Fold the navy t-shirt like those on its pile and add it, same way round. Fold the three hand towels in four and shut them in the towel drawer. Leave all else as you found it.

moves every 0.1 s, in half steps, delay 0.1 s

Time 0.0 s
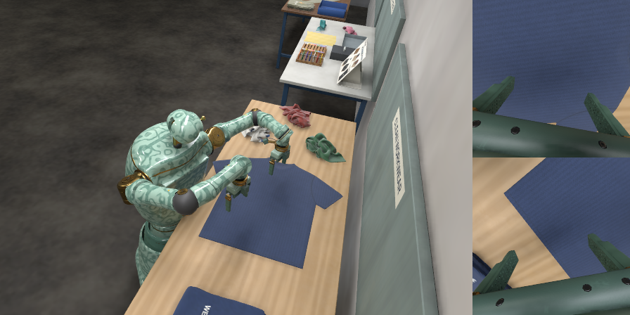C539 R517783526501600500563500577110e467729473 L571794600501600500563499578110e541759663

hold
R494490487498504499500 L500486512499492497500
R489474466497510498500 L501468527501478496500
R483464453495514497500 L501456539499470494500
R481462449493516496500 L501452542500468493500
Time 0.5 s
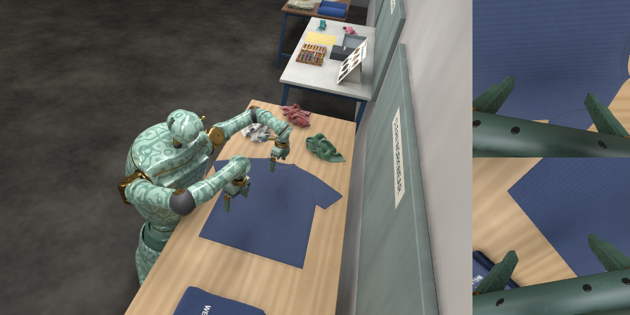C539 R515779519502600498568500573110e463725469 L571788605504600500551498586110e537753666

R482464450493516496500 L501454542500468493500
R485464450495514497500 L504454541500468493500
R485464450494514498500 L504454541500468493500
R483462449492514497500 L503454543500468493500
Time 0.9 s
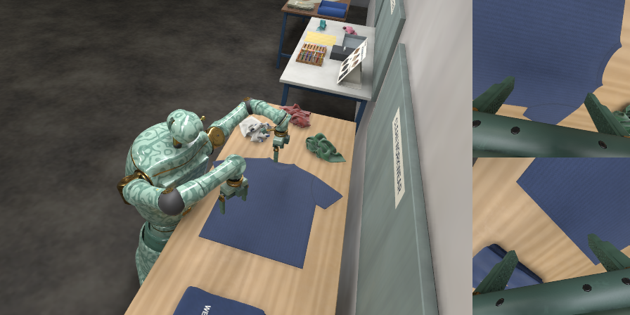C539 R512771508504600493576501565110e455720465 L572778614509600501529496596110e530744671

R482462450493516496500 L503454543500468493500e466468516
R482464450493516496500 L501454542500468493500e468472512
R483464449492514497500 L501456542500468493500
R483464449494514498500 L503454543500468493500
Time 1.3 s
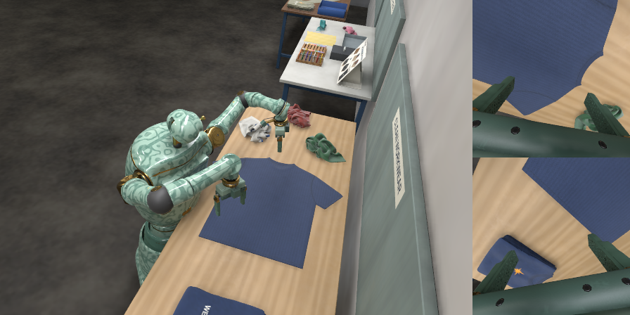C539 R508762495506599487584502555110e446715461 L572767624515599504501496600110e521737674

R484464451495514497500 L503454543500468493500
R482462450493516496500 L501454542500468493500
R482462450493516496500 L501454542500468493500e468466501
R482462450495514497500 L503454543500468493500e471468497
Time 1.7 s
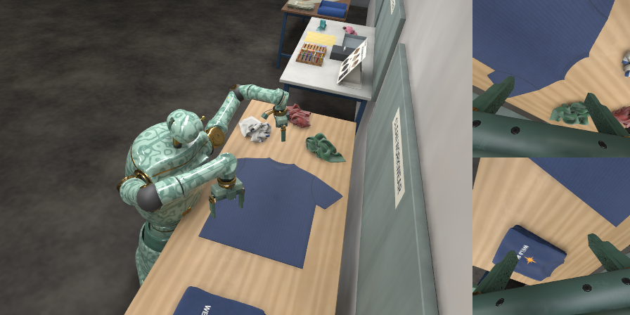C539 R505755485508598483589501545110e438711460 L573758632518598507479497598110e514729675

R485464450495514497500 L503454543500468493500e470466495
R485464450492516497500 L501454542500468493500e471466493
R482462450492516497500 L501454542500468493500e472466491
R481464452493514496500 L500454543500468493500e475468491
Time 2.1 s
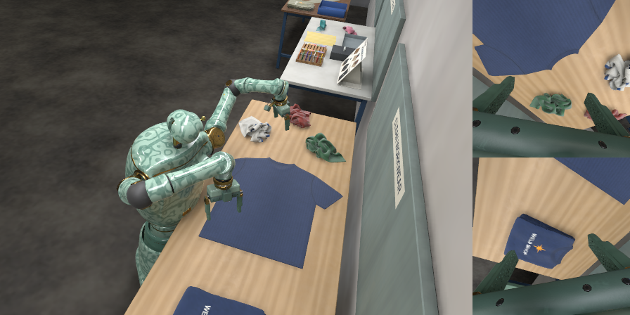C539 R501745473508597477594500534110e431708460 L573746643521597512453499588110e507721674

R486474462495510497500 L501466532501476496500
R494488484 L501484513501490498500
L501498503
R502498501
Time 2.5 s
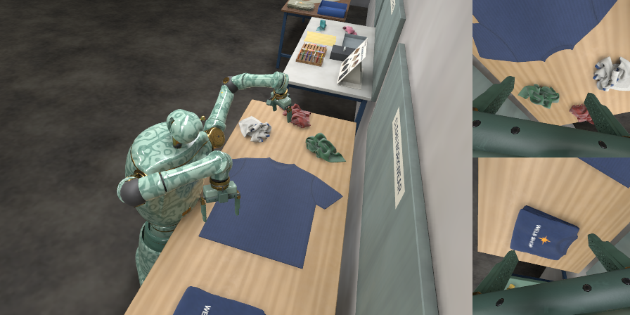C539 R500743469508597476595500531110e429706460 L574743646521597514446500584110e505718672

hold
hold
hold
B499500501
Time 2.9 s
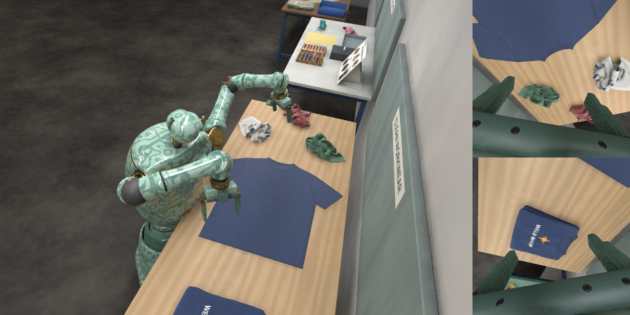C539 R500743469508597475595500531110e429706460 L573743646522597514446500584110e505718673

B494501504
B485501509
L497498505 B474502516
B463503522
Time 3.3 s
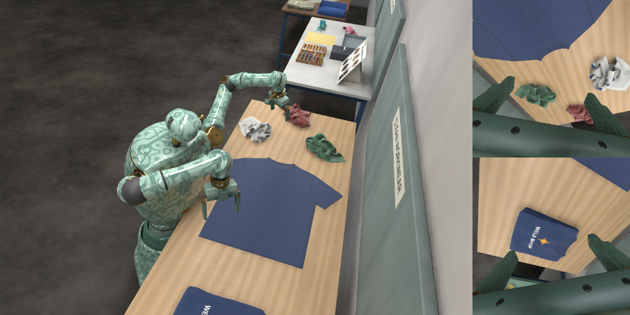C539 R499743475508597476594500533110e427706465 L567743654521597515444499583110e498718679

B455503527
B449503531
R498500499500502500500 B442504535
B438504538
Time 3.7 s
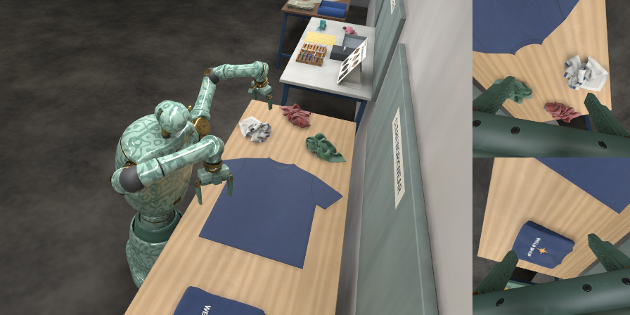C539 R491743497511597477591500541110e421706480 L543743681520597517436500577110e471718700

B434504540
B434504540
B434504540
B438503538
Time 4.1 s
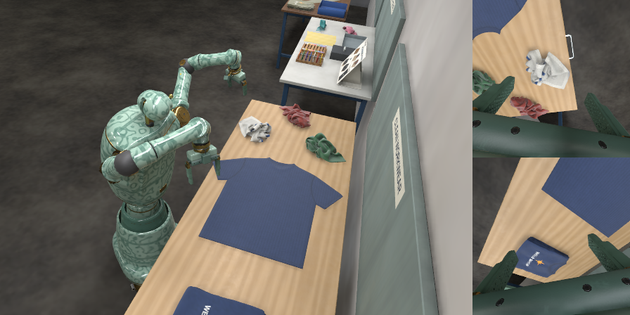C539 R478743525513597478585500552110e412706499 L507743715518597519427500569110e434718724

B441503536
B447503533
B454503528
B462503523
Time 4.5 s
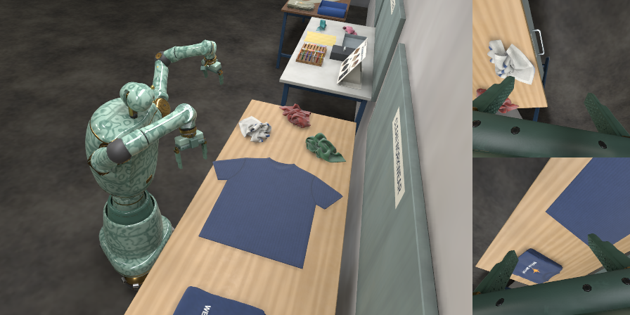C539 R464743548516597479579500561110e402706514 L472743740516597521420500560110e401718739

B472503517
B482502511
hold
hold
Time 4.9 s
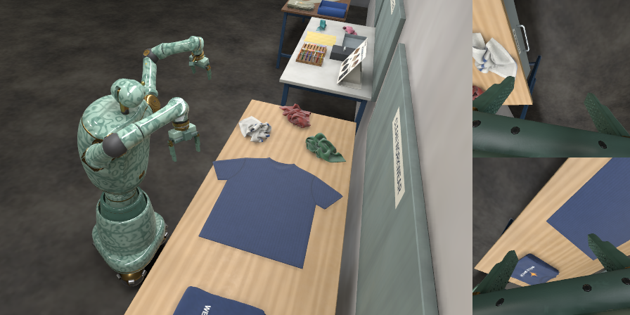C539 R460743554516597480577500563110e398706519 L462743745515597521419500558110e389718744

hold
hold
hold
hold
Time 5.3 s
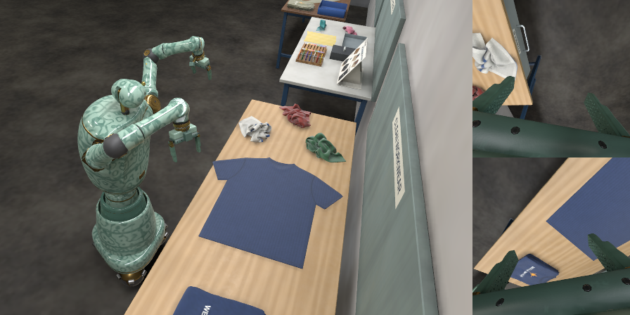C539 R460743554516597480577500563110e398706519 L463743745515597521419500558110e389718744

hold
hold
hold
hold
hold
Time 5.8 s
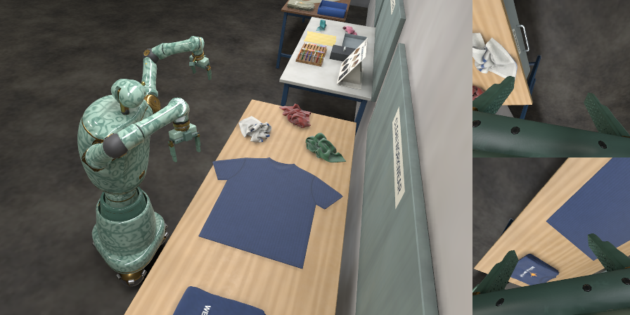C539 R460743554516597480577500563110e398706519 L463743745515597521419500558110e389718744

R499500502503500499500
R498502506506502499500
R501504510508504498500
R500506514513506499500e499504494
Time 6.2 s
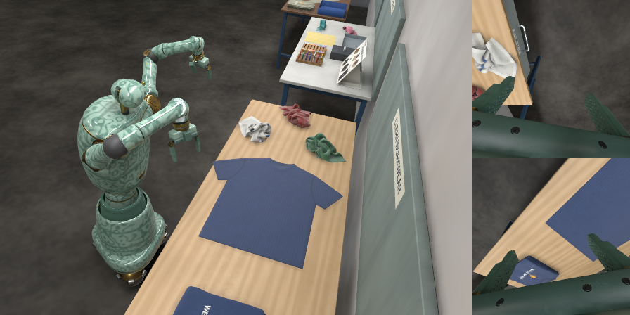C539 R461744555517597483578497562110e398707518 L463743745515597521419500558110e389718744

R499508521518508498500e495504492
R499508528522512495500e497510486
R498508532528514497500e500512486
R498504537532516499500e499516483
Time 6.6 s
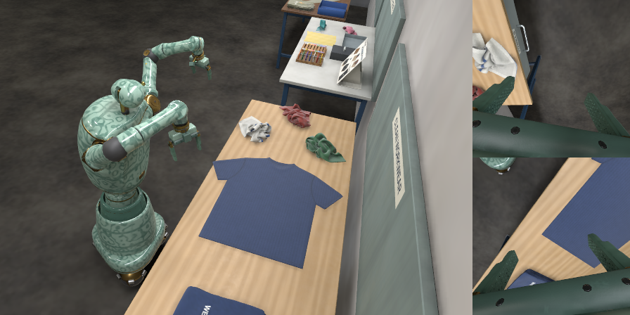C539 R460745561518598498583486554110e398709515 L463743745515597521419500558110e389718744

R496502543536520500500e499518480
R494500549542522501500e497520479
R494494553547526505500e496524476
R492486557554530509500e495524475
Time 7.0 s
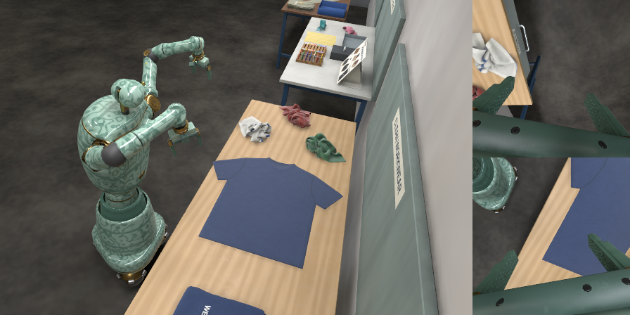C539 R460745571518595525591474532110e398713511 L463743745515597521419500558110e389718744

R489474560558532514500e491524473
R486464562562536519500e493530471
R486452558567540525500e491532470
R487442553572540533500e488532471
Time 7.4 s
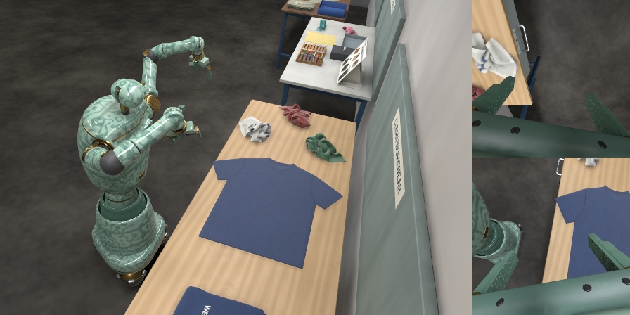C539 R457736586518573566598485489110e396719505 L463743745515597521419500558110e389718744

R487428546574540541500e489530473
R489416536577540550500e487534472
R492404523581540558500
R497398508584538565500
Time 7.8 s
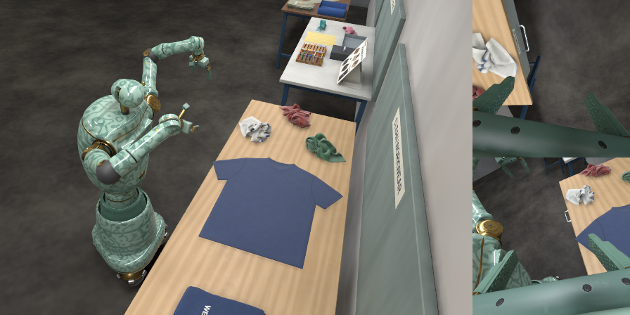C539 R455720592520540590589530467110e393726499 L463743745515597521419500558110e389718744

R502392489586534573500
R507394471589528580500
R515398452591522584500
R522406433593518587500
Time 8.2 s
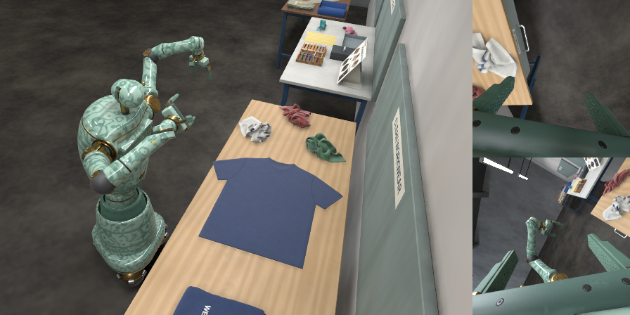C539 R457698587532492594546588492110e388733494 L463743745515597521419500558110e389718744

R529418416597512590500
R532436404598506588500
R535456396598502588500
R536476390599500586500
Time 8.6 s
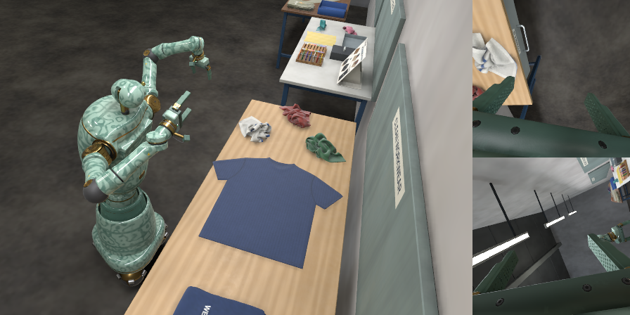C539 R464683566556459572483579559110e381739489 L463743745515597521419500558110e389718744

R534496386601500583500
R537520381602502581500e469536485
R551556385591512576500e475522491
R567596401573522571500e491516496
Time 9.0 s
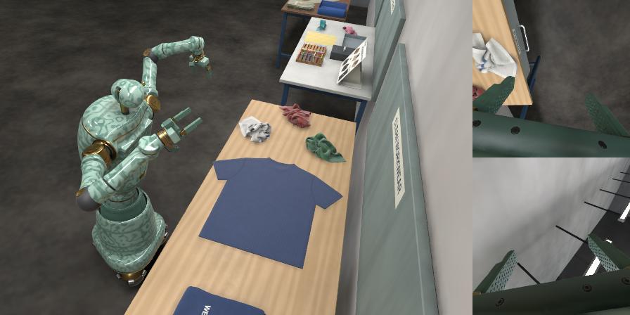C539 R475691538587464533462491592110e375747486 L463743745515597521419500558110e389718744

R575632422552526570500e510522499
R568654437539528568500e521526501
R548662448532528569500e519526500
R526662457526526567500e516522501
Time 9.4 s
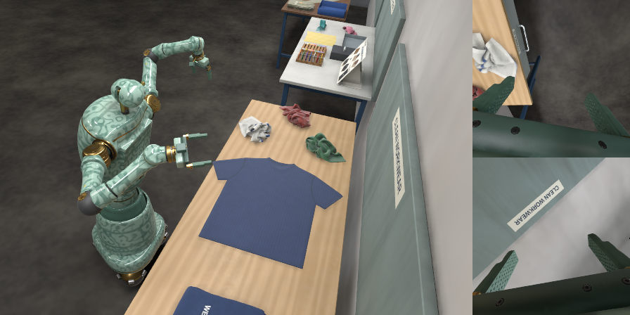C539 R488725525599508509496452587110e377752486 L463743745515597521419500558110e389718744

R507660467519522565500e513522502
R496658476512518563500e517522504
R492664490500512562500e531530508
R492668502488506562500e538534511
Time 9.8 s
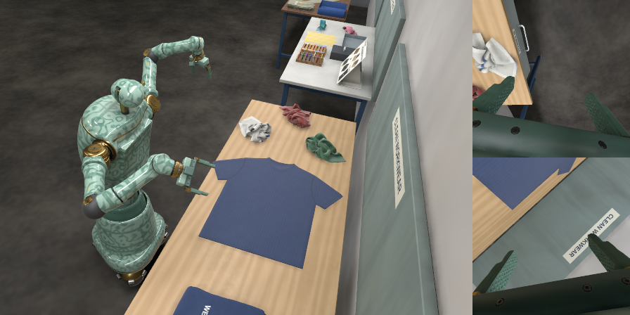C539 R487756521588547500527451583110e381758487 L463743745515597521419500558110e389718744

R487662508482498557500e541536515
R478646512480492552500e538538515
R471630515481490547500e535538516
R470612514483488544500e530534517
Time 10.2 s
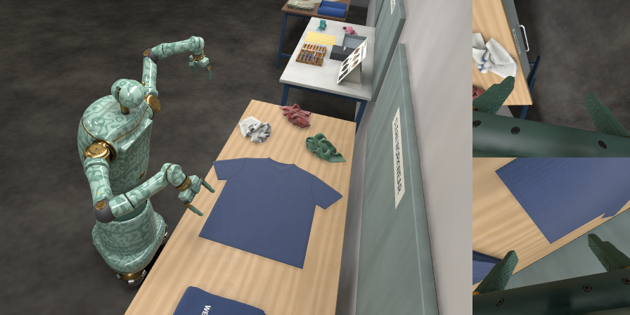C539 R483793523560580493537480590110e389766490 L463743745515597521419500558110e389718744

R470594514485488538500e525530516
R470576514487488530500e520526513
R472562510490490527500e516526513
R477548506493492522500e512518510
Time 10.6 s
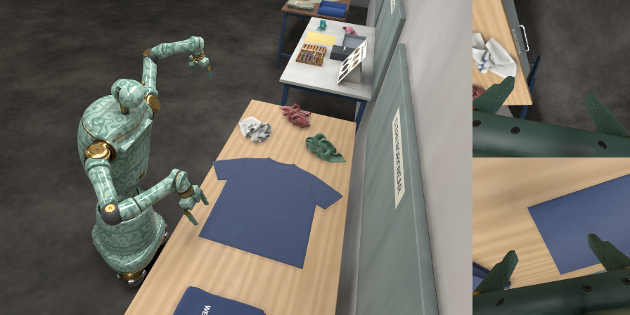C539 R477808526543590490533495594110e394773493 L463743745515597521419500558110e389718744

R483534508495494516500e509512508
R488520507496496509500e507510504
R493508503
hold
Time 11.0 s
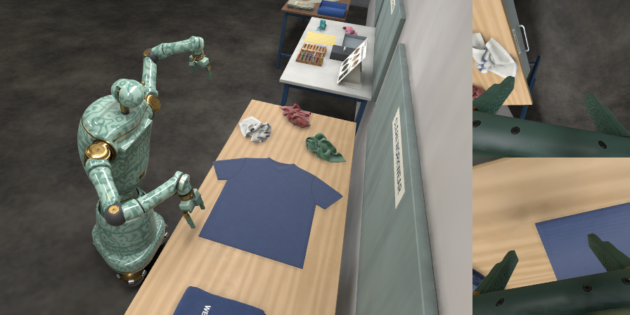C539 R475813527536593489530500595110e395775494 L463743745515597521419500558110e389718744

R500498500500500500500
R500498500
hold
L500502500
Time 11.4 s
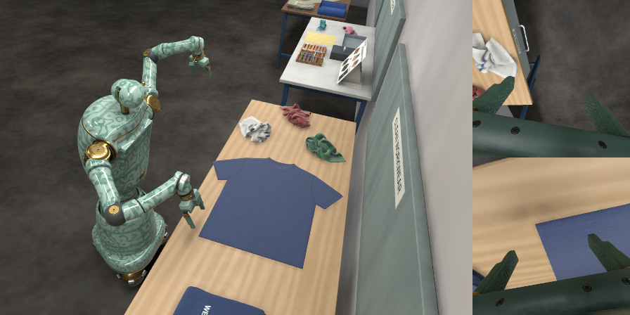C539 R475813527536593489530500595110e395775494 L463743745515597521419500558110e389718744

L503512499499502502500
L512530500498504503500
L520554499497508505500
L529578493497512508500e535550527
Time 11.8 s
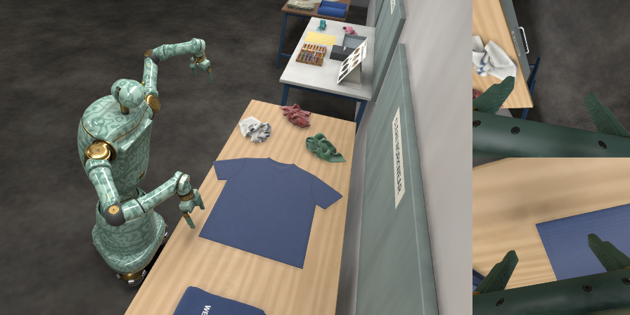C539 R475813527536593489530500595110e395775494 L466750745513597519421499561110e392722746

L538596482497516508500e548564529
L547610464497522508500e557572526
L552622443497530508500e568582521
L554624421498536506500e578588513
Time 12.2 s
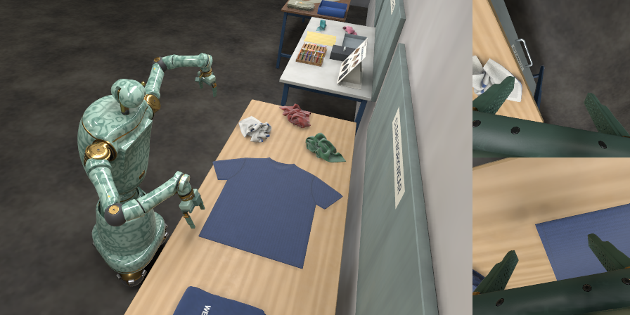C539 R475813527536593489530500595110e395775494 L478778735509598515435495576110e405738752

L555620395499542502500e587586499
L551612371498548499500e594588488
L545600350499552494500
L535582337499554490500e596578460
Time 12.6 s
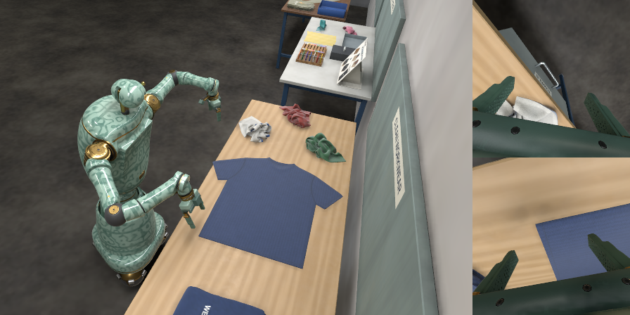C539 R475813527536593489530500595110e395775494 L488800710514598511462495592110e425757749

L521566330497556486500e592564448
L509546329495556485500e586550442
L497530340495552482500e574542438
L486518357495546482500e563534441
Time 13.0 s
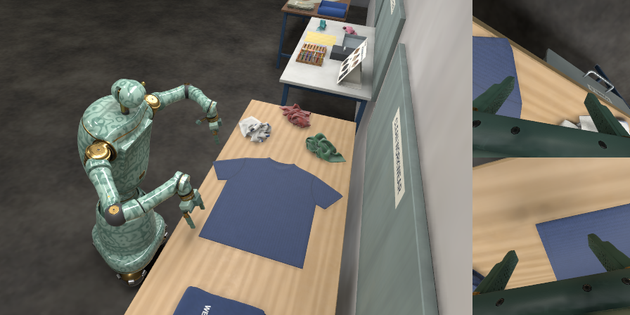C539 R475813527536593489530500595110e395775494 L491811673527596501502498600110e445770737

L479510379494540484500e549524446
L480504403493532488500e538516456
L481500430495524492500e526510467
L486500460497514493500e515506481
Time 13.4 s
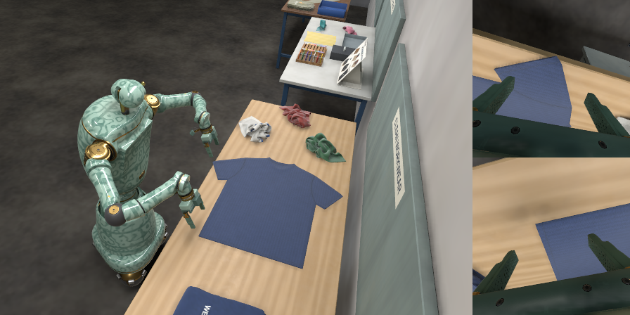C539 R475813527536593489530500595110e395775494 L487813651535593491527500596110e454774726

L494498484498506496500
hold
hold
hold
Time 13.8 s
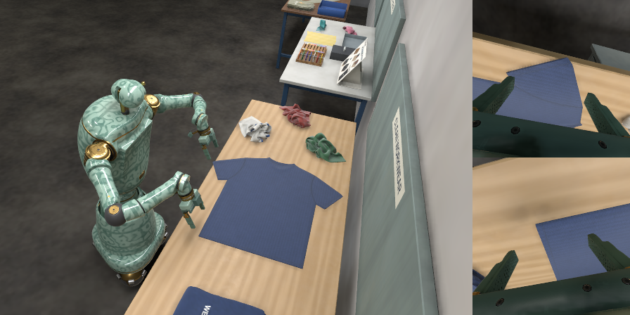C539 R475813527536593489530500595110e395775494 L487813649536593489530500595110e455774725

hold
hold
R507518500501500506478 L511520502501500506478
R516538501503500509460 L521540501503500509460
R523548501503500509470 L526546500503500509460
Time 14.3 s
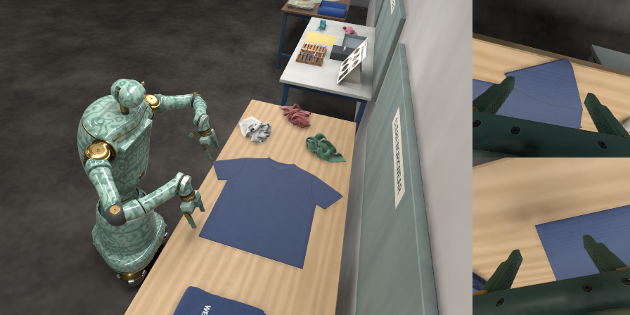C539 R476817527532594490530500595069e397776496 L489817649532594490530500595081e455776724

R522546500503498509474 L525544502503500509463
R519542500503498509500 L524542504503500509500
R518542502502500508500 L522542503502500508500
R513534502501500506500 L514536500501500506500
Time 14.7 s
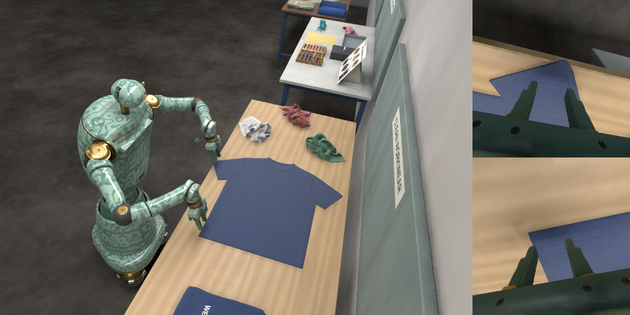C539 R481827527525596492529500596043e402780500 L495827650525596492530500595044e456780721

R504524501 L507524500
R501520498 L503520499
R501518498 L500518500
R502512501 L500512500
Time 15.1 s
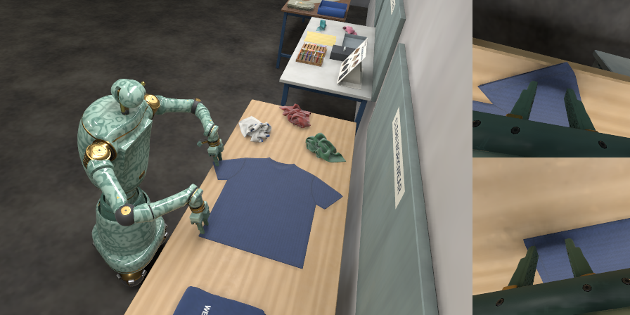C539 R482833527524597493529500596043e403783502 L496833650524597493530500595044e455783721

hold
hold
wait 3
R498496499
hold
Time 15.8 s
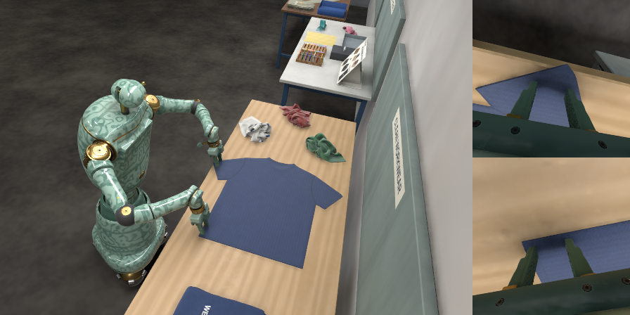C539 R482833527524597492529500596043e403783502 L496833650525597493530500595044e455783721

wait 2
R499500502 L500500500
R500502500 L500502500
R500504500 L500504500
R500506500 L500504500
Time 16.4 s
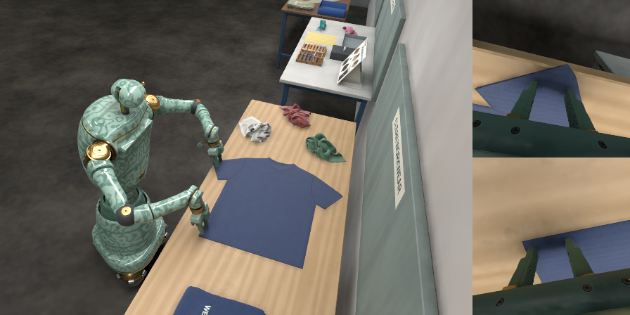C539 R482833526524597492529500596043e403783502 L496834650525597493530500595044e455783720

R500506500 L500504500
R500504500 L500504500
R500504500 L501504498
R502506501 L501504498
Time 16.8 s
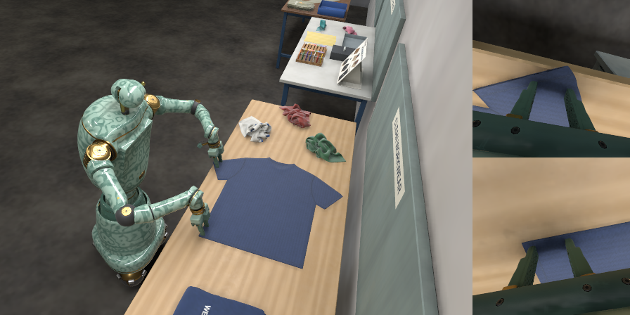C539 R483834527525597492529500596043e403784502 L496834650525597493530500595044e455784720

hold
L500504500
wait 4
R501506498500500500495 L500506500500500500495
hold
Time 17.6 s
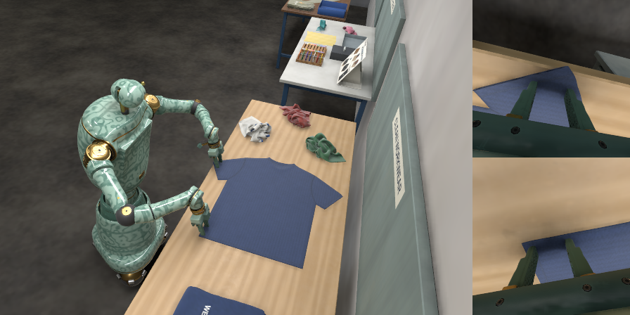C539 R483834527525597492529500596043e403784502 L496834650525597493530500595044e455784720

R500504500 L500504500
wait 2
R500506500
hold
L500506500
hold
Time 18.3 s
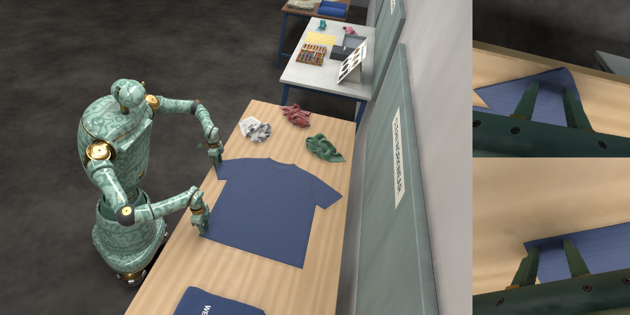C539 R483834527525597492529500596038e403784502 L496834650525597493530500595039e455784720

hold
hold
L500504500
hold
hold
L500506500
R500504500
hold
R500506500 L500504500
hold
hold
L500506500
hold
hold
hold
L500504500
hold
hold
L500506500
hold
hold
hold
L500504500
hold
L500506500
hold
hold
hold
hold
L500504500
hold
L500506500
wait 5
L500504500
hold
L500506500
hold
R500506500502502501495 L500506500499500502495
hold
R500506500500500500495 L500504500
R498506499500500500497 L500504500500500500497
L500506500
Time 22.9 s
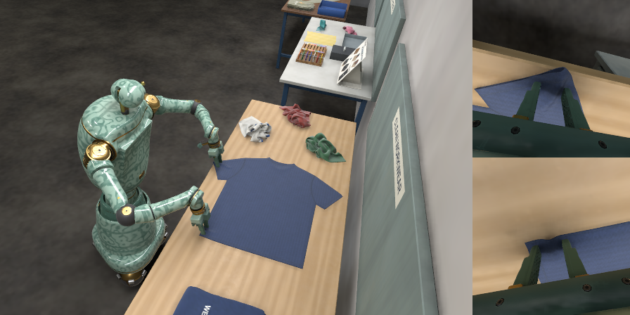C539 R483834527525597492530500596032e403784502 L496834650524597492530500595031e455784720

hold
R500506500500500500497 L500506500500500500497
R500506500500500500497
R498506499500500500497 L500504500500500500497
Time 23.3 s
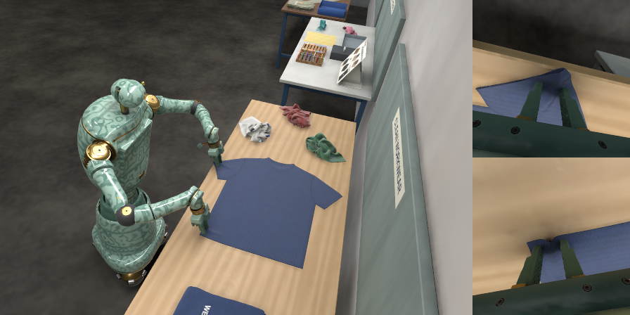C539 R483834527525597492530500595028e403784502 L496834650525597492530500595028e455784720

hold
R499506497502500501496 L500506500500500500497
hold
L500506500499500502497
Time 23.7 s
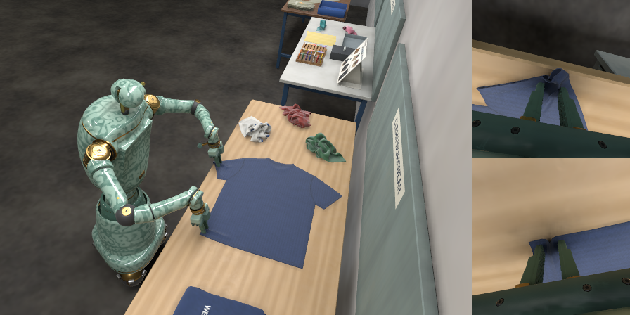C539 R483834527525597493530500596021e403784502 L497834650525596492530500595023e455784720

hold
R500506500500500500495 L500504500500498500497
hold
R498506499500500500497 L498506499500500500497
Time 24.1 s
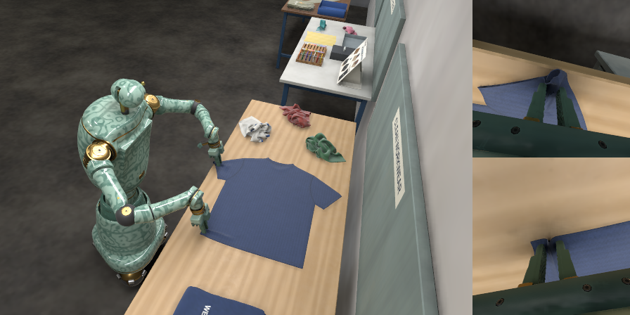C539 R483834527525597493530500596017e403784502 L497834650525597492529500596017e455784720

hold
R499508497499500502496 L500506500502500501496
hold
R500506500
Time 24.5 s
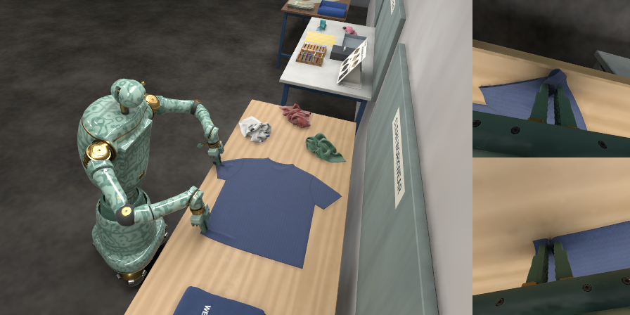C539 R483834527525597492529500596011e403784502 L497834650525597493530500596011e455784720

hold
R498506499500500500497 L500506500500500500497
hold
L500504500
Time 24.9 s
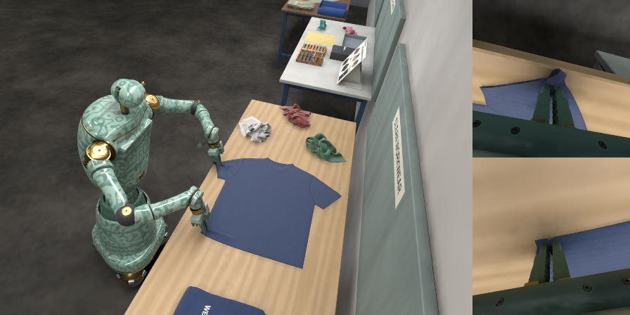C539 R483834527525597492529500596006e403784502 L497834650525597493530500596006e455784720

hold
R498506499500500500495 L500506500499500502495
hold
R499506497 L499506502500500500500
hold
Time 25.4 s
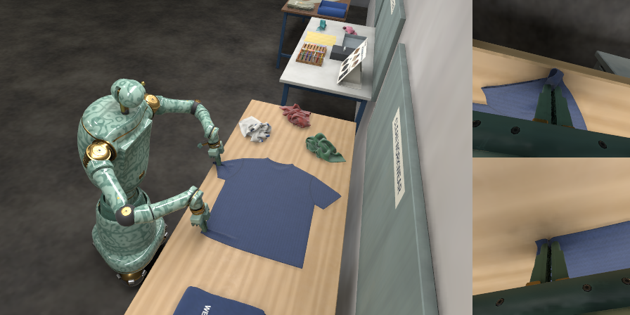C539 R483834527525596492529500596003e403784502 L497834649525597492530500596003e455784720

hold
hold
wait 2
R493494500 L493494503
R489482502 L490480505
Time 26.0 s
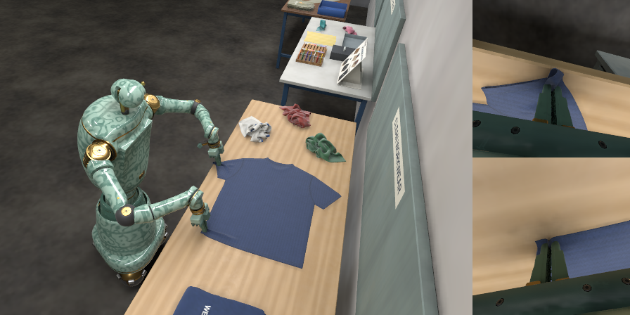C539 R482834527525597492529500596003e402784502 L496834650525597492530500595003e455784721

R486474503 L487472506
R486472503 L485472505
R492482502 L491482503
hold
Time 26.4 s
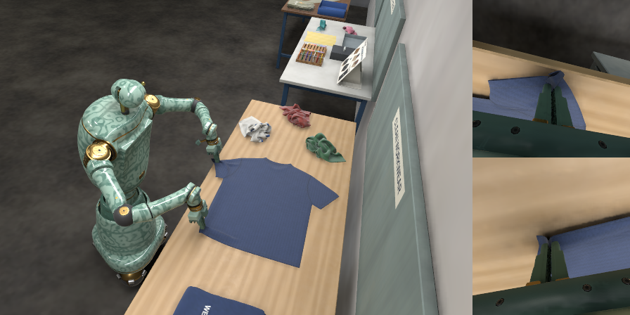C539 R480829527525596492529500596003e401781500 L494829650525597492530500595003e455781722

hold
hold
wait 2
R482500505 L484500506
R467500510 L467500510
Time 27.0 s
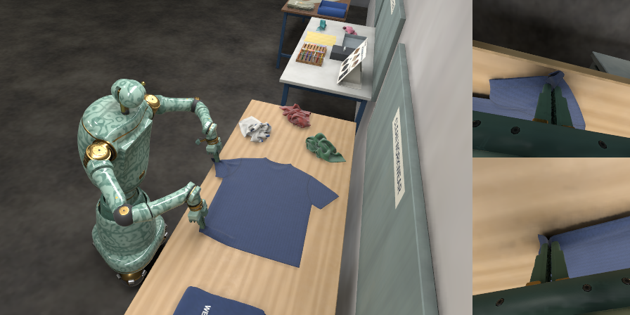C539 R480829528525597492529500596003e401781500 L493829651525597492530500596003e455781723

R459498511 L461498513
R462498511 L462498514
R462500511 L462500514
R461500513 L461500513
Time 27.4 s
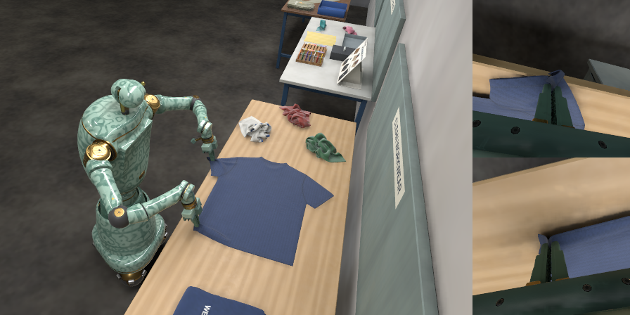C539 R472829530525596492529500596003e395781496 L485829653525597492530500596003e451780727

R462500511 L461500513
R462500511 L463500512
R462500511 L463500512
R463498512 L461498513
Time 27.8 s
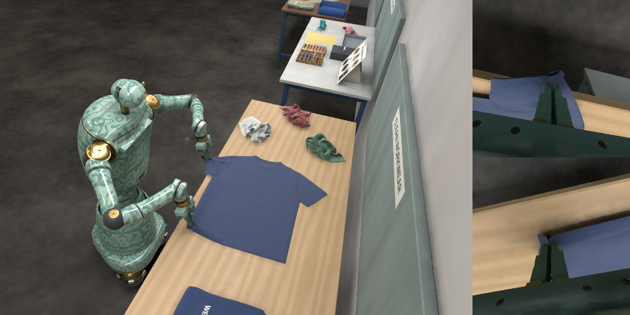C539 R463829533525596492529500596003e391781494 L477829656525597492530500596003e448778731

R463498512 L462498514
R461500513 L462500514
R461500513 L462500514
R465500510 L466500511
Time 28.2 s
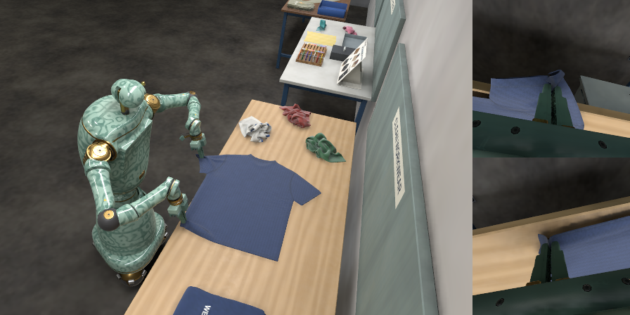C539 R455829535525596492529500596003e386780492 L469829658525597492530500595003e445777734

R480500506501500503500 L478500507
R492500502
hold
hold
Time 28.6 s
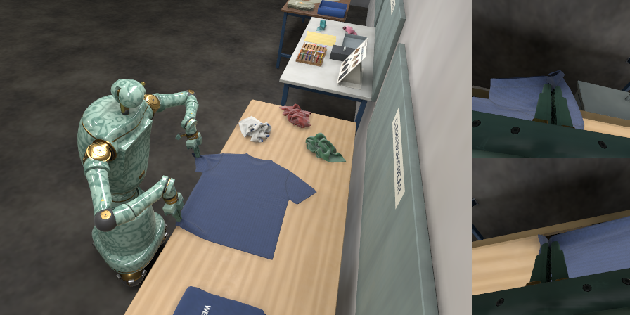C539 R451829536524597492529500596003e385779491 L465829659525597492530500595003e444777735

R500498500
hold
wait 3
R507490497501500506500 L516476494501500506500
R515480495503500509500 L534454489505500510500
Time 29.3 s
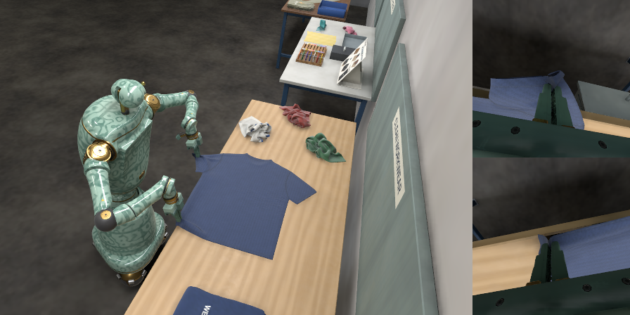C539 R451829536524597493529500596003e386779491 L465829659524597492530500595003e445776735

R520478494504500512500 L543448485504500512500
R519480496505502515500 L541452484504500512500
R518480495505502515500 L540454486505500510500
R519480493504500512500 L540454486505500510500
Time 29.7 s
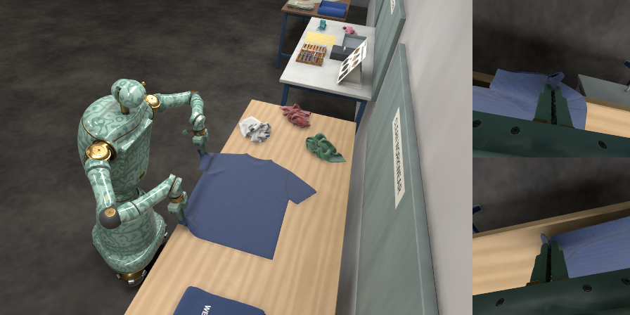C539 R456824535514599496530500595003e392775493 L475817656515599495530500596003e453772728

R519482493504500512500 L540456486504500512500
R518482495504500512500 L541458484504500512500
R518484495504500512500 L541460484505500510500
R519484493503500514500 L541462484503500509500
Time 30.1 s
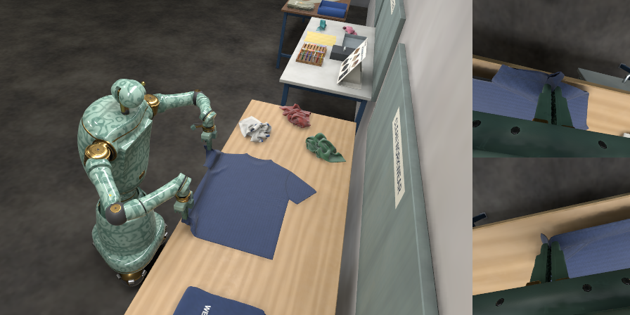C539 R460821534504600499530500595003e398772496 L484808653505600498530500596003e460767720

R518484495503500514500 L540464486503500509500
R518484495504500512500 L540468486505500510500
R518486495504500512500 L540470486504500512500
R518490495504500512500 L540470486502500511500
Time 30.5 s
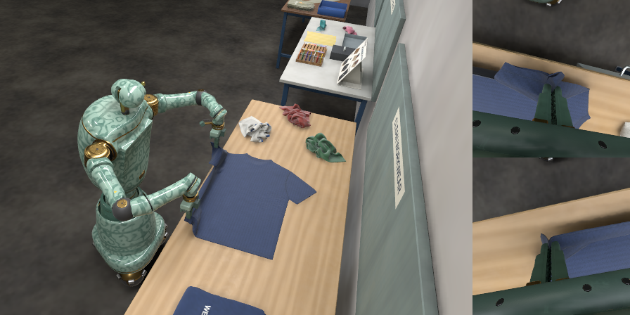C539 R464817533493600502530500596003e405769499 L493801649496600501530500596003e466761711

R519490496504500512500 L540474486503500509500
R518490495503500514500 L540478486505500510500
R519490493503500514500 L539482485505502510500
R519494493504500512500 L541486484503500509500
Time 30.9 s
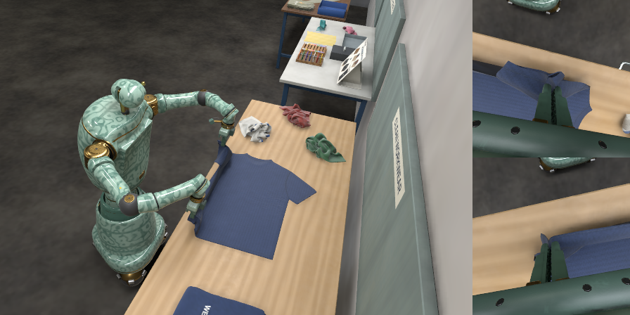C539 R469815531483598505530500596003e411766504 L502795646487599504530500595003e470756700

R518498495504500512500 L541496484503500509500
R518502495504500512500 L540506486505500510500
R519506496504500512500 L540514486505500510500
R517508497502500511500 L539518485503500509500
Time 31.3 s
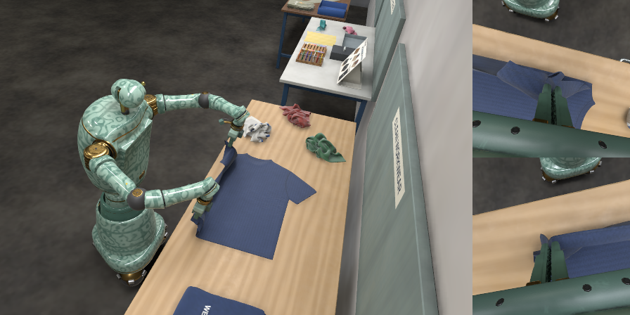C539 R473816530473596509530500596003e418765511 L512795643478597507530500595003e473754686

R509504497501500506500 L523512491501500506500
hold
hold
hold
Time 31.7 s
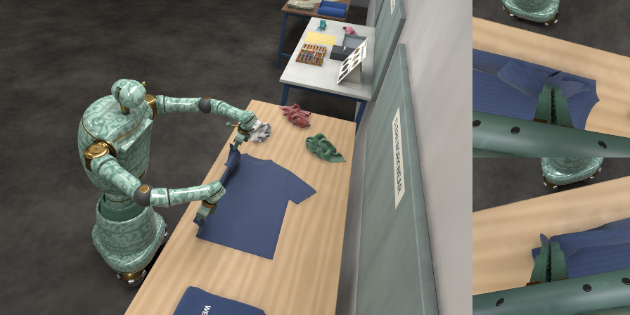C539 R475817530469595510530500595003e420765514 L516797641474596508530500595003e473754681

hold
hold
R497498501
R496498502 L496498502 B501500500
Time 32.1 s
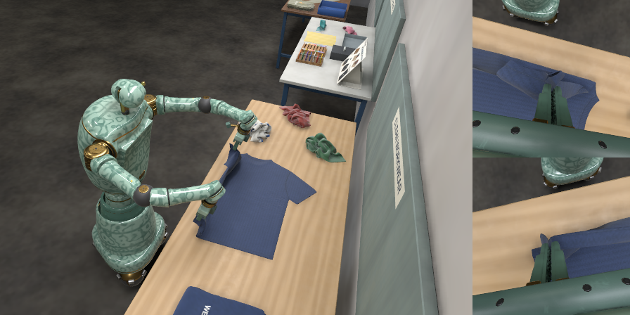C539 R475817530469595510530500595003e420765513 L516797641474596508530500595003e473754681

R493498503 L493498503 B502500500
R493500503 L493500503 B503500500
R492500502501500503500 L492500502 B504500500
R489498502 L491498503 B505500500
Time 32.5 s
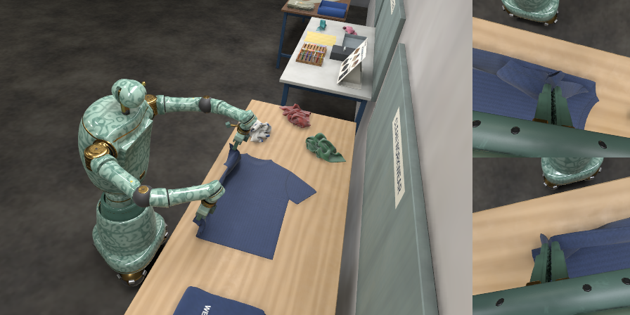C539 R475817530469595510530500595003e421765512 L516797642474596508530500595003e474754682

R490498505500500500500 L490498505 B506500500
R488498504 L487498506 B506500500
R485498505 L485498505 B507500500
R484498506 L484498506 B508500500
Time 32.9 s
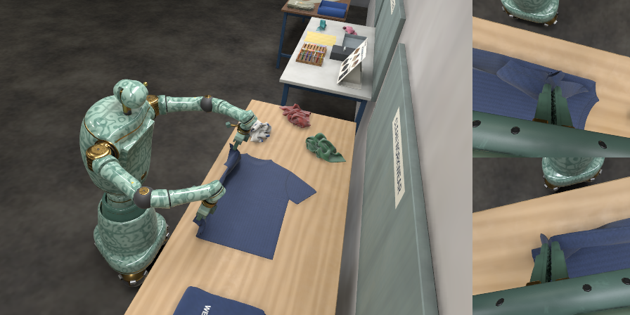C539 R475817530469594509530500596003e421765509 L516797642474596508530500595003e477754685

R484500506 L482500505 B508500500
R482500505 L481500507 B509500500
R480498506 L480498506 B510500500
R478498507 L480498506 B511500500
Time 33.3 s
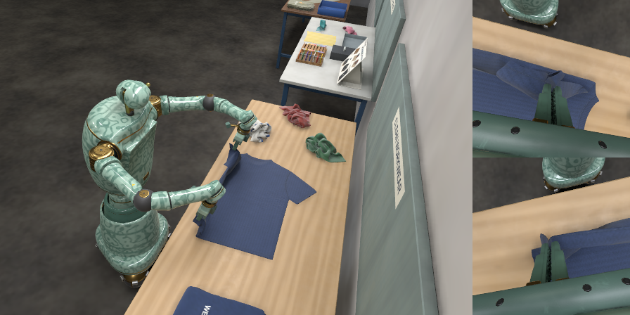C539 R475817530469595509530500595003e422765505 L516797642475596508530500595003e480754688

R478500507 L478498507 B511500500
R476498508 L477498509 B512500500
R474498507 L475498510 B513500500
R474498507 L475498510 B513500500
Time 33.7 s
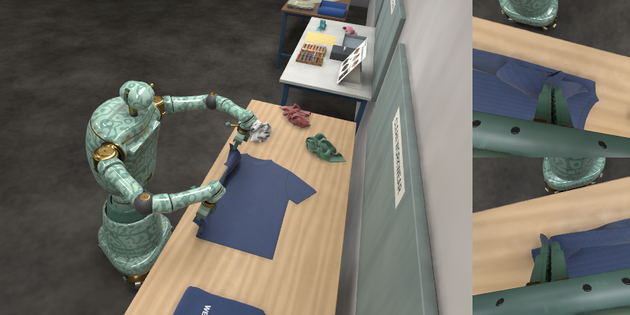C539 R475816530469595509530500596003e424765500 L516797642475596508530500595003e484754692

R473500509 L473498509 B513500500
R472498510e484508487 L472498510 B514500500
R472498510 L472500510 B515500500
R473500509 L472500510 B515500500
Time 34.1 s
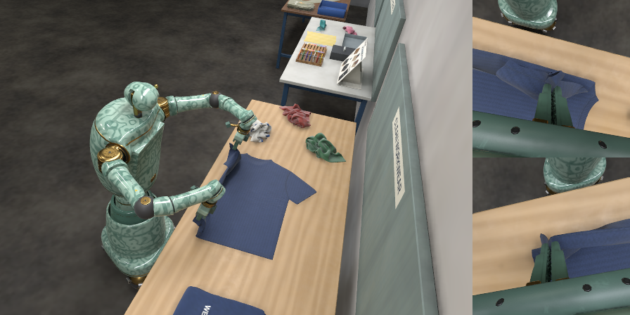C539 R475816530469595509530500596003e426766495 L516797642475596508530500595003e488754695

R470500509 L470498509 B515500499
R467498510 L467498510 B516500500
R469498511 L469498511 B516500500
R469500511 L469498511 B516500500
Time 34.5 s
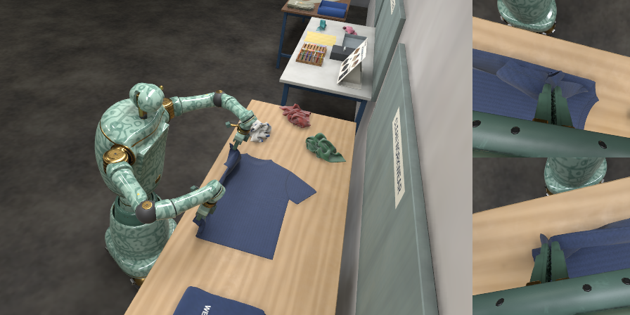C539 R475817530469595509530500595003e429765490 L516797642475596508530500595003e493753698

R467500510 L468498512 B516500500
R467498510 L466498511 B517500500
R467498510 L466500511 B517500500
R469500511 L469500511502500501500 B517500500
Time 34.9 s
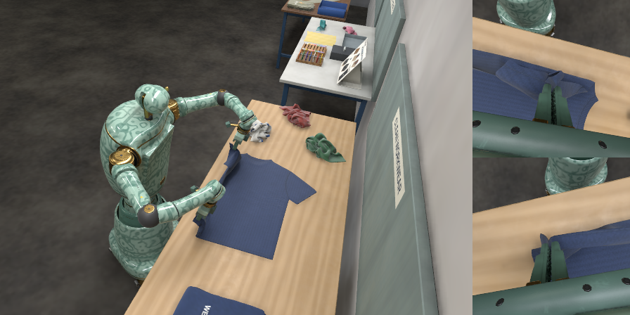C539 R475817530469595509530500595003e431765485 L516798642475596508530500595003e498753701

R466498511 L466498511 B517500500
R466498511 L466498511e491504518 B517500500
R466498511 L466498511e491508518 B517500500
R466498511 L466498511e490504520 B518499499
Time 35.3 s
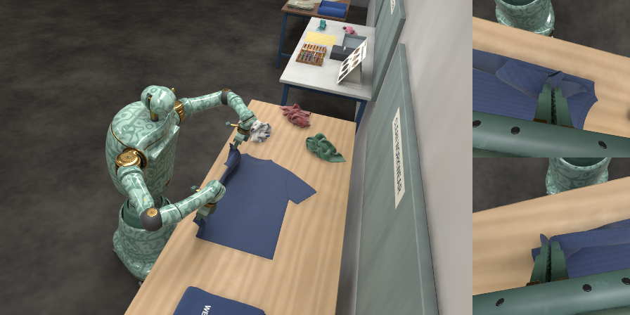C539 R475817530469595509530500595003e435765481 L516797642475596508530500595003e503753703

R467500510 L468500512 B517499499
R467500510 L467500510 B517500500
R466498511 L466498511 B517500500
R469498511 L468498512 B517500500
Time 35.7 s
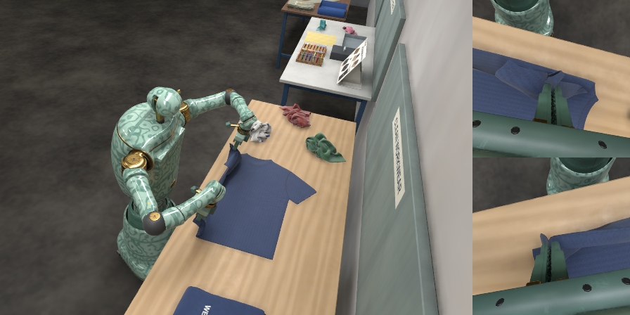C539 R475817530469595510530500595003e438765476 L516797641475596508530500595003e507753705

R470500509 L469498511 B516500500
R469498511 L469498511 B516500500
R469498511e486506496 L469500511 B515500500
R470498509 L470500509 B515500500
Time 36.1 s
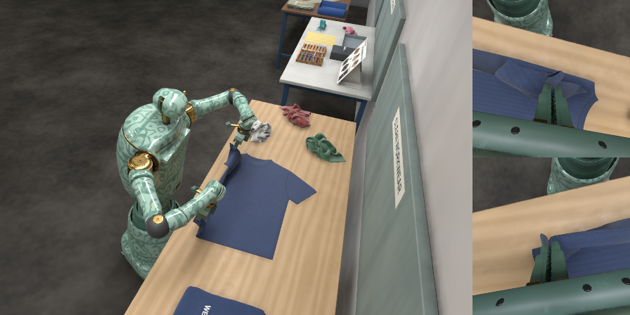C539 R475816530469595510530500595003e442765473 L516797642475596508530500595003e512753706

R470500509 L472498510 B515500500
R472500510 L472498510 B515500500
R473500509 L472498510 B514500500
R474498507 L475498510 B513500500
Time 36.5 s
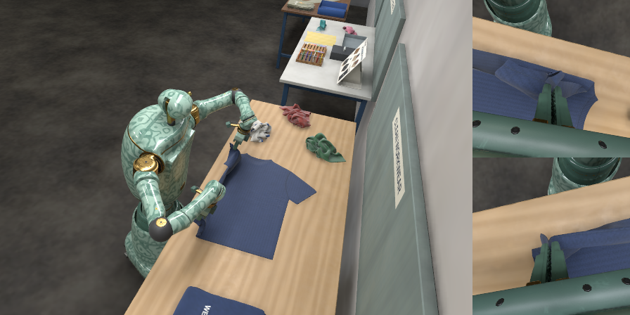C539 R475817530469595510530500595003e445765470 L516797642475596508530500595003e515753707

R474498507 L476498508 B513500500
R476498508 L476500508 B513500500
R478500507 L478500507 B512500500
R478500507 L478498507 B511500500
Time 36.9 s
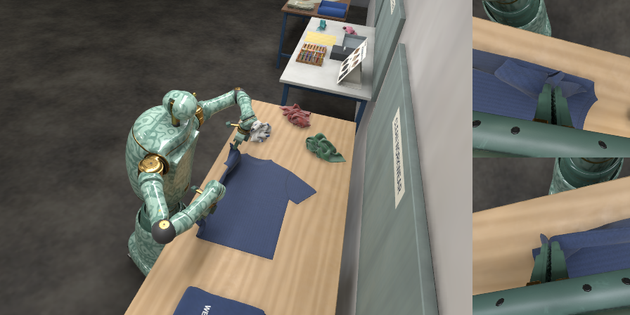C539 R475817530469595510530500595003e448765467 L516798642475596508530500595003e519753708

R478498507 L478498507 B510500500
R481498507 L478500507 B510500500
R482500505 L481500507 B509500500
R485500505 L485498505 B508500500
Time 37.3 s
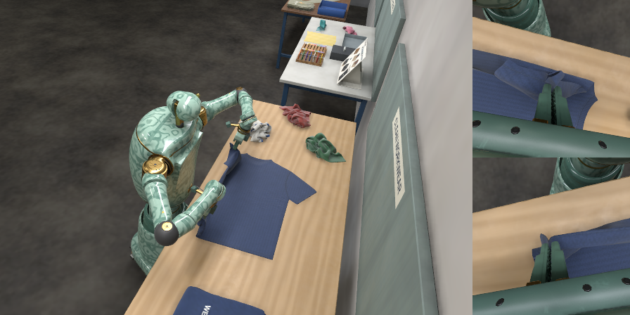C539 R475816530469595510530500595003e451765465 L516797642475596508530500595003e521752708

R484498506 L485498505 B508500499
R485498505 L487500506 B507500499
R489500502 L488500504 B506500500
R491500503 L489498502 B505500501
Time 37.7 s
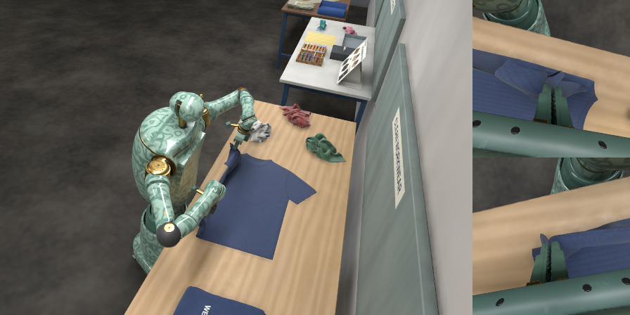C539 R475817530469595510530500595003e452765464 L516798642474596508530500595003e523752708

R491498503 L491498503 B505500500
R492498502 L493498503 B504500500
R493500503 L494500501 B503500500
L494500501
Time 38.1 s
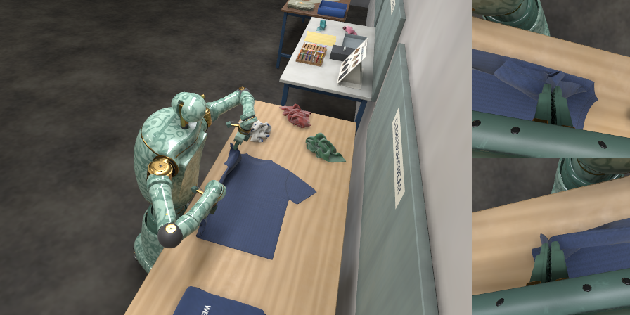C539 R476817530469595510530500595003e454765463 L517797641474596508530500595003e525752708

L496498502 B501500500
R497498501
hold
hold
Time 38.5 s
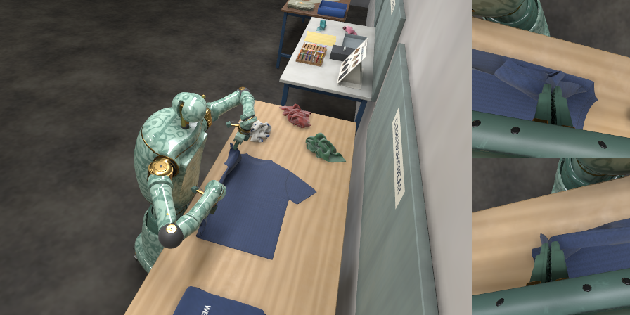C539 R475816530469594510530500595003e454765463 L516797642474596508530500595003e525752708

hold
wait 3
R504504498501500506500 L513510494501500506500
R508510495505500510500 L529524488503498509500
R513514494506500513500 L538530486503500509500
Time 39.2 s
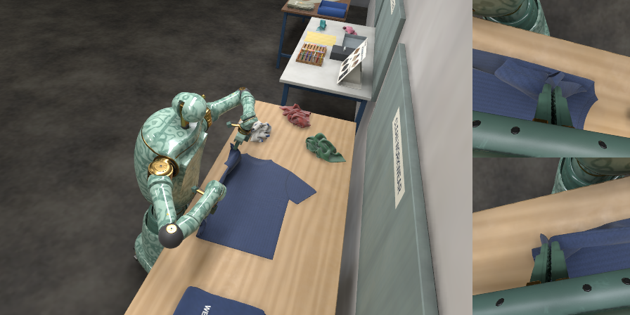C539 R476817529466594510530500595003e455766464 L518799641471595509530500595003e527754706

R515514495504500512500 L538528486503500509500
R517512497502500511500 L538530486503500509500
R518514495502500511500 L538534486503500509500
R518516495504500512500 L538536486503500509500
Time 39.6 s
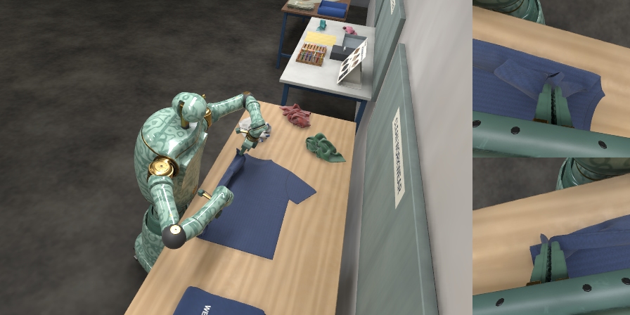C539 R480821528456589513530500595003e458768465 L528807637463592512530500595003e532757701

R516516494504500512500 L538536486502500511500
R516516494504500512500 L538538486502500511500
R517516497505500510500 L536538485503500509500
R517518497503500509500 L536540485503500509500
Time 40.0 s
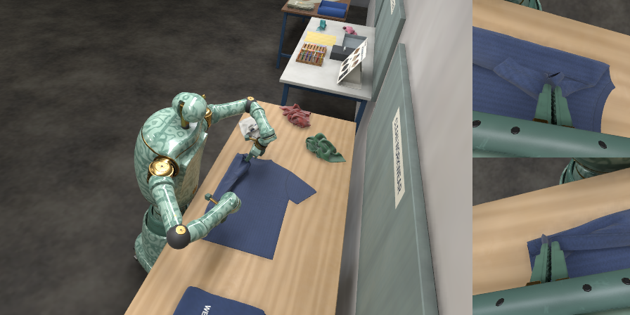C539 R484824527449584516530500595003e462770467 L536814635455588514530500595003e536762694

R516518494502500511500 L538542486502500508500
R518518495504500512500 L538544486502500508500
R517520497504500512500 L538544486503500509500
R515520495504500512500 L536548485503500509500
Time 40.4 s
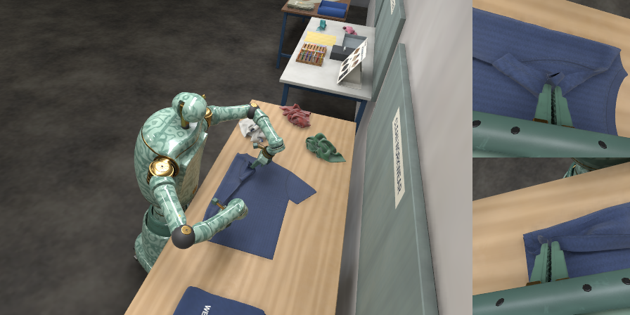C539 R488828526441579519530500595003e467773469 L544824632448584516530500595003e540768685

R515518495503500509500 L533544486505500508500
R509512497501500506500 L520526492502500504500
L506508499
hold
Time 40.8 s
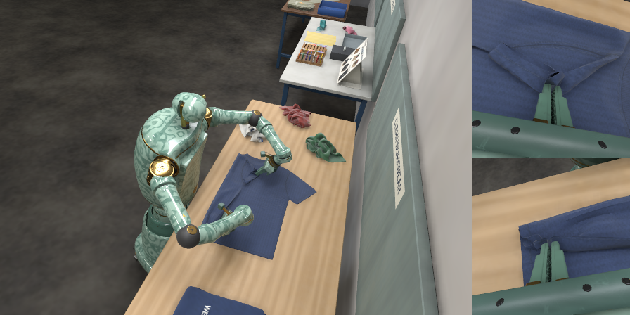C539 R490832525436574520530500595003e470774471 L550832629444581518530500595003e542771678

hold
R500500500
L500500500
hold
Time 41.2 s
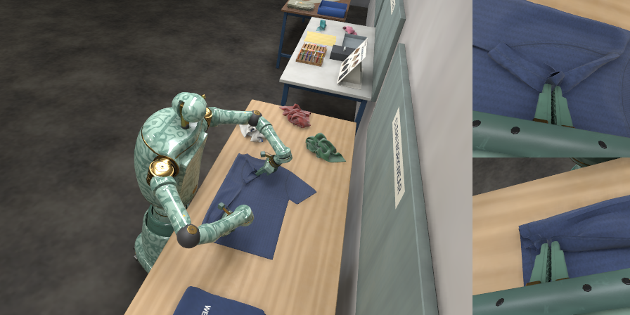C539 R490832525436574520530500595003e469774471 L550832630444581518530500596003e542771679

R500500500500500500511 L500500500500500500511
R500498500 L500498500
R500498500500500500514 L499498502500500500526
R499496502 L499496502
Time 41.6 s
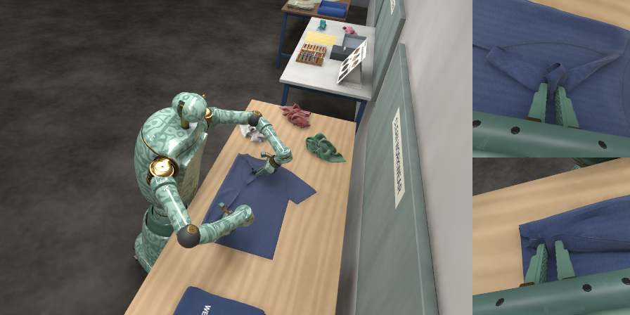C539 R490831525436574520530500595029e470774471 L550831630443581518530500596029e542771678

R497496501500500500515 L499496502500500500515
L500496500
R507494497 L506492499
R518486495 L516486494
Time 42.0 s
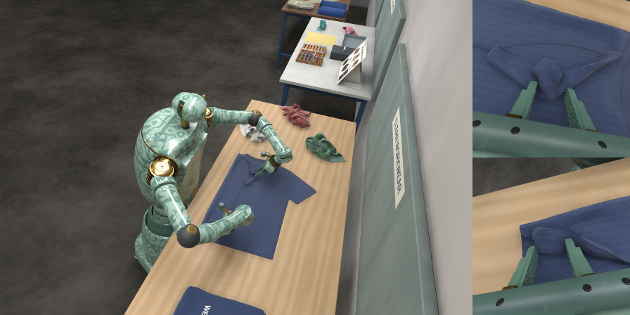C539 R491831525436574520530500595044e470774471 L551831630443581518530500595044e542770678

R523484494 L523484491
R526484493 L525482490
R534480489497500493500 L531480489498500492500e503496488
R543478482495500482500 L538480486494500480500
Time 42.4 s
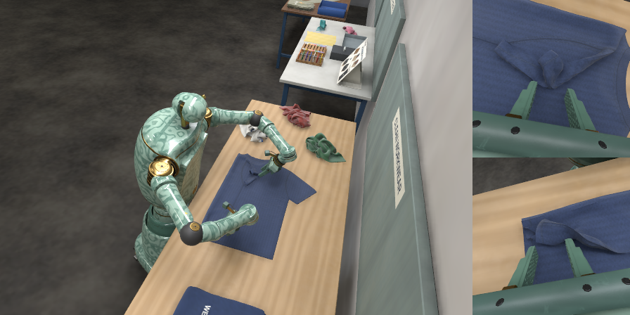C539 R497827523437575519530500595044e473770472 L557827627445582517530500596044e544768674

R548478481493500474500 L543478482490500472500
R551476481491500473500 L544476481489500469500
R552476479491500473500e501490498 L546476480491500470500
R552476479491500473500e498496499 L546476480491500470500
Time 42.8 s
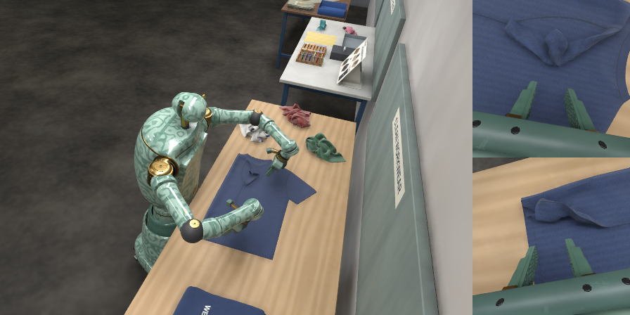C539 R508822519454587515530500595044e473767472 L567822623464593511530500596044e544767675

R552476479491500473500 L545476479491500470500
R552474479491500473500 L544474481489500469500
R552476479491500473500 L545474482489500469500
R554474480491500473500 L545474482489500469500
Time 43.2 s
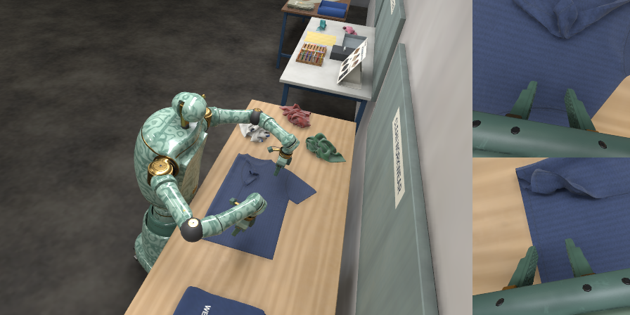C539 R520816514472596509530500595044e473765472 L577816619487599504530500595044e543766676

R554474480491500473500 L546474480491500470500
R552474479491500473500 L546474480491500470500
R540480483493500478500 L534480484491500477500
R519488493 L516488494
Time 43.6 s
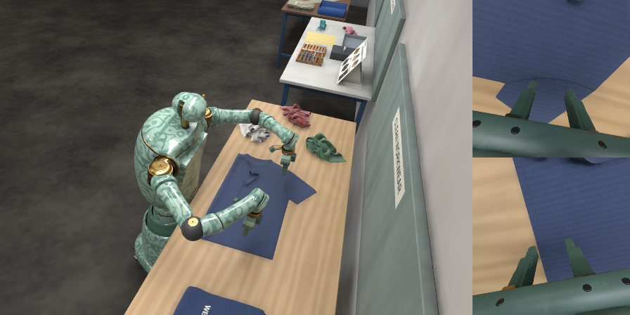C539 R531811510491599503530500595044e474764472 L587811615507600498530500595044e543766676

L503496499499500497500
hold
hold
hold
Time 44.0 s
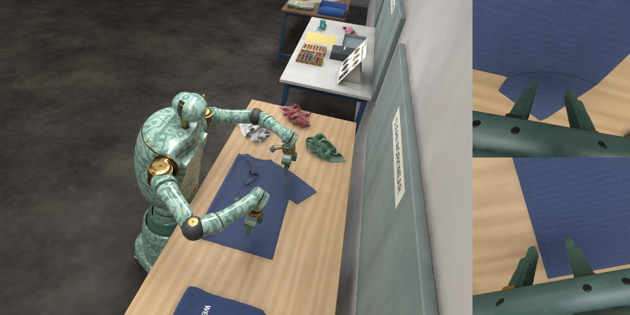C539 R532811509491600503530500595044e474764472 L587811615508600497530500595044e543766676

R466508511499500497495 L463508516500500500494
R434514524498500496490 L428514529501500503490
R421514530498500496500 L415514535501500506500
R421514530499500497495e457510479 L415516535501500506495
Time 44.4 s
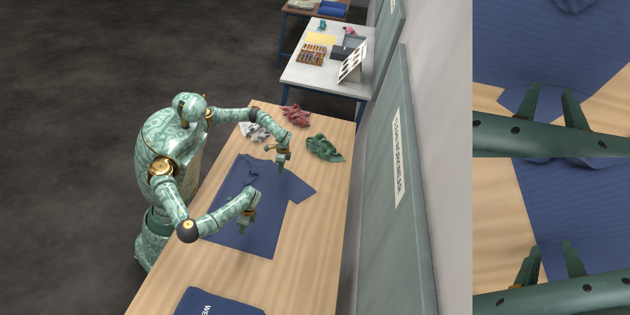C539 R521813514494600501530500595034e467765468 L575813620507600498530500595034e540767685

R422516528499500497500e455514480 L415518535501500506500
R422516528499500497495 L415516535501500506495
R422516528499500497500 L415516535502500504500
R422516528501500498495 L415518535504500505495
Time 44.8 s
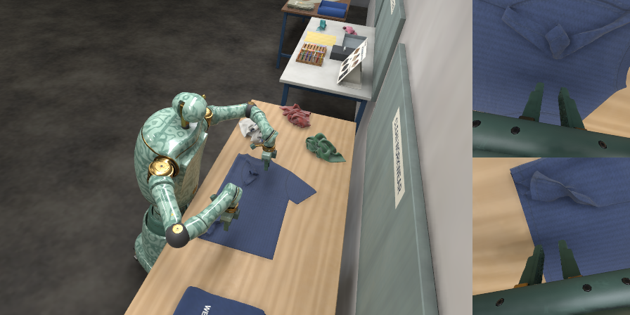C539 R504817519497600501530500595024e458767465 L557817627505600498530500595024e534767697

R424516529499500497500 L415518535503500507500
R433516526499500497495 L415516535501500506494
R461508515500500500500 L415516535501500506500
R487502506 L422516532501500506500
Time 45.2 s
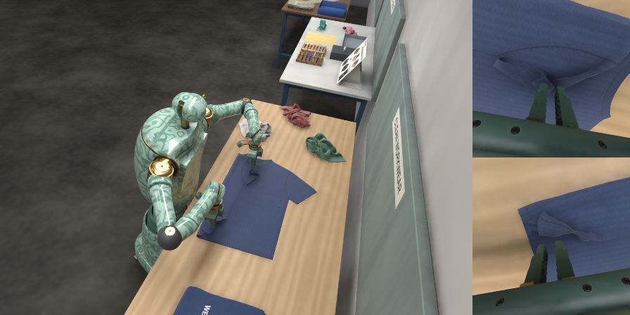C539 R490820524499600500530500595014e452768463 L536821635502600499530500595013e527767706

L451510520
hold
hold
hold
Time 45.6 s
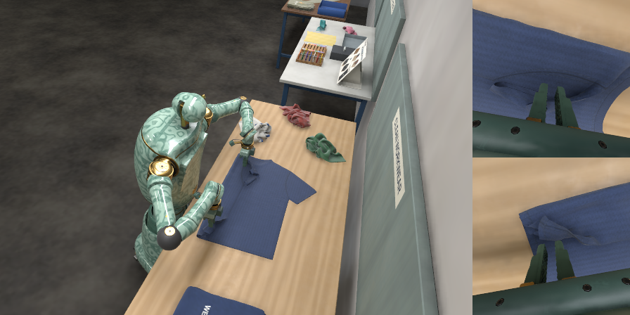C539 R490820524499600500530500595014e452768463 L532822637501600500530500595013e524767709

hold
R486504503504500512500 L496506499
R474512507507500522500 L494512498
R472514510508500524500 L495514497
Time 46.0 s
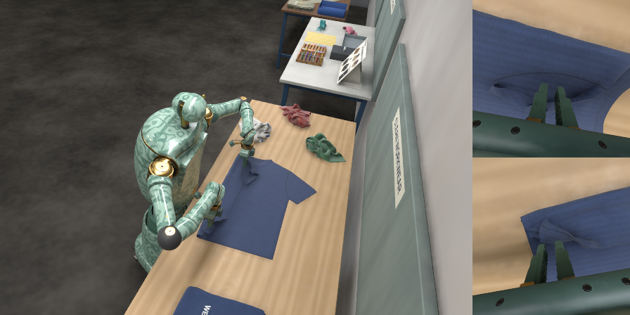C539 R488822525491600503530500595014e453768463 L532824637500600500530500595013e524768708

R471512512508500524500 L495512497
R470512509507500526500 L492512497502500501500
R470512509507500526500 L492512497
R472510510508500524500 L495514497
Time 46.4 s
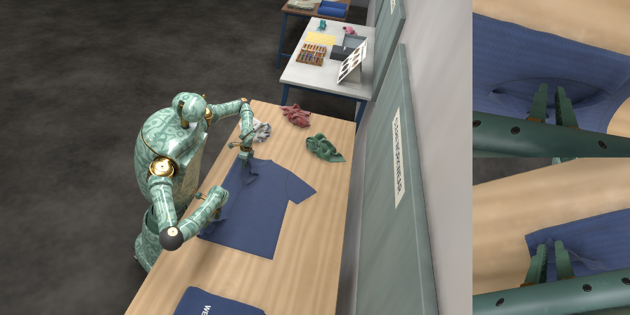C539 R481825527471595509530500595014e455770464 L531827636500600501530500595013e525770707

R475510510509500523500 L494514498
R482516505505500515500 L496516499
R489522502 L494520501
R493524503 L494522501
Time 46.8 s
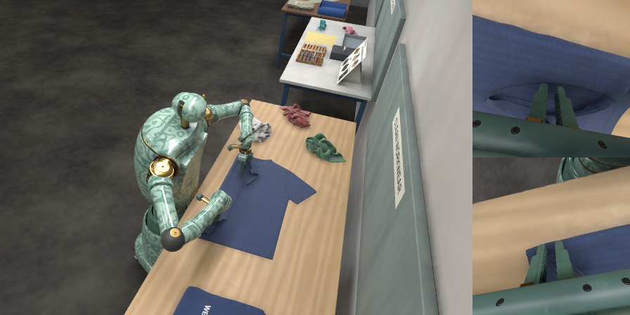C539 R477828529461591512530500595014e455772465 L530831636500600501530499595013e525772707

R496522502 L494520501e493518503
R505514496 L504512498
R514506490 L515504495
R519502489 L518500495
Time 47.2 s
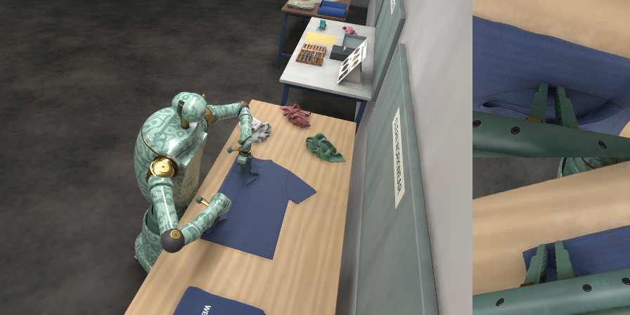C539 R479832528461591512530500595014e455774465 L531834635500600501530499595013e524774706

R518502490 L519500493
R519502489499500497500 L527500491
R523500486499500494500 L534500489
R523500486498500492500 L537498488
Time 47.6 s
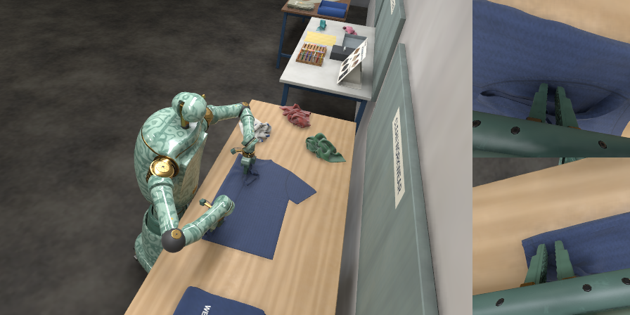C539 R483832525462592512530500595014e456774465 L537834633500600501530499595013e526775704

R523500486498500492500 L537498488
R523500486497500493500 L537500488
R523502486497500493500 L537500488
R523502486497500493500e500508500 L537500488
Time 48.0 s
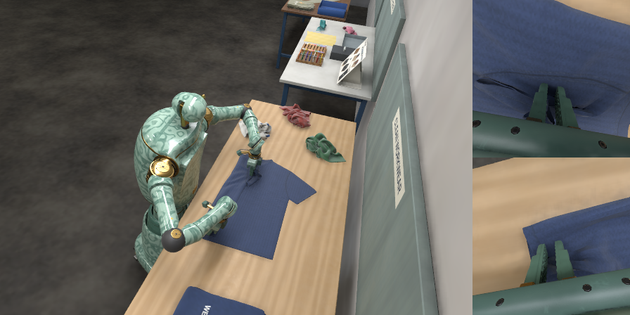C539 R489833522468594510530500595014e456773465 L546834630499600501530499595013e529775701

R523500486497500493500 L537498488
R525500488498500492500 L537498488
R525500488498500492500 L537500488
R523500486497500493500 L537500488
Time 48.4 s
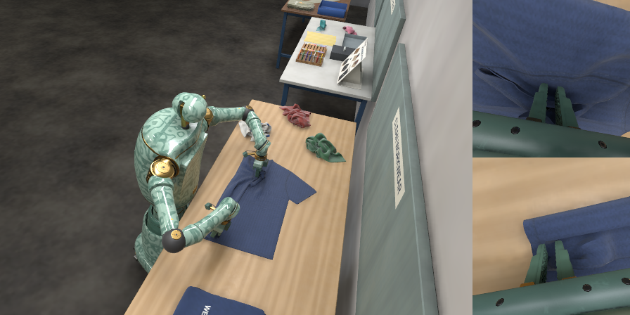C539 R494833519473596508530500595014e456774465 L554834628499600501530500595013e532776697

R523500486497500493500 L537500488
R522500488497500493500 L535500490
R523502486498500492500 L535500490
R523502486498500492500 L537500488
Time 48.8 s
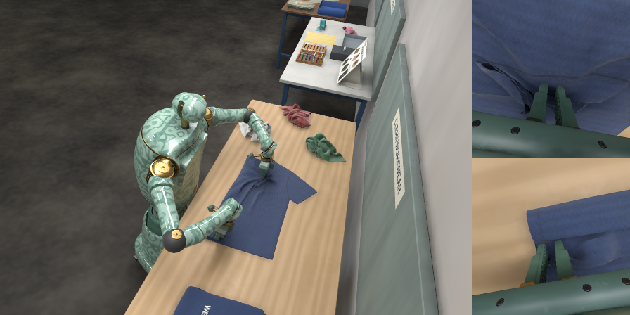C539 R499833516478597507530500595014e457774466 L561834626499600501530500595013e535776692

R523500486497500493500 L538498486
R525500488497500493500 L537498488
R528496487498500492509 L537496488498500499510
R548482486498500489500 L543480482496500495500
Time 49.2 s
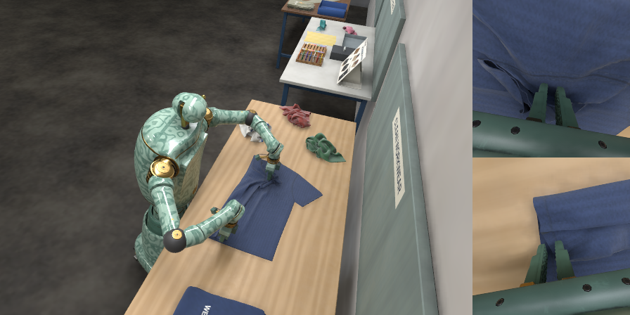C539 R505833513483598506530500595014e457775466 L569834623499600500530500595023e537777687

R569464486494500487518 L548462479497500491508
R579454485495500485500 L551454476496500488500
R582454484495500485508 L551450476497500486509
R579456485495500485500 L549450477497500486500
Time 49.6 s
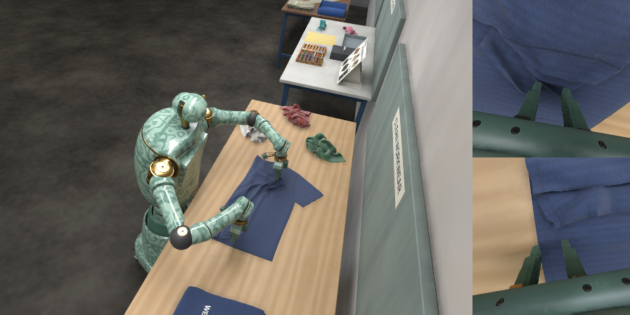C539 R521824510493600502530500595040e465771468 L581824618507600498530500595040e541773682

R574456486495500485500 L546456477496500488500
R544472491497500491500 L528472487
R514490497498500496500 L508490495
hold
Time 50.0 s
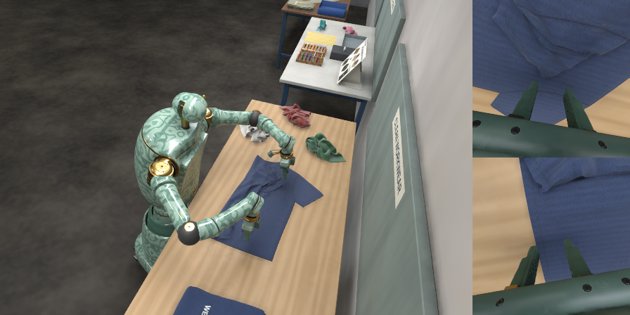C539 R532818508499600500530500595040e470769471 L587818615512599496530500595040e542771678

hold
R479504510 L494506501501500503500
R457508522 L488512500502500504497
R448508525 L485512497501500506500
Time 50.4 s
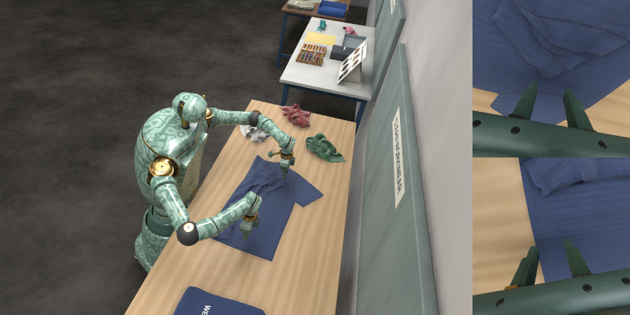C539 R528819510500600500530500595040e468769469 L586820615511599497530500595037e542771678

R448508525500500500497 L487512498501500506500
R450510525e477510492 L488514500503500507500
R450510525 L487514498503500507500
R448508525 L485514497501500506500
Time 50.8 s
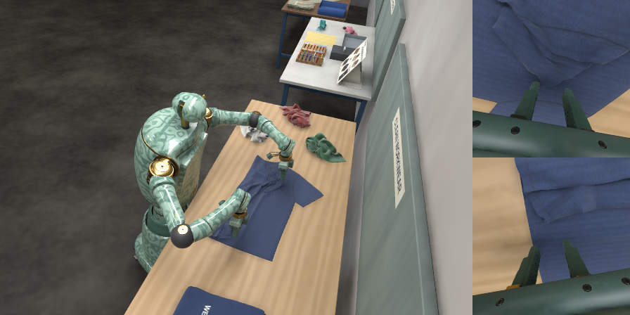C539 R516821516500600500530500596037e463770467 L584823615506600498530500595037e542772677

R448508525 L487514498501500506500
R450508525 L487514498503500507500
R454508523 L488512497503500507500
R471504515 L493506500
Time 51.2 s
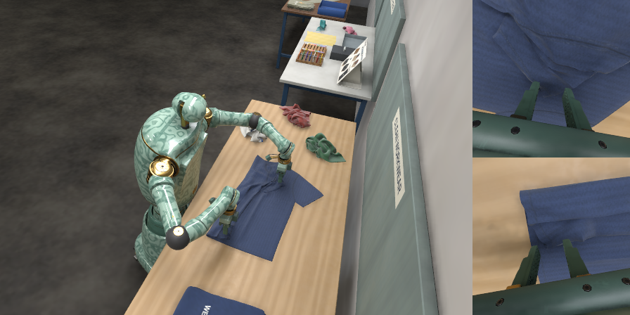C539 R505824521500600500530500596037e459771466 L581826614501600500530500595037e543773675

R490500505
hold
L500500500
R502500501
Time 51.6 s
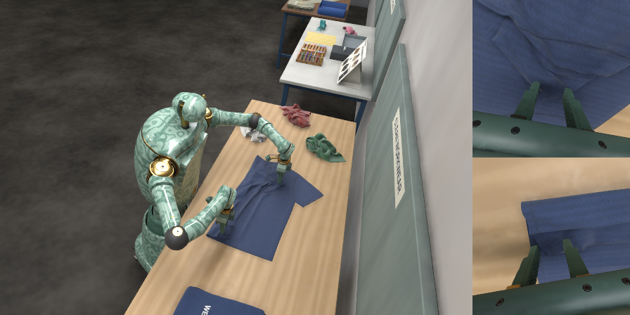C539 R504824522500600500530500595037e459771466 L581826614501600500530500595037e543773676

R512510503 L503508499
R522522503 L507516500
R527528503 L508520498499500502500
R527526503 L508518498
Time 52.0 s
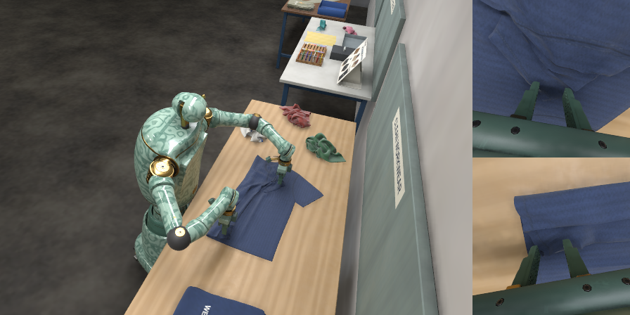C539 R509828522500600500530500595037e462773467 L582830614500600500530500595037e543775674

R515520503 L504514501
R504516501501500498500 L502510501
R500514500 L498508499500500500497
R500512500 L498508499500500500508
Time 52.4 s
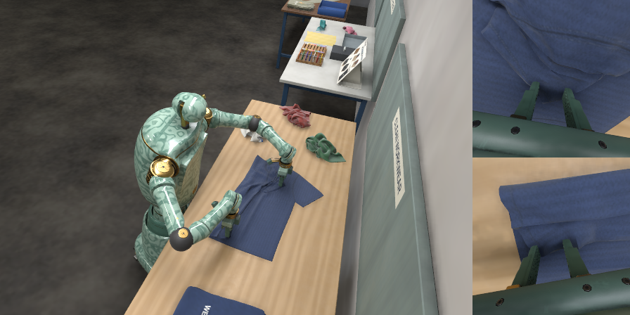C539 R511832522500600500530500595037e463776468 L583833614500600500530500595035e542776674

R499508502500500500497
R499504502500500500509
hold
R498498499
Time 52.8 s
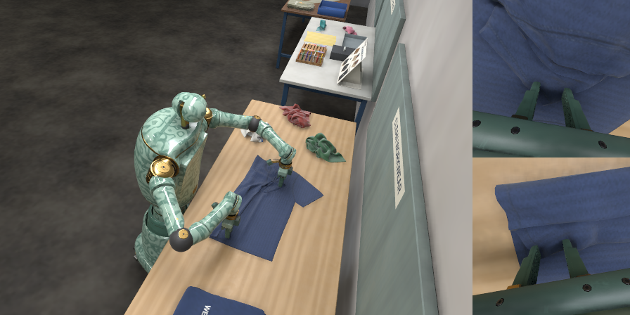C539 R511833522500600500530500595036e463777469 L583833614500600500530500595035e542777674

L499500502
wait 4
R499500502
L500500500
hold
R500502500 L498502499
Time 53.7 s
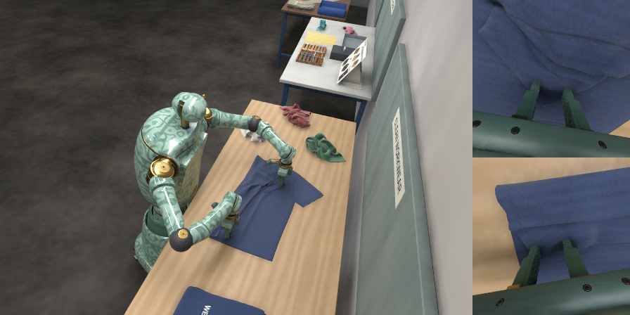C539 R511833522500600500530500595036e463777469 L583833614500600500530500595035e542777674

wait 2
L499500502
R497500501
hold
L500500500
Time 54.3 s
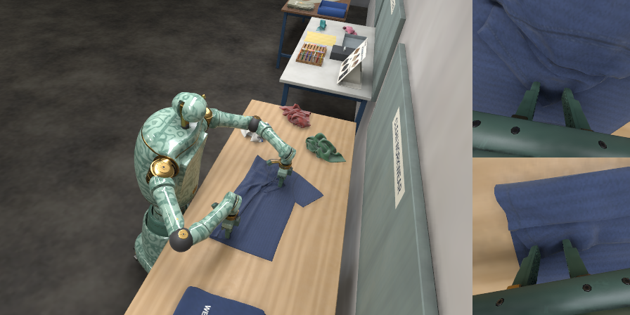C539 R511834522500600500530500595036e462777469 L583834614500600500530501595035e542777674

R500500500
R500502500
hold
hold
hold
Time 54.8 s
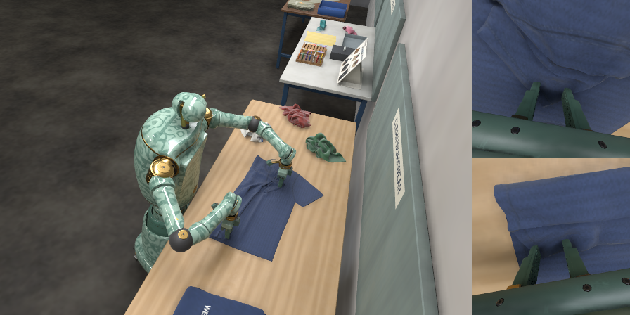C539 R511834522500600500530500595036e462777469 L583834614500600500530501595035e542777673

R500498500500500500494 L497500501500500500495
hold
L500500500
L500500500500500500497
hold
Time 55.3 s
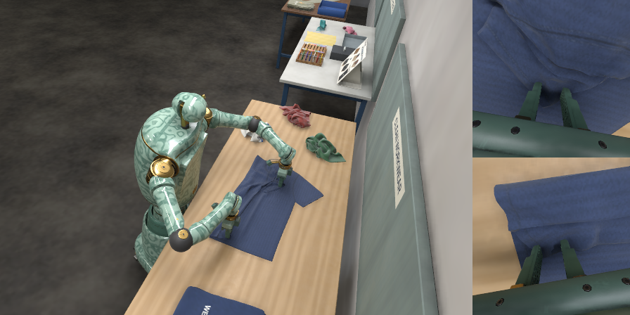C539 R511834522500600500530500595030e463777469 L583834614500600500530501595027e542777673

hold
R499500502500500500494 L499500502500500500497
L499500502500500500497
L500500500501500498497
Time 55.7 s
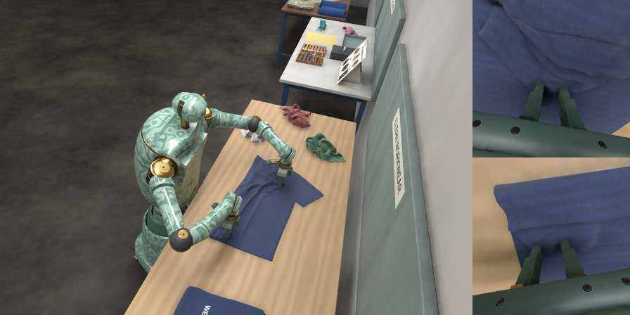C539 R511834522500600500530500595024e463777469 L583834614500600500530501595024e542777674

hold
hold
hold
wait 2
L499498502500500500503
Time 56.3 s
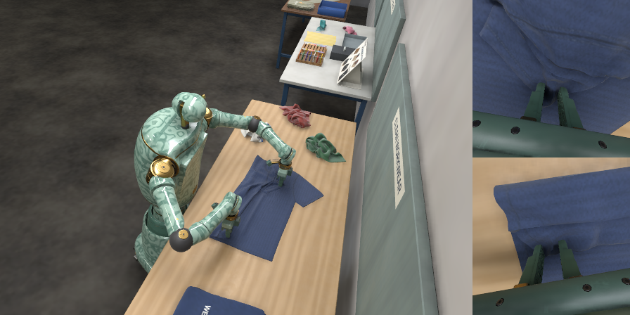C539 R511834522500600500530500595024e463777469 L583834614500600500530500595022e542777673

hold
L500500500500500500497
hold
hold
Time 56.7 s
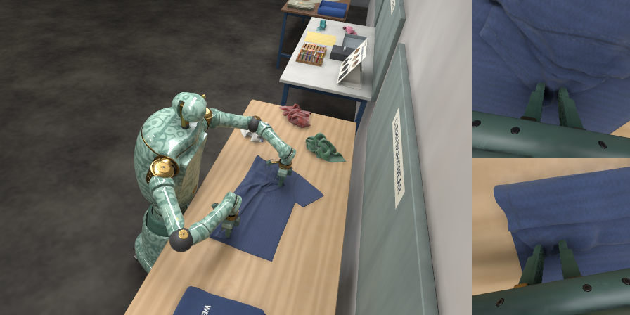C539 R511834522500600500530500595024e463777469 L583834614500600500530500595022e542777673

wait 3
L499500502500500500503
hold
L498500499500500500497
hold
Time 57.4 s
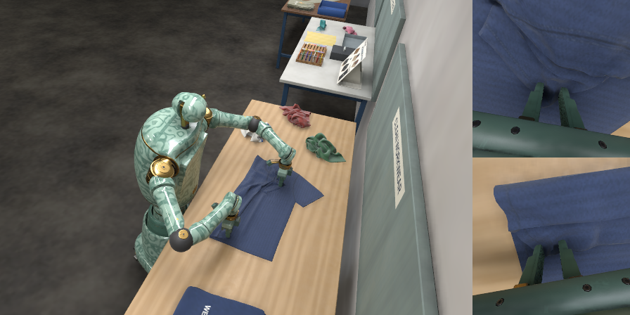C539 R511834523500600500530500595024e463777469 L583834614500600500530500595023e542777673

hold
hold
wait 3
L499498502500500500503
hold
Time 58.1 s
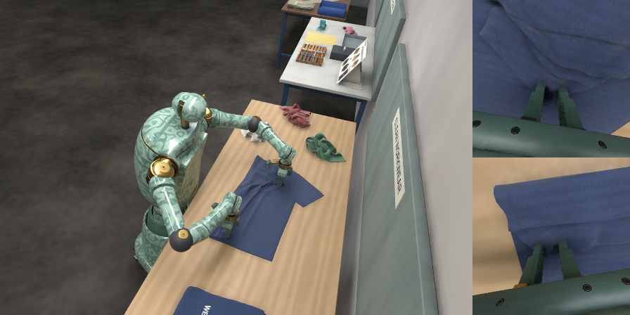C539 R511834523500600500530500595024e463777469 L583834614500600500530500595024e542777673

L500500500500500500497
hold
hold
hold
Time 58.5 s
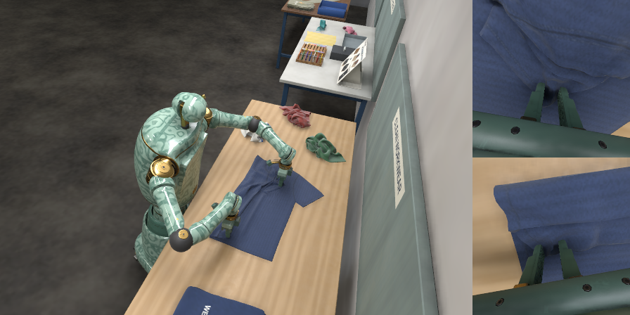C539 R511834522500600500530500595024e463777469 L583834614500600500530500595022e542777673

hold
hold
L499500502500500500503
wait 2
L500498500500500500497
hold
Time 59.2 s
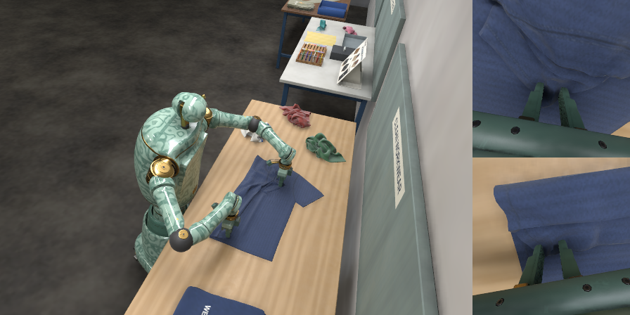C539 R511834522500600500530500595024e463777469 L583834614500600500530500595025e542777673

hold
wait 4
L498500499500500500503
hold
hold
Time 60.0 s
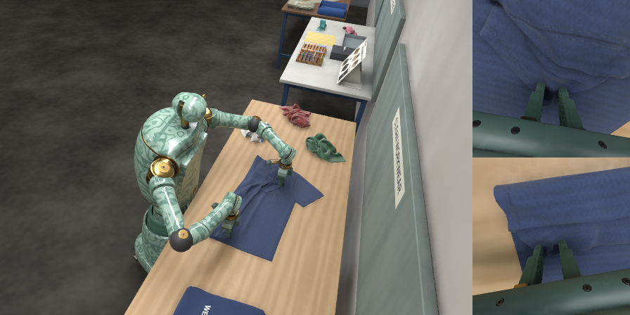C539 R511834522500600500530500595024e463777469 L583834614500600500530500595025e542777673

L499500502500500500497
hold
hold
hold
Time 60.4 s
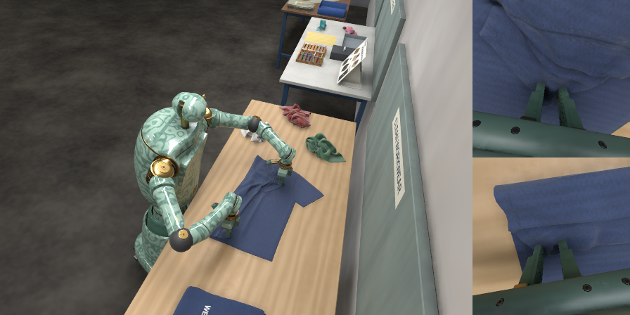C539 R511834522500600500530500595024e463777469 L583834614500600500530500595022e542777673

R498500499500500500494 L500500500500500500496
hold
hold
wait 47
R500498500500500500494 L499498502498500499494
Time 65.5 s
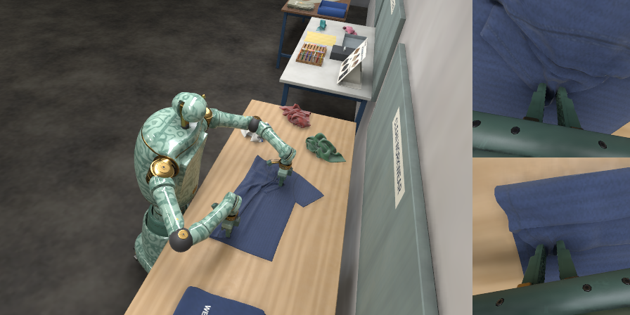C539 R511834522500600500530500595018e462777469 L583834614499600500530500595018e542777673

hold
R499500502
hold
R500500500500500500496 L500500500500500500496
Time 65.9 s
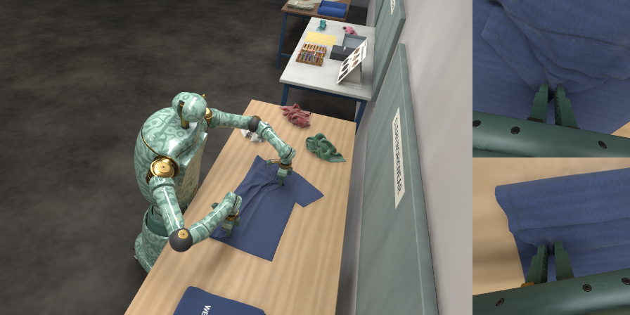C539 R511834522500600500530500595012e463777469 L583834614500600499530501595012e542777674

hold
R500500500500500500497
hold
L498500499501500498495
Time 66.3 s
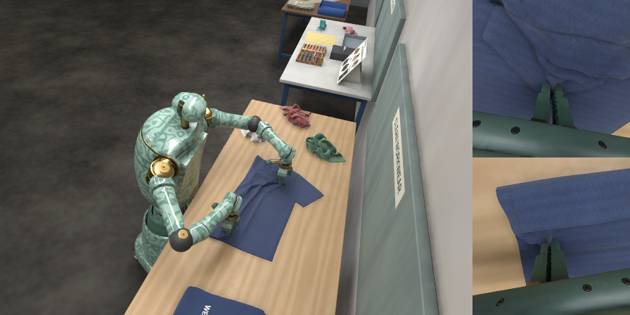C539 R511834522500600501530500595003e463777469 L583834614500600499530501595006e542777674

hold
hold
R499500502498500499490
hold
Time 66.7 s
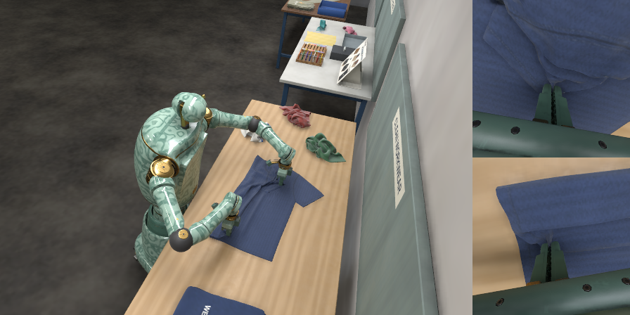C539 R511834522500600500530500595003e463777469 L583834614500600500530500595003e542777674

hold
hold
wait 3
R496492499 L493488503
R493484500 L488478504
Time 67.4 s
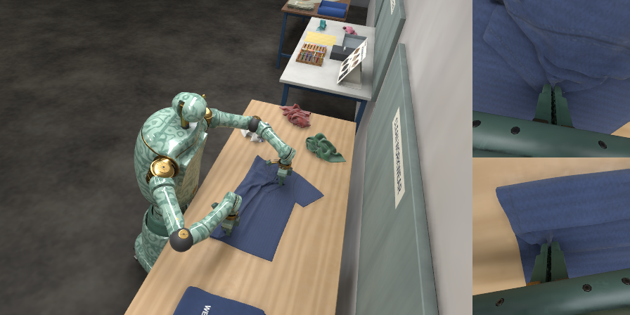C539 R511833522500600500530500596003e463777469 L582832614501600500530500595003e542777674

R492480502 L487474506
R493478503 L485474505
R493478503 L487474506
R492480502 L486474507
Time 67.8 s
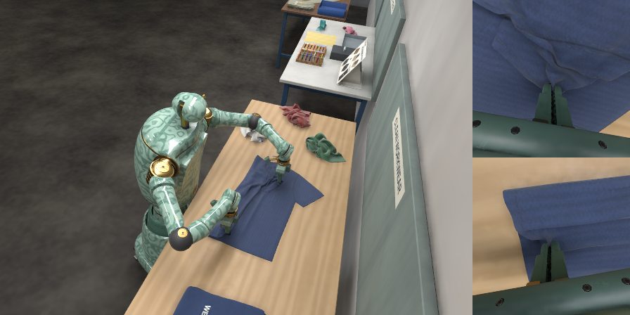C539 R509829523500600500530500595003e462774468 L579828615501600500530500595003e542774677

R492480502 L485474505
R493480503 L486474503
R496488502 L491484503
hold
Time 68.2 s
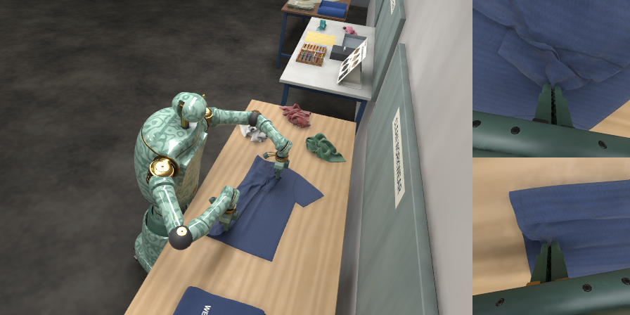C539 R508825523500600500530500595003e462772467 L577823616501600500530500595003e542771679

hold
hold
hold
R504494498 L492478505
R509488494 L485460509
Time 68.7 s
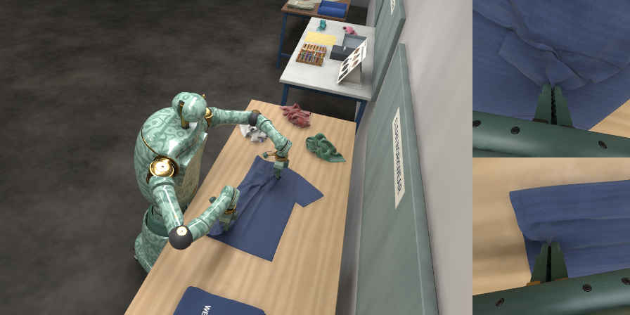C539 R509825523500600500530500595003e463771467 L576821616501600499530500596003e542770680

R509486494 L481452511502502501500
R509486494 L481452511
R512486493 L482454510
R512488493 L482454510
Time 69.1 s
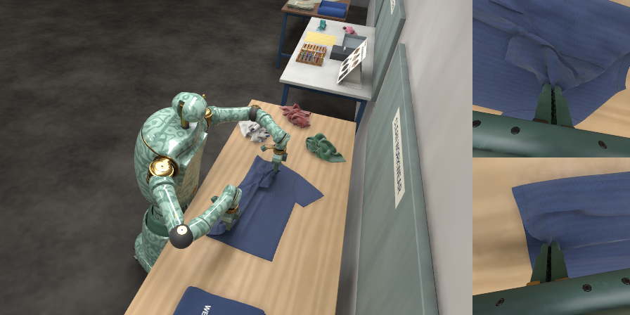C539 R511822522500600500530500595003e463770467 L572811618501600500530500595003e541763683

R510488492 L481454511
R509486494 L481452511
R509486494 L482452510
R512488493 L482454510
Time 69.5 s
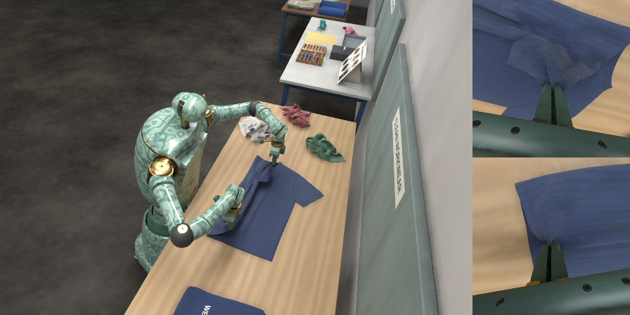C539 R513819520500600500530500595003e464768467 L568801620500600500530500595003e540757686

R512488493 L482452510502500501500
R509488494 L483456511
R505492496 L488474507
L496490502
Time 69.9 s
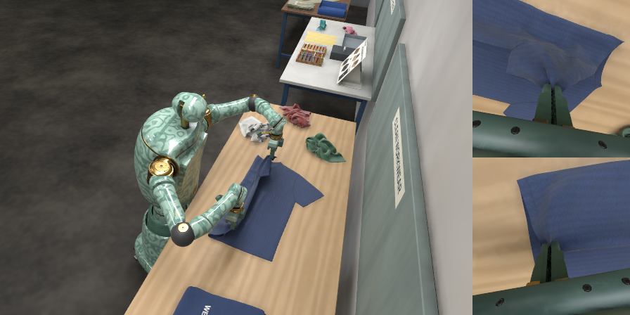C539 R515817519500600500530500595003e465767468 L565792622500600500530500595003e539751688

L500498500
hold
hold
hold
B495500500
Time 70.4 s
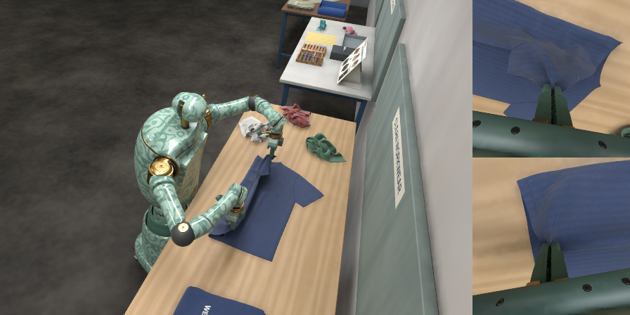C539 R515817519500600500530500595003e465767468 L565792622500600500530500595003e539751688

B484500500
B472500500
B461500500
B452500500
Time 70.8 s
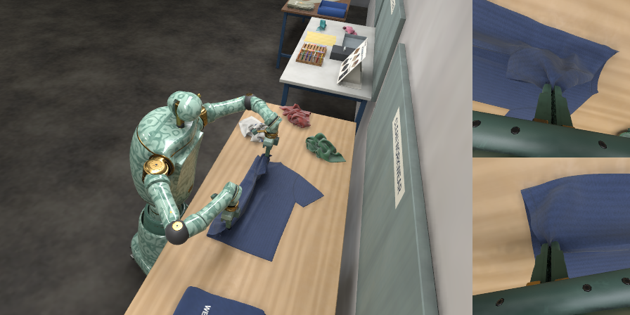C539 R505817522500600500530500595003e454767471 L554792625500600500530500595003e528751691

R497498501 B445500500
B440500501
B437500501
B435500500
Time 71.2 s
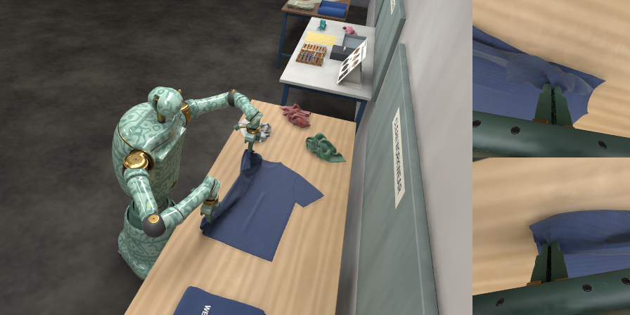C539 R477817531500600500530500596003e429767479 L526792635500600500530500595003e503751699

B438500500
B443500500
B450500500
B458500500
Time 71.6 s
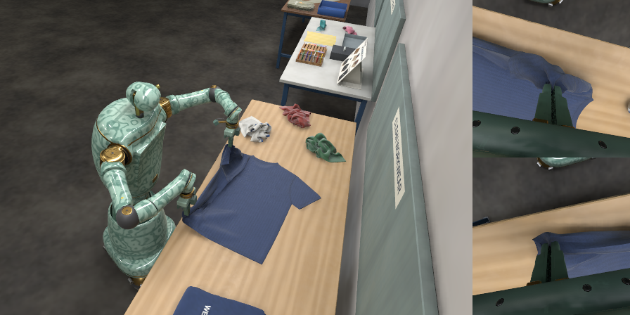C539 R456817538500600500530500596003e405767487 L505792641500600500530500595003e479751707

B468500500
B479500500
hold
hold
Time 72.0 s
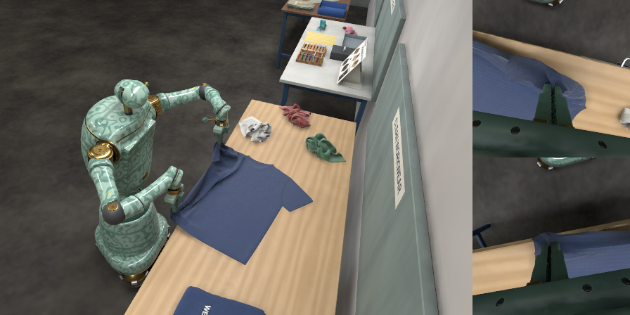C539 R446817541500600500530500596003e396767489 L495792644500600500530500595003e470751710

hold
hold
hold
hold
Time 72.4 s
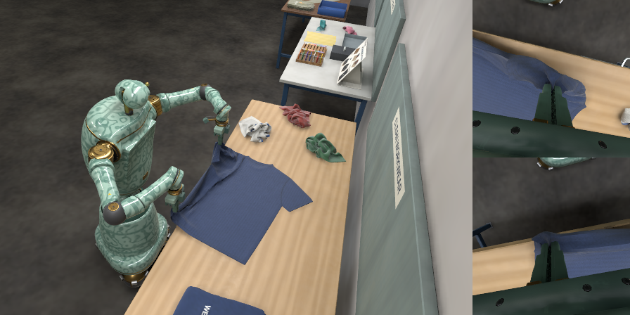C539 R447817541500600500530500596003e396767489 L496792644500600500530500595003e470751710

hold
hold
hold
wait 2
R500504500 L487512506
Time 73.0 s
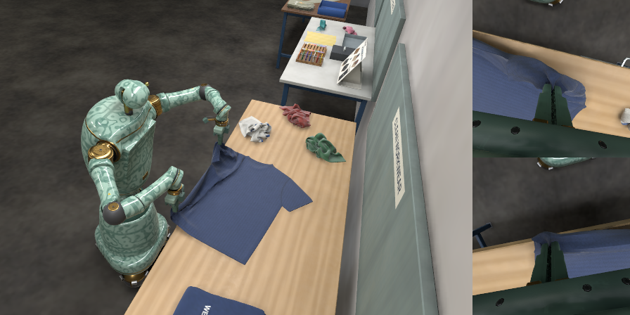C539 R447817541500600500530500596003e396767489 L496792644500600500530500595003e470751710

R501508498 L472524510
R501510498 L468528512
R501510498 L470528514
R499510497 L468528512
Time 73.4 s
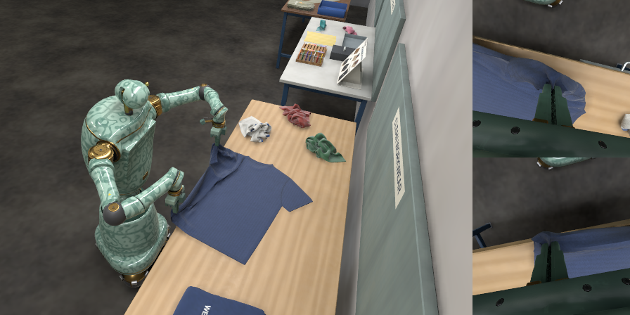C539 R447819540500600500530500596003e396768490 L490798646500600500530500595003e468754714

R499510497 L468528512
R501510498 L468528512
R501510498 L470528514
R501510498 L470526514
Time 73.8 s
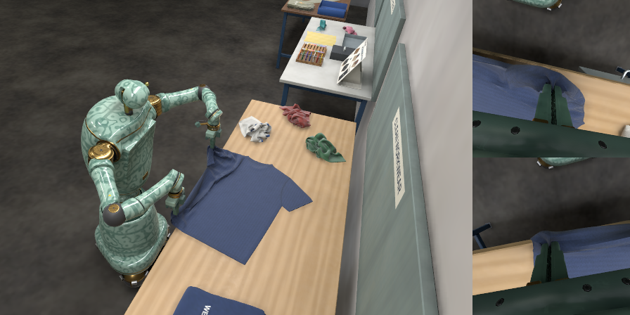C539 R447822540500600500530500596003e396770490 L484804649500600500530500595003e465757718

R501510498 L468528512
R500508500499500497500 L472530510498500499500
R500508500498500496500 L475534510
R499508497498500496500 L476536508499500497500
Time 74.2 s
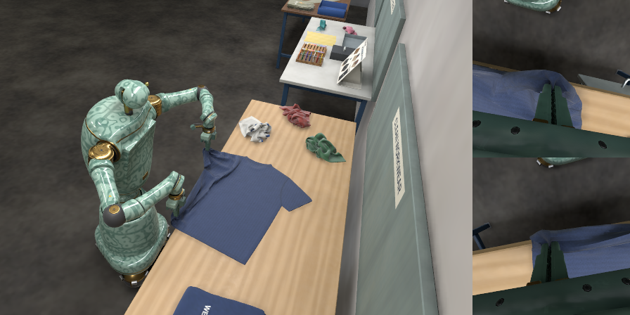C539 R448824540502600499530500596003e395771490 L477812651501600500530500595003e463761722

R498510499499500494500 L476536508499500497500
R500508500 L475534510499500497500
R500508500498500496500 L475536510
R501508498498500496500 L476536511498500499500
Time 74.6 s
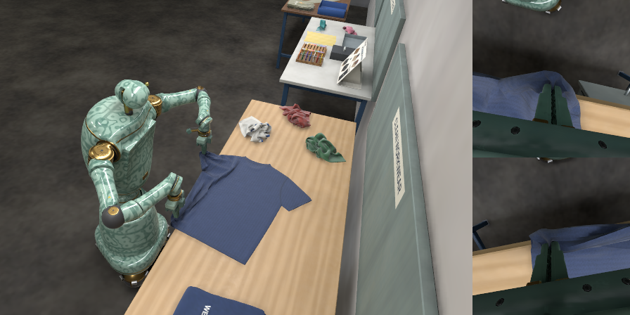C539 R448826539504600499530500596003e394773489 L472819653503600500530500595003e460765725

R501510498499500494500 L476536508497500498500
R500510500499500494500 L476534508498500496500
R498508499 L477532509
R498504499499500497500 L487520506
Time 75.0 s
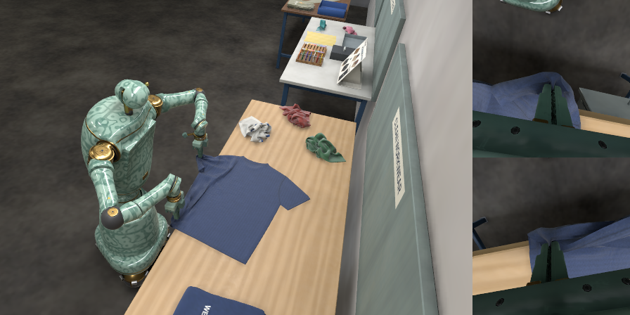C539 R448828539508600497530500596003e393774489 L467828655505600498530500595003e457769728

L493506503
hold
hold
hold
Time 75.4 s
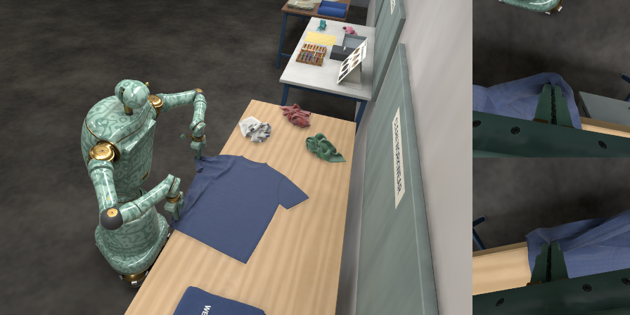C539 R448829539509600497530500596003e392774489 L466829655505600498530500595003e457769728

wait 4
R500492500501500503500 L508482495501500498500
R499486497501500506500 L517466492
R501486496 L518460490
R499486497502500504500 L517460492
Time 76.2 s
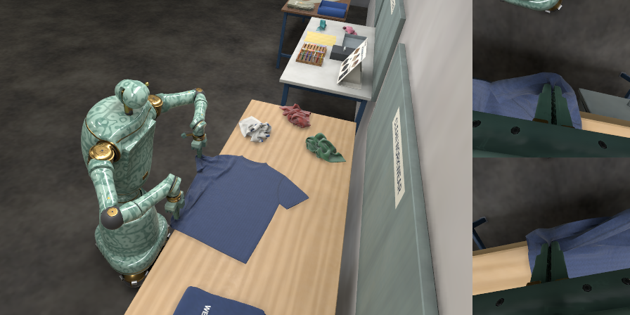C539 R448827539506600498530500596003e393773489 L469824654505600499530500595003e459766726

R499484497501500506500 L520460492
R499484497501500506500 L518462490
R499484497 L518462490
R499484497502502504500 L518460490
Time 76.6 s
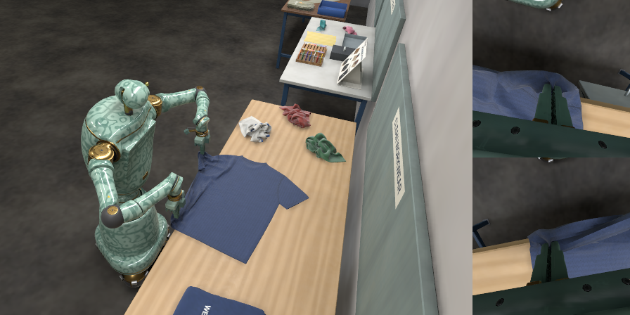C539 R448823538503600499530500596003e394771489 L473814652505600499530500595003e461762724

R499486497501502506500 L517460492
R499486497499500504500 L520462492
R499486497 L524466489
R499486497 L526470486
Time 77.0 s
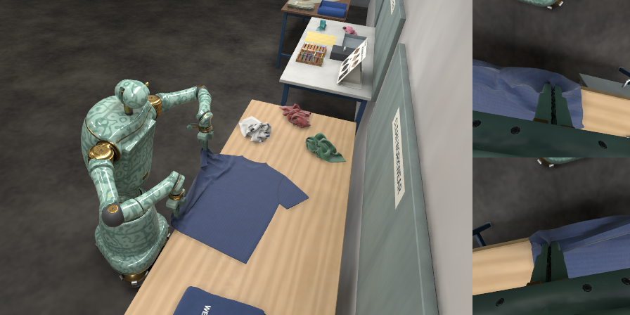C539 R448820537500600500530500595003e395769489 L478806650505600498530500595003e463758721

R501488496 L526472486
R502488497 L528472487
R502488497 L528474487
R502488497 L529474485
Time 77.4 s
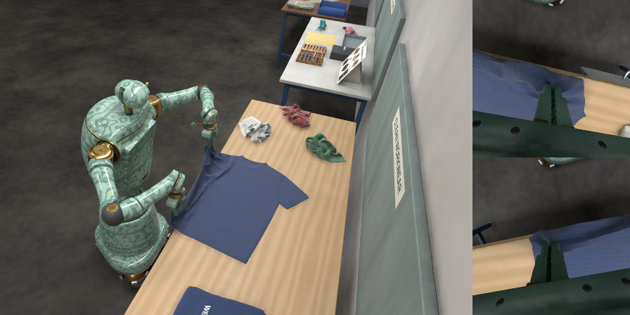C539 R449818537500600500530500595003e395767489 L484801647505600498530500595003e466755717

R502488497 L529474485501500498500
R501488498 L529472485
R501488498 L528472487
R502488497 L528472487e510496480
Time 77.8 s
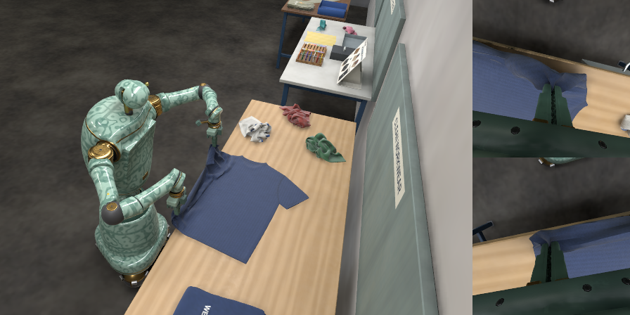C539 R449816536500600500530500595003e395766489 L491794644505600499530499595003e469752713

R502488497 L528474487e511492476
R502488497 L526476486e509488479
L515484491
hold
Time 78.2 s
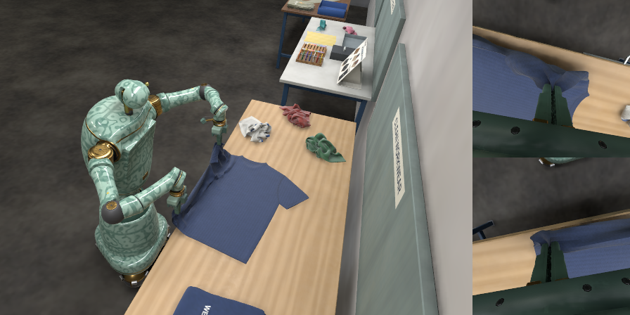C539 R450813535500600500530500595003e395764489 L496790641505600499530499595003e471750708

hold
hold
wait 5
R504500498 L513502494
R510500495 L528506487
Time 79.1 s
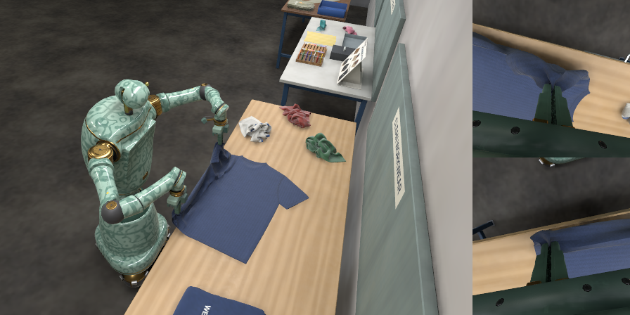C539 R450814535500600500530500595003e395765489 L497790641505600499530499595003e471750708

R513502494502500501500 L534508484
R512502493 L533508486498500499500
R510502495 L531508485
R512502496 L533510486
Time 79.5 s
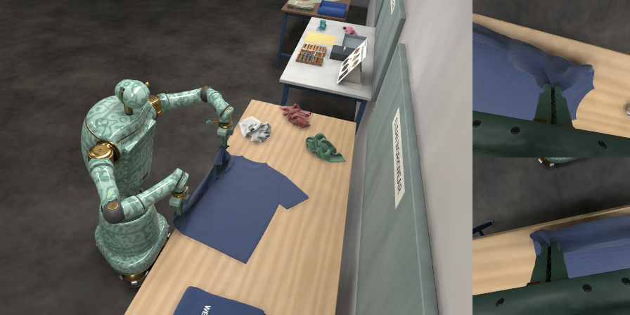C539 R453814534499600500530500595003e397765490 L505792637505600498530500596003e473752702

R513504494 L534516484500500500500
R513508494 L534522484
R513510494 L533524486
R512510493 L531524485
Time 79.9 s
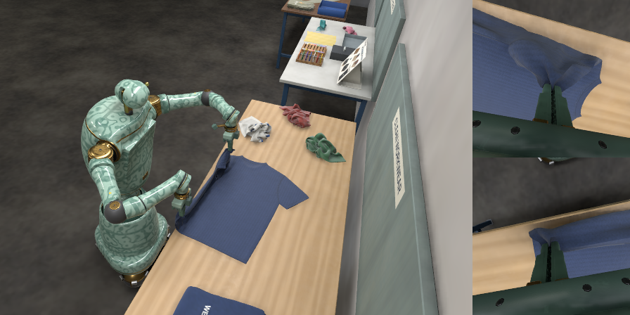C539 R456816533499600501530500595003e398766490 L512796634504600499530500596003e475755696

R512508493 L531524485
R513510494 L533524483
R512512496 L531528485
R512512496 L530532486
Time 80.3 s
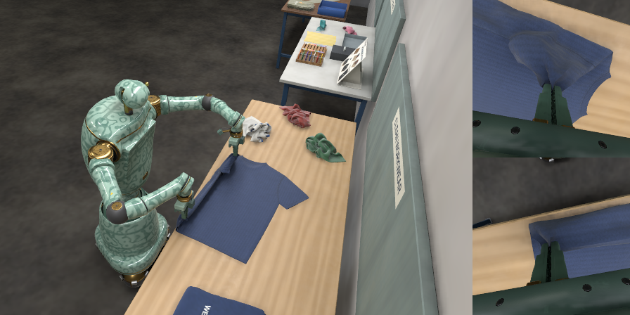C539 R459818531499600500530500595003e400768491 L519802631505600499530500596003e477759690

R510512495 L530532486
R509512497 L529532485
R509512497 L529532485
R510512495 L529532488
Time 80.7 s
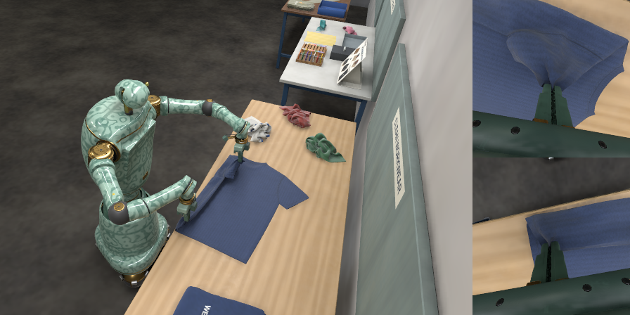C539 R462821530499600500530500595003e401770492 L526809628504600499530500596003e478763682

R509512497 L527532489498500499500
R508512498 L522530488
R507512497 L521530490
R507512497 L521530490
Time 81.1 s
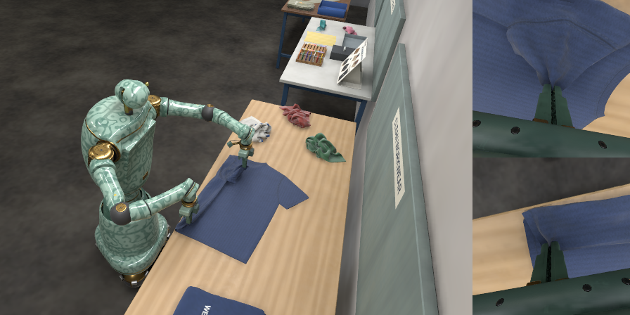C539 R464824530499600500530500595003e402772493 L532817625504600498530501596003e478767676

R507512497 L521530490
R507512497 L521530490
R507514497 L521530490
R507516497 L521530490
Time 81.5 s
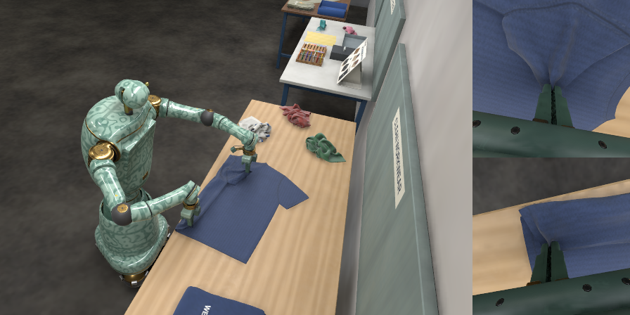C539 R466827529499600500530500595003e403773494 L537824623504600498530501596003e477769667

R506516499e501518506 L521532490
R506514499 L518530490
L510518495
R500502500
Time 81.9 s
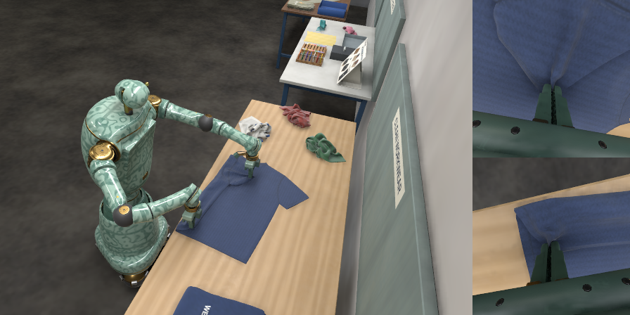C539 R467831528499600500530500595003e403776495 L541831621504600498530501595003e475770656

hold
hold
hold
R498502499500498500500 L502502497499500497500
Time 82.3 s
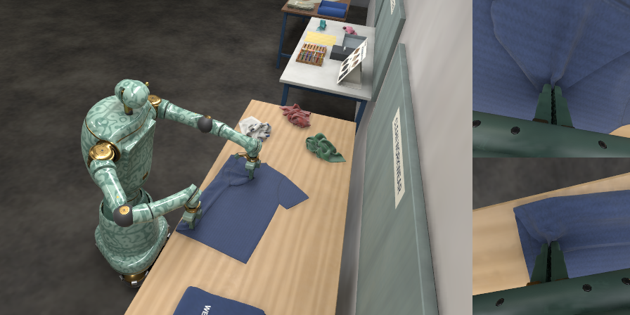C539 R467831528499600500530500595003e403776495 L541831621505600498530500596003e475770656

R496506499499498497500 L505506496499500494500
R494508498 L505508496
R494506498500500500510 L505506496499500497510
R497504498 L505502496499500497500
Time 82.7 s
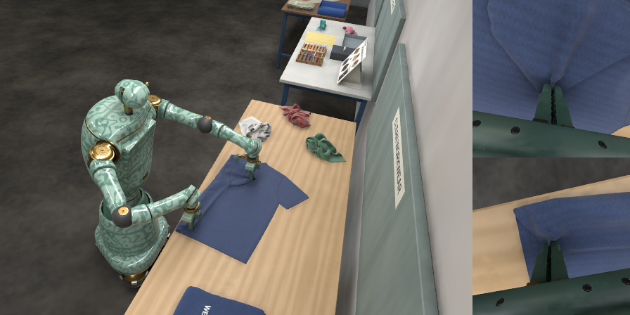C539 R466833528500600500529500596013e402777495 L543833620508600498530500596013e474770654

hold
hold
R499498502498500499514 L499498502498500499514
hold
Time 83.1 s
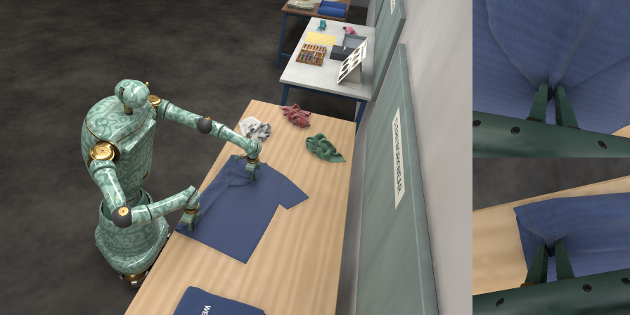C539 R466833528500600500529500596027e402777495 L543833620508600497530500595027e474771655

R499498502500500500513 L499500502500500500513
L498498499
R498496499 L498494499
R500480500 L497480501
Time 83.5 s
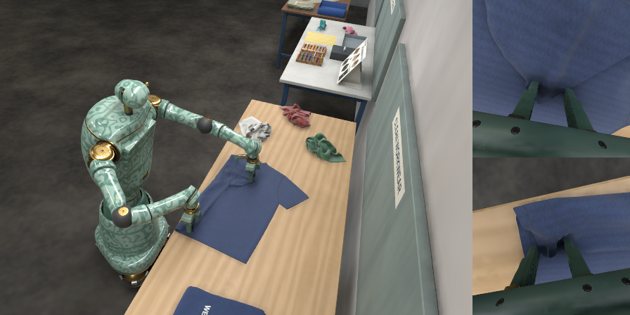C539 R466832528500600500529500596040e402777495 L543832620508600497530500596040e474771655

R500464500 L496464502499500497500
R497456501 L496456502
R498454499 L494456501499500497500
R500450486 L491450499499500494500
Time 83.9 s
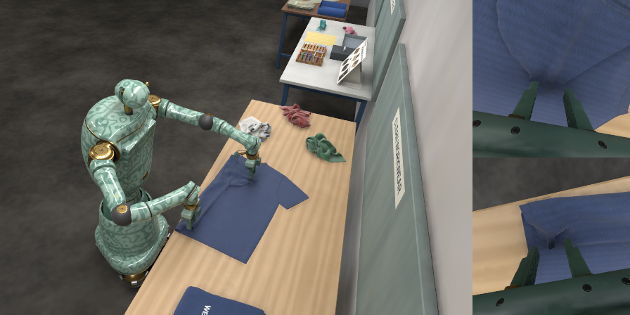C539 R466824528501600500529500596040e402772494 L542824620510599497530500595040e476768662

R500446474 L487444498497500493500
R500444471 L485442497497500493500
R500448471 L485448497497500493500
R499468480 L491468499
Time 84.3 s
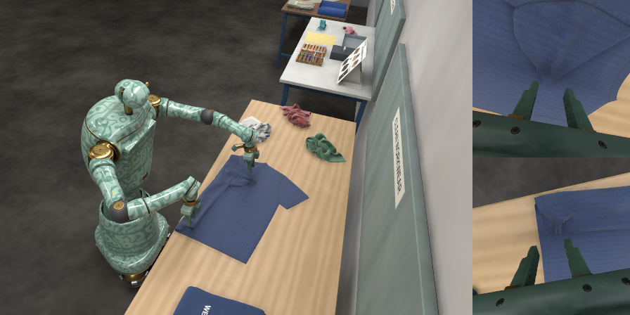C539 R466811521501600500529500596040e401766492 L539811620517598495530500595040e478765671

R499488494
L498498499500500500500
hold
L499498502
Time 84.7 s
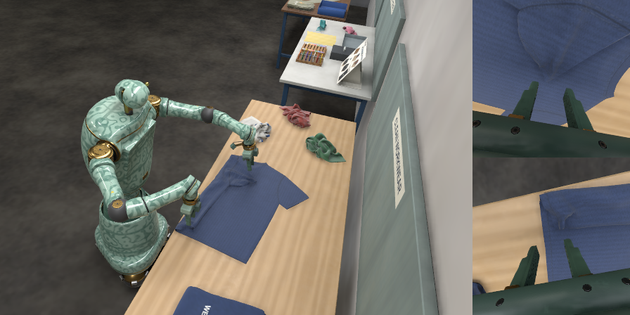C539 R466811521500600500529500596040e401765492 L539811620517598495530500596040e478765672

hold
hold
B502500499
B504500498
B505500497
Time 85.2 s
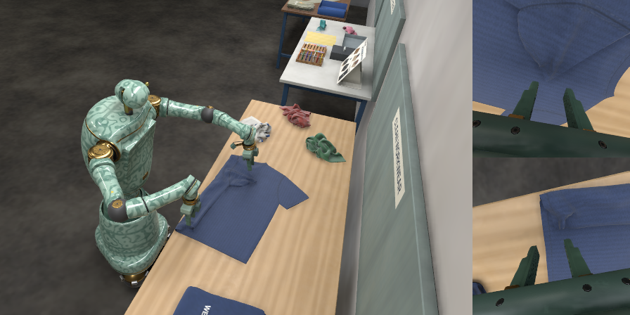C539 R467811520500600500530500595040e401765491 L540811619517598495530500595040e479765671

B506500497
B508500496
B509500495
B511500494
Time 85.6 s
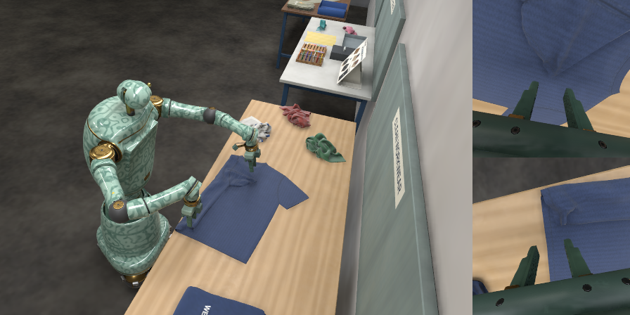C539 R469811518500600500531500595040e402765490 L543811616517598495531500595040e482765669

B512500494
B513500494
B514500493
B515500492
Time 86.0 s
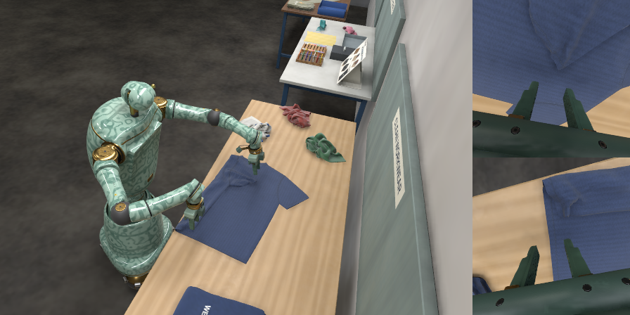C539 R472811514500600500533500595040e405765487 L548811610516598494533500594040e489765664

B516500491
B517500491
B517500491
B518500491
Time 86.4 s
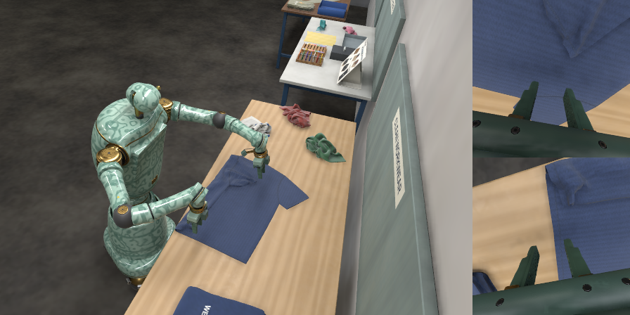C539 R476811509500600500535500594040e408765484 L555811603516598494536500593040e497765659

B519500490
B520500489
B520500489
B521501489
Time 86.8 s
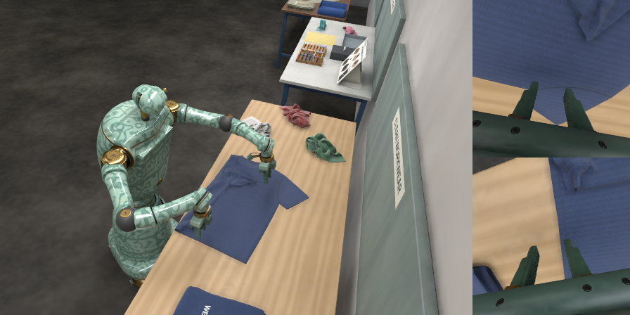C539 R480811502500600500538500592040e412765479 L562811594516598493539500592040e506765651

B521501489
R500498500 B521500489
B521500489
B522500489
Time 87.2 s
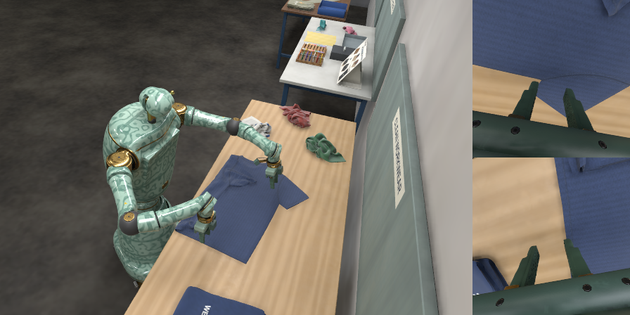C539 R485811495500600500541500591040e416765475 L570811584516598493542500591040e516765644

B522500489
B521500489
B521500489
B521500489
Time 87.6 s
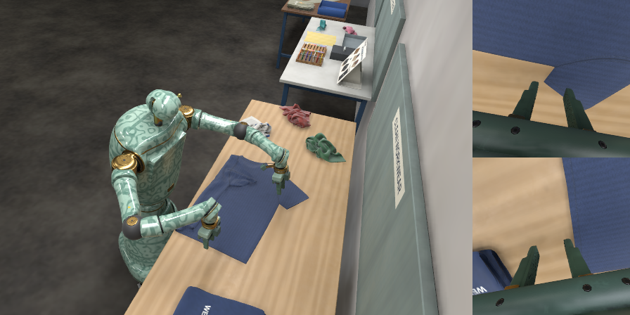C539 R489811488500600500544500590040e420765470 L577811574516598492545500589040e525765635

B520500489
B519500490
B519500490
B518500490
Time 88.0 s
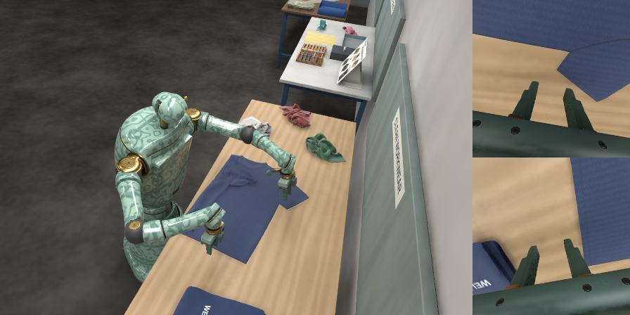C539 R493811482500600500547500588040e423765466 L584811564515598492548500588040e534765627

B517500491
B517500492
B516500492
B515500492
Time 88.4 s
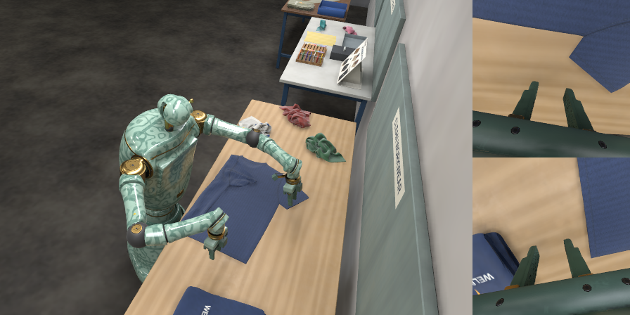C539 R497811476500600500550500587040e426765462 L589811556515598491550500587040e541765620

B513500493
B512500494
B511500494
B510500495
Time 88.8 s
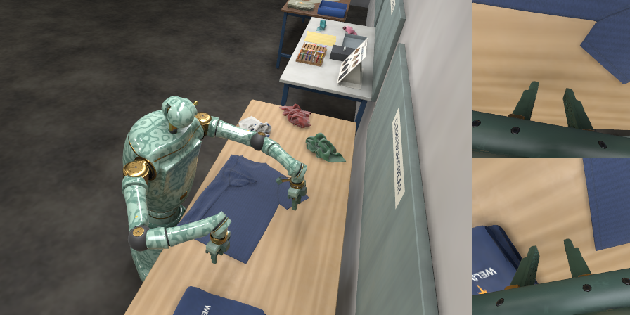C539 R499811471500600500551500586040e428765459 L593811550515598491552500586040e546765615

B508500495
B507500496
B506500497
B504500498
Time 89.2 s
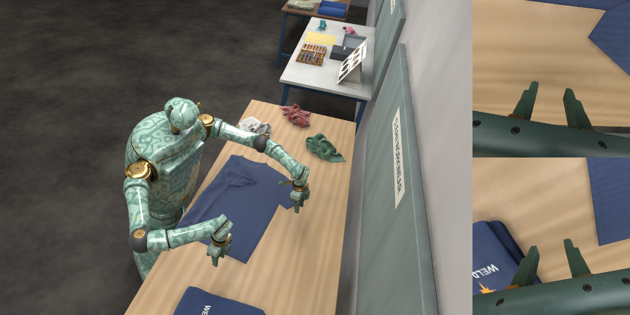C539 R500811469500600500552500585040e429765457 L595811546515598491553500585040e549765612

B503500499
hold
hold
hold
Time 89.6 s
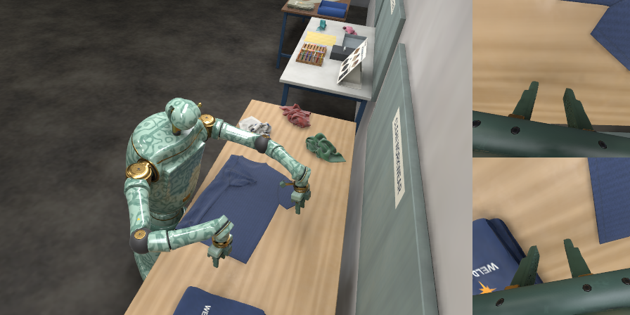C539 R500811468500600500553500585040e429765456 L596811545515598491553500585040e550765611

R501500503500498500500 L499498504500502500500
R507502507500484500500 L503502517502514501500
R515506514500470500497 L509508530503526499497
R520508518500464500500 L512510537504530501500
R520508518500464500500 L514508538503530502500
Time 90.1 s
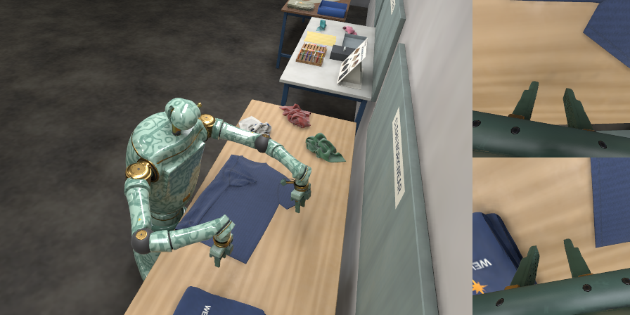C539 R503812470500600500539500592037e433766458 L597812550514599491564499577037e551766615

R520508518500464500500 L512508537503532502500
R520508518500464500500 L511508538504532501500
R520508518498464499500 L513508539504530501500
R520508518499464497497 L511508538504532501497
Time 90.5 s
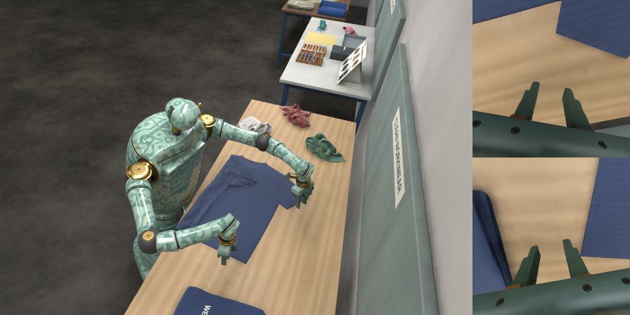C539 R507814474500600500512500599037e438769460 L600814558510599491580497560037e552768621

R518508516501464498500 L511508538504532501500
R518508516500464500500 L512508537503530502500
R520508518500464500500 L514508538503530502500
R520510518500464500500 L511508538504532501500
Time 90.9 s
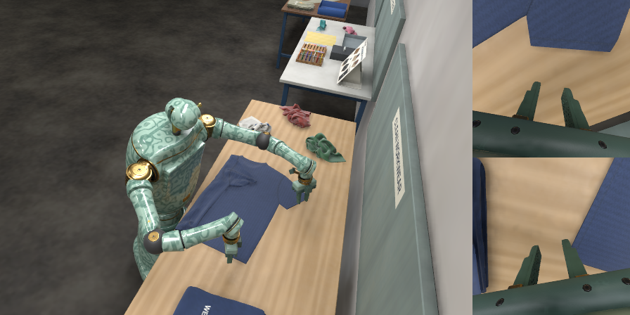C539 R512816477500600500484500599034e442772462 L603816566507599492592497539034e552770625

R520508518500464500500 L513508539504532501500
R520508518500464500500 L511508538504530501497
R519508515498464499497e521522516 L512508537504530501500
R519508515498464499500 L514508538504532501500
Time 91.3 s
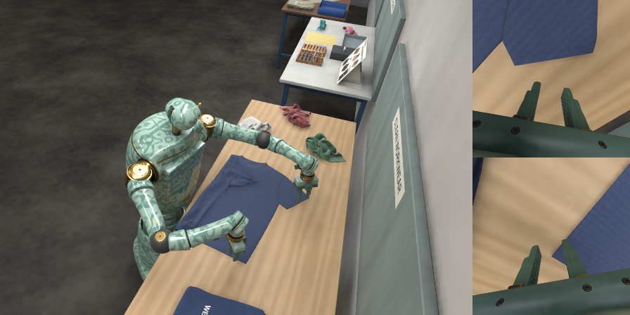C539 R516818481500600500457500590032e447776465 L605818574504600494599497515031e552771629

R520508518500464500500 L513508539504532501500
R520508518500464500500 L511508538503530499500
R520508518501464498500 L513508539502530501500
R520508518501464498500 L512508537503532502497
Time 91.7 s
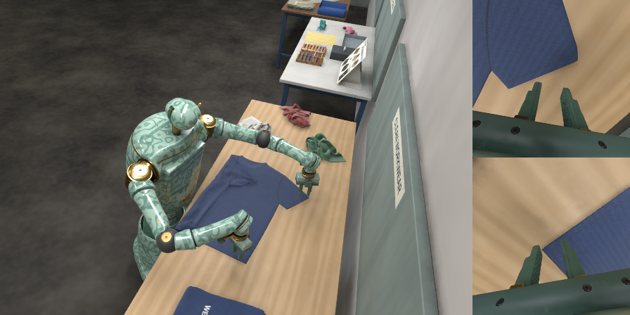C539 R521820485500600500434500575031e452779469 L608820583502600495600497491031e552772632

R518508516498464499497 L512508537504532501500
R518508516498464499500 L513508539506530499500
R520508518500464500500 L513508539504530501500
R518508516500466500500 L510508535504530501500
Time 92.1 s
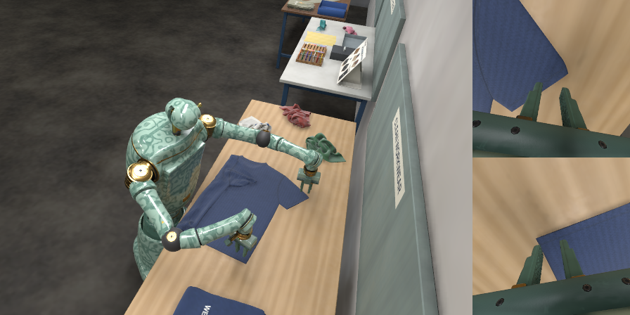C539 R525822488500600500416500554028e456781473 L611822591501600498595499468028e552773634

R511504509500480500500 L507506522503518499500
R502500504
L497498501500500500500
hold
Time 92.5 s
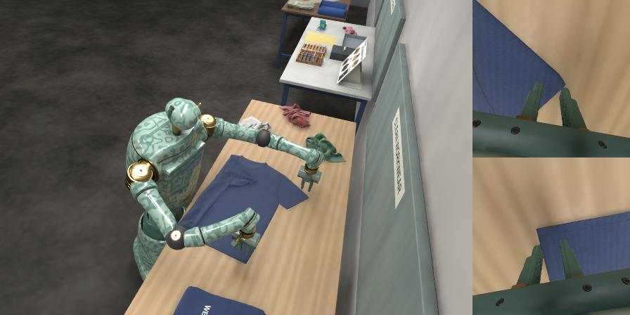C539 R527823490500600500410500543028e458782475 L612823595500600500590500457028e552773635

R498502499 L500500500
R498516499 L501514498
R498532496 L501530496
R496540495501498498500 L499540494
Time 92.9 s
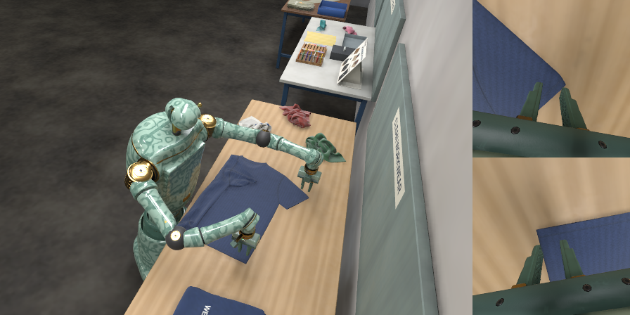C539 R527826490500600500410500543028e457784475 L612826595500600500590500457028e552774634

R495538497 L501536496
R497530498 L499530497
R498520499 L498520499
R499510502 L499510502
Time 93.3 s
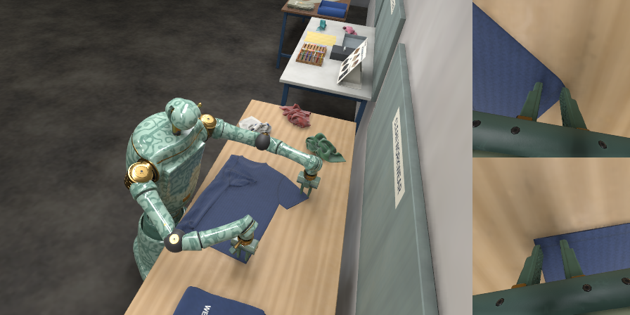C539 R526834489500600501409500542028e456789476 L612833594500600500590500457028e551777632

R499502502
hold
hold
L500500500
R499502502 L500502500
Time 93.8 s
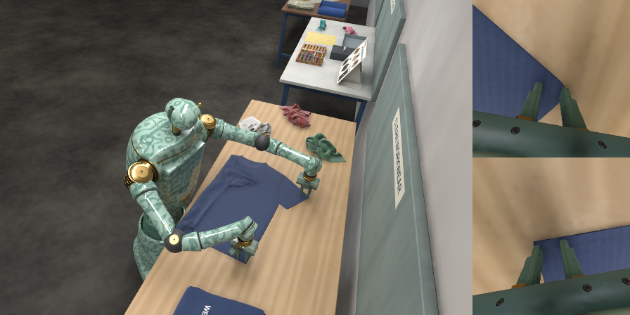C539 R526835489500600500409500542028e456789476 L613834594500600500590500457028e551777632

R499504502 L498504499
R500504500 L497504501
R498504499 L499504502
hold
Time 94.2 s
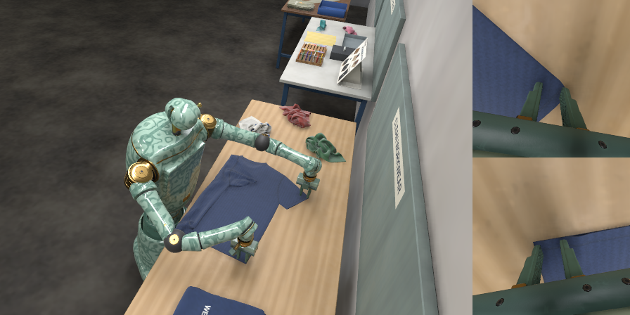C539 R526835489500600500409500542028e456789476 L612835594500600500590500457028e551778632

R500504500
L500504500
R500504500500500500495 L500504500500500500495
hold
hold
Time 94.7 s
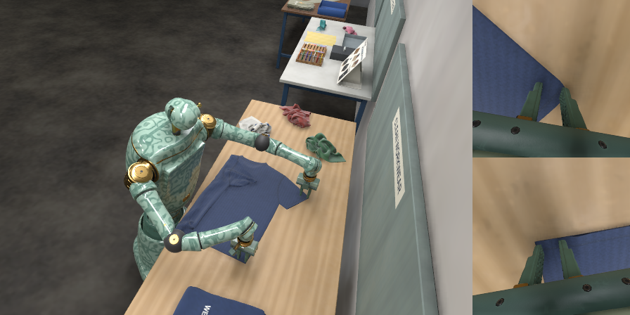C539 R526835489500600500409500542023e456789476 L612835594500600500590500457023e551778632

hold
R500504500500500500496 L499504502502500501495
hold
R500504500500500500497
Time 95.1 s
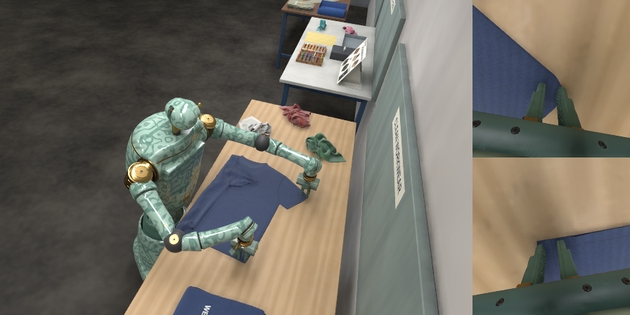C539 R526835489500600501409500542019e456789476 L612835594500600500590500457019e551778631

hold
R498504499498502499497 L500506500500500500496
hold
R500504500500500500500 L499504502500500500497
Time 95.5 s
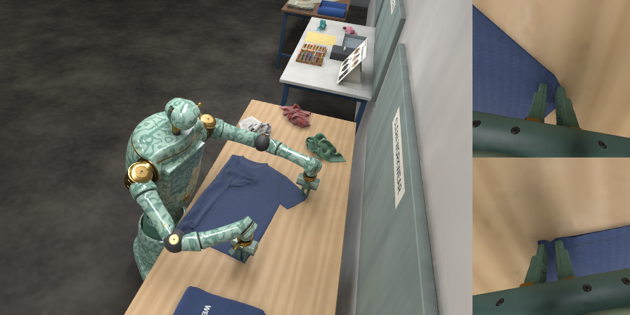C539 R526835489501600500410501543014e455790476 L612835594500600500590500457012e551778631

hold
R500504500500500500496 L500504500500500500497
hold
R500504500500500500497 L500506500
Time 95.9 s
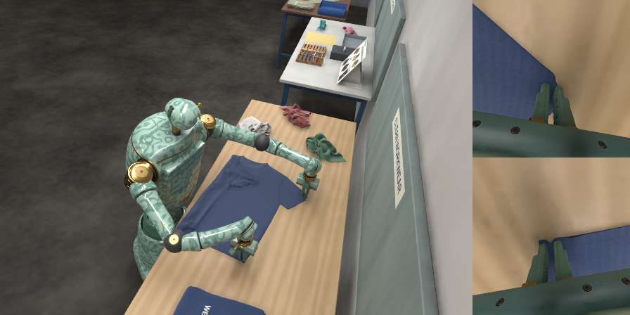C539 R526835489501600500410501543010e456789476 L612835594500600500590500457009e551778632

hold
R500504500500500500497 L500504500500500500497
hold
R498504499500500500505 L499504502500500500506
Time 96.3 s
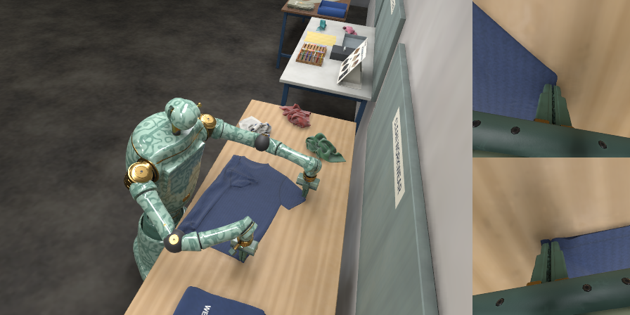C539 R526835489501600500410501543004e456789476 L612835594500600500590499457004e551778632

hold
R500504500500500500495 L500504500502500501495
hold
hold
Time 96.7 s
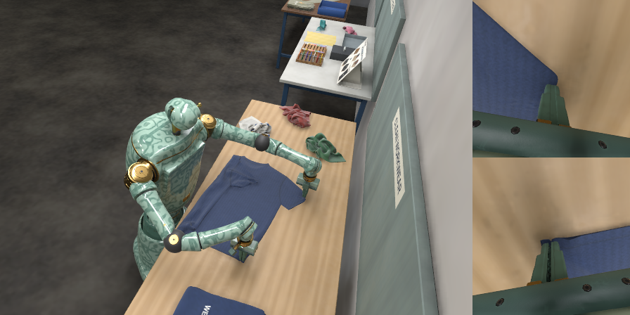C539 R526835489501600500410501543002e455790476 L612835594500600500590500457000e551778631

L499506502
hold
hold
L499504502
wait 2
R496496502 L490490505499500502500
R493488503499500502500 L482474510
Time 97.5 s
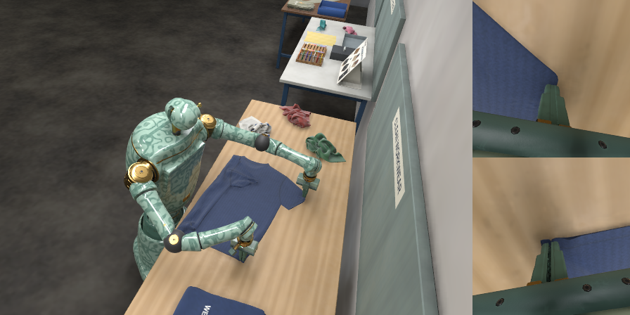C539 R526835489501600500410501543002e455789476 L612834594500600500590500457000e551778633

R491482503 L478464512
R491478503 L476464511
R491480503 L476464511
R492480505501500503500 L479466510
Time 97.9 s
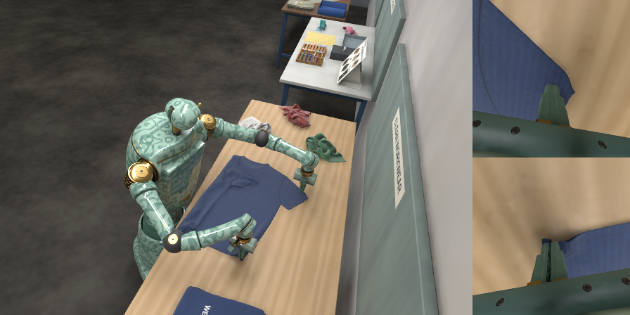C539 R524831490500600500410500543002e455787474 L607827596500600500590500457000e551777642

L487480506
R497496501
L499500502
hold
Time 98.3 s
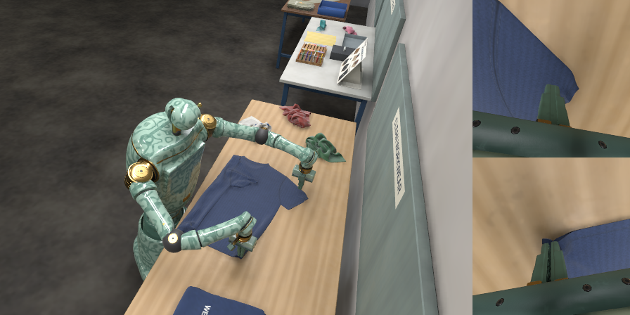C539 R524829490499600500410499543002e455786474 L605824597500600500590500457000e551776644

L499498502
hold
hold
L504508498500500500514
L509514494500500500528
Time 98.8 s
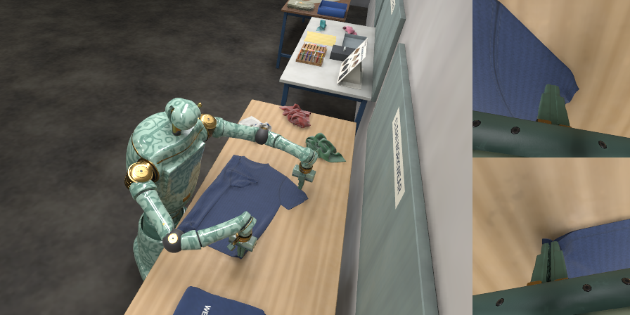C539 R524829490499600500410499543002e455786474 L605824597500600500590500457000e551776643

L512518493
L512518493500500500514
L510518495501500498500
L509516494
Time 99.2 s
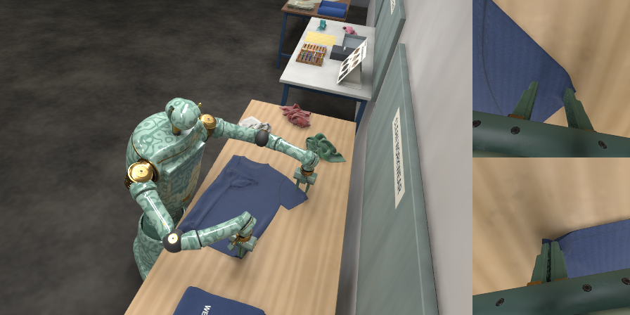C539 R524829490499600500410499543002e455786474 L608829596499600500590501457042e551777639

L505516496
L501516498
L500516500
L500516500
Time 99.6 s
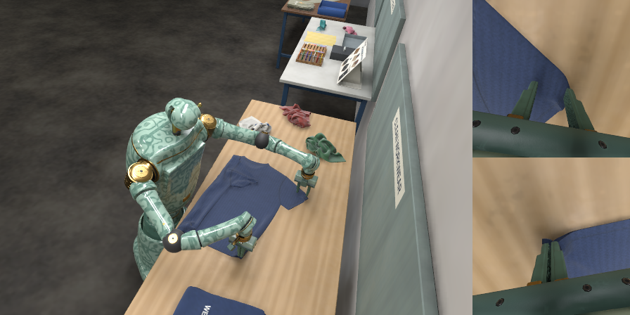C539 R524829490499600500410499543002e455786474 L609832595500600500590500457042e551779637

L500510500
hold
hold
hold
L499502502
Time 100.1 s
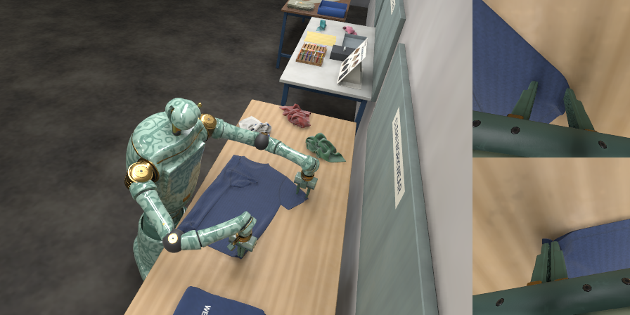C539 R524829490499600500410499543002e455786474 L609834595500600500590500457042e551779636

L499504502
L499504502
L500504500
L500506500
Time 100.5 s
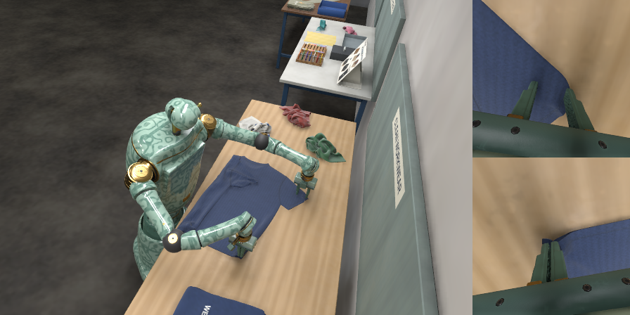C539 R524829490499600500410499543002e455786474 L609835595500600500590500457042e550779636

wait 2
L499504502
hold
L499506502500500500494
hold
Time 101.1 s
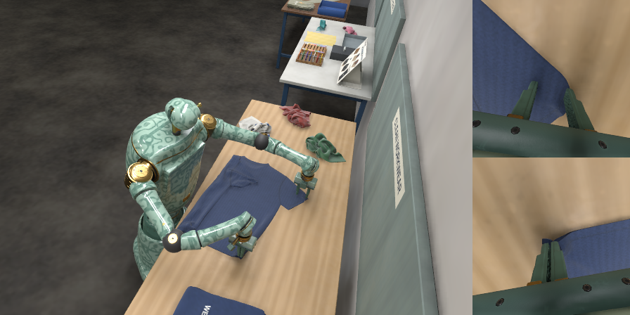C539 R524829490499600500410499543002e455786474 L609835595500600500590500457042e550779637

L500504500
hold
hold
L499506502
hold
L499504502
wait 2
L500506500
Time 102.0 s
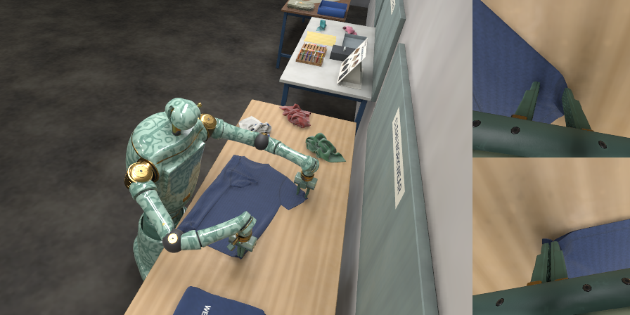C539 R524829490499600500410499543002e455786474 L609835595500600500590500457036e550779637

hold
hold
L499504502
hold
hold
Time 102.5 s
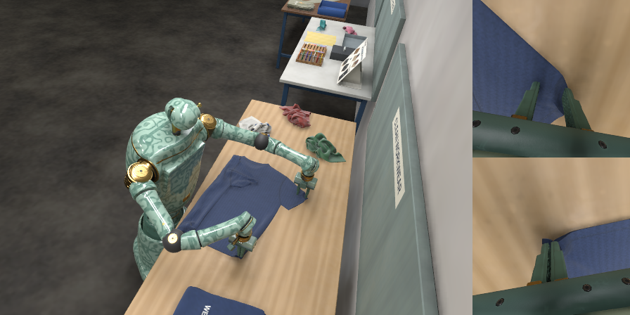C539 R524829490499600500410499543002e455786474 L609835595500600500590500457036e550779637

L499506502
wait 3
L500504500
hold
L499506502
hold
hold
L499504502
hold
L500506500
hold
hold
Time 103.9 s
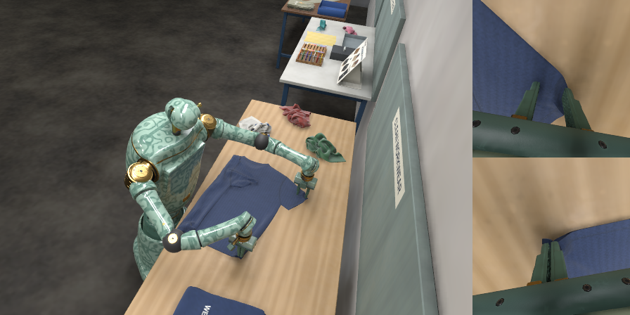C539 R524829490499600500410499543002e455786474 L609835595500600500590500457036e550779636

L499504502
hold
hold
L499506502
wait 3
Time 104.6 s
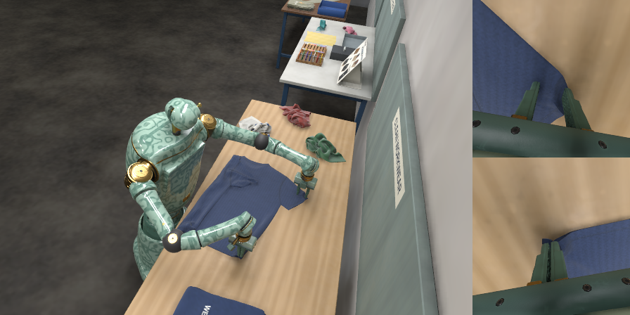C539 R524829490499600500410499543002e455786474 L609835595500600500590500457036e550780637

hold
hold
L500504500
hold
L499506502
hold
hold
L499504502
hold
L500506500
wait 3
L499504502500500500494
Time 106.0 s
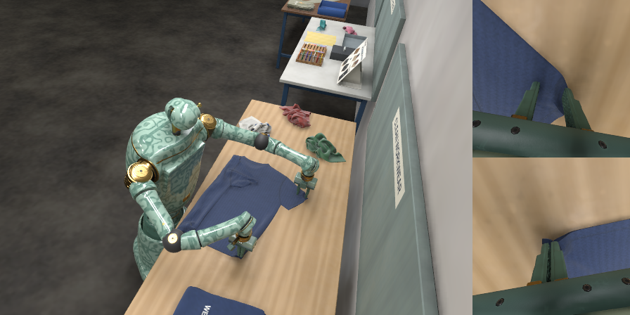C539 R524829490499600500410499543002e455786474 L609835595500600500590500457036e550779636

hold
hold
L500506500
hold
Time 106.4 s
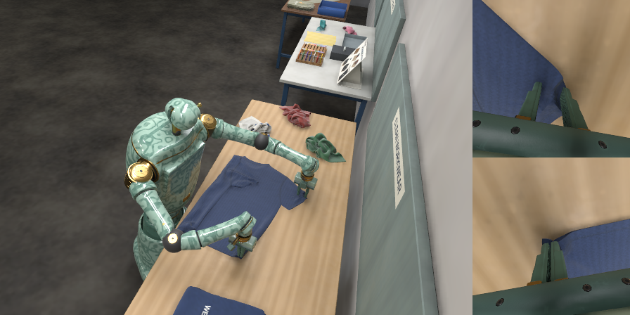C539 R524829490499600500410499543002e455786474 L609835595500600500590500457030e550780636

hold
hold
L499504502
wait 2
L500506500
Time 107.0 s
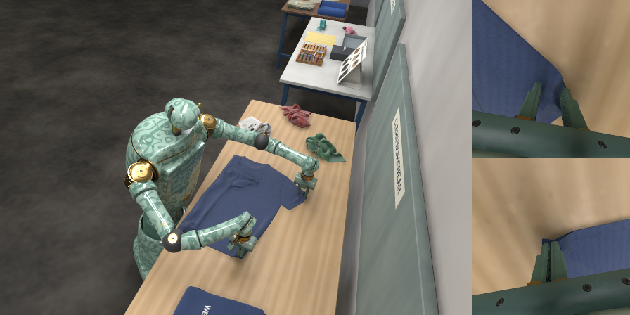C539 R524829490499600500410499543002e455786474 L609835595500600500590500457030e550780637

hold
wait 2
L499504502
hold
L500506500
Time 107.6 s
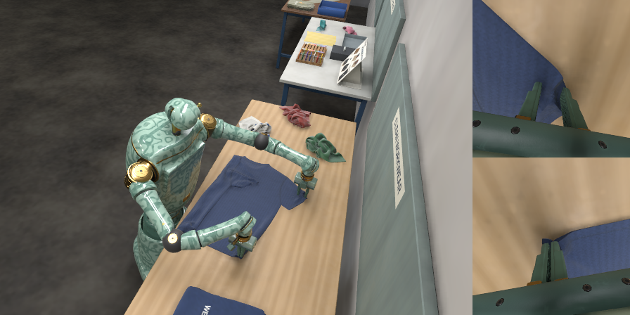C539 R524829490499600500410499543002e455786474 L609835595500600500590500457030e550780637

hold
hold
hold
L499504502
hold
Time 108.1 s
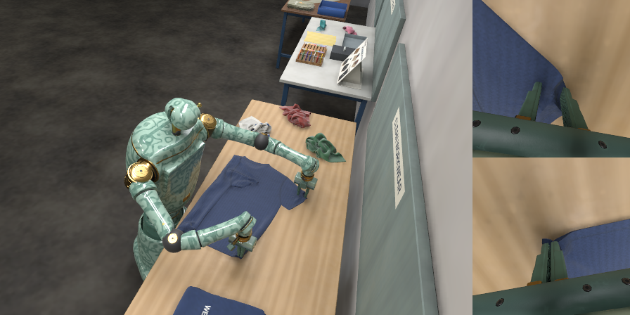C539 R524829490499600500410499543002e455786474 L609835595500600500590500457030e550780637

hold
L500506500
hold
hold
hold
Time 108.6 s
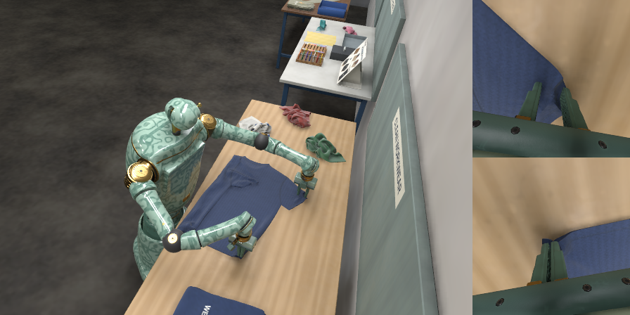C539 R524829490499600500410499543002e455786474 L609835595500600500590500457030e550780636

hold
L499504502
hold
hold
L500506500
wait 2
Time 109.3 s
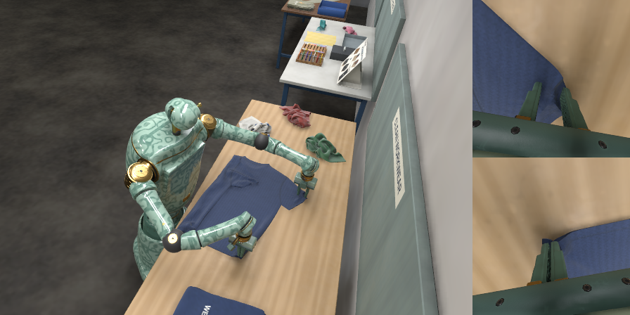C539 R524829490499600500410499543002e455786474 L609835595500600500590500457030e550780636

hold
L499504502
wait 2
L500506500
hold
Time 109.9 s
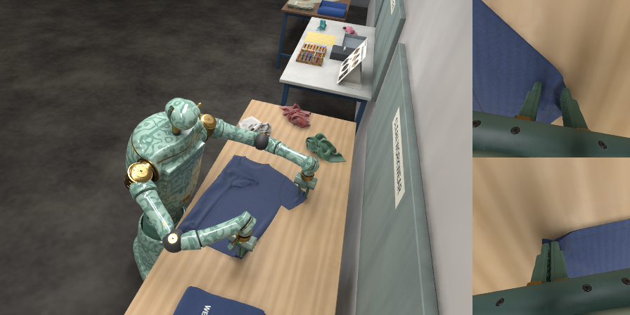C539 R524829490499600500410499543002e455786474 L609835595500600500590500457030e550780636

hold
hold
L499504502
hold
hold
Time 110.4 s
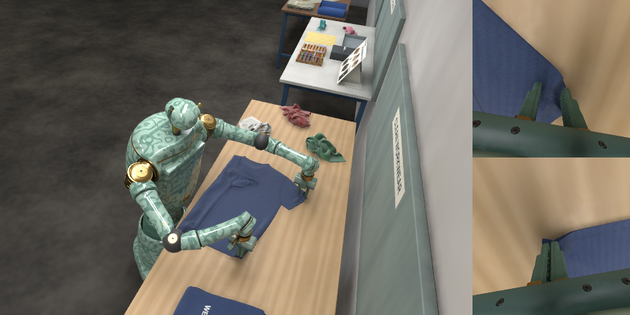C539 R524829490499600500410499543002e455786474 L609835595500600500590500457030e550780637

L500506500
hold
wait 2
L499504502
L499504502500500500494
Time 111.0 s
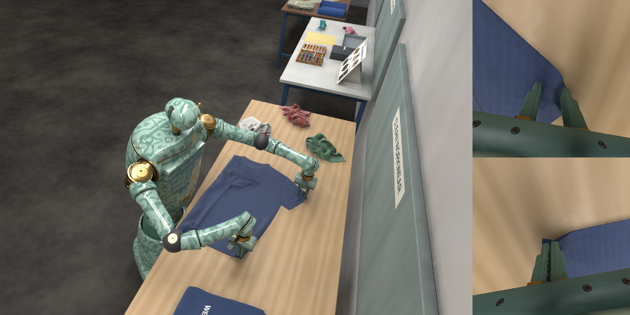C539 R524829490499600500410499543002e455786474 L609835595500600500590500457030e550780637

hold
L500506500
L500506500500500500497
hold
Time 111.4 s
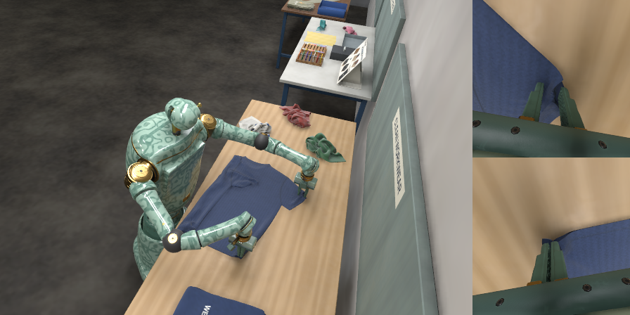C539 R524829490499600500410499543002e455786474 L609835595500600500590500457022e550780636

hold
L499504502500500500497
L499504502500500500497
L500506500500500500497
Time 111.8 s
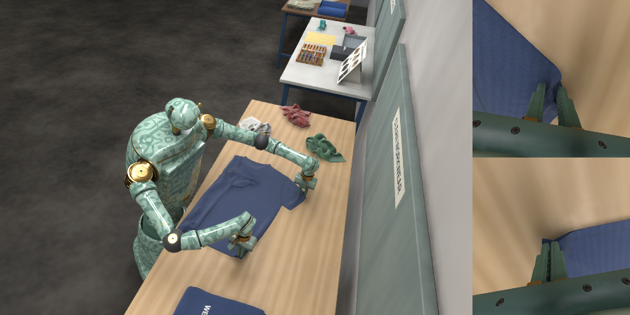C539 R524829490499600500410499543002e455786474 L609835595500600500590500457016e550780637

hold
L499504502500500500496
hold
L499506502500500500497
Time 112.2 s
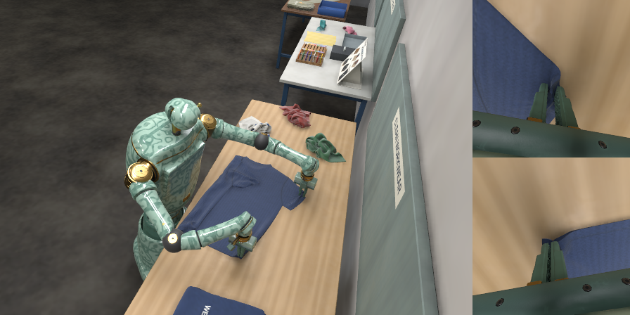C539 R524829490499600500410499543002e455786474 L609835595500600500590500457010e550780637

hold
L500506500500498500497
hold
hold
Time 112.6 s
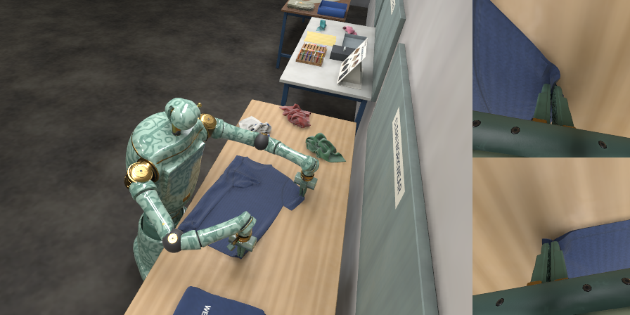C539 R524829490499600500410499543002e455786474 L609835595500600499590500457005e550780637

L499504502
hold
L500506500
hold
hold
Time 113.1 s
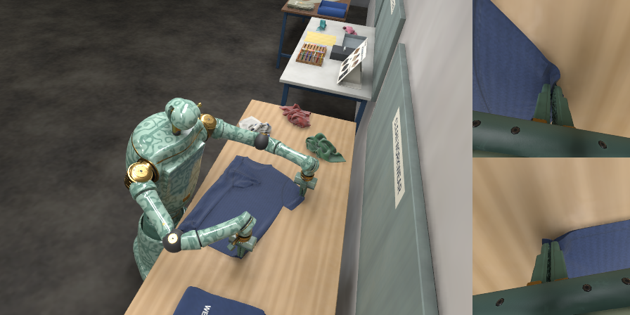C539 R524829490499600500410499543002e455786474 L609835595500600500590500457005e550780637

hold
L499504502
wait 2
L500506500
hold
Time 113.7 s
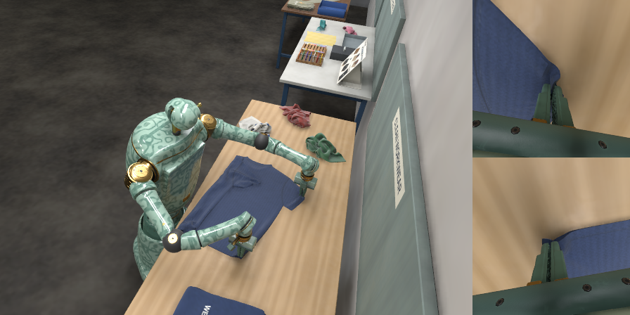C539 R524829490499600500410499543002e455786474 L609835595500600499590500457005e550780637

hold
hold
L499504502
hold
hold
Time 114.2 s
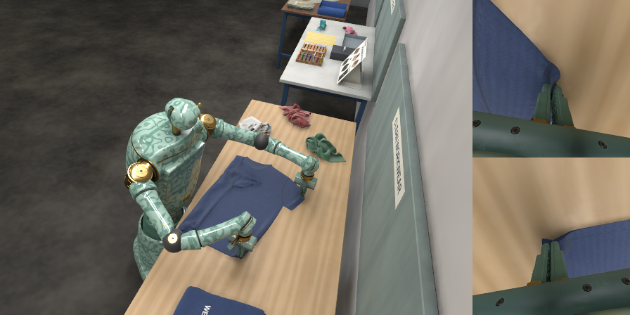C539 R524829490499600500410499543002e455786474 L609835595500600499590500457005e550780637

L500506500
hold
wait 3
L499504502
hold
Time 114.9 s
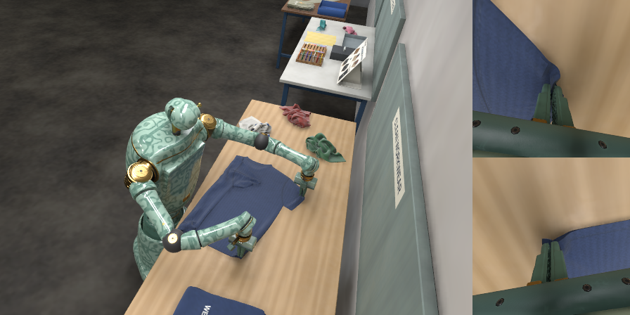C539 R524829490499600500410499543002e455786474 L609835595500600500590500457005e550780637

hold
L500506500
hold
hold
hold
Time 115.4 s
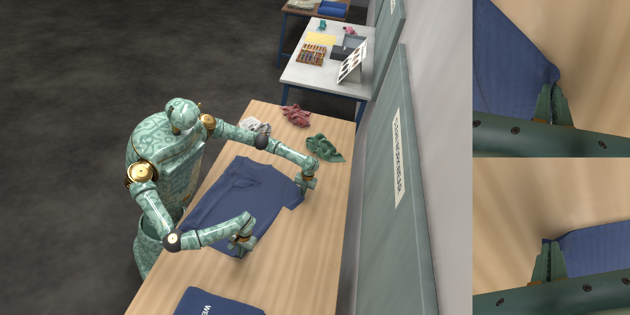C539 R524829490499600500410499543002e455786474 L609835595500600500590500457005e550780637

hold
L499504502
hold
hold
L500506500
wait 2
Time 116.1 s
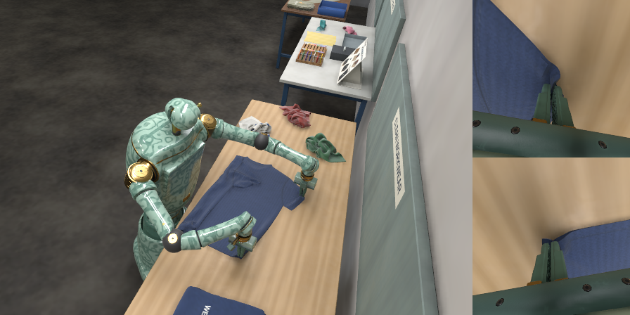C539 R524829490499600500410499543002e455786474 L609835595500600500590500457005e550780637

hold
hold
L499504502
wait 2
L500506500
hold
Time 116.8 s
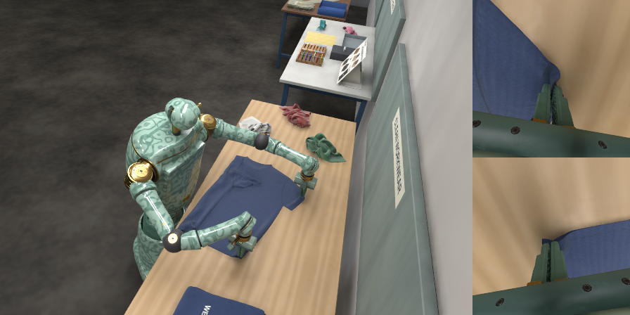C539 R524829490499600500410499543002e455786474 L609835595500600499590500457005e550780637

hold
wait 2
L499504502
hold
L500506500
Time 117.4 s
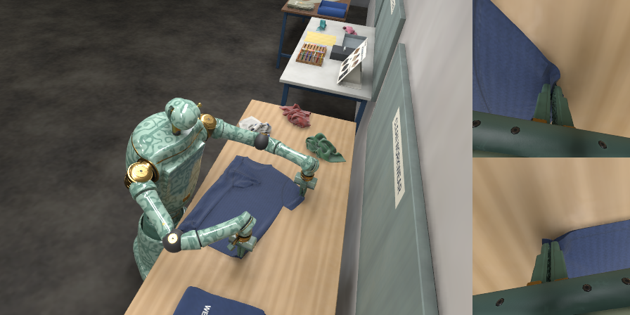C539 R524829490499600500410499543002e455786474 L609835595500600499590500457005e550780637

hold
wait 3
L499504502
hold
hold
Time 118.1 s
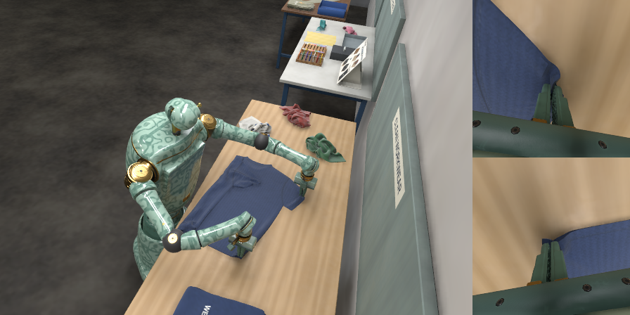C539 R524829490499600500410499543002e455786474 L609835595500600499590500457005e550780637

L492488505
L483474508502500501500
L479466510
L479464510
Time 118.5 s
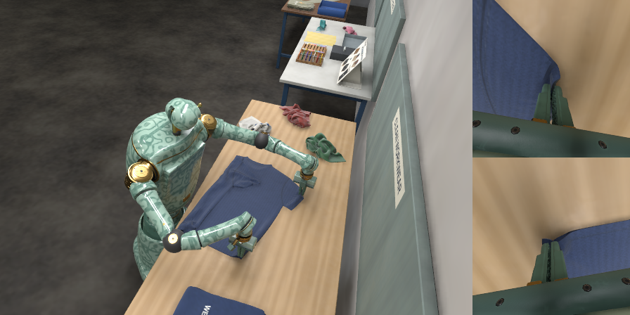C539 R524829490499600500410499543002e455786474 L607831596500600500590500457005e550779641

L480464508
L482466510
L488480507
hold
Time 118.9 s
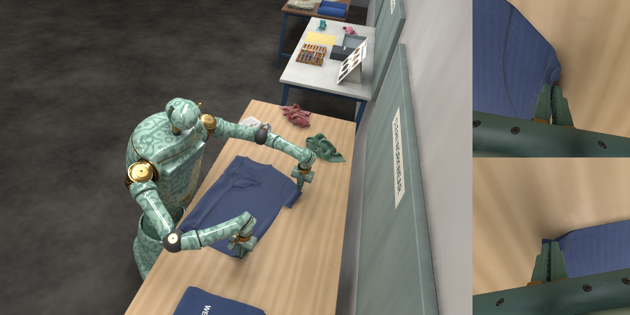C539 R524829490499600500410499543002e455786474 L603824598500600500590500457005e550776646

hold
hold
hold
hold
hold
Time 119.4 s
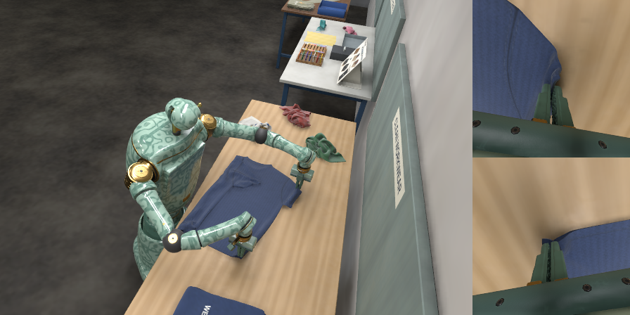C539 R524829490499600500410499543002e455786474 L603824598500600500590501457005e550777646

L499498502501500498500
hold
hold
hold
R492492505498500496500 L483478508498502496500
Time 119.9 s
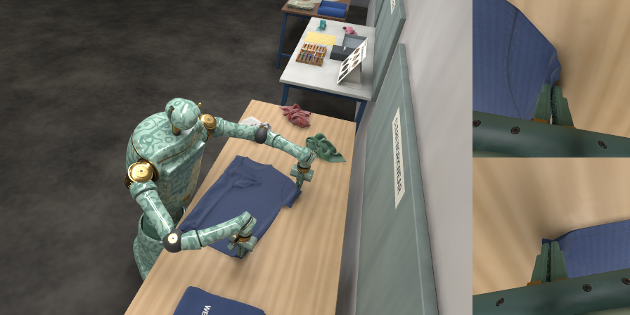C539 R524829490499600500410500543002e455786474 L603824598500600501590500457005e550776646

R485484509497500493500 L465458517497502493500
R479478510497500493500 L456450524495500492500
R480480508497500493500 L457452522495500492500
R483484508497500493500 L458456520495500492500
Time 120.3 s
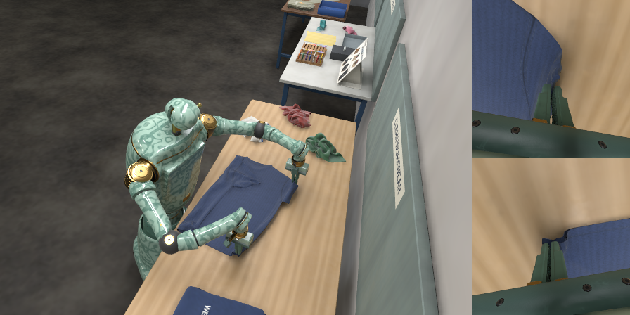C539 R520825492505600497410506543002e451785471 L594814603507600498590492457005e548773659

R482484510497500493500 L460458521495500492500
R481484511497500493500 L457460522495500492500
R480484508495500492500 L457460522495500492500
R482486510495500492500 L458462520495500492500
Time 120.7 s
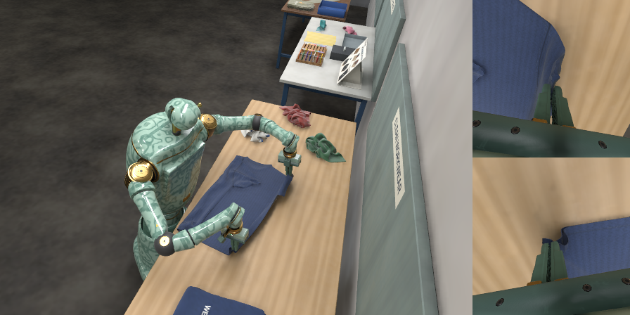C539 R516822494510599495410512543002e447784468 L586806607513599495589486457005e544769670

R482488510497500493500 L460466521495500492500
R482488510497500493500 L460470521495502492500
R482490510497500493500 L458472520495502492500
R482490510497502493500 L458474520495500492500
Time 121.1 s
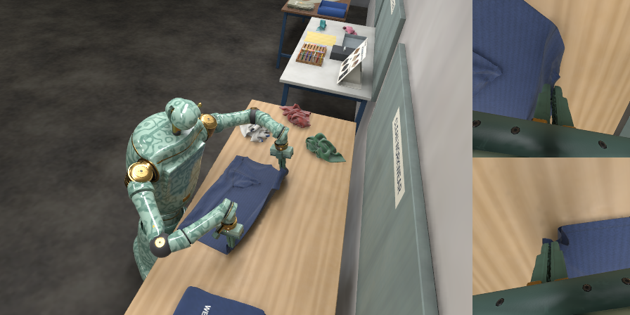C539 R513820496516598492411518542002e443783466 L577800611520598491588478457005e539765680

R480492508497502493500 L460478521495500492500
R482494510497500493500 L460484521495500492500
R482496510497500493500 L459488523495500492500
R482498510495500492500 L460498521495500492500
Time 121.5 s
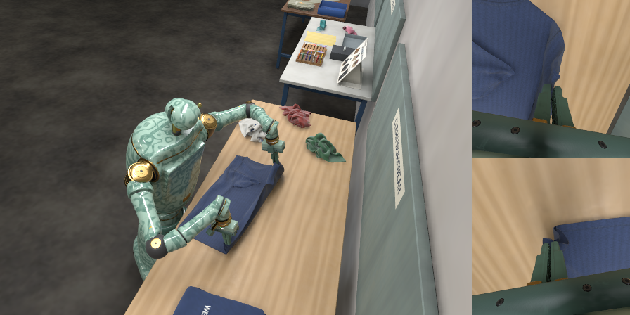C539 R508818498522597489413524542002e440783464 L567796616528595487586470458005e532761689

R482502510495500492500 L460510521495500492500
R483506508497500493500 L460518521495500492500
R483508508497500493500 L462520521495502492500
L475514512
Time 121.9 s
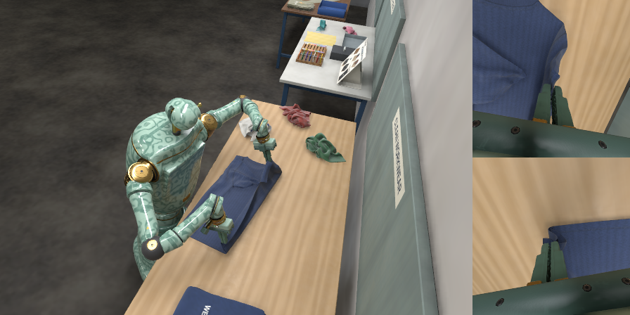C539 R505820500527596487414530542002e436785463 L559800620533593484583463459005e522756697

hold
hold
hold
hold
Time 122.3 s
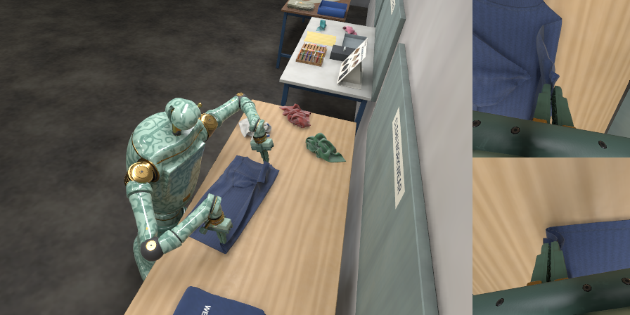C539 R505820500526596487414529542002e436785463 L559800620533593484583463459005e521756698

L500498500
R498500499 L501498498 B500500501
R498500499500502500500 L503498495 B499499503
R498498496e496508502 L507500493500502500500 B498498505
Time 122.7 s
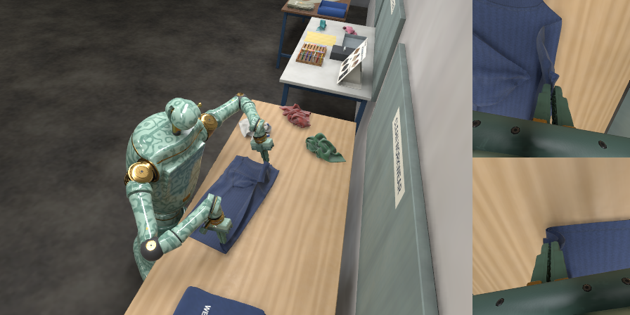C539 R505820500526596487414529542002e436785463 L559800620533593484584464459005e521756698

R497498493499502497500e494508501 L508500491 B497497506
R497500493499504497500 L510498488498504499500 B496496508
R497500493500504500500 L514498483498504499500 B496495510
R497498491500504500500 L516498482500504500500 B496494512
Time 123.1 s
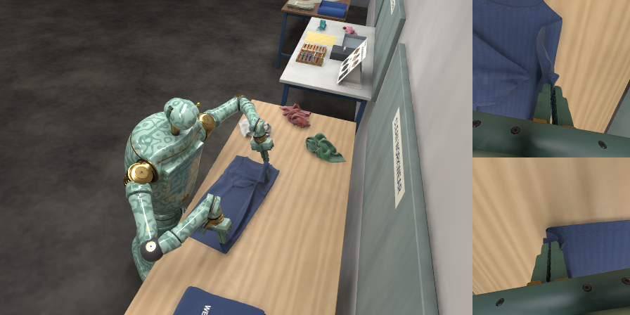C539 R505820500527595487414530542002e436786463 L559800620533593484583463459005e519758697

R496500488500506500500 L519500479500506500500 B495494513
R496500488500506500500 L521500475500506500500 B494494514
R495498490500506500500 L522498474501506498500 B493493516
R494498487500508500500 L523498472501508498500 B493492518
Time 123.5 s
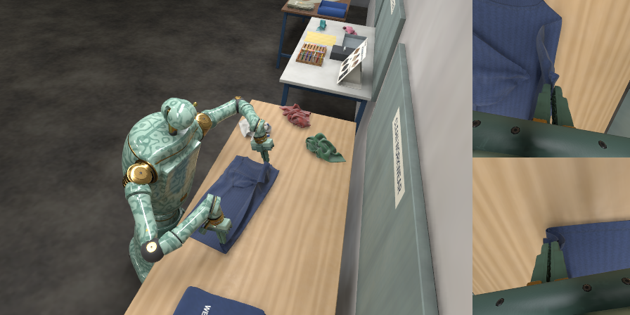C539 R504820500527595487414530542002e436785461 L559800620533593484583464459005e518762696

R494500484500508500500 L527498470498508499500 B493491519
R495500482500508500500 L528498468498508499500 B492491519
R497500483500508500500 L529498466500508500500 B492491520
R495498482498508499500 L530498465500508500500 B492490522
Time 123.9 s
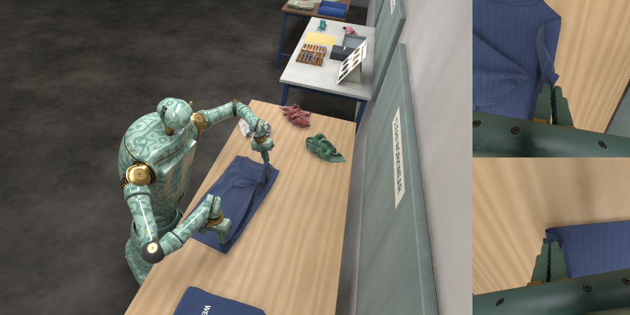C539 R504820500527595487414530542002e438784460 L559800620533593484583464459005e513766693

R493498481498510499500 L531500463500508500500 B491490523
R493500481500510500500 L530500462499510497500 B491490523
R495498482500510500500 L531498463499510497500 B491489523
R494498480500510500500 L534498463500510500500 B490489524
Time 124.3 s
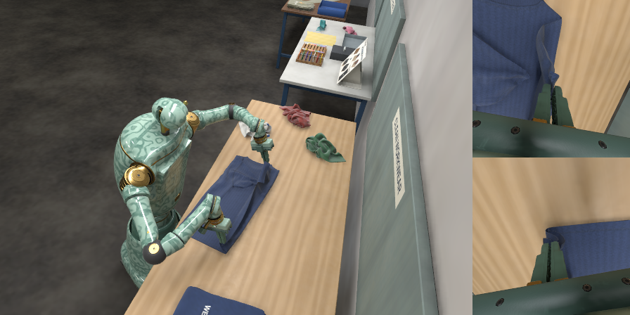C539 R505820500527595487415530542002e439783458 L559800620533593484583463459005e508769690

R494500480500510500500 L533498460500510500500 B490489524
R492498483500510500500 L532496461499508497500 B490489524
R493498481500508500500 L532498461499508497500 B491489523
R494500480500508500500 L532498461500510500500 B491489523
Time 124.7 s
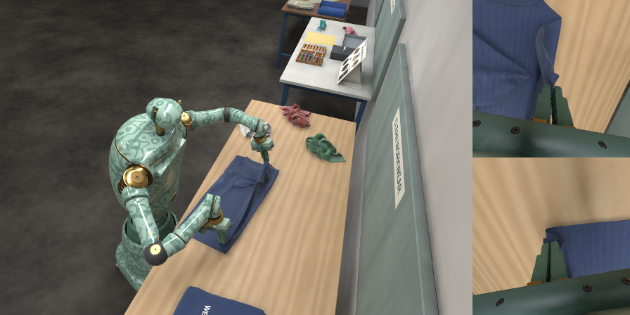C539 R504820500527595487414530542002e441782456 L559800620533593484583464459005e502772685

R496500481500510500500 L532498461500510500500 B491489523
R495500482500510500500 L531498463498508499500 B491490523
R492498483500508500500 L530498465499508497500 B491490523
R494498484500508500500 L529498466499508497500 B491490522
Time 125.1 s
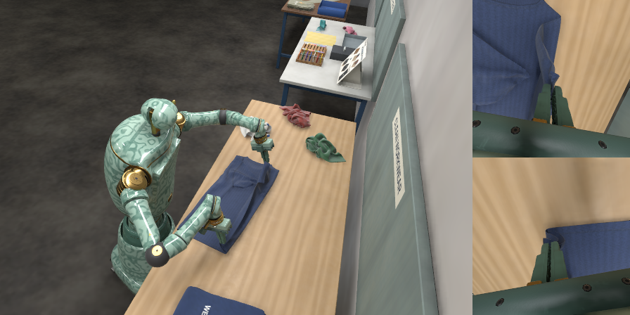C539 R504820500527595487414530542002e443781454 L559800620533593484583463459005e496773680

R494500484500508500500 L527500465500508500500 B492491520
R494500484498508499500 L528498468500508500500 B493491519
R495498485498508499500 L526500471498508499500 B493491518
R495498485500508500500 L523498472499506497500 B493492517
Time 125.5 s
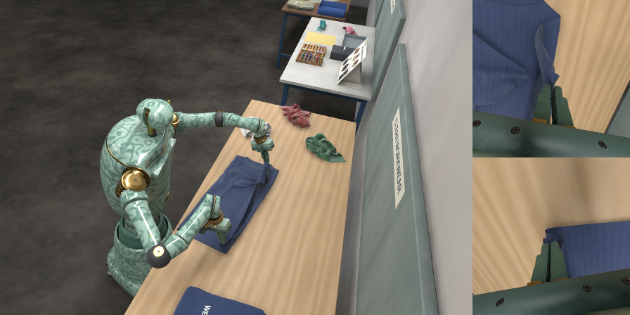C539 R504820500527595487414530542002e444780452 L559800620532593484583464459005e491773675

R496498488500506500500 L521498475501506498500 B493493516
R497500491500504500500 L519498479500506500500 B494494514
R497500491500504500500 L518500480500506500500 B495494513
R497498491500504500500 L514498483 B496495511
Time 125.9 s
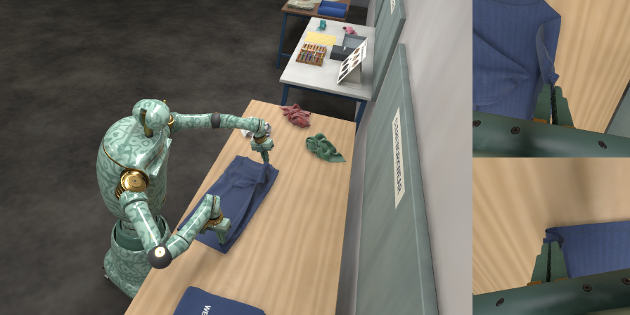C539 R504820500527595487414530542002e445780451 L559800620533593484583464458005e487773670

R497498491500504500500 L513498484499502497500 B496496509
R497498493500504500500 L510498488498504499500 B497497507
R498500496 L505498492 B498497506
R499500497500502500500 L504498493 B499498504
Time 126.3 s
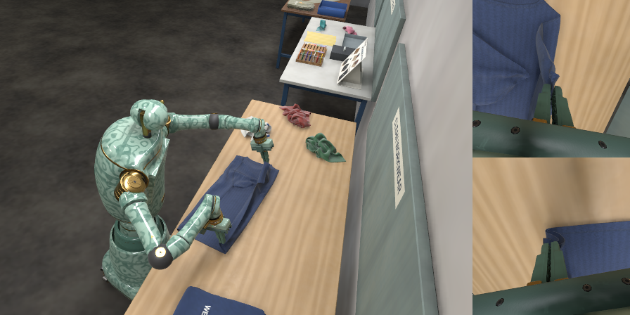C539 R504820500527595487414530542002e446779450 L559800620533593483583463459005e485773668

L502498497501500498500 B499499502
hold
hold
hold
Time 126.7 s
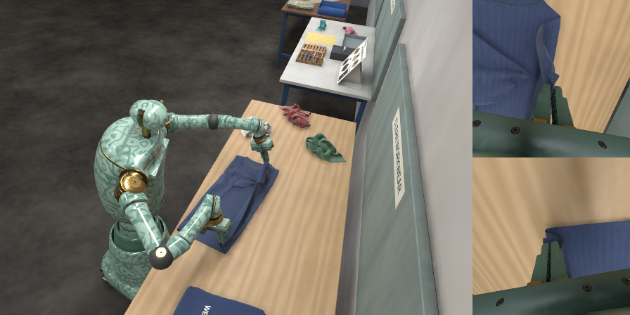C539 R504820500527595487414530542002e446779450 L559800620533593484583463459005e485773668

hold
hold
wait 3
R495504504497500498500 L485510509498500496500
R490508508496500495500 L471522519496498495500
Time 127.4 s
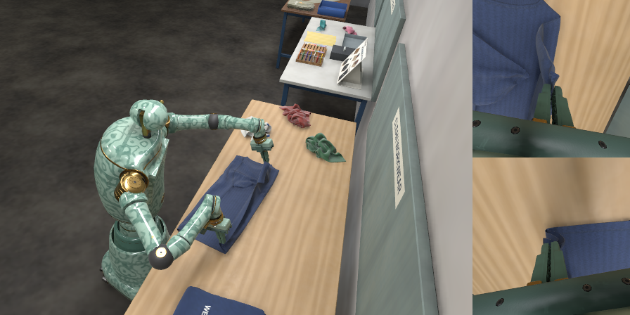C539 R503821500528595486415531542002e446779450 L557802621535592483583461459005e484774670

R486510510497500493500 L465528525495498492500
R485510509497500493500 L465530520495500492500
R484512506497500493500 L465532517495502492500
R484512506497500493500 L464534519495502492500
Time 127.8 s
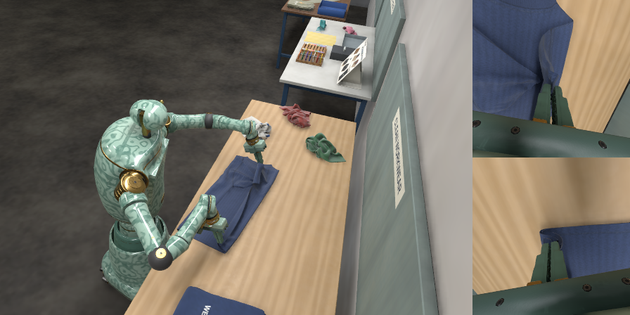C539 R501823502532593484416536541002e445781450 L550808625540590481580456461005e475780680

R483512508496500495500 L464536519497500493500
R483514508496500495500 L465538517497500493500
R485516509497500493500 L465538517494500494500
R485516509497500493500 L464540519494500494500
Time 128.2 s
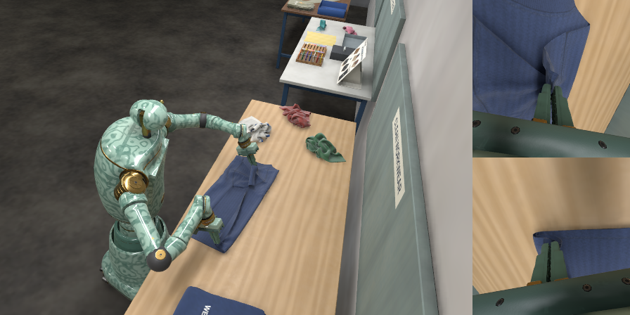C539 R497827504537591482418541540002e444783450 L541817629545586478578449462005e466785688

R485514509497500493500 L464542519495500492500
R483516508497500493500 L465544517495500492500
R484516506497500493500 L465544517495500492500
R486516507497500493500 L465542517497500493500
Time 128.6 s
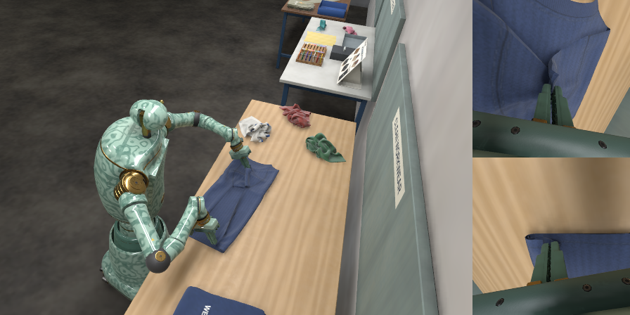C539 R494830505541589480420545539002e442786451 L535826633550583475575444463005e455787696

R490510505 L478526512
L493508503
hold
hold
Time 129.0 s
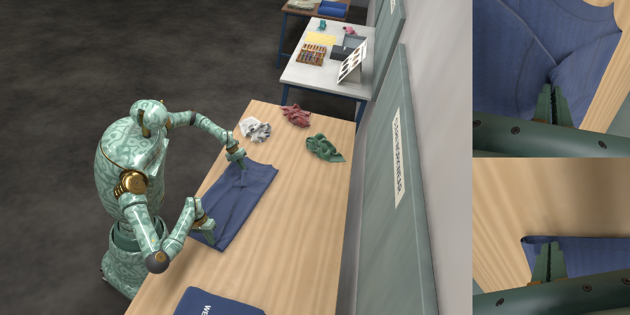C539 R493831506542588479421547539002e442787451 L532830634551582475574443464005e451788697

hold
hold
R500498500500500500510
R501496498500500500514 L500498500498500499511
L499496502
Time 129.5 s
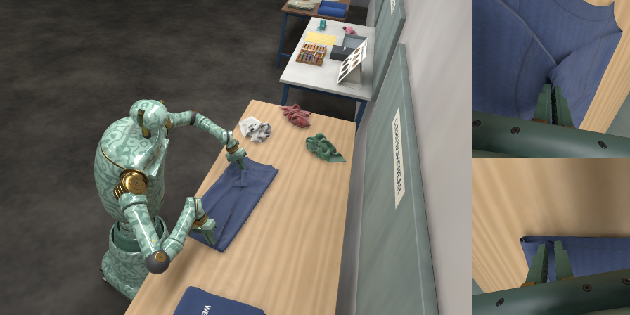C539 R493831506542588479421547539016e442787451 L532829634551582475574443464016e451788698

R500496500498500499508 L499496502500500500508
hold
R500496500500500500500 L498496499
R496488502 L493488503
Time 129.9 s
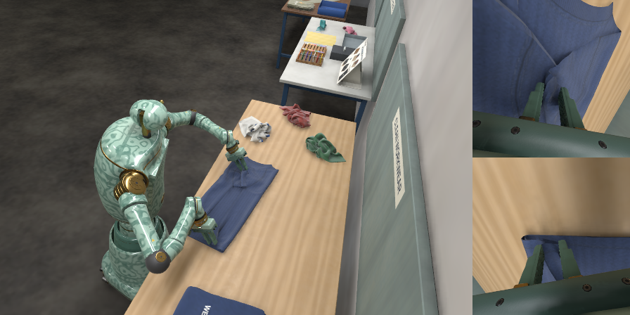C539 R493830506542588479421547539024e442787451 L532829634551582475574443464024e451787698

R492480505 L487478506
R490476505 L483474508
R491476503502502501505 L486476507502500501505
R498476499505510508500 L490476501503492507500
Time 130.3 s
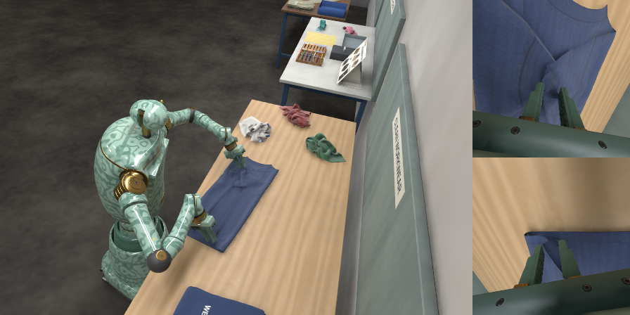C539 R491825507541589479421546541024e444785451 L529823636551583476575444464029e450784700

R504476498510520514510 L492472495504482512508
R505476496511524517500 L493472493506480516500
R505476496511524517507 L494472491505480518505
R507474497513524516500 L494472491506478516500
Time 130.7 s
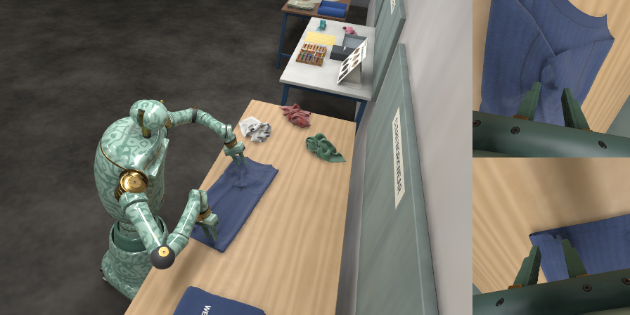C539 R492821506528594480424534556039e448778451 L527818634545588485584453474039e456783696

R507474497513524516505 L491472492506478516505
R505474496512524518500 L491472492506480516500
R504476498511522517500 L493474493505480515500
R503484499506512509500 L496484495503488509500
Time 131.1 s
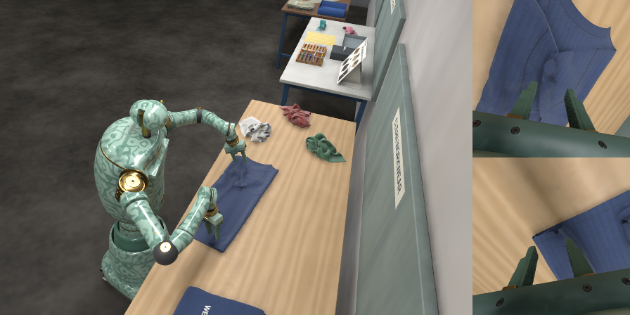C539 R494815506513598486432519571044e451772451 L526812632536593495592464486044e465779692

L497494498
hold
hold
hold
hold
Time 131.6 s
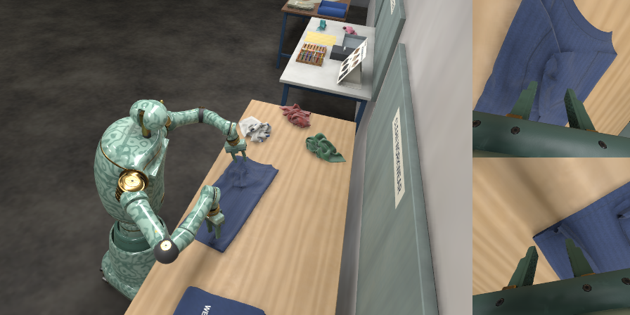C539 R494814506512598487433518572044e451772451 L526812632534594496593465487044e466778691

R500500500
R498502499
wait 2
R500498500
hold
R503498499500492500500 L488500485501508503500
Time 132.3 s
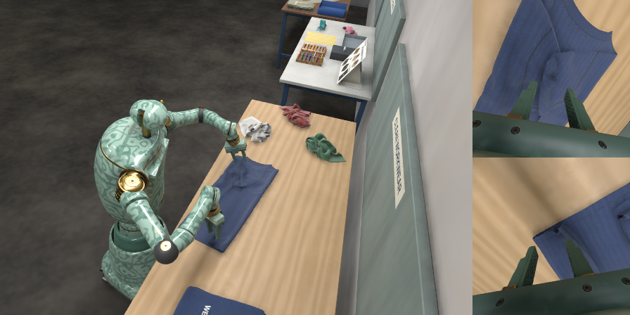C539 R494815505512598487433518572044e451772451 L526812632534594496593465487044e466778691

R507498500500478500500 L468500458503522507500
R509500501502468501500 L455498437505532508500
R509500501502464501500 L453498433505534508500
R509500501502464501500e494520501 L452500435506534509500
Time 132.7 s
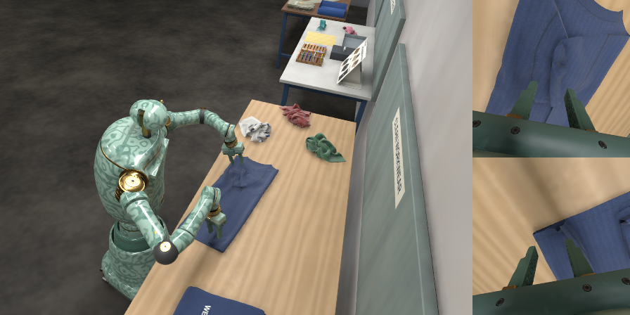C539 R496815505513599490421517559044e450774451 L519812622529595492591470470044e470778687

R510498499500464500500e496520502 L450500434506536509500
R510498499500466500500e496516502 L452500435506536509500
R509498501502466501500 L453498436506536509500
R509498501502464501500 L452498435505536508500
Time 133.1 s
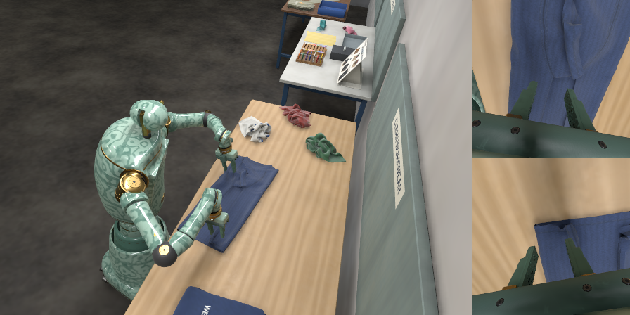C539 R498815506515599494408516536044e449778452 L508812608520597491581478446044e478778678

R509498501500464500500 L450500434505534508500
R509500501500466500500 L452500435506534509500e532504440
R511498502502466501500 L452498438505534510500e531502439
R511498502502464501500 L451500437505536510500e527498437
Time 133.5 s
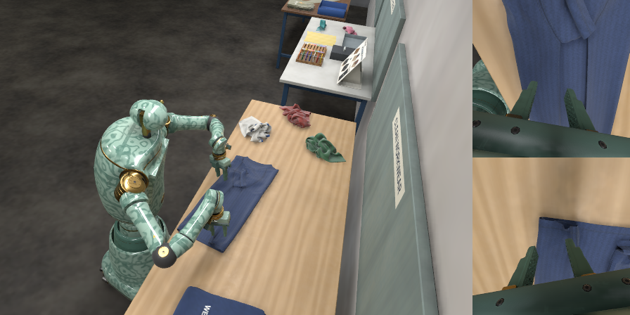C539 R501814506514599499401514506044e449781452 L497812591510599491562487423044e485778665

R509498501500464500500 L452500438505536508500
R507500500497466501500 L453500436504534505500
R504504501494466501500 L453504436503534502500
R503504502491464499500 L455506437503534502500
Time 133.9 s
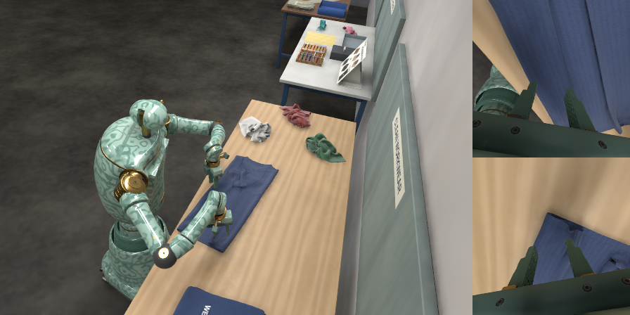C539 R502815506513599501402513483044e450783454 L488812579504600493543492410044e490777650

R503504502491464499500 L454506439502534501500e508512426
R503504502491464499500 L454506439503534499500e503516426
R502504501491464499500 L454508439503534499500
R502502501489466498500e505514510 L455506437502534501500
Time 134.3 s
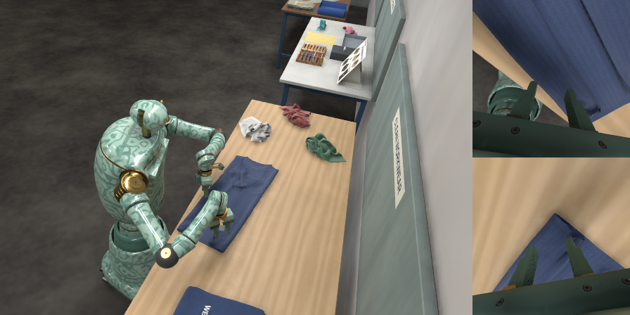C539 R503816506514599498411512455044e451785456 L478814565502600495518495402044e491779633

R503502502489466498500 L455506437502534501500
R506504502491464499500 L454508439503534499500
R504504501490464501500 L454508439503536499500
R503504502490464501500 L455506437500536500500e474516426
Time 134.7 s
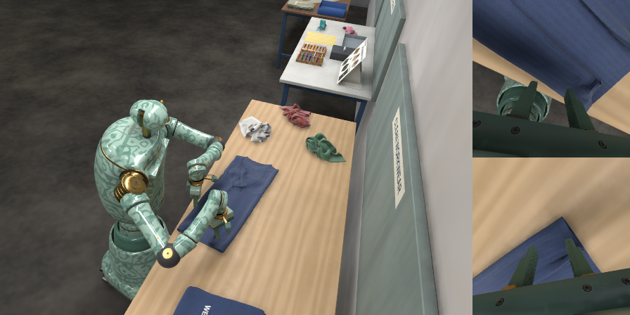C539 R504817506515599495427508432044e452787458 L468816551500600498491498400044e489780616

R503504502491464499500 L455506437500534500500e469518427
R503504502491466499500e502502501 L455506437503534499500e467512426
R503504502491466499500 L454506439503534499500e469498430
R503502502491472499500 L464504453500526500500e478490450
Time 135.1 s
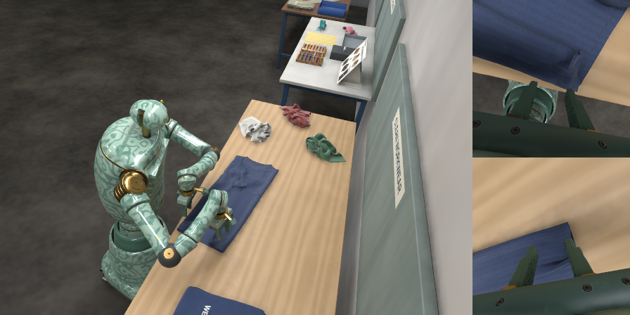C539 R505818507518598492451501413044e453789459 L457818535499600501462500408044e482782600

L484502477
hold
L501500503500500500500
L500498500
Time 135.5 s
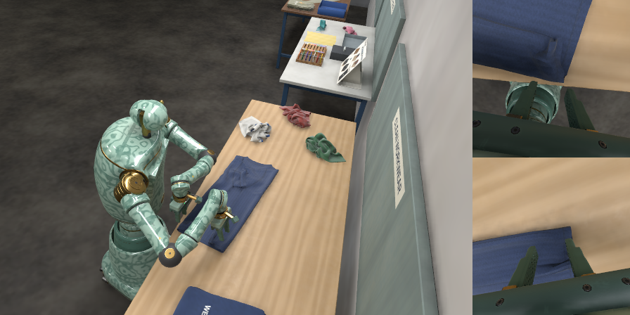C539 R506818507518598491456500410044e453789459 L455818532500600500457500410044e480781597

L500498500
R499510497 L503510502
R499530494500498500500 L509530504498500499500
R499544494 L512544503
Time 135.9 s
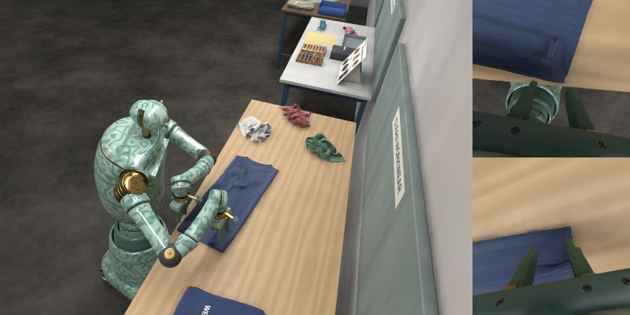C539 R506820507518598491456500410044e451792460 L456820532500600500457500410044e480784598

R500548493501500498500 L512548503
R501540496501500498500 L509542504
R498526499 L504528501
R500518500 L500518500
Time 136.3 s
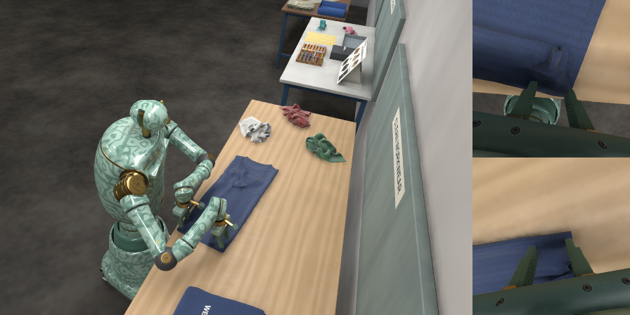C539 R506830505519598491457500410044e447799461 L459830533500600500457500410044e478791600

R500516500 L498514499e491520503
R499512502 L500512500
hold
hold
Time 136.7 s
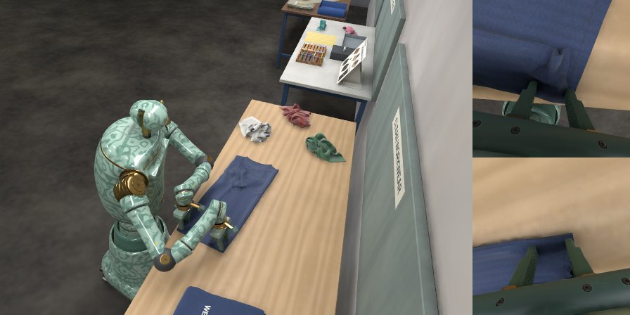C539 R506833505519598491456500410044e446800462 L459833533500600500457500410044e476794600

hold
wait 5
R500502500 L499502502
R500504500 L499506502
R500504500 L500506500
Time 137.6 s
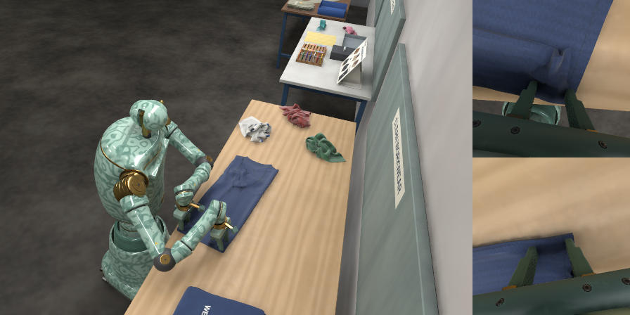C539 R506833505519598491456500410044e446801462 L459834533500600500457500410044e476794601

R500504500 L498504499
L498504499
R500502500 L500506500
hold
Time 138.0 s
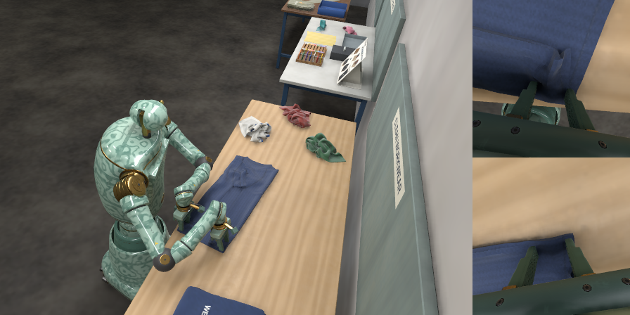C539 R506834505519598491457500410044e446801462 L459835533500600500457500410044e476795601

R500504500 L500504500
hold
L500504500
R500504500
R500504500500500500492 L500504500498500499493
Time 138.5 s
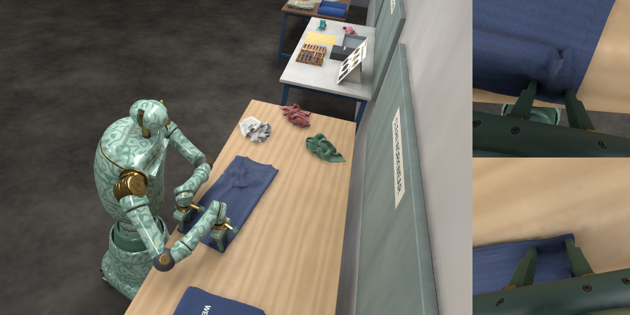C539 R506834505519598491457500410044e446801462 L459835533500600500457500410044e476795601

hold
R503504499
L500506500
R500504500502500501493 L500506500502500501492
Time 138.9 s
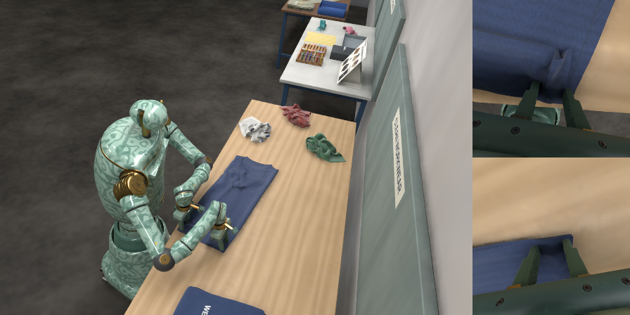C539 R506834505519598491456500410036e446801462 L459835533501600499457500410037e476796601

L500504500
R500504500500500500497
hold
R500506500500500500495 L500506500500500500492
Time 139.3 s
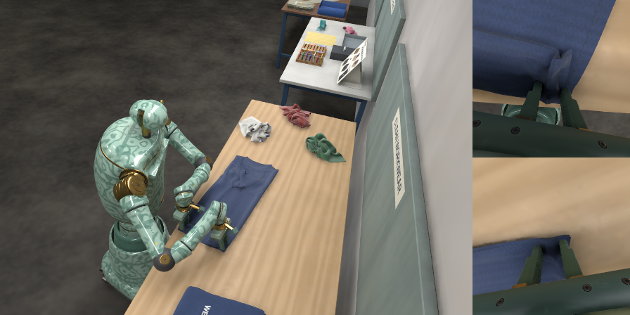C539 R506834505519598491456500410027e446801462 L459835533500600500457500410030e476795600

hold
R500504500500500500497 L500504500
hold
R499506502500500500494 L500506500500500500492
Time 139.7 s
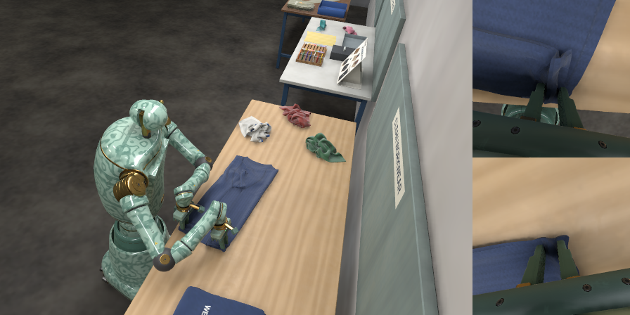C539 R506834505519598491456500410020e446801462 L459835533500600500457500410022e476795600

hold
R500504500502500501497 L499504502
R500506500
R500506500500500500494 L500506500500500500493
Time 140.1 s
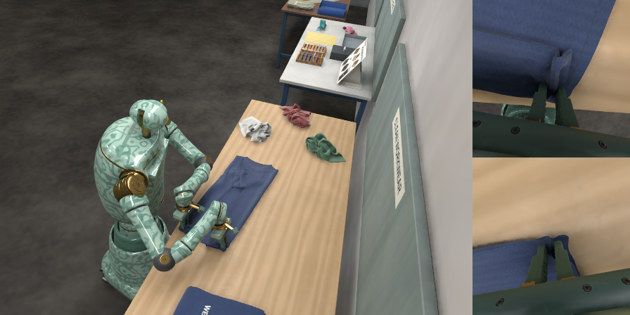C539 R506834505519598491456500410004e446801462 L458835533501600500457500410007e476795601

R500504500500500500494 L500506500500500500493
hold
R500506500
hold
L502504501
hold
L500506500
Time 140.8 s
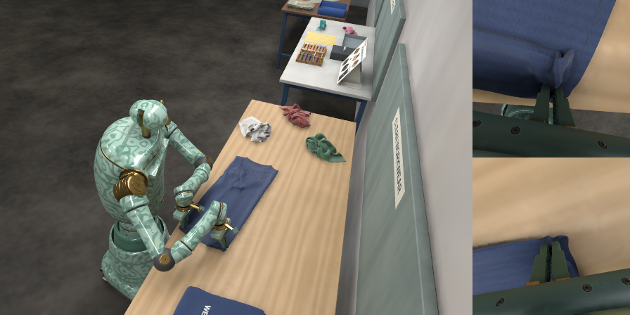C539 R506834505519598491456500410004e446801462 L458835533501600500457500410007e476795601

hold
hold
hold
hold
hold
hold
R500504500
hold
R500506500 L500504500
hold
hold
hold
L500506500
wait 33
R503494507 L503492509
R506482516 L508480517
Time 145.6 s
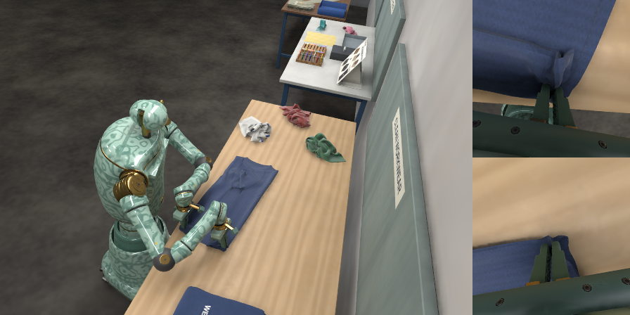C539 R507833506518598491456500410004e447801462 L459833534501600500457500410006e477795601

R508474520 L508474520
R508470520 L508472520500500500495
R508470517 L508472517
R508470517 L508472517
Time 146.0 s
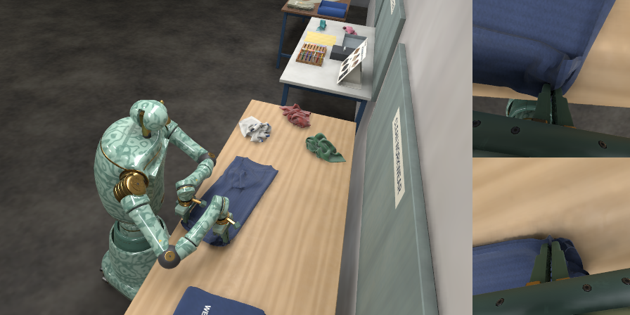C539 R509828510519598491456500410004e452797464 L461828537501600499457500410004e481790604

R510470518 L507470519
R508472517 L507472519
R505484510 L505484510
R501494503
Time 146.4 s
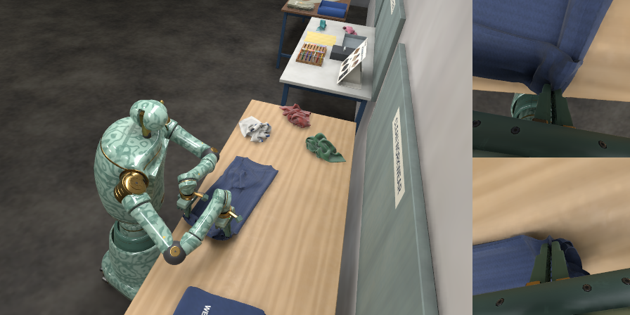C539 R510822513519598491456500410004e457792465 L462823541501600499457500410004e484785607

hold
hold
R499500502
hold
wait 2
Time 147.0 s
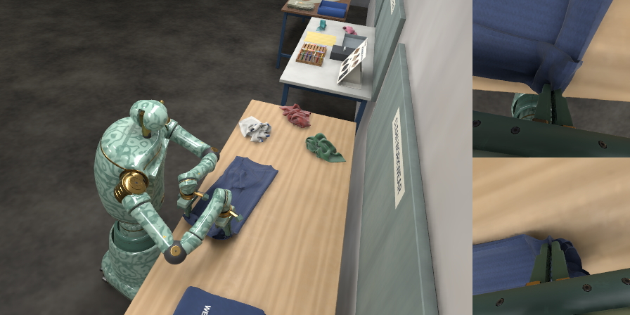C539 R510822513518598492456500410004e457792465 L462823540501600500457500410004e484785607

R505488508497500501500 L501486510498502503500
R507476514493500503500 L501474517495502504500
R510470518492498502500e532452509 L503470521493500503500e510494525
R511470517492498502500 L501472520493500503500
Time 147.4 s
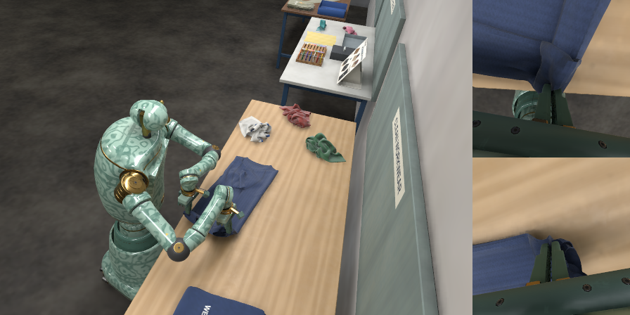C539 R512818516517598488457496410004e462786467 L463818543499600496456496410004e486783611

R509470515493500503500 L501472520495500504500
R509472515493500503500 L503470521495500504500
R512468518493500503500e531446515 L505468522494500506500
R515464522493500503500 L505466525492500505500
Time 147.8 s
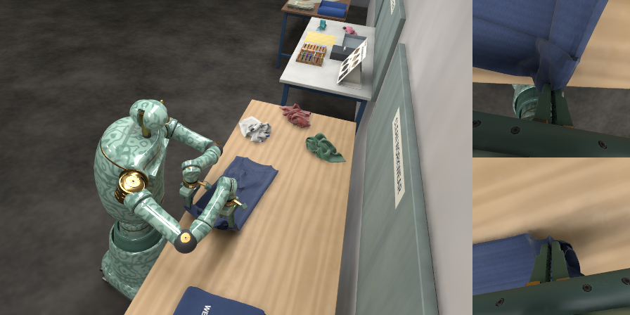C539 R514812519515597482457490410004e468776470 L464812548496600491456490411004e488781617

R515464522493500503500 L507466526493500503500
R515464522493500503500 L507466526495500504500
R515466522493500503500e525446528 L507466526495500504500
R515466522493500503500e522444529 L508466524492500505500
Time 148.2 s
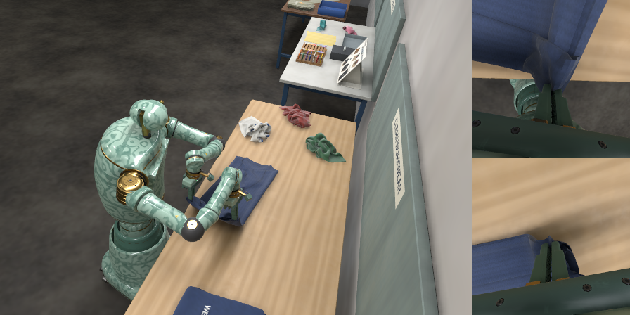C539 R518805524513597477457485411004e474765476 L465804554493599486457485411004e491777624

R514466523493500503500e520448532 L508468524
R512468525493500503500e517452533 L508470524495500504500
R512468522494500501500e514458533 L508468524495500504500
R512470522496500502500 L510470525495502504500
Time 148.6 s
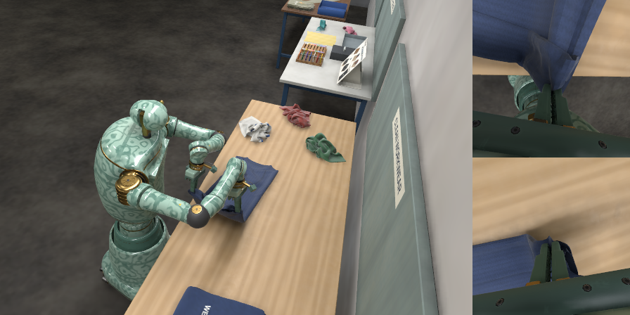C539 R521797529510596473458479412004e478754483 L467797559491598482458479412004e492774631

R512470522496500502500 L511470524495502504500
R512470522494500501500e509458534 L509472523496500502500
R507482514e505466522 L503482514497500501500
hold
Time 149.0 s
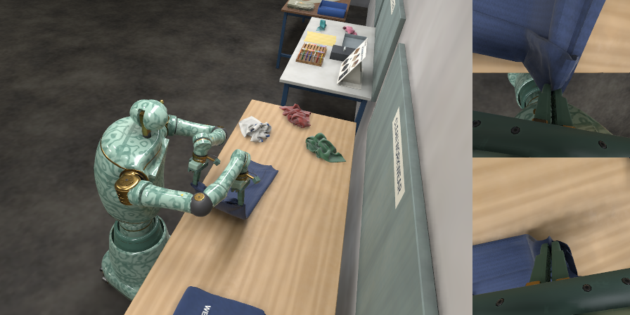C539 R523792534509595469458476413004e479747490 L469792564490597479457476413004e493771637

R499498497
L498500499
hold
hold
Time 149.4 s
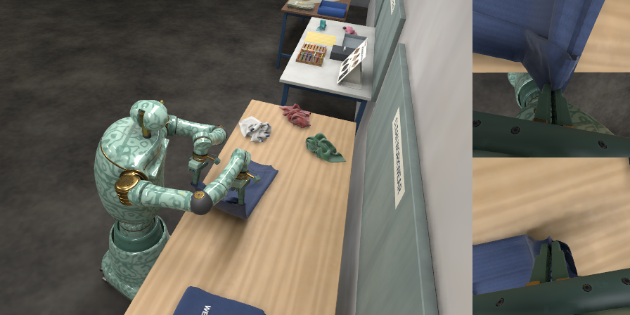C539 R523792534509595470458476412004e479747489 L469792563489597479457476413004e493772637

hold
L497500501
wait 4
B501502500
B503508500
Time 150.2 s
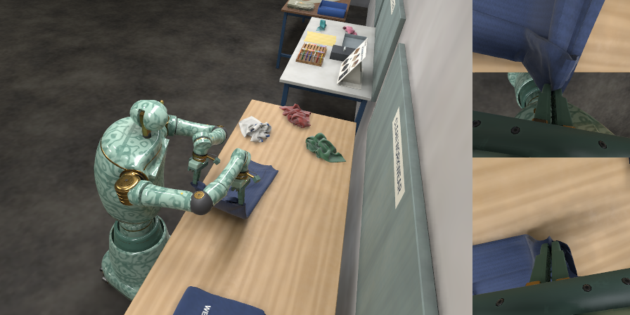C539 R523792534509595470458476412004e480747490 L469792564489597479457476413004e493772637

B506517500
B510526500
B513534500
L501500503499500502500 B516541500
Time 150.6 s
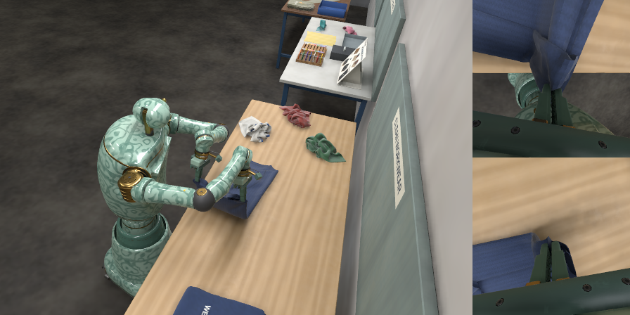C539 R527792542509595470458476412004e484747500 L473792572490597479457476413004e498772647

B518546500
B520551500
B520553500
B521554500
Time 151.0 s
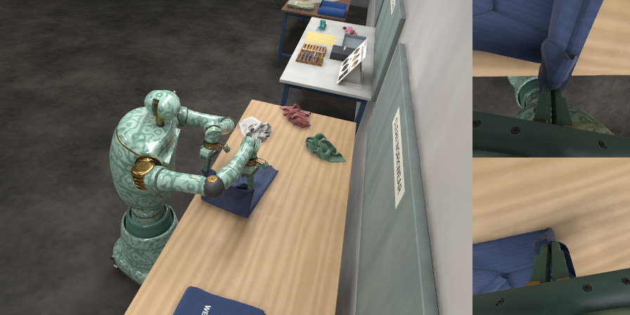C539 R537792562509595470458476412004e495747521 L483792592489597479457476413004e508772668

B521554500
B520553500
B519550500
B517544500
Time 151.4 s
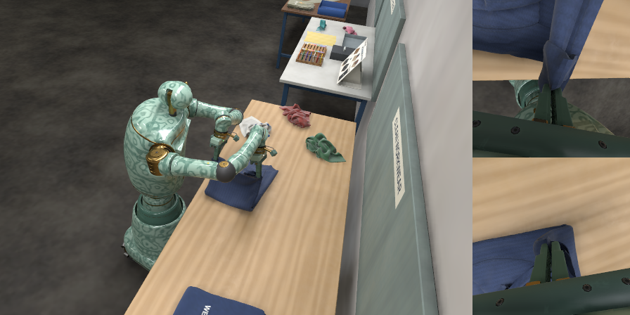C539 R548792585509595470458476413004e505747543 L494792615489597478457476413004e519772691

B515538500
B512531499
B509523500
B505515500
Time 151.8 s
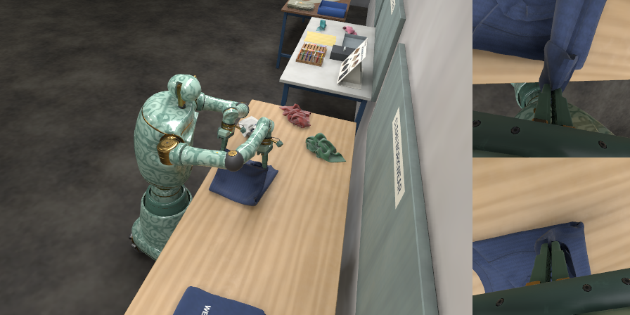C539 R555792600509595470458476413004e512747557 L502792630489597478457476413004e525772705

hold
hold
hold
hold
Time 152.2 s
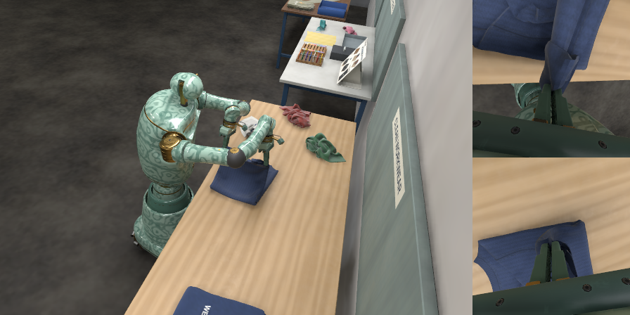C539 R556792602509595470458476413004e512747558 L502792632489597479457476413004e526772706

hold
hold
hold
hold
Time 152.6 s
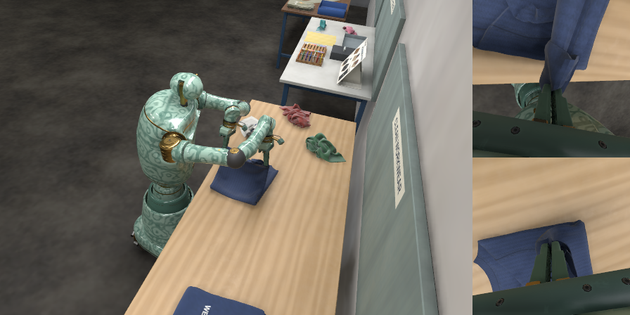C539 R556792602509595470458476413004e512747558 L502792633489597478457476413004e526772706

hold
hold
R505508510497500501500 L503508509497500501500
R514518523 L510518518493498503500
R516524530496500499500 L514524526493498503500
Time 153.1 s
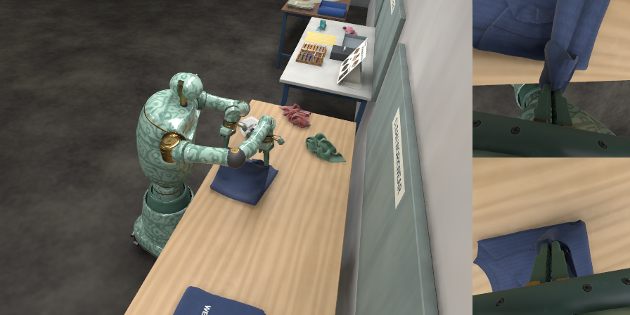C539 R558794605509595469458475413004e514748562 L504794634488596476458474413004e525776709

R515528529496500499500 L512526525493500503500
R514530526496498499500 L510530521493500503500
R516532527496498499500 L510532521493500503500
R515532529496500499500 L512532522495500504500
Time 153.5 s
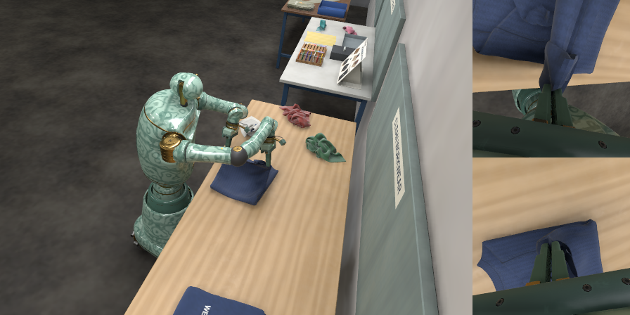C539 R561801611508593465458472414004e516753570 L506801640487595471459468414004e521785717

R515534529496500499500 L512534522495500504500
R516536527494498498500 L511536524493500503500e466556530
R514538526 L512538522493500503500
R513538528497498498500 L512540522493500503500
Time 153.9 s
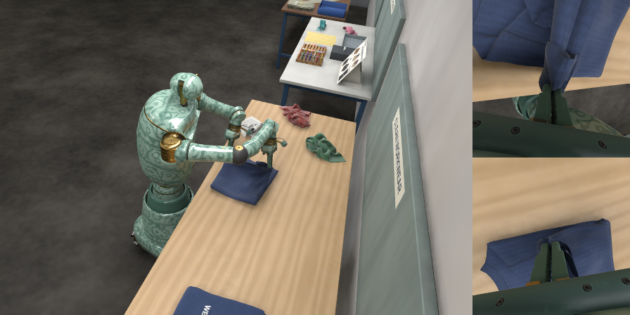C539 R565810618508592462459468415004e517759580 L510810645484593467460463416004e514797723

R516538527497500498500 L512540522493500503500
R516540527496500499500 L512540522493500503500
R515540529496498499500 L512540522493500503500
R515542529495498497500 L512540522493500503500
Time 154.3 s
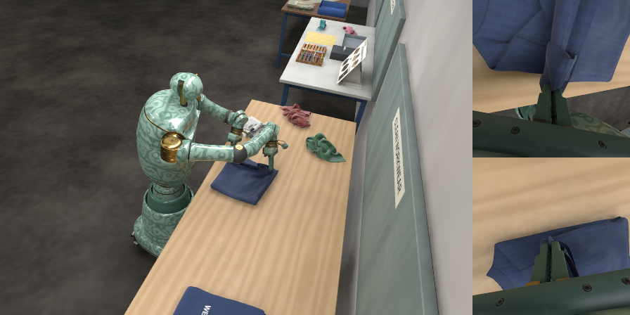C539 R568818623508591459459465416004e517766591 L512818650482591463461458418004e505806729

R516542527495498497500 L512542522493500503500
R516542527496498499500 L512544522493500503500e450542510
R514540526 L510540521493500503500
R509524515497500498500 L506524513
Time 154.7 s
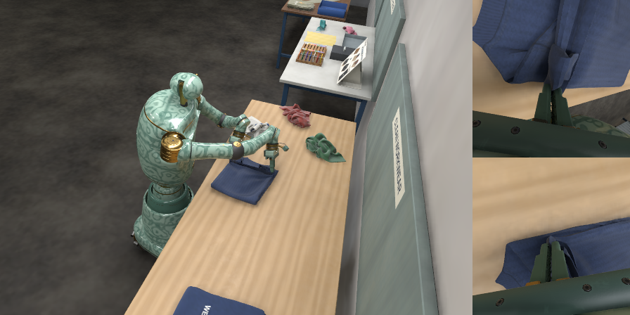C539 R571828629508589456460463416004e513771605 L515828655480588458461453421004e495815732

R504506505
R500500500501498498500
L498500499
hold
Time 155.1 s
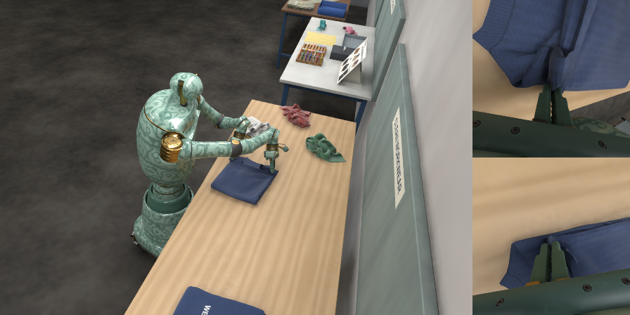C539 R572829630509589456460463416004e512771607 L515829655480588458461453421004e494816732

hold
hold
hold
R501498498500500500505 L500498500500500500510
R501496498500500500513 L500496500500500500513
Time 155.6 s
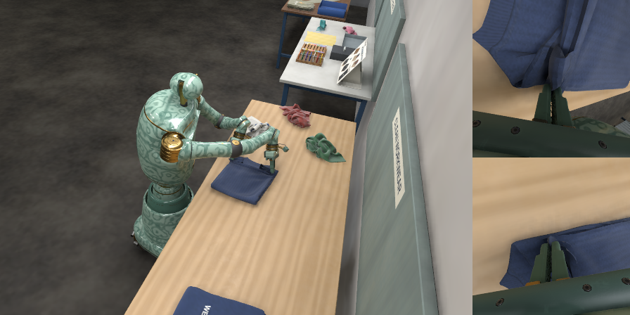C539 R572829629509589456460463416008e512771607 L515829655480588458461453421004e494816732

R500496500
R497496501500500500509 L498496499500500500509
R498496499
R498494499 L499494502
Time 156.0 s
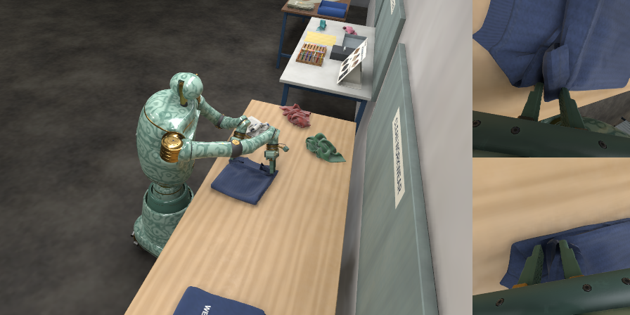C539 R572828629509589456460463416026e513771606 L515828655480588458461453421026e494815732

R498482503 L501484506
R495470508 L505474510
R493464510 L506470513
R494466506501502498504 L504470512502500501504
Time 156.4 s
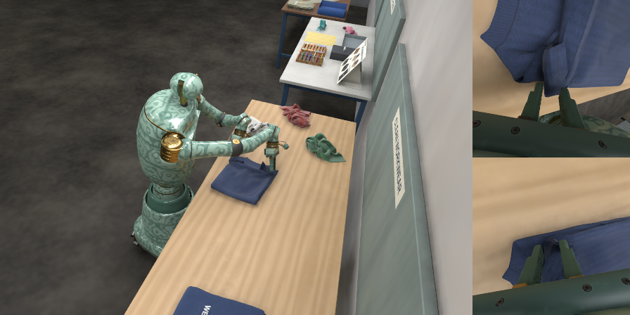C539 R571823631509589456460463416026e513769606 L516823657480588458461453420026e497811735

R492470497508510495500 L506470509511492498500
R489470488517516492507 L508472505520486494503
R486470481523518491500 L508472503524484492500
R484472480524520489503 L508474503524484492503
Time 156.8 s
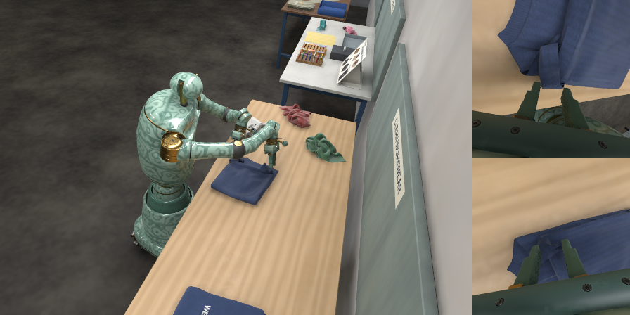C539 R569816629510593465450474417033e516766593 L518817659486594468467465412033e506801736

R486472481521520490500 L508474505524484492500
R486470481523520491504 L507472507523484494504
R485470483523520491500 L508472505523484494500
R485470483523520491504 L507472504526484493504e539432477
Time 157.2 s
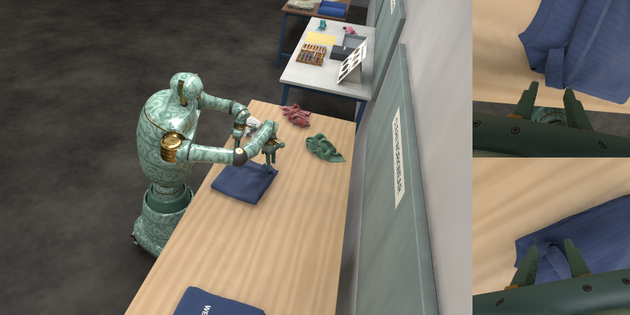C539 R566810625514597479436493423040e517763578 L520811660495599484478483404040e515786734

R488470482523520491500 L507470504526484493500
R489472483520520492500 L507472504523486494500
R492482490512512493500 L504482505513492494500
hold
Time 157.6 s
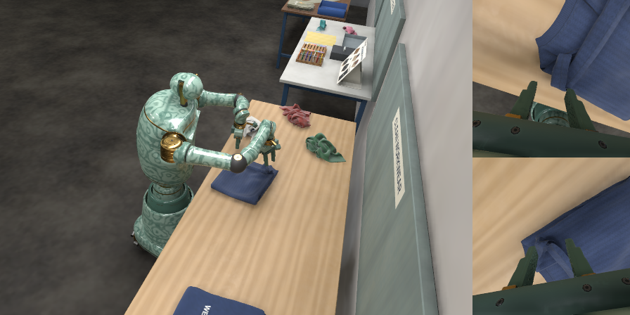C539 R564804622519598491427508432044e515762566 L522806661500600500487500401044e521773730

R499500502 L499498502500500500500
hold
hold
L498500499 B500499494
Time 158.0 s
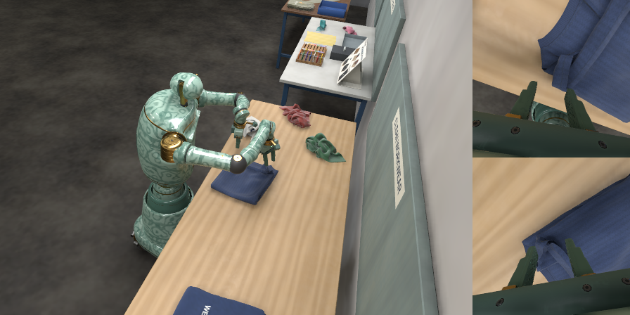C539 R564804622519598491427508432044e515762566 L522806661500600500487500401044e521772730

B499498483
B498496470
B497495459
B496494449
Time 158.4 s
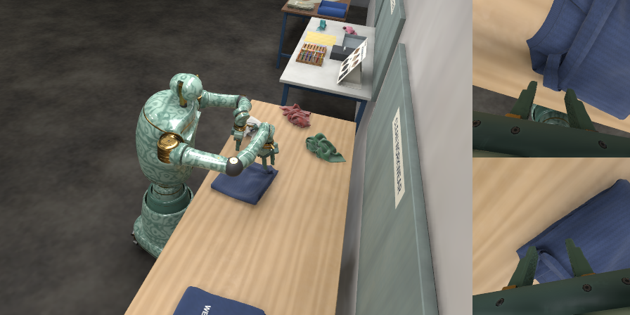C539 R561804608518598489422508438044e508762557 L522806651500600500479500402044e527773719

B496492440
B496491433
B495491429
B494491425
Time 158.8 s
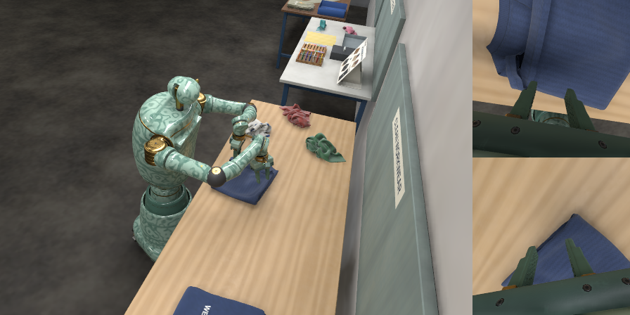C539 R548805577515598486411508455044e486762538 L518806627500600500460500408044e537773693

B494491425
B495491424
B495491428
B496491433
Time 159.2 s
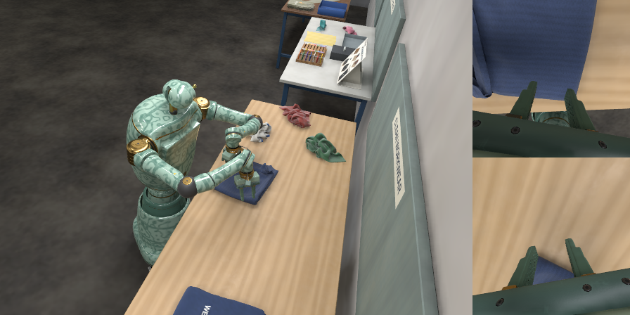C539 R523805543511598483402508479044e457762522 L507806598500600500438500422044e542772661

B496492441
B496494449
B497495458
B498496469
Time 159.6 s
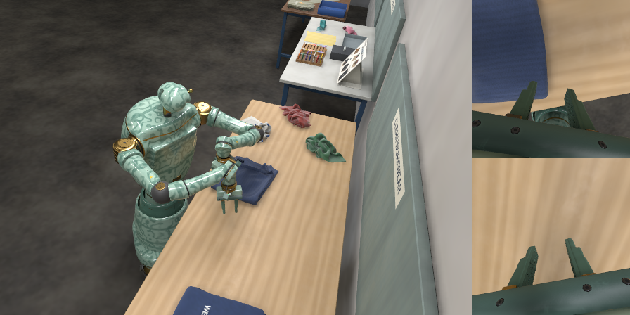C539 R505804526509598481400508494044e434762515 L497806583500600500427500432044e541772638

B499498482
B500499493
hold
hold
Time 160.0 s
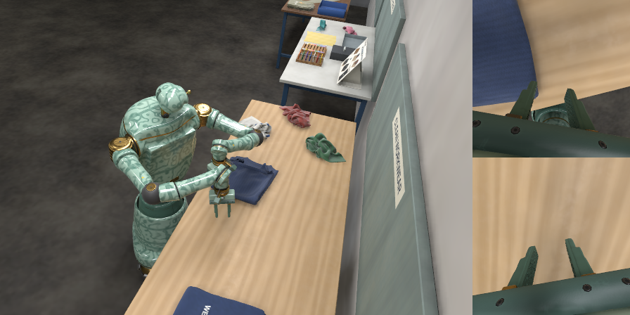C539 R503805524508598481400508496044e430762514 L496806581500600500426500433044e541772633

hold
hold
R499500502500502500500 L503500499
R492502509504514501500 L516502494504496498500
R485502516510526499500 L529502488508494495500
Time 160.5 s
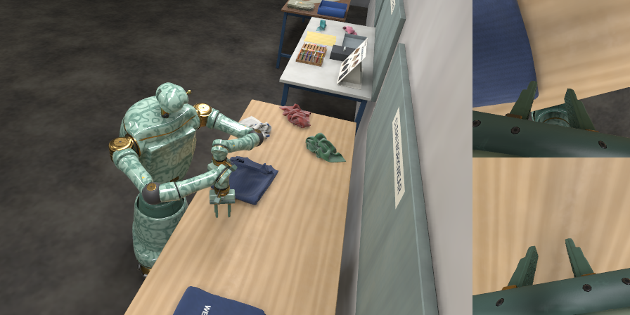C539 R502805525507598482400507501044e430761514 L498806581500600501426501432044e541772634

R482502517513532499500 L534502484509492494500
R482504517512532500503 L537504484507492493503
R484504518512532500500 L536504485507492493500e502476494
R484504521512532500500 L536502485509492494500e502468494
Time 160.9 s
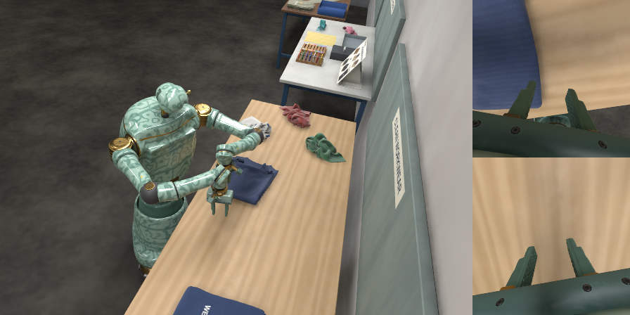C539 R498806528504599489404507526047e428760512 L506807577505600508431509428047e541768632

R482504520512532500500 L537502484509492494500e498476492
R484504518512532500500 L537504484506492494500e497486491
R484504518512532500500 L536504485506492494500e496492488
R485504519513532499503 L536504485509494494503
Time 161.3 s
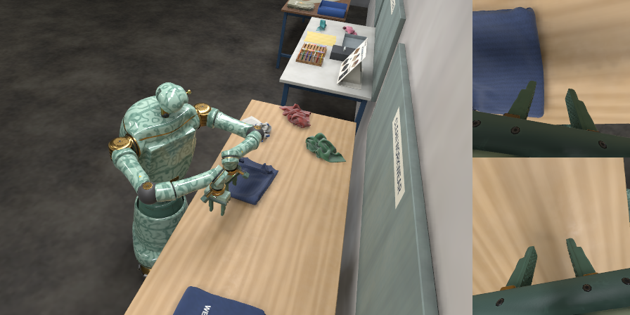C539 R495807532503600497413504549047e425759511 L514808574508599514436516425047e540764630

R484504518513532499500 L537502484509494494500
R482502520512532500500 L535502483507492493500e494476484
R484502521512532500500 L536504485507492493500
R485504519512530500500 L536502485507492493500
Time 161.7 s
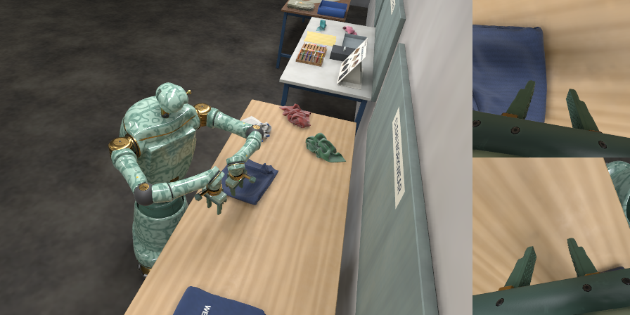C539 R492808537504600506428499569050e422758508 L522809570511597522441524423050e539761626

R485504519512532500500 L536502485507492493500
R485504519512532500503 L534502484509492494500
R485502519513532499500 L536504485509492494503
R486504522513532499500 L533504486506494494500e489486481
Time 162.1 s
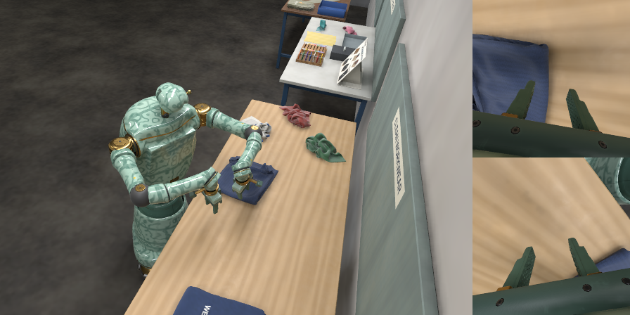C539 R488809541506599513447492584053e418759506 L530810567514595529447532421052e536759621

R491508542513532502500 L524506496506494494500
R498510565516532505500 L512508508506496494500
R502512573517532507500 L507510514504496493500
R501512575518532505500 L507510514504496493500
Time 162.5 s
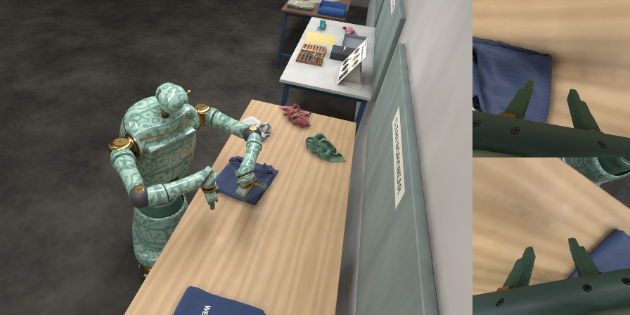C539 R488812555508597524472479594053e419760507 L534812568517592534452538421053e535758620

R500512574518532505500 L508510513506496494500
R500512574518532505500 L507512512506496494500
R502512573518532505500 L506512513506496494500
R502512573517532507500 L507510514506498494500
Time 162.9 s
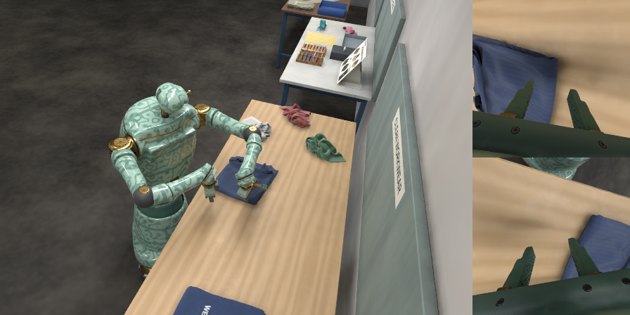C539 R488814569511594533494467594053e423763509 L536815570519590539456543421053e535758620

R502512573517532507500 L508510513506498494500
R502512573517532504500e517526514 L507510514506496494500
R502510573517532504500 L506510513506496494500
R502510573518532505500 L507510512506496494500
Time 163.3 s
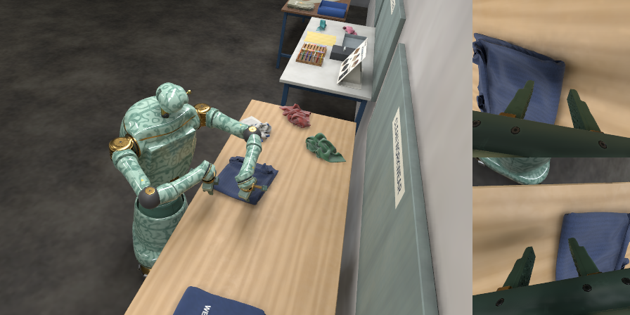C539 R489817585517589542518456588053e427767512 L538817573522587544460549423053e535759619

R503510572518532505500 L507510512505496496500
R501510568517530504500 L506510513505496496500
R500506540511518502500 L503506509
hold
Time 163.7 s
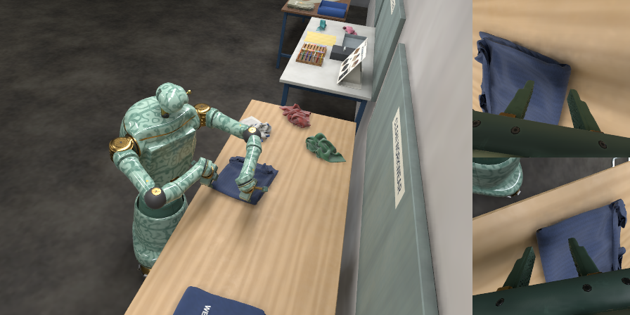C539 R489820598523585548537447577053e431771516 L539820575523585547463552423053e535759619

hold
R500498500500500500500
hold
R500500500
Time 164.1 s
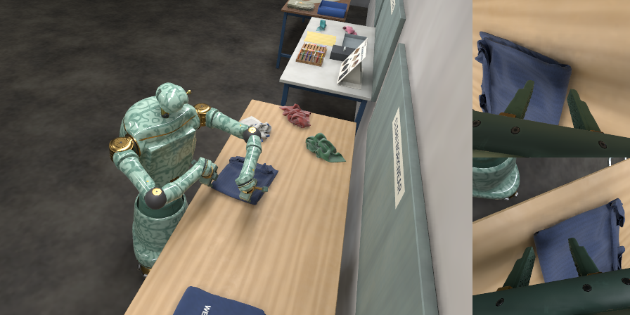C539 R489820598523585548537447576053e431771516 L539820575523585547463552423053e535759619

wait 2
R498500499 L498498499
hold
R500500500
hold
L500500500
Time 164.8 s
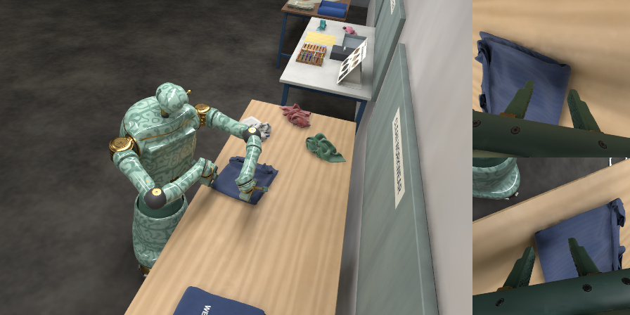C539 R489820598523585548537447576053e431771516 L539820575523585547463552423053e535759619

R502506501 L502506501
R506516502 L504516505503500499500
R509524504 L505524508
R511526505 L505526508
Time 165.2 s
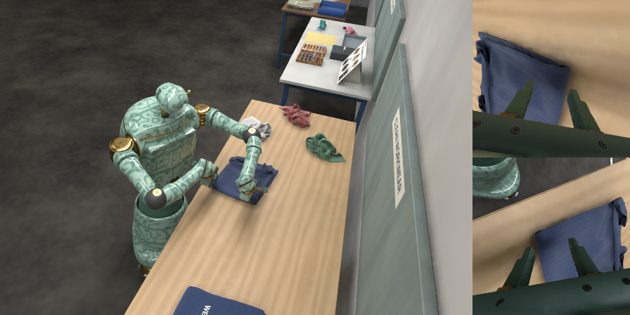C539 R490822598523585548537447576053e431774517 L540822575523584548463554424053e535762619

R512526503 L505526510
R512526503498500499500 L505528510
R508524503 L505526508
R504520505 L504520505
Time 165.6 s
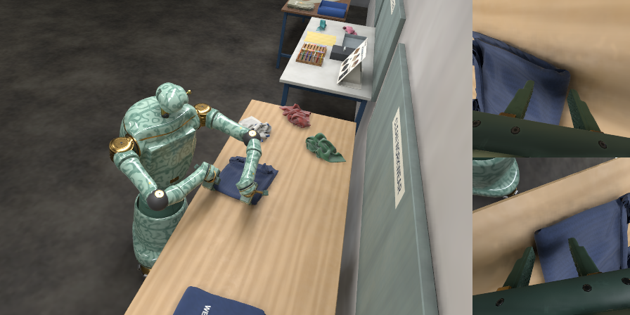C539 R493828599523585548537447577053e433777519 L541828577523584548463554424053e535766621

R503512507 L501512506
R503504509 L502504511
R503500509 L502500511
L503500507500500500497
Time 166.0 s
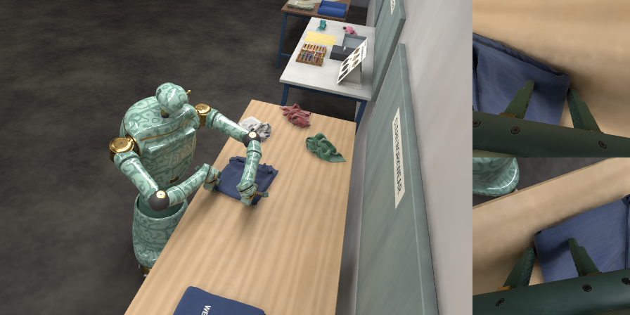C539 R494831600523585547537447577053e434779520 L542831579523585548463553424053e536767622

L501500503500500500509
hold
hold
hold
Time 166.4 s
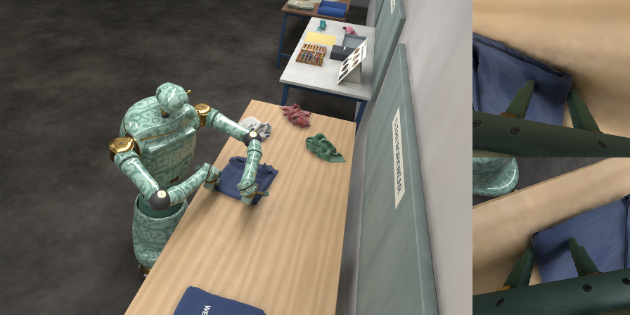C539 R494831601523585547537447577053e434779521 L542831579523585548463553424052e536767623

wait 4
R499498502
hold
hold
L500500500
hold
R498500499500500500495 L500500500500500500496
L499502497
R498502496500502500496 L498502496498498499496
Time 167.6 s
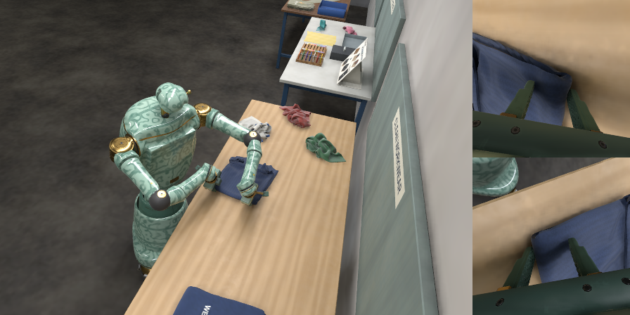C539 R494831600523585547537447577048e434779520 L542831579523585548463553424048e536768622

R498502496 L497502498
R498502496500500500496 L497502498500500500497
R498502496 L498502496
R498502496500500500496 L498502496500500500495
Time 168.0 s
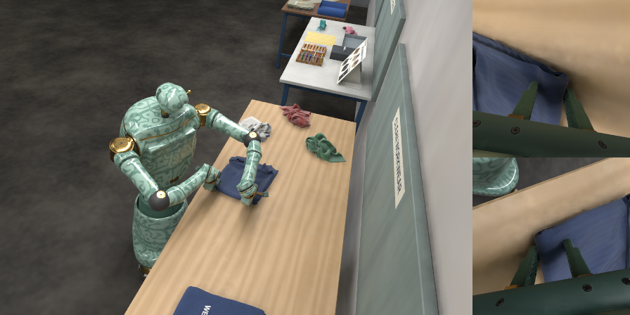C539 R494831600523585547537447576040e433779520 L542832578523585548464553424040e536768621

R498502496 L498502496
R498502496500500500496 L497502498500500500496
R497502498 L497502498
R497502498500500500496 L498502496500500500496
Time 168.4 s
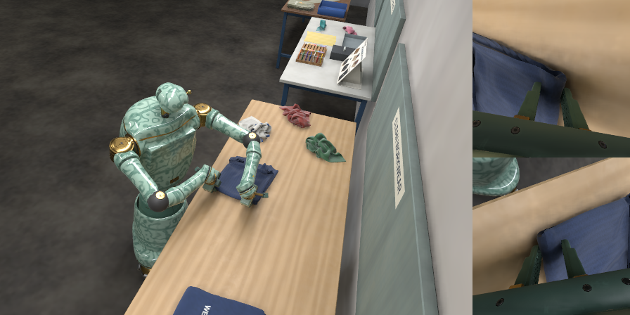C539 R493832599523585547537447576032e432779519 L541832578523585548464553424032e535769621

R498502496 L498502496
R498502496500500500496 L498502496500500500496
L498502496
R497500498500500500496 L497502498500502500496
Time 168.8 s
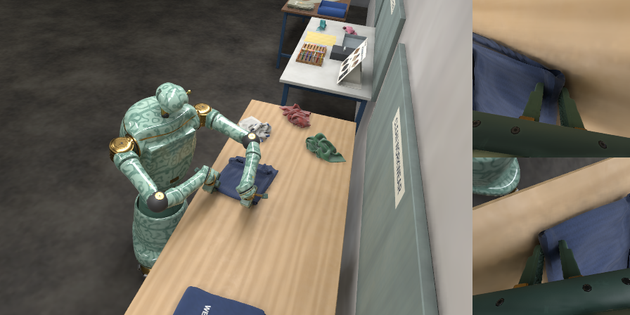C539 R493833598523585547537447576024e432780519 L541833577523584548464554424024e534769620

R498502496 L498502496
R498502496500500500496 L498502496498500499497
R498502496 L498502496
L497500498
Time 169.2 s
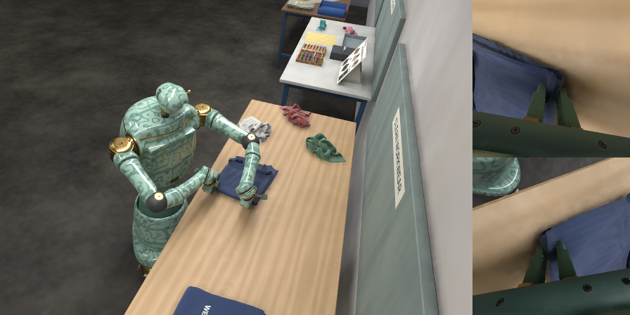C539 R493833597523585548537447576017e431780518 L541833576524585548464553424017e534769619

L497502498499500502500
R498500499
hold
hold
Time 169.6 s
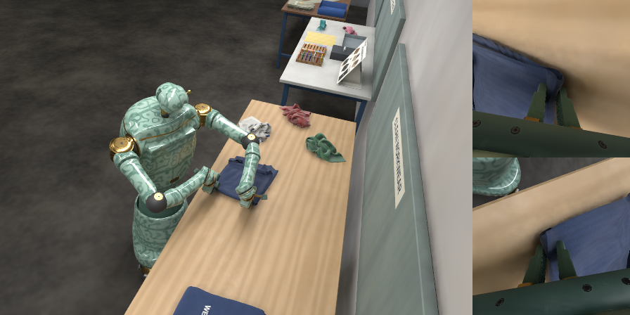C539 R493833597523585548537447576017e431780518 L540833576523585548464553424017e534770619

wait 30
R498500499500500500491 L498500499500500500492
R498500499500500500491 L498500499500500500492
R500500500500500500492 L498502499499500502492
R500504500500500500495 L500502500499500502495
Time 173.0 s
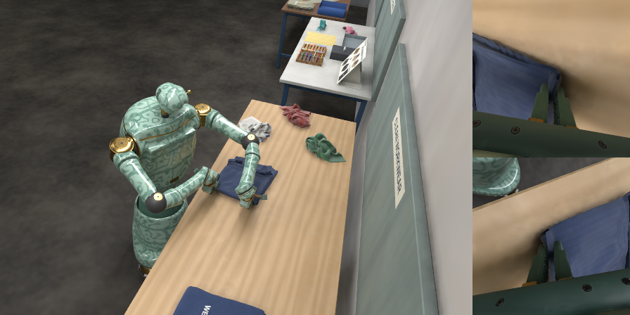C539 R492833597524584548537447576009e430780518 L540833576523585548463553424010e534769619

R500504500500500500495 L500502500500500500495
hold
hold
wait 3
R500492500493500503500 L501490503495500504500
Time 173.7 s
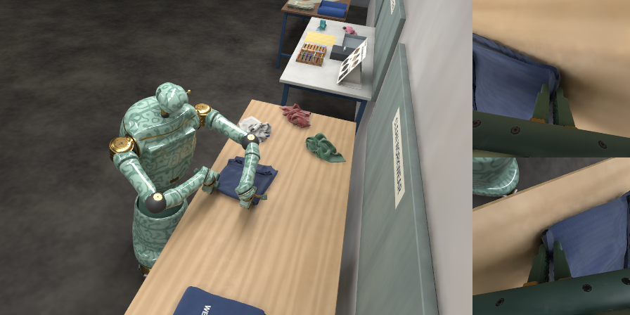C539 R493832597524584549537446575008e430780518 L540833576523584548464554424007e534769619

R501480503490500505500 L503476507492500505500
R503472507490500505500 L505470508491500503500
R502470508492498505500 L503468507491500503500
R501468506492498505500 L501468506492500505500
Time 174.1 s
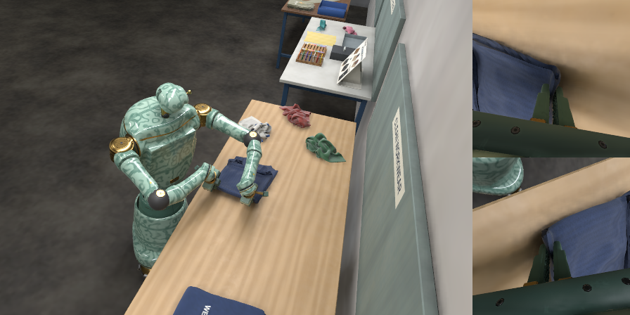C539 R493827598521588543538453579008e435773520 L541827577521588543462548421007e537766624

R503468507492500505500 L501470506492500505500
R503468507491500503500 L503468507492500505500
R500472507493500503500 L503470507492500505500
R499482504496500502500 L502482504
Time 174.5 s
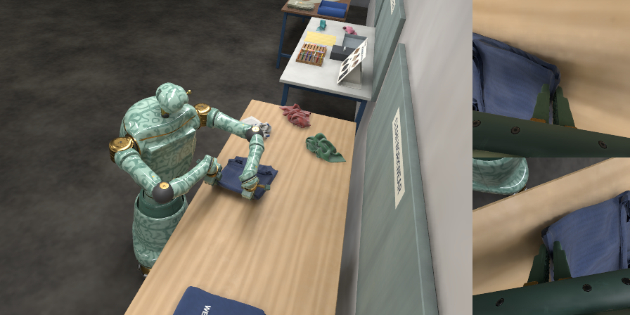C539 R494821599519591538539458582008e439765522 L541821578518591538461542418007e540762629

hold
hold
hold
hold
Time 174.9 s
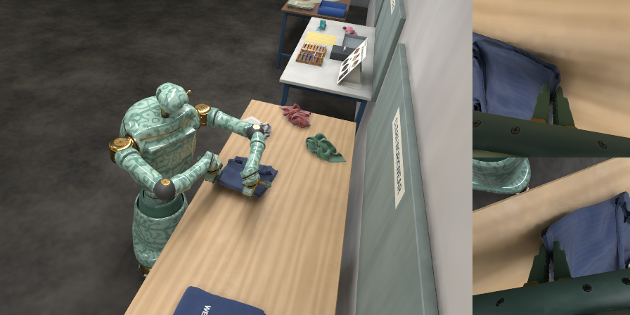C539 R494820599518591537540459582008e439764523 L542820578518591537460541418007e540761629

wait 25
R503476502493500503500 L503474502493500503500
R508452503490500505500 L507452504490500505500
R510444507487500506500 L509444508488500507500
R510446507487500506500 L510444507488500507500
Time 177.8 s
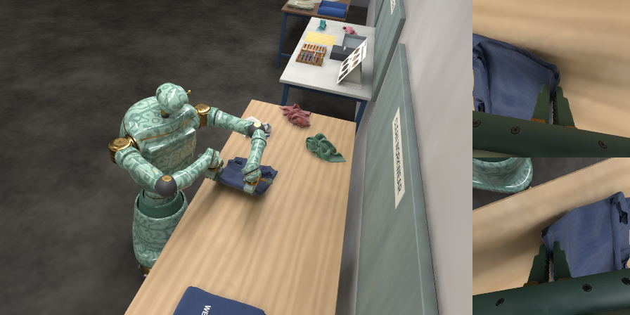C539 R495812600515594531541466585008e443755526 L543812579515594531459534415007e542757633

R510446507488500507500 L509444504487500506500
R508444505488500507500 L509444504487500506500
R509444504487500506500 L509442504488500507500
R508446503487500506500 L509444504488500507500
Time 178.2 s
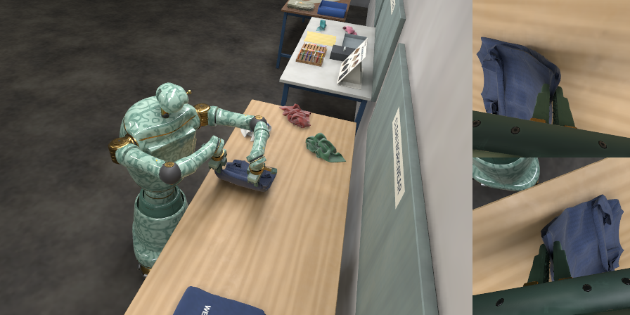C539 R497801601511597523542474587008e446743533 L545801580511597523458525413007e544751640

R503450495490496505500 L506448502491496503500e502482516
R498452484492492505500 L502452497493494503500
R495454478493492503500 L500454493493492503500
R495456478493492503500 L500454493494490501500
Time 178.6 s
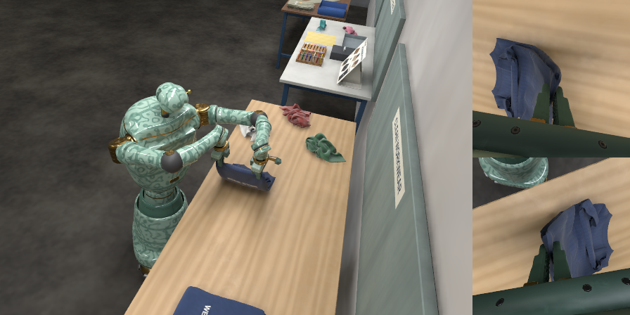C539 R498789598507598516539482590008e445735536 L546789579507598516461517410007e544746642

R494454480493490503500 L501454496494490501500
R494454480493490503500e493480500 L501454496493492503500
R495454478493492503500 L502454494493490503500
R495454478493492503500 L500454493493490503500
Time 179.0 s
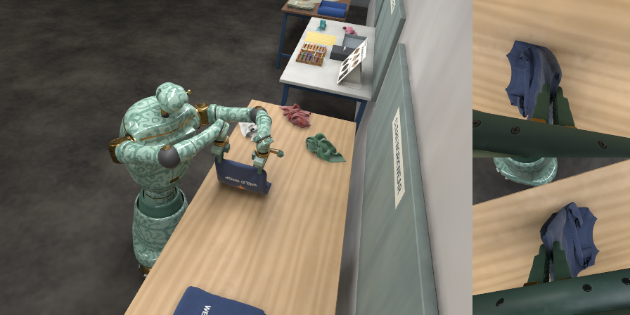C539 R497780594505599513533487593008e443730536 L547780578505599512466513407007e542740642

R495454478493490503500 L501454496493490503500
R495454478493488503500 L499452494493490503500
R493458471490486501500 L494458494492486502500
R489462462487482501500 L492462495488482500500
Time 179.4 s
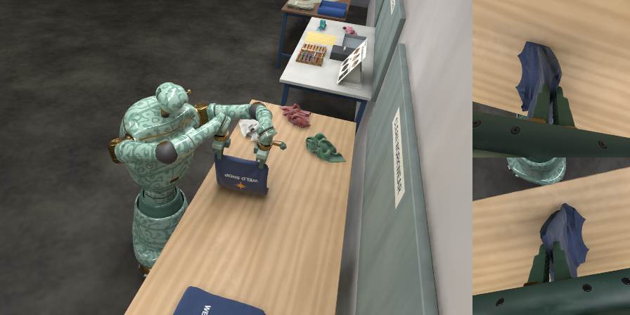C539 R496770589502600508526492596007e441723537 L547770577502600508474508404007e541734642

R487464458487480501500 L489464495487480501500
R486464455487478501500 L490462493487478501500
R486464455486478503500 L490462493487478501500
R488462456484480502500 L489462495487480501500
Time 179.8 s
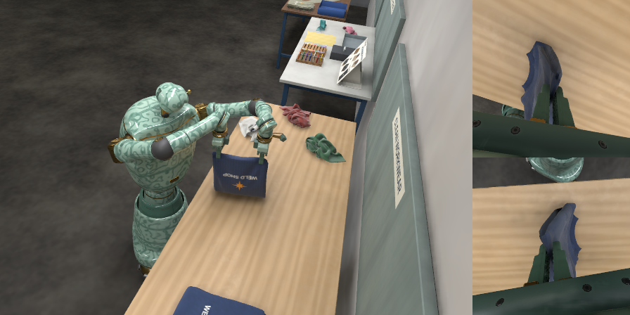C539 R494763579501600499511501599007e437719536 L545763575501600499489499401007e540730645

R490462457486480500500 L491462496487480501500
R490464457487478501500 L492462495487478501500
R489464455487478501500 L490464493487478501500
R489464455486480500500 L487464494486478500500
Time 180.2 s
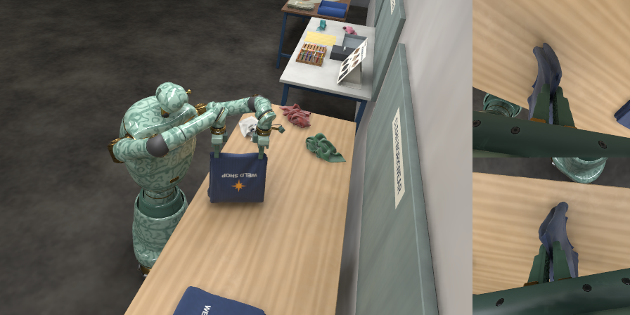C539 R492755570501599489495511599007e433715534 L543755574501599489505489401007e539727647

R490466457487478498500 L483466496485478497500
R489472459485476497500 L478470497486476496500
R490476457484476495500 L475474498486476496500
R492474457486476496500 L476476496486476496500
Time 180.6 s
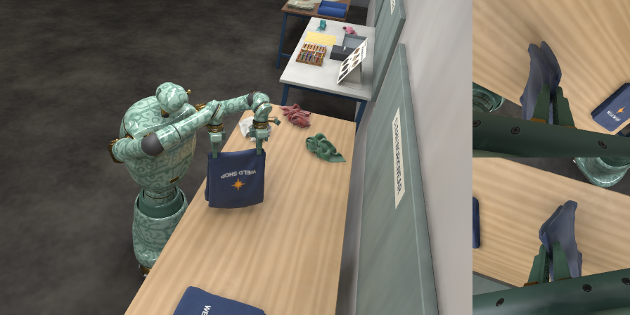C539 R489747558507597478477523594007e428713531 L538747573507597478524477406007e538723651

R492474457486476496500e475494484 L476476496486476496500
R492474457484476495500e470492483 L475474498486476496500
R492474457486476496500e467494481 L475474498486476496500
R492474457486476496500e469494482 L477472499487476494500
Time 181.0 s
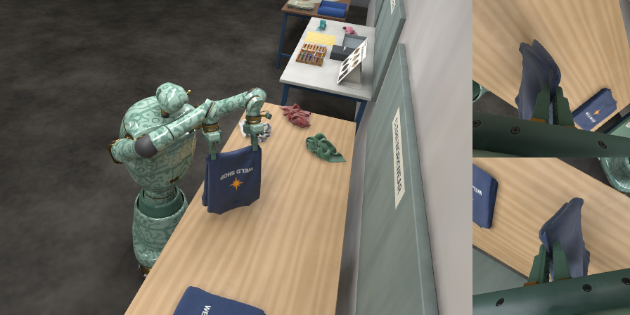C539 R488743550514595471463532587007e422712527 L534743572514595471538467413007e536719653

R493474460484474495500 L477474499487476494500
R493474460486474493500 L475474498486476496500
R494478462487478494500e476512475 L472478499487476494500
R495482468490480493500e474508478 L469482499491478492500
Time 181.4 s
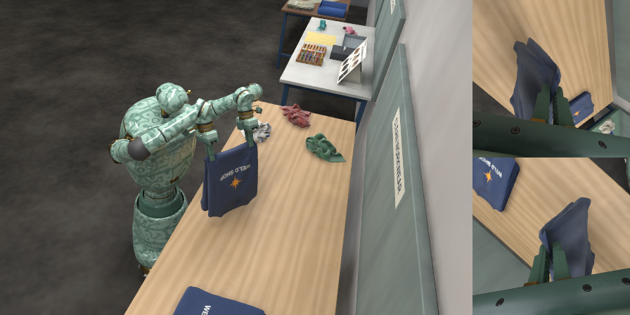C539 R487737539526590465448544573007e416713522 L528737571525590464553456427007e533714655

R494484472491478492500e476514475 L467484500493480493500
R494486472491478492500 L467484500491478492500
R494486472491480492500 L467486500491478492500
R496486473491478492500 L468486501491478492500
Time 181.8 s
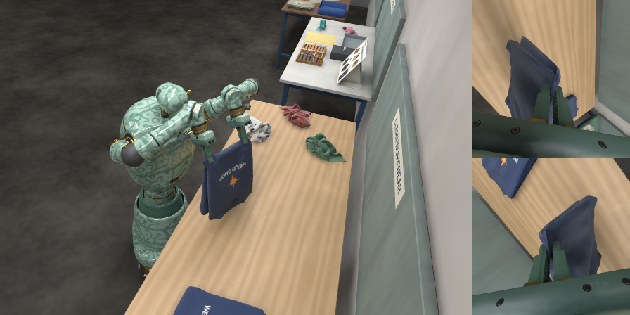C539 R486734534535586464441550563007e412718516 L522734571535586464560449438007e528707654

R496484473491478492500 L468484501491480492500
R495484475493480493500 L471486500493480493500
R495490485495488497500 L483490501
L493496500498496499500
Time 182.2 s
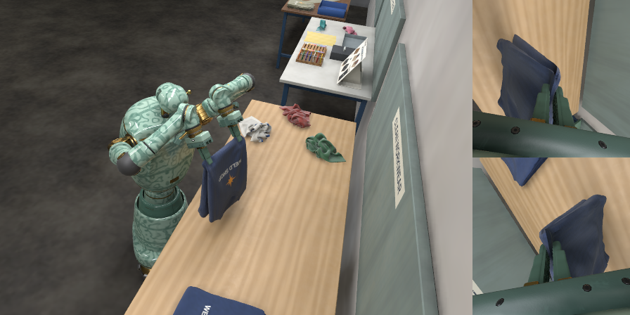C539 R485731528545582465435557550007e409723511 L515731571545582465565443450007e522701653

R501498503498500499500
hold
hold
hold
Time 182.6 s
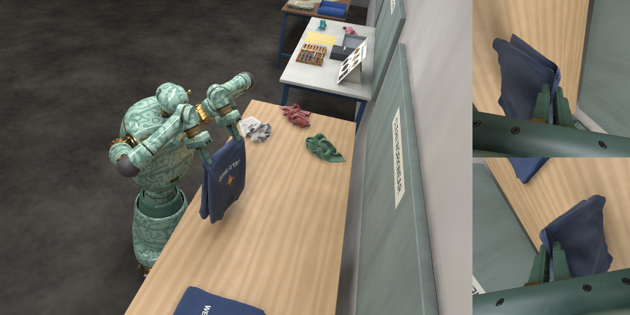C539 R485731528546582465435558549007e409723511 L515731571545582465565443451007e522701653

hold
hold
R501498503 L499498502
hold
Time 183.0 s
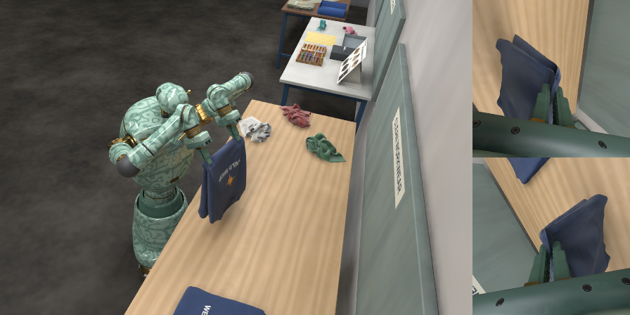C539 R485731528546582465435558550007e409723511 L515731571545582465565443450007e522701653

hold
hold
hold
hold
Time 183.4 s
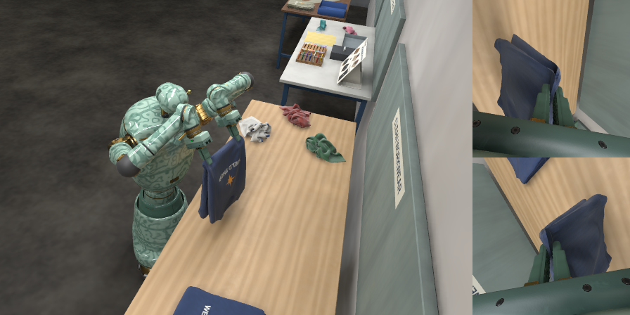C539 R485731528546582465435558550007e410723512 L515731571545582465565443450007e522701653

hold
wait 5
B501497501
B503494502
B506491503
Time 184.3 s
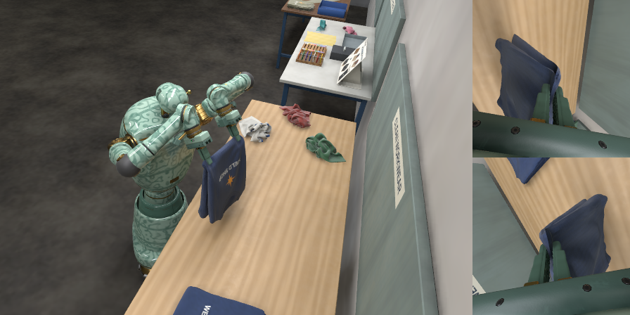C539 R485731528546582465435558549007e409723510 L515731571545582465565443451007e521701652

B508488504
B509485505
B510482506
B512479507
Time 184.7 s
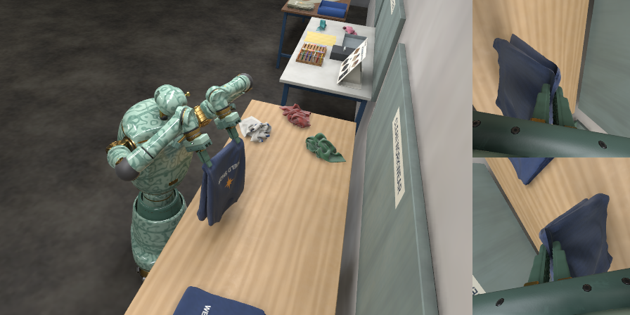C539 R485731522546582466434558549007e409723503 L514731565546582466566443451007e519701646

B514476508
B515474509
B517471510
B518469510
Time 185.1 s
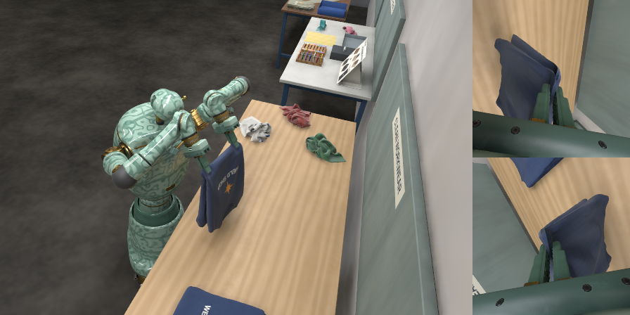C539 R485731512547582467433558547007e410723490 L513731556547582467567443453007e515701636

B519467511
B521465512
B522463512
B523461513
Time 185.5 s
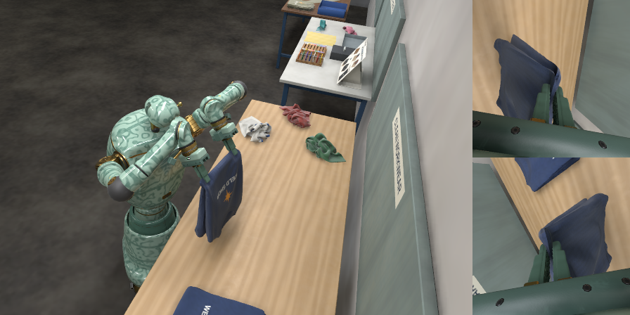C539 R484731496548582469431558544007e410723473 L511731541548582469569443456007e511701623

B524460513
B525459514
B525458514
B525457514
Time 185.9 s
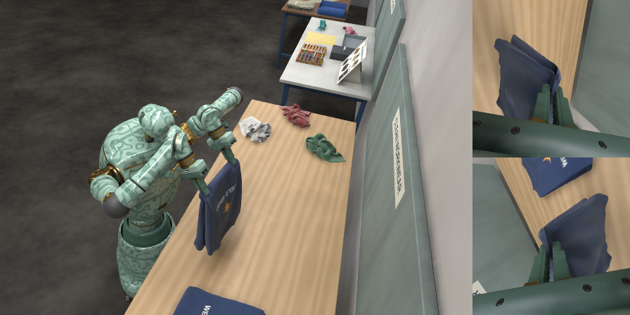C539 R485731481550582471430558542007e412723453 L510731527549582471571443458007e506701607

B526456515
B526456515
B526456515
B527456515
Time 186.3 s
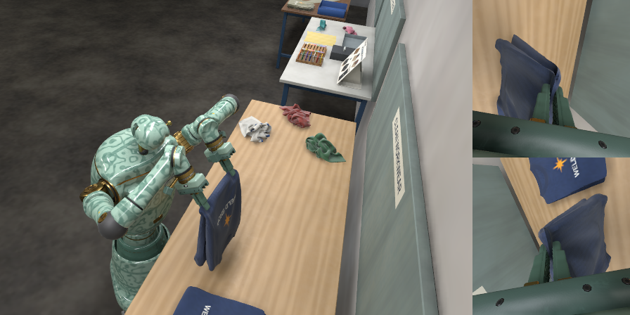C539 R486731463551582473428558538007e415723431 L509731510550582473572443462007e502701589

B526457514
B526457514
B525457515
B525459514
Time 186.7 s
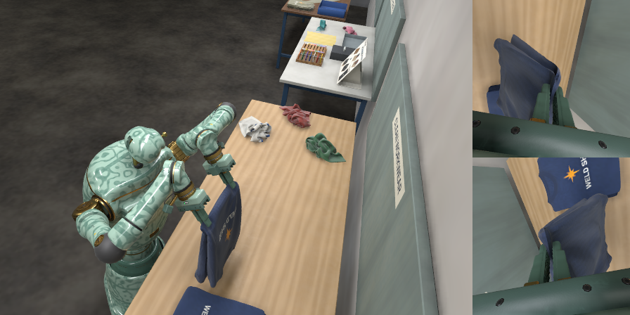C539 R489731442552582475426558535007e419723410 L510731490552582476574443465007e498701572

B524460513
B523461513
B522463513
B521464512
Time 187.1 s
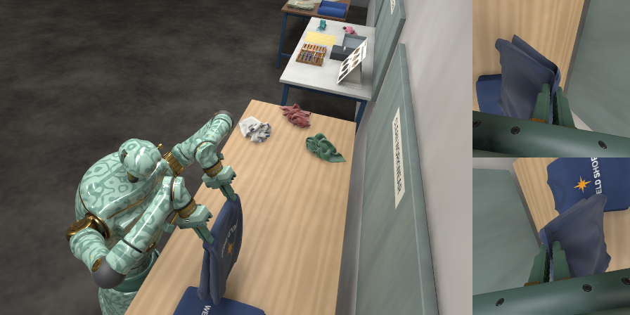C539 R492731428553582477425558532007e423723391 L510731477553582477575443468007e496701556

B520466511
B519468511
B517471510
B515474509
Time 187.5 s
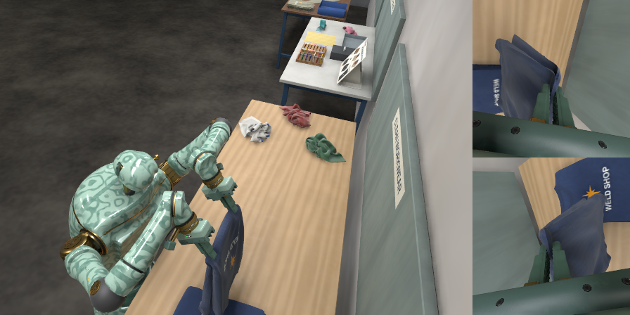C539 R495731413554582479424558529007e427723376 L512731462553582480577443471007e494701543

B514476508
B513478507
B511482506
B509485505
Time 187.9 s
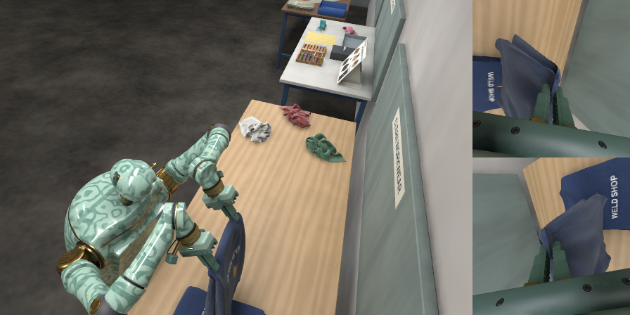C539 R497731405554582481423558528007e430723366 L513731455554582481577443472007e494701534

B507487504
B505490503
B504494502
hold
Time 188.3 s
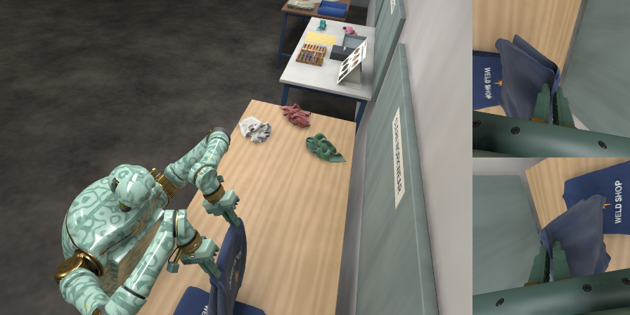C539 R498731400554582481423558527007e431723361 L513731450554582481577443473007e493701530

hold
hold
hold
hold
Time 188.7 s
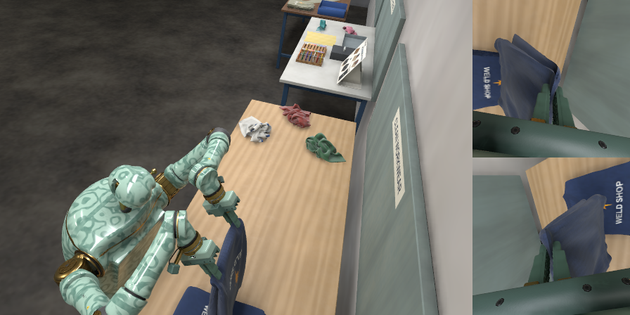C539 R498731401555582481423558527007e432723361 L513731451554582481578443473007e493701530

hold
hold
hold
hold
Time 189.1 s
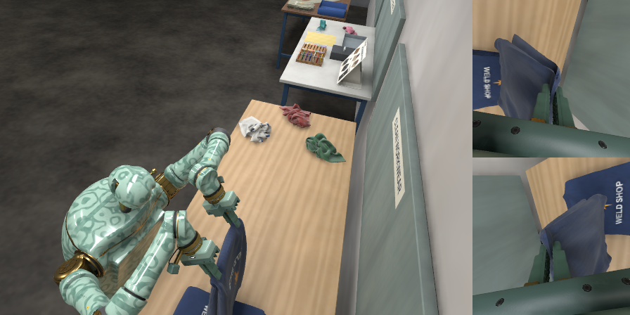C539 R498731401554582481423558527007e432723361 L513731450554582481578443473007e493701530

hold
hold
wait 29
R509500487 L512500486
R521500471499500497500 L523500472499500497500
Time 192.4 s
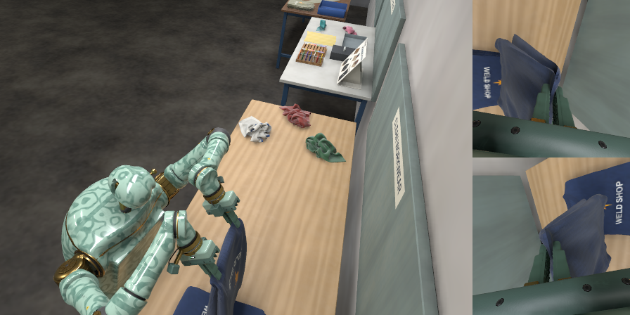C539 R499731400555582481423558527007e432724361 L514731449554582481578443473007e494701529

R527502463 L529502464
R526502464499498497500 L529502464498498496500
R524500470498498496500 L526500467
R522500469498500496500 L526500467498500496500
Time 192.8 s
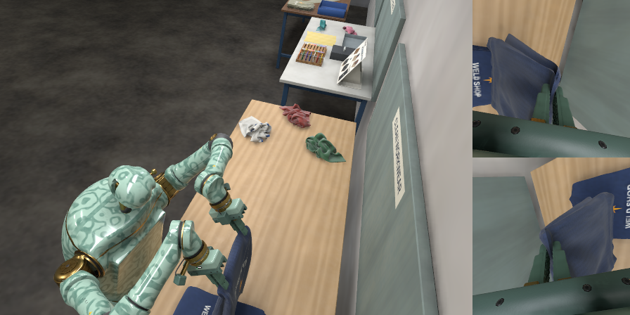C539 R505732392556581481424559526007e434729359 L521732442556581481577441474007e496703522

R524500468 L526500467
R525500466499500497500 L527500465498500496500
R526500467498500496500e513530499 L527500465
R526500467498500496500 L526500467498498496500
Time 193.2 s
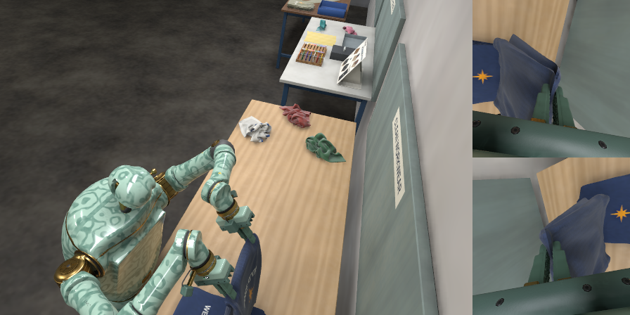C539 R511732384558579481425561526007e436734359 L527732434557580481575440474007e498706514

R528502468 L530502469
R530502472498500496500 L530502472498500496500
R532502473 L529502471
R531502470 L531502470
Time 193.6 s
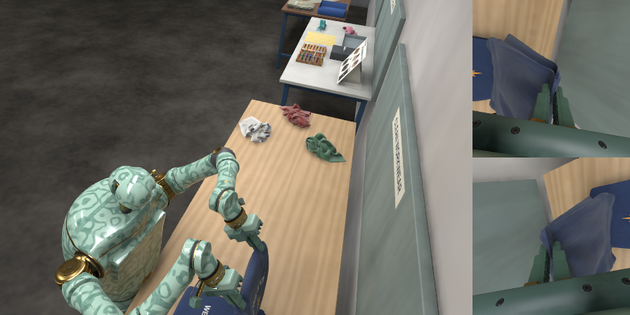C539 R518733377559578480426562525007e439738360 L534733427559579480575438475007e499709507

R530502472499498497500 L531504470498500496500
R530504472 L531502470
R532502473498500496500 L530502472
R533502471 L530502472
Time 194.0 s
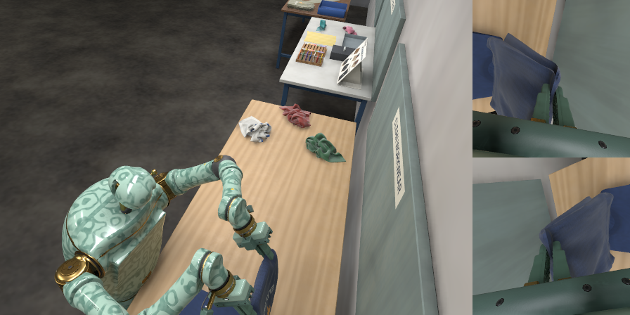C539 R525734371560578480426563525007e443740363 L542734421560578480574437475007e500713500

R531502470498500496500 L530502472498500496500
R529502474 L530504472
R525508480 L524510478498500496500
R520516487498500496500 L520516484
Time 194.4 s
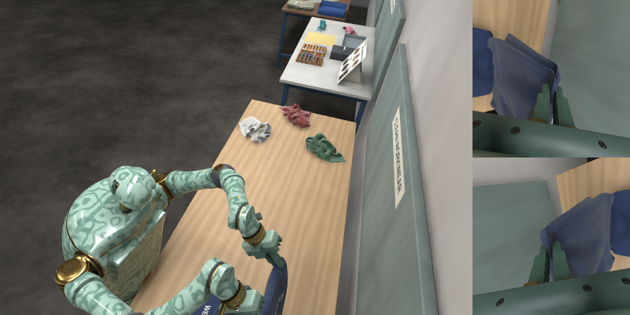C539 R532736365560577480427564524007e445741366 L548736415561577480573436475007e500716493

R519520489499500494500 L519518489498500496500
R517520489 L517518489
R509510494 L509510494
hold
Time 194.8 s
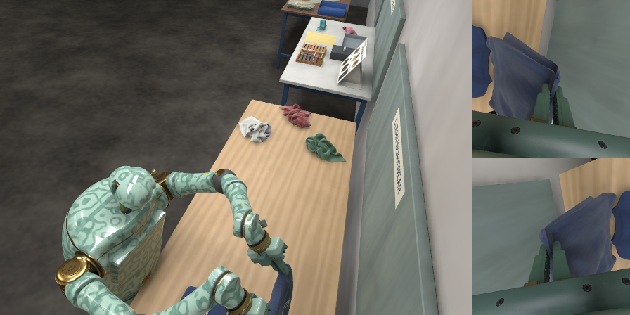C539 R536740363562576480428565524007e446744366 L552740412562576479572435476007e501719491

hold
L499498502
hold
hold
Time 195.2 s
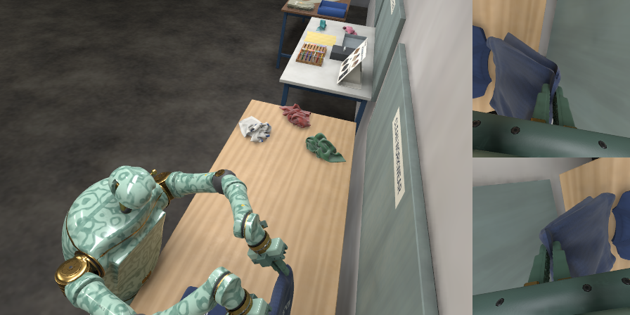C539 R535740363562576480428565524007e446744366 L552740412562576479572435476007e501720491

hold
hold
hold
hold
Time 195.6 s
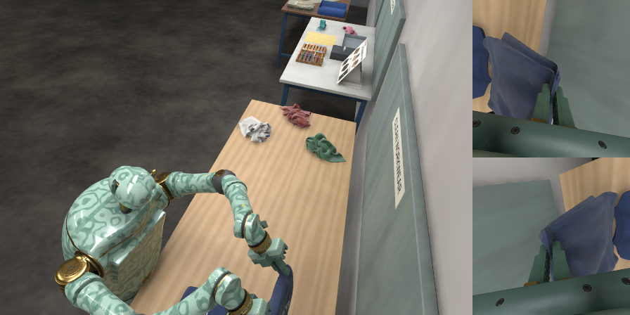C539 R535740363562576480428565524007e446744366 L552740412562576479572435476007e501720491

hold
hold
hold
hold
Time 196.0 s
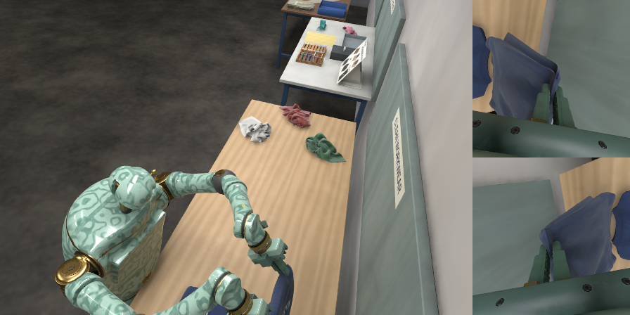C539 R535740363562576480428565524007e446744366 L552740413562576479572435476007e501720491

hold
hold
hold
hold
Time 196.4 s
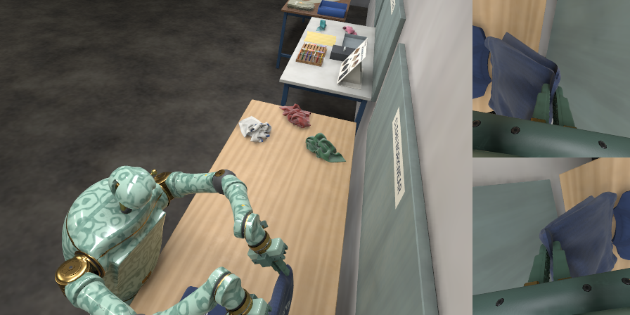C539 R535740363562576480428565524007e446744366 L552740413562576479572435476007e501720491

hold
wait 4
R497512505498500499500 L496512507
R493524510 L492524512
R492530512 L496528514498498499500
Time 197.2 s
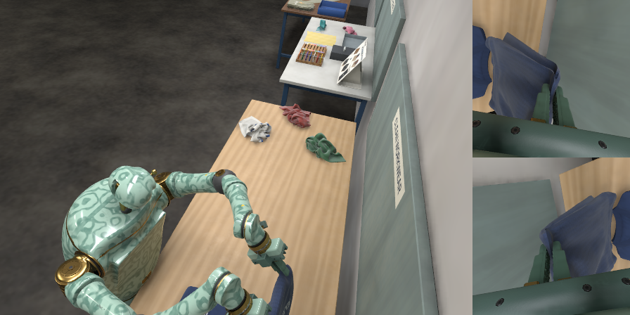C539 R535742363562575479429566524007e446747364 L552742413562576479572435476007e503720493

R491528513 L494528513
R485528512 L485528512e508498520
R477528509 L477526509
R474526507500500500500 L475526510
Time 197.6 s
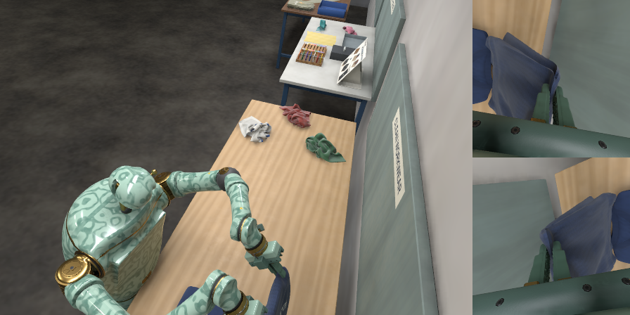C539 R533748366563575479429566524007e443752361 L550748416562575479572434477007e505720498

R473526509e487528484 L473528509
R469526511 L471524512500500500500
R462524514498500499500 L462522514501500498500
R458524513 L460522514499500497500
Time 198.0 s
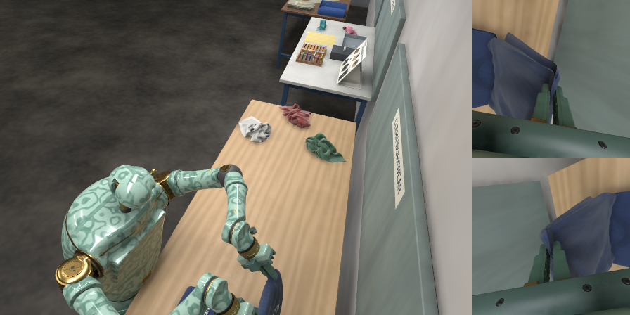C539 R526754368563575479429566524007e439758356 L544754418563575479571434476007e506720501

R461524513 L460524514
R461524513500500500500 L460526514
R460526514501500498500 L460526514501498498500
R461526513 L460526514
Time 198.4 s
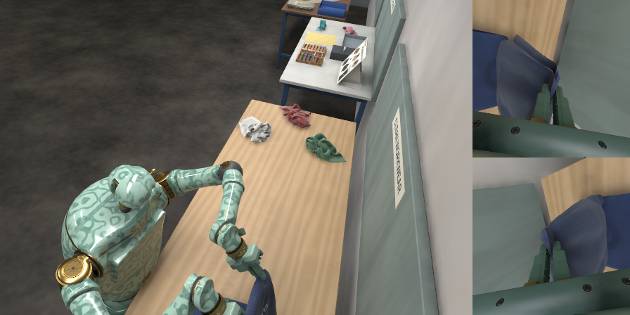C539 R518760370563574478430567524007e432762351 L535760420564574478570433477007e506719504

R461528513498498499500 L461526513498500499500
R461528513 L462528514498500499500
R460530514500500500500 L461530515
R461528513501500498500 L460530514
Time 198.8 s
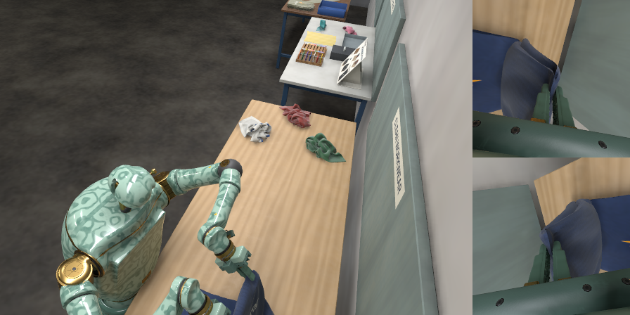C539 R509767373565573478431568523007e426766347 L526767423565573478569432477007e506718505

R461530513 L461530513499500497500
R461530513498500499500 L461530513
R461532513e473522490 L460530514
R461532513498500499500 L461532515
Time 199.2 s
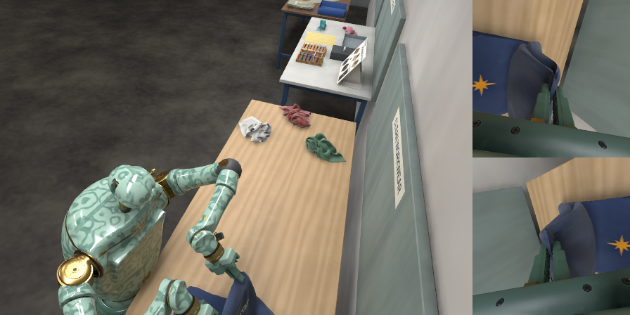C539 R501773376566572478432569523007e419770344 L518774426566572478568431477007e505717504

R463530512 L465530513
R476518508 L477518506498500499500
hold
R499500502 L499500502
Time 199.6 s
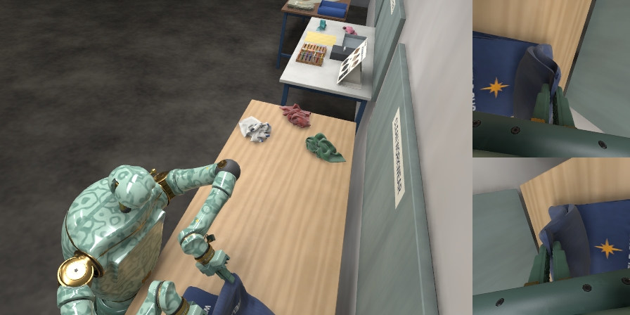C539 R494779378566572477432570523007e415773343 L511779427566572477568430477007e504716502

hold
hold
R500498500
hold
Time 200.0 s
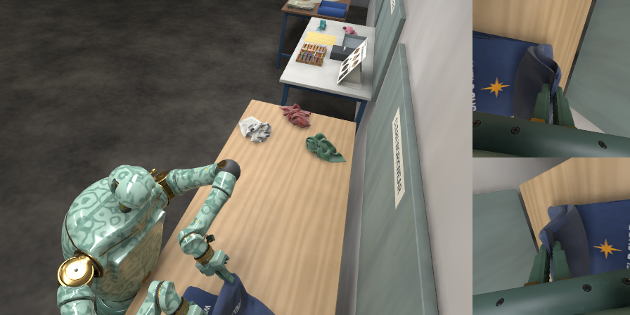C539 R495779378566572477432569523007e415773343 L512779428566572477568430477007e504716502

R503498499 L503498499 B499499501
R504498498 L504498498 B497498502
R504498498 L505498496 B496498502
R504498498501502498500 L508498495 B495498503
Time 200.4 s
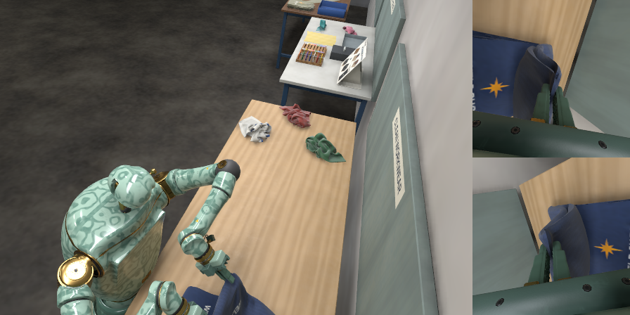C539 R495779377566572478432569523007e415773343 L512779427566572478568430478007e503717502

R508498495 L510498495501502498500 B494497503
R509498494498502499500 L513498494 B493496504
R509498494 L513498492498502499500 B492495505
R512498493500502500500 L514500493 B491495505
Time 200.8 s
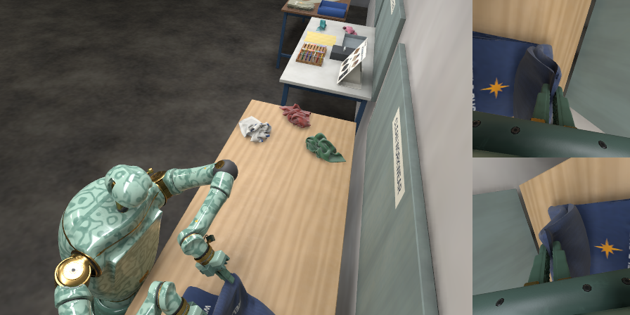C539 R495779377566572477432570523007e414773344 L512779427566572478568430477007e500718504

R513498492 L517498492500502500500 B490495506
R514498493498502499500 L518498490500504500500 B489495506
R514498493498504499500 L518498488 B489494507
R515498491 L520498487498502499500 B488493507
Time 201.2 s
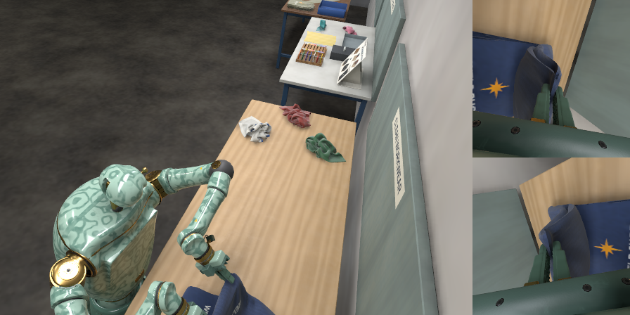C539 R495779377566572477432570523007e414773345 L512779428566572478568430477007e496721506

R517498489501502498500 L522498485498504499500 B487493507
R517500489501504498500 L523498486 B486493508
R517498489498504499500 L524498489498502499500 B486492508
R519498489 L525498488498504499500 B486492508
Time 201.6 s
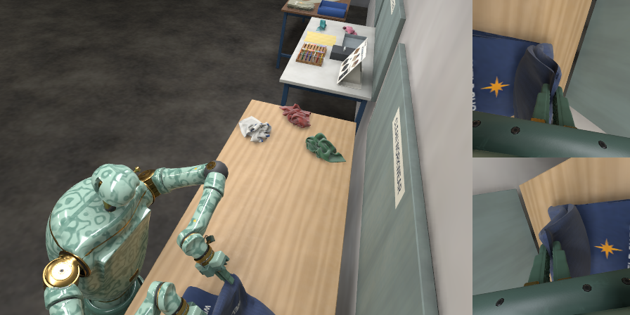C539 R495779378566572477432570524007e412774347 L512779427566572478568430478007e490724508

R520498487500502500500 L524498485500504500500 B486492509
R519498489500504500500 L526498486500504500500 B486492509
R518498490498504499500 L523498486 B486492508
R519498489498504499500 L523498486498502499500 B486492508
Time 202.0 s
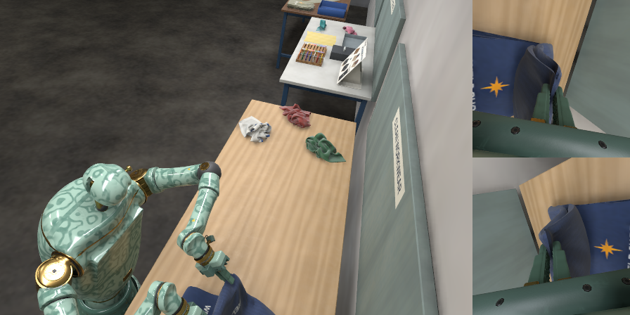C539 R495779377566572477432569523007e410774348 L512779427566572478568431477007e484727510

R518498488 L524498485498504499500 B485492509
R518498488501504498500 L526498486498504499500 B485492509
R518498490 L523498486498504499500 B486493508
R518498490498502499500 L523498486 B487493508
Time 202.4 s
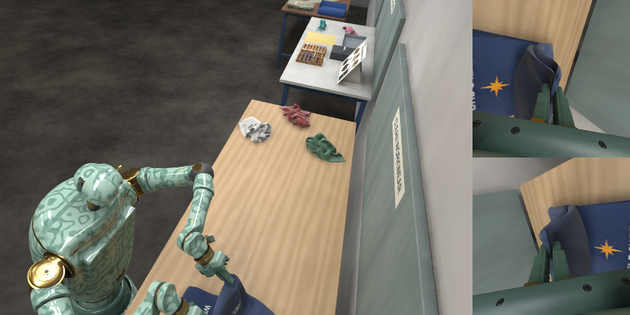C539 R494779377566572477432570524007e408774350 L512779427566572478568430477007e477731511

R518498490498504499500 L523500486500502500500 B487493507
R517498489 L520498487500504500500 B488493507
R514498490500502500500 L519496489 B488493507
R514498493500502500500 L520498492498502499500 B489494507
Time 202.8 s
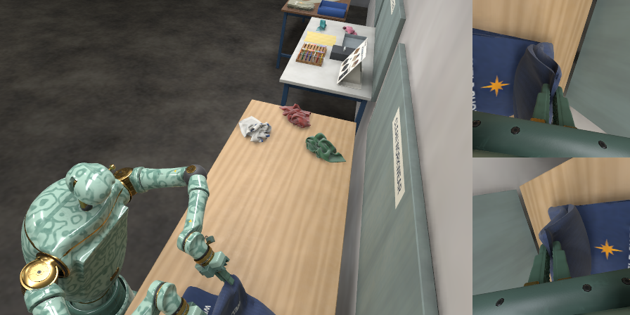C539 R495779377566572477432570523007e407774352 L512779427566572478568431477007e470733510

R513498492498502499500 L518500490498502499500 B489495506
R513498492498502499500 L515498491 B490495506
R510496492 L513496492499502497500 B492495505
R509496494501502498500 L513498492 B493495504
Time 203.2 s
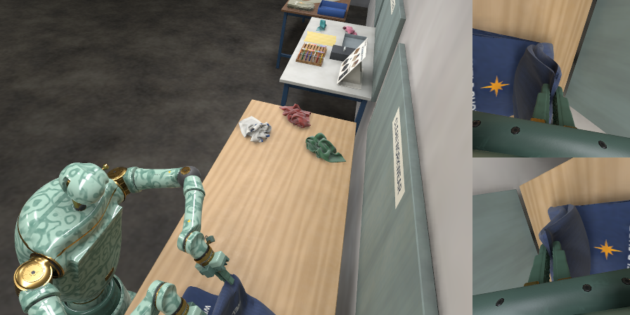C539 R494779377566572477432570523007e406774353 L511779427566572478568430478007e465735510

R509500497 L512500493500502500500 B493496504
R507500497500502500500 L508498495 B494497504
R504498498 L506498499 B495498503
R504498498 L507498497
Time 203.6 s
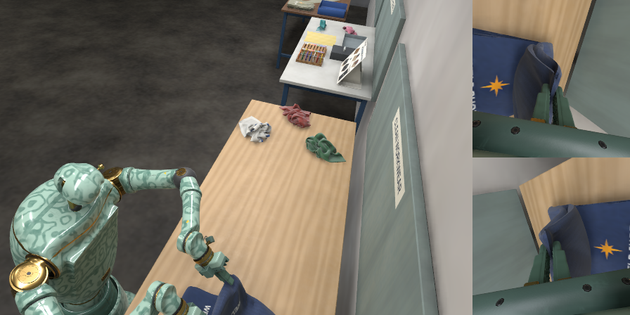C539 R494779377566572477432569524007e405773354 L511779427566572478568430477007e462736510

L504498498 B498499501
R501498498
hold
hold
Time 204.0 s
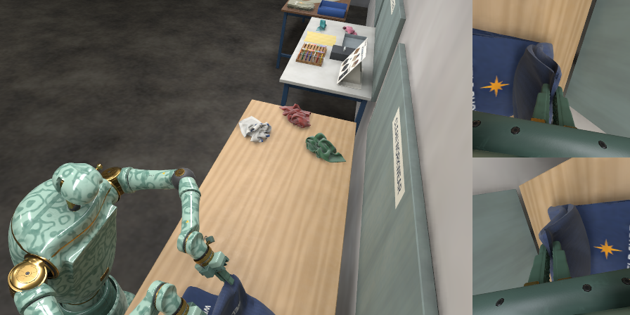C539 R494779377566572478432569523007e405773354 L511779427566572478568430477007e461736509

hold
hold
hold
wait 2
R486510507 L486510507
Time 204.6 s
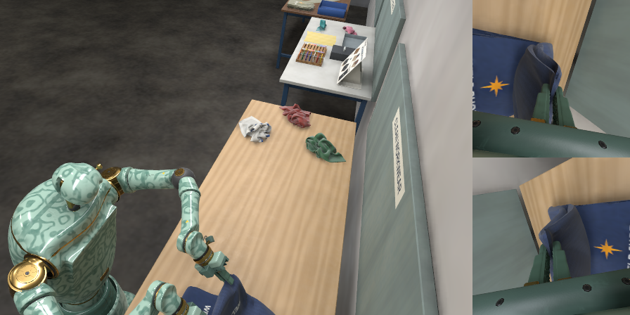C539 R494779377566572478432569523007e405773354 L512779427566572478568430477007e461736510

R474522514499500497500 L472522513498500499500
R469526515 L469526515
R468528512498498499500 L468528512499500497500
R469528511498498499500 L469530511499500497500
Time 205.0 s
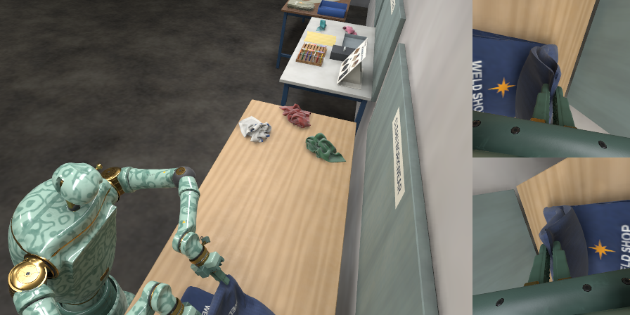C539 R489784379567571477433570523007e401777352 L506784429567571477567429478007e462737513

R469530511499500497500 L467528510
R467530510 L466528511498500499500
R467530510499500497500 L466530511499500497500
R469528511 L469530511
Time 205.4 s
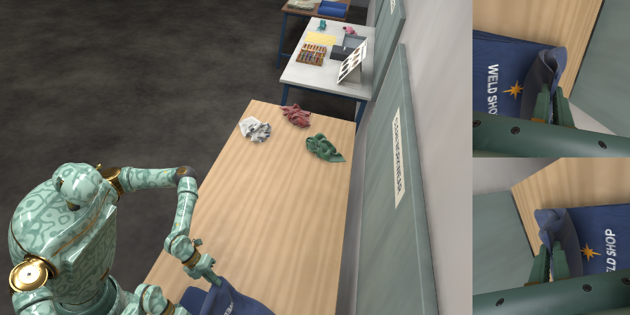C539 R482791382568569477434572522007e395782349 L498791432568569477566428478007e463739515

R469530511498500499500 L470530509499500497500
R467530510498500499500 L469530511
R467530510499500497500 L469530511
R467532510 L469532511498500499500
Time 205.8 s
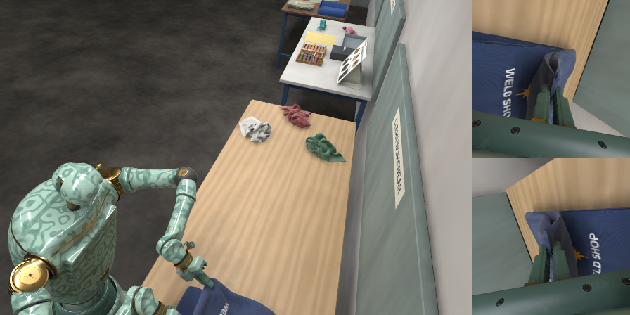C539 R475798384569568476436573522007e390786347 L492798434569569477565427478007e463741515

R469532511 L469532511
R469532511498500499500 L469532511499498497500
R467532510 L467532510
R467534510499500497500 L467534510499500497500
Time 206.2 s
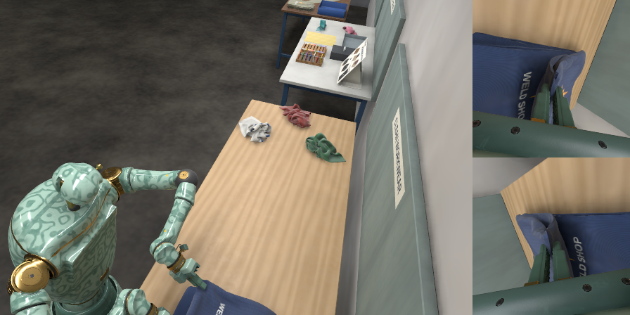C539 R469805386570567476436574522007e385790346 L486805436570567477564426479007e464744514

R469534511 L466534511
R469534511499500497500 L468534512499500497500
R467534510 L469534511
R467536510 L467534510499500497500
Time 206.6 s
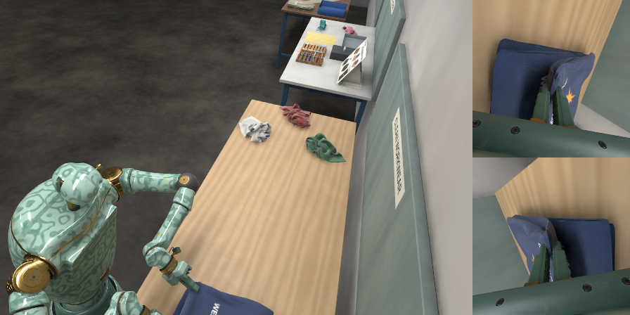C539 R461814388571566476438575521007e379794345 L478814438571566476563425479007e464748512

R469536511499500497500 L467534510e499516483
R469536511 L467536510498500499500e500518486
R470534509498500499500 L472534510498500496500e498522484
R480520506 L481522507
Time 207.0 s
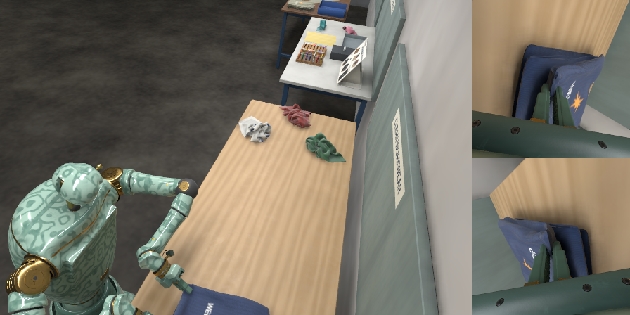C539 R455821390572565475439576521007e374798346 L472821440572565475562424479007e464752508

hold
R499502502500498500500
hold
hold
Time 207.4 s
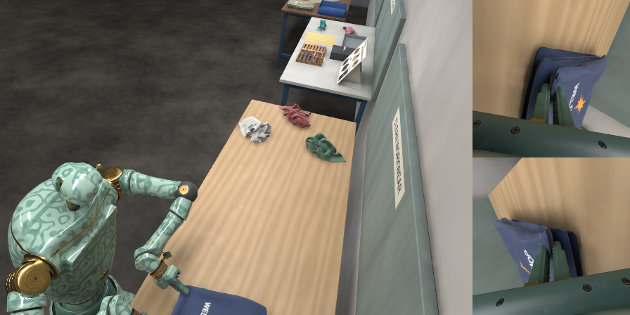C539 R454822390573564475439577520007e373798345 L471822440573564475560423479007e464753508

hold
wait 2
R491496503 L490496505501498503500
R485494505502500501505 L484492506502498504505
R488494504 L488492504
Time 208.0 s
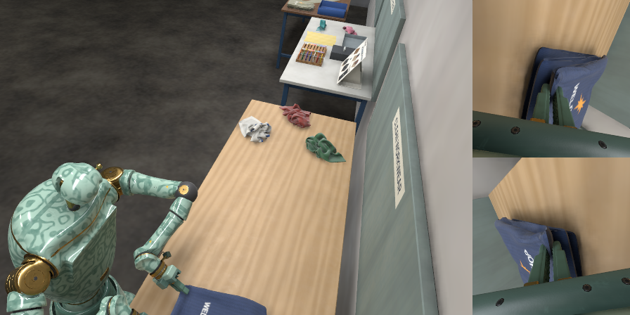C539 R453822391573564476439577520009e372798345 L470822441573564476561423480011e464752507

R496494502 L496494502
R500494500 L499496502
R500494500499500502510 L500494500500500500510
R497494501 L500494500
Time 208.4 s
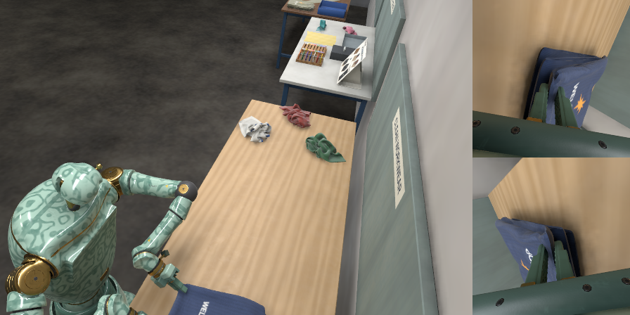C539 R452821391572565476439576521022e372798345 L469821441572565476562424479022e463752507

R497494501 L499494502
R491490503502500501500 L490490505499500502500
R481486507501500503500 L481486507501500503500
R476484508501500503500 L476484508502500504500
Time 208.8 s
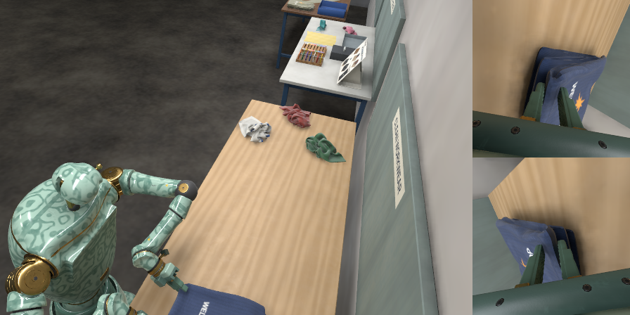C539 R450819392571566476438575521022e373797345 L467819442571566476562425479022e463750508

R476482508503502507500 L476482508503500507500
R482476505506502516500 L482476505505500515500
R492466505508500524500 L491466503509500523500
R495462504509500527500 L493462503511500527500
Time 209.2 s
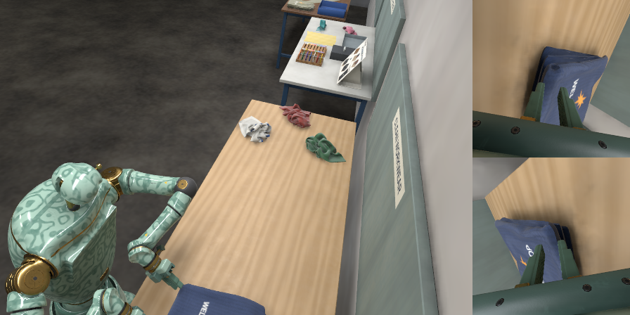C539 R446814393564574478430567524022e377795345 L463813443564574479570433476022e463744510

R494462501509502527504 L495462504509498527504
R496466502512512522500 L503468507504492524500
R498472503515524514504 L511474512499486521504
R499478504514530512500 L515480514498484518500
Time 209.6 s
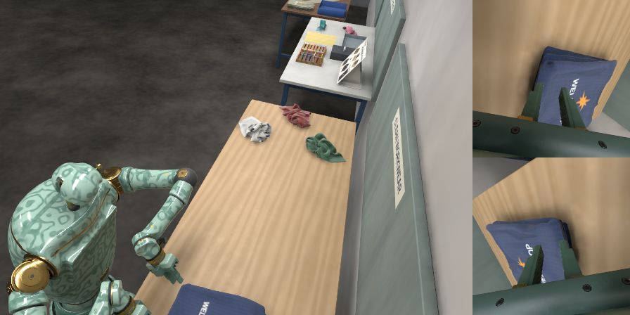C539 R446807393551584481423554534030e386784344 L463807444551584484581446477031e463739517

R502478504517532511504 L515480514498484518504
R502478504517530511500 L513480513498484518500
R501478506514530512504 L515480514498482518504
R501478506514530512500 L515480514498482518500
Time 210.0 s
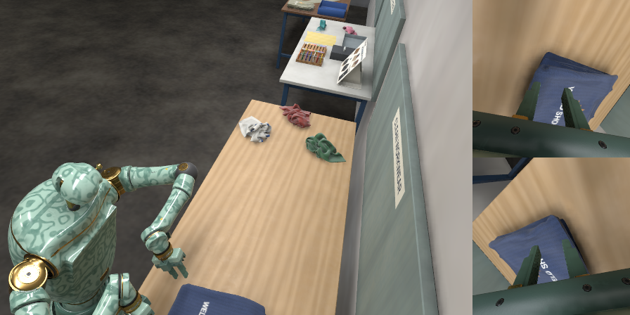C539 R446802394538591481431541559038e392773344 L467802447539591488591460491039e463737522

R501476506515530510505 L515480514498484518505
R501476506517530511500 L515480514498484518500
R501476506517532511504 L513478513498482518504
R501476506515532510500 L513478513498482518500
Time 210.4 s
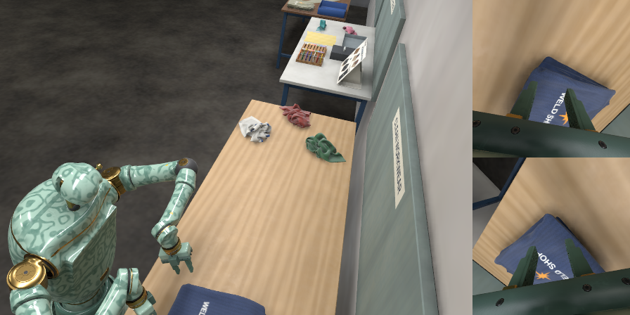C539 R447797395527595484442529576047e396764345 L470799450529595491596471502048e462736526

R501476506515530510504e512474508 L513478513498484518504
R501476506515530510500 L515478514498484518500
R503476507515530510504 L515478514498482518504
R503476507515530510500 L513478513498482518500
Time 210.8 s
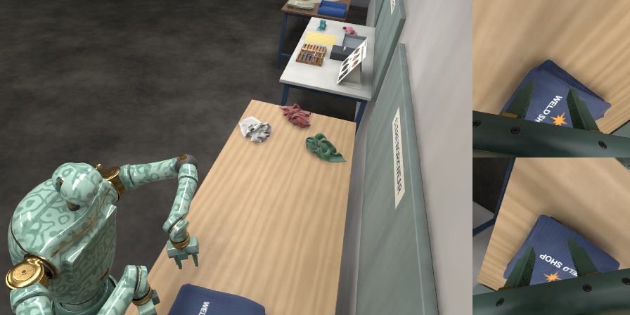C539 R447792396516598490461516591055e397758346 L473794453517598492598485515056e462734530

R502476508515530510505 L513478513499484516504
R503476507517530511500 L513478513499484516500
R503476507515528510500 L512480510499484516500
R502486504507518507500 L507488507500490512500
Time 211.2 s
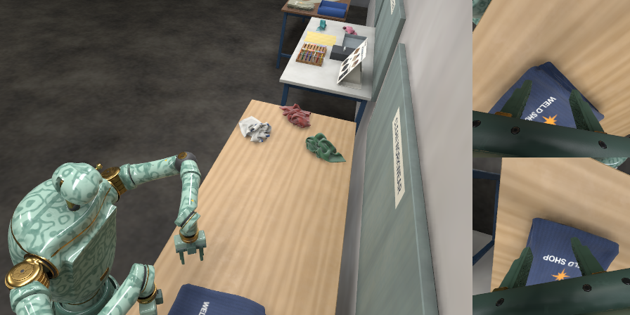C539 R448787398507600499482502598060e398752347 L476789456505600492596498528060e461733532

R499494502
hold
hold
hold
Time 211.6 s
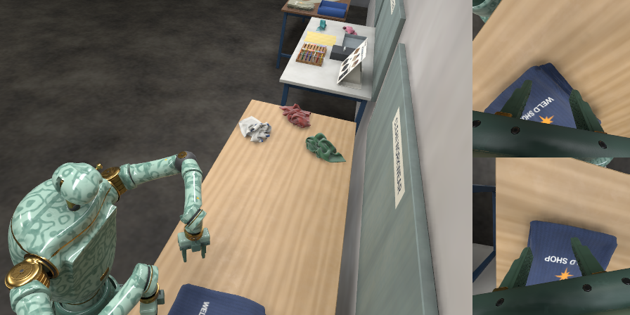C539 R448786398505600501487500599060e398751347 L476788457501600492595501530060e461733532

hold
R500500500
hold
R498500499
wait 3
R513490502499504497506 L497492527500484500506
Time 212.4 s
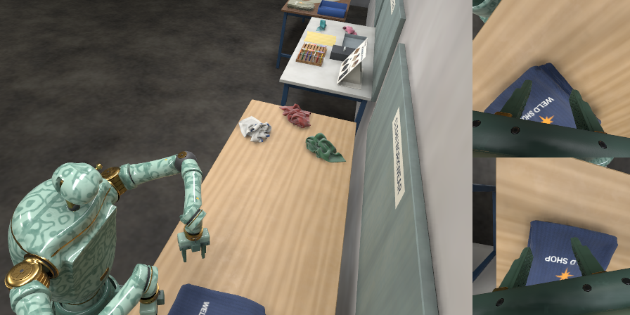C539 R448786398505600501487500599060e398751347 L476788457501600492595501530060e461733532

R529482503501510496512 L493484555500468500513
R533478505501512496500 L491480566501462498500
R534478503499512494507 L491480566501462498506
R533480500500512493500e518494516 L490482563500464500500
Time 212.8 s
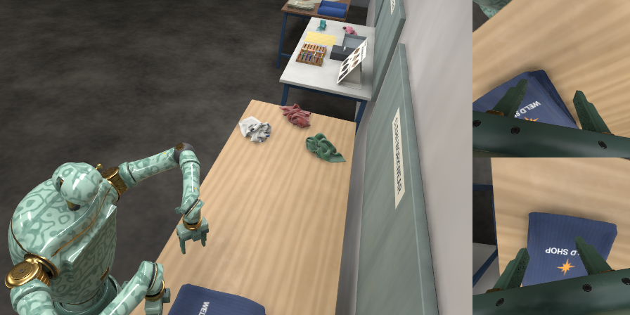C539 R456781399509600500496500600079e401748350 L474784471505600492582500557079e457729544

R533480500500510493506e518496516 L490482563500464500506
R532480502499510494500e516492515 L492482564502462501500
R532478502499512494506e517488518 L492482564502462501506
R535478501500512493500 L490480563500464500500
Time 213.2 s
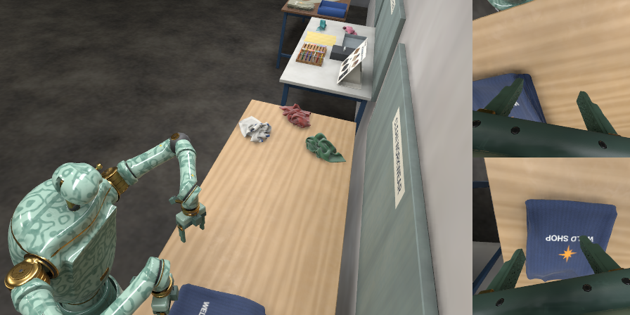C539 R462778399512599499503500600091e405747354 L473781483506600494565501576091e451725556

R533478500500512493506 L490480563501464498507
R532480502499510494500 L490484563503464499500
R533478500499510494506 L490482563502464501506
R533478500500512493500 L491482566502462501500
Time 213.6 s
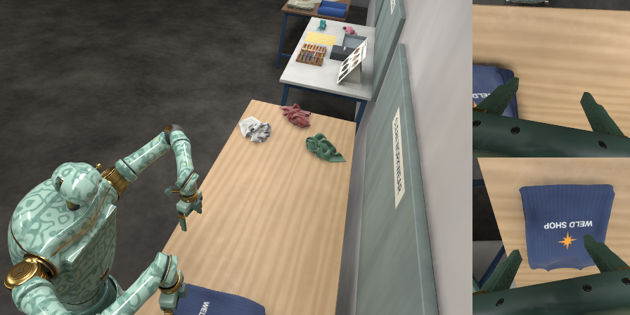C539 R470773399516599498512500599103e408744358 L471777497508600496542500591104e443724568

R532478502500512493507 L492482564503462499506
R533478500499512494500 L490480563502464501500e468516546
R532480502499510494500 L491482558500466500500e475530541
R519488503 L495490537501480498500e486520525
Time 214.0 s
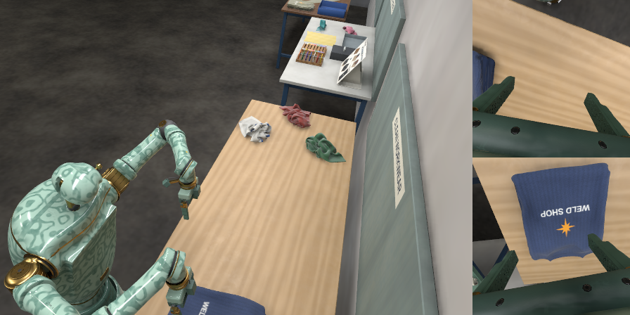C539 R478769399520598496521500598110e412741363 L468774511509600498515501599110e436728578

L498496511503494499500e497502505
Le502498497
hold
R500498500
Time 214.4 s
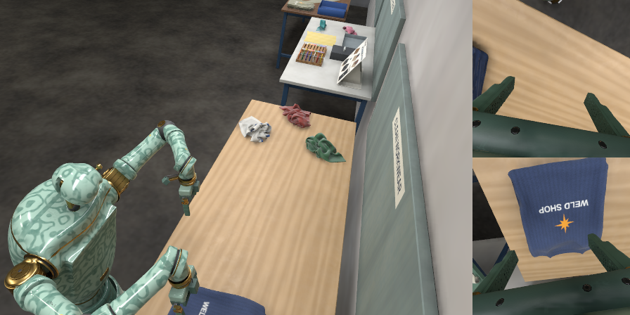C539 R478768399520598496521500598110e412741363 L468773512509600499512500599110e436729578

L499498502 B500501500
B500504500
B500507500
B500510500
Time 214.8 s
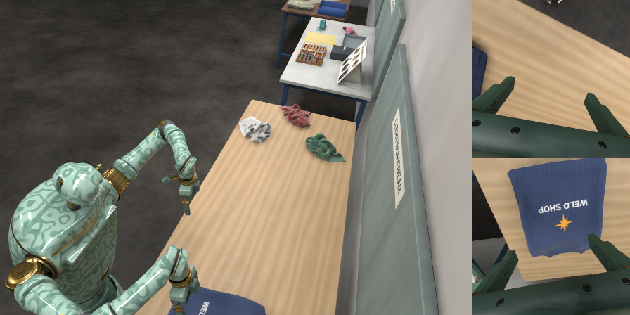C539 R479768401520598496521500598110e412741365 L469773514509600499513499599110e436728580

B500512500
B499515500
B499518500
B500520500
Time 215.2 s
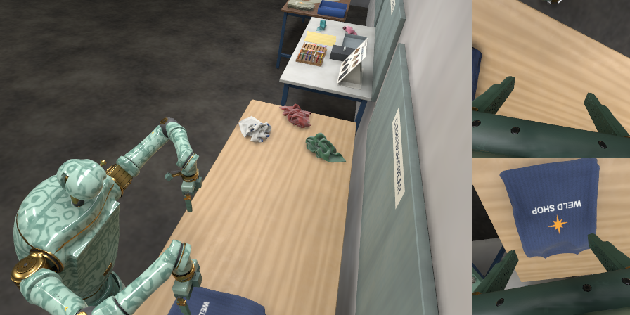C539 R481768408521598496521500598110e414741371 L471773521509600499513499599110e438728586

B500522500
B499525500
B499529500
B499531500
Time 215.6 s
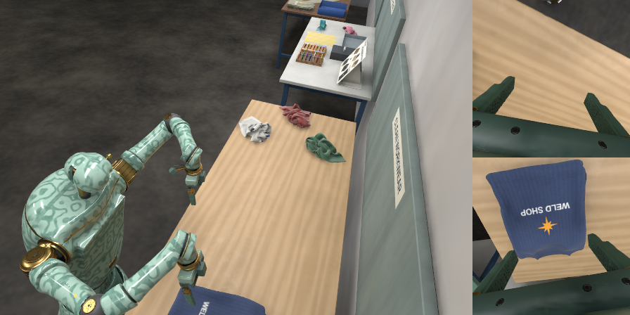C539 R484768417520598496521500598110e417741382 L474773530509600499513499599110e441728597

B499533500
B499535500
B500538500
B499540500
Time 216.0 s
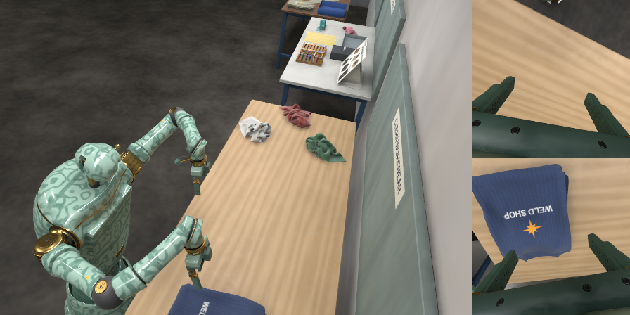C539 R488768432521598496521500598110e422741396 L478773545509600499513499599110e445728611

B499542500
B499544500
B499547500
B499548500
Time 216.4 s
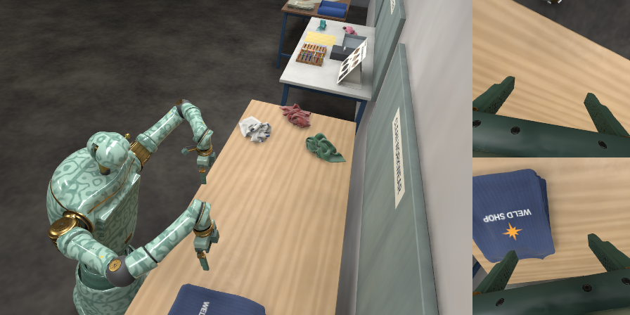C539 R493768451520598496521500598110e427741415 L483773564509600499513499599110e451728630

B499549500
B499552499
B499554499
B499554500
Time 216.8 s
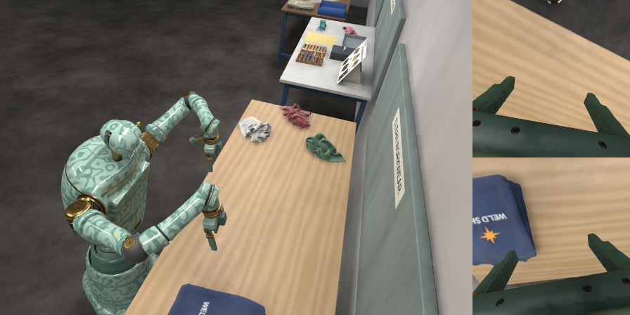C539 R501768476520598496521500598110e433741437 L491773589509600499513500599110e457728652

B498555500
B498557500
B499558500
B499560500
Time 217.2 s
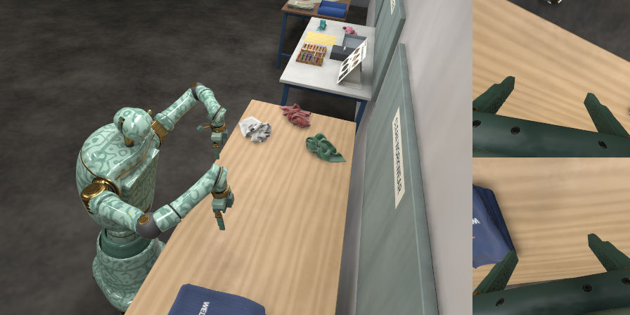C539 R508768500520598496521500598110e440741461 L498773613509600499513500599110e464728676

B499561500
B499561500
B498561500
B498563500
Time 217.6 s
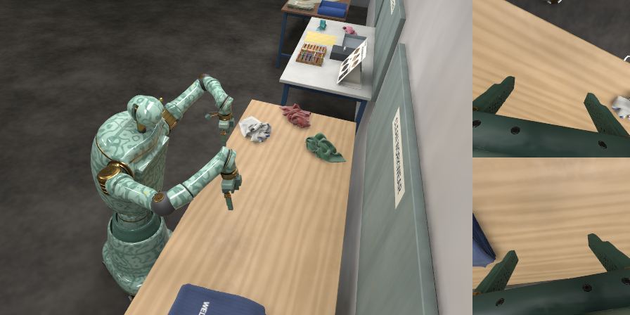C539 R515768523520598496521500598110e448741487 L505773636509600499513499599110e472728702

B499563500
B499563500
B498563500
B498564500
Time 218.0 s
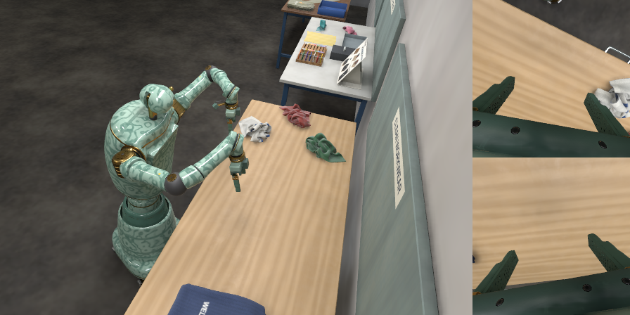C539 R523768550520598496521500598110e456741514 L513773663509600499513499599110e480728729

B499564500
B499565500
B499564500
B498563500
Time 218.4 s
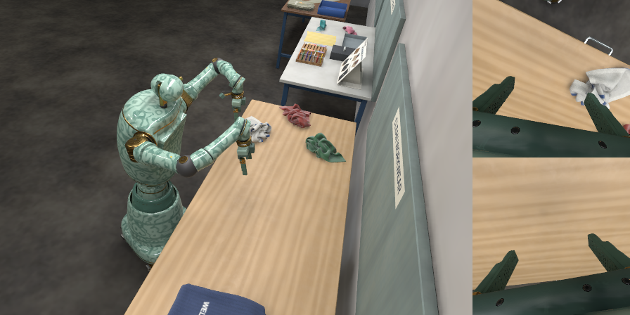C539 R531768577520598496521500598110e464741541 L521773690509600499513500599110e488728756

B498563499
B499562499
B499561500
B499560500
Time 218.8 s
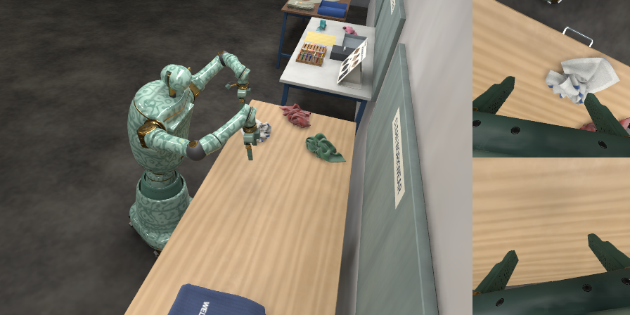C539 R539768607520598496521500598110e472741568 L530773720509600499513500599110e496728782

B498560500
B498560500
B499558500
B499556500
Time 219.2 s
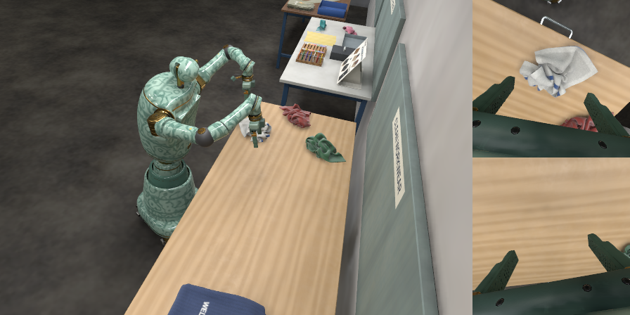C539 R546768629520598496521500598110e479741593 L536773742509600499513500599110e503728808

B499555500
B499554500
B499553500
B498551500
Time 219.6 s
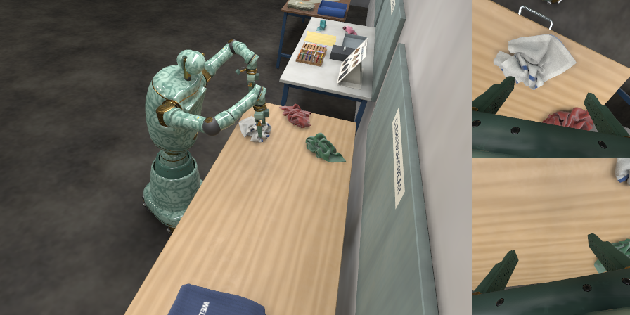C539 R552768652520598496521500598110e486741616 L543773765509600499513500599110e510728831

B499549500
B499547500
B499545500
B499543500
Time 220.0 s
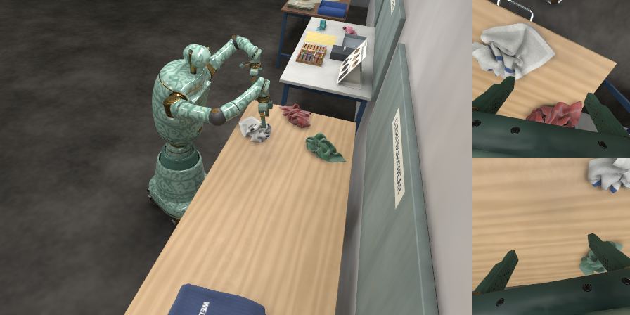C539 R558768672520598496521500598110e492741636 L549773785509600499513500599110e516728851

B499540500
B499538500
B499536500
B499534500
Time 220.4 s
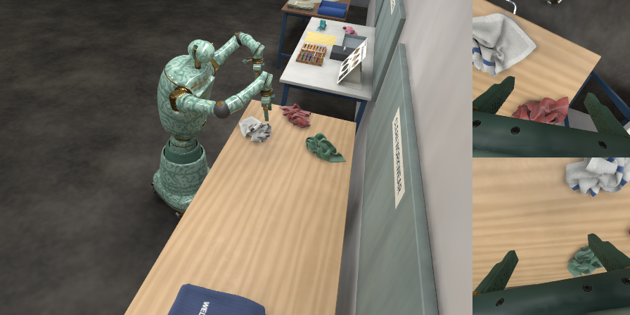C539 R563768688520598496521500598110e497741652 L554773801509600499513500599110e521728867

B499532500
B500529500
B500526500
B499524500
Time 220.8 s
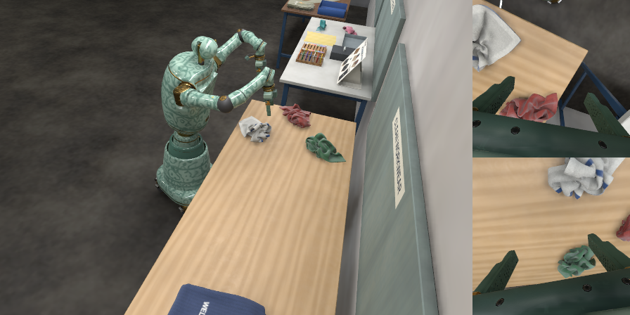C539 R567768702520598496521500598110e501741665 L558773815509600499513500599110e525728880

B499522499
B500519500
B500516500
B500513500
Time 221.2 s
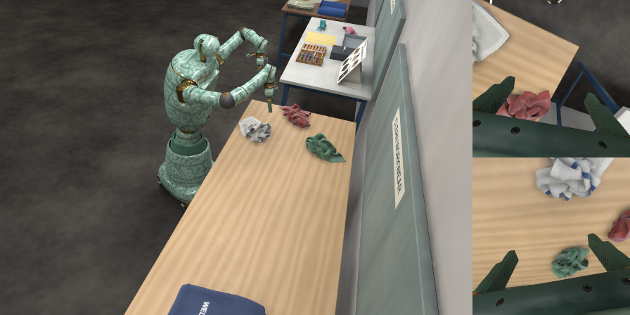C539 R569768709520598496521500598110e503741673 L560773822509600499513500599110e527728888

B500510500
B500507500
B499505500
hold
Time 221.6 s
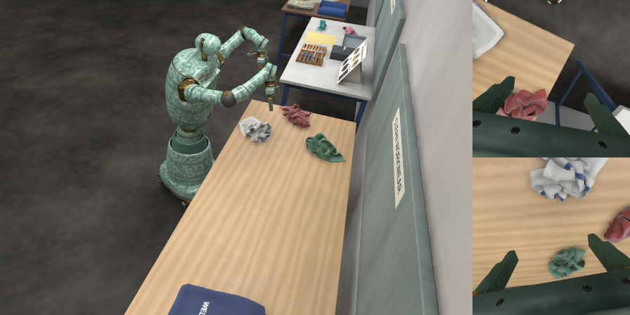C539 R570768712520598496521500598110e504741676 L561773825509600499513500599110e528728891

hold
hold
hold
hold
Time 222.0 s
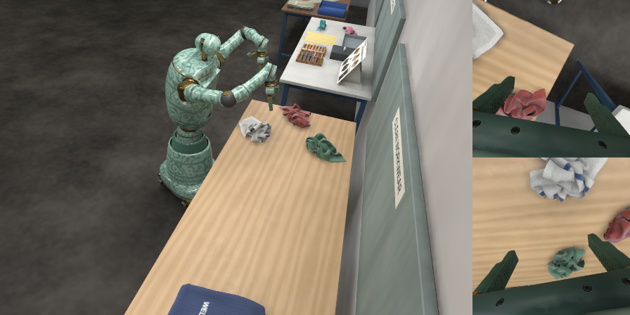C539 R570768712520598496521500598110e504741676 L561773825509600499513500599110e528728891

hold
hold
R492510505499486502496 L496510488500516500496
R485522509498472503491 L494522477502532501492
R482528510498466503500 L494526472502538501500
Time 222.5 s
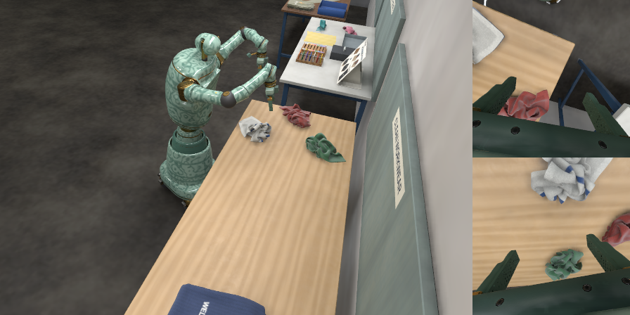C539 R569771713520598497511501599101e504743675 L560776823509600499525499597102e530729890

R482528510498466503496 L494524472502538501495
R481526511498468503500 L493524474502538501500
R482524512496468502496 L493524474502538501496
R482526512496466502500 L494524472500538500500
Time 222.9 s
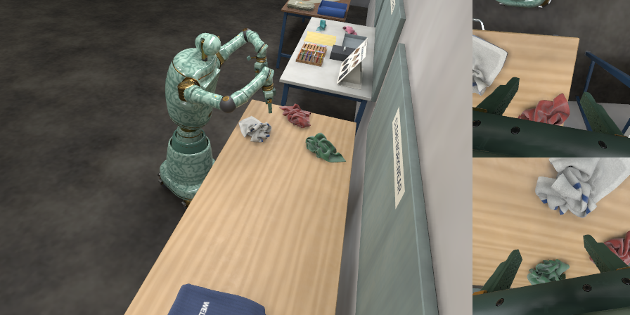C539 R565777715518598499485503599093e503749673 L559781817507600498552498586093e535731886

R482526510498466503496 L494524472500538500496
R482526510498468503500e499532494 L493526474502538501500
R481526511498468503496e501532498 L493526474502536501496
R481526511498468503500e502530501 L493524474500536500500
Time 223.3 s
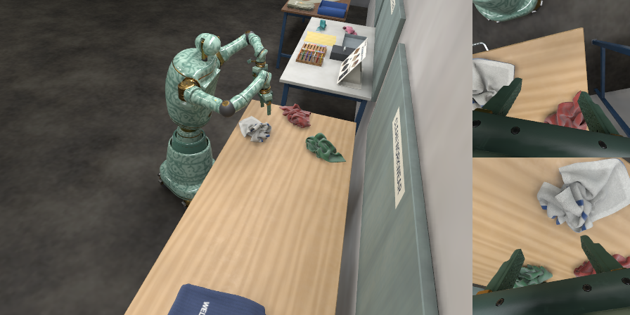C539 R561783718516599502461505592085e503756672 L558787811506600498574497567085e539734882

R481526511498466503495e500526500 L491524473500538500496
R481528511498466503500e500526500 L491524473502538501500
R482526510498468503496e500526500 L494524472502538501495
R482526510498468503500 L494524472502538501500
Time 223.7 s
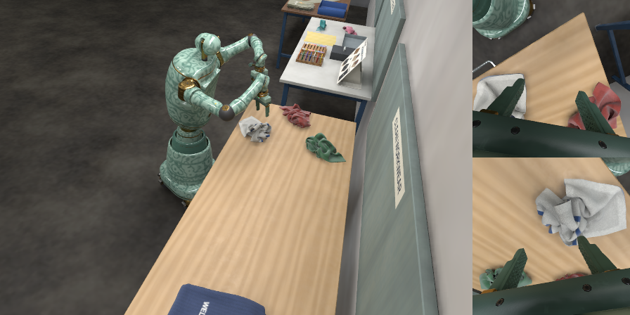C539 R557789720513599503439505579076e502762672 L557793804505600497590497543076e544737877

R482526510498468503496 L493524474502536501496
R482526510495468504500 L493524474500536500500
R481526511495466504495 L493524474500538500496
R482526512498466503500 L495524475502538501500
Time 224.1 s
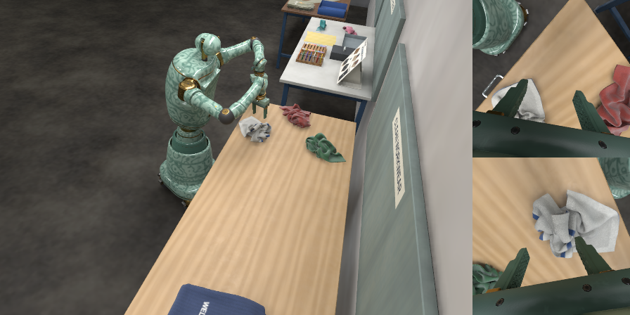C539 R553795722509600503421505560067e502767672 L556798799503600497599497515068e548741872

R482526510498468503496 L493524474502536501495
R482526510498468503500 L494526472500538500500
R482526510498468503496 L493524474500538500496
R481526511498466503500e497516501 L493524474502536501500
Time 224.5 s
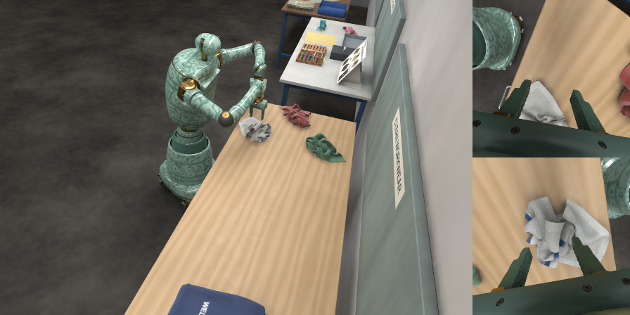C539 R550801724506600503408504539059e501772672 L555804793502600498599498486059e552746866

R482526510498466503495e497508498 L493524474502536501496
R482526510498468503500e497514501 L493524474500538500500
R482524510496468502497 L493524474500538500496
R482524510496468502500 L495524475502536501500
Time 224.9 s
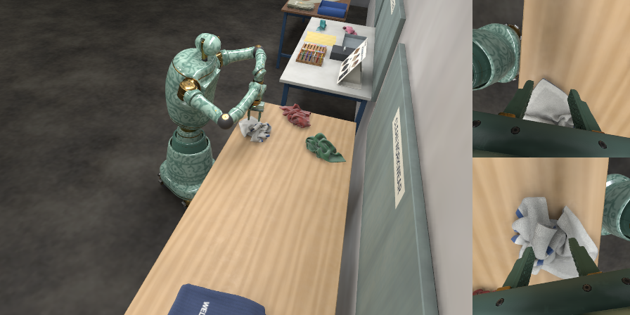C539 R546807726503600502401503514051e501776673 L553810787501600499591499459051e555751859

R482526510498468503495 L495524475502536501496
R482526510498468503500 L493524474500538500500
R483524508498470503500e496510502 L493522474500534500500
R490514505499480502500e498500499 L495514485500520500500
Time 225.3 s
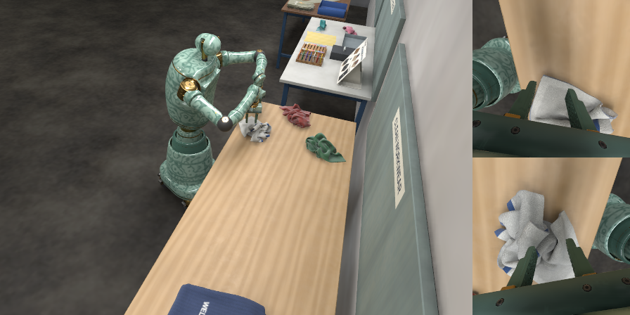C539 R542813728500600500401500489046e500780674 L553815781500600500576500435047e556756853

hold
L499500502500502500500
R499498502 L500498500
hold
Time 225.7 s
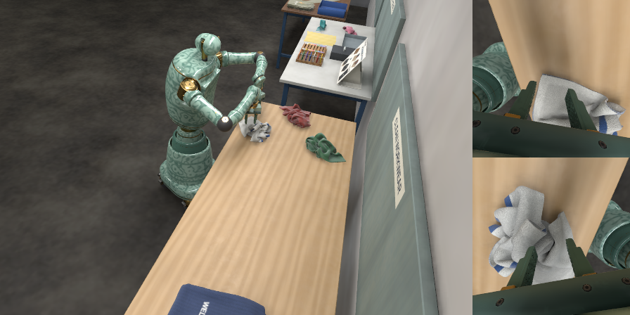C539 R542813729500600500401500486046e500780673 L552816780500600500574500432047e557757852

R497500501500500500497 L498500499
R492510495500494500500 L497508493
R485520490500488500496 L496516488
R483522486500486500500 L497518483
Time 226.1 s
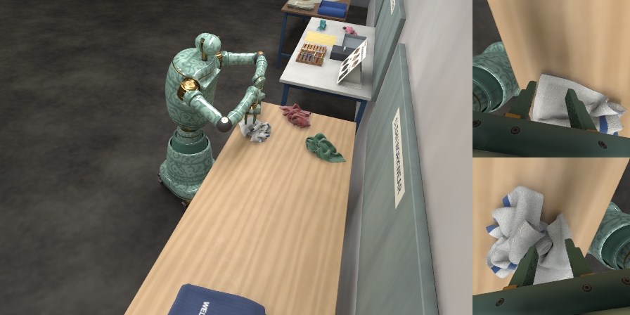C539 R540816727500600500402500481039e498782672 L552818778500600500574500433047e557758850

R483522486500486500497 L497518483498502499500
R483524489500486500500 L497520483
R485524490498486499500 L495520485
R490524493500490500500 L497520491
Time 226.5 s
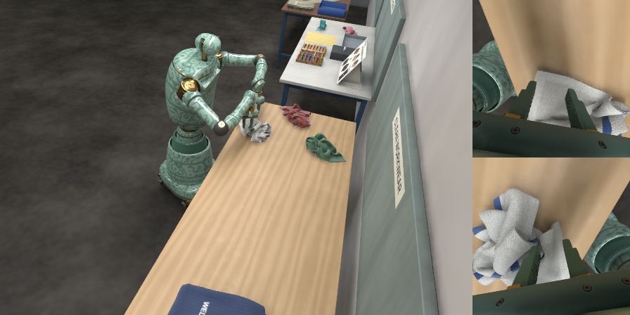C539 R537821725500600500404500471036e494787671 L552822775500600500573500432047e557761847

R495524497 L498522496
R497526501500500500500e490530508 L500524500
R499526502e491530511 L499524502
R499526502 L499524502
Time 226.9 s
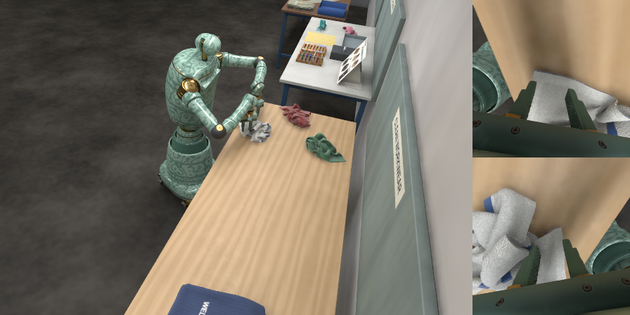C539 R536828724500600500405500470036e492793672 L552828775500600500573500432047e557765846

R500524500 L499524502
R500526500 L497526501
R500526500 L498522499
L500512500
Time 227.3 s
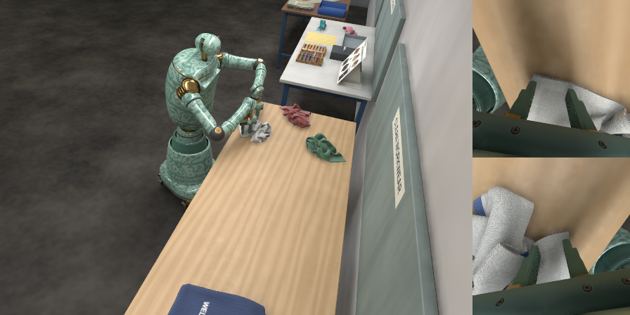C539 R536833724500600500405500470036e489798673 L551833775500600500573500432047e557769846

R497504501
L500500500
hold
hold
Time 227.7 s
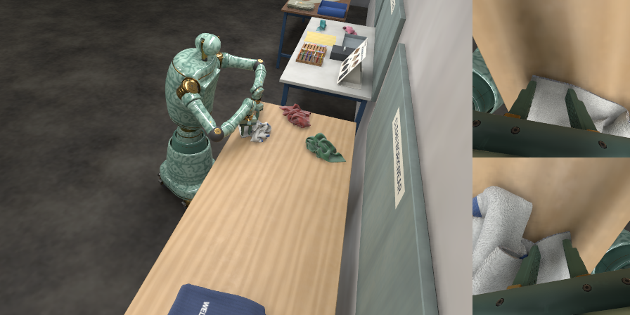C539 R536833725500600500405500470036e489798673 L552834775500600500573500432047e557769846

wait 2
L499502502
L499504502
L498504499
L498504499
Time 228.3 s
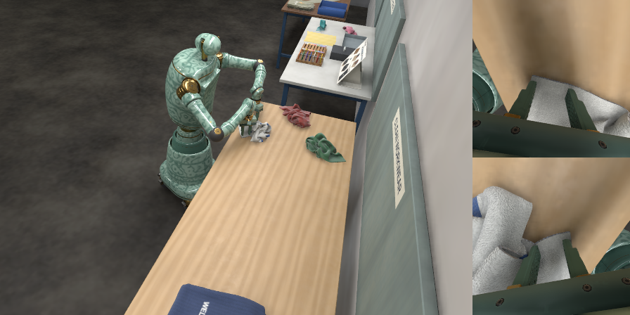C539 R536833724500600500405500470036e489798673 L552835775500600500573500432047e557770846

hold
L499504502
hold
hold
L500502500500500500491
hold
R500500500 L499504502
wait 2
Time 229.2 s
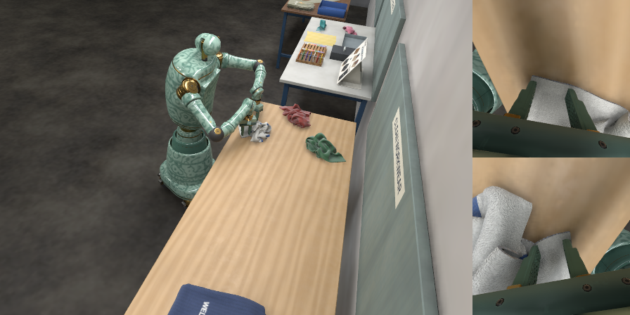C539 R536833724500600500405500470036e489798673 L552835775500600499573499432044e557770846

hold
L498504499502500501493
hold
hold
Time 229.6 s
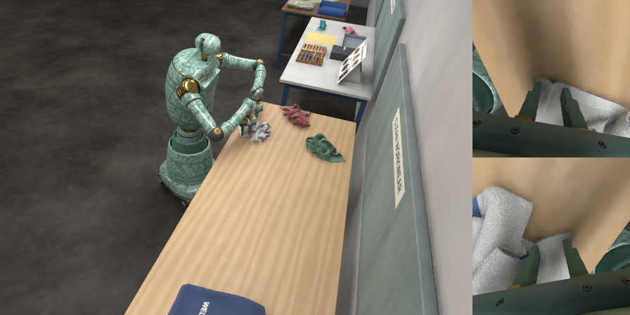C539 R536833725500600500405500470036e489798673 L552835775500600500573500432031e557770846

L499502502
hold
L499504502
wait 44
L499504502500500500490
hold
hold
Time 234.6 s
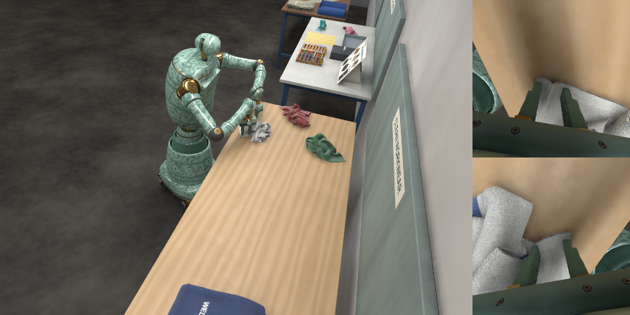C539 R536833724500600500405500470036e489798673 L552835775500600500573499432021e557770846

hold
L497504501500500500493
hold
L499504502502500501493
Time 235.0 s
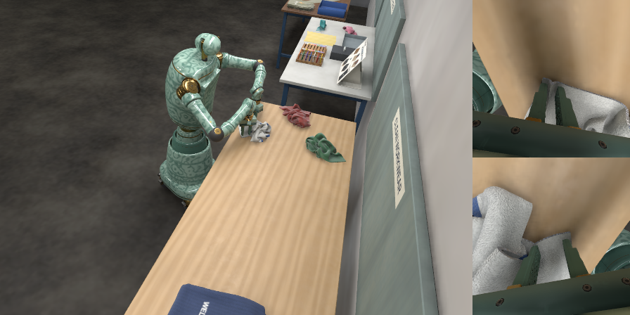C539 R536833725500600500405500470036e489798673 L552835775501600499573499432014e557770846

L499504502502500501493
L500504500
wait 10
L500502500
hold
L500504500
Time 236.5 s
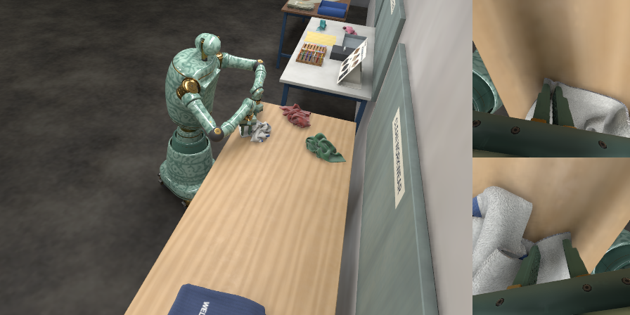C539 R536833724500600500405500470036e489798673 L551835775500600500573500432006e557770846

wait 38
R498500499
R492502497
R489502498
R488500497
R488502497
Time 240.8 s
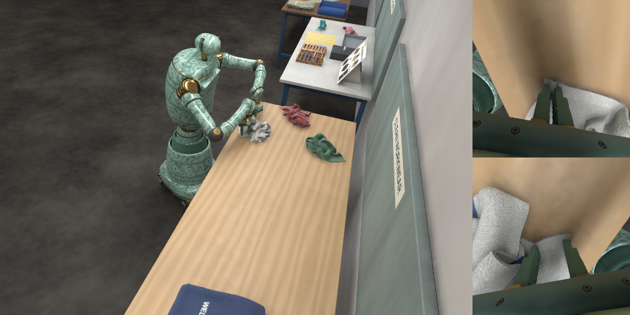C539 R534833724500600500405500470036e488798672 L551835775500600500573500432006e557770846

R491502496
R491502496
R488502497
R488502497
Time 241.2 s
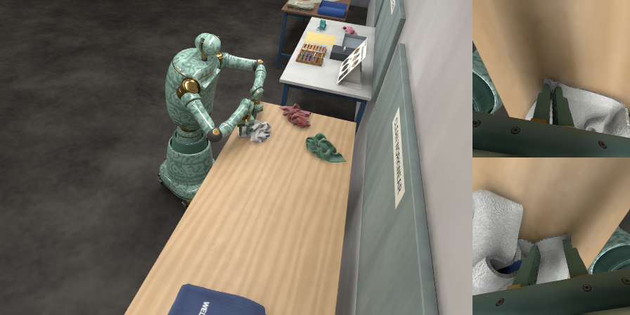C539 R532833723500600500405500470036e486798671 L551835775500600500573500432006e557770846

R489502498
R492500497
hold
R498502499
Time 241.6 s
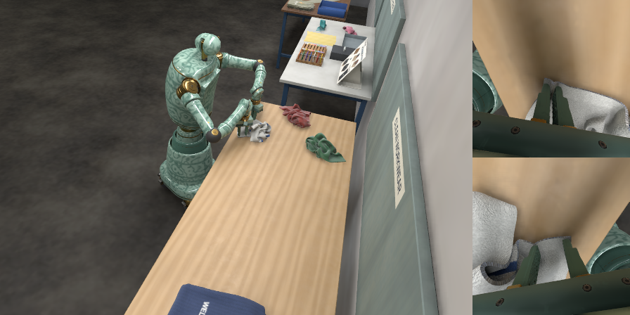C539 R531833723500600500405500470036e485798670 L551835775500600500573500432006e557770846

hold
hold
R500502500502500494500
R500504500503500488500
R500504500505500484500
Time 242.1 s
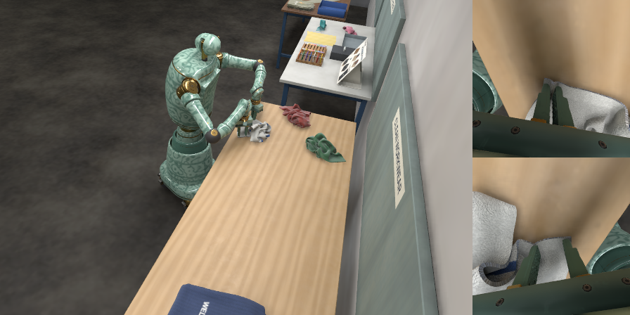C539 R531834723505600502405505470036e483800670 L551835775500600500573500432006e557770846

R500504500504500486496
R498504499502500489500
R496502499502500494493
R494502498501500496500
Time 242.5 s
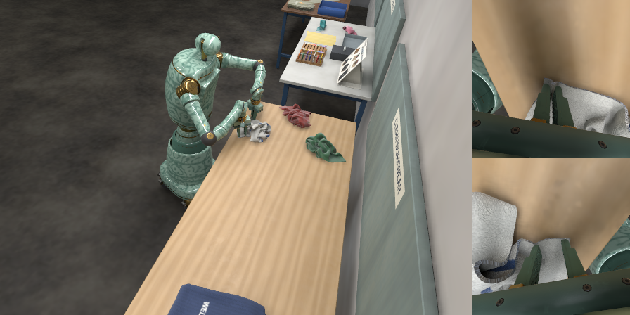C539 R530834723513599504405513470027e478804669 L551835775500600500573500432006e557770846

R495502497501500496497
R497502498502500494500
R496502499502500494495
R494502498503500492500
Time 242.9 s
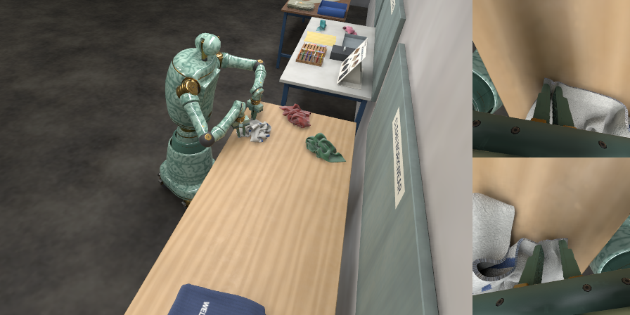C539 R529834722517598505406518470020e475805669 L551835775500600500573500432006e557770846

R497502498504500491496
R497502498502500489500
R495502497501500491497e475518505
R494504498
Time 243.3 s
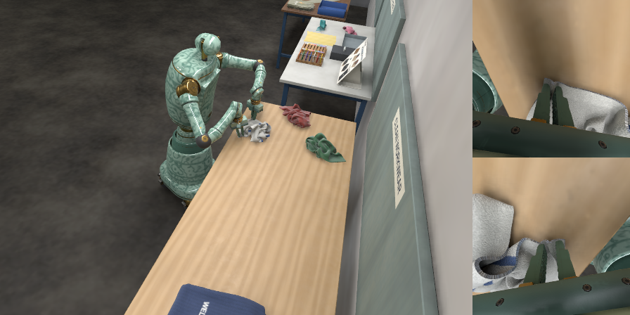C539 R528834722524597507408525471013e470808669 L551835775500600500573500432006e557770846

R497504501501500498500
hold
hold
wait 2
R498504499500500500494
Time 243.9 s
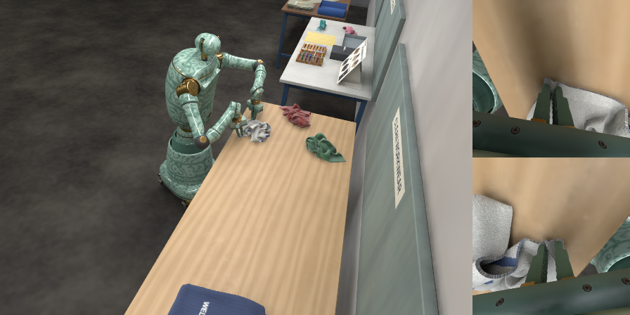C539 R528834722525597508408526471012e469809669 L551835775500600500573500432006e557770846

R498504499500500500494
hold
hold
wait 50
R503486499499504504500 L500484500500496500500
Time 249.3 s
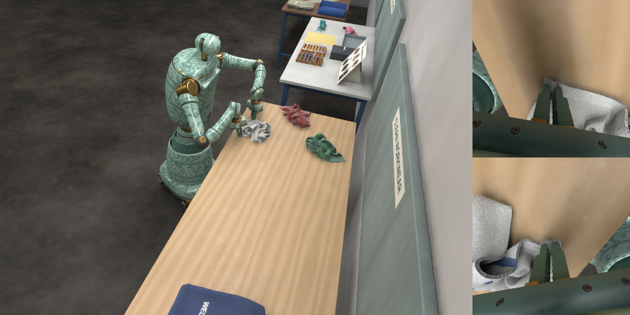C539 R528834722525597508408526471005e469809669 L551835775500600500573500432006e557770846

R506468499498508511500 L502466501500494500500
R508460498500510512500 L503458502500492500500
R506458499500512512500 L501458503500490500500
R506458499500510512500 L502458501500492500500
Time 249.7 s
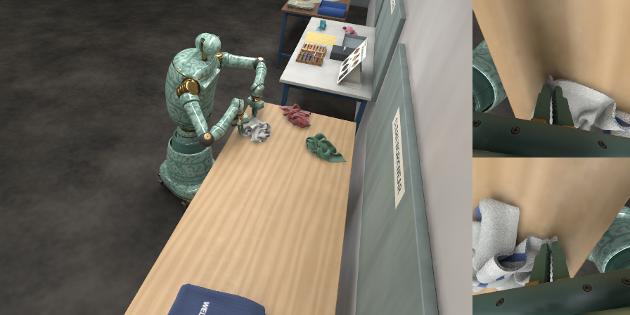C539 R529825721517598505404517479005e478799666 L552825775500600500578500437006e557764846

R507458497498510511500 L502458501500492500500
R509458497499514509500 L504456501500490500500
R512456496500516507500 L507454500500488500500
R515454495501516506500e528456497 L510454499500488500500
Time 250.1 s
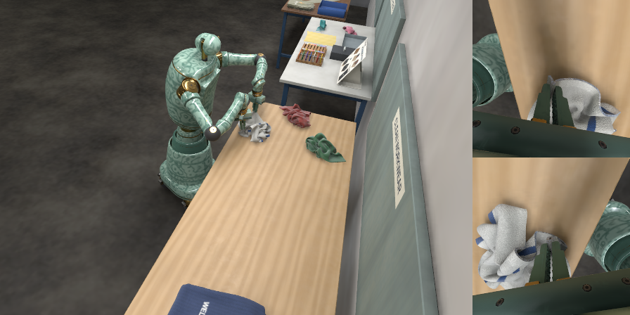C539 R531817721511599503402512487005e485788664 L553817775500600500582499442006e557756847

R516454494499516504500e525456498 L510456499500488500500
R514456493498516506500e523452498 L510456499502488501500
R513454494498518506500 L510454499500488500500
R513454494499518504500 L508454498500490500500
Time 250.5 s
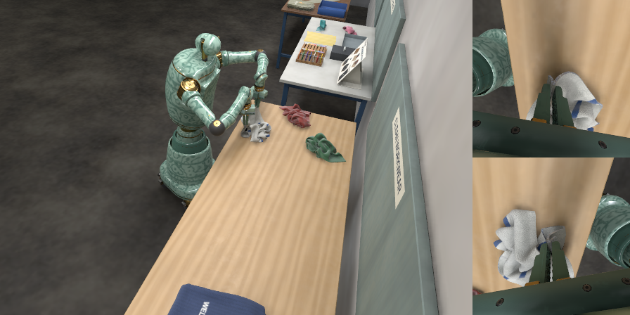C539 R535807719507600502400507500005e491777663 L555807775500600500587500450006e557749847

R516454494499516504500 L509454501500488500500
R516454494499516504500 L510456499500488500500
R515454495499516504500 L510456499500488500500
R513454494501516506500 L508454498500488500500
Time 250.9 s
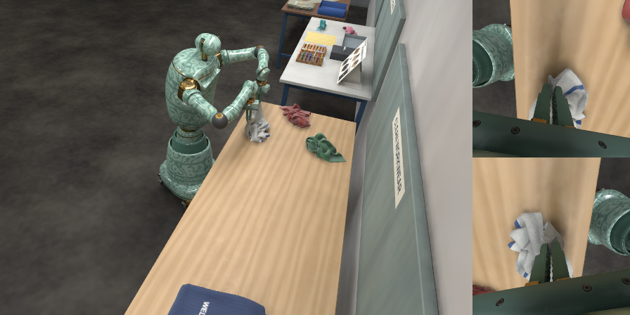C539 R538797718504600501401504513005e494765664 L558797775500600499591500458006e556742847

R513456494501518506500 L507454500501488498500
R514456493499518504500 L509454501501488498500
R513458494499516504500e504448505 L510458499500490500500
R508472498 L506474499
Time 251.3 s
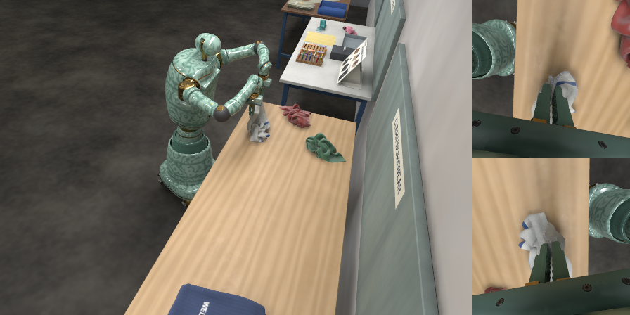C539 R542787717500600501403500525005e496754665 L560787775500600500594499466006e554735846

R503490499499502502500 L500492500500498500500
hold
hold
hold
hold
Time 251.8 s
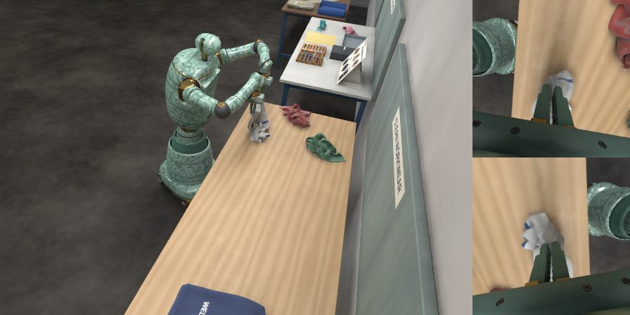C539 R542786717499600500404499526005e496753665 L560786775500600500594499467006e554734846

hold
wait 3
R503474499497502493500 L504474501499498494500
R508450498496502488500 L511450502497498491500
R507440500497502486500 L509440504496498488500
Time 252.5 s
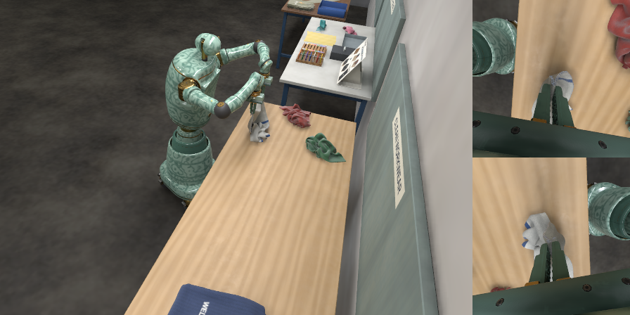C539 R543783716503600499404503527005e496749665 L561783775503600499594497467006e553731847

R509442501496502488500 L511442502494498487500
R511444498496502488500e492454505 L513444502494498487500
R511444498495502485500e490452505 L512444503497498486500
R508442498495502485500e493460507 L512442503497498486500
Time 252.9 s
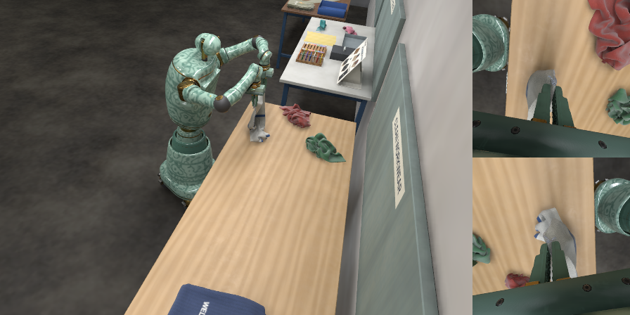C539 R546769716514599496405515528005e494739666 L564769775514599495594485469006e549724849

R508442498496500488500 L511442502496500488500
R510442499496500488500 L512444503496500488500
R512442500495502485500 L512442503496498488500
R510440499495502485500 L511440502495498485500
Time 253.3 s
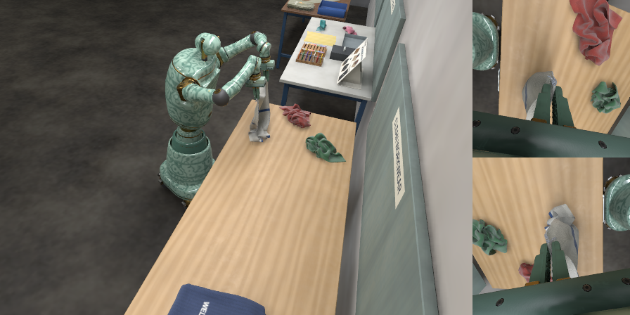C539 R548757716522597493407523528005e493731669 L567758776522597493593477470006e546718850

R508442498497502486500 L511442502495498485500
R508442498495502485500e486462510 L511442502495498485500
R510442499494500484500 L511442502495500485500
R509440501494500484500 L509440504495500485500
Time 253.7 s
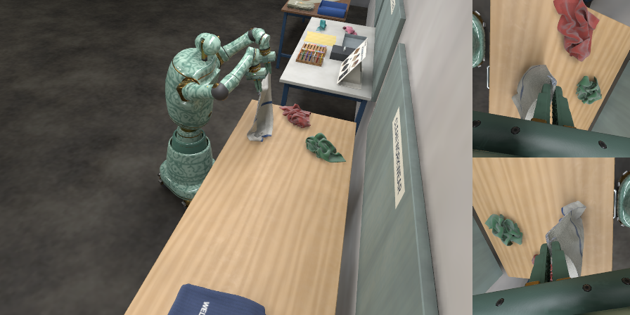C539 R550745715533594489411535528005e491724671 L569745776533594490590466472006e542713850

R509440501497500483500 L509440504494500484500
R509442501497500483500 L509440504495500482500
R509442501494500484500 L509442504497500483500
R507440500494500484500 L509442501495500485500
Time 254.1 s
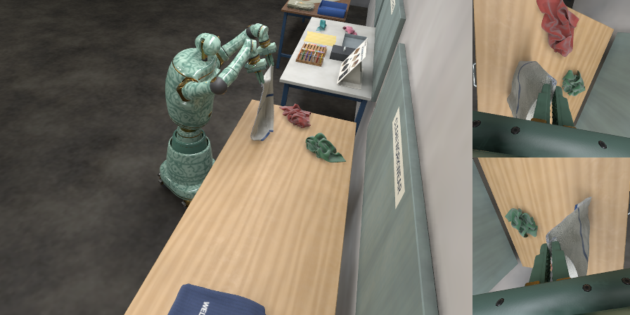C539 R552732716544589486415546527005e489718674 L571732777544589487585454474006e539709851

R507440500494500484500 L509440504494500484500
R509440501495500482500 L509440504494500484500
R509440501497500483500 L509440504494500484500
R507438500495500485500e501484517 L506438502497500483500
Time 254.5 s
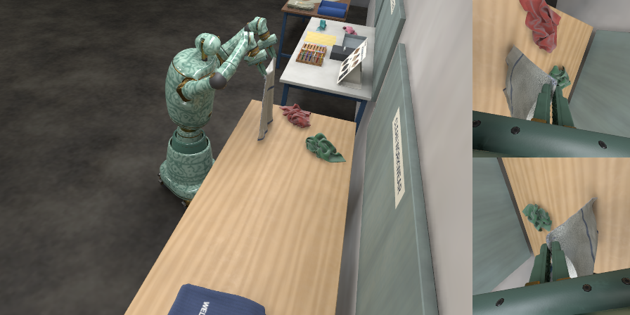C539 R554718716554582483422557525005e488713677 L574719778553583483579444476006e536706851

R503436499494500484500e502484518 L504436501497500483500
R502434501494500484500 L504436501495500485500
R502436501495500485500 L502434501495500485500
R503436499495500485500 L502434501494500484500
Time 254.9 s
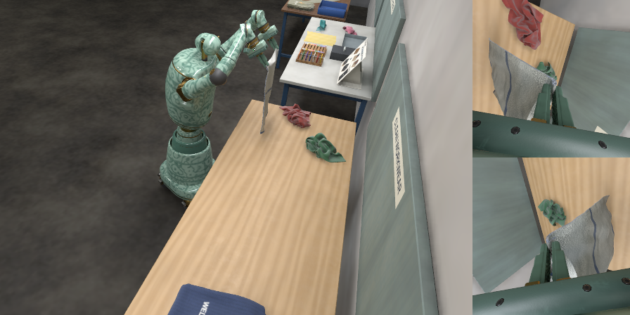C539 R555705716563575480428566523005e488709682 L575705778562576481572435477006e533702848

R503440499495500485500 L503440499495500485500
R500462500497500491500 L502464501497500491500
R500486500
hold
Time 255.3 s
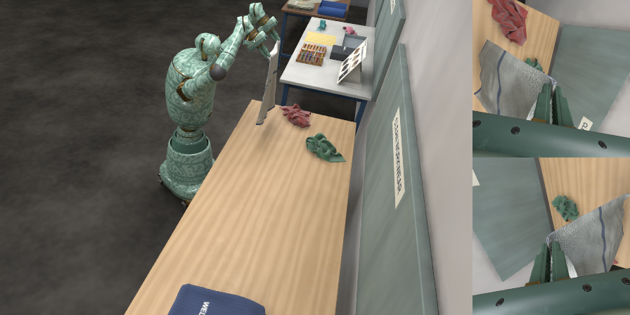C539 R555694715569569478434572521005e488706685 L575695778569570479567428480006e531700847

L500500500
hold
hold
hold
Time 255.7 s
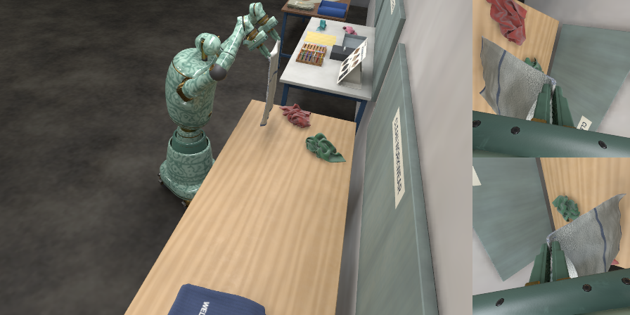C539 R556695715569569478434572521005e488706685 L576695778569570479566428480006e531700847

B500498500
B500495500
B500492500
B500488500
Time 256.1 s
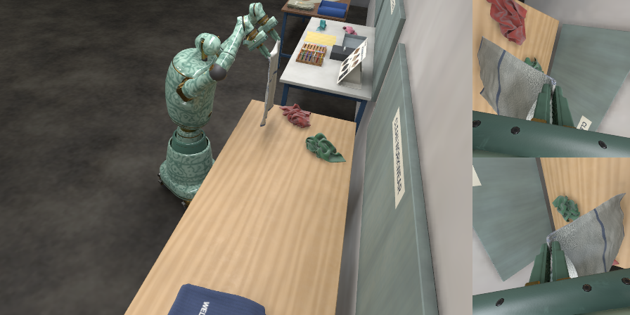C539 R555695714569569478434572521005e487706683 L575695777569570479566428480006e530700845

B500484500
B500480500
B500476500
B500473501
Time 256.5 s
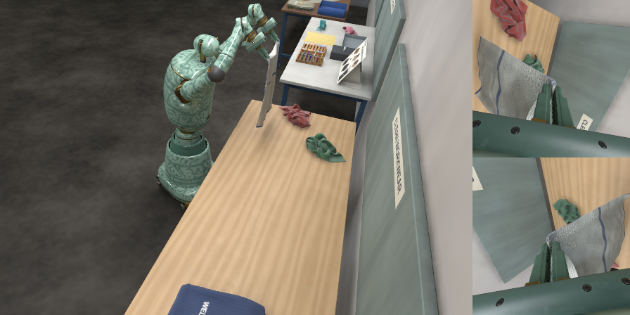C539 R553695707569569478434572521005e485706675 L573695770569570478566428480006e528700837

B500470501
B500467500
B501464500
B501461500
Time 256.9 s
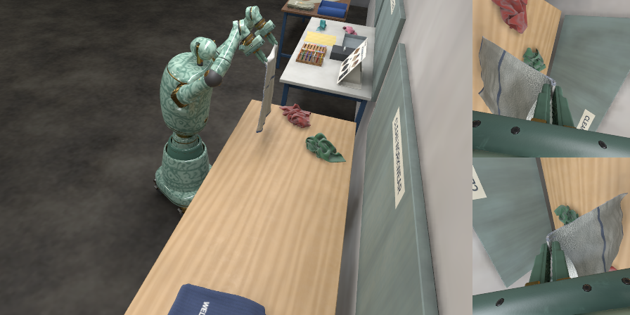C539 R549695694569569478434572521005e480706661 L569695757569570479567428480006e523700824

B500457500
B500455501
B500452501
B500449500
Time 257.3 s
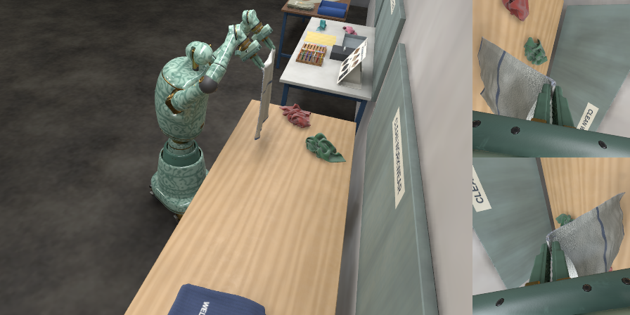C539 R543695676569569478434572521005e475706642 L563695739569570479567428480006e517700805

B500447500
B500445501
B500443501
B501441500
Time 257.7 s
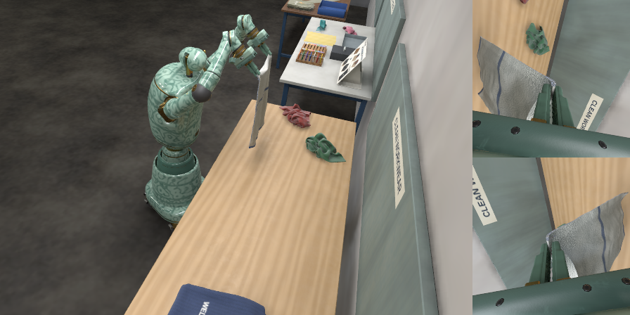C539 R535695650569569478434572520005e467706619 L555695713569570479567428480006e510700782

B501440500
B500438500
B500436501
B500436501
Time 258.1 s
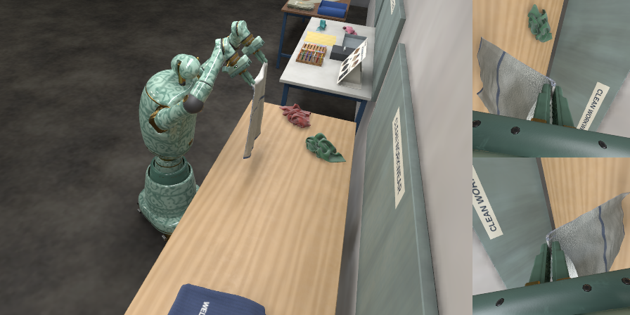C539 R529695628569569478434572520005e460706593 L548695691569570479567428480006e502700756

B500435501
B501435500
B501435500
B500433501
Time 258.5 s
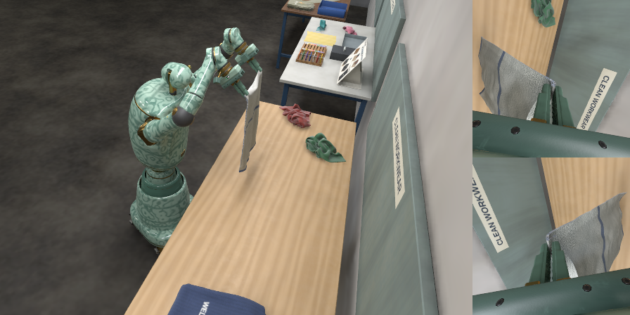C539 R520695600569569479434572520005e451706566 L540695663569570479567428480006e493700728

B500433501
B500434500
B500434500
B501436501
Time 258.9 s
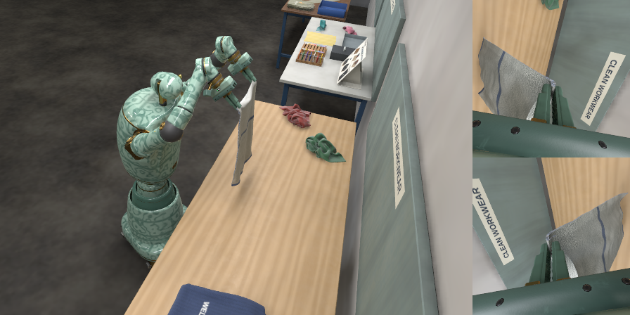C539 R511695572569569479434572520005e443706537 L531695635569570479567428480006e484700700

B501437501
B500438500
B500438500
B500439501
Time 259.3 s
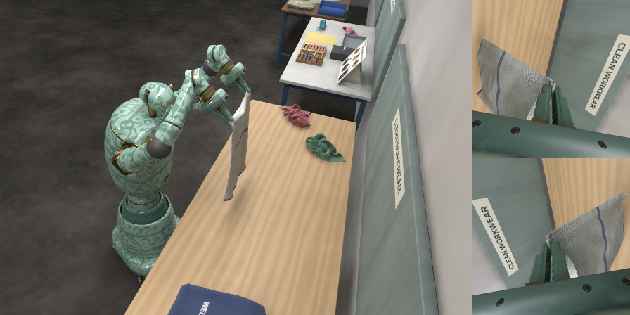C539 R503695546569569479434572520005e435706511 L523695609569570479567428480006e476700674

B500441501
B500443501
B501446500
B501447500
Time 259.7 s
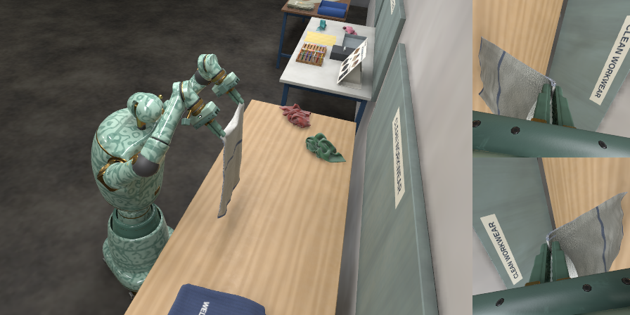C539 R496695521569569479434572520005e428706487 L515695584569570480567428480006e469700650

B500449500
B500453500
B500455501
B500458501
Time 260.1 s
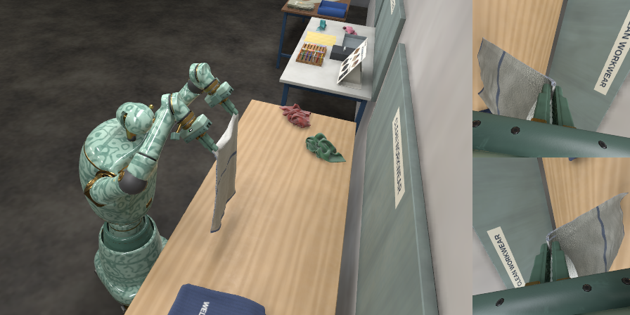C539 R490695500569569479434572520005e422706467 L509695563569570480567428480006e463700630

B500460500
B500464500
B500467500
B501471500
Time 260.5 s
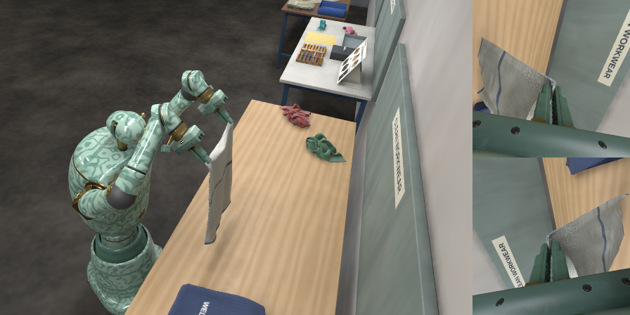C539 R485695484569569479434572520005e417706451 L504695547569570480567428480006e458700614

B501474501
B500477501
B500481500
B500484500
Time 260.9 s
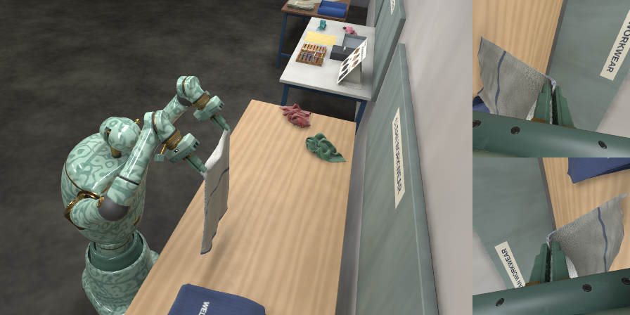C539 R482695474569569479433572520005e414706441 L501695537569570480567428481006e455700604

B500488500
B500492500
B500496500
hold
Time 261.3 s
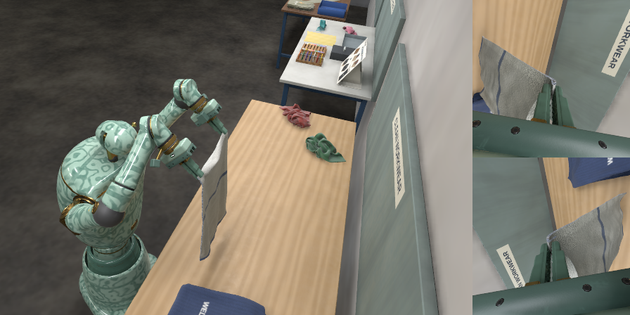C539 R481695469569569479434572520005e413706438 L499695532569570480567428480006e454700601

hold
hold
hold
hold
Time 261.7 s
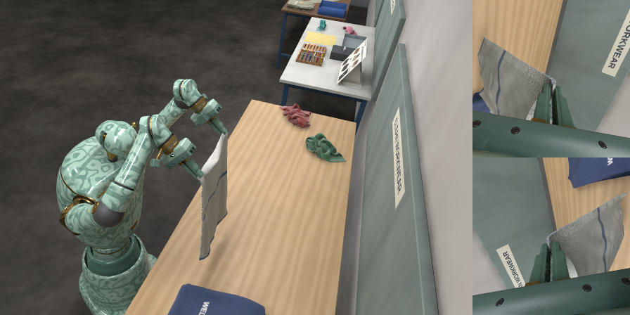C539 R481695469569569479433572520005e413706438 L499695533569570480567428481006e454700601

hold
hold
hold
hold
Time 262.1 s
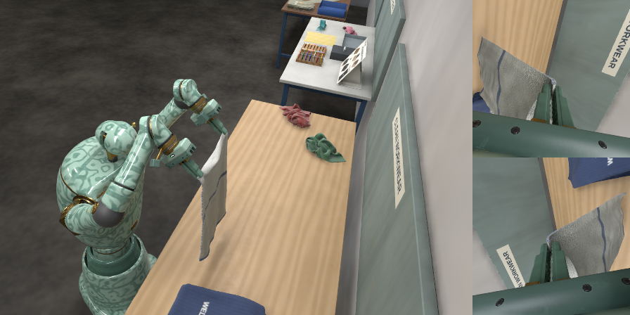C539 R481695469569569479433572520005e413706438 L499695533569570480567428481006e454700601

R483508503 L483508503
R467518507 L468516508
R460520510501500503500 L462518511501500503500
R461518508 L462518511
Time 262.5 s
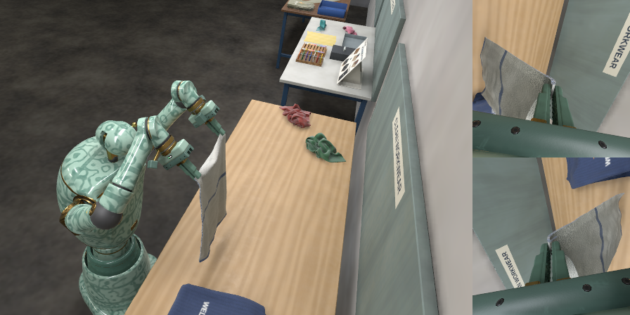C539 R475698470569570479433572520005e410706434 L494698534569570480567428480006e452700604

R464518508 L465520510
R463520509501500503500 L466520509501500503500
R461520508 L463520509
R463518509501502503500 L463520509e499504516
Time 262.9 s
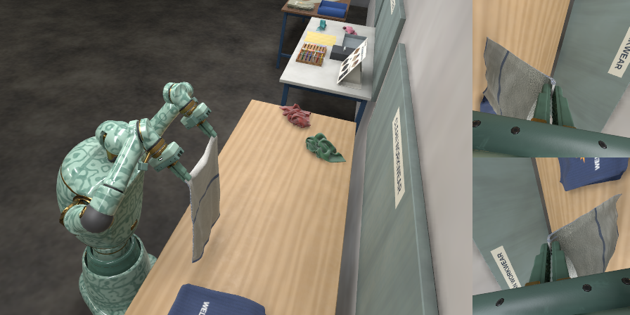C539 R467703472568571479432571520005e404705430 L487703536568571480568429480006e450699609

R464518508502502504500 L465518510502502501500e504508512
R464520508 L467518510502502504500e498504513
R463520509 L466520509e491498513
R461518508501500503500 L463520509
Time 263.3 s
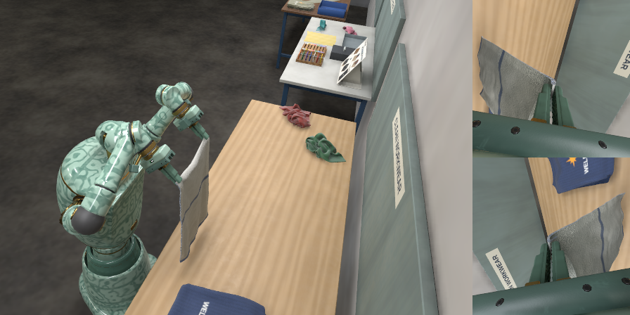C539 R461707474567572479432570521005e399704428 L480706537566572480569430479006e450700612

R461518508 L462520511
R464518508 L465520510501500503500
R464520508501500503500 L466518509
R463520509 L466520509501500503500e497500508
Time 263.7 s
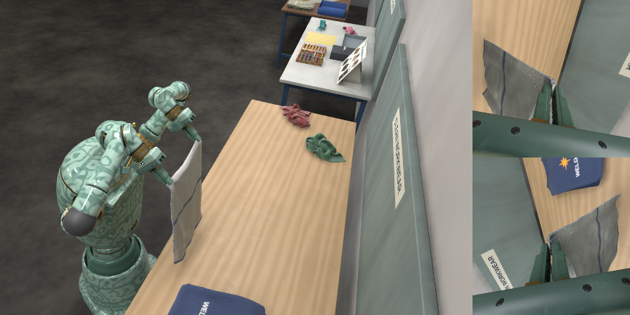C539 R453711475566572480431569521005e394703425 L472711539566572480569431479006e447699616

R463520509501500503500 L463520509501500503500e504504505
R464520508 L465520510e498502506
R464520508501500503500 L466518509501500503500
R467520507 L468518508502502504500
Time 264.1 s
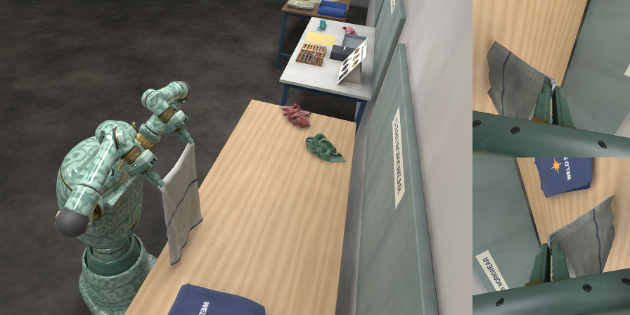C539 R445716477565573480430568522005e390703424 L465716541565573480570432479006e446700618

R481520504501502503500e499504494 L482522505
R497522501502502504500 L497524501501500503500
R508524498502500504500 L508524498
R508524498501500503500 L507524497502500504500
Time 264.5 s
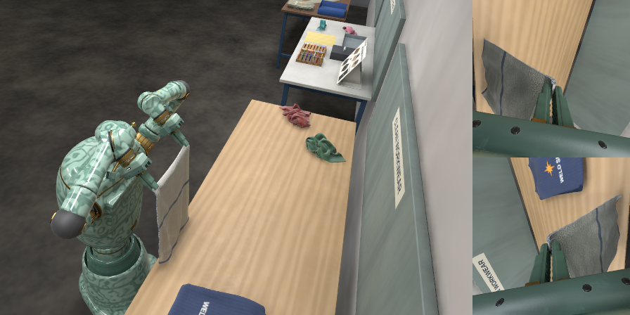C539 R442721478563575480429566523005e390704423 L462721542563575480571434478006e447701619

R506524499501500503500 L504524498502500504500
R504520498501500503500 L506522499501500503500
R504512498
R500504500 L500504500
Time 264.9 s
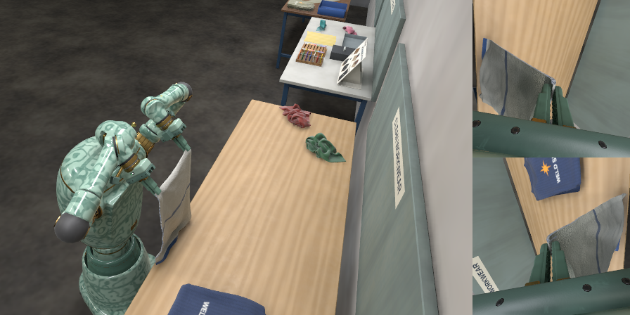C539 R443726477562576481427565523005e392706421 L463726541562576481573435477006e449702618

R497500501
hold
hold
hold
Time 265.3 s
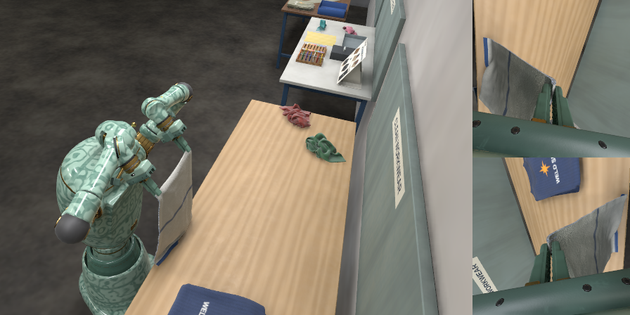C539 R443726477562576481427565523005e392706421 L463726541562576481573435477006e449702618

R512504496501500503500 L512506496501500503500
R527512491502500504500 L527512491502500504500
R535516490502500504500 L534514489502500504500
R533514490501500506500 L533514490502500504500
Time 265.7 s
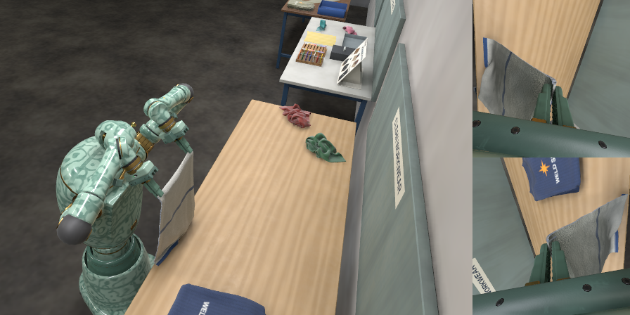C539 R447728476560578481426563524005e396709421 L467728540560578481574437477006e453704617

R528512490 L530512491501500503500
R530516491501500503500 L531516489501500503500
R539530487502500504500 L538530486501500506500
R549544484503500507500 L549544484502500508500
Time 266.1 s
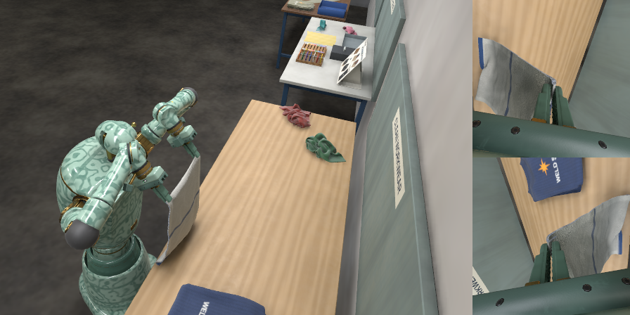C539 R455731474557580482424560524005e401713420 L475732538558580482576440476006e458709615

R554550483502500508500e543550490 L554552483502500508500
R551550483503500507500 L551552483503500507500
R550550485503500507500 L549550484501500506500
R549550484503500507500 L549548484501500506500e535548483
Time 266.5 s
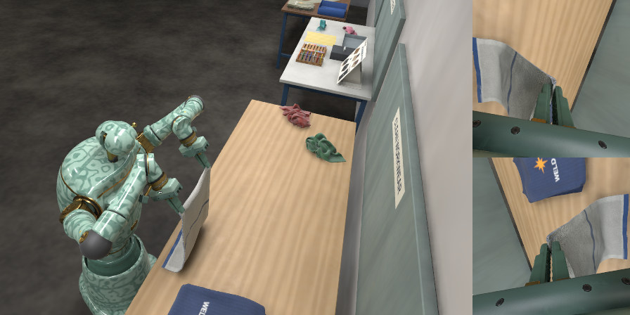C539 R466743470552584484420555525005e409724418 L487743534552584484580445475006e466718611

R550552485503500507500 L551550483503500507500
R551552483503500507500 L551552483503500507500
R551550483501498506500 L550550482501500506500
R550548485501498506500 L549548484501500506500
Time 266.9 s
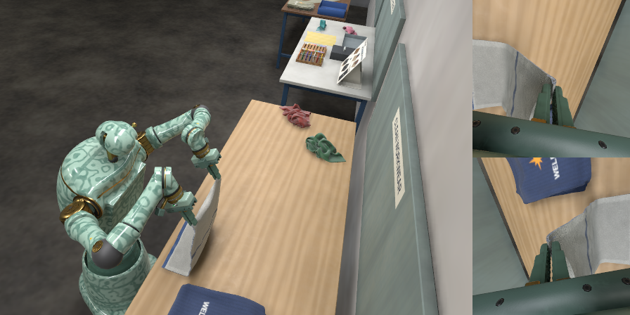C539 R478755466547587485417550526005e416735418 L498755530548587486583450474006e473728607

R550548485503500507500 L549548484502500508500
R551550483503500507500 L551550483502500508500
R551550483501500506500 L551552483501500506500
R550550485501500506500 L550550482501500506500
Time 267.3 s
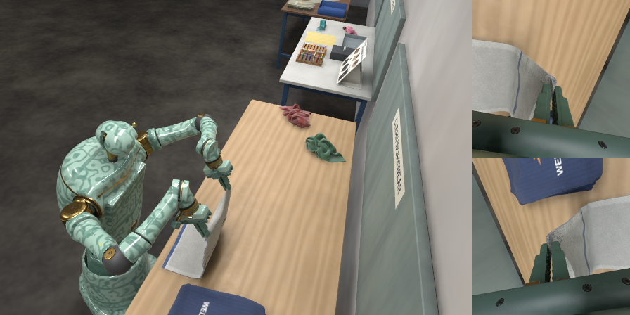C539 R491768462542590487414544527005e422744420 L511768526542590487586456474006e477737602

R550548485503500507500e527548520 L550548482501500506500
R550548482503500507500e525546521 L550548482501500506500
R550550485502500504500 L550548482501502506500
R550550485502500504500 L550550482501502506500
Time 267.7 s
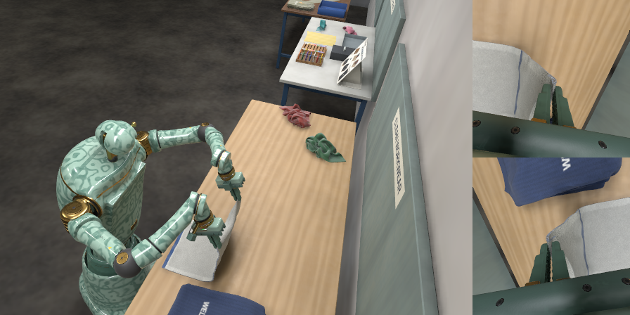C539 R501778459537592488412539527005e428754425 L521778523538592489588461473006e480745595

R551548483503500507500 L551548483503500507500
R548544486501500506500 L549544484501500506500
R529526493501500503500 L528526490501500503500
R508506498 L507506497
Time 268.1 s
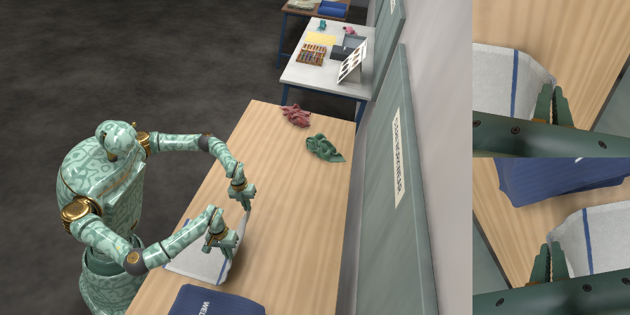C539 R512789455532594490410533528005e433759431 L533789520532594490590466472006e480751587

hold
hold
hold
hold
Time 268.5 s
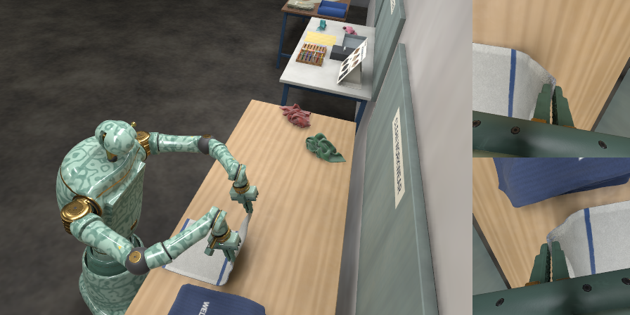C539 R512789456532594490410534528005e432759431 L532789519533594490590466472006e480751587

R500496500
hold
R501496503
hold
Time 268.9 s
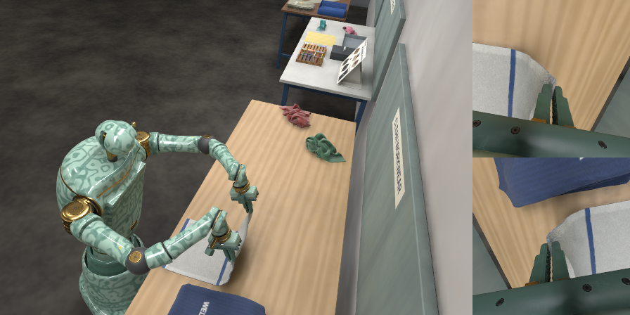C539 R513788456532594490410534528005e433759432 L533789519533594490590466472006e480751587

hold
hold
R498498499
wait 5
R480498506 L482496505
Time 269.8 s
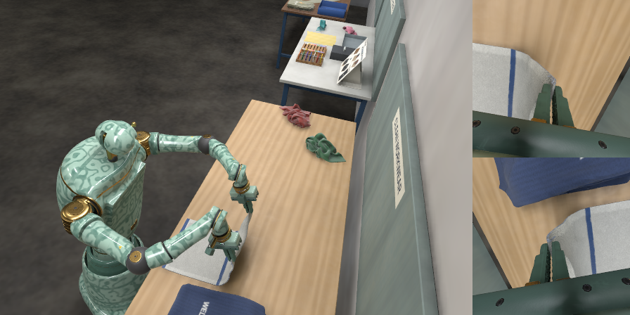C539 R512788456532594490410534528005e433759432 L532789520533594490590466472006e480751587

R463496509 L465494510
R455494511 L458492513
R456494512 L456494512
R459496511 L459496511
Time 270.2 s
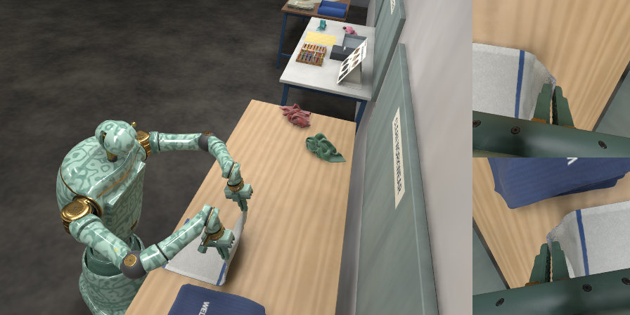C539 R504787458533594490410535528005e429758426 L524788522533594490589465472006e480750593

R457498510 L459496511499500502500
R456506512501500503500 L458504513499500504500
R455514514 L457514515501500506500
R455518514501500506500 L454518515501500506500
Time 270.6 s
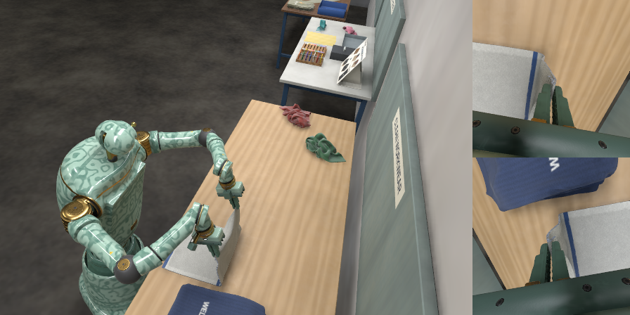C539 R495789460533594490410534528005e424758421 L515789524531594490590467472006e480749598

R455518514503500507500 L454518515502500504500
R455518514501500506500 L455518514504500505500
R454520515501500506500 L457520515503500507500
R457526515503500507500 L457526515503500507500
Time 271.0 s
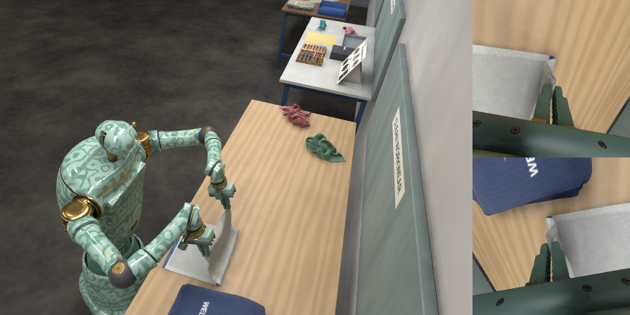C539 R484794464528595491409530529005e421758418 L504794528528596491591471471006e479750603

R458532513503500507500 L458532513502500508500
R459536511502500508500 L458536513502500508500
R458536513503500509500 L458538513502500508500
R458536513503500509500 L460536514503500507500
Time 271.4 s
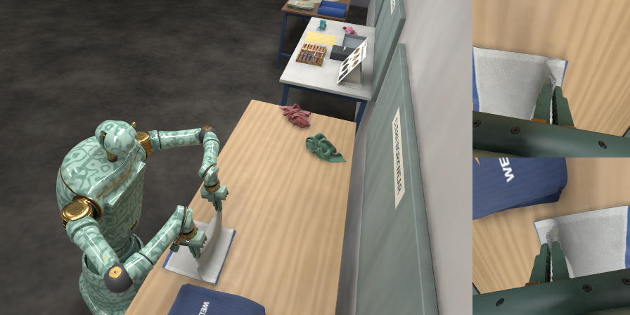C539 R475802467523597493407524529005e418761415 L495802530523597492593476471006e479753606

R458536513502500508500 L460536514503500507500
R462538514502500508500 L462536511503500509500
R466538511503500509500e493528496 L466538511503500509500
R467538510503500509500 L469538511503500509500
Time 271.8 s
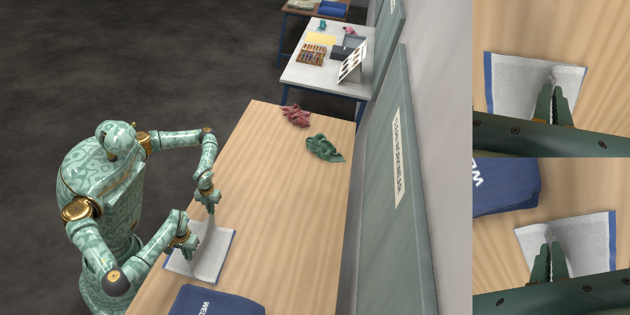C539 R468810469518598495406518530005e416766414 L488810533518598494594482471006e479756608

R467538510503500509500 L466538511503500509500
R466536511503500509500 L466536511503500509500
R466538511503500509500 L466538511503500509500
R469538511502500508500 L470538509503500509500
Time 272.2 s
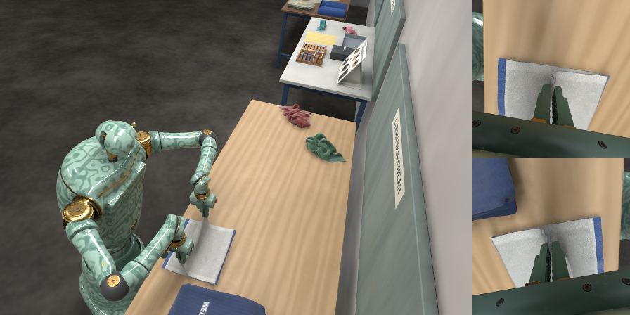C539 R461818471511599497405511530005e415770413 L481818535511599497595489471006e479761608

R470536509502500508500 L470538509503500509500
R470538509503500509500 L470536509502500508500
R470536509503500509500 L470536509502500508500
R470536509503500509500 L470534509503500509500
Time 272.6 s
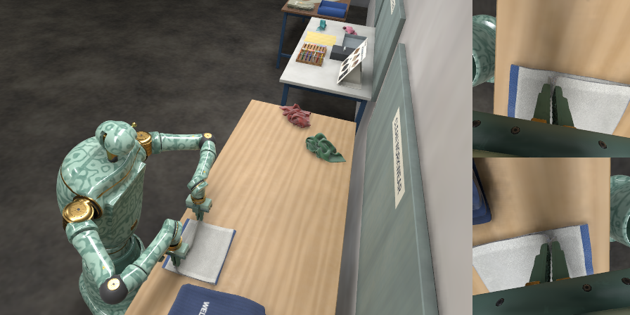C539 R455827473504600499405504530005e413775413 L475827537504600499595496470006e478766609

R473530509502500508500 L472530510502500508500
R481518504 L481518507501500506500
R492504502502500501500
R497502501
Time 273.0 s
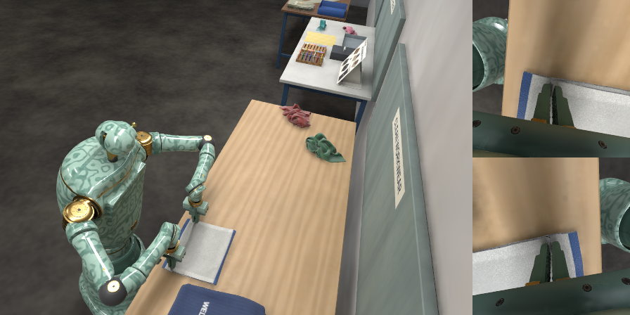C539 R451831474500600500405500530005e412777413 L471831538500600500596500470006e478768609

hold
L500500500
hold
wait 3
R496500502500500500513 L493500503500500500513
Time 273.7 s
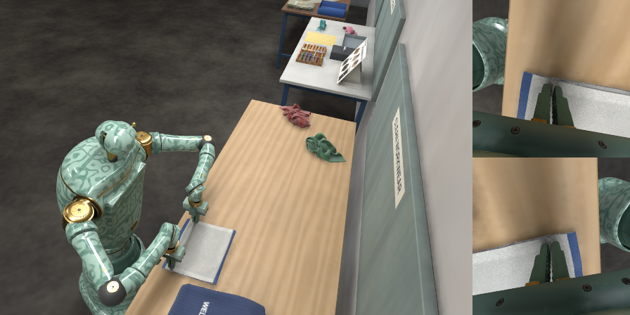C539 R451831474500600500405500530005e412777413 L471831538500600500596500470006e478768609

R491500503500500500527 L490498505500500500526
R487500506 L487498506
R485498505498500499516 L485498505500500500516
R482496505 L482498505
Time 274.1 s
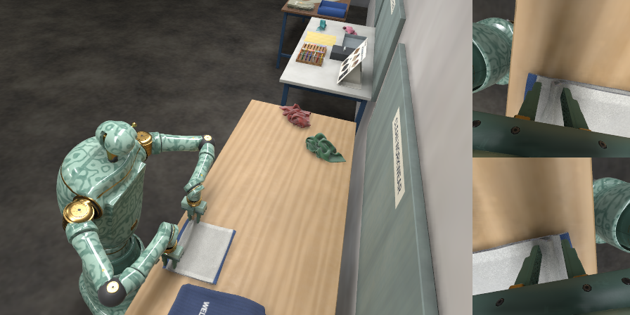C539 R448831475500600500405500530048e412777413 L469831539500600500596500470047e478768610

R484494506 L484496506
R491482503 L490482505e499496504
R496468499 L496468502
R498460499 L498460499
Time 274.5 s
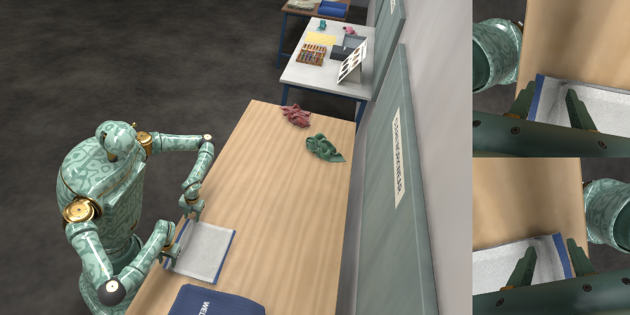C539 R446827476501600500405501530048e412774412 L466827540500600500595500470048e478766611

R500460500 L500458500
R504456501 L504456498
R508450498 L508452498
R512448496 L511448498
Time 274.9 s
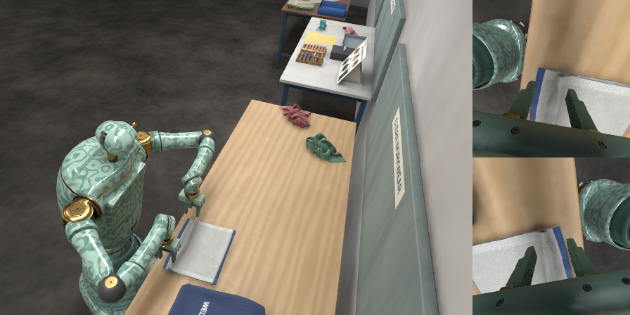C539 R447817476500600500405501530048e413767412 L467817539500600500596500470048e478759611

R509452497e504474501 L509452497
R506470499 L507470497
hold
hold
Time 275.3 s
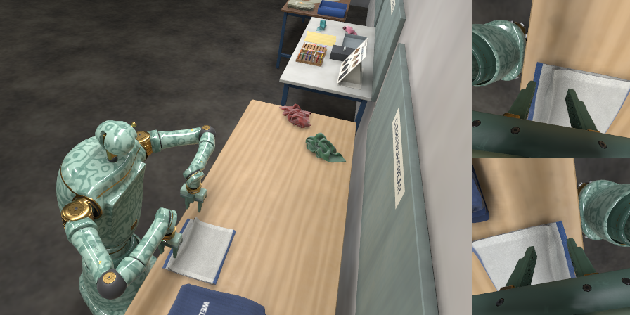C539 R448811475500600500405500530048e414763412 L469811539500600500596500470048e478754610

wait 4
R498500499
hold
hold
hold
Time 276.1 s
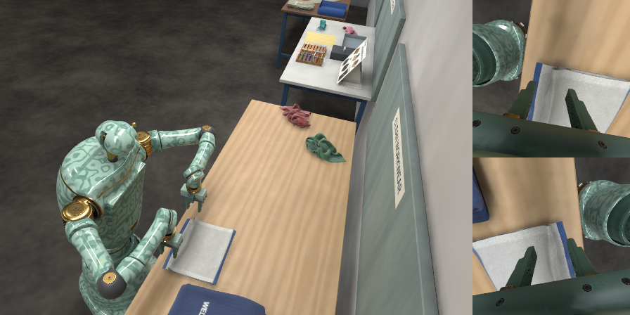C539 R448811475500600500405500530048e414763412 L469811539500600500596500470048e478755610

R503526502500498500497 L501526498
R506552502 L502552497500500500497
R509560501 L503562495
R507558500 L502558494
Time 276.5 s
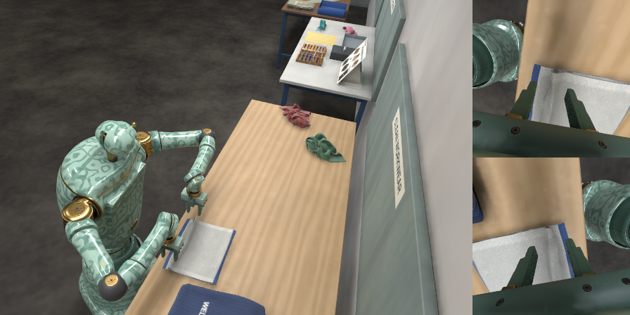C539 R450822475500600500404500529045e414770413 L470822538499600500595501470045e478761610

R502546501 L499546497499500497500
R500534500503500499500 L498534499
R500530500 L498528499
R500528500500500500500 L500526500
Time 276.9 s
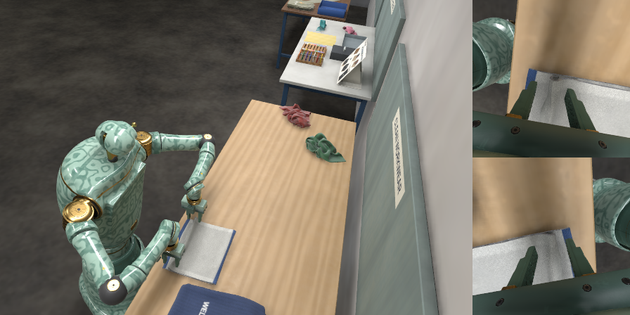C539 R450829475500600501404500529045e412777413 L470829538501600500596500470045e478767609

R499516502 L500516500
L499504502
hold
R498498499500500500463 L497500501500500500464
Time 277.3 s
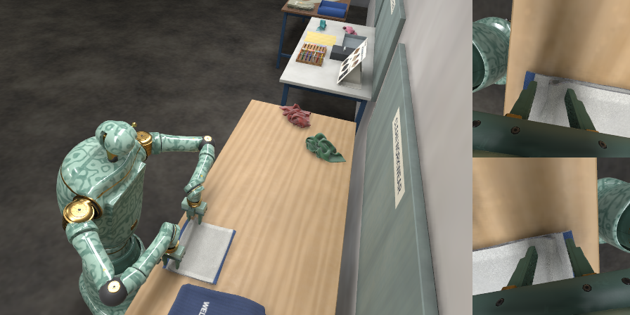C539 R450831475500600500404500529045e412778414 L470831538501600500596499470045e478769609

hold
hold
L500498500
hold
hold
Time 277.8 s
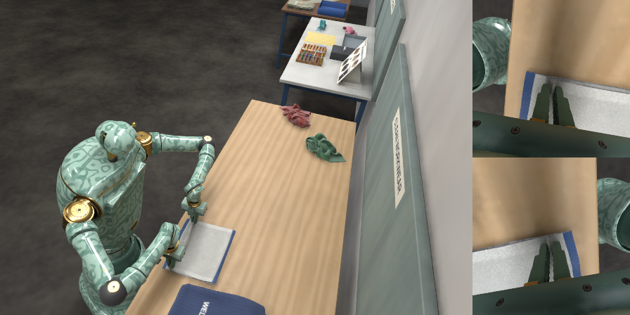C539 R450831475500600500404499529007e412778413 L470831538500600500596500470007e478769609

R500498500 L500498500
R500488500 L500488500
R500478500 L500478500
R500474500 L500472500
R499476502500500500533 L497474501500500500533
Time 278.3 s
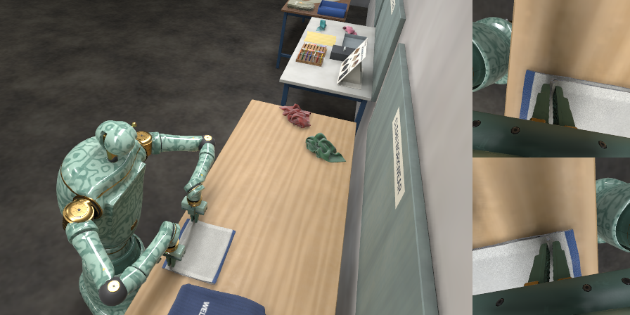C539 R450828475500600500404500529007e413775413 L470828538501600500596500470007e478766609

R488486504 L488484504
R476494508500500500540 L477494509500500500540
R470496509500500500530 L472498510500500500530
R473494509 L473496509
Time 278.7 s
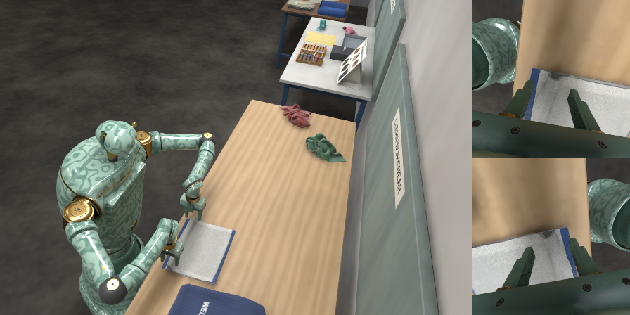C539 R447826476500600500404500529070e413773412 L467826539501600500595499470070e478764610

R484496506 L482496505
R493496503 L493496503
R497482501 L499482502
R500466500 L500466500
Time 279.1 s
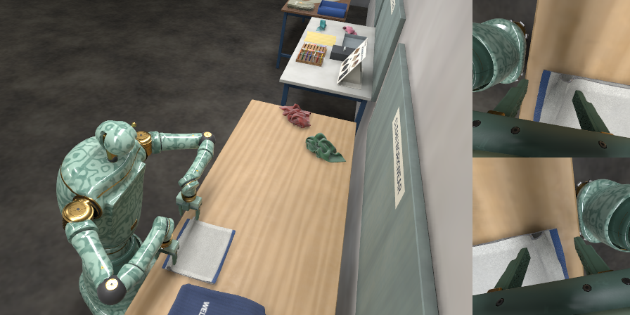C539 R444824477500600501404499529070e413772412 L464825540500600500596499470070e478762610

R500458500e506476499 L500458500e500478500
R500460500 L500460500
R500476500 L499476502
hold
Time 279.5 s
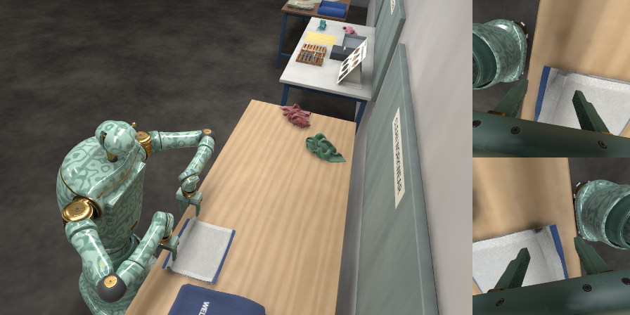C539 R444816477500600501404500529070e413767412 L464816540501600500595499470070e478758610

hold
hold
R504508498502500511491 L507508497504500512491
R509518497506500523483 L512518496508500524482
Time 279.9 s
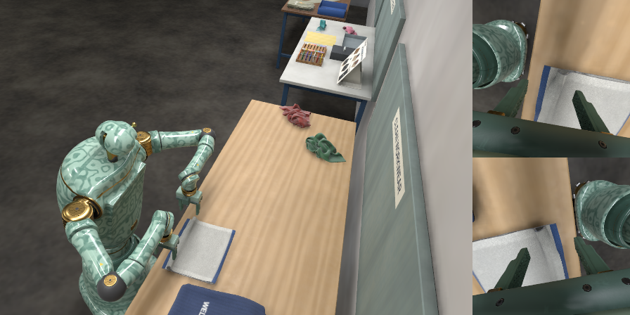C539 R445817477497600501404496529068e414767412 L464817540497600501595503470066e478758610

R513522494509502530500 L517522497509500530500
R513520494510502528491 L516520498509500530492
R510520495509500527500 L514520497509500530500
R509520497507500526500 L514520497509500527500
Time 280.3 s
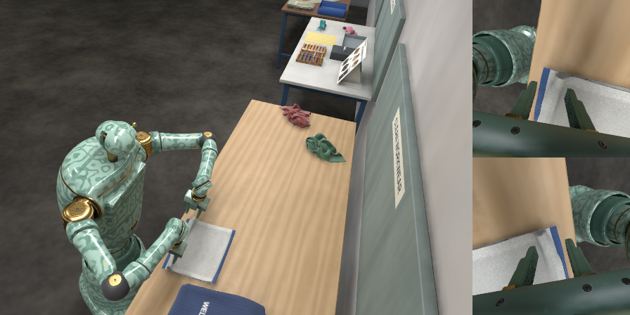C539 R448821476475596508408473529044e417770415 L468821539474596508592527471044e479762606

R507526497505500515500 L510526499506500516500
R501532498502500504500 L503532499
R498534499 L498534499
R500532500500500500490 L497532501498500499490
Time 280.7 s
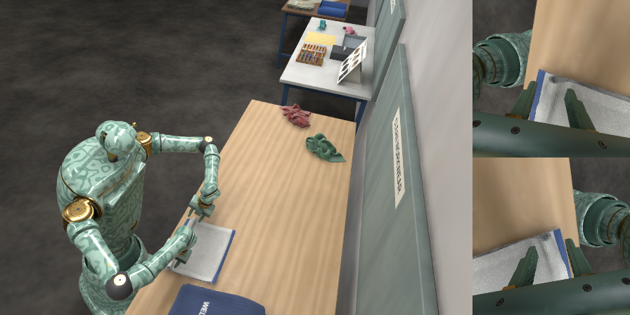C539 R448829475467594510410466528044e417774416 L469829539467594511590535472044e479767604

R504520501 L504522501499500502500
R508508498501500503480 L508508498501500503484
R509502497502500504500 L509502497502500504500
R509502497501500503490 L509502497502500501490
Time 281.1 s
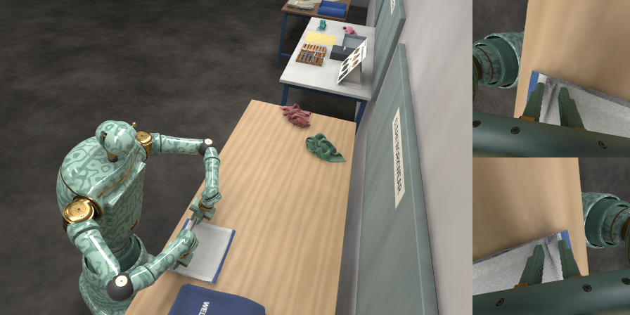C539 R450831475465593511411464528024e418776418 L471831538465593511589537472024e479769603

R508504498499500494500 L509504497499500494500
R507506497495500485500 L507506497494500487500
R504504498493500478500 L503504499493500478500
R500504500492500476500 L500504500492500476500
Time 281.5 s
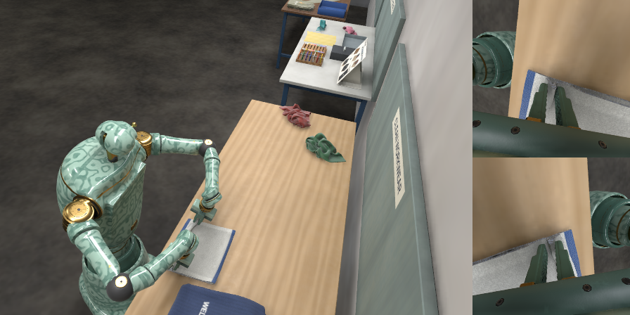C539 R452832474474596508408473529013e417777417 L472833538473596508592528471014e479770604

R500504500493500474500e480514490 L500504500491500473500
R500504500491500473497 L500504500491500473497
R500504500490500475500 L500502500490500475500
R500504500492500476500 L500502500492500476500
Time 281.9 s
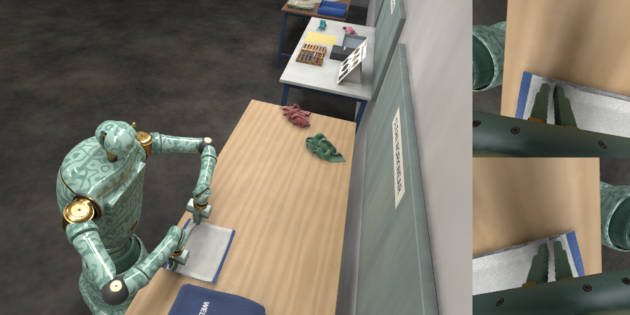C539 R452833474494600502405494530011e413779415 L472833538493600502595507470011e478770608

R499502502495500485500 L500502500495500485500
hold
hold
R500500500500500500503 L500500500500500500503
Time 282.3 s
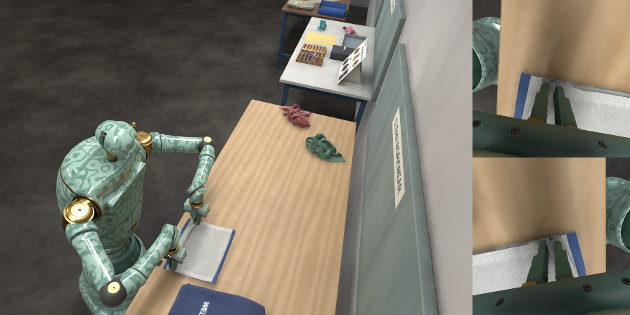C539 R452833474501600500405501530011e412780414 L473834538500600500595500470012e478770609

hold
R498500499500500500497 L500500500500500500497
hold
hold
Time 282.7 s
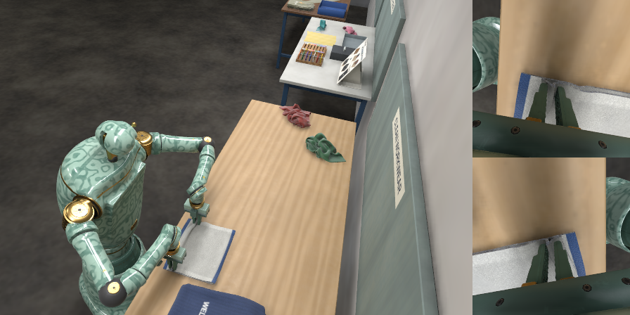C539 R452833474501600500405501530011e412780414 L473833538500600500595500470014e478770609

R497502501501500503511 L494502501500500500510
R492504502501500503521 L490502505500500500518
R489502502 L488502507
R488502504500500500510 L490502505500500500510
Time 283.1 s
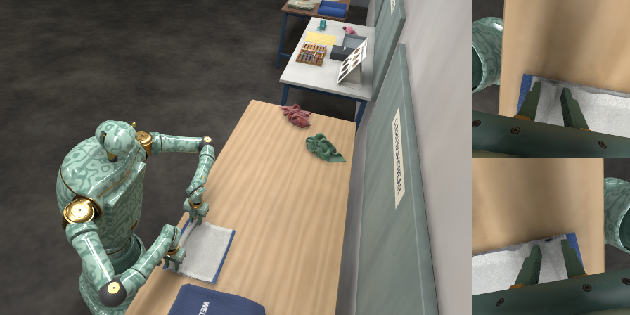C539 R451834474500600500405500530031e412780414 L471834539500600500595500470032e477770610

R488502504 L488500504
R488502504500500500504 L488500504500500500504
R491500503 L491500503
R493498503 L494498501
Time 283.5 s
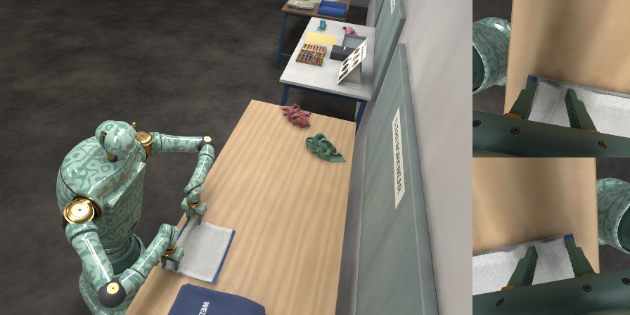C539 R448834475500600500405500530045e411780413 L469834539500600500595500470046e477770610

R494486501 L497486501
R497474501 L499472502
R499466502 L499466502
R500466500 L500468500
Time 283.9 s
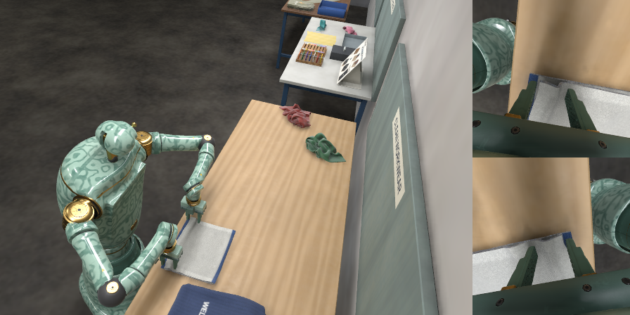C539 R448829475500600500405500530045e412776413 L469829539500600500595500470046e478767611

R500480500 L500480500
hold
hold
hold
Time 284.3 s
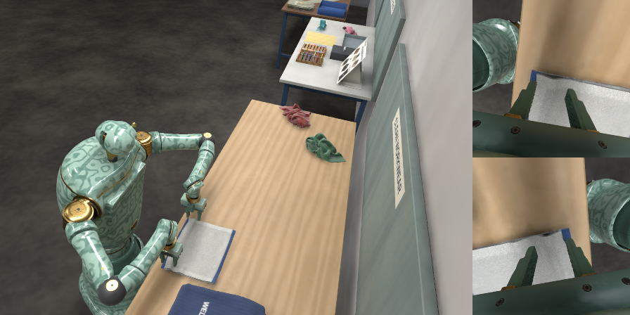C539 R448827475500600500405500530045e412774412 L469827539500600500595500470046e478765611

R500494500500502500500 L500494500
R503474499500510500500 L505476503500490500500
R507454497500518500500 L510456507500480500500
R509446497500522500500 L511444509500478500500
R511444498500524500500 L511444509502478501500
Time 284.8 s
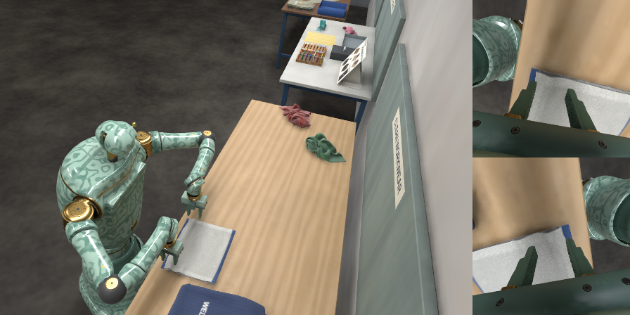C539 R450818475500600500409500541045e414767412 L471818541500600500598500481046e478759612

R511444498499524502500 L512446508502478501500
R509448497499520502500e508464503 L512450508501480498500
R506470499500512500500 L508468505501488498500
hold
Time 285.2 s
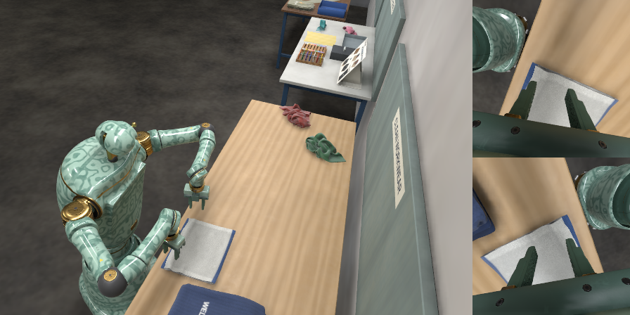C539 R452809474499600500415500553045e415760412 L473809542501600500600500495046e477751614

R500498500
hold
L497500501
B501503500
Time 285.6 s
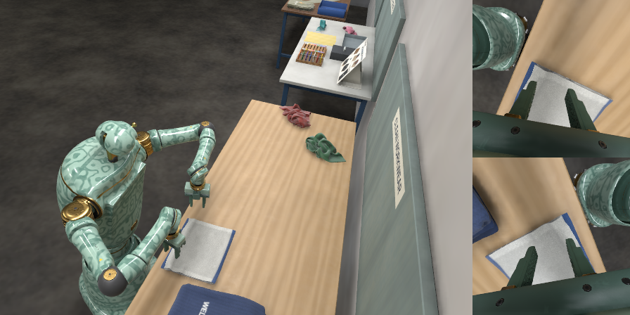C539 R452808474500600500416500554045e415760412 L473808542500600500600500495046e477751614

B502509500
B503515500
B505521500
B507527500
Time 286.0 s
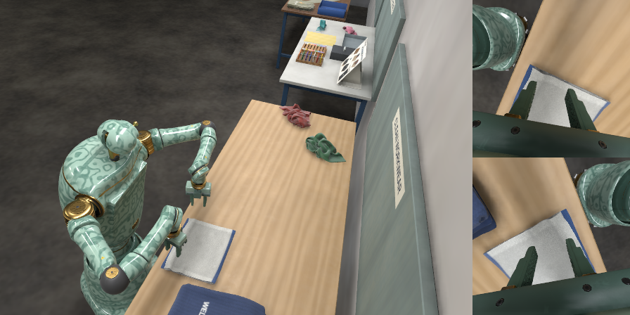C539 R454808478500600500416500554045e418760418 L475808546500600501600500495046e480751619

B508533499
B509538499
B510543500
B512548500
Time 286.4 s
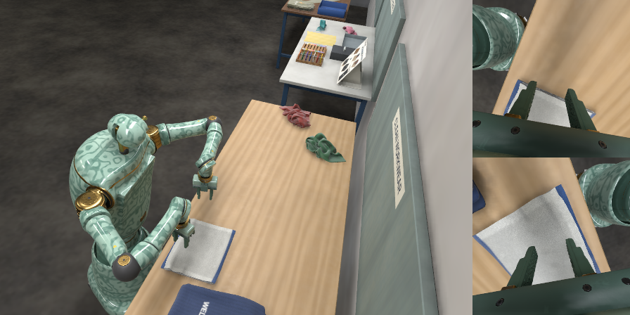C539 R462808492500600500416500554045e427760432 L483808560500600501600500495046e489751633

B513552499
B513556499
B514560499
B515562500
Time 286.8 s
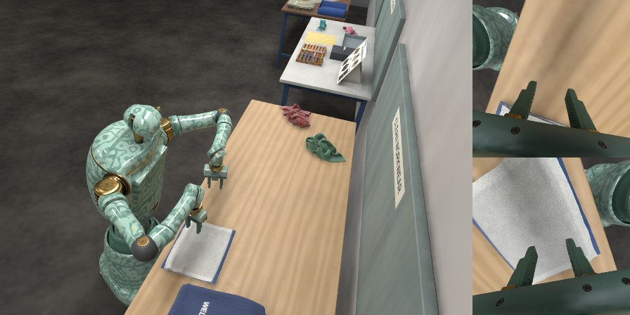C539 R474808513500600500416499554045e439760454 L496808580500600501600500495046e502751655

B516565500
B517568499
B516568499
B516570499
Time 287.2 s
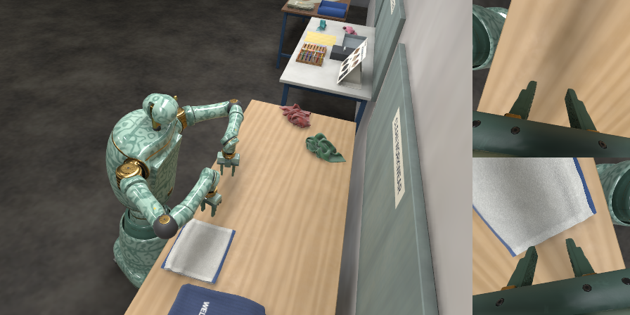C539 R490808538500600500416500554045e454760480 L511808606500600500600500495046e517751681

B517570499
B517570499
B517569500
B516568500
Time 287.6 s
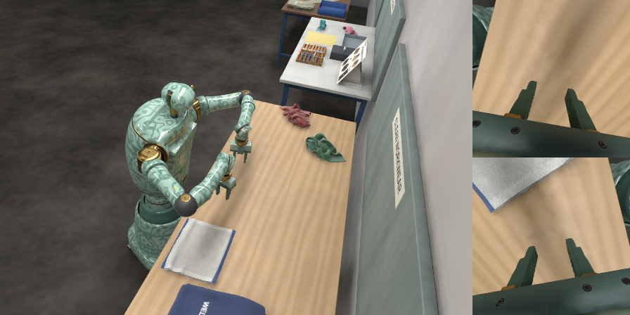C539 R506808566500600500416499554045e471760507 L528808633500600500600500494046e534751708

B516566499
B515564499
B514560499
B514558500
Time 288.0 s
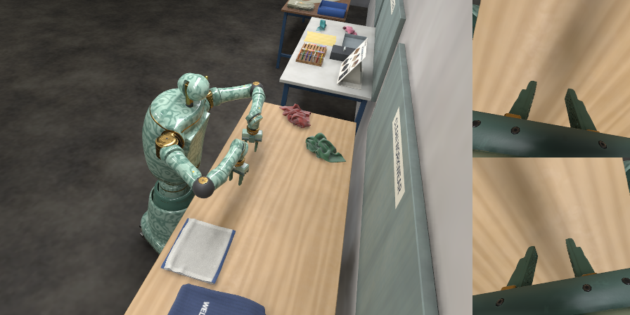C539 R523808594500600500416500554045e485760532 L544808661500600500600500494046e549751733

B513553500
B512549499
B511545499
B510540500
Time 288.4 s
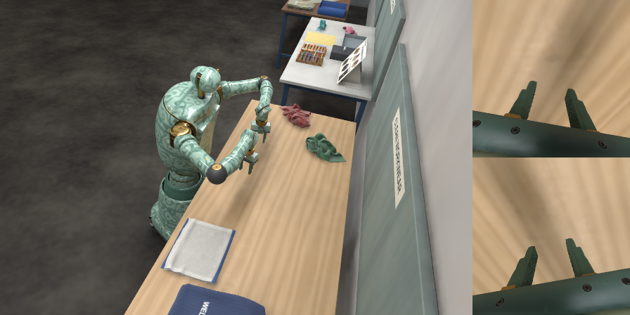C539 R533808611500600500416500555045e497760552 L555808679500600500600500494046e561751752

B508534500
B507529500
B506524500
B504518500
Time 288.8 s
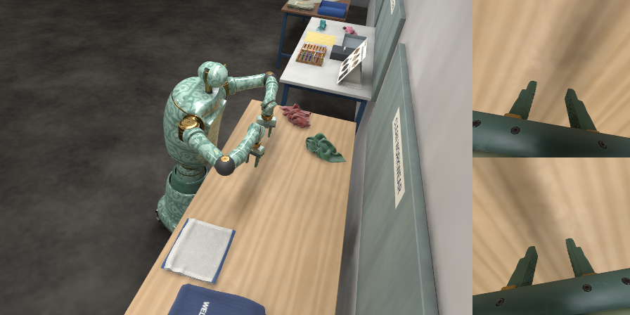C539 R541808624500600500416500555045e504760563 L563808691500600500600500494046e568751764

B503511499
B501505500
hold
hold
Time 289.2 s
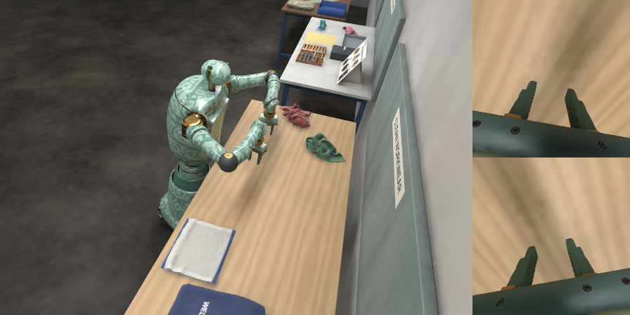C539 R543808627500600500416500555045e505760566 L565808695500600500600500494046e570751767

hold
hold
L518500502498486499500
L537500505497474498503
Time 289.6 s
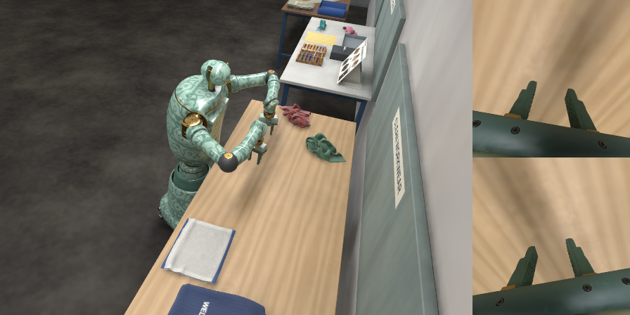C539 R543808627500600500416500555045e505760566 L566808695501600500600499498046e569751767

L545500508495468497500
L545500508495468497500
L543500507495468497500
L543500507495468497500
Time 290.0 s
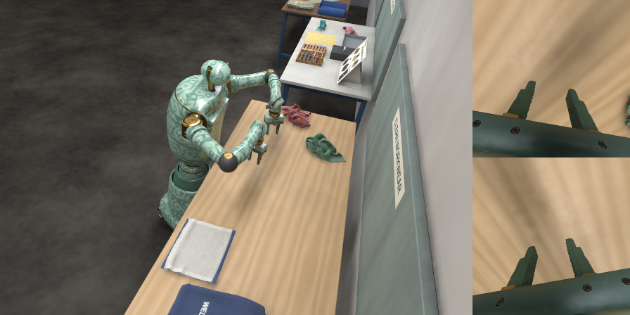C539 R543808627500600500416500555045e505760566 L576809697503600497597498522049e568751770

L545500508496470495500
L543500507496470495504
L543500507495468497500
L545500508495468497500
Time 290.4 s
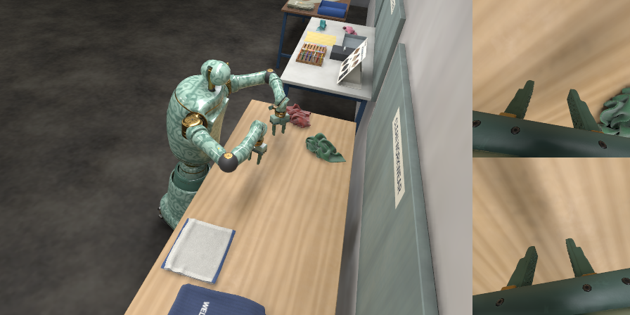C539 R543808627500600500416500555045e505760566 L586809699507600495589497545053e568751772

L543500507495470497500
L543500507496470495500
L545500508496470495500
L543500507495470497503
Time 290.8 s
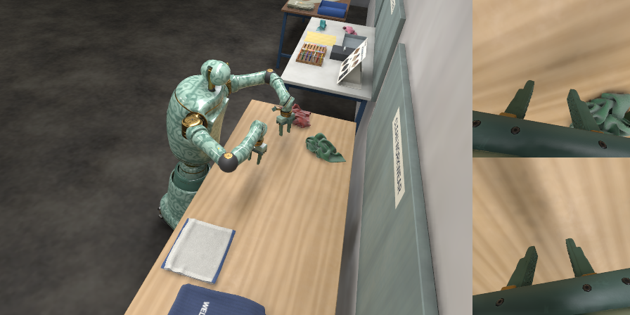C539 R543808627500600500416500555045e505760566 L596809700511599493576496565053e568752772

L543500507495468497500
L542498509495468497500
L545498508496468495500
L545500508496470495503
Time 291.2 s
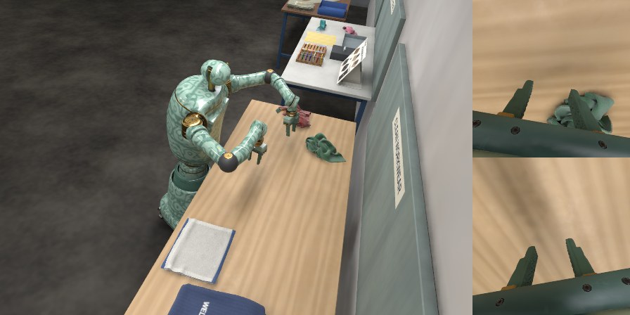C539 R543808627500600500416500555045e505760566 L606809702515599493558497582056e568752771

L543500507495470497500
L542500509495470497500
L544500510496468495500
L542500509496470495500
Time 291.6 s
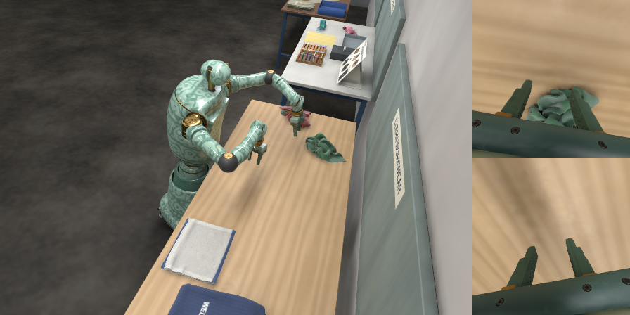C539 R543808627500600500416500555045e505760566 L616810704519598493537499593059e569752769

L526498505497482498500
hold
hold
L498498499
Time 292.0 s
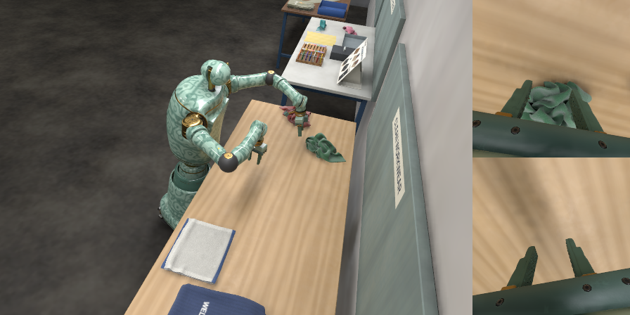C539 R543808627500600500416500555045e505760566 L620810705520598494529500596059e569752768

L500500500501504498500
L506500499504516498500
L513502499506528494500
L516504498508532495500
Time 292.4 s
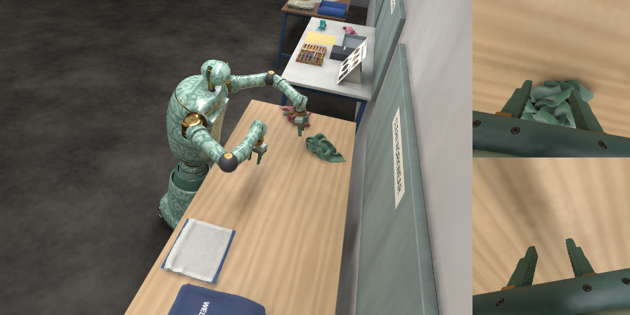C539 R543808627500600500416500555045e505760566 L621810704521598494540497592059e569753768

L516502498508534495500
L516500498507534493500
L516502501507534493497
L514504500507534493497
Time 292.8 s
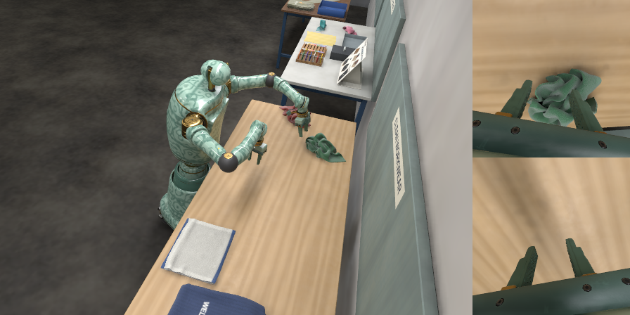C539 R543808627500600500416500555045e505760566 L625811704524597494565489576056e570755766

L516502498507534493500
L516502498508534495500
L517502499509534494500
L517502499507534493500
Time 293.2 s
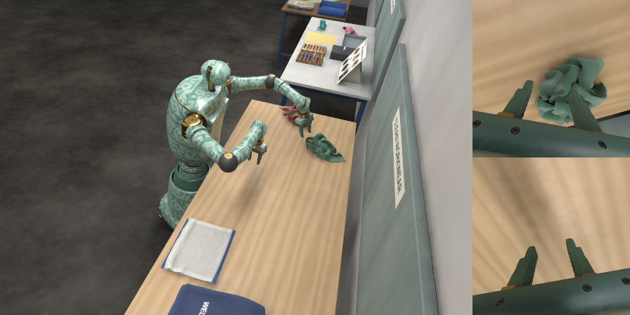C539 R543808627500600500416500555045e505760566 L629812704526596493581481555056e570757765

L516502498506534494500
L516502498507534493500
L516502498507534493497
L516502498509532494500
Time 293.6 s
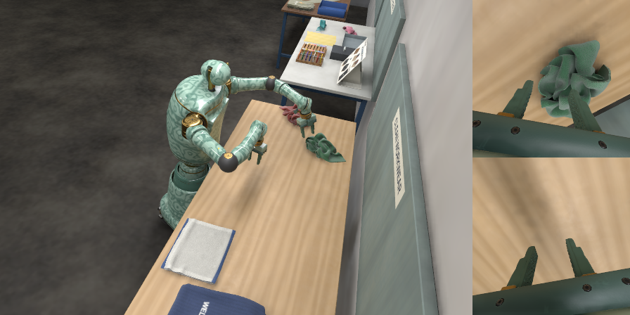C539 R543808627500600500416500555045e505760566 L632812704528595492591476534053e571760764

L517504499509532494500
L520512499507532493500
L526522500507530493500
L529526500507528493500
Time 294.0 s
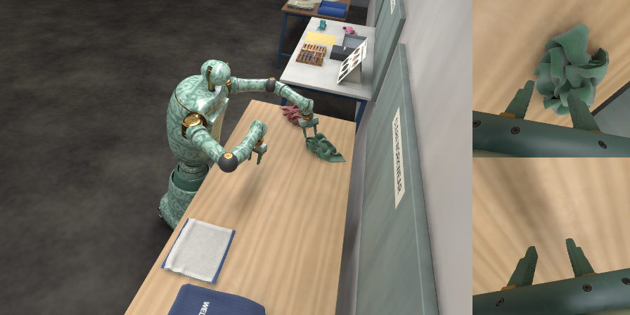C539 R543808627500600500416500555045e505760566 L637815704531595491595470510053e571763761

L529528500507524493500
L522528500503514495500
L516530498
L511532498
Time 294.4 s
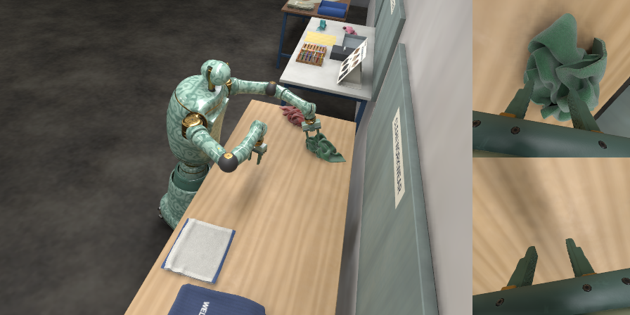C539 R543808627500600500416500555045e505760566 L643823703532594490595467498053e572767758

L508532498
L506522499
L504516501500500500497e500502493
L506512499
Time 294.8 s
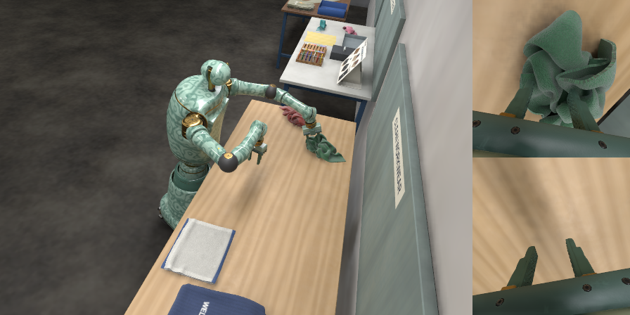C539 R543808627500600500416500555045e505760566 L644828703532594490595467498050e572769755

L504510498
hold
L500502500
hold
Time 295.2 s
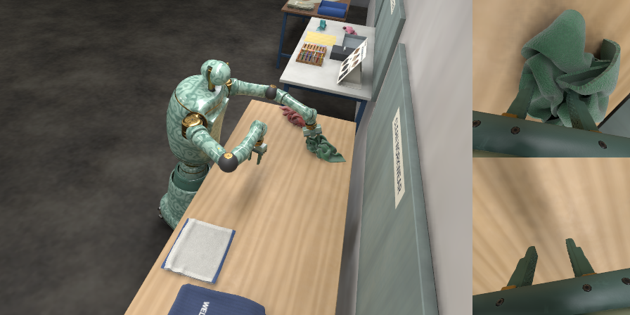C539 R543808627500600500416500555045e505760566 L645829703532594490595467498050e572770754

L500500500500500500503
hold
L500498500498500499490
L497498501498500499490
L497500501501500498492
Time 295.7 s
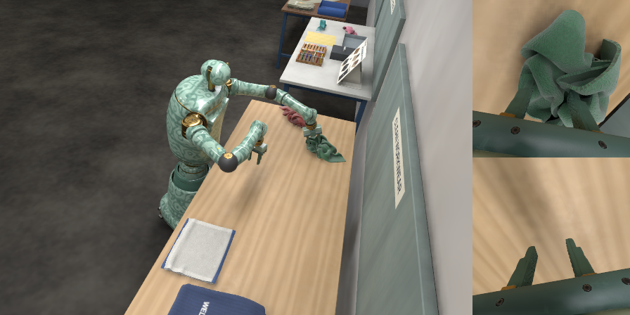C539 R543808627500600500416500555045e505760566 L645829703533594489594467498043e572770755

hold
hold
L500498500
hold
hold
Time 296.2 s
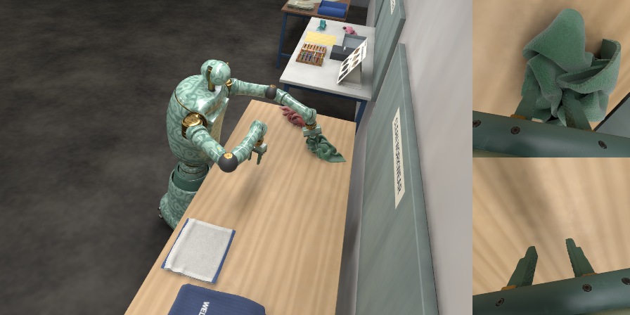C539 R543808627500600500416500555045e505760566 L645829703533594490594467497037e572770754

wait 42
L499498502500500500490
L499500502500500500490
L500500500500500500497
hold
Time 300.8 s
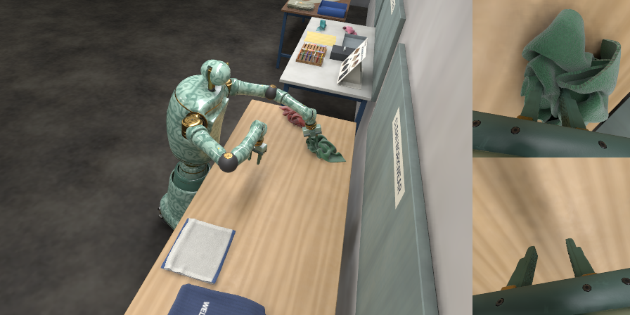C539 R543808627500600500416500555045e505760566 L645829703533594490594467497023e572770754

L498498499
hold
hold
L499498502500500500490
L499498502500500500490
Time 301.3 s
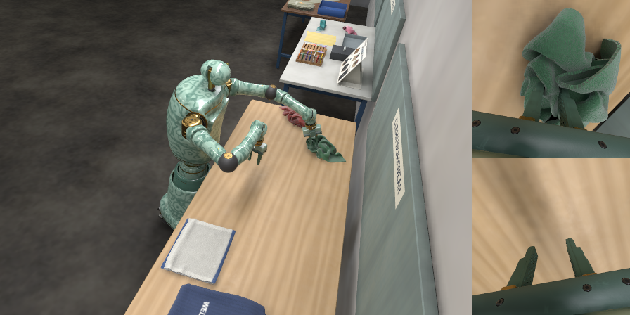C539 R543808627500600500416500555045e505760566 L645829703533594490594467497014e572770754

L500500500500500500497
hold
hold
L497498501500500500494
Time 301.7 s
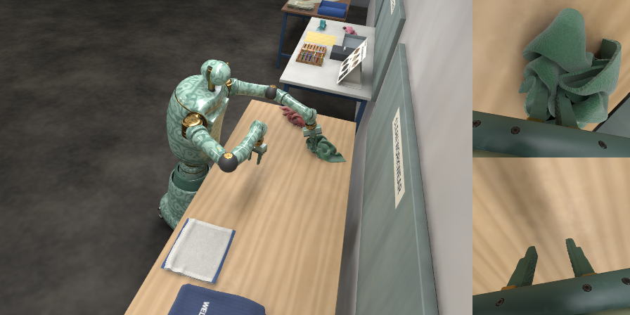C539 R543808627500600500416500555045e505760566 L645829703533594490594467497012e572770754

L497498501500500500494
hold
L500500500
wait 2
L492462502499502497500
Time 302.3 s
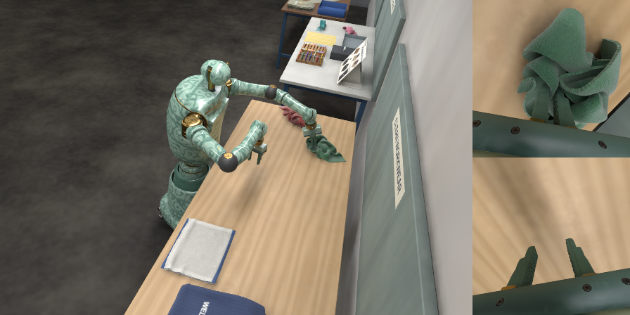C539 R543808627500600500416500555045e505760566 L645829703533594490594467498008e572770754

L486426503498502496500
L483410503497500493500
L484412502497500493500
L484412502498500496500
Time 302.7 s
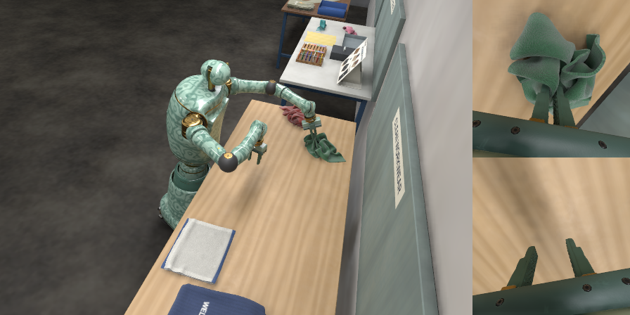C539 R543808627500600500416499555045e505760566 L641810703537592488593462498008e571762761

L483412503499500494500e496454521
L477418499500502493500
L472424496500504493500
L472430496500504493500
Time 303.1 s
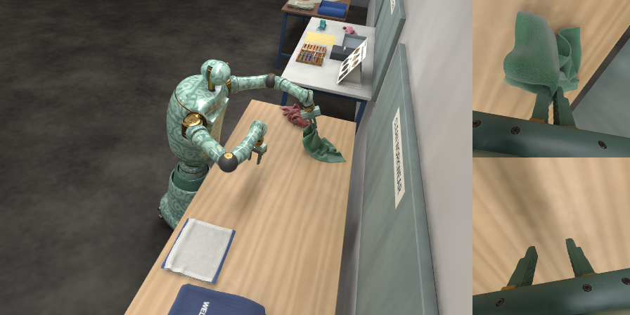C539 R543808627500600500416499555045e505760566 L637794703541590487591458497008e570753766

L471430497500502493500
L469426496498504492500
L470426495498504492500
L472428496500504493500
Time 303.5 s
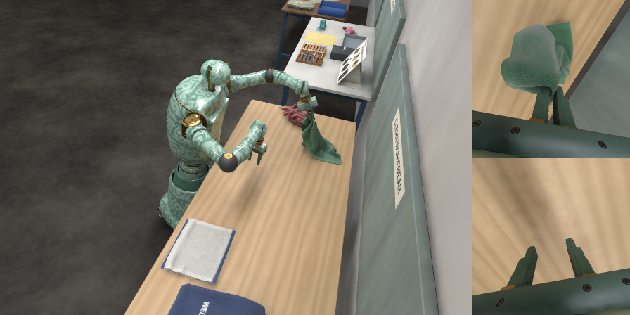C539 R543808627500600500416500555045e505760566 L631778702546587485588453495008e568747770

L472430496500504493500
L469428496500502493500
L469426496500502493500
L470426495500504493500
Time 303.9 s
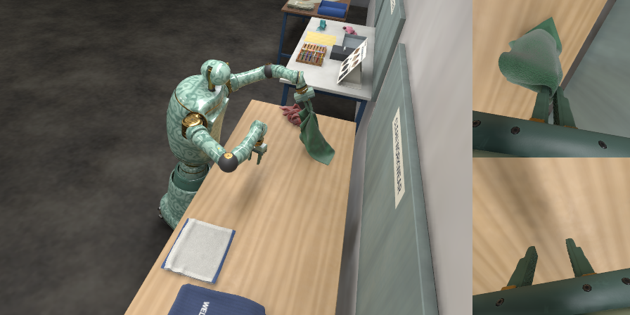C539 R543808627500600500416500555045e505760566 L624762701551585484585448493008e566739771

L470428495500504493500
L463430488499504490500
L455432480499504490500
L453430477499504490500
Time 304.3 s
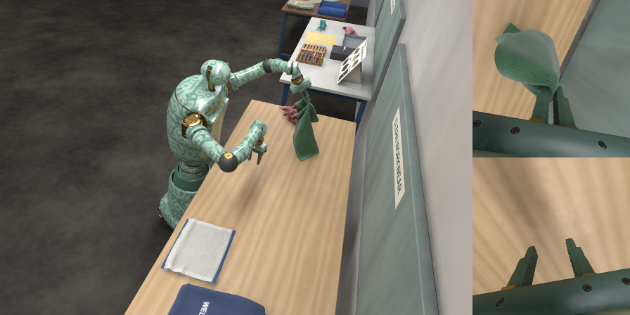C539 R543808628500600500416500555045e505760566 L616747698555581482581443491008e563731770

L453432477499504490500
L455432478501504491500
L455432478502504489500
L453430477500504488500
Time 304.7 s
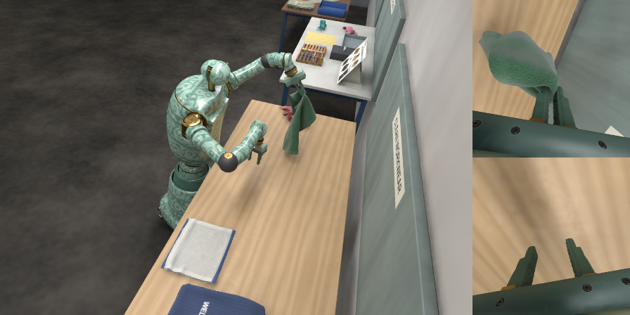C539 R543808627500600500416500555045e505760566 L607732693561577481577437488008e560721767

L453430477499504490500
L455432478499502490500
L455434478499504490500
L456438476503504492500
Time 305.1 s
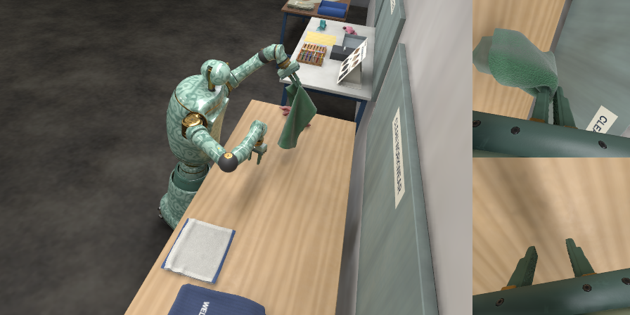C539 R543808627500600500416500555045e505760566 L596717688566573479572432487008e555712762

L457442474503506495500
L458446473503506495500
L460446474504506493500
L460446474504506493500
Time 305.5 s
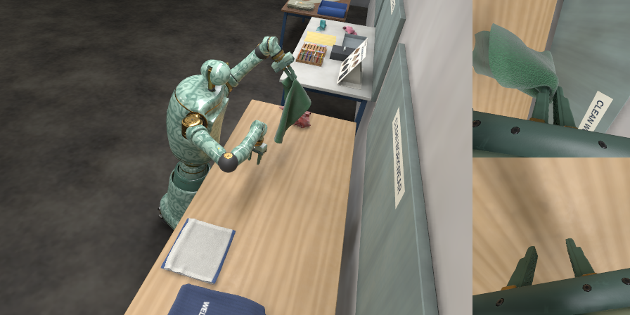C539 R543808627500600500416500555045e505760566 L586704681567571479568429481008e549703755

L462450475503506495500
L475470486
L492490497
hold
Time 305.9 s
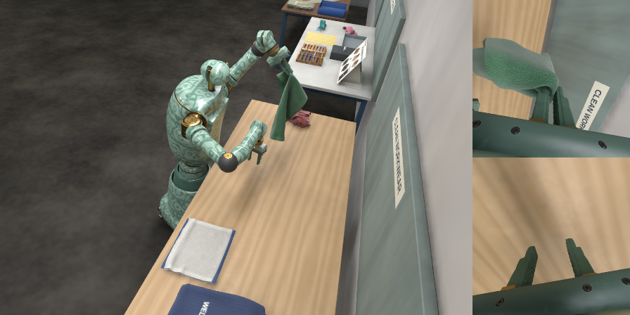C539 R543808627500600500416500555045e505760566 L582698678568570478567429479008e545698751

L500498500
hold
hold
L499500502499500497500
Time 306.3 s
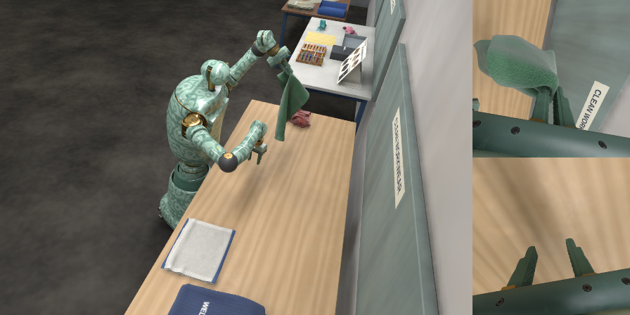C539 R543808627500600500416500555045e505760566 L582698678568570478567428479008e545698751

hold
hold
hold
hold
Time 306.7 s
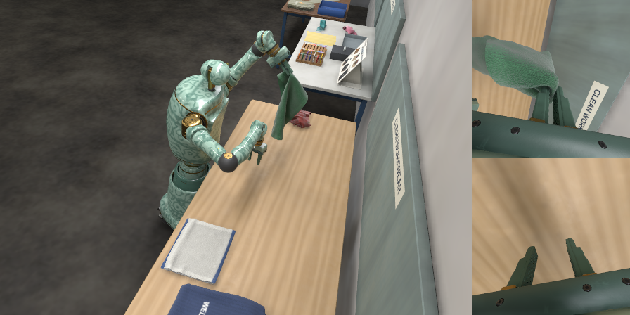C539 R543808627500600500416500555045e505760566 L582699678569569478566428479008e545699751

hold
hold
hold
hold
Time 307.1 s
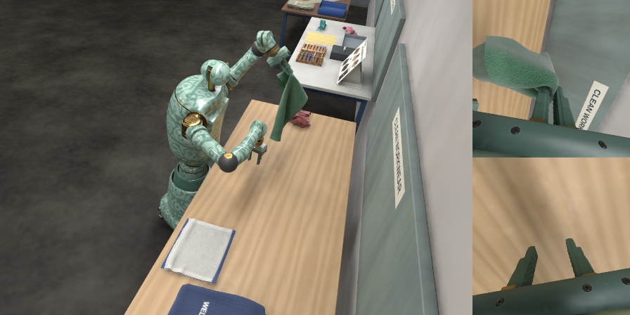C539 R543808627500600500416500555045e505760566 L582699678569569478566428479008e545699751

hold
hold
hold
hold
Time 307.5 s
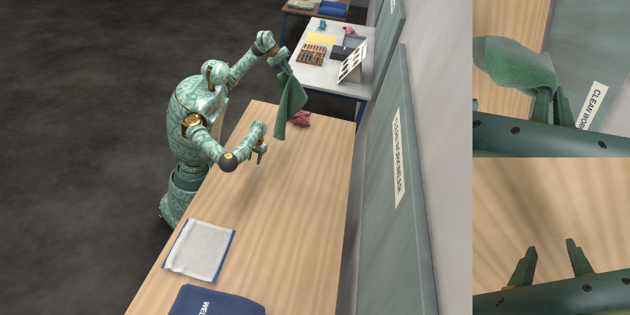C539 R543808627500600500416500555045e505760566 L582699678569569478566428479008e545699751

hold
hold
hold
hold
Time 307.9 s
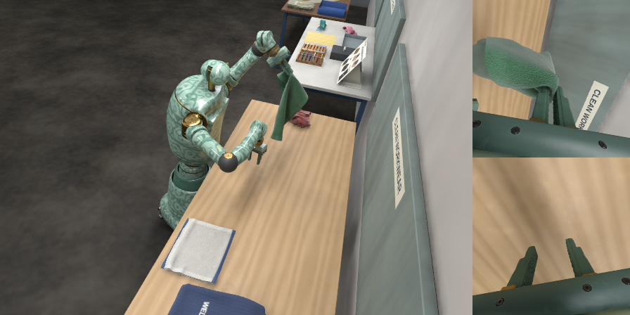C539 R543808627500600500416500555045e505760566 L582699678569569478566428479008e545699751

hold
hold
hold
hold
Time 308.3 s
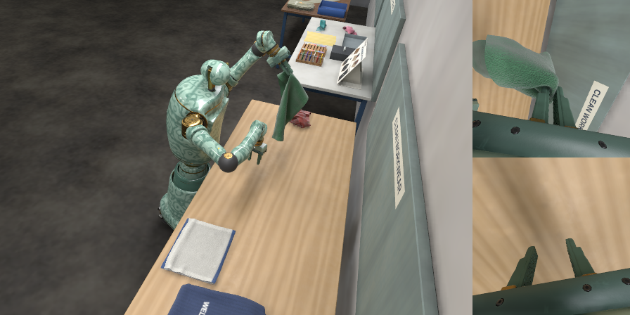C539 R543808627500600500416500555045e505760566 L582699678569569478566428479008e545699751

hold
hold
hold
hold
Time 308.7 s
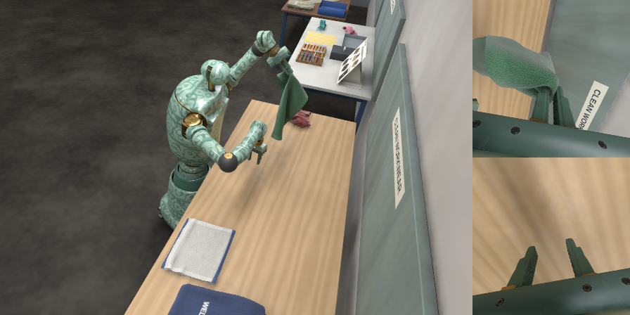C539 R543808627500600500416500555045e505760566 L582699678569569478566428479008e545699751

hold
hold
hold
hold
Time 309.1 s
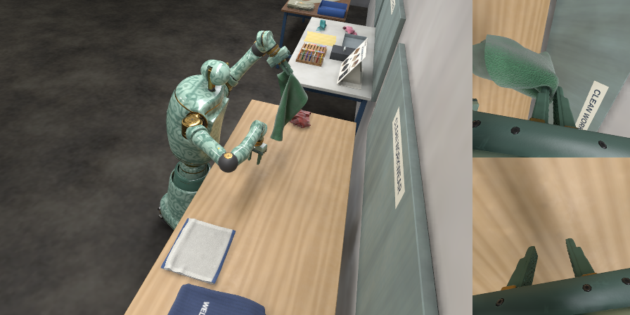C539 R543808627500600500416500555045e505760566 L582699678569569478566428479008e545699751

hold
hold
hold
hold
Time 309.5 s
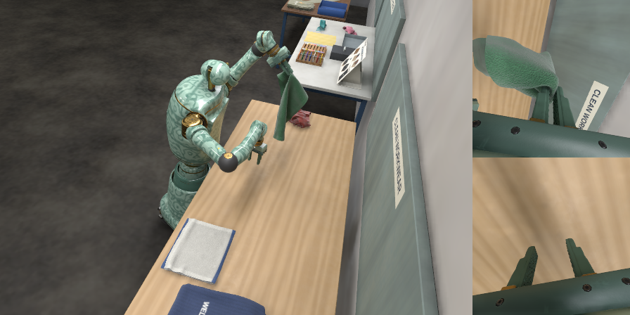C539 R543808627500600500416500555045e505760566 L582699678569569478566428479008e545699751

hold
hold
hold
hold
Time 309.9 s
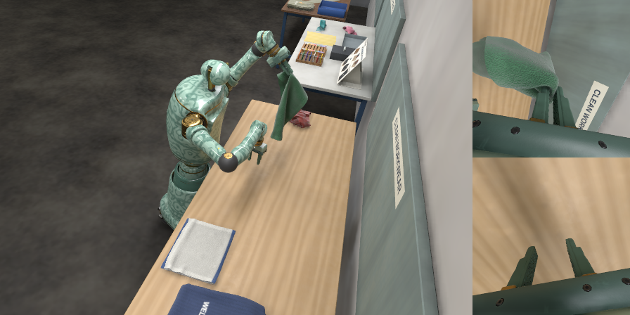C539 R543808627500600500416500555045e505760566 L582699678569569478566428479008e545699751

B499498500
B497493500
B495487500
L495496497 B492481500
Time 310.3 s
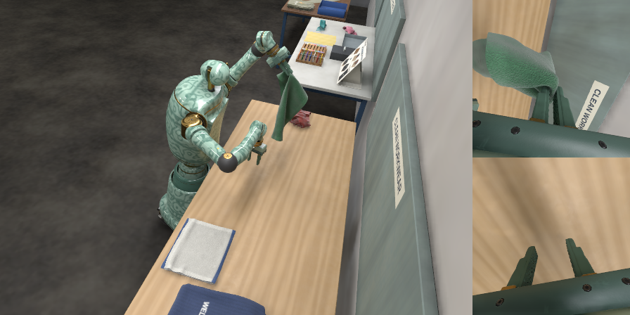C539 R541808625499600500416500555045e503760564 L581699676569569478566428479008e543699749

B490477500
B488472501
B487468501
B485464500
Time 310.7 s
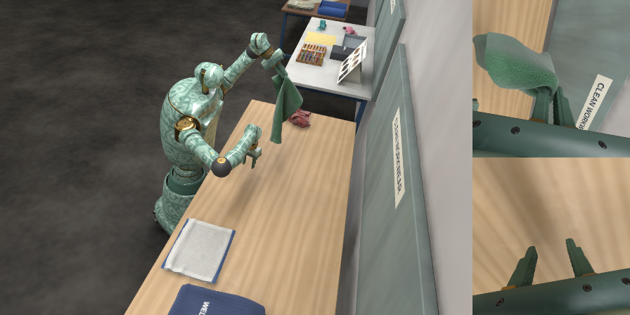C539 R533808616500600500416500554045e495760554 L572698667569569478566428479008e535699739

B483460500
B482456501
B481454501
B480452500
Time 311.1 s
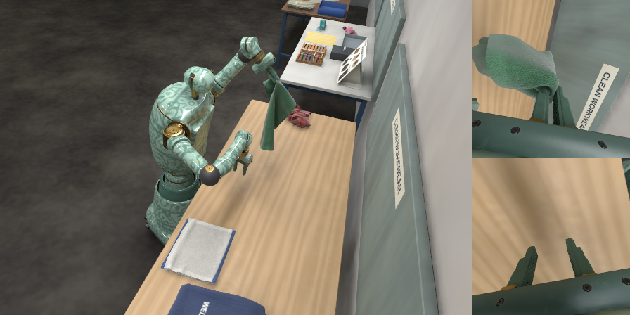C539 R518808598500600500416500554045e482760538 L557699649569569478566428479008e521699724

B480452500
B479450501
B479451501
B480451500
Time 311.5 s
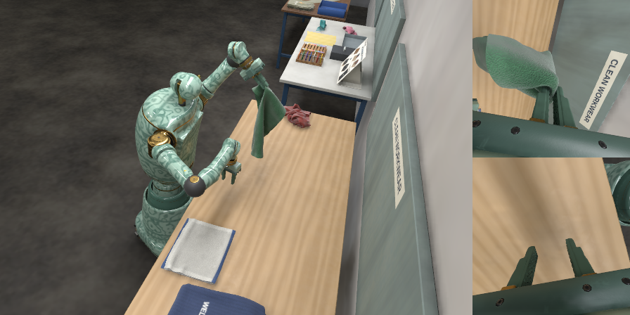C539 R502808580500600500416500554045e467760520 L541698631569569478566428479008e506699706

B480452500
B481454501
B482456501
B483460500
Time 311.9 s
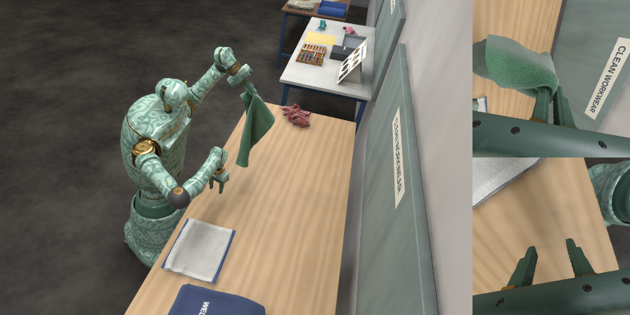C539 R488808563500600500416500554045e453760503 L527698614569569479566428480008e492699689

B484463500
B486466500
B488470500
B490476500
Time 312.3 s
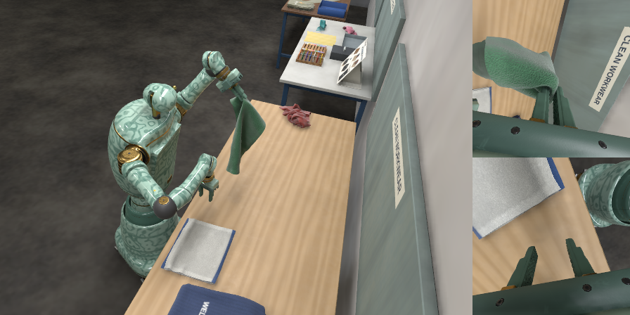C539 R479808552500600500416500554045e442760491 L518698603569569479566428480008e481699676

B492481501
B494486501
B496491500
hold
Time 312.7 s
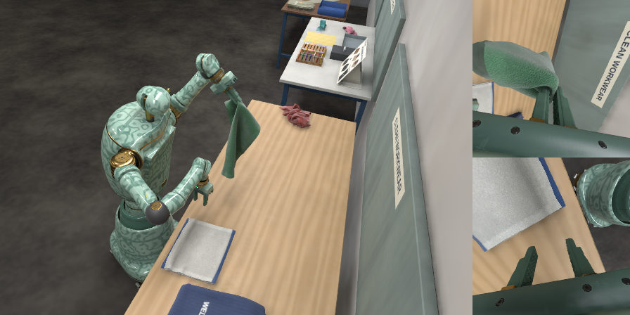C539 R475808547500600500416500554045e438760485 L514698598569569479566428480008e476699671

hold
hold
hold
hold
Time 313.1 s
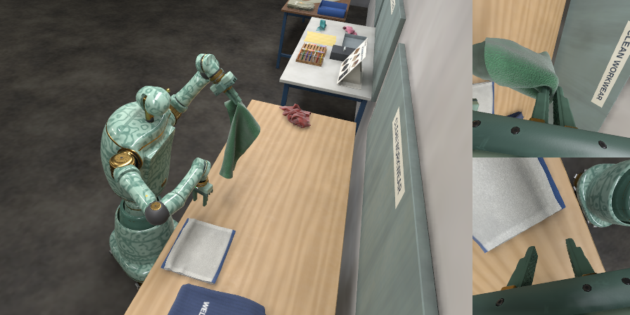C539 R475808547500600500416500554045e438760485 L514698598569569479566428480008e476699671

hold
hold
hold
hold
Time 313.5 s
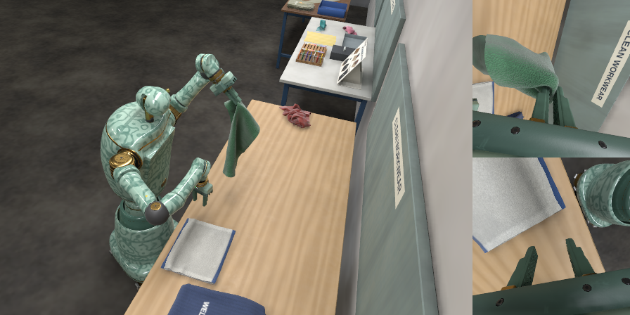C539 R475808547500600500416500554045e438760485 L514698598569569479566428480008e476699671

hold
hold
hold
hold
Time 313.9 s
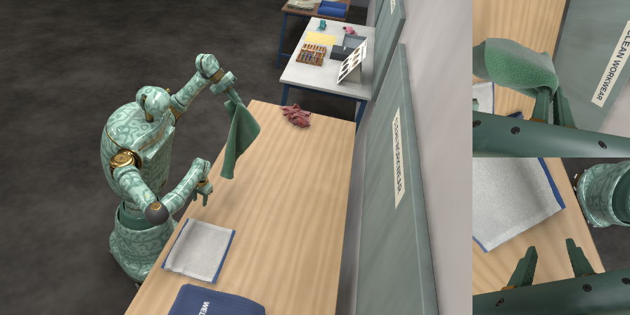C539 R475808547500600500416500554045e438760485 L514698598569569479566428480008e476699671

hold
hold
hold
hold
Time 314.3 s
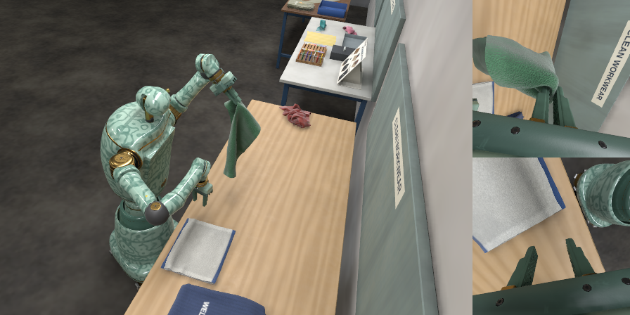C539 R475808547500600500416500554045e438760485 L514698598569569479566428480008e476699671

hold
hold
hold
hold
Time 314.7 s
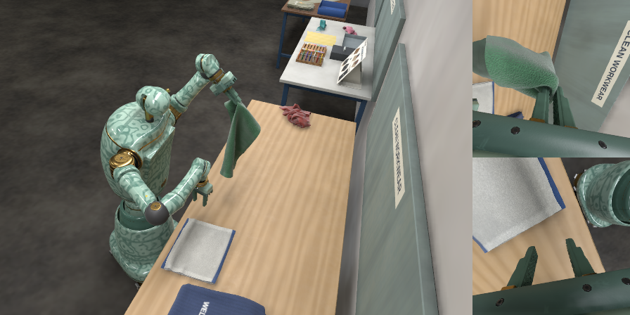C539 R475808547500600500416500554045e438760485 L514698598569569479566428480008e476699671

hold
hold
hold
hold
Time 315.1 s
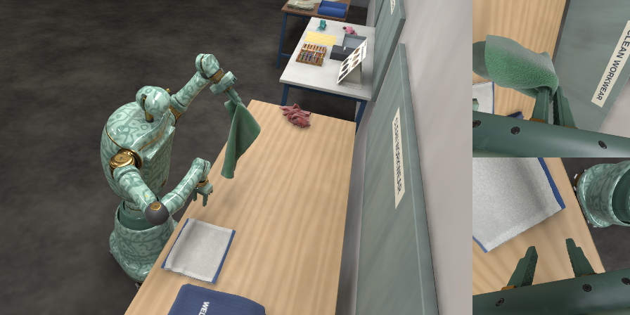C539 R475808547500600500416500554045e438760485 L514698598569569479566428480008e476699671

hold
hold
hold
hold
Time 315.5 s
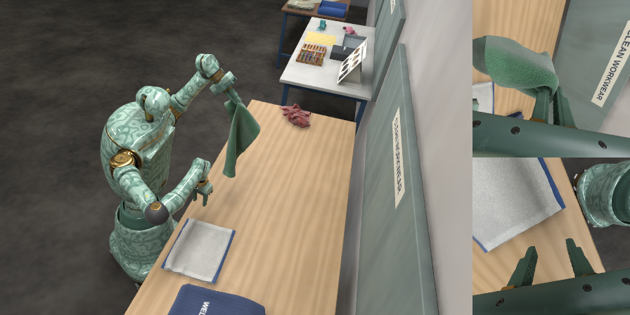C539 R475808547500600500416500554045e438760485 L514698598569569479566428480008e476699671

hold
hold
hold
hold
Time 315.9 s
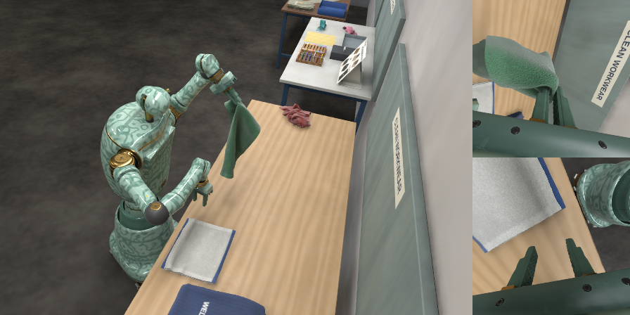C539 R475808547500600500416500554045e438760485 L514698598569569479566428480008e476699671

hold
hold
hold
hold
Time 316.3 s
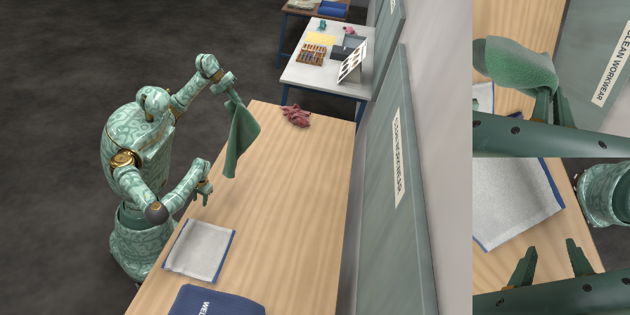C539 R475808547500600500416500554045e438760485 L514698598569569479566428480008e476699671

hold
hold
hold
hold
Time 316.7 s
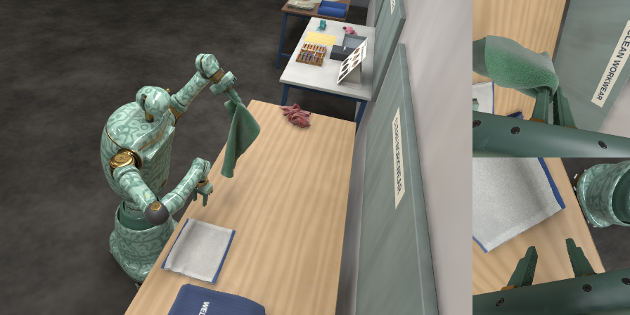C539 R475808547500600500416500554045e438760485 L514698598569569479566428480008e476699671

hold
hold
hold
hold
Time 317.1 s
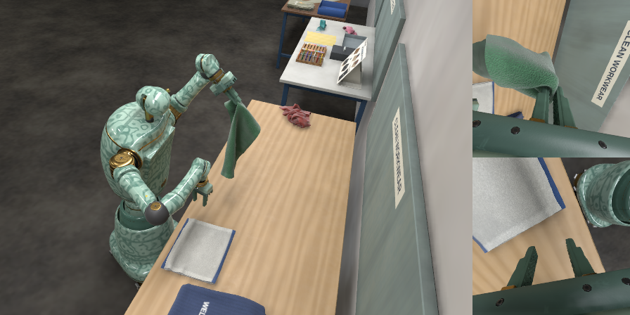C539 R475808547500600500416500554045e438760485 L514698598569569479566428480008e476699671

hold
hold
hold
hold
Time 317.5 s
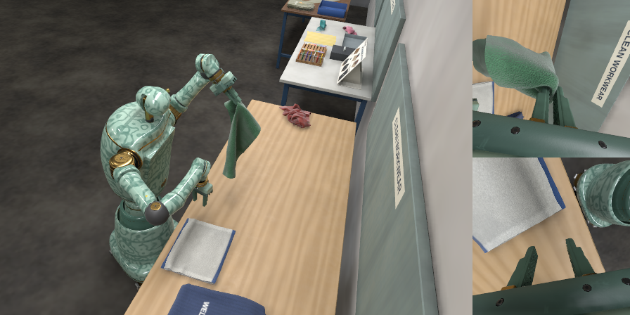C539 R475808547500600500416500554045e438760485 L514698598569569479566428480008e476699671

hold
hold
hold
hold
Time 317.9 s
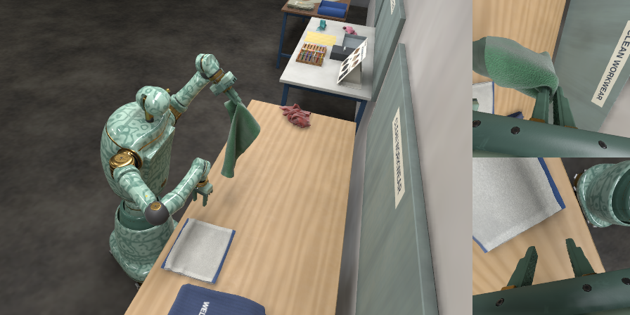C539 R475808547500600500416500554045e438760485 L514698598569569479566428480008e476699671

hold
hold
hold
hold
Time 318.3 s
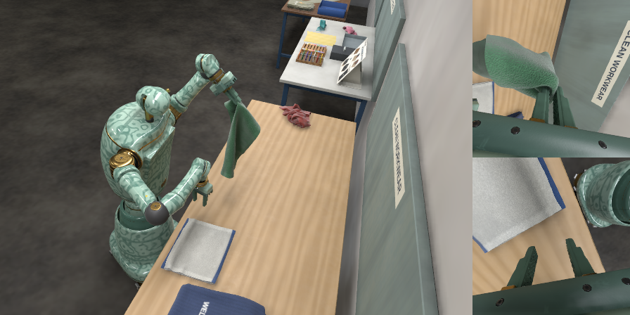C539 R475808547500600500416500554045e438760485 L514698598569569479566428480008e476699671

hold
hold
hold
hold
L497496501
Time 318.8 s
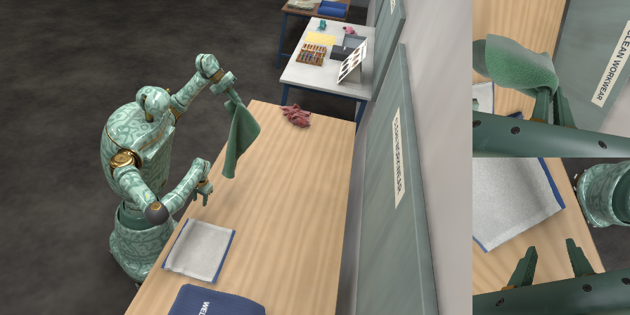C539 R475808547500600500416500554045e438760485 L514698598569569479566428480008e476699671

R497488501e496476499 L496488502e492488502
R497472501e491448503 L493472503e485470505
R497458501e487432506 L492456502499500497500e483458503
R496448502499500497500e486426507 L492448502e481454500
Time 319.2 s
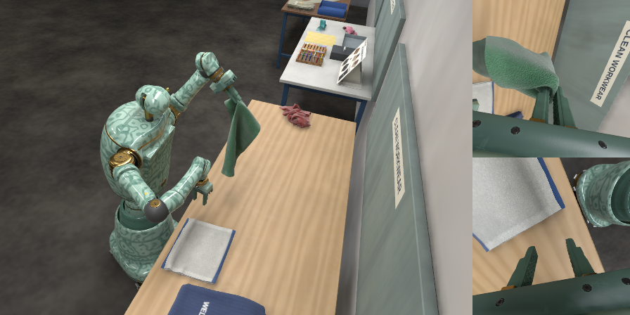C539 R475804547500600500416500554045e436750486 L513694599569569479566428480008e474693671

R500448500e486432507 L497448501e483456496
R500454500500500500500e488440507 L500452500e488458497
R500458500e490448508 L500458500e491462499
R500462500e490452508 L500462500e493464500
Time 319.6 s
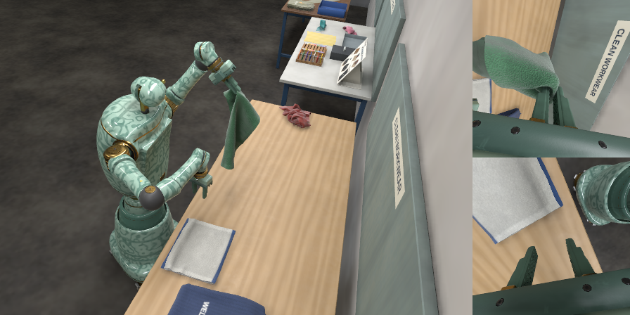C539 R475792547500600500416500554045e434736488 L513682599569569479566428480008e470683671

R499462502e490452508 L500462500e493464500
R500460500e490450508 L500460500e494464498
R500460500e490450508 L501460498e495464497
R500466500e491454506 L503466499e496464499
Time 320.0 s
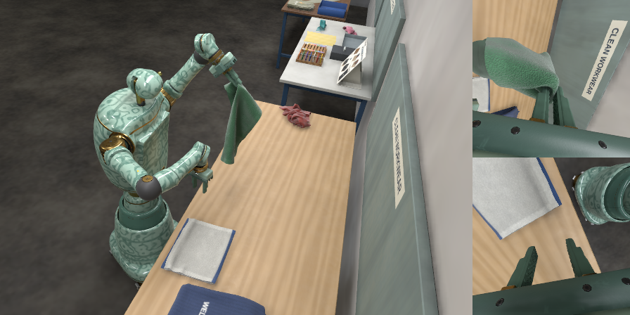C539 R475783547500600500416500554045e432725489 L513673598569569479566427480008e469675670

R500478500e494462506 L503478499e501470503
R500490500502500501500e498480506 L503490499
hold
hold
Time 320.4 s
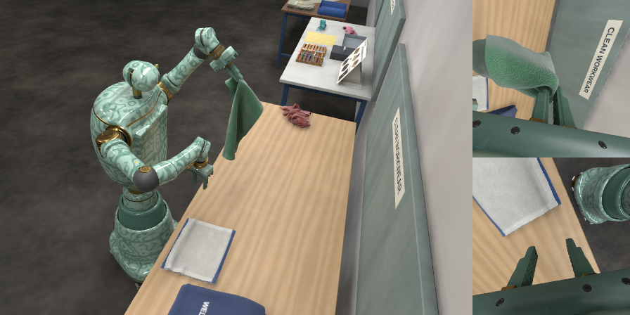C539 R475781547500600500416499554045e431720490 L514671598569569479566428480008e469671671

L499496502500500500500
hold
L497496501
hold
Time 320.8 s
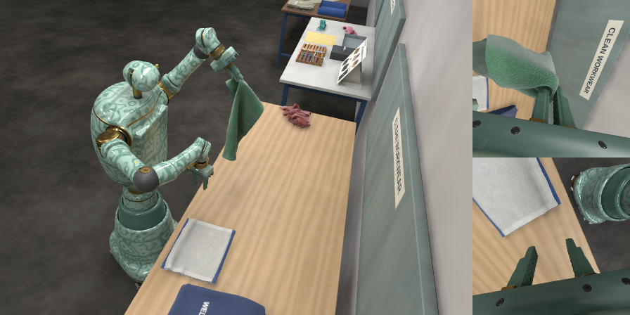C539 R475781547500600501416499554045e431720490 L514671598569569479566428480008e469671670

hold
R507496512512498493500 L493492503
R514494523524496485500 L490486505
R516492527530494484500 L488482504499502497500
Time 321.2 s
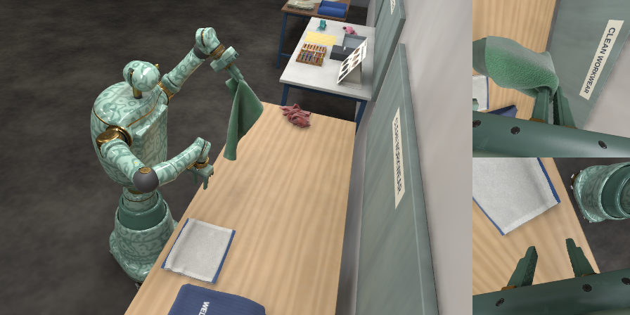C539 R476780549503600507415499553045e429723488 L514670599569569479566428480008e468671670

R516490527530494484500 L491482503
R516490527530496484500 L492484505
R516490527531496482503 L491484503499500497500
R517490525531496482500 L491484503
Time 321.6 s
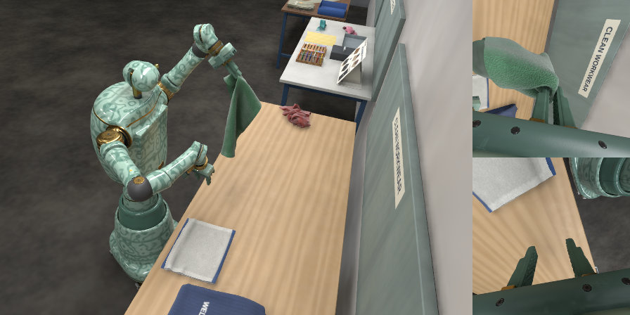C539 R480779555515595529413498549045e423731484 L512667599569569478565427480008e467669671

R517488525531494482500 L490484505
R516488527530494484500 L490484505499500497500
R514488526530496484500 L492484505
R514488526529496481500 L491482503
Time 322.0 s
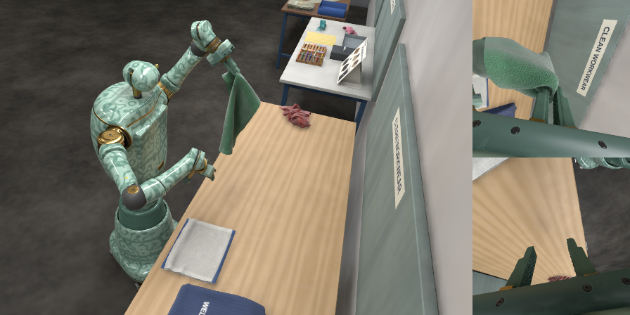C539 R484776561525581553411499545048e418739482 L510663600571567478564426480008e465668671

R515488524531496482500 L491482503
R514488523531496485500 L491486503499500497500
R512488522533496486500 L492488505
R513486520533496486500 L492488505
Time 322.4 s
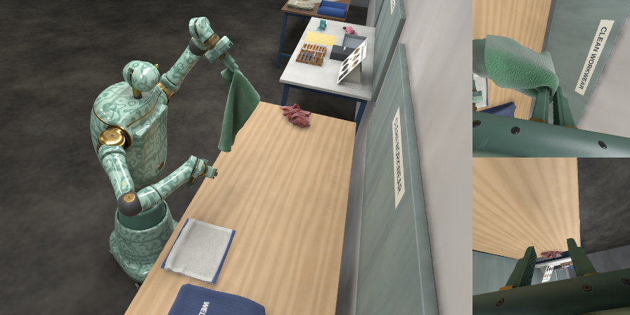C539 R487773566532562571409499542048e414747481 L508660601571567478564426480008e463667670

R513486520533498486500 L493488503499500497500
R511488519533498486500 L493488503
R511486519533496486500 L493488503
R511486519533496486500 L493488503
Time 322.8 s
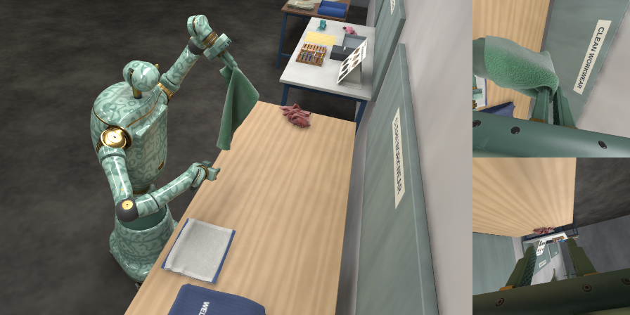C539 R490771570535543583408499539048e411757483 L507658601572566478563425481008e462666670

R511486519535498487500 L493488503499502497500
R512486518533498486500 L493488503
R510486518533496486500 L492488505499500497500
R510484518533496486500e498560539 L491488503
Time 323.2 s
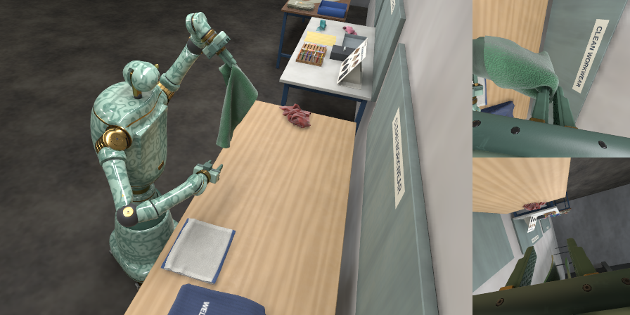C539 R493768574536513593407498536048e410770489 L505656602572565477562424480008e461665670

R511486517533498486500e499560545 L492488502
R509486515533498486500e499568557 L493488503499500497500
R509486515533496486500e500572569 L495490504
R511486517532498488500e503566576 L498492503
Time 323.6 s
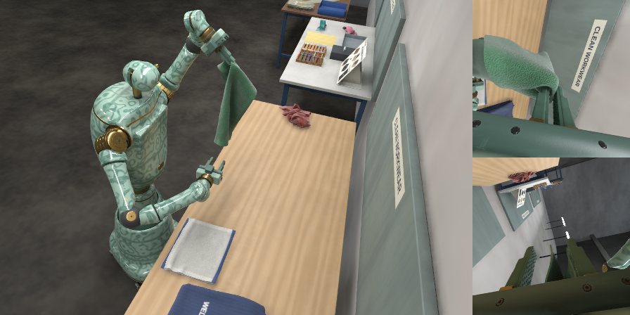C539 R495765577534489594406499534048e410784501 L504654602573565477562424481008e460664670

R510486521531500489500e503560579
R509486523531500489500e505550580 L497498501
R508486520531498489500e507544584
R508486520530498491500e510536588
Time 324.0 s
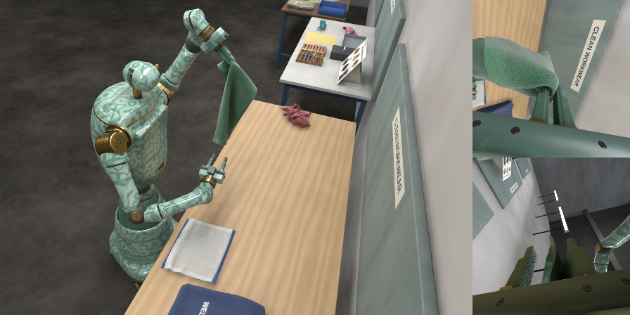C539 R497762581531464588405499533048e411796519 L504653603573565477562424481008e459664670

R507486522528500490500e510530588
R508486520528500490500e512522587
R508488520530498491500e515514586
R508488520530498491500e516506585
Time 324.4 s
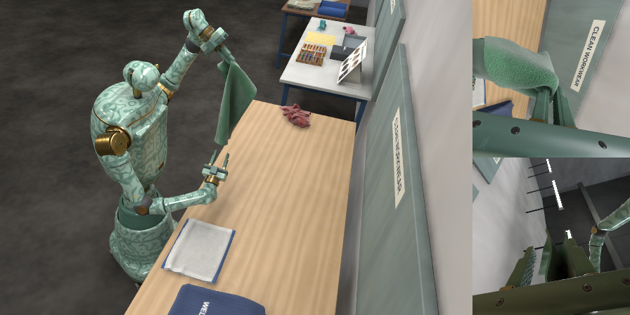C539 R499760586526441577405499531048e414801538 L504653603573565477562424481008e459664670

R508488520530498491500e518500581
R508488517528500490500e521494578
R508488517525500490500e521488571
R504492512518500495500
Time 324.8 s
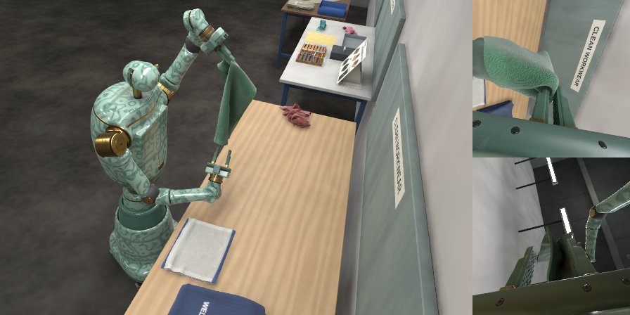C539 R501757590520424562405500530048e418800555 L504653603573565477562424481008e459664670

hold
hold
hold
hold
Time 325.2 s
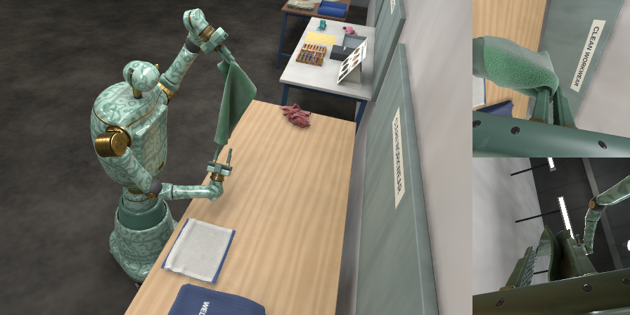C539 R502757591520422560405499530048e418799557 L504653603573565477562424481008e459664670

hold
hold
hold
L497498501
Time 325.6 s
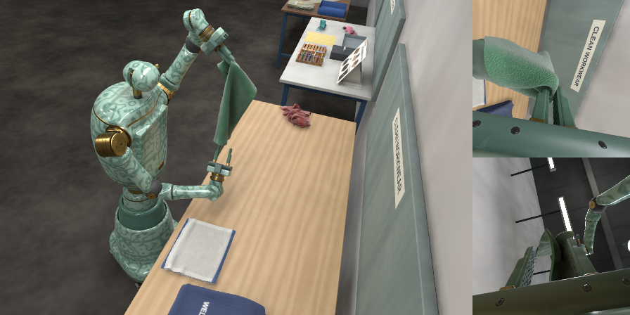C539 R502757591520422560405499530048e418799557 L504653603573565477562424481008e459664670

hold
hold
hold
hold
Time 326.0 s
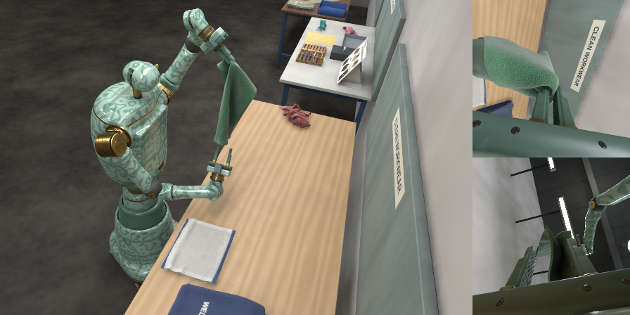C539 R502757591520422560405499530048e418799557 L504653603573565477562424481008e459664670

hold
hold
hold
hold
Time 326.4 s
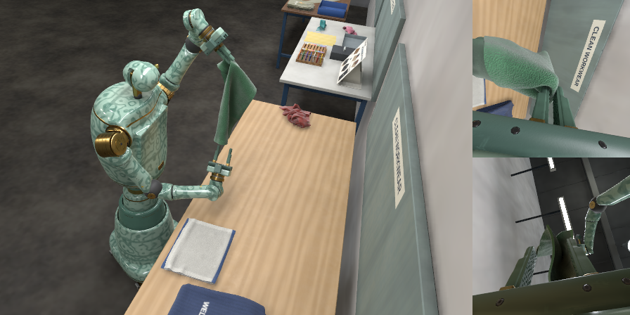C539 R502757591520422560405499530048e418799557 L504653603573565477562424481008e459664670

hold
hold
hold
hold
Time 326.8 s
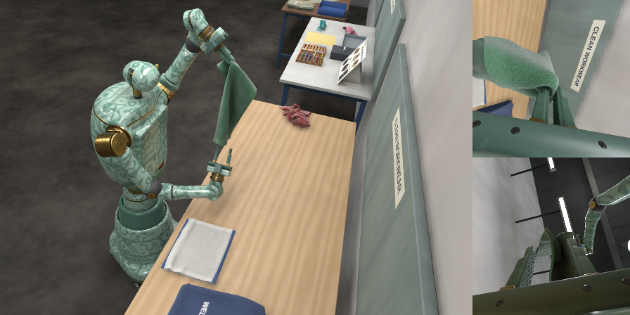C539 R502757591520422560405499530048e418799557 L504653603573565477562424481008e459664670

hold
R503484507e506496494
R506470516500498500495e511494498
R507464519e511494505
R507466519500500500495e511494502
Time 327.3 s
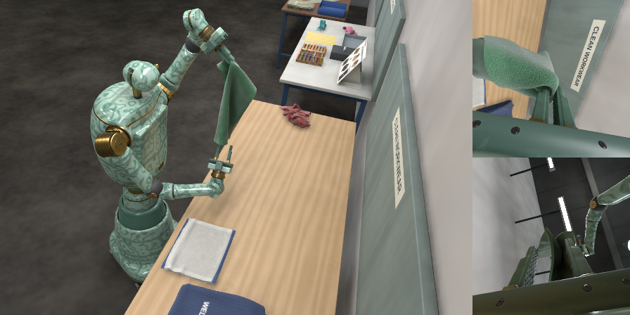C539 R503752593519422560404499529043e420798557 L504653603573565477562424481008e459664670

R507470519e510494499
R505474518500500500496 L498498499
R505476515
R503478514e508496498
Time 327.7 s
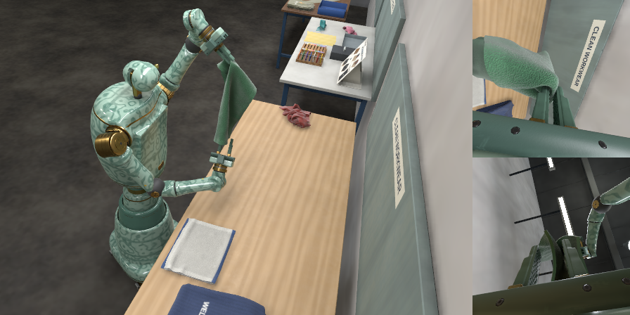C539 R504746597519422560404499529034e422797558 L504653603573565477562424481008e459664670

R501486510
hold
hold
R498500499500500500488
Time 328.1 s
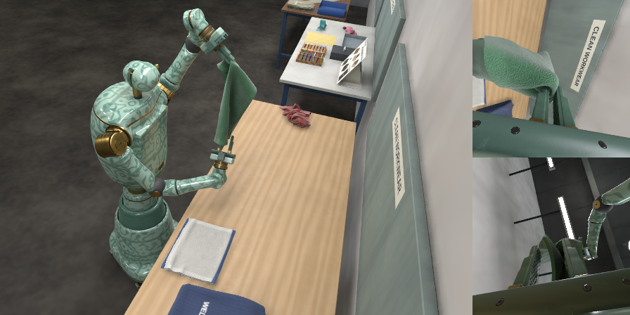C539 R505744599519422560404499529034e423797558 L504653603573565477562424481008e459664670

hold
R500500500
hold
hold
R498498499500500500489
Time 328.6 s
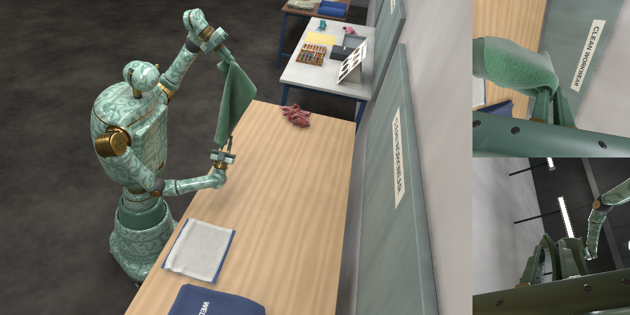C539 R505744598519422560404499529022e423797557 L504653603573565477562424481008e459664670

hold
hold
R499500502500500500489
hold
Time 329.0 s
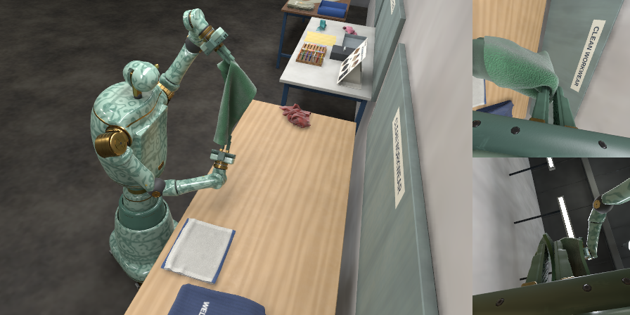C539 R505744598519422560404499529003e423797557 L504653603573565477562424481008e459664670

hold
hold
hold
hold
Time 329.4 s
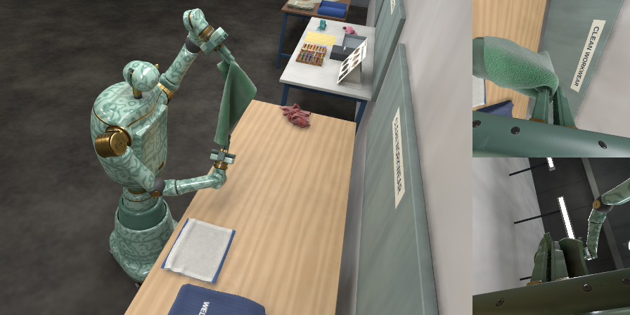C539 R505744598519422560404499529003e423797558 L504653603573565477562424481008e459664670

hold
hold
hold
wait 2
R498482492486500503500 L507506519495506504500
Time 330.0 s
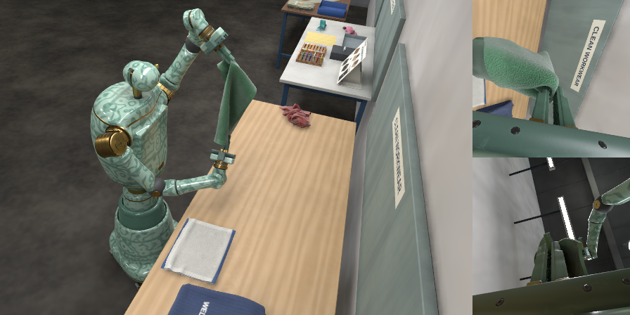C539 R505744598519423561404499529003e423797558 L504653603572565476562424480008e459664670

R497464486471500507500e503502452 L516514537493510507500
R497458486467500510500e507498445 L521518545492512509500
R497458486470500509500e513490437 L520518542491512511500
R497458483468500508500 L519516541491512511500
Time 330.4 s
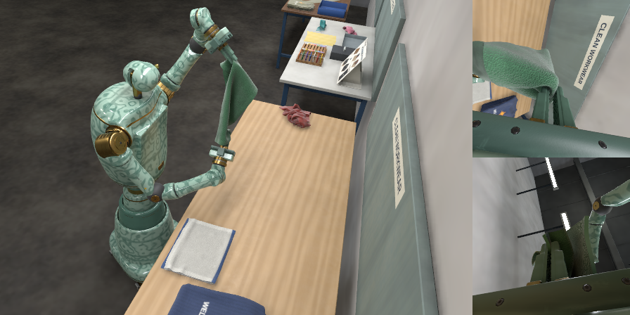C539 R504736595524439576404500529003e424796545 L508657611566567467565427480008e465670681

R495458482468500508500 L519516541492512509500
R495460482470500509500 L519516541492512509500
R495460482468500508500 L518518543492512512500
R495460482468500508500 L518518543492512512500
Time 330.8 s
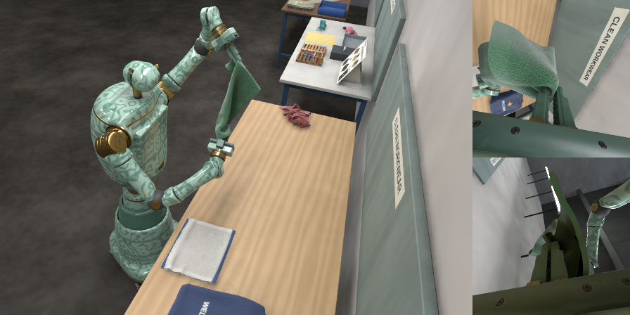C539 R504726591527463589405501530003e430787526 L513661622556570456569431479008e469677690

R496462481468500508500 L519518541492512512500
R498468482468502505500 L514522533492510512500
R497472483468504501500 L512528525491508513500
R494474484469504499500 L510532521491510513500
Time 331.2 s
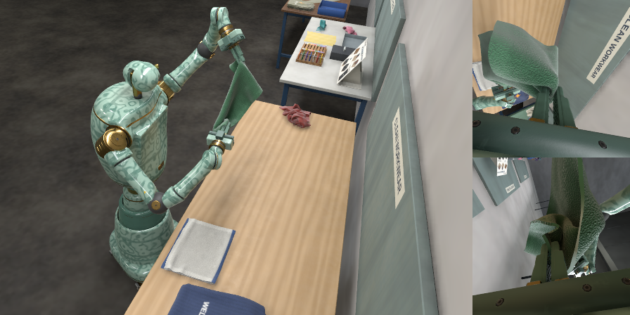C539 R503720587530483594405504531003e435772511 L516666628547571448573435478008e472684697

R495476482469504496500 L512532522491510513500
R498476482469504496500 L510530521491508513500
R496476481468504498500 L510530521491508513500
R496474481468506498500 L509532523491510513500
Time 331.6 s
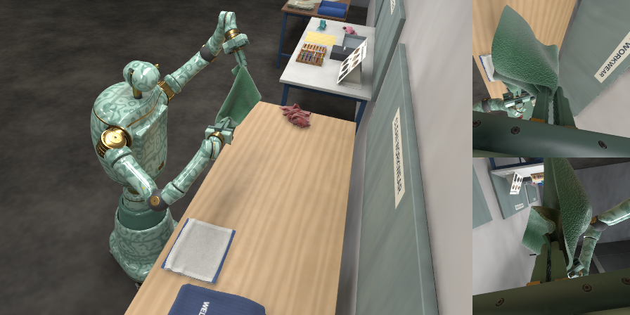C539 R503715583533505594406513532003e437757502 L519673633537571440577441477008e474691703

R496474481469506496500 L509532523490510512500
R495476482469504496500 L510530521490508512500
R496476481468504498500 L512530522490508515500
R496476481469504499500 L510530521490510515500
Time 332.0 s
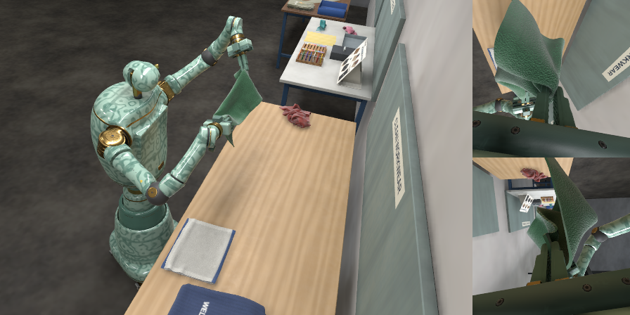C539 R502709579537527589408522531003e438742497 L521681637526569432581447476008e476698707

R495474478468504498500 L509530523491510513500
R495474478468504498500 L509530523491508513500
R496474481469506496500 L510530521491508513500
R497476483471510497500 L506534509491508513500
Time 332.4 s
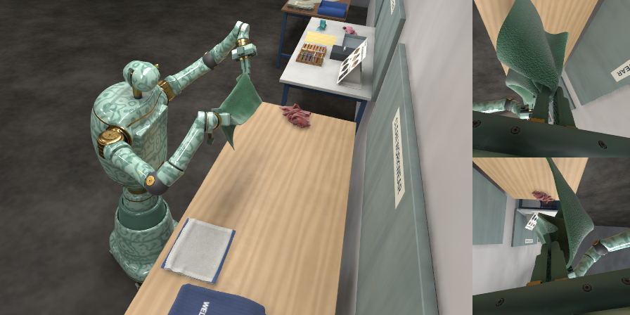C539 R501704574540546579409531528003e438727496 L524688642514566426584453474008e476705711

R497478483471512497500 L501536498490506515500
R498480484471512497500 L497536493491506518500
R497480486469514496500 L497538491491506518500e511540502
R497480486469514496500 L498538492490504515500e519552496
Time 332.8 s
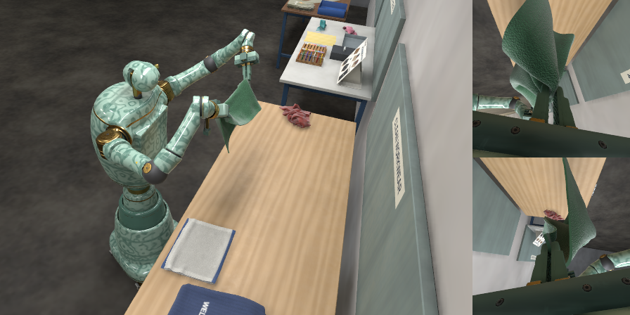C539 R501699571548562562413539529003e437714498 L524696641503561421588461473008e478712712

R497478486472512496500e495468508 L498536492490504515500e519554493
R497478486472512496500e492444516 L497536493491506518500e515552491
R498478484469514496500 L498536492491506518500e515552488
R495476485469514496500 L497534493489506517500e513554487
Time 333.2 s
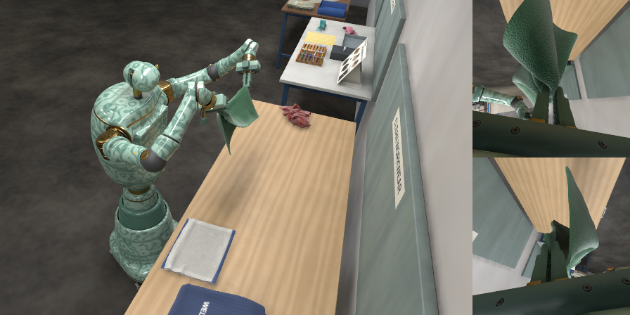C539 R501694567556573539417549527003e435701501 L524705639492554416592471473008e482724711

R495478485471514497500 L497536493490506515500e514556483
R497476483471514497500 L500536493492506516500e511558479
R497478483469514496500 L498538489491506518500e510556478
R495482485471516497500 L492540483488504518500e503554488
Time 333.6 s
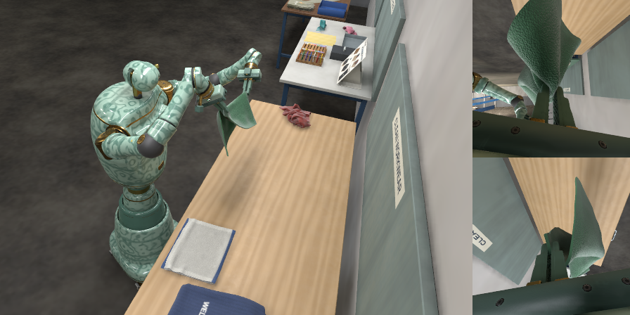C539 R500690564560578519420555525003e433690507 L524713637484546413593479471008e484736706

R498484489472520499500 L489540476488502518500
R498486489471522497500 L490540472488502518500
R498484489469522499500 L488540471487502520500
R498484489471520500500 L488540471487502520500
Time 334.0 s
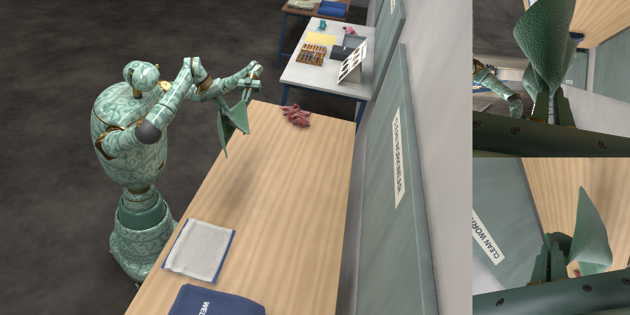C539 R500687561561579492424561524003e431681515 L522722631477535409595489471008e483747706

R497484491472520499500 L490542472488502518500
R496484488471522497500 L490542472487502520500
R495484490472520499500 L490536475488502518500
R497490493484512499500 L494522484492502512500
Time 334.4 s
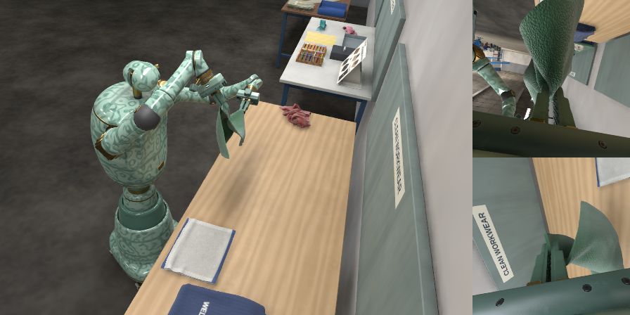C539 R499683559558574465428566522003e429673525 L520732625471521407595500470008e481757704

R497496498
L498498499500500500500
R498498499 L498498499
hold
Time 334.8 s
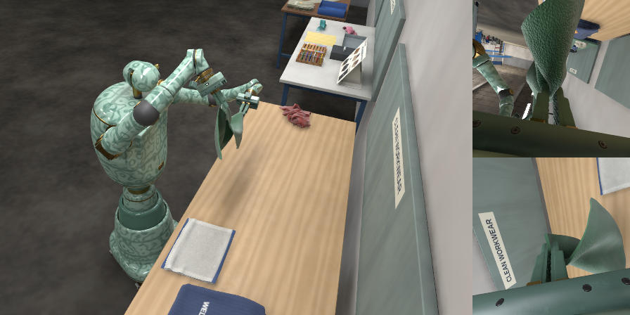C539 R499683559558573464429567522003e428672526 L520732624471521407595500470008e480758704

hold
hold
hold
L497498501500500500520
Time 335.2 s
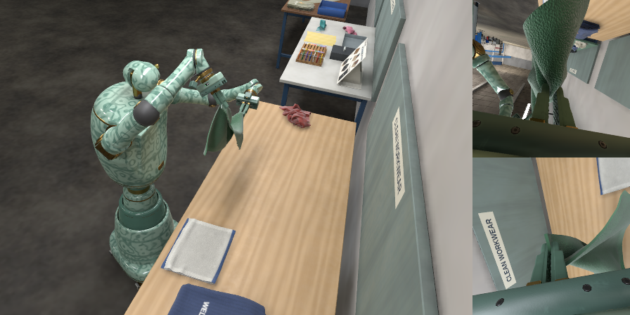C539 R499683559558573464429567522003e428672526 L520732624471521407595500470008e480758704

hold
hold
hold
L500500500500500500528
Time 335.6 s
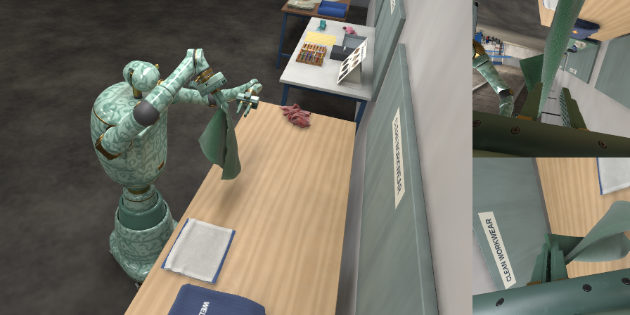C539 R499683559557573464429567522003e428672526 L520732625471521407595500470028e480758704

hold
hold
hold
hold
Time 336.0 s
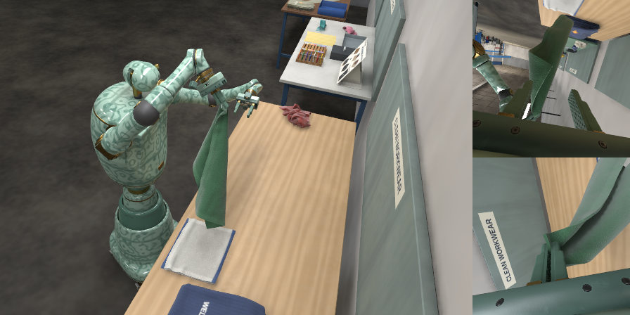C539 R499683559557573464429567522003e428672526 L520732625471521407595500470056e480758704

hold
hold
hold
hold
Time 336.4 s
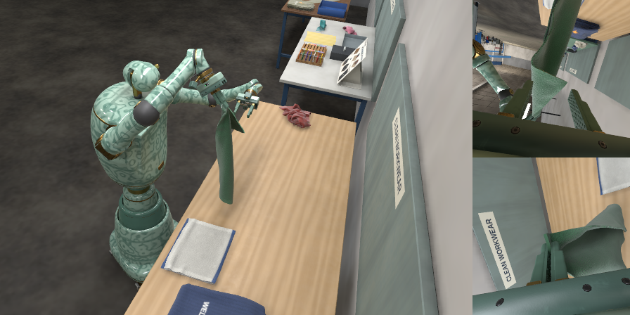C539 R499683559557573464429567522003e428672526 L520732625471521407595500470056e480758704

hold
hold
hold
hold
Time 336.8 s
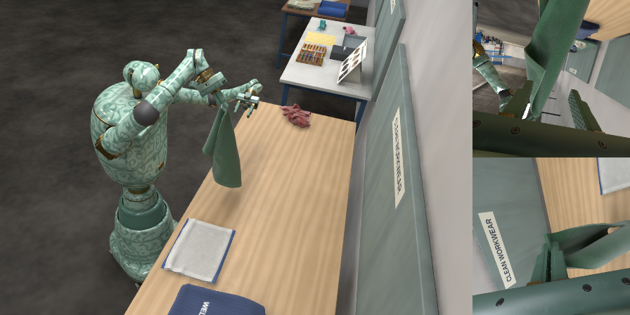C539 R499683559558573464429567522003e428672526 L520732625471521407595500470056e480758704

hold
hold
hold
hold
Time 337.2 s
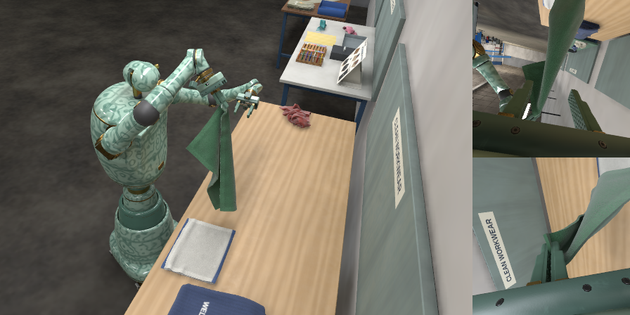C539 R499683559557573464429567522003e428672526 L520732625471521407595500470056e480758704

hold
hold
hold
hold
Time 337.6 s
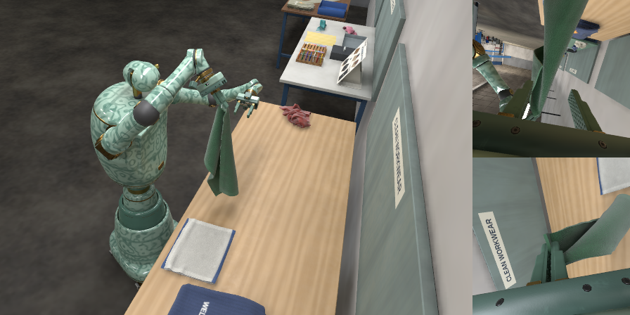C539 R499683559558573464429567522003e428672526 L520732625471521407595500470056e480758704

hold
hold
hold
hold
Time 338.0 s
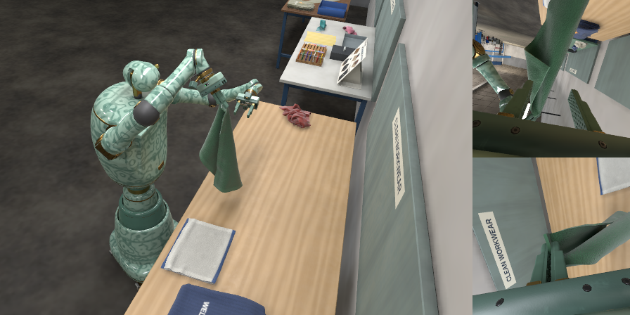C539 R499683559557573464429567522003e428672526 L520732625471521407595500470056e480758704

hold
hold
hold
hold
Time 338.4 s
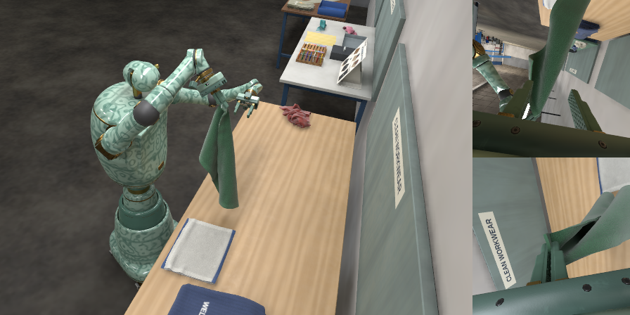C539 R499683559557573464429567522003e428672526 L520732625471521407595500470056e480758704

hold
hold
hold
hold
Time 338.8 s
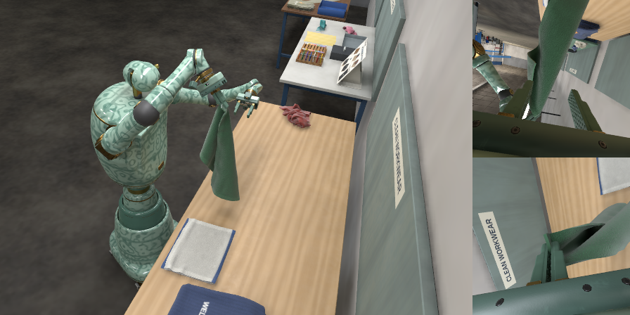C539 R499683559557573464429567522003e428672526 L520732625471521407595500470056e480758704

hold
hold
hold
hold
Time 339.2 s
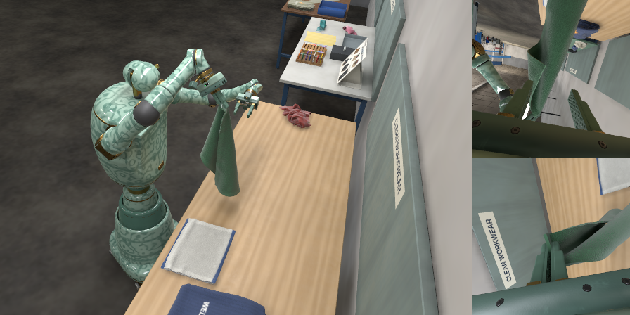C539 R499683559558573464429567522003e428672526 L520732625471521407595500470056e480758704

hold
hold
hold
hold
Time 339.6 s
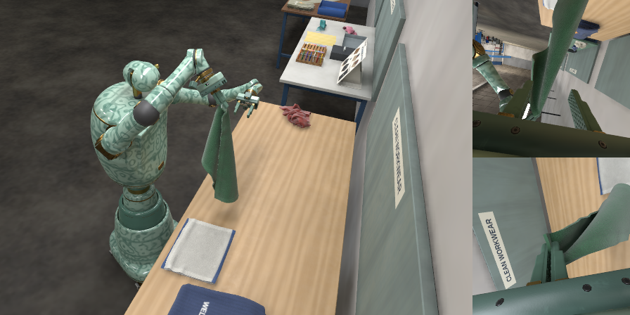C539 R499683559558573464429567522003e428672526 L520732625471521407595500470056e480758704

hold
hold
hold
hold
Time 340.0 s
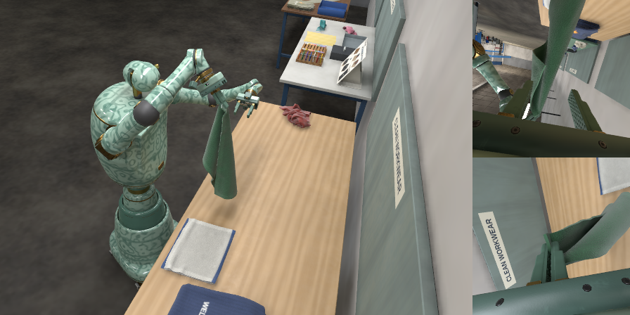C539 R499683559557573464429567522003e428672526 L520732625471521407595500470056e480758704

hold
hold
hold
hold
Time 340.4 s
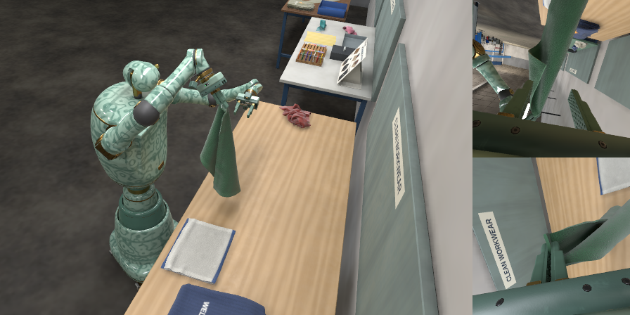C539 R499683559557573464429567522003e428672526 L520732625471521407595500470056e480758704

hold
hold
hold
hold
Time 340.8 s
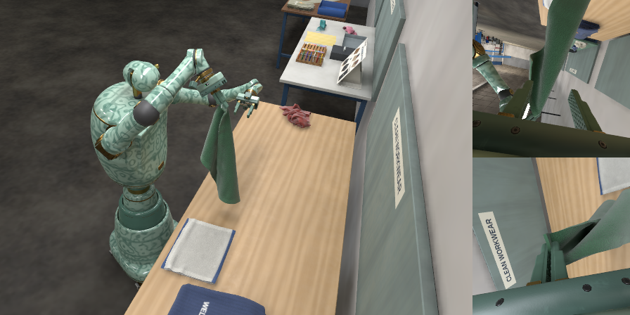C539 R499683559557573464429567522003e428672526 L520732625471521407595500470056e480758704

hold
hold
hold
hold
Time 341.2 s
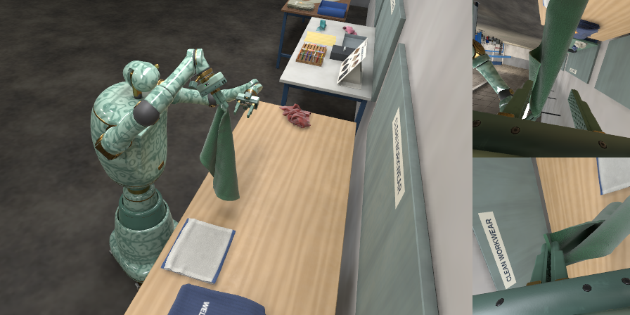C539 R499683559557573464429567522003e428672526 L520732625471521407595500470056e480758704

hold
hold
hold
hold
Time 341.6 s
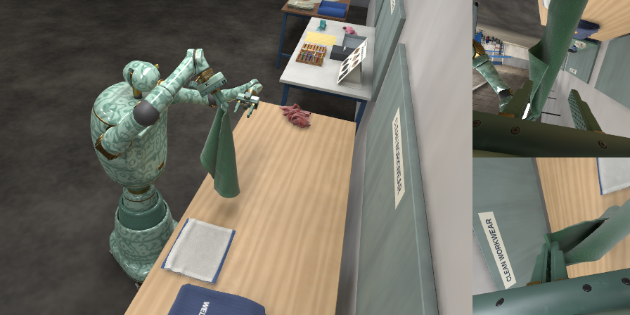C539 R499683559557573464429567522003e428672526 L520732625471521407595500470056e480758704

hold
hold
hold
hold
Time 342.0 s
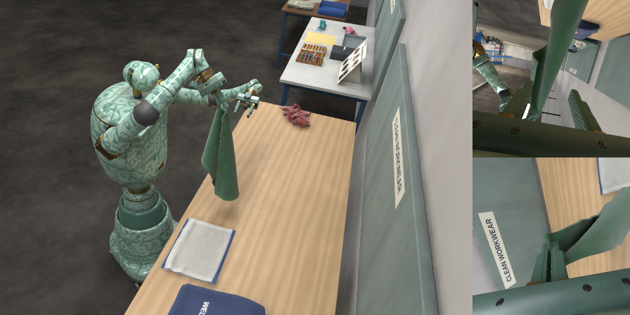C539 R499683559558573464429567522003e428672526 L520732625471521407595500470056e480758704

hold
hold
hold
hold
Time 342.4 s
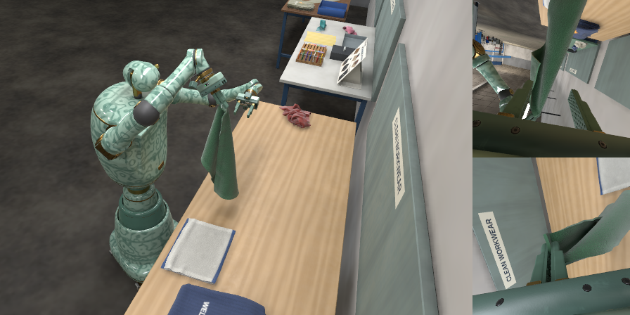C539 R499683559557573464429567522003e428672526 L520732625471521407595500470056e480758704

hold
hold
hold
hold
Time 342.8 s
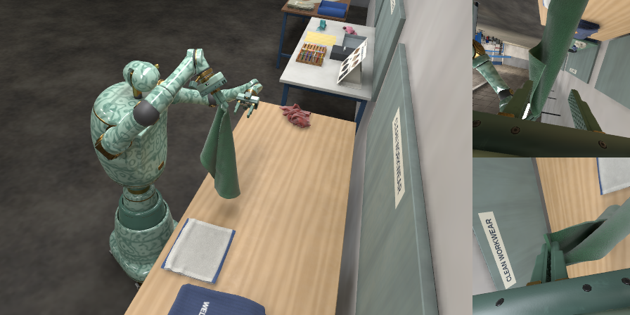C539 R499683559557573464429567522003e428672526 L520732625471521407595500470056e480758704

hold
hold
hold
hold
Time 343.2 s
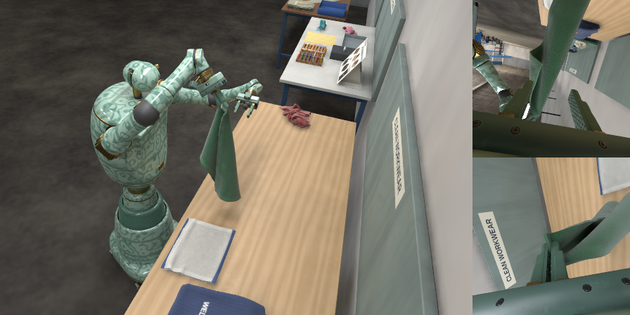C539 R499683559557573464429567522003e428672526 L520732625471521407595500470056e480758704

hold
hold
hold
hold
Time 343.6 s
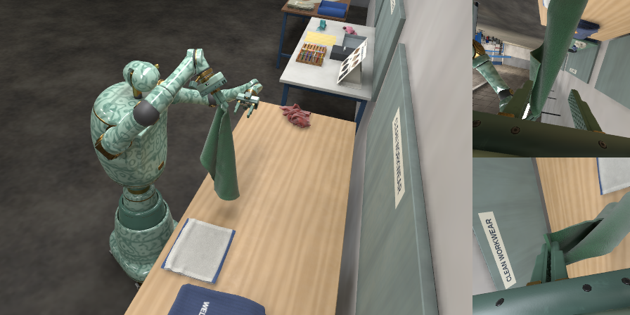C539 R499683559557573464429567522003e428672526 L520732625471521407595500470056e480758704

hold
hold
hold
hold
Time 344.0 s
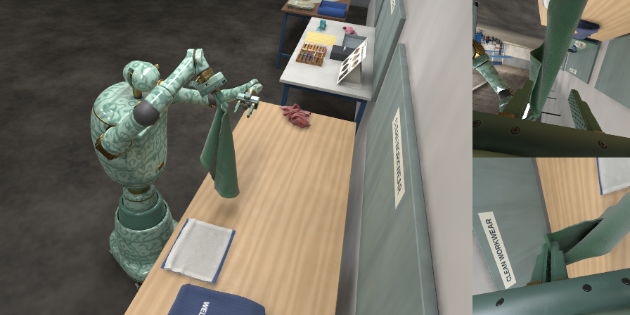C539 R499683559558573464429567522003e428672526 L520732625471521407595500470056e480758704

hold
hold
hold
hold
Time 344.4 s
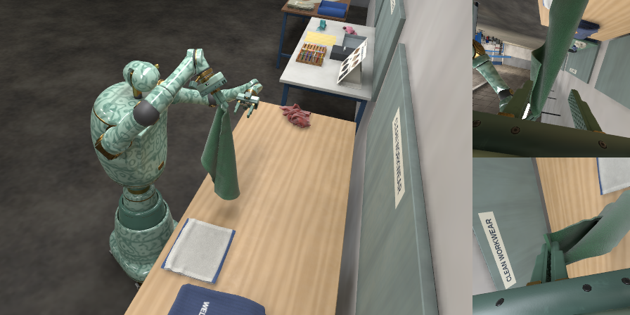C539 R499683559558573464429567522003e428672526 L520732625471521407595500470056e480758704

hold
hold
hold
hold
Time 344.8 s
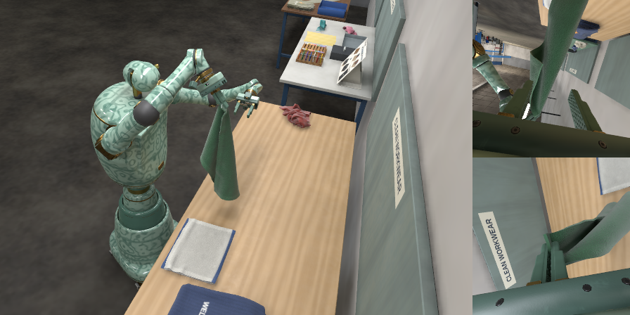C539 R499683559557573464429567522003e428672526 L520732625471521407595500470056e480758704

hold
hold
hold
hold
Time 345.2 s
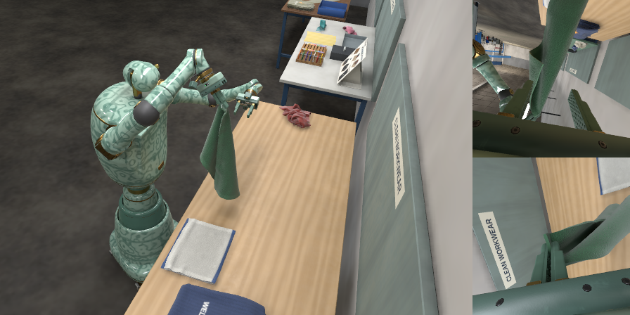C539 R499683559557573464429567522003e428672526 L520732625471521407595500470056e480758704

hold
hold
hold
hold
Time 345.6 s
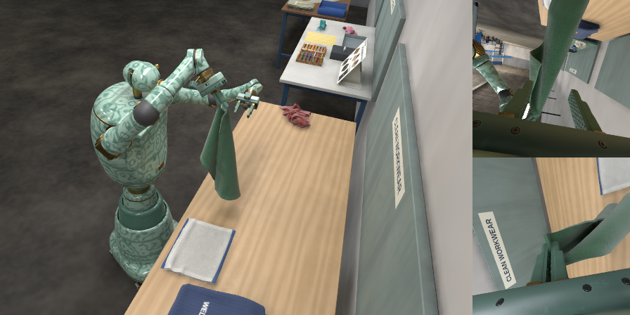C539 R499683559557573464429567522003e428672526 L520732625471521407595500470056e480758704

hold
hold
hold
hold
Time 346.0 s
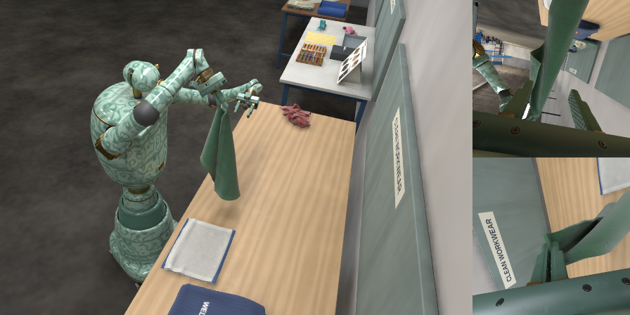C539 R499683559557573464429567522003e428672526 L520732625471521407595500470056e480758704

hold
hold
hold
hold
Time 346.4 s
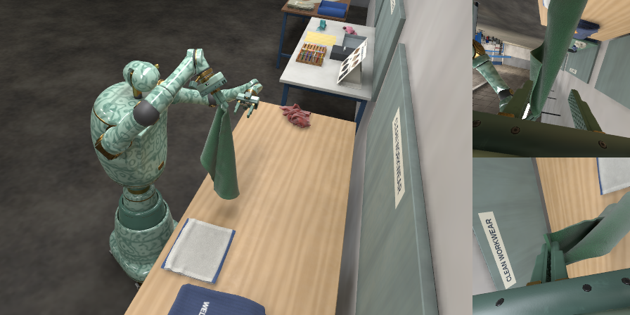C539 R499683559557573464429567522003e428672526 L520732625471521407595500470056e480758704

hold
hold
hold
hold
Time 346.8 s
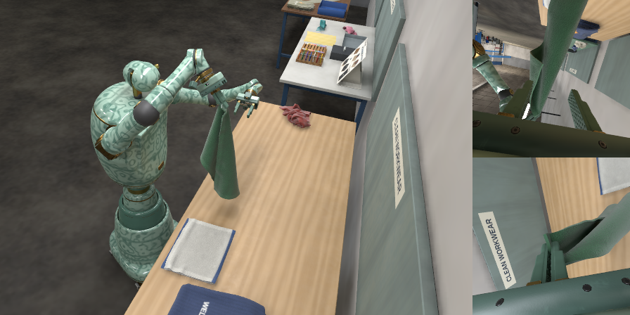C539 R499683559558573464429567522003e428672526 L520732625471521407595500470056e480758704

hold
hold
hold
hold
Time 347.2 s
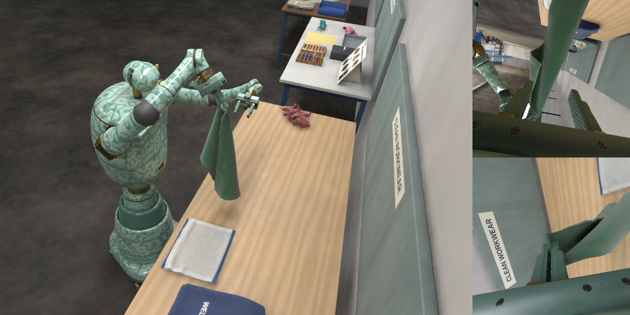C539 R499683559558573464429567522003e428672526 L520732625471521407595500470056e480758704

hold
hold
hold
hold
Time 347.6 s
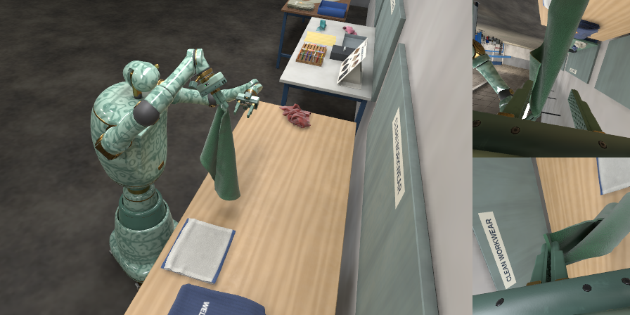C539 R499683559557573464429567522003e428672526 L520732625471521407595500470056e480758704

hold
hold
hold
hold
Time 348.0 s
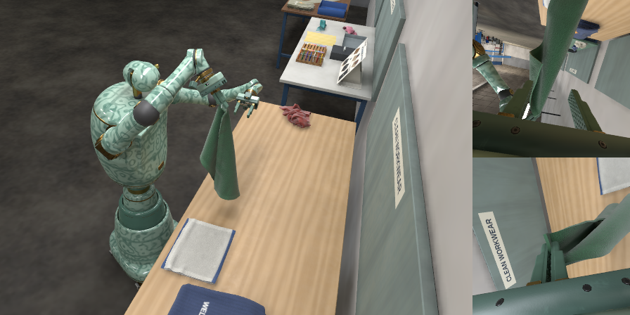C539 R499683559557573464429567522003e428672526 L520732625471521407595500470056e480758704

hold
hold
hold
hold
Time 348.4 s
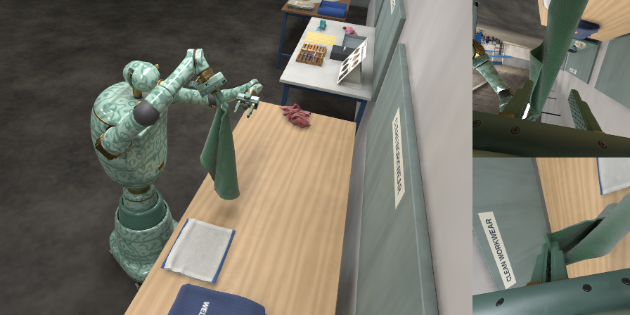C539 R499683559557573464429567522003e428672526 L520732625471521407595500470056e480758704

hold
hold
hold
hold
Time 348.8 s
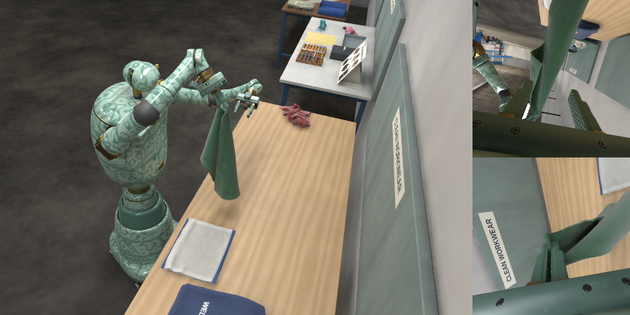C539 R499683559558573464429567522003e428672526 L520732625471521407595500470056e480758704

hold
hold
hold
hold
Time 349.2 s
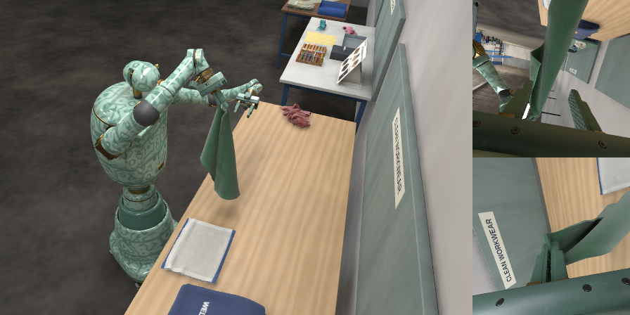C539 R499683559558573464429567522003e428672526 L520732625471521407595500470056e480758704

hold
hold
hold
hold
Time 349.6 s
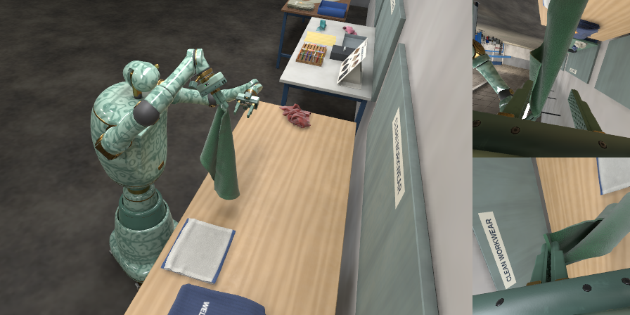C539 R499683559557573464429567522003e428672526 L520732625471521407595500470056e480758704

hold
hold
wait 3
R499498502498496499500 L490498489
R499498502498492499500 L484498480500502500497
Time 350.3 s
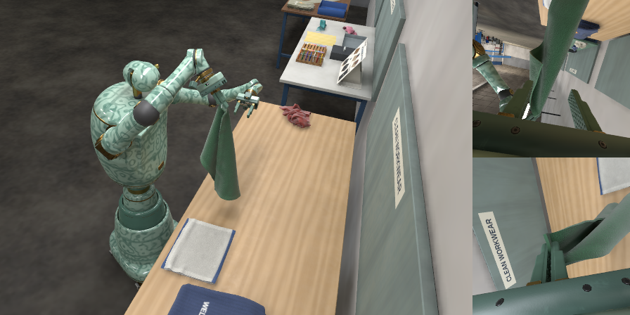C539 R499683559558573464429567522003e428673525 L520732624471521407595500470056e480758703

R500500500500490500500 L482498476498504499500
R502500501500490500500 L481498474498504499500
R501498503501488498500 L479500470500504500500
R499498504501486498500 L477498466500506500500
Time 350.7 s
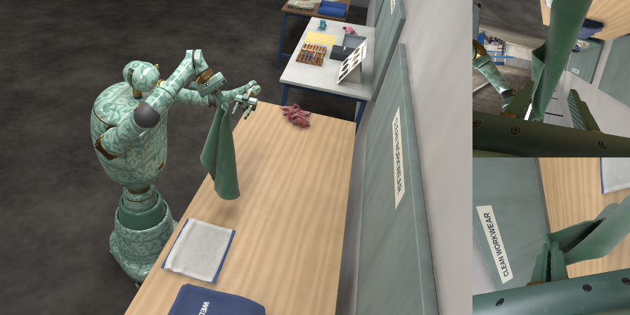C539 R500683559560573468427567516003e429675523 L516732619468520407595500468053e481760701

R499500504500486500500 L474498464498506499500
R501500503500484500500 L474498464499504502497
R502500504500484500500 L474498464499504502500
R501498503498484499500 L474498464498506499500
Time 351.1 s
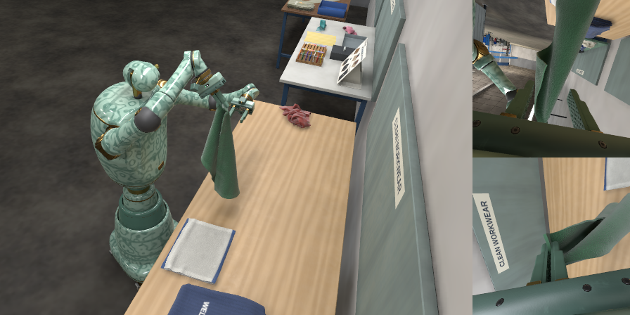C539 R500684560564573477426567507003e430677520 L510732609464519409593500464050e482762697

R501498503498484499500 L474498464498506499500
R499500504500486500500 L474498464499506502500
R501500506500486500500 L474498464499506502500
R502500504500484500500 L474498464500504500497
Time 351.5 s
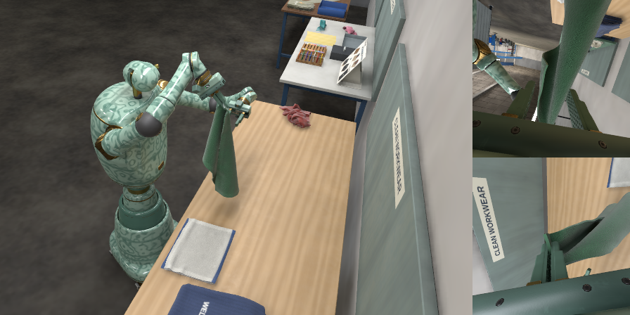C539 R500683561566573482426567499003e432680517 L505732602460519410592500460050e484763691

R501498503500484500500 L474498464500504500500
R501498503500486500500 L474498464497506501500
R499498504500488500500 L479498470
R499500504500488500500 L482498476500504500500
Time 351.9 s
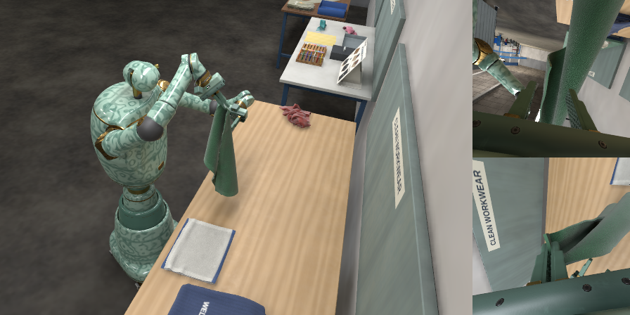C539 R501684561567573490426567491003e433683515 L500732594457518411590500456047e485765686

R501500503500490500500 L483498479500504500500
R499500502500490500500 L484498477
R499498502 L490498486500502500500
hold
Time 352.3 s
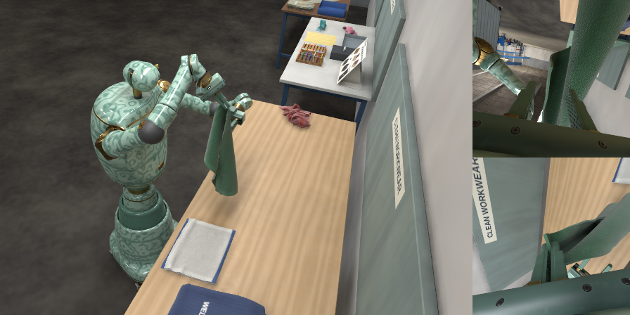C539 R501684562568573495427567486003e434685514 L497731589455518412589500454047e486765683

L499500502
hold
hold
hold
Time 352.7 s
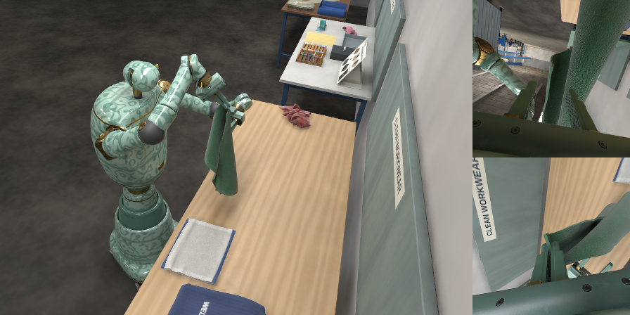C539 R501684562568573495427567486003e434685514 L496731589455518413589500454047e486765683

R497498501
R497498501
hold
hold
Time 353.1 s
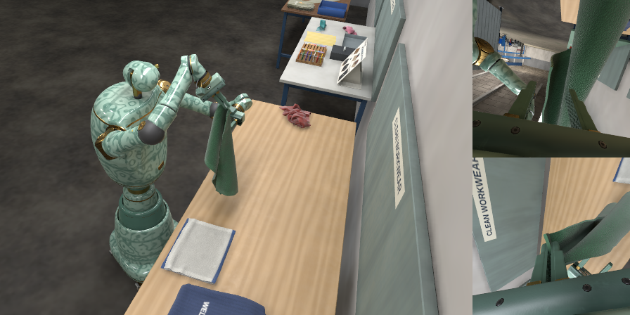C539 R501684562568573495427567486003e434685514 L496731589455518413589500454047e486765683

hold
hold
hold
hold
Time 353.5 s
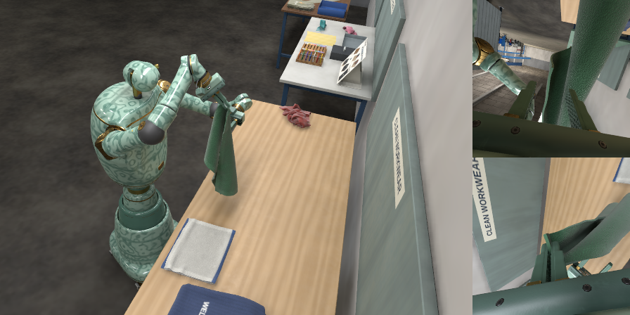C539 R501684562568573495427567486003e434685514 L496731589455518413589500454047e486765683

hold
hold
L486502481500500500497
L474506464500500500495
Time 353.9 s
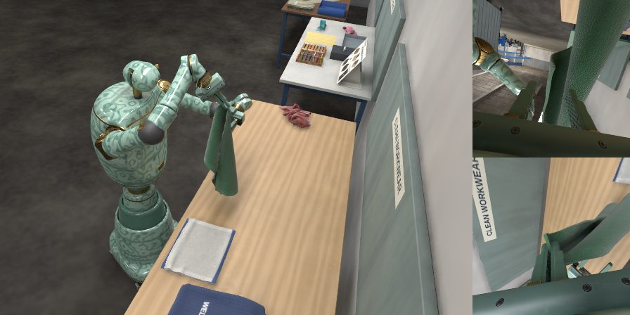C539 R501684562568573495427567486003e434685514 L496732588455518413589500454046e486765682

L471506457
L471506460500500500495
R497498501 L477506466
L482506469500500500495
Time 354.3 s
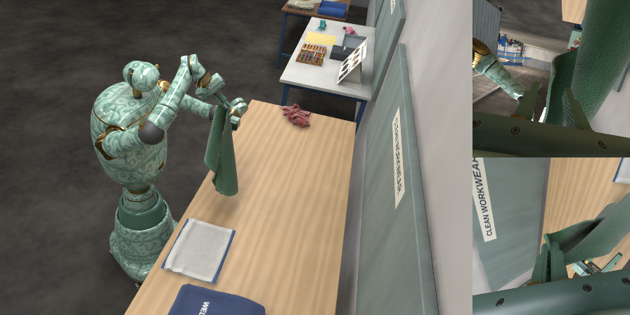C539 R501684562568573495427567486003e434685514 L489734578455518413589500454032e486767676

L483504472
L483504475
L491502485
L496500495
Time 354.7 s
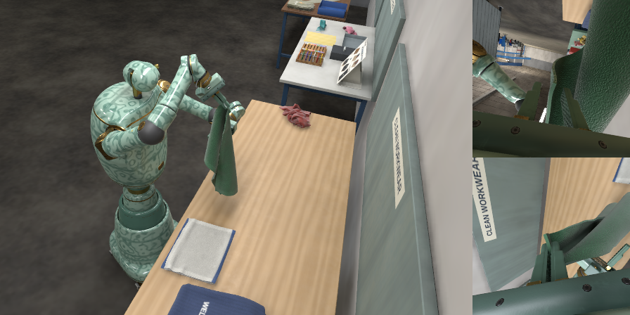C539 R501684562568573495427567486003e434685514 L487734573454518413589500454032e486768673

hold
L499498502500500500489
hold
hold
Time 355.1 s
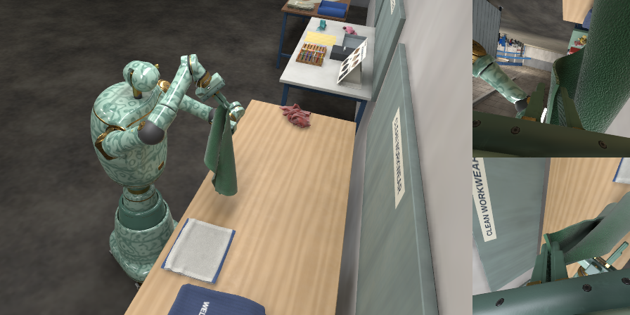C539 R501684562568573495427567486003e434685514 L487734573454518413589500454021e486768673

L500500500500500500490
hold
hold
L497498501498500499489
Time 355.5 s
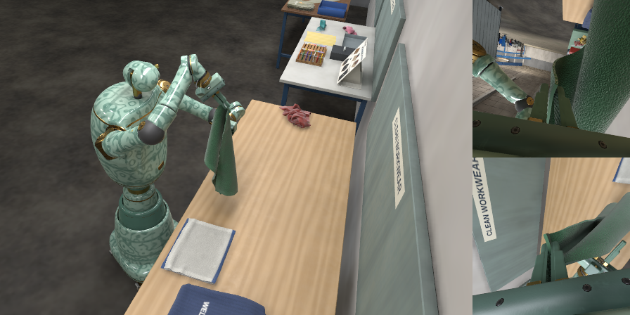C539 R501684562568573495427567486003e434685514 L487734573454518413589500454011e486768672

hold
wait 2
L500500500
hold
hold
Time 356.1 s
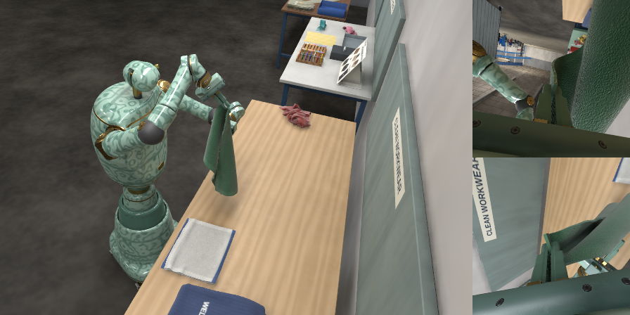C539 R501684562568573495427567486003e434685514 L487734573454517413589499454003e486768672

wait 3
R498500496500504500500 L509492515508494491500
R495502492500510500500 L520486528515490481500
R494502491498510499500 L524484533517490478500
R495502490498510499500 L524484533520492477500
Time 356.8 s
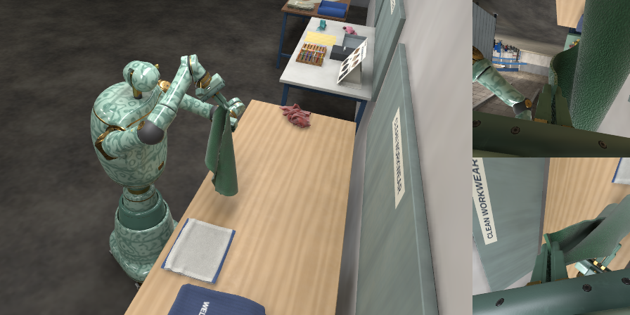C539 R501684561568573491426567490003e433684513 L491732578462530412591494459003e489761677

R496504488500512500500 L524484533520492477500
R495502490500512500500 L524482533518490476500
R494502491500512500500 L523482534518490476500
R494502491500510500500 L524482533518490476500
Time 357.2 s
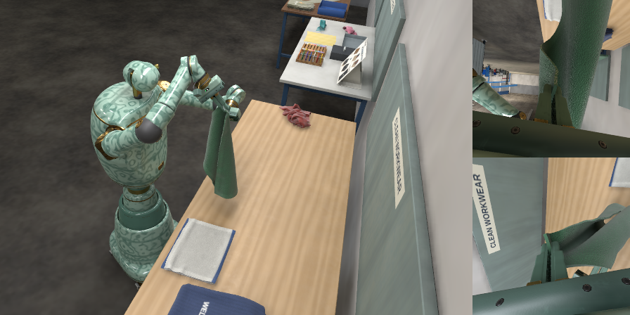C539 R500685558566573485426567496003e431682513 L496728585475548416591483463003e492749683

R494504491500510500500 L521476526517490478500
R495504490500510500500 L517472521517488478500
R494502491500510500500 L514470519517488478500
R492502490500510500500 L514468519517488478500
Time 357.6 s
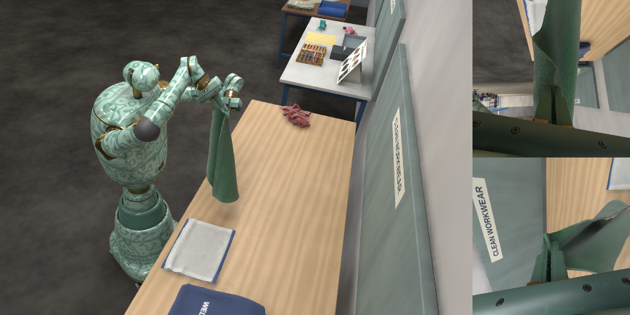C539 R499686556565573481426567501003e430681513 L500724590489560421591474467003e493737686

R494502491500510500500 L516468520517486478500
R494502491502510501500 L516468520517486478500
R493502493500508500500 L514468519517488478500
R494502491500510500500 L515466522517488478500
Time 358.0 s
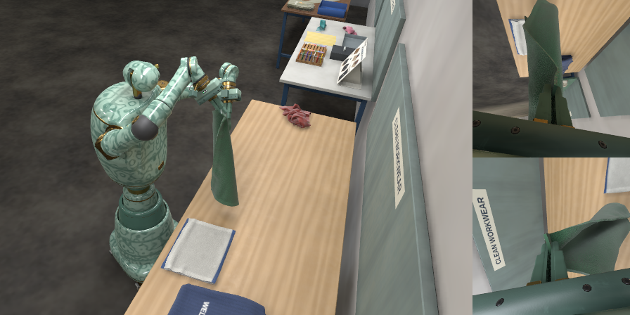C539 R498687554564573476426567507003e428679513 L504717595507570429589463472003e493724687

R494504491500510500500 L513466520517488478500
R493502493501508498500 L514466519517488478500
R494502494500508500500 L513466513519486479500
R495502492500510500500 L509464508518484480500
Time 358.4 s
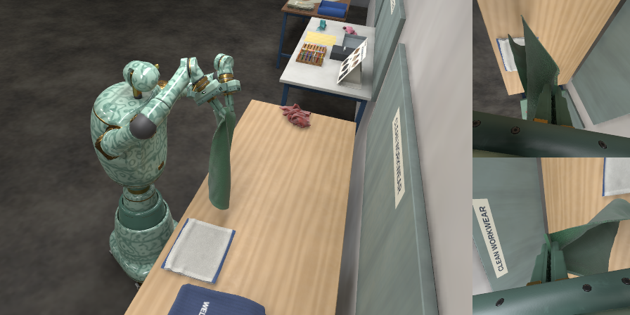C539 R497688552562573472427567511003e427678513 L507709599525577441584453474003e491712686

R494502494500510500500 L506464506518484480500
R493502496500510500500 L506464506518484480500e488450478
R496502495498510499500 L506464506516486479500
R496502495497508501500 L508464505516484479500
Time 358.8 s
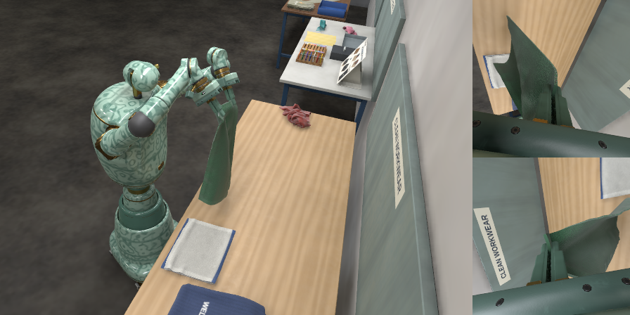C539 R496688551560573467428567516003e426676514 L509701600542579456580445477003e488701681

R495502497499508502500 L507462507518484480500
R494502494500510500500 L506462506518484480500
R494502494498510499500 L506462506518484480500
R494502494498508499500 L506464506516486482500
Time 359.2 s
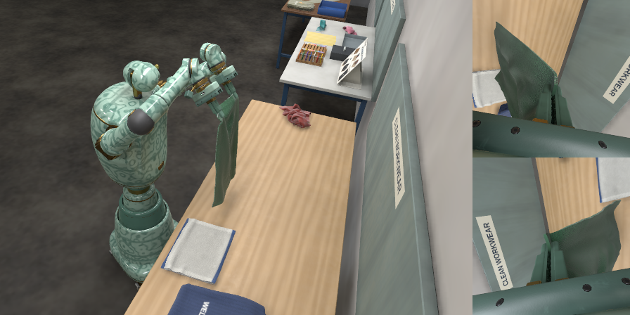C539 R495689550557573463429567520003e425675516 L511693602558577472574437479003e483689676

L502476504510492488500
hold
hold
L499500502
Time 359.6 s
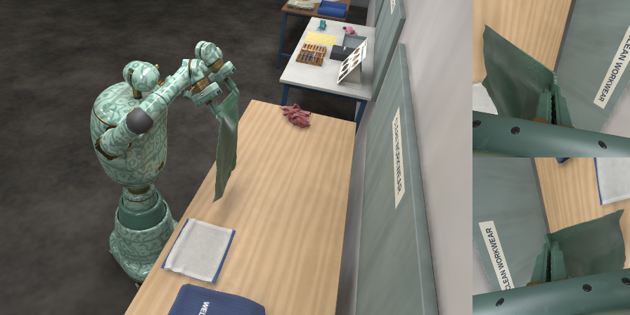C539 R495690549557572461429567522003e424674516 L511689602564574480571433478003e481686675

hold
hold
hold
hold
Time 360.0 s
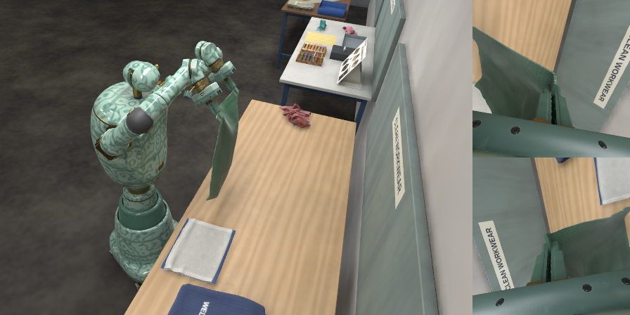C539 R495689549557572461429567522003e424674516 L511690602564574480571433478003e481686675

hold
hold
hold
hold
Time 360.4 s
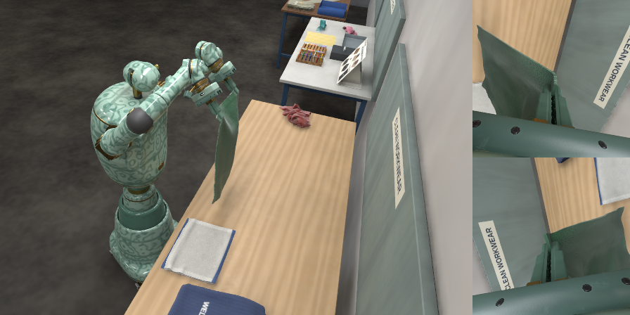C539 R495690549557572461429567522003e424674516 L511690602564574480571433478003e481686675

hold
hold
hold
hold
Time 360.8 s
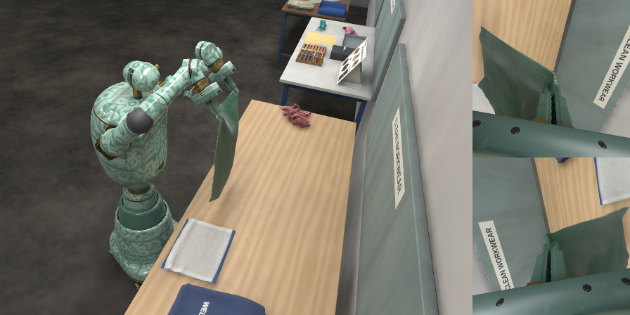C539 R495690549557572461429567522003e424674516 L511690602564574480571433478003e481686675

hold
hold
hold
hold
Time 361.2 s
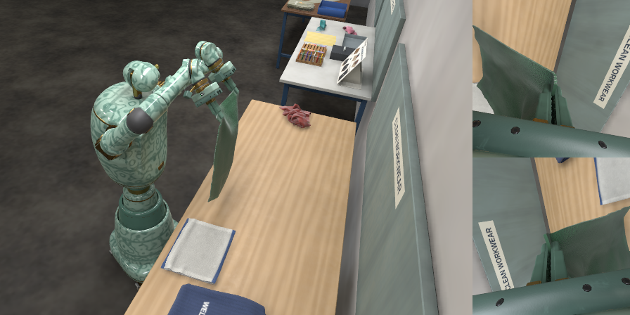C539 R495690549557572461429567522003e424674516 L511690602564574480571433478003e481686675

hold
hold
hold
hold
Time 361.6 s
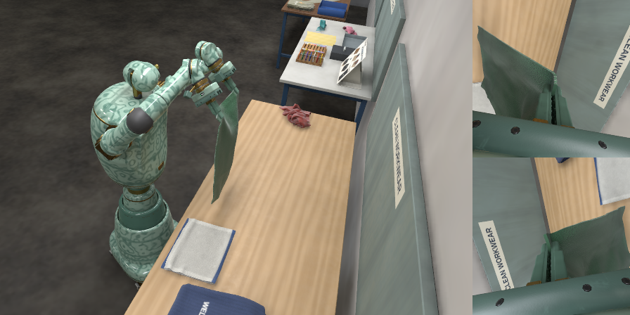C539 R495690549557572461429567522003e424674516 L511690602564574480571433478003e481686675

hold
hold
hold
hold
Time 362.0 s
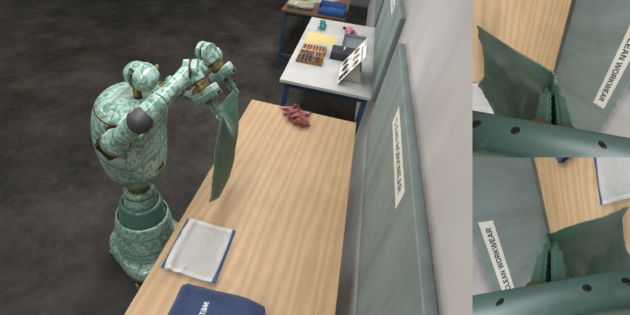C539 R495690549557572461429567522003e424674516 L511690602564574480571433478003e481686675

hold
hold
hold
hold
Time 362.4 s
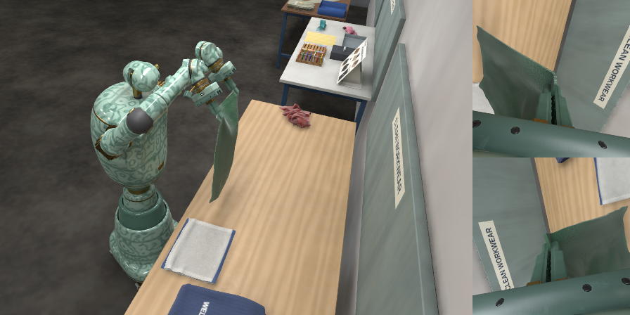C539 R495690549557572461429567522003e424674516 L511690602564574480571433478003e481686675

hold
hold
hold
hold
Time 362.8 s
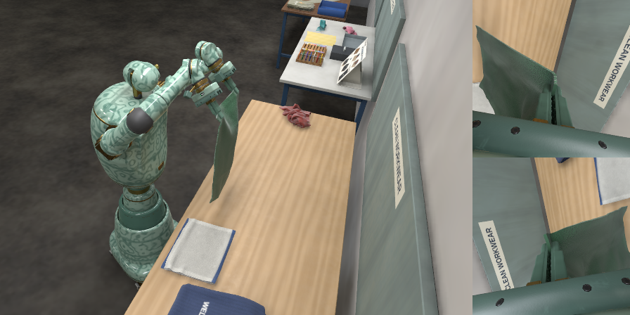C539 R495690549557572461429567522003e424674516 L511690602564574480571433478003e481686675

hold
hold
hold
hold
hold
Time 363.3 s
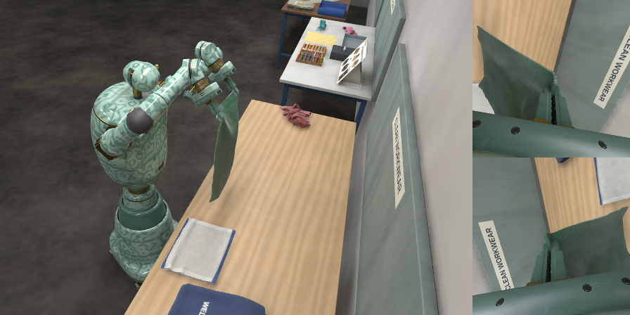C539 R495690549557572461429567522003e424674516 L511690602564574480571433478003e481686675

hold
hold
hold
hold
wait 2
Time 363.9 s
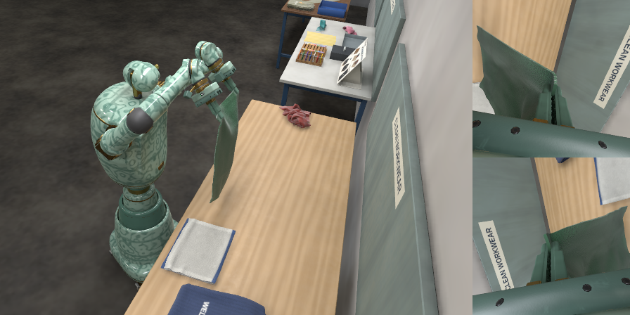C539 R495690549557572461429567522003e424674516 L511690602564574480571433478003e481686675

hold
hold
hold
hold
hold
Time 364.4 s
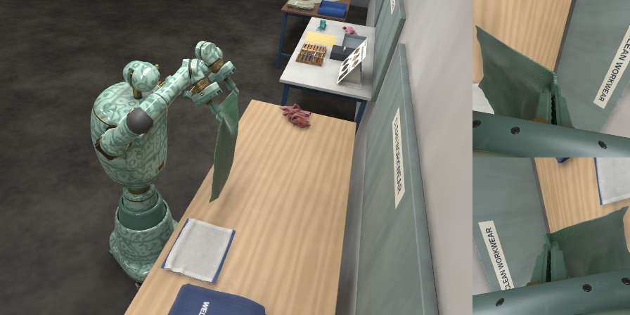C539 R495690549557572461429567522003e424674516 L511690602564574480571433478003e481686675

hold
hold
hold
hold
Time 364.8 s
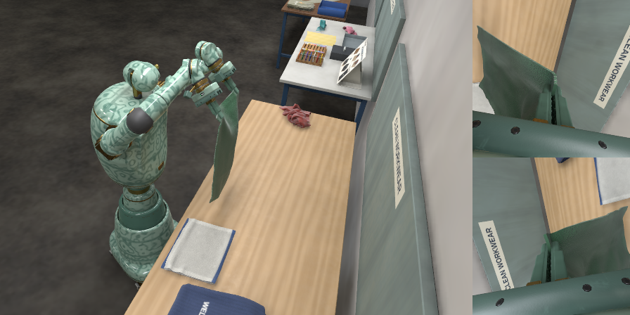C539 R495690549557572461429567522003e424674516 L511690602564574480571433478003e481686675

R484512506500502500500 L486510507
R469524511 L473524516
R463526512 L468526520
R463524512499502502500 L466526519
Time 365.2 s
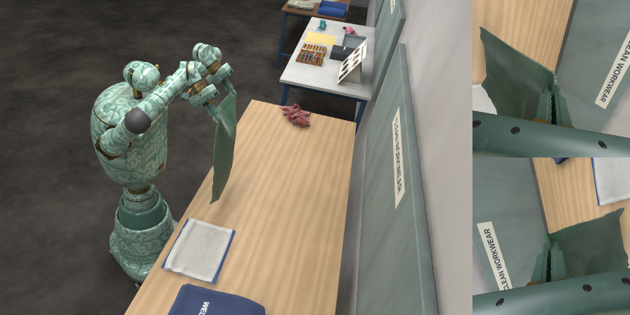C539 R490694551557572460430568522003e422674514 L507694605564574480571433478003e481686679

R465526510 L467526517
R466528511 L469528518
R466528511 L469526518
R466526511499502502500 L469526518
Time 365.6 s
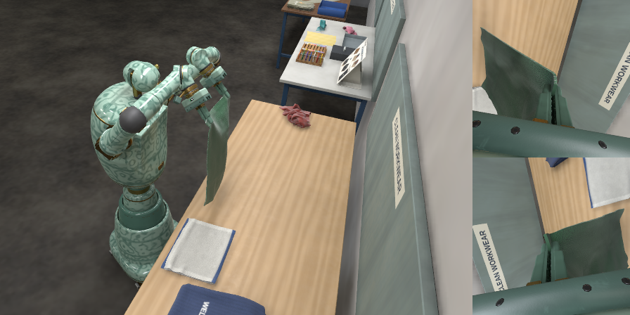C539 R483700553556572459429567522003e418672513 L500700609564574480571433478003e479686685

R465526510 L467526517e498504518
R466526511 L469526518e497504515
R466526511 L469526518e495500516
R465526510499502502500 L469526518e492498516
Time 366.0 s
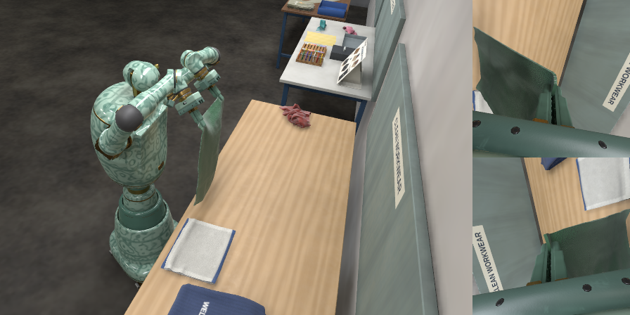C539 R476706556556572458429567522003e415670513 L493706612564574480571433478003e479687689

R465526510 L467526517e493498514
R469526511499502502500 L470526516
R484524506501502503500 L485524509
R499526502 L499524502501500503500
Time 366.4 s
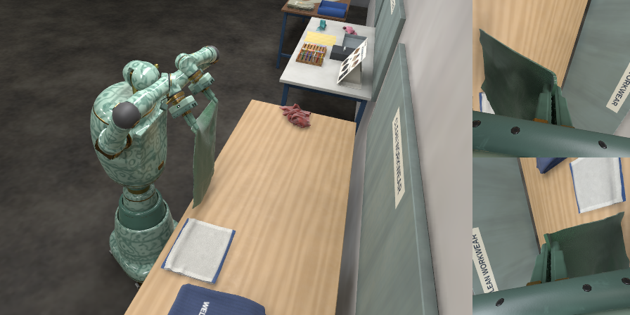C539 R470712558554572457429567522003e414669514 L488712615564574480571433478003e478687692

R507526497502500504500 L507526497502500504500
R508524495 L508526495
R505524496502500504500e519516493 L507522497501500503500
R506522499e519516493 L507522497
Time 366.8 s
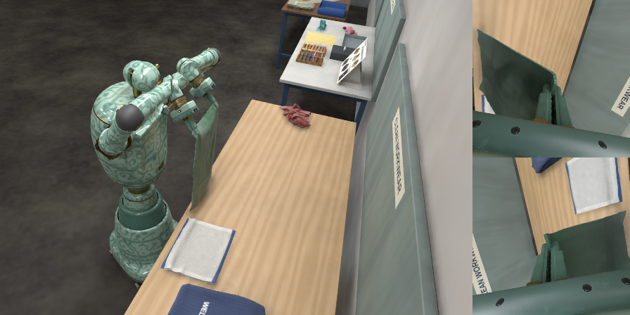C539 R471717557552574458427564523003e417671513 L489717615562576481573435477003e480690691

R518518495501502503500 L518520495501500503500
R527516491502502504500 L527516491502500504500
R533516490502500504500 L531512489502500504500
R531514489502500504500 L531514489501500503500
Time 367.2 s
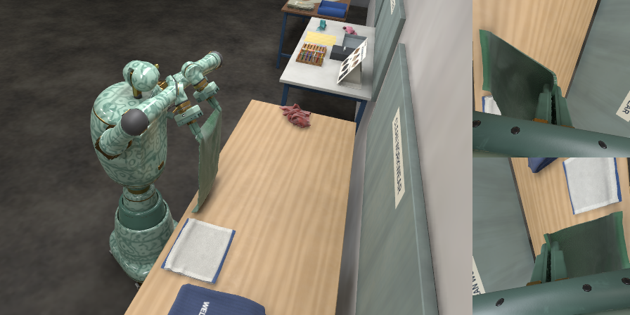C539 R477722556550576458425562524003e422675512 L495721613560578482575438477003e483694690

R530514491502500504500 L531514489501500503500
R533516490502500504500 L533516490501500503500
R539530487502500504500 L540528486501500503500e522540488
R549544484501500506500 L547544483501500506500e528556487
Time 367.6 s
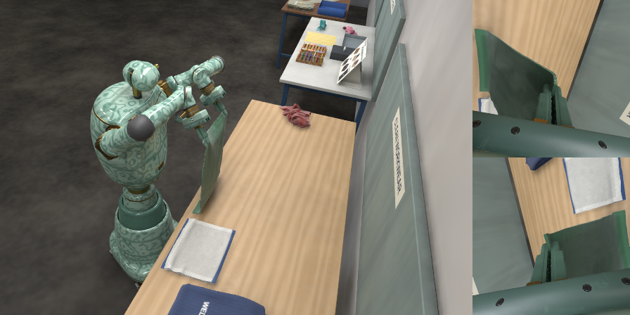C539 R484726553547578460423559525003e427681510 L503726611557580482577440476003e487701688

R551550483501500506500 L551550483501500506500
R551552483502500504500 L551550483502500504500
R550550485502498504500 L550550482501500503500
R550550485502498504500e535556494 L550550482499500504500
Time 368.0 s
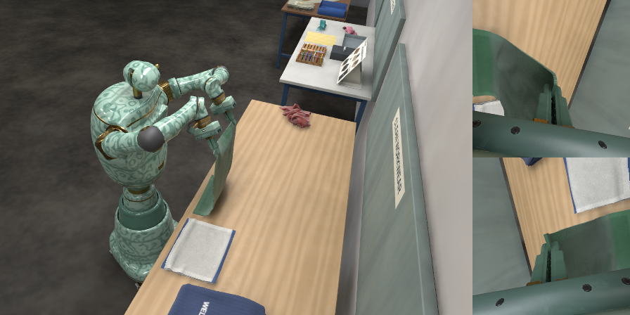C539 R496738549544581460421556525003e435691509 L514738607554583484579443476003e492713684

R551550483502500504500e534558496 L551552483501500506500
R551550483502500504500 L551550483501502506500
R551550483502500504500 L550550482
R550550485501500503500 L550550482501500503500
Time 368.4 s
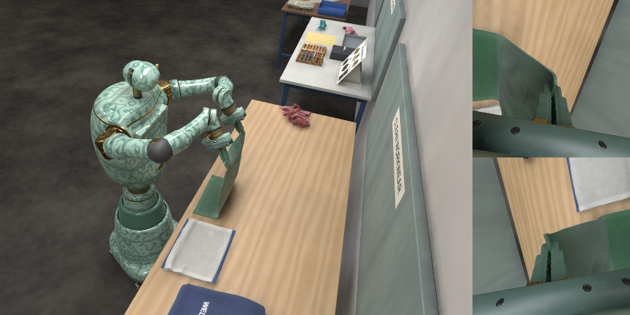C539 R509751545540583462419552526003e442704509 L527751603550585484581447475003e494724681

R550550485502500504500 L550550482501500506500
R551550483501498506500 L550548482501500506500
R553550485502498504500 L551548483502500504500
R552550486502500504500 L553548482501500503500
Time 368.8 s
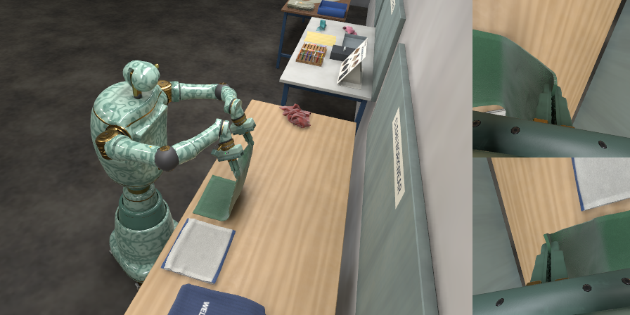C539 R521762541537585463416548527003e448714511 L539762599546587486583451474003e495732675

R550548485502500504500 L551550481499500504500
R552548486502500504500 L550550482499500504500
R553548485502500504500 L550548482501500506500
R553548485501498503500 L553548482
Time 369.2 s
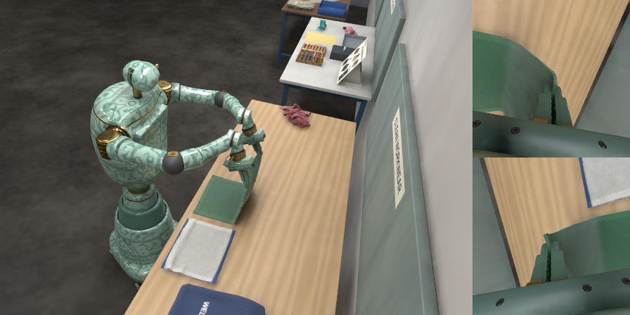C539 R533774538533587464415544528003e453724518 L551774596542590487586456473003e495739667

R553548485501498503500 L553548482501500503500
R549544487502500504500 L547544483501500503500
R529526493 L528526490
R508506498 L508504495500500500500
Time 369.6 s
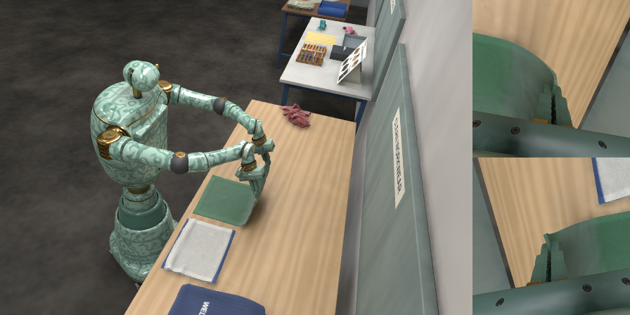C539 R541782535531588464413541528003e457731528 L559782593541590488586457473003e494742658

L498494499
hold
hold
hold
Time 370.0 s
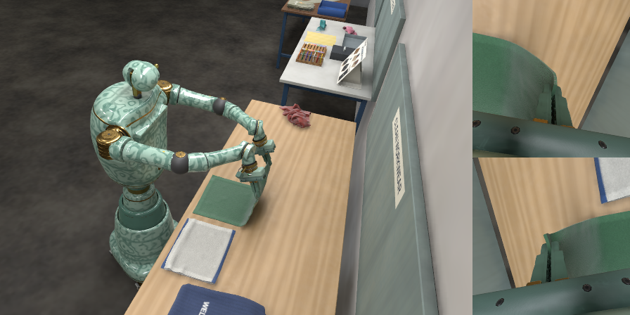C539 R541782535531588464414542528003e456731527 L559782593541590488586457473003e494742658

R499498502 L498496499499500502500
R501498503 L499496497
hold
hold
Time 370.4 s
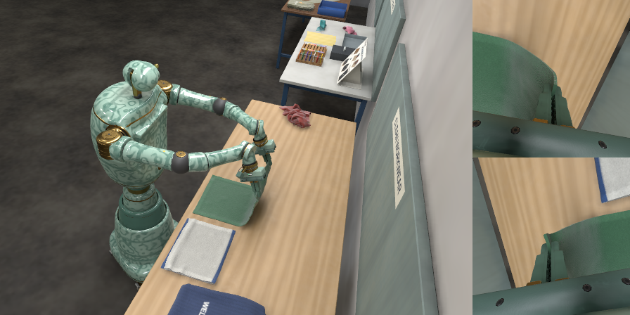C539 R541782536531588464414542528003e457731528 L559782593540591487587458473003e494742657

L499498502
hold
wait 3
R478498507496502502500 L480498513499502502500
R457496515491504503500 L460496524496504502500
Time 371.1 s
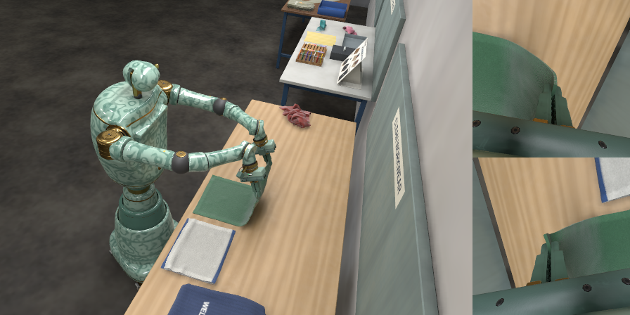C539 R541782536531588464414542528003e456731527 L559782593540591487587458473003e494742660

R447494518489504502500 L453496529493504503500
R449494517490504505500 L451496530492504505500
R451498516490506505500 L453496529
R451500516491506503500 L454500527495502504500
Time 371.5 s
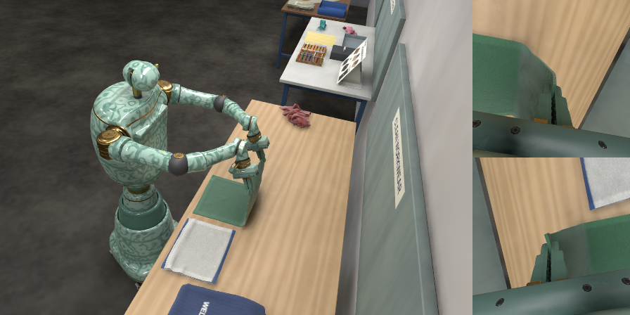C539 R530781539528585456414543527003e455729522 L549781599539590482586457473003e494745673

R450506518493504500500 L451508523496502499500
R449516517496502495500 L449516519496502495500
R450520515497500493500 L449522517497500493500
R450522515497500493500 L450522515497500493500
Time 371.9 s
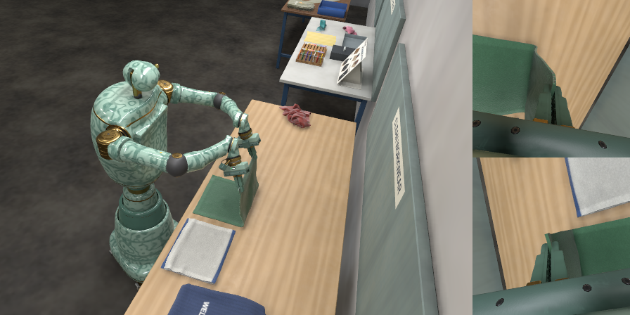C539 R520783543530582452415546526003e453727518 L538783604541588478585454473003e492748683

R450522515498500492500e494492487 L451522516497500493500
R450524515497500491500 L450524518498500492500
R451528516497502491500 L451530516497500491500
R452538514497502491500 L452538514497500491500
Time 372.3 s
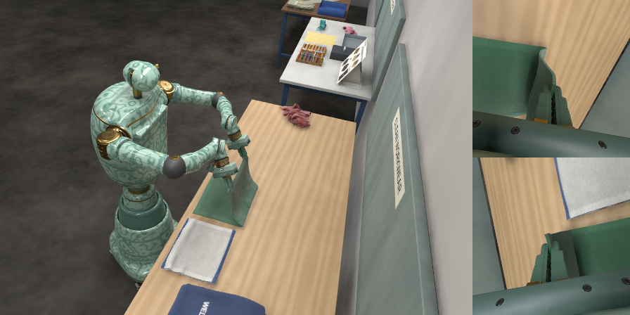C539 R509789546536579450419553525003e451727515 L528789607547585476581448474003e488753691

R452542514497500491500 L454542515497500491500
R455542514497500491500 L457540515498500489500
R455542514497500491500 L454542515498500489500
R455540514497500491500 L454542515496500488500
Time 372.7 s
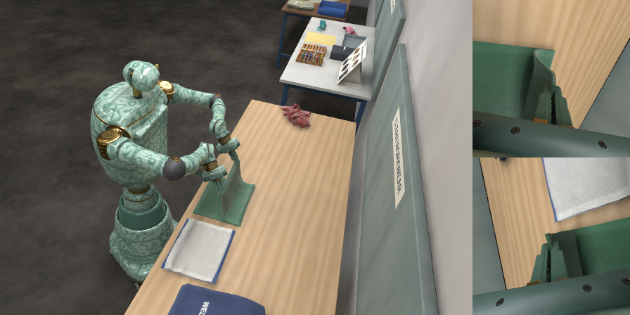C539 R499798549541575448423559524003e452730516 L518798610554580475577441476003e483760696

R458540513497500491500 L458542513497500491500
R462542511497500491500 L463542512498500492500
R462544511497500493500 L463544512498500492500
R463544512497502493500 L463544512497500491500
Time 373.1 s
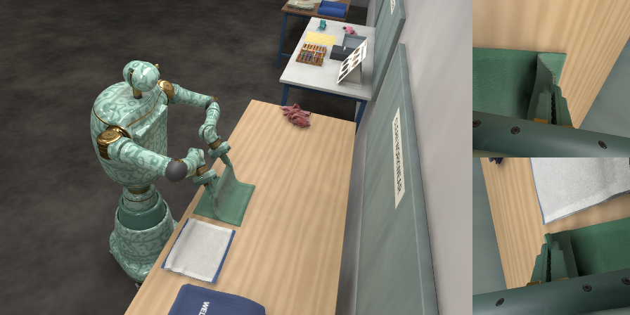C539 R490807552547570446427565522003e453735520 L509808613559576473573435477003e478767700

R463544512498502492500 L463542512495500492500
R465542510498500492500 L463542512497500493500
R465542510497500493500 L465542510499500494500
R467540510496500495500 L466540511499500494500
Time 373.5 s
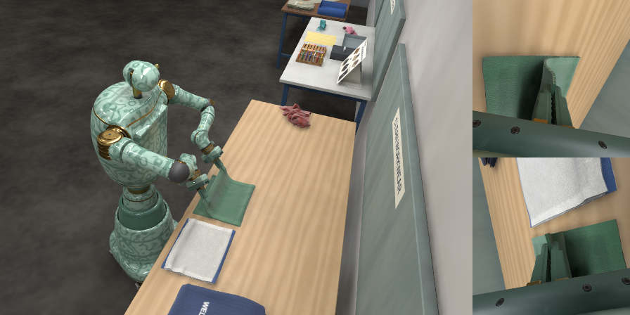C539 R482817555550567445431569522003e455742525 L501817615563572471569431478003e472773703

R467538510498500496500e500538519 L469540511499500494500
R467538510499500494500 L469540511499500494500
R474532507 L473532509
R481522507 L480522506
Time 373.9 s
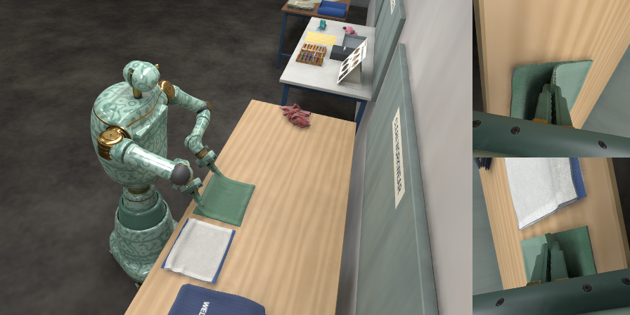C539 R475826557553564444434572520003e455750530 L494826617565570470566428479003e467777704

R482518505 L484520506
R483518503 L484518506e494504501
R489512502 L491510503e498500499
hold
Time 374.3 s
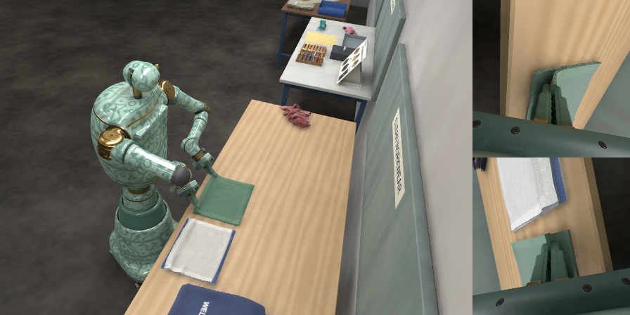C539 R472830558553564444434572520003e454753531 L490830619566569470566428479003e466778704

hold
hold
hold
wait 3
R501498498500500500510 L500496500498498499510
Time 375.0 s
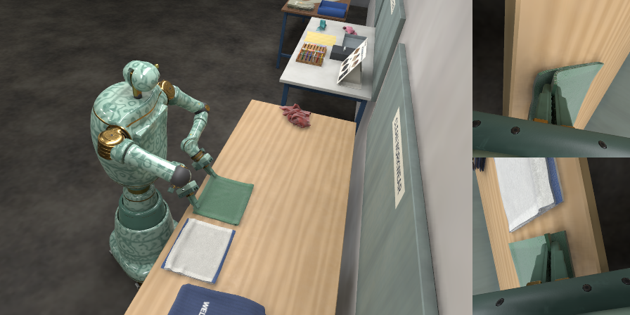C539 R472830558553564444434572521003e454753531 L490831619565570470566428479003e466778704

R504494498500500500512 L503494499498498499512
R504494498 L504494498500500500500
R504494498500500500507 L506494499500502500507
R506494499 L504494498500500500500
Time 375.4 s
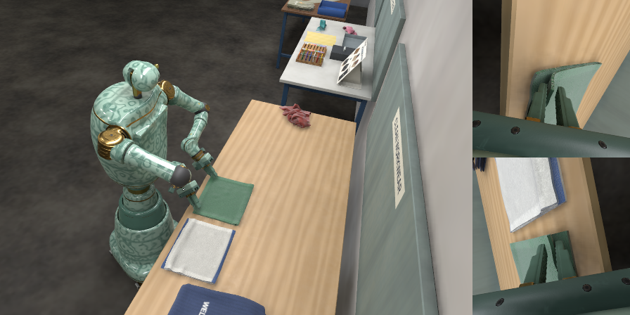C539 R473829557552564444434572521022e454752530 L492829618566569470566428479022e466778705

R504494498 L503494499
R501496498
R499498502
R491500503503496499500 L492500502
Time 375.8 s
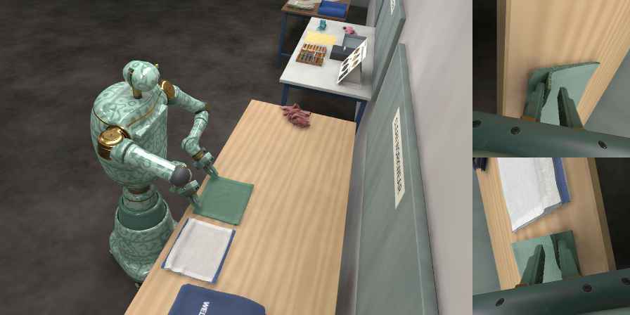C539 R473829557552564444434572521022e454751530 L492829618566569471566428479022e466778704

R482500505507494500500 L485500505502498501500
R480498506507494500500 L480498506
R480498506509492501500 L480498506502498501500
R481500504512490503500e484510463 L480498508504498505500
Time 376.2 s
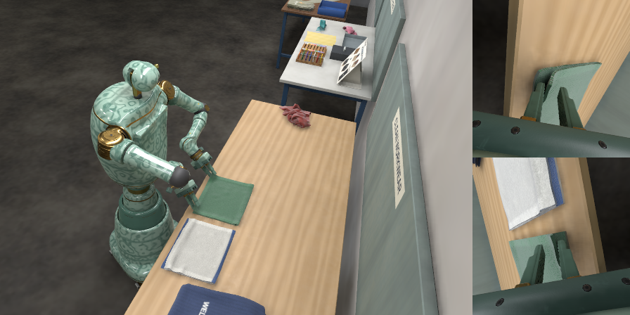C539 R469829558555568451432570521022e454751527 L488829619566570472567429479022e465779705

R482500502516488505500e473516442 L483498508508498510500
R482498502519488508500e473508442 L483498508508498513500
R483494501518488509503e473500442 L486494507508496513503
R492480495517488514500 L498480511509496515500
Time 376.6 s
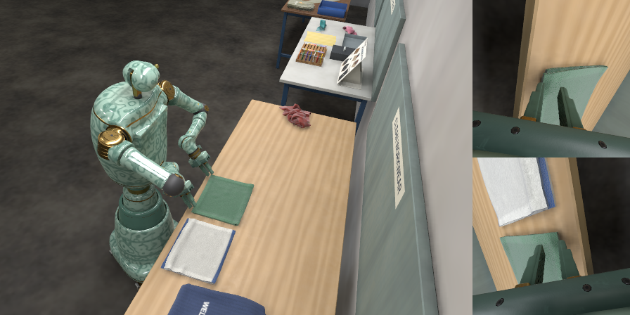C539 R465828559555576465426564523025e448753515 L485828621560577478573436477025e465780704

R502466487518492516500 L509466508508498520500
R508458484518494516500 L514458507508498520500
R508456484517492518505 L513458509510498521505e533468493
R505456484518492519500 L515458510510498521500
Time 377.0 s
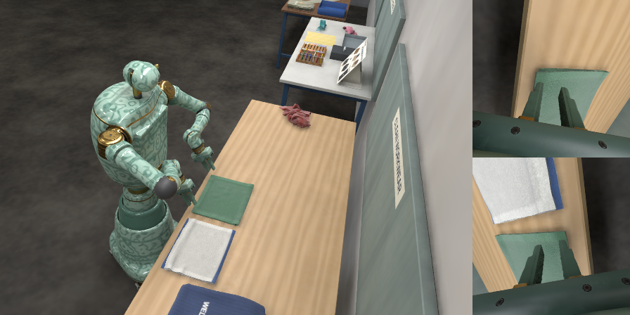C539 R466820556546586479417550526030e442741502 L487820623548586484583450475030e470775703

R505456484518496519506 L516456508510498521505
R513454477516504515500 L519456503506494520500
R518452469513512513505 L525454498502486518506
R520452465508516513500 L528452497501484517500
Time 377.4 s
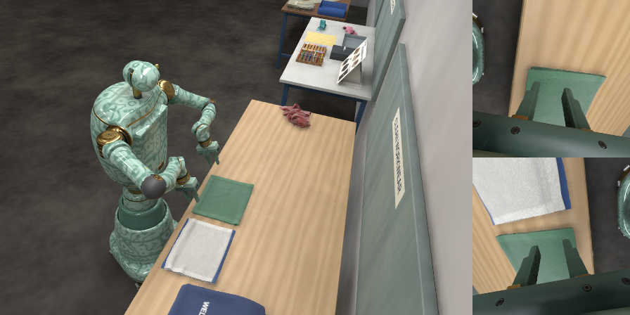C539 R469810551534593489413536533041e433731492 L492810624535593490591464478041e477767701

R520454465507516514506 L528452497501484517506
R519454467510516514500 L528454497501484517500
R520452465510516514505 L529452495501484517505
R519452464508516513500 L528452494501484517500
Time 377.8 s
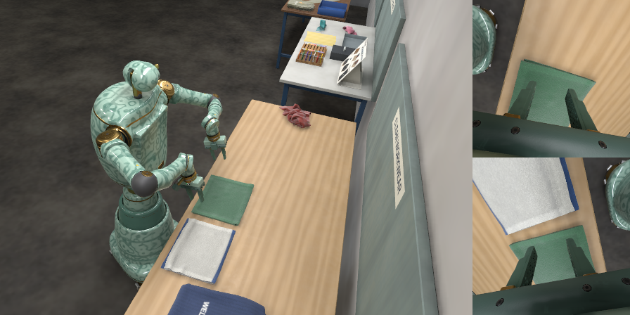C539 R474798542522597493415522547052e427723487 L499798623522597494597478491052e483758698

R518454469508516513500 L527454496500484514500
R510472480505510508500 L516472498500490507500
L506490499
hold
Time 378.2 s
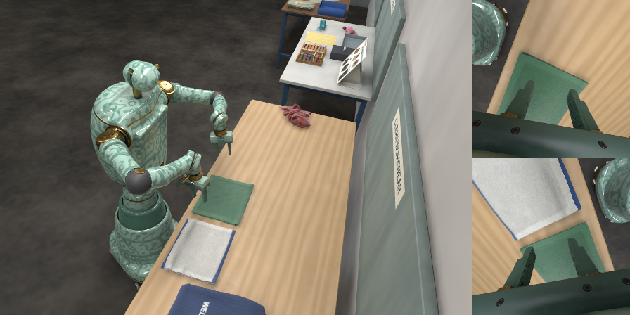C539 R476793538517598495417517553052e425719486 L502793622517598495598483497052e486753696

L499500502500500500500
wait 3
L497502501
hold
hold
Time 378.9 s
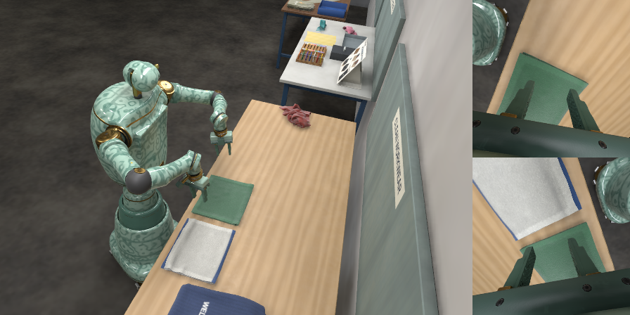C539 R476793539517598495417517553052e425719486 L502794622517598495598483497052e486753696

hold
B500501500
B501505500
B502511500
B503517500
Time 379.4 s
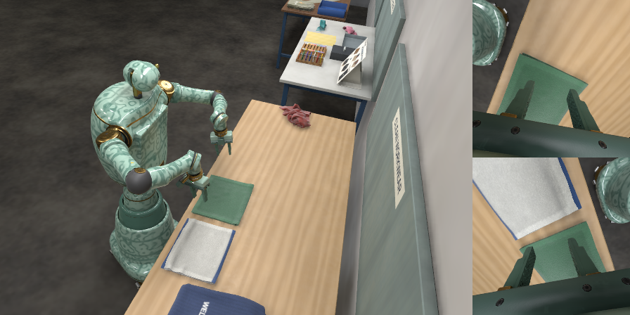C539 R477793540517598495417517553052e426719488 L503793624517598495598483497052e487753698

B504523500
B505528500
B506533500
B507539500
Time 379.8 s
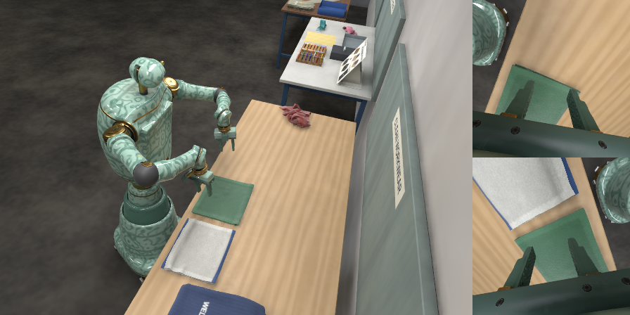C539 R482793551517598495417517553052e431719499 L508793635517598495598483497052e493753709

B508544499
B509548499
B510552500
B511556500
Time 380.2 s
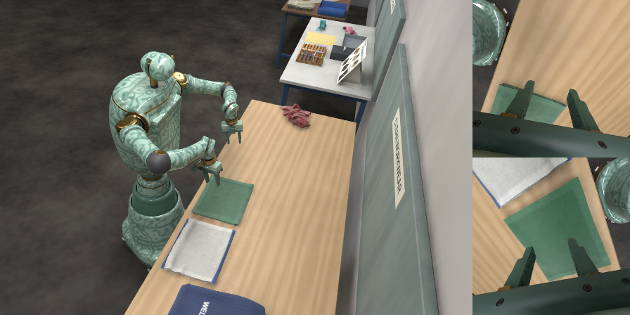C539 R494793573517598495417517553052e441719518 L520794657517598495598483497052e503753727

B511559500
B511562500
B512564500
B513567499
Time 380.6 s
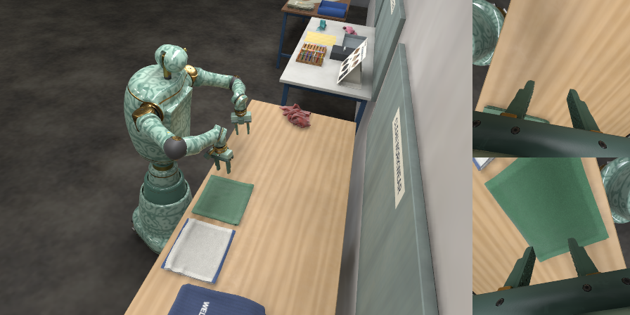C539 R505793595517598495417517553052e454719542 L531793678517598495598483497052e516753752

B513568499
B513569500
B513570500
B512569500
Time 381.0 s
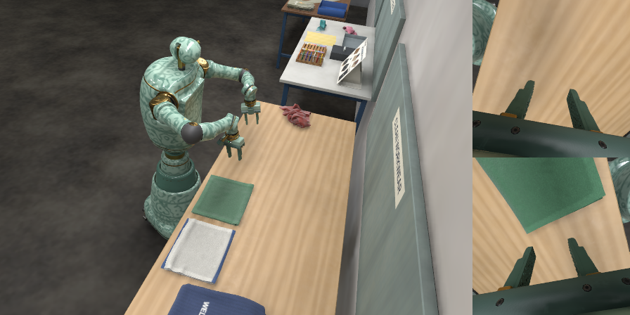C539 R520793622517598495417517553052e469719570 L546794706517598495598483497052e531753779

B512568500
B513567499
B513566499
B512565500
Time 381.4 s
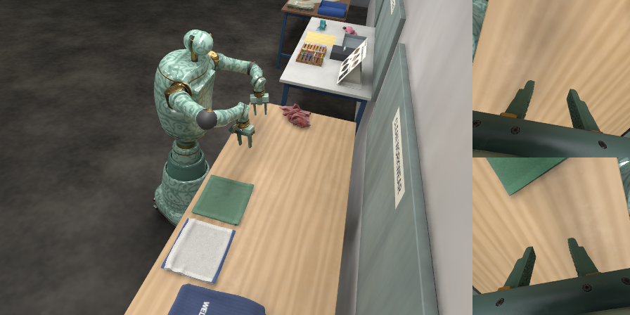C539 R536793652517598495417517553052e483719597 L562794736517598495598483496052e545753806

B511561500
B511559500
B510555500
B509552500
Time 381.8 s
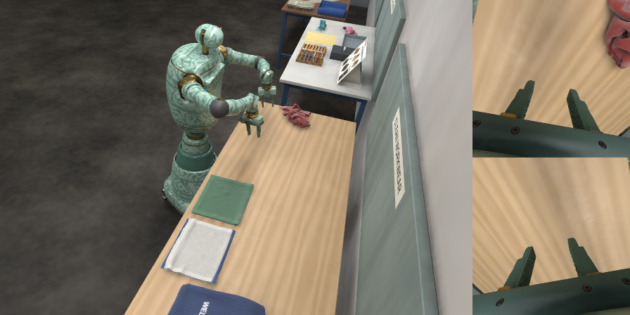C539 R546793672517598495417517553052e495719620 L573794756517598495598483496052e557753830

B509548500
B508543500
B507538499
B506533499
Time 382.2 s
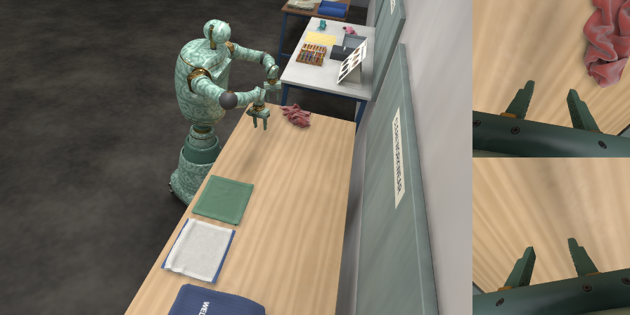C539 R556793690517598495417517553052e504719638 L582794774517598495598483496052e567753847

B505527500
B504522500
B503517500
B502511500
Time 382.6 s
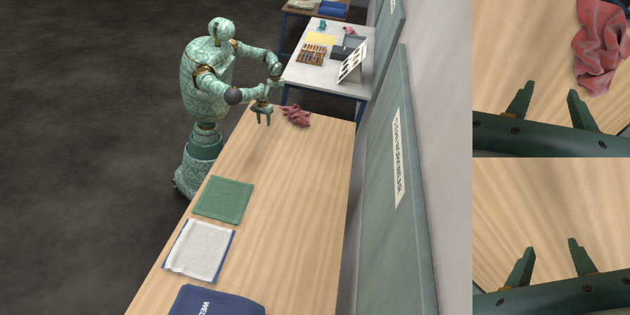C539 R560793699517598495417517553052e509719647 L587794783517598495598483496052e572753856

L498498499
hold
hold
hold
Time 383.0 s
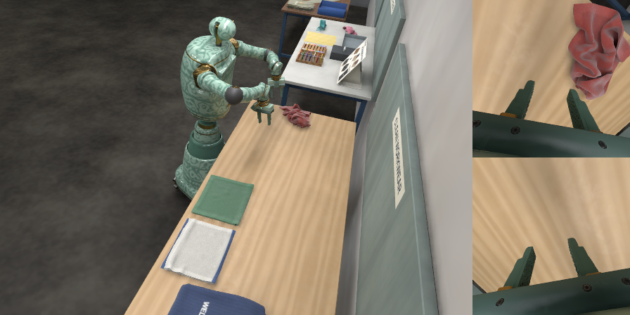C539 R561793699517598495417517553052e509719648 L587793783517598495598483496052e572753857

hold
hold
hold
L516498501499486502500
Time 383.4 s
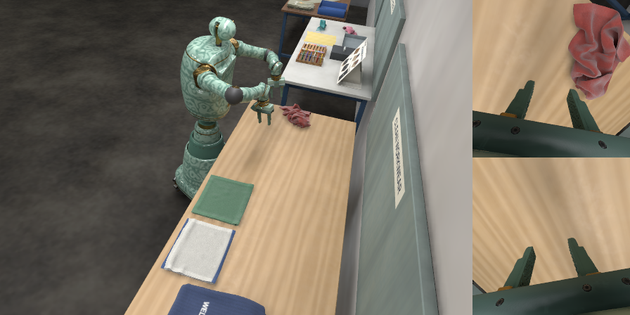C539 R561793700517598495417517553052e509719648 L587793784517598495598483496052e572753857

L533498505497474505503
L540498505495470504500
L538496504495470504500
L538496504495468504500
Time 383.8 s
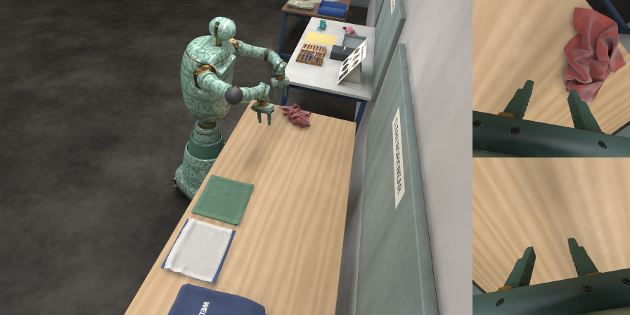C539 R561793700517598495417517553052e509719648 L595793785515599495597486518055e573751857

L538498504495468504500
L538498504498470503500
L538498504498470503503
L538496504495470504500
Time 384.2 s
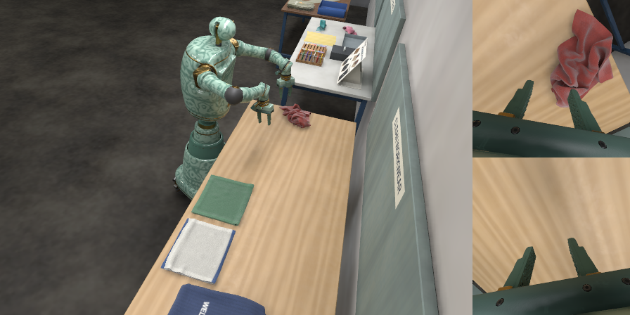C539 R561793700517598495417517553052e509719648 L604793785513599496591490541058e574750855

L538496504495470504500
L540498505495470504500
L538498504496470502500
L538496504496468502500
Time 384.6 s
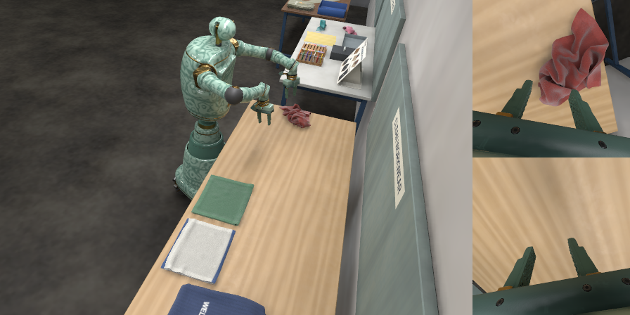C539 R561793700517598495417517553052e509719648 L613792786510599495579495561058e575749853

L538496504495468504503
L538498504495470504500
L536498504498472503500
L522498503499482502500
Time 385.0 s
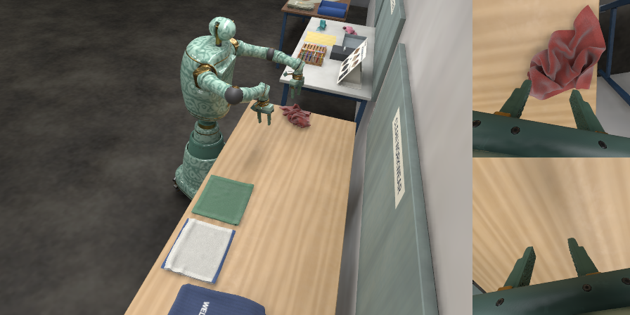C539 R561793700517598495417517553052e509719648 L622792787508600494561500579061e577747849

hold
hold
L497498501
hold
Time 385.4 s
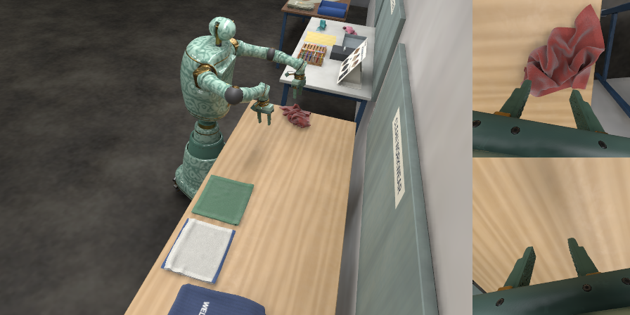C539 R561793700517598495417517553052e509719648 L622792787508599494560500580061e577747849

hold
L492508516492488502497
L484520532485476505496e477524550
L484522540481472507500
L485522538481472507500
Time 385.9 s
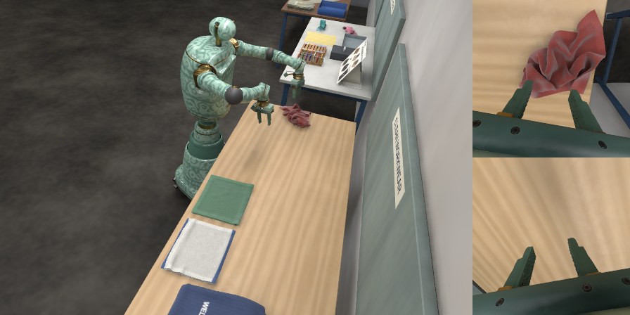C539 R561793700517598495417517553052e509719648 L620795792507599488551507586057e573751857

L483522537482472505500
L483522537482472505496
L485522538482472505500
L485522538481472507500
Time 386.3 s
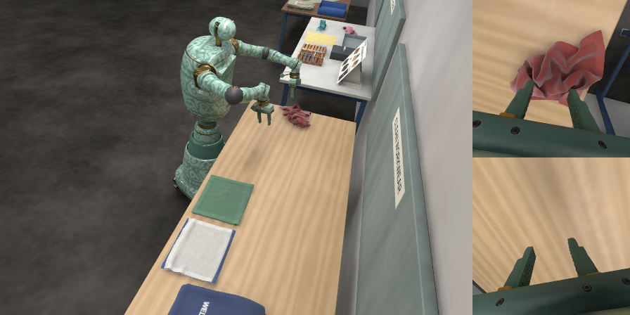C539 R561793700517598495417517553052e509719647 L617800800508597475531521593053e565754869

L483522537481472507500
L483524537482472505496
L485522538482472505500
L485520538481472507500
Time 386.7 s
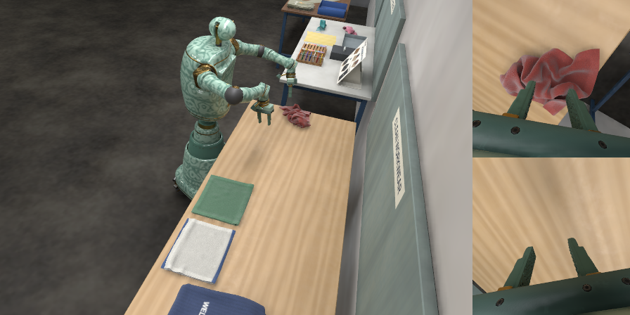C539 R561793700517598495417517553052e509719648 L613805808510593464509535593049e556754880

L485522538481472507500
L485522538482470505497
L486522539482472505500
L486520539482472505500
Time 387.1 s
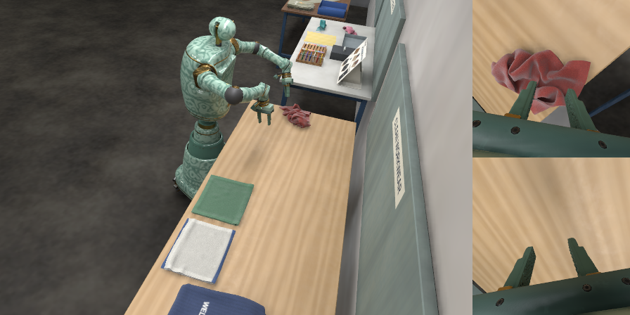C539 R561793700517598495417517553052e509719648 L610810816516588454488548587046e547751889

L486520539481472507500
L487520535482474505500
L493512522491484503500
L497502508497494501497
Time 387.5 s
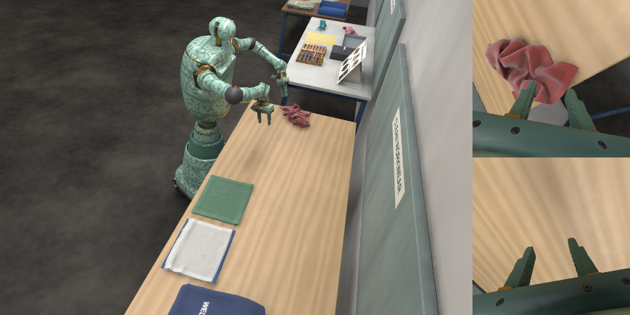C539 R561793700517598495417517553052e509719648 L608814824522582447469557576046e540747894

L498500499500500500497
L498500499
L500498500500500500500
hold
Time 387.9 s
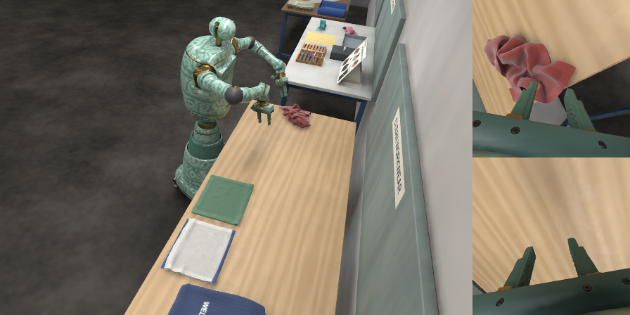C539 R561793700517598495417517553052e509719648 L607814824522582447469558575043e540747895

hold
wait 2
L502508501494506498510
L502514504488510497519
L502518504488512497500
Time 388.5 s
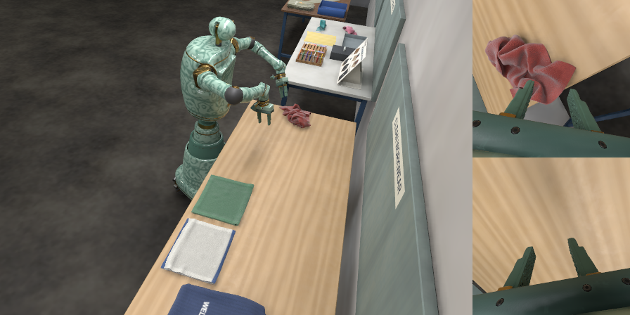C539 R561793700517598495417517553052e509719648 L608816825521579442472561574062e540748894

L502516504488512497508
L502518504486512496500
L503518502486512496509
L502516504488512497500
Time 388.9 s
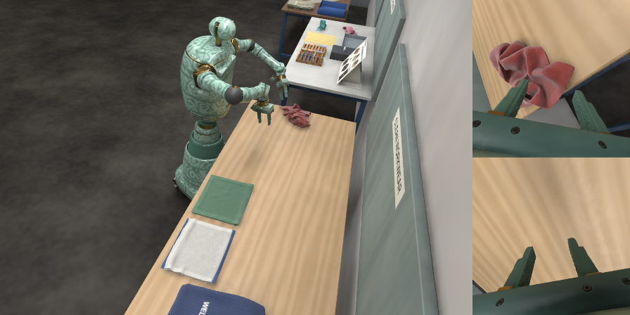C539 R561793700517598495417517553052e509719648 L609820825517572433481569570079e540753893

L502516504488512497509
L502516504486514496500
L502518501488512497500
L501526498489510498500
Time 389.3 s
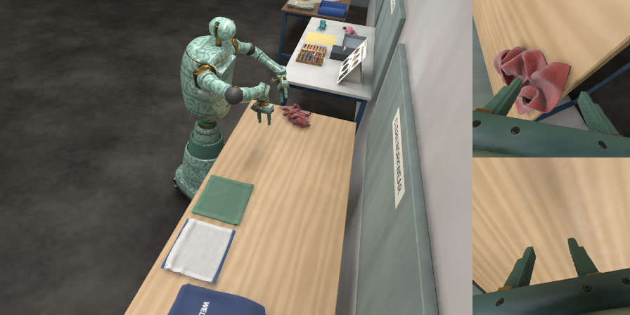C539 R561793700517598495417517553052e509719648 L609824826512565425489576564088e541759890

L502532494491510499500
L501534491494510498500
L501534491494508498500
L501534491493508500500
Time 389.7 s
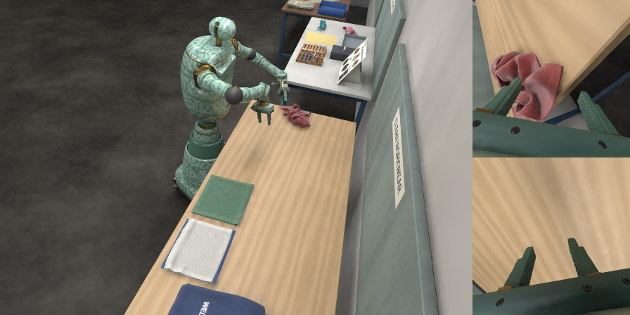C539 R561793700517598495417517553052e509719648 L609831824507560420495580560088e542767884

L500534493493508500500
L501530496
L499524497e500522481
L498522499
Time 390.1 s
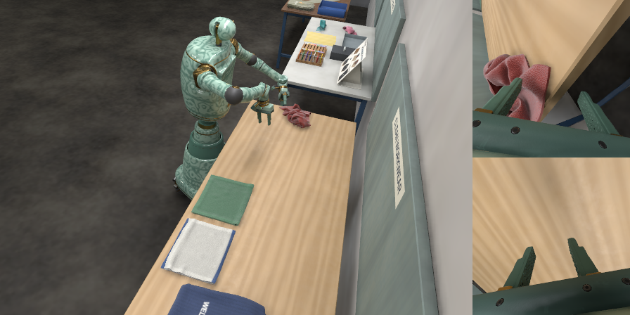C539 R561793700517598495417517553052e509719648 L610838823504557418497582557088e544774878

L497522501
L500512500
hold
hold
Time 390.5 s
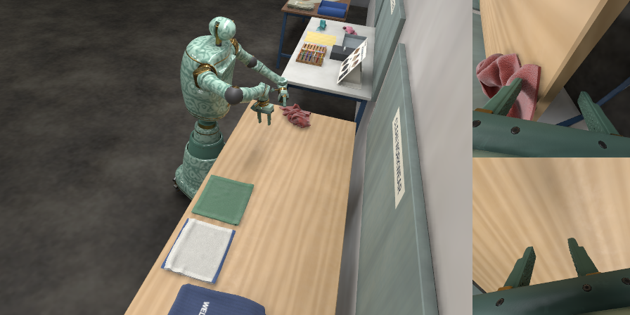C539 R561793700517598495417517553052e509719648 L610841823504557418497582557088e544775876

hold
hold
hold
L500498500
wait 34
L499500502
L497502501501502498500
L496504499
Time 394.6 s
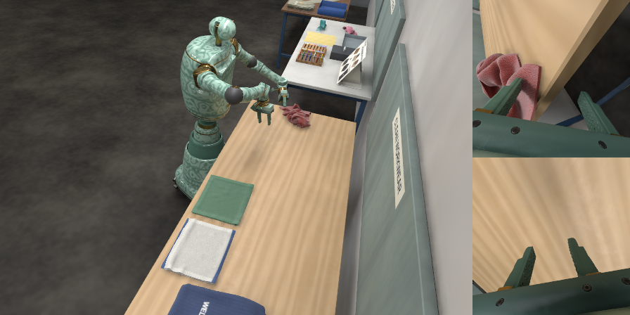C539 R561793700517598495417517553052e509719648 L610841823504557418497582557088e544775876

L496504499
L497504501498500499500
hold
L498502499
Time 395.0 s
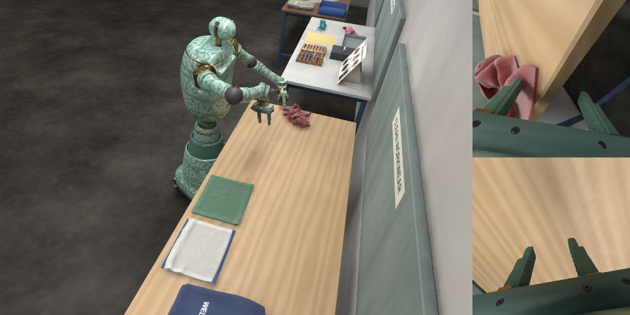C539 R561793700517598495417517553052e509719648 L609842823504557418498582557088e544776876

hold
L500502500
L499502502
L499502502
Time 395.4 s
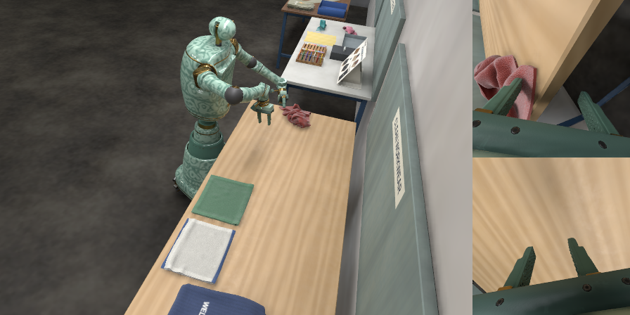C539 R561793700517598495417517553052e509719648 L609843823504557418498582557088e544776876

hold
L500502500
hold
L500502500
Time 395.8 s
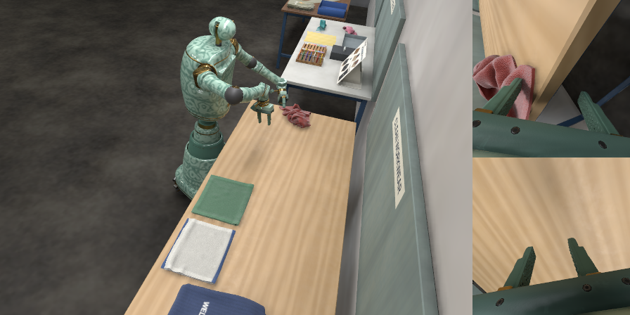C539 R561793700517598495417517553052e509719648 L609843823504557418498582557088e544777875

hold
L498502499
hold
L500502500
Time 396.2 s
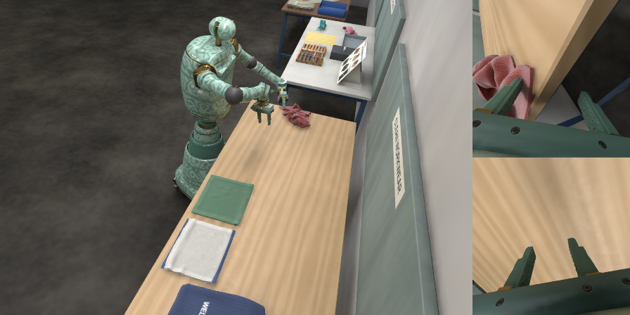C539 R561793700517598495417517553052e509719648 L609844823504557418498582557088e544777875

L500504500
L500498500
L500498500
hold
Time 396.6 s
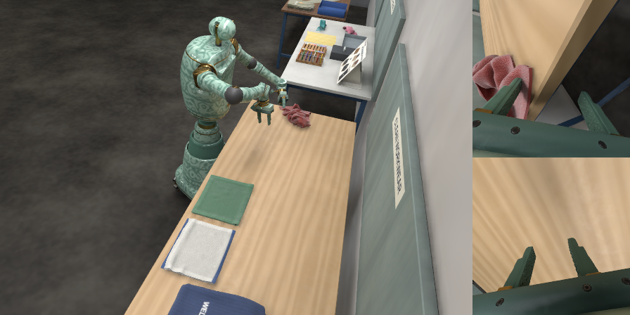C539 R561793700517598495417517553052e509719648 L609844823504557418498582557088e544777875

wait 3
L499500502502500501500
hold
L498502506502502501500
L498502511502506501500
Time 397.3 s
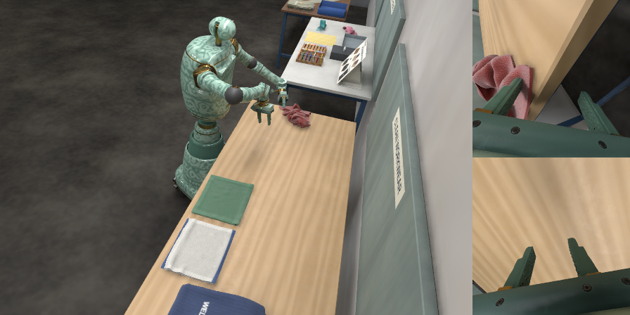C539 R561793700517598495417517553052e509719648 L609844824503557418498582557088e545777875

L500500512500508500500
L500500512500510500500
L501500513500510500500e512506482
L501500513501510498500e510508480
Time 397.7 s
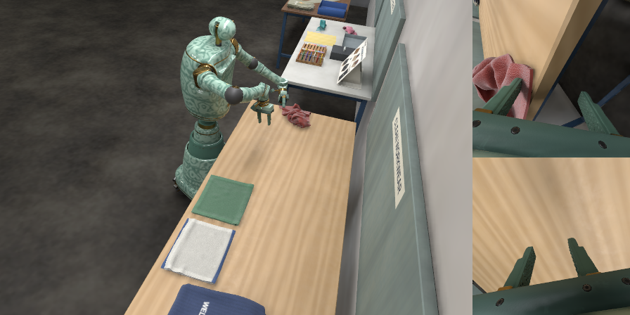C539 R561793700517598495417517553052e509719648 L609844826498557418501582557088e547777872

L501500513501510498500e512504482
L500502514502508501500e515502481
L500502512502508501500e516502479
L500500512500510500500e518500480
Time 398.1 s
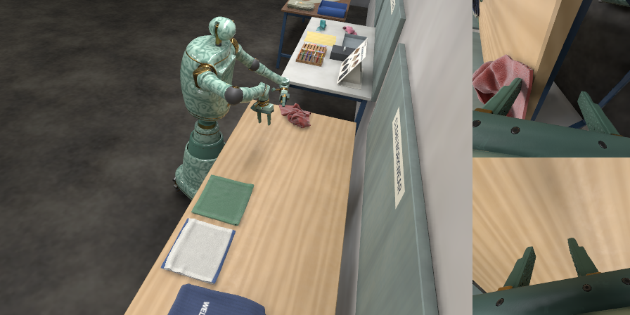C539 R561793700517598495417517553052e509719648 L609844829492557418505582557089e550778868

L500502512500510500500e521498478
L501500513503508499500e520494480
L499500509503506499500e513494487
hold
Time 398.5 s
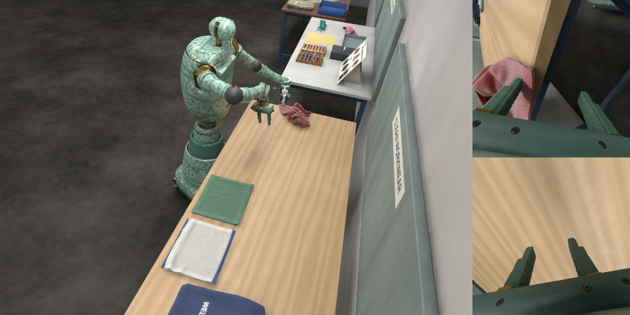C539 R561793700517598495417517553052e509719648 L609844832487558419509582557088e554777864

hold
L500500500
hold
hold
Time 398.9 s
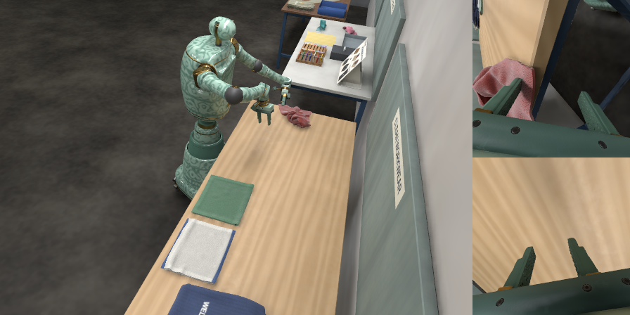C539 R561793700517598495417517553052e509719648 L609844832486558419509582557088e554777864

hold
hold
hold
hold
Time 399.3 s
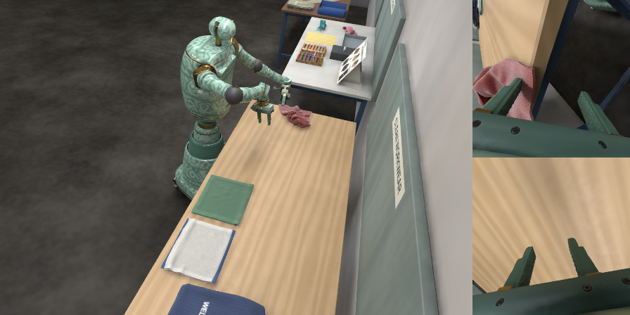C539 R561793700517598495417517553052e509719648 L609844832486558419509582557088e554777864

hold
L499496497500500500491
L499492494500500500482
L498494496
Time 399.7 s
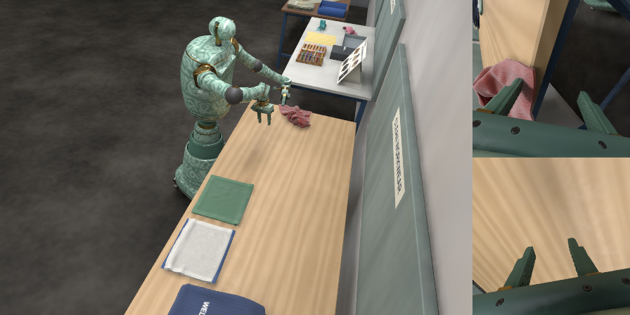C539 R561793700517598495417517553052e509719648 L609842831486557419510582556072e554777865

L499496497503500499489
L499494494
L498496496503498499489
L499494494
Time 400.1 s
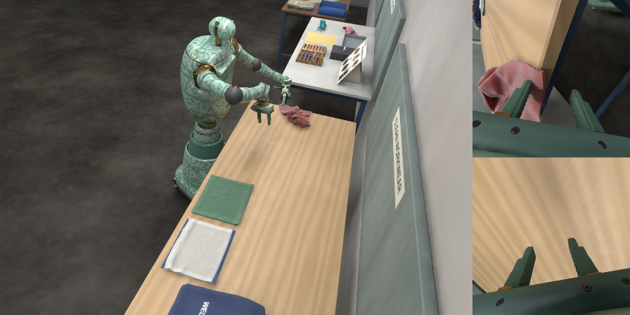C539 R561793700517598495417517553052e509719648 L609840830487557419510582556052e552777868

L498496496502500501490
L499492494
L499496494503500499489
L499492494501500498500
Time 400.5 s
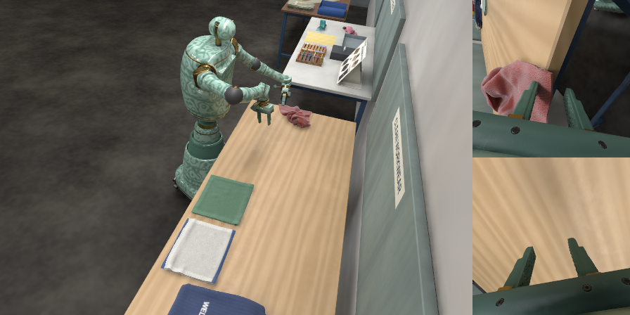C539 R561793700517598495417517553052e509719648 L609838829487557419509582556032e551776869

L499496494500500500490
L499492494
L498494496503500499490
L499490497
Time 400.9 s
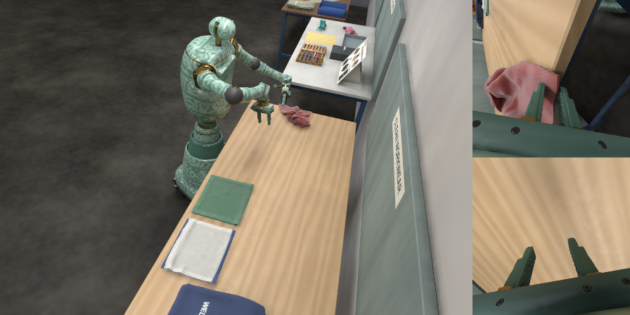C539 R561793700517598495417517553052e509719648 L609836828487557419509582556012e550776871

L498492499500500500496
L499492497500500500500
L499496497500500500495
L499494497
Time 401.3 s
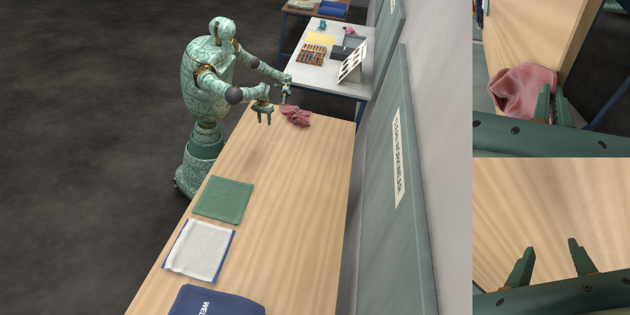C539 R561793700517598495417517553052e509719648 L609835827487557419510582556003e549775872

L499496497
hold
hold
hold
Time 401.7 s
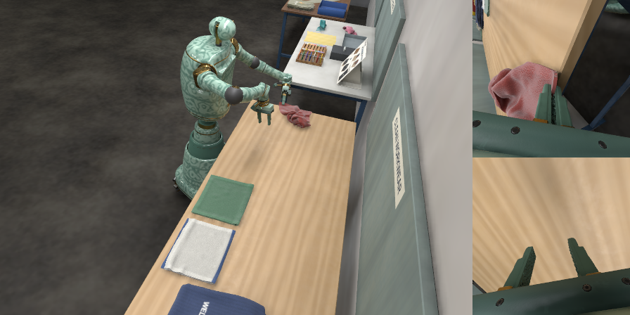C539 R561793700517598495417517553052e509719648 L608834827487557419509582557003e549775872

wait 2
L499478497505500496500
L499458494509502494500
L497452493509502494500
L498452492507502493500
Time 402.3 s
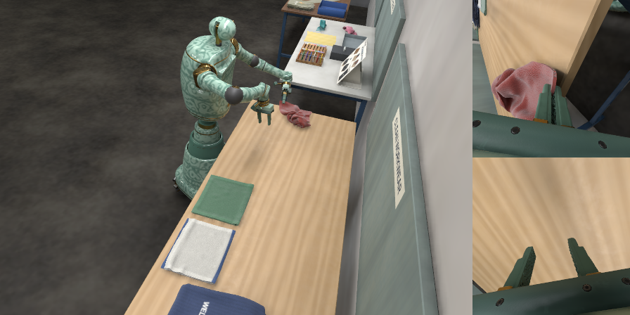C539 R561793700517598495417517553052e509719648 L609829826488561422512579560003e547771878

L498450492510502492500
L498450492510502492500
L498450484510506485500
L498448477510512478500
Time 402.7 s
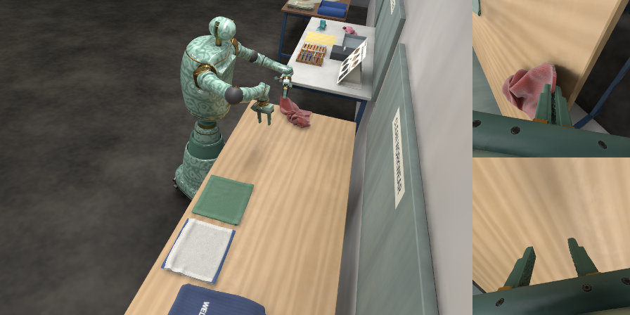C539 R561793700517598495417517553052e509719648 L608818824491568427518573566003e545765884

L496446473510514473500
L497446472510514473500
L499446473512514474500
L500446474512514474500
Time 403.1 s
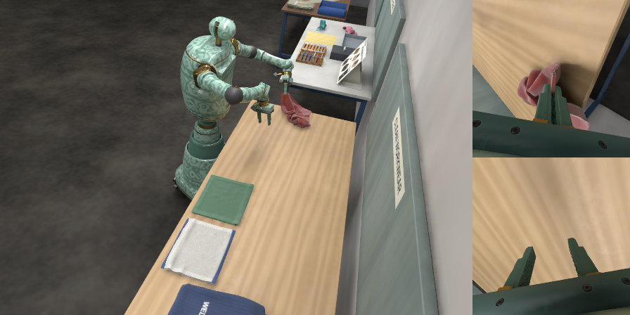C539 R561793700517598495417517553052e509719648 L608806818498575434538562569003e545759887

L499448473510514473500
L499446473510514473500
L499446473512512474500
L499448473512512474500
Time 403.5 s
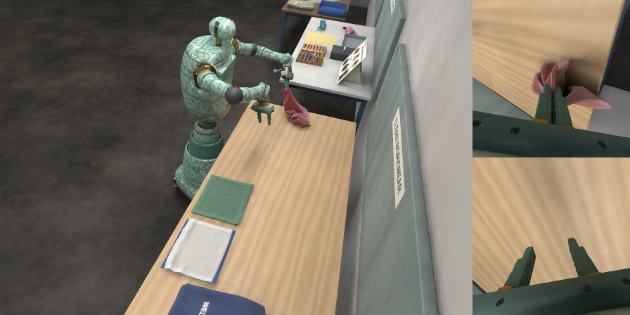C539 R561793700517598495417517553052e509719648 L608795812507580441556546569003e547756887

L499446473510514473500
L497444472510516473500
L497440472513516477500
L496434469514516478500
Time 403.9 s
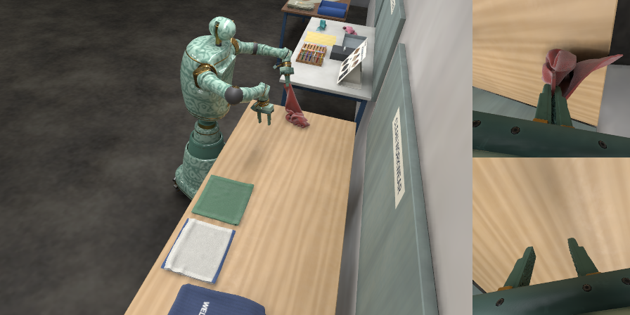C539 R561793700517598495417517553052e509719648 L608781805518583448572525565003e551753885

L495434468514518478500
L493432467514518478500
L495432468514516478500
L496432469513518480500
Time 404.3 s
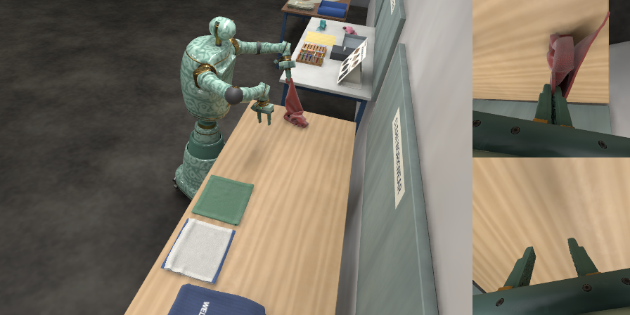C539 R561793700517598495417517553052e509719648 L607768799525585454581508558003e559749879

L496432466513518480500
L496432466514518478500
L495432468514518478500
L495430468514516478500
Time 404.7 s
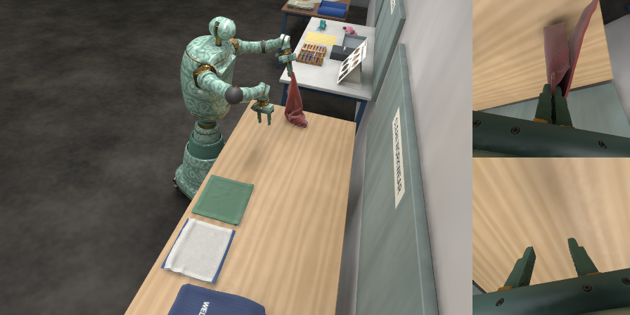C539 R561793700517598495417517553052e509719648 L606753792532585459588489546003e567742871

L496430466514516478500
L496432466514518478500e530460455
L495432468514518478500e526456453
L495430468515516481500e522450455
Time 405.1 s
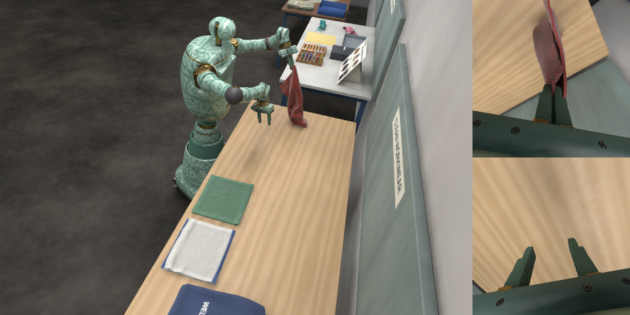C539 R561793700517598495417517553052e509719648 L606736783542584465590468530003e574732861

L491434466516514482500
L489438466517510485500
L486438467519508486500
L485438469519510486500
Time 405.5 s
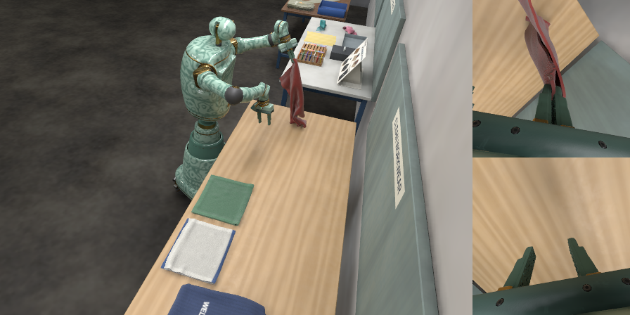C539 R561793700517598495417517553052e509719648 L604722776549583472587455518003e577718850

L485438469519510486500
L488438468519510486500
L486440467519510486500
L486438467517510485500e480430458
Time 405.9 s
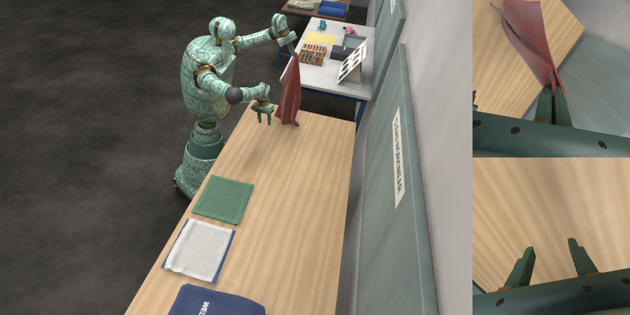C539 R561793700517598495417517553052e509719648 L601710770554582479584446505003e575702840

L486436467517508485500e471426460
L486436467519508486500e468430458
L486438467519510486500e464434457
L486438467519510486500e464444457
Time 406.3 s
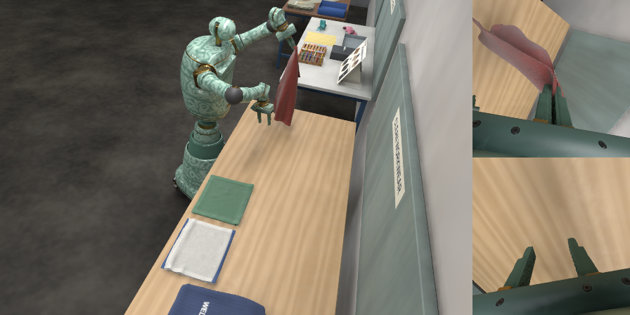C539 R561793700517598495417517553052e509719648 L598696762561578487578438492003e568687831

L488438468519510486500e462450452
L488440468516510487500e462454456
L492464480508506491500e475472476
L496488495
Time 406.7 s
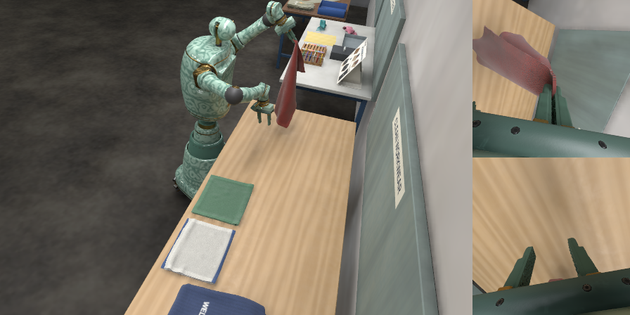C539 R561793700517598495417517553052e509719648 L596684755567574493571433478003e561677822

L501498503
L501498503500500500500
hold
hold
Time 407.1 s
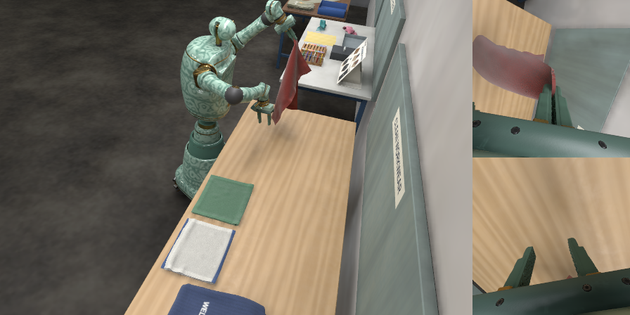C539 R561793700517598495417517553052e509719648 L596683755567574493571433478003e561677822

hold
hold
hold
hold
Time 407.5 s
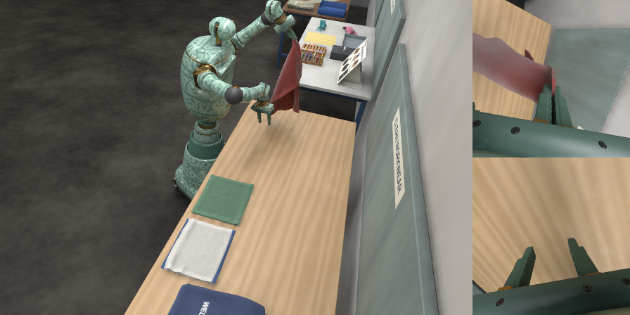C539 R561793700517598495417517553052e509719648 L596683755567574493571433478003e561677822

hold
hold
hold
hold
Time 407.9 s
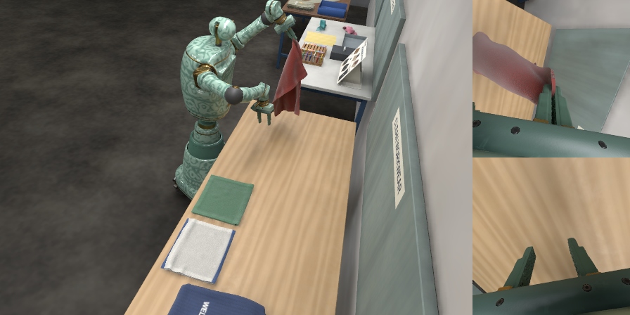C539 R561793700517598495417517553052e509719648 L596683755567574493571433478003e561677822

hold
hold
hold
hold
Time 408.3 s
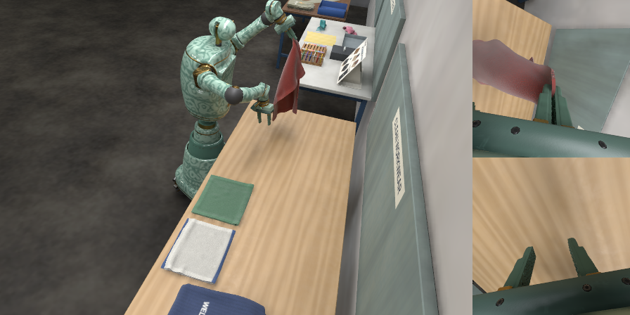C539 R561793700517598495417517553052e509719648 L596683755567574493571433478003e561677822

hold
hold
hold
hold
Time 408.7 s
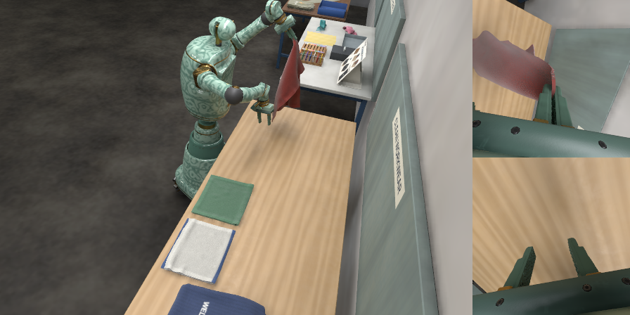C539 R561793700517598495417517553052e509719648 L596683755567574493571433478003e561677822

hold
hold
hold
hold
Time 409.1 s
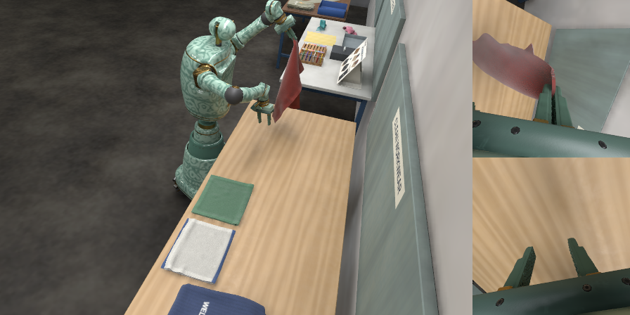C539 R561793700517598495417517553052e509719648 L596683755567574493571433478003e561677822

hold
hold
hold
hold
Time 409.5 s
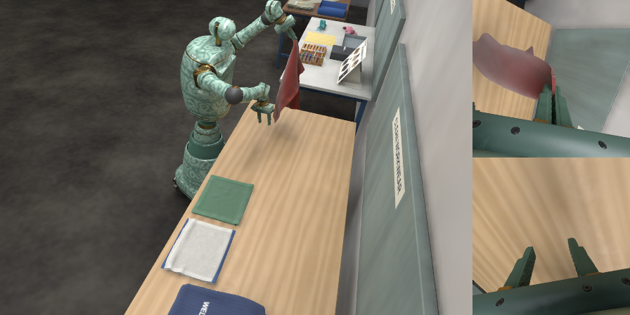C539 R561793700517598495417517553052e509719648 L596683755567574493571433478003e561677822

hold
hold
hold
hold
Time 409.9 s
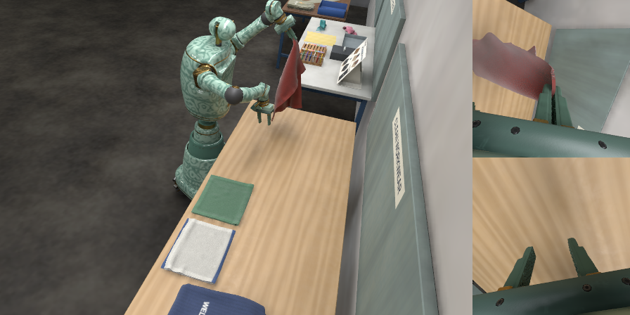C539 R561793700517598495417517553052e509719648 L596683755567574493571433478003e561677822

hold
hold
hold
hold
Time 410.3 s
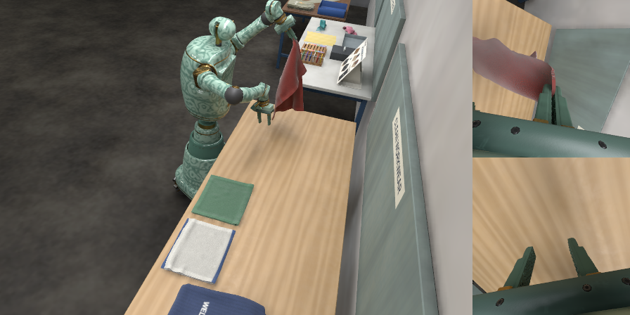C539 R561793700517598495417517553052e509719648 L596683755567574493571433478003e561677822

hold
B499497500
B498493500
B496488500
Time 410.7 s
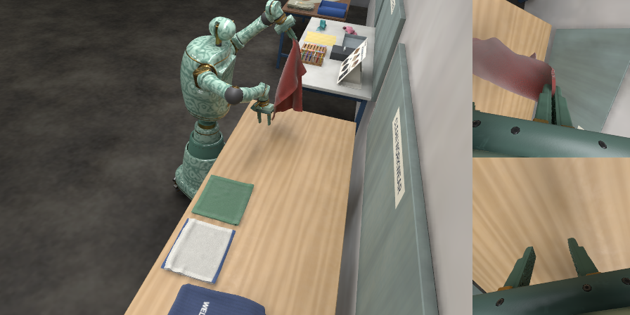C539 R561793699517598495417517553052e509719646 L596683755567574493571433478003e560677821

B494483500
B492478501
B491473501
B490469500
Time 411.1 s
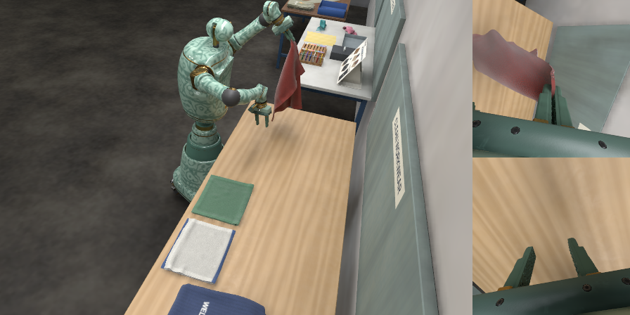C539 R554793691517598495417517553052e503719638 L589683746567574493571433478003e554677813

B489466500
B487462501
B486459501
B485456501
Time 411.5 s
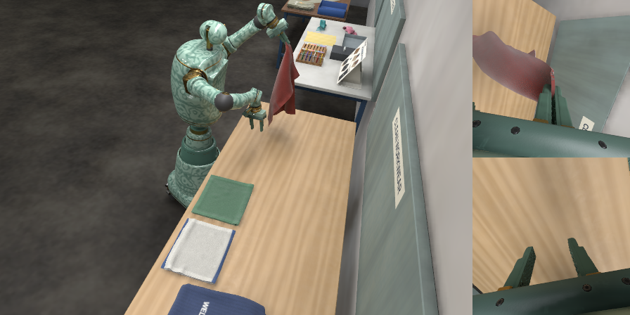C539 R546793679517598495417517553052e493719625 L581684734567574493571433478003e544677799

B485455501
B484453501
B484453500
B484452500
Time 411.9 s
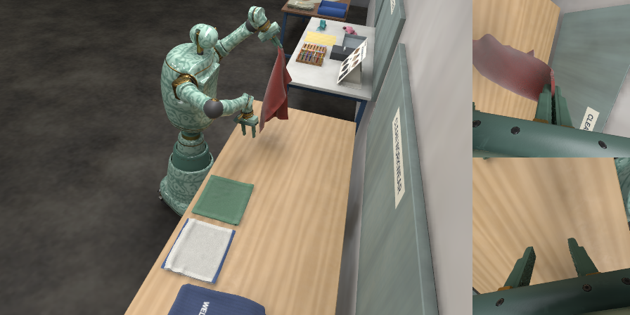C539 R533793662517598495417517553052e480719607 L568683717567574494571433478003e531677782

B484453501
B484453501
B485455501
B486456501
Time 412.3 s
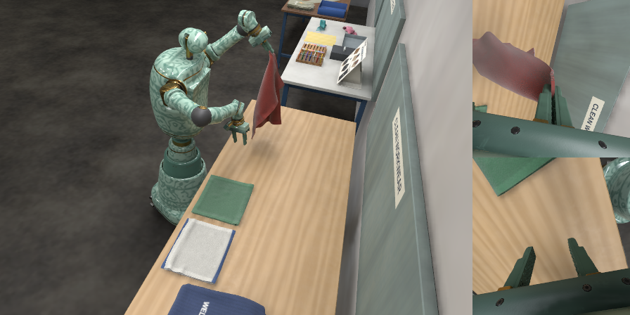C539 R519793642517598495417517553052e468719589 L553683697567574494571433479003e518677764

B486459500
B487462500
B488465501
B490469501
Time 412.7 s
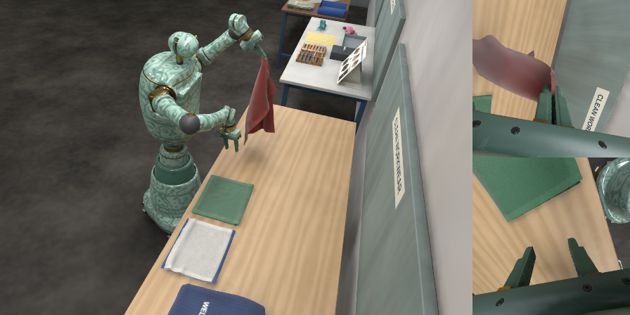C539 R510793629517598495417517553052e458719575 L544683684567574494571433479003e507677750

B491473500
B492477500
B494482500
B496487500
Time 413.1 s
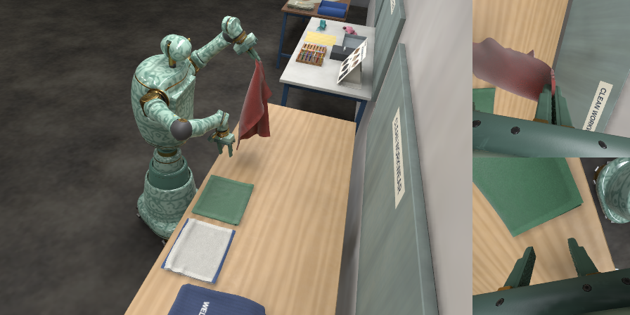C539 R502793618517598495417517553052e451719566 L536683674568574494571433479003e501677741

B497491500
hold
hold
hold
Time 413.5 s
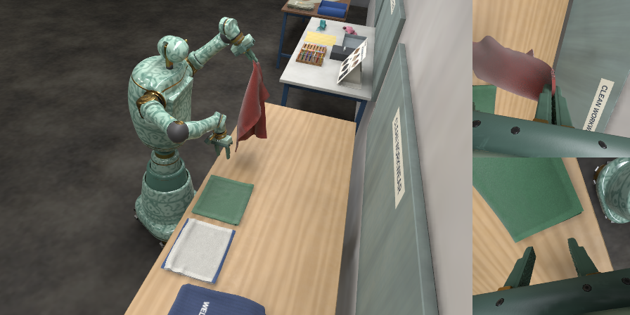C539 R501793617517598495417517553052e450719564 L535683672567574494571433479003e500677739

hold
hold
hold
hold
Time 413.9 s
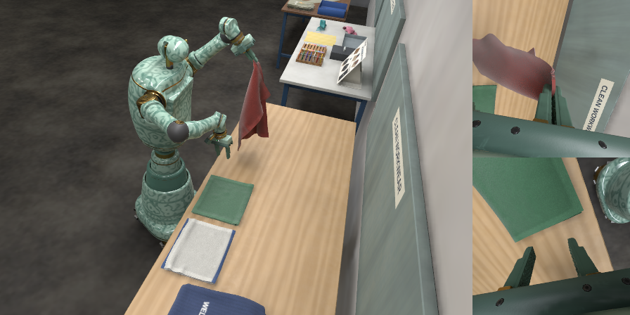C539 R501793617517598495417517553052e450719564 L535683672567574494571433479003e500677739

hold
hold
hold
hold
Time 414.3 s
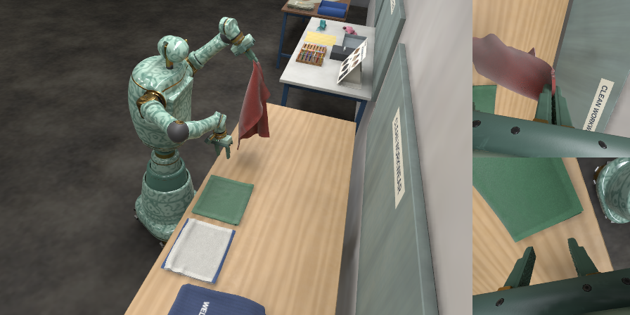C539 R501793617517598495417517553052e450719564 L535683672567574494571433479003e500677739

hold
hold
hold
hold
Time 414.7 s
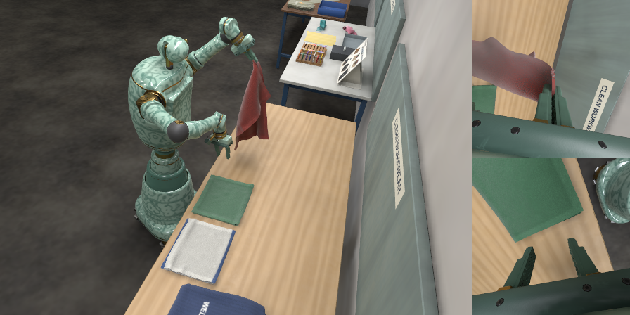C539 R501793617517598495417517553052e450719564 L535683672567574494571433479003e500677739

hold
hold
hold
hold
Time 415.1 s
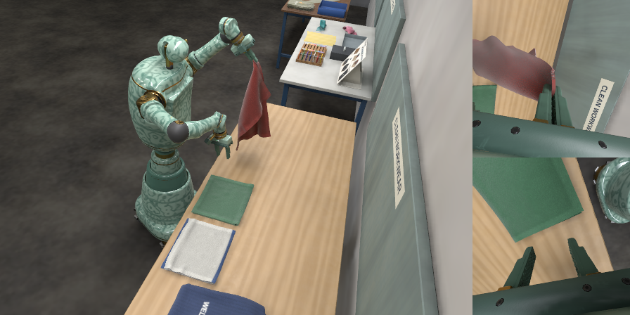C539 R501793617517598495417517553052e450719564 L535683672567574494571433479003e500677739

hold
hold
hold
hold
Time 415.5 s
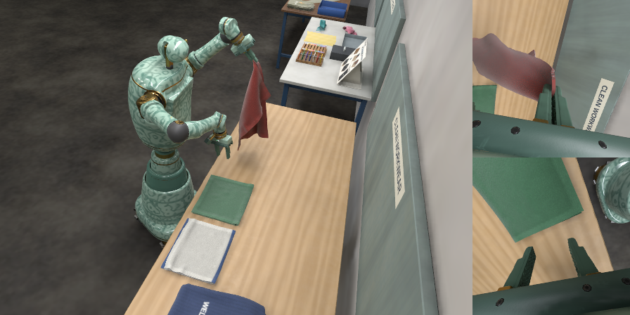C539 R501793617517598495417517553052e450719564 L535683672567574494571433479003e500677739

hold
hold
hold
hold
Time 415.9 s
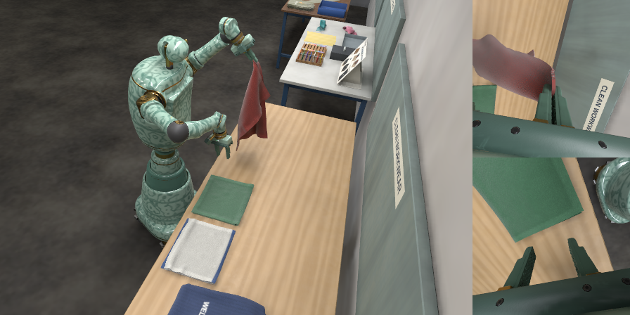C539 R501793617517598495417517553052e450719564 L535683672567574494571433479003e500677739

hold
hold
hold
hold
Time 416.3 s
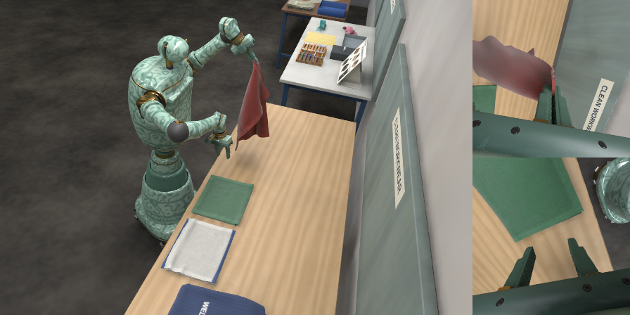C539 R501793617517598495417517553052e450719564 L535683672567574494571433479003e500677739

hold
hold
hold
hold
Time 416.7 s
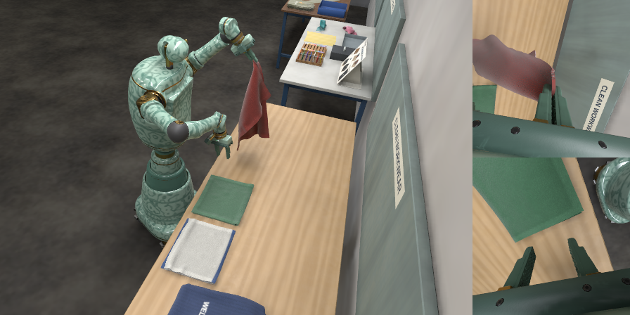C539 R501793617517598495417517553052e450719564 L535683672567574494571433479003e500677739

hold
hold
hold
hold
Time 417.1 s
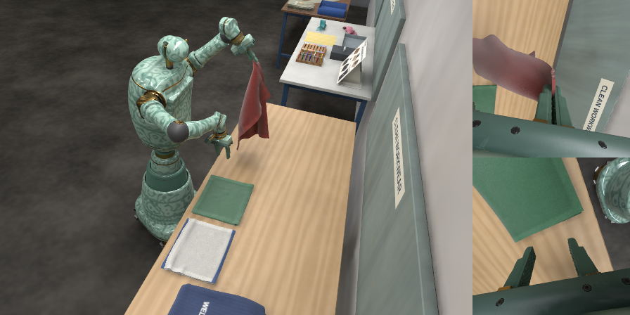C539 R501793617517598495417517553052e450719564 L535683672567574494571433479003e500677739

hold
hold
hold
hold
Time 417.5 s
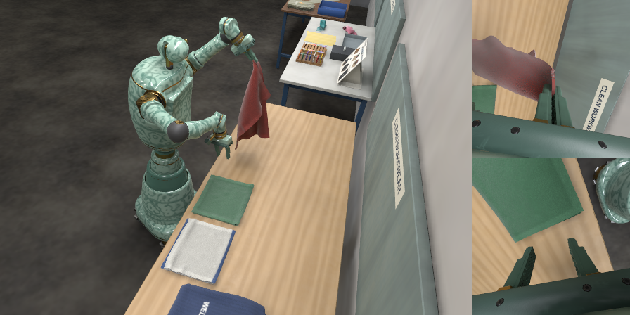C539 R501793617517598495417517553052e450719564 L535683672567574494571433479003e500677739

hold
hold
R501492503504500498496 L500500500507510497500
R502484504509498497500 L500500500513518494500
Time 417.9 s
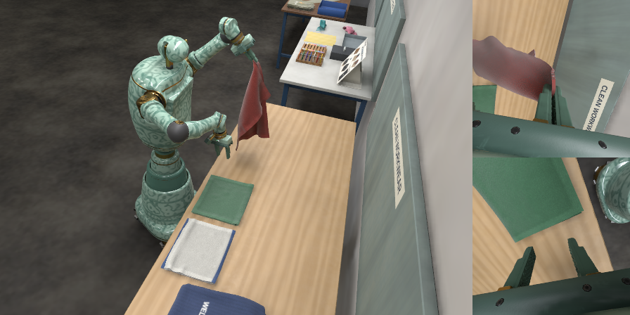C539 R501793617518598496417517553052e449719564 L535684672568573493570433475003e500678739

R502480504512498496500 L500500500517520492500
R499478504512498496500 L498500499519520493500e499500504
R499478504513496494500 L500500500518520495500
R501478506513496494500 L499500502519522493500
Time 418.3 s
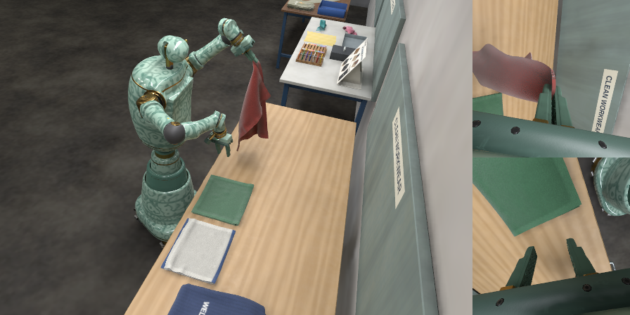C539 R502789618520598504416515553048e444719561 L536684672570571493563434459003e501679740

R503478507513498494500 L500502500519524493500
R503478507513498494500 L502502501519522493500
R501478506513498494500 L502500501519522493500e506506506
R501478506513498494500 L500500500522524493500
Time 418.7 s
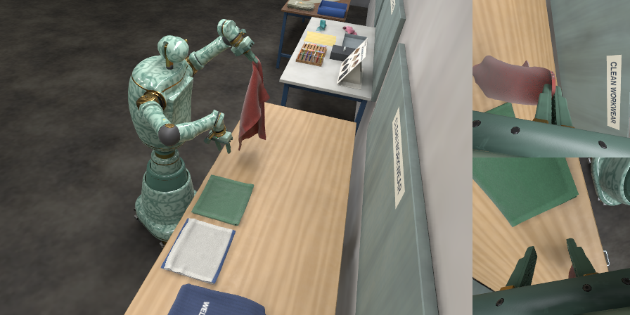C539 R502784619524596515416513552048e440720558 L536684672572569491551439440003e503681740

R503476507513496494500 L498500499522524493500e504506505
R503476507515496495500 L500502500520524492500
R503476507515498495500 L500500500520524492500
R503474507516498494500 L500500500522526493500
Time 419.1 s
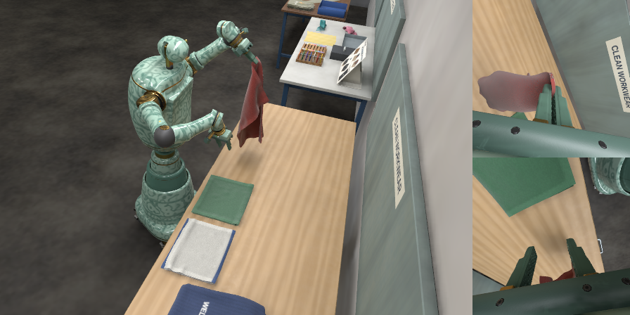C539 R503779620527593526415511552048e435721556 L536685672574566488535447423003e505683741

R501474506516496494500 L500502500523526494500e509512504
R501474506516496494500 L500502500523526491500e506506506
R503474507516498494500 L502500501523526491500
R503474507516498494500 L502500501523526491500
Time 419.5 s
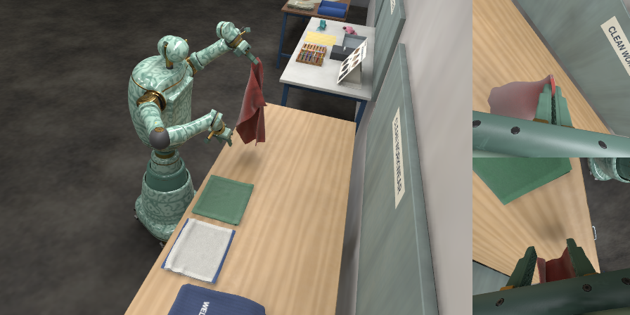C539 R503773621531588537414509551048e431723554 L537685672575564485516461409003e506686742

R503472507516496494500 L501502498524528492500
R504472505516496494500 L501502498524528492500e508512503
R503472507516496494500 L500502500523526491500
R502472508516498494500 L500500500523526491500
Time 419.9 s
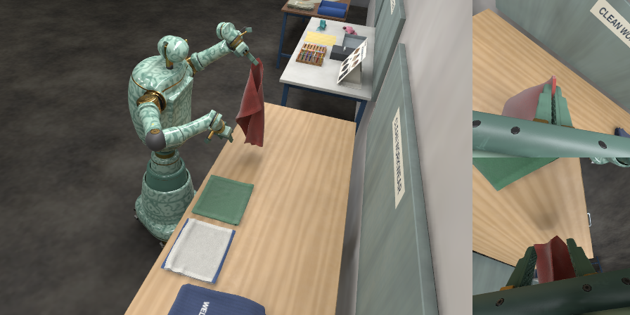C539 R504767623534581548413507549048e427724553 L537686672575563481494478403003e509689743

R502472508516498494500 L500500500524528492500
R503474507517496492500 L500502500524528492500e508512503
R504474505517496492500 L500502500523526491500e502502508
R503472507516496494500 L500502500525526490500
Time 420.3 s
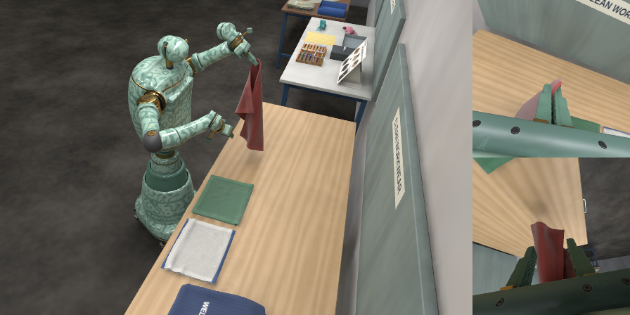C539 R505762624536572559412505548048e424726552 L538686672575562477473496404003e510691743

R502472508516496494500 L502500501524528492500
R503474507516498494500 L503502499523528491500
R504474505516498494500 L502502501523526491500
R503472507516496494500 L500500500524526492500e504508505
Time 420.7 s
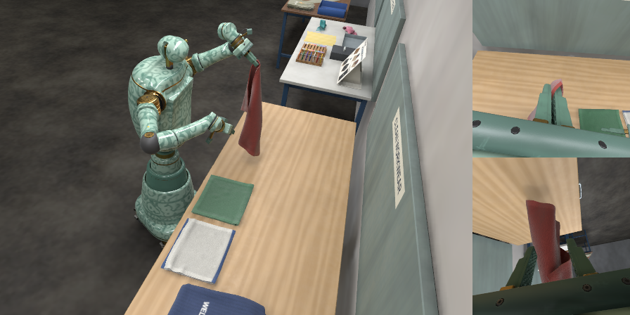C539 R506756625538563568412503546048e422727552 L538687671574562473455516412003e512695743

R502472508516496494500 L500500500524526492500e500500507
R503474507516498494500 L500500500523526491500
R501474506516498494500 L500502500523526491500
R501474506516496494500 L500502500523526491500
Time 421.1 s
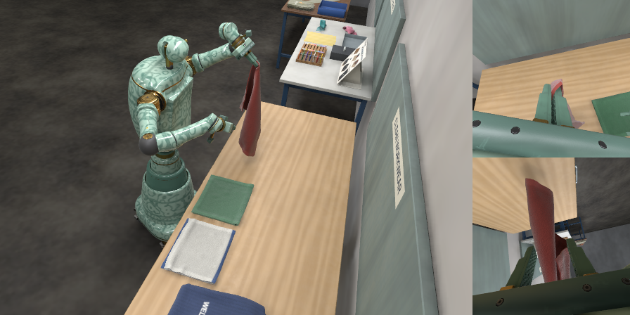C539 R506749627539551577410502544048e421729551 L539687671572563470439536429003e513697743

R504476505516496494500 L500500500522524493500
R503476507516498494500 L500500500522524493500e503506499
R501476506513498494500 L500502500522524493500e499498504
R501474506513496494500 L500500500522522493500
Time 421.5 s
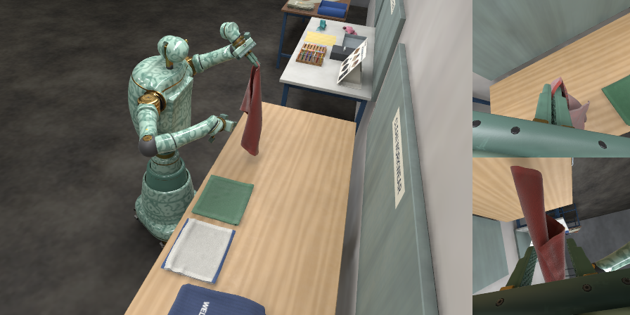C539 R507745628539541582410501543048e421731551 L539688671570564468431548446003e514698743

R503476507513496494500 L500500500520522492500
R504478505515498495500 L500502500520522492500
R501478506515498495500 L502502501519522493500
R501478506513498494500 L500500500519520493500e500500500
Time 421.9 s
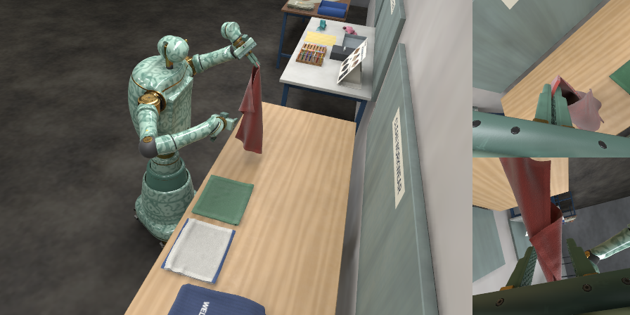C539 R508740629539531587409500541048e421733551 L539688671568565466427559467003e514700742

R501478506513498494500 L500500500519520493500
R501480506510498495500e503518502 L500500500519520493500e498498503
R501480506510498495500e503522502 L500500500519518493500
R501482506512498496500e503520502 L499498502516516494500
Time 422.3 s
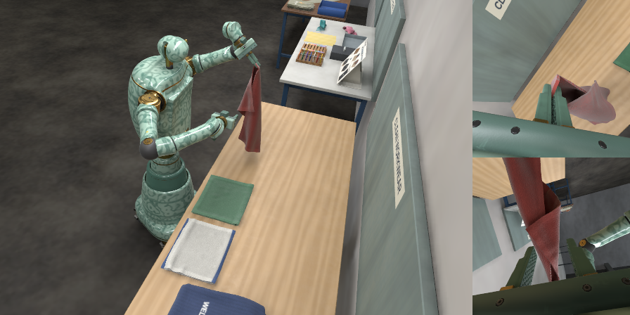C539 R508735630538522590408500539048e422736552 L540689671566567466426566487003e514699743

R501488503 L499500502509510497500
L500500500503504499500
hold
R497500501
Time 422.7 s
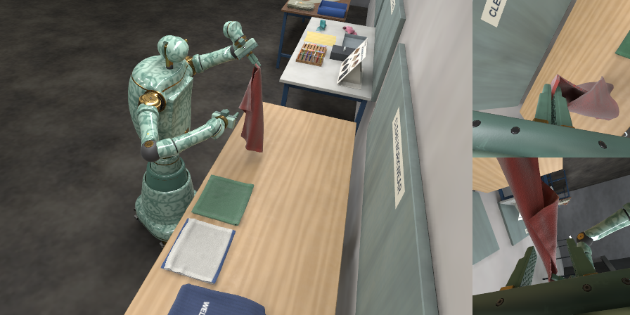C539 R509733631538517591408500539048e423737552 L540689671565568466427568496003e514700742

hold
hold
R499500502
R498500503 L497500501
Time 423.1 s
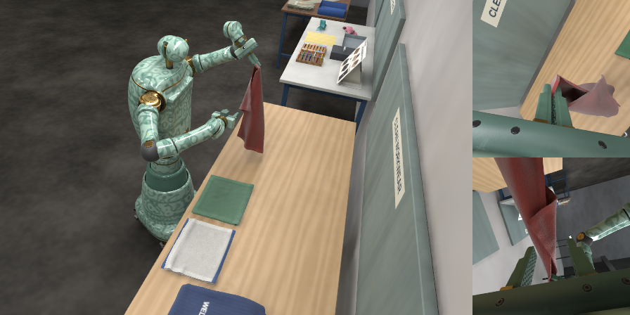C539 R508733631538517591408500539048e423737552 L540689671565568466427568496003e514700742

hold
hold
hold
L499498502
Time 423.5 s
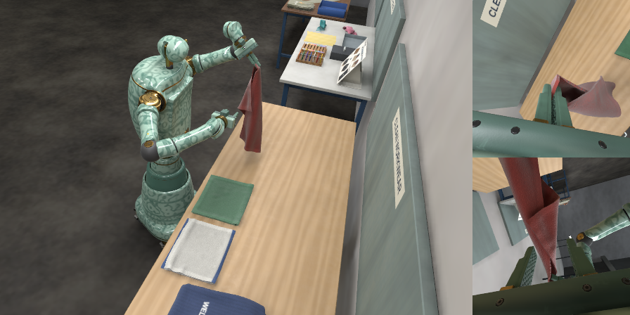C539 R508733631538517591408500539048e423737552 L540689671565568466427568496003e514700742

hold
hold
hold
hold
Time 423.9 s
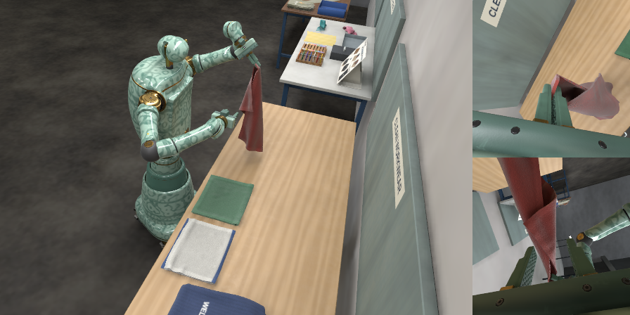C539 R508733631538517591408500539048e423737552 L540689671565568466427568496003e514700742

hold
hold
hold
hold
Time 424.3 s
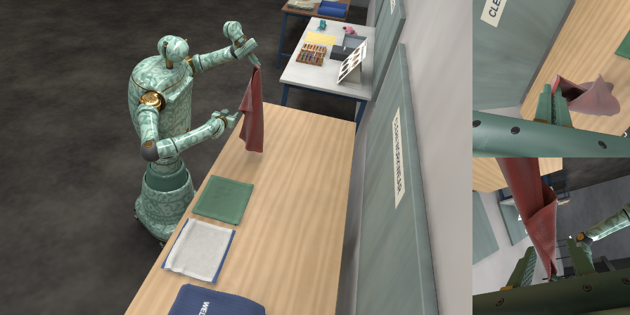C539 R508733631538517591408500539048e423737552 L540689671565568466427568495003e514700742

hold
hold
hold
hold
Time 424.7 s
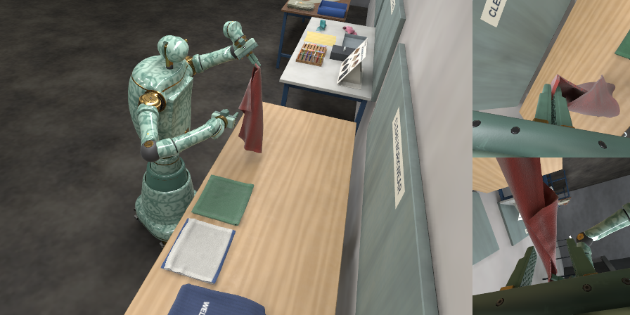C539 R508733631538517591408500539048e423737552 L540689671565568466427568495003e514700742

hold
hold
hold
hold
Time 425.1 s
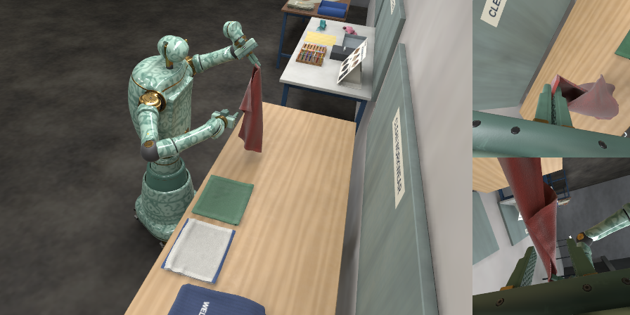C539 R508733631538517591408500539048e423737552 L540689671565568466427568495003e514700742

hold
hold
hold
hold
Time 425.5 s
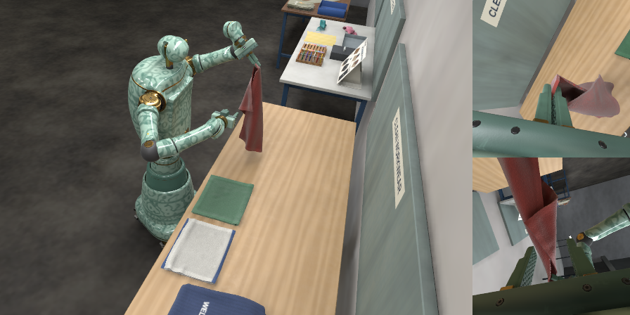C539 R508733631538517591408500539048e423737552 L540689671565568466427568495003e514700742

hold
hold
hold
hold
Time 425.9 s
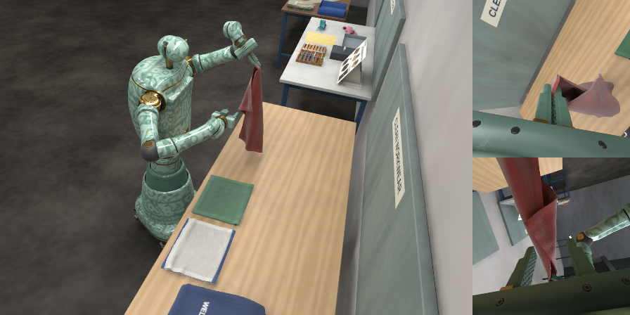C539 R508733631538517591408500539048e423737552 L540689671565568466427568495003e514700742

hold
hold
hold
hold
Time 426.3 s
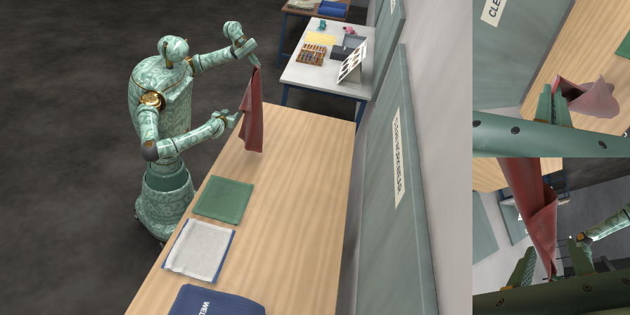C539 R508733631538517591408500539048e423737552 L540689671565568466427568495003e514700742

hold
hold
hold
hold
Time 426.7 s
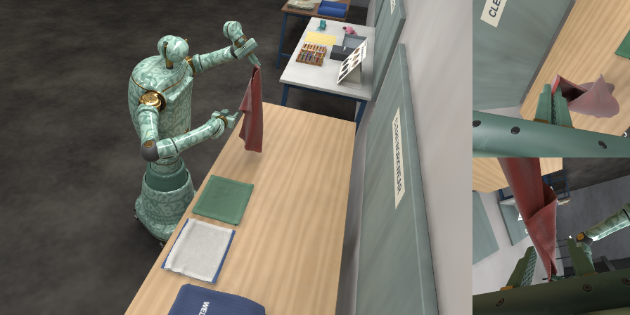C539 R508733631538517591408500539048e423737552 L540689671565568466427568495003e514700742

hold
hold
hold
hold
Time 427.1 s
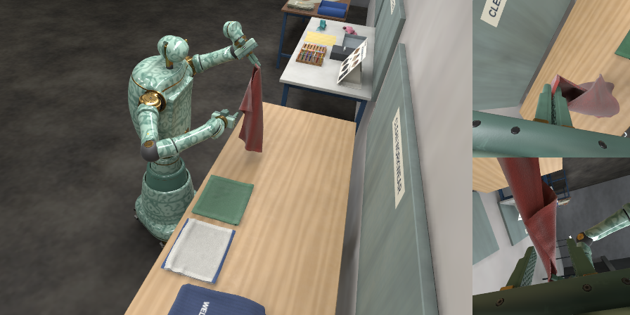C539 R508733631538517591408500539048e423737552 L540689671565568466427568495003e514700742

hold
hold
hold
hold
hold
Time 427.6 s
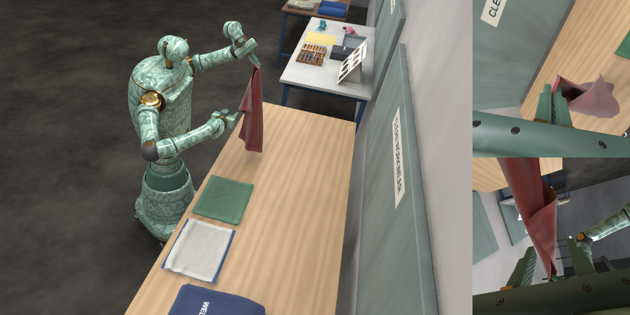C539 R508733631538517591408500539048e423737552 L540689671565568466427568495003e514700742

hold
hold
hold
R504500505498494499496 L496498499500504500500
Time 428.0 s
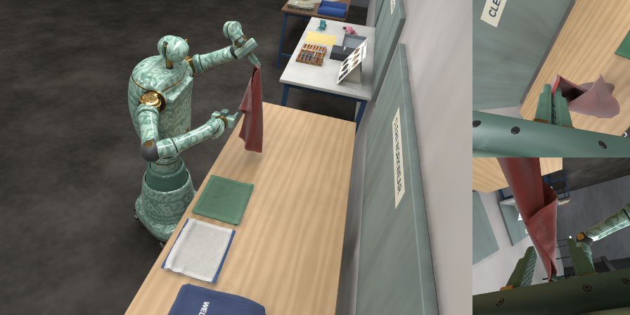C539 R508733631538517591408500539048e423737552 L540689671565568466427568495003e514700742

R510500511496490499492 L494498501500508500500
R513498513496490499500e531510508 L496500502500508500500
R511498512496492502500e534510510 L497500501500508500500
R513500513494490501500e537510512 L494498498500510500500
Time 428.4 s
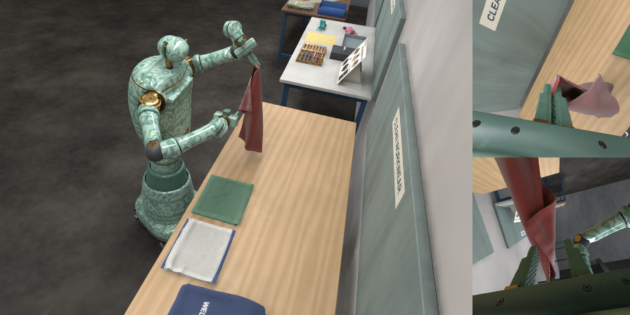C539 R511733633532520593405501533040e429739554 L539689671563568463427568499003e515702743

R515498517494486501500e547506516 L491498499501512498500
R517500518494486501500e546506518 L493498500501512498500
R517500518493486500500e545506520 L494500501500512500500
R518500516493486500500e543506521 L493498500500512500500
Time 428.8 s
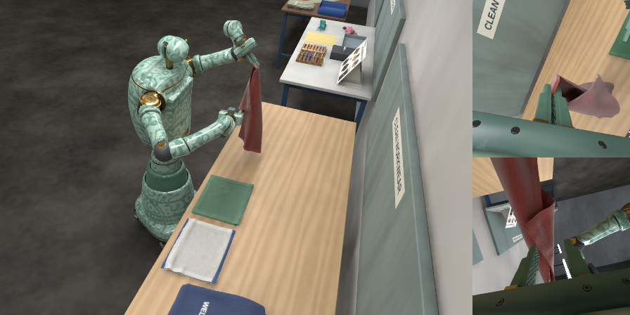C539 R514734636522524594403501523040e439740558 L538689671560567457427568505003e516704743

R518500516494486501500 L493498500500512500500
R515500517494486501500 L491498499500512500500
R517498518493486500500 L493498500500512500500
R517498518493486500500e545504530 L493498500500512500500
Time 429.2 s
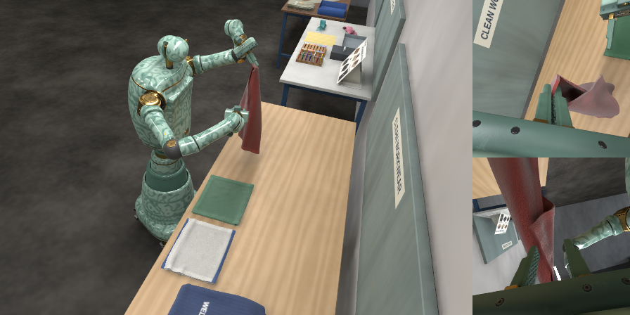C539 R518734640512529595401501512040e449740563 L536689670556567452428568512003e517706743

R517498518494486501500e547510533 L493498500500512500500
R518500516494486501500e545510537 L493500500500512500500
R516500515493486500500e544506538 L491500499500512500500
R513500516493488500500e536508536 L493498500500510500500
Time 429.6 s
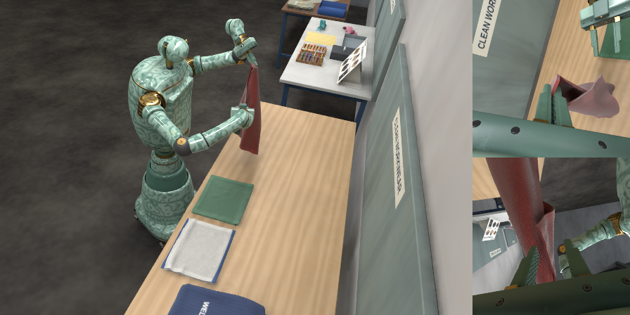C539 R522734643501533594400501500040e459742571 L535689670552567447429568518003e517708743

R510500514496490499500e531506530 L493498500500508500500
R510500511497492501500e527502528 L494498501500508500500
R511498509497492501500e525502528 L496500499500508500500
Re517500518
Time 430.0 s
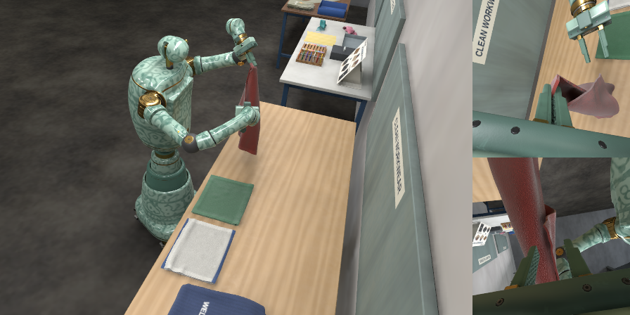C539 R525734646493537593400500493040e465742578 L534689670548567444430568522003e518710743

L497498501
hold
hold
R499500502
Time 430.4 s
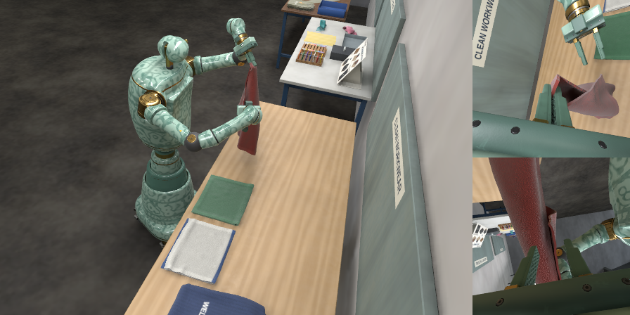C539 R525734647492537593400500491040e466742578 L534689670547567443431568523003e518710743

hold
hold
hold
hold
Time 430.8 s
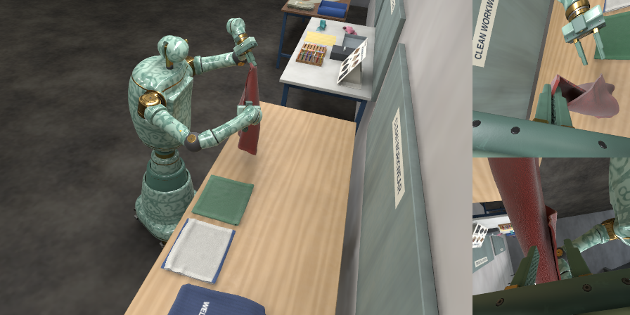C539 R525734647492537593400500491040e466743578 L534689670547567443431568523003e518710743

hold
hold
hold
hold
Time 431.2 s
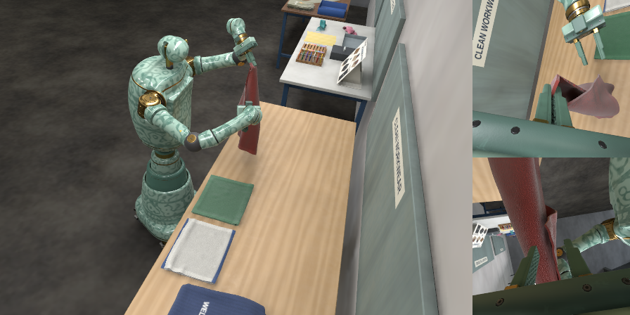C539 R525734647492537593400500491040e466743578 L534689670547567443431568523003e518710743

hold
hold
hold
R498500503500500500495
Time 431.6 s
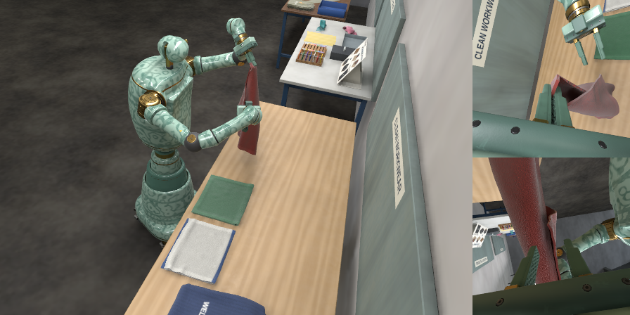C539 R525734647492537593400500492040e466743578 L534689670547567443431568523003e518710743

R495506518e505516510
R494512534500500500494e510528518
R493514543e510526518
R493514543e507518514
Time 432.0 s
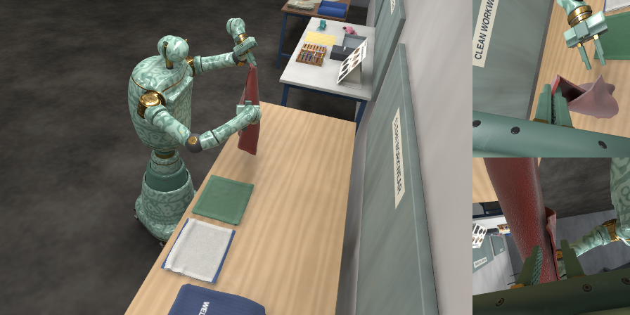C539 R524737654492537593400500491030e467747581 L534689670547567443431568523003e518710743

R493512536e506514513
R495512530500500500496
R497510529
R496510528
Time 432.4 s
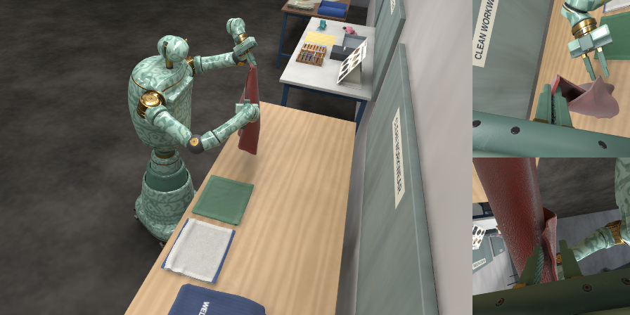C539 R524739660492537593400500491026e468750584 L534689670547567443431568523003e518710743

R496506517
hold
hold
R500498500498500499491
hold
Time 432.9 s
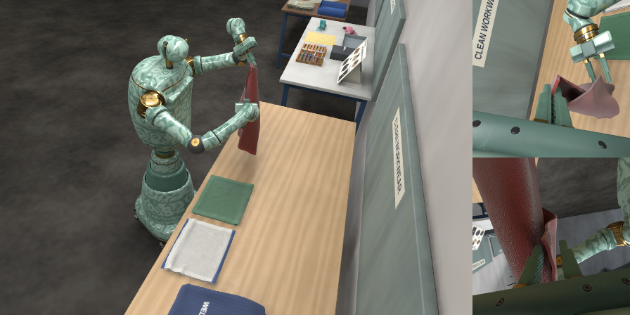C539 R523740662492537592400500491026e468751585 L534689670547567443431568523003e518710743

R499498502500500500500
hold
R498500499500500500492
hold
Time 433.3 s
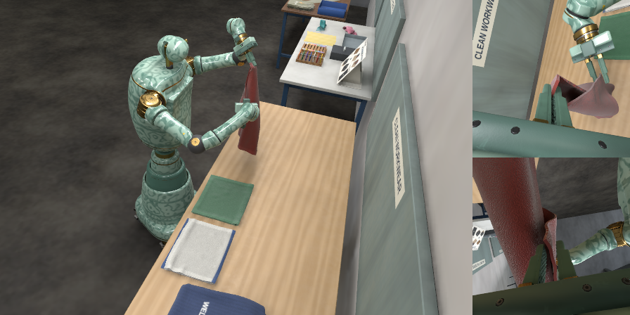C539 R524740663492538592400500491007e468751585 L534689670547567443431568523003e518710743

R499498502500500500492
R499498502
hold
hold
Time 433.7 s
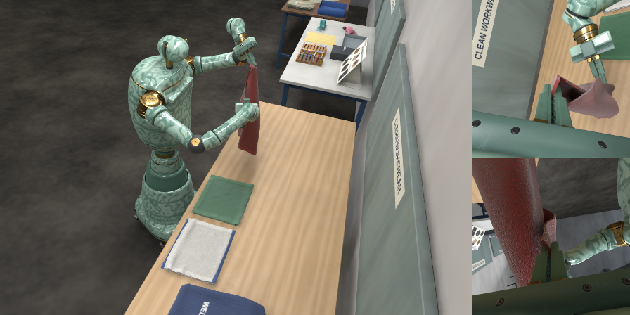C539 R524740663492538592400500491002e468750585 L534689670547567443431568523003e518710743

hold
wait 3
R497496491495504497500 L499500502495488504500
R493492481489506495500 L499500504488476511500
R490488479487508494500 L497498505486474515500
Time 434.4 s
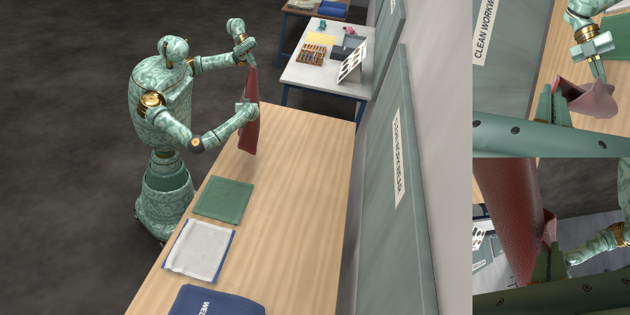C539 R523740661494540591400501493002e467749583 L534689670549567444428567516003e517709744

R492488480487508494500 L498498503486474515500
R494488480487508494500 L499500504484472513500
R494490480487508494500 L499500504484472513500
R493488481486508496500 L499500504484472513500
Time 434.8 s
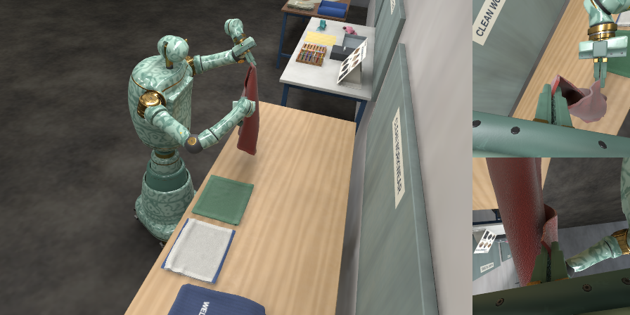C539 R522737656502549587400505499002e465745578 L534689671553566447420559493003e517706747

R495486482484508495500 L499498504483472515500
R495486482486510493500 L498498506483472515500
R495486482487510494500 L499498504484472513500
R493486481487508494500 L498498503484472513500
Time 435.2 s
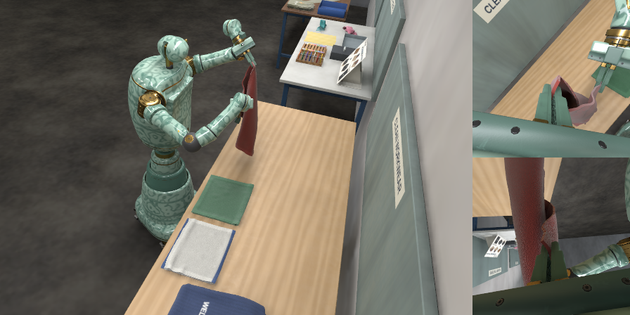C539 R521734652511559580401510506002e463740575 L534689672558565451418547466003e515703749

R495486482487508494500 L499500504484474513500e495488504
R497484483487508494500 L499500504484474513500
R497484483487508494500 L499500504484472513500
R494482484486508493500 L499498504484472513500
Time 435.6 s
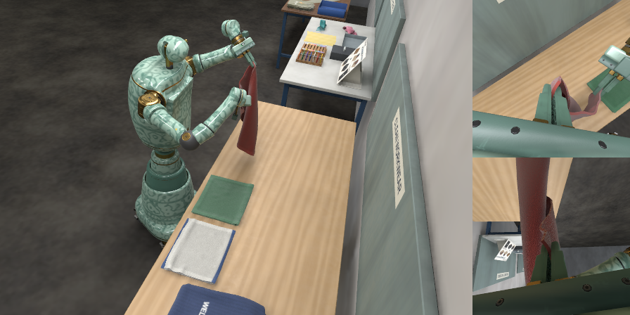C539 R520731648517565574402515510002e461735572 L534689673560566455422535447003e514700751

R495482482486510493500 L498498506482472512500
R497484483487508494500 L498498506482474512500
R497482486487508494500 L499500504484474513500
R497482486487508494500 L499500504484472513500
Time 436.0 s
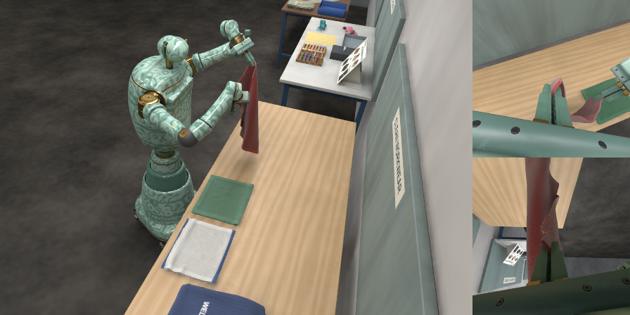C539 R519728645525571566403521514002e459729570 L534689674563566459433519429003e512696753

R495482485487508494500 L499498504482472512500
R495480485487510494500 L499498504482472512500
R497480486484510495500 L499498504482474512500
R497482486484508495500 L499498504482474512500
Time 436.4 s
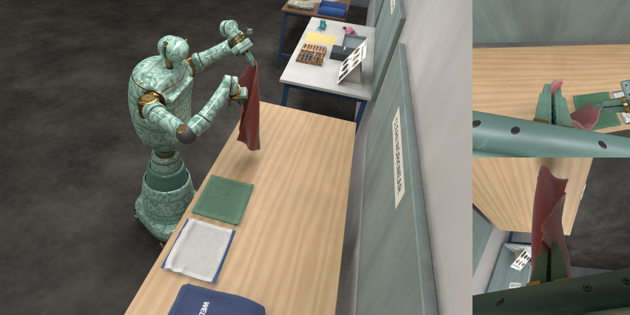C539 R519724641532576557405526518002e458723570 L535689675564567463448503414003e510692754

R497482486487508494500 L499500504482474512500
R497480486487508494500 L499500504482472512500
R497478486487508494500 L499498504482472512500
R498478489487508494500 L498498503481474511500
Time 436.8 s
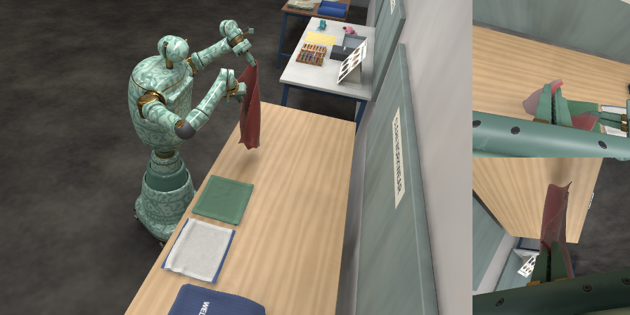C539 R519720638538580546408532521002e457717570 L535689676565568467467486406003e508689755

R498480489486508493500 L498500503481474511500
R498480489486510493500 L499500504482472512500
R498478489487510494500 L499498504482472512500
R498476489487508494500 L499498504482474510500
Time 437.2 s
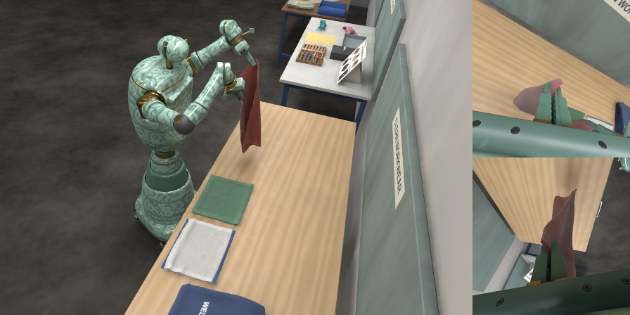C539 R518715636545582535411539523002e456710570 L535689676565570471489471405003e505685755

R498478489487508494500 L499498504482474510500
R498478489487508494500 L498500506481474511500
R498476489486508493500 L499500504481474511500
R499476490486508493500 L499498504481474511500
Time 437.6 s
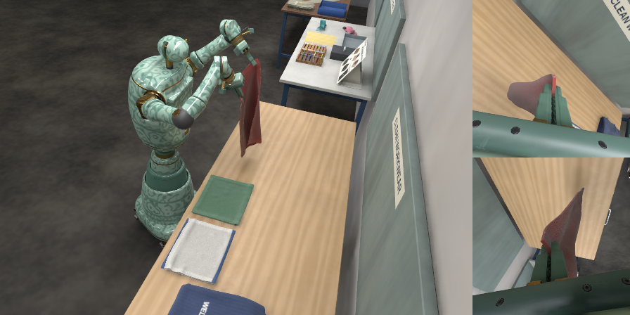C539 R518711633550583524414545524002e454704572 L535689677565571473510457410003e503683756

R499476490487508494500 L499498504481472511500
R498476492487508494500 L499498504482474510500
R498474492487510494500 L499500504480474508500
R500474493486510493500 L499500504480472508500
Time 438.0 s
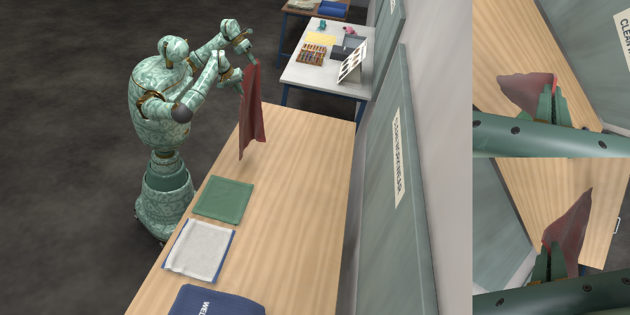C539 R518705631555583512418551525002e453698574 L535689678565573476531446422003e501680756

R500474493486508493500 L499500504480474508500e496494499
R500474493487508494500 L499498504479474510500
R500474493487508494500 L499498504479474510500
R502472494486508493500 L499498504480474508500
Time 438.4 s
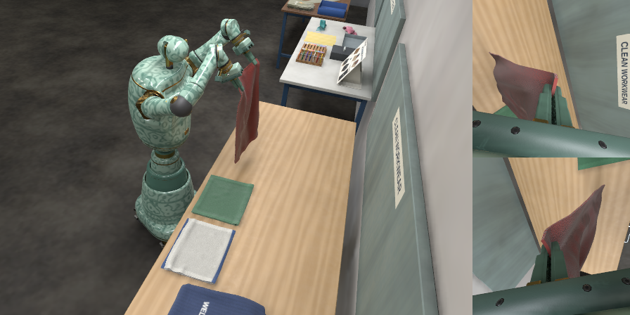C539 R518700629559581500422557525002e452692577 L536689679564573478550438439003e500679757

R501472496486508493500 L499500504480474508500
R501472496487508494500 L499500504480472508500
R501472496487508494500 L499498504480472508500
R502470497486508493500 L498500503478474507500
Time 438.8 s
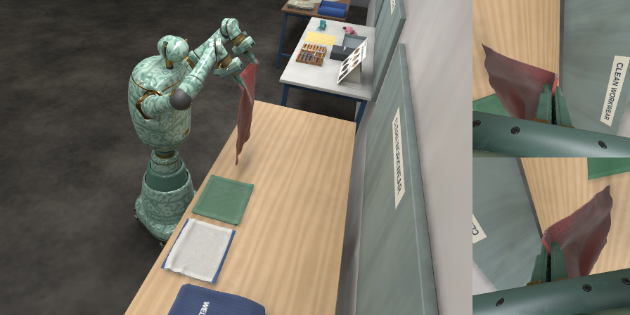C539 R519694628562578489426563523002e451686581 L536690680564574479564434461003e498676757

R502474497487508494500 L498500503481476507500
R500484500493506496500 L499500504488486504500
L499498502
L498498499500498500500
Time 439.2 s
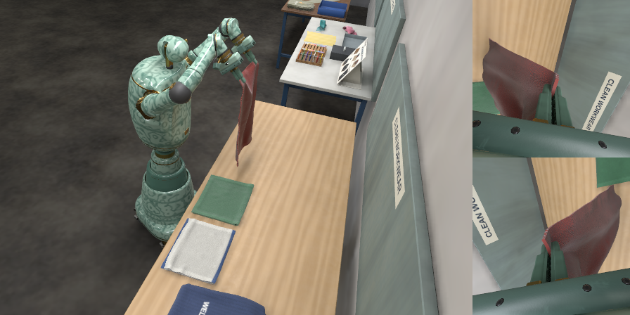C539 R519690627564574480429567522002e451683584 L536690681564574479571433478003e497676758

hold
hold
hold
hold
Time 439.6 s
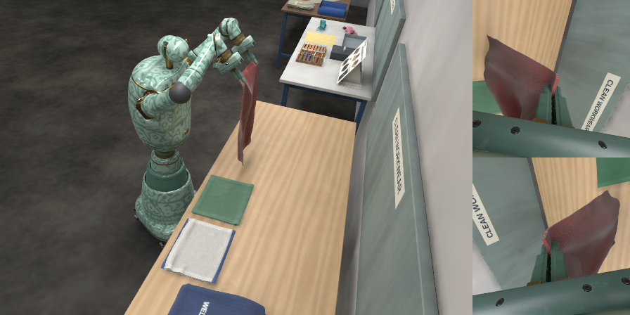C539 R519690627564574480429567522002e451683584 L536690680564574480571433478003e496675758

hold
hold
hold
hold
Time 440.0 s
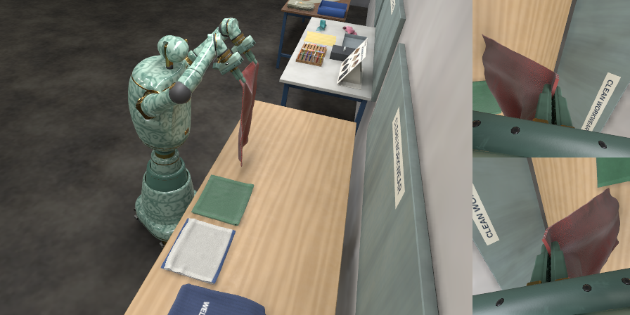C539 R519690627564574480429567522002e451683584 L536690680564574480571433478003e496675758

hold
hold
hold
hold
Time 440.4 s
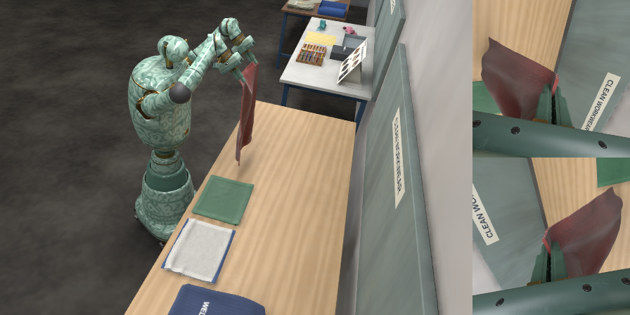C539 R519690627564574480429567522002e451683584 L536690680564574480571433478003e496675758

hold
hold
hold
hold
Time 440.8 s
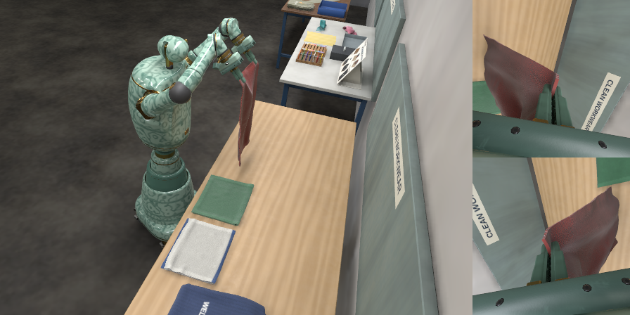C539 R519690627564574480429567522002e451683584 L536690680564574480571433478003e496675758

hold
hold
hold
hold
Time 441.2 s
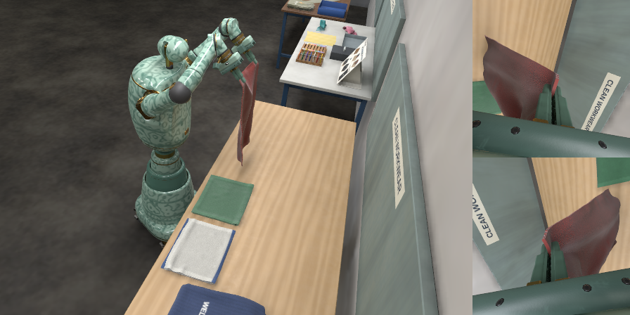C539 R519690627564574480429567522002e451683584 L536690680564574480571433478003e496675758

hold
hold
hold
hold
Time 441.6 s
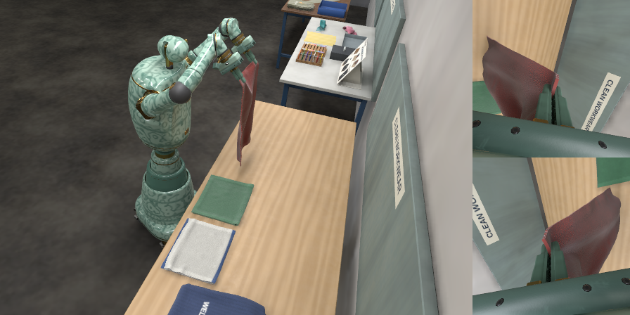C539 R519690627564574480429567522002e451683584 L536690680564574480571433478003e496675758

hold
hold
hold
hold
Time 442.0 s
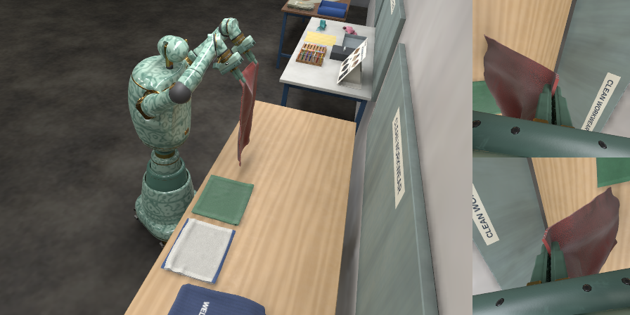C539 R519690627564574480429567522002e451683584 L536690680564574480571433478003e496675758

hold
hold
hold
hold
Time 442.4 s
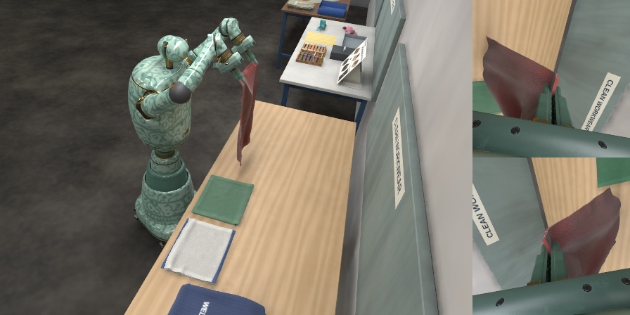C539 R519690627564574480429567522002e451683584 L536690680564574480571433478003e496675758

hold
hold
hold
hold
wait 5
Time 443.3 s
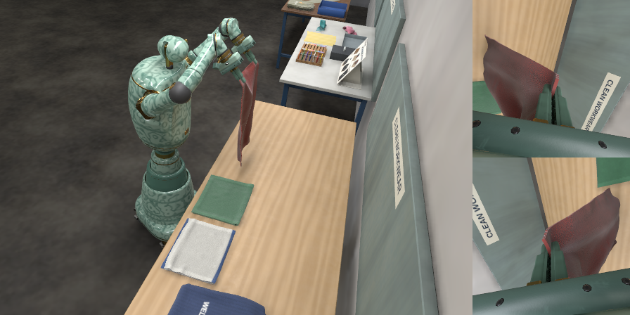C539 R519690627564574480429567522002e451683584 L536690680564574480571433478003e496675758

hold
hold
hold
hold
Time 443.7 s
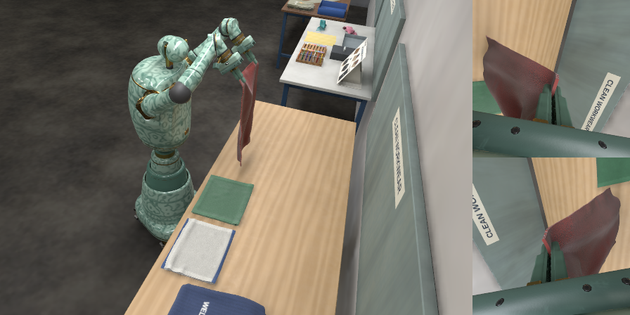C539 R519690627564574480429567522002e451683584 L536690680564574480571433478003e496675758

hold
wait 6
R485510505 L486512510500498500500
R472522510 L475524517503496499500
R465526513 L470526521506496499500
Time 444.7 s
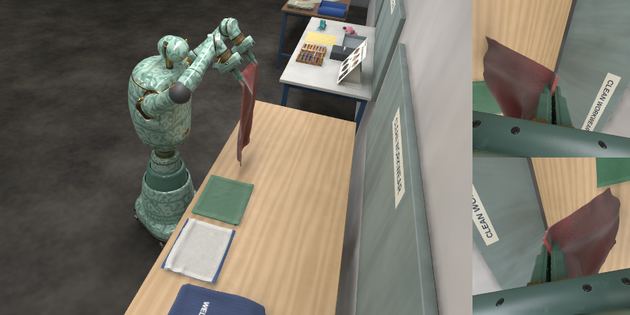C539 R517692628564574480429567522002e450683582 L534692681564574481571433478003e496675760

R466526511 L468526520506494499500
R469526511 L471526519504494501500
R468528512 L471528519504496501500
R470526514 L471528519506496499500
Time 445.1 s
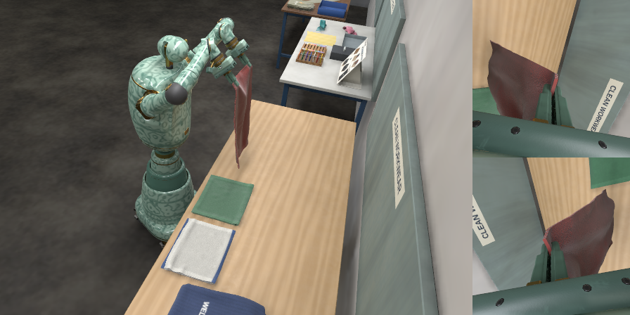C539 R510698631564574480429567522002e446683580 L527698686565574486571433478003e493674764

R468526512e494502494 L470526521506494499500
R466526511 L471526519504494501500
R469526511 L469526518503496499500
R468526512 L471528519504496498500
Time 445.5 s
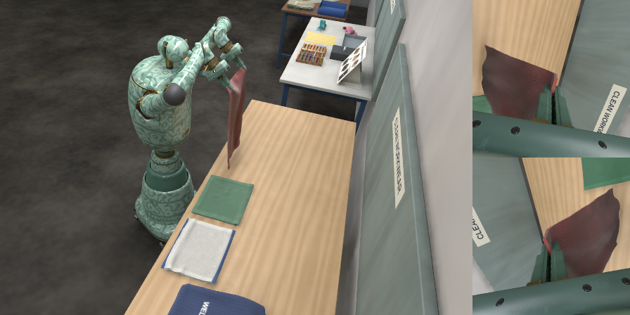C539 R503705633564574480429567522002e445683579 L520705690567574491571433478003e490672766

R468526512 L470526521506494499500
R468526512 L469526518506494499500
R472528510499500502500 L472528517504496501500
R484526506 L486526510503498502500
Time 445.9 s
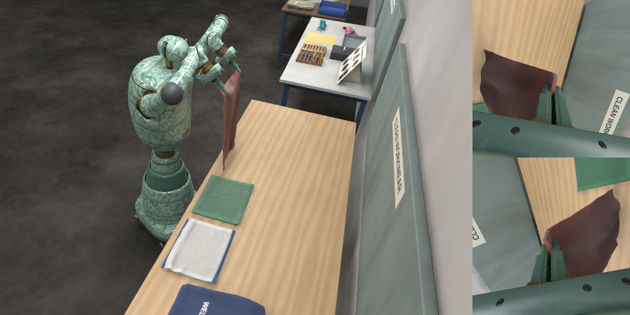C539 R497710636564574480429567522002e443682578 L514710694568573496571433478003e487670767

R499524502 L501524503
R507524497501500503500 L507524497501498503500
R507524497502500504500 L507524497502498504500
R507524497 L505524496501500503500
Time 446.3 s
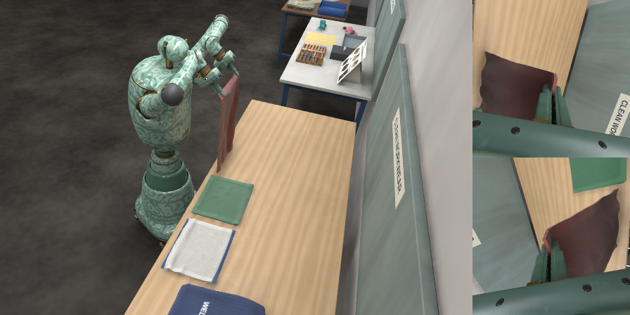C539 R496716636563575480428566522002e444684577 L514716694567574497572435478003e489672766

R508522498501500503500 L507522497501500503500
R518520495 L517520497499500504500
R527516491501500503500 L527516491499500504500
R533514490502500504500e524530496 L533514490501500506500
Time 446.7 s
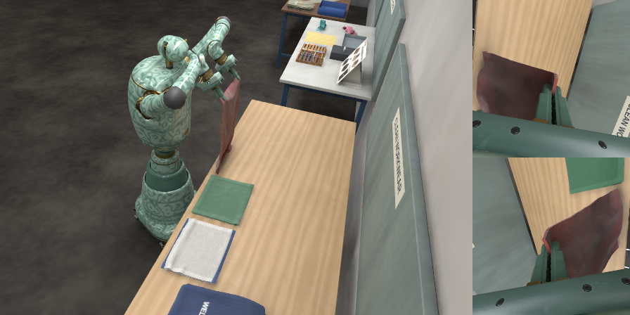C539 R500721635560577481426563523002e447688576 L518721693564577498574437477003e493674765

R533514490502500504500 L532514488
R531512489501500503500 L531514489501500503500
R531516489501500503500 L531516489501500506500
R538528489501500503500 L539528487501500506500
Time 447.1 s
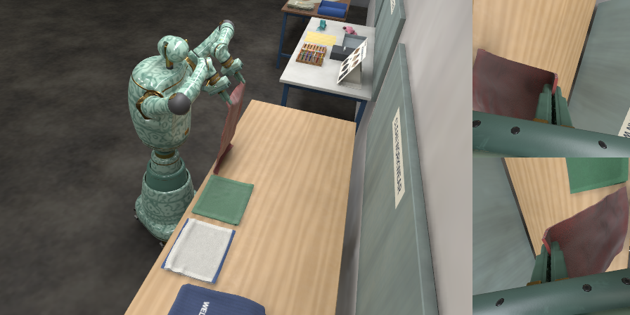C539 R507724633558579482424561523002e452694576 L525724691562578499576439476003e498679763

R548544486502500504500 L549544484502500504500
R553552482502500504500 L551552483501500506500e540546483
R553550482502500504500 L550550482499500504500e539548485
R550550485501500506500 L551550483499500504500
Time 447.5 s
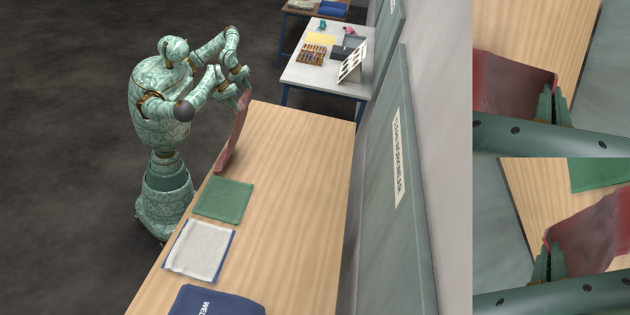C539 R519735629554582483422557524002e458705575 L537735687558581500579443476003e506688759

R549548487502500504500 L549550484501500506500
R550550485502498504500 L551550483
R551552483502498504500 L553550482501500503500
R551550483502500504500 L550550482501500506500
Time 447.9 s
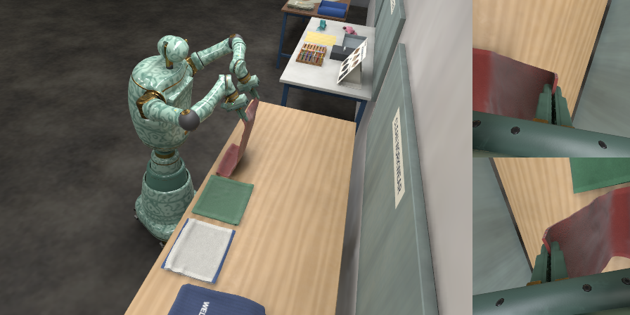C539 R529745626552584484419554524002e463715576 L547745684556583501581446475003e512697754

R551550483502500504500 L550550482501502506500
R550550485501500506500 L551550483499502504500
R550550485 L551550483499500504500
R553550485502500504500 L551550483502500504500
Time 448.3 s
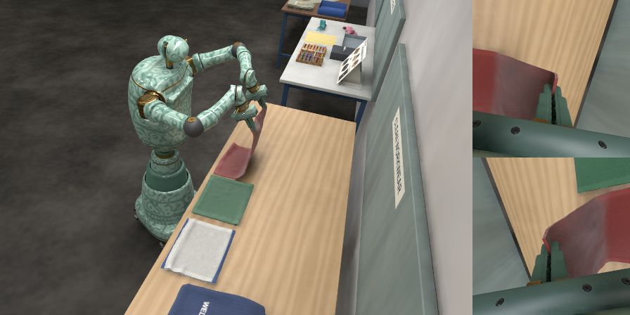C539 R541757622548586485417550525002e467724579 L559757680552585501583450475003e517707749

R551550483502500504500 L551550481502500504500
R551548483502500504500 L551548481499500504500
R552548486502500504500 L550548482499500504500
R552548486502500504500 L550548482501500503500
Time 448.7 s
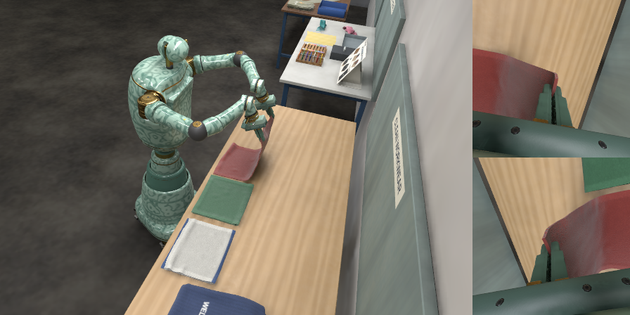C539 R553768618544588486416547526002e471732584 L571769676548587503585454474003e519717741

R551548483502500504500 L550548482502500504500
R551548483502500504500 L551548481501502506500
R549544487501500503500 L548544481499502504500
R530524494 L529526488
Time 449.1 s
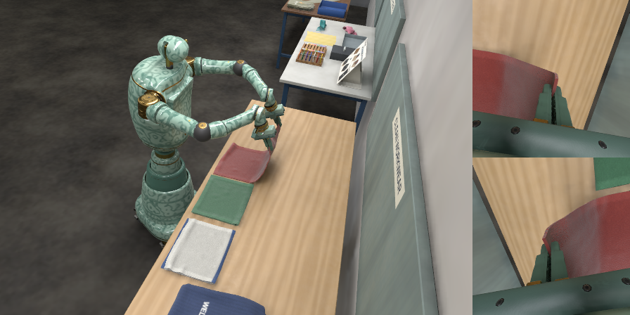C539 R564780614541590487414543527002e477737594 L582780673545589504587458473003e519726730

hold
R499494502 L497496501
R497496501 L497496501
R500498500502500501500
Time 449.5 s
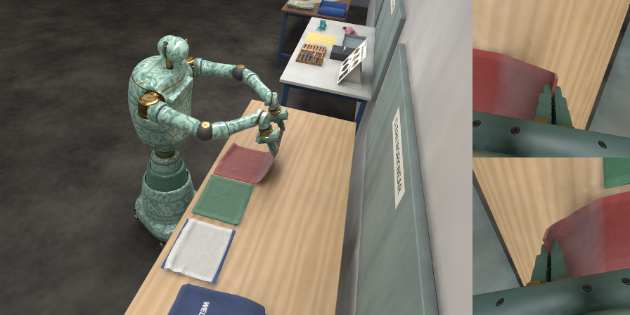C539 R566782614541590487414543527002e477738595 L584782672545589503586458473003e519727729

R500500500
hold
L498498499
L500498500
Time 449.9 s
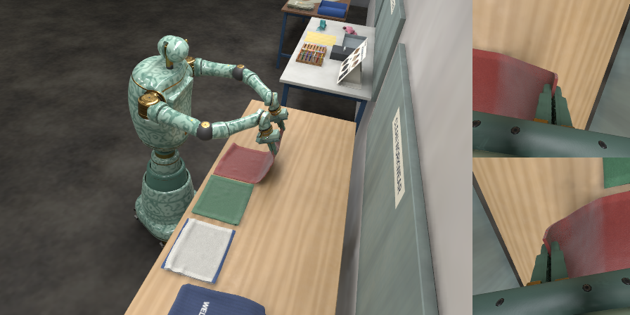C539 R567782614541590487414543527002e477738595 L585782672545589503586458473003e519727729

hold
hold
hold
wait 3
R476496504 L478496505499500502500
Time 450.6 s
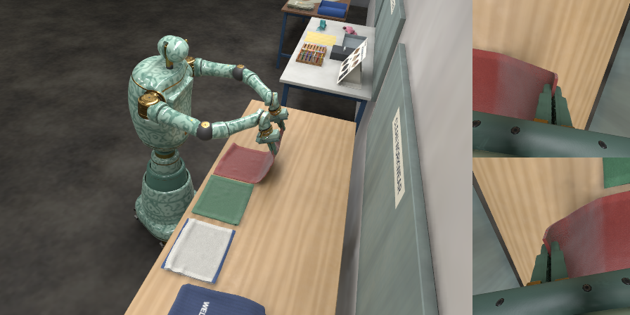C539 R566782614541590487414543527002e477738595 L584782672545589503587458473003e519727729

R453494505 L456496509496502502500
R445494507501500503500 L447494515493504503500
R445496507 L447494515492504505500
R445498507 L448496514492504505500e502484549
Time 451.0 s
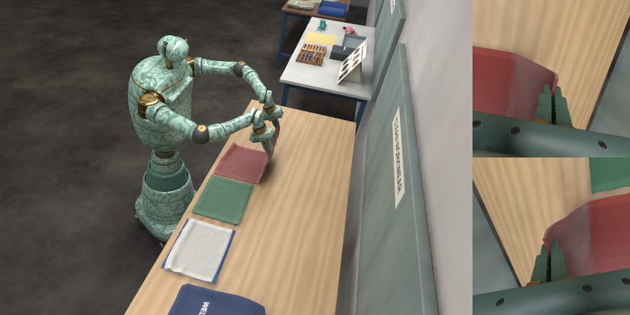C539 R556781615541590487414543527002e472738586 L575781674544590498586457473003e520725740

R445498507 L446498513493502503500
R446506510498500499500 L448504514496502499500
R448516514497500493500 L450516518496500495500
R450522515498500492500 L450522518497500493500
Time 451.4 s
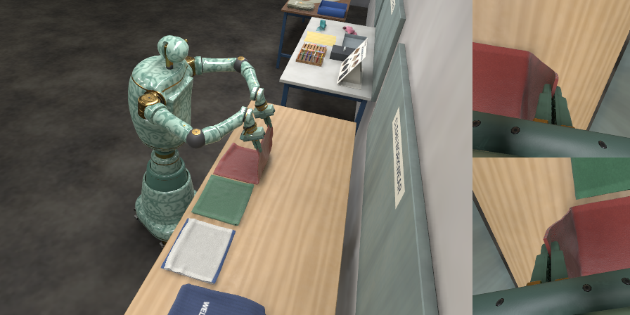C539 R545783618543589486415546526002e466740578 L564783677545589494585455474003e520723749

R451522516497500493500 L451522516497500493500
R452522514497500493500 L451520516498500492500
R450524515498500492500 L450522518498500492500
R450530515497500491500 L451530516497500491500
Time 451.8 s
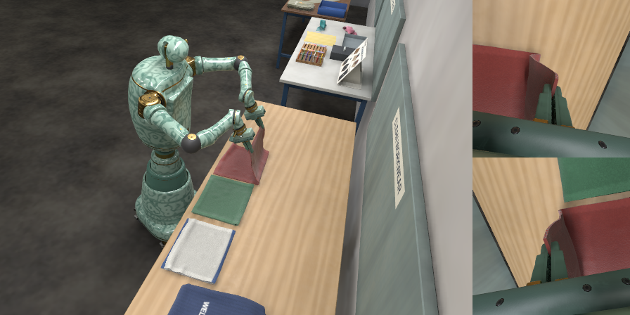C539 R534788621549586485418551525002e461743574 L553788680551586492582449474003e519725755

R452538514497500491500 L454538515497498491500
R455542514497500491500 L456542516497500491500
R455542514497500491500 L454544515498500489500
R455540514497500491500 L454540515498500489500
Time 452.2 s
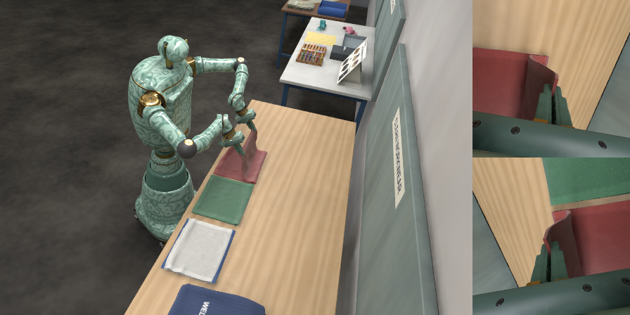C539 R524797624555581483422558524002e457749571 L543797683557581490578442476003e519730757

R454542515495500490500 L455540514498500489500
R458542513497500491500 L460542514497500491500
R462542511498500492500 L463544512497500493500
R465544510498500492500 L466542511498500492500
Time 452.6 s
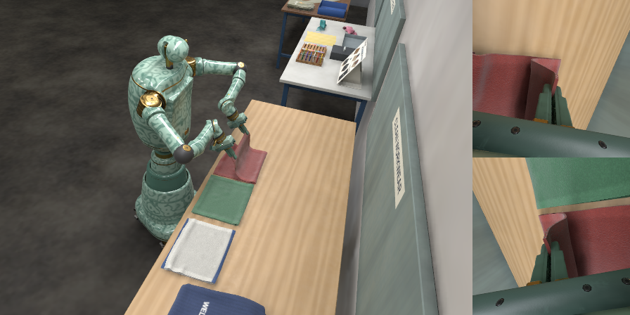C539 R515806627561577481426564523002e453757571 L534806686563577488574436477003e519738757

R465544510497500491500 L465542513498498492500e498536489
R462544511495500492500 L463544512498500492500e495538490
R465540510497500493500 L466540511498500492500e494540491
R480524506 L478524507
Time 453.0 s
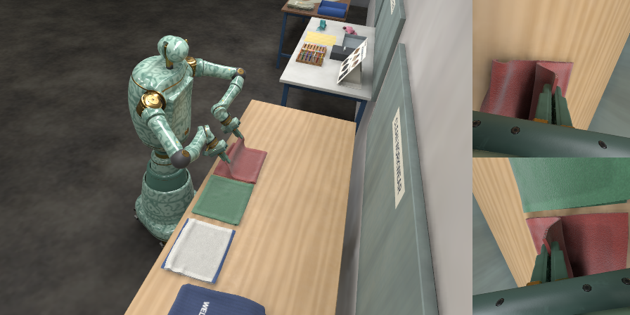C539 R507816629565573479430569521002e449765573 L526816689568573487569431478003e518746755

L493508503498500499500
R500500500 L500500500
hold
hold
hold
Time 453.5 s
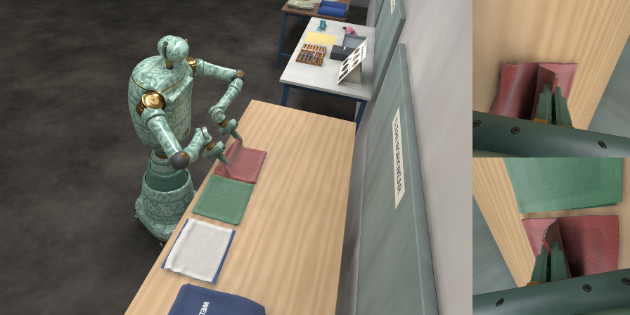C539 R507817630566573479430569521002e449766573 L525817689568572486569431479003e518747755

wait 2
R507472500501500503500 L507472500501500503500
R516444498501500506500 L516444498503500507500
R518434498503502507500 L518434498505500508500
R518436498503502507500e522458495 L519436496503500507500
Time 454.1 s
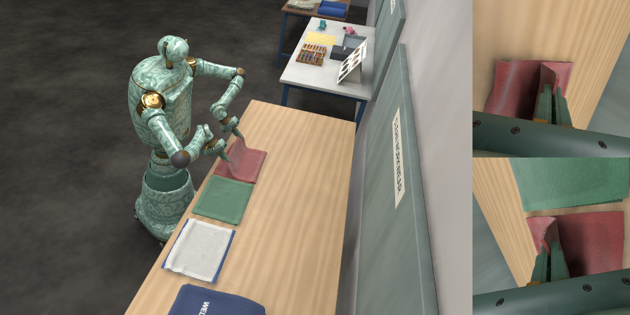C539 R509809629563575480428566522002e452761572 L527809688565575487572434478003e519740757

R521436497502500508500 L518436495503500507500
R520434499502500508500 L517436497503500507500
R510434499503500507500 L510434499503500507500
R500432500503500507500 L502432501503500507500
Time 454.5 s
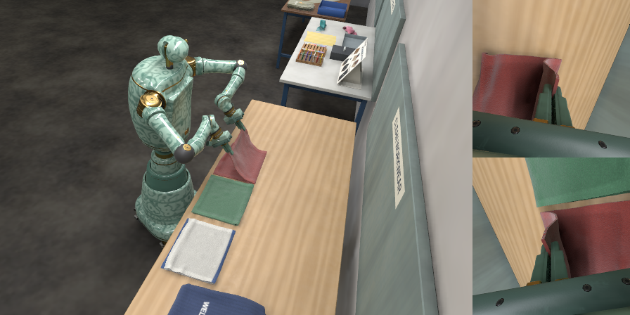C539 R513795629559579481425561524002e456751571 L531795688561579489575438476003e519729759

R494432501501500506500 L496432502501500506500
R496432502501500506500 L496432502501500506500
R499430502503500507500 L497432501503500507500
R497432501502500508500 L497432501503498507500
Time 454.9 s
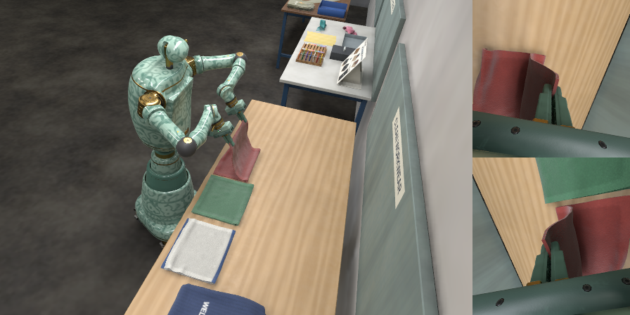C539 R512778629555582483422557524002e459740570 L531778688556582489578443475003e517718762

R496432499500502507500 L497432501503498507500
R494432501501502506500 L496432502503500507500
R488432504502500504500 L488432507
R480432506502500504500 L478432507501500503500
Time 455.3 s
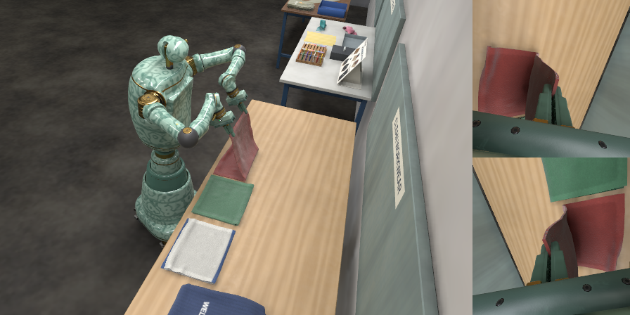C539 R511763630551584484420554525002e460726571 L529763688553584491581446475003e514707763

R476432508 L474432507502500504500
R476430508501500503500 L476430508
R476432508499500504500 L477434509
R476432508e488444507 L476432508501498503500
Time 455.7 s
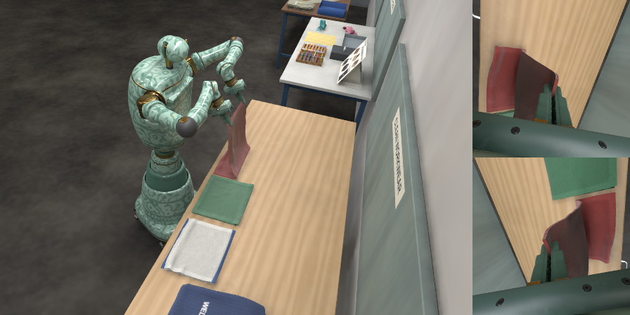C539 R506750631550585484419552526002e458712572 L525750690552585491581448474003e509697765

R476434508501500503500e487450506 L476432508502498504500
R474434507501500503500e485448509 L476434508
R470438509501500503500 L470440509501500503500
R467446510501500503500 L466448511502500504500
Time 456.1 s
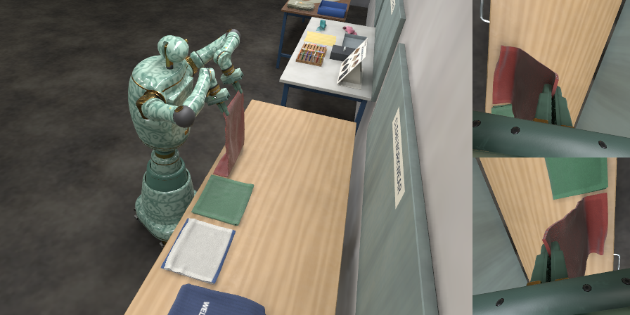C539 R501735633548586485418551526002e454701573 L519736691550586492582449474003e503687767

R466450511502500504500 L465450513502500504500
R465452510501500506500 L466450511502500504500
R465450510 L466450511502500504500
R465450510501502503500 L463450512502500504500
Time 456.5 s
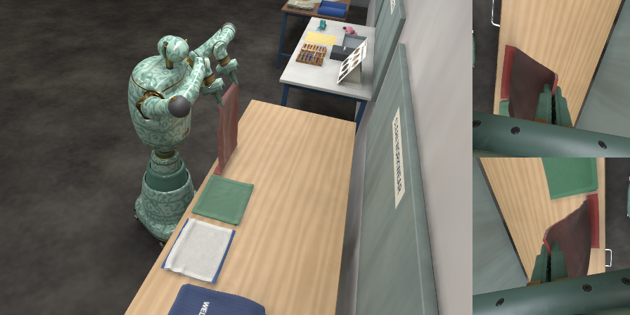C539 R492723635546588485416548526002e449691575 L511723694548588493584452474003e497680769

R463450512502502504500 L463450512
R463452512501500506500 L465454510502498504500
R465470510501500506500 L466472511501498506500
R467492510501500506500 L468490512501500506500
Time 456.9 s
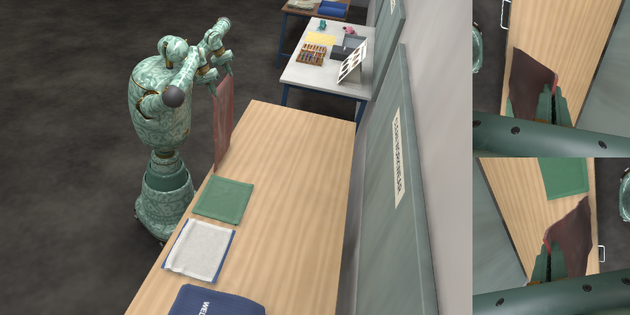C539 R485714638544589486415546527002e443682578 L503714696546589494585454474003e490674770

R467500510503500507500 L468498512503500507500
R467500510503500507500 L466500511503500507500
R466500509502500508500e478482505 L466500511503500507500
R467502510502500508500e458468509 L469502511503500507500e466480511
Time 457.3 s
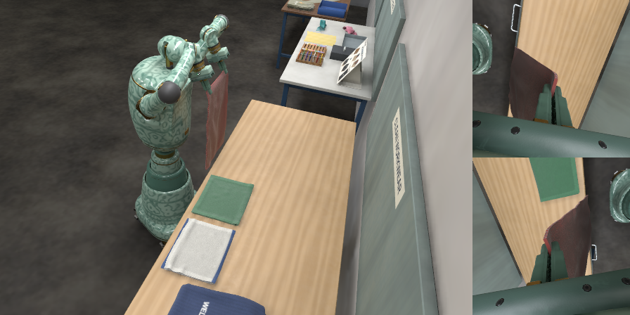C539 R478714640540591488413542527002e439679578 L496714699542590494587458473003e486672772

R478514507501500506500e466478504 L481514507503500507500e478486507
R489526502502500504500 L491526503501500506500e513508499
R498534499501500506500 L497534501501500506500e532522495
R501534498501500506500 L500536500501500506500e528518494
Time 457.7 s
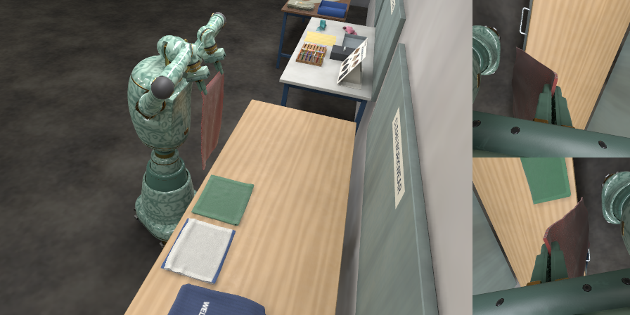C539 R474718641536592489412538528002e436677578 L492718700538592495588462472003e487672772

R497534501501500506500 L498534503501500506500e519514496
R493530503502500504500 L493530503502500504500
R494520501 L496518502
hold
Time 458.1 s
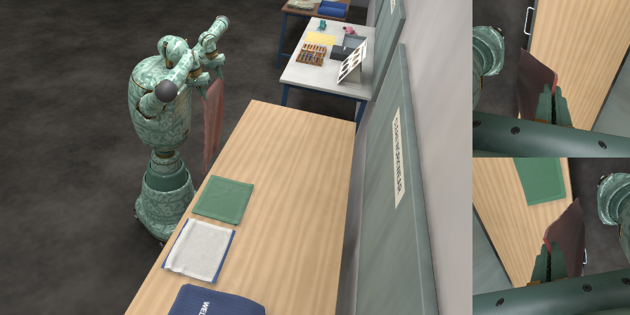C539 R474725641533594489411535528002e438680577 L492725700536593497589465472003e490674772

L499500502
hold
hold
hold
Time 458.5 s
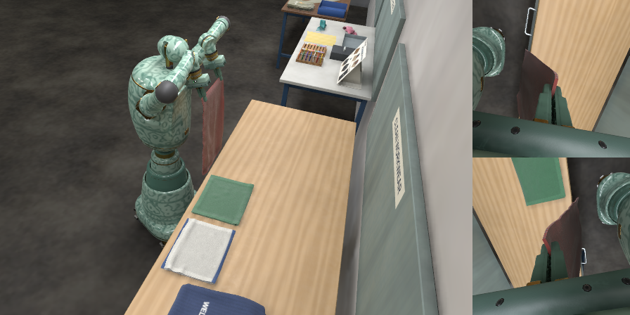C539 R474725641533594490411535528002e438680577 L492725700535593497589465472003e490675772

hold
hold
hold
hold
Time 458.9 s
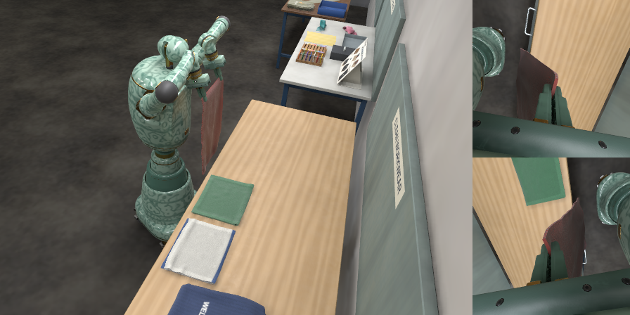C539 R474725641533594490411535528002e438680577 L492725700535593497589465472003e490674772

R520504494498500499500 L522504493498500499500
R544508488498500496500 L542510487498500496500
R555510486 L552512486498500496500
R552510486499500494500 L553510485499500494500
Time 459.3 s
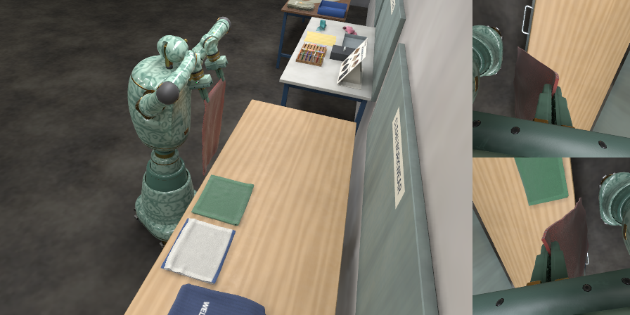C539 R480727640535593489411537528002e442683577 L498727698537593496589463472003e494678771

R549510487497500493500 L550510485499500494500
R549508487499500494500 L548510486497500493500
R549506487499500494500 L548508486
R549504484499500494500 L549504484499500494500
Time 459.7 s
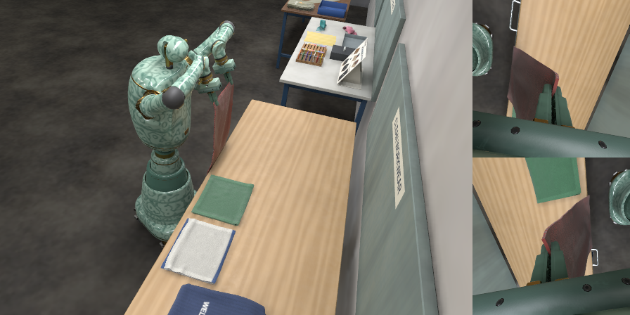C539 R493729636538592487413540527002e446687576 L511729695541591494587459473003e499682769

R549504484497500493500 L549502484497500493500
R548502486497500493500 L547502483497500493500
R548502486499500494500 L548502486497500493500
R548502486500500493500 L549502484497500493500
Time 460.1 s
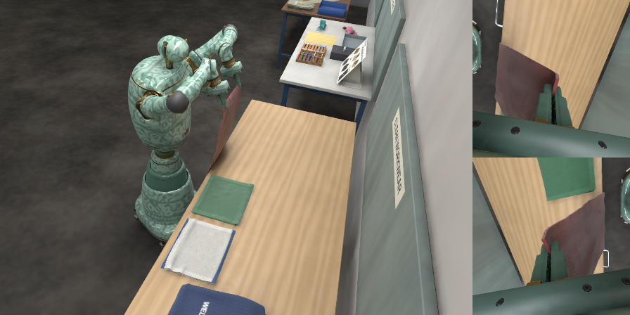C539 R502730633542590486414544527002e450692576 L520730692544589494586456473003e503686766

R548502486498500492500e522528500 L547502483497500493500
R549506484497500493500 L547506483499500494500
R549522484 L546520485
R548536486 L548538486
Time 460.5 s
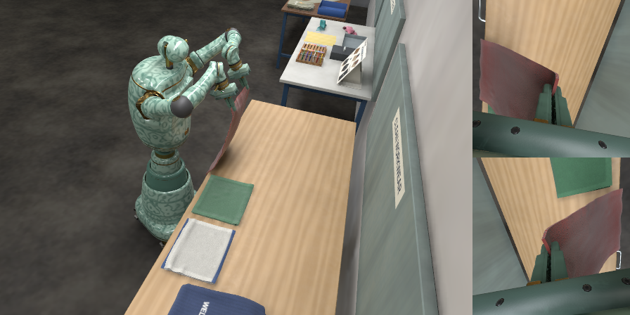C539 R513731630545588485416547526002e455698576 L531731688547588493584453474003e507690763

R546544485500500500500 L548546486500500500500
R545546486502500501500 L546544485
R545544486 L544544484499500502500
R545544486500500500500 L544544484
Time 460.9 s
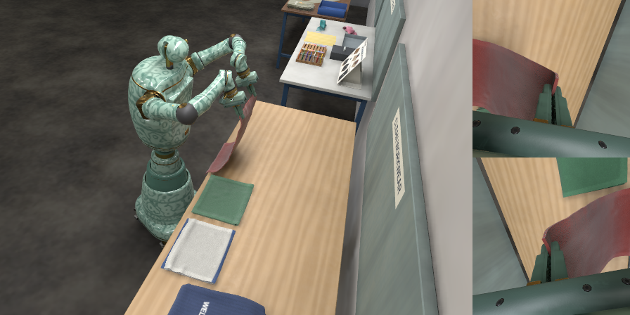C539 R524741627544589486415546527002e460707576 L542742685546588493585453474003e512699760

R546544485 L546544485
R548544486502500501500 L546544485500500500500
R548544486 L546546485
R546544485 L546544485499500502500
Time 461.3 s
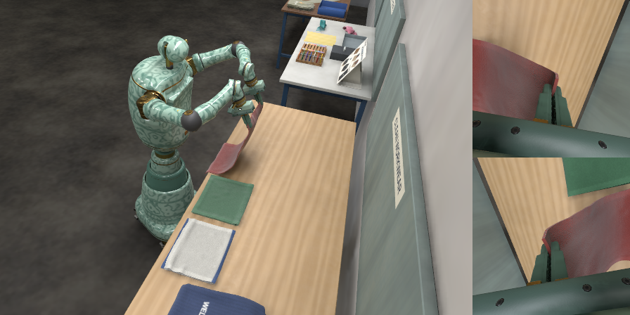C539 R535752623542589486415545527002e465716578 L553752681545589494585455474003e516707755

R545546486500500500500 L546544485
R545544486 L544544484
R546544485500500500500 L546544485500500500500
R548544486502498501500 L546544485
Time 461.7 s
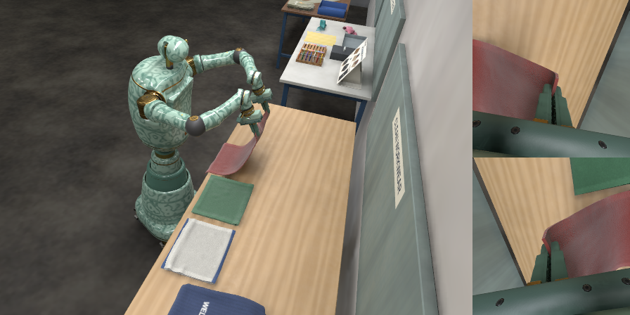C539 R545762620542590486414544527002e469724581 L563762678544589494586456474003e519715750

R548544486 L546544485500502500500
R546544487500500500500 L547544483499502502500
R546544487 L546544485499500502500
R548544486500500500500 L546544485
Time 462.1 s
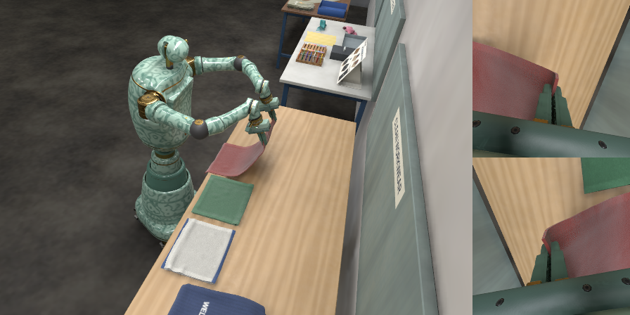C539 R556772617540591487414543527002e473731587 L574773675543590494586457473003e520723743

R548544486502500501500 L545544482500500500500
R544540488 L543540482
R526522493 L525522490500500500500
L507504497
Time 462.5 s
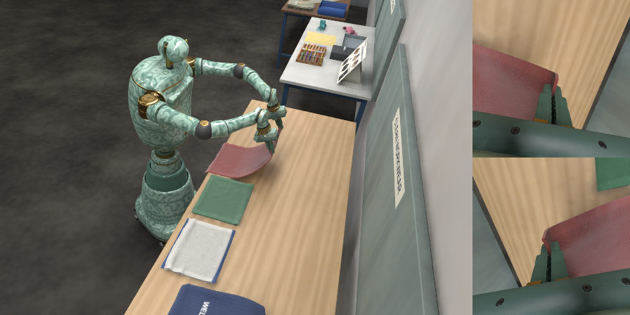C539 R565782614539591487413541527002e477736594 L584782672542591494587458473003e520730734

hold
L497498501
R500500500
hold
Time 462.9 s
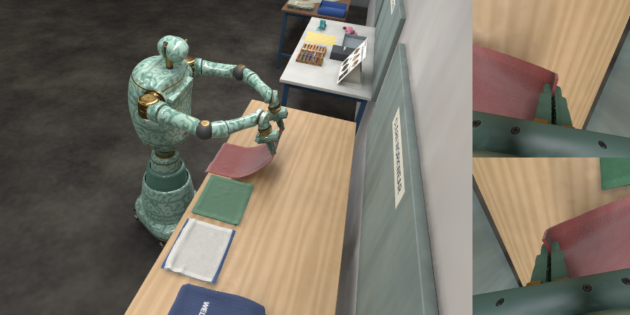C539 R566782614540591487413542527002e477736594 L584782672542591494587458473003e520730734

hold
hold
hold
hold
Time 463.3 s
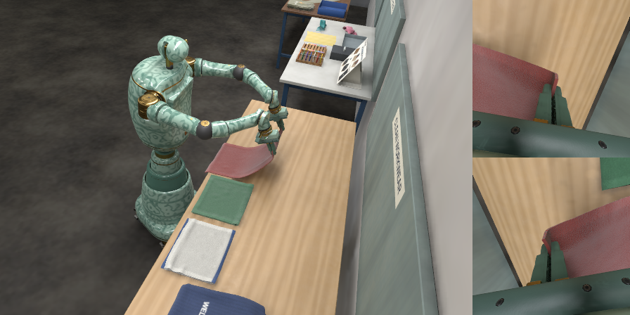C539 R566782614540591487413542527002e477736594 L584782672542591494587458473003e520730734

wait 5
R512498496497500491500 L512498496497500491500
R524500492493500481500 L524498492493500481500
R527502491494500477500 L527500491493500478500
R527500491494500477500 L527500491493500478500
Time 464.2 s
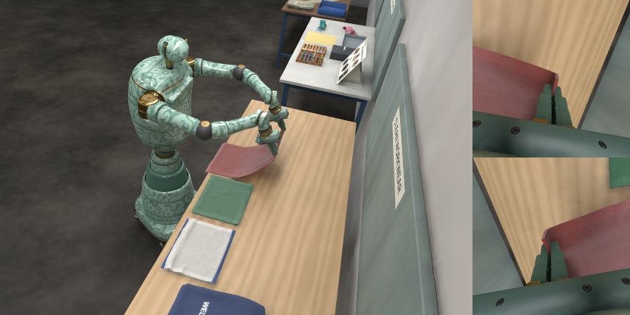C539 R569782612548587484417550526002e476737593 L587782671550586492583450474003e520731735

R523500494496500481500 L523498491493500481500
R519500493495500485500 L519500493495500482500
R517500492495500485500 L518500495495500485500
R518500495495500485500 L518500495494500487500
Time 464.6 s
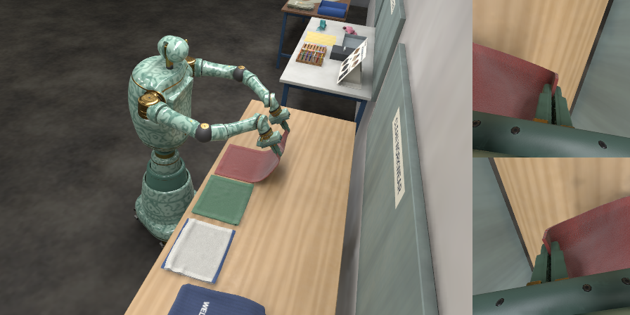C539 R575783611560578481426562524002e476739592 L593783669562578488575437477003e520733736

R518500495495500485500 L519500493495500485500
R517498497496498488500 L516500494495500485500
R509498497498498492500 L509498497
hold
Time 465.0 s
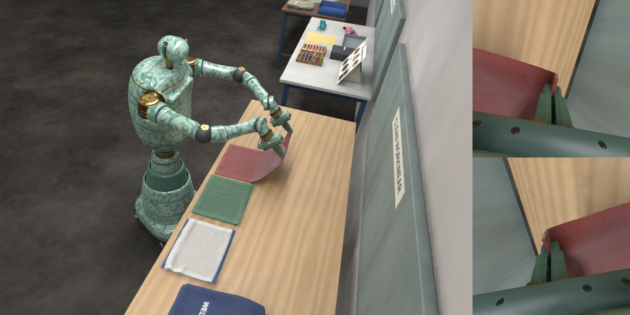C539 R578783610566573480430569521002e475741592 L596783668568572486569431479003e520734735

hold
hold
R499498502498500499500
hold
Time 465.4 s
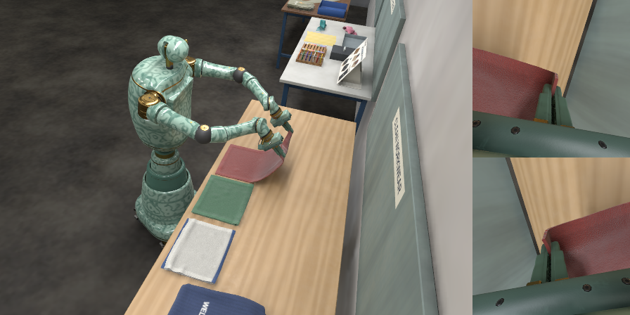C539 R578783610566572480431569521002e475741592 L597783668568572486569431479003e520734735

L497500501
hold
L499498502
hold
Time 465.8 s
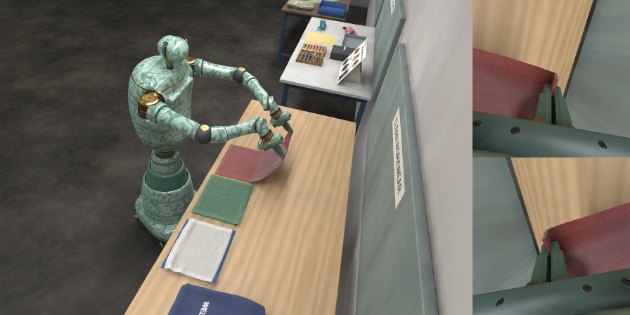C539 R578783610566572480431569521002e475741592 L596783668568572486569431479003e520734735

hold
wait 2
R472498506502502504500 L473496509501500503500
R446496513503502509500 L446494517503500507500
R435492515502500511500 L436492521503500509500e504480538
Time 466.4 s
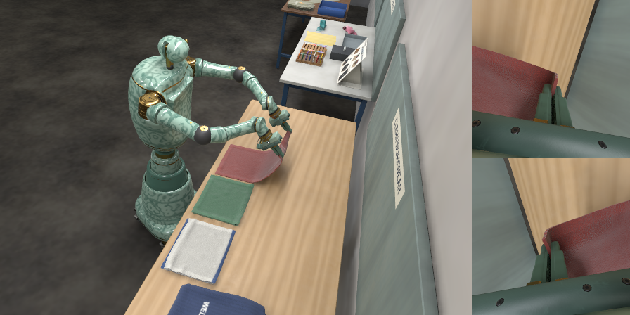C539 R573783611564574480429567522002e473741589 L591783669566574486570433478003e520733740

R437492516502500511500 L439494520504500512500e502478530
R437496516504502512500 L439496520504500512500
R437496516504502512500 L439494520505500510500
R437494516504500512500e481484474 L438494522505500510500
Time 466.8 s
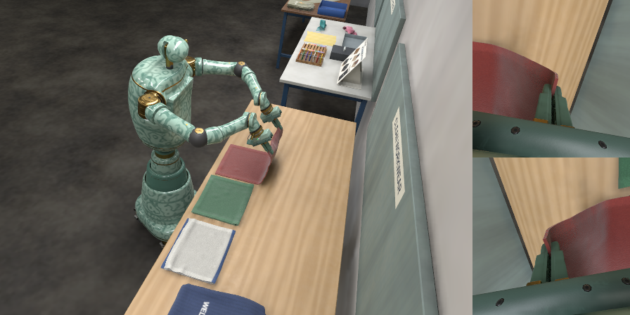C539 R558781615557580482424560524002e469739582 L576781674560580489576440476003e520729747

R435496515502500511500e483482475 L436496521504500512500
R441506514501500506500 L443506518501500506500
R447518515500500500500 L447518518501500498500
R450522515499500497500 L450522518499500497500
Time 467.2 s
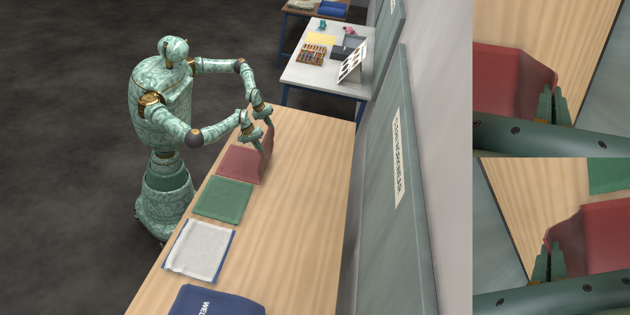C539 R547783618555581482422558524002e465738577 L565783677558581489577441476003e520728753

R450522515499500497500 L450522518498500496500
R451522516499500494500 L450520518499498494500
R452524514 L451522516501498496500
R452530514498500496500 L454530515501500496500
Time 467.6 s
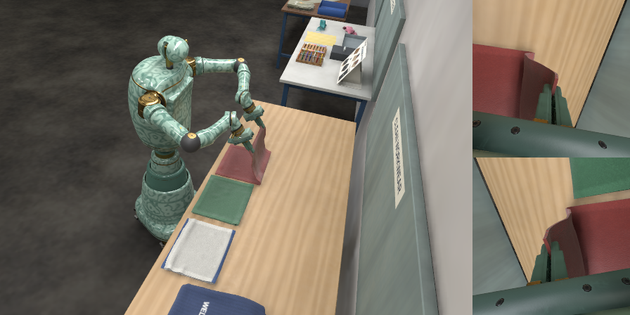C539 R535789621559579482425561524002e461741573 L553789681561578488575438477003e519730757

R454538513499502494500 L454538515499500494500
R454542515499500494500 L454542515497500493500
R454542515497500493500 L454542515497500493500
R455542514497500493500 L456542516499500494500
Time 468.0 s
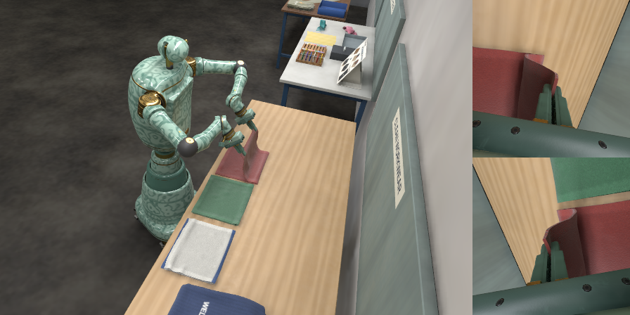C539 R525798625562576480428565523002e458747572 L543798684565575487572434478003e519736760

R456540512498500496500 L456542516499500494500e497524501
R459542511498500496500 L458542513499500494500
R463542512499502494500 L463542512498500496500
R463542512499500494500 L465542513498500496500
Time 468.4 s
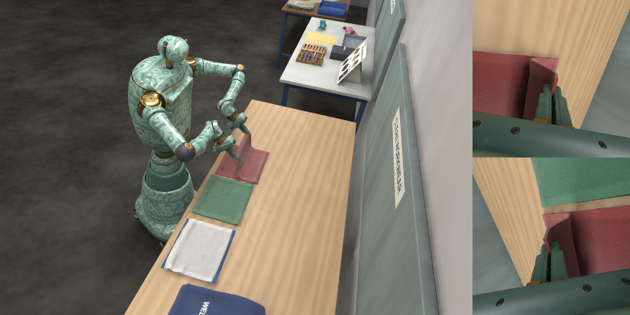C539 R516808627565573480430568523002e455755572 L534808687567573486570432479003e518743759

R465544510498500496500 L465542513499500494500
R465542510498500496500 L463542512
R465544510498500496500e490530508 L463544512499500494500
R467542510498500496500e490528508 L466542511
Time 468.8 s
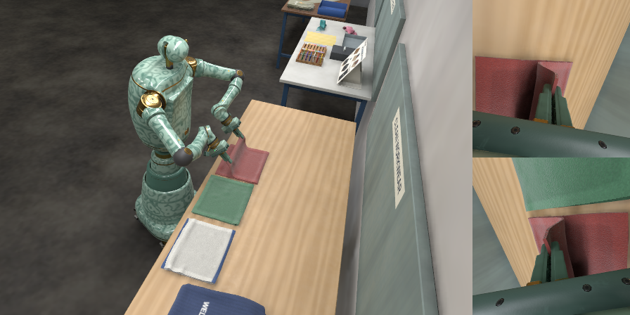C539 R510816629567571479432570522002e453762573 L527816689569570485567429479003e516752759

R467540510498500496500e489528510 L467540510499500497500
R467538510 L467538510499498497500
R470538509499500497500 L469538511
R476532508 L476532508499500497500
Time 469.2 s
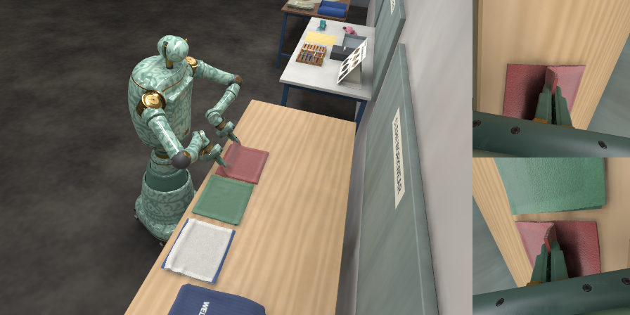C539 R502826632568570478433572521002e450768575 L520826691571569485566428480003e513760758

R480524506 L481524507
R482520505 L481520507e496512495
R484516506 L484516506e498510496
R489510502 L491510503
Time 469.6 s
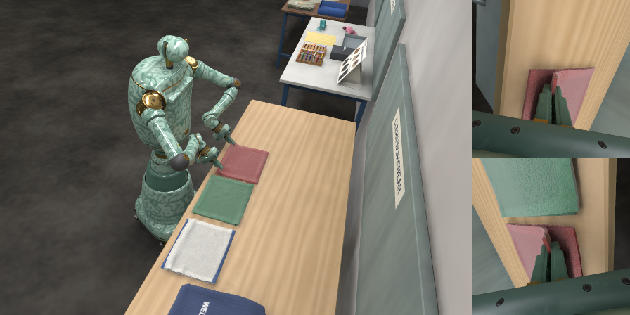C539 R498830633568570478433572521002e448772577 L516830693571569485566428479003e512763757

hold
hold
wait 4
R501500498
hold
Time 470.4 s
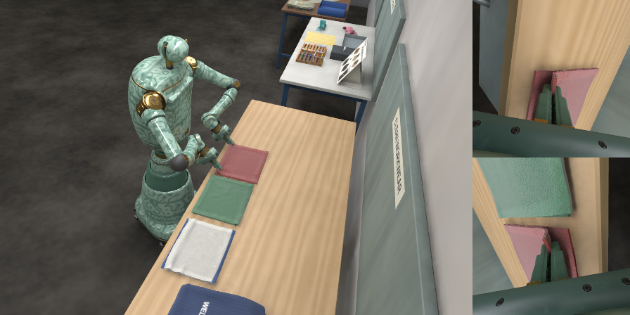C539 R499831633568570478433572521002e448772577 L516831693571569485566428479003e511764757

hold
hold
R501496498500500500510 L502498501500500500510
R503494499500500500512 L504496501500500500512
R504494501 L506494499
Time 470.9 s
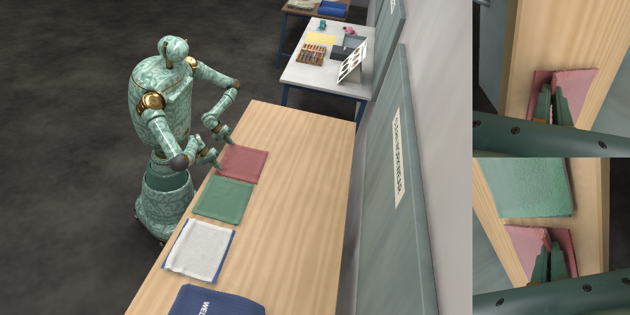C539 R499830632568570478433572521014e448772576 L517830693571569485566428479015e512764757

R504494501501500498507 L504492498500500500507
R504494498 L504492498
R504494498 L503494499
hold
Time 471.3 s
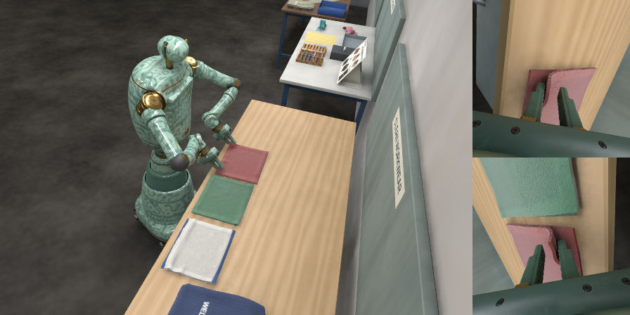C539 R500829632569570479434572521021e448771576 L518829692571569485566428479022e512763757

R499498502
R491498503499500502500 L492500502499500502500
R482498505 L484500506
R480500506 L481498507501502503500
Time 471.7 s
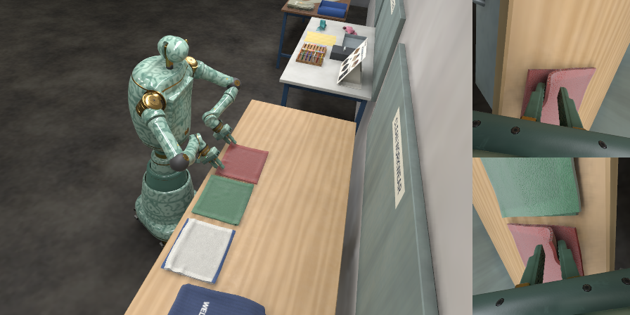C539 R499829633568570478433572521021e448772576 L517829692570569485566428480022e512763758

R480500506501500503500e497502501 L480498506501502506500
R481498504503500507500e501496498 L481498507502502508500
R481496504505500510500 L482498510500502512500
R482498502504500512500 L482498510501502513500
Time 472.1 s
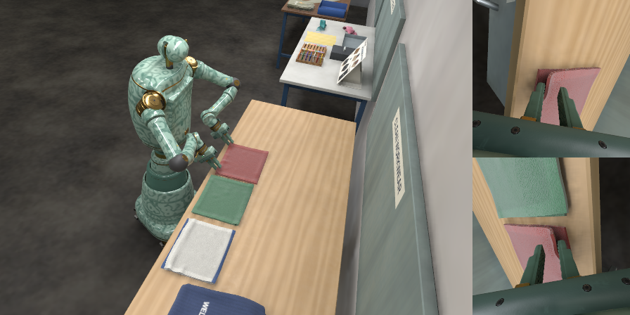C539 R495829634566573480431569522021e447772575 L512829694567573484570432478022e512762760

R483494501503500514503 L485494509503502514503
R492480495503500517500 L497480508503502517500
R503466488505500518500 L511464509504502519500e516444520
R507458486507500519500 L515458510504500519500e515438522
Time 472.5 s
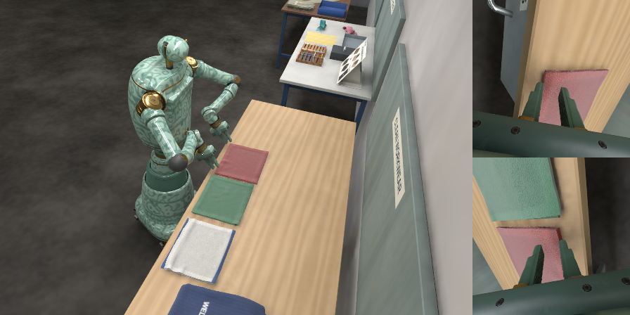C539 R492824633556581482422558524024e448767573 L511824696556582485578442476025e514755764

R507456483507502519505 L515458510504500519505e510442525
R505456484507500519500 L513456509504502519500
R507456483507502519506 L515456510504502519500
R509456482509512515500 L519460515504500512500
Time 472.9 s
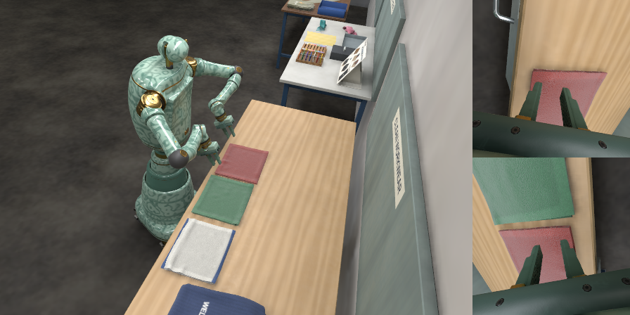C539 R494815629543589487415545528035e449757568 L514815698543589487585455474030e515743770

R510458478510520514507 L520466520501500506500
R511458476511526512500 L521468523501500503500
R511458476511526509506 L520468525502500504504
R511458476511526509500 L521468523
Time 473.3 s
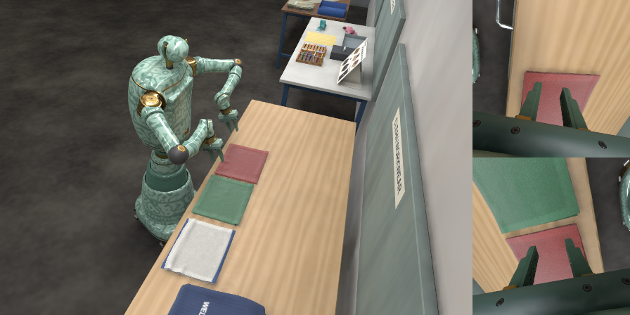C539 R496806624533594488418535546048e449749565 L519808703539591488587459473034e513736777

R511456476512526510507 L521468523501500503500
R510456478511526512500 L520468525502500504500
R510456478511526512506 L522468524502500504500
R510458478512526510500 L522468524501500503500
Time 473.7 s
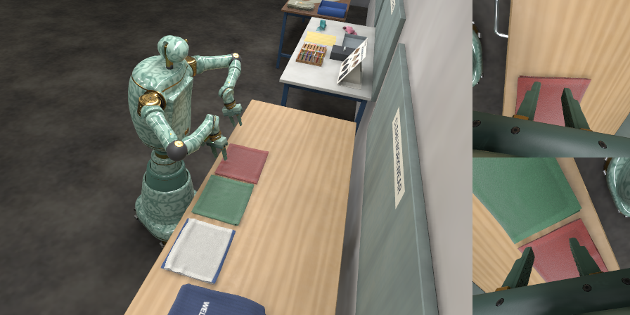C539 R499796619522597491427523564061e448741563 L524801708537592488588461472034e509731784

R510460478512524510500 L519470522501500503503
R506474487507516507500 L510480514
hold
hold
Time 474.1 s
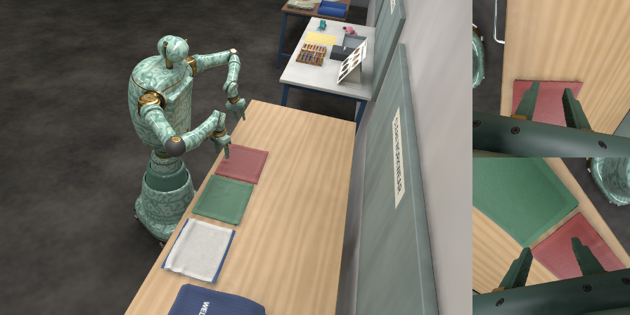C539 R500791616516599495434515574061e447737562 L526796712536593489588463472037e507729788

hold
hold
hold
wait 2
B494501500
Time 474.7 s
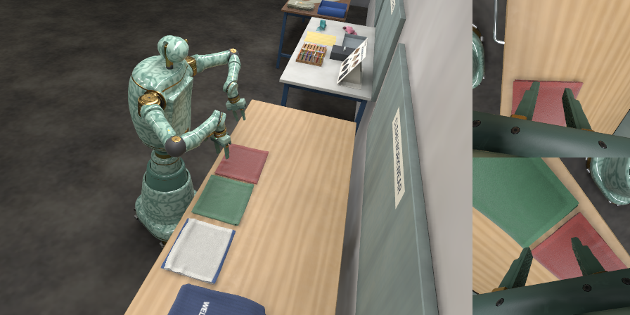C539 R500791616516598494434515573061e447737562 L526797712536593489588462472037e507729788

B483504500
B471506500
B460508500
B451510499
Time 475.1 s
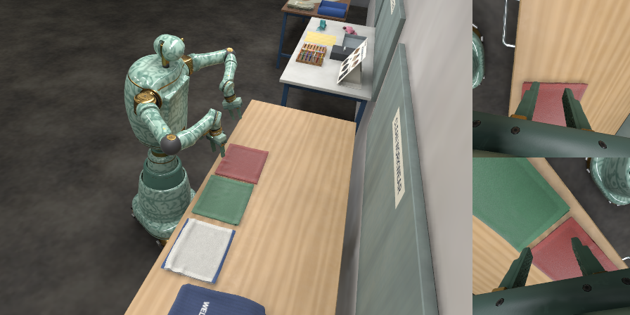C539 R490791622516599495434515573061e437737567 L516797717536593489589463472037e496729794

B445512499
B441513499
B438513500
B438513500
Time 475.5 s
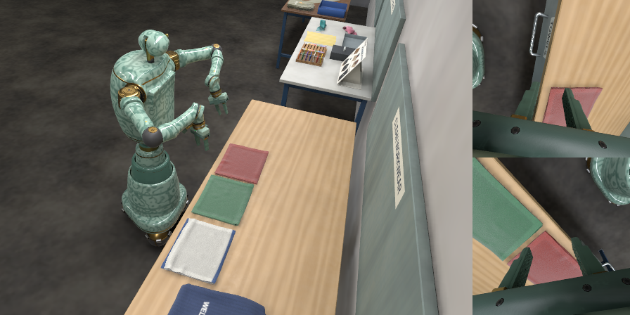C539 R466791634516599494434515574061e413737580 L493797730536593489588463472037e474729806

B441512499
B447511499
B453510500
B463508500
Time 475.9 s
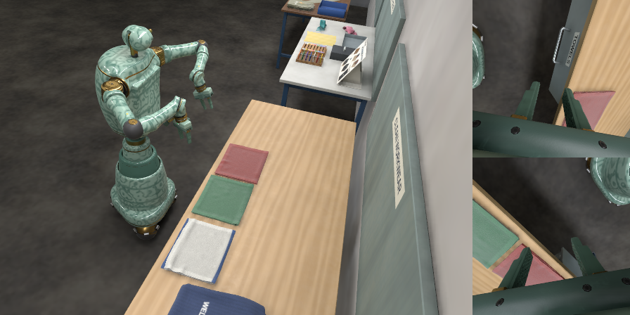C539 R445791646517598494434515574061e392737592 L471796742536593489588462472037e452729818

B473506500
B485503500
hold
hold
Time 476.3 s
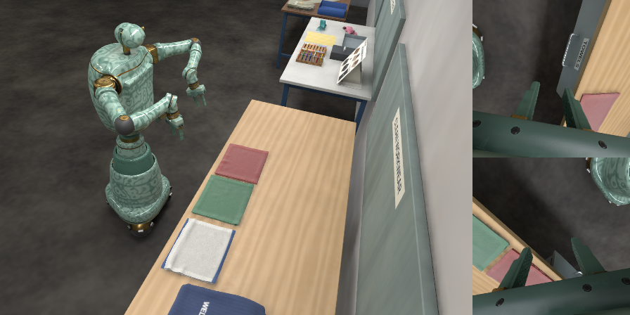C539 R438791650517598494434515574061e385737596 L464796745536593488588462472037e445729822

hold
hold
hold
hold
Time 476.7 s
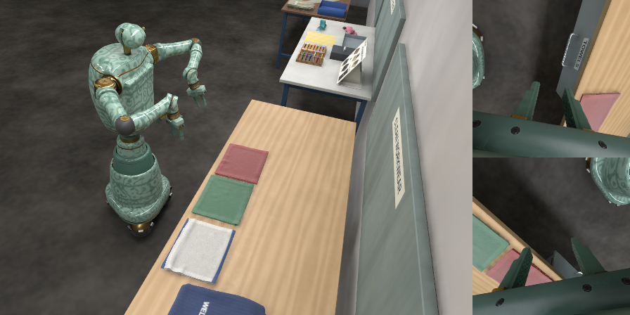C539 R438791650516598494434515574061e385737596 L465796745536593489588462472037e446729821

hold
R500502500 L500502500
R499514502e504506498 L500514500e501526503
R500530500e508518495 L500530500e504552505
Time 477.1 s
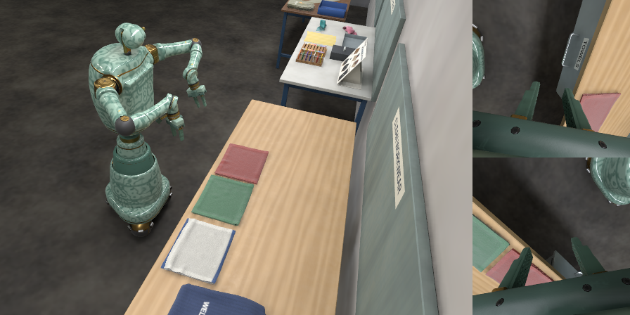C539 R438793650516598494434515574061e385738595 L465799745536593489588463472037e446731822

R501542498e509532494 L500544500e507566504
R501550498e509540494 L500550500e507570504
R500554500e510544495 L499554502500500500500e506570502
R497550501502500501500e510542495 L499550502e506564502
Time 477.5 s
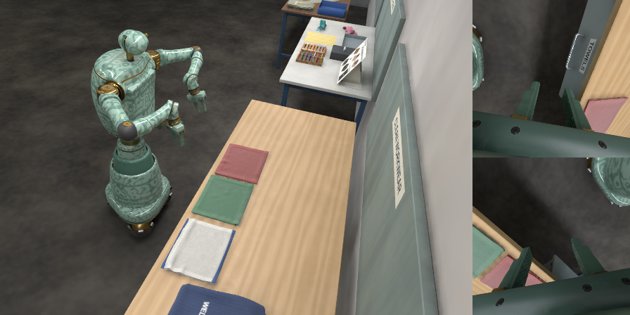C539 R438805650516599495434515574061e387746594 L465811745535593489588463472037e447746822

R498540499e509538494 L500542500e509556501
R500540500e512538493 L500540500500500500500e509556501
R499542502e513538494 L498540499e509560501
R497542501e512538493 L498540499e509560501
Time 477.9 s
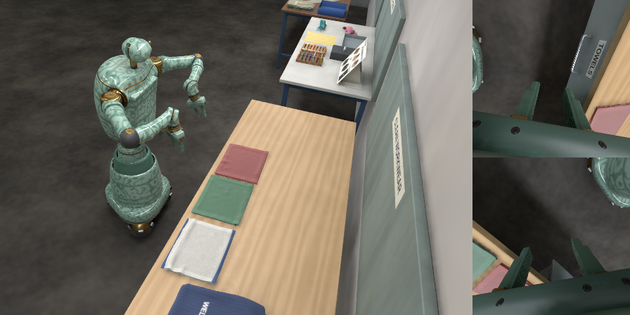C539 R438813650516599495434514574061e390755592 L465819745535593489589463472037e449759823

R498534499498500499500e512534493 L500534500e508556503
R500520500e512524493 L499522502e508546503
R499506502e507506497 Le503528502
hold
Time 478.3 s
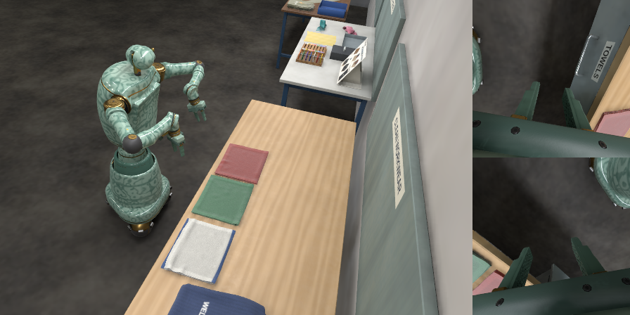C539 R438818650516598494434515574061e392760591 L465824745535593489589463472037e450769823

hold
hold
hold
L523524498496500488500
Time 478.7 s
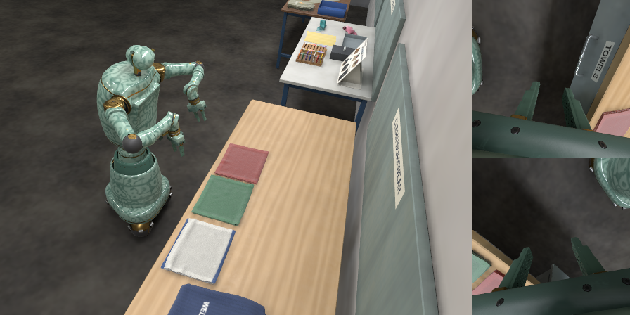C539 R438818650516599494434515574061e392760591 L465824745535593489589463472037e450769823

L546548499491500477500
L554558502490500475500
L555556500491500473500
L553554499491500473500
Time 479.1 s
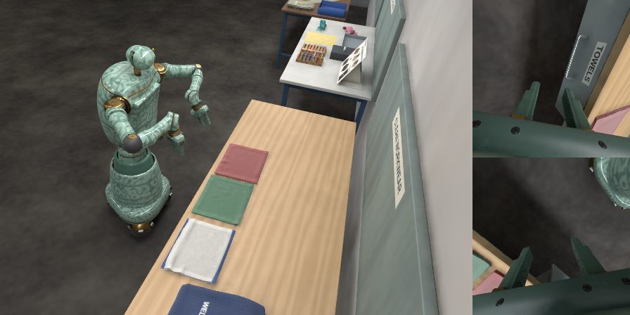C539 R438818650516599494434515574061e392760591 L476835745551584484580446475037e447777825

L555556500490500472500
L557556501490498472500
L555554500491498473503
L553554499491500473500e496532488
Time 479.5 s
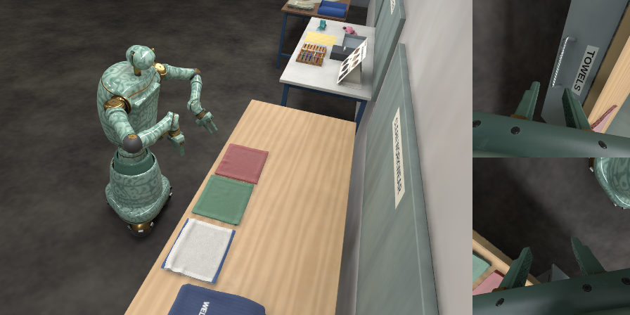C539 R438818650516599494434515574061e392760591 L488848745567571480568430479038e444785824

L553554499490500472500e497534483
L554554502490500472500e496538481
L549550501492500476500
L529530500495502485500
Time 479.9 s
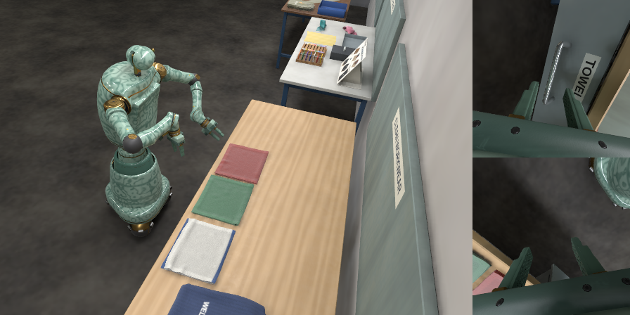C539 R438818650516599494434515574061e392760591 L501860745580554475552416484040e444793820

hold
L499500502
hold
hold
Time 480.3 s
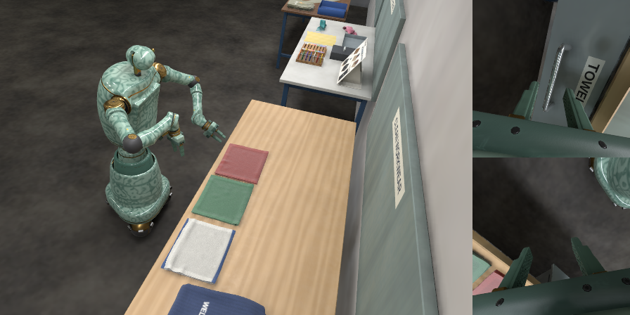C539 R438818650516599494434515574061e392760591 L501861745581553474551415484040e443794819

hold
L515506495500500500497
L528514490500500500496
L533516486
L532516488
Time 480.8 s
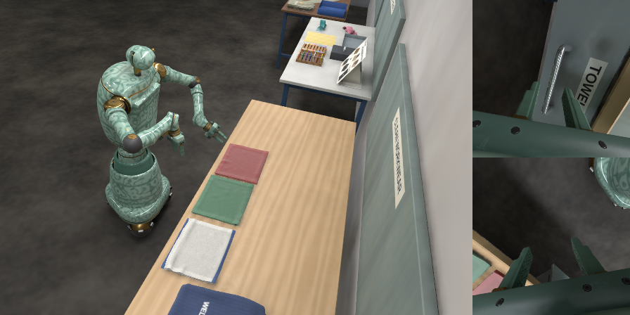C539 R438818650516599494434515574061e392760591 L506863744581553474551415484036e445795816

L530514491
L526514493500500500496
L523516491
L522516493
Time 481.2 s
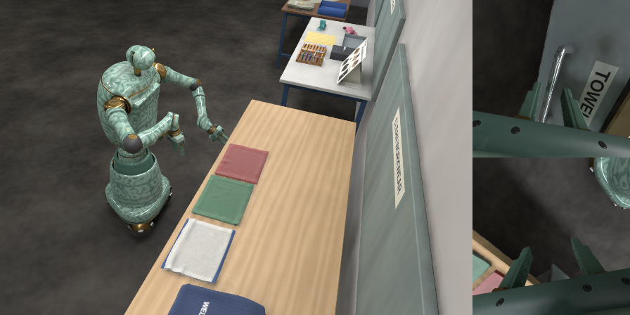C539 R438818650516599494434515574061e392760591 L512866742581553474550415484032e447797811

L512508496
L503502499
hold
L500498500500500500489
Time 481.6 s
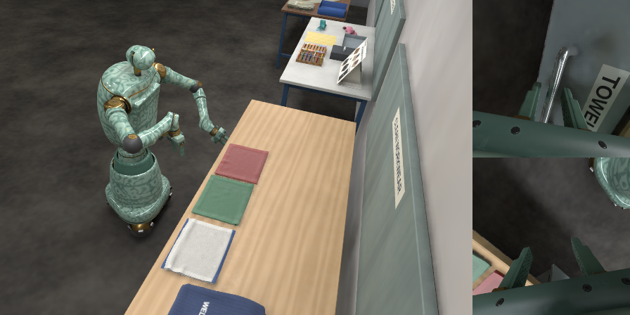C539 R438818650516599494434515574061e392760591 L514868741581553474551415484032e447798810

hold
hold
hold
L499500502500498500490
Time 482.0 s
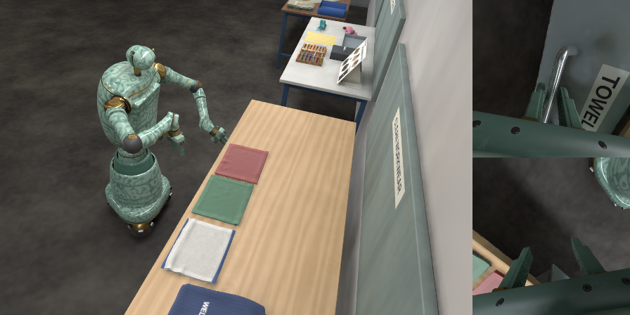C539 R438818650516599494434515574061e392760591 L514868741581553474551415484021e447798810

hold
L500496500
hold
L500496500498500499494
L500496500498500499494
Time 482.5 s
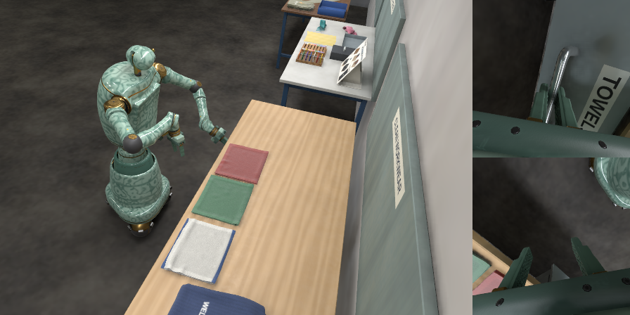C539 R438818650516599494434515574061e392760591 L514868741581553475551415484012e447798810

L500496500500500500494
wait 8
L496496502
L492496502
L485496505
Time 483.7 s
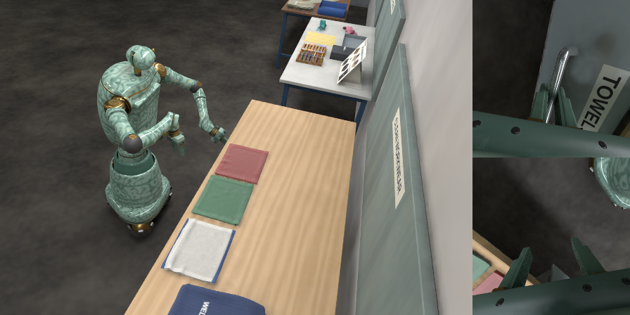C539 R438818650516599494434515574061e392760591 L514868741581553475551415484012e447798810

L480496506
L470496509
L461496513
L454496515
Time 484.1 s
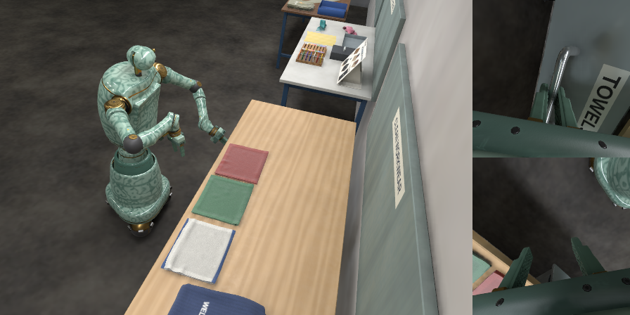C539 R439819650516599494434515574061e392760591 L512868742581553475550415484012e446798812

L454496515
L457496515
L457496515
L457496515
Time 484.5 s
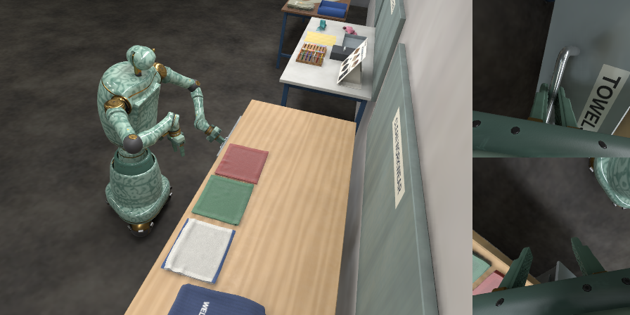C539 R439818650516599494434515574061e392760591 L504868744581553475550415484012e443799816

L457496515
L457496515
L456496516
L456496516
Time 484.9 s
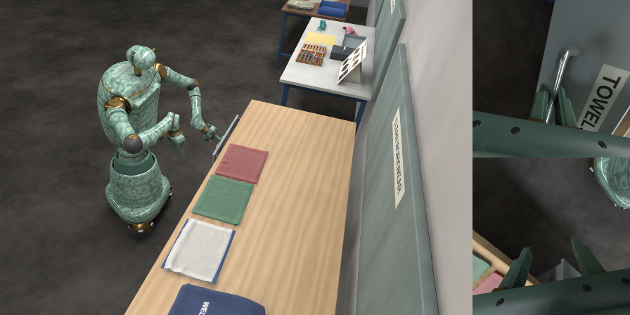C539 R439818650516599494434515574061e392760591 L498868747581553475550415484012e440799819

L456496516
L457496515
L457496515
L456496516
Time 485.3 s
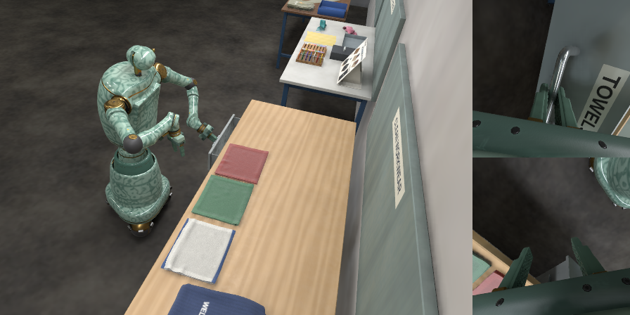C539 R439818650516599494434515574061e392760591 L491868749581553475550415484012e437799822

L456496516
L456496516
L456496516
L456496516
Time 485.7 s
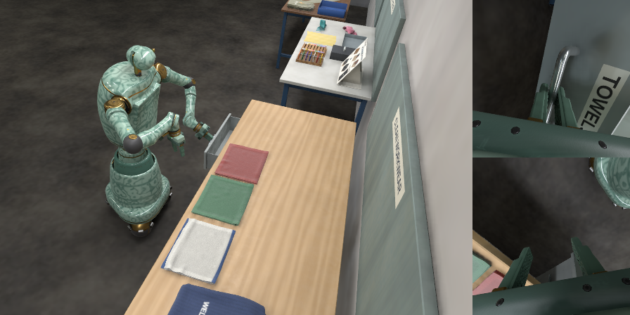C539 R439818650516599494434515574061e392760591 L485868751581552475550415484012e434800825

L456496516
L456496516
L456496516
L456496516
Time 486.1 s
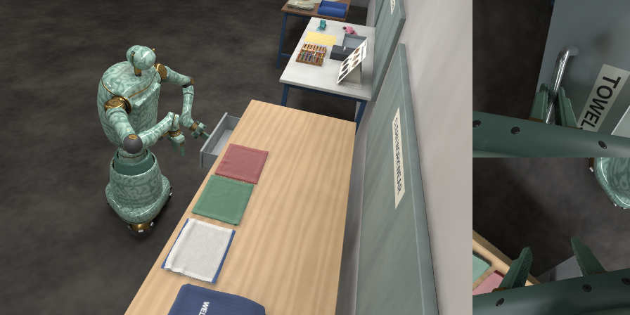C539 R439818650516599494434515574061e392760591 L478868753581552475550415484012e431800827

L456496516
L456496516
L459496516
L461496515
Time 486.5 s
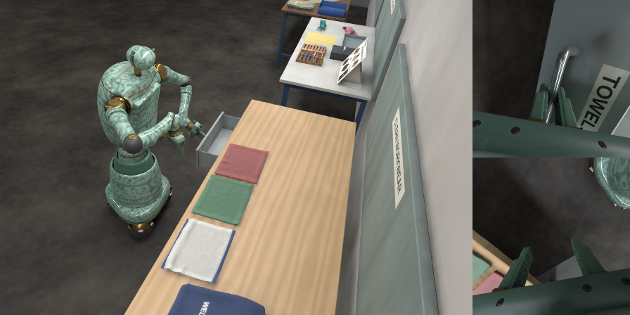C539 R438818650516599494434515574061e392760591 L471868755581552475550415484012e428800829

L465496513
L470496514
L475496510
hold
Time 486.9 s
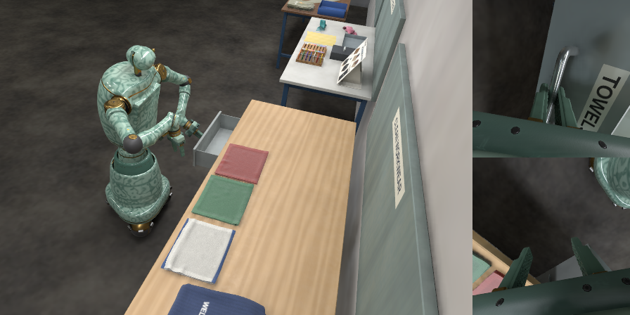C539 R438818650516599494434515574061e392760591 L468868756581552475550415484012e426800830

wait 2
L483496508
L479496510
L475496510499498502500
L473496511
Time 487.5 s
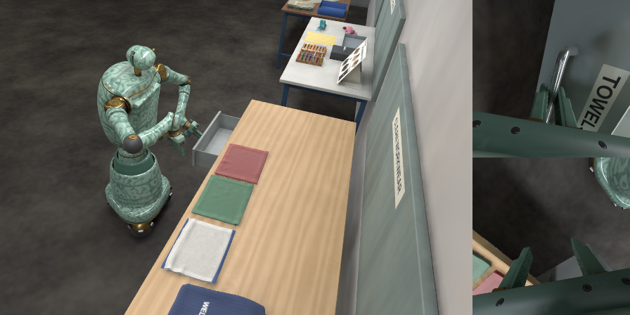C539 R438818650516599494434515574061e392760591 L467868757581552475550415484012e426800831

L475496510
L475496510
L475496510
L473496511
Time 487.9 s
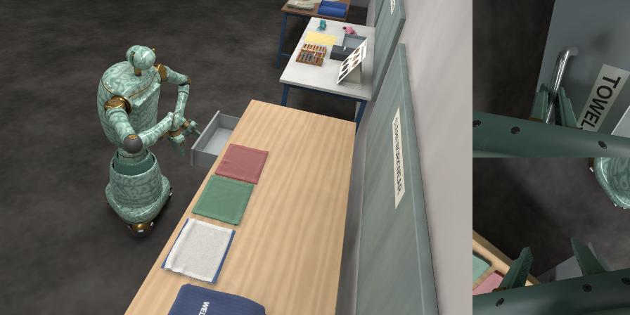C539 R439818650516599494434515574061e392760591 L465868757581552475550415484012e425800831

L473496511
L475496510
L475496510
L473496511
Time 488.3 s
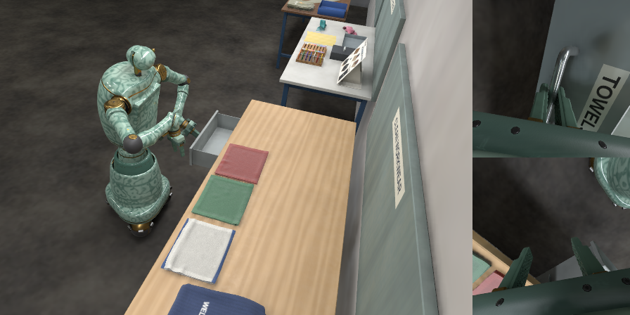C539 R438818650516599494434515574061e392760591 L462868758581552475550415484012e424800832

L473496511
L475496510
L475496510
L475496510
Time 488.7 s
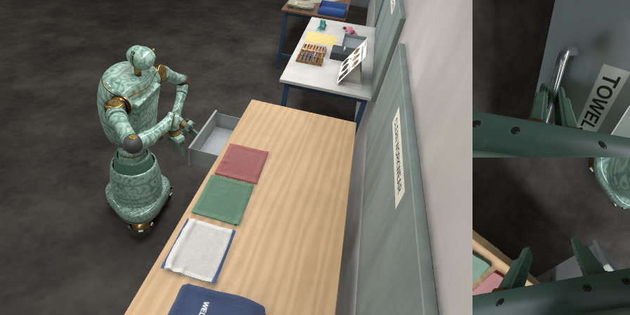C539 R438818650516599494434515574061e392760591 L460868759581552475550415484012e423800833

L473496511
L473496511
L475496510
L475496510
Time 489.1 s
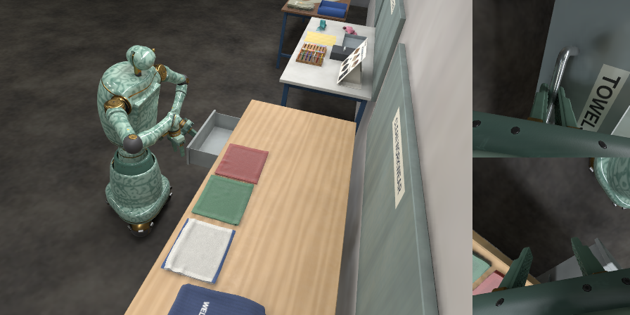C539 R438818650516599494434515574061e392760591 L457868760581552475550415484012e422800833

L475496510
L473496511
L473496511
L475496510
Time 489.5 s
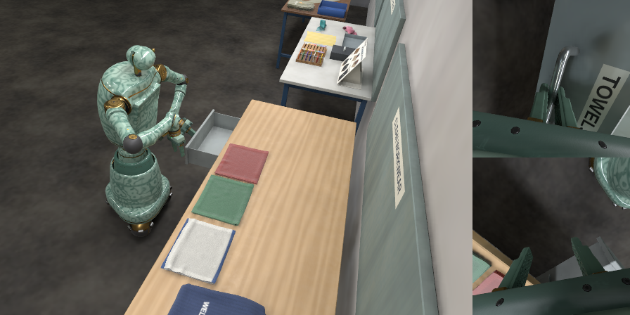C539 R438818650516599494434515574061e392760591 L455868761581552475550415484012e420800834

L475496510
L475496510
L473496511
L475496510
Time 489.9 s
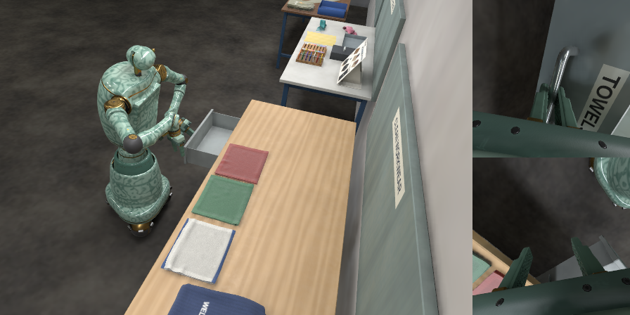C539 R438818650516599494434515574061e392760591 L452868761581552475550415484012e419800834

L475496510499498502500
L475496510
L472496510
L472496510
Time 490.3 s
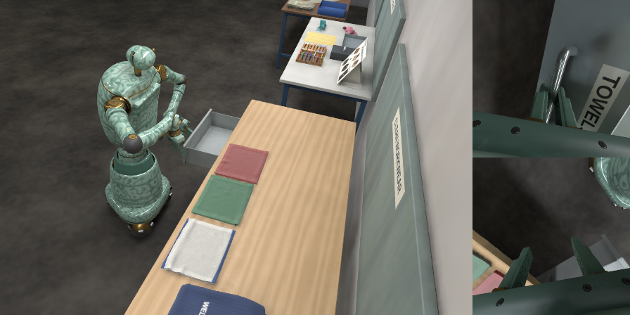C539 R438818650516599494434515574061e392760591 L450868762581552475550415484012e418800835

L475496510
L475496510
L475496510
L473496509
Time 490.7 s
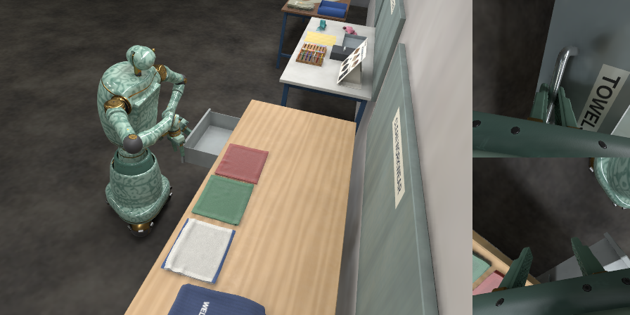C539 R438818650516599494434515574061e392760591 L448868763582552475550415484012e417800835

L473496509
L472496510
L473496509
L475496510499500502500
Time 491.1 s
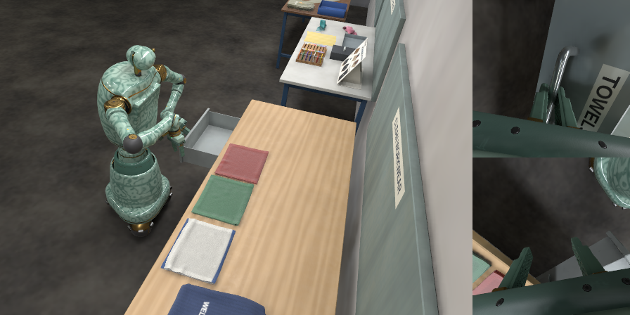C539 R438818650516599494434515574061e392760591 L446868764582552475550415484012e416800836

L475496510
L472496510
L472496510
L473496509
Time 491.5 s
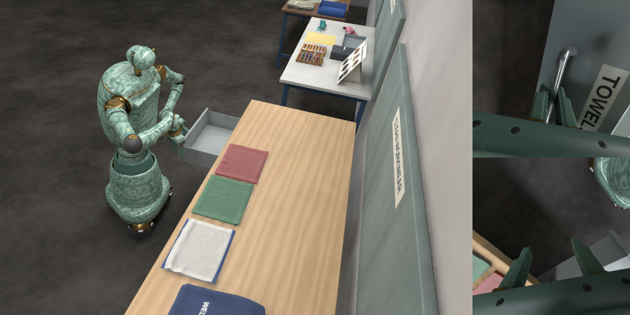C539 R438818650516599494434515574061e392760591 L443868764582552475549415484012e415800836

L475496510
L473496509
L473496509
L473496509
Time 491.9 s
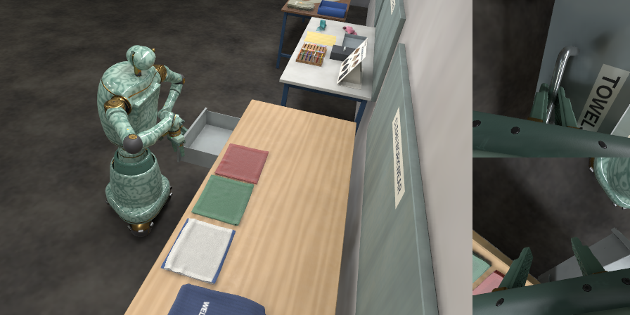C539 R438818650516599494434515574061e392760591 L441868765582552475549415484012e414800836

L473496509
L473496509
L473496509
L473496509
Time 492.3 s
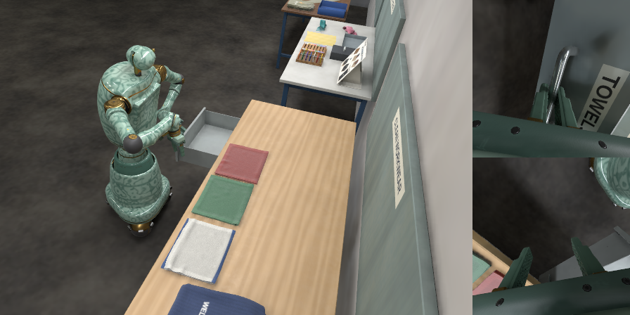C539 R438818650516599494434515574061e392760591 L438868766582552475549414484012e413800837

L473496509
L475498510
L473498509
L472498510
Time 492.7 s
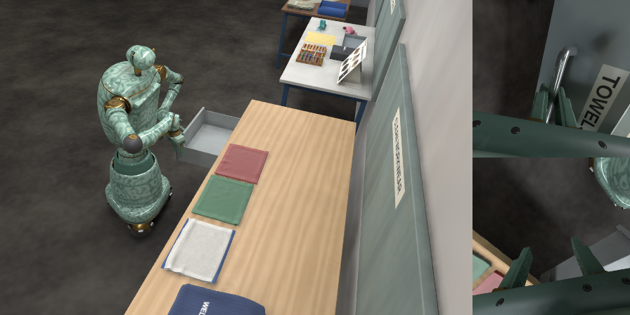C539 R438818650516599494434515574061e392760591 L436868767582552475549414484012e412800837

L473498509
L473498509
L473498509
L473498509
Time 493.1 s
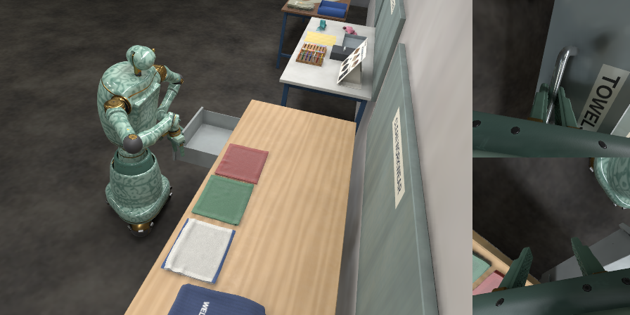C539 R438818650516599494434515574061e392760591 L434868767582552475549414484012e411801837

L476498508
hold
hold
hold
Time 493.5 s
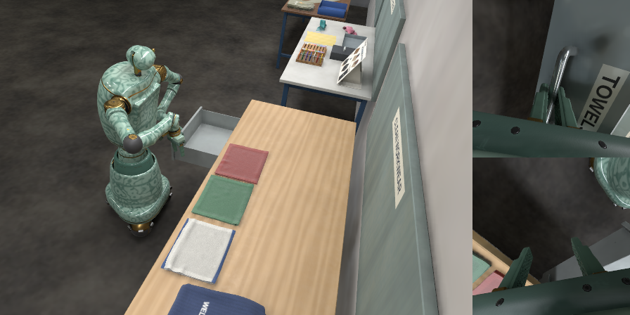C539 R438818650516599494434515574061e392760591 L433868768582552475549414484012e410801838

L497498501500500500500
hold
hold
hold
L500500500
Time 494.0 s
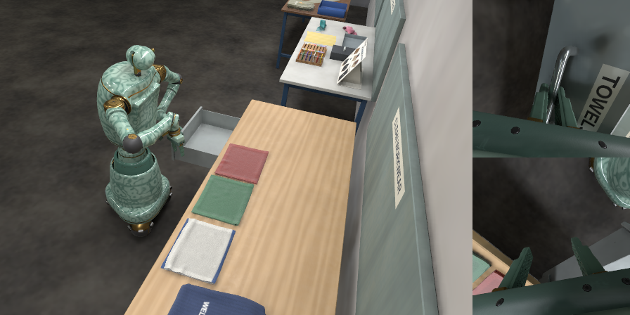C539 R438818650516599494434515574061e392760591 L433868768582552475549414484012e410801838

hold
hold
hold
hold
R498498499 L500500500500500500511
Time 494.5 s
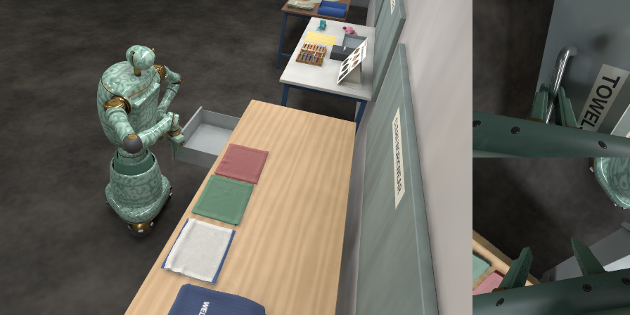C539 R438818650516599494434515574061e392760591 L433868768582552475549414484012e410801838

hold
L500500500500500500511
R500500500501498498500
L494496501
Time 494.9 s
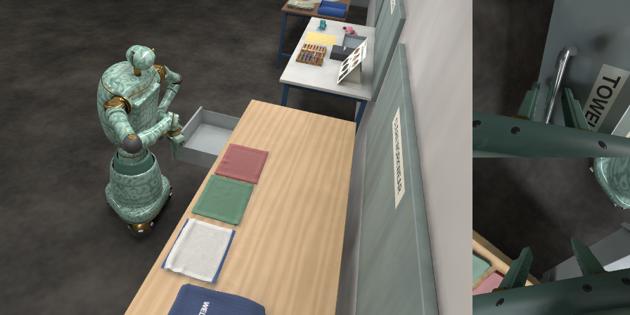C539 R438818650516598495434515574061e391760591 L433869768582552475549414484034e410801837

L477488506499498502500
R499498502 L460480514
L457476515
L466474516
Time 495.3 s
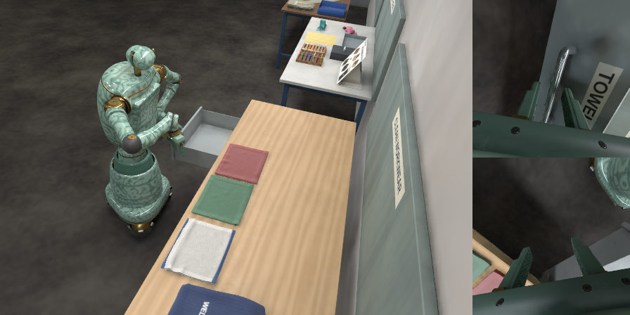C539 R438818650517598495434515573061e391760591 L426865770581552475550415484034e407799839

R504500501499494502500 L488460533499500494500
R511498502499486502500 L508444553496500488500
R515498503499484502500 L516436563494500484500
R514498504498484503500 L518434564495500485500
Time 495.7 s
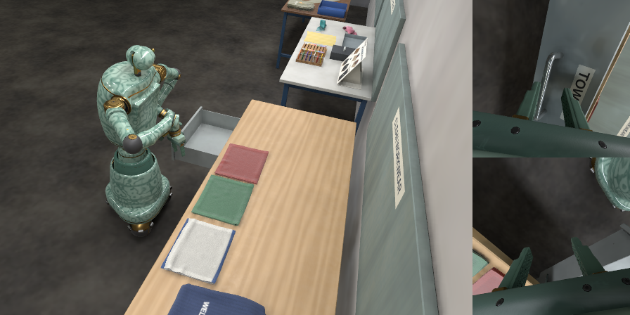C539 R440818650516599495429515568061e393760592 L425856778584547474545412486034e408787846

R512498503496482502500 L518432564495500485500
R512498503497484501500 L518434564494498484500
R513498502499484502500 L518434567494498484500
R515498503498482503500 L524436561494500487500
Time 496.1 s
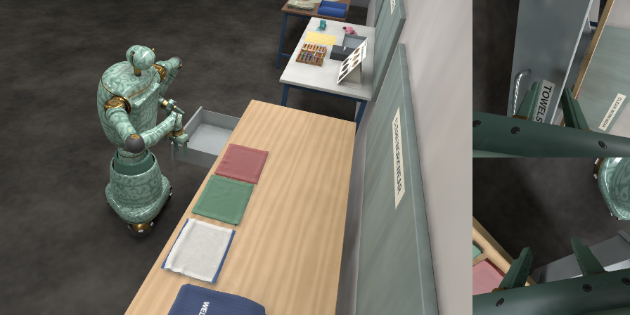C539 R443818651515599496420515559061e395761593 L429841792589537472535407490034e410768850

R518498505498478503500 L548454543494498494500
R521498504498474503500 L577476524494496501500
R523498505498472503500 L590484516496498507500
R524498506498470503500 L590484516496498507500
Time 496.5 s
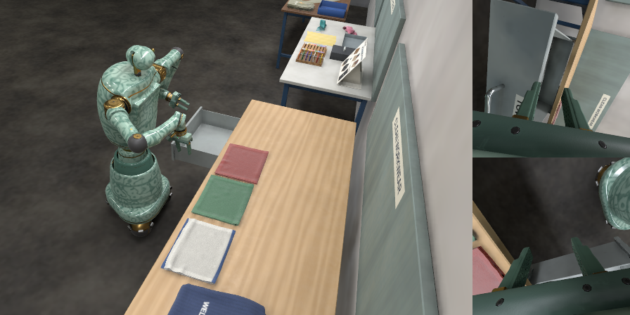C539 R447818652513599496411513543061e398761595 L441833801590534472533406494034e413752850

R524498506498470503500 L588484515496496507500
R523498505496470502503 L587486509496496509505e494456494
R524498504498472503500 L572496478497494519500
R521496504499476502500 L553504449495492526500
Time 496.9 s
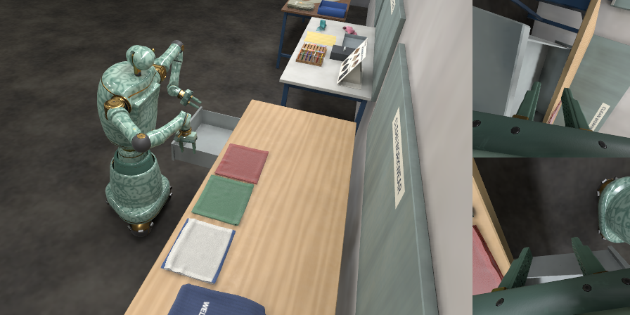C539 R453817653510599497402511519064e402763598 L463830801587542474543410498039e413743848

R512498503500484500500 L527502455497496519500
L507500483
hold
R498498499
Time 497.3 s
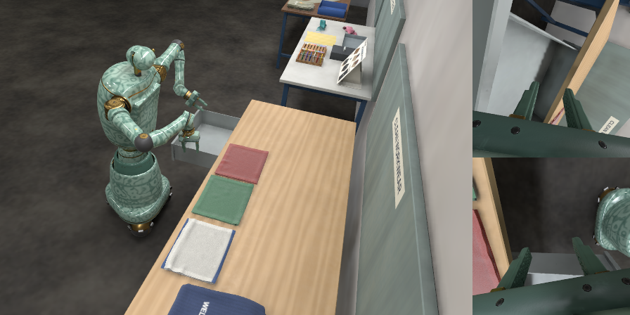C539 R455817653510599498401510512064e403763599 L466831796584549475550414501039e413744848

hold
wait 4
R499498502
hold
hold
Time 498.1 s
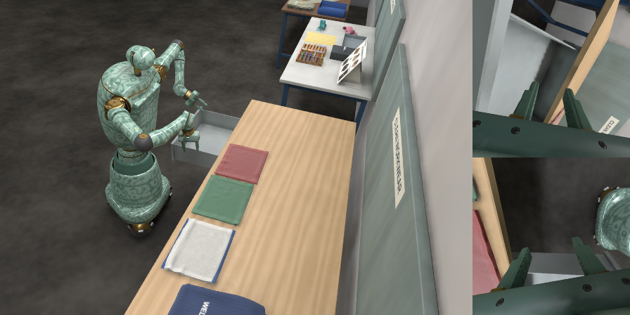C539 R455817654510599498401511512064e403763599 L466831796584548475550413501039e413744848

hold
R509500501499488502500 L521504468498494513505
R518498505498476503500 L543508438497490527511
R523498505498472503500 L550508423495490533500
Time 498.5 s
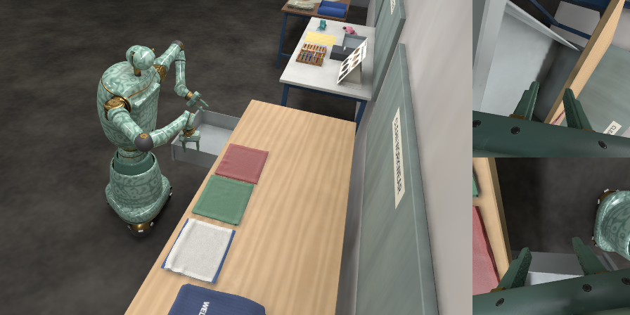C539 R457817654509600498400509503064e405764600 L471832789580556478558419504050e414748849

R523498505498472503500 L548506424495492533505
R521498504498472503500 L545506424495492533500
R523498505501474503500 L540506424495490533500
R521498504501476503500 L515498419494486532500
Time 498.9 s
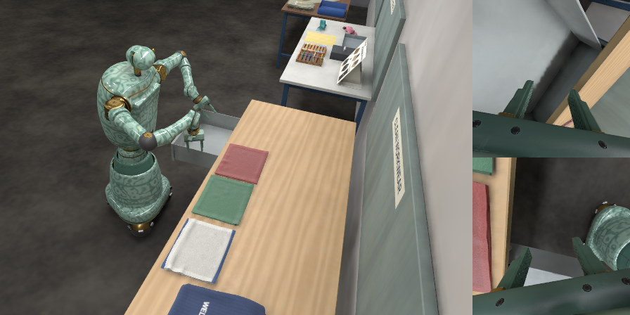C539 R462817655507600498402506482064e408765604 L482833772566573481575435512055e420770846

R518498505499478502500 L487488417496482528504
R517498504499478502500 L474484416499482528500
R517498504499478502500 L474484416499482528503
R518498502500478500500 L475484417499480528500
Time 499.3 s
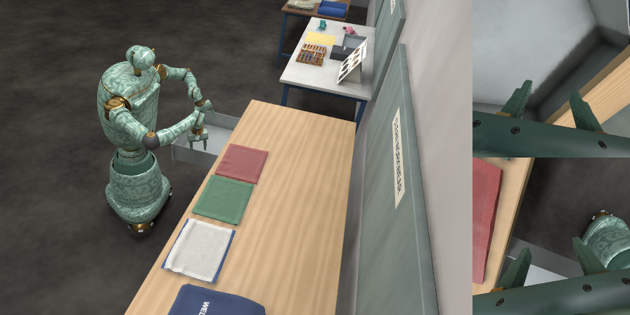C539 R466816656505600499406504465064e411766607 L479830754551585486585453525062e432793831

R518498505502478501500 L477482418500480526500
R517498504501478503500 L477480418498480525500
R517498504499478502500 L475480417497480527504
R517498504499478502500 L474482419499480528500
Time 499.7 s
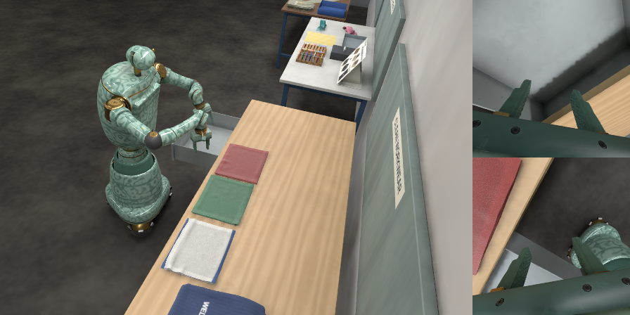C539 R470816657503600500414503450064e414767610 L474826735535593491587471540066e448798808

R517498504499478502500 L473480420498480525500
R514498504500482500500 L463482425499480521500
R511498505500486500500 L451484432501480517500
R509496504500486500500 L447482434500480514500
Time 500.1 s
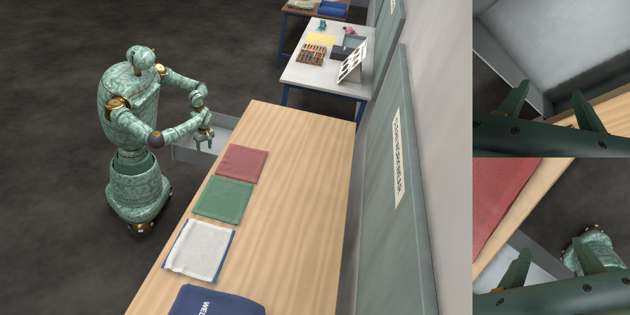C539 R474816658502600500422501438064e416768613 L466823718521598495584485553066e460790790

R511496502502486501500 L447482434500480514500e523466424
R511498502502488501500 L447484434502478516500e515470422
R511500502500488500500 L447484434500478514500e510470423
R509498504499486502500 L446484433500480514500e505470422
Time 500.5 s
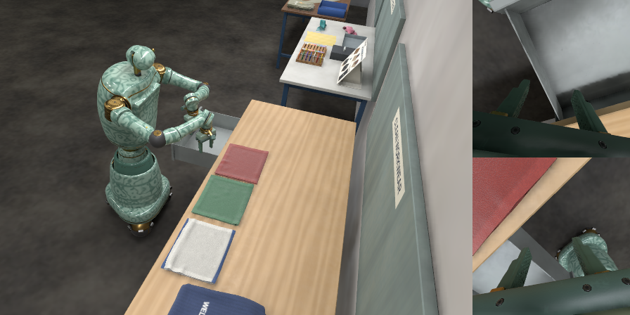C539 R476816658501600500429501429064e417768615 L454819702510600498574494567066e464782773

R509498504499486502500 L446484433500480514500e501474422
R511498502500488500500 L447482432501480513500e495476423
R509498501500488500500 L452482438501482513500e492480432
R504498501 L469490463499488509500
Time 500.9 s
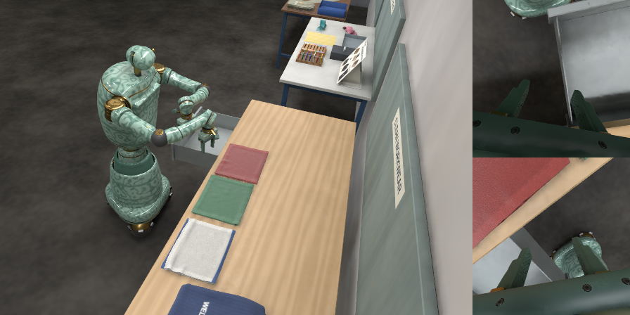C539 R478816658500600500436500423064e419769618 L444816689501600500564499577066e463776756

R502500501500498500500 L489496491
hold
R499498502
L498500499
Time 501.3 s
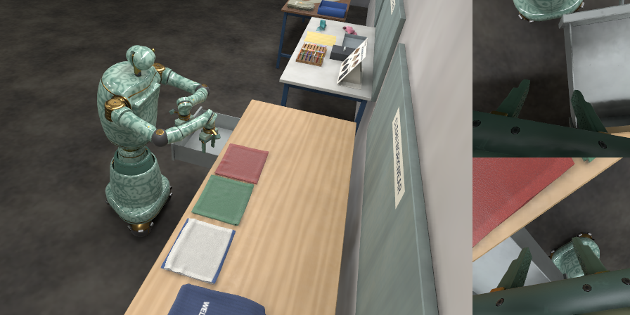C539 R479816659500600500437500423064e419769618 L443815687499600499563501578066e463776755

hold
hold
B501499502
B503497503
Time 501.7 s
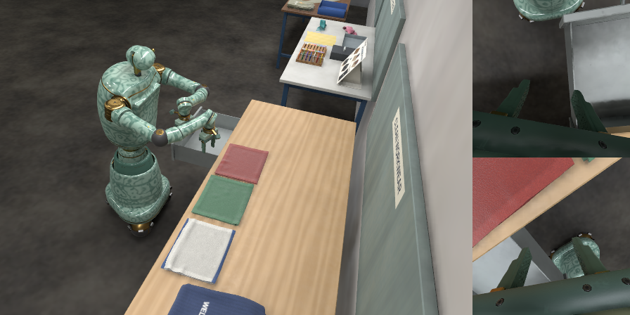C539 R479816659500600500437500423064e420769618 L443815687499600499563501578066e463776755

B505495504
B507494506
B509493507
B510491508
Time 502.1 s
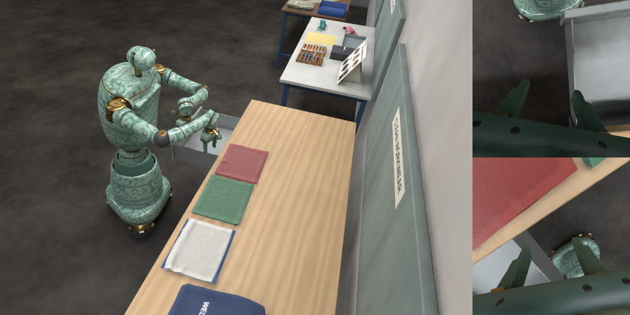C539 R482816658500600500438500422064e424769616 L445815685499600499562501579066e465776753

B511490510
B513489511
B515488512
B516486513
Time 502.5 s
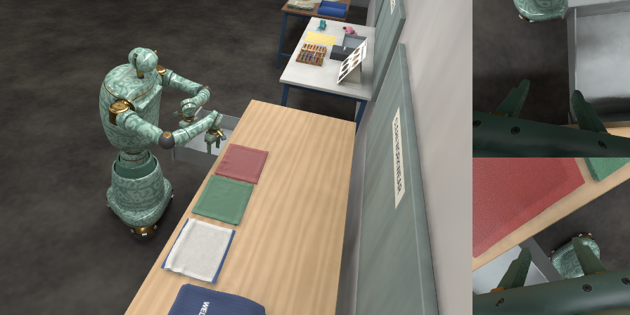C539 R489816656500600500441500419064e431769612 L452815682499600499559501581066e468776751

B517485514
B518485515
B519484516
B520483517
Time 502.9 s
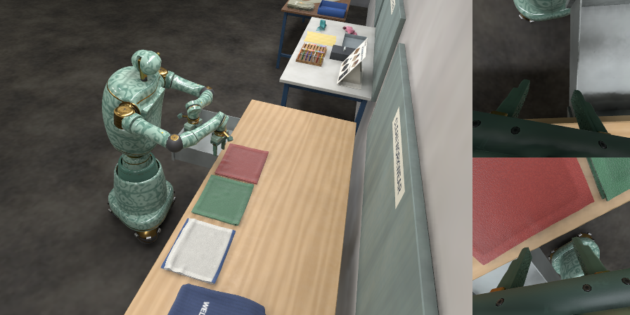C539 R497816654500600500444500417064e442769607 L458815679499600499555501583066e472776748

B521482517
B521481518
B522481519
B523481518
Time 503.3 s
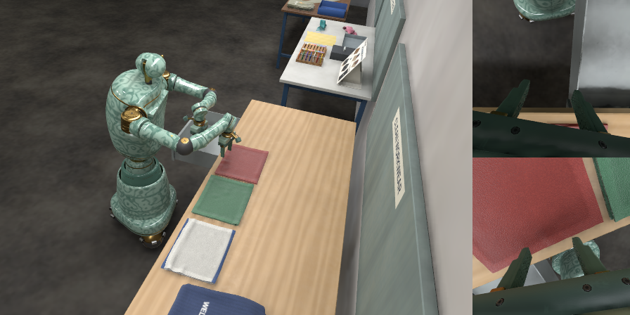C539 R507816651500600500449500414064e455769602 L467815674500600499550501586066e477776744

B523481518
B523481519
B522481519
B523480519
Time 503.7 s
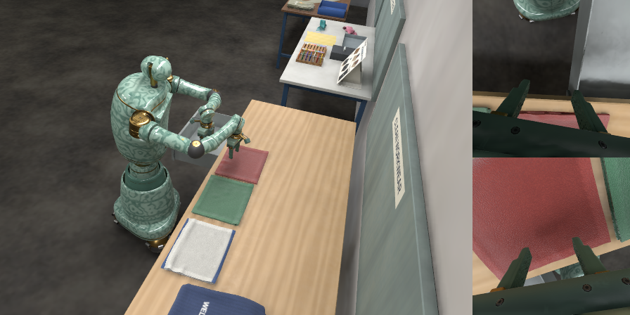C539 R520816650500600500455500411064e469769598 L479815670500600499545501589066e483776740

B522481519
B522481518
B522482518
B521483517
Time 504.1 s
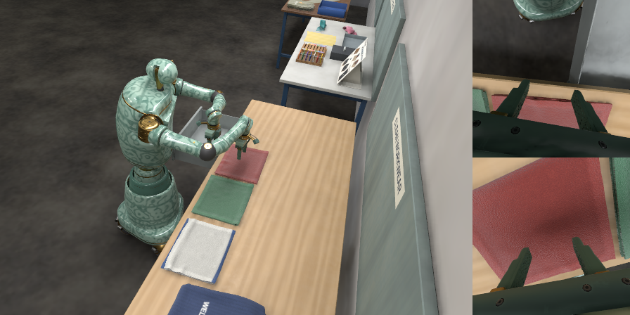C539 R530816649500600500459500409064e483769594 L487815667500600499540501592066e489776737

B520483516
B519483516
B518484515
B517486514
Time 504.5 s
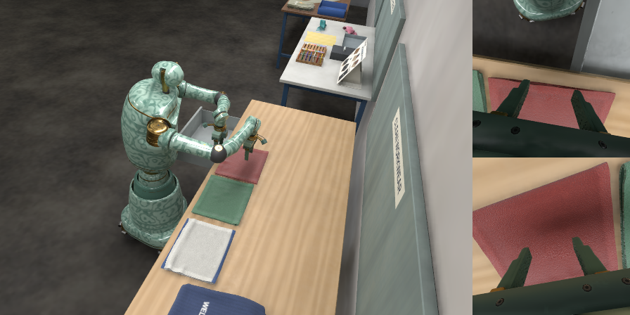C539 R539816648500600500464500407064e495769591 L496815664500600499536501593066e494776735

B515487513
B514488512
B513489511
B511490509
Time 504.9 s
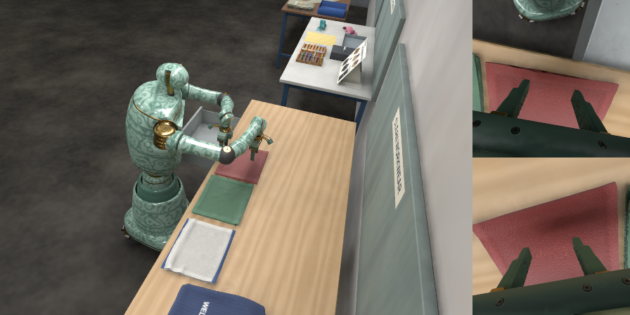C539 R546816648500600500467500406064e505769590 L503815663500600499532501595066e498776733

B510491508
B508493507
B507494506
B505496504
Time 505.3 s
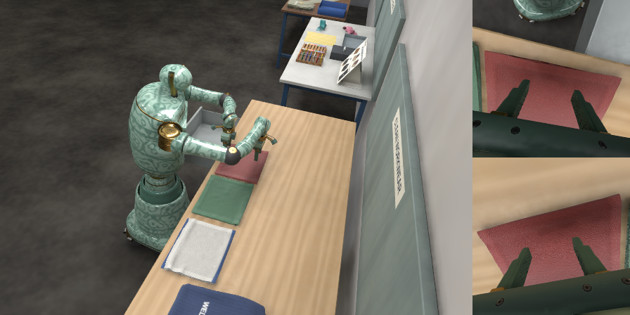C539 R551816649500600500469500405064e510769589 L507815662500600499530501595066e501776732

B503497502
hold
hold
hold
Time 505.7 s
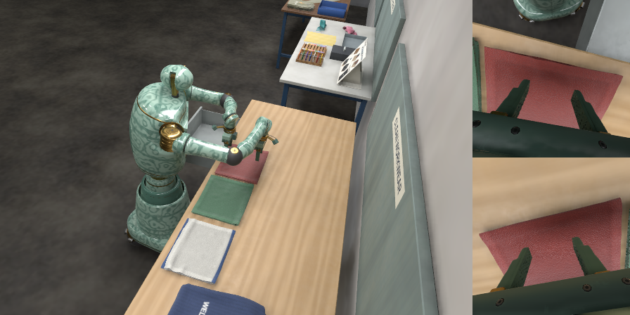C539 R552816648500600500470500405064e512769589 L508815661500600499530501595066e501776732

hold
hold
R500514500 L499514502
R502530501 L499530504
R501536503 L501538503
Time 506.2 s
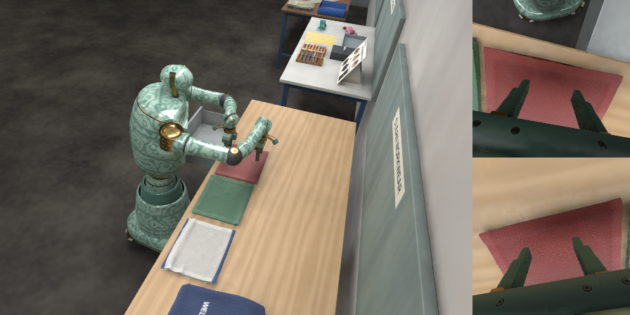C539 R552818648500600500470500405064e511771589 L507818662500600499530501595066e501779732

R501536503 L501538503
R502536501 L499536504
R501536503 L499534504e487534501
R501534503 L499536504e486536500
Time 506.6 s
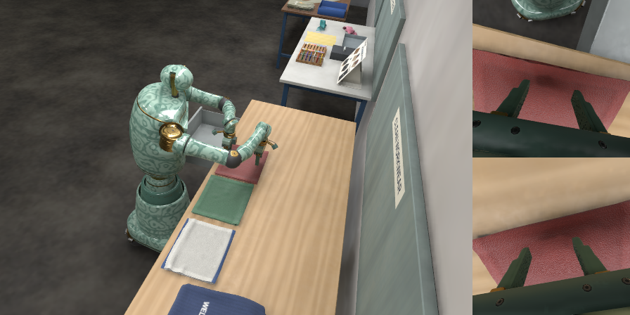C539 R552826649500600500470500405064e510776590 L508826663500600499530501595066e498786733

R502532501 L501534503501500498500e488530500
R502520501 L499520502e493518500
hold
hold
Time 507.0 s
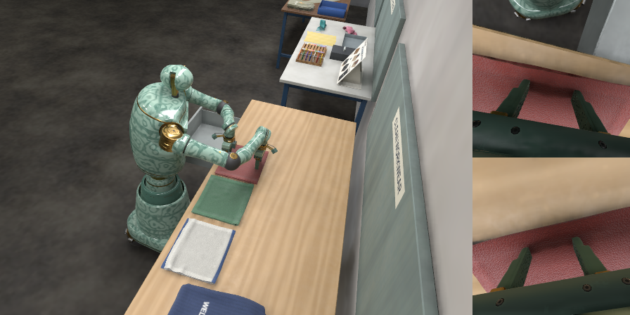C539 R553832649499600500470500405064e510779591 L508832663500600500530500595066e497790733

hold
hold
R498502499 L500502500
R498504499 L498504499
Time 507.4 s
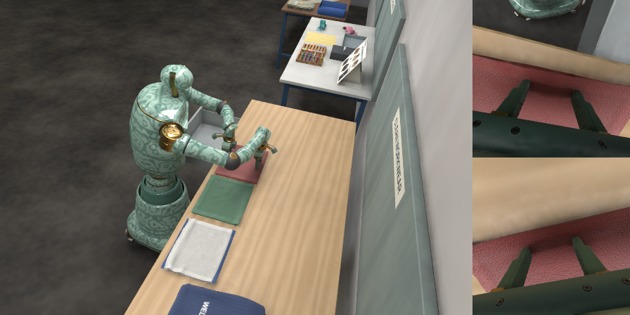C539 R553833649500600500470500405064e510779591 L508832663500600500530500595066e496790733

R500506500 L498504499
R500506500 L500504500
R498506499 L499506502
R498506499 L499506502
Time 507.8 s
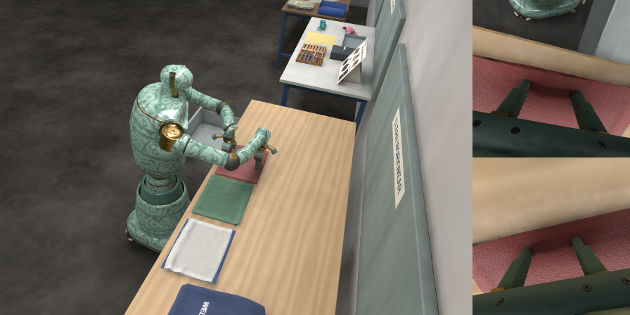C539 R553834649500600500470500405064e510780591 L508834663500600500530500595066e496791733

R500506500 L500504500
R500506500500498500494 L500504500500500500493
L500504500
L500504500500500500497
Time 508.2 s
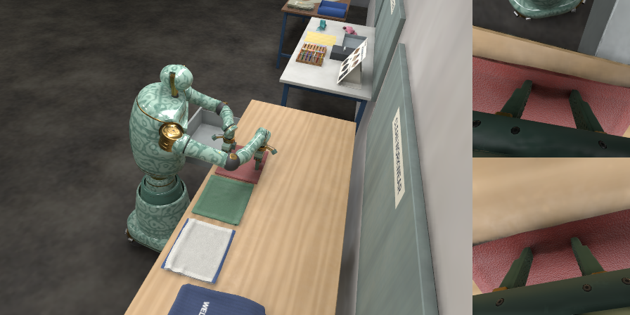C539 R553834649500600500470500404059e510780591 L508834663500600500530500595059e496792733

L498504499500500500490
R498506499500500500492 L498504499500500500495
hold
R498506499500500500492 L497504501499500502493
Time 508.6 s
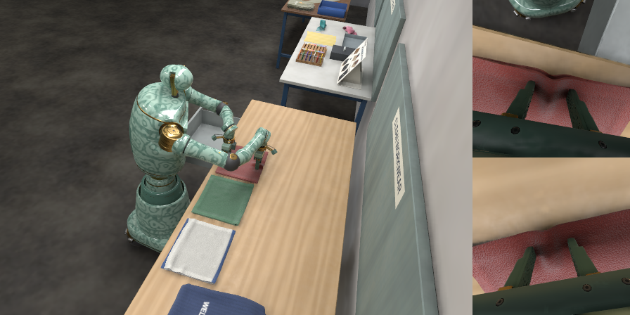C539 R553834649500600500470500404043e509780591 L508834663501600500530500595052e496792733

hold
L500506500
L500506500502500501500
R500506500500500500493 L498504499502500501493
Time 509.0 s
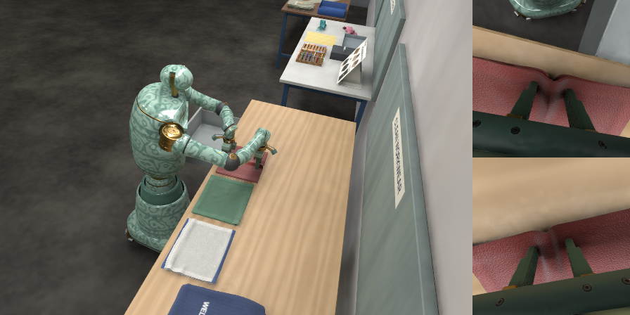C539 R553834649500600500470501405036e509780591 L508834663500600500530500595037e496792733

hold
L500504500500500500497
R498508499
R498506499500500500492 L499506502500500500495
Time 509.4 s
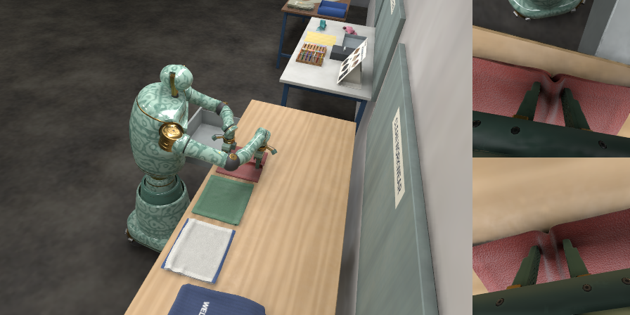C539 R553834649500600501470501405029e509780591 L508834663500600500530500595029e496792733

hold
R500508500499500502492 L498504499499500502492
hold
R500506500500500500492 L499506502500500500492
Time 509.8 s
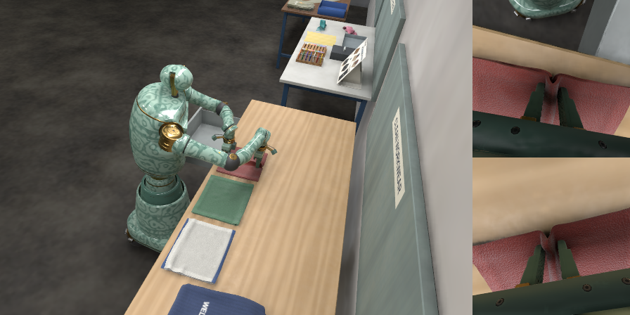C539 R553834649500600500470500405021e510780591 L508834663500600500530500595022e496792733

hold
R499506497498500499492 L497504501502500501492
R499506497498500499492 L499506502502500501492
R501506498500500500495 L499506502499500502494
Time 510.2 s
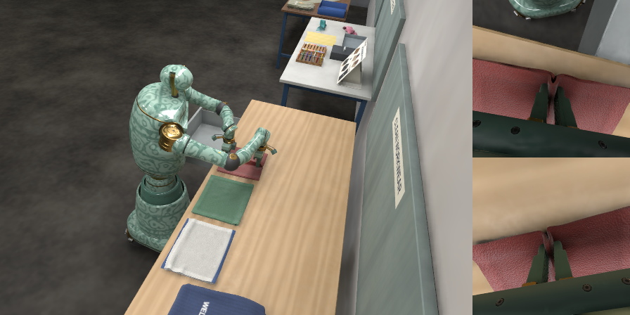C539 R553834649501600500470500404010e510780591 L508834663500600500530500595011e496792733

R501508498500500500495 L499506502499500502494
R501508498500500500495 L499506502502500501495
R501506498 L499506502502500501495
hold
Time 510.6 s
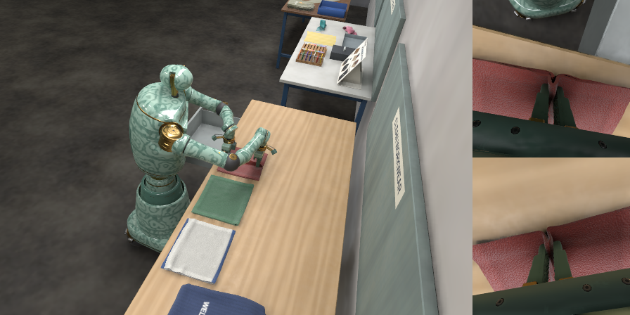C539 R553834649500600501471501404009e509780591 L508834663500600500530500595009e496792733

hold
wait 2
R501486498497502501500 L499484502
R501464498 L499462502
R500450500 L497450501
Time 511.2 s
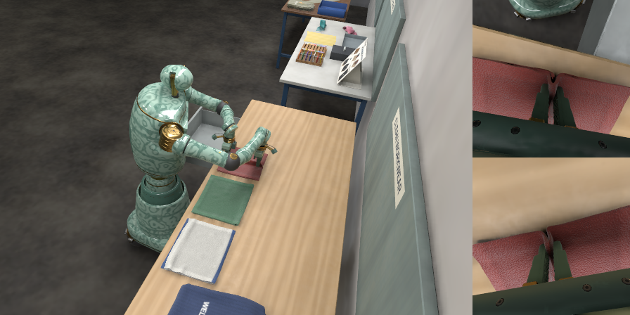C539 R553831649500600500470500405009e510778591 L508830663500600500530500595009e498788733

R498446499 L496448499
R499446497 L497448501e513460499
R501448498 L499448502e511462498
R501448498 L497448501e511458498
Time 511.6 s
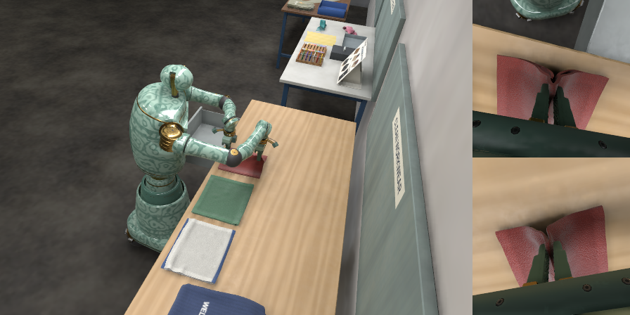C539 R553819649500600500470500405009e511771590 L508819663500600500530500595009e501779733

R498448499 L498448499e511454498
R499448497 L498448499e508454498
R501448498 L497450501e507456497
R500448500 L497450501e506456499
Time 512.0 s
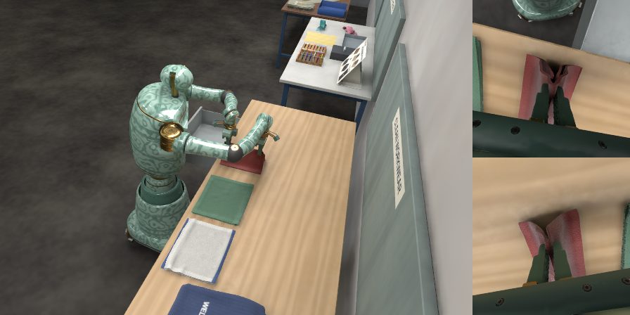C539 R553808649500600500470500405009e512763590 L508808663500600500530500595009e503769733

R500448500 L497448501e506456499
R501448498 L500448500e504456498
R501450498498502499500 L500452500e502458497
R500468500 L497470501e499474497
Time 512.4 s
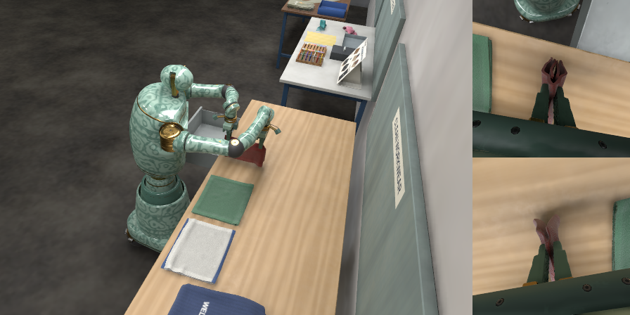C539 R553797649500600500470500405009e513756591 L508796663500600500530500595009e503759733

Le499492497
hold
R501500498
hold
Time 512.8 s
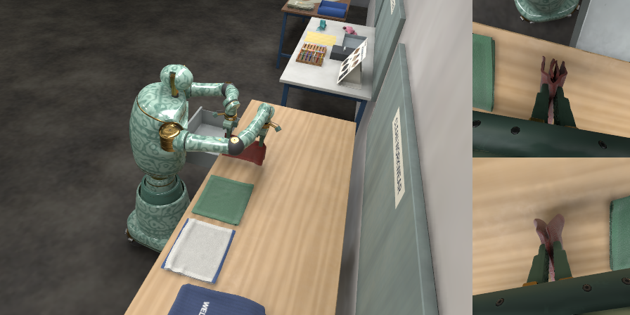C539 R553796649500600500470500405009e512755591 L508795663500600500530500595009e503758733

hold
hold
hold
hold
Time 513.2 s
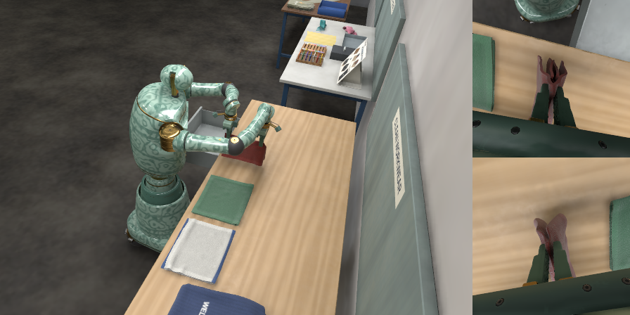C539 R553796649500600500470500405009e512755591 L508795663500600500530500595009e503758733

hold
hold
R500498500500502500500 L498500503502502501500
R499498497500512500500 L505500518503512499500
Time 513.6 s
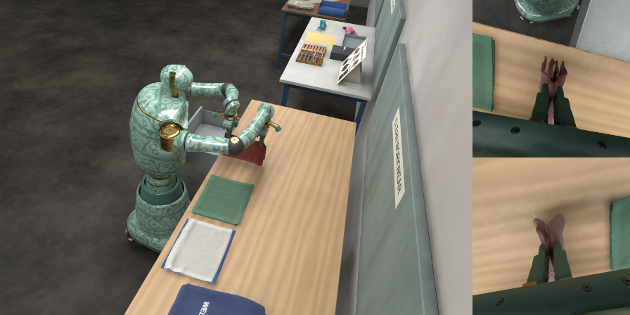C539 R553795649500600500469500405009e512755591 L508795663500600500530500595009e503758733

R498498496501524498500 L511500534501524498500
R495498497501530498500 L513500542500530500500
R492498497501532498500 L515500543503532499500
R491498499503532499500 L518498543504532498500e493500536
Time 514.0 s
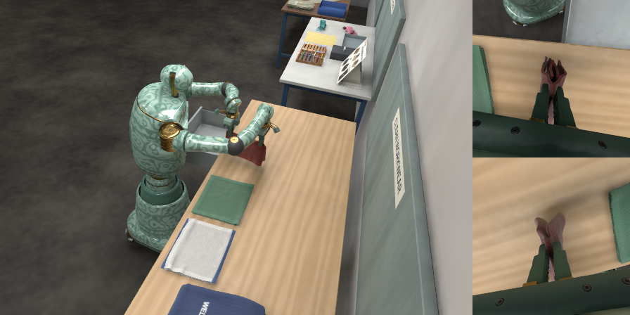C539 R552795649501600501449501414009e512753589 L512795673501600501552498586009e502760740

R490498501504532498500 L517498540504530498500e494498532
R490498501504532498500 L520500539504530498500e493496529
R487498501504530498500 L521500538505530496500e491492528
R486498503505530496500 L521498538506530494500e491490528
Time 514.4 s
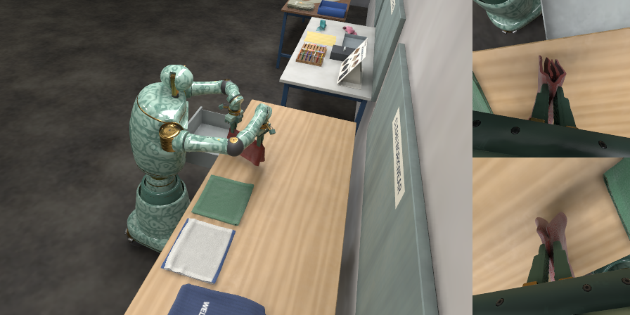C539 R550795649503600503432504426009e511752586 L515796680503600503567495574009e500759747

R486498503504532493500 L522496536506532494500e492492526
R485498505504532493500 L523498534506532494500e492500523
R485498505506530494500 L523498534505530492500e491502521
R484498506505530492500 L524498533505530492500e491502525
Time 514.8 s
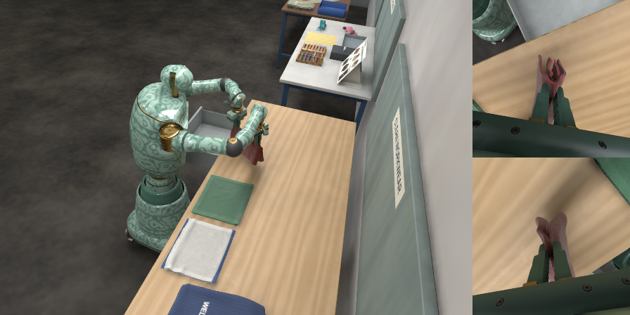C539 R547795650509599506418511444009e510750582 L521795688509599506582489556009e498759752

R483498508505530492500 L525498531505532492500e491508521
R482498510505532492500 L527498532505532489500e490518522
R482498510505532489500 L526498529506530487500e490518522
R481498511503532488500 L527500528504530486500e487514523
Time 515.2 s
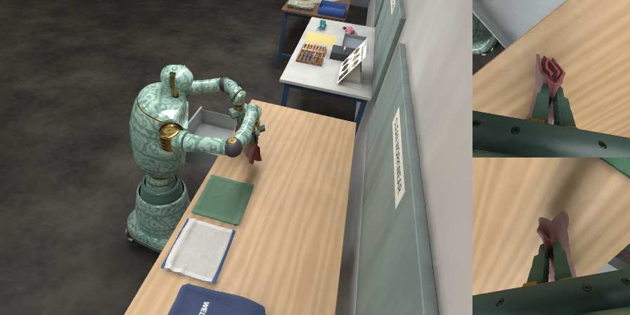C539 R543795652518598506408519465009e509748580 L527795695518598507592481535009e496762757

R481498514503532488500 L529498526504532486500e487522523
R480498516504530486500 L527498525503532485500
R480500516504530486500 L528500523504530483500
R481498514503532485500 L529498521502530482500
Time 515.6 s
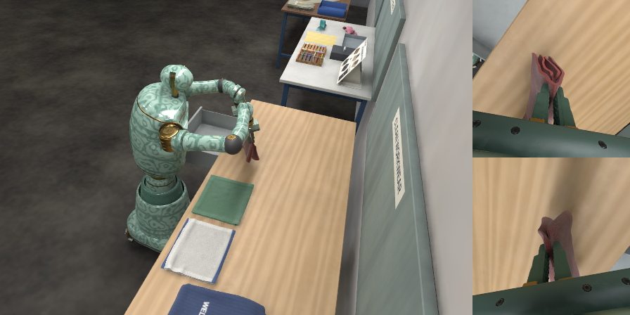C539 R539795655529596504405529488009e509744582 L533795701530595504595470513008e493769762

R480498516502532482500 L527496520500530481500
R480496520500530481500 L528498519500532481500
R480498523498530482500 L528498516499532480500
R480498523496532481500 L528498516497530479500e473572497
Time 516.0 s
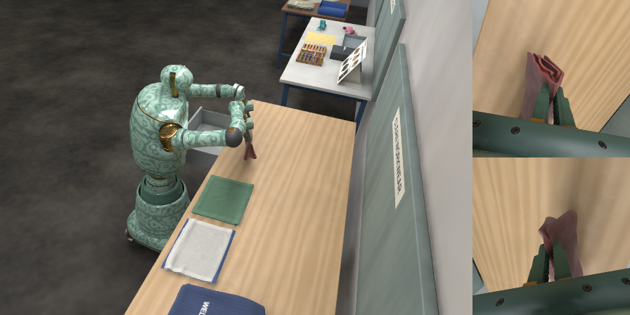C539 R535795659542591496410542509009e509737590 L539795705542591495590458491008e489781764

R480498523496532481500 L528498516497530479500e472574491
R480498523495532478500 L527498513495530478500
R483498522494530480500 L526498512495528478500
R490496515497518486500 L516498508497518486500
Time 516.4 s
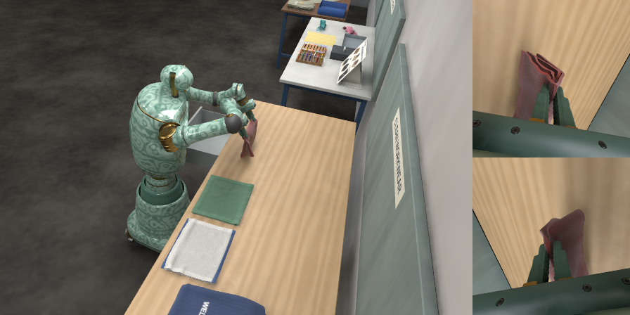C539 R531795664553583482421556527008e507728606 L546795709553583482579444474008e483796762

R494498506
L499498497501502498500
hold
hold
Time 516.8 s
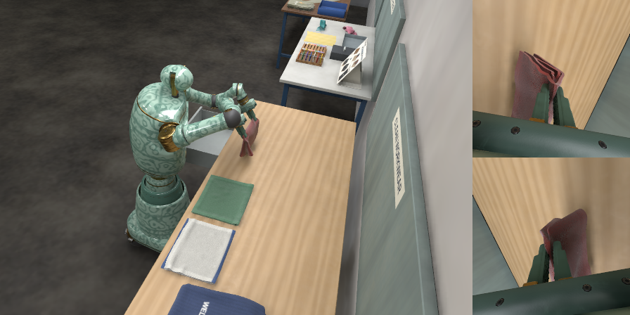C539 R530795665554582480423557528008e507727607 L546795709554582480577443472008e482797762

hold
B498503500
B494508501
B489515502
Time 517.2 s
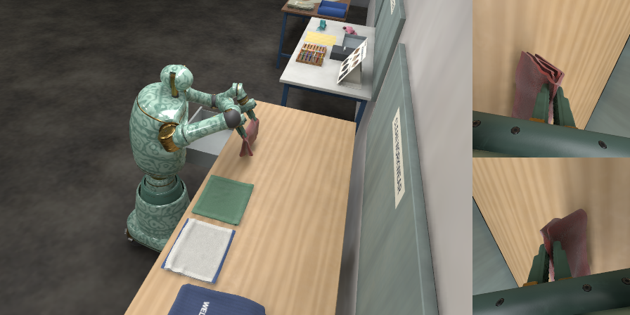C539 R530795666554582481423557528008e506727609 L545795710554582481577443472008e481797763

B485520503
B481525503
B478530503
B475534503
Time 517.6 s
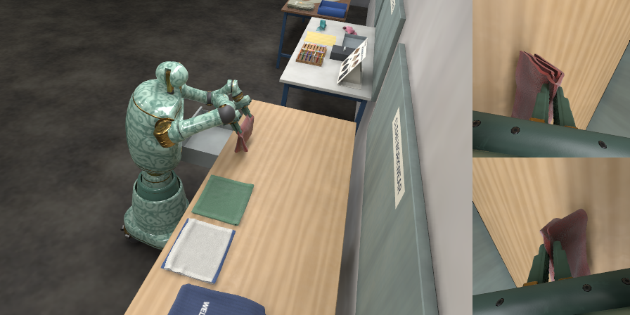C539 R520795678554582481423557528008e497727620 L536795722554582481577443473008e471797774

B472537504
B470540505
B470541505
B470540505
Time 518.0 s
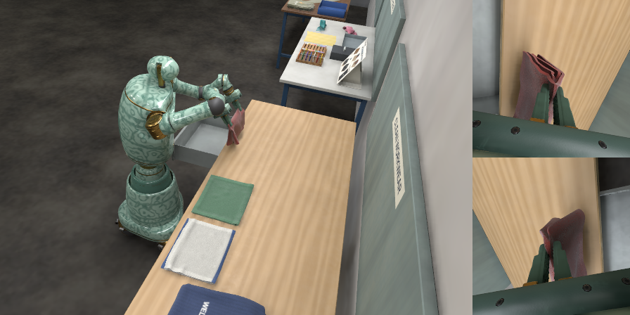C539 R506794696554582482422557526008e484727637 L520795740554582482578443474008e455797791

B470540505
B470539505
B472537504
B475534504
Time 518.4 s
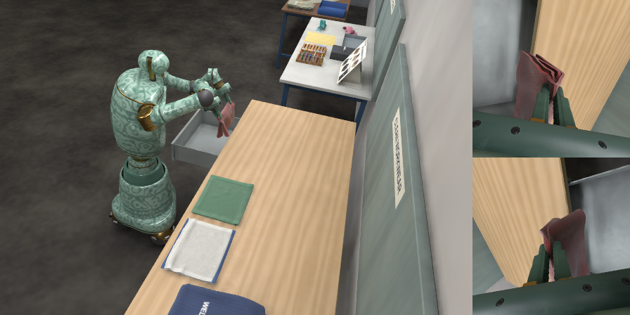C539 R491794713554582482422557525008e470727655 L505795758555582482578443475008e439797808

B477531503
B481526503
B485520503
B489515502
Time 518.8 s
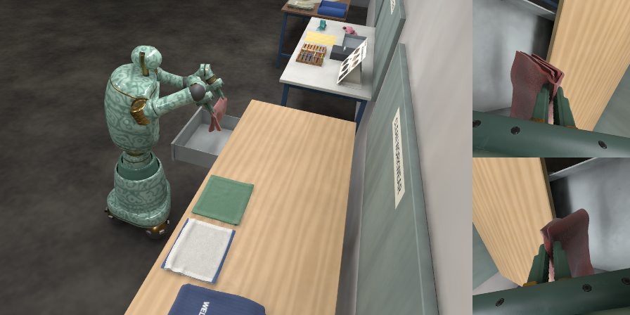C539 R480794726555582483422557525008e460727666 L494795770555582483578443476008e428797819

B493509501
hold
hold
hold
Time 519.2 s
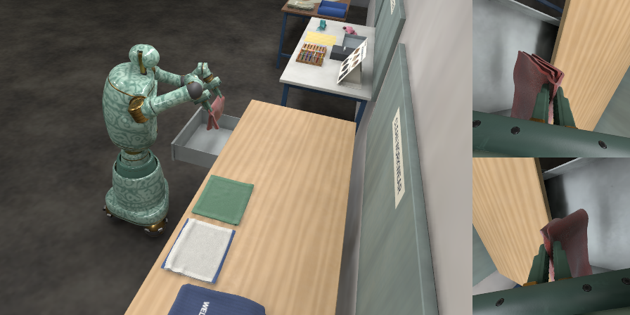C539 R479795727555582483422557525008e458727668 L492795772555582483578443476008e426797821

hold
hold
hold
hold
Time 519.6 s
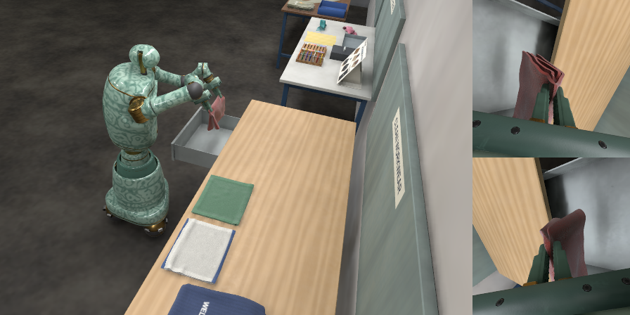C539 R479795727555582483422557525008e458727668 L492795772555582483578443476008e426797821

hold
hold
hold
hold
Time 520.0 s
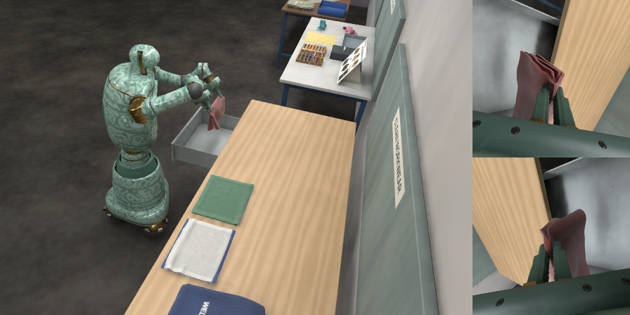C539 R479795727555582483422557525008e458727668 L493795772555582483578443476008e426797821

hold
hold
hold
hold
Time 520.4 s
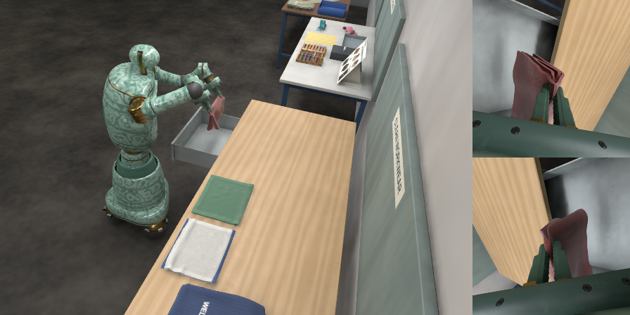C539 R479795727555582483422557525008e458727668 L493795772555582483578443476008e426797821

hold
hold
hold
hold
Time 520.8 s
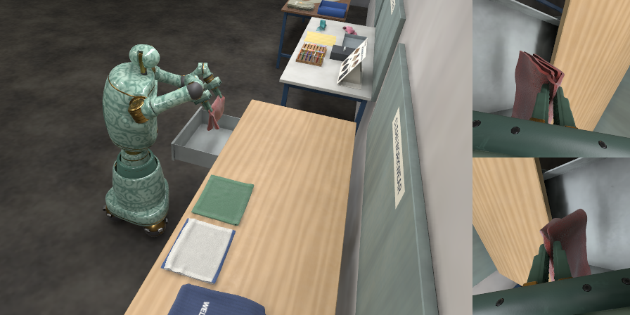C539 R479795727555582483422557525008e458727668 L493795772555582483578443476008e426797821

hold
hold
hold
hold
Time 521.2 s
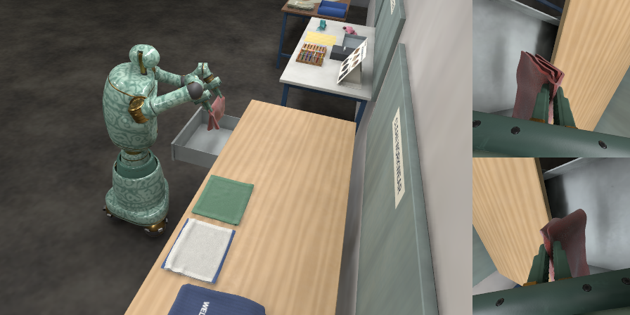C539 R479795727555582483422557525008e458727668 L493795772555582483578443476008e426797821

hold
hold
hold
hold
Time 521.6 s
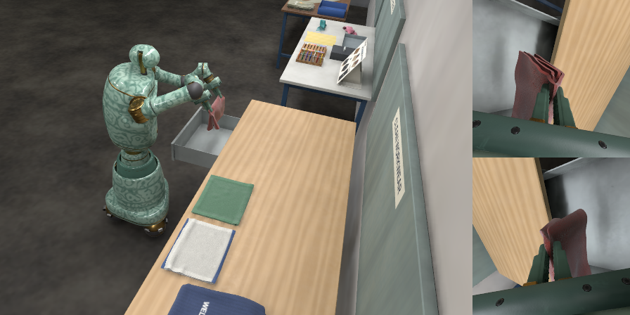C539 R479795727555582483422557525008e458727668 L493795772555582483578443476008e426797821

hold
hold
hold
hold
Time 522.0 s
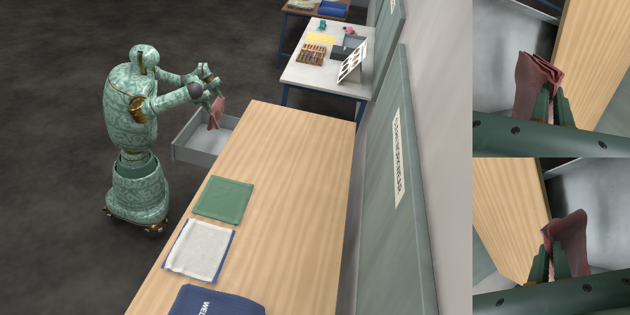C539 R479795727555582483422557525008e458727668 L493795772555582483578443476008e426797821

hold
hold
hold
hold
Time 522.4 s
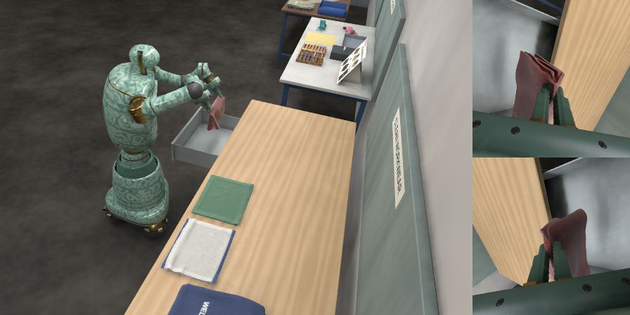C539 R479795727555582483422557525008e458727668 L493795772555582483578443476008e426797821

hold
hold
hold
hold
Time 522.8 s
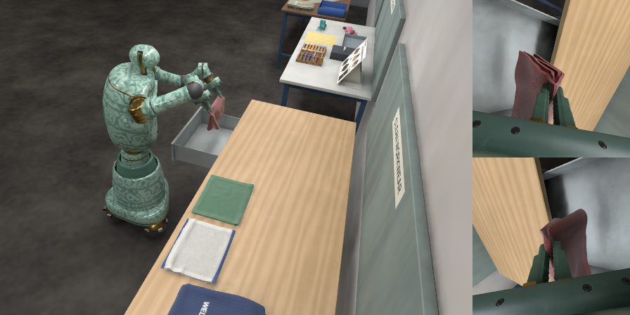C539 R479795727555582483422557525008e458727668 L493795772555582483578443476008e426797821

hold
hold
hold
hold
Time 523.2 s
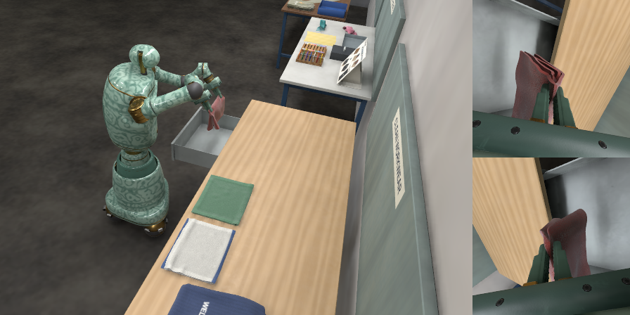C539 R479795727555582483422557525008e458727668 L493795772555582483578443476008e426797821

hold
R509528497 L509528497
R519558493 L519558493
R523570494499500497500 L524568492499500497500
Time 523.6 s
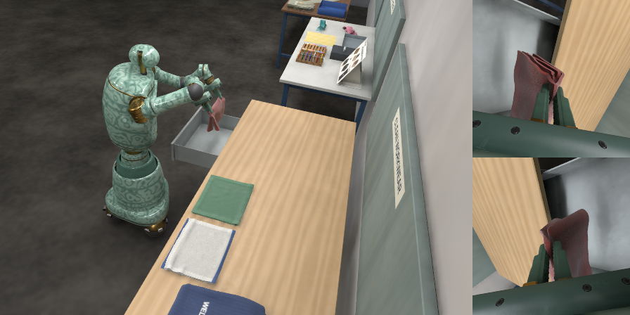C539 R481801727554582483422557525008e460732669 L495801771554582483579443476008e424801819

R522568493 L523568491
R520566492 L520566492e477544473
R522566493 L520566492499500497500
R522568493 L523568491
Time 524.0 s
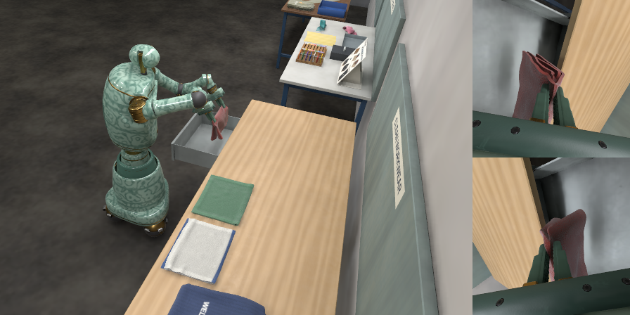C539 R486816725555582482422558524008e463743669 L500817769555582483578442476008e419811813

R522568493499500497500 L522568493
R522568493 L522566493499500497500
R523564494 L523562491
R527546491501500496500 L528546490499500494500
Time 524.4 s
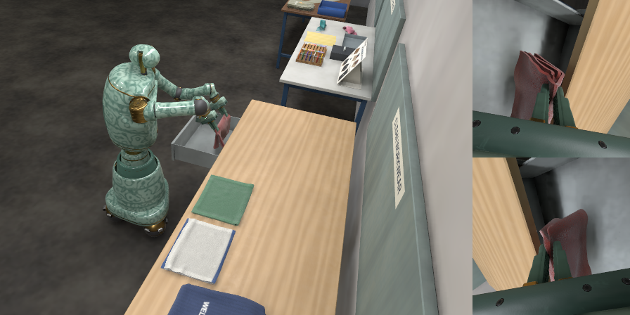C539 R491832723556581482422558524008e465755669 L505832768555581483578442476008e417815810

R534530489 L532530488
R535522487501500496500 L535520487
R538520486 L537520488499500494500
R537520488499500494500 L537520488
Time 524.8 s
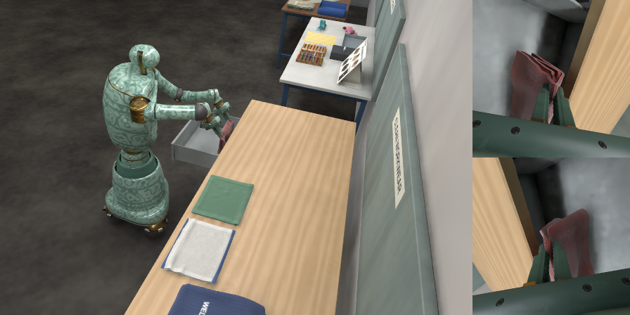C539 R499838721557580482424560524008e465760667 L513838765557580482576440476008e419815805

R530520491 L531518489499500494500
R512518496 L512516493
R492516502 L492516502
R481514507 L481514507
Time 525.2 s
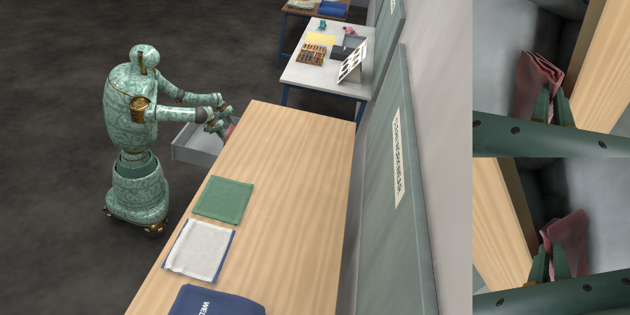C539 R502843720559579482425561524008e465764667 L516843764559579482575438476008e420815804

R478514507 L478514507
R477514506 L477514506500500500500
R474514507500500500500 L474514507499500502500
R471512507 L473512509
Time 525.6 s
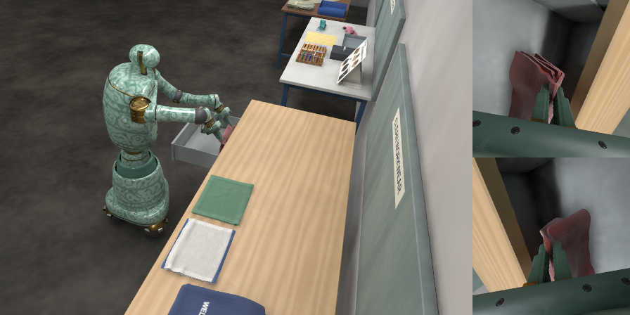C539 R498846721558579482425561523008e464766669 L511846766558579482576439477008e415818806

R471514507502500501500 L473514509501502503500
R470520509502502504500 L470520509
R469526511 L467526510502500504500e472514506
R466528511501500503500 L467528510502500504500
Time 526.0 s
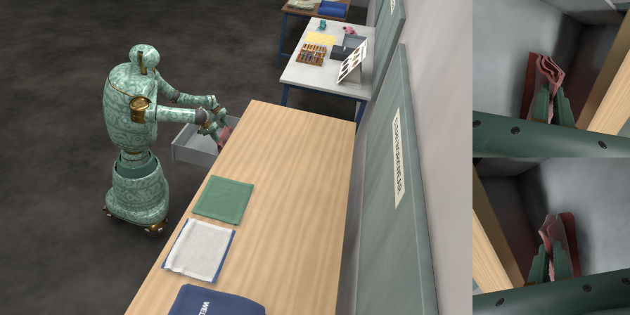C539 R491851723557580482423559524008e464769671 L505851768556581482577441476008e410820809

R468526508502500504500 L470526509502500504500
R481516504 L481518507
hold
R499500502500500500500
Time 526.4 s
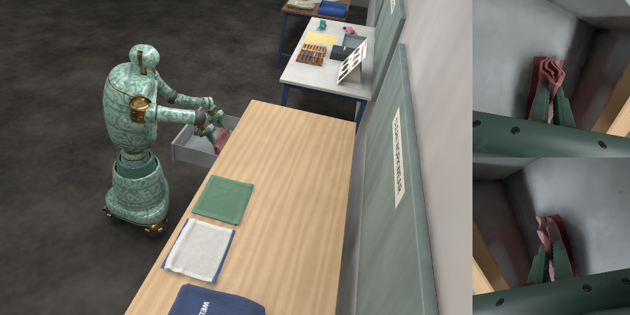C539 R487855725555582483422558525008e463772673 L501855769555582483578443475008e406822810

R500498500 L498498499
hold
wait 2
R504488498498500492500 L507488497497500493500
R510476495494500484500 L510476495494500484500
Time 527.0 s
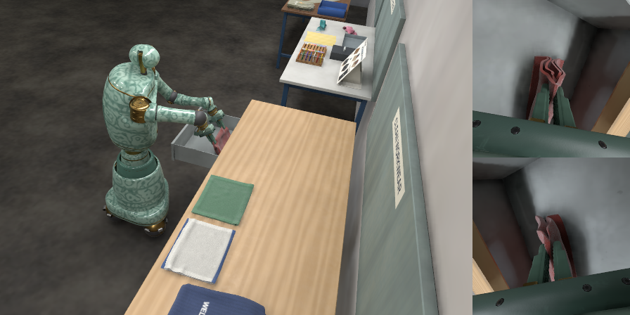C539 R487854725557580483423559524008e463771673 L501854769556581482577441476008e406822810

R512472496493500481500 L512472496494500480500
R514472497494500480500 L511472498494500480500
R512472496493500478500 L512472496493500481500
R512472496492502480500 L512472496493500481500
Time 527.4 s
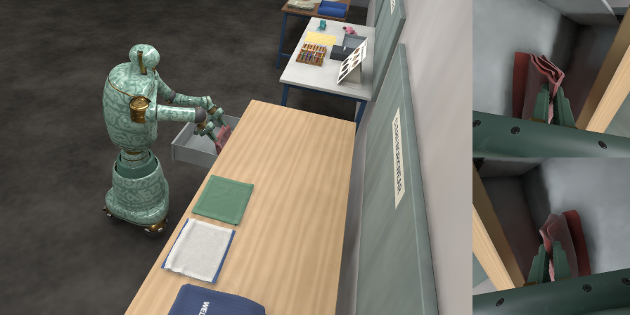C539 R490848724568571479432571521008e463769676 L504848768567571479568430479008e404822811

R512474496493502478500 L512472496493500478500
R513476494494500477500 L512474496492500476500
R513476494494500477500 L513476494492500476500
R515476495493500478500e497508508 L515476495494500477500
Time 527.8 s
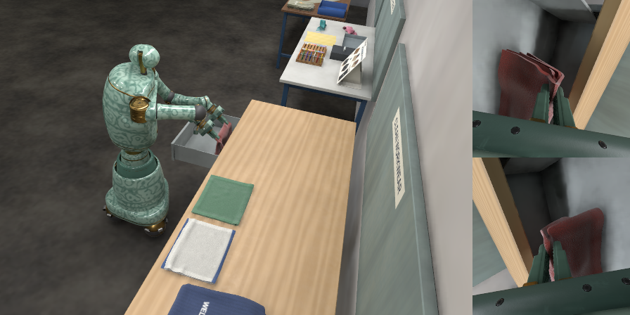C539 R493843723578558476444581518008e462767680 L507843767577558475556419483008e401824812

R515476495491500477500e497520501 L513476494494500477500
R513478494493500478500e497516505 L510478495493500478500
R507484497495500485500 L507484497494500487500
hold
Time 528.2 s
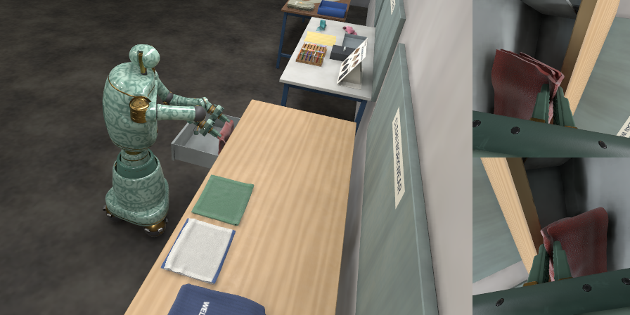C539 R496838722585546473456589513008e462770680 L510838766585546473544411486008e399825811

L500498500499500497500
hold
hold
hold
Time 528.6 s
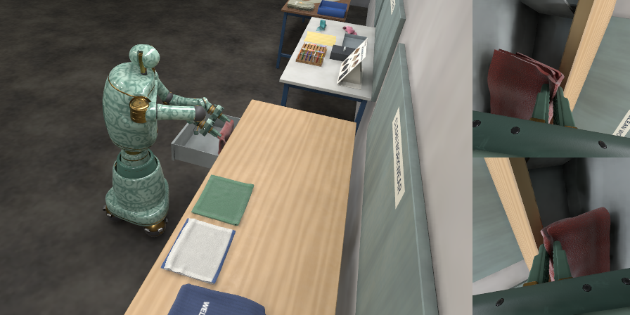C539 R496838722585546473456589513008e462770680 L510838766585546473543411486008e398825811

hold
R500500500499500497500
hold
hold
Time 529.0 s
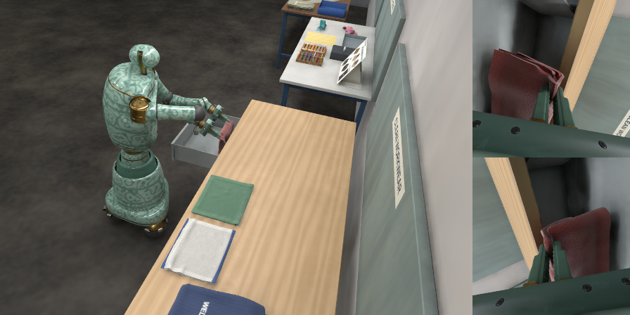C539 R496839722585545473457589513008e462770681 L510838766585546473544411486008e398825811

hold
hold
hold
hold
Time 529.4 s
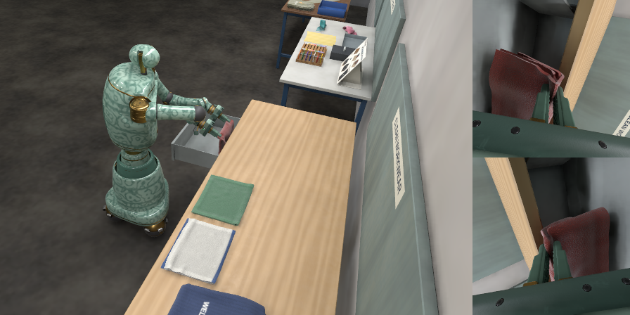C539 R496839722585545473457589513008e462770681 L510838766585546473544411486008e398825811

hold
hold
hold
hold
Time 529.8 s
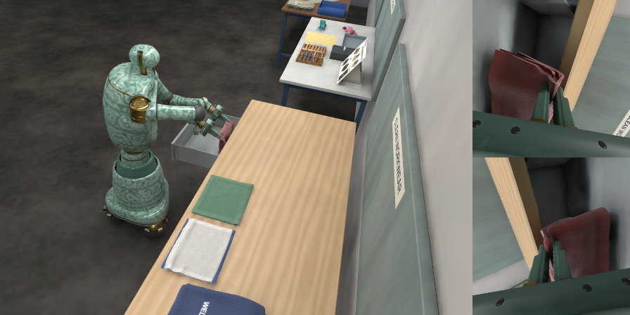C539 R496839722585545473457589513008e462770681 L510838766585546473544411486008e398825811

hold
hold
hold
R522504493 L522504493
R534514489e502520475 L534512489
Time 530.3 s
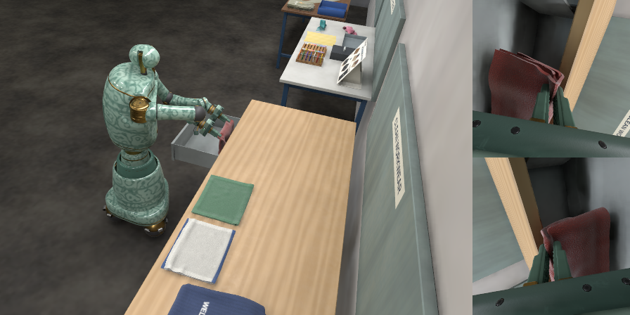C539 R499839721585545473457589513008e462770680 L513839765585546473543411486008e400825810

R493530500502500504500e497540483 L494528501501498503500
R443540518503498509500e491542503 L443540518503498509500
R433544523506498516500 L433546523507500519500
R452546514508500524500 L451546516508500524500
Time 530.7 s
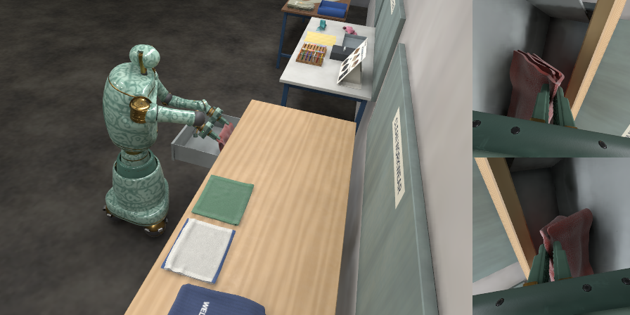C539 R491847724582552475450585515008e460778679 L504847768581553475550415484008e395826812

R478532505505502518500 L477532506505500518500
hold
R496500502501500503500
hold
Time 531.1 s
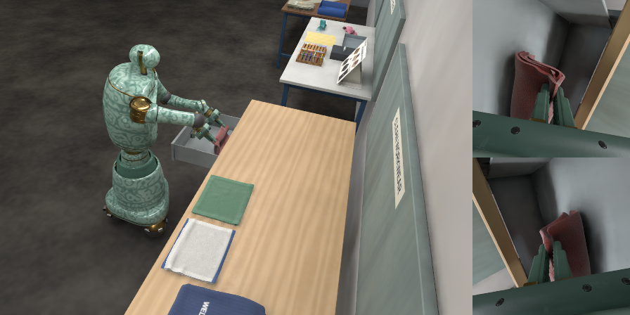C539 R488851725577559476443581517008e460780679 L502851769577559476557419483008e394826813

R501498498502500501500 L500500500501500503500
hold
hold
R497500501 L498498499
hold
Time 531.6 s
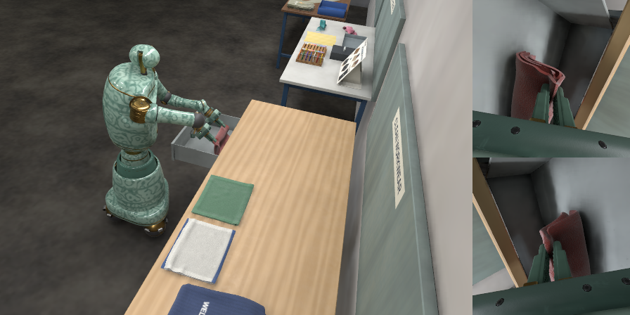C539 R488851724577559476443580518008e460780678 L502851769576560476557420483008e395825813

hold
hold
R488512504503500509500 L488512504503500509500
R477524506505500518500 L477524506506500516500
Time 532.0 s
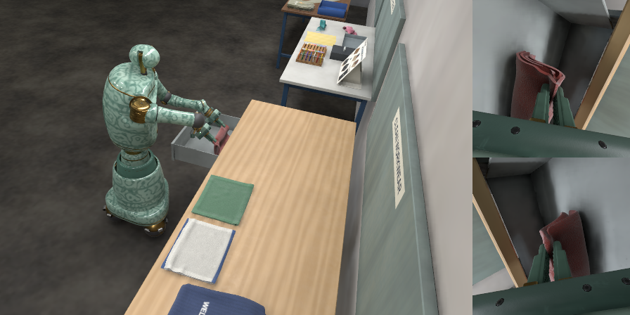C539 R487853725575562477441579519008e460780678 L501852769575562477559422482008e395825813

R471528507506500520500 L473528509505500518500
R470530509507500522500 L470532509506500520500
R462540511510500525500 L463540512510502525500e497500501
R452550514511500531500 L454550515511502531500
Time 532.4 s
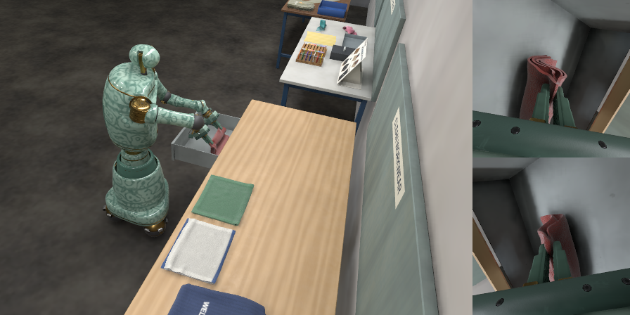C539 R480860727564574480429567522008e459784677 L494860771564574480570433478008e394825814

R449550517510500533500 L450552515510500533500
R451548516509498530500 L451548516509500530500
R461540513507498522500 L461540513507500522500
R470530509506500516500 L471532507506500516500
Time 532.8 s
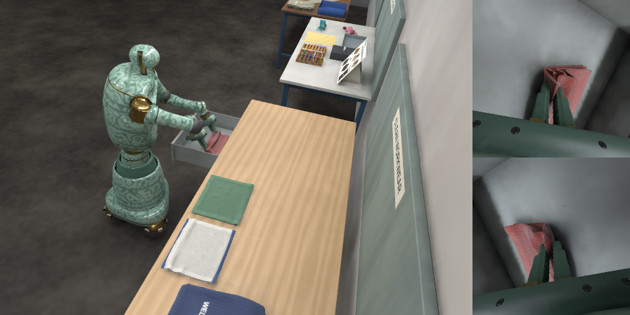C539 R470871730548587485417550525008e457789676 L484870774548586485582449474008e393825815

R482516505 L483518503503500509500
hold
L497502501501500503500
hold
hold
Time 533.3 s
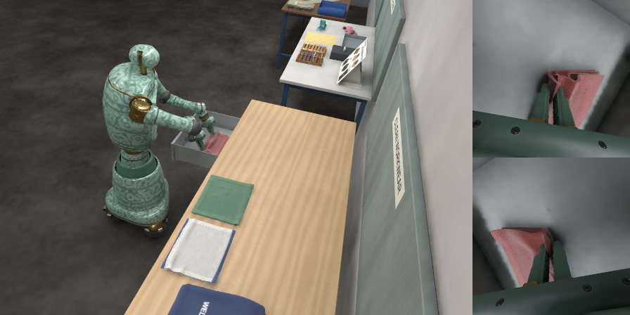C539 R468873731545588486416547526008e456791676 L482872775545588486584453474008e393825815

R493498500501500506518 L491500503503500507518
R484498502502500511500 L484500506504500512500
R489496502
R497496501502500504500 L494502501501500506500
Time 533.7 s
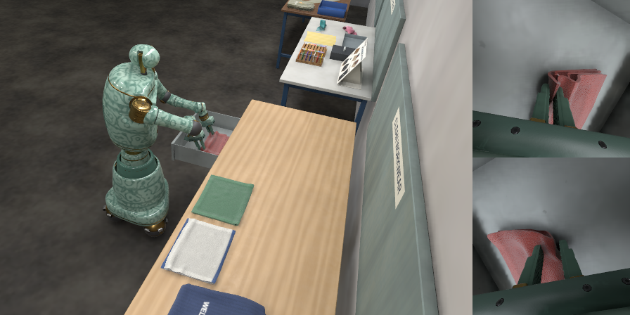C539 R466872731541591487414543527026e457791675 L480872776541590487586457473008e393825816

R494498501502500508500 L492500502503500509500
R489498502503500514500 L488498504505500515500
R485496505505502515500e505492492 L488496504505500515500
R485496505505500515500e505492492 L485496505505500515500
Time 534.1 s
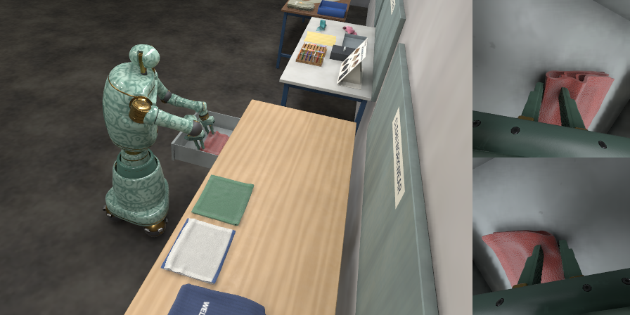C539 R464872732531594490410533528026e458790673 L477872777532594490590467472026e396824815

R483498503506500516500 L485496505506500516500
R482496505506500516500 L483496503505500518500
R484496506505500518500 L483498503505500518500
R485498505505500518500 L485498505506500516500
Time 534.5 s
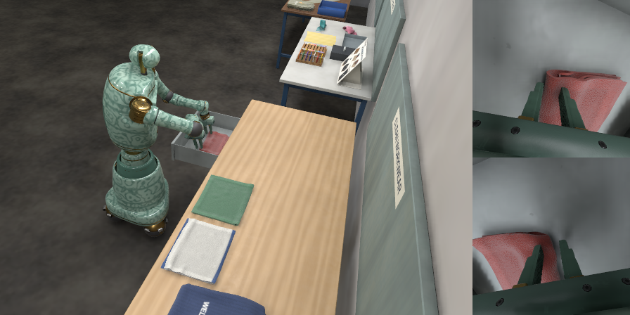C539 R460871733520598493407521529026e458789671 L474872777521598493593478471026e399823814

R492500502 L491498503503500509500
hold
R497498501
hold
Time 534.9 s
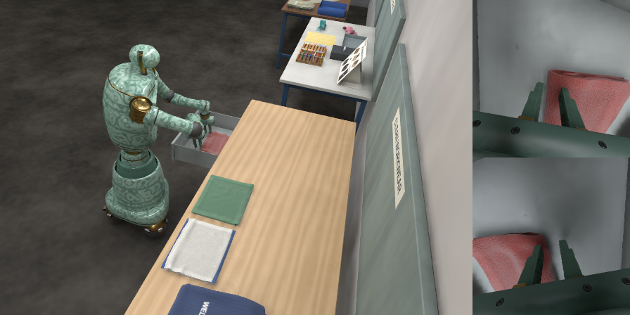C539 R459871733516599495406517529026e458790670 L473871778517598495594483471026e400823814

R500494500 L500494500
R500468500 L500466500
R499438497502498501500 L500438500502500501500e514490504
R508428491502492501500 L493428496501492503500
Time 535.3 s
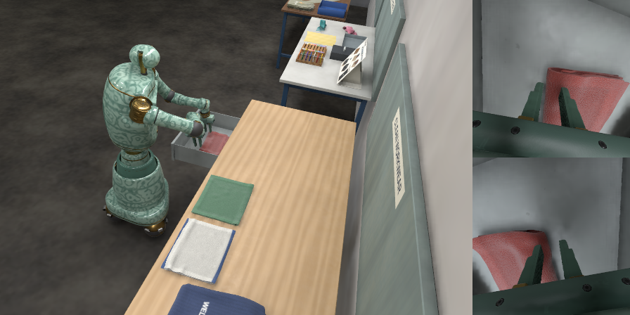C539 R459864733516599495406517529026e460785668 L473864778516599495594483471026e402822815

R516430482502484501500 L489430488501484503500
R526434474501474503500 L485434486501476503500
R532438469499468504508 L482438481501468506509
R534440470499468504500 L479440477501466506500
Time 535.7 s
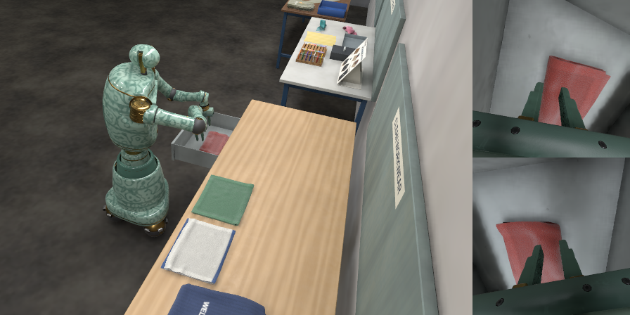C539 R466848727514599499401514508034e463776659 L470848774515599499599485491035e407818816

R533444471501468503511 L480442475499466504507
R532448473499466502500 L480446472499466504500e548448522
R534450474498466503507 L479450470501466506507e554436523
R534452477499468504500 L478454469500466507500
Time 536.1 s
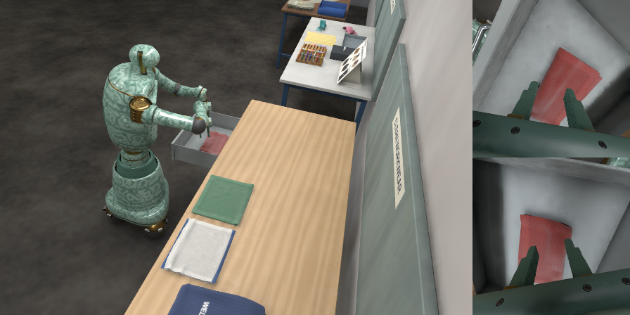C539 R472838722512599502402513486048e464769650 L466838769513599502598487513049e417808820

R534456477499468504507 L478456469498466506507
R536458478498466503500 L479458467498466506500
R534462481499466502507 L478460464498466506507
R531466485499466502500 L479464462497466505500
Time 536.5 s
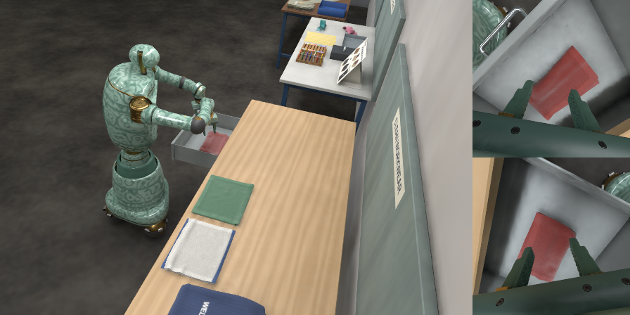C539 R481828717509600504410510458062e463765644 L462827760508600504591491541063e427795821

R531468485498468503503 L480468461498466503503
R530470486498468503500 L481470459498466503500e536460478
R530472486499466502500 L481472459498468503500e534464474
R530476491499466502500 L482476457497468505500e530464472
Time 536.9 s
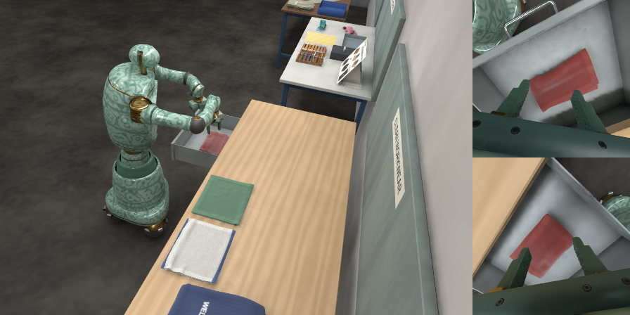C539 R487822714505600505421507439065e463763643 L458822752506600504579493560066e435786817

R527480491498468503500 L485478457498466503500e528466468
R526482493496468502500 L486482455498466503500
R526484493497466501500 L488484452498466503500
R525486495497466501500 L488486452496468502500
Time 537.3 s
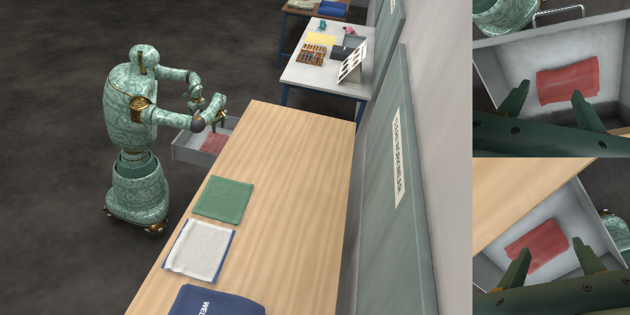C539 R493818713502600504439504421065e463763644 L455818742502600504561496579066e441778809

R522490495497468501500 L490488450496468502500
R520490499497468501500 L491490448496466502500
R520492499497466501500 L493492448496466502500e515492459
R518496498496466502500 L495496449494468501500
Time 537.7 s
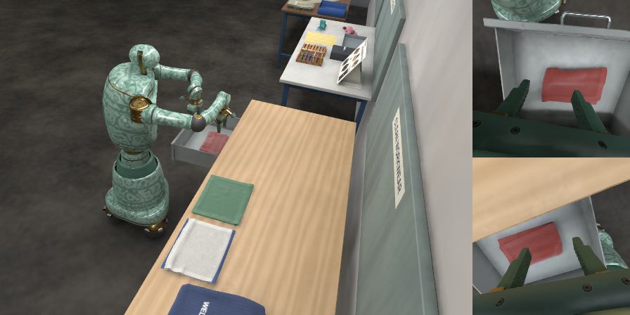C539 R499816712500600501464501407065e464763647 L454816730500600501536499593066e445774800

R516498498497470501500 L494498451496470499500
R509498501498482499500 L498498470498482499500
hold
hold
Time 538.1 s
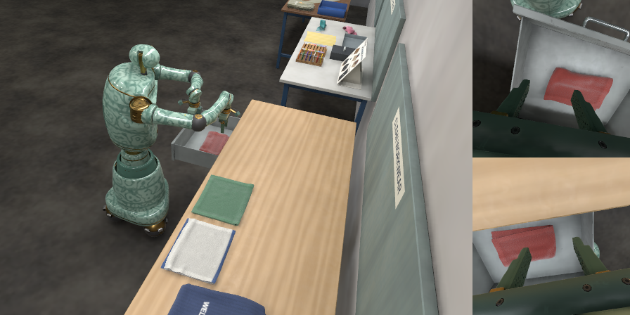C539 R501816712500600500475500403065e464764650 L454816724500600500525500597066e447773795

hold
R498498499 L498498499
B500496500
B501489500
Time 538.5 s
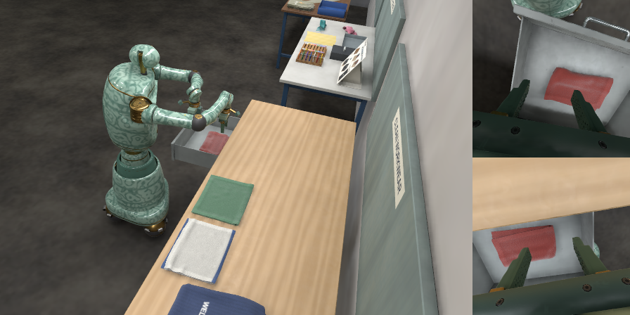C539 R501816712500600500475500403065e464764649 L454816724500600499526501597066e447773794

B502481499
L499500497 B503474498
B504467498
B504460498
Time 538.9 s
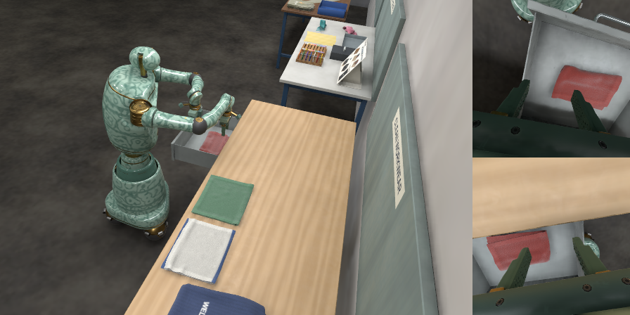C539 R503816700500600500474500403065e467764638 L456816713500600499526501597066e450773783

B505454498
B505448498
B506443498
B506439497
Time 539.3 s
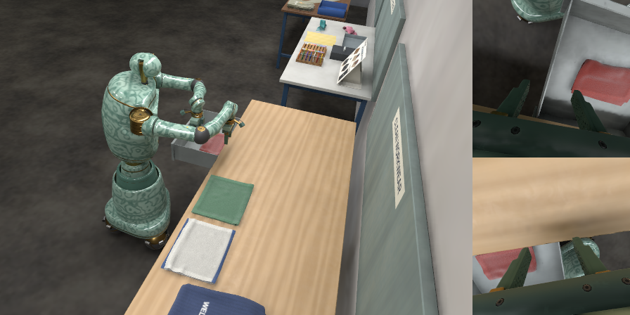C539 R509816674500600500473500404065e471764615 L462816686500600499527500596066e455773761

B507437496
B507434497
B507432497
B507432497
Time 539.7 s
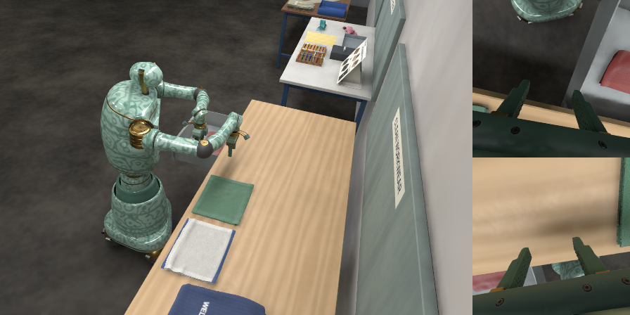C539 R515816647500600500473500404065e477764585 L468816660500600500528500596066e462773731

B507432497
B507433497
B506435496
B506438496
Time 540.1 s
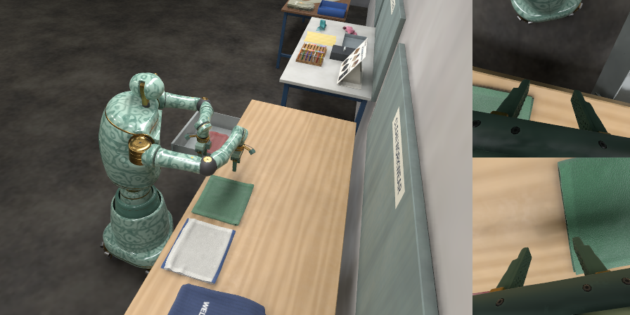C539 R521816616500600500472500404065e482764555 L474816630500600500529500596066e469773701

B506441497
B506446498
B505453498
B504458498
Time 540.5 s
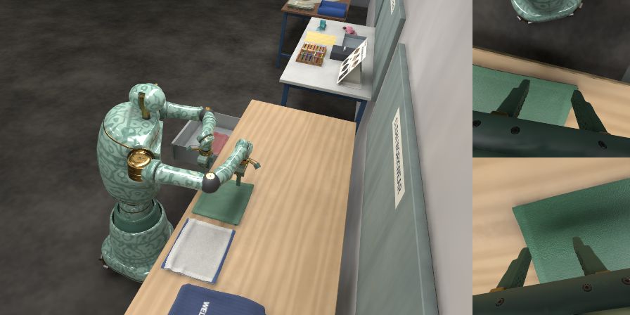C539 R525816591500600500471500404065e487764531 L479816606500600500530500596066e475773677

B504464498
B503471498
B502479499
B502486500
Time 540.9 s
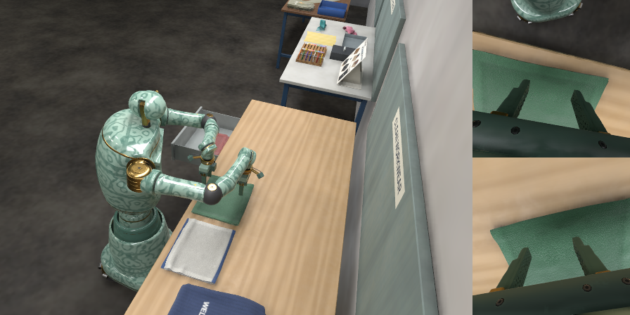C539 R528816577500600500470500405065e489764517 L481816592500600500530500595066e478773663

hold
hold
hold
hold
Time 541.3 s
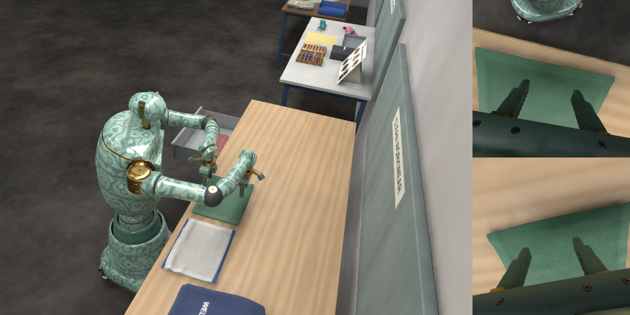C539 R528816577500600500470500404065e489764516 L482816591500600500530500595066e478773662

hold
hold
hold
R496530495 L501530496
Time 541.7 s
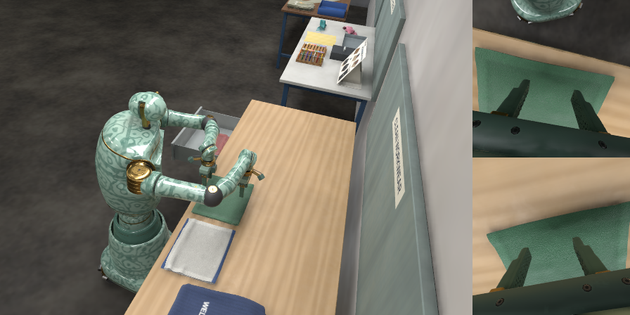C539 R528816577500600500470500404065e489764516 L482816591500600499530500595066e478773662

R494562491 L501562491
R495574490 L502572489e485564490
R495566490 L502566489e483560489
R494540494 L500540493e488536492
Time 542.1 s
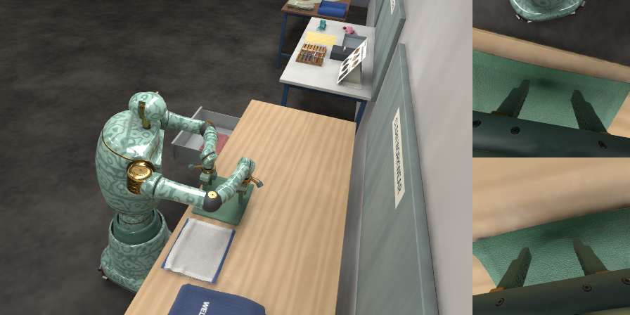C539 R527830574500600500470500404065e488773514 L482830589500600500530500595066e475785660

R497512498 L498512499
hold
hold
L500500500
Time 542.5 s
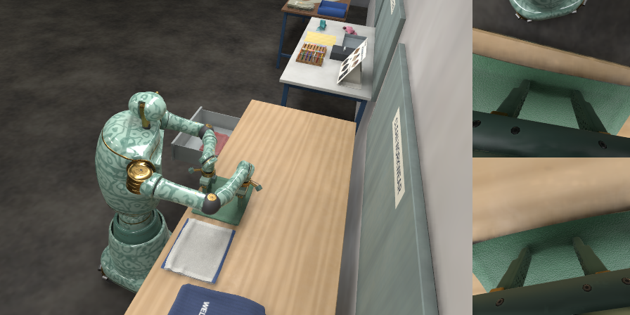C539 R527832574500600500470500404065e487774514 L482832589500600500530500595066e475786660

R498502499 L500502500
R498504499 L498504499
R500506500 L498504499
R500506500 L500504500
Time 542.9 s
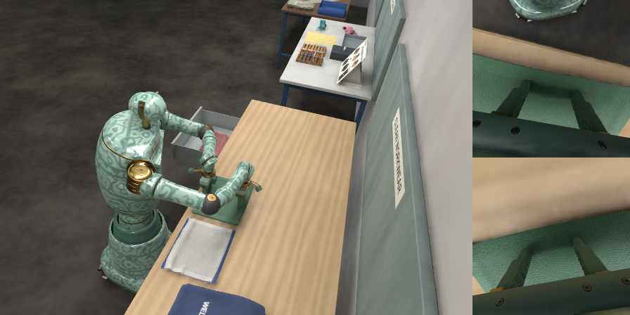C539 R527833574500600500470500405065e487775514 L482833589500600500530500595066e474787660

R499506502 L500504500
R499506502 L498504499
L498504499
R500504500500500500493 L500504500500500500493
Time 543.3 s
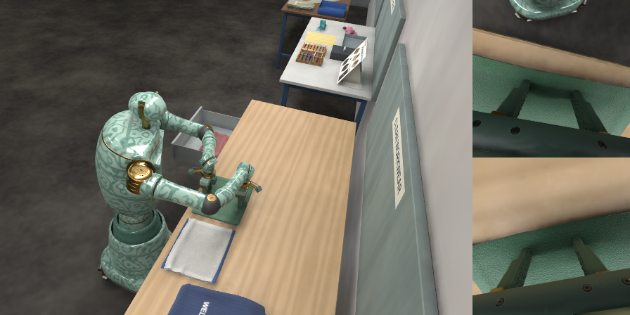C539 R527834574500600500470500405065e487775514 L482834589500600500530500595066e474788660

hold
hold
R498506499 L499504502
R498506499500500500493 L499504502500500500493
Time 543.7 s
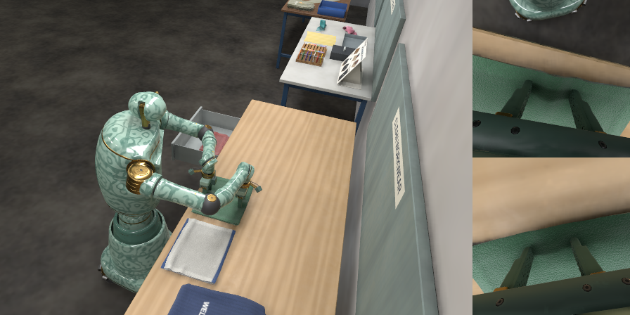C539 R527834574500600500470500405052e487775514 L482834589500600500530500595052e474788660

hold
R499504502500500500497 L500504500500500500497
hold
R500506500500500500494 L500504500500500500494
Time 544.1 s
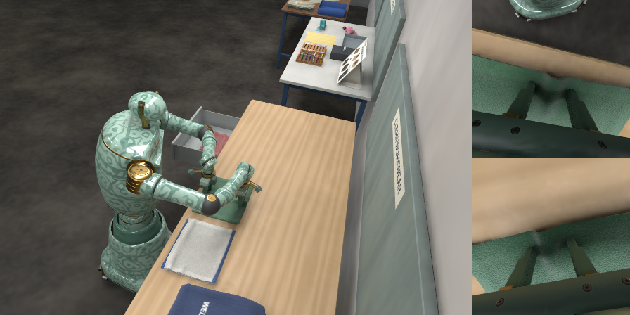C539 R527834574500600500470500405043e487775514 L482834589500600500530500595044e474788660

hold
R498506499500500500493 L498506499500500500493
hold
R498504499500500500497 L499504502502500501497
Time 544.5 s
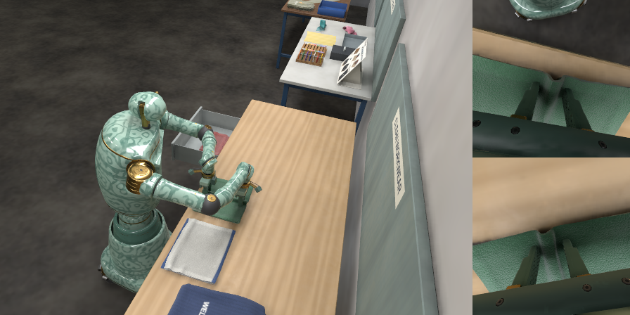C539 R527834574500600500470500405037e487775514 L482834589501600500530500595037e474788660

hold
R500506500500500500495 L500504500500500500495
hold
R500506500500500500492 L500506500500500500492
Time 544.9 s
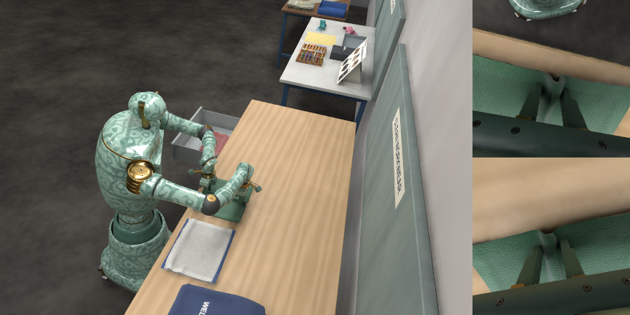C539 R527834574501600500470500405029e487775514 L482834589501600500530500595029e474788660

hold
R498506499499500502491 L497504501500500500492
hold
R500506500500500500492 L500506500499500502492
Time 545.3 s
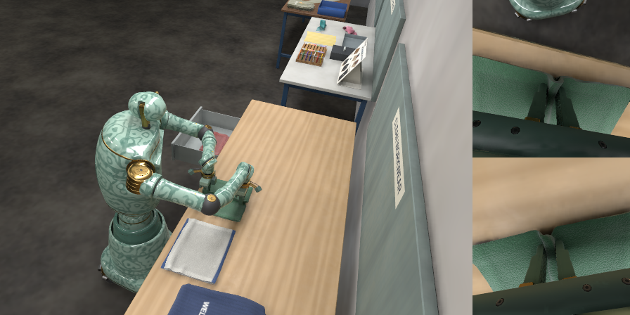C539 R527834574500600500470500405015e487775514 L482834589501600500530500595015e474788660

R500506500500500500492 L500504500501500503492
R500506500500500500494 L499504502502500501495
R500506500500500500494 L499506502500500500495
R498508499500500500495 L499506502500498500495
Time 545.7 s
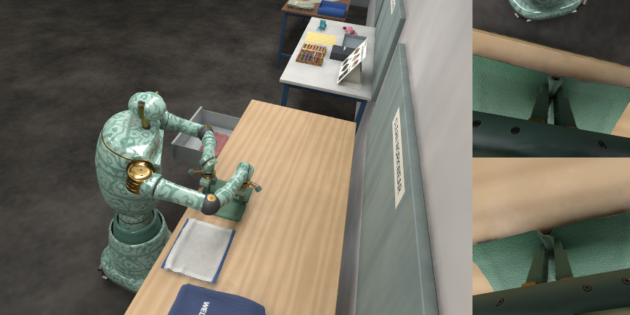C539 R527834574500600500470500405011e487775514 L482834589500600500530500595009e474788660

hold
hold
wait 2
R500482500 L499480502
R500456500 L499454502
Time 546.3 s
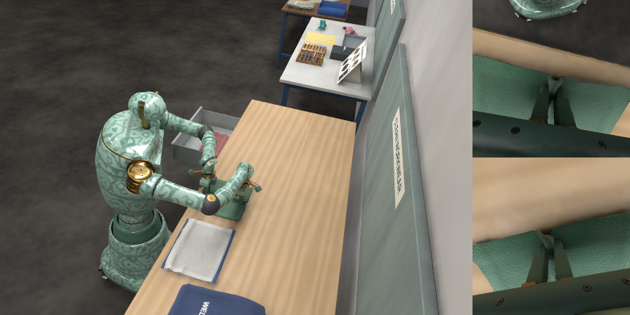C539 R527833574500600500470500404010e487774514 L482834589500600500530500596009e475786660

R501442498 L500442500500500500500
R498438499 L498438499
R500440500 L497438501e511454498
R500440500 L499440502
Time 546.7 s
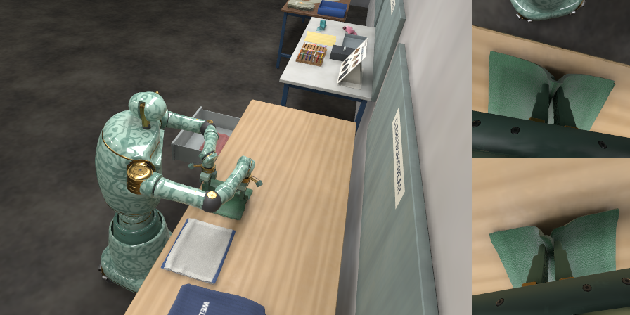C539 R527821574500600500470500405010e488767513 L483821589501600500530500595009e478775660

R500440500 L500442500
R500440500 L498440499
R500440500 L498440499
R499440502 L497440501e504454498
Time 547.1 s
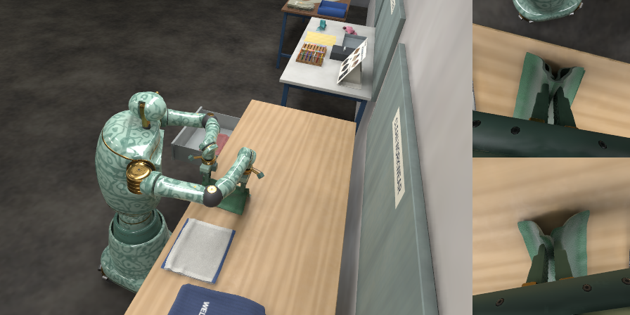C539 R527808574500600500470500405010e489758513 L483808589501600500530500595009e480763660

R499440502 L499440502e502458497
R500446500 L500446500
R498466499 L498468499
L498488499
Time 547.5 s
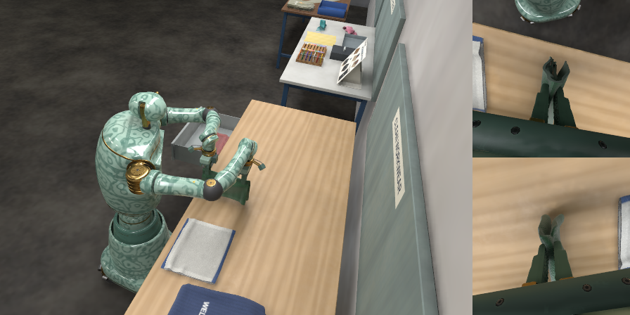C539 R527796574500600500470500405010e489751514 L483796589501600500530500595009e480755659

R500500500
hold
hold
hold
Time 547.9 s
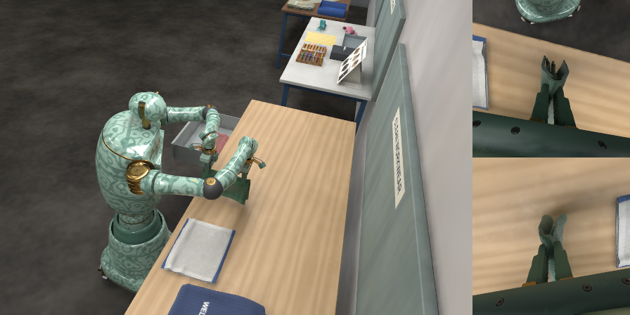C539 R527796574500600500470500405010e489751514 L483795589500600500530500595009e480755659

hold
hold
hold
hold
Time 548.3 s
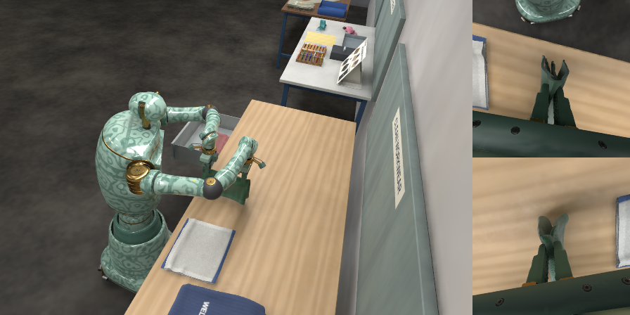C539 R527796574500600500470500405010e489751514 L483795589500600500530500595009e480755659

hold
R498498499500514500500 L506500520502514501500
R498496499502528501500 L514500538502528501500
R497498501502532501500 L516500544502532501500
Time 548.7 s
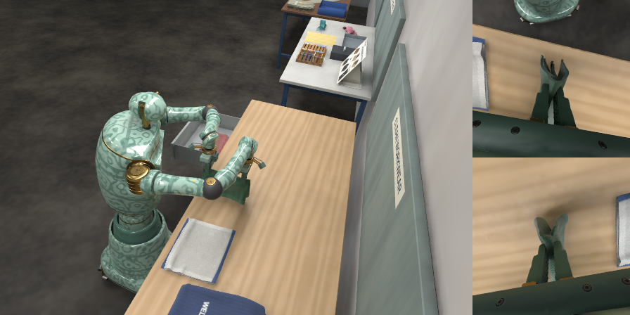C539 R527796574500600500464500407010e488750514 L484795591500600500537500593009e479756662

R496498499501532498500 L518500543503530499500
R494498498502530497500 L519498541504530498500e494518527
R493498500504530498500 L520498539504532498500e494516527
R492498502504530498500 L520500539504532498500e493504529
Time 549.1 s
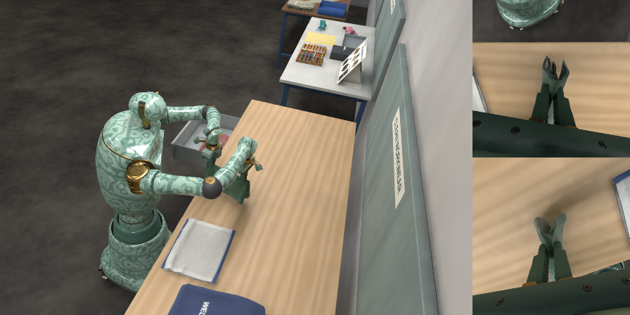C539 R526795574501600502440503420009e488749512 L488795602501600502559498580009e478760669

R491498503504530498500 L523498539505530496500e492496531
R489496502505530496500 L523496539504530493500e491498528
R488498504506530494500 L524498537504530493500e491500528
R487498506506530494500 L526500536506532494500e492496523
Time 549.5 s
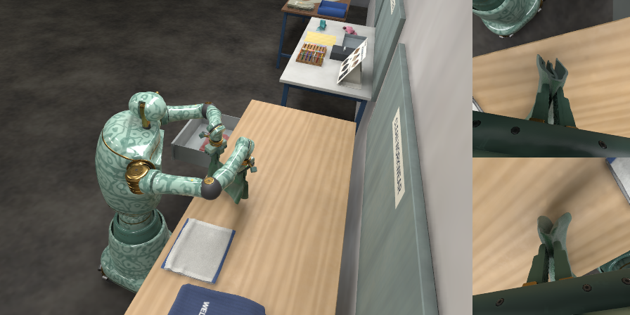C539 R524795575505600505426507433009e487747509 L493795609505600504574493567009e476759676

R488498507504530493500 L526498534506530494500e491494525
R486498507505530492500 L526498534505530492500e491498525
R485498509505530492500 L527498532505532489500e491508525
R485498509504532491500 L528498530505532489500
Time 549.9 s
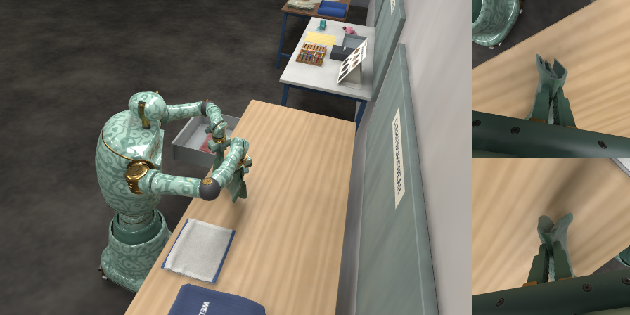C539 R521795577512599507412514455009e486745506 L500795618513599507588486545008e474759681

R483498511505530489500 L528498530505530489500
R484498513506530487500 L529498529506530487500e488516526
R484498513504530486500 L530498527504530486500
R483498515502530487500 L530498524503530485500
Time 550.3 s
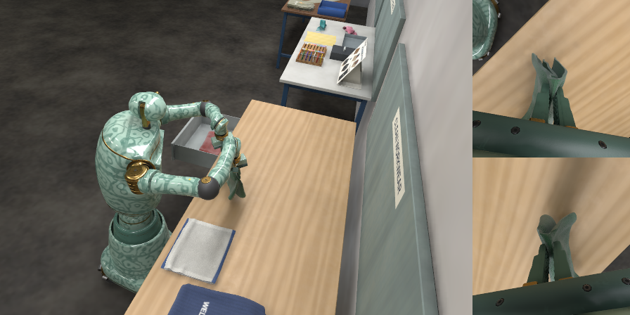C539 R518795579522597507406523474009e485742506 L506795624522597507594477527008e472764686

R482498517503530485500 L530500524501532484500
R481500518501530484500 L531498522502532482500
R484498518501530484500 L531498522502530482500
R482496520500532481500 L530498520500530481500
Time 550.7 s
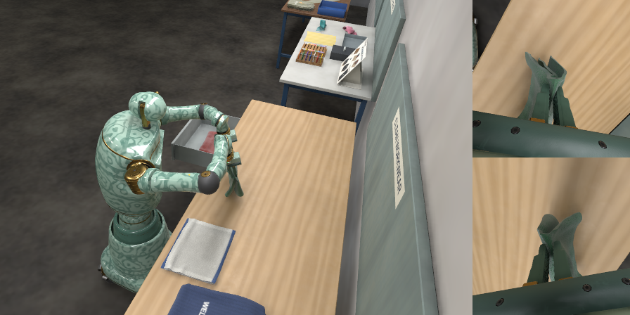C539 R514795583534594502406534496009e485736511 L512795629534594502594466504008e468774689

R481498521499532480500 L531498518499530480500
R482498524498530482500 L531498518497530479500e474574495
R484498525496530481500 L530498517497530479500
R484498525495532478500 L529498514496530476500
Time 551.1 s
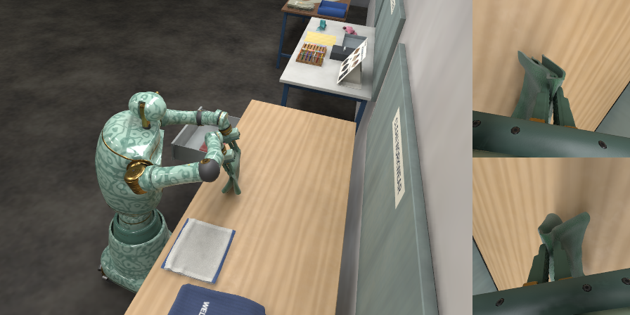C539 R511795588546588492413547516008e484728524 L519795633546589491587453484008e463789689

R485498523494530480500 L527498513495528478500
R490498515496518488500 L516498508497518486500
hold
L499498497
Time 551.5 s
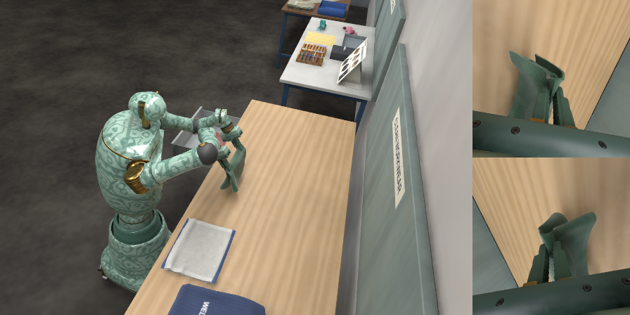C539 R508795592554582480423557528008e482723536 L524795636554582481577443472008e459797687

hold
hold
R497498501501500498500
R498498499 B500503500
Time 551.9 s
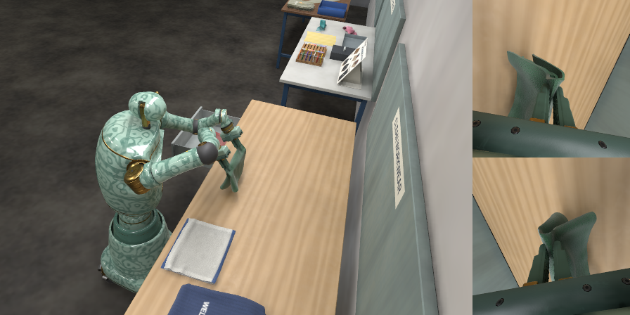C539 R508795592554582481423557528008e482723535 L524795636554582481577443472008e459797688

B499508500
B498514501
B498519501
B497525501
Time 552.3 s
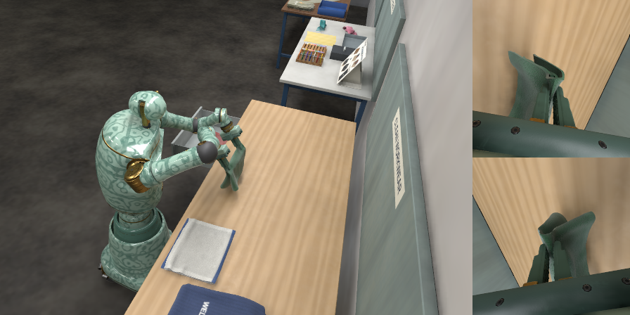C539 R507795596554582481423557528008e481723541 L523795640554582481577443472008e458797693

B497530501
B496535502
B495539502
B495543502
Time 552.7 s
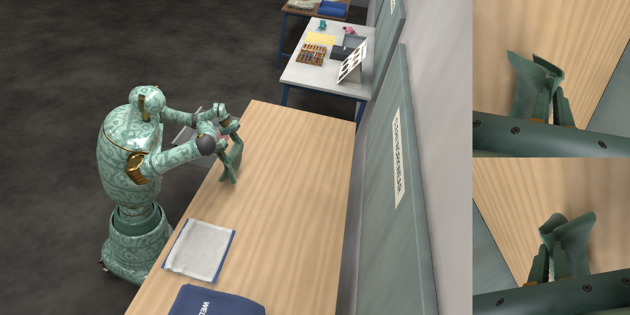C539 R504795613554582482423557528008e478723556 L520795657554582481578443473008e454797708

B495547502
B494550503
B494552503
B494556503
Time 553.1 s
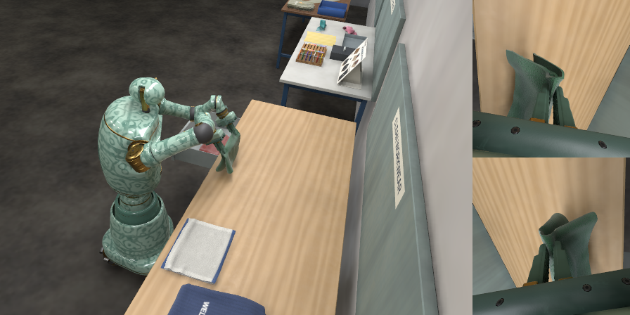C539 R500795635554582482423557527008e474723579 L515795680554582482578443473008e449797731

B494557503
B493558503
B493559503
B493559503
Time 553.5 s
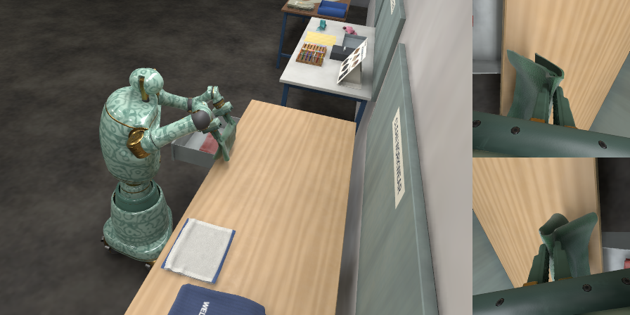C539 R495795659555582482422557527008e469723605 L509795703554582482578443474008e442797756

B493558503
B493557503
B494556502
B494553502
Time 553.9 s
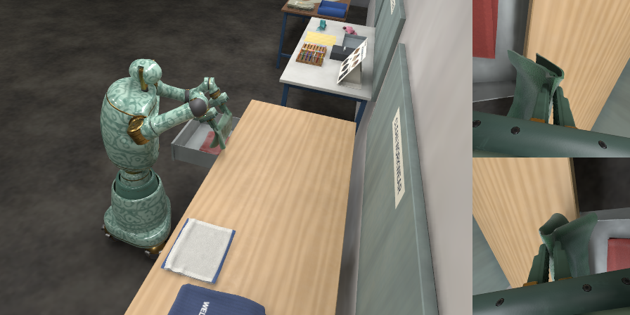C539 R488795688555582483422557526008e464723630 L502795732554582483578443475008e436797782

B494551503
B495547503
B495544502
B495540502
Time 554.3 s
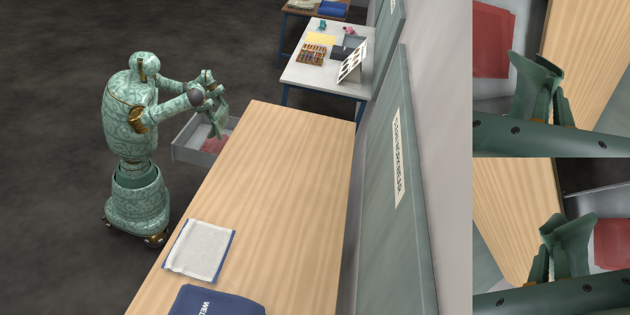C539 R484795707555582483422557525008e459723652 L498795752554582483578443475008e430797803

L499498497501500498500 B496536502
B497530501
B497526501
B498521501
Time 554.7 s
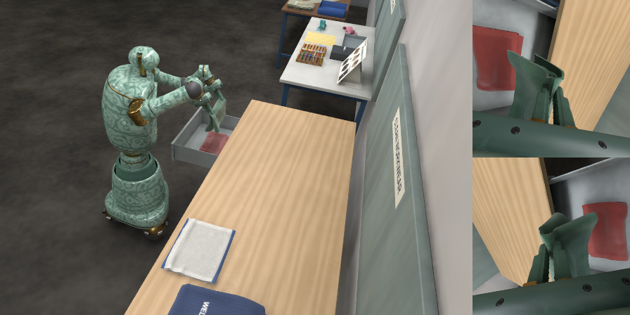C539 R480795724555582483422557525008e456723666 L494795768555582483578443475008e426797817

B498515501
B499509501
hold
hold
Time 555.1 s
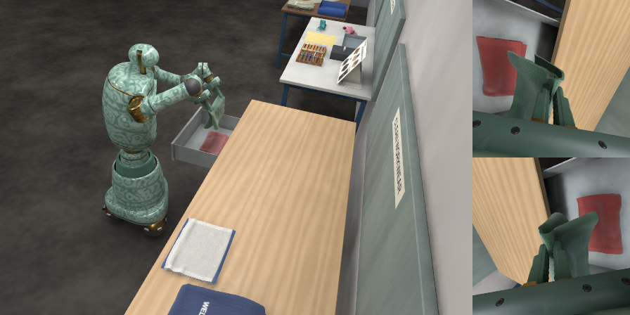C539 R479795729555582484422557525008e455723671 L492795773555582484578443476008e425797822

hold
hold
hold
hold
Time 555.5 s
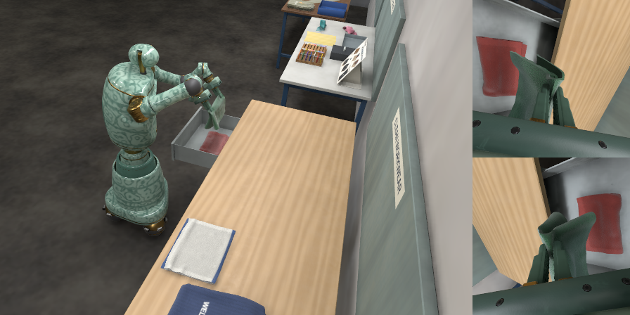C539 R479795728555582484422557525008e455723671 L492795773555582484578443476008e425797822

hold
hold
hold
hold
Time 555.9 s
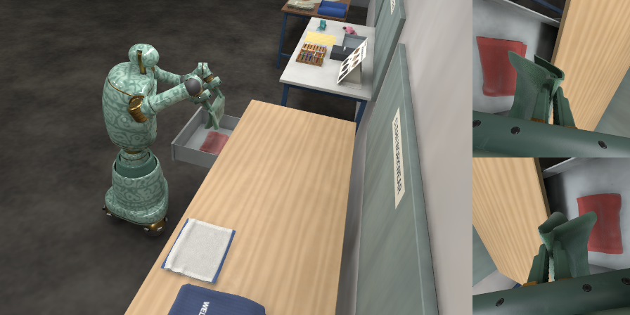C539 R479795728555582484422557525008e455723671 L492795773555582484578443476008e425797822

hold
hold
hold
R512530493496500488500 L512530493496500488500
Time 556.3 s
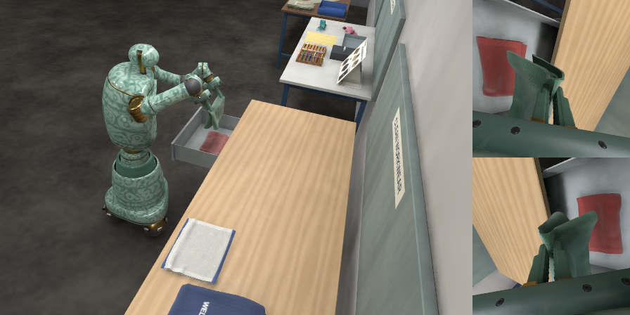C539 R479795728555582484422557525008e455723671 L492795773555582484578443476008e425797822

R525562488491500477500 L526560486491500477500
R530574486491500473500 L533574486490500472500
R529570488491500473500 L532570488491500470500
R529566488491500473500 L528566490491500470500
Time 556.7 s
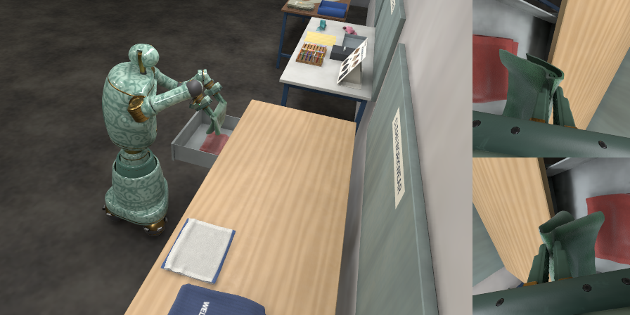C539 R484808726567572479432570521008e457731678 L498808770566572479569431479008e414814815

R528562490493500474500 L529560493493498471500
R527562491493500474500e509562534 L529560493491498473500
R528560490492500476500e514584519 L528562490491500473500
R531564489493500474500e516606501 L531566489491500473500
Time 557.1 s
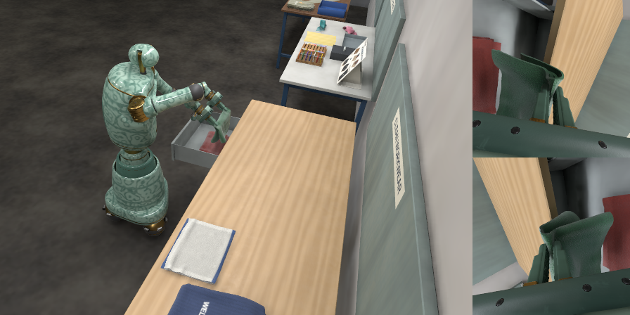C539 R492823724580555475448584517008e459745685 L505824768580555475552416484008e403822813

R530566491493500474500e512616493 L530566491493498474500
R518542495494500484500e503576495 L516540494495498482500
R505514496 L504514498498500492500
hold
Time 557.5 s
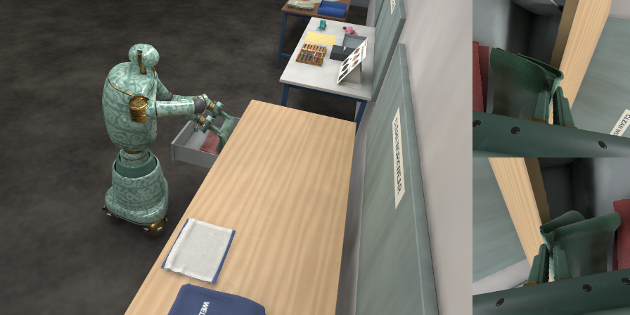C539 R496833722585544473458590513008e461761684 L510833767586544473542410487008e398826810

R498500499
hold
hold
hold
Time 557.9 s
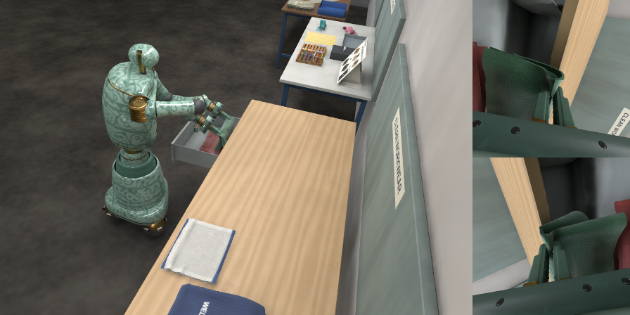C539 R496833722585544473458590513008e461761684 L510833767586544473542410487008e398826810

hold
hold
hold
hold
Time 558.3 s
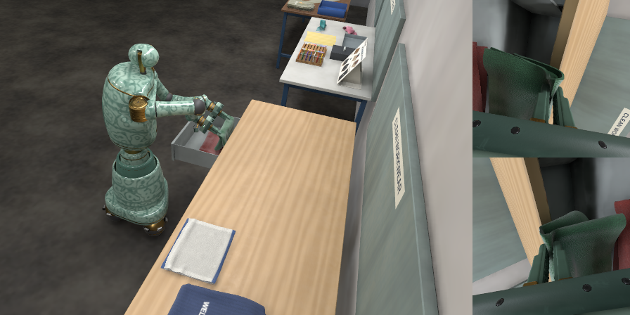C539 R496833722585544473458590513008e461761684 L510833767586544473542410487008e398826810

hold
hold
hold
hold
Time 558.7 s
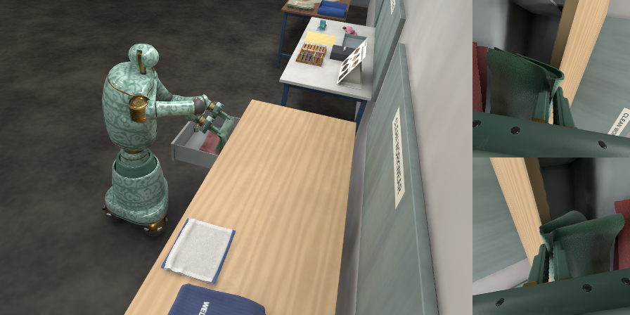C539 R496833722585544473458590513008e461761684 L510833767586544473542410487008e398826810

hold
hold
hold
hold
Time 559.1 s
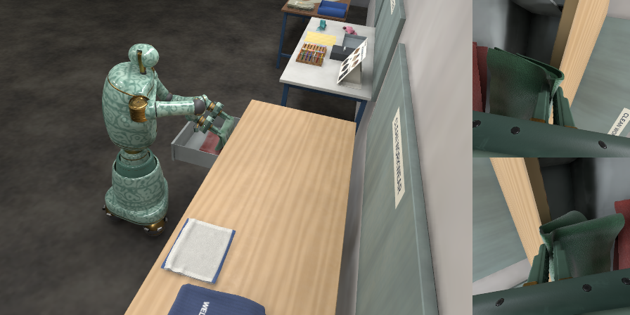C539 R496833722585544473458590513008e461761684 L510833767586544473542410487008e398826810

hold
hold
hold
hold
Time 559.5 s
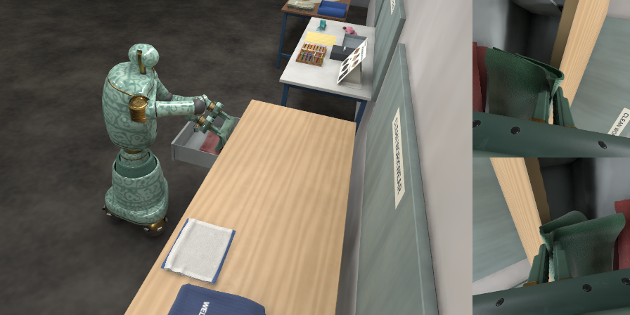C539 R496833722585544473458590513008e461761684 L510833767586544473542410487008e398826810

hold
hold
hold
hold
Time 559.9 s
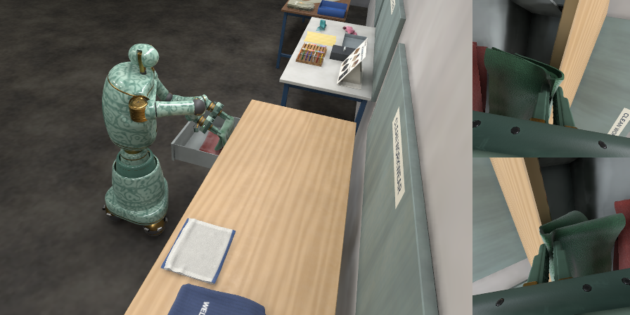C539 R496833722585544473458590513008e461761684 L510833767586544473542410487008e398826810

hold
hold
hold
hold
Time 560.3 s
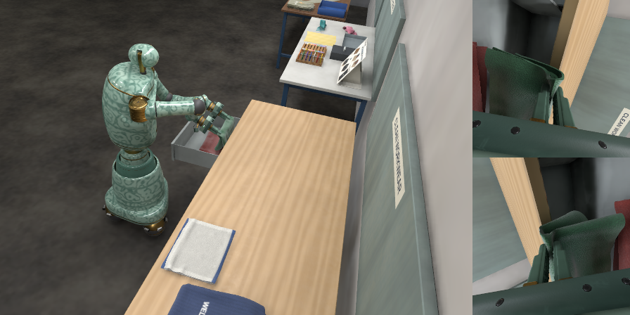C539 R496833722585544473458590513008e461761684 L510833767586544473542410487008e398826810

R522504493499498497500e505516477 L522504493
R534512489501498498500e508536462 L535512487
R496530499504500505500e502556468 L496528499501500506500
R444544516506500513500e494554494 L443542518505498515500
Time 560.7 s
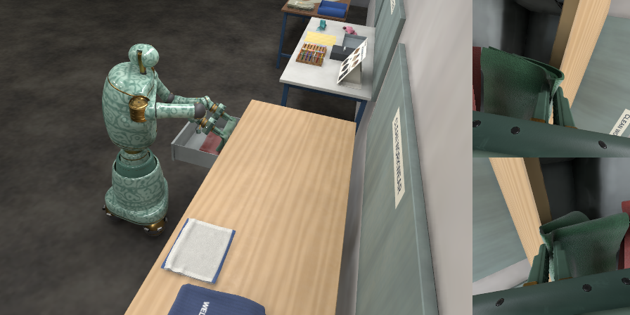C539 R499837721585546474456589514008e462768679 L512837766585546473544411486008e400825809

R431550522506500520500e492538505 L431548522507500522500
R449550517508500524500 L451550516508500524500
R476536508505500518500 L474536507505500518500
R492512502503500507500
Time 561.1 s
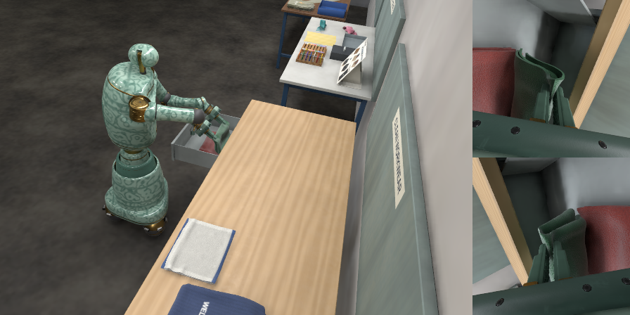C539 R488847725577559476444581518008e460775679 L502846769577559476556419483008e394826812

L497500501
hold
L500500500501500503500
hold
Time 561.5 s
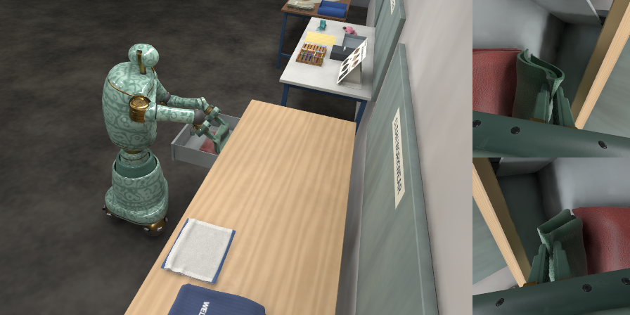C539 R487847725577559477443580518008e460775679 L501847769577560476557420483008e394826812

hold
R501498498
hold
hold
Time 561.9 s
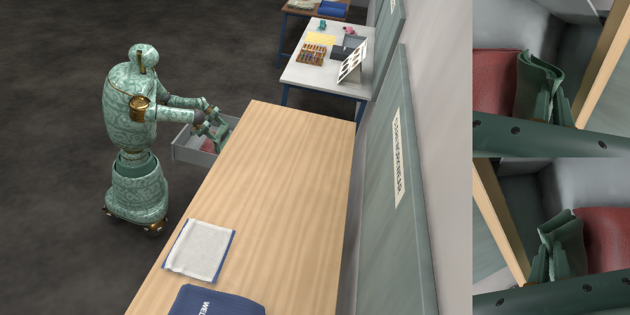C539 R488846725577559477443580518008e460775679 L501847769576560476557420483008e395826812

R498500499
R498500499501500503500
hold
hold
R485510505502500508500 L488510504505500508500
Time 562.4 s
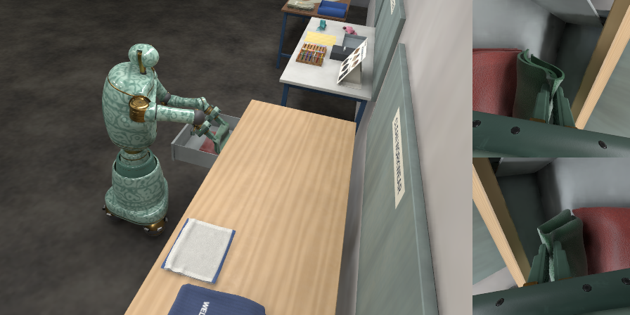C539 R488847725576560477443580518008e461775678 L501847769576560476557420483008e395826812

R473522509503500517500 L476520508506500516500
R470526509505500518500 L470524509505500518500
R467526510506500520500 L470528509507502519500
R459538511507500526500 L462540511509502527500
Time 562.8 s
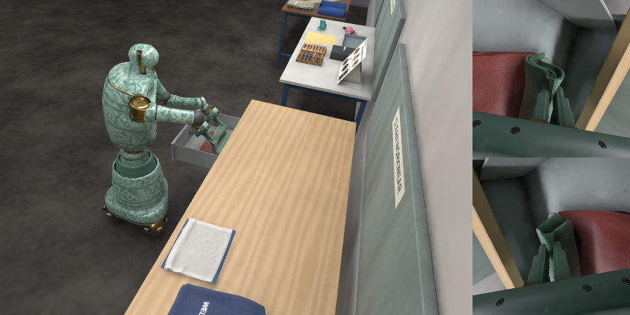C539 R481852727568571479433571521008e460777678 L495852771568570479567428479008e394826814

R452550514511500531500 L454550515510500533500
R451554516511500531500 L451554516511500531500e497502498
R455548514509500527500 L455550514510500528500
R462540511507500522500 L463540512507500522500
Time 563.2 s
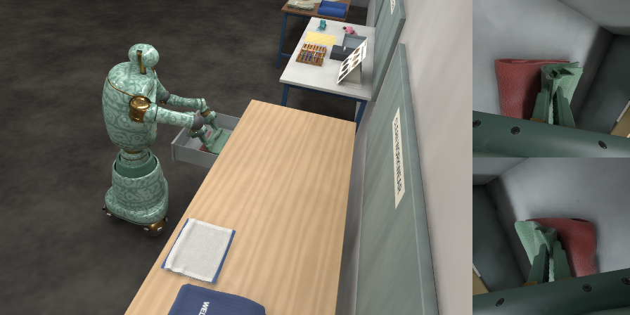C539 R471863730551585484419553525008e458784676 L485863774551585484581447475007e393826814

R474530507506500516500 L473530509505500515500
R486516503 L485518505503500509500
L494506501
R497500501499500502500
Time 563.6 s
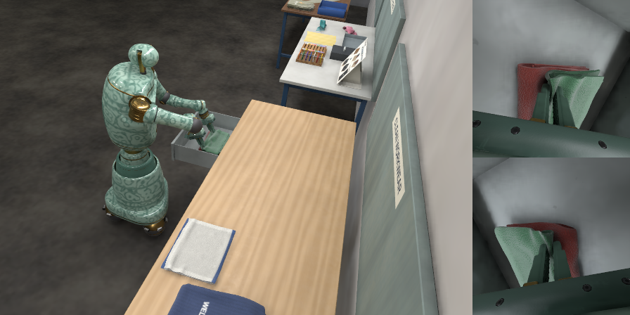C539 R468867731545588486416547526008e458786675 L482867775545588486584453474007e392826814

hold
hold
hold
R492500502503500507518 L491500503501500506518
R485498505505500510500 L484500506502500511500
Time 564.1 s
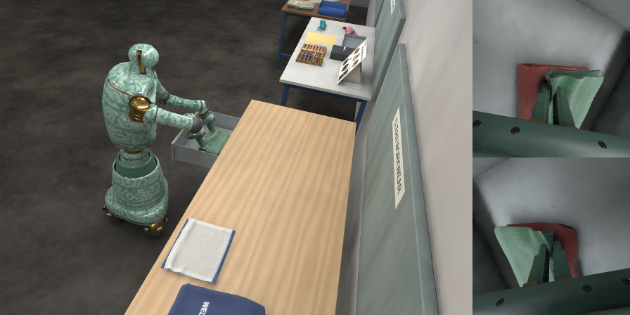C539 R468867731544589486415546526008e458786675 L482867775545588486584453474009e392826814

R489498502505500508500 L490498505503502509500
R497498501502500504500 L494498501
R494498501502500508500 L493498500502500508500
R488498504503502514500 L489496502503498514500
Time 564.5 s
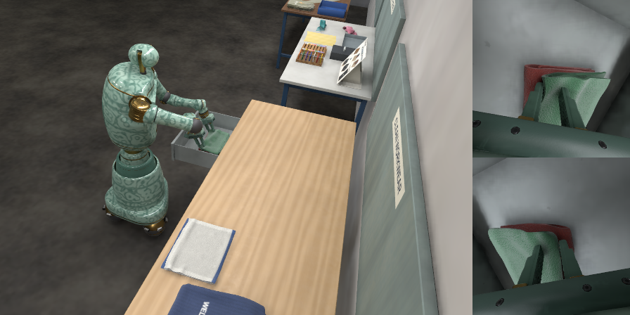C539 R466867732539591488413541527026e458786674 L479868776539591488587459472025e394825814

R485496505505500515500 L486496503505500515500
R483496503505500515500 L483498503505500515500
R483496503505500515500 L484496506506500516500
R485498505505500518500 L484496506506500516500
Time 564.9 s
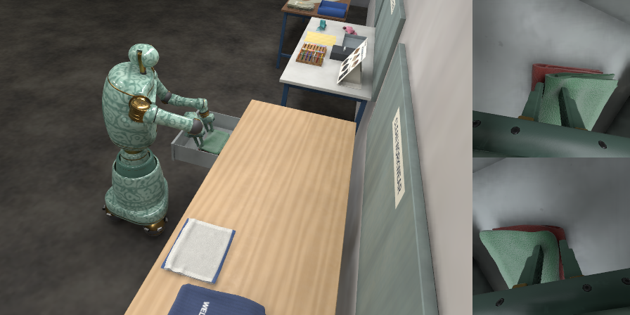C539 R462867733528595491409530529026e458786672 L476867777529595491591470472025e397824814

R485498505505500518500 L485498505505500518500
R484498506506500516500 L485498505505500518500
R491498503
R497498501501500503500
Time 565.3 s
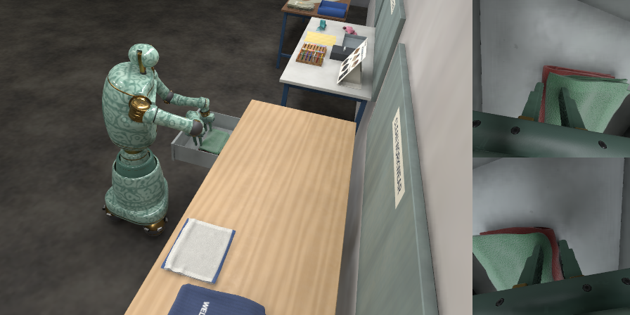C539 R459866734517598495406517530026e458787669 L473866778517598494594482471025e400823813

L498498499
hold
hold
R498470499 L500470500e507498497
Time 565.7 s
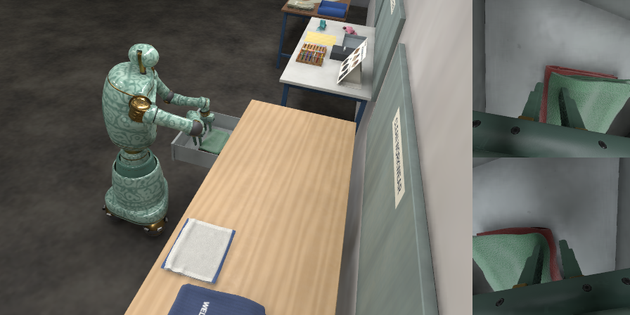C539 R459866734516599495406517529026e458787669 L473866778517598495594483471025e400823813

R499442497 L498440499502500501500
R508432491500492500500 L493432496502492501500
R516436482500482500500 L488436492501484503500
R525440476501474503500 L485440486501476503500
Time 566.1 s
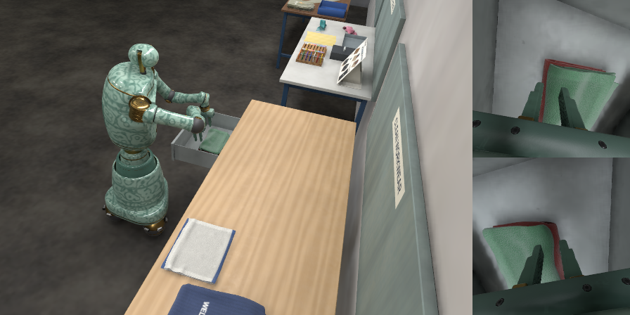C539 R461853732516599496404517523026e461778665 L472853777516599496596483476025e404821814

R531442470501470503508 L482442481502468504509
R533446471501468503500 L479444477501466506500e541460525
R533448471499466504511 L479446474499466504507e552438541
R534452474499466504500 L478452476500466507500e555426543
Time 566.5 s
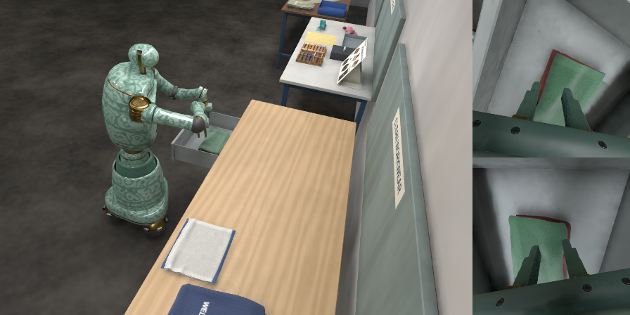C539 R468841726514599501401514499042e463771655 L468841772515599500599485500042e412813819

R533454476499466504507 L476456475500466507507e554428531
R534456477498466503500 L476456470498466506500
R533460479499468502507 L478458469498466506507
R534462481501468503500 L479462467498466506500
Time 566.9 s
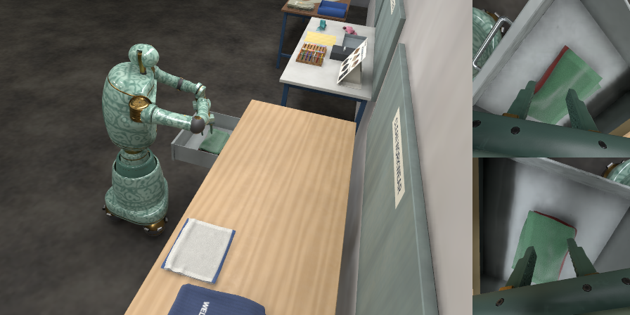C539 R476831721511599503404512474056e462766648 L463831766511599503596489526056e423799823

R531466482499466504507 L480466465498466503507
R531468485498466503500 L481468464498466503500
R530470486498468503503 L481470464498466506503
R529474488499468502500 L480472461498468506500e531462478
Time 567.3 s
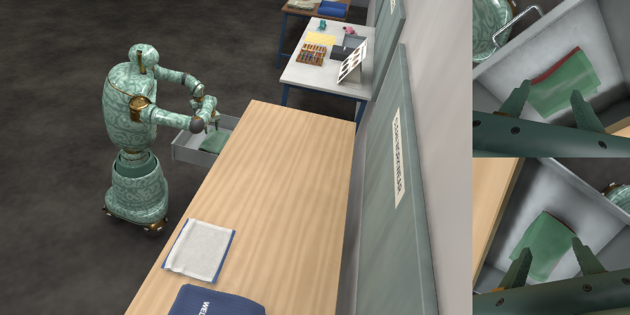C539 R484823717506600505415508448066e462764645 L459823757506600505585492553066e431788821

R528476490499466502500 L483474460498468503500
R527478491496466502500 L484478459498466503500
R527480491496468502500 L485480457498466503500
R526482493499468502500 L486482455496466502500
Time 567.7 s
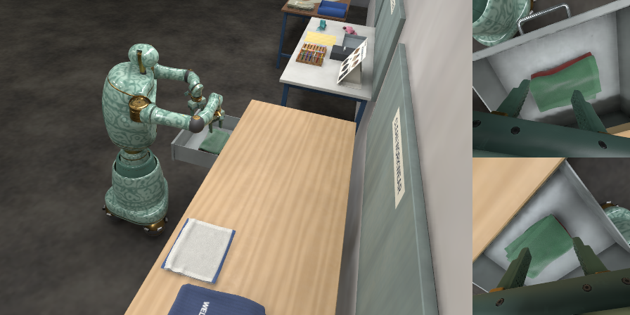C539 R489819715503600504429505430066e462763645 L456819749504600504571494570066e438780815

R525484495499466502500 L487484454496468502500
R522488495497466501500 L487486454496468502500e520484463
R520490499497468501500 L488490452496468502500
R520492499496468502500 L491492451496466502500
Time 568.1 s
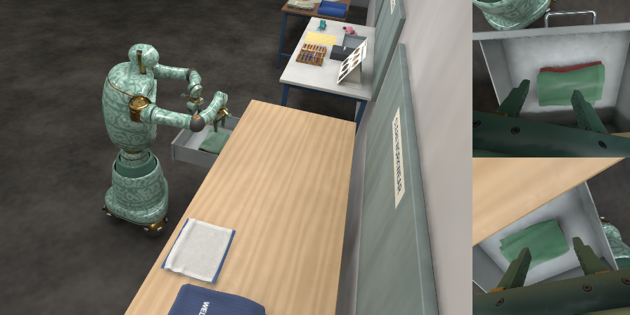C539 R494817714501600503449503414066e463764647 L454817738501600502551497586066e442775807

R520494499497466501500 L492494450496466502500
R517496499497466501500 L493496448496468502500
R513498499497470501500 L496496452497470501500e509494461
R507498500498482499500 L498498470497480501500
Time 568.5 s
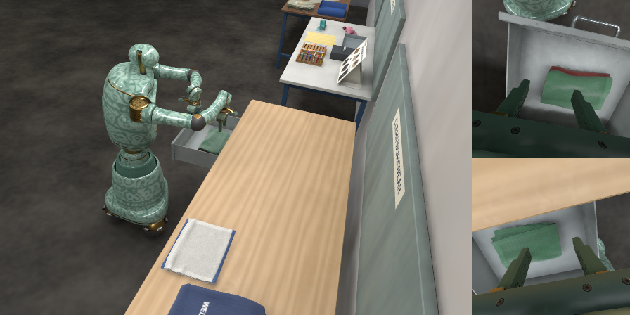C539 R499816714499600500472500404066e463764651 L453816727500600500528500596066e445772797

R502498501498494499500
hold
hold
hold
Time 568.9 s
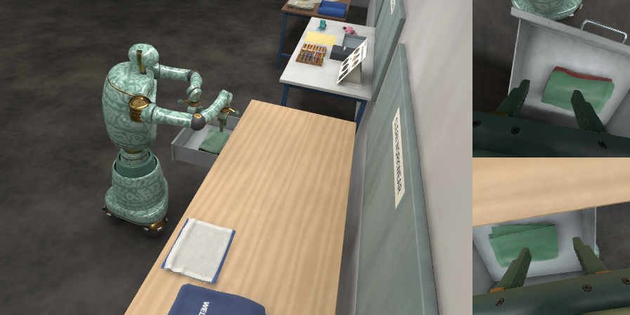C539 R499816714500600500475500403066e463764652 L453816726499600499525501597066e445772797

B500498500
B499494500
B499489500
B499485499
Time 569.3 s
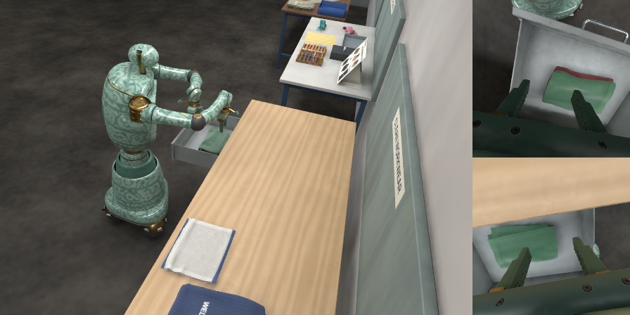C539 R499816712500600500475499403066e463764649 L453816724499600499525501597066e445772794

B498481499
B498477499
B498473499
B497469499
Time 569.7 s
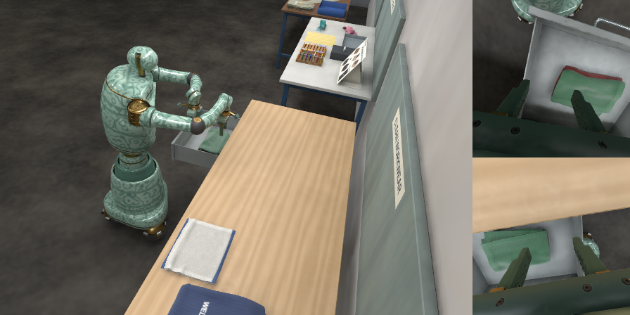C539 R499816701500600500474499403066e463764639 L453816713499600499526501597066e446772784

B497466499
B497462499
B496459499
B496456499
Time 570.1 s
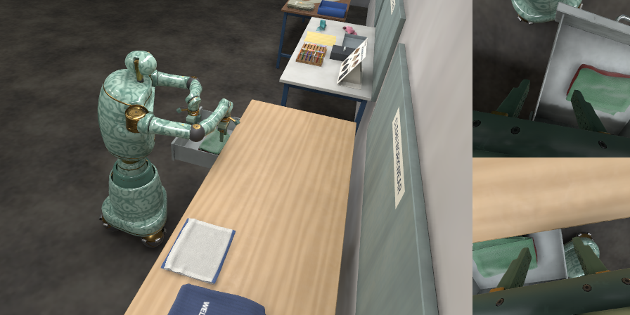C539 R500816684500600500474499403066e464764622 L454816696499600499526501597066e447772767

B496453498
B495449498
B495446498
B495445498
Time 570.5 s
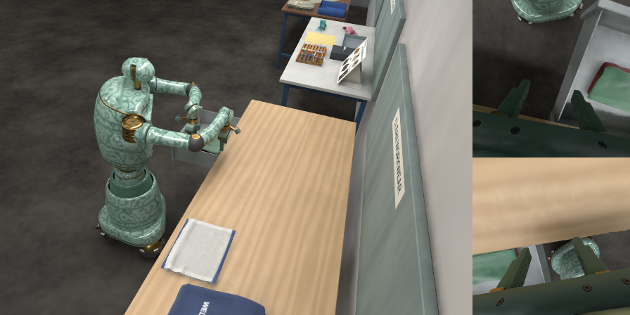C539 R501816661500600500474500404066e464764599 L455816674499600499527501596066e448772745

B495442498
B495441498
B494439498
B494439498
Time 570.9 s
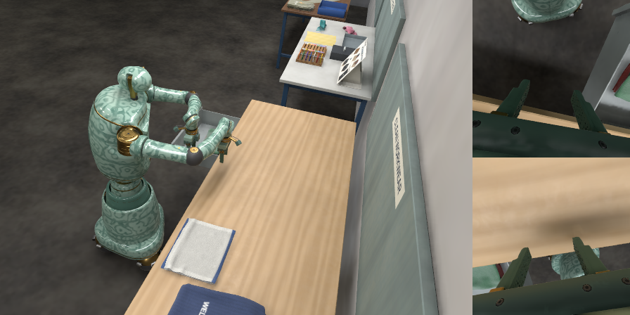C539 R502816630500600500473500404066e464764572 L456816643499600499527501596066e449772718

L497498501 B494437498
B494437498
B494436498
B495436498
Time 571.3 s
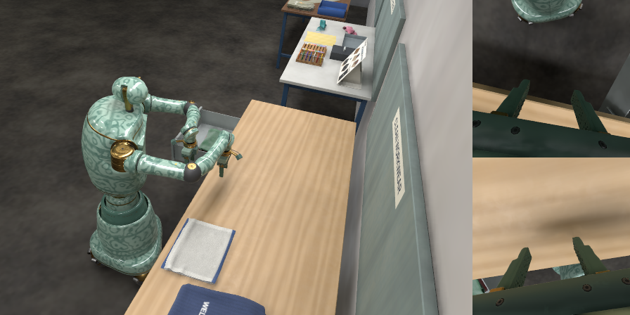C539 R502816605500600500472500404066e465764543 L456816618499600499528501596066e450772689

B495436498
B494436498
B494438498
B494439498
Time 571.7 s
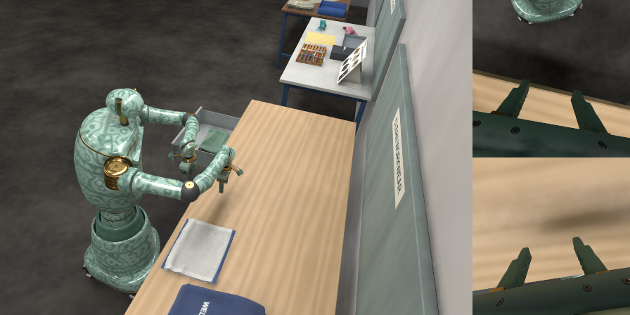C539 R502816575500600500472500404066e465764514 L457816589499600499528501596066e451772660

B494440498
B495442498
B495443498
B495446498
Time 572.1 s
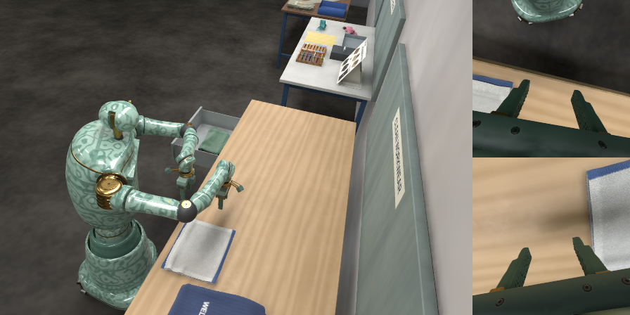C539 R503816548500600500471500404066e464764487 L457816562499600499529501596066e452772633

B495448498
B496450498
B496453499
B496456499
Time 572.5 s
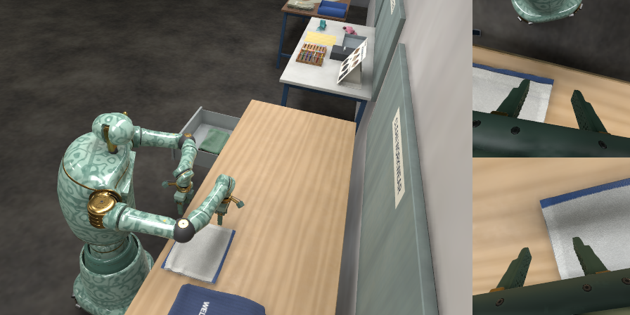C539 R503816523500600500471500404066e464764465 L457816537499600500530501596066e453772611

B496460499
B497463498
B497467499
B497470499
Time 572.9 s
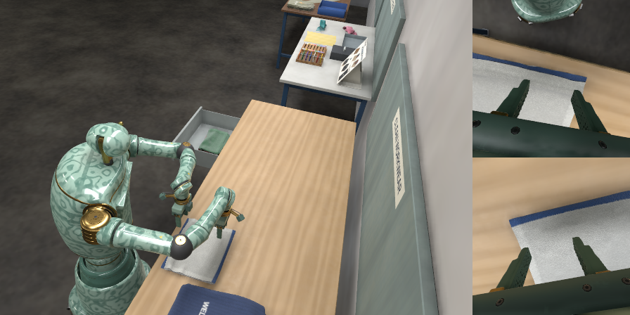C539 R503816508500600500470500405066e464764448 L457816522499600500530501595066e453772594

B497474499
B498478499
B499483500
B499487500
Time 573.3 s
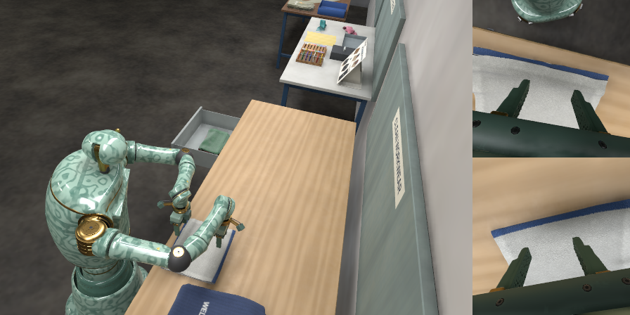C539 R503816497500600500470500405066e464764437 L457816511499600500530501595066e453772583

B499491499
hold
hold
hold
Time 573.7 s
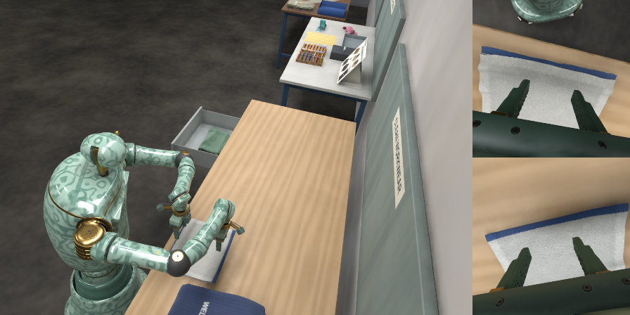C539 R502816495500600500470500405066e463764435 L457816510499600499530501595066e453772581

hold
hold
R497530498 L499530497
R496562495 L502562497
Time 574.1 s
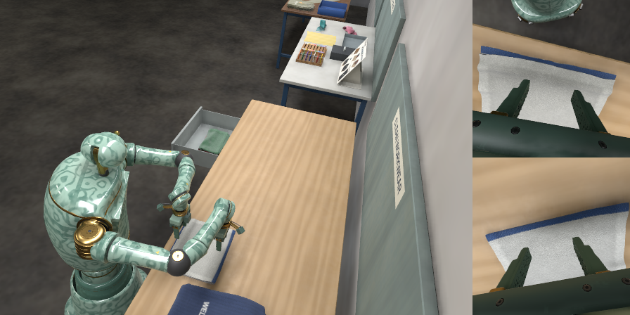C539 R502818495500600500470500405066e463766435 L457818510499600499530501595066e453774581

R497574493 L502574497501500498500e484562495
R497566493501500498500 L501568496501498498500e483558493
R497540498 L499542497
hold
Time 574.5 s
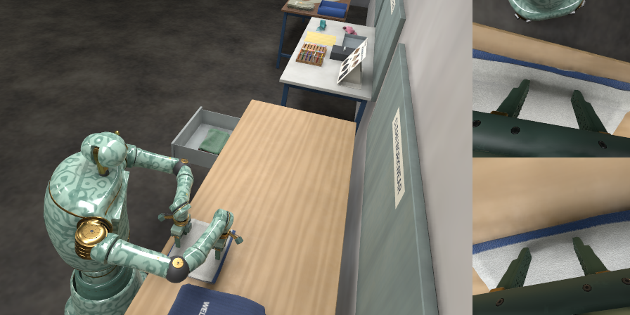C539 R502832494500600500470500405066e462774434 L458832509500600500529500596066e450785580

hold
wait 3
R498500499 L497500501
R498502499 L498502499
R500506500 L500504500
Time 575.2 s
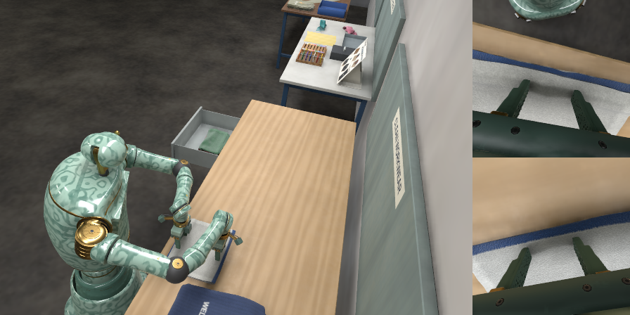C539 R502832494500600500470500405066e462775434 L457832509500600500529500596066e449785580

R499506502 L500506500
R497506501
R498506499 L497504501
R500506500 L498504499
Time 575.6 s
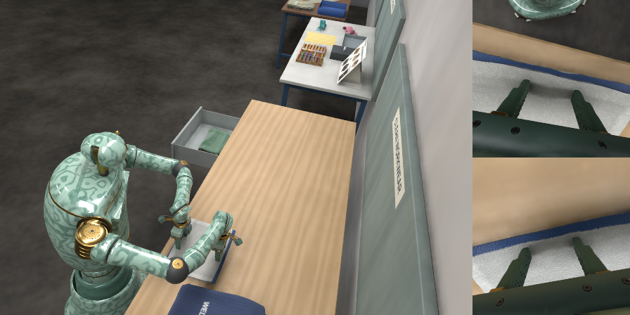C539 R502834494500600500470500405066e462775434 L458833509500600500529500596066e449786580

R500506500 L500504500
R498506499500500500493 L500504500500500500493
hold
L500504500
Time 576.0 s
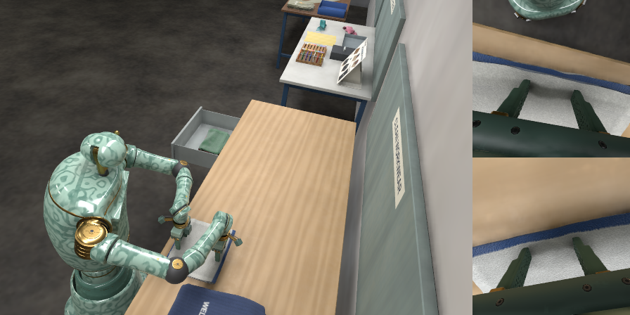C539 R502834494500600500470500405059e462776434 L458834509500600500530500596059e449787580

hold
hold
R498506499
L500504500
hold
R500508500
hold
R498506499
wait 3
L500506500
hold
L500504500
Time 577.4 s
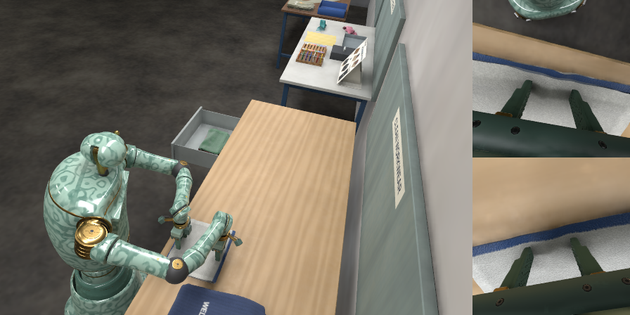C539 R502834494501600500470500405059e462776434 L458834509500600500530500596059e449787580

hold
hold
hold
hold
hold
hold
hold
hold
hold
hold
R498508499
hold
hold
hold
hold
hold
R498506499
hold
R498508499
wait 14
R498506499501500503492 L500504500500500500492
hold
R498508499500500500500
hold
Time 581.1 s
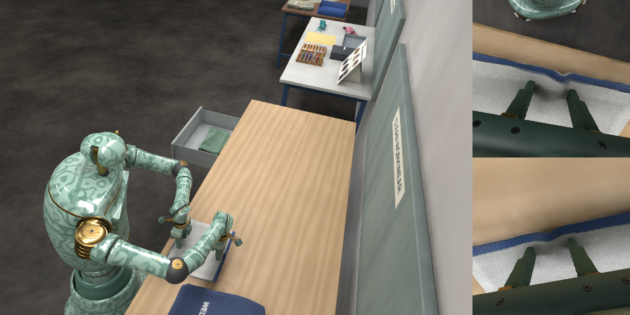C539 R502834494500600500470500405051e462776434 L458834509500600500530500596051e449787580

R498508499500500500492 L500506500500500500492
hold
R500506500 L499504502
hold
R498508499499500502493 L500506500500500500493
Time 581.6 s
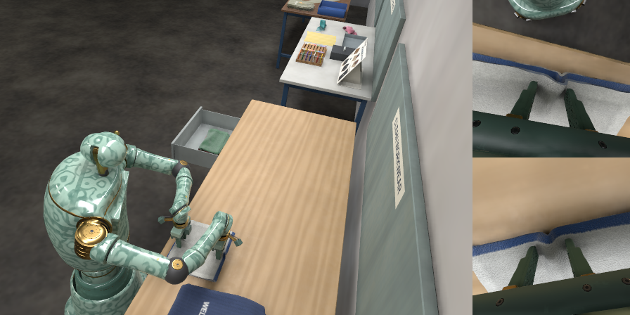C539 R502834494500600500470500405036e462776434 L458834509500600500530500595037e449787580

hold
R498506499500500500497 L500504500500500500497
hold
R500508500500500500495 L500506500500500500495
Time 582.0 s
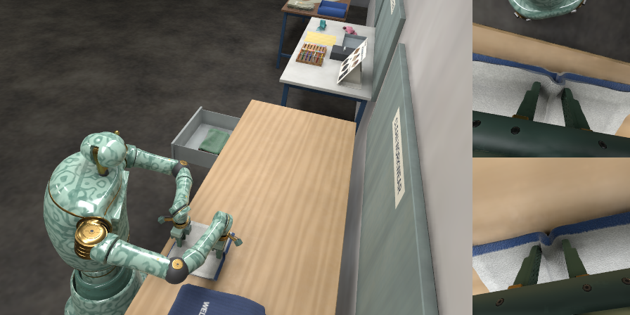C539 R502834494500600500470500405034e462776434 L458834509501600500530500595034e449787580

hold
R498506499499500502497 L499504502502500501497
hold
R500508500500500500494 L500506500499500502495
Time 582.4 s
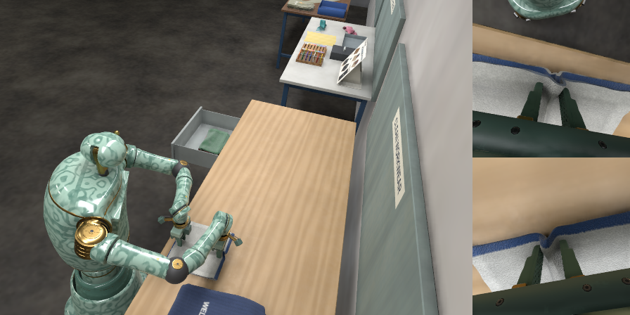C539 R502834494500600500470500405027e462776434 L458834509500600501530499595027e449786580

hold
L500504500500500500497
hold
R498506499500500500492 L500506500500500500494
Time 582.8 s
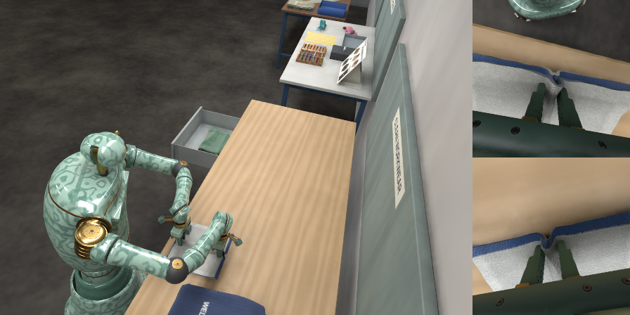C539 R502834494500600500470500405021e462776434 L458834509500600500530500595020e449787580

hold
hold
hold
R498508499499500502493 L499504502500498500492
R498508499499500502493 L499504502500498500492
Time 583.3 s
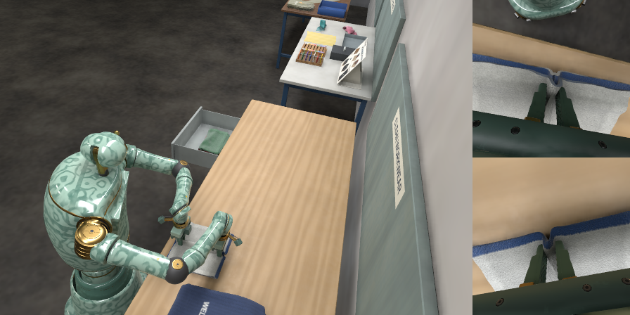C539 R502834494500600500470500405010e462776434 L457834509500600500530500596012e449787580

R501506498500500500495 L500506500500500500494
R499508497500500500495 L500506500502500501494
R499508497500500500495 L500504500502500501494
hold
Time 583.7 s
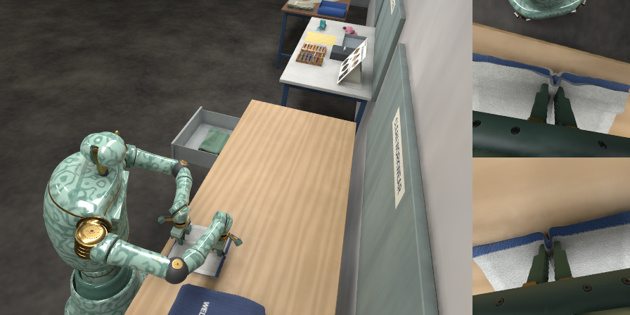C539 R502834494501600500470500405009e462776434 L458834509500600501529499596011e449786580

hold
L499506502
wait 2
R500482500 L499480502
R500456500 L499454502
R500440500 L500442500
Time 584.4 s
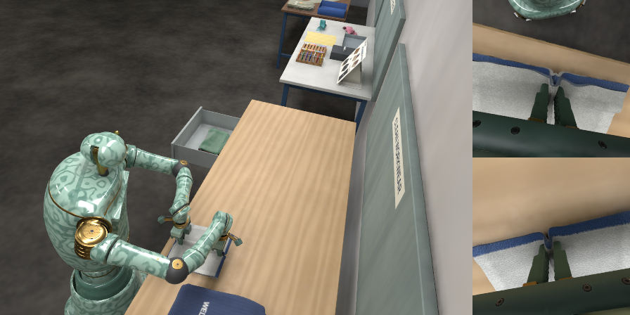C539 R502830494500600500470500405009e462773434 L458829509500600500529500596010e451782580

R498438499 L498440499
R498440499 L498440499499502502500e510456499
R500440500 L499440502e509458501
R500440500499500502500 L499440502e508454498
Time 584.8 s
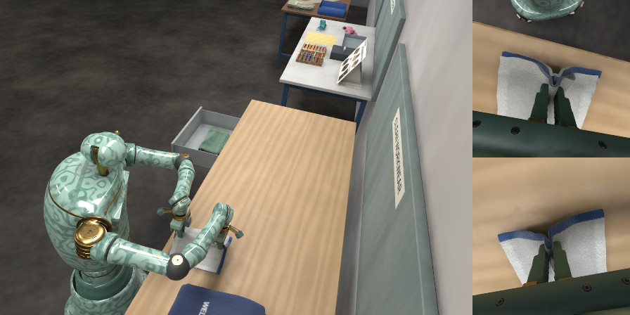C539 R502816494500600500470500405009e463765433 L458816509500600500530500595010e453772580

R500440500 L500440500e507450497
R500440500 L498440499e505450496
R497442501 L497442501e504452498
R498442499 L499442502e502450497
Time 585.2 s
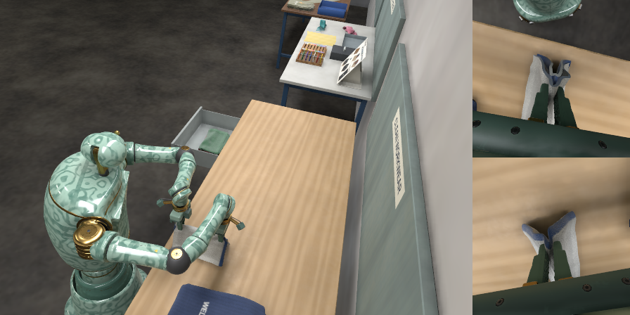C539 R502805494500600500470500405009e464756434 L458804509500600500530500595010e454761580

R500444500 L500444500e499452497
R500464500 L498466499e499472497
L497490501
hold
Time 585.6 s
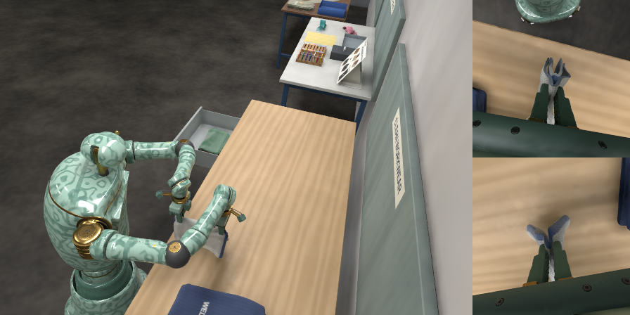C539 R502795494500600500470500405009e463751434 L457795509500600500530501595010e454754580

L500498500
hold
L498500499500502500500
hold
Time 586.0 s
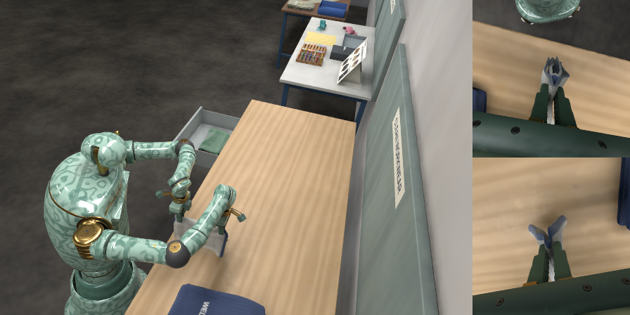C539 R502796494500600500470500405009e463751434 L458795509500600500530501595010e454754580

hold
L497498501
hold
R497498501500508500500 L502500508500508500500
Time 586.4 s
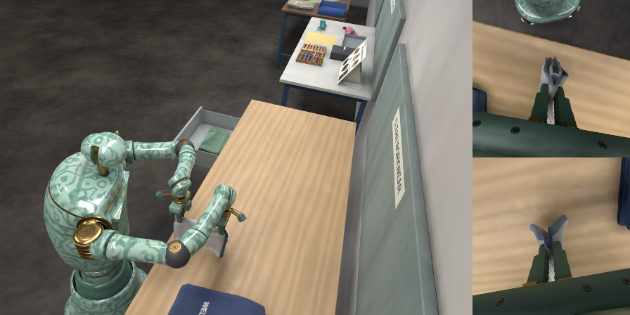C539 R502796494500600500470500405009e463751434 L458795509500600499530501595010e454754580

R498498499501522498500 L510500525503520499500
R497498498501530498500 L515498539503530499500
R494498498503532499500 L516498541503534499500
R494498498503532499500 L516500541504532498500
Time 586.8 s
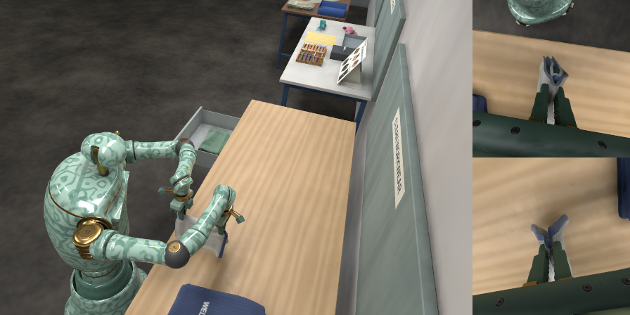C539 R501795494500600501455501411009e463750433 L460795515500600501545500589010e454756585

R494498498503532499500 L520500539504530498500e494520527
R493498500504530498500 L521498538504530498500
R492498502504530498500 L523498539505532496500
R489498502503532495500 L521498538503532495500e491500528
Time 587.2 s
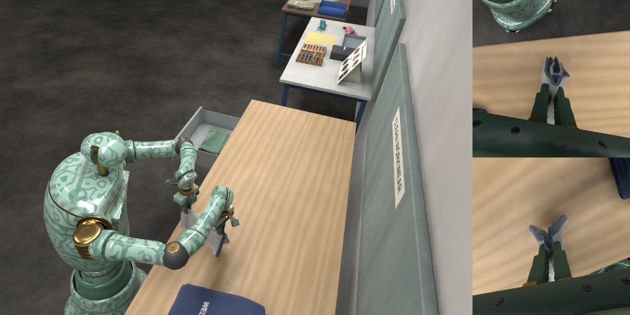C539 R500795494502600503436504423008e462748430 L465795524502600503564497577010e452760591

R487498501503532495500 L522498536503530495500e491494528
R486498503505530496500 L525498535506530494500e492492526
R487498506506530494500 L526498534507532493500e493496522
R487498506505530492500 L526498534505532492500e492502523
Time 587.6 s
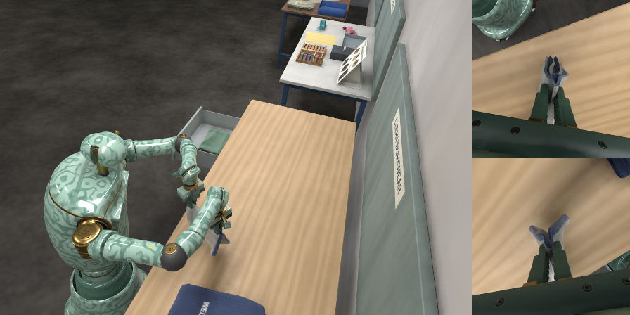C539 R498795495507600505420509440008e461747427 L470795532507600506580491560010e450759597

R486498507505530492500 L527498532505532489500e491504525
R485498509505530492500 L526498529505532489500e490508522
R485498509505530489500 L526498529505530489500
R483498511505532489500 L529498529505530489500
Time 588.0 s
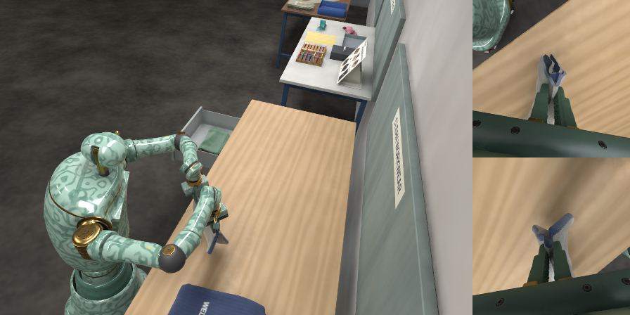C539 R495795496515599507410517460008e460744425 L476795539515599507590483539010e448761602

R482498512505532489500 L530498527506530487500
R484498513504530486500 L530500524504530486500e489526521
R483498515503530485500 L530498524504532483500e486528522
R482496517501532484500 L531498522502532482500e485540519
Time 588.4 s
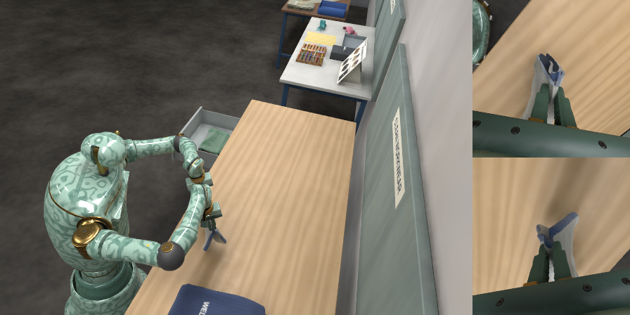C539 R491795500528596505405528485008e460740427 L484795545527596505595472514010e445767606

R482498517501532484500 L529498521499530483500
R482498517501530484500 L530498520500532481500
R482498520500530481500 L530498517500532481500
R481498521499532480500 L530498517499530480500
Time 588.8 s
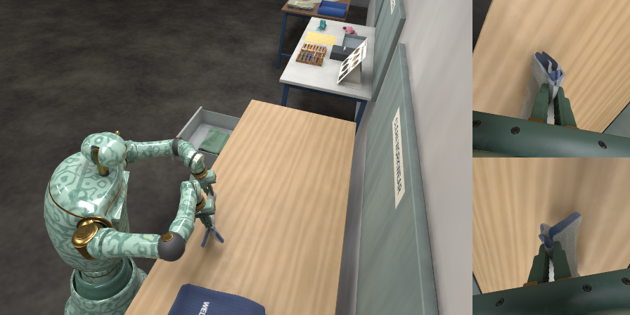C539 R487795504541591497409541507008e460734434 L490795550540592497591460493010e442778609

R482498524496530481500 L530498517497530479500
R482498524494530480500 L529498514495530478500
R484498525494532480500 L530498513495530478500e470570487
R487498520495526482500 L524498511496524481500
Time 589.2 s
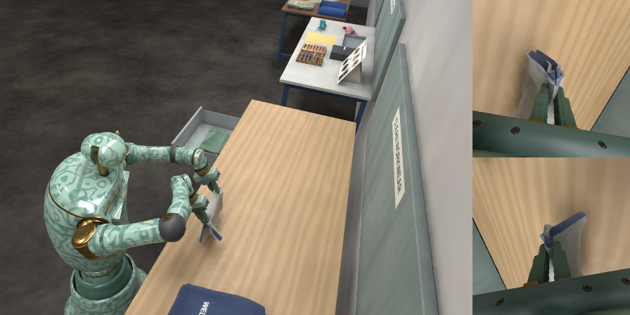C539 R484795508550585486418552523008e458725450 L496795553550586485582448477010e436793608

R493498510 L511498505499512487500
R497498501 L501498498501504496500
R499498497501502498500
R498498499
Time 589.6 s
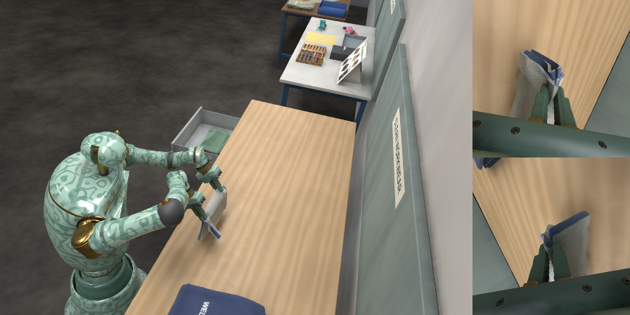C539 R483795510554582480423557529008e457723455 L499795554554582480577443471010e434796607

hold
hold
hold
hold
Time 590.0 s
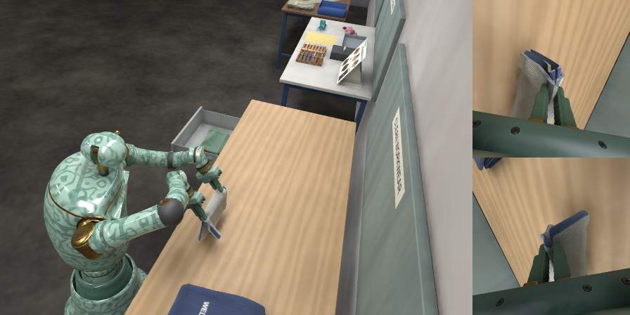C539 R483795510554582480424558529008e457723455 L499795554554582480577443471010e434796607

L497498501499502497500 B500502500
B501506500
B501511500
B501516501
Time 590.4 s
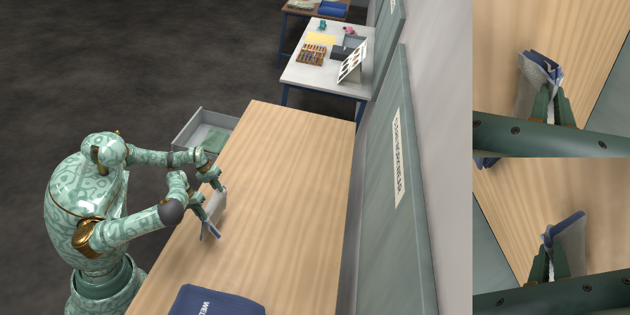C539 R483794512554582480424558529008e457723457 L499794556554582480576442471010e434796610

B502521501
B503525501
B503529501
B503534501
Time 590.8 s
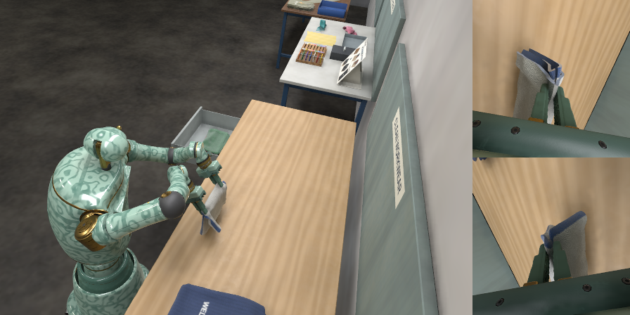C539 R483795524554582480423558529008e457723468 L499795568554582480577442471010e434796621

B503538501
L499498502 B503541502
B504545502
B505549502
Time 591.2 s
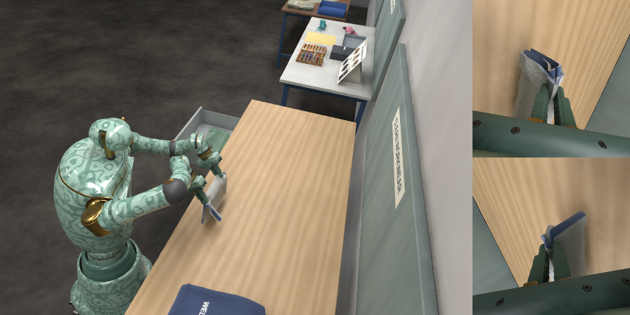C539 R483795540554582480423558528008e457723487 L498795584554582480577442472010e433796640

B505552502
B505555502
B505558502
B505560502
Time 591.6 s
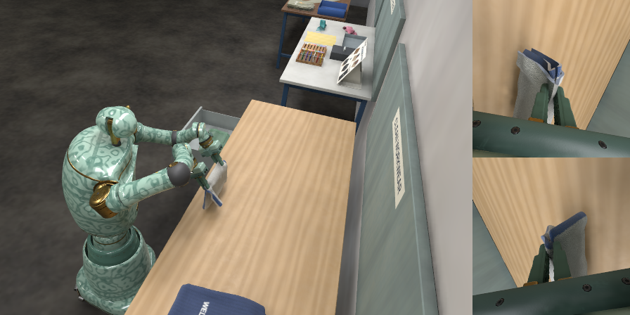C539 R483795568554582480423558528008e457723512 L498794612554582481577442472010e432796664

B505562502
B506564502
B506565502
B506566502
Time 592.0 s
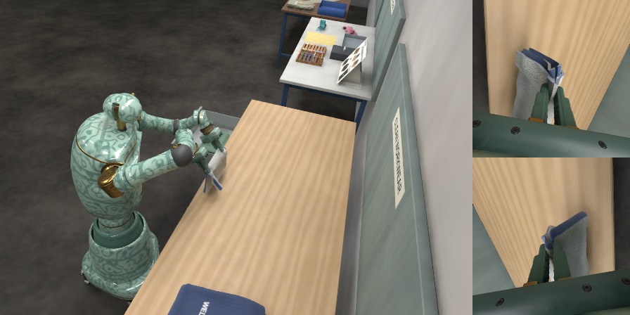C539 R482794593554582481423558527008e457723541 L497794637554582481577442472010e431796693

B506567502
B506568503
B506567503
B506568502
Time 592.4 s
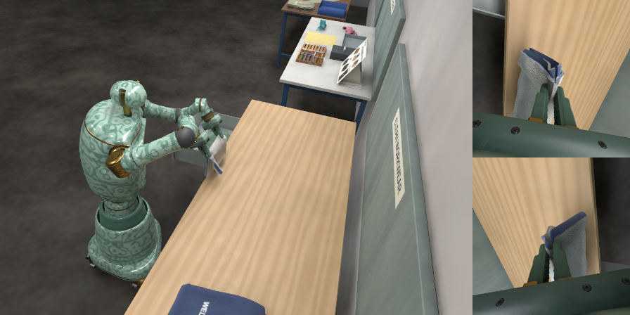C539 R482795624555582481423558527008e457723572 L497795668555582481577442473010e430796724

B506566502
B506565502
B506564503
B505563503
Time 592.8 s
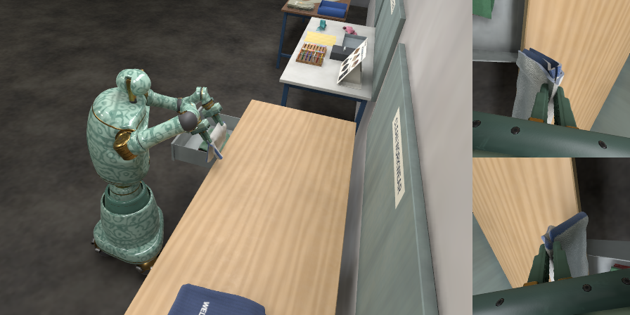C539 R481795655555582482423558526008e457723602 L496795699555582482577442473010e429796754

B505561502
L498498499 B505559502
B505557502
B505553502
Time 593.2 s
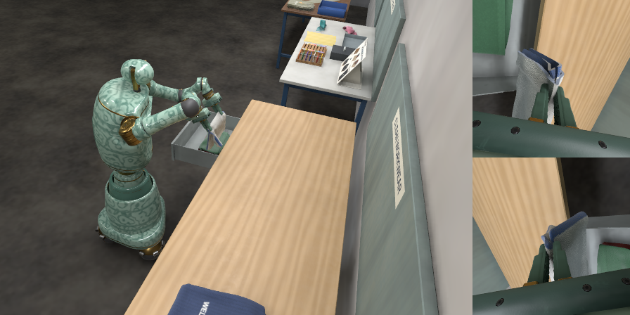C539 R480795683555582482422558526008e456723629 L494795727555582482577442474010e427796780

B505550502
B504547501
B504544501
B504541501
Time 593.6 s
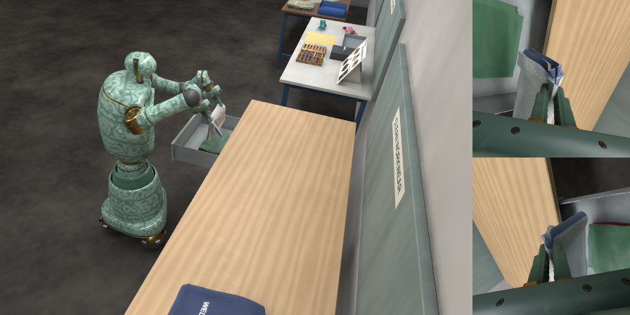C539 R479795705555582482422558525008e456723650 L493795749555582482578442474010e426796802

B503536502
B503531502
B503527501
B502522500
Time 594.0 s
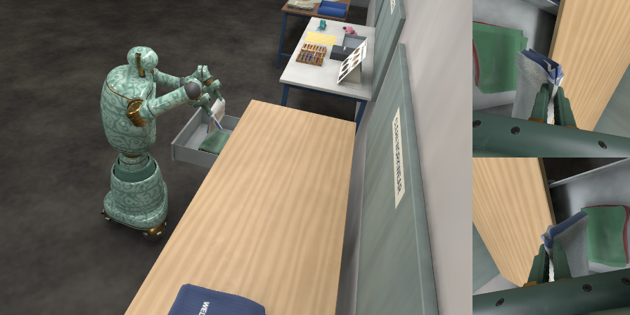C539 R479794721555582482422558525008e456723665 L493795765555582482578442475010e425796817

B501518500
B501514501
B501508501
B500504500
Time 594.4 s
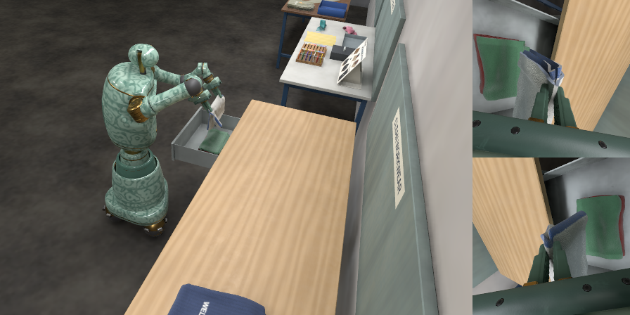C539 R478794729555582482422558525008e455723671 L492795773555582483578442475010e424796823

hold
hold
hold
hold
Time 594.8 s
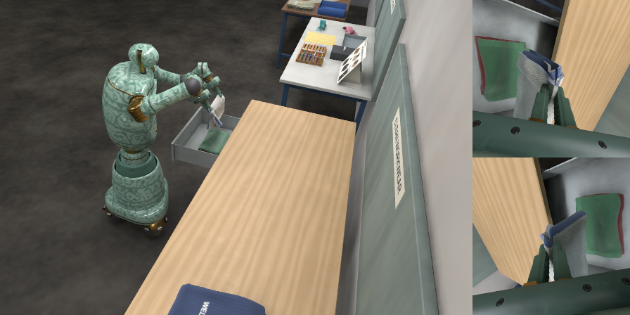C539 R478794729555582483422558525008e455723672 L492795773555582483578442475010e424796823

hold
hold
hold
hold
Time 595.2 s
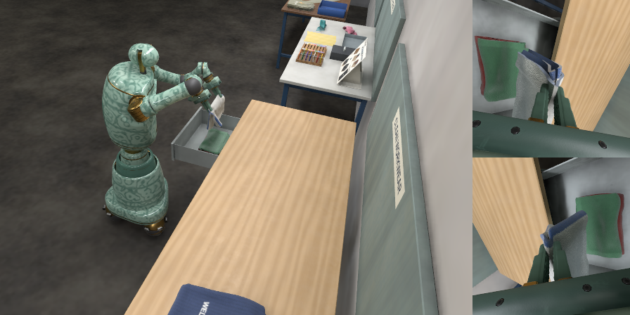C539 R478795729555582483422558525008e455723672 L492795773555582483578442475010e424796823

hold
hold
hold
hold
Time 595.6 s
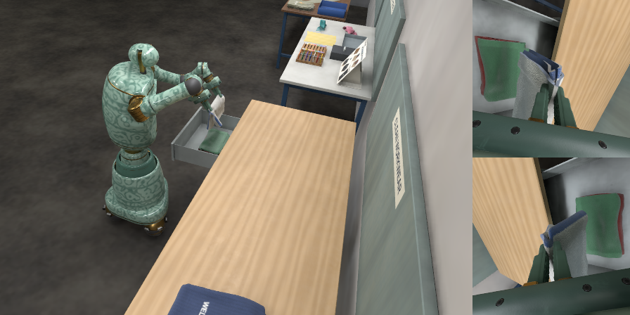C539 R478795729555582483422558525008e455723672 L492795773555582483578442475010e424796823

hold
hold
hold
hold
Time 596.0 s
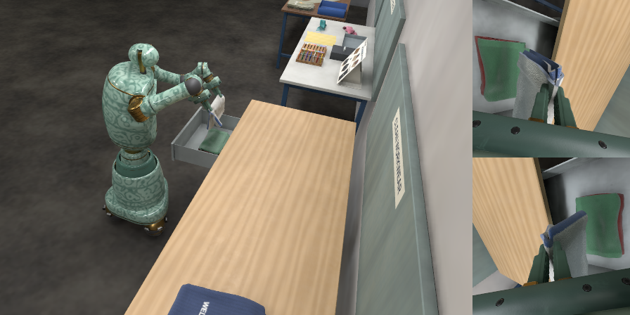C539 R478795729555582483422558525008e455723672 L492795773555582483578442475010e424796823

hold
hold
hold
hold
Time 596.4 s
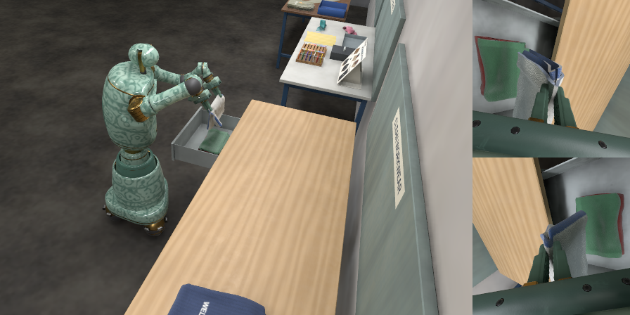C539 R478795729555582483422558525008e455723672 L492795773555582483578442475010e424796823

hold
R513526494496500488500 L514526493496500488500
R528552487493500478500 L529552485491500477500
R534562484493500474500 L533560486490498472500
R531560485491498473500 L533558486491498470500
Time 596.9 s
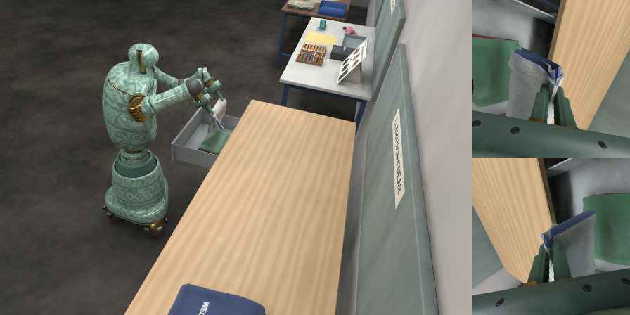C539 R484806726566572479432570522008e457728676 L498806770566572478569431478010e418808818

R529558485491498473500 L530556486493498471500
R529554488493500474500 L530554491491498473500
R528552490492500476500 L529554493491498473500
R527552491492500476500e509566530 L527554491491500473500
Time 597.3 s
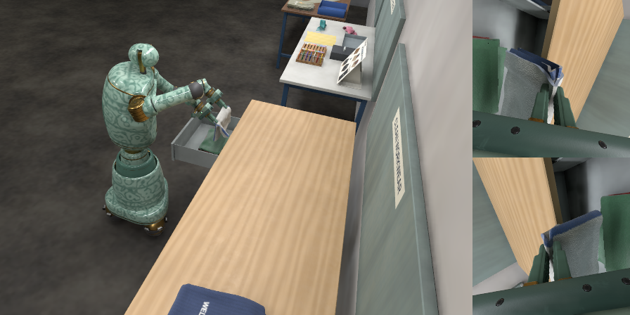C539 R491818724578557475446582517008e458737684 L505818768578557475554418483010e407819815

R527556491491500473500e515588514 L528556490491500473500
R527556491493500474500e513594506 L528556490491500473500
R516536494495498482500e506562502 L518536495493500481500
R504512498
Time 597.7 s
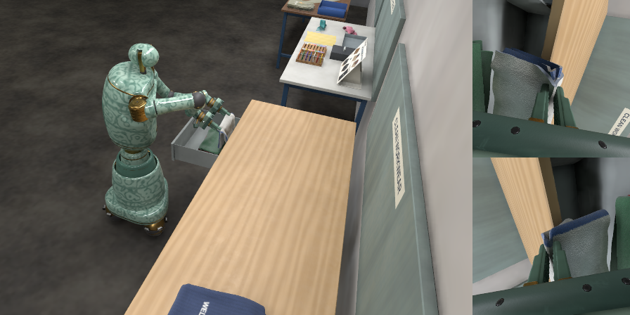C539 R496827722585544473458590513008e461754686 L510828767585544473542410487009e400824812

L498496499499498497500
hold
L500500500
hold
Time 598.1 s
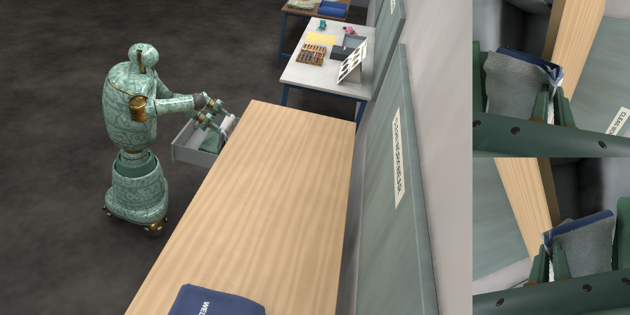C539 R495828722586544473458590513008e460754686 L509827767586544473542410487009e400824812

hold
hold
hold
hold
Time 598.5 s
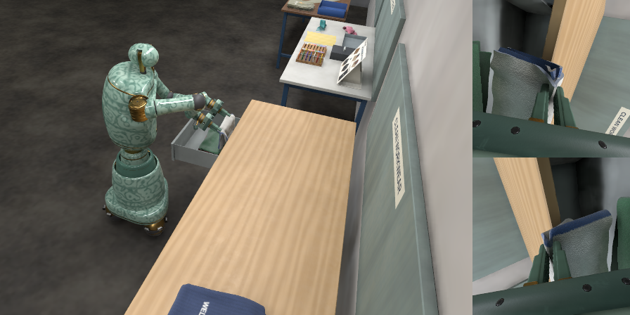C539 R495828722586544473458590513008e461754686 L509828767586544473542410487009e400824812

hold
hold
hold
hold
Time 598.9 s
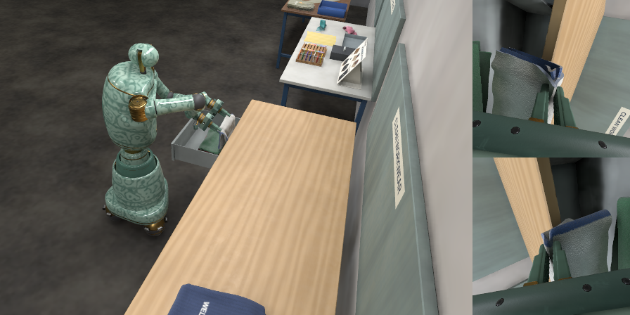C539 R495827722586544473458590513008e461754686 L509828767586544473542410487009e400824812

hold
hold
hold
hold
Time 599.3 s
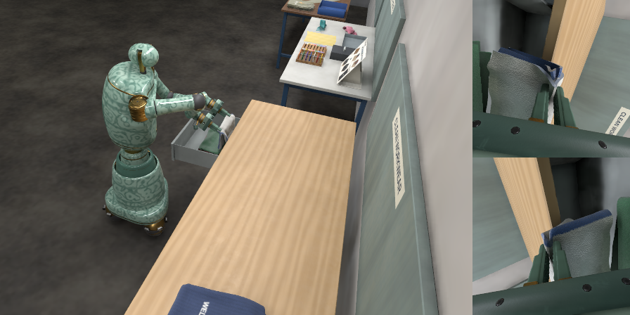C539 R495828722586544473458590513008e461754686 L509828767586544473542410487009e400824812

hold
hold
hold
hold
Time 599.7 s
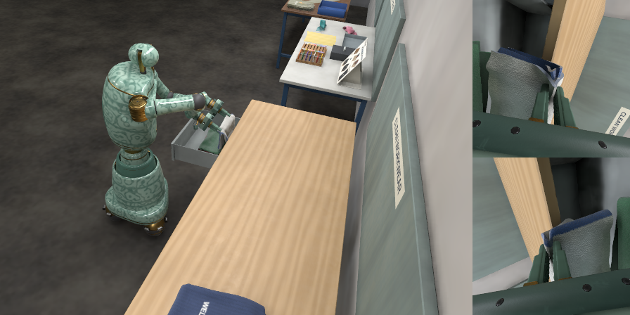C539 R495828722586544473458590513008e461754686 L509828767586544473542410487009e400824812

hold
hold
hold
hold
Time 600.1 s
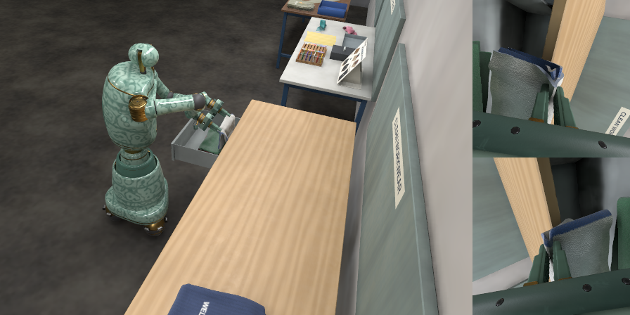C539 R495828722586544473458590513008e461754686 L509828767586544473542410487009e400824812

hold
hold
hold
hold
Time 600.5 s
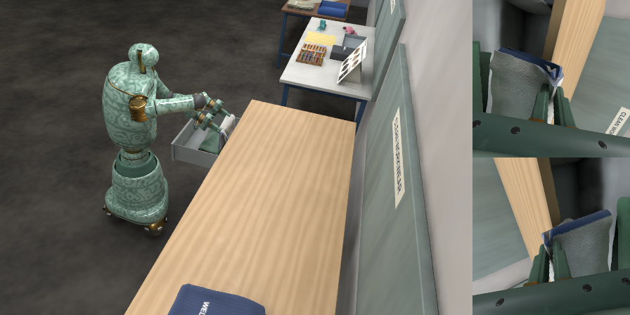C539 R495828722586544473458590513008e461754686 L509828767586544473542410487009e400824812

hold
hold
R520508494e508528477 L519508493
R533522490500500500500e512556456 L530520491
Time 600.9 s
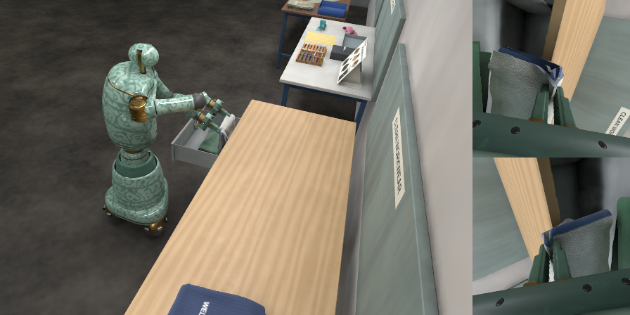C539 R498829722586544473458590513008e461756684 L512829766586544473542410487009e401824811

R497538498503500507500e505562470 L494536501501500506500
R445546514504500512500 L444548516506500513500
R431550522506500520500 L433552523507500522500
R449550517508500524500 L450550518507500526500
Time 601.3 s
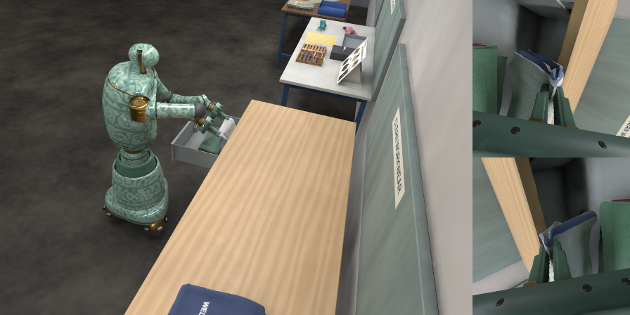C539 R490838724581553474450585516008e461767681 L504838769581553475550415484009e396825813

R477534506507500519500 L474534507505500518500
R492512502 L490512501503500507500
L497500501
L500498500501500503500
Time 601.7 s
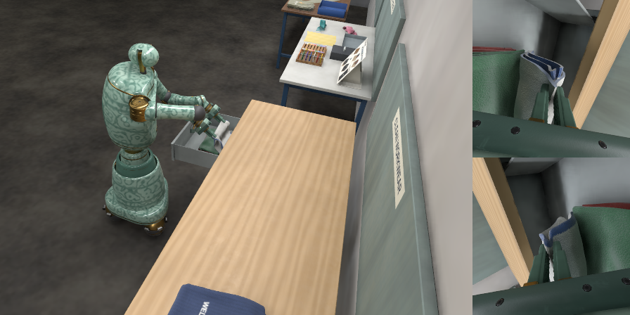C539 R487842725576560476443580518008e461769681 L501842770577559476557419483009e395825814

hold
hold
R486508503503500509500 L488510504503500509500
R474520507505500518500 L476520508506500516500
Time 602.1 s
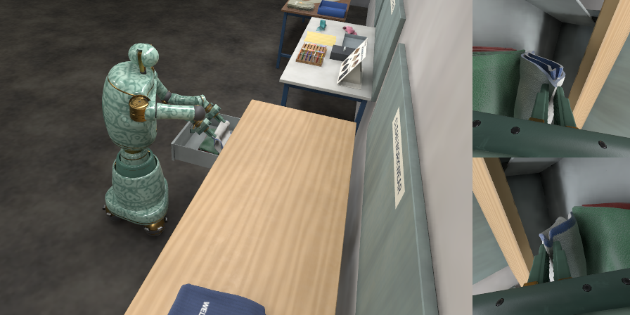C539 R486843725575562477441579518008e461769680 L500843770575562477559422482009e396824815

R468524508507500519500 L470524509507502519500
R467524510507500519500 L467526510506502520500
R462536511507500526500 L462536511510500525500e497502501
R455548514510500533500 L455548514511500531500
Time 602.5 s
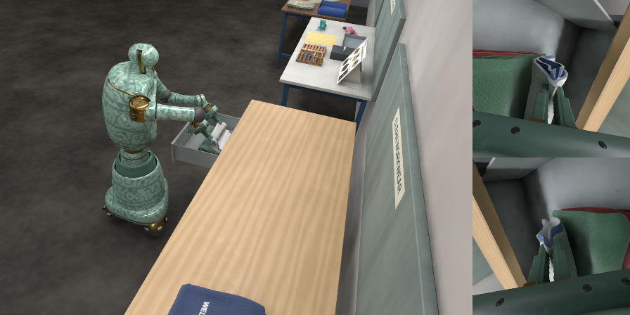C539 R479850728564574480429567522007e461773679 L493850772564574480570433478009e395824816

R455550514511500531500 L455550514510500533500
R458546513510500528500 L458546513509500530500
R465538510507500522500 L465538510507500522500
R473528509504500512500 L473530509504500512500
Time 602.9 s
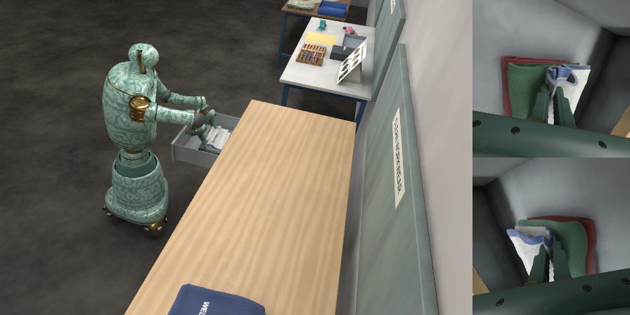C539 R470860730548586485417550526007e460779676 L484860775548586485582450474009e394824816

R483514503 L485516505503500507500
R493504500501500503500
hold
hold
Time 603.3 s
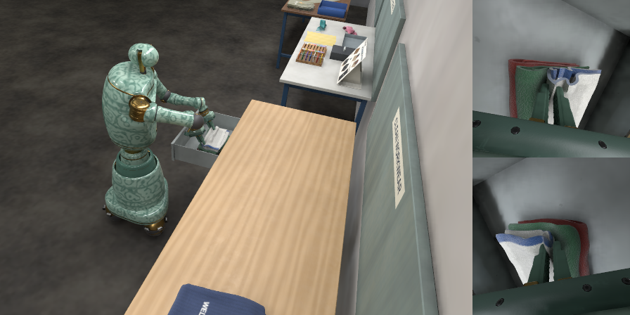C539 R468862731546588485416548526007e459781677 L482862775546588486584452474009e394824817

hold
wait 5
R490498505503500507518 L491500503503500507517
R483498508506500513500 L482498505504500512500
R490498505505500510500
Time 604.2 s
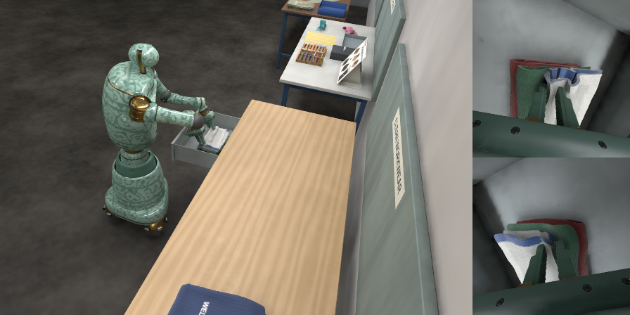C539 R466862732542590487414544527025e460781676 L480862776542590487586456473026e394824817

R496498499501500506500 L494498501501500506500
R492498502502500508500 L492498502502500508500
R488498504504500512500 L489496502504500512500
R486498503505500515500 L486496503505500515500
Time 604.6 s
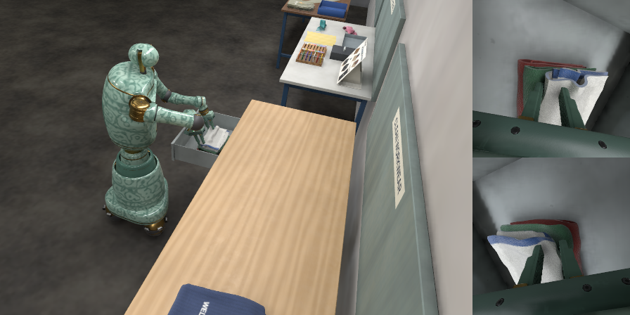C539 R464862732534593489411536528025e460781674 L478861776535593489589463472026e396823817

R485496505505500515500 L485498505506500516500
R484496506505500515500 L484498506506500516500
R482496505505500518500 L482498505505500518500
R482496505507500519500 L482496505505500518500e515498491
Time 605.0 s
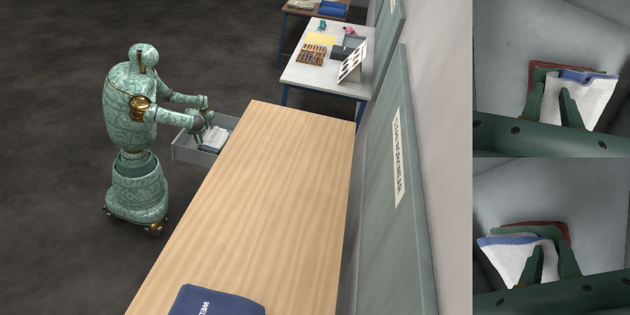C539 R461861733524597492408525529025e460781672 L475861778524597493592474471026e400822816

R485498505506500516500 L485496505506500516500
R491498503503500509500 L491498503503500509500
hold
hold
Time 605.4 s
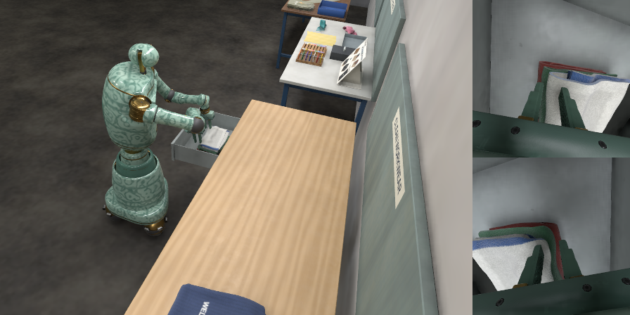C539 R459861734516599495406517529025e460782670 L473861778517598495594482471026e401822815

L498498499
hold
hold
R502464497499500497500 L503464502498500496500
R506428494499500494500 L508428503497502491500
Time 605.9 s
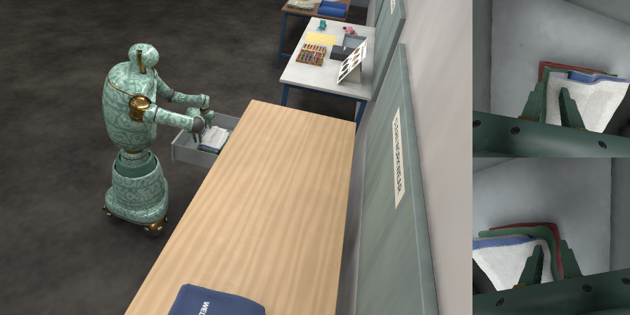C539 R459860734516599495406517529025e461780669 L473860778517598495594482471026e402821816

R506412494499500494500 L508412503496502488500
R506418494498500496504 L505418503494500487500e511482519
R506436494497500498500 L498436511489500483500e486494522
R506456494498500499503 L491454518487502480500
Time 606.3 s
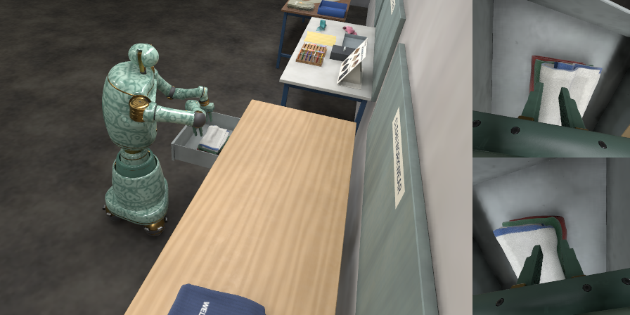C539 R461842733520598494407521529029e463767668 L474842779527596491591471471026e402818821

R503466495499498497500 L483462522486504477500
R504466493499498497503 L482464524485504476503
R503466492 L483464522485502476500
R503466492498498499507 L480464523485502476500
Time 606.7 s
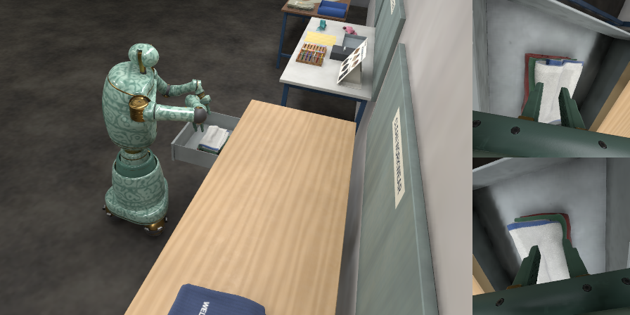C539 R462834731522597494407522528035e464761666 L471834784543588480584452473029e390819828

R504470491 L467478524485504476500
R505472489499496497506 L454494527485506476500e389512509
R506474487498496496500 L445500529485506476500e378510497
R504476486498496496506 L445500529485506476503e375504487
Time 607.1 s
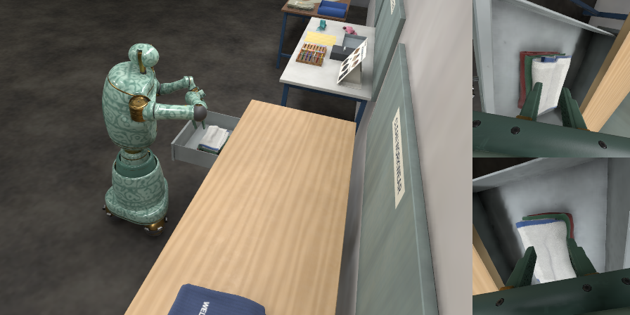C539 R463828729523597494406524526048e464756664 L463830789558575468572435477029e367820830

R504476486499496497500 L445500529486506477500e379496476
R504476486499496497510 L442502527486506477500e382492465
R505476484499494497500 L431516517485508478500e379488452
R508474481498492496510 L417528510484512477504e379482437
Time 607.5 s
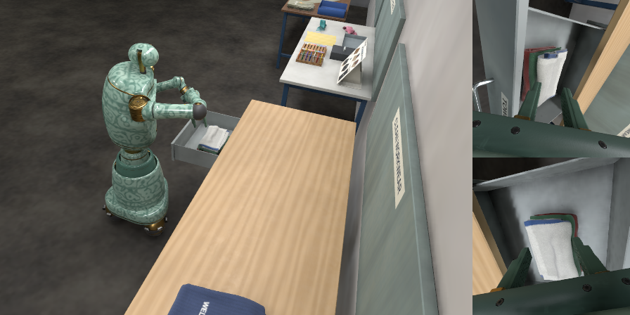C539 R464823726526596494406526522064e464753660 L450830795568560457558421481032e340818823

R507474478498494496500 L413532505485514478500e389476432
R507476478499494494508 L415536502486512481500
R506480480499494494500 L435546486488512490500
R506484480498496496508 L458558470491514499500
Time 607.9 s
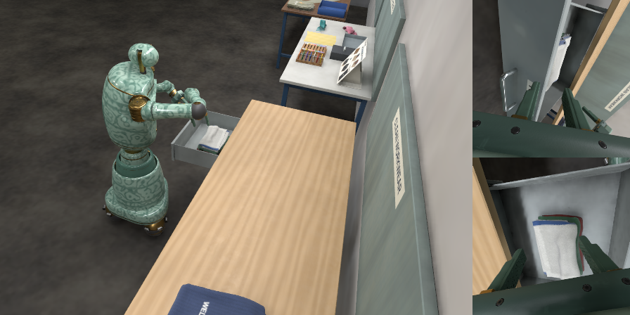C539 R466817722530595495406530517082e463749655 L432838796571544445545412486036e321813809

R508486481499496497500 L469564463493516503500
R507486483501496496504 L472564463495514504500
R504488483501496496500 L485560464498510506500
R504492483499496497505 L501554465502504508500
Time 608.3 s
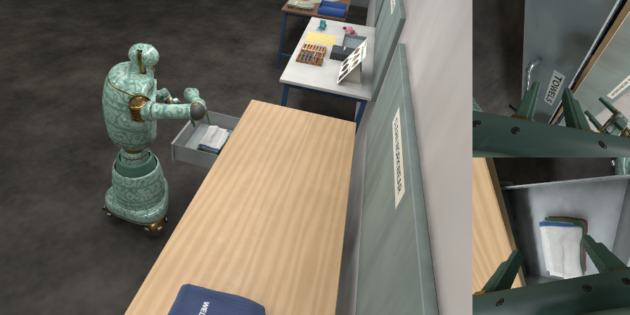C539 R467814717533594496407533514094e462747650 L425853787564543436545412486036e321815805

R504494483498494499500 L509552465503500509500
R504494483499496497500 L506546468503500509500e515520477
R501496491499498497500 L502526482503500507500e510512485
R499498497 L501508496
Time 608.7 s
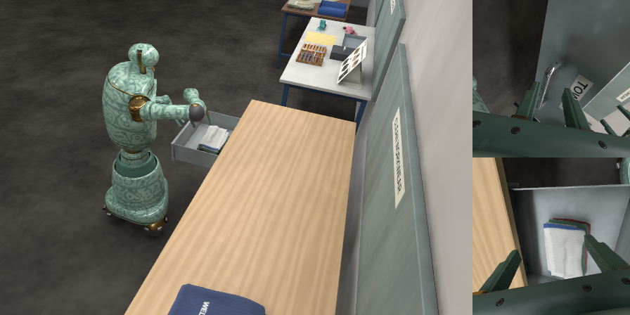C539 R468813714534594497407535511099e462747647 L427862781561547436550415484036e324819801

L500500500
hold
L501500498
L504504491
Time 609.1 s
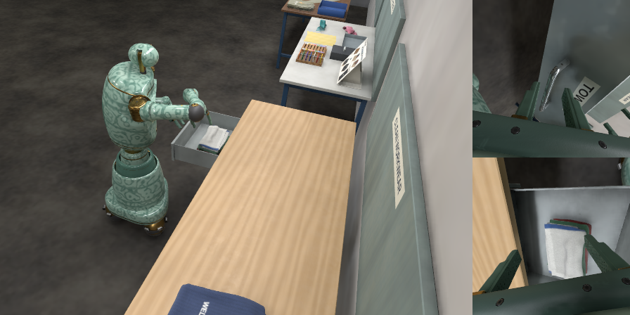C539 R468813714535594496407535510099e462747647 L427863781561548437551415484036e324820801

L509510482
L513512477
L514512475500500500496
L519516474
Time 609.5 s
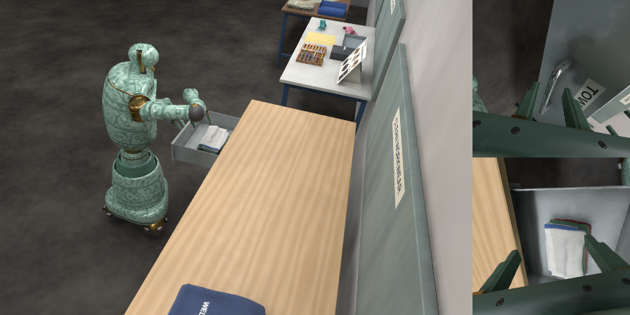C539 R468813714535594496407535510099e462747647 L429865777561548437551415484036e327822798

L522518474
L514510483
hold
hold
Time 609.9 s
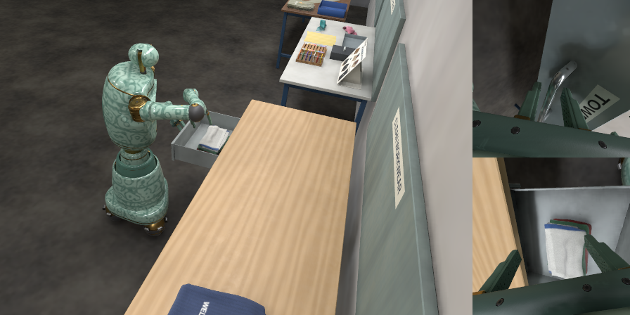C539 R468813714535594496407535510099e462747647 L433868773561548437551415484032e330824795

L499500502500500500479
hold
hold
hold
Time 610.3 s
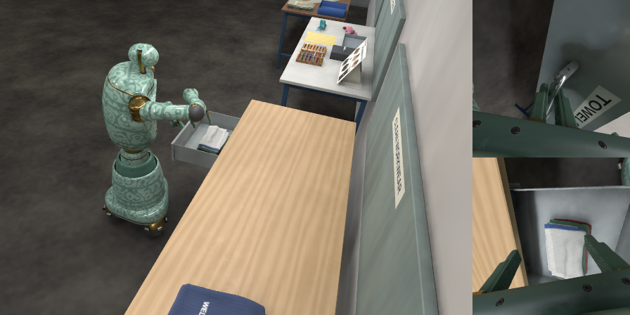C539 R468813714535594496407535510099e462747647 L432868773560548437551415484012e330824795

L500498500500500500494
L500498500500500500494
L500498500498500499494
hold
hold
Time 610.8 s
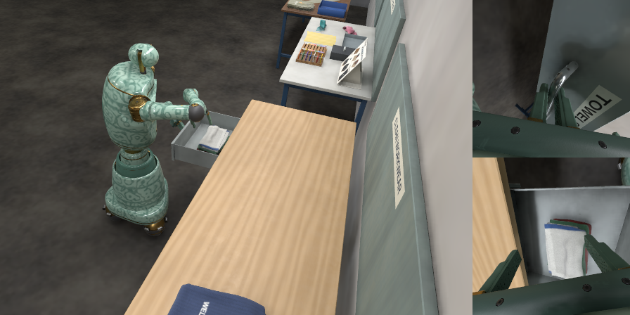C539 R468813714535594496407535510099e462747647 L432868773560548437550415483012e330824796

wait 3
L506498499
L512498496
L522498493
L534498489
L543498485
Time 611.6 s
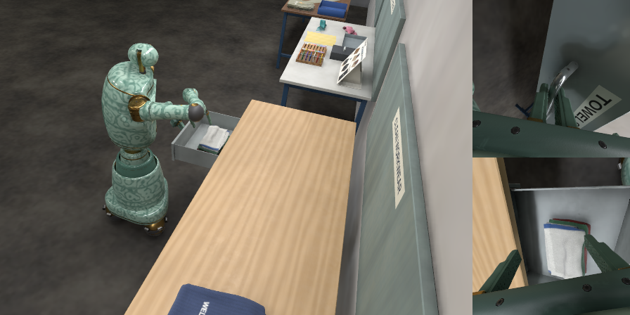C539 R467813714535594496407535510099e462747647 L434868772560549437550415483012e332826796

L549498484
L553498482
L558498481
L562498478
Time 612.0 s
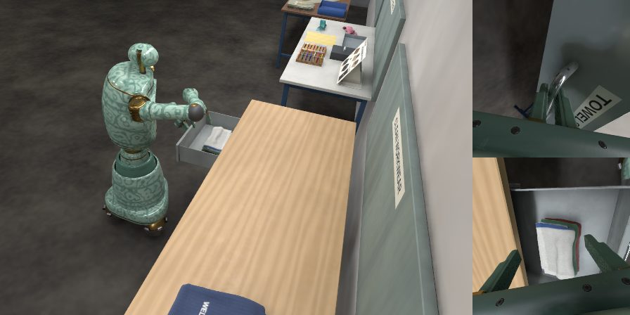C539 R467813714535594496407535510099e462747647 L443868769560549437551415483012e341830796

L561498480
L559496479
L559496479
L559496479
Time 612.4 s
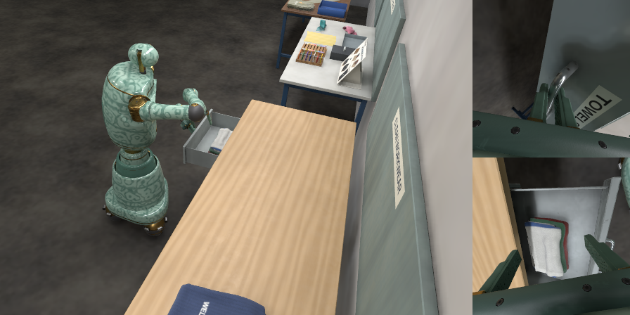C539 R468813714535594496407535510099e462747647 L455868766560549437551416483012e351833795

L562496478
L562496478
L560496477
L559496479
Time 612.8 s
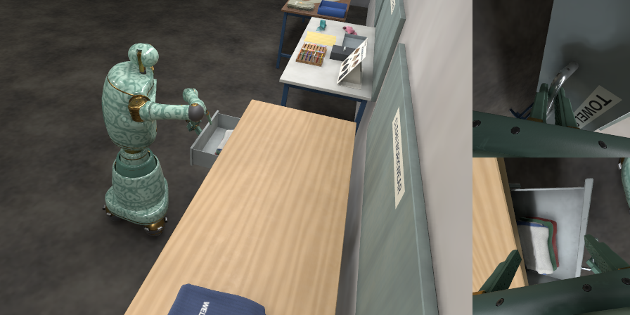C539 R468813714535594496407535510099e462747647 L468868761560549437551416483012e363835793

L559496479
L560496477
L560496477
L560496477
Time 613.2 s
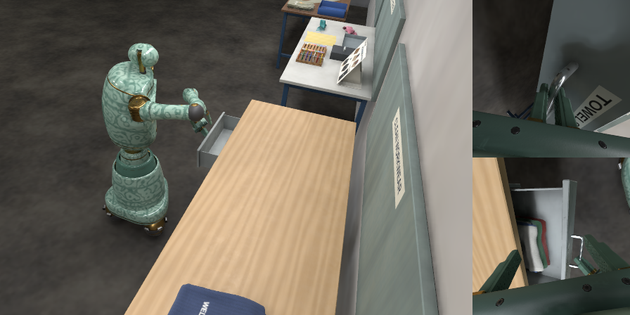C539 R468813714535594496407535510099e462747647 L478868758560549437551416483012e374836791

L560496477
L560496477
L560496477
L560496477
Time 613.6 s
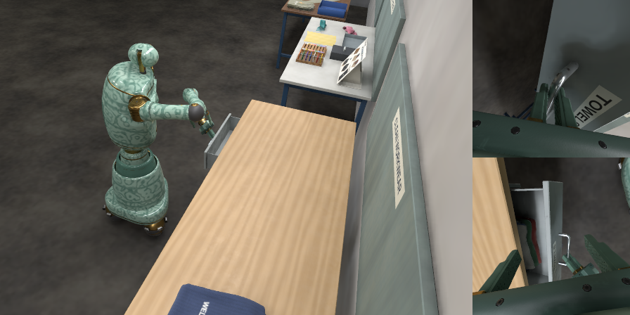C539 R468813714535594496407535510099e462747647 L489868754560549436551415483012e386834789

L558496478
L559496476
L560496477
L554496480
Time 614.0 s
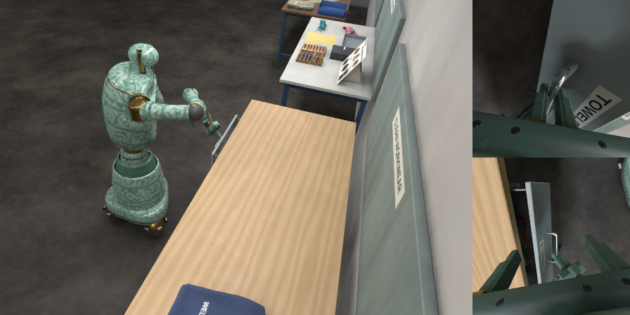C539 R468813714535594496407535510099e462747647 L500868751560548436550415483012e397831787

L543496482
L530496486
L524496489
L518496490
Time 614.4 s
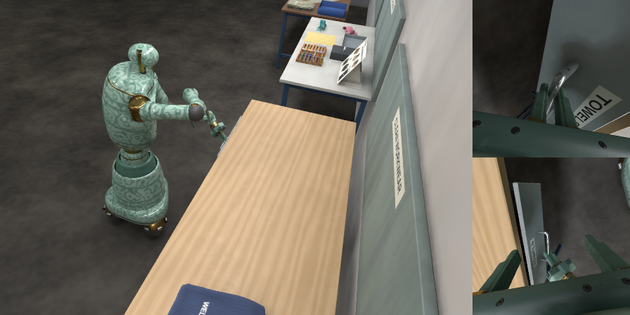C539 R468813714535594496407535510099e462747647 L507868748560548436551415483012e404828785

L514496493
hold
hold
hold
L512496493
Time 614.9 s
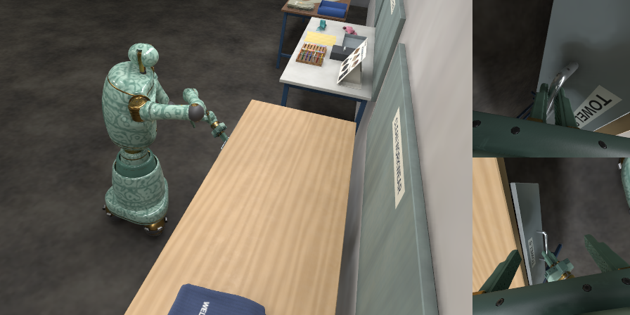C539 R468813714535594496407535510099e462747647 L508868748560548436551415483012e404828785

L515496491
L518496490
L518496490
L515496491
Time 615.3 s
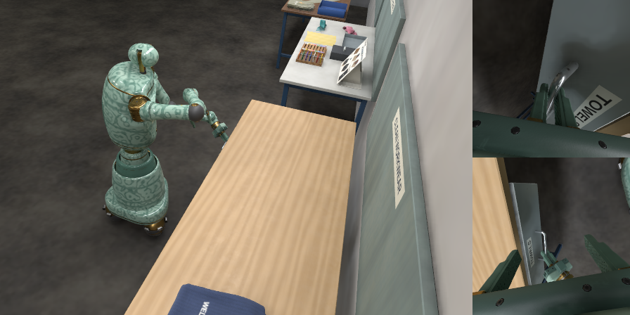C539 R468813714535594496407535510099e462747647 L510868748560548436551415483012e406827785

L515496491
L518496490498500499500
L518496490
L515496491
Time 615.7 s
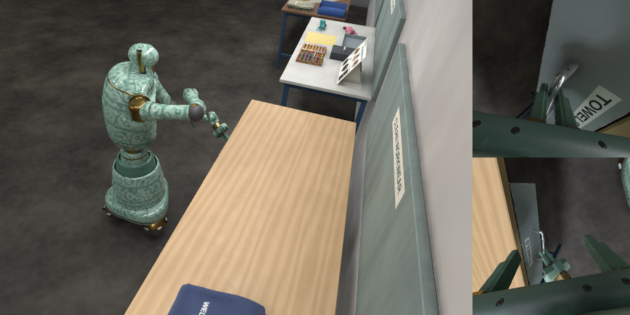C539 R468813714535594496407535510099e462747647 L512868747560548436550415483012e409826784

L513496492
L513496492
L513496492
L513496492
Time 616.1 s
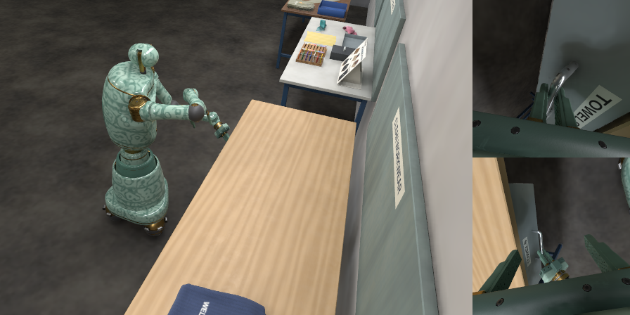C539 R468813714535594496407535510099e462747647 L514868746560548436550415483012e411825784

L515496491
L518496490
L501498498
hold
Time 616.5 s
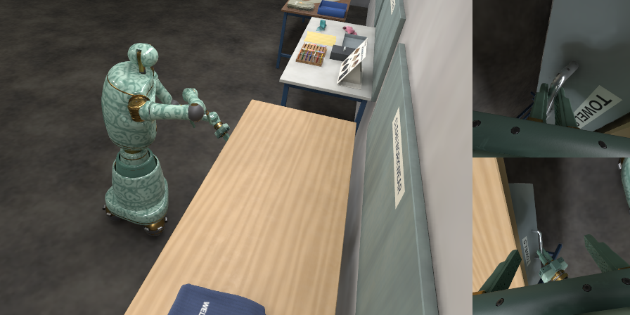C539 R468813714535594496407535510099e462747647 L514868746560548436551415483012e411825784

hold
hold
hold
hold
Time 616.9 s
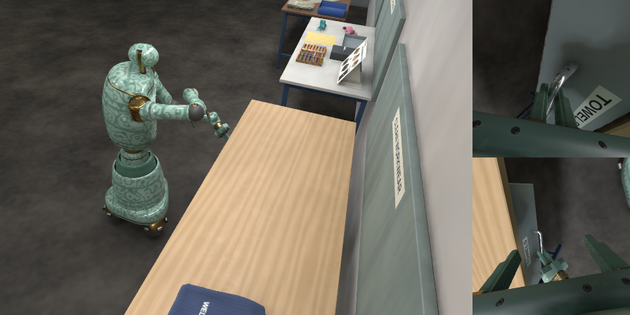C539 R468813714535594496407535510099e462747647 L514868746560548436550415483012e411825784

L500500500500500500500
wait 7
L500498500500500500519
hold
hold
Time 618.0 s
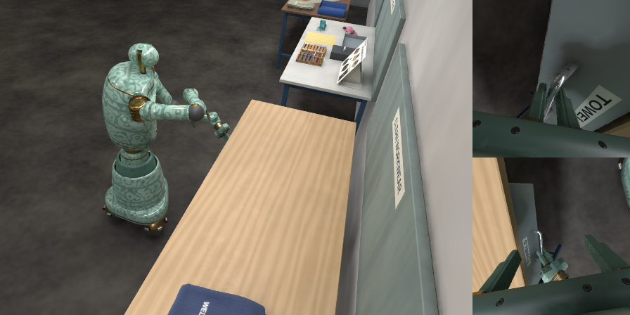C539 R468813714534594496407535510099e462747647 L514868746560548436550415483031e411825784

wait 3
L497498501
L490492508500498500500
L483484515500498500503
L474478526
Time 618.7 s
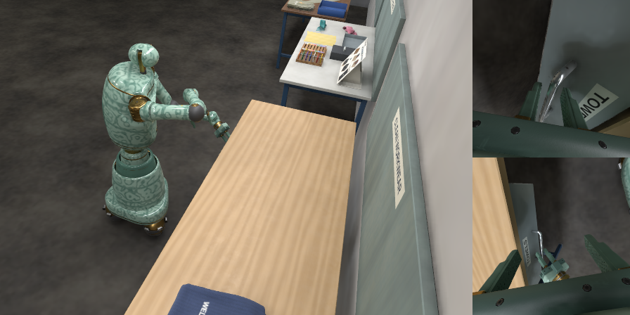C539 R468813714534594496407535510099e462747647 L512866749561548437551415484034e408826785

L465472535498500499523
L454466544
L444460552500500500524
L438456555
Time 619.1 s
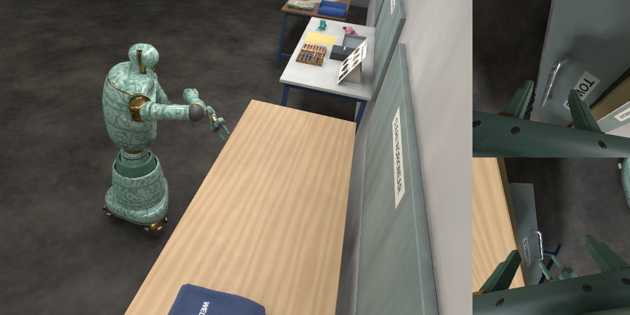C539 R468813714534594496407535510099e462747647 L501858759561548437551415484079e397831793

L434454557500502500520e438512548
L434458553e442506545
L440462547497502501505e445500543
L454470537
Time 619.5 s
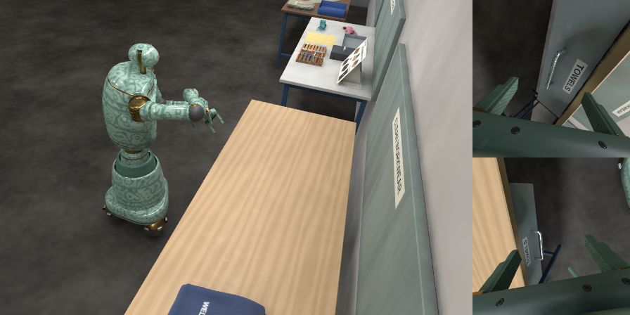C539 R468813714534594496407535510099e462747647 L489850769561548437551415484105e383832803

L468478527
L484490513500500500500
hold
L498498499
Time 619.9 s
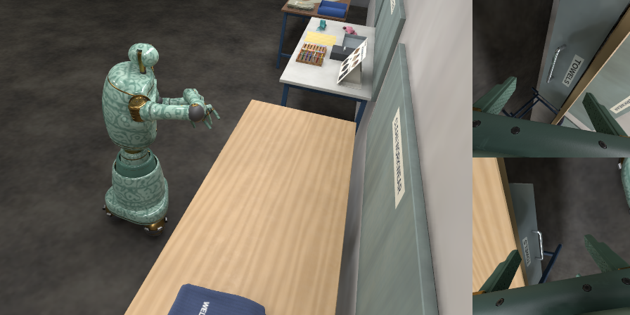C539 R468813714534594496407535510099e462747647 L484848772560548437551415484105e379832806

hold
hold
hold
hold
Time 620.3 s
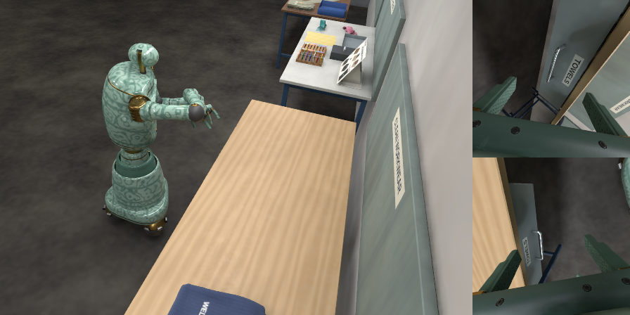C539 R468813714535594496407535510099e462747647 L484848772560548436551415484105e379832806

hold
hold
hold
hold
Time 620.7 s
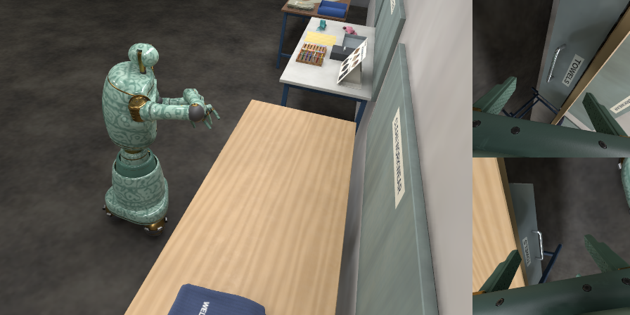C539 R468813714535594496407535510099e462747647 L484848772560548436551415484105e379832806

done
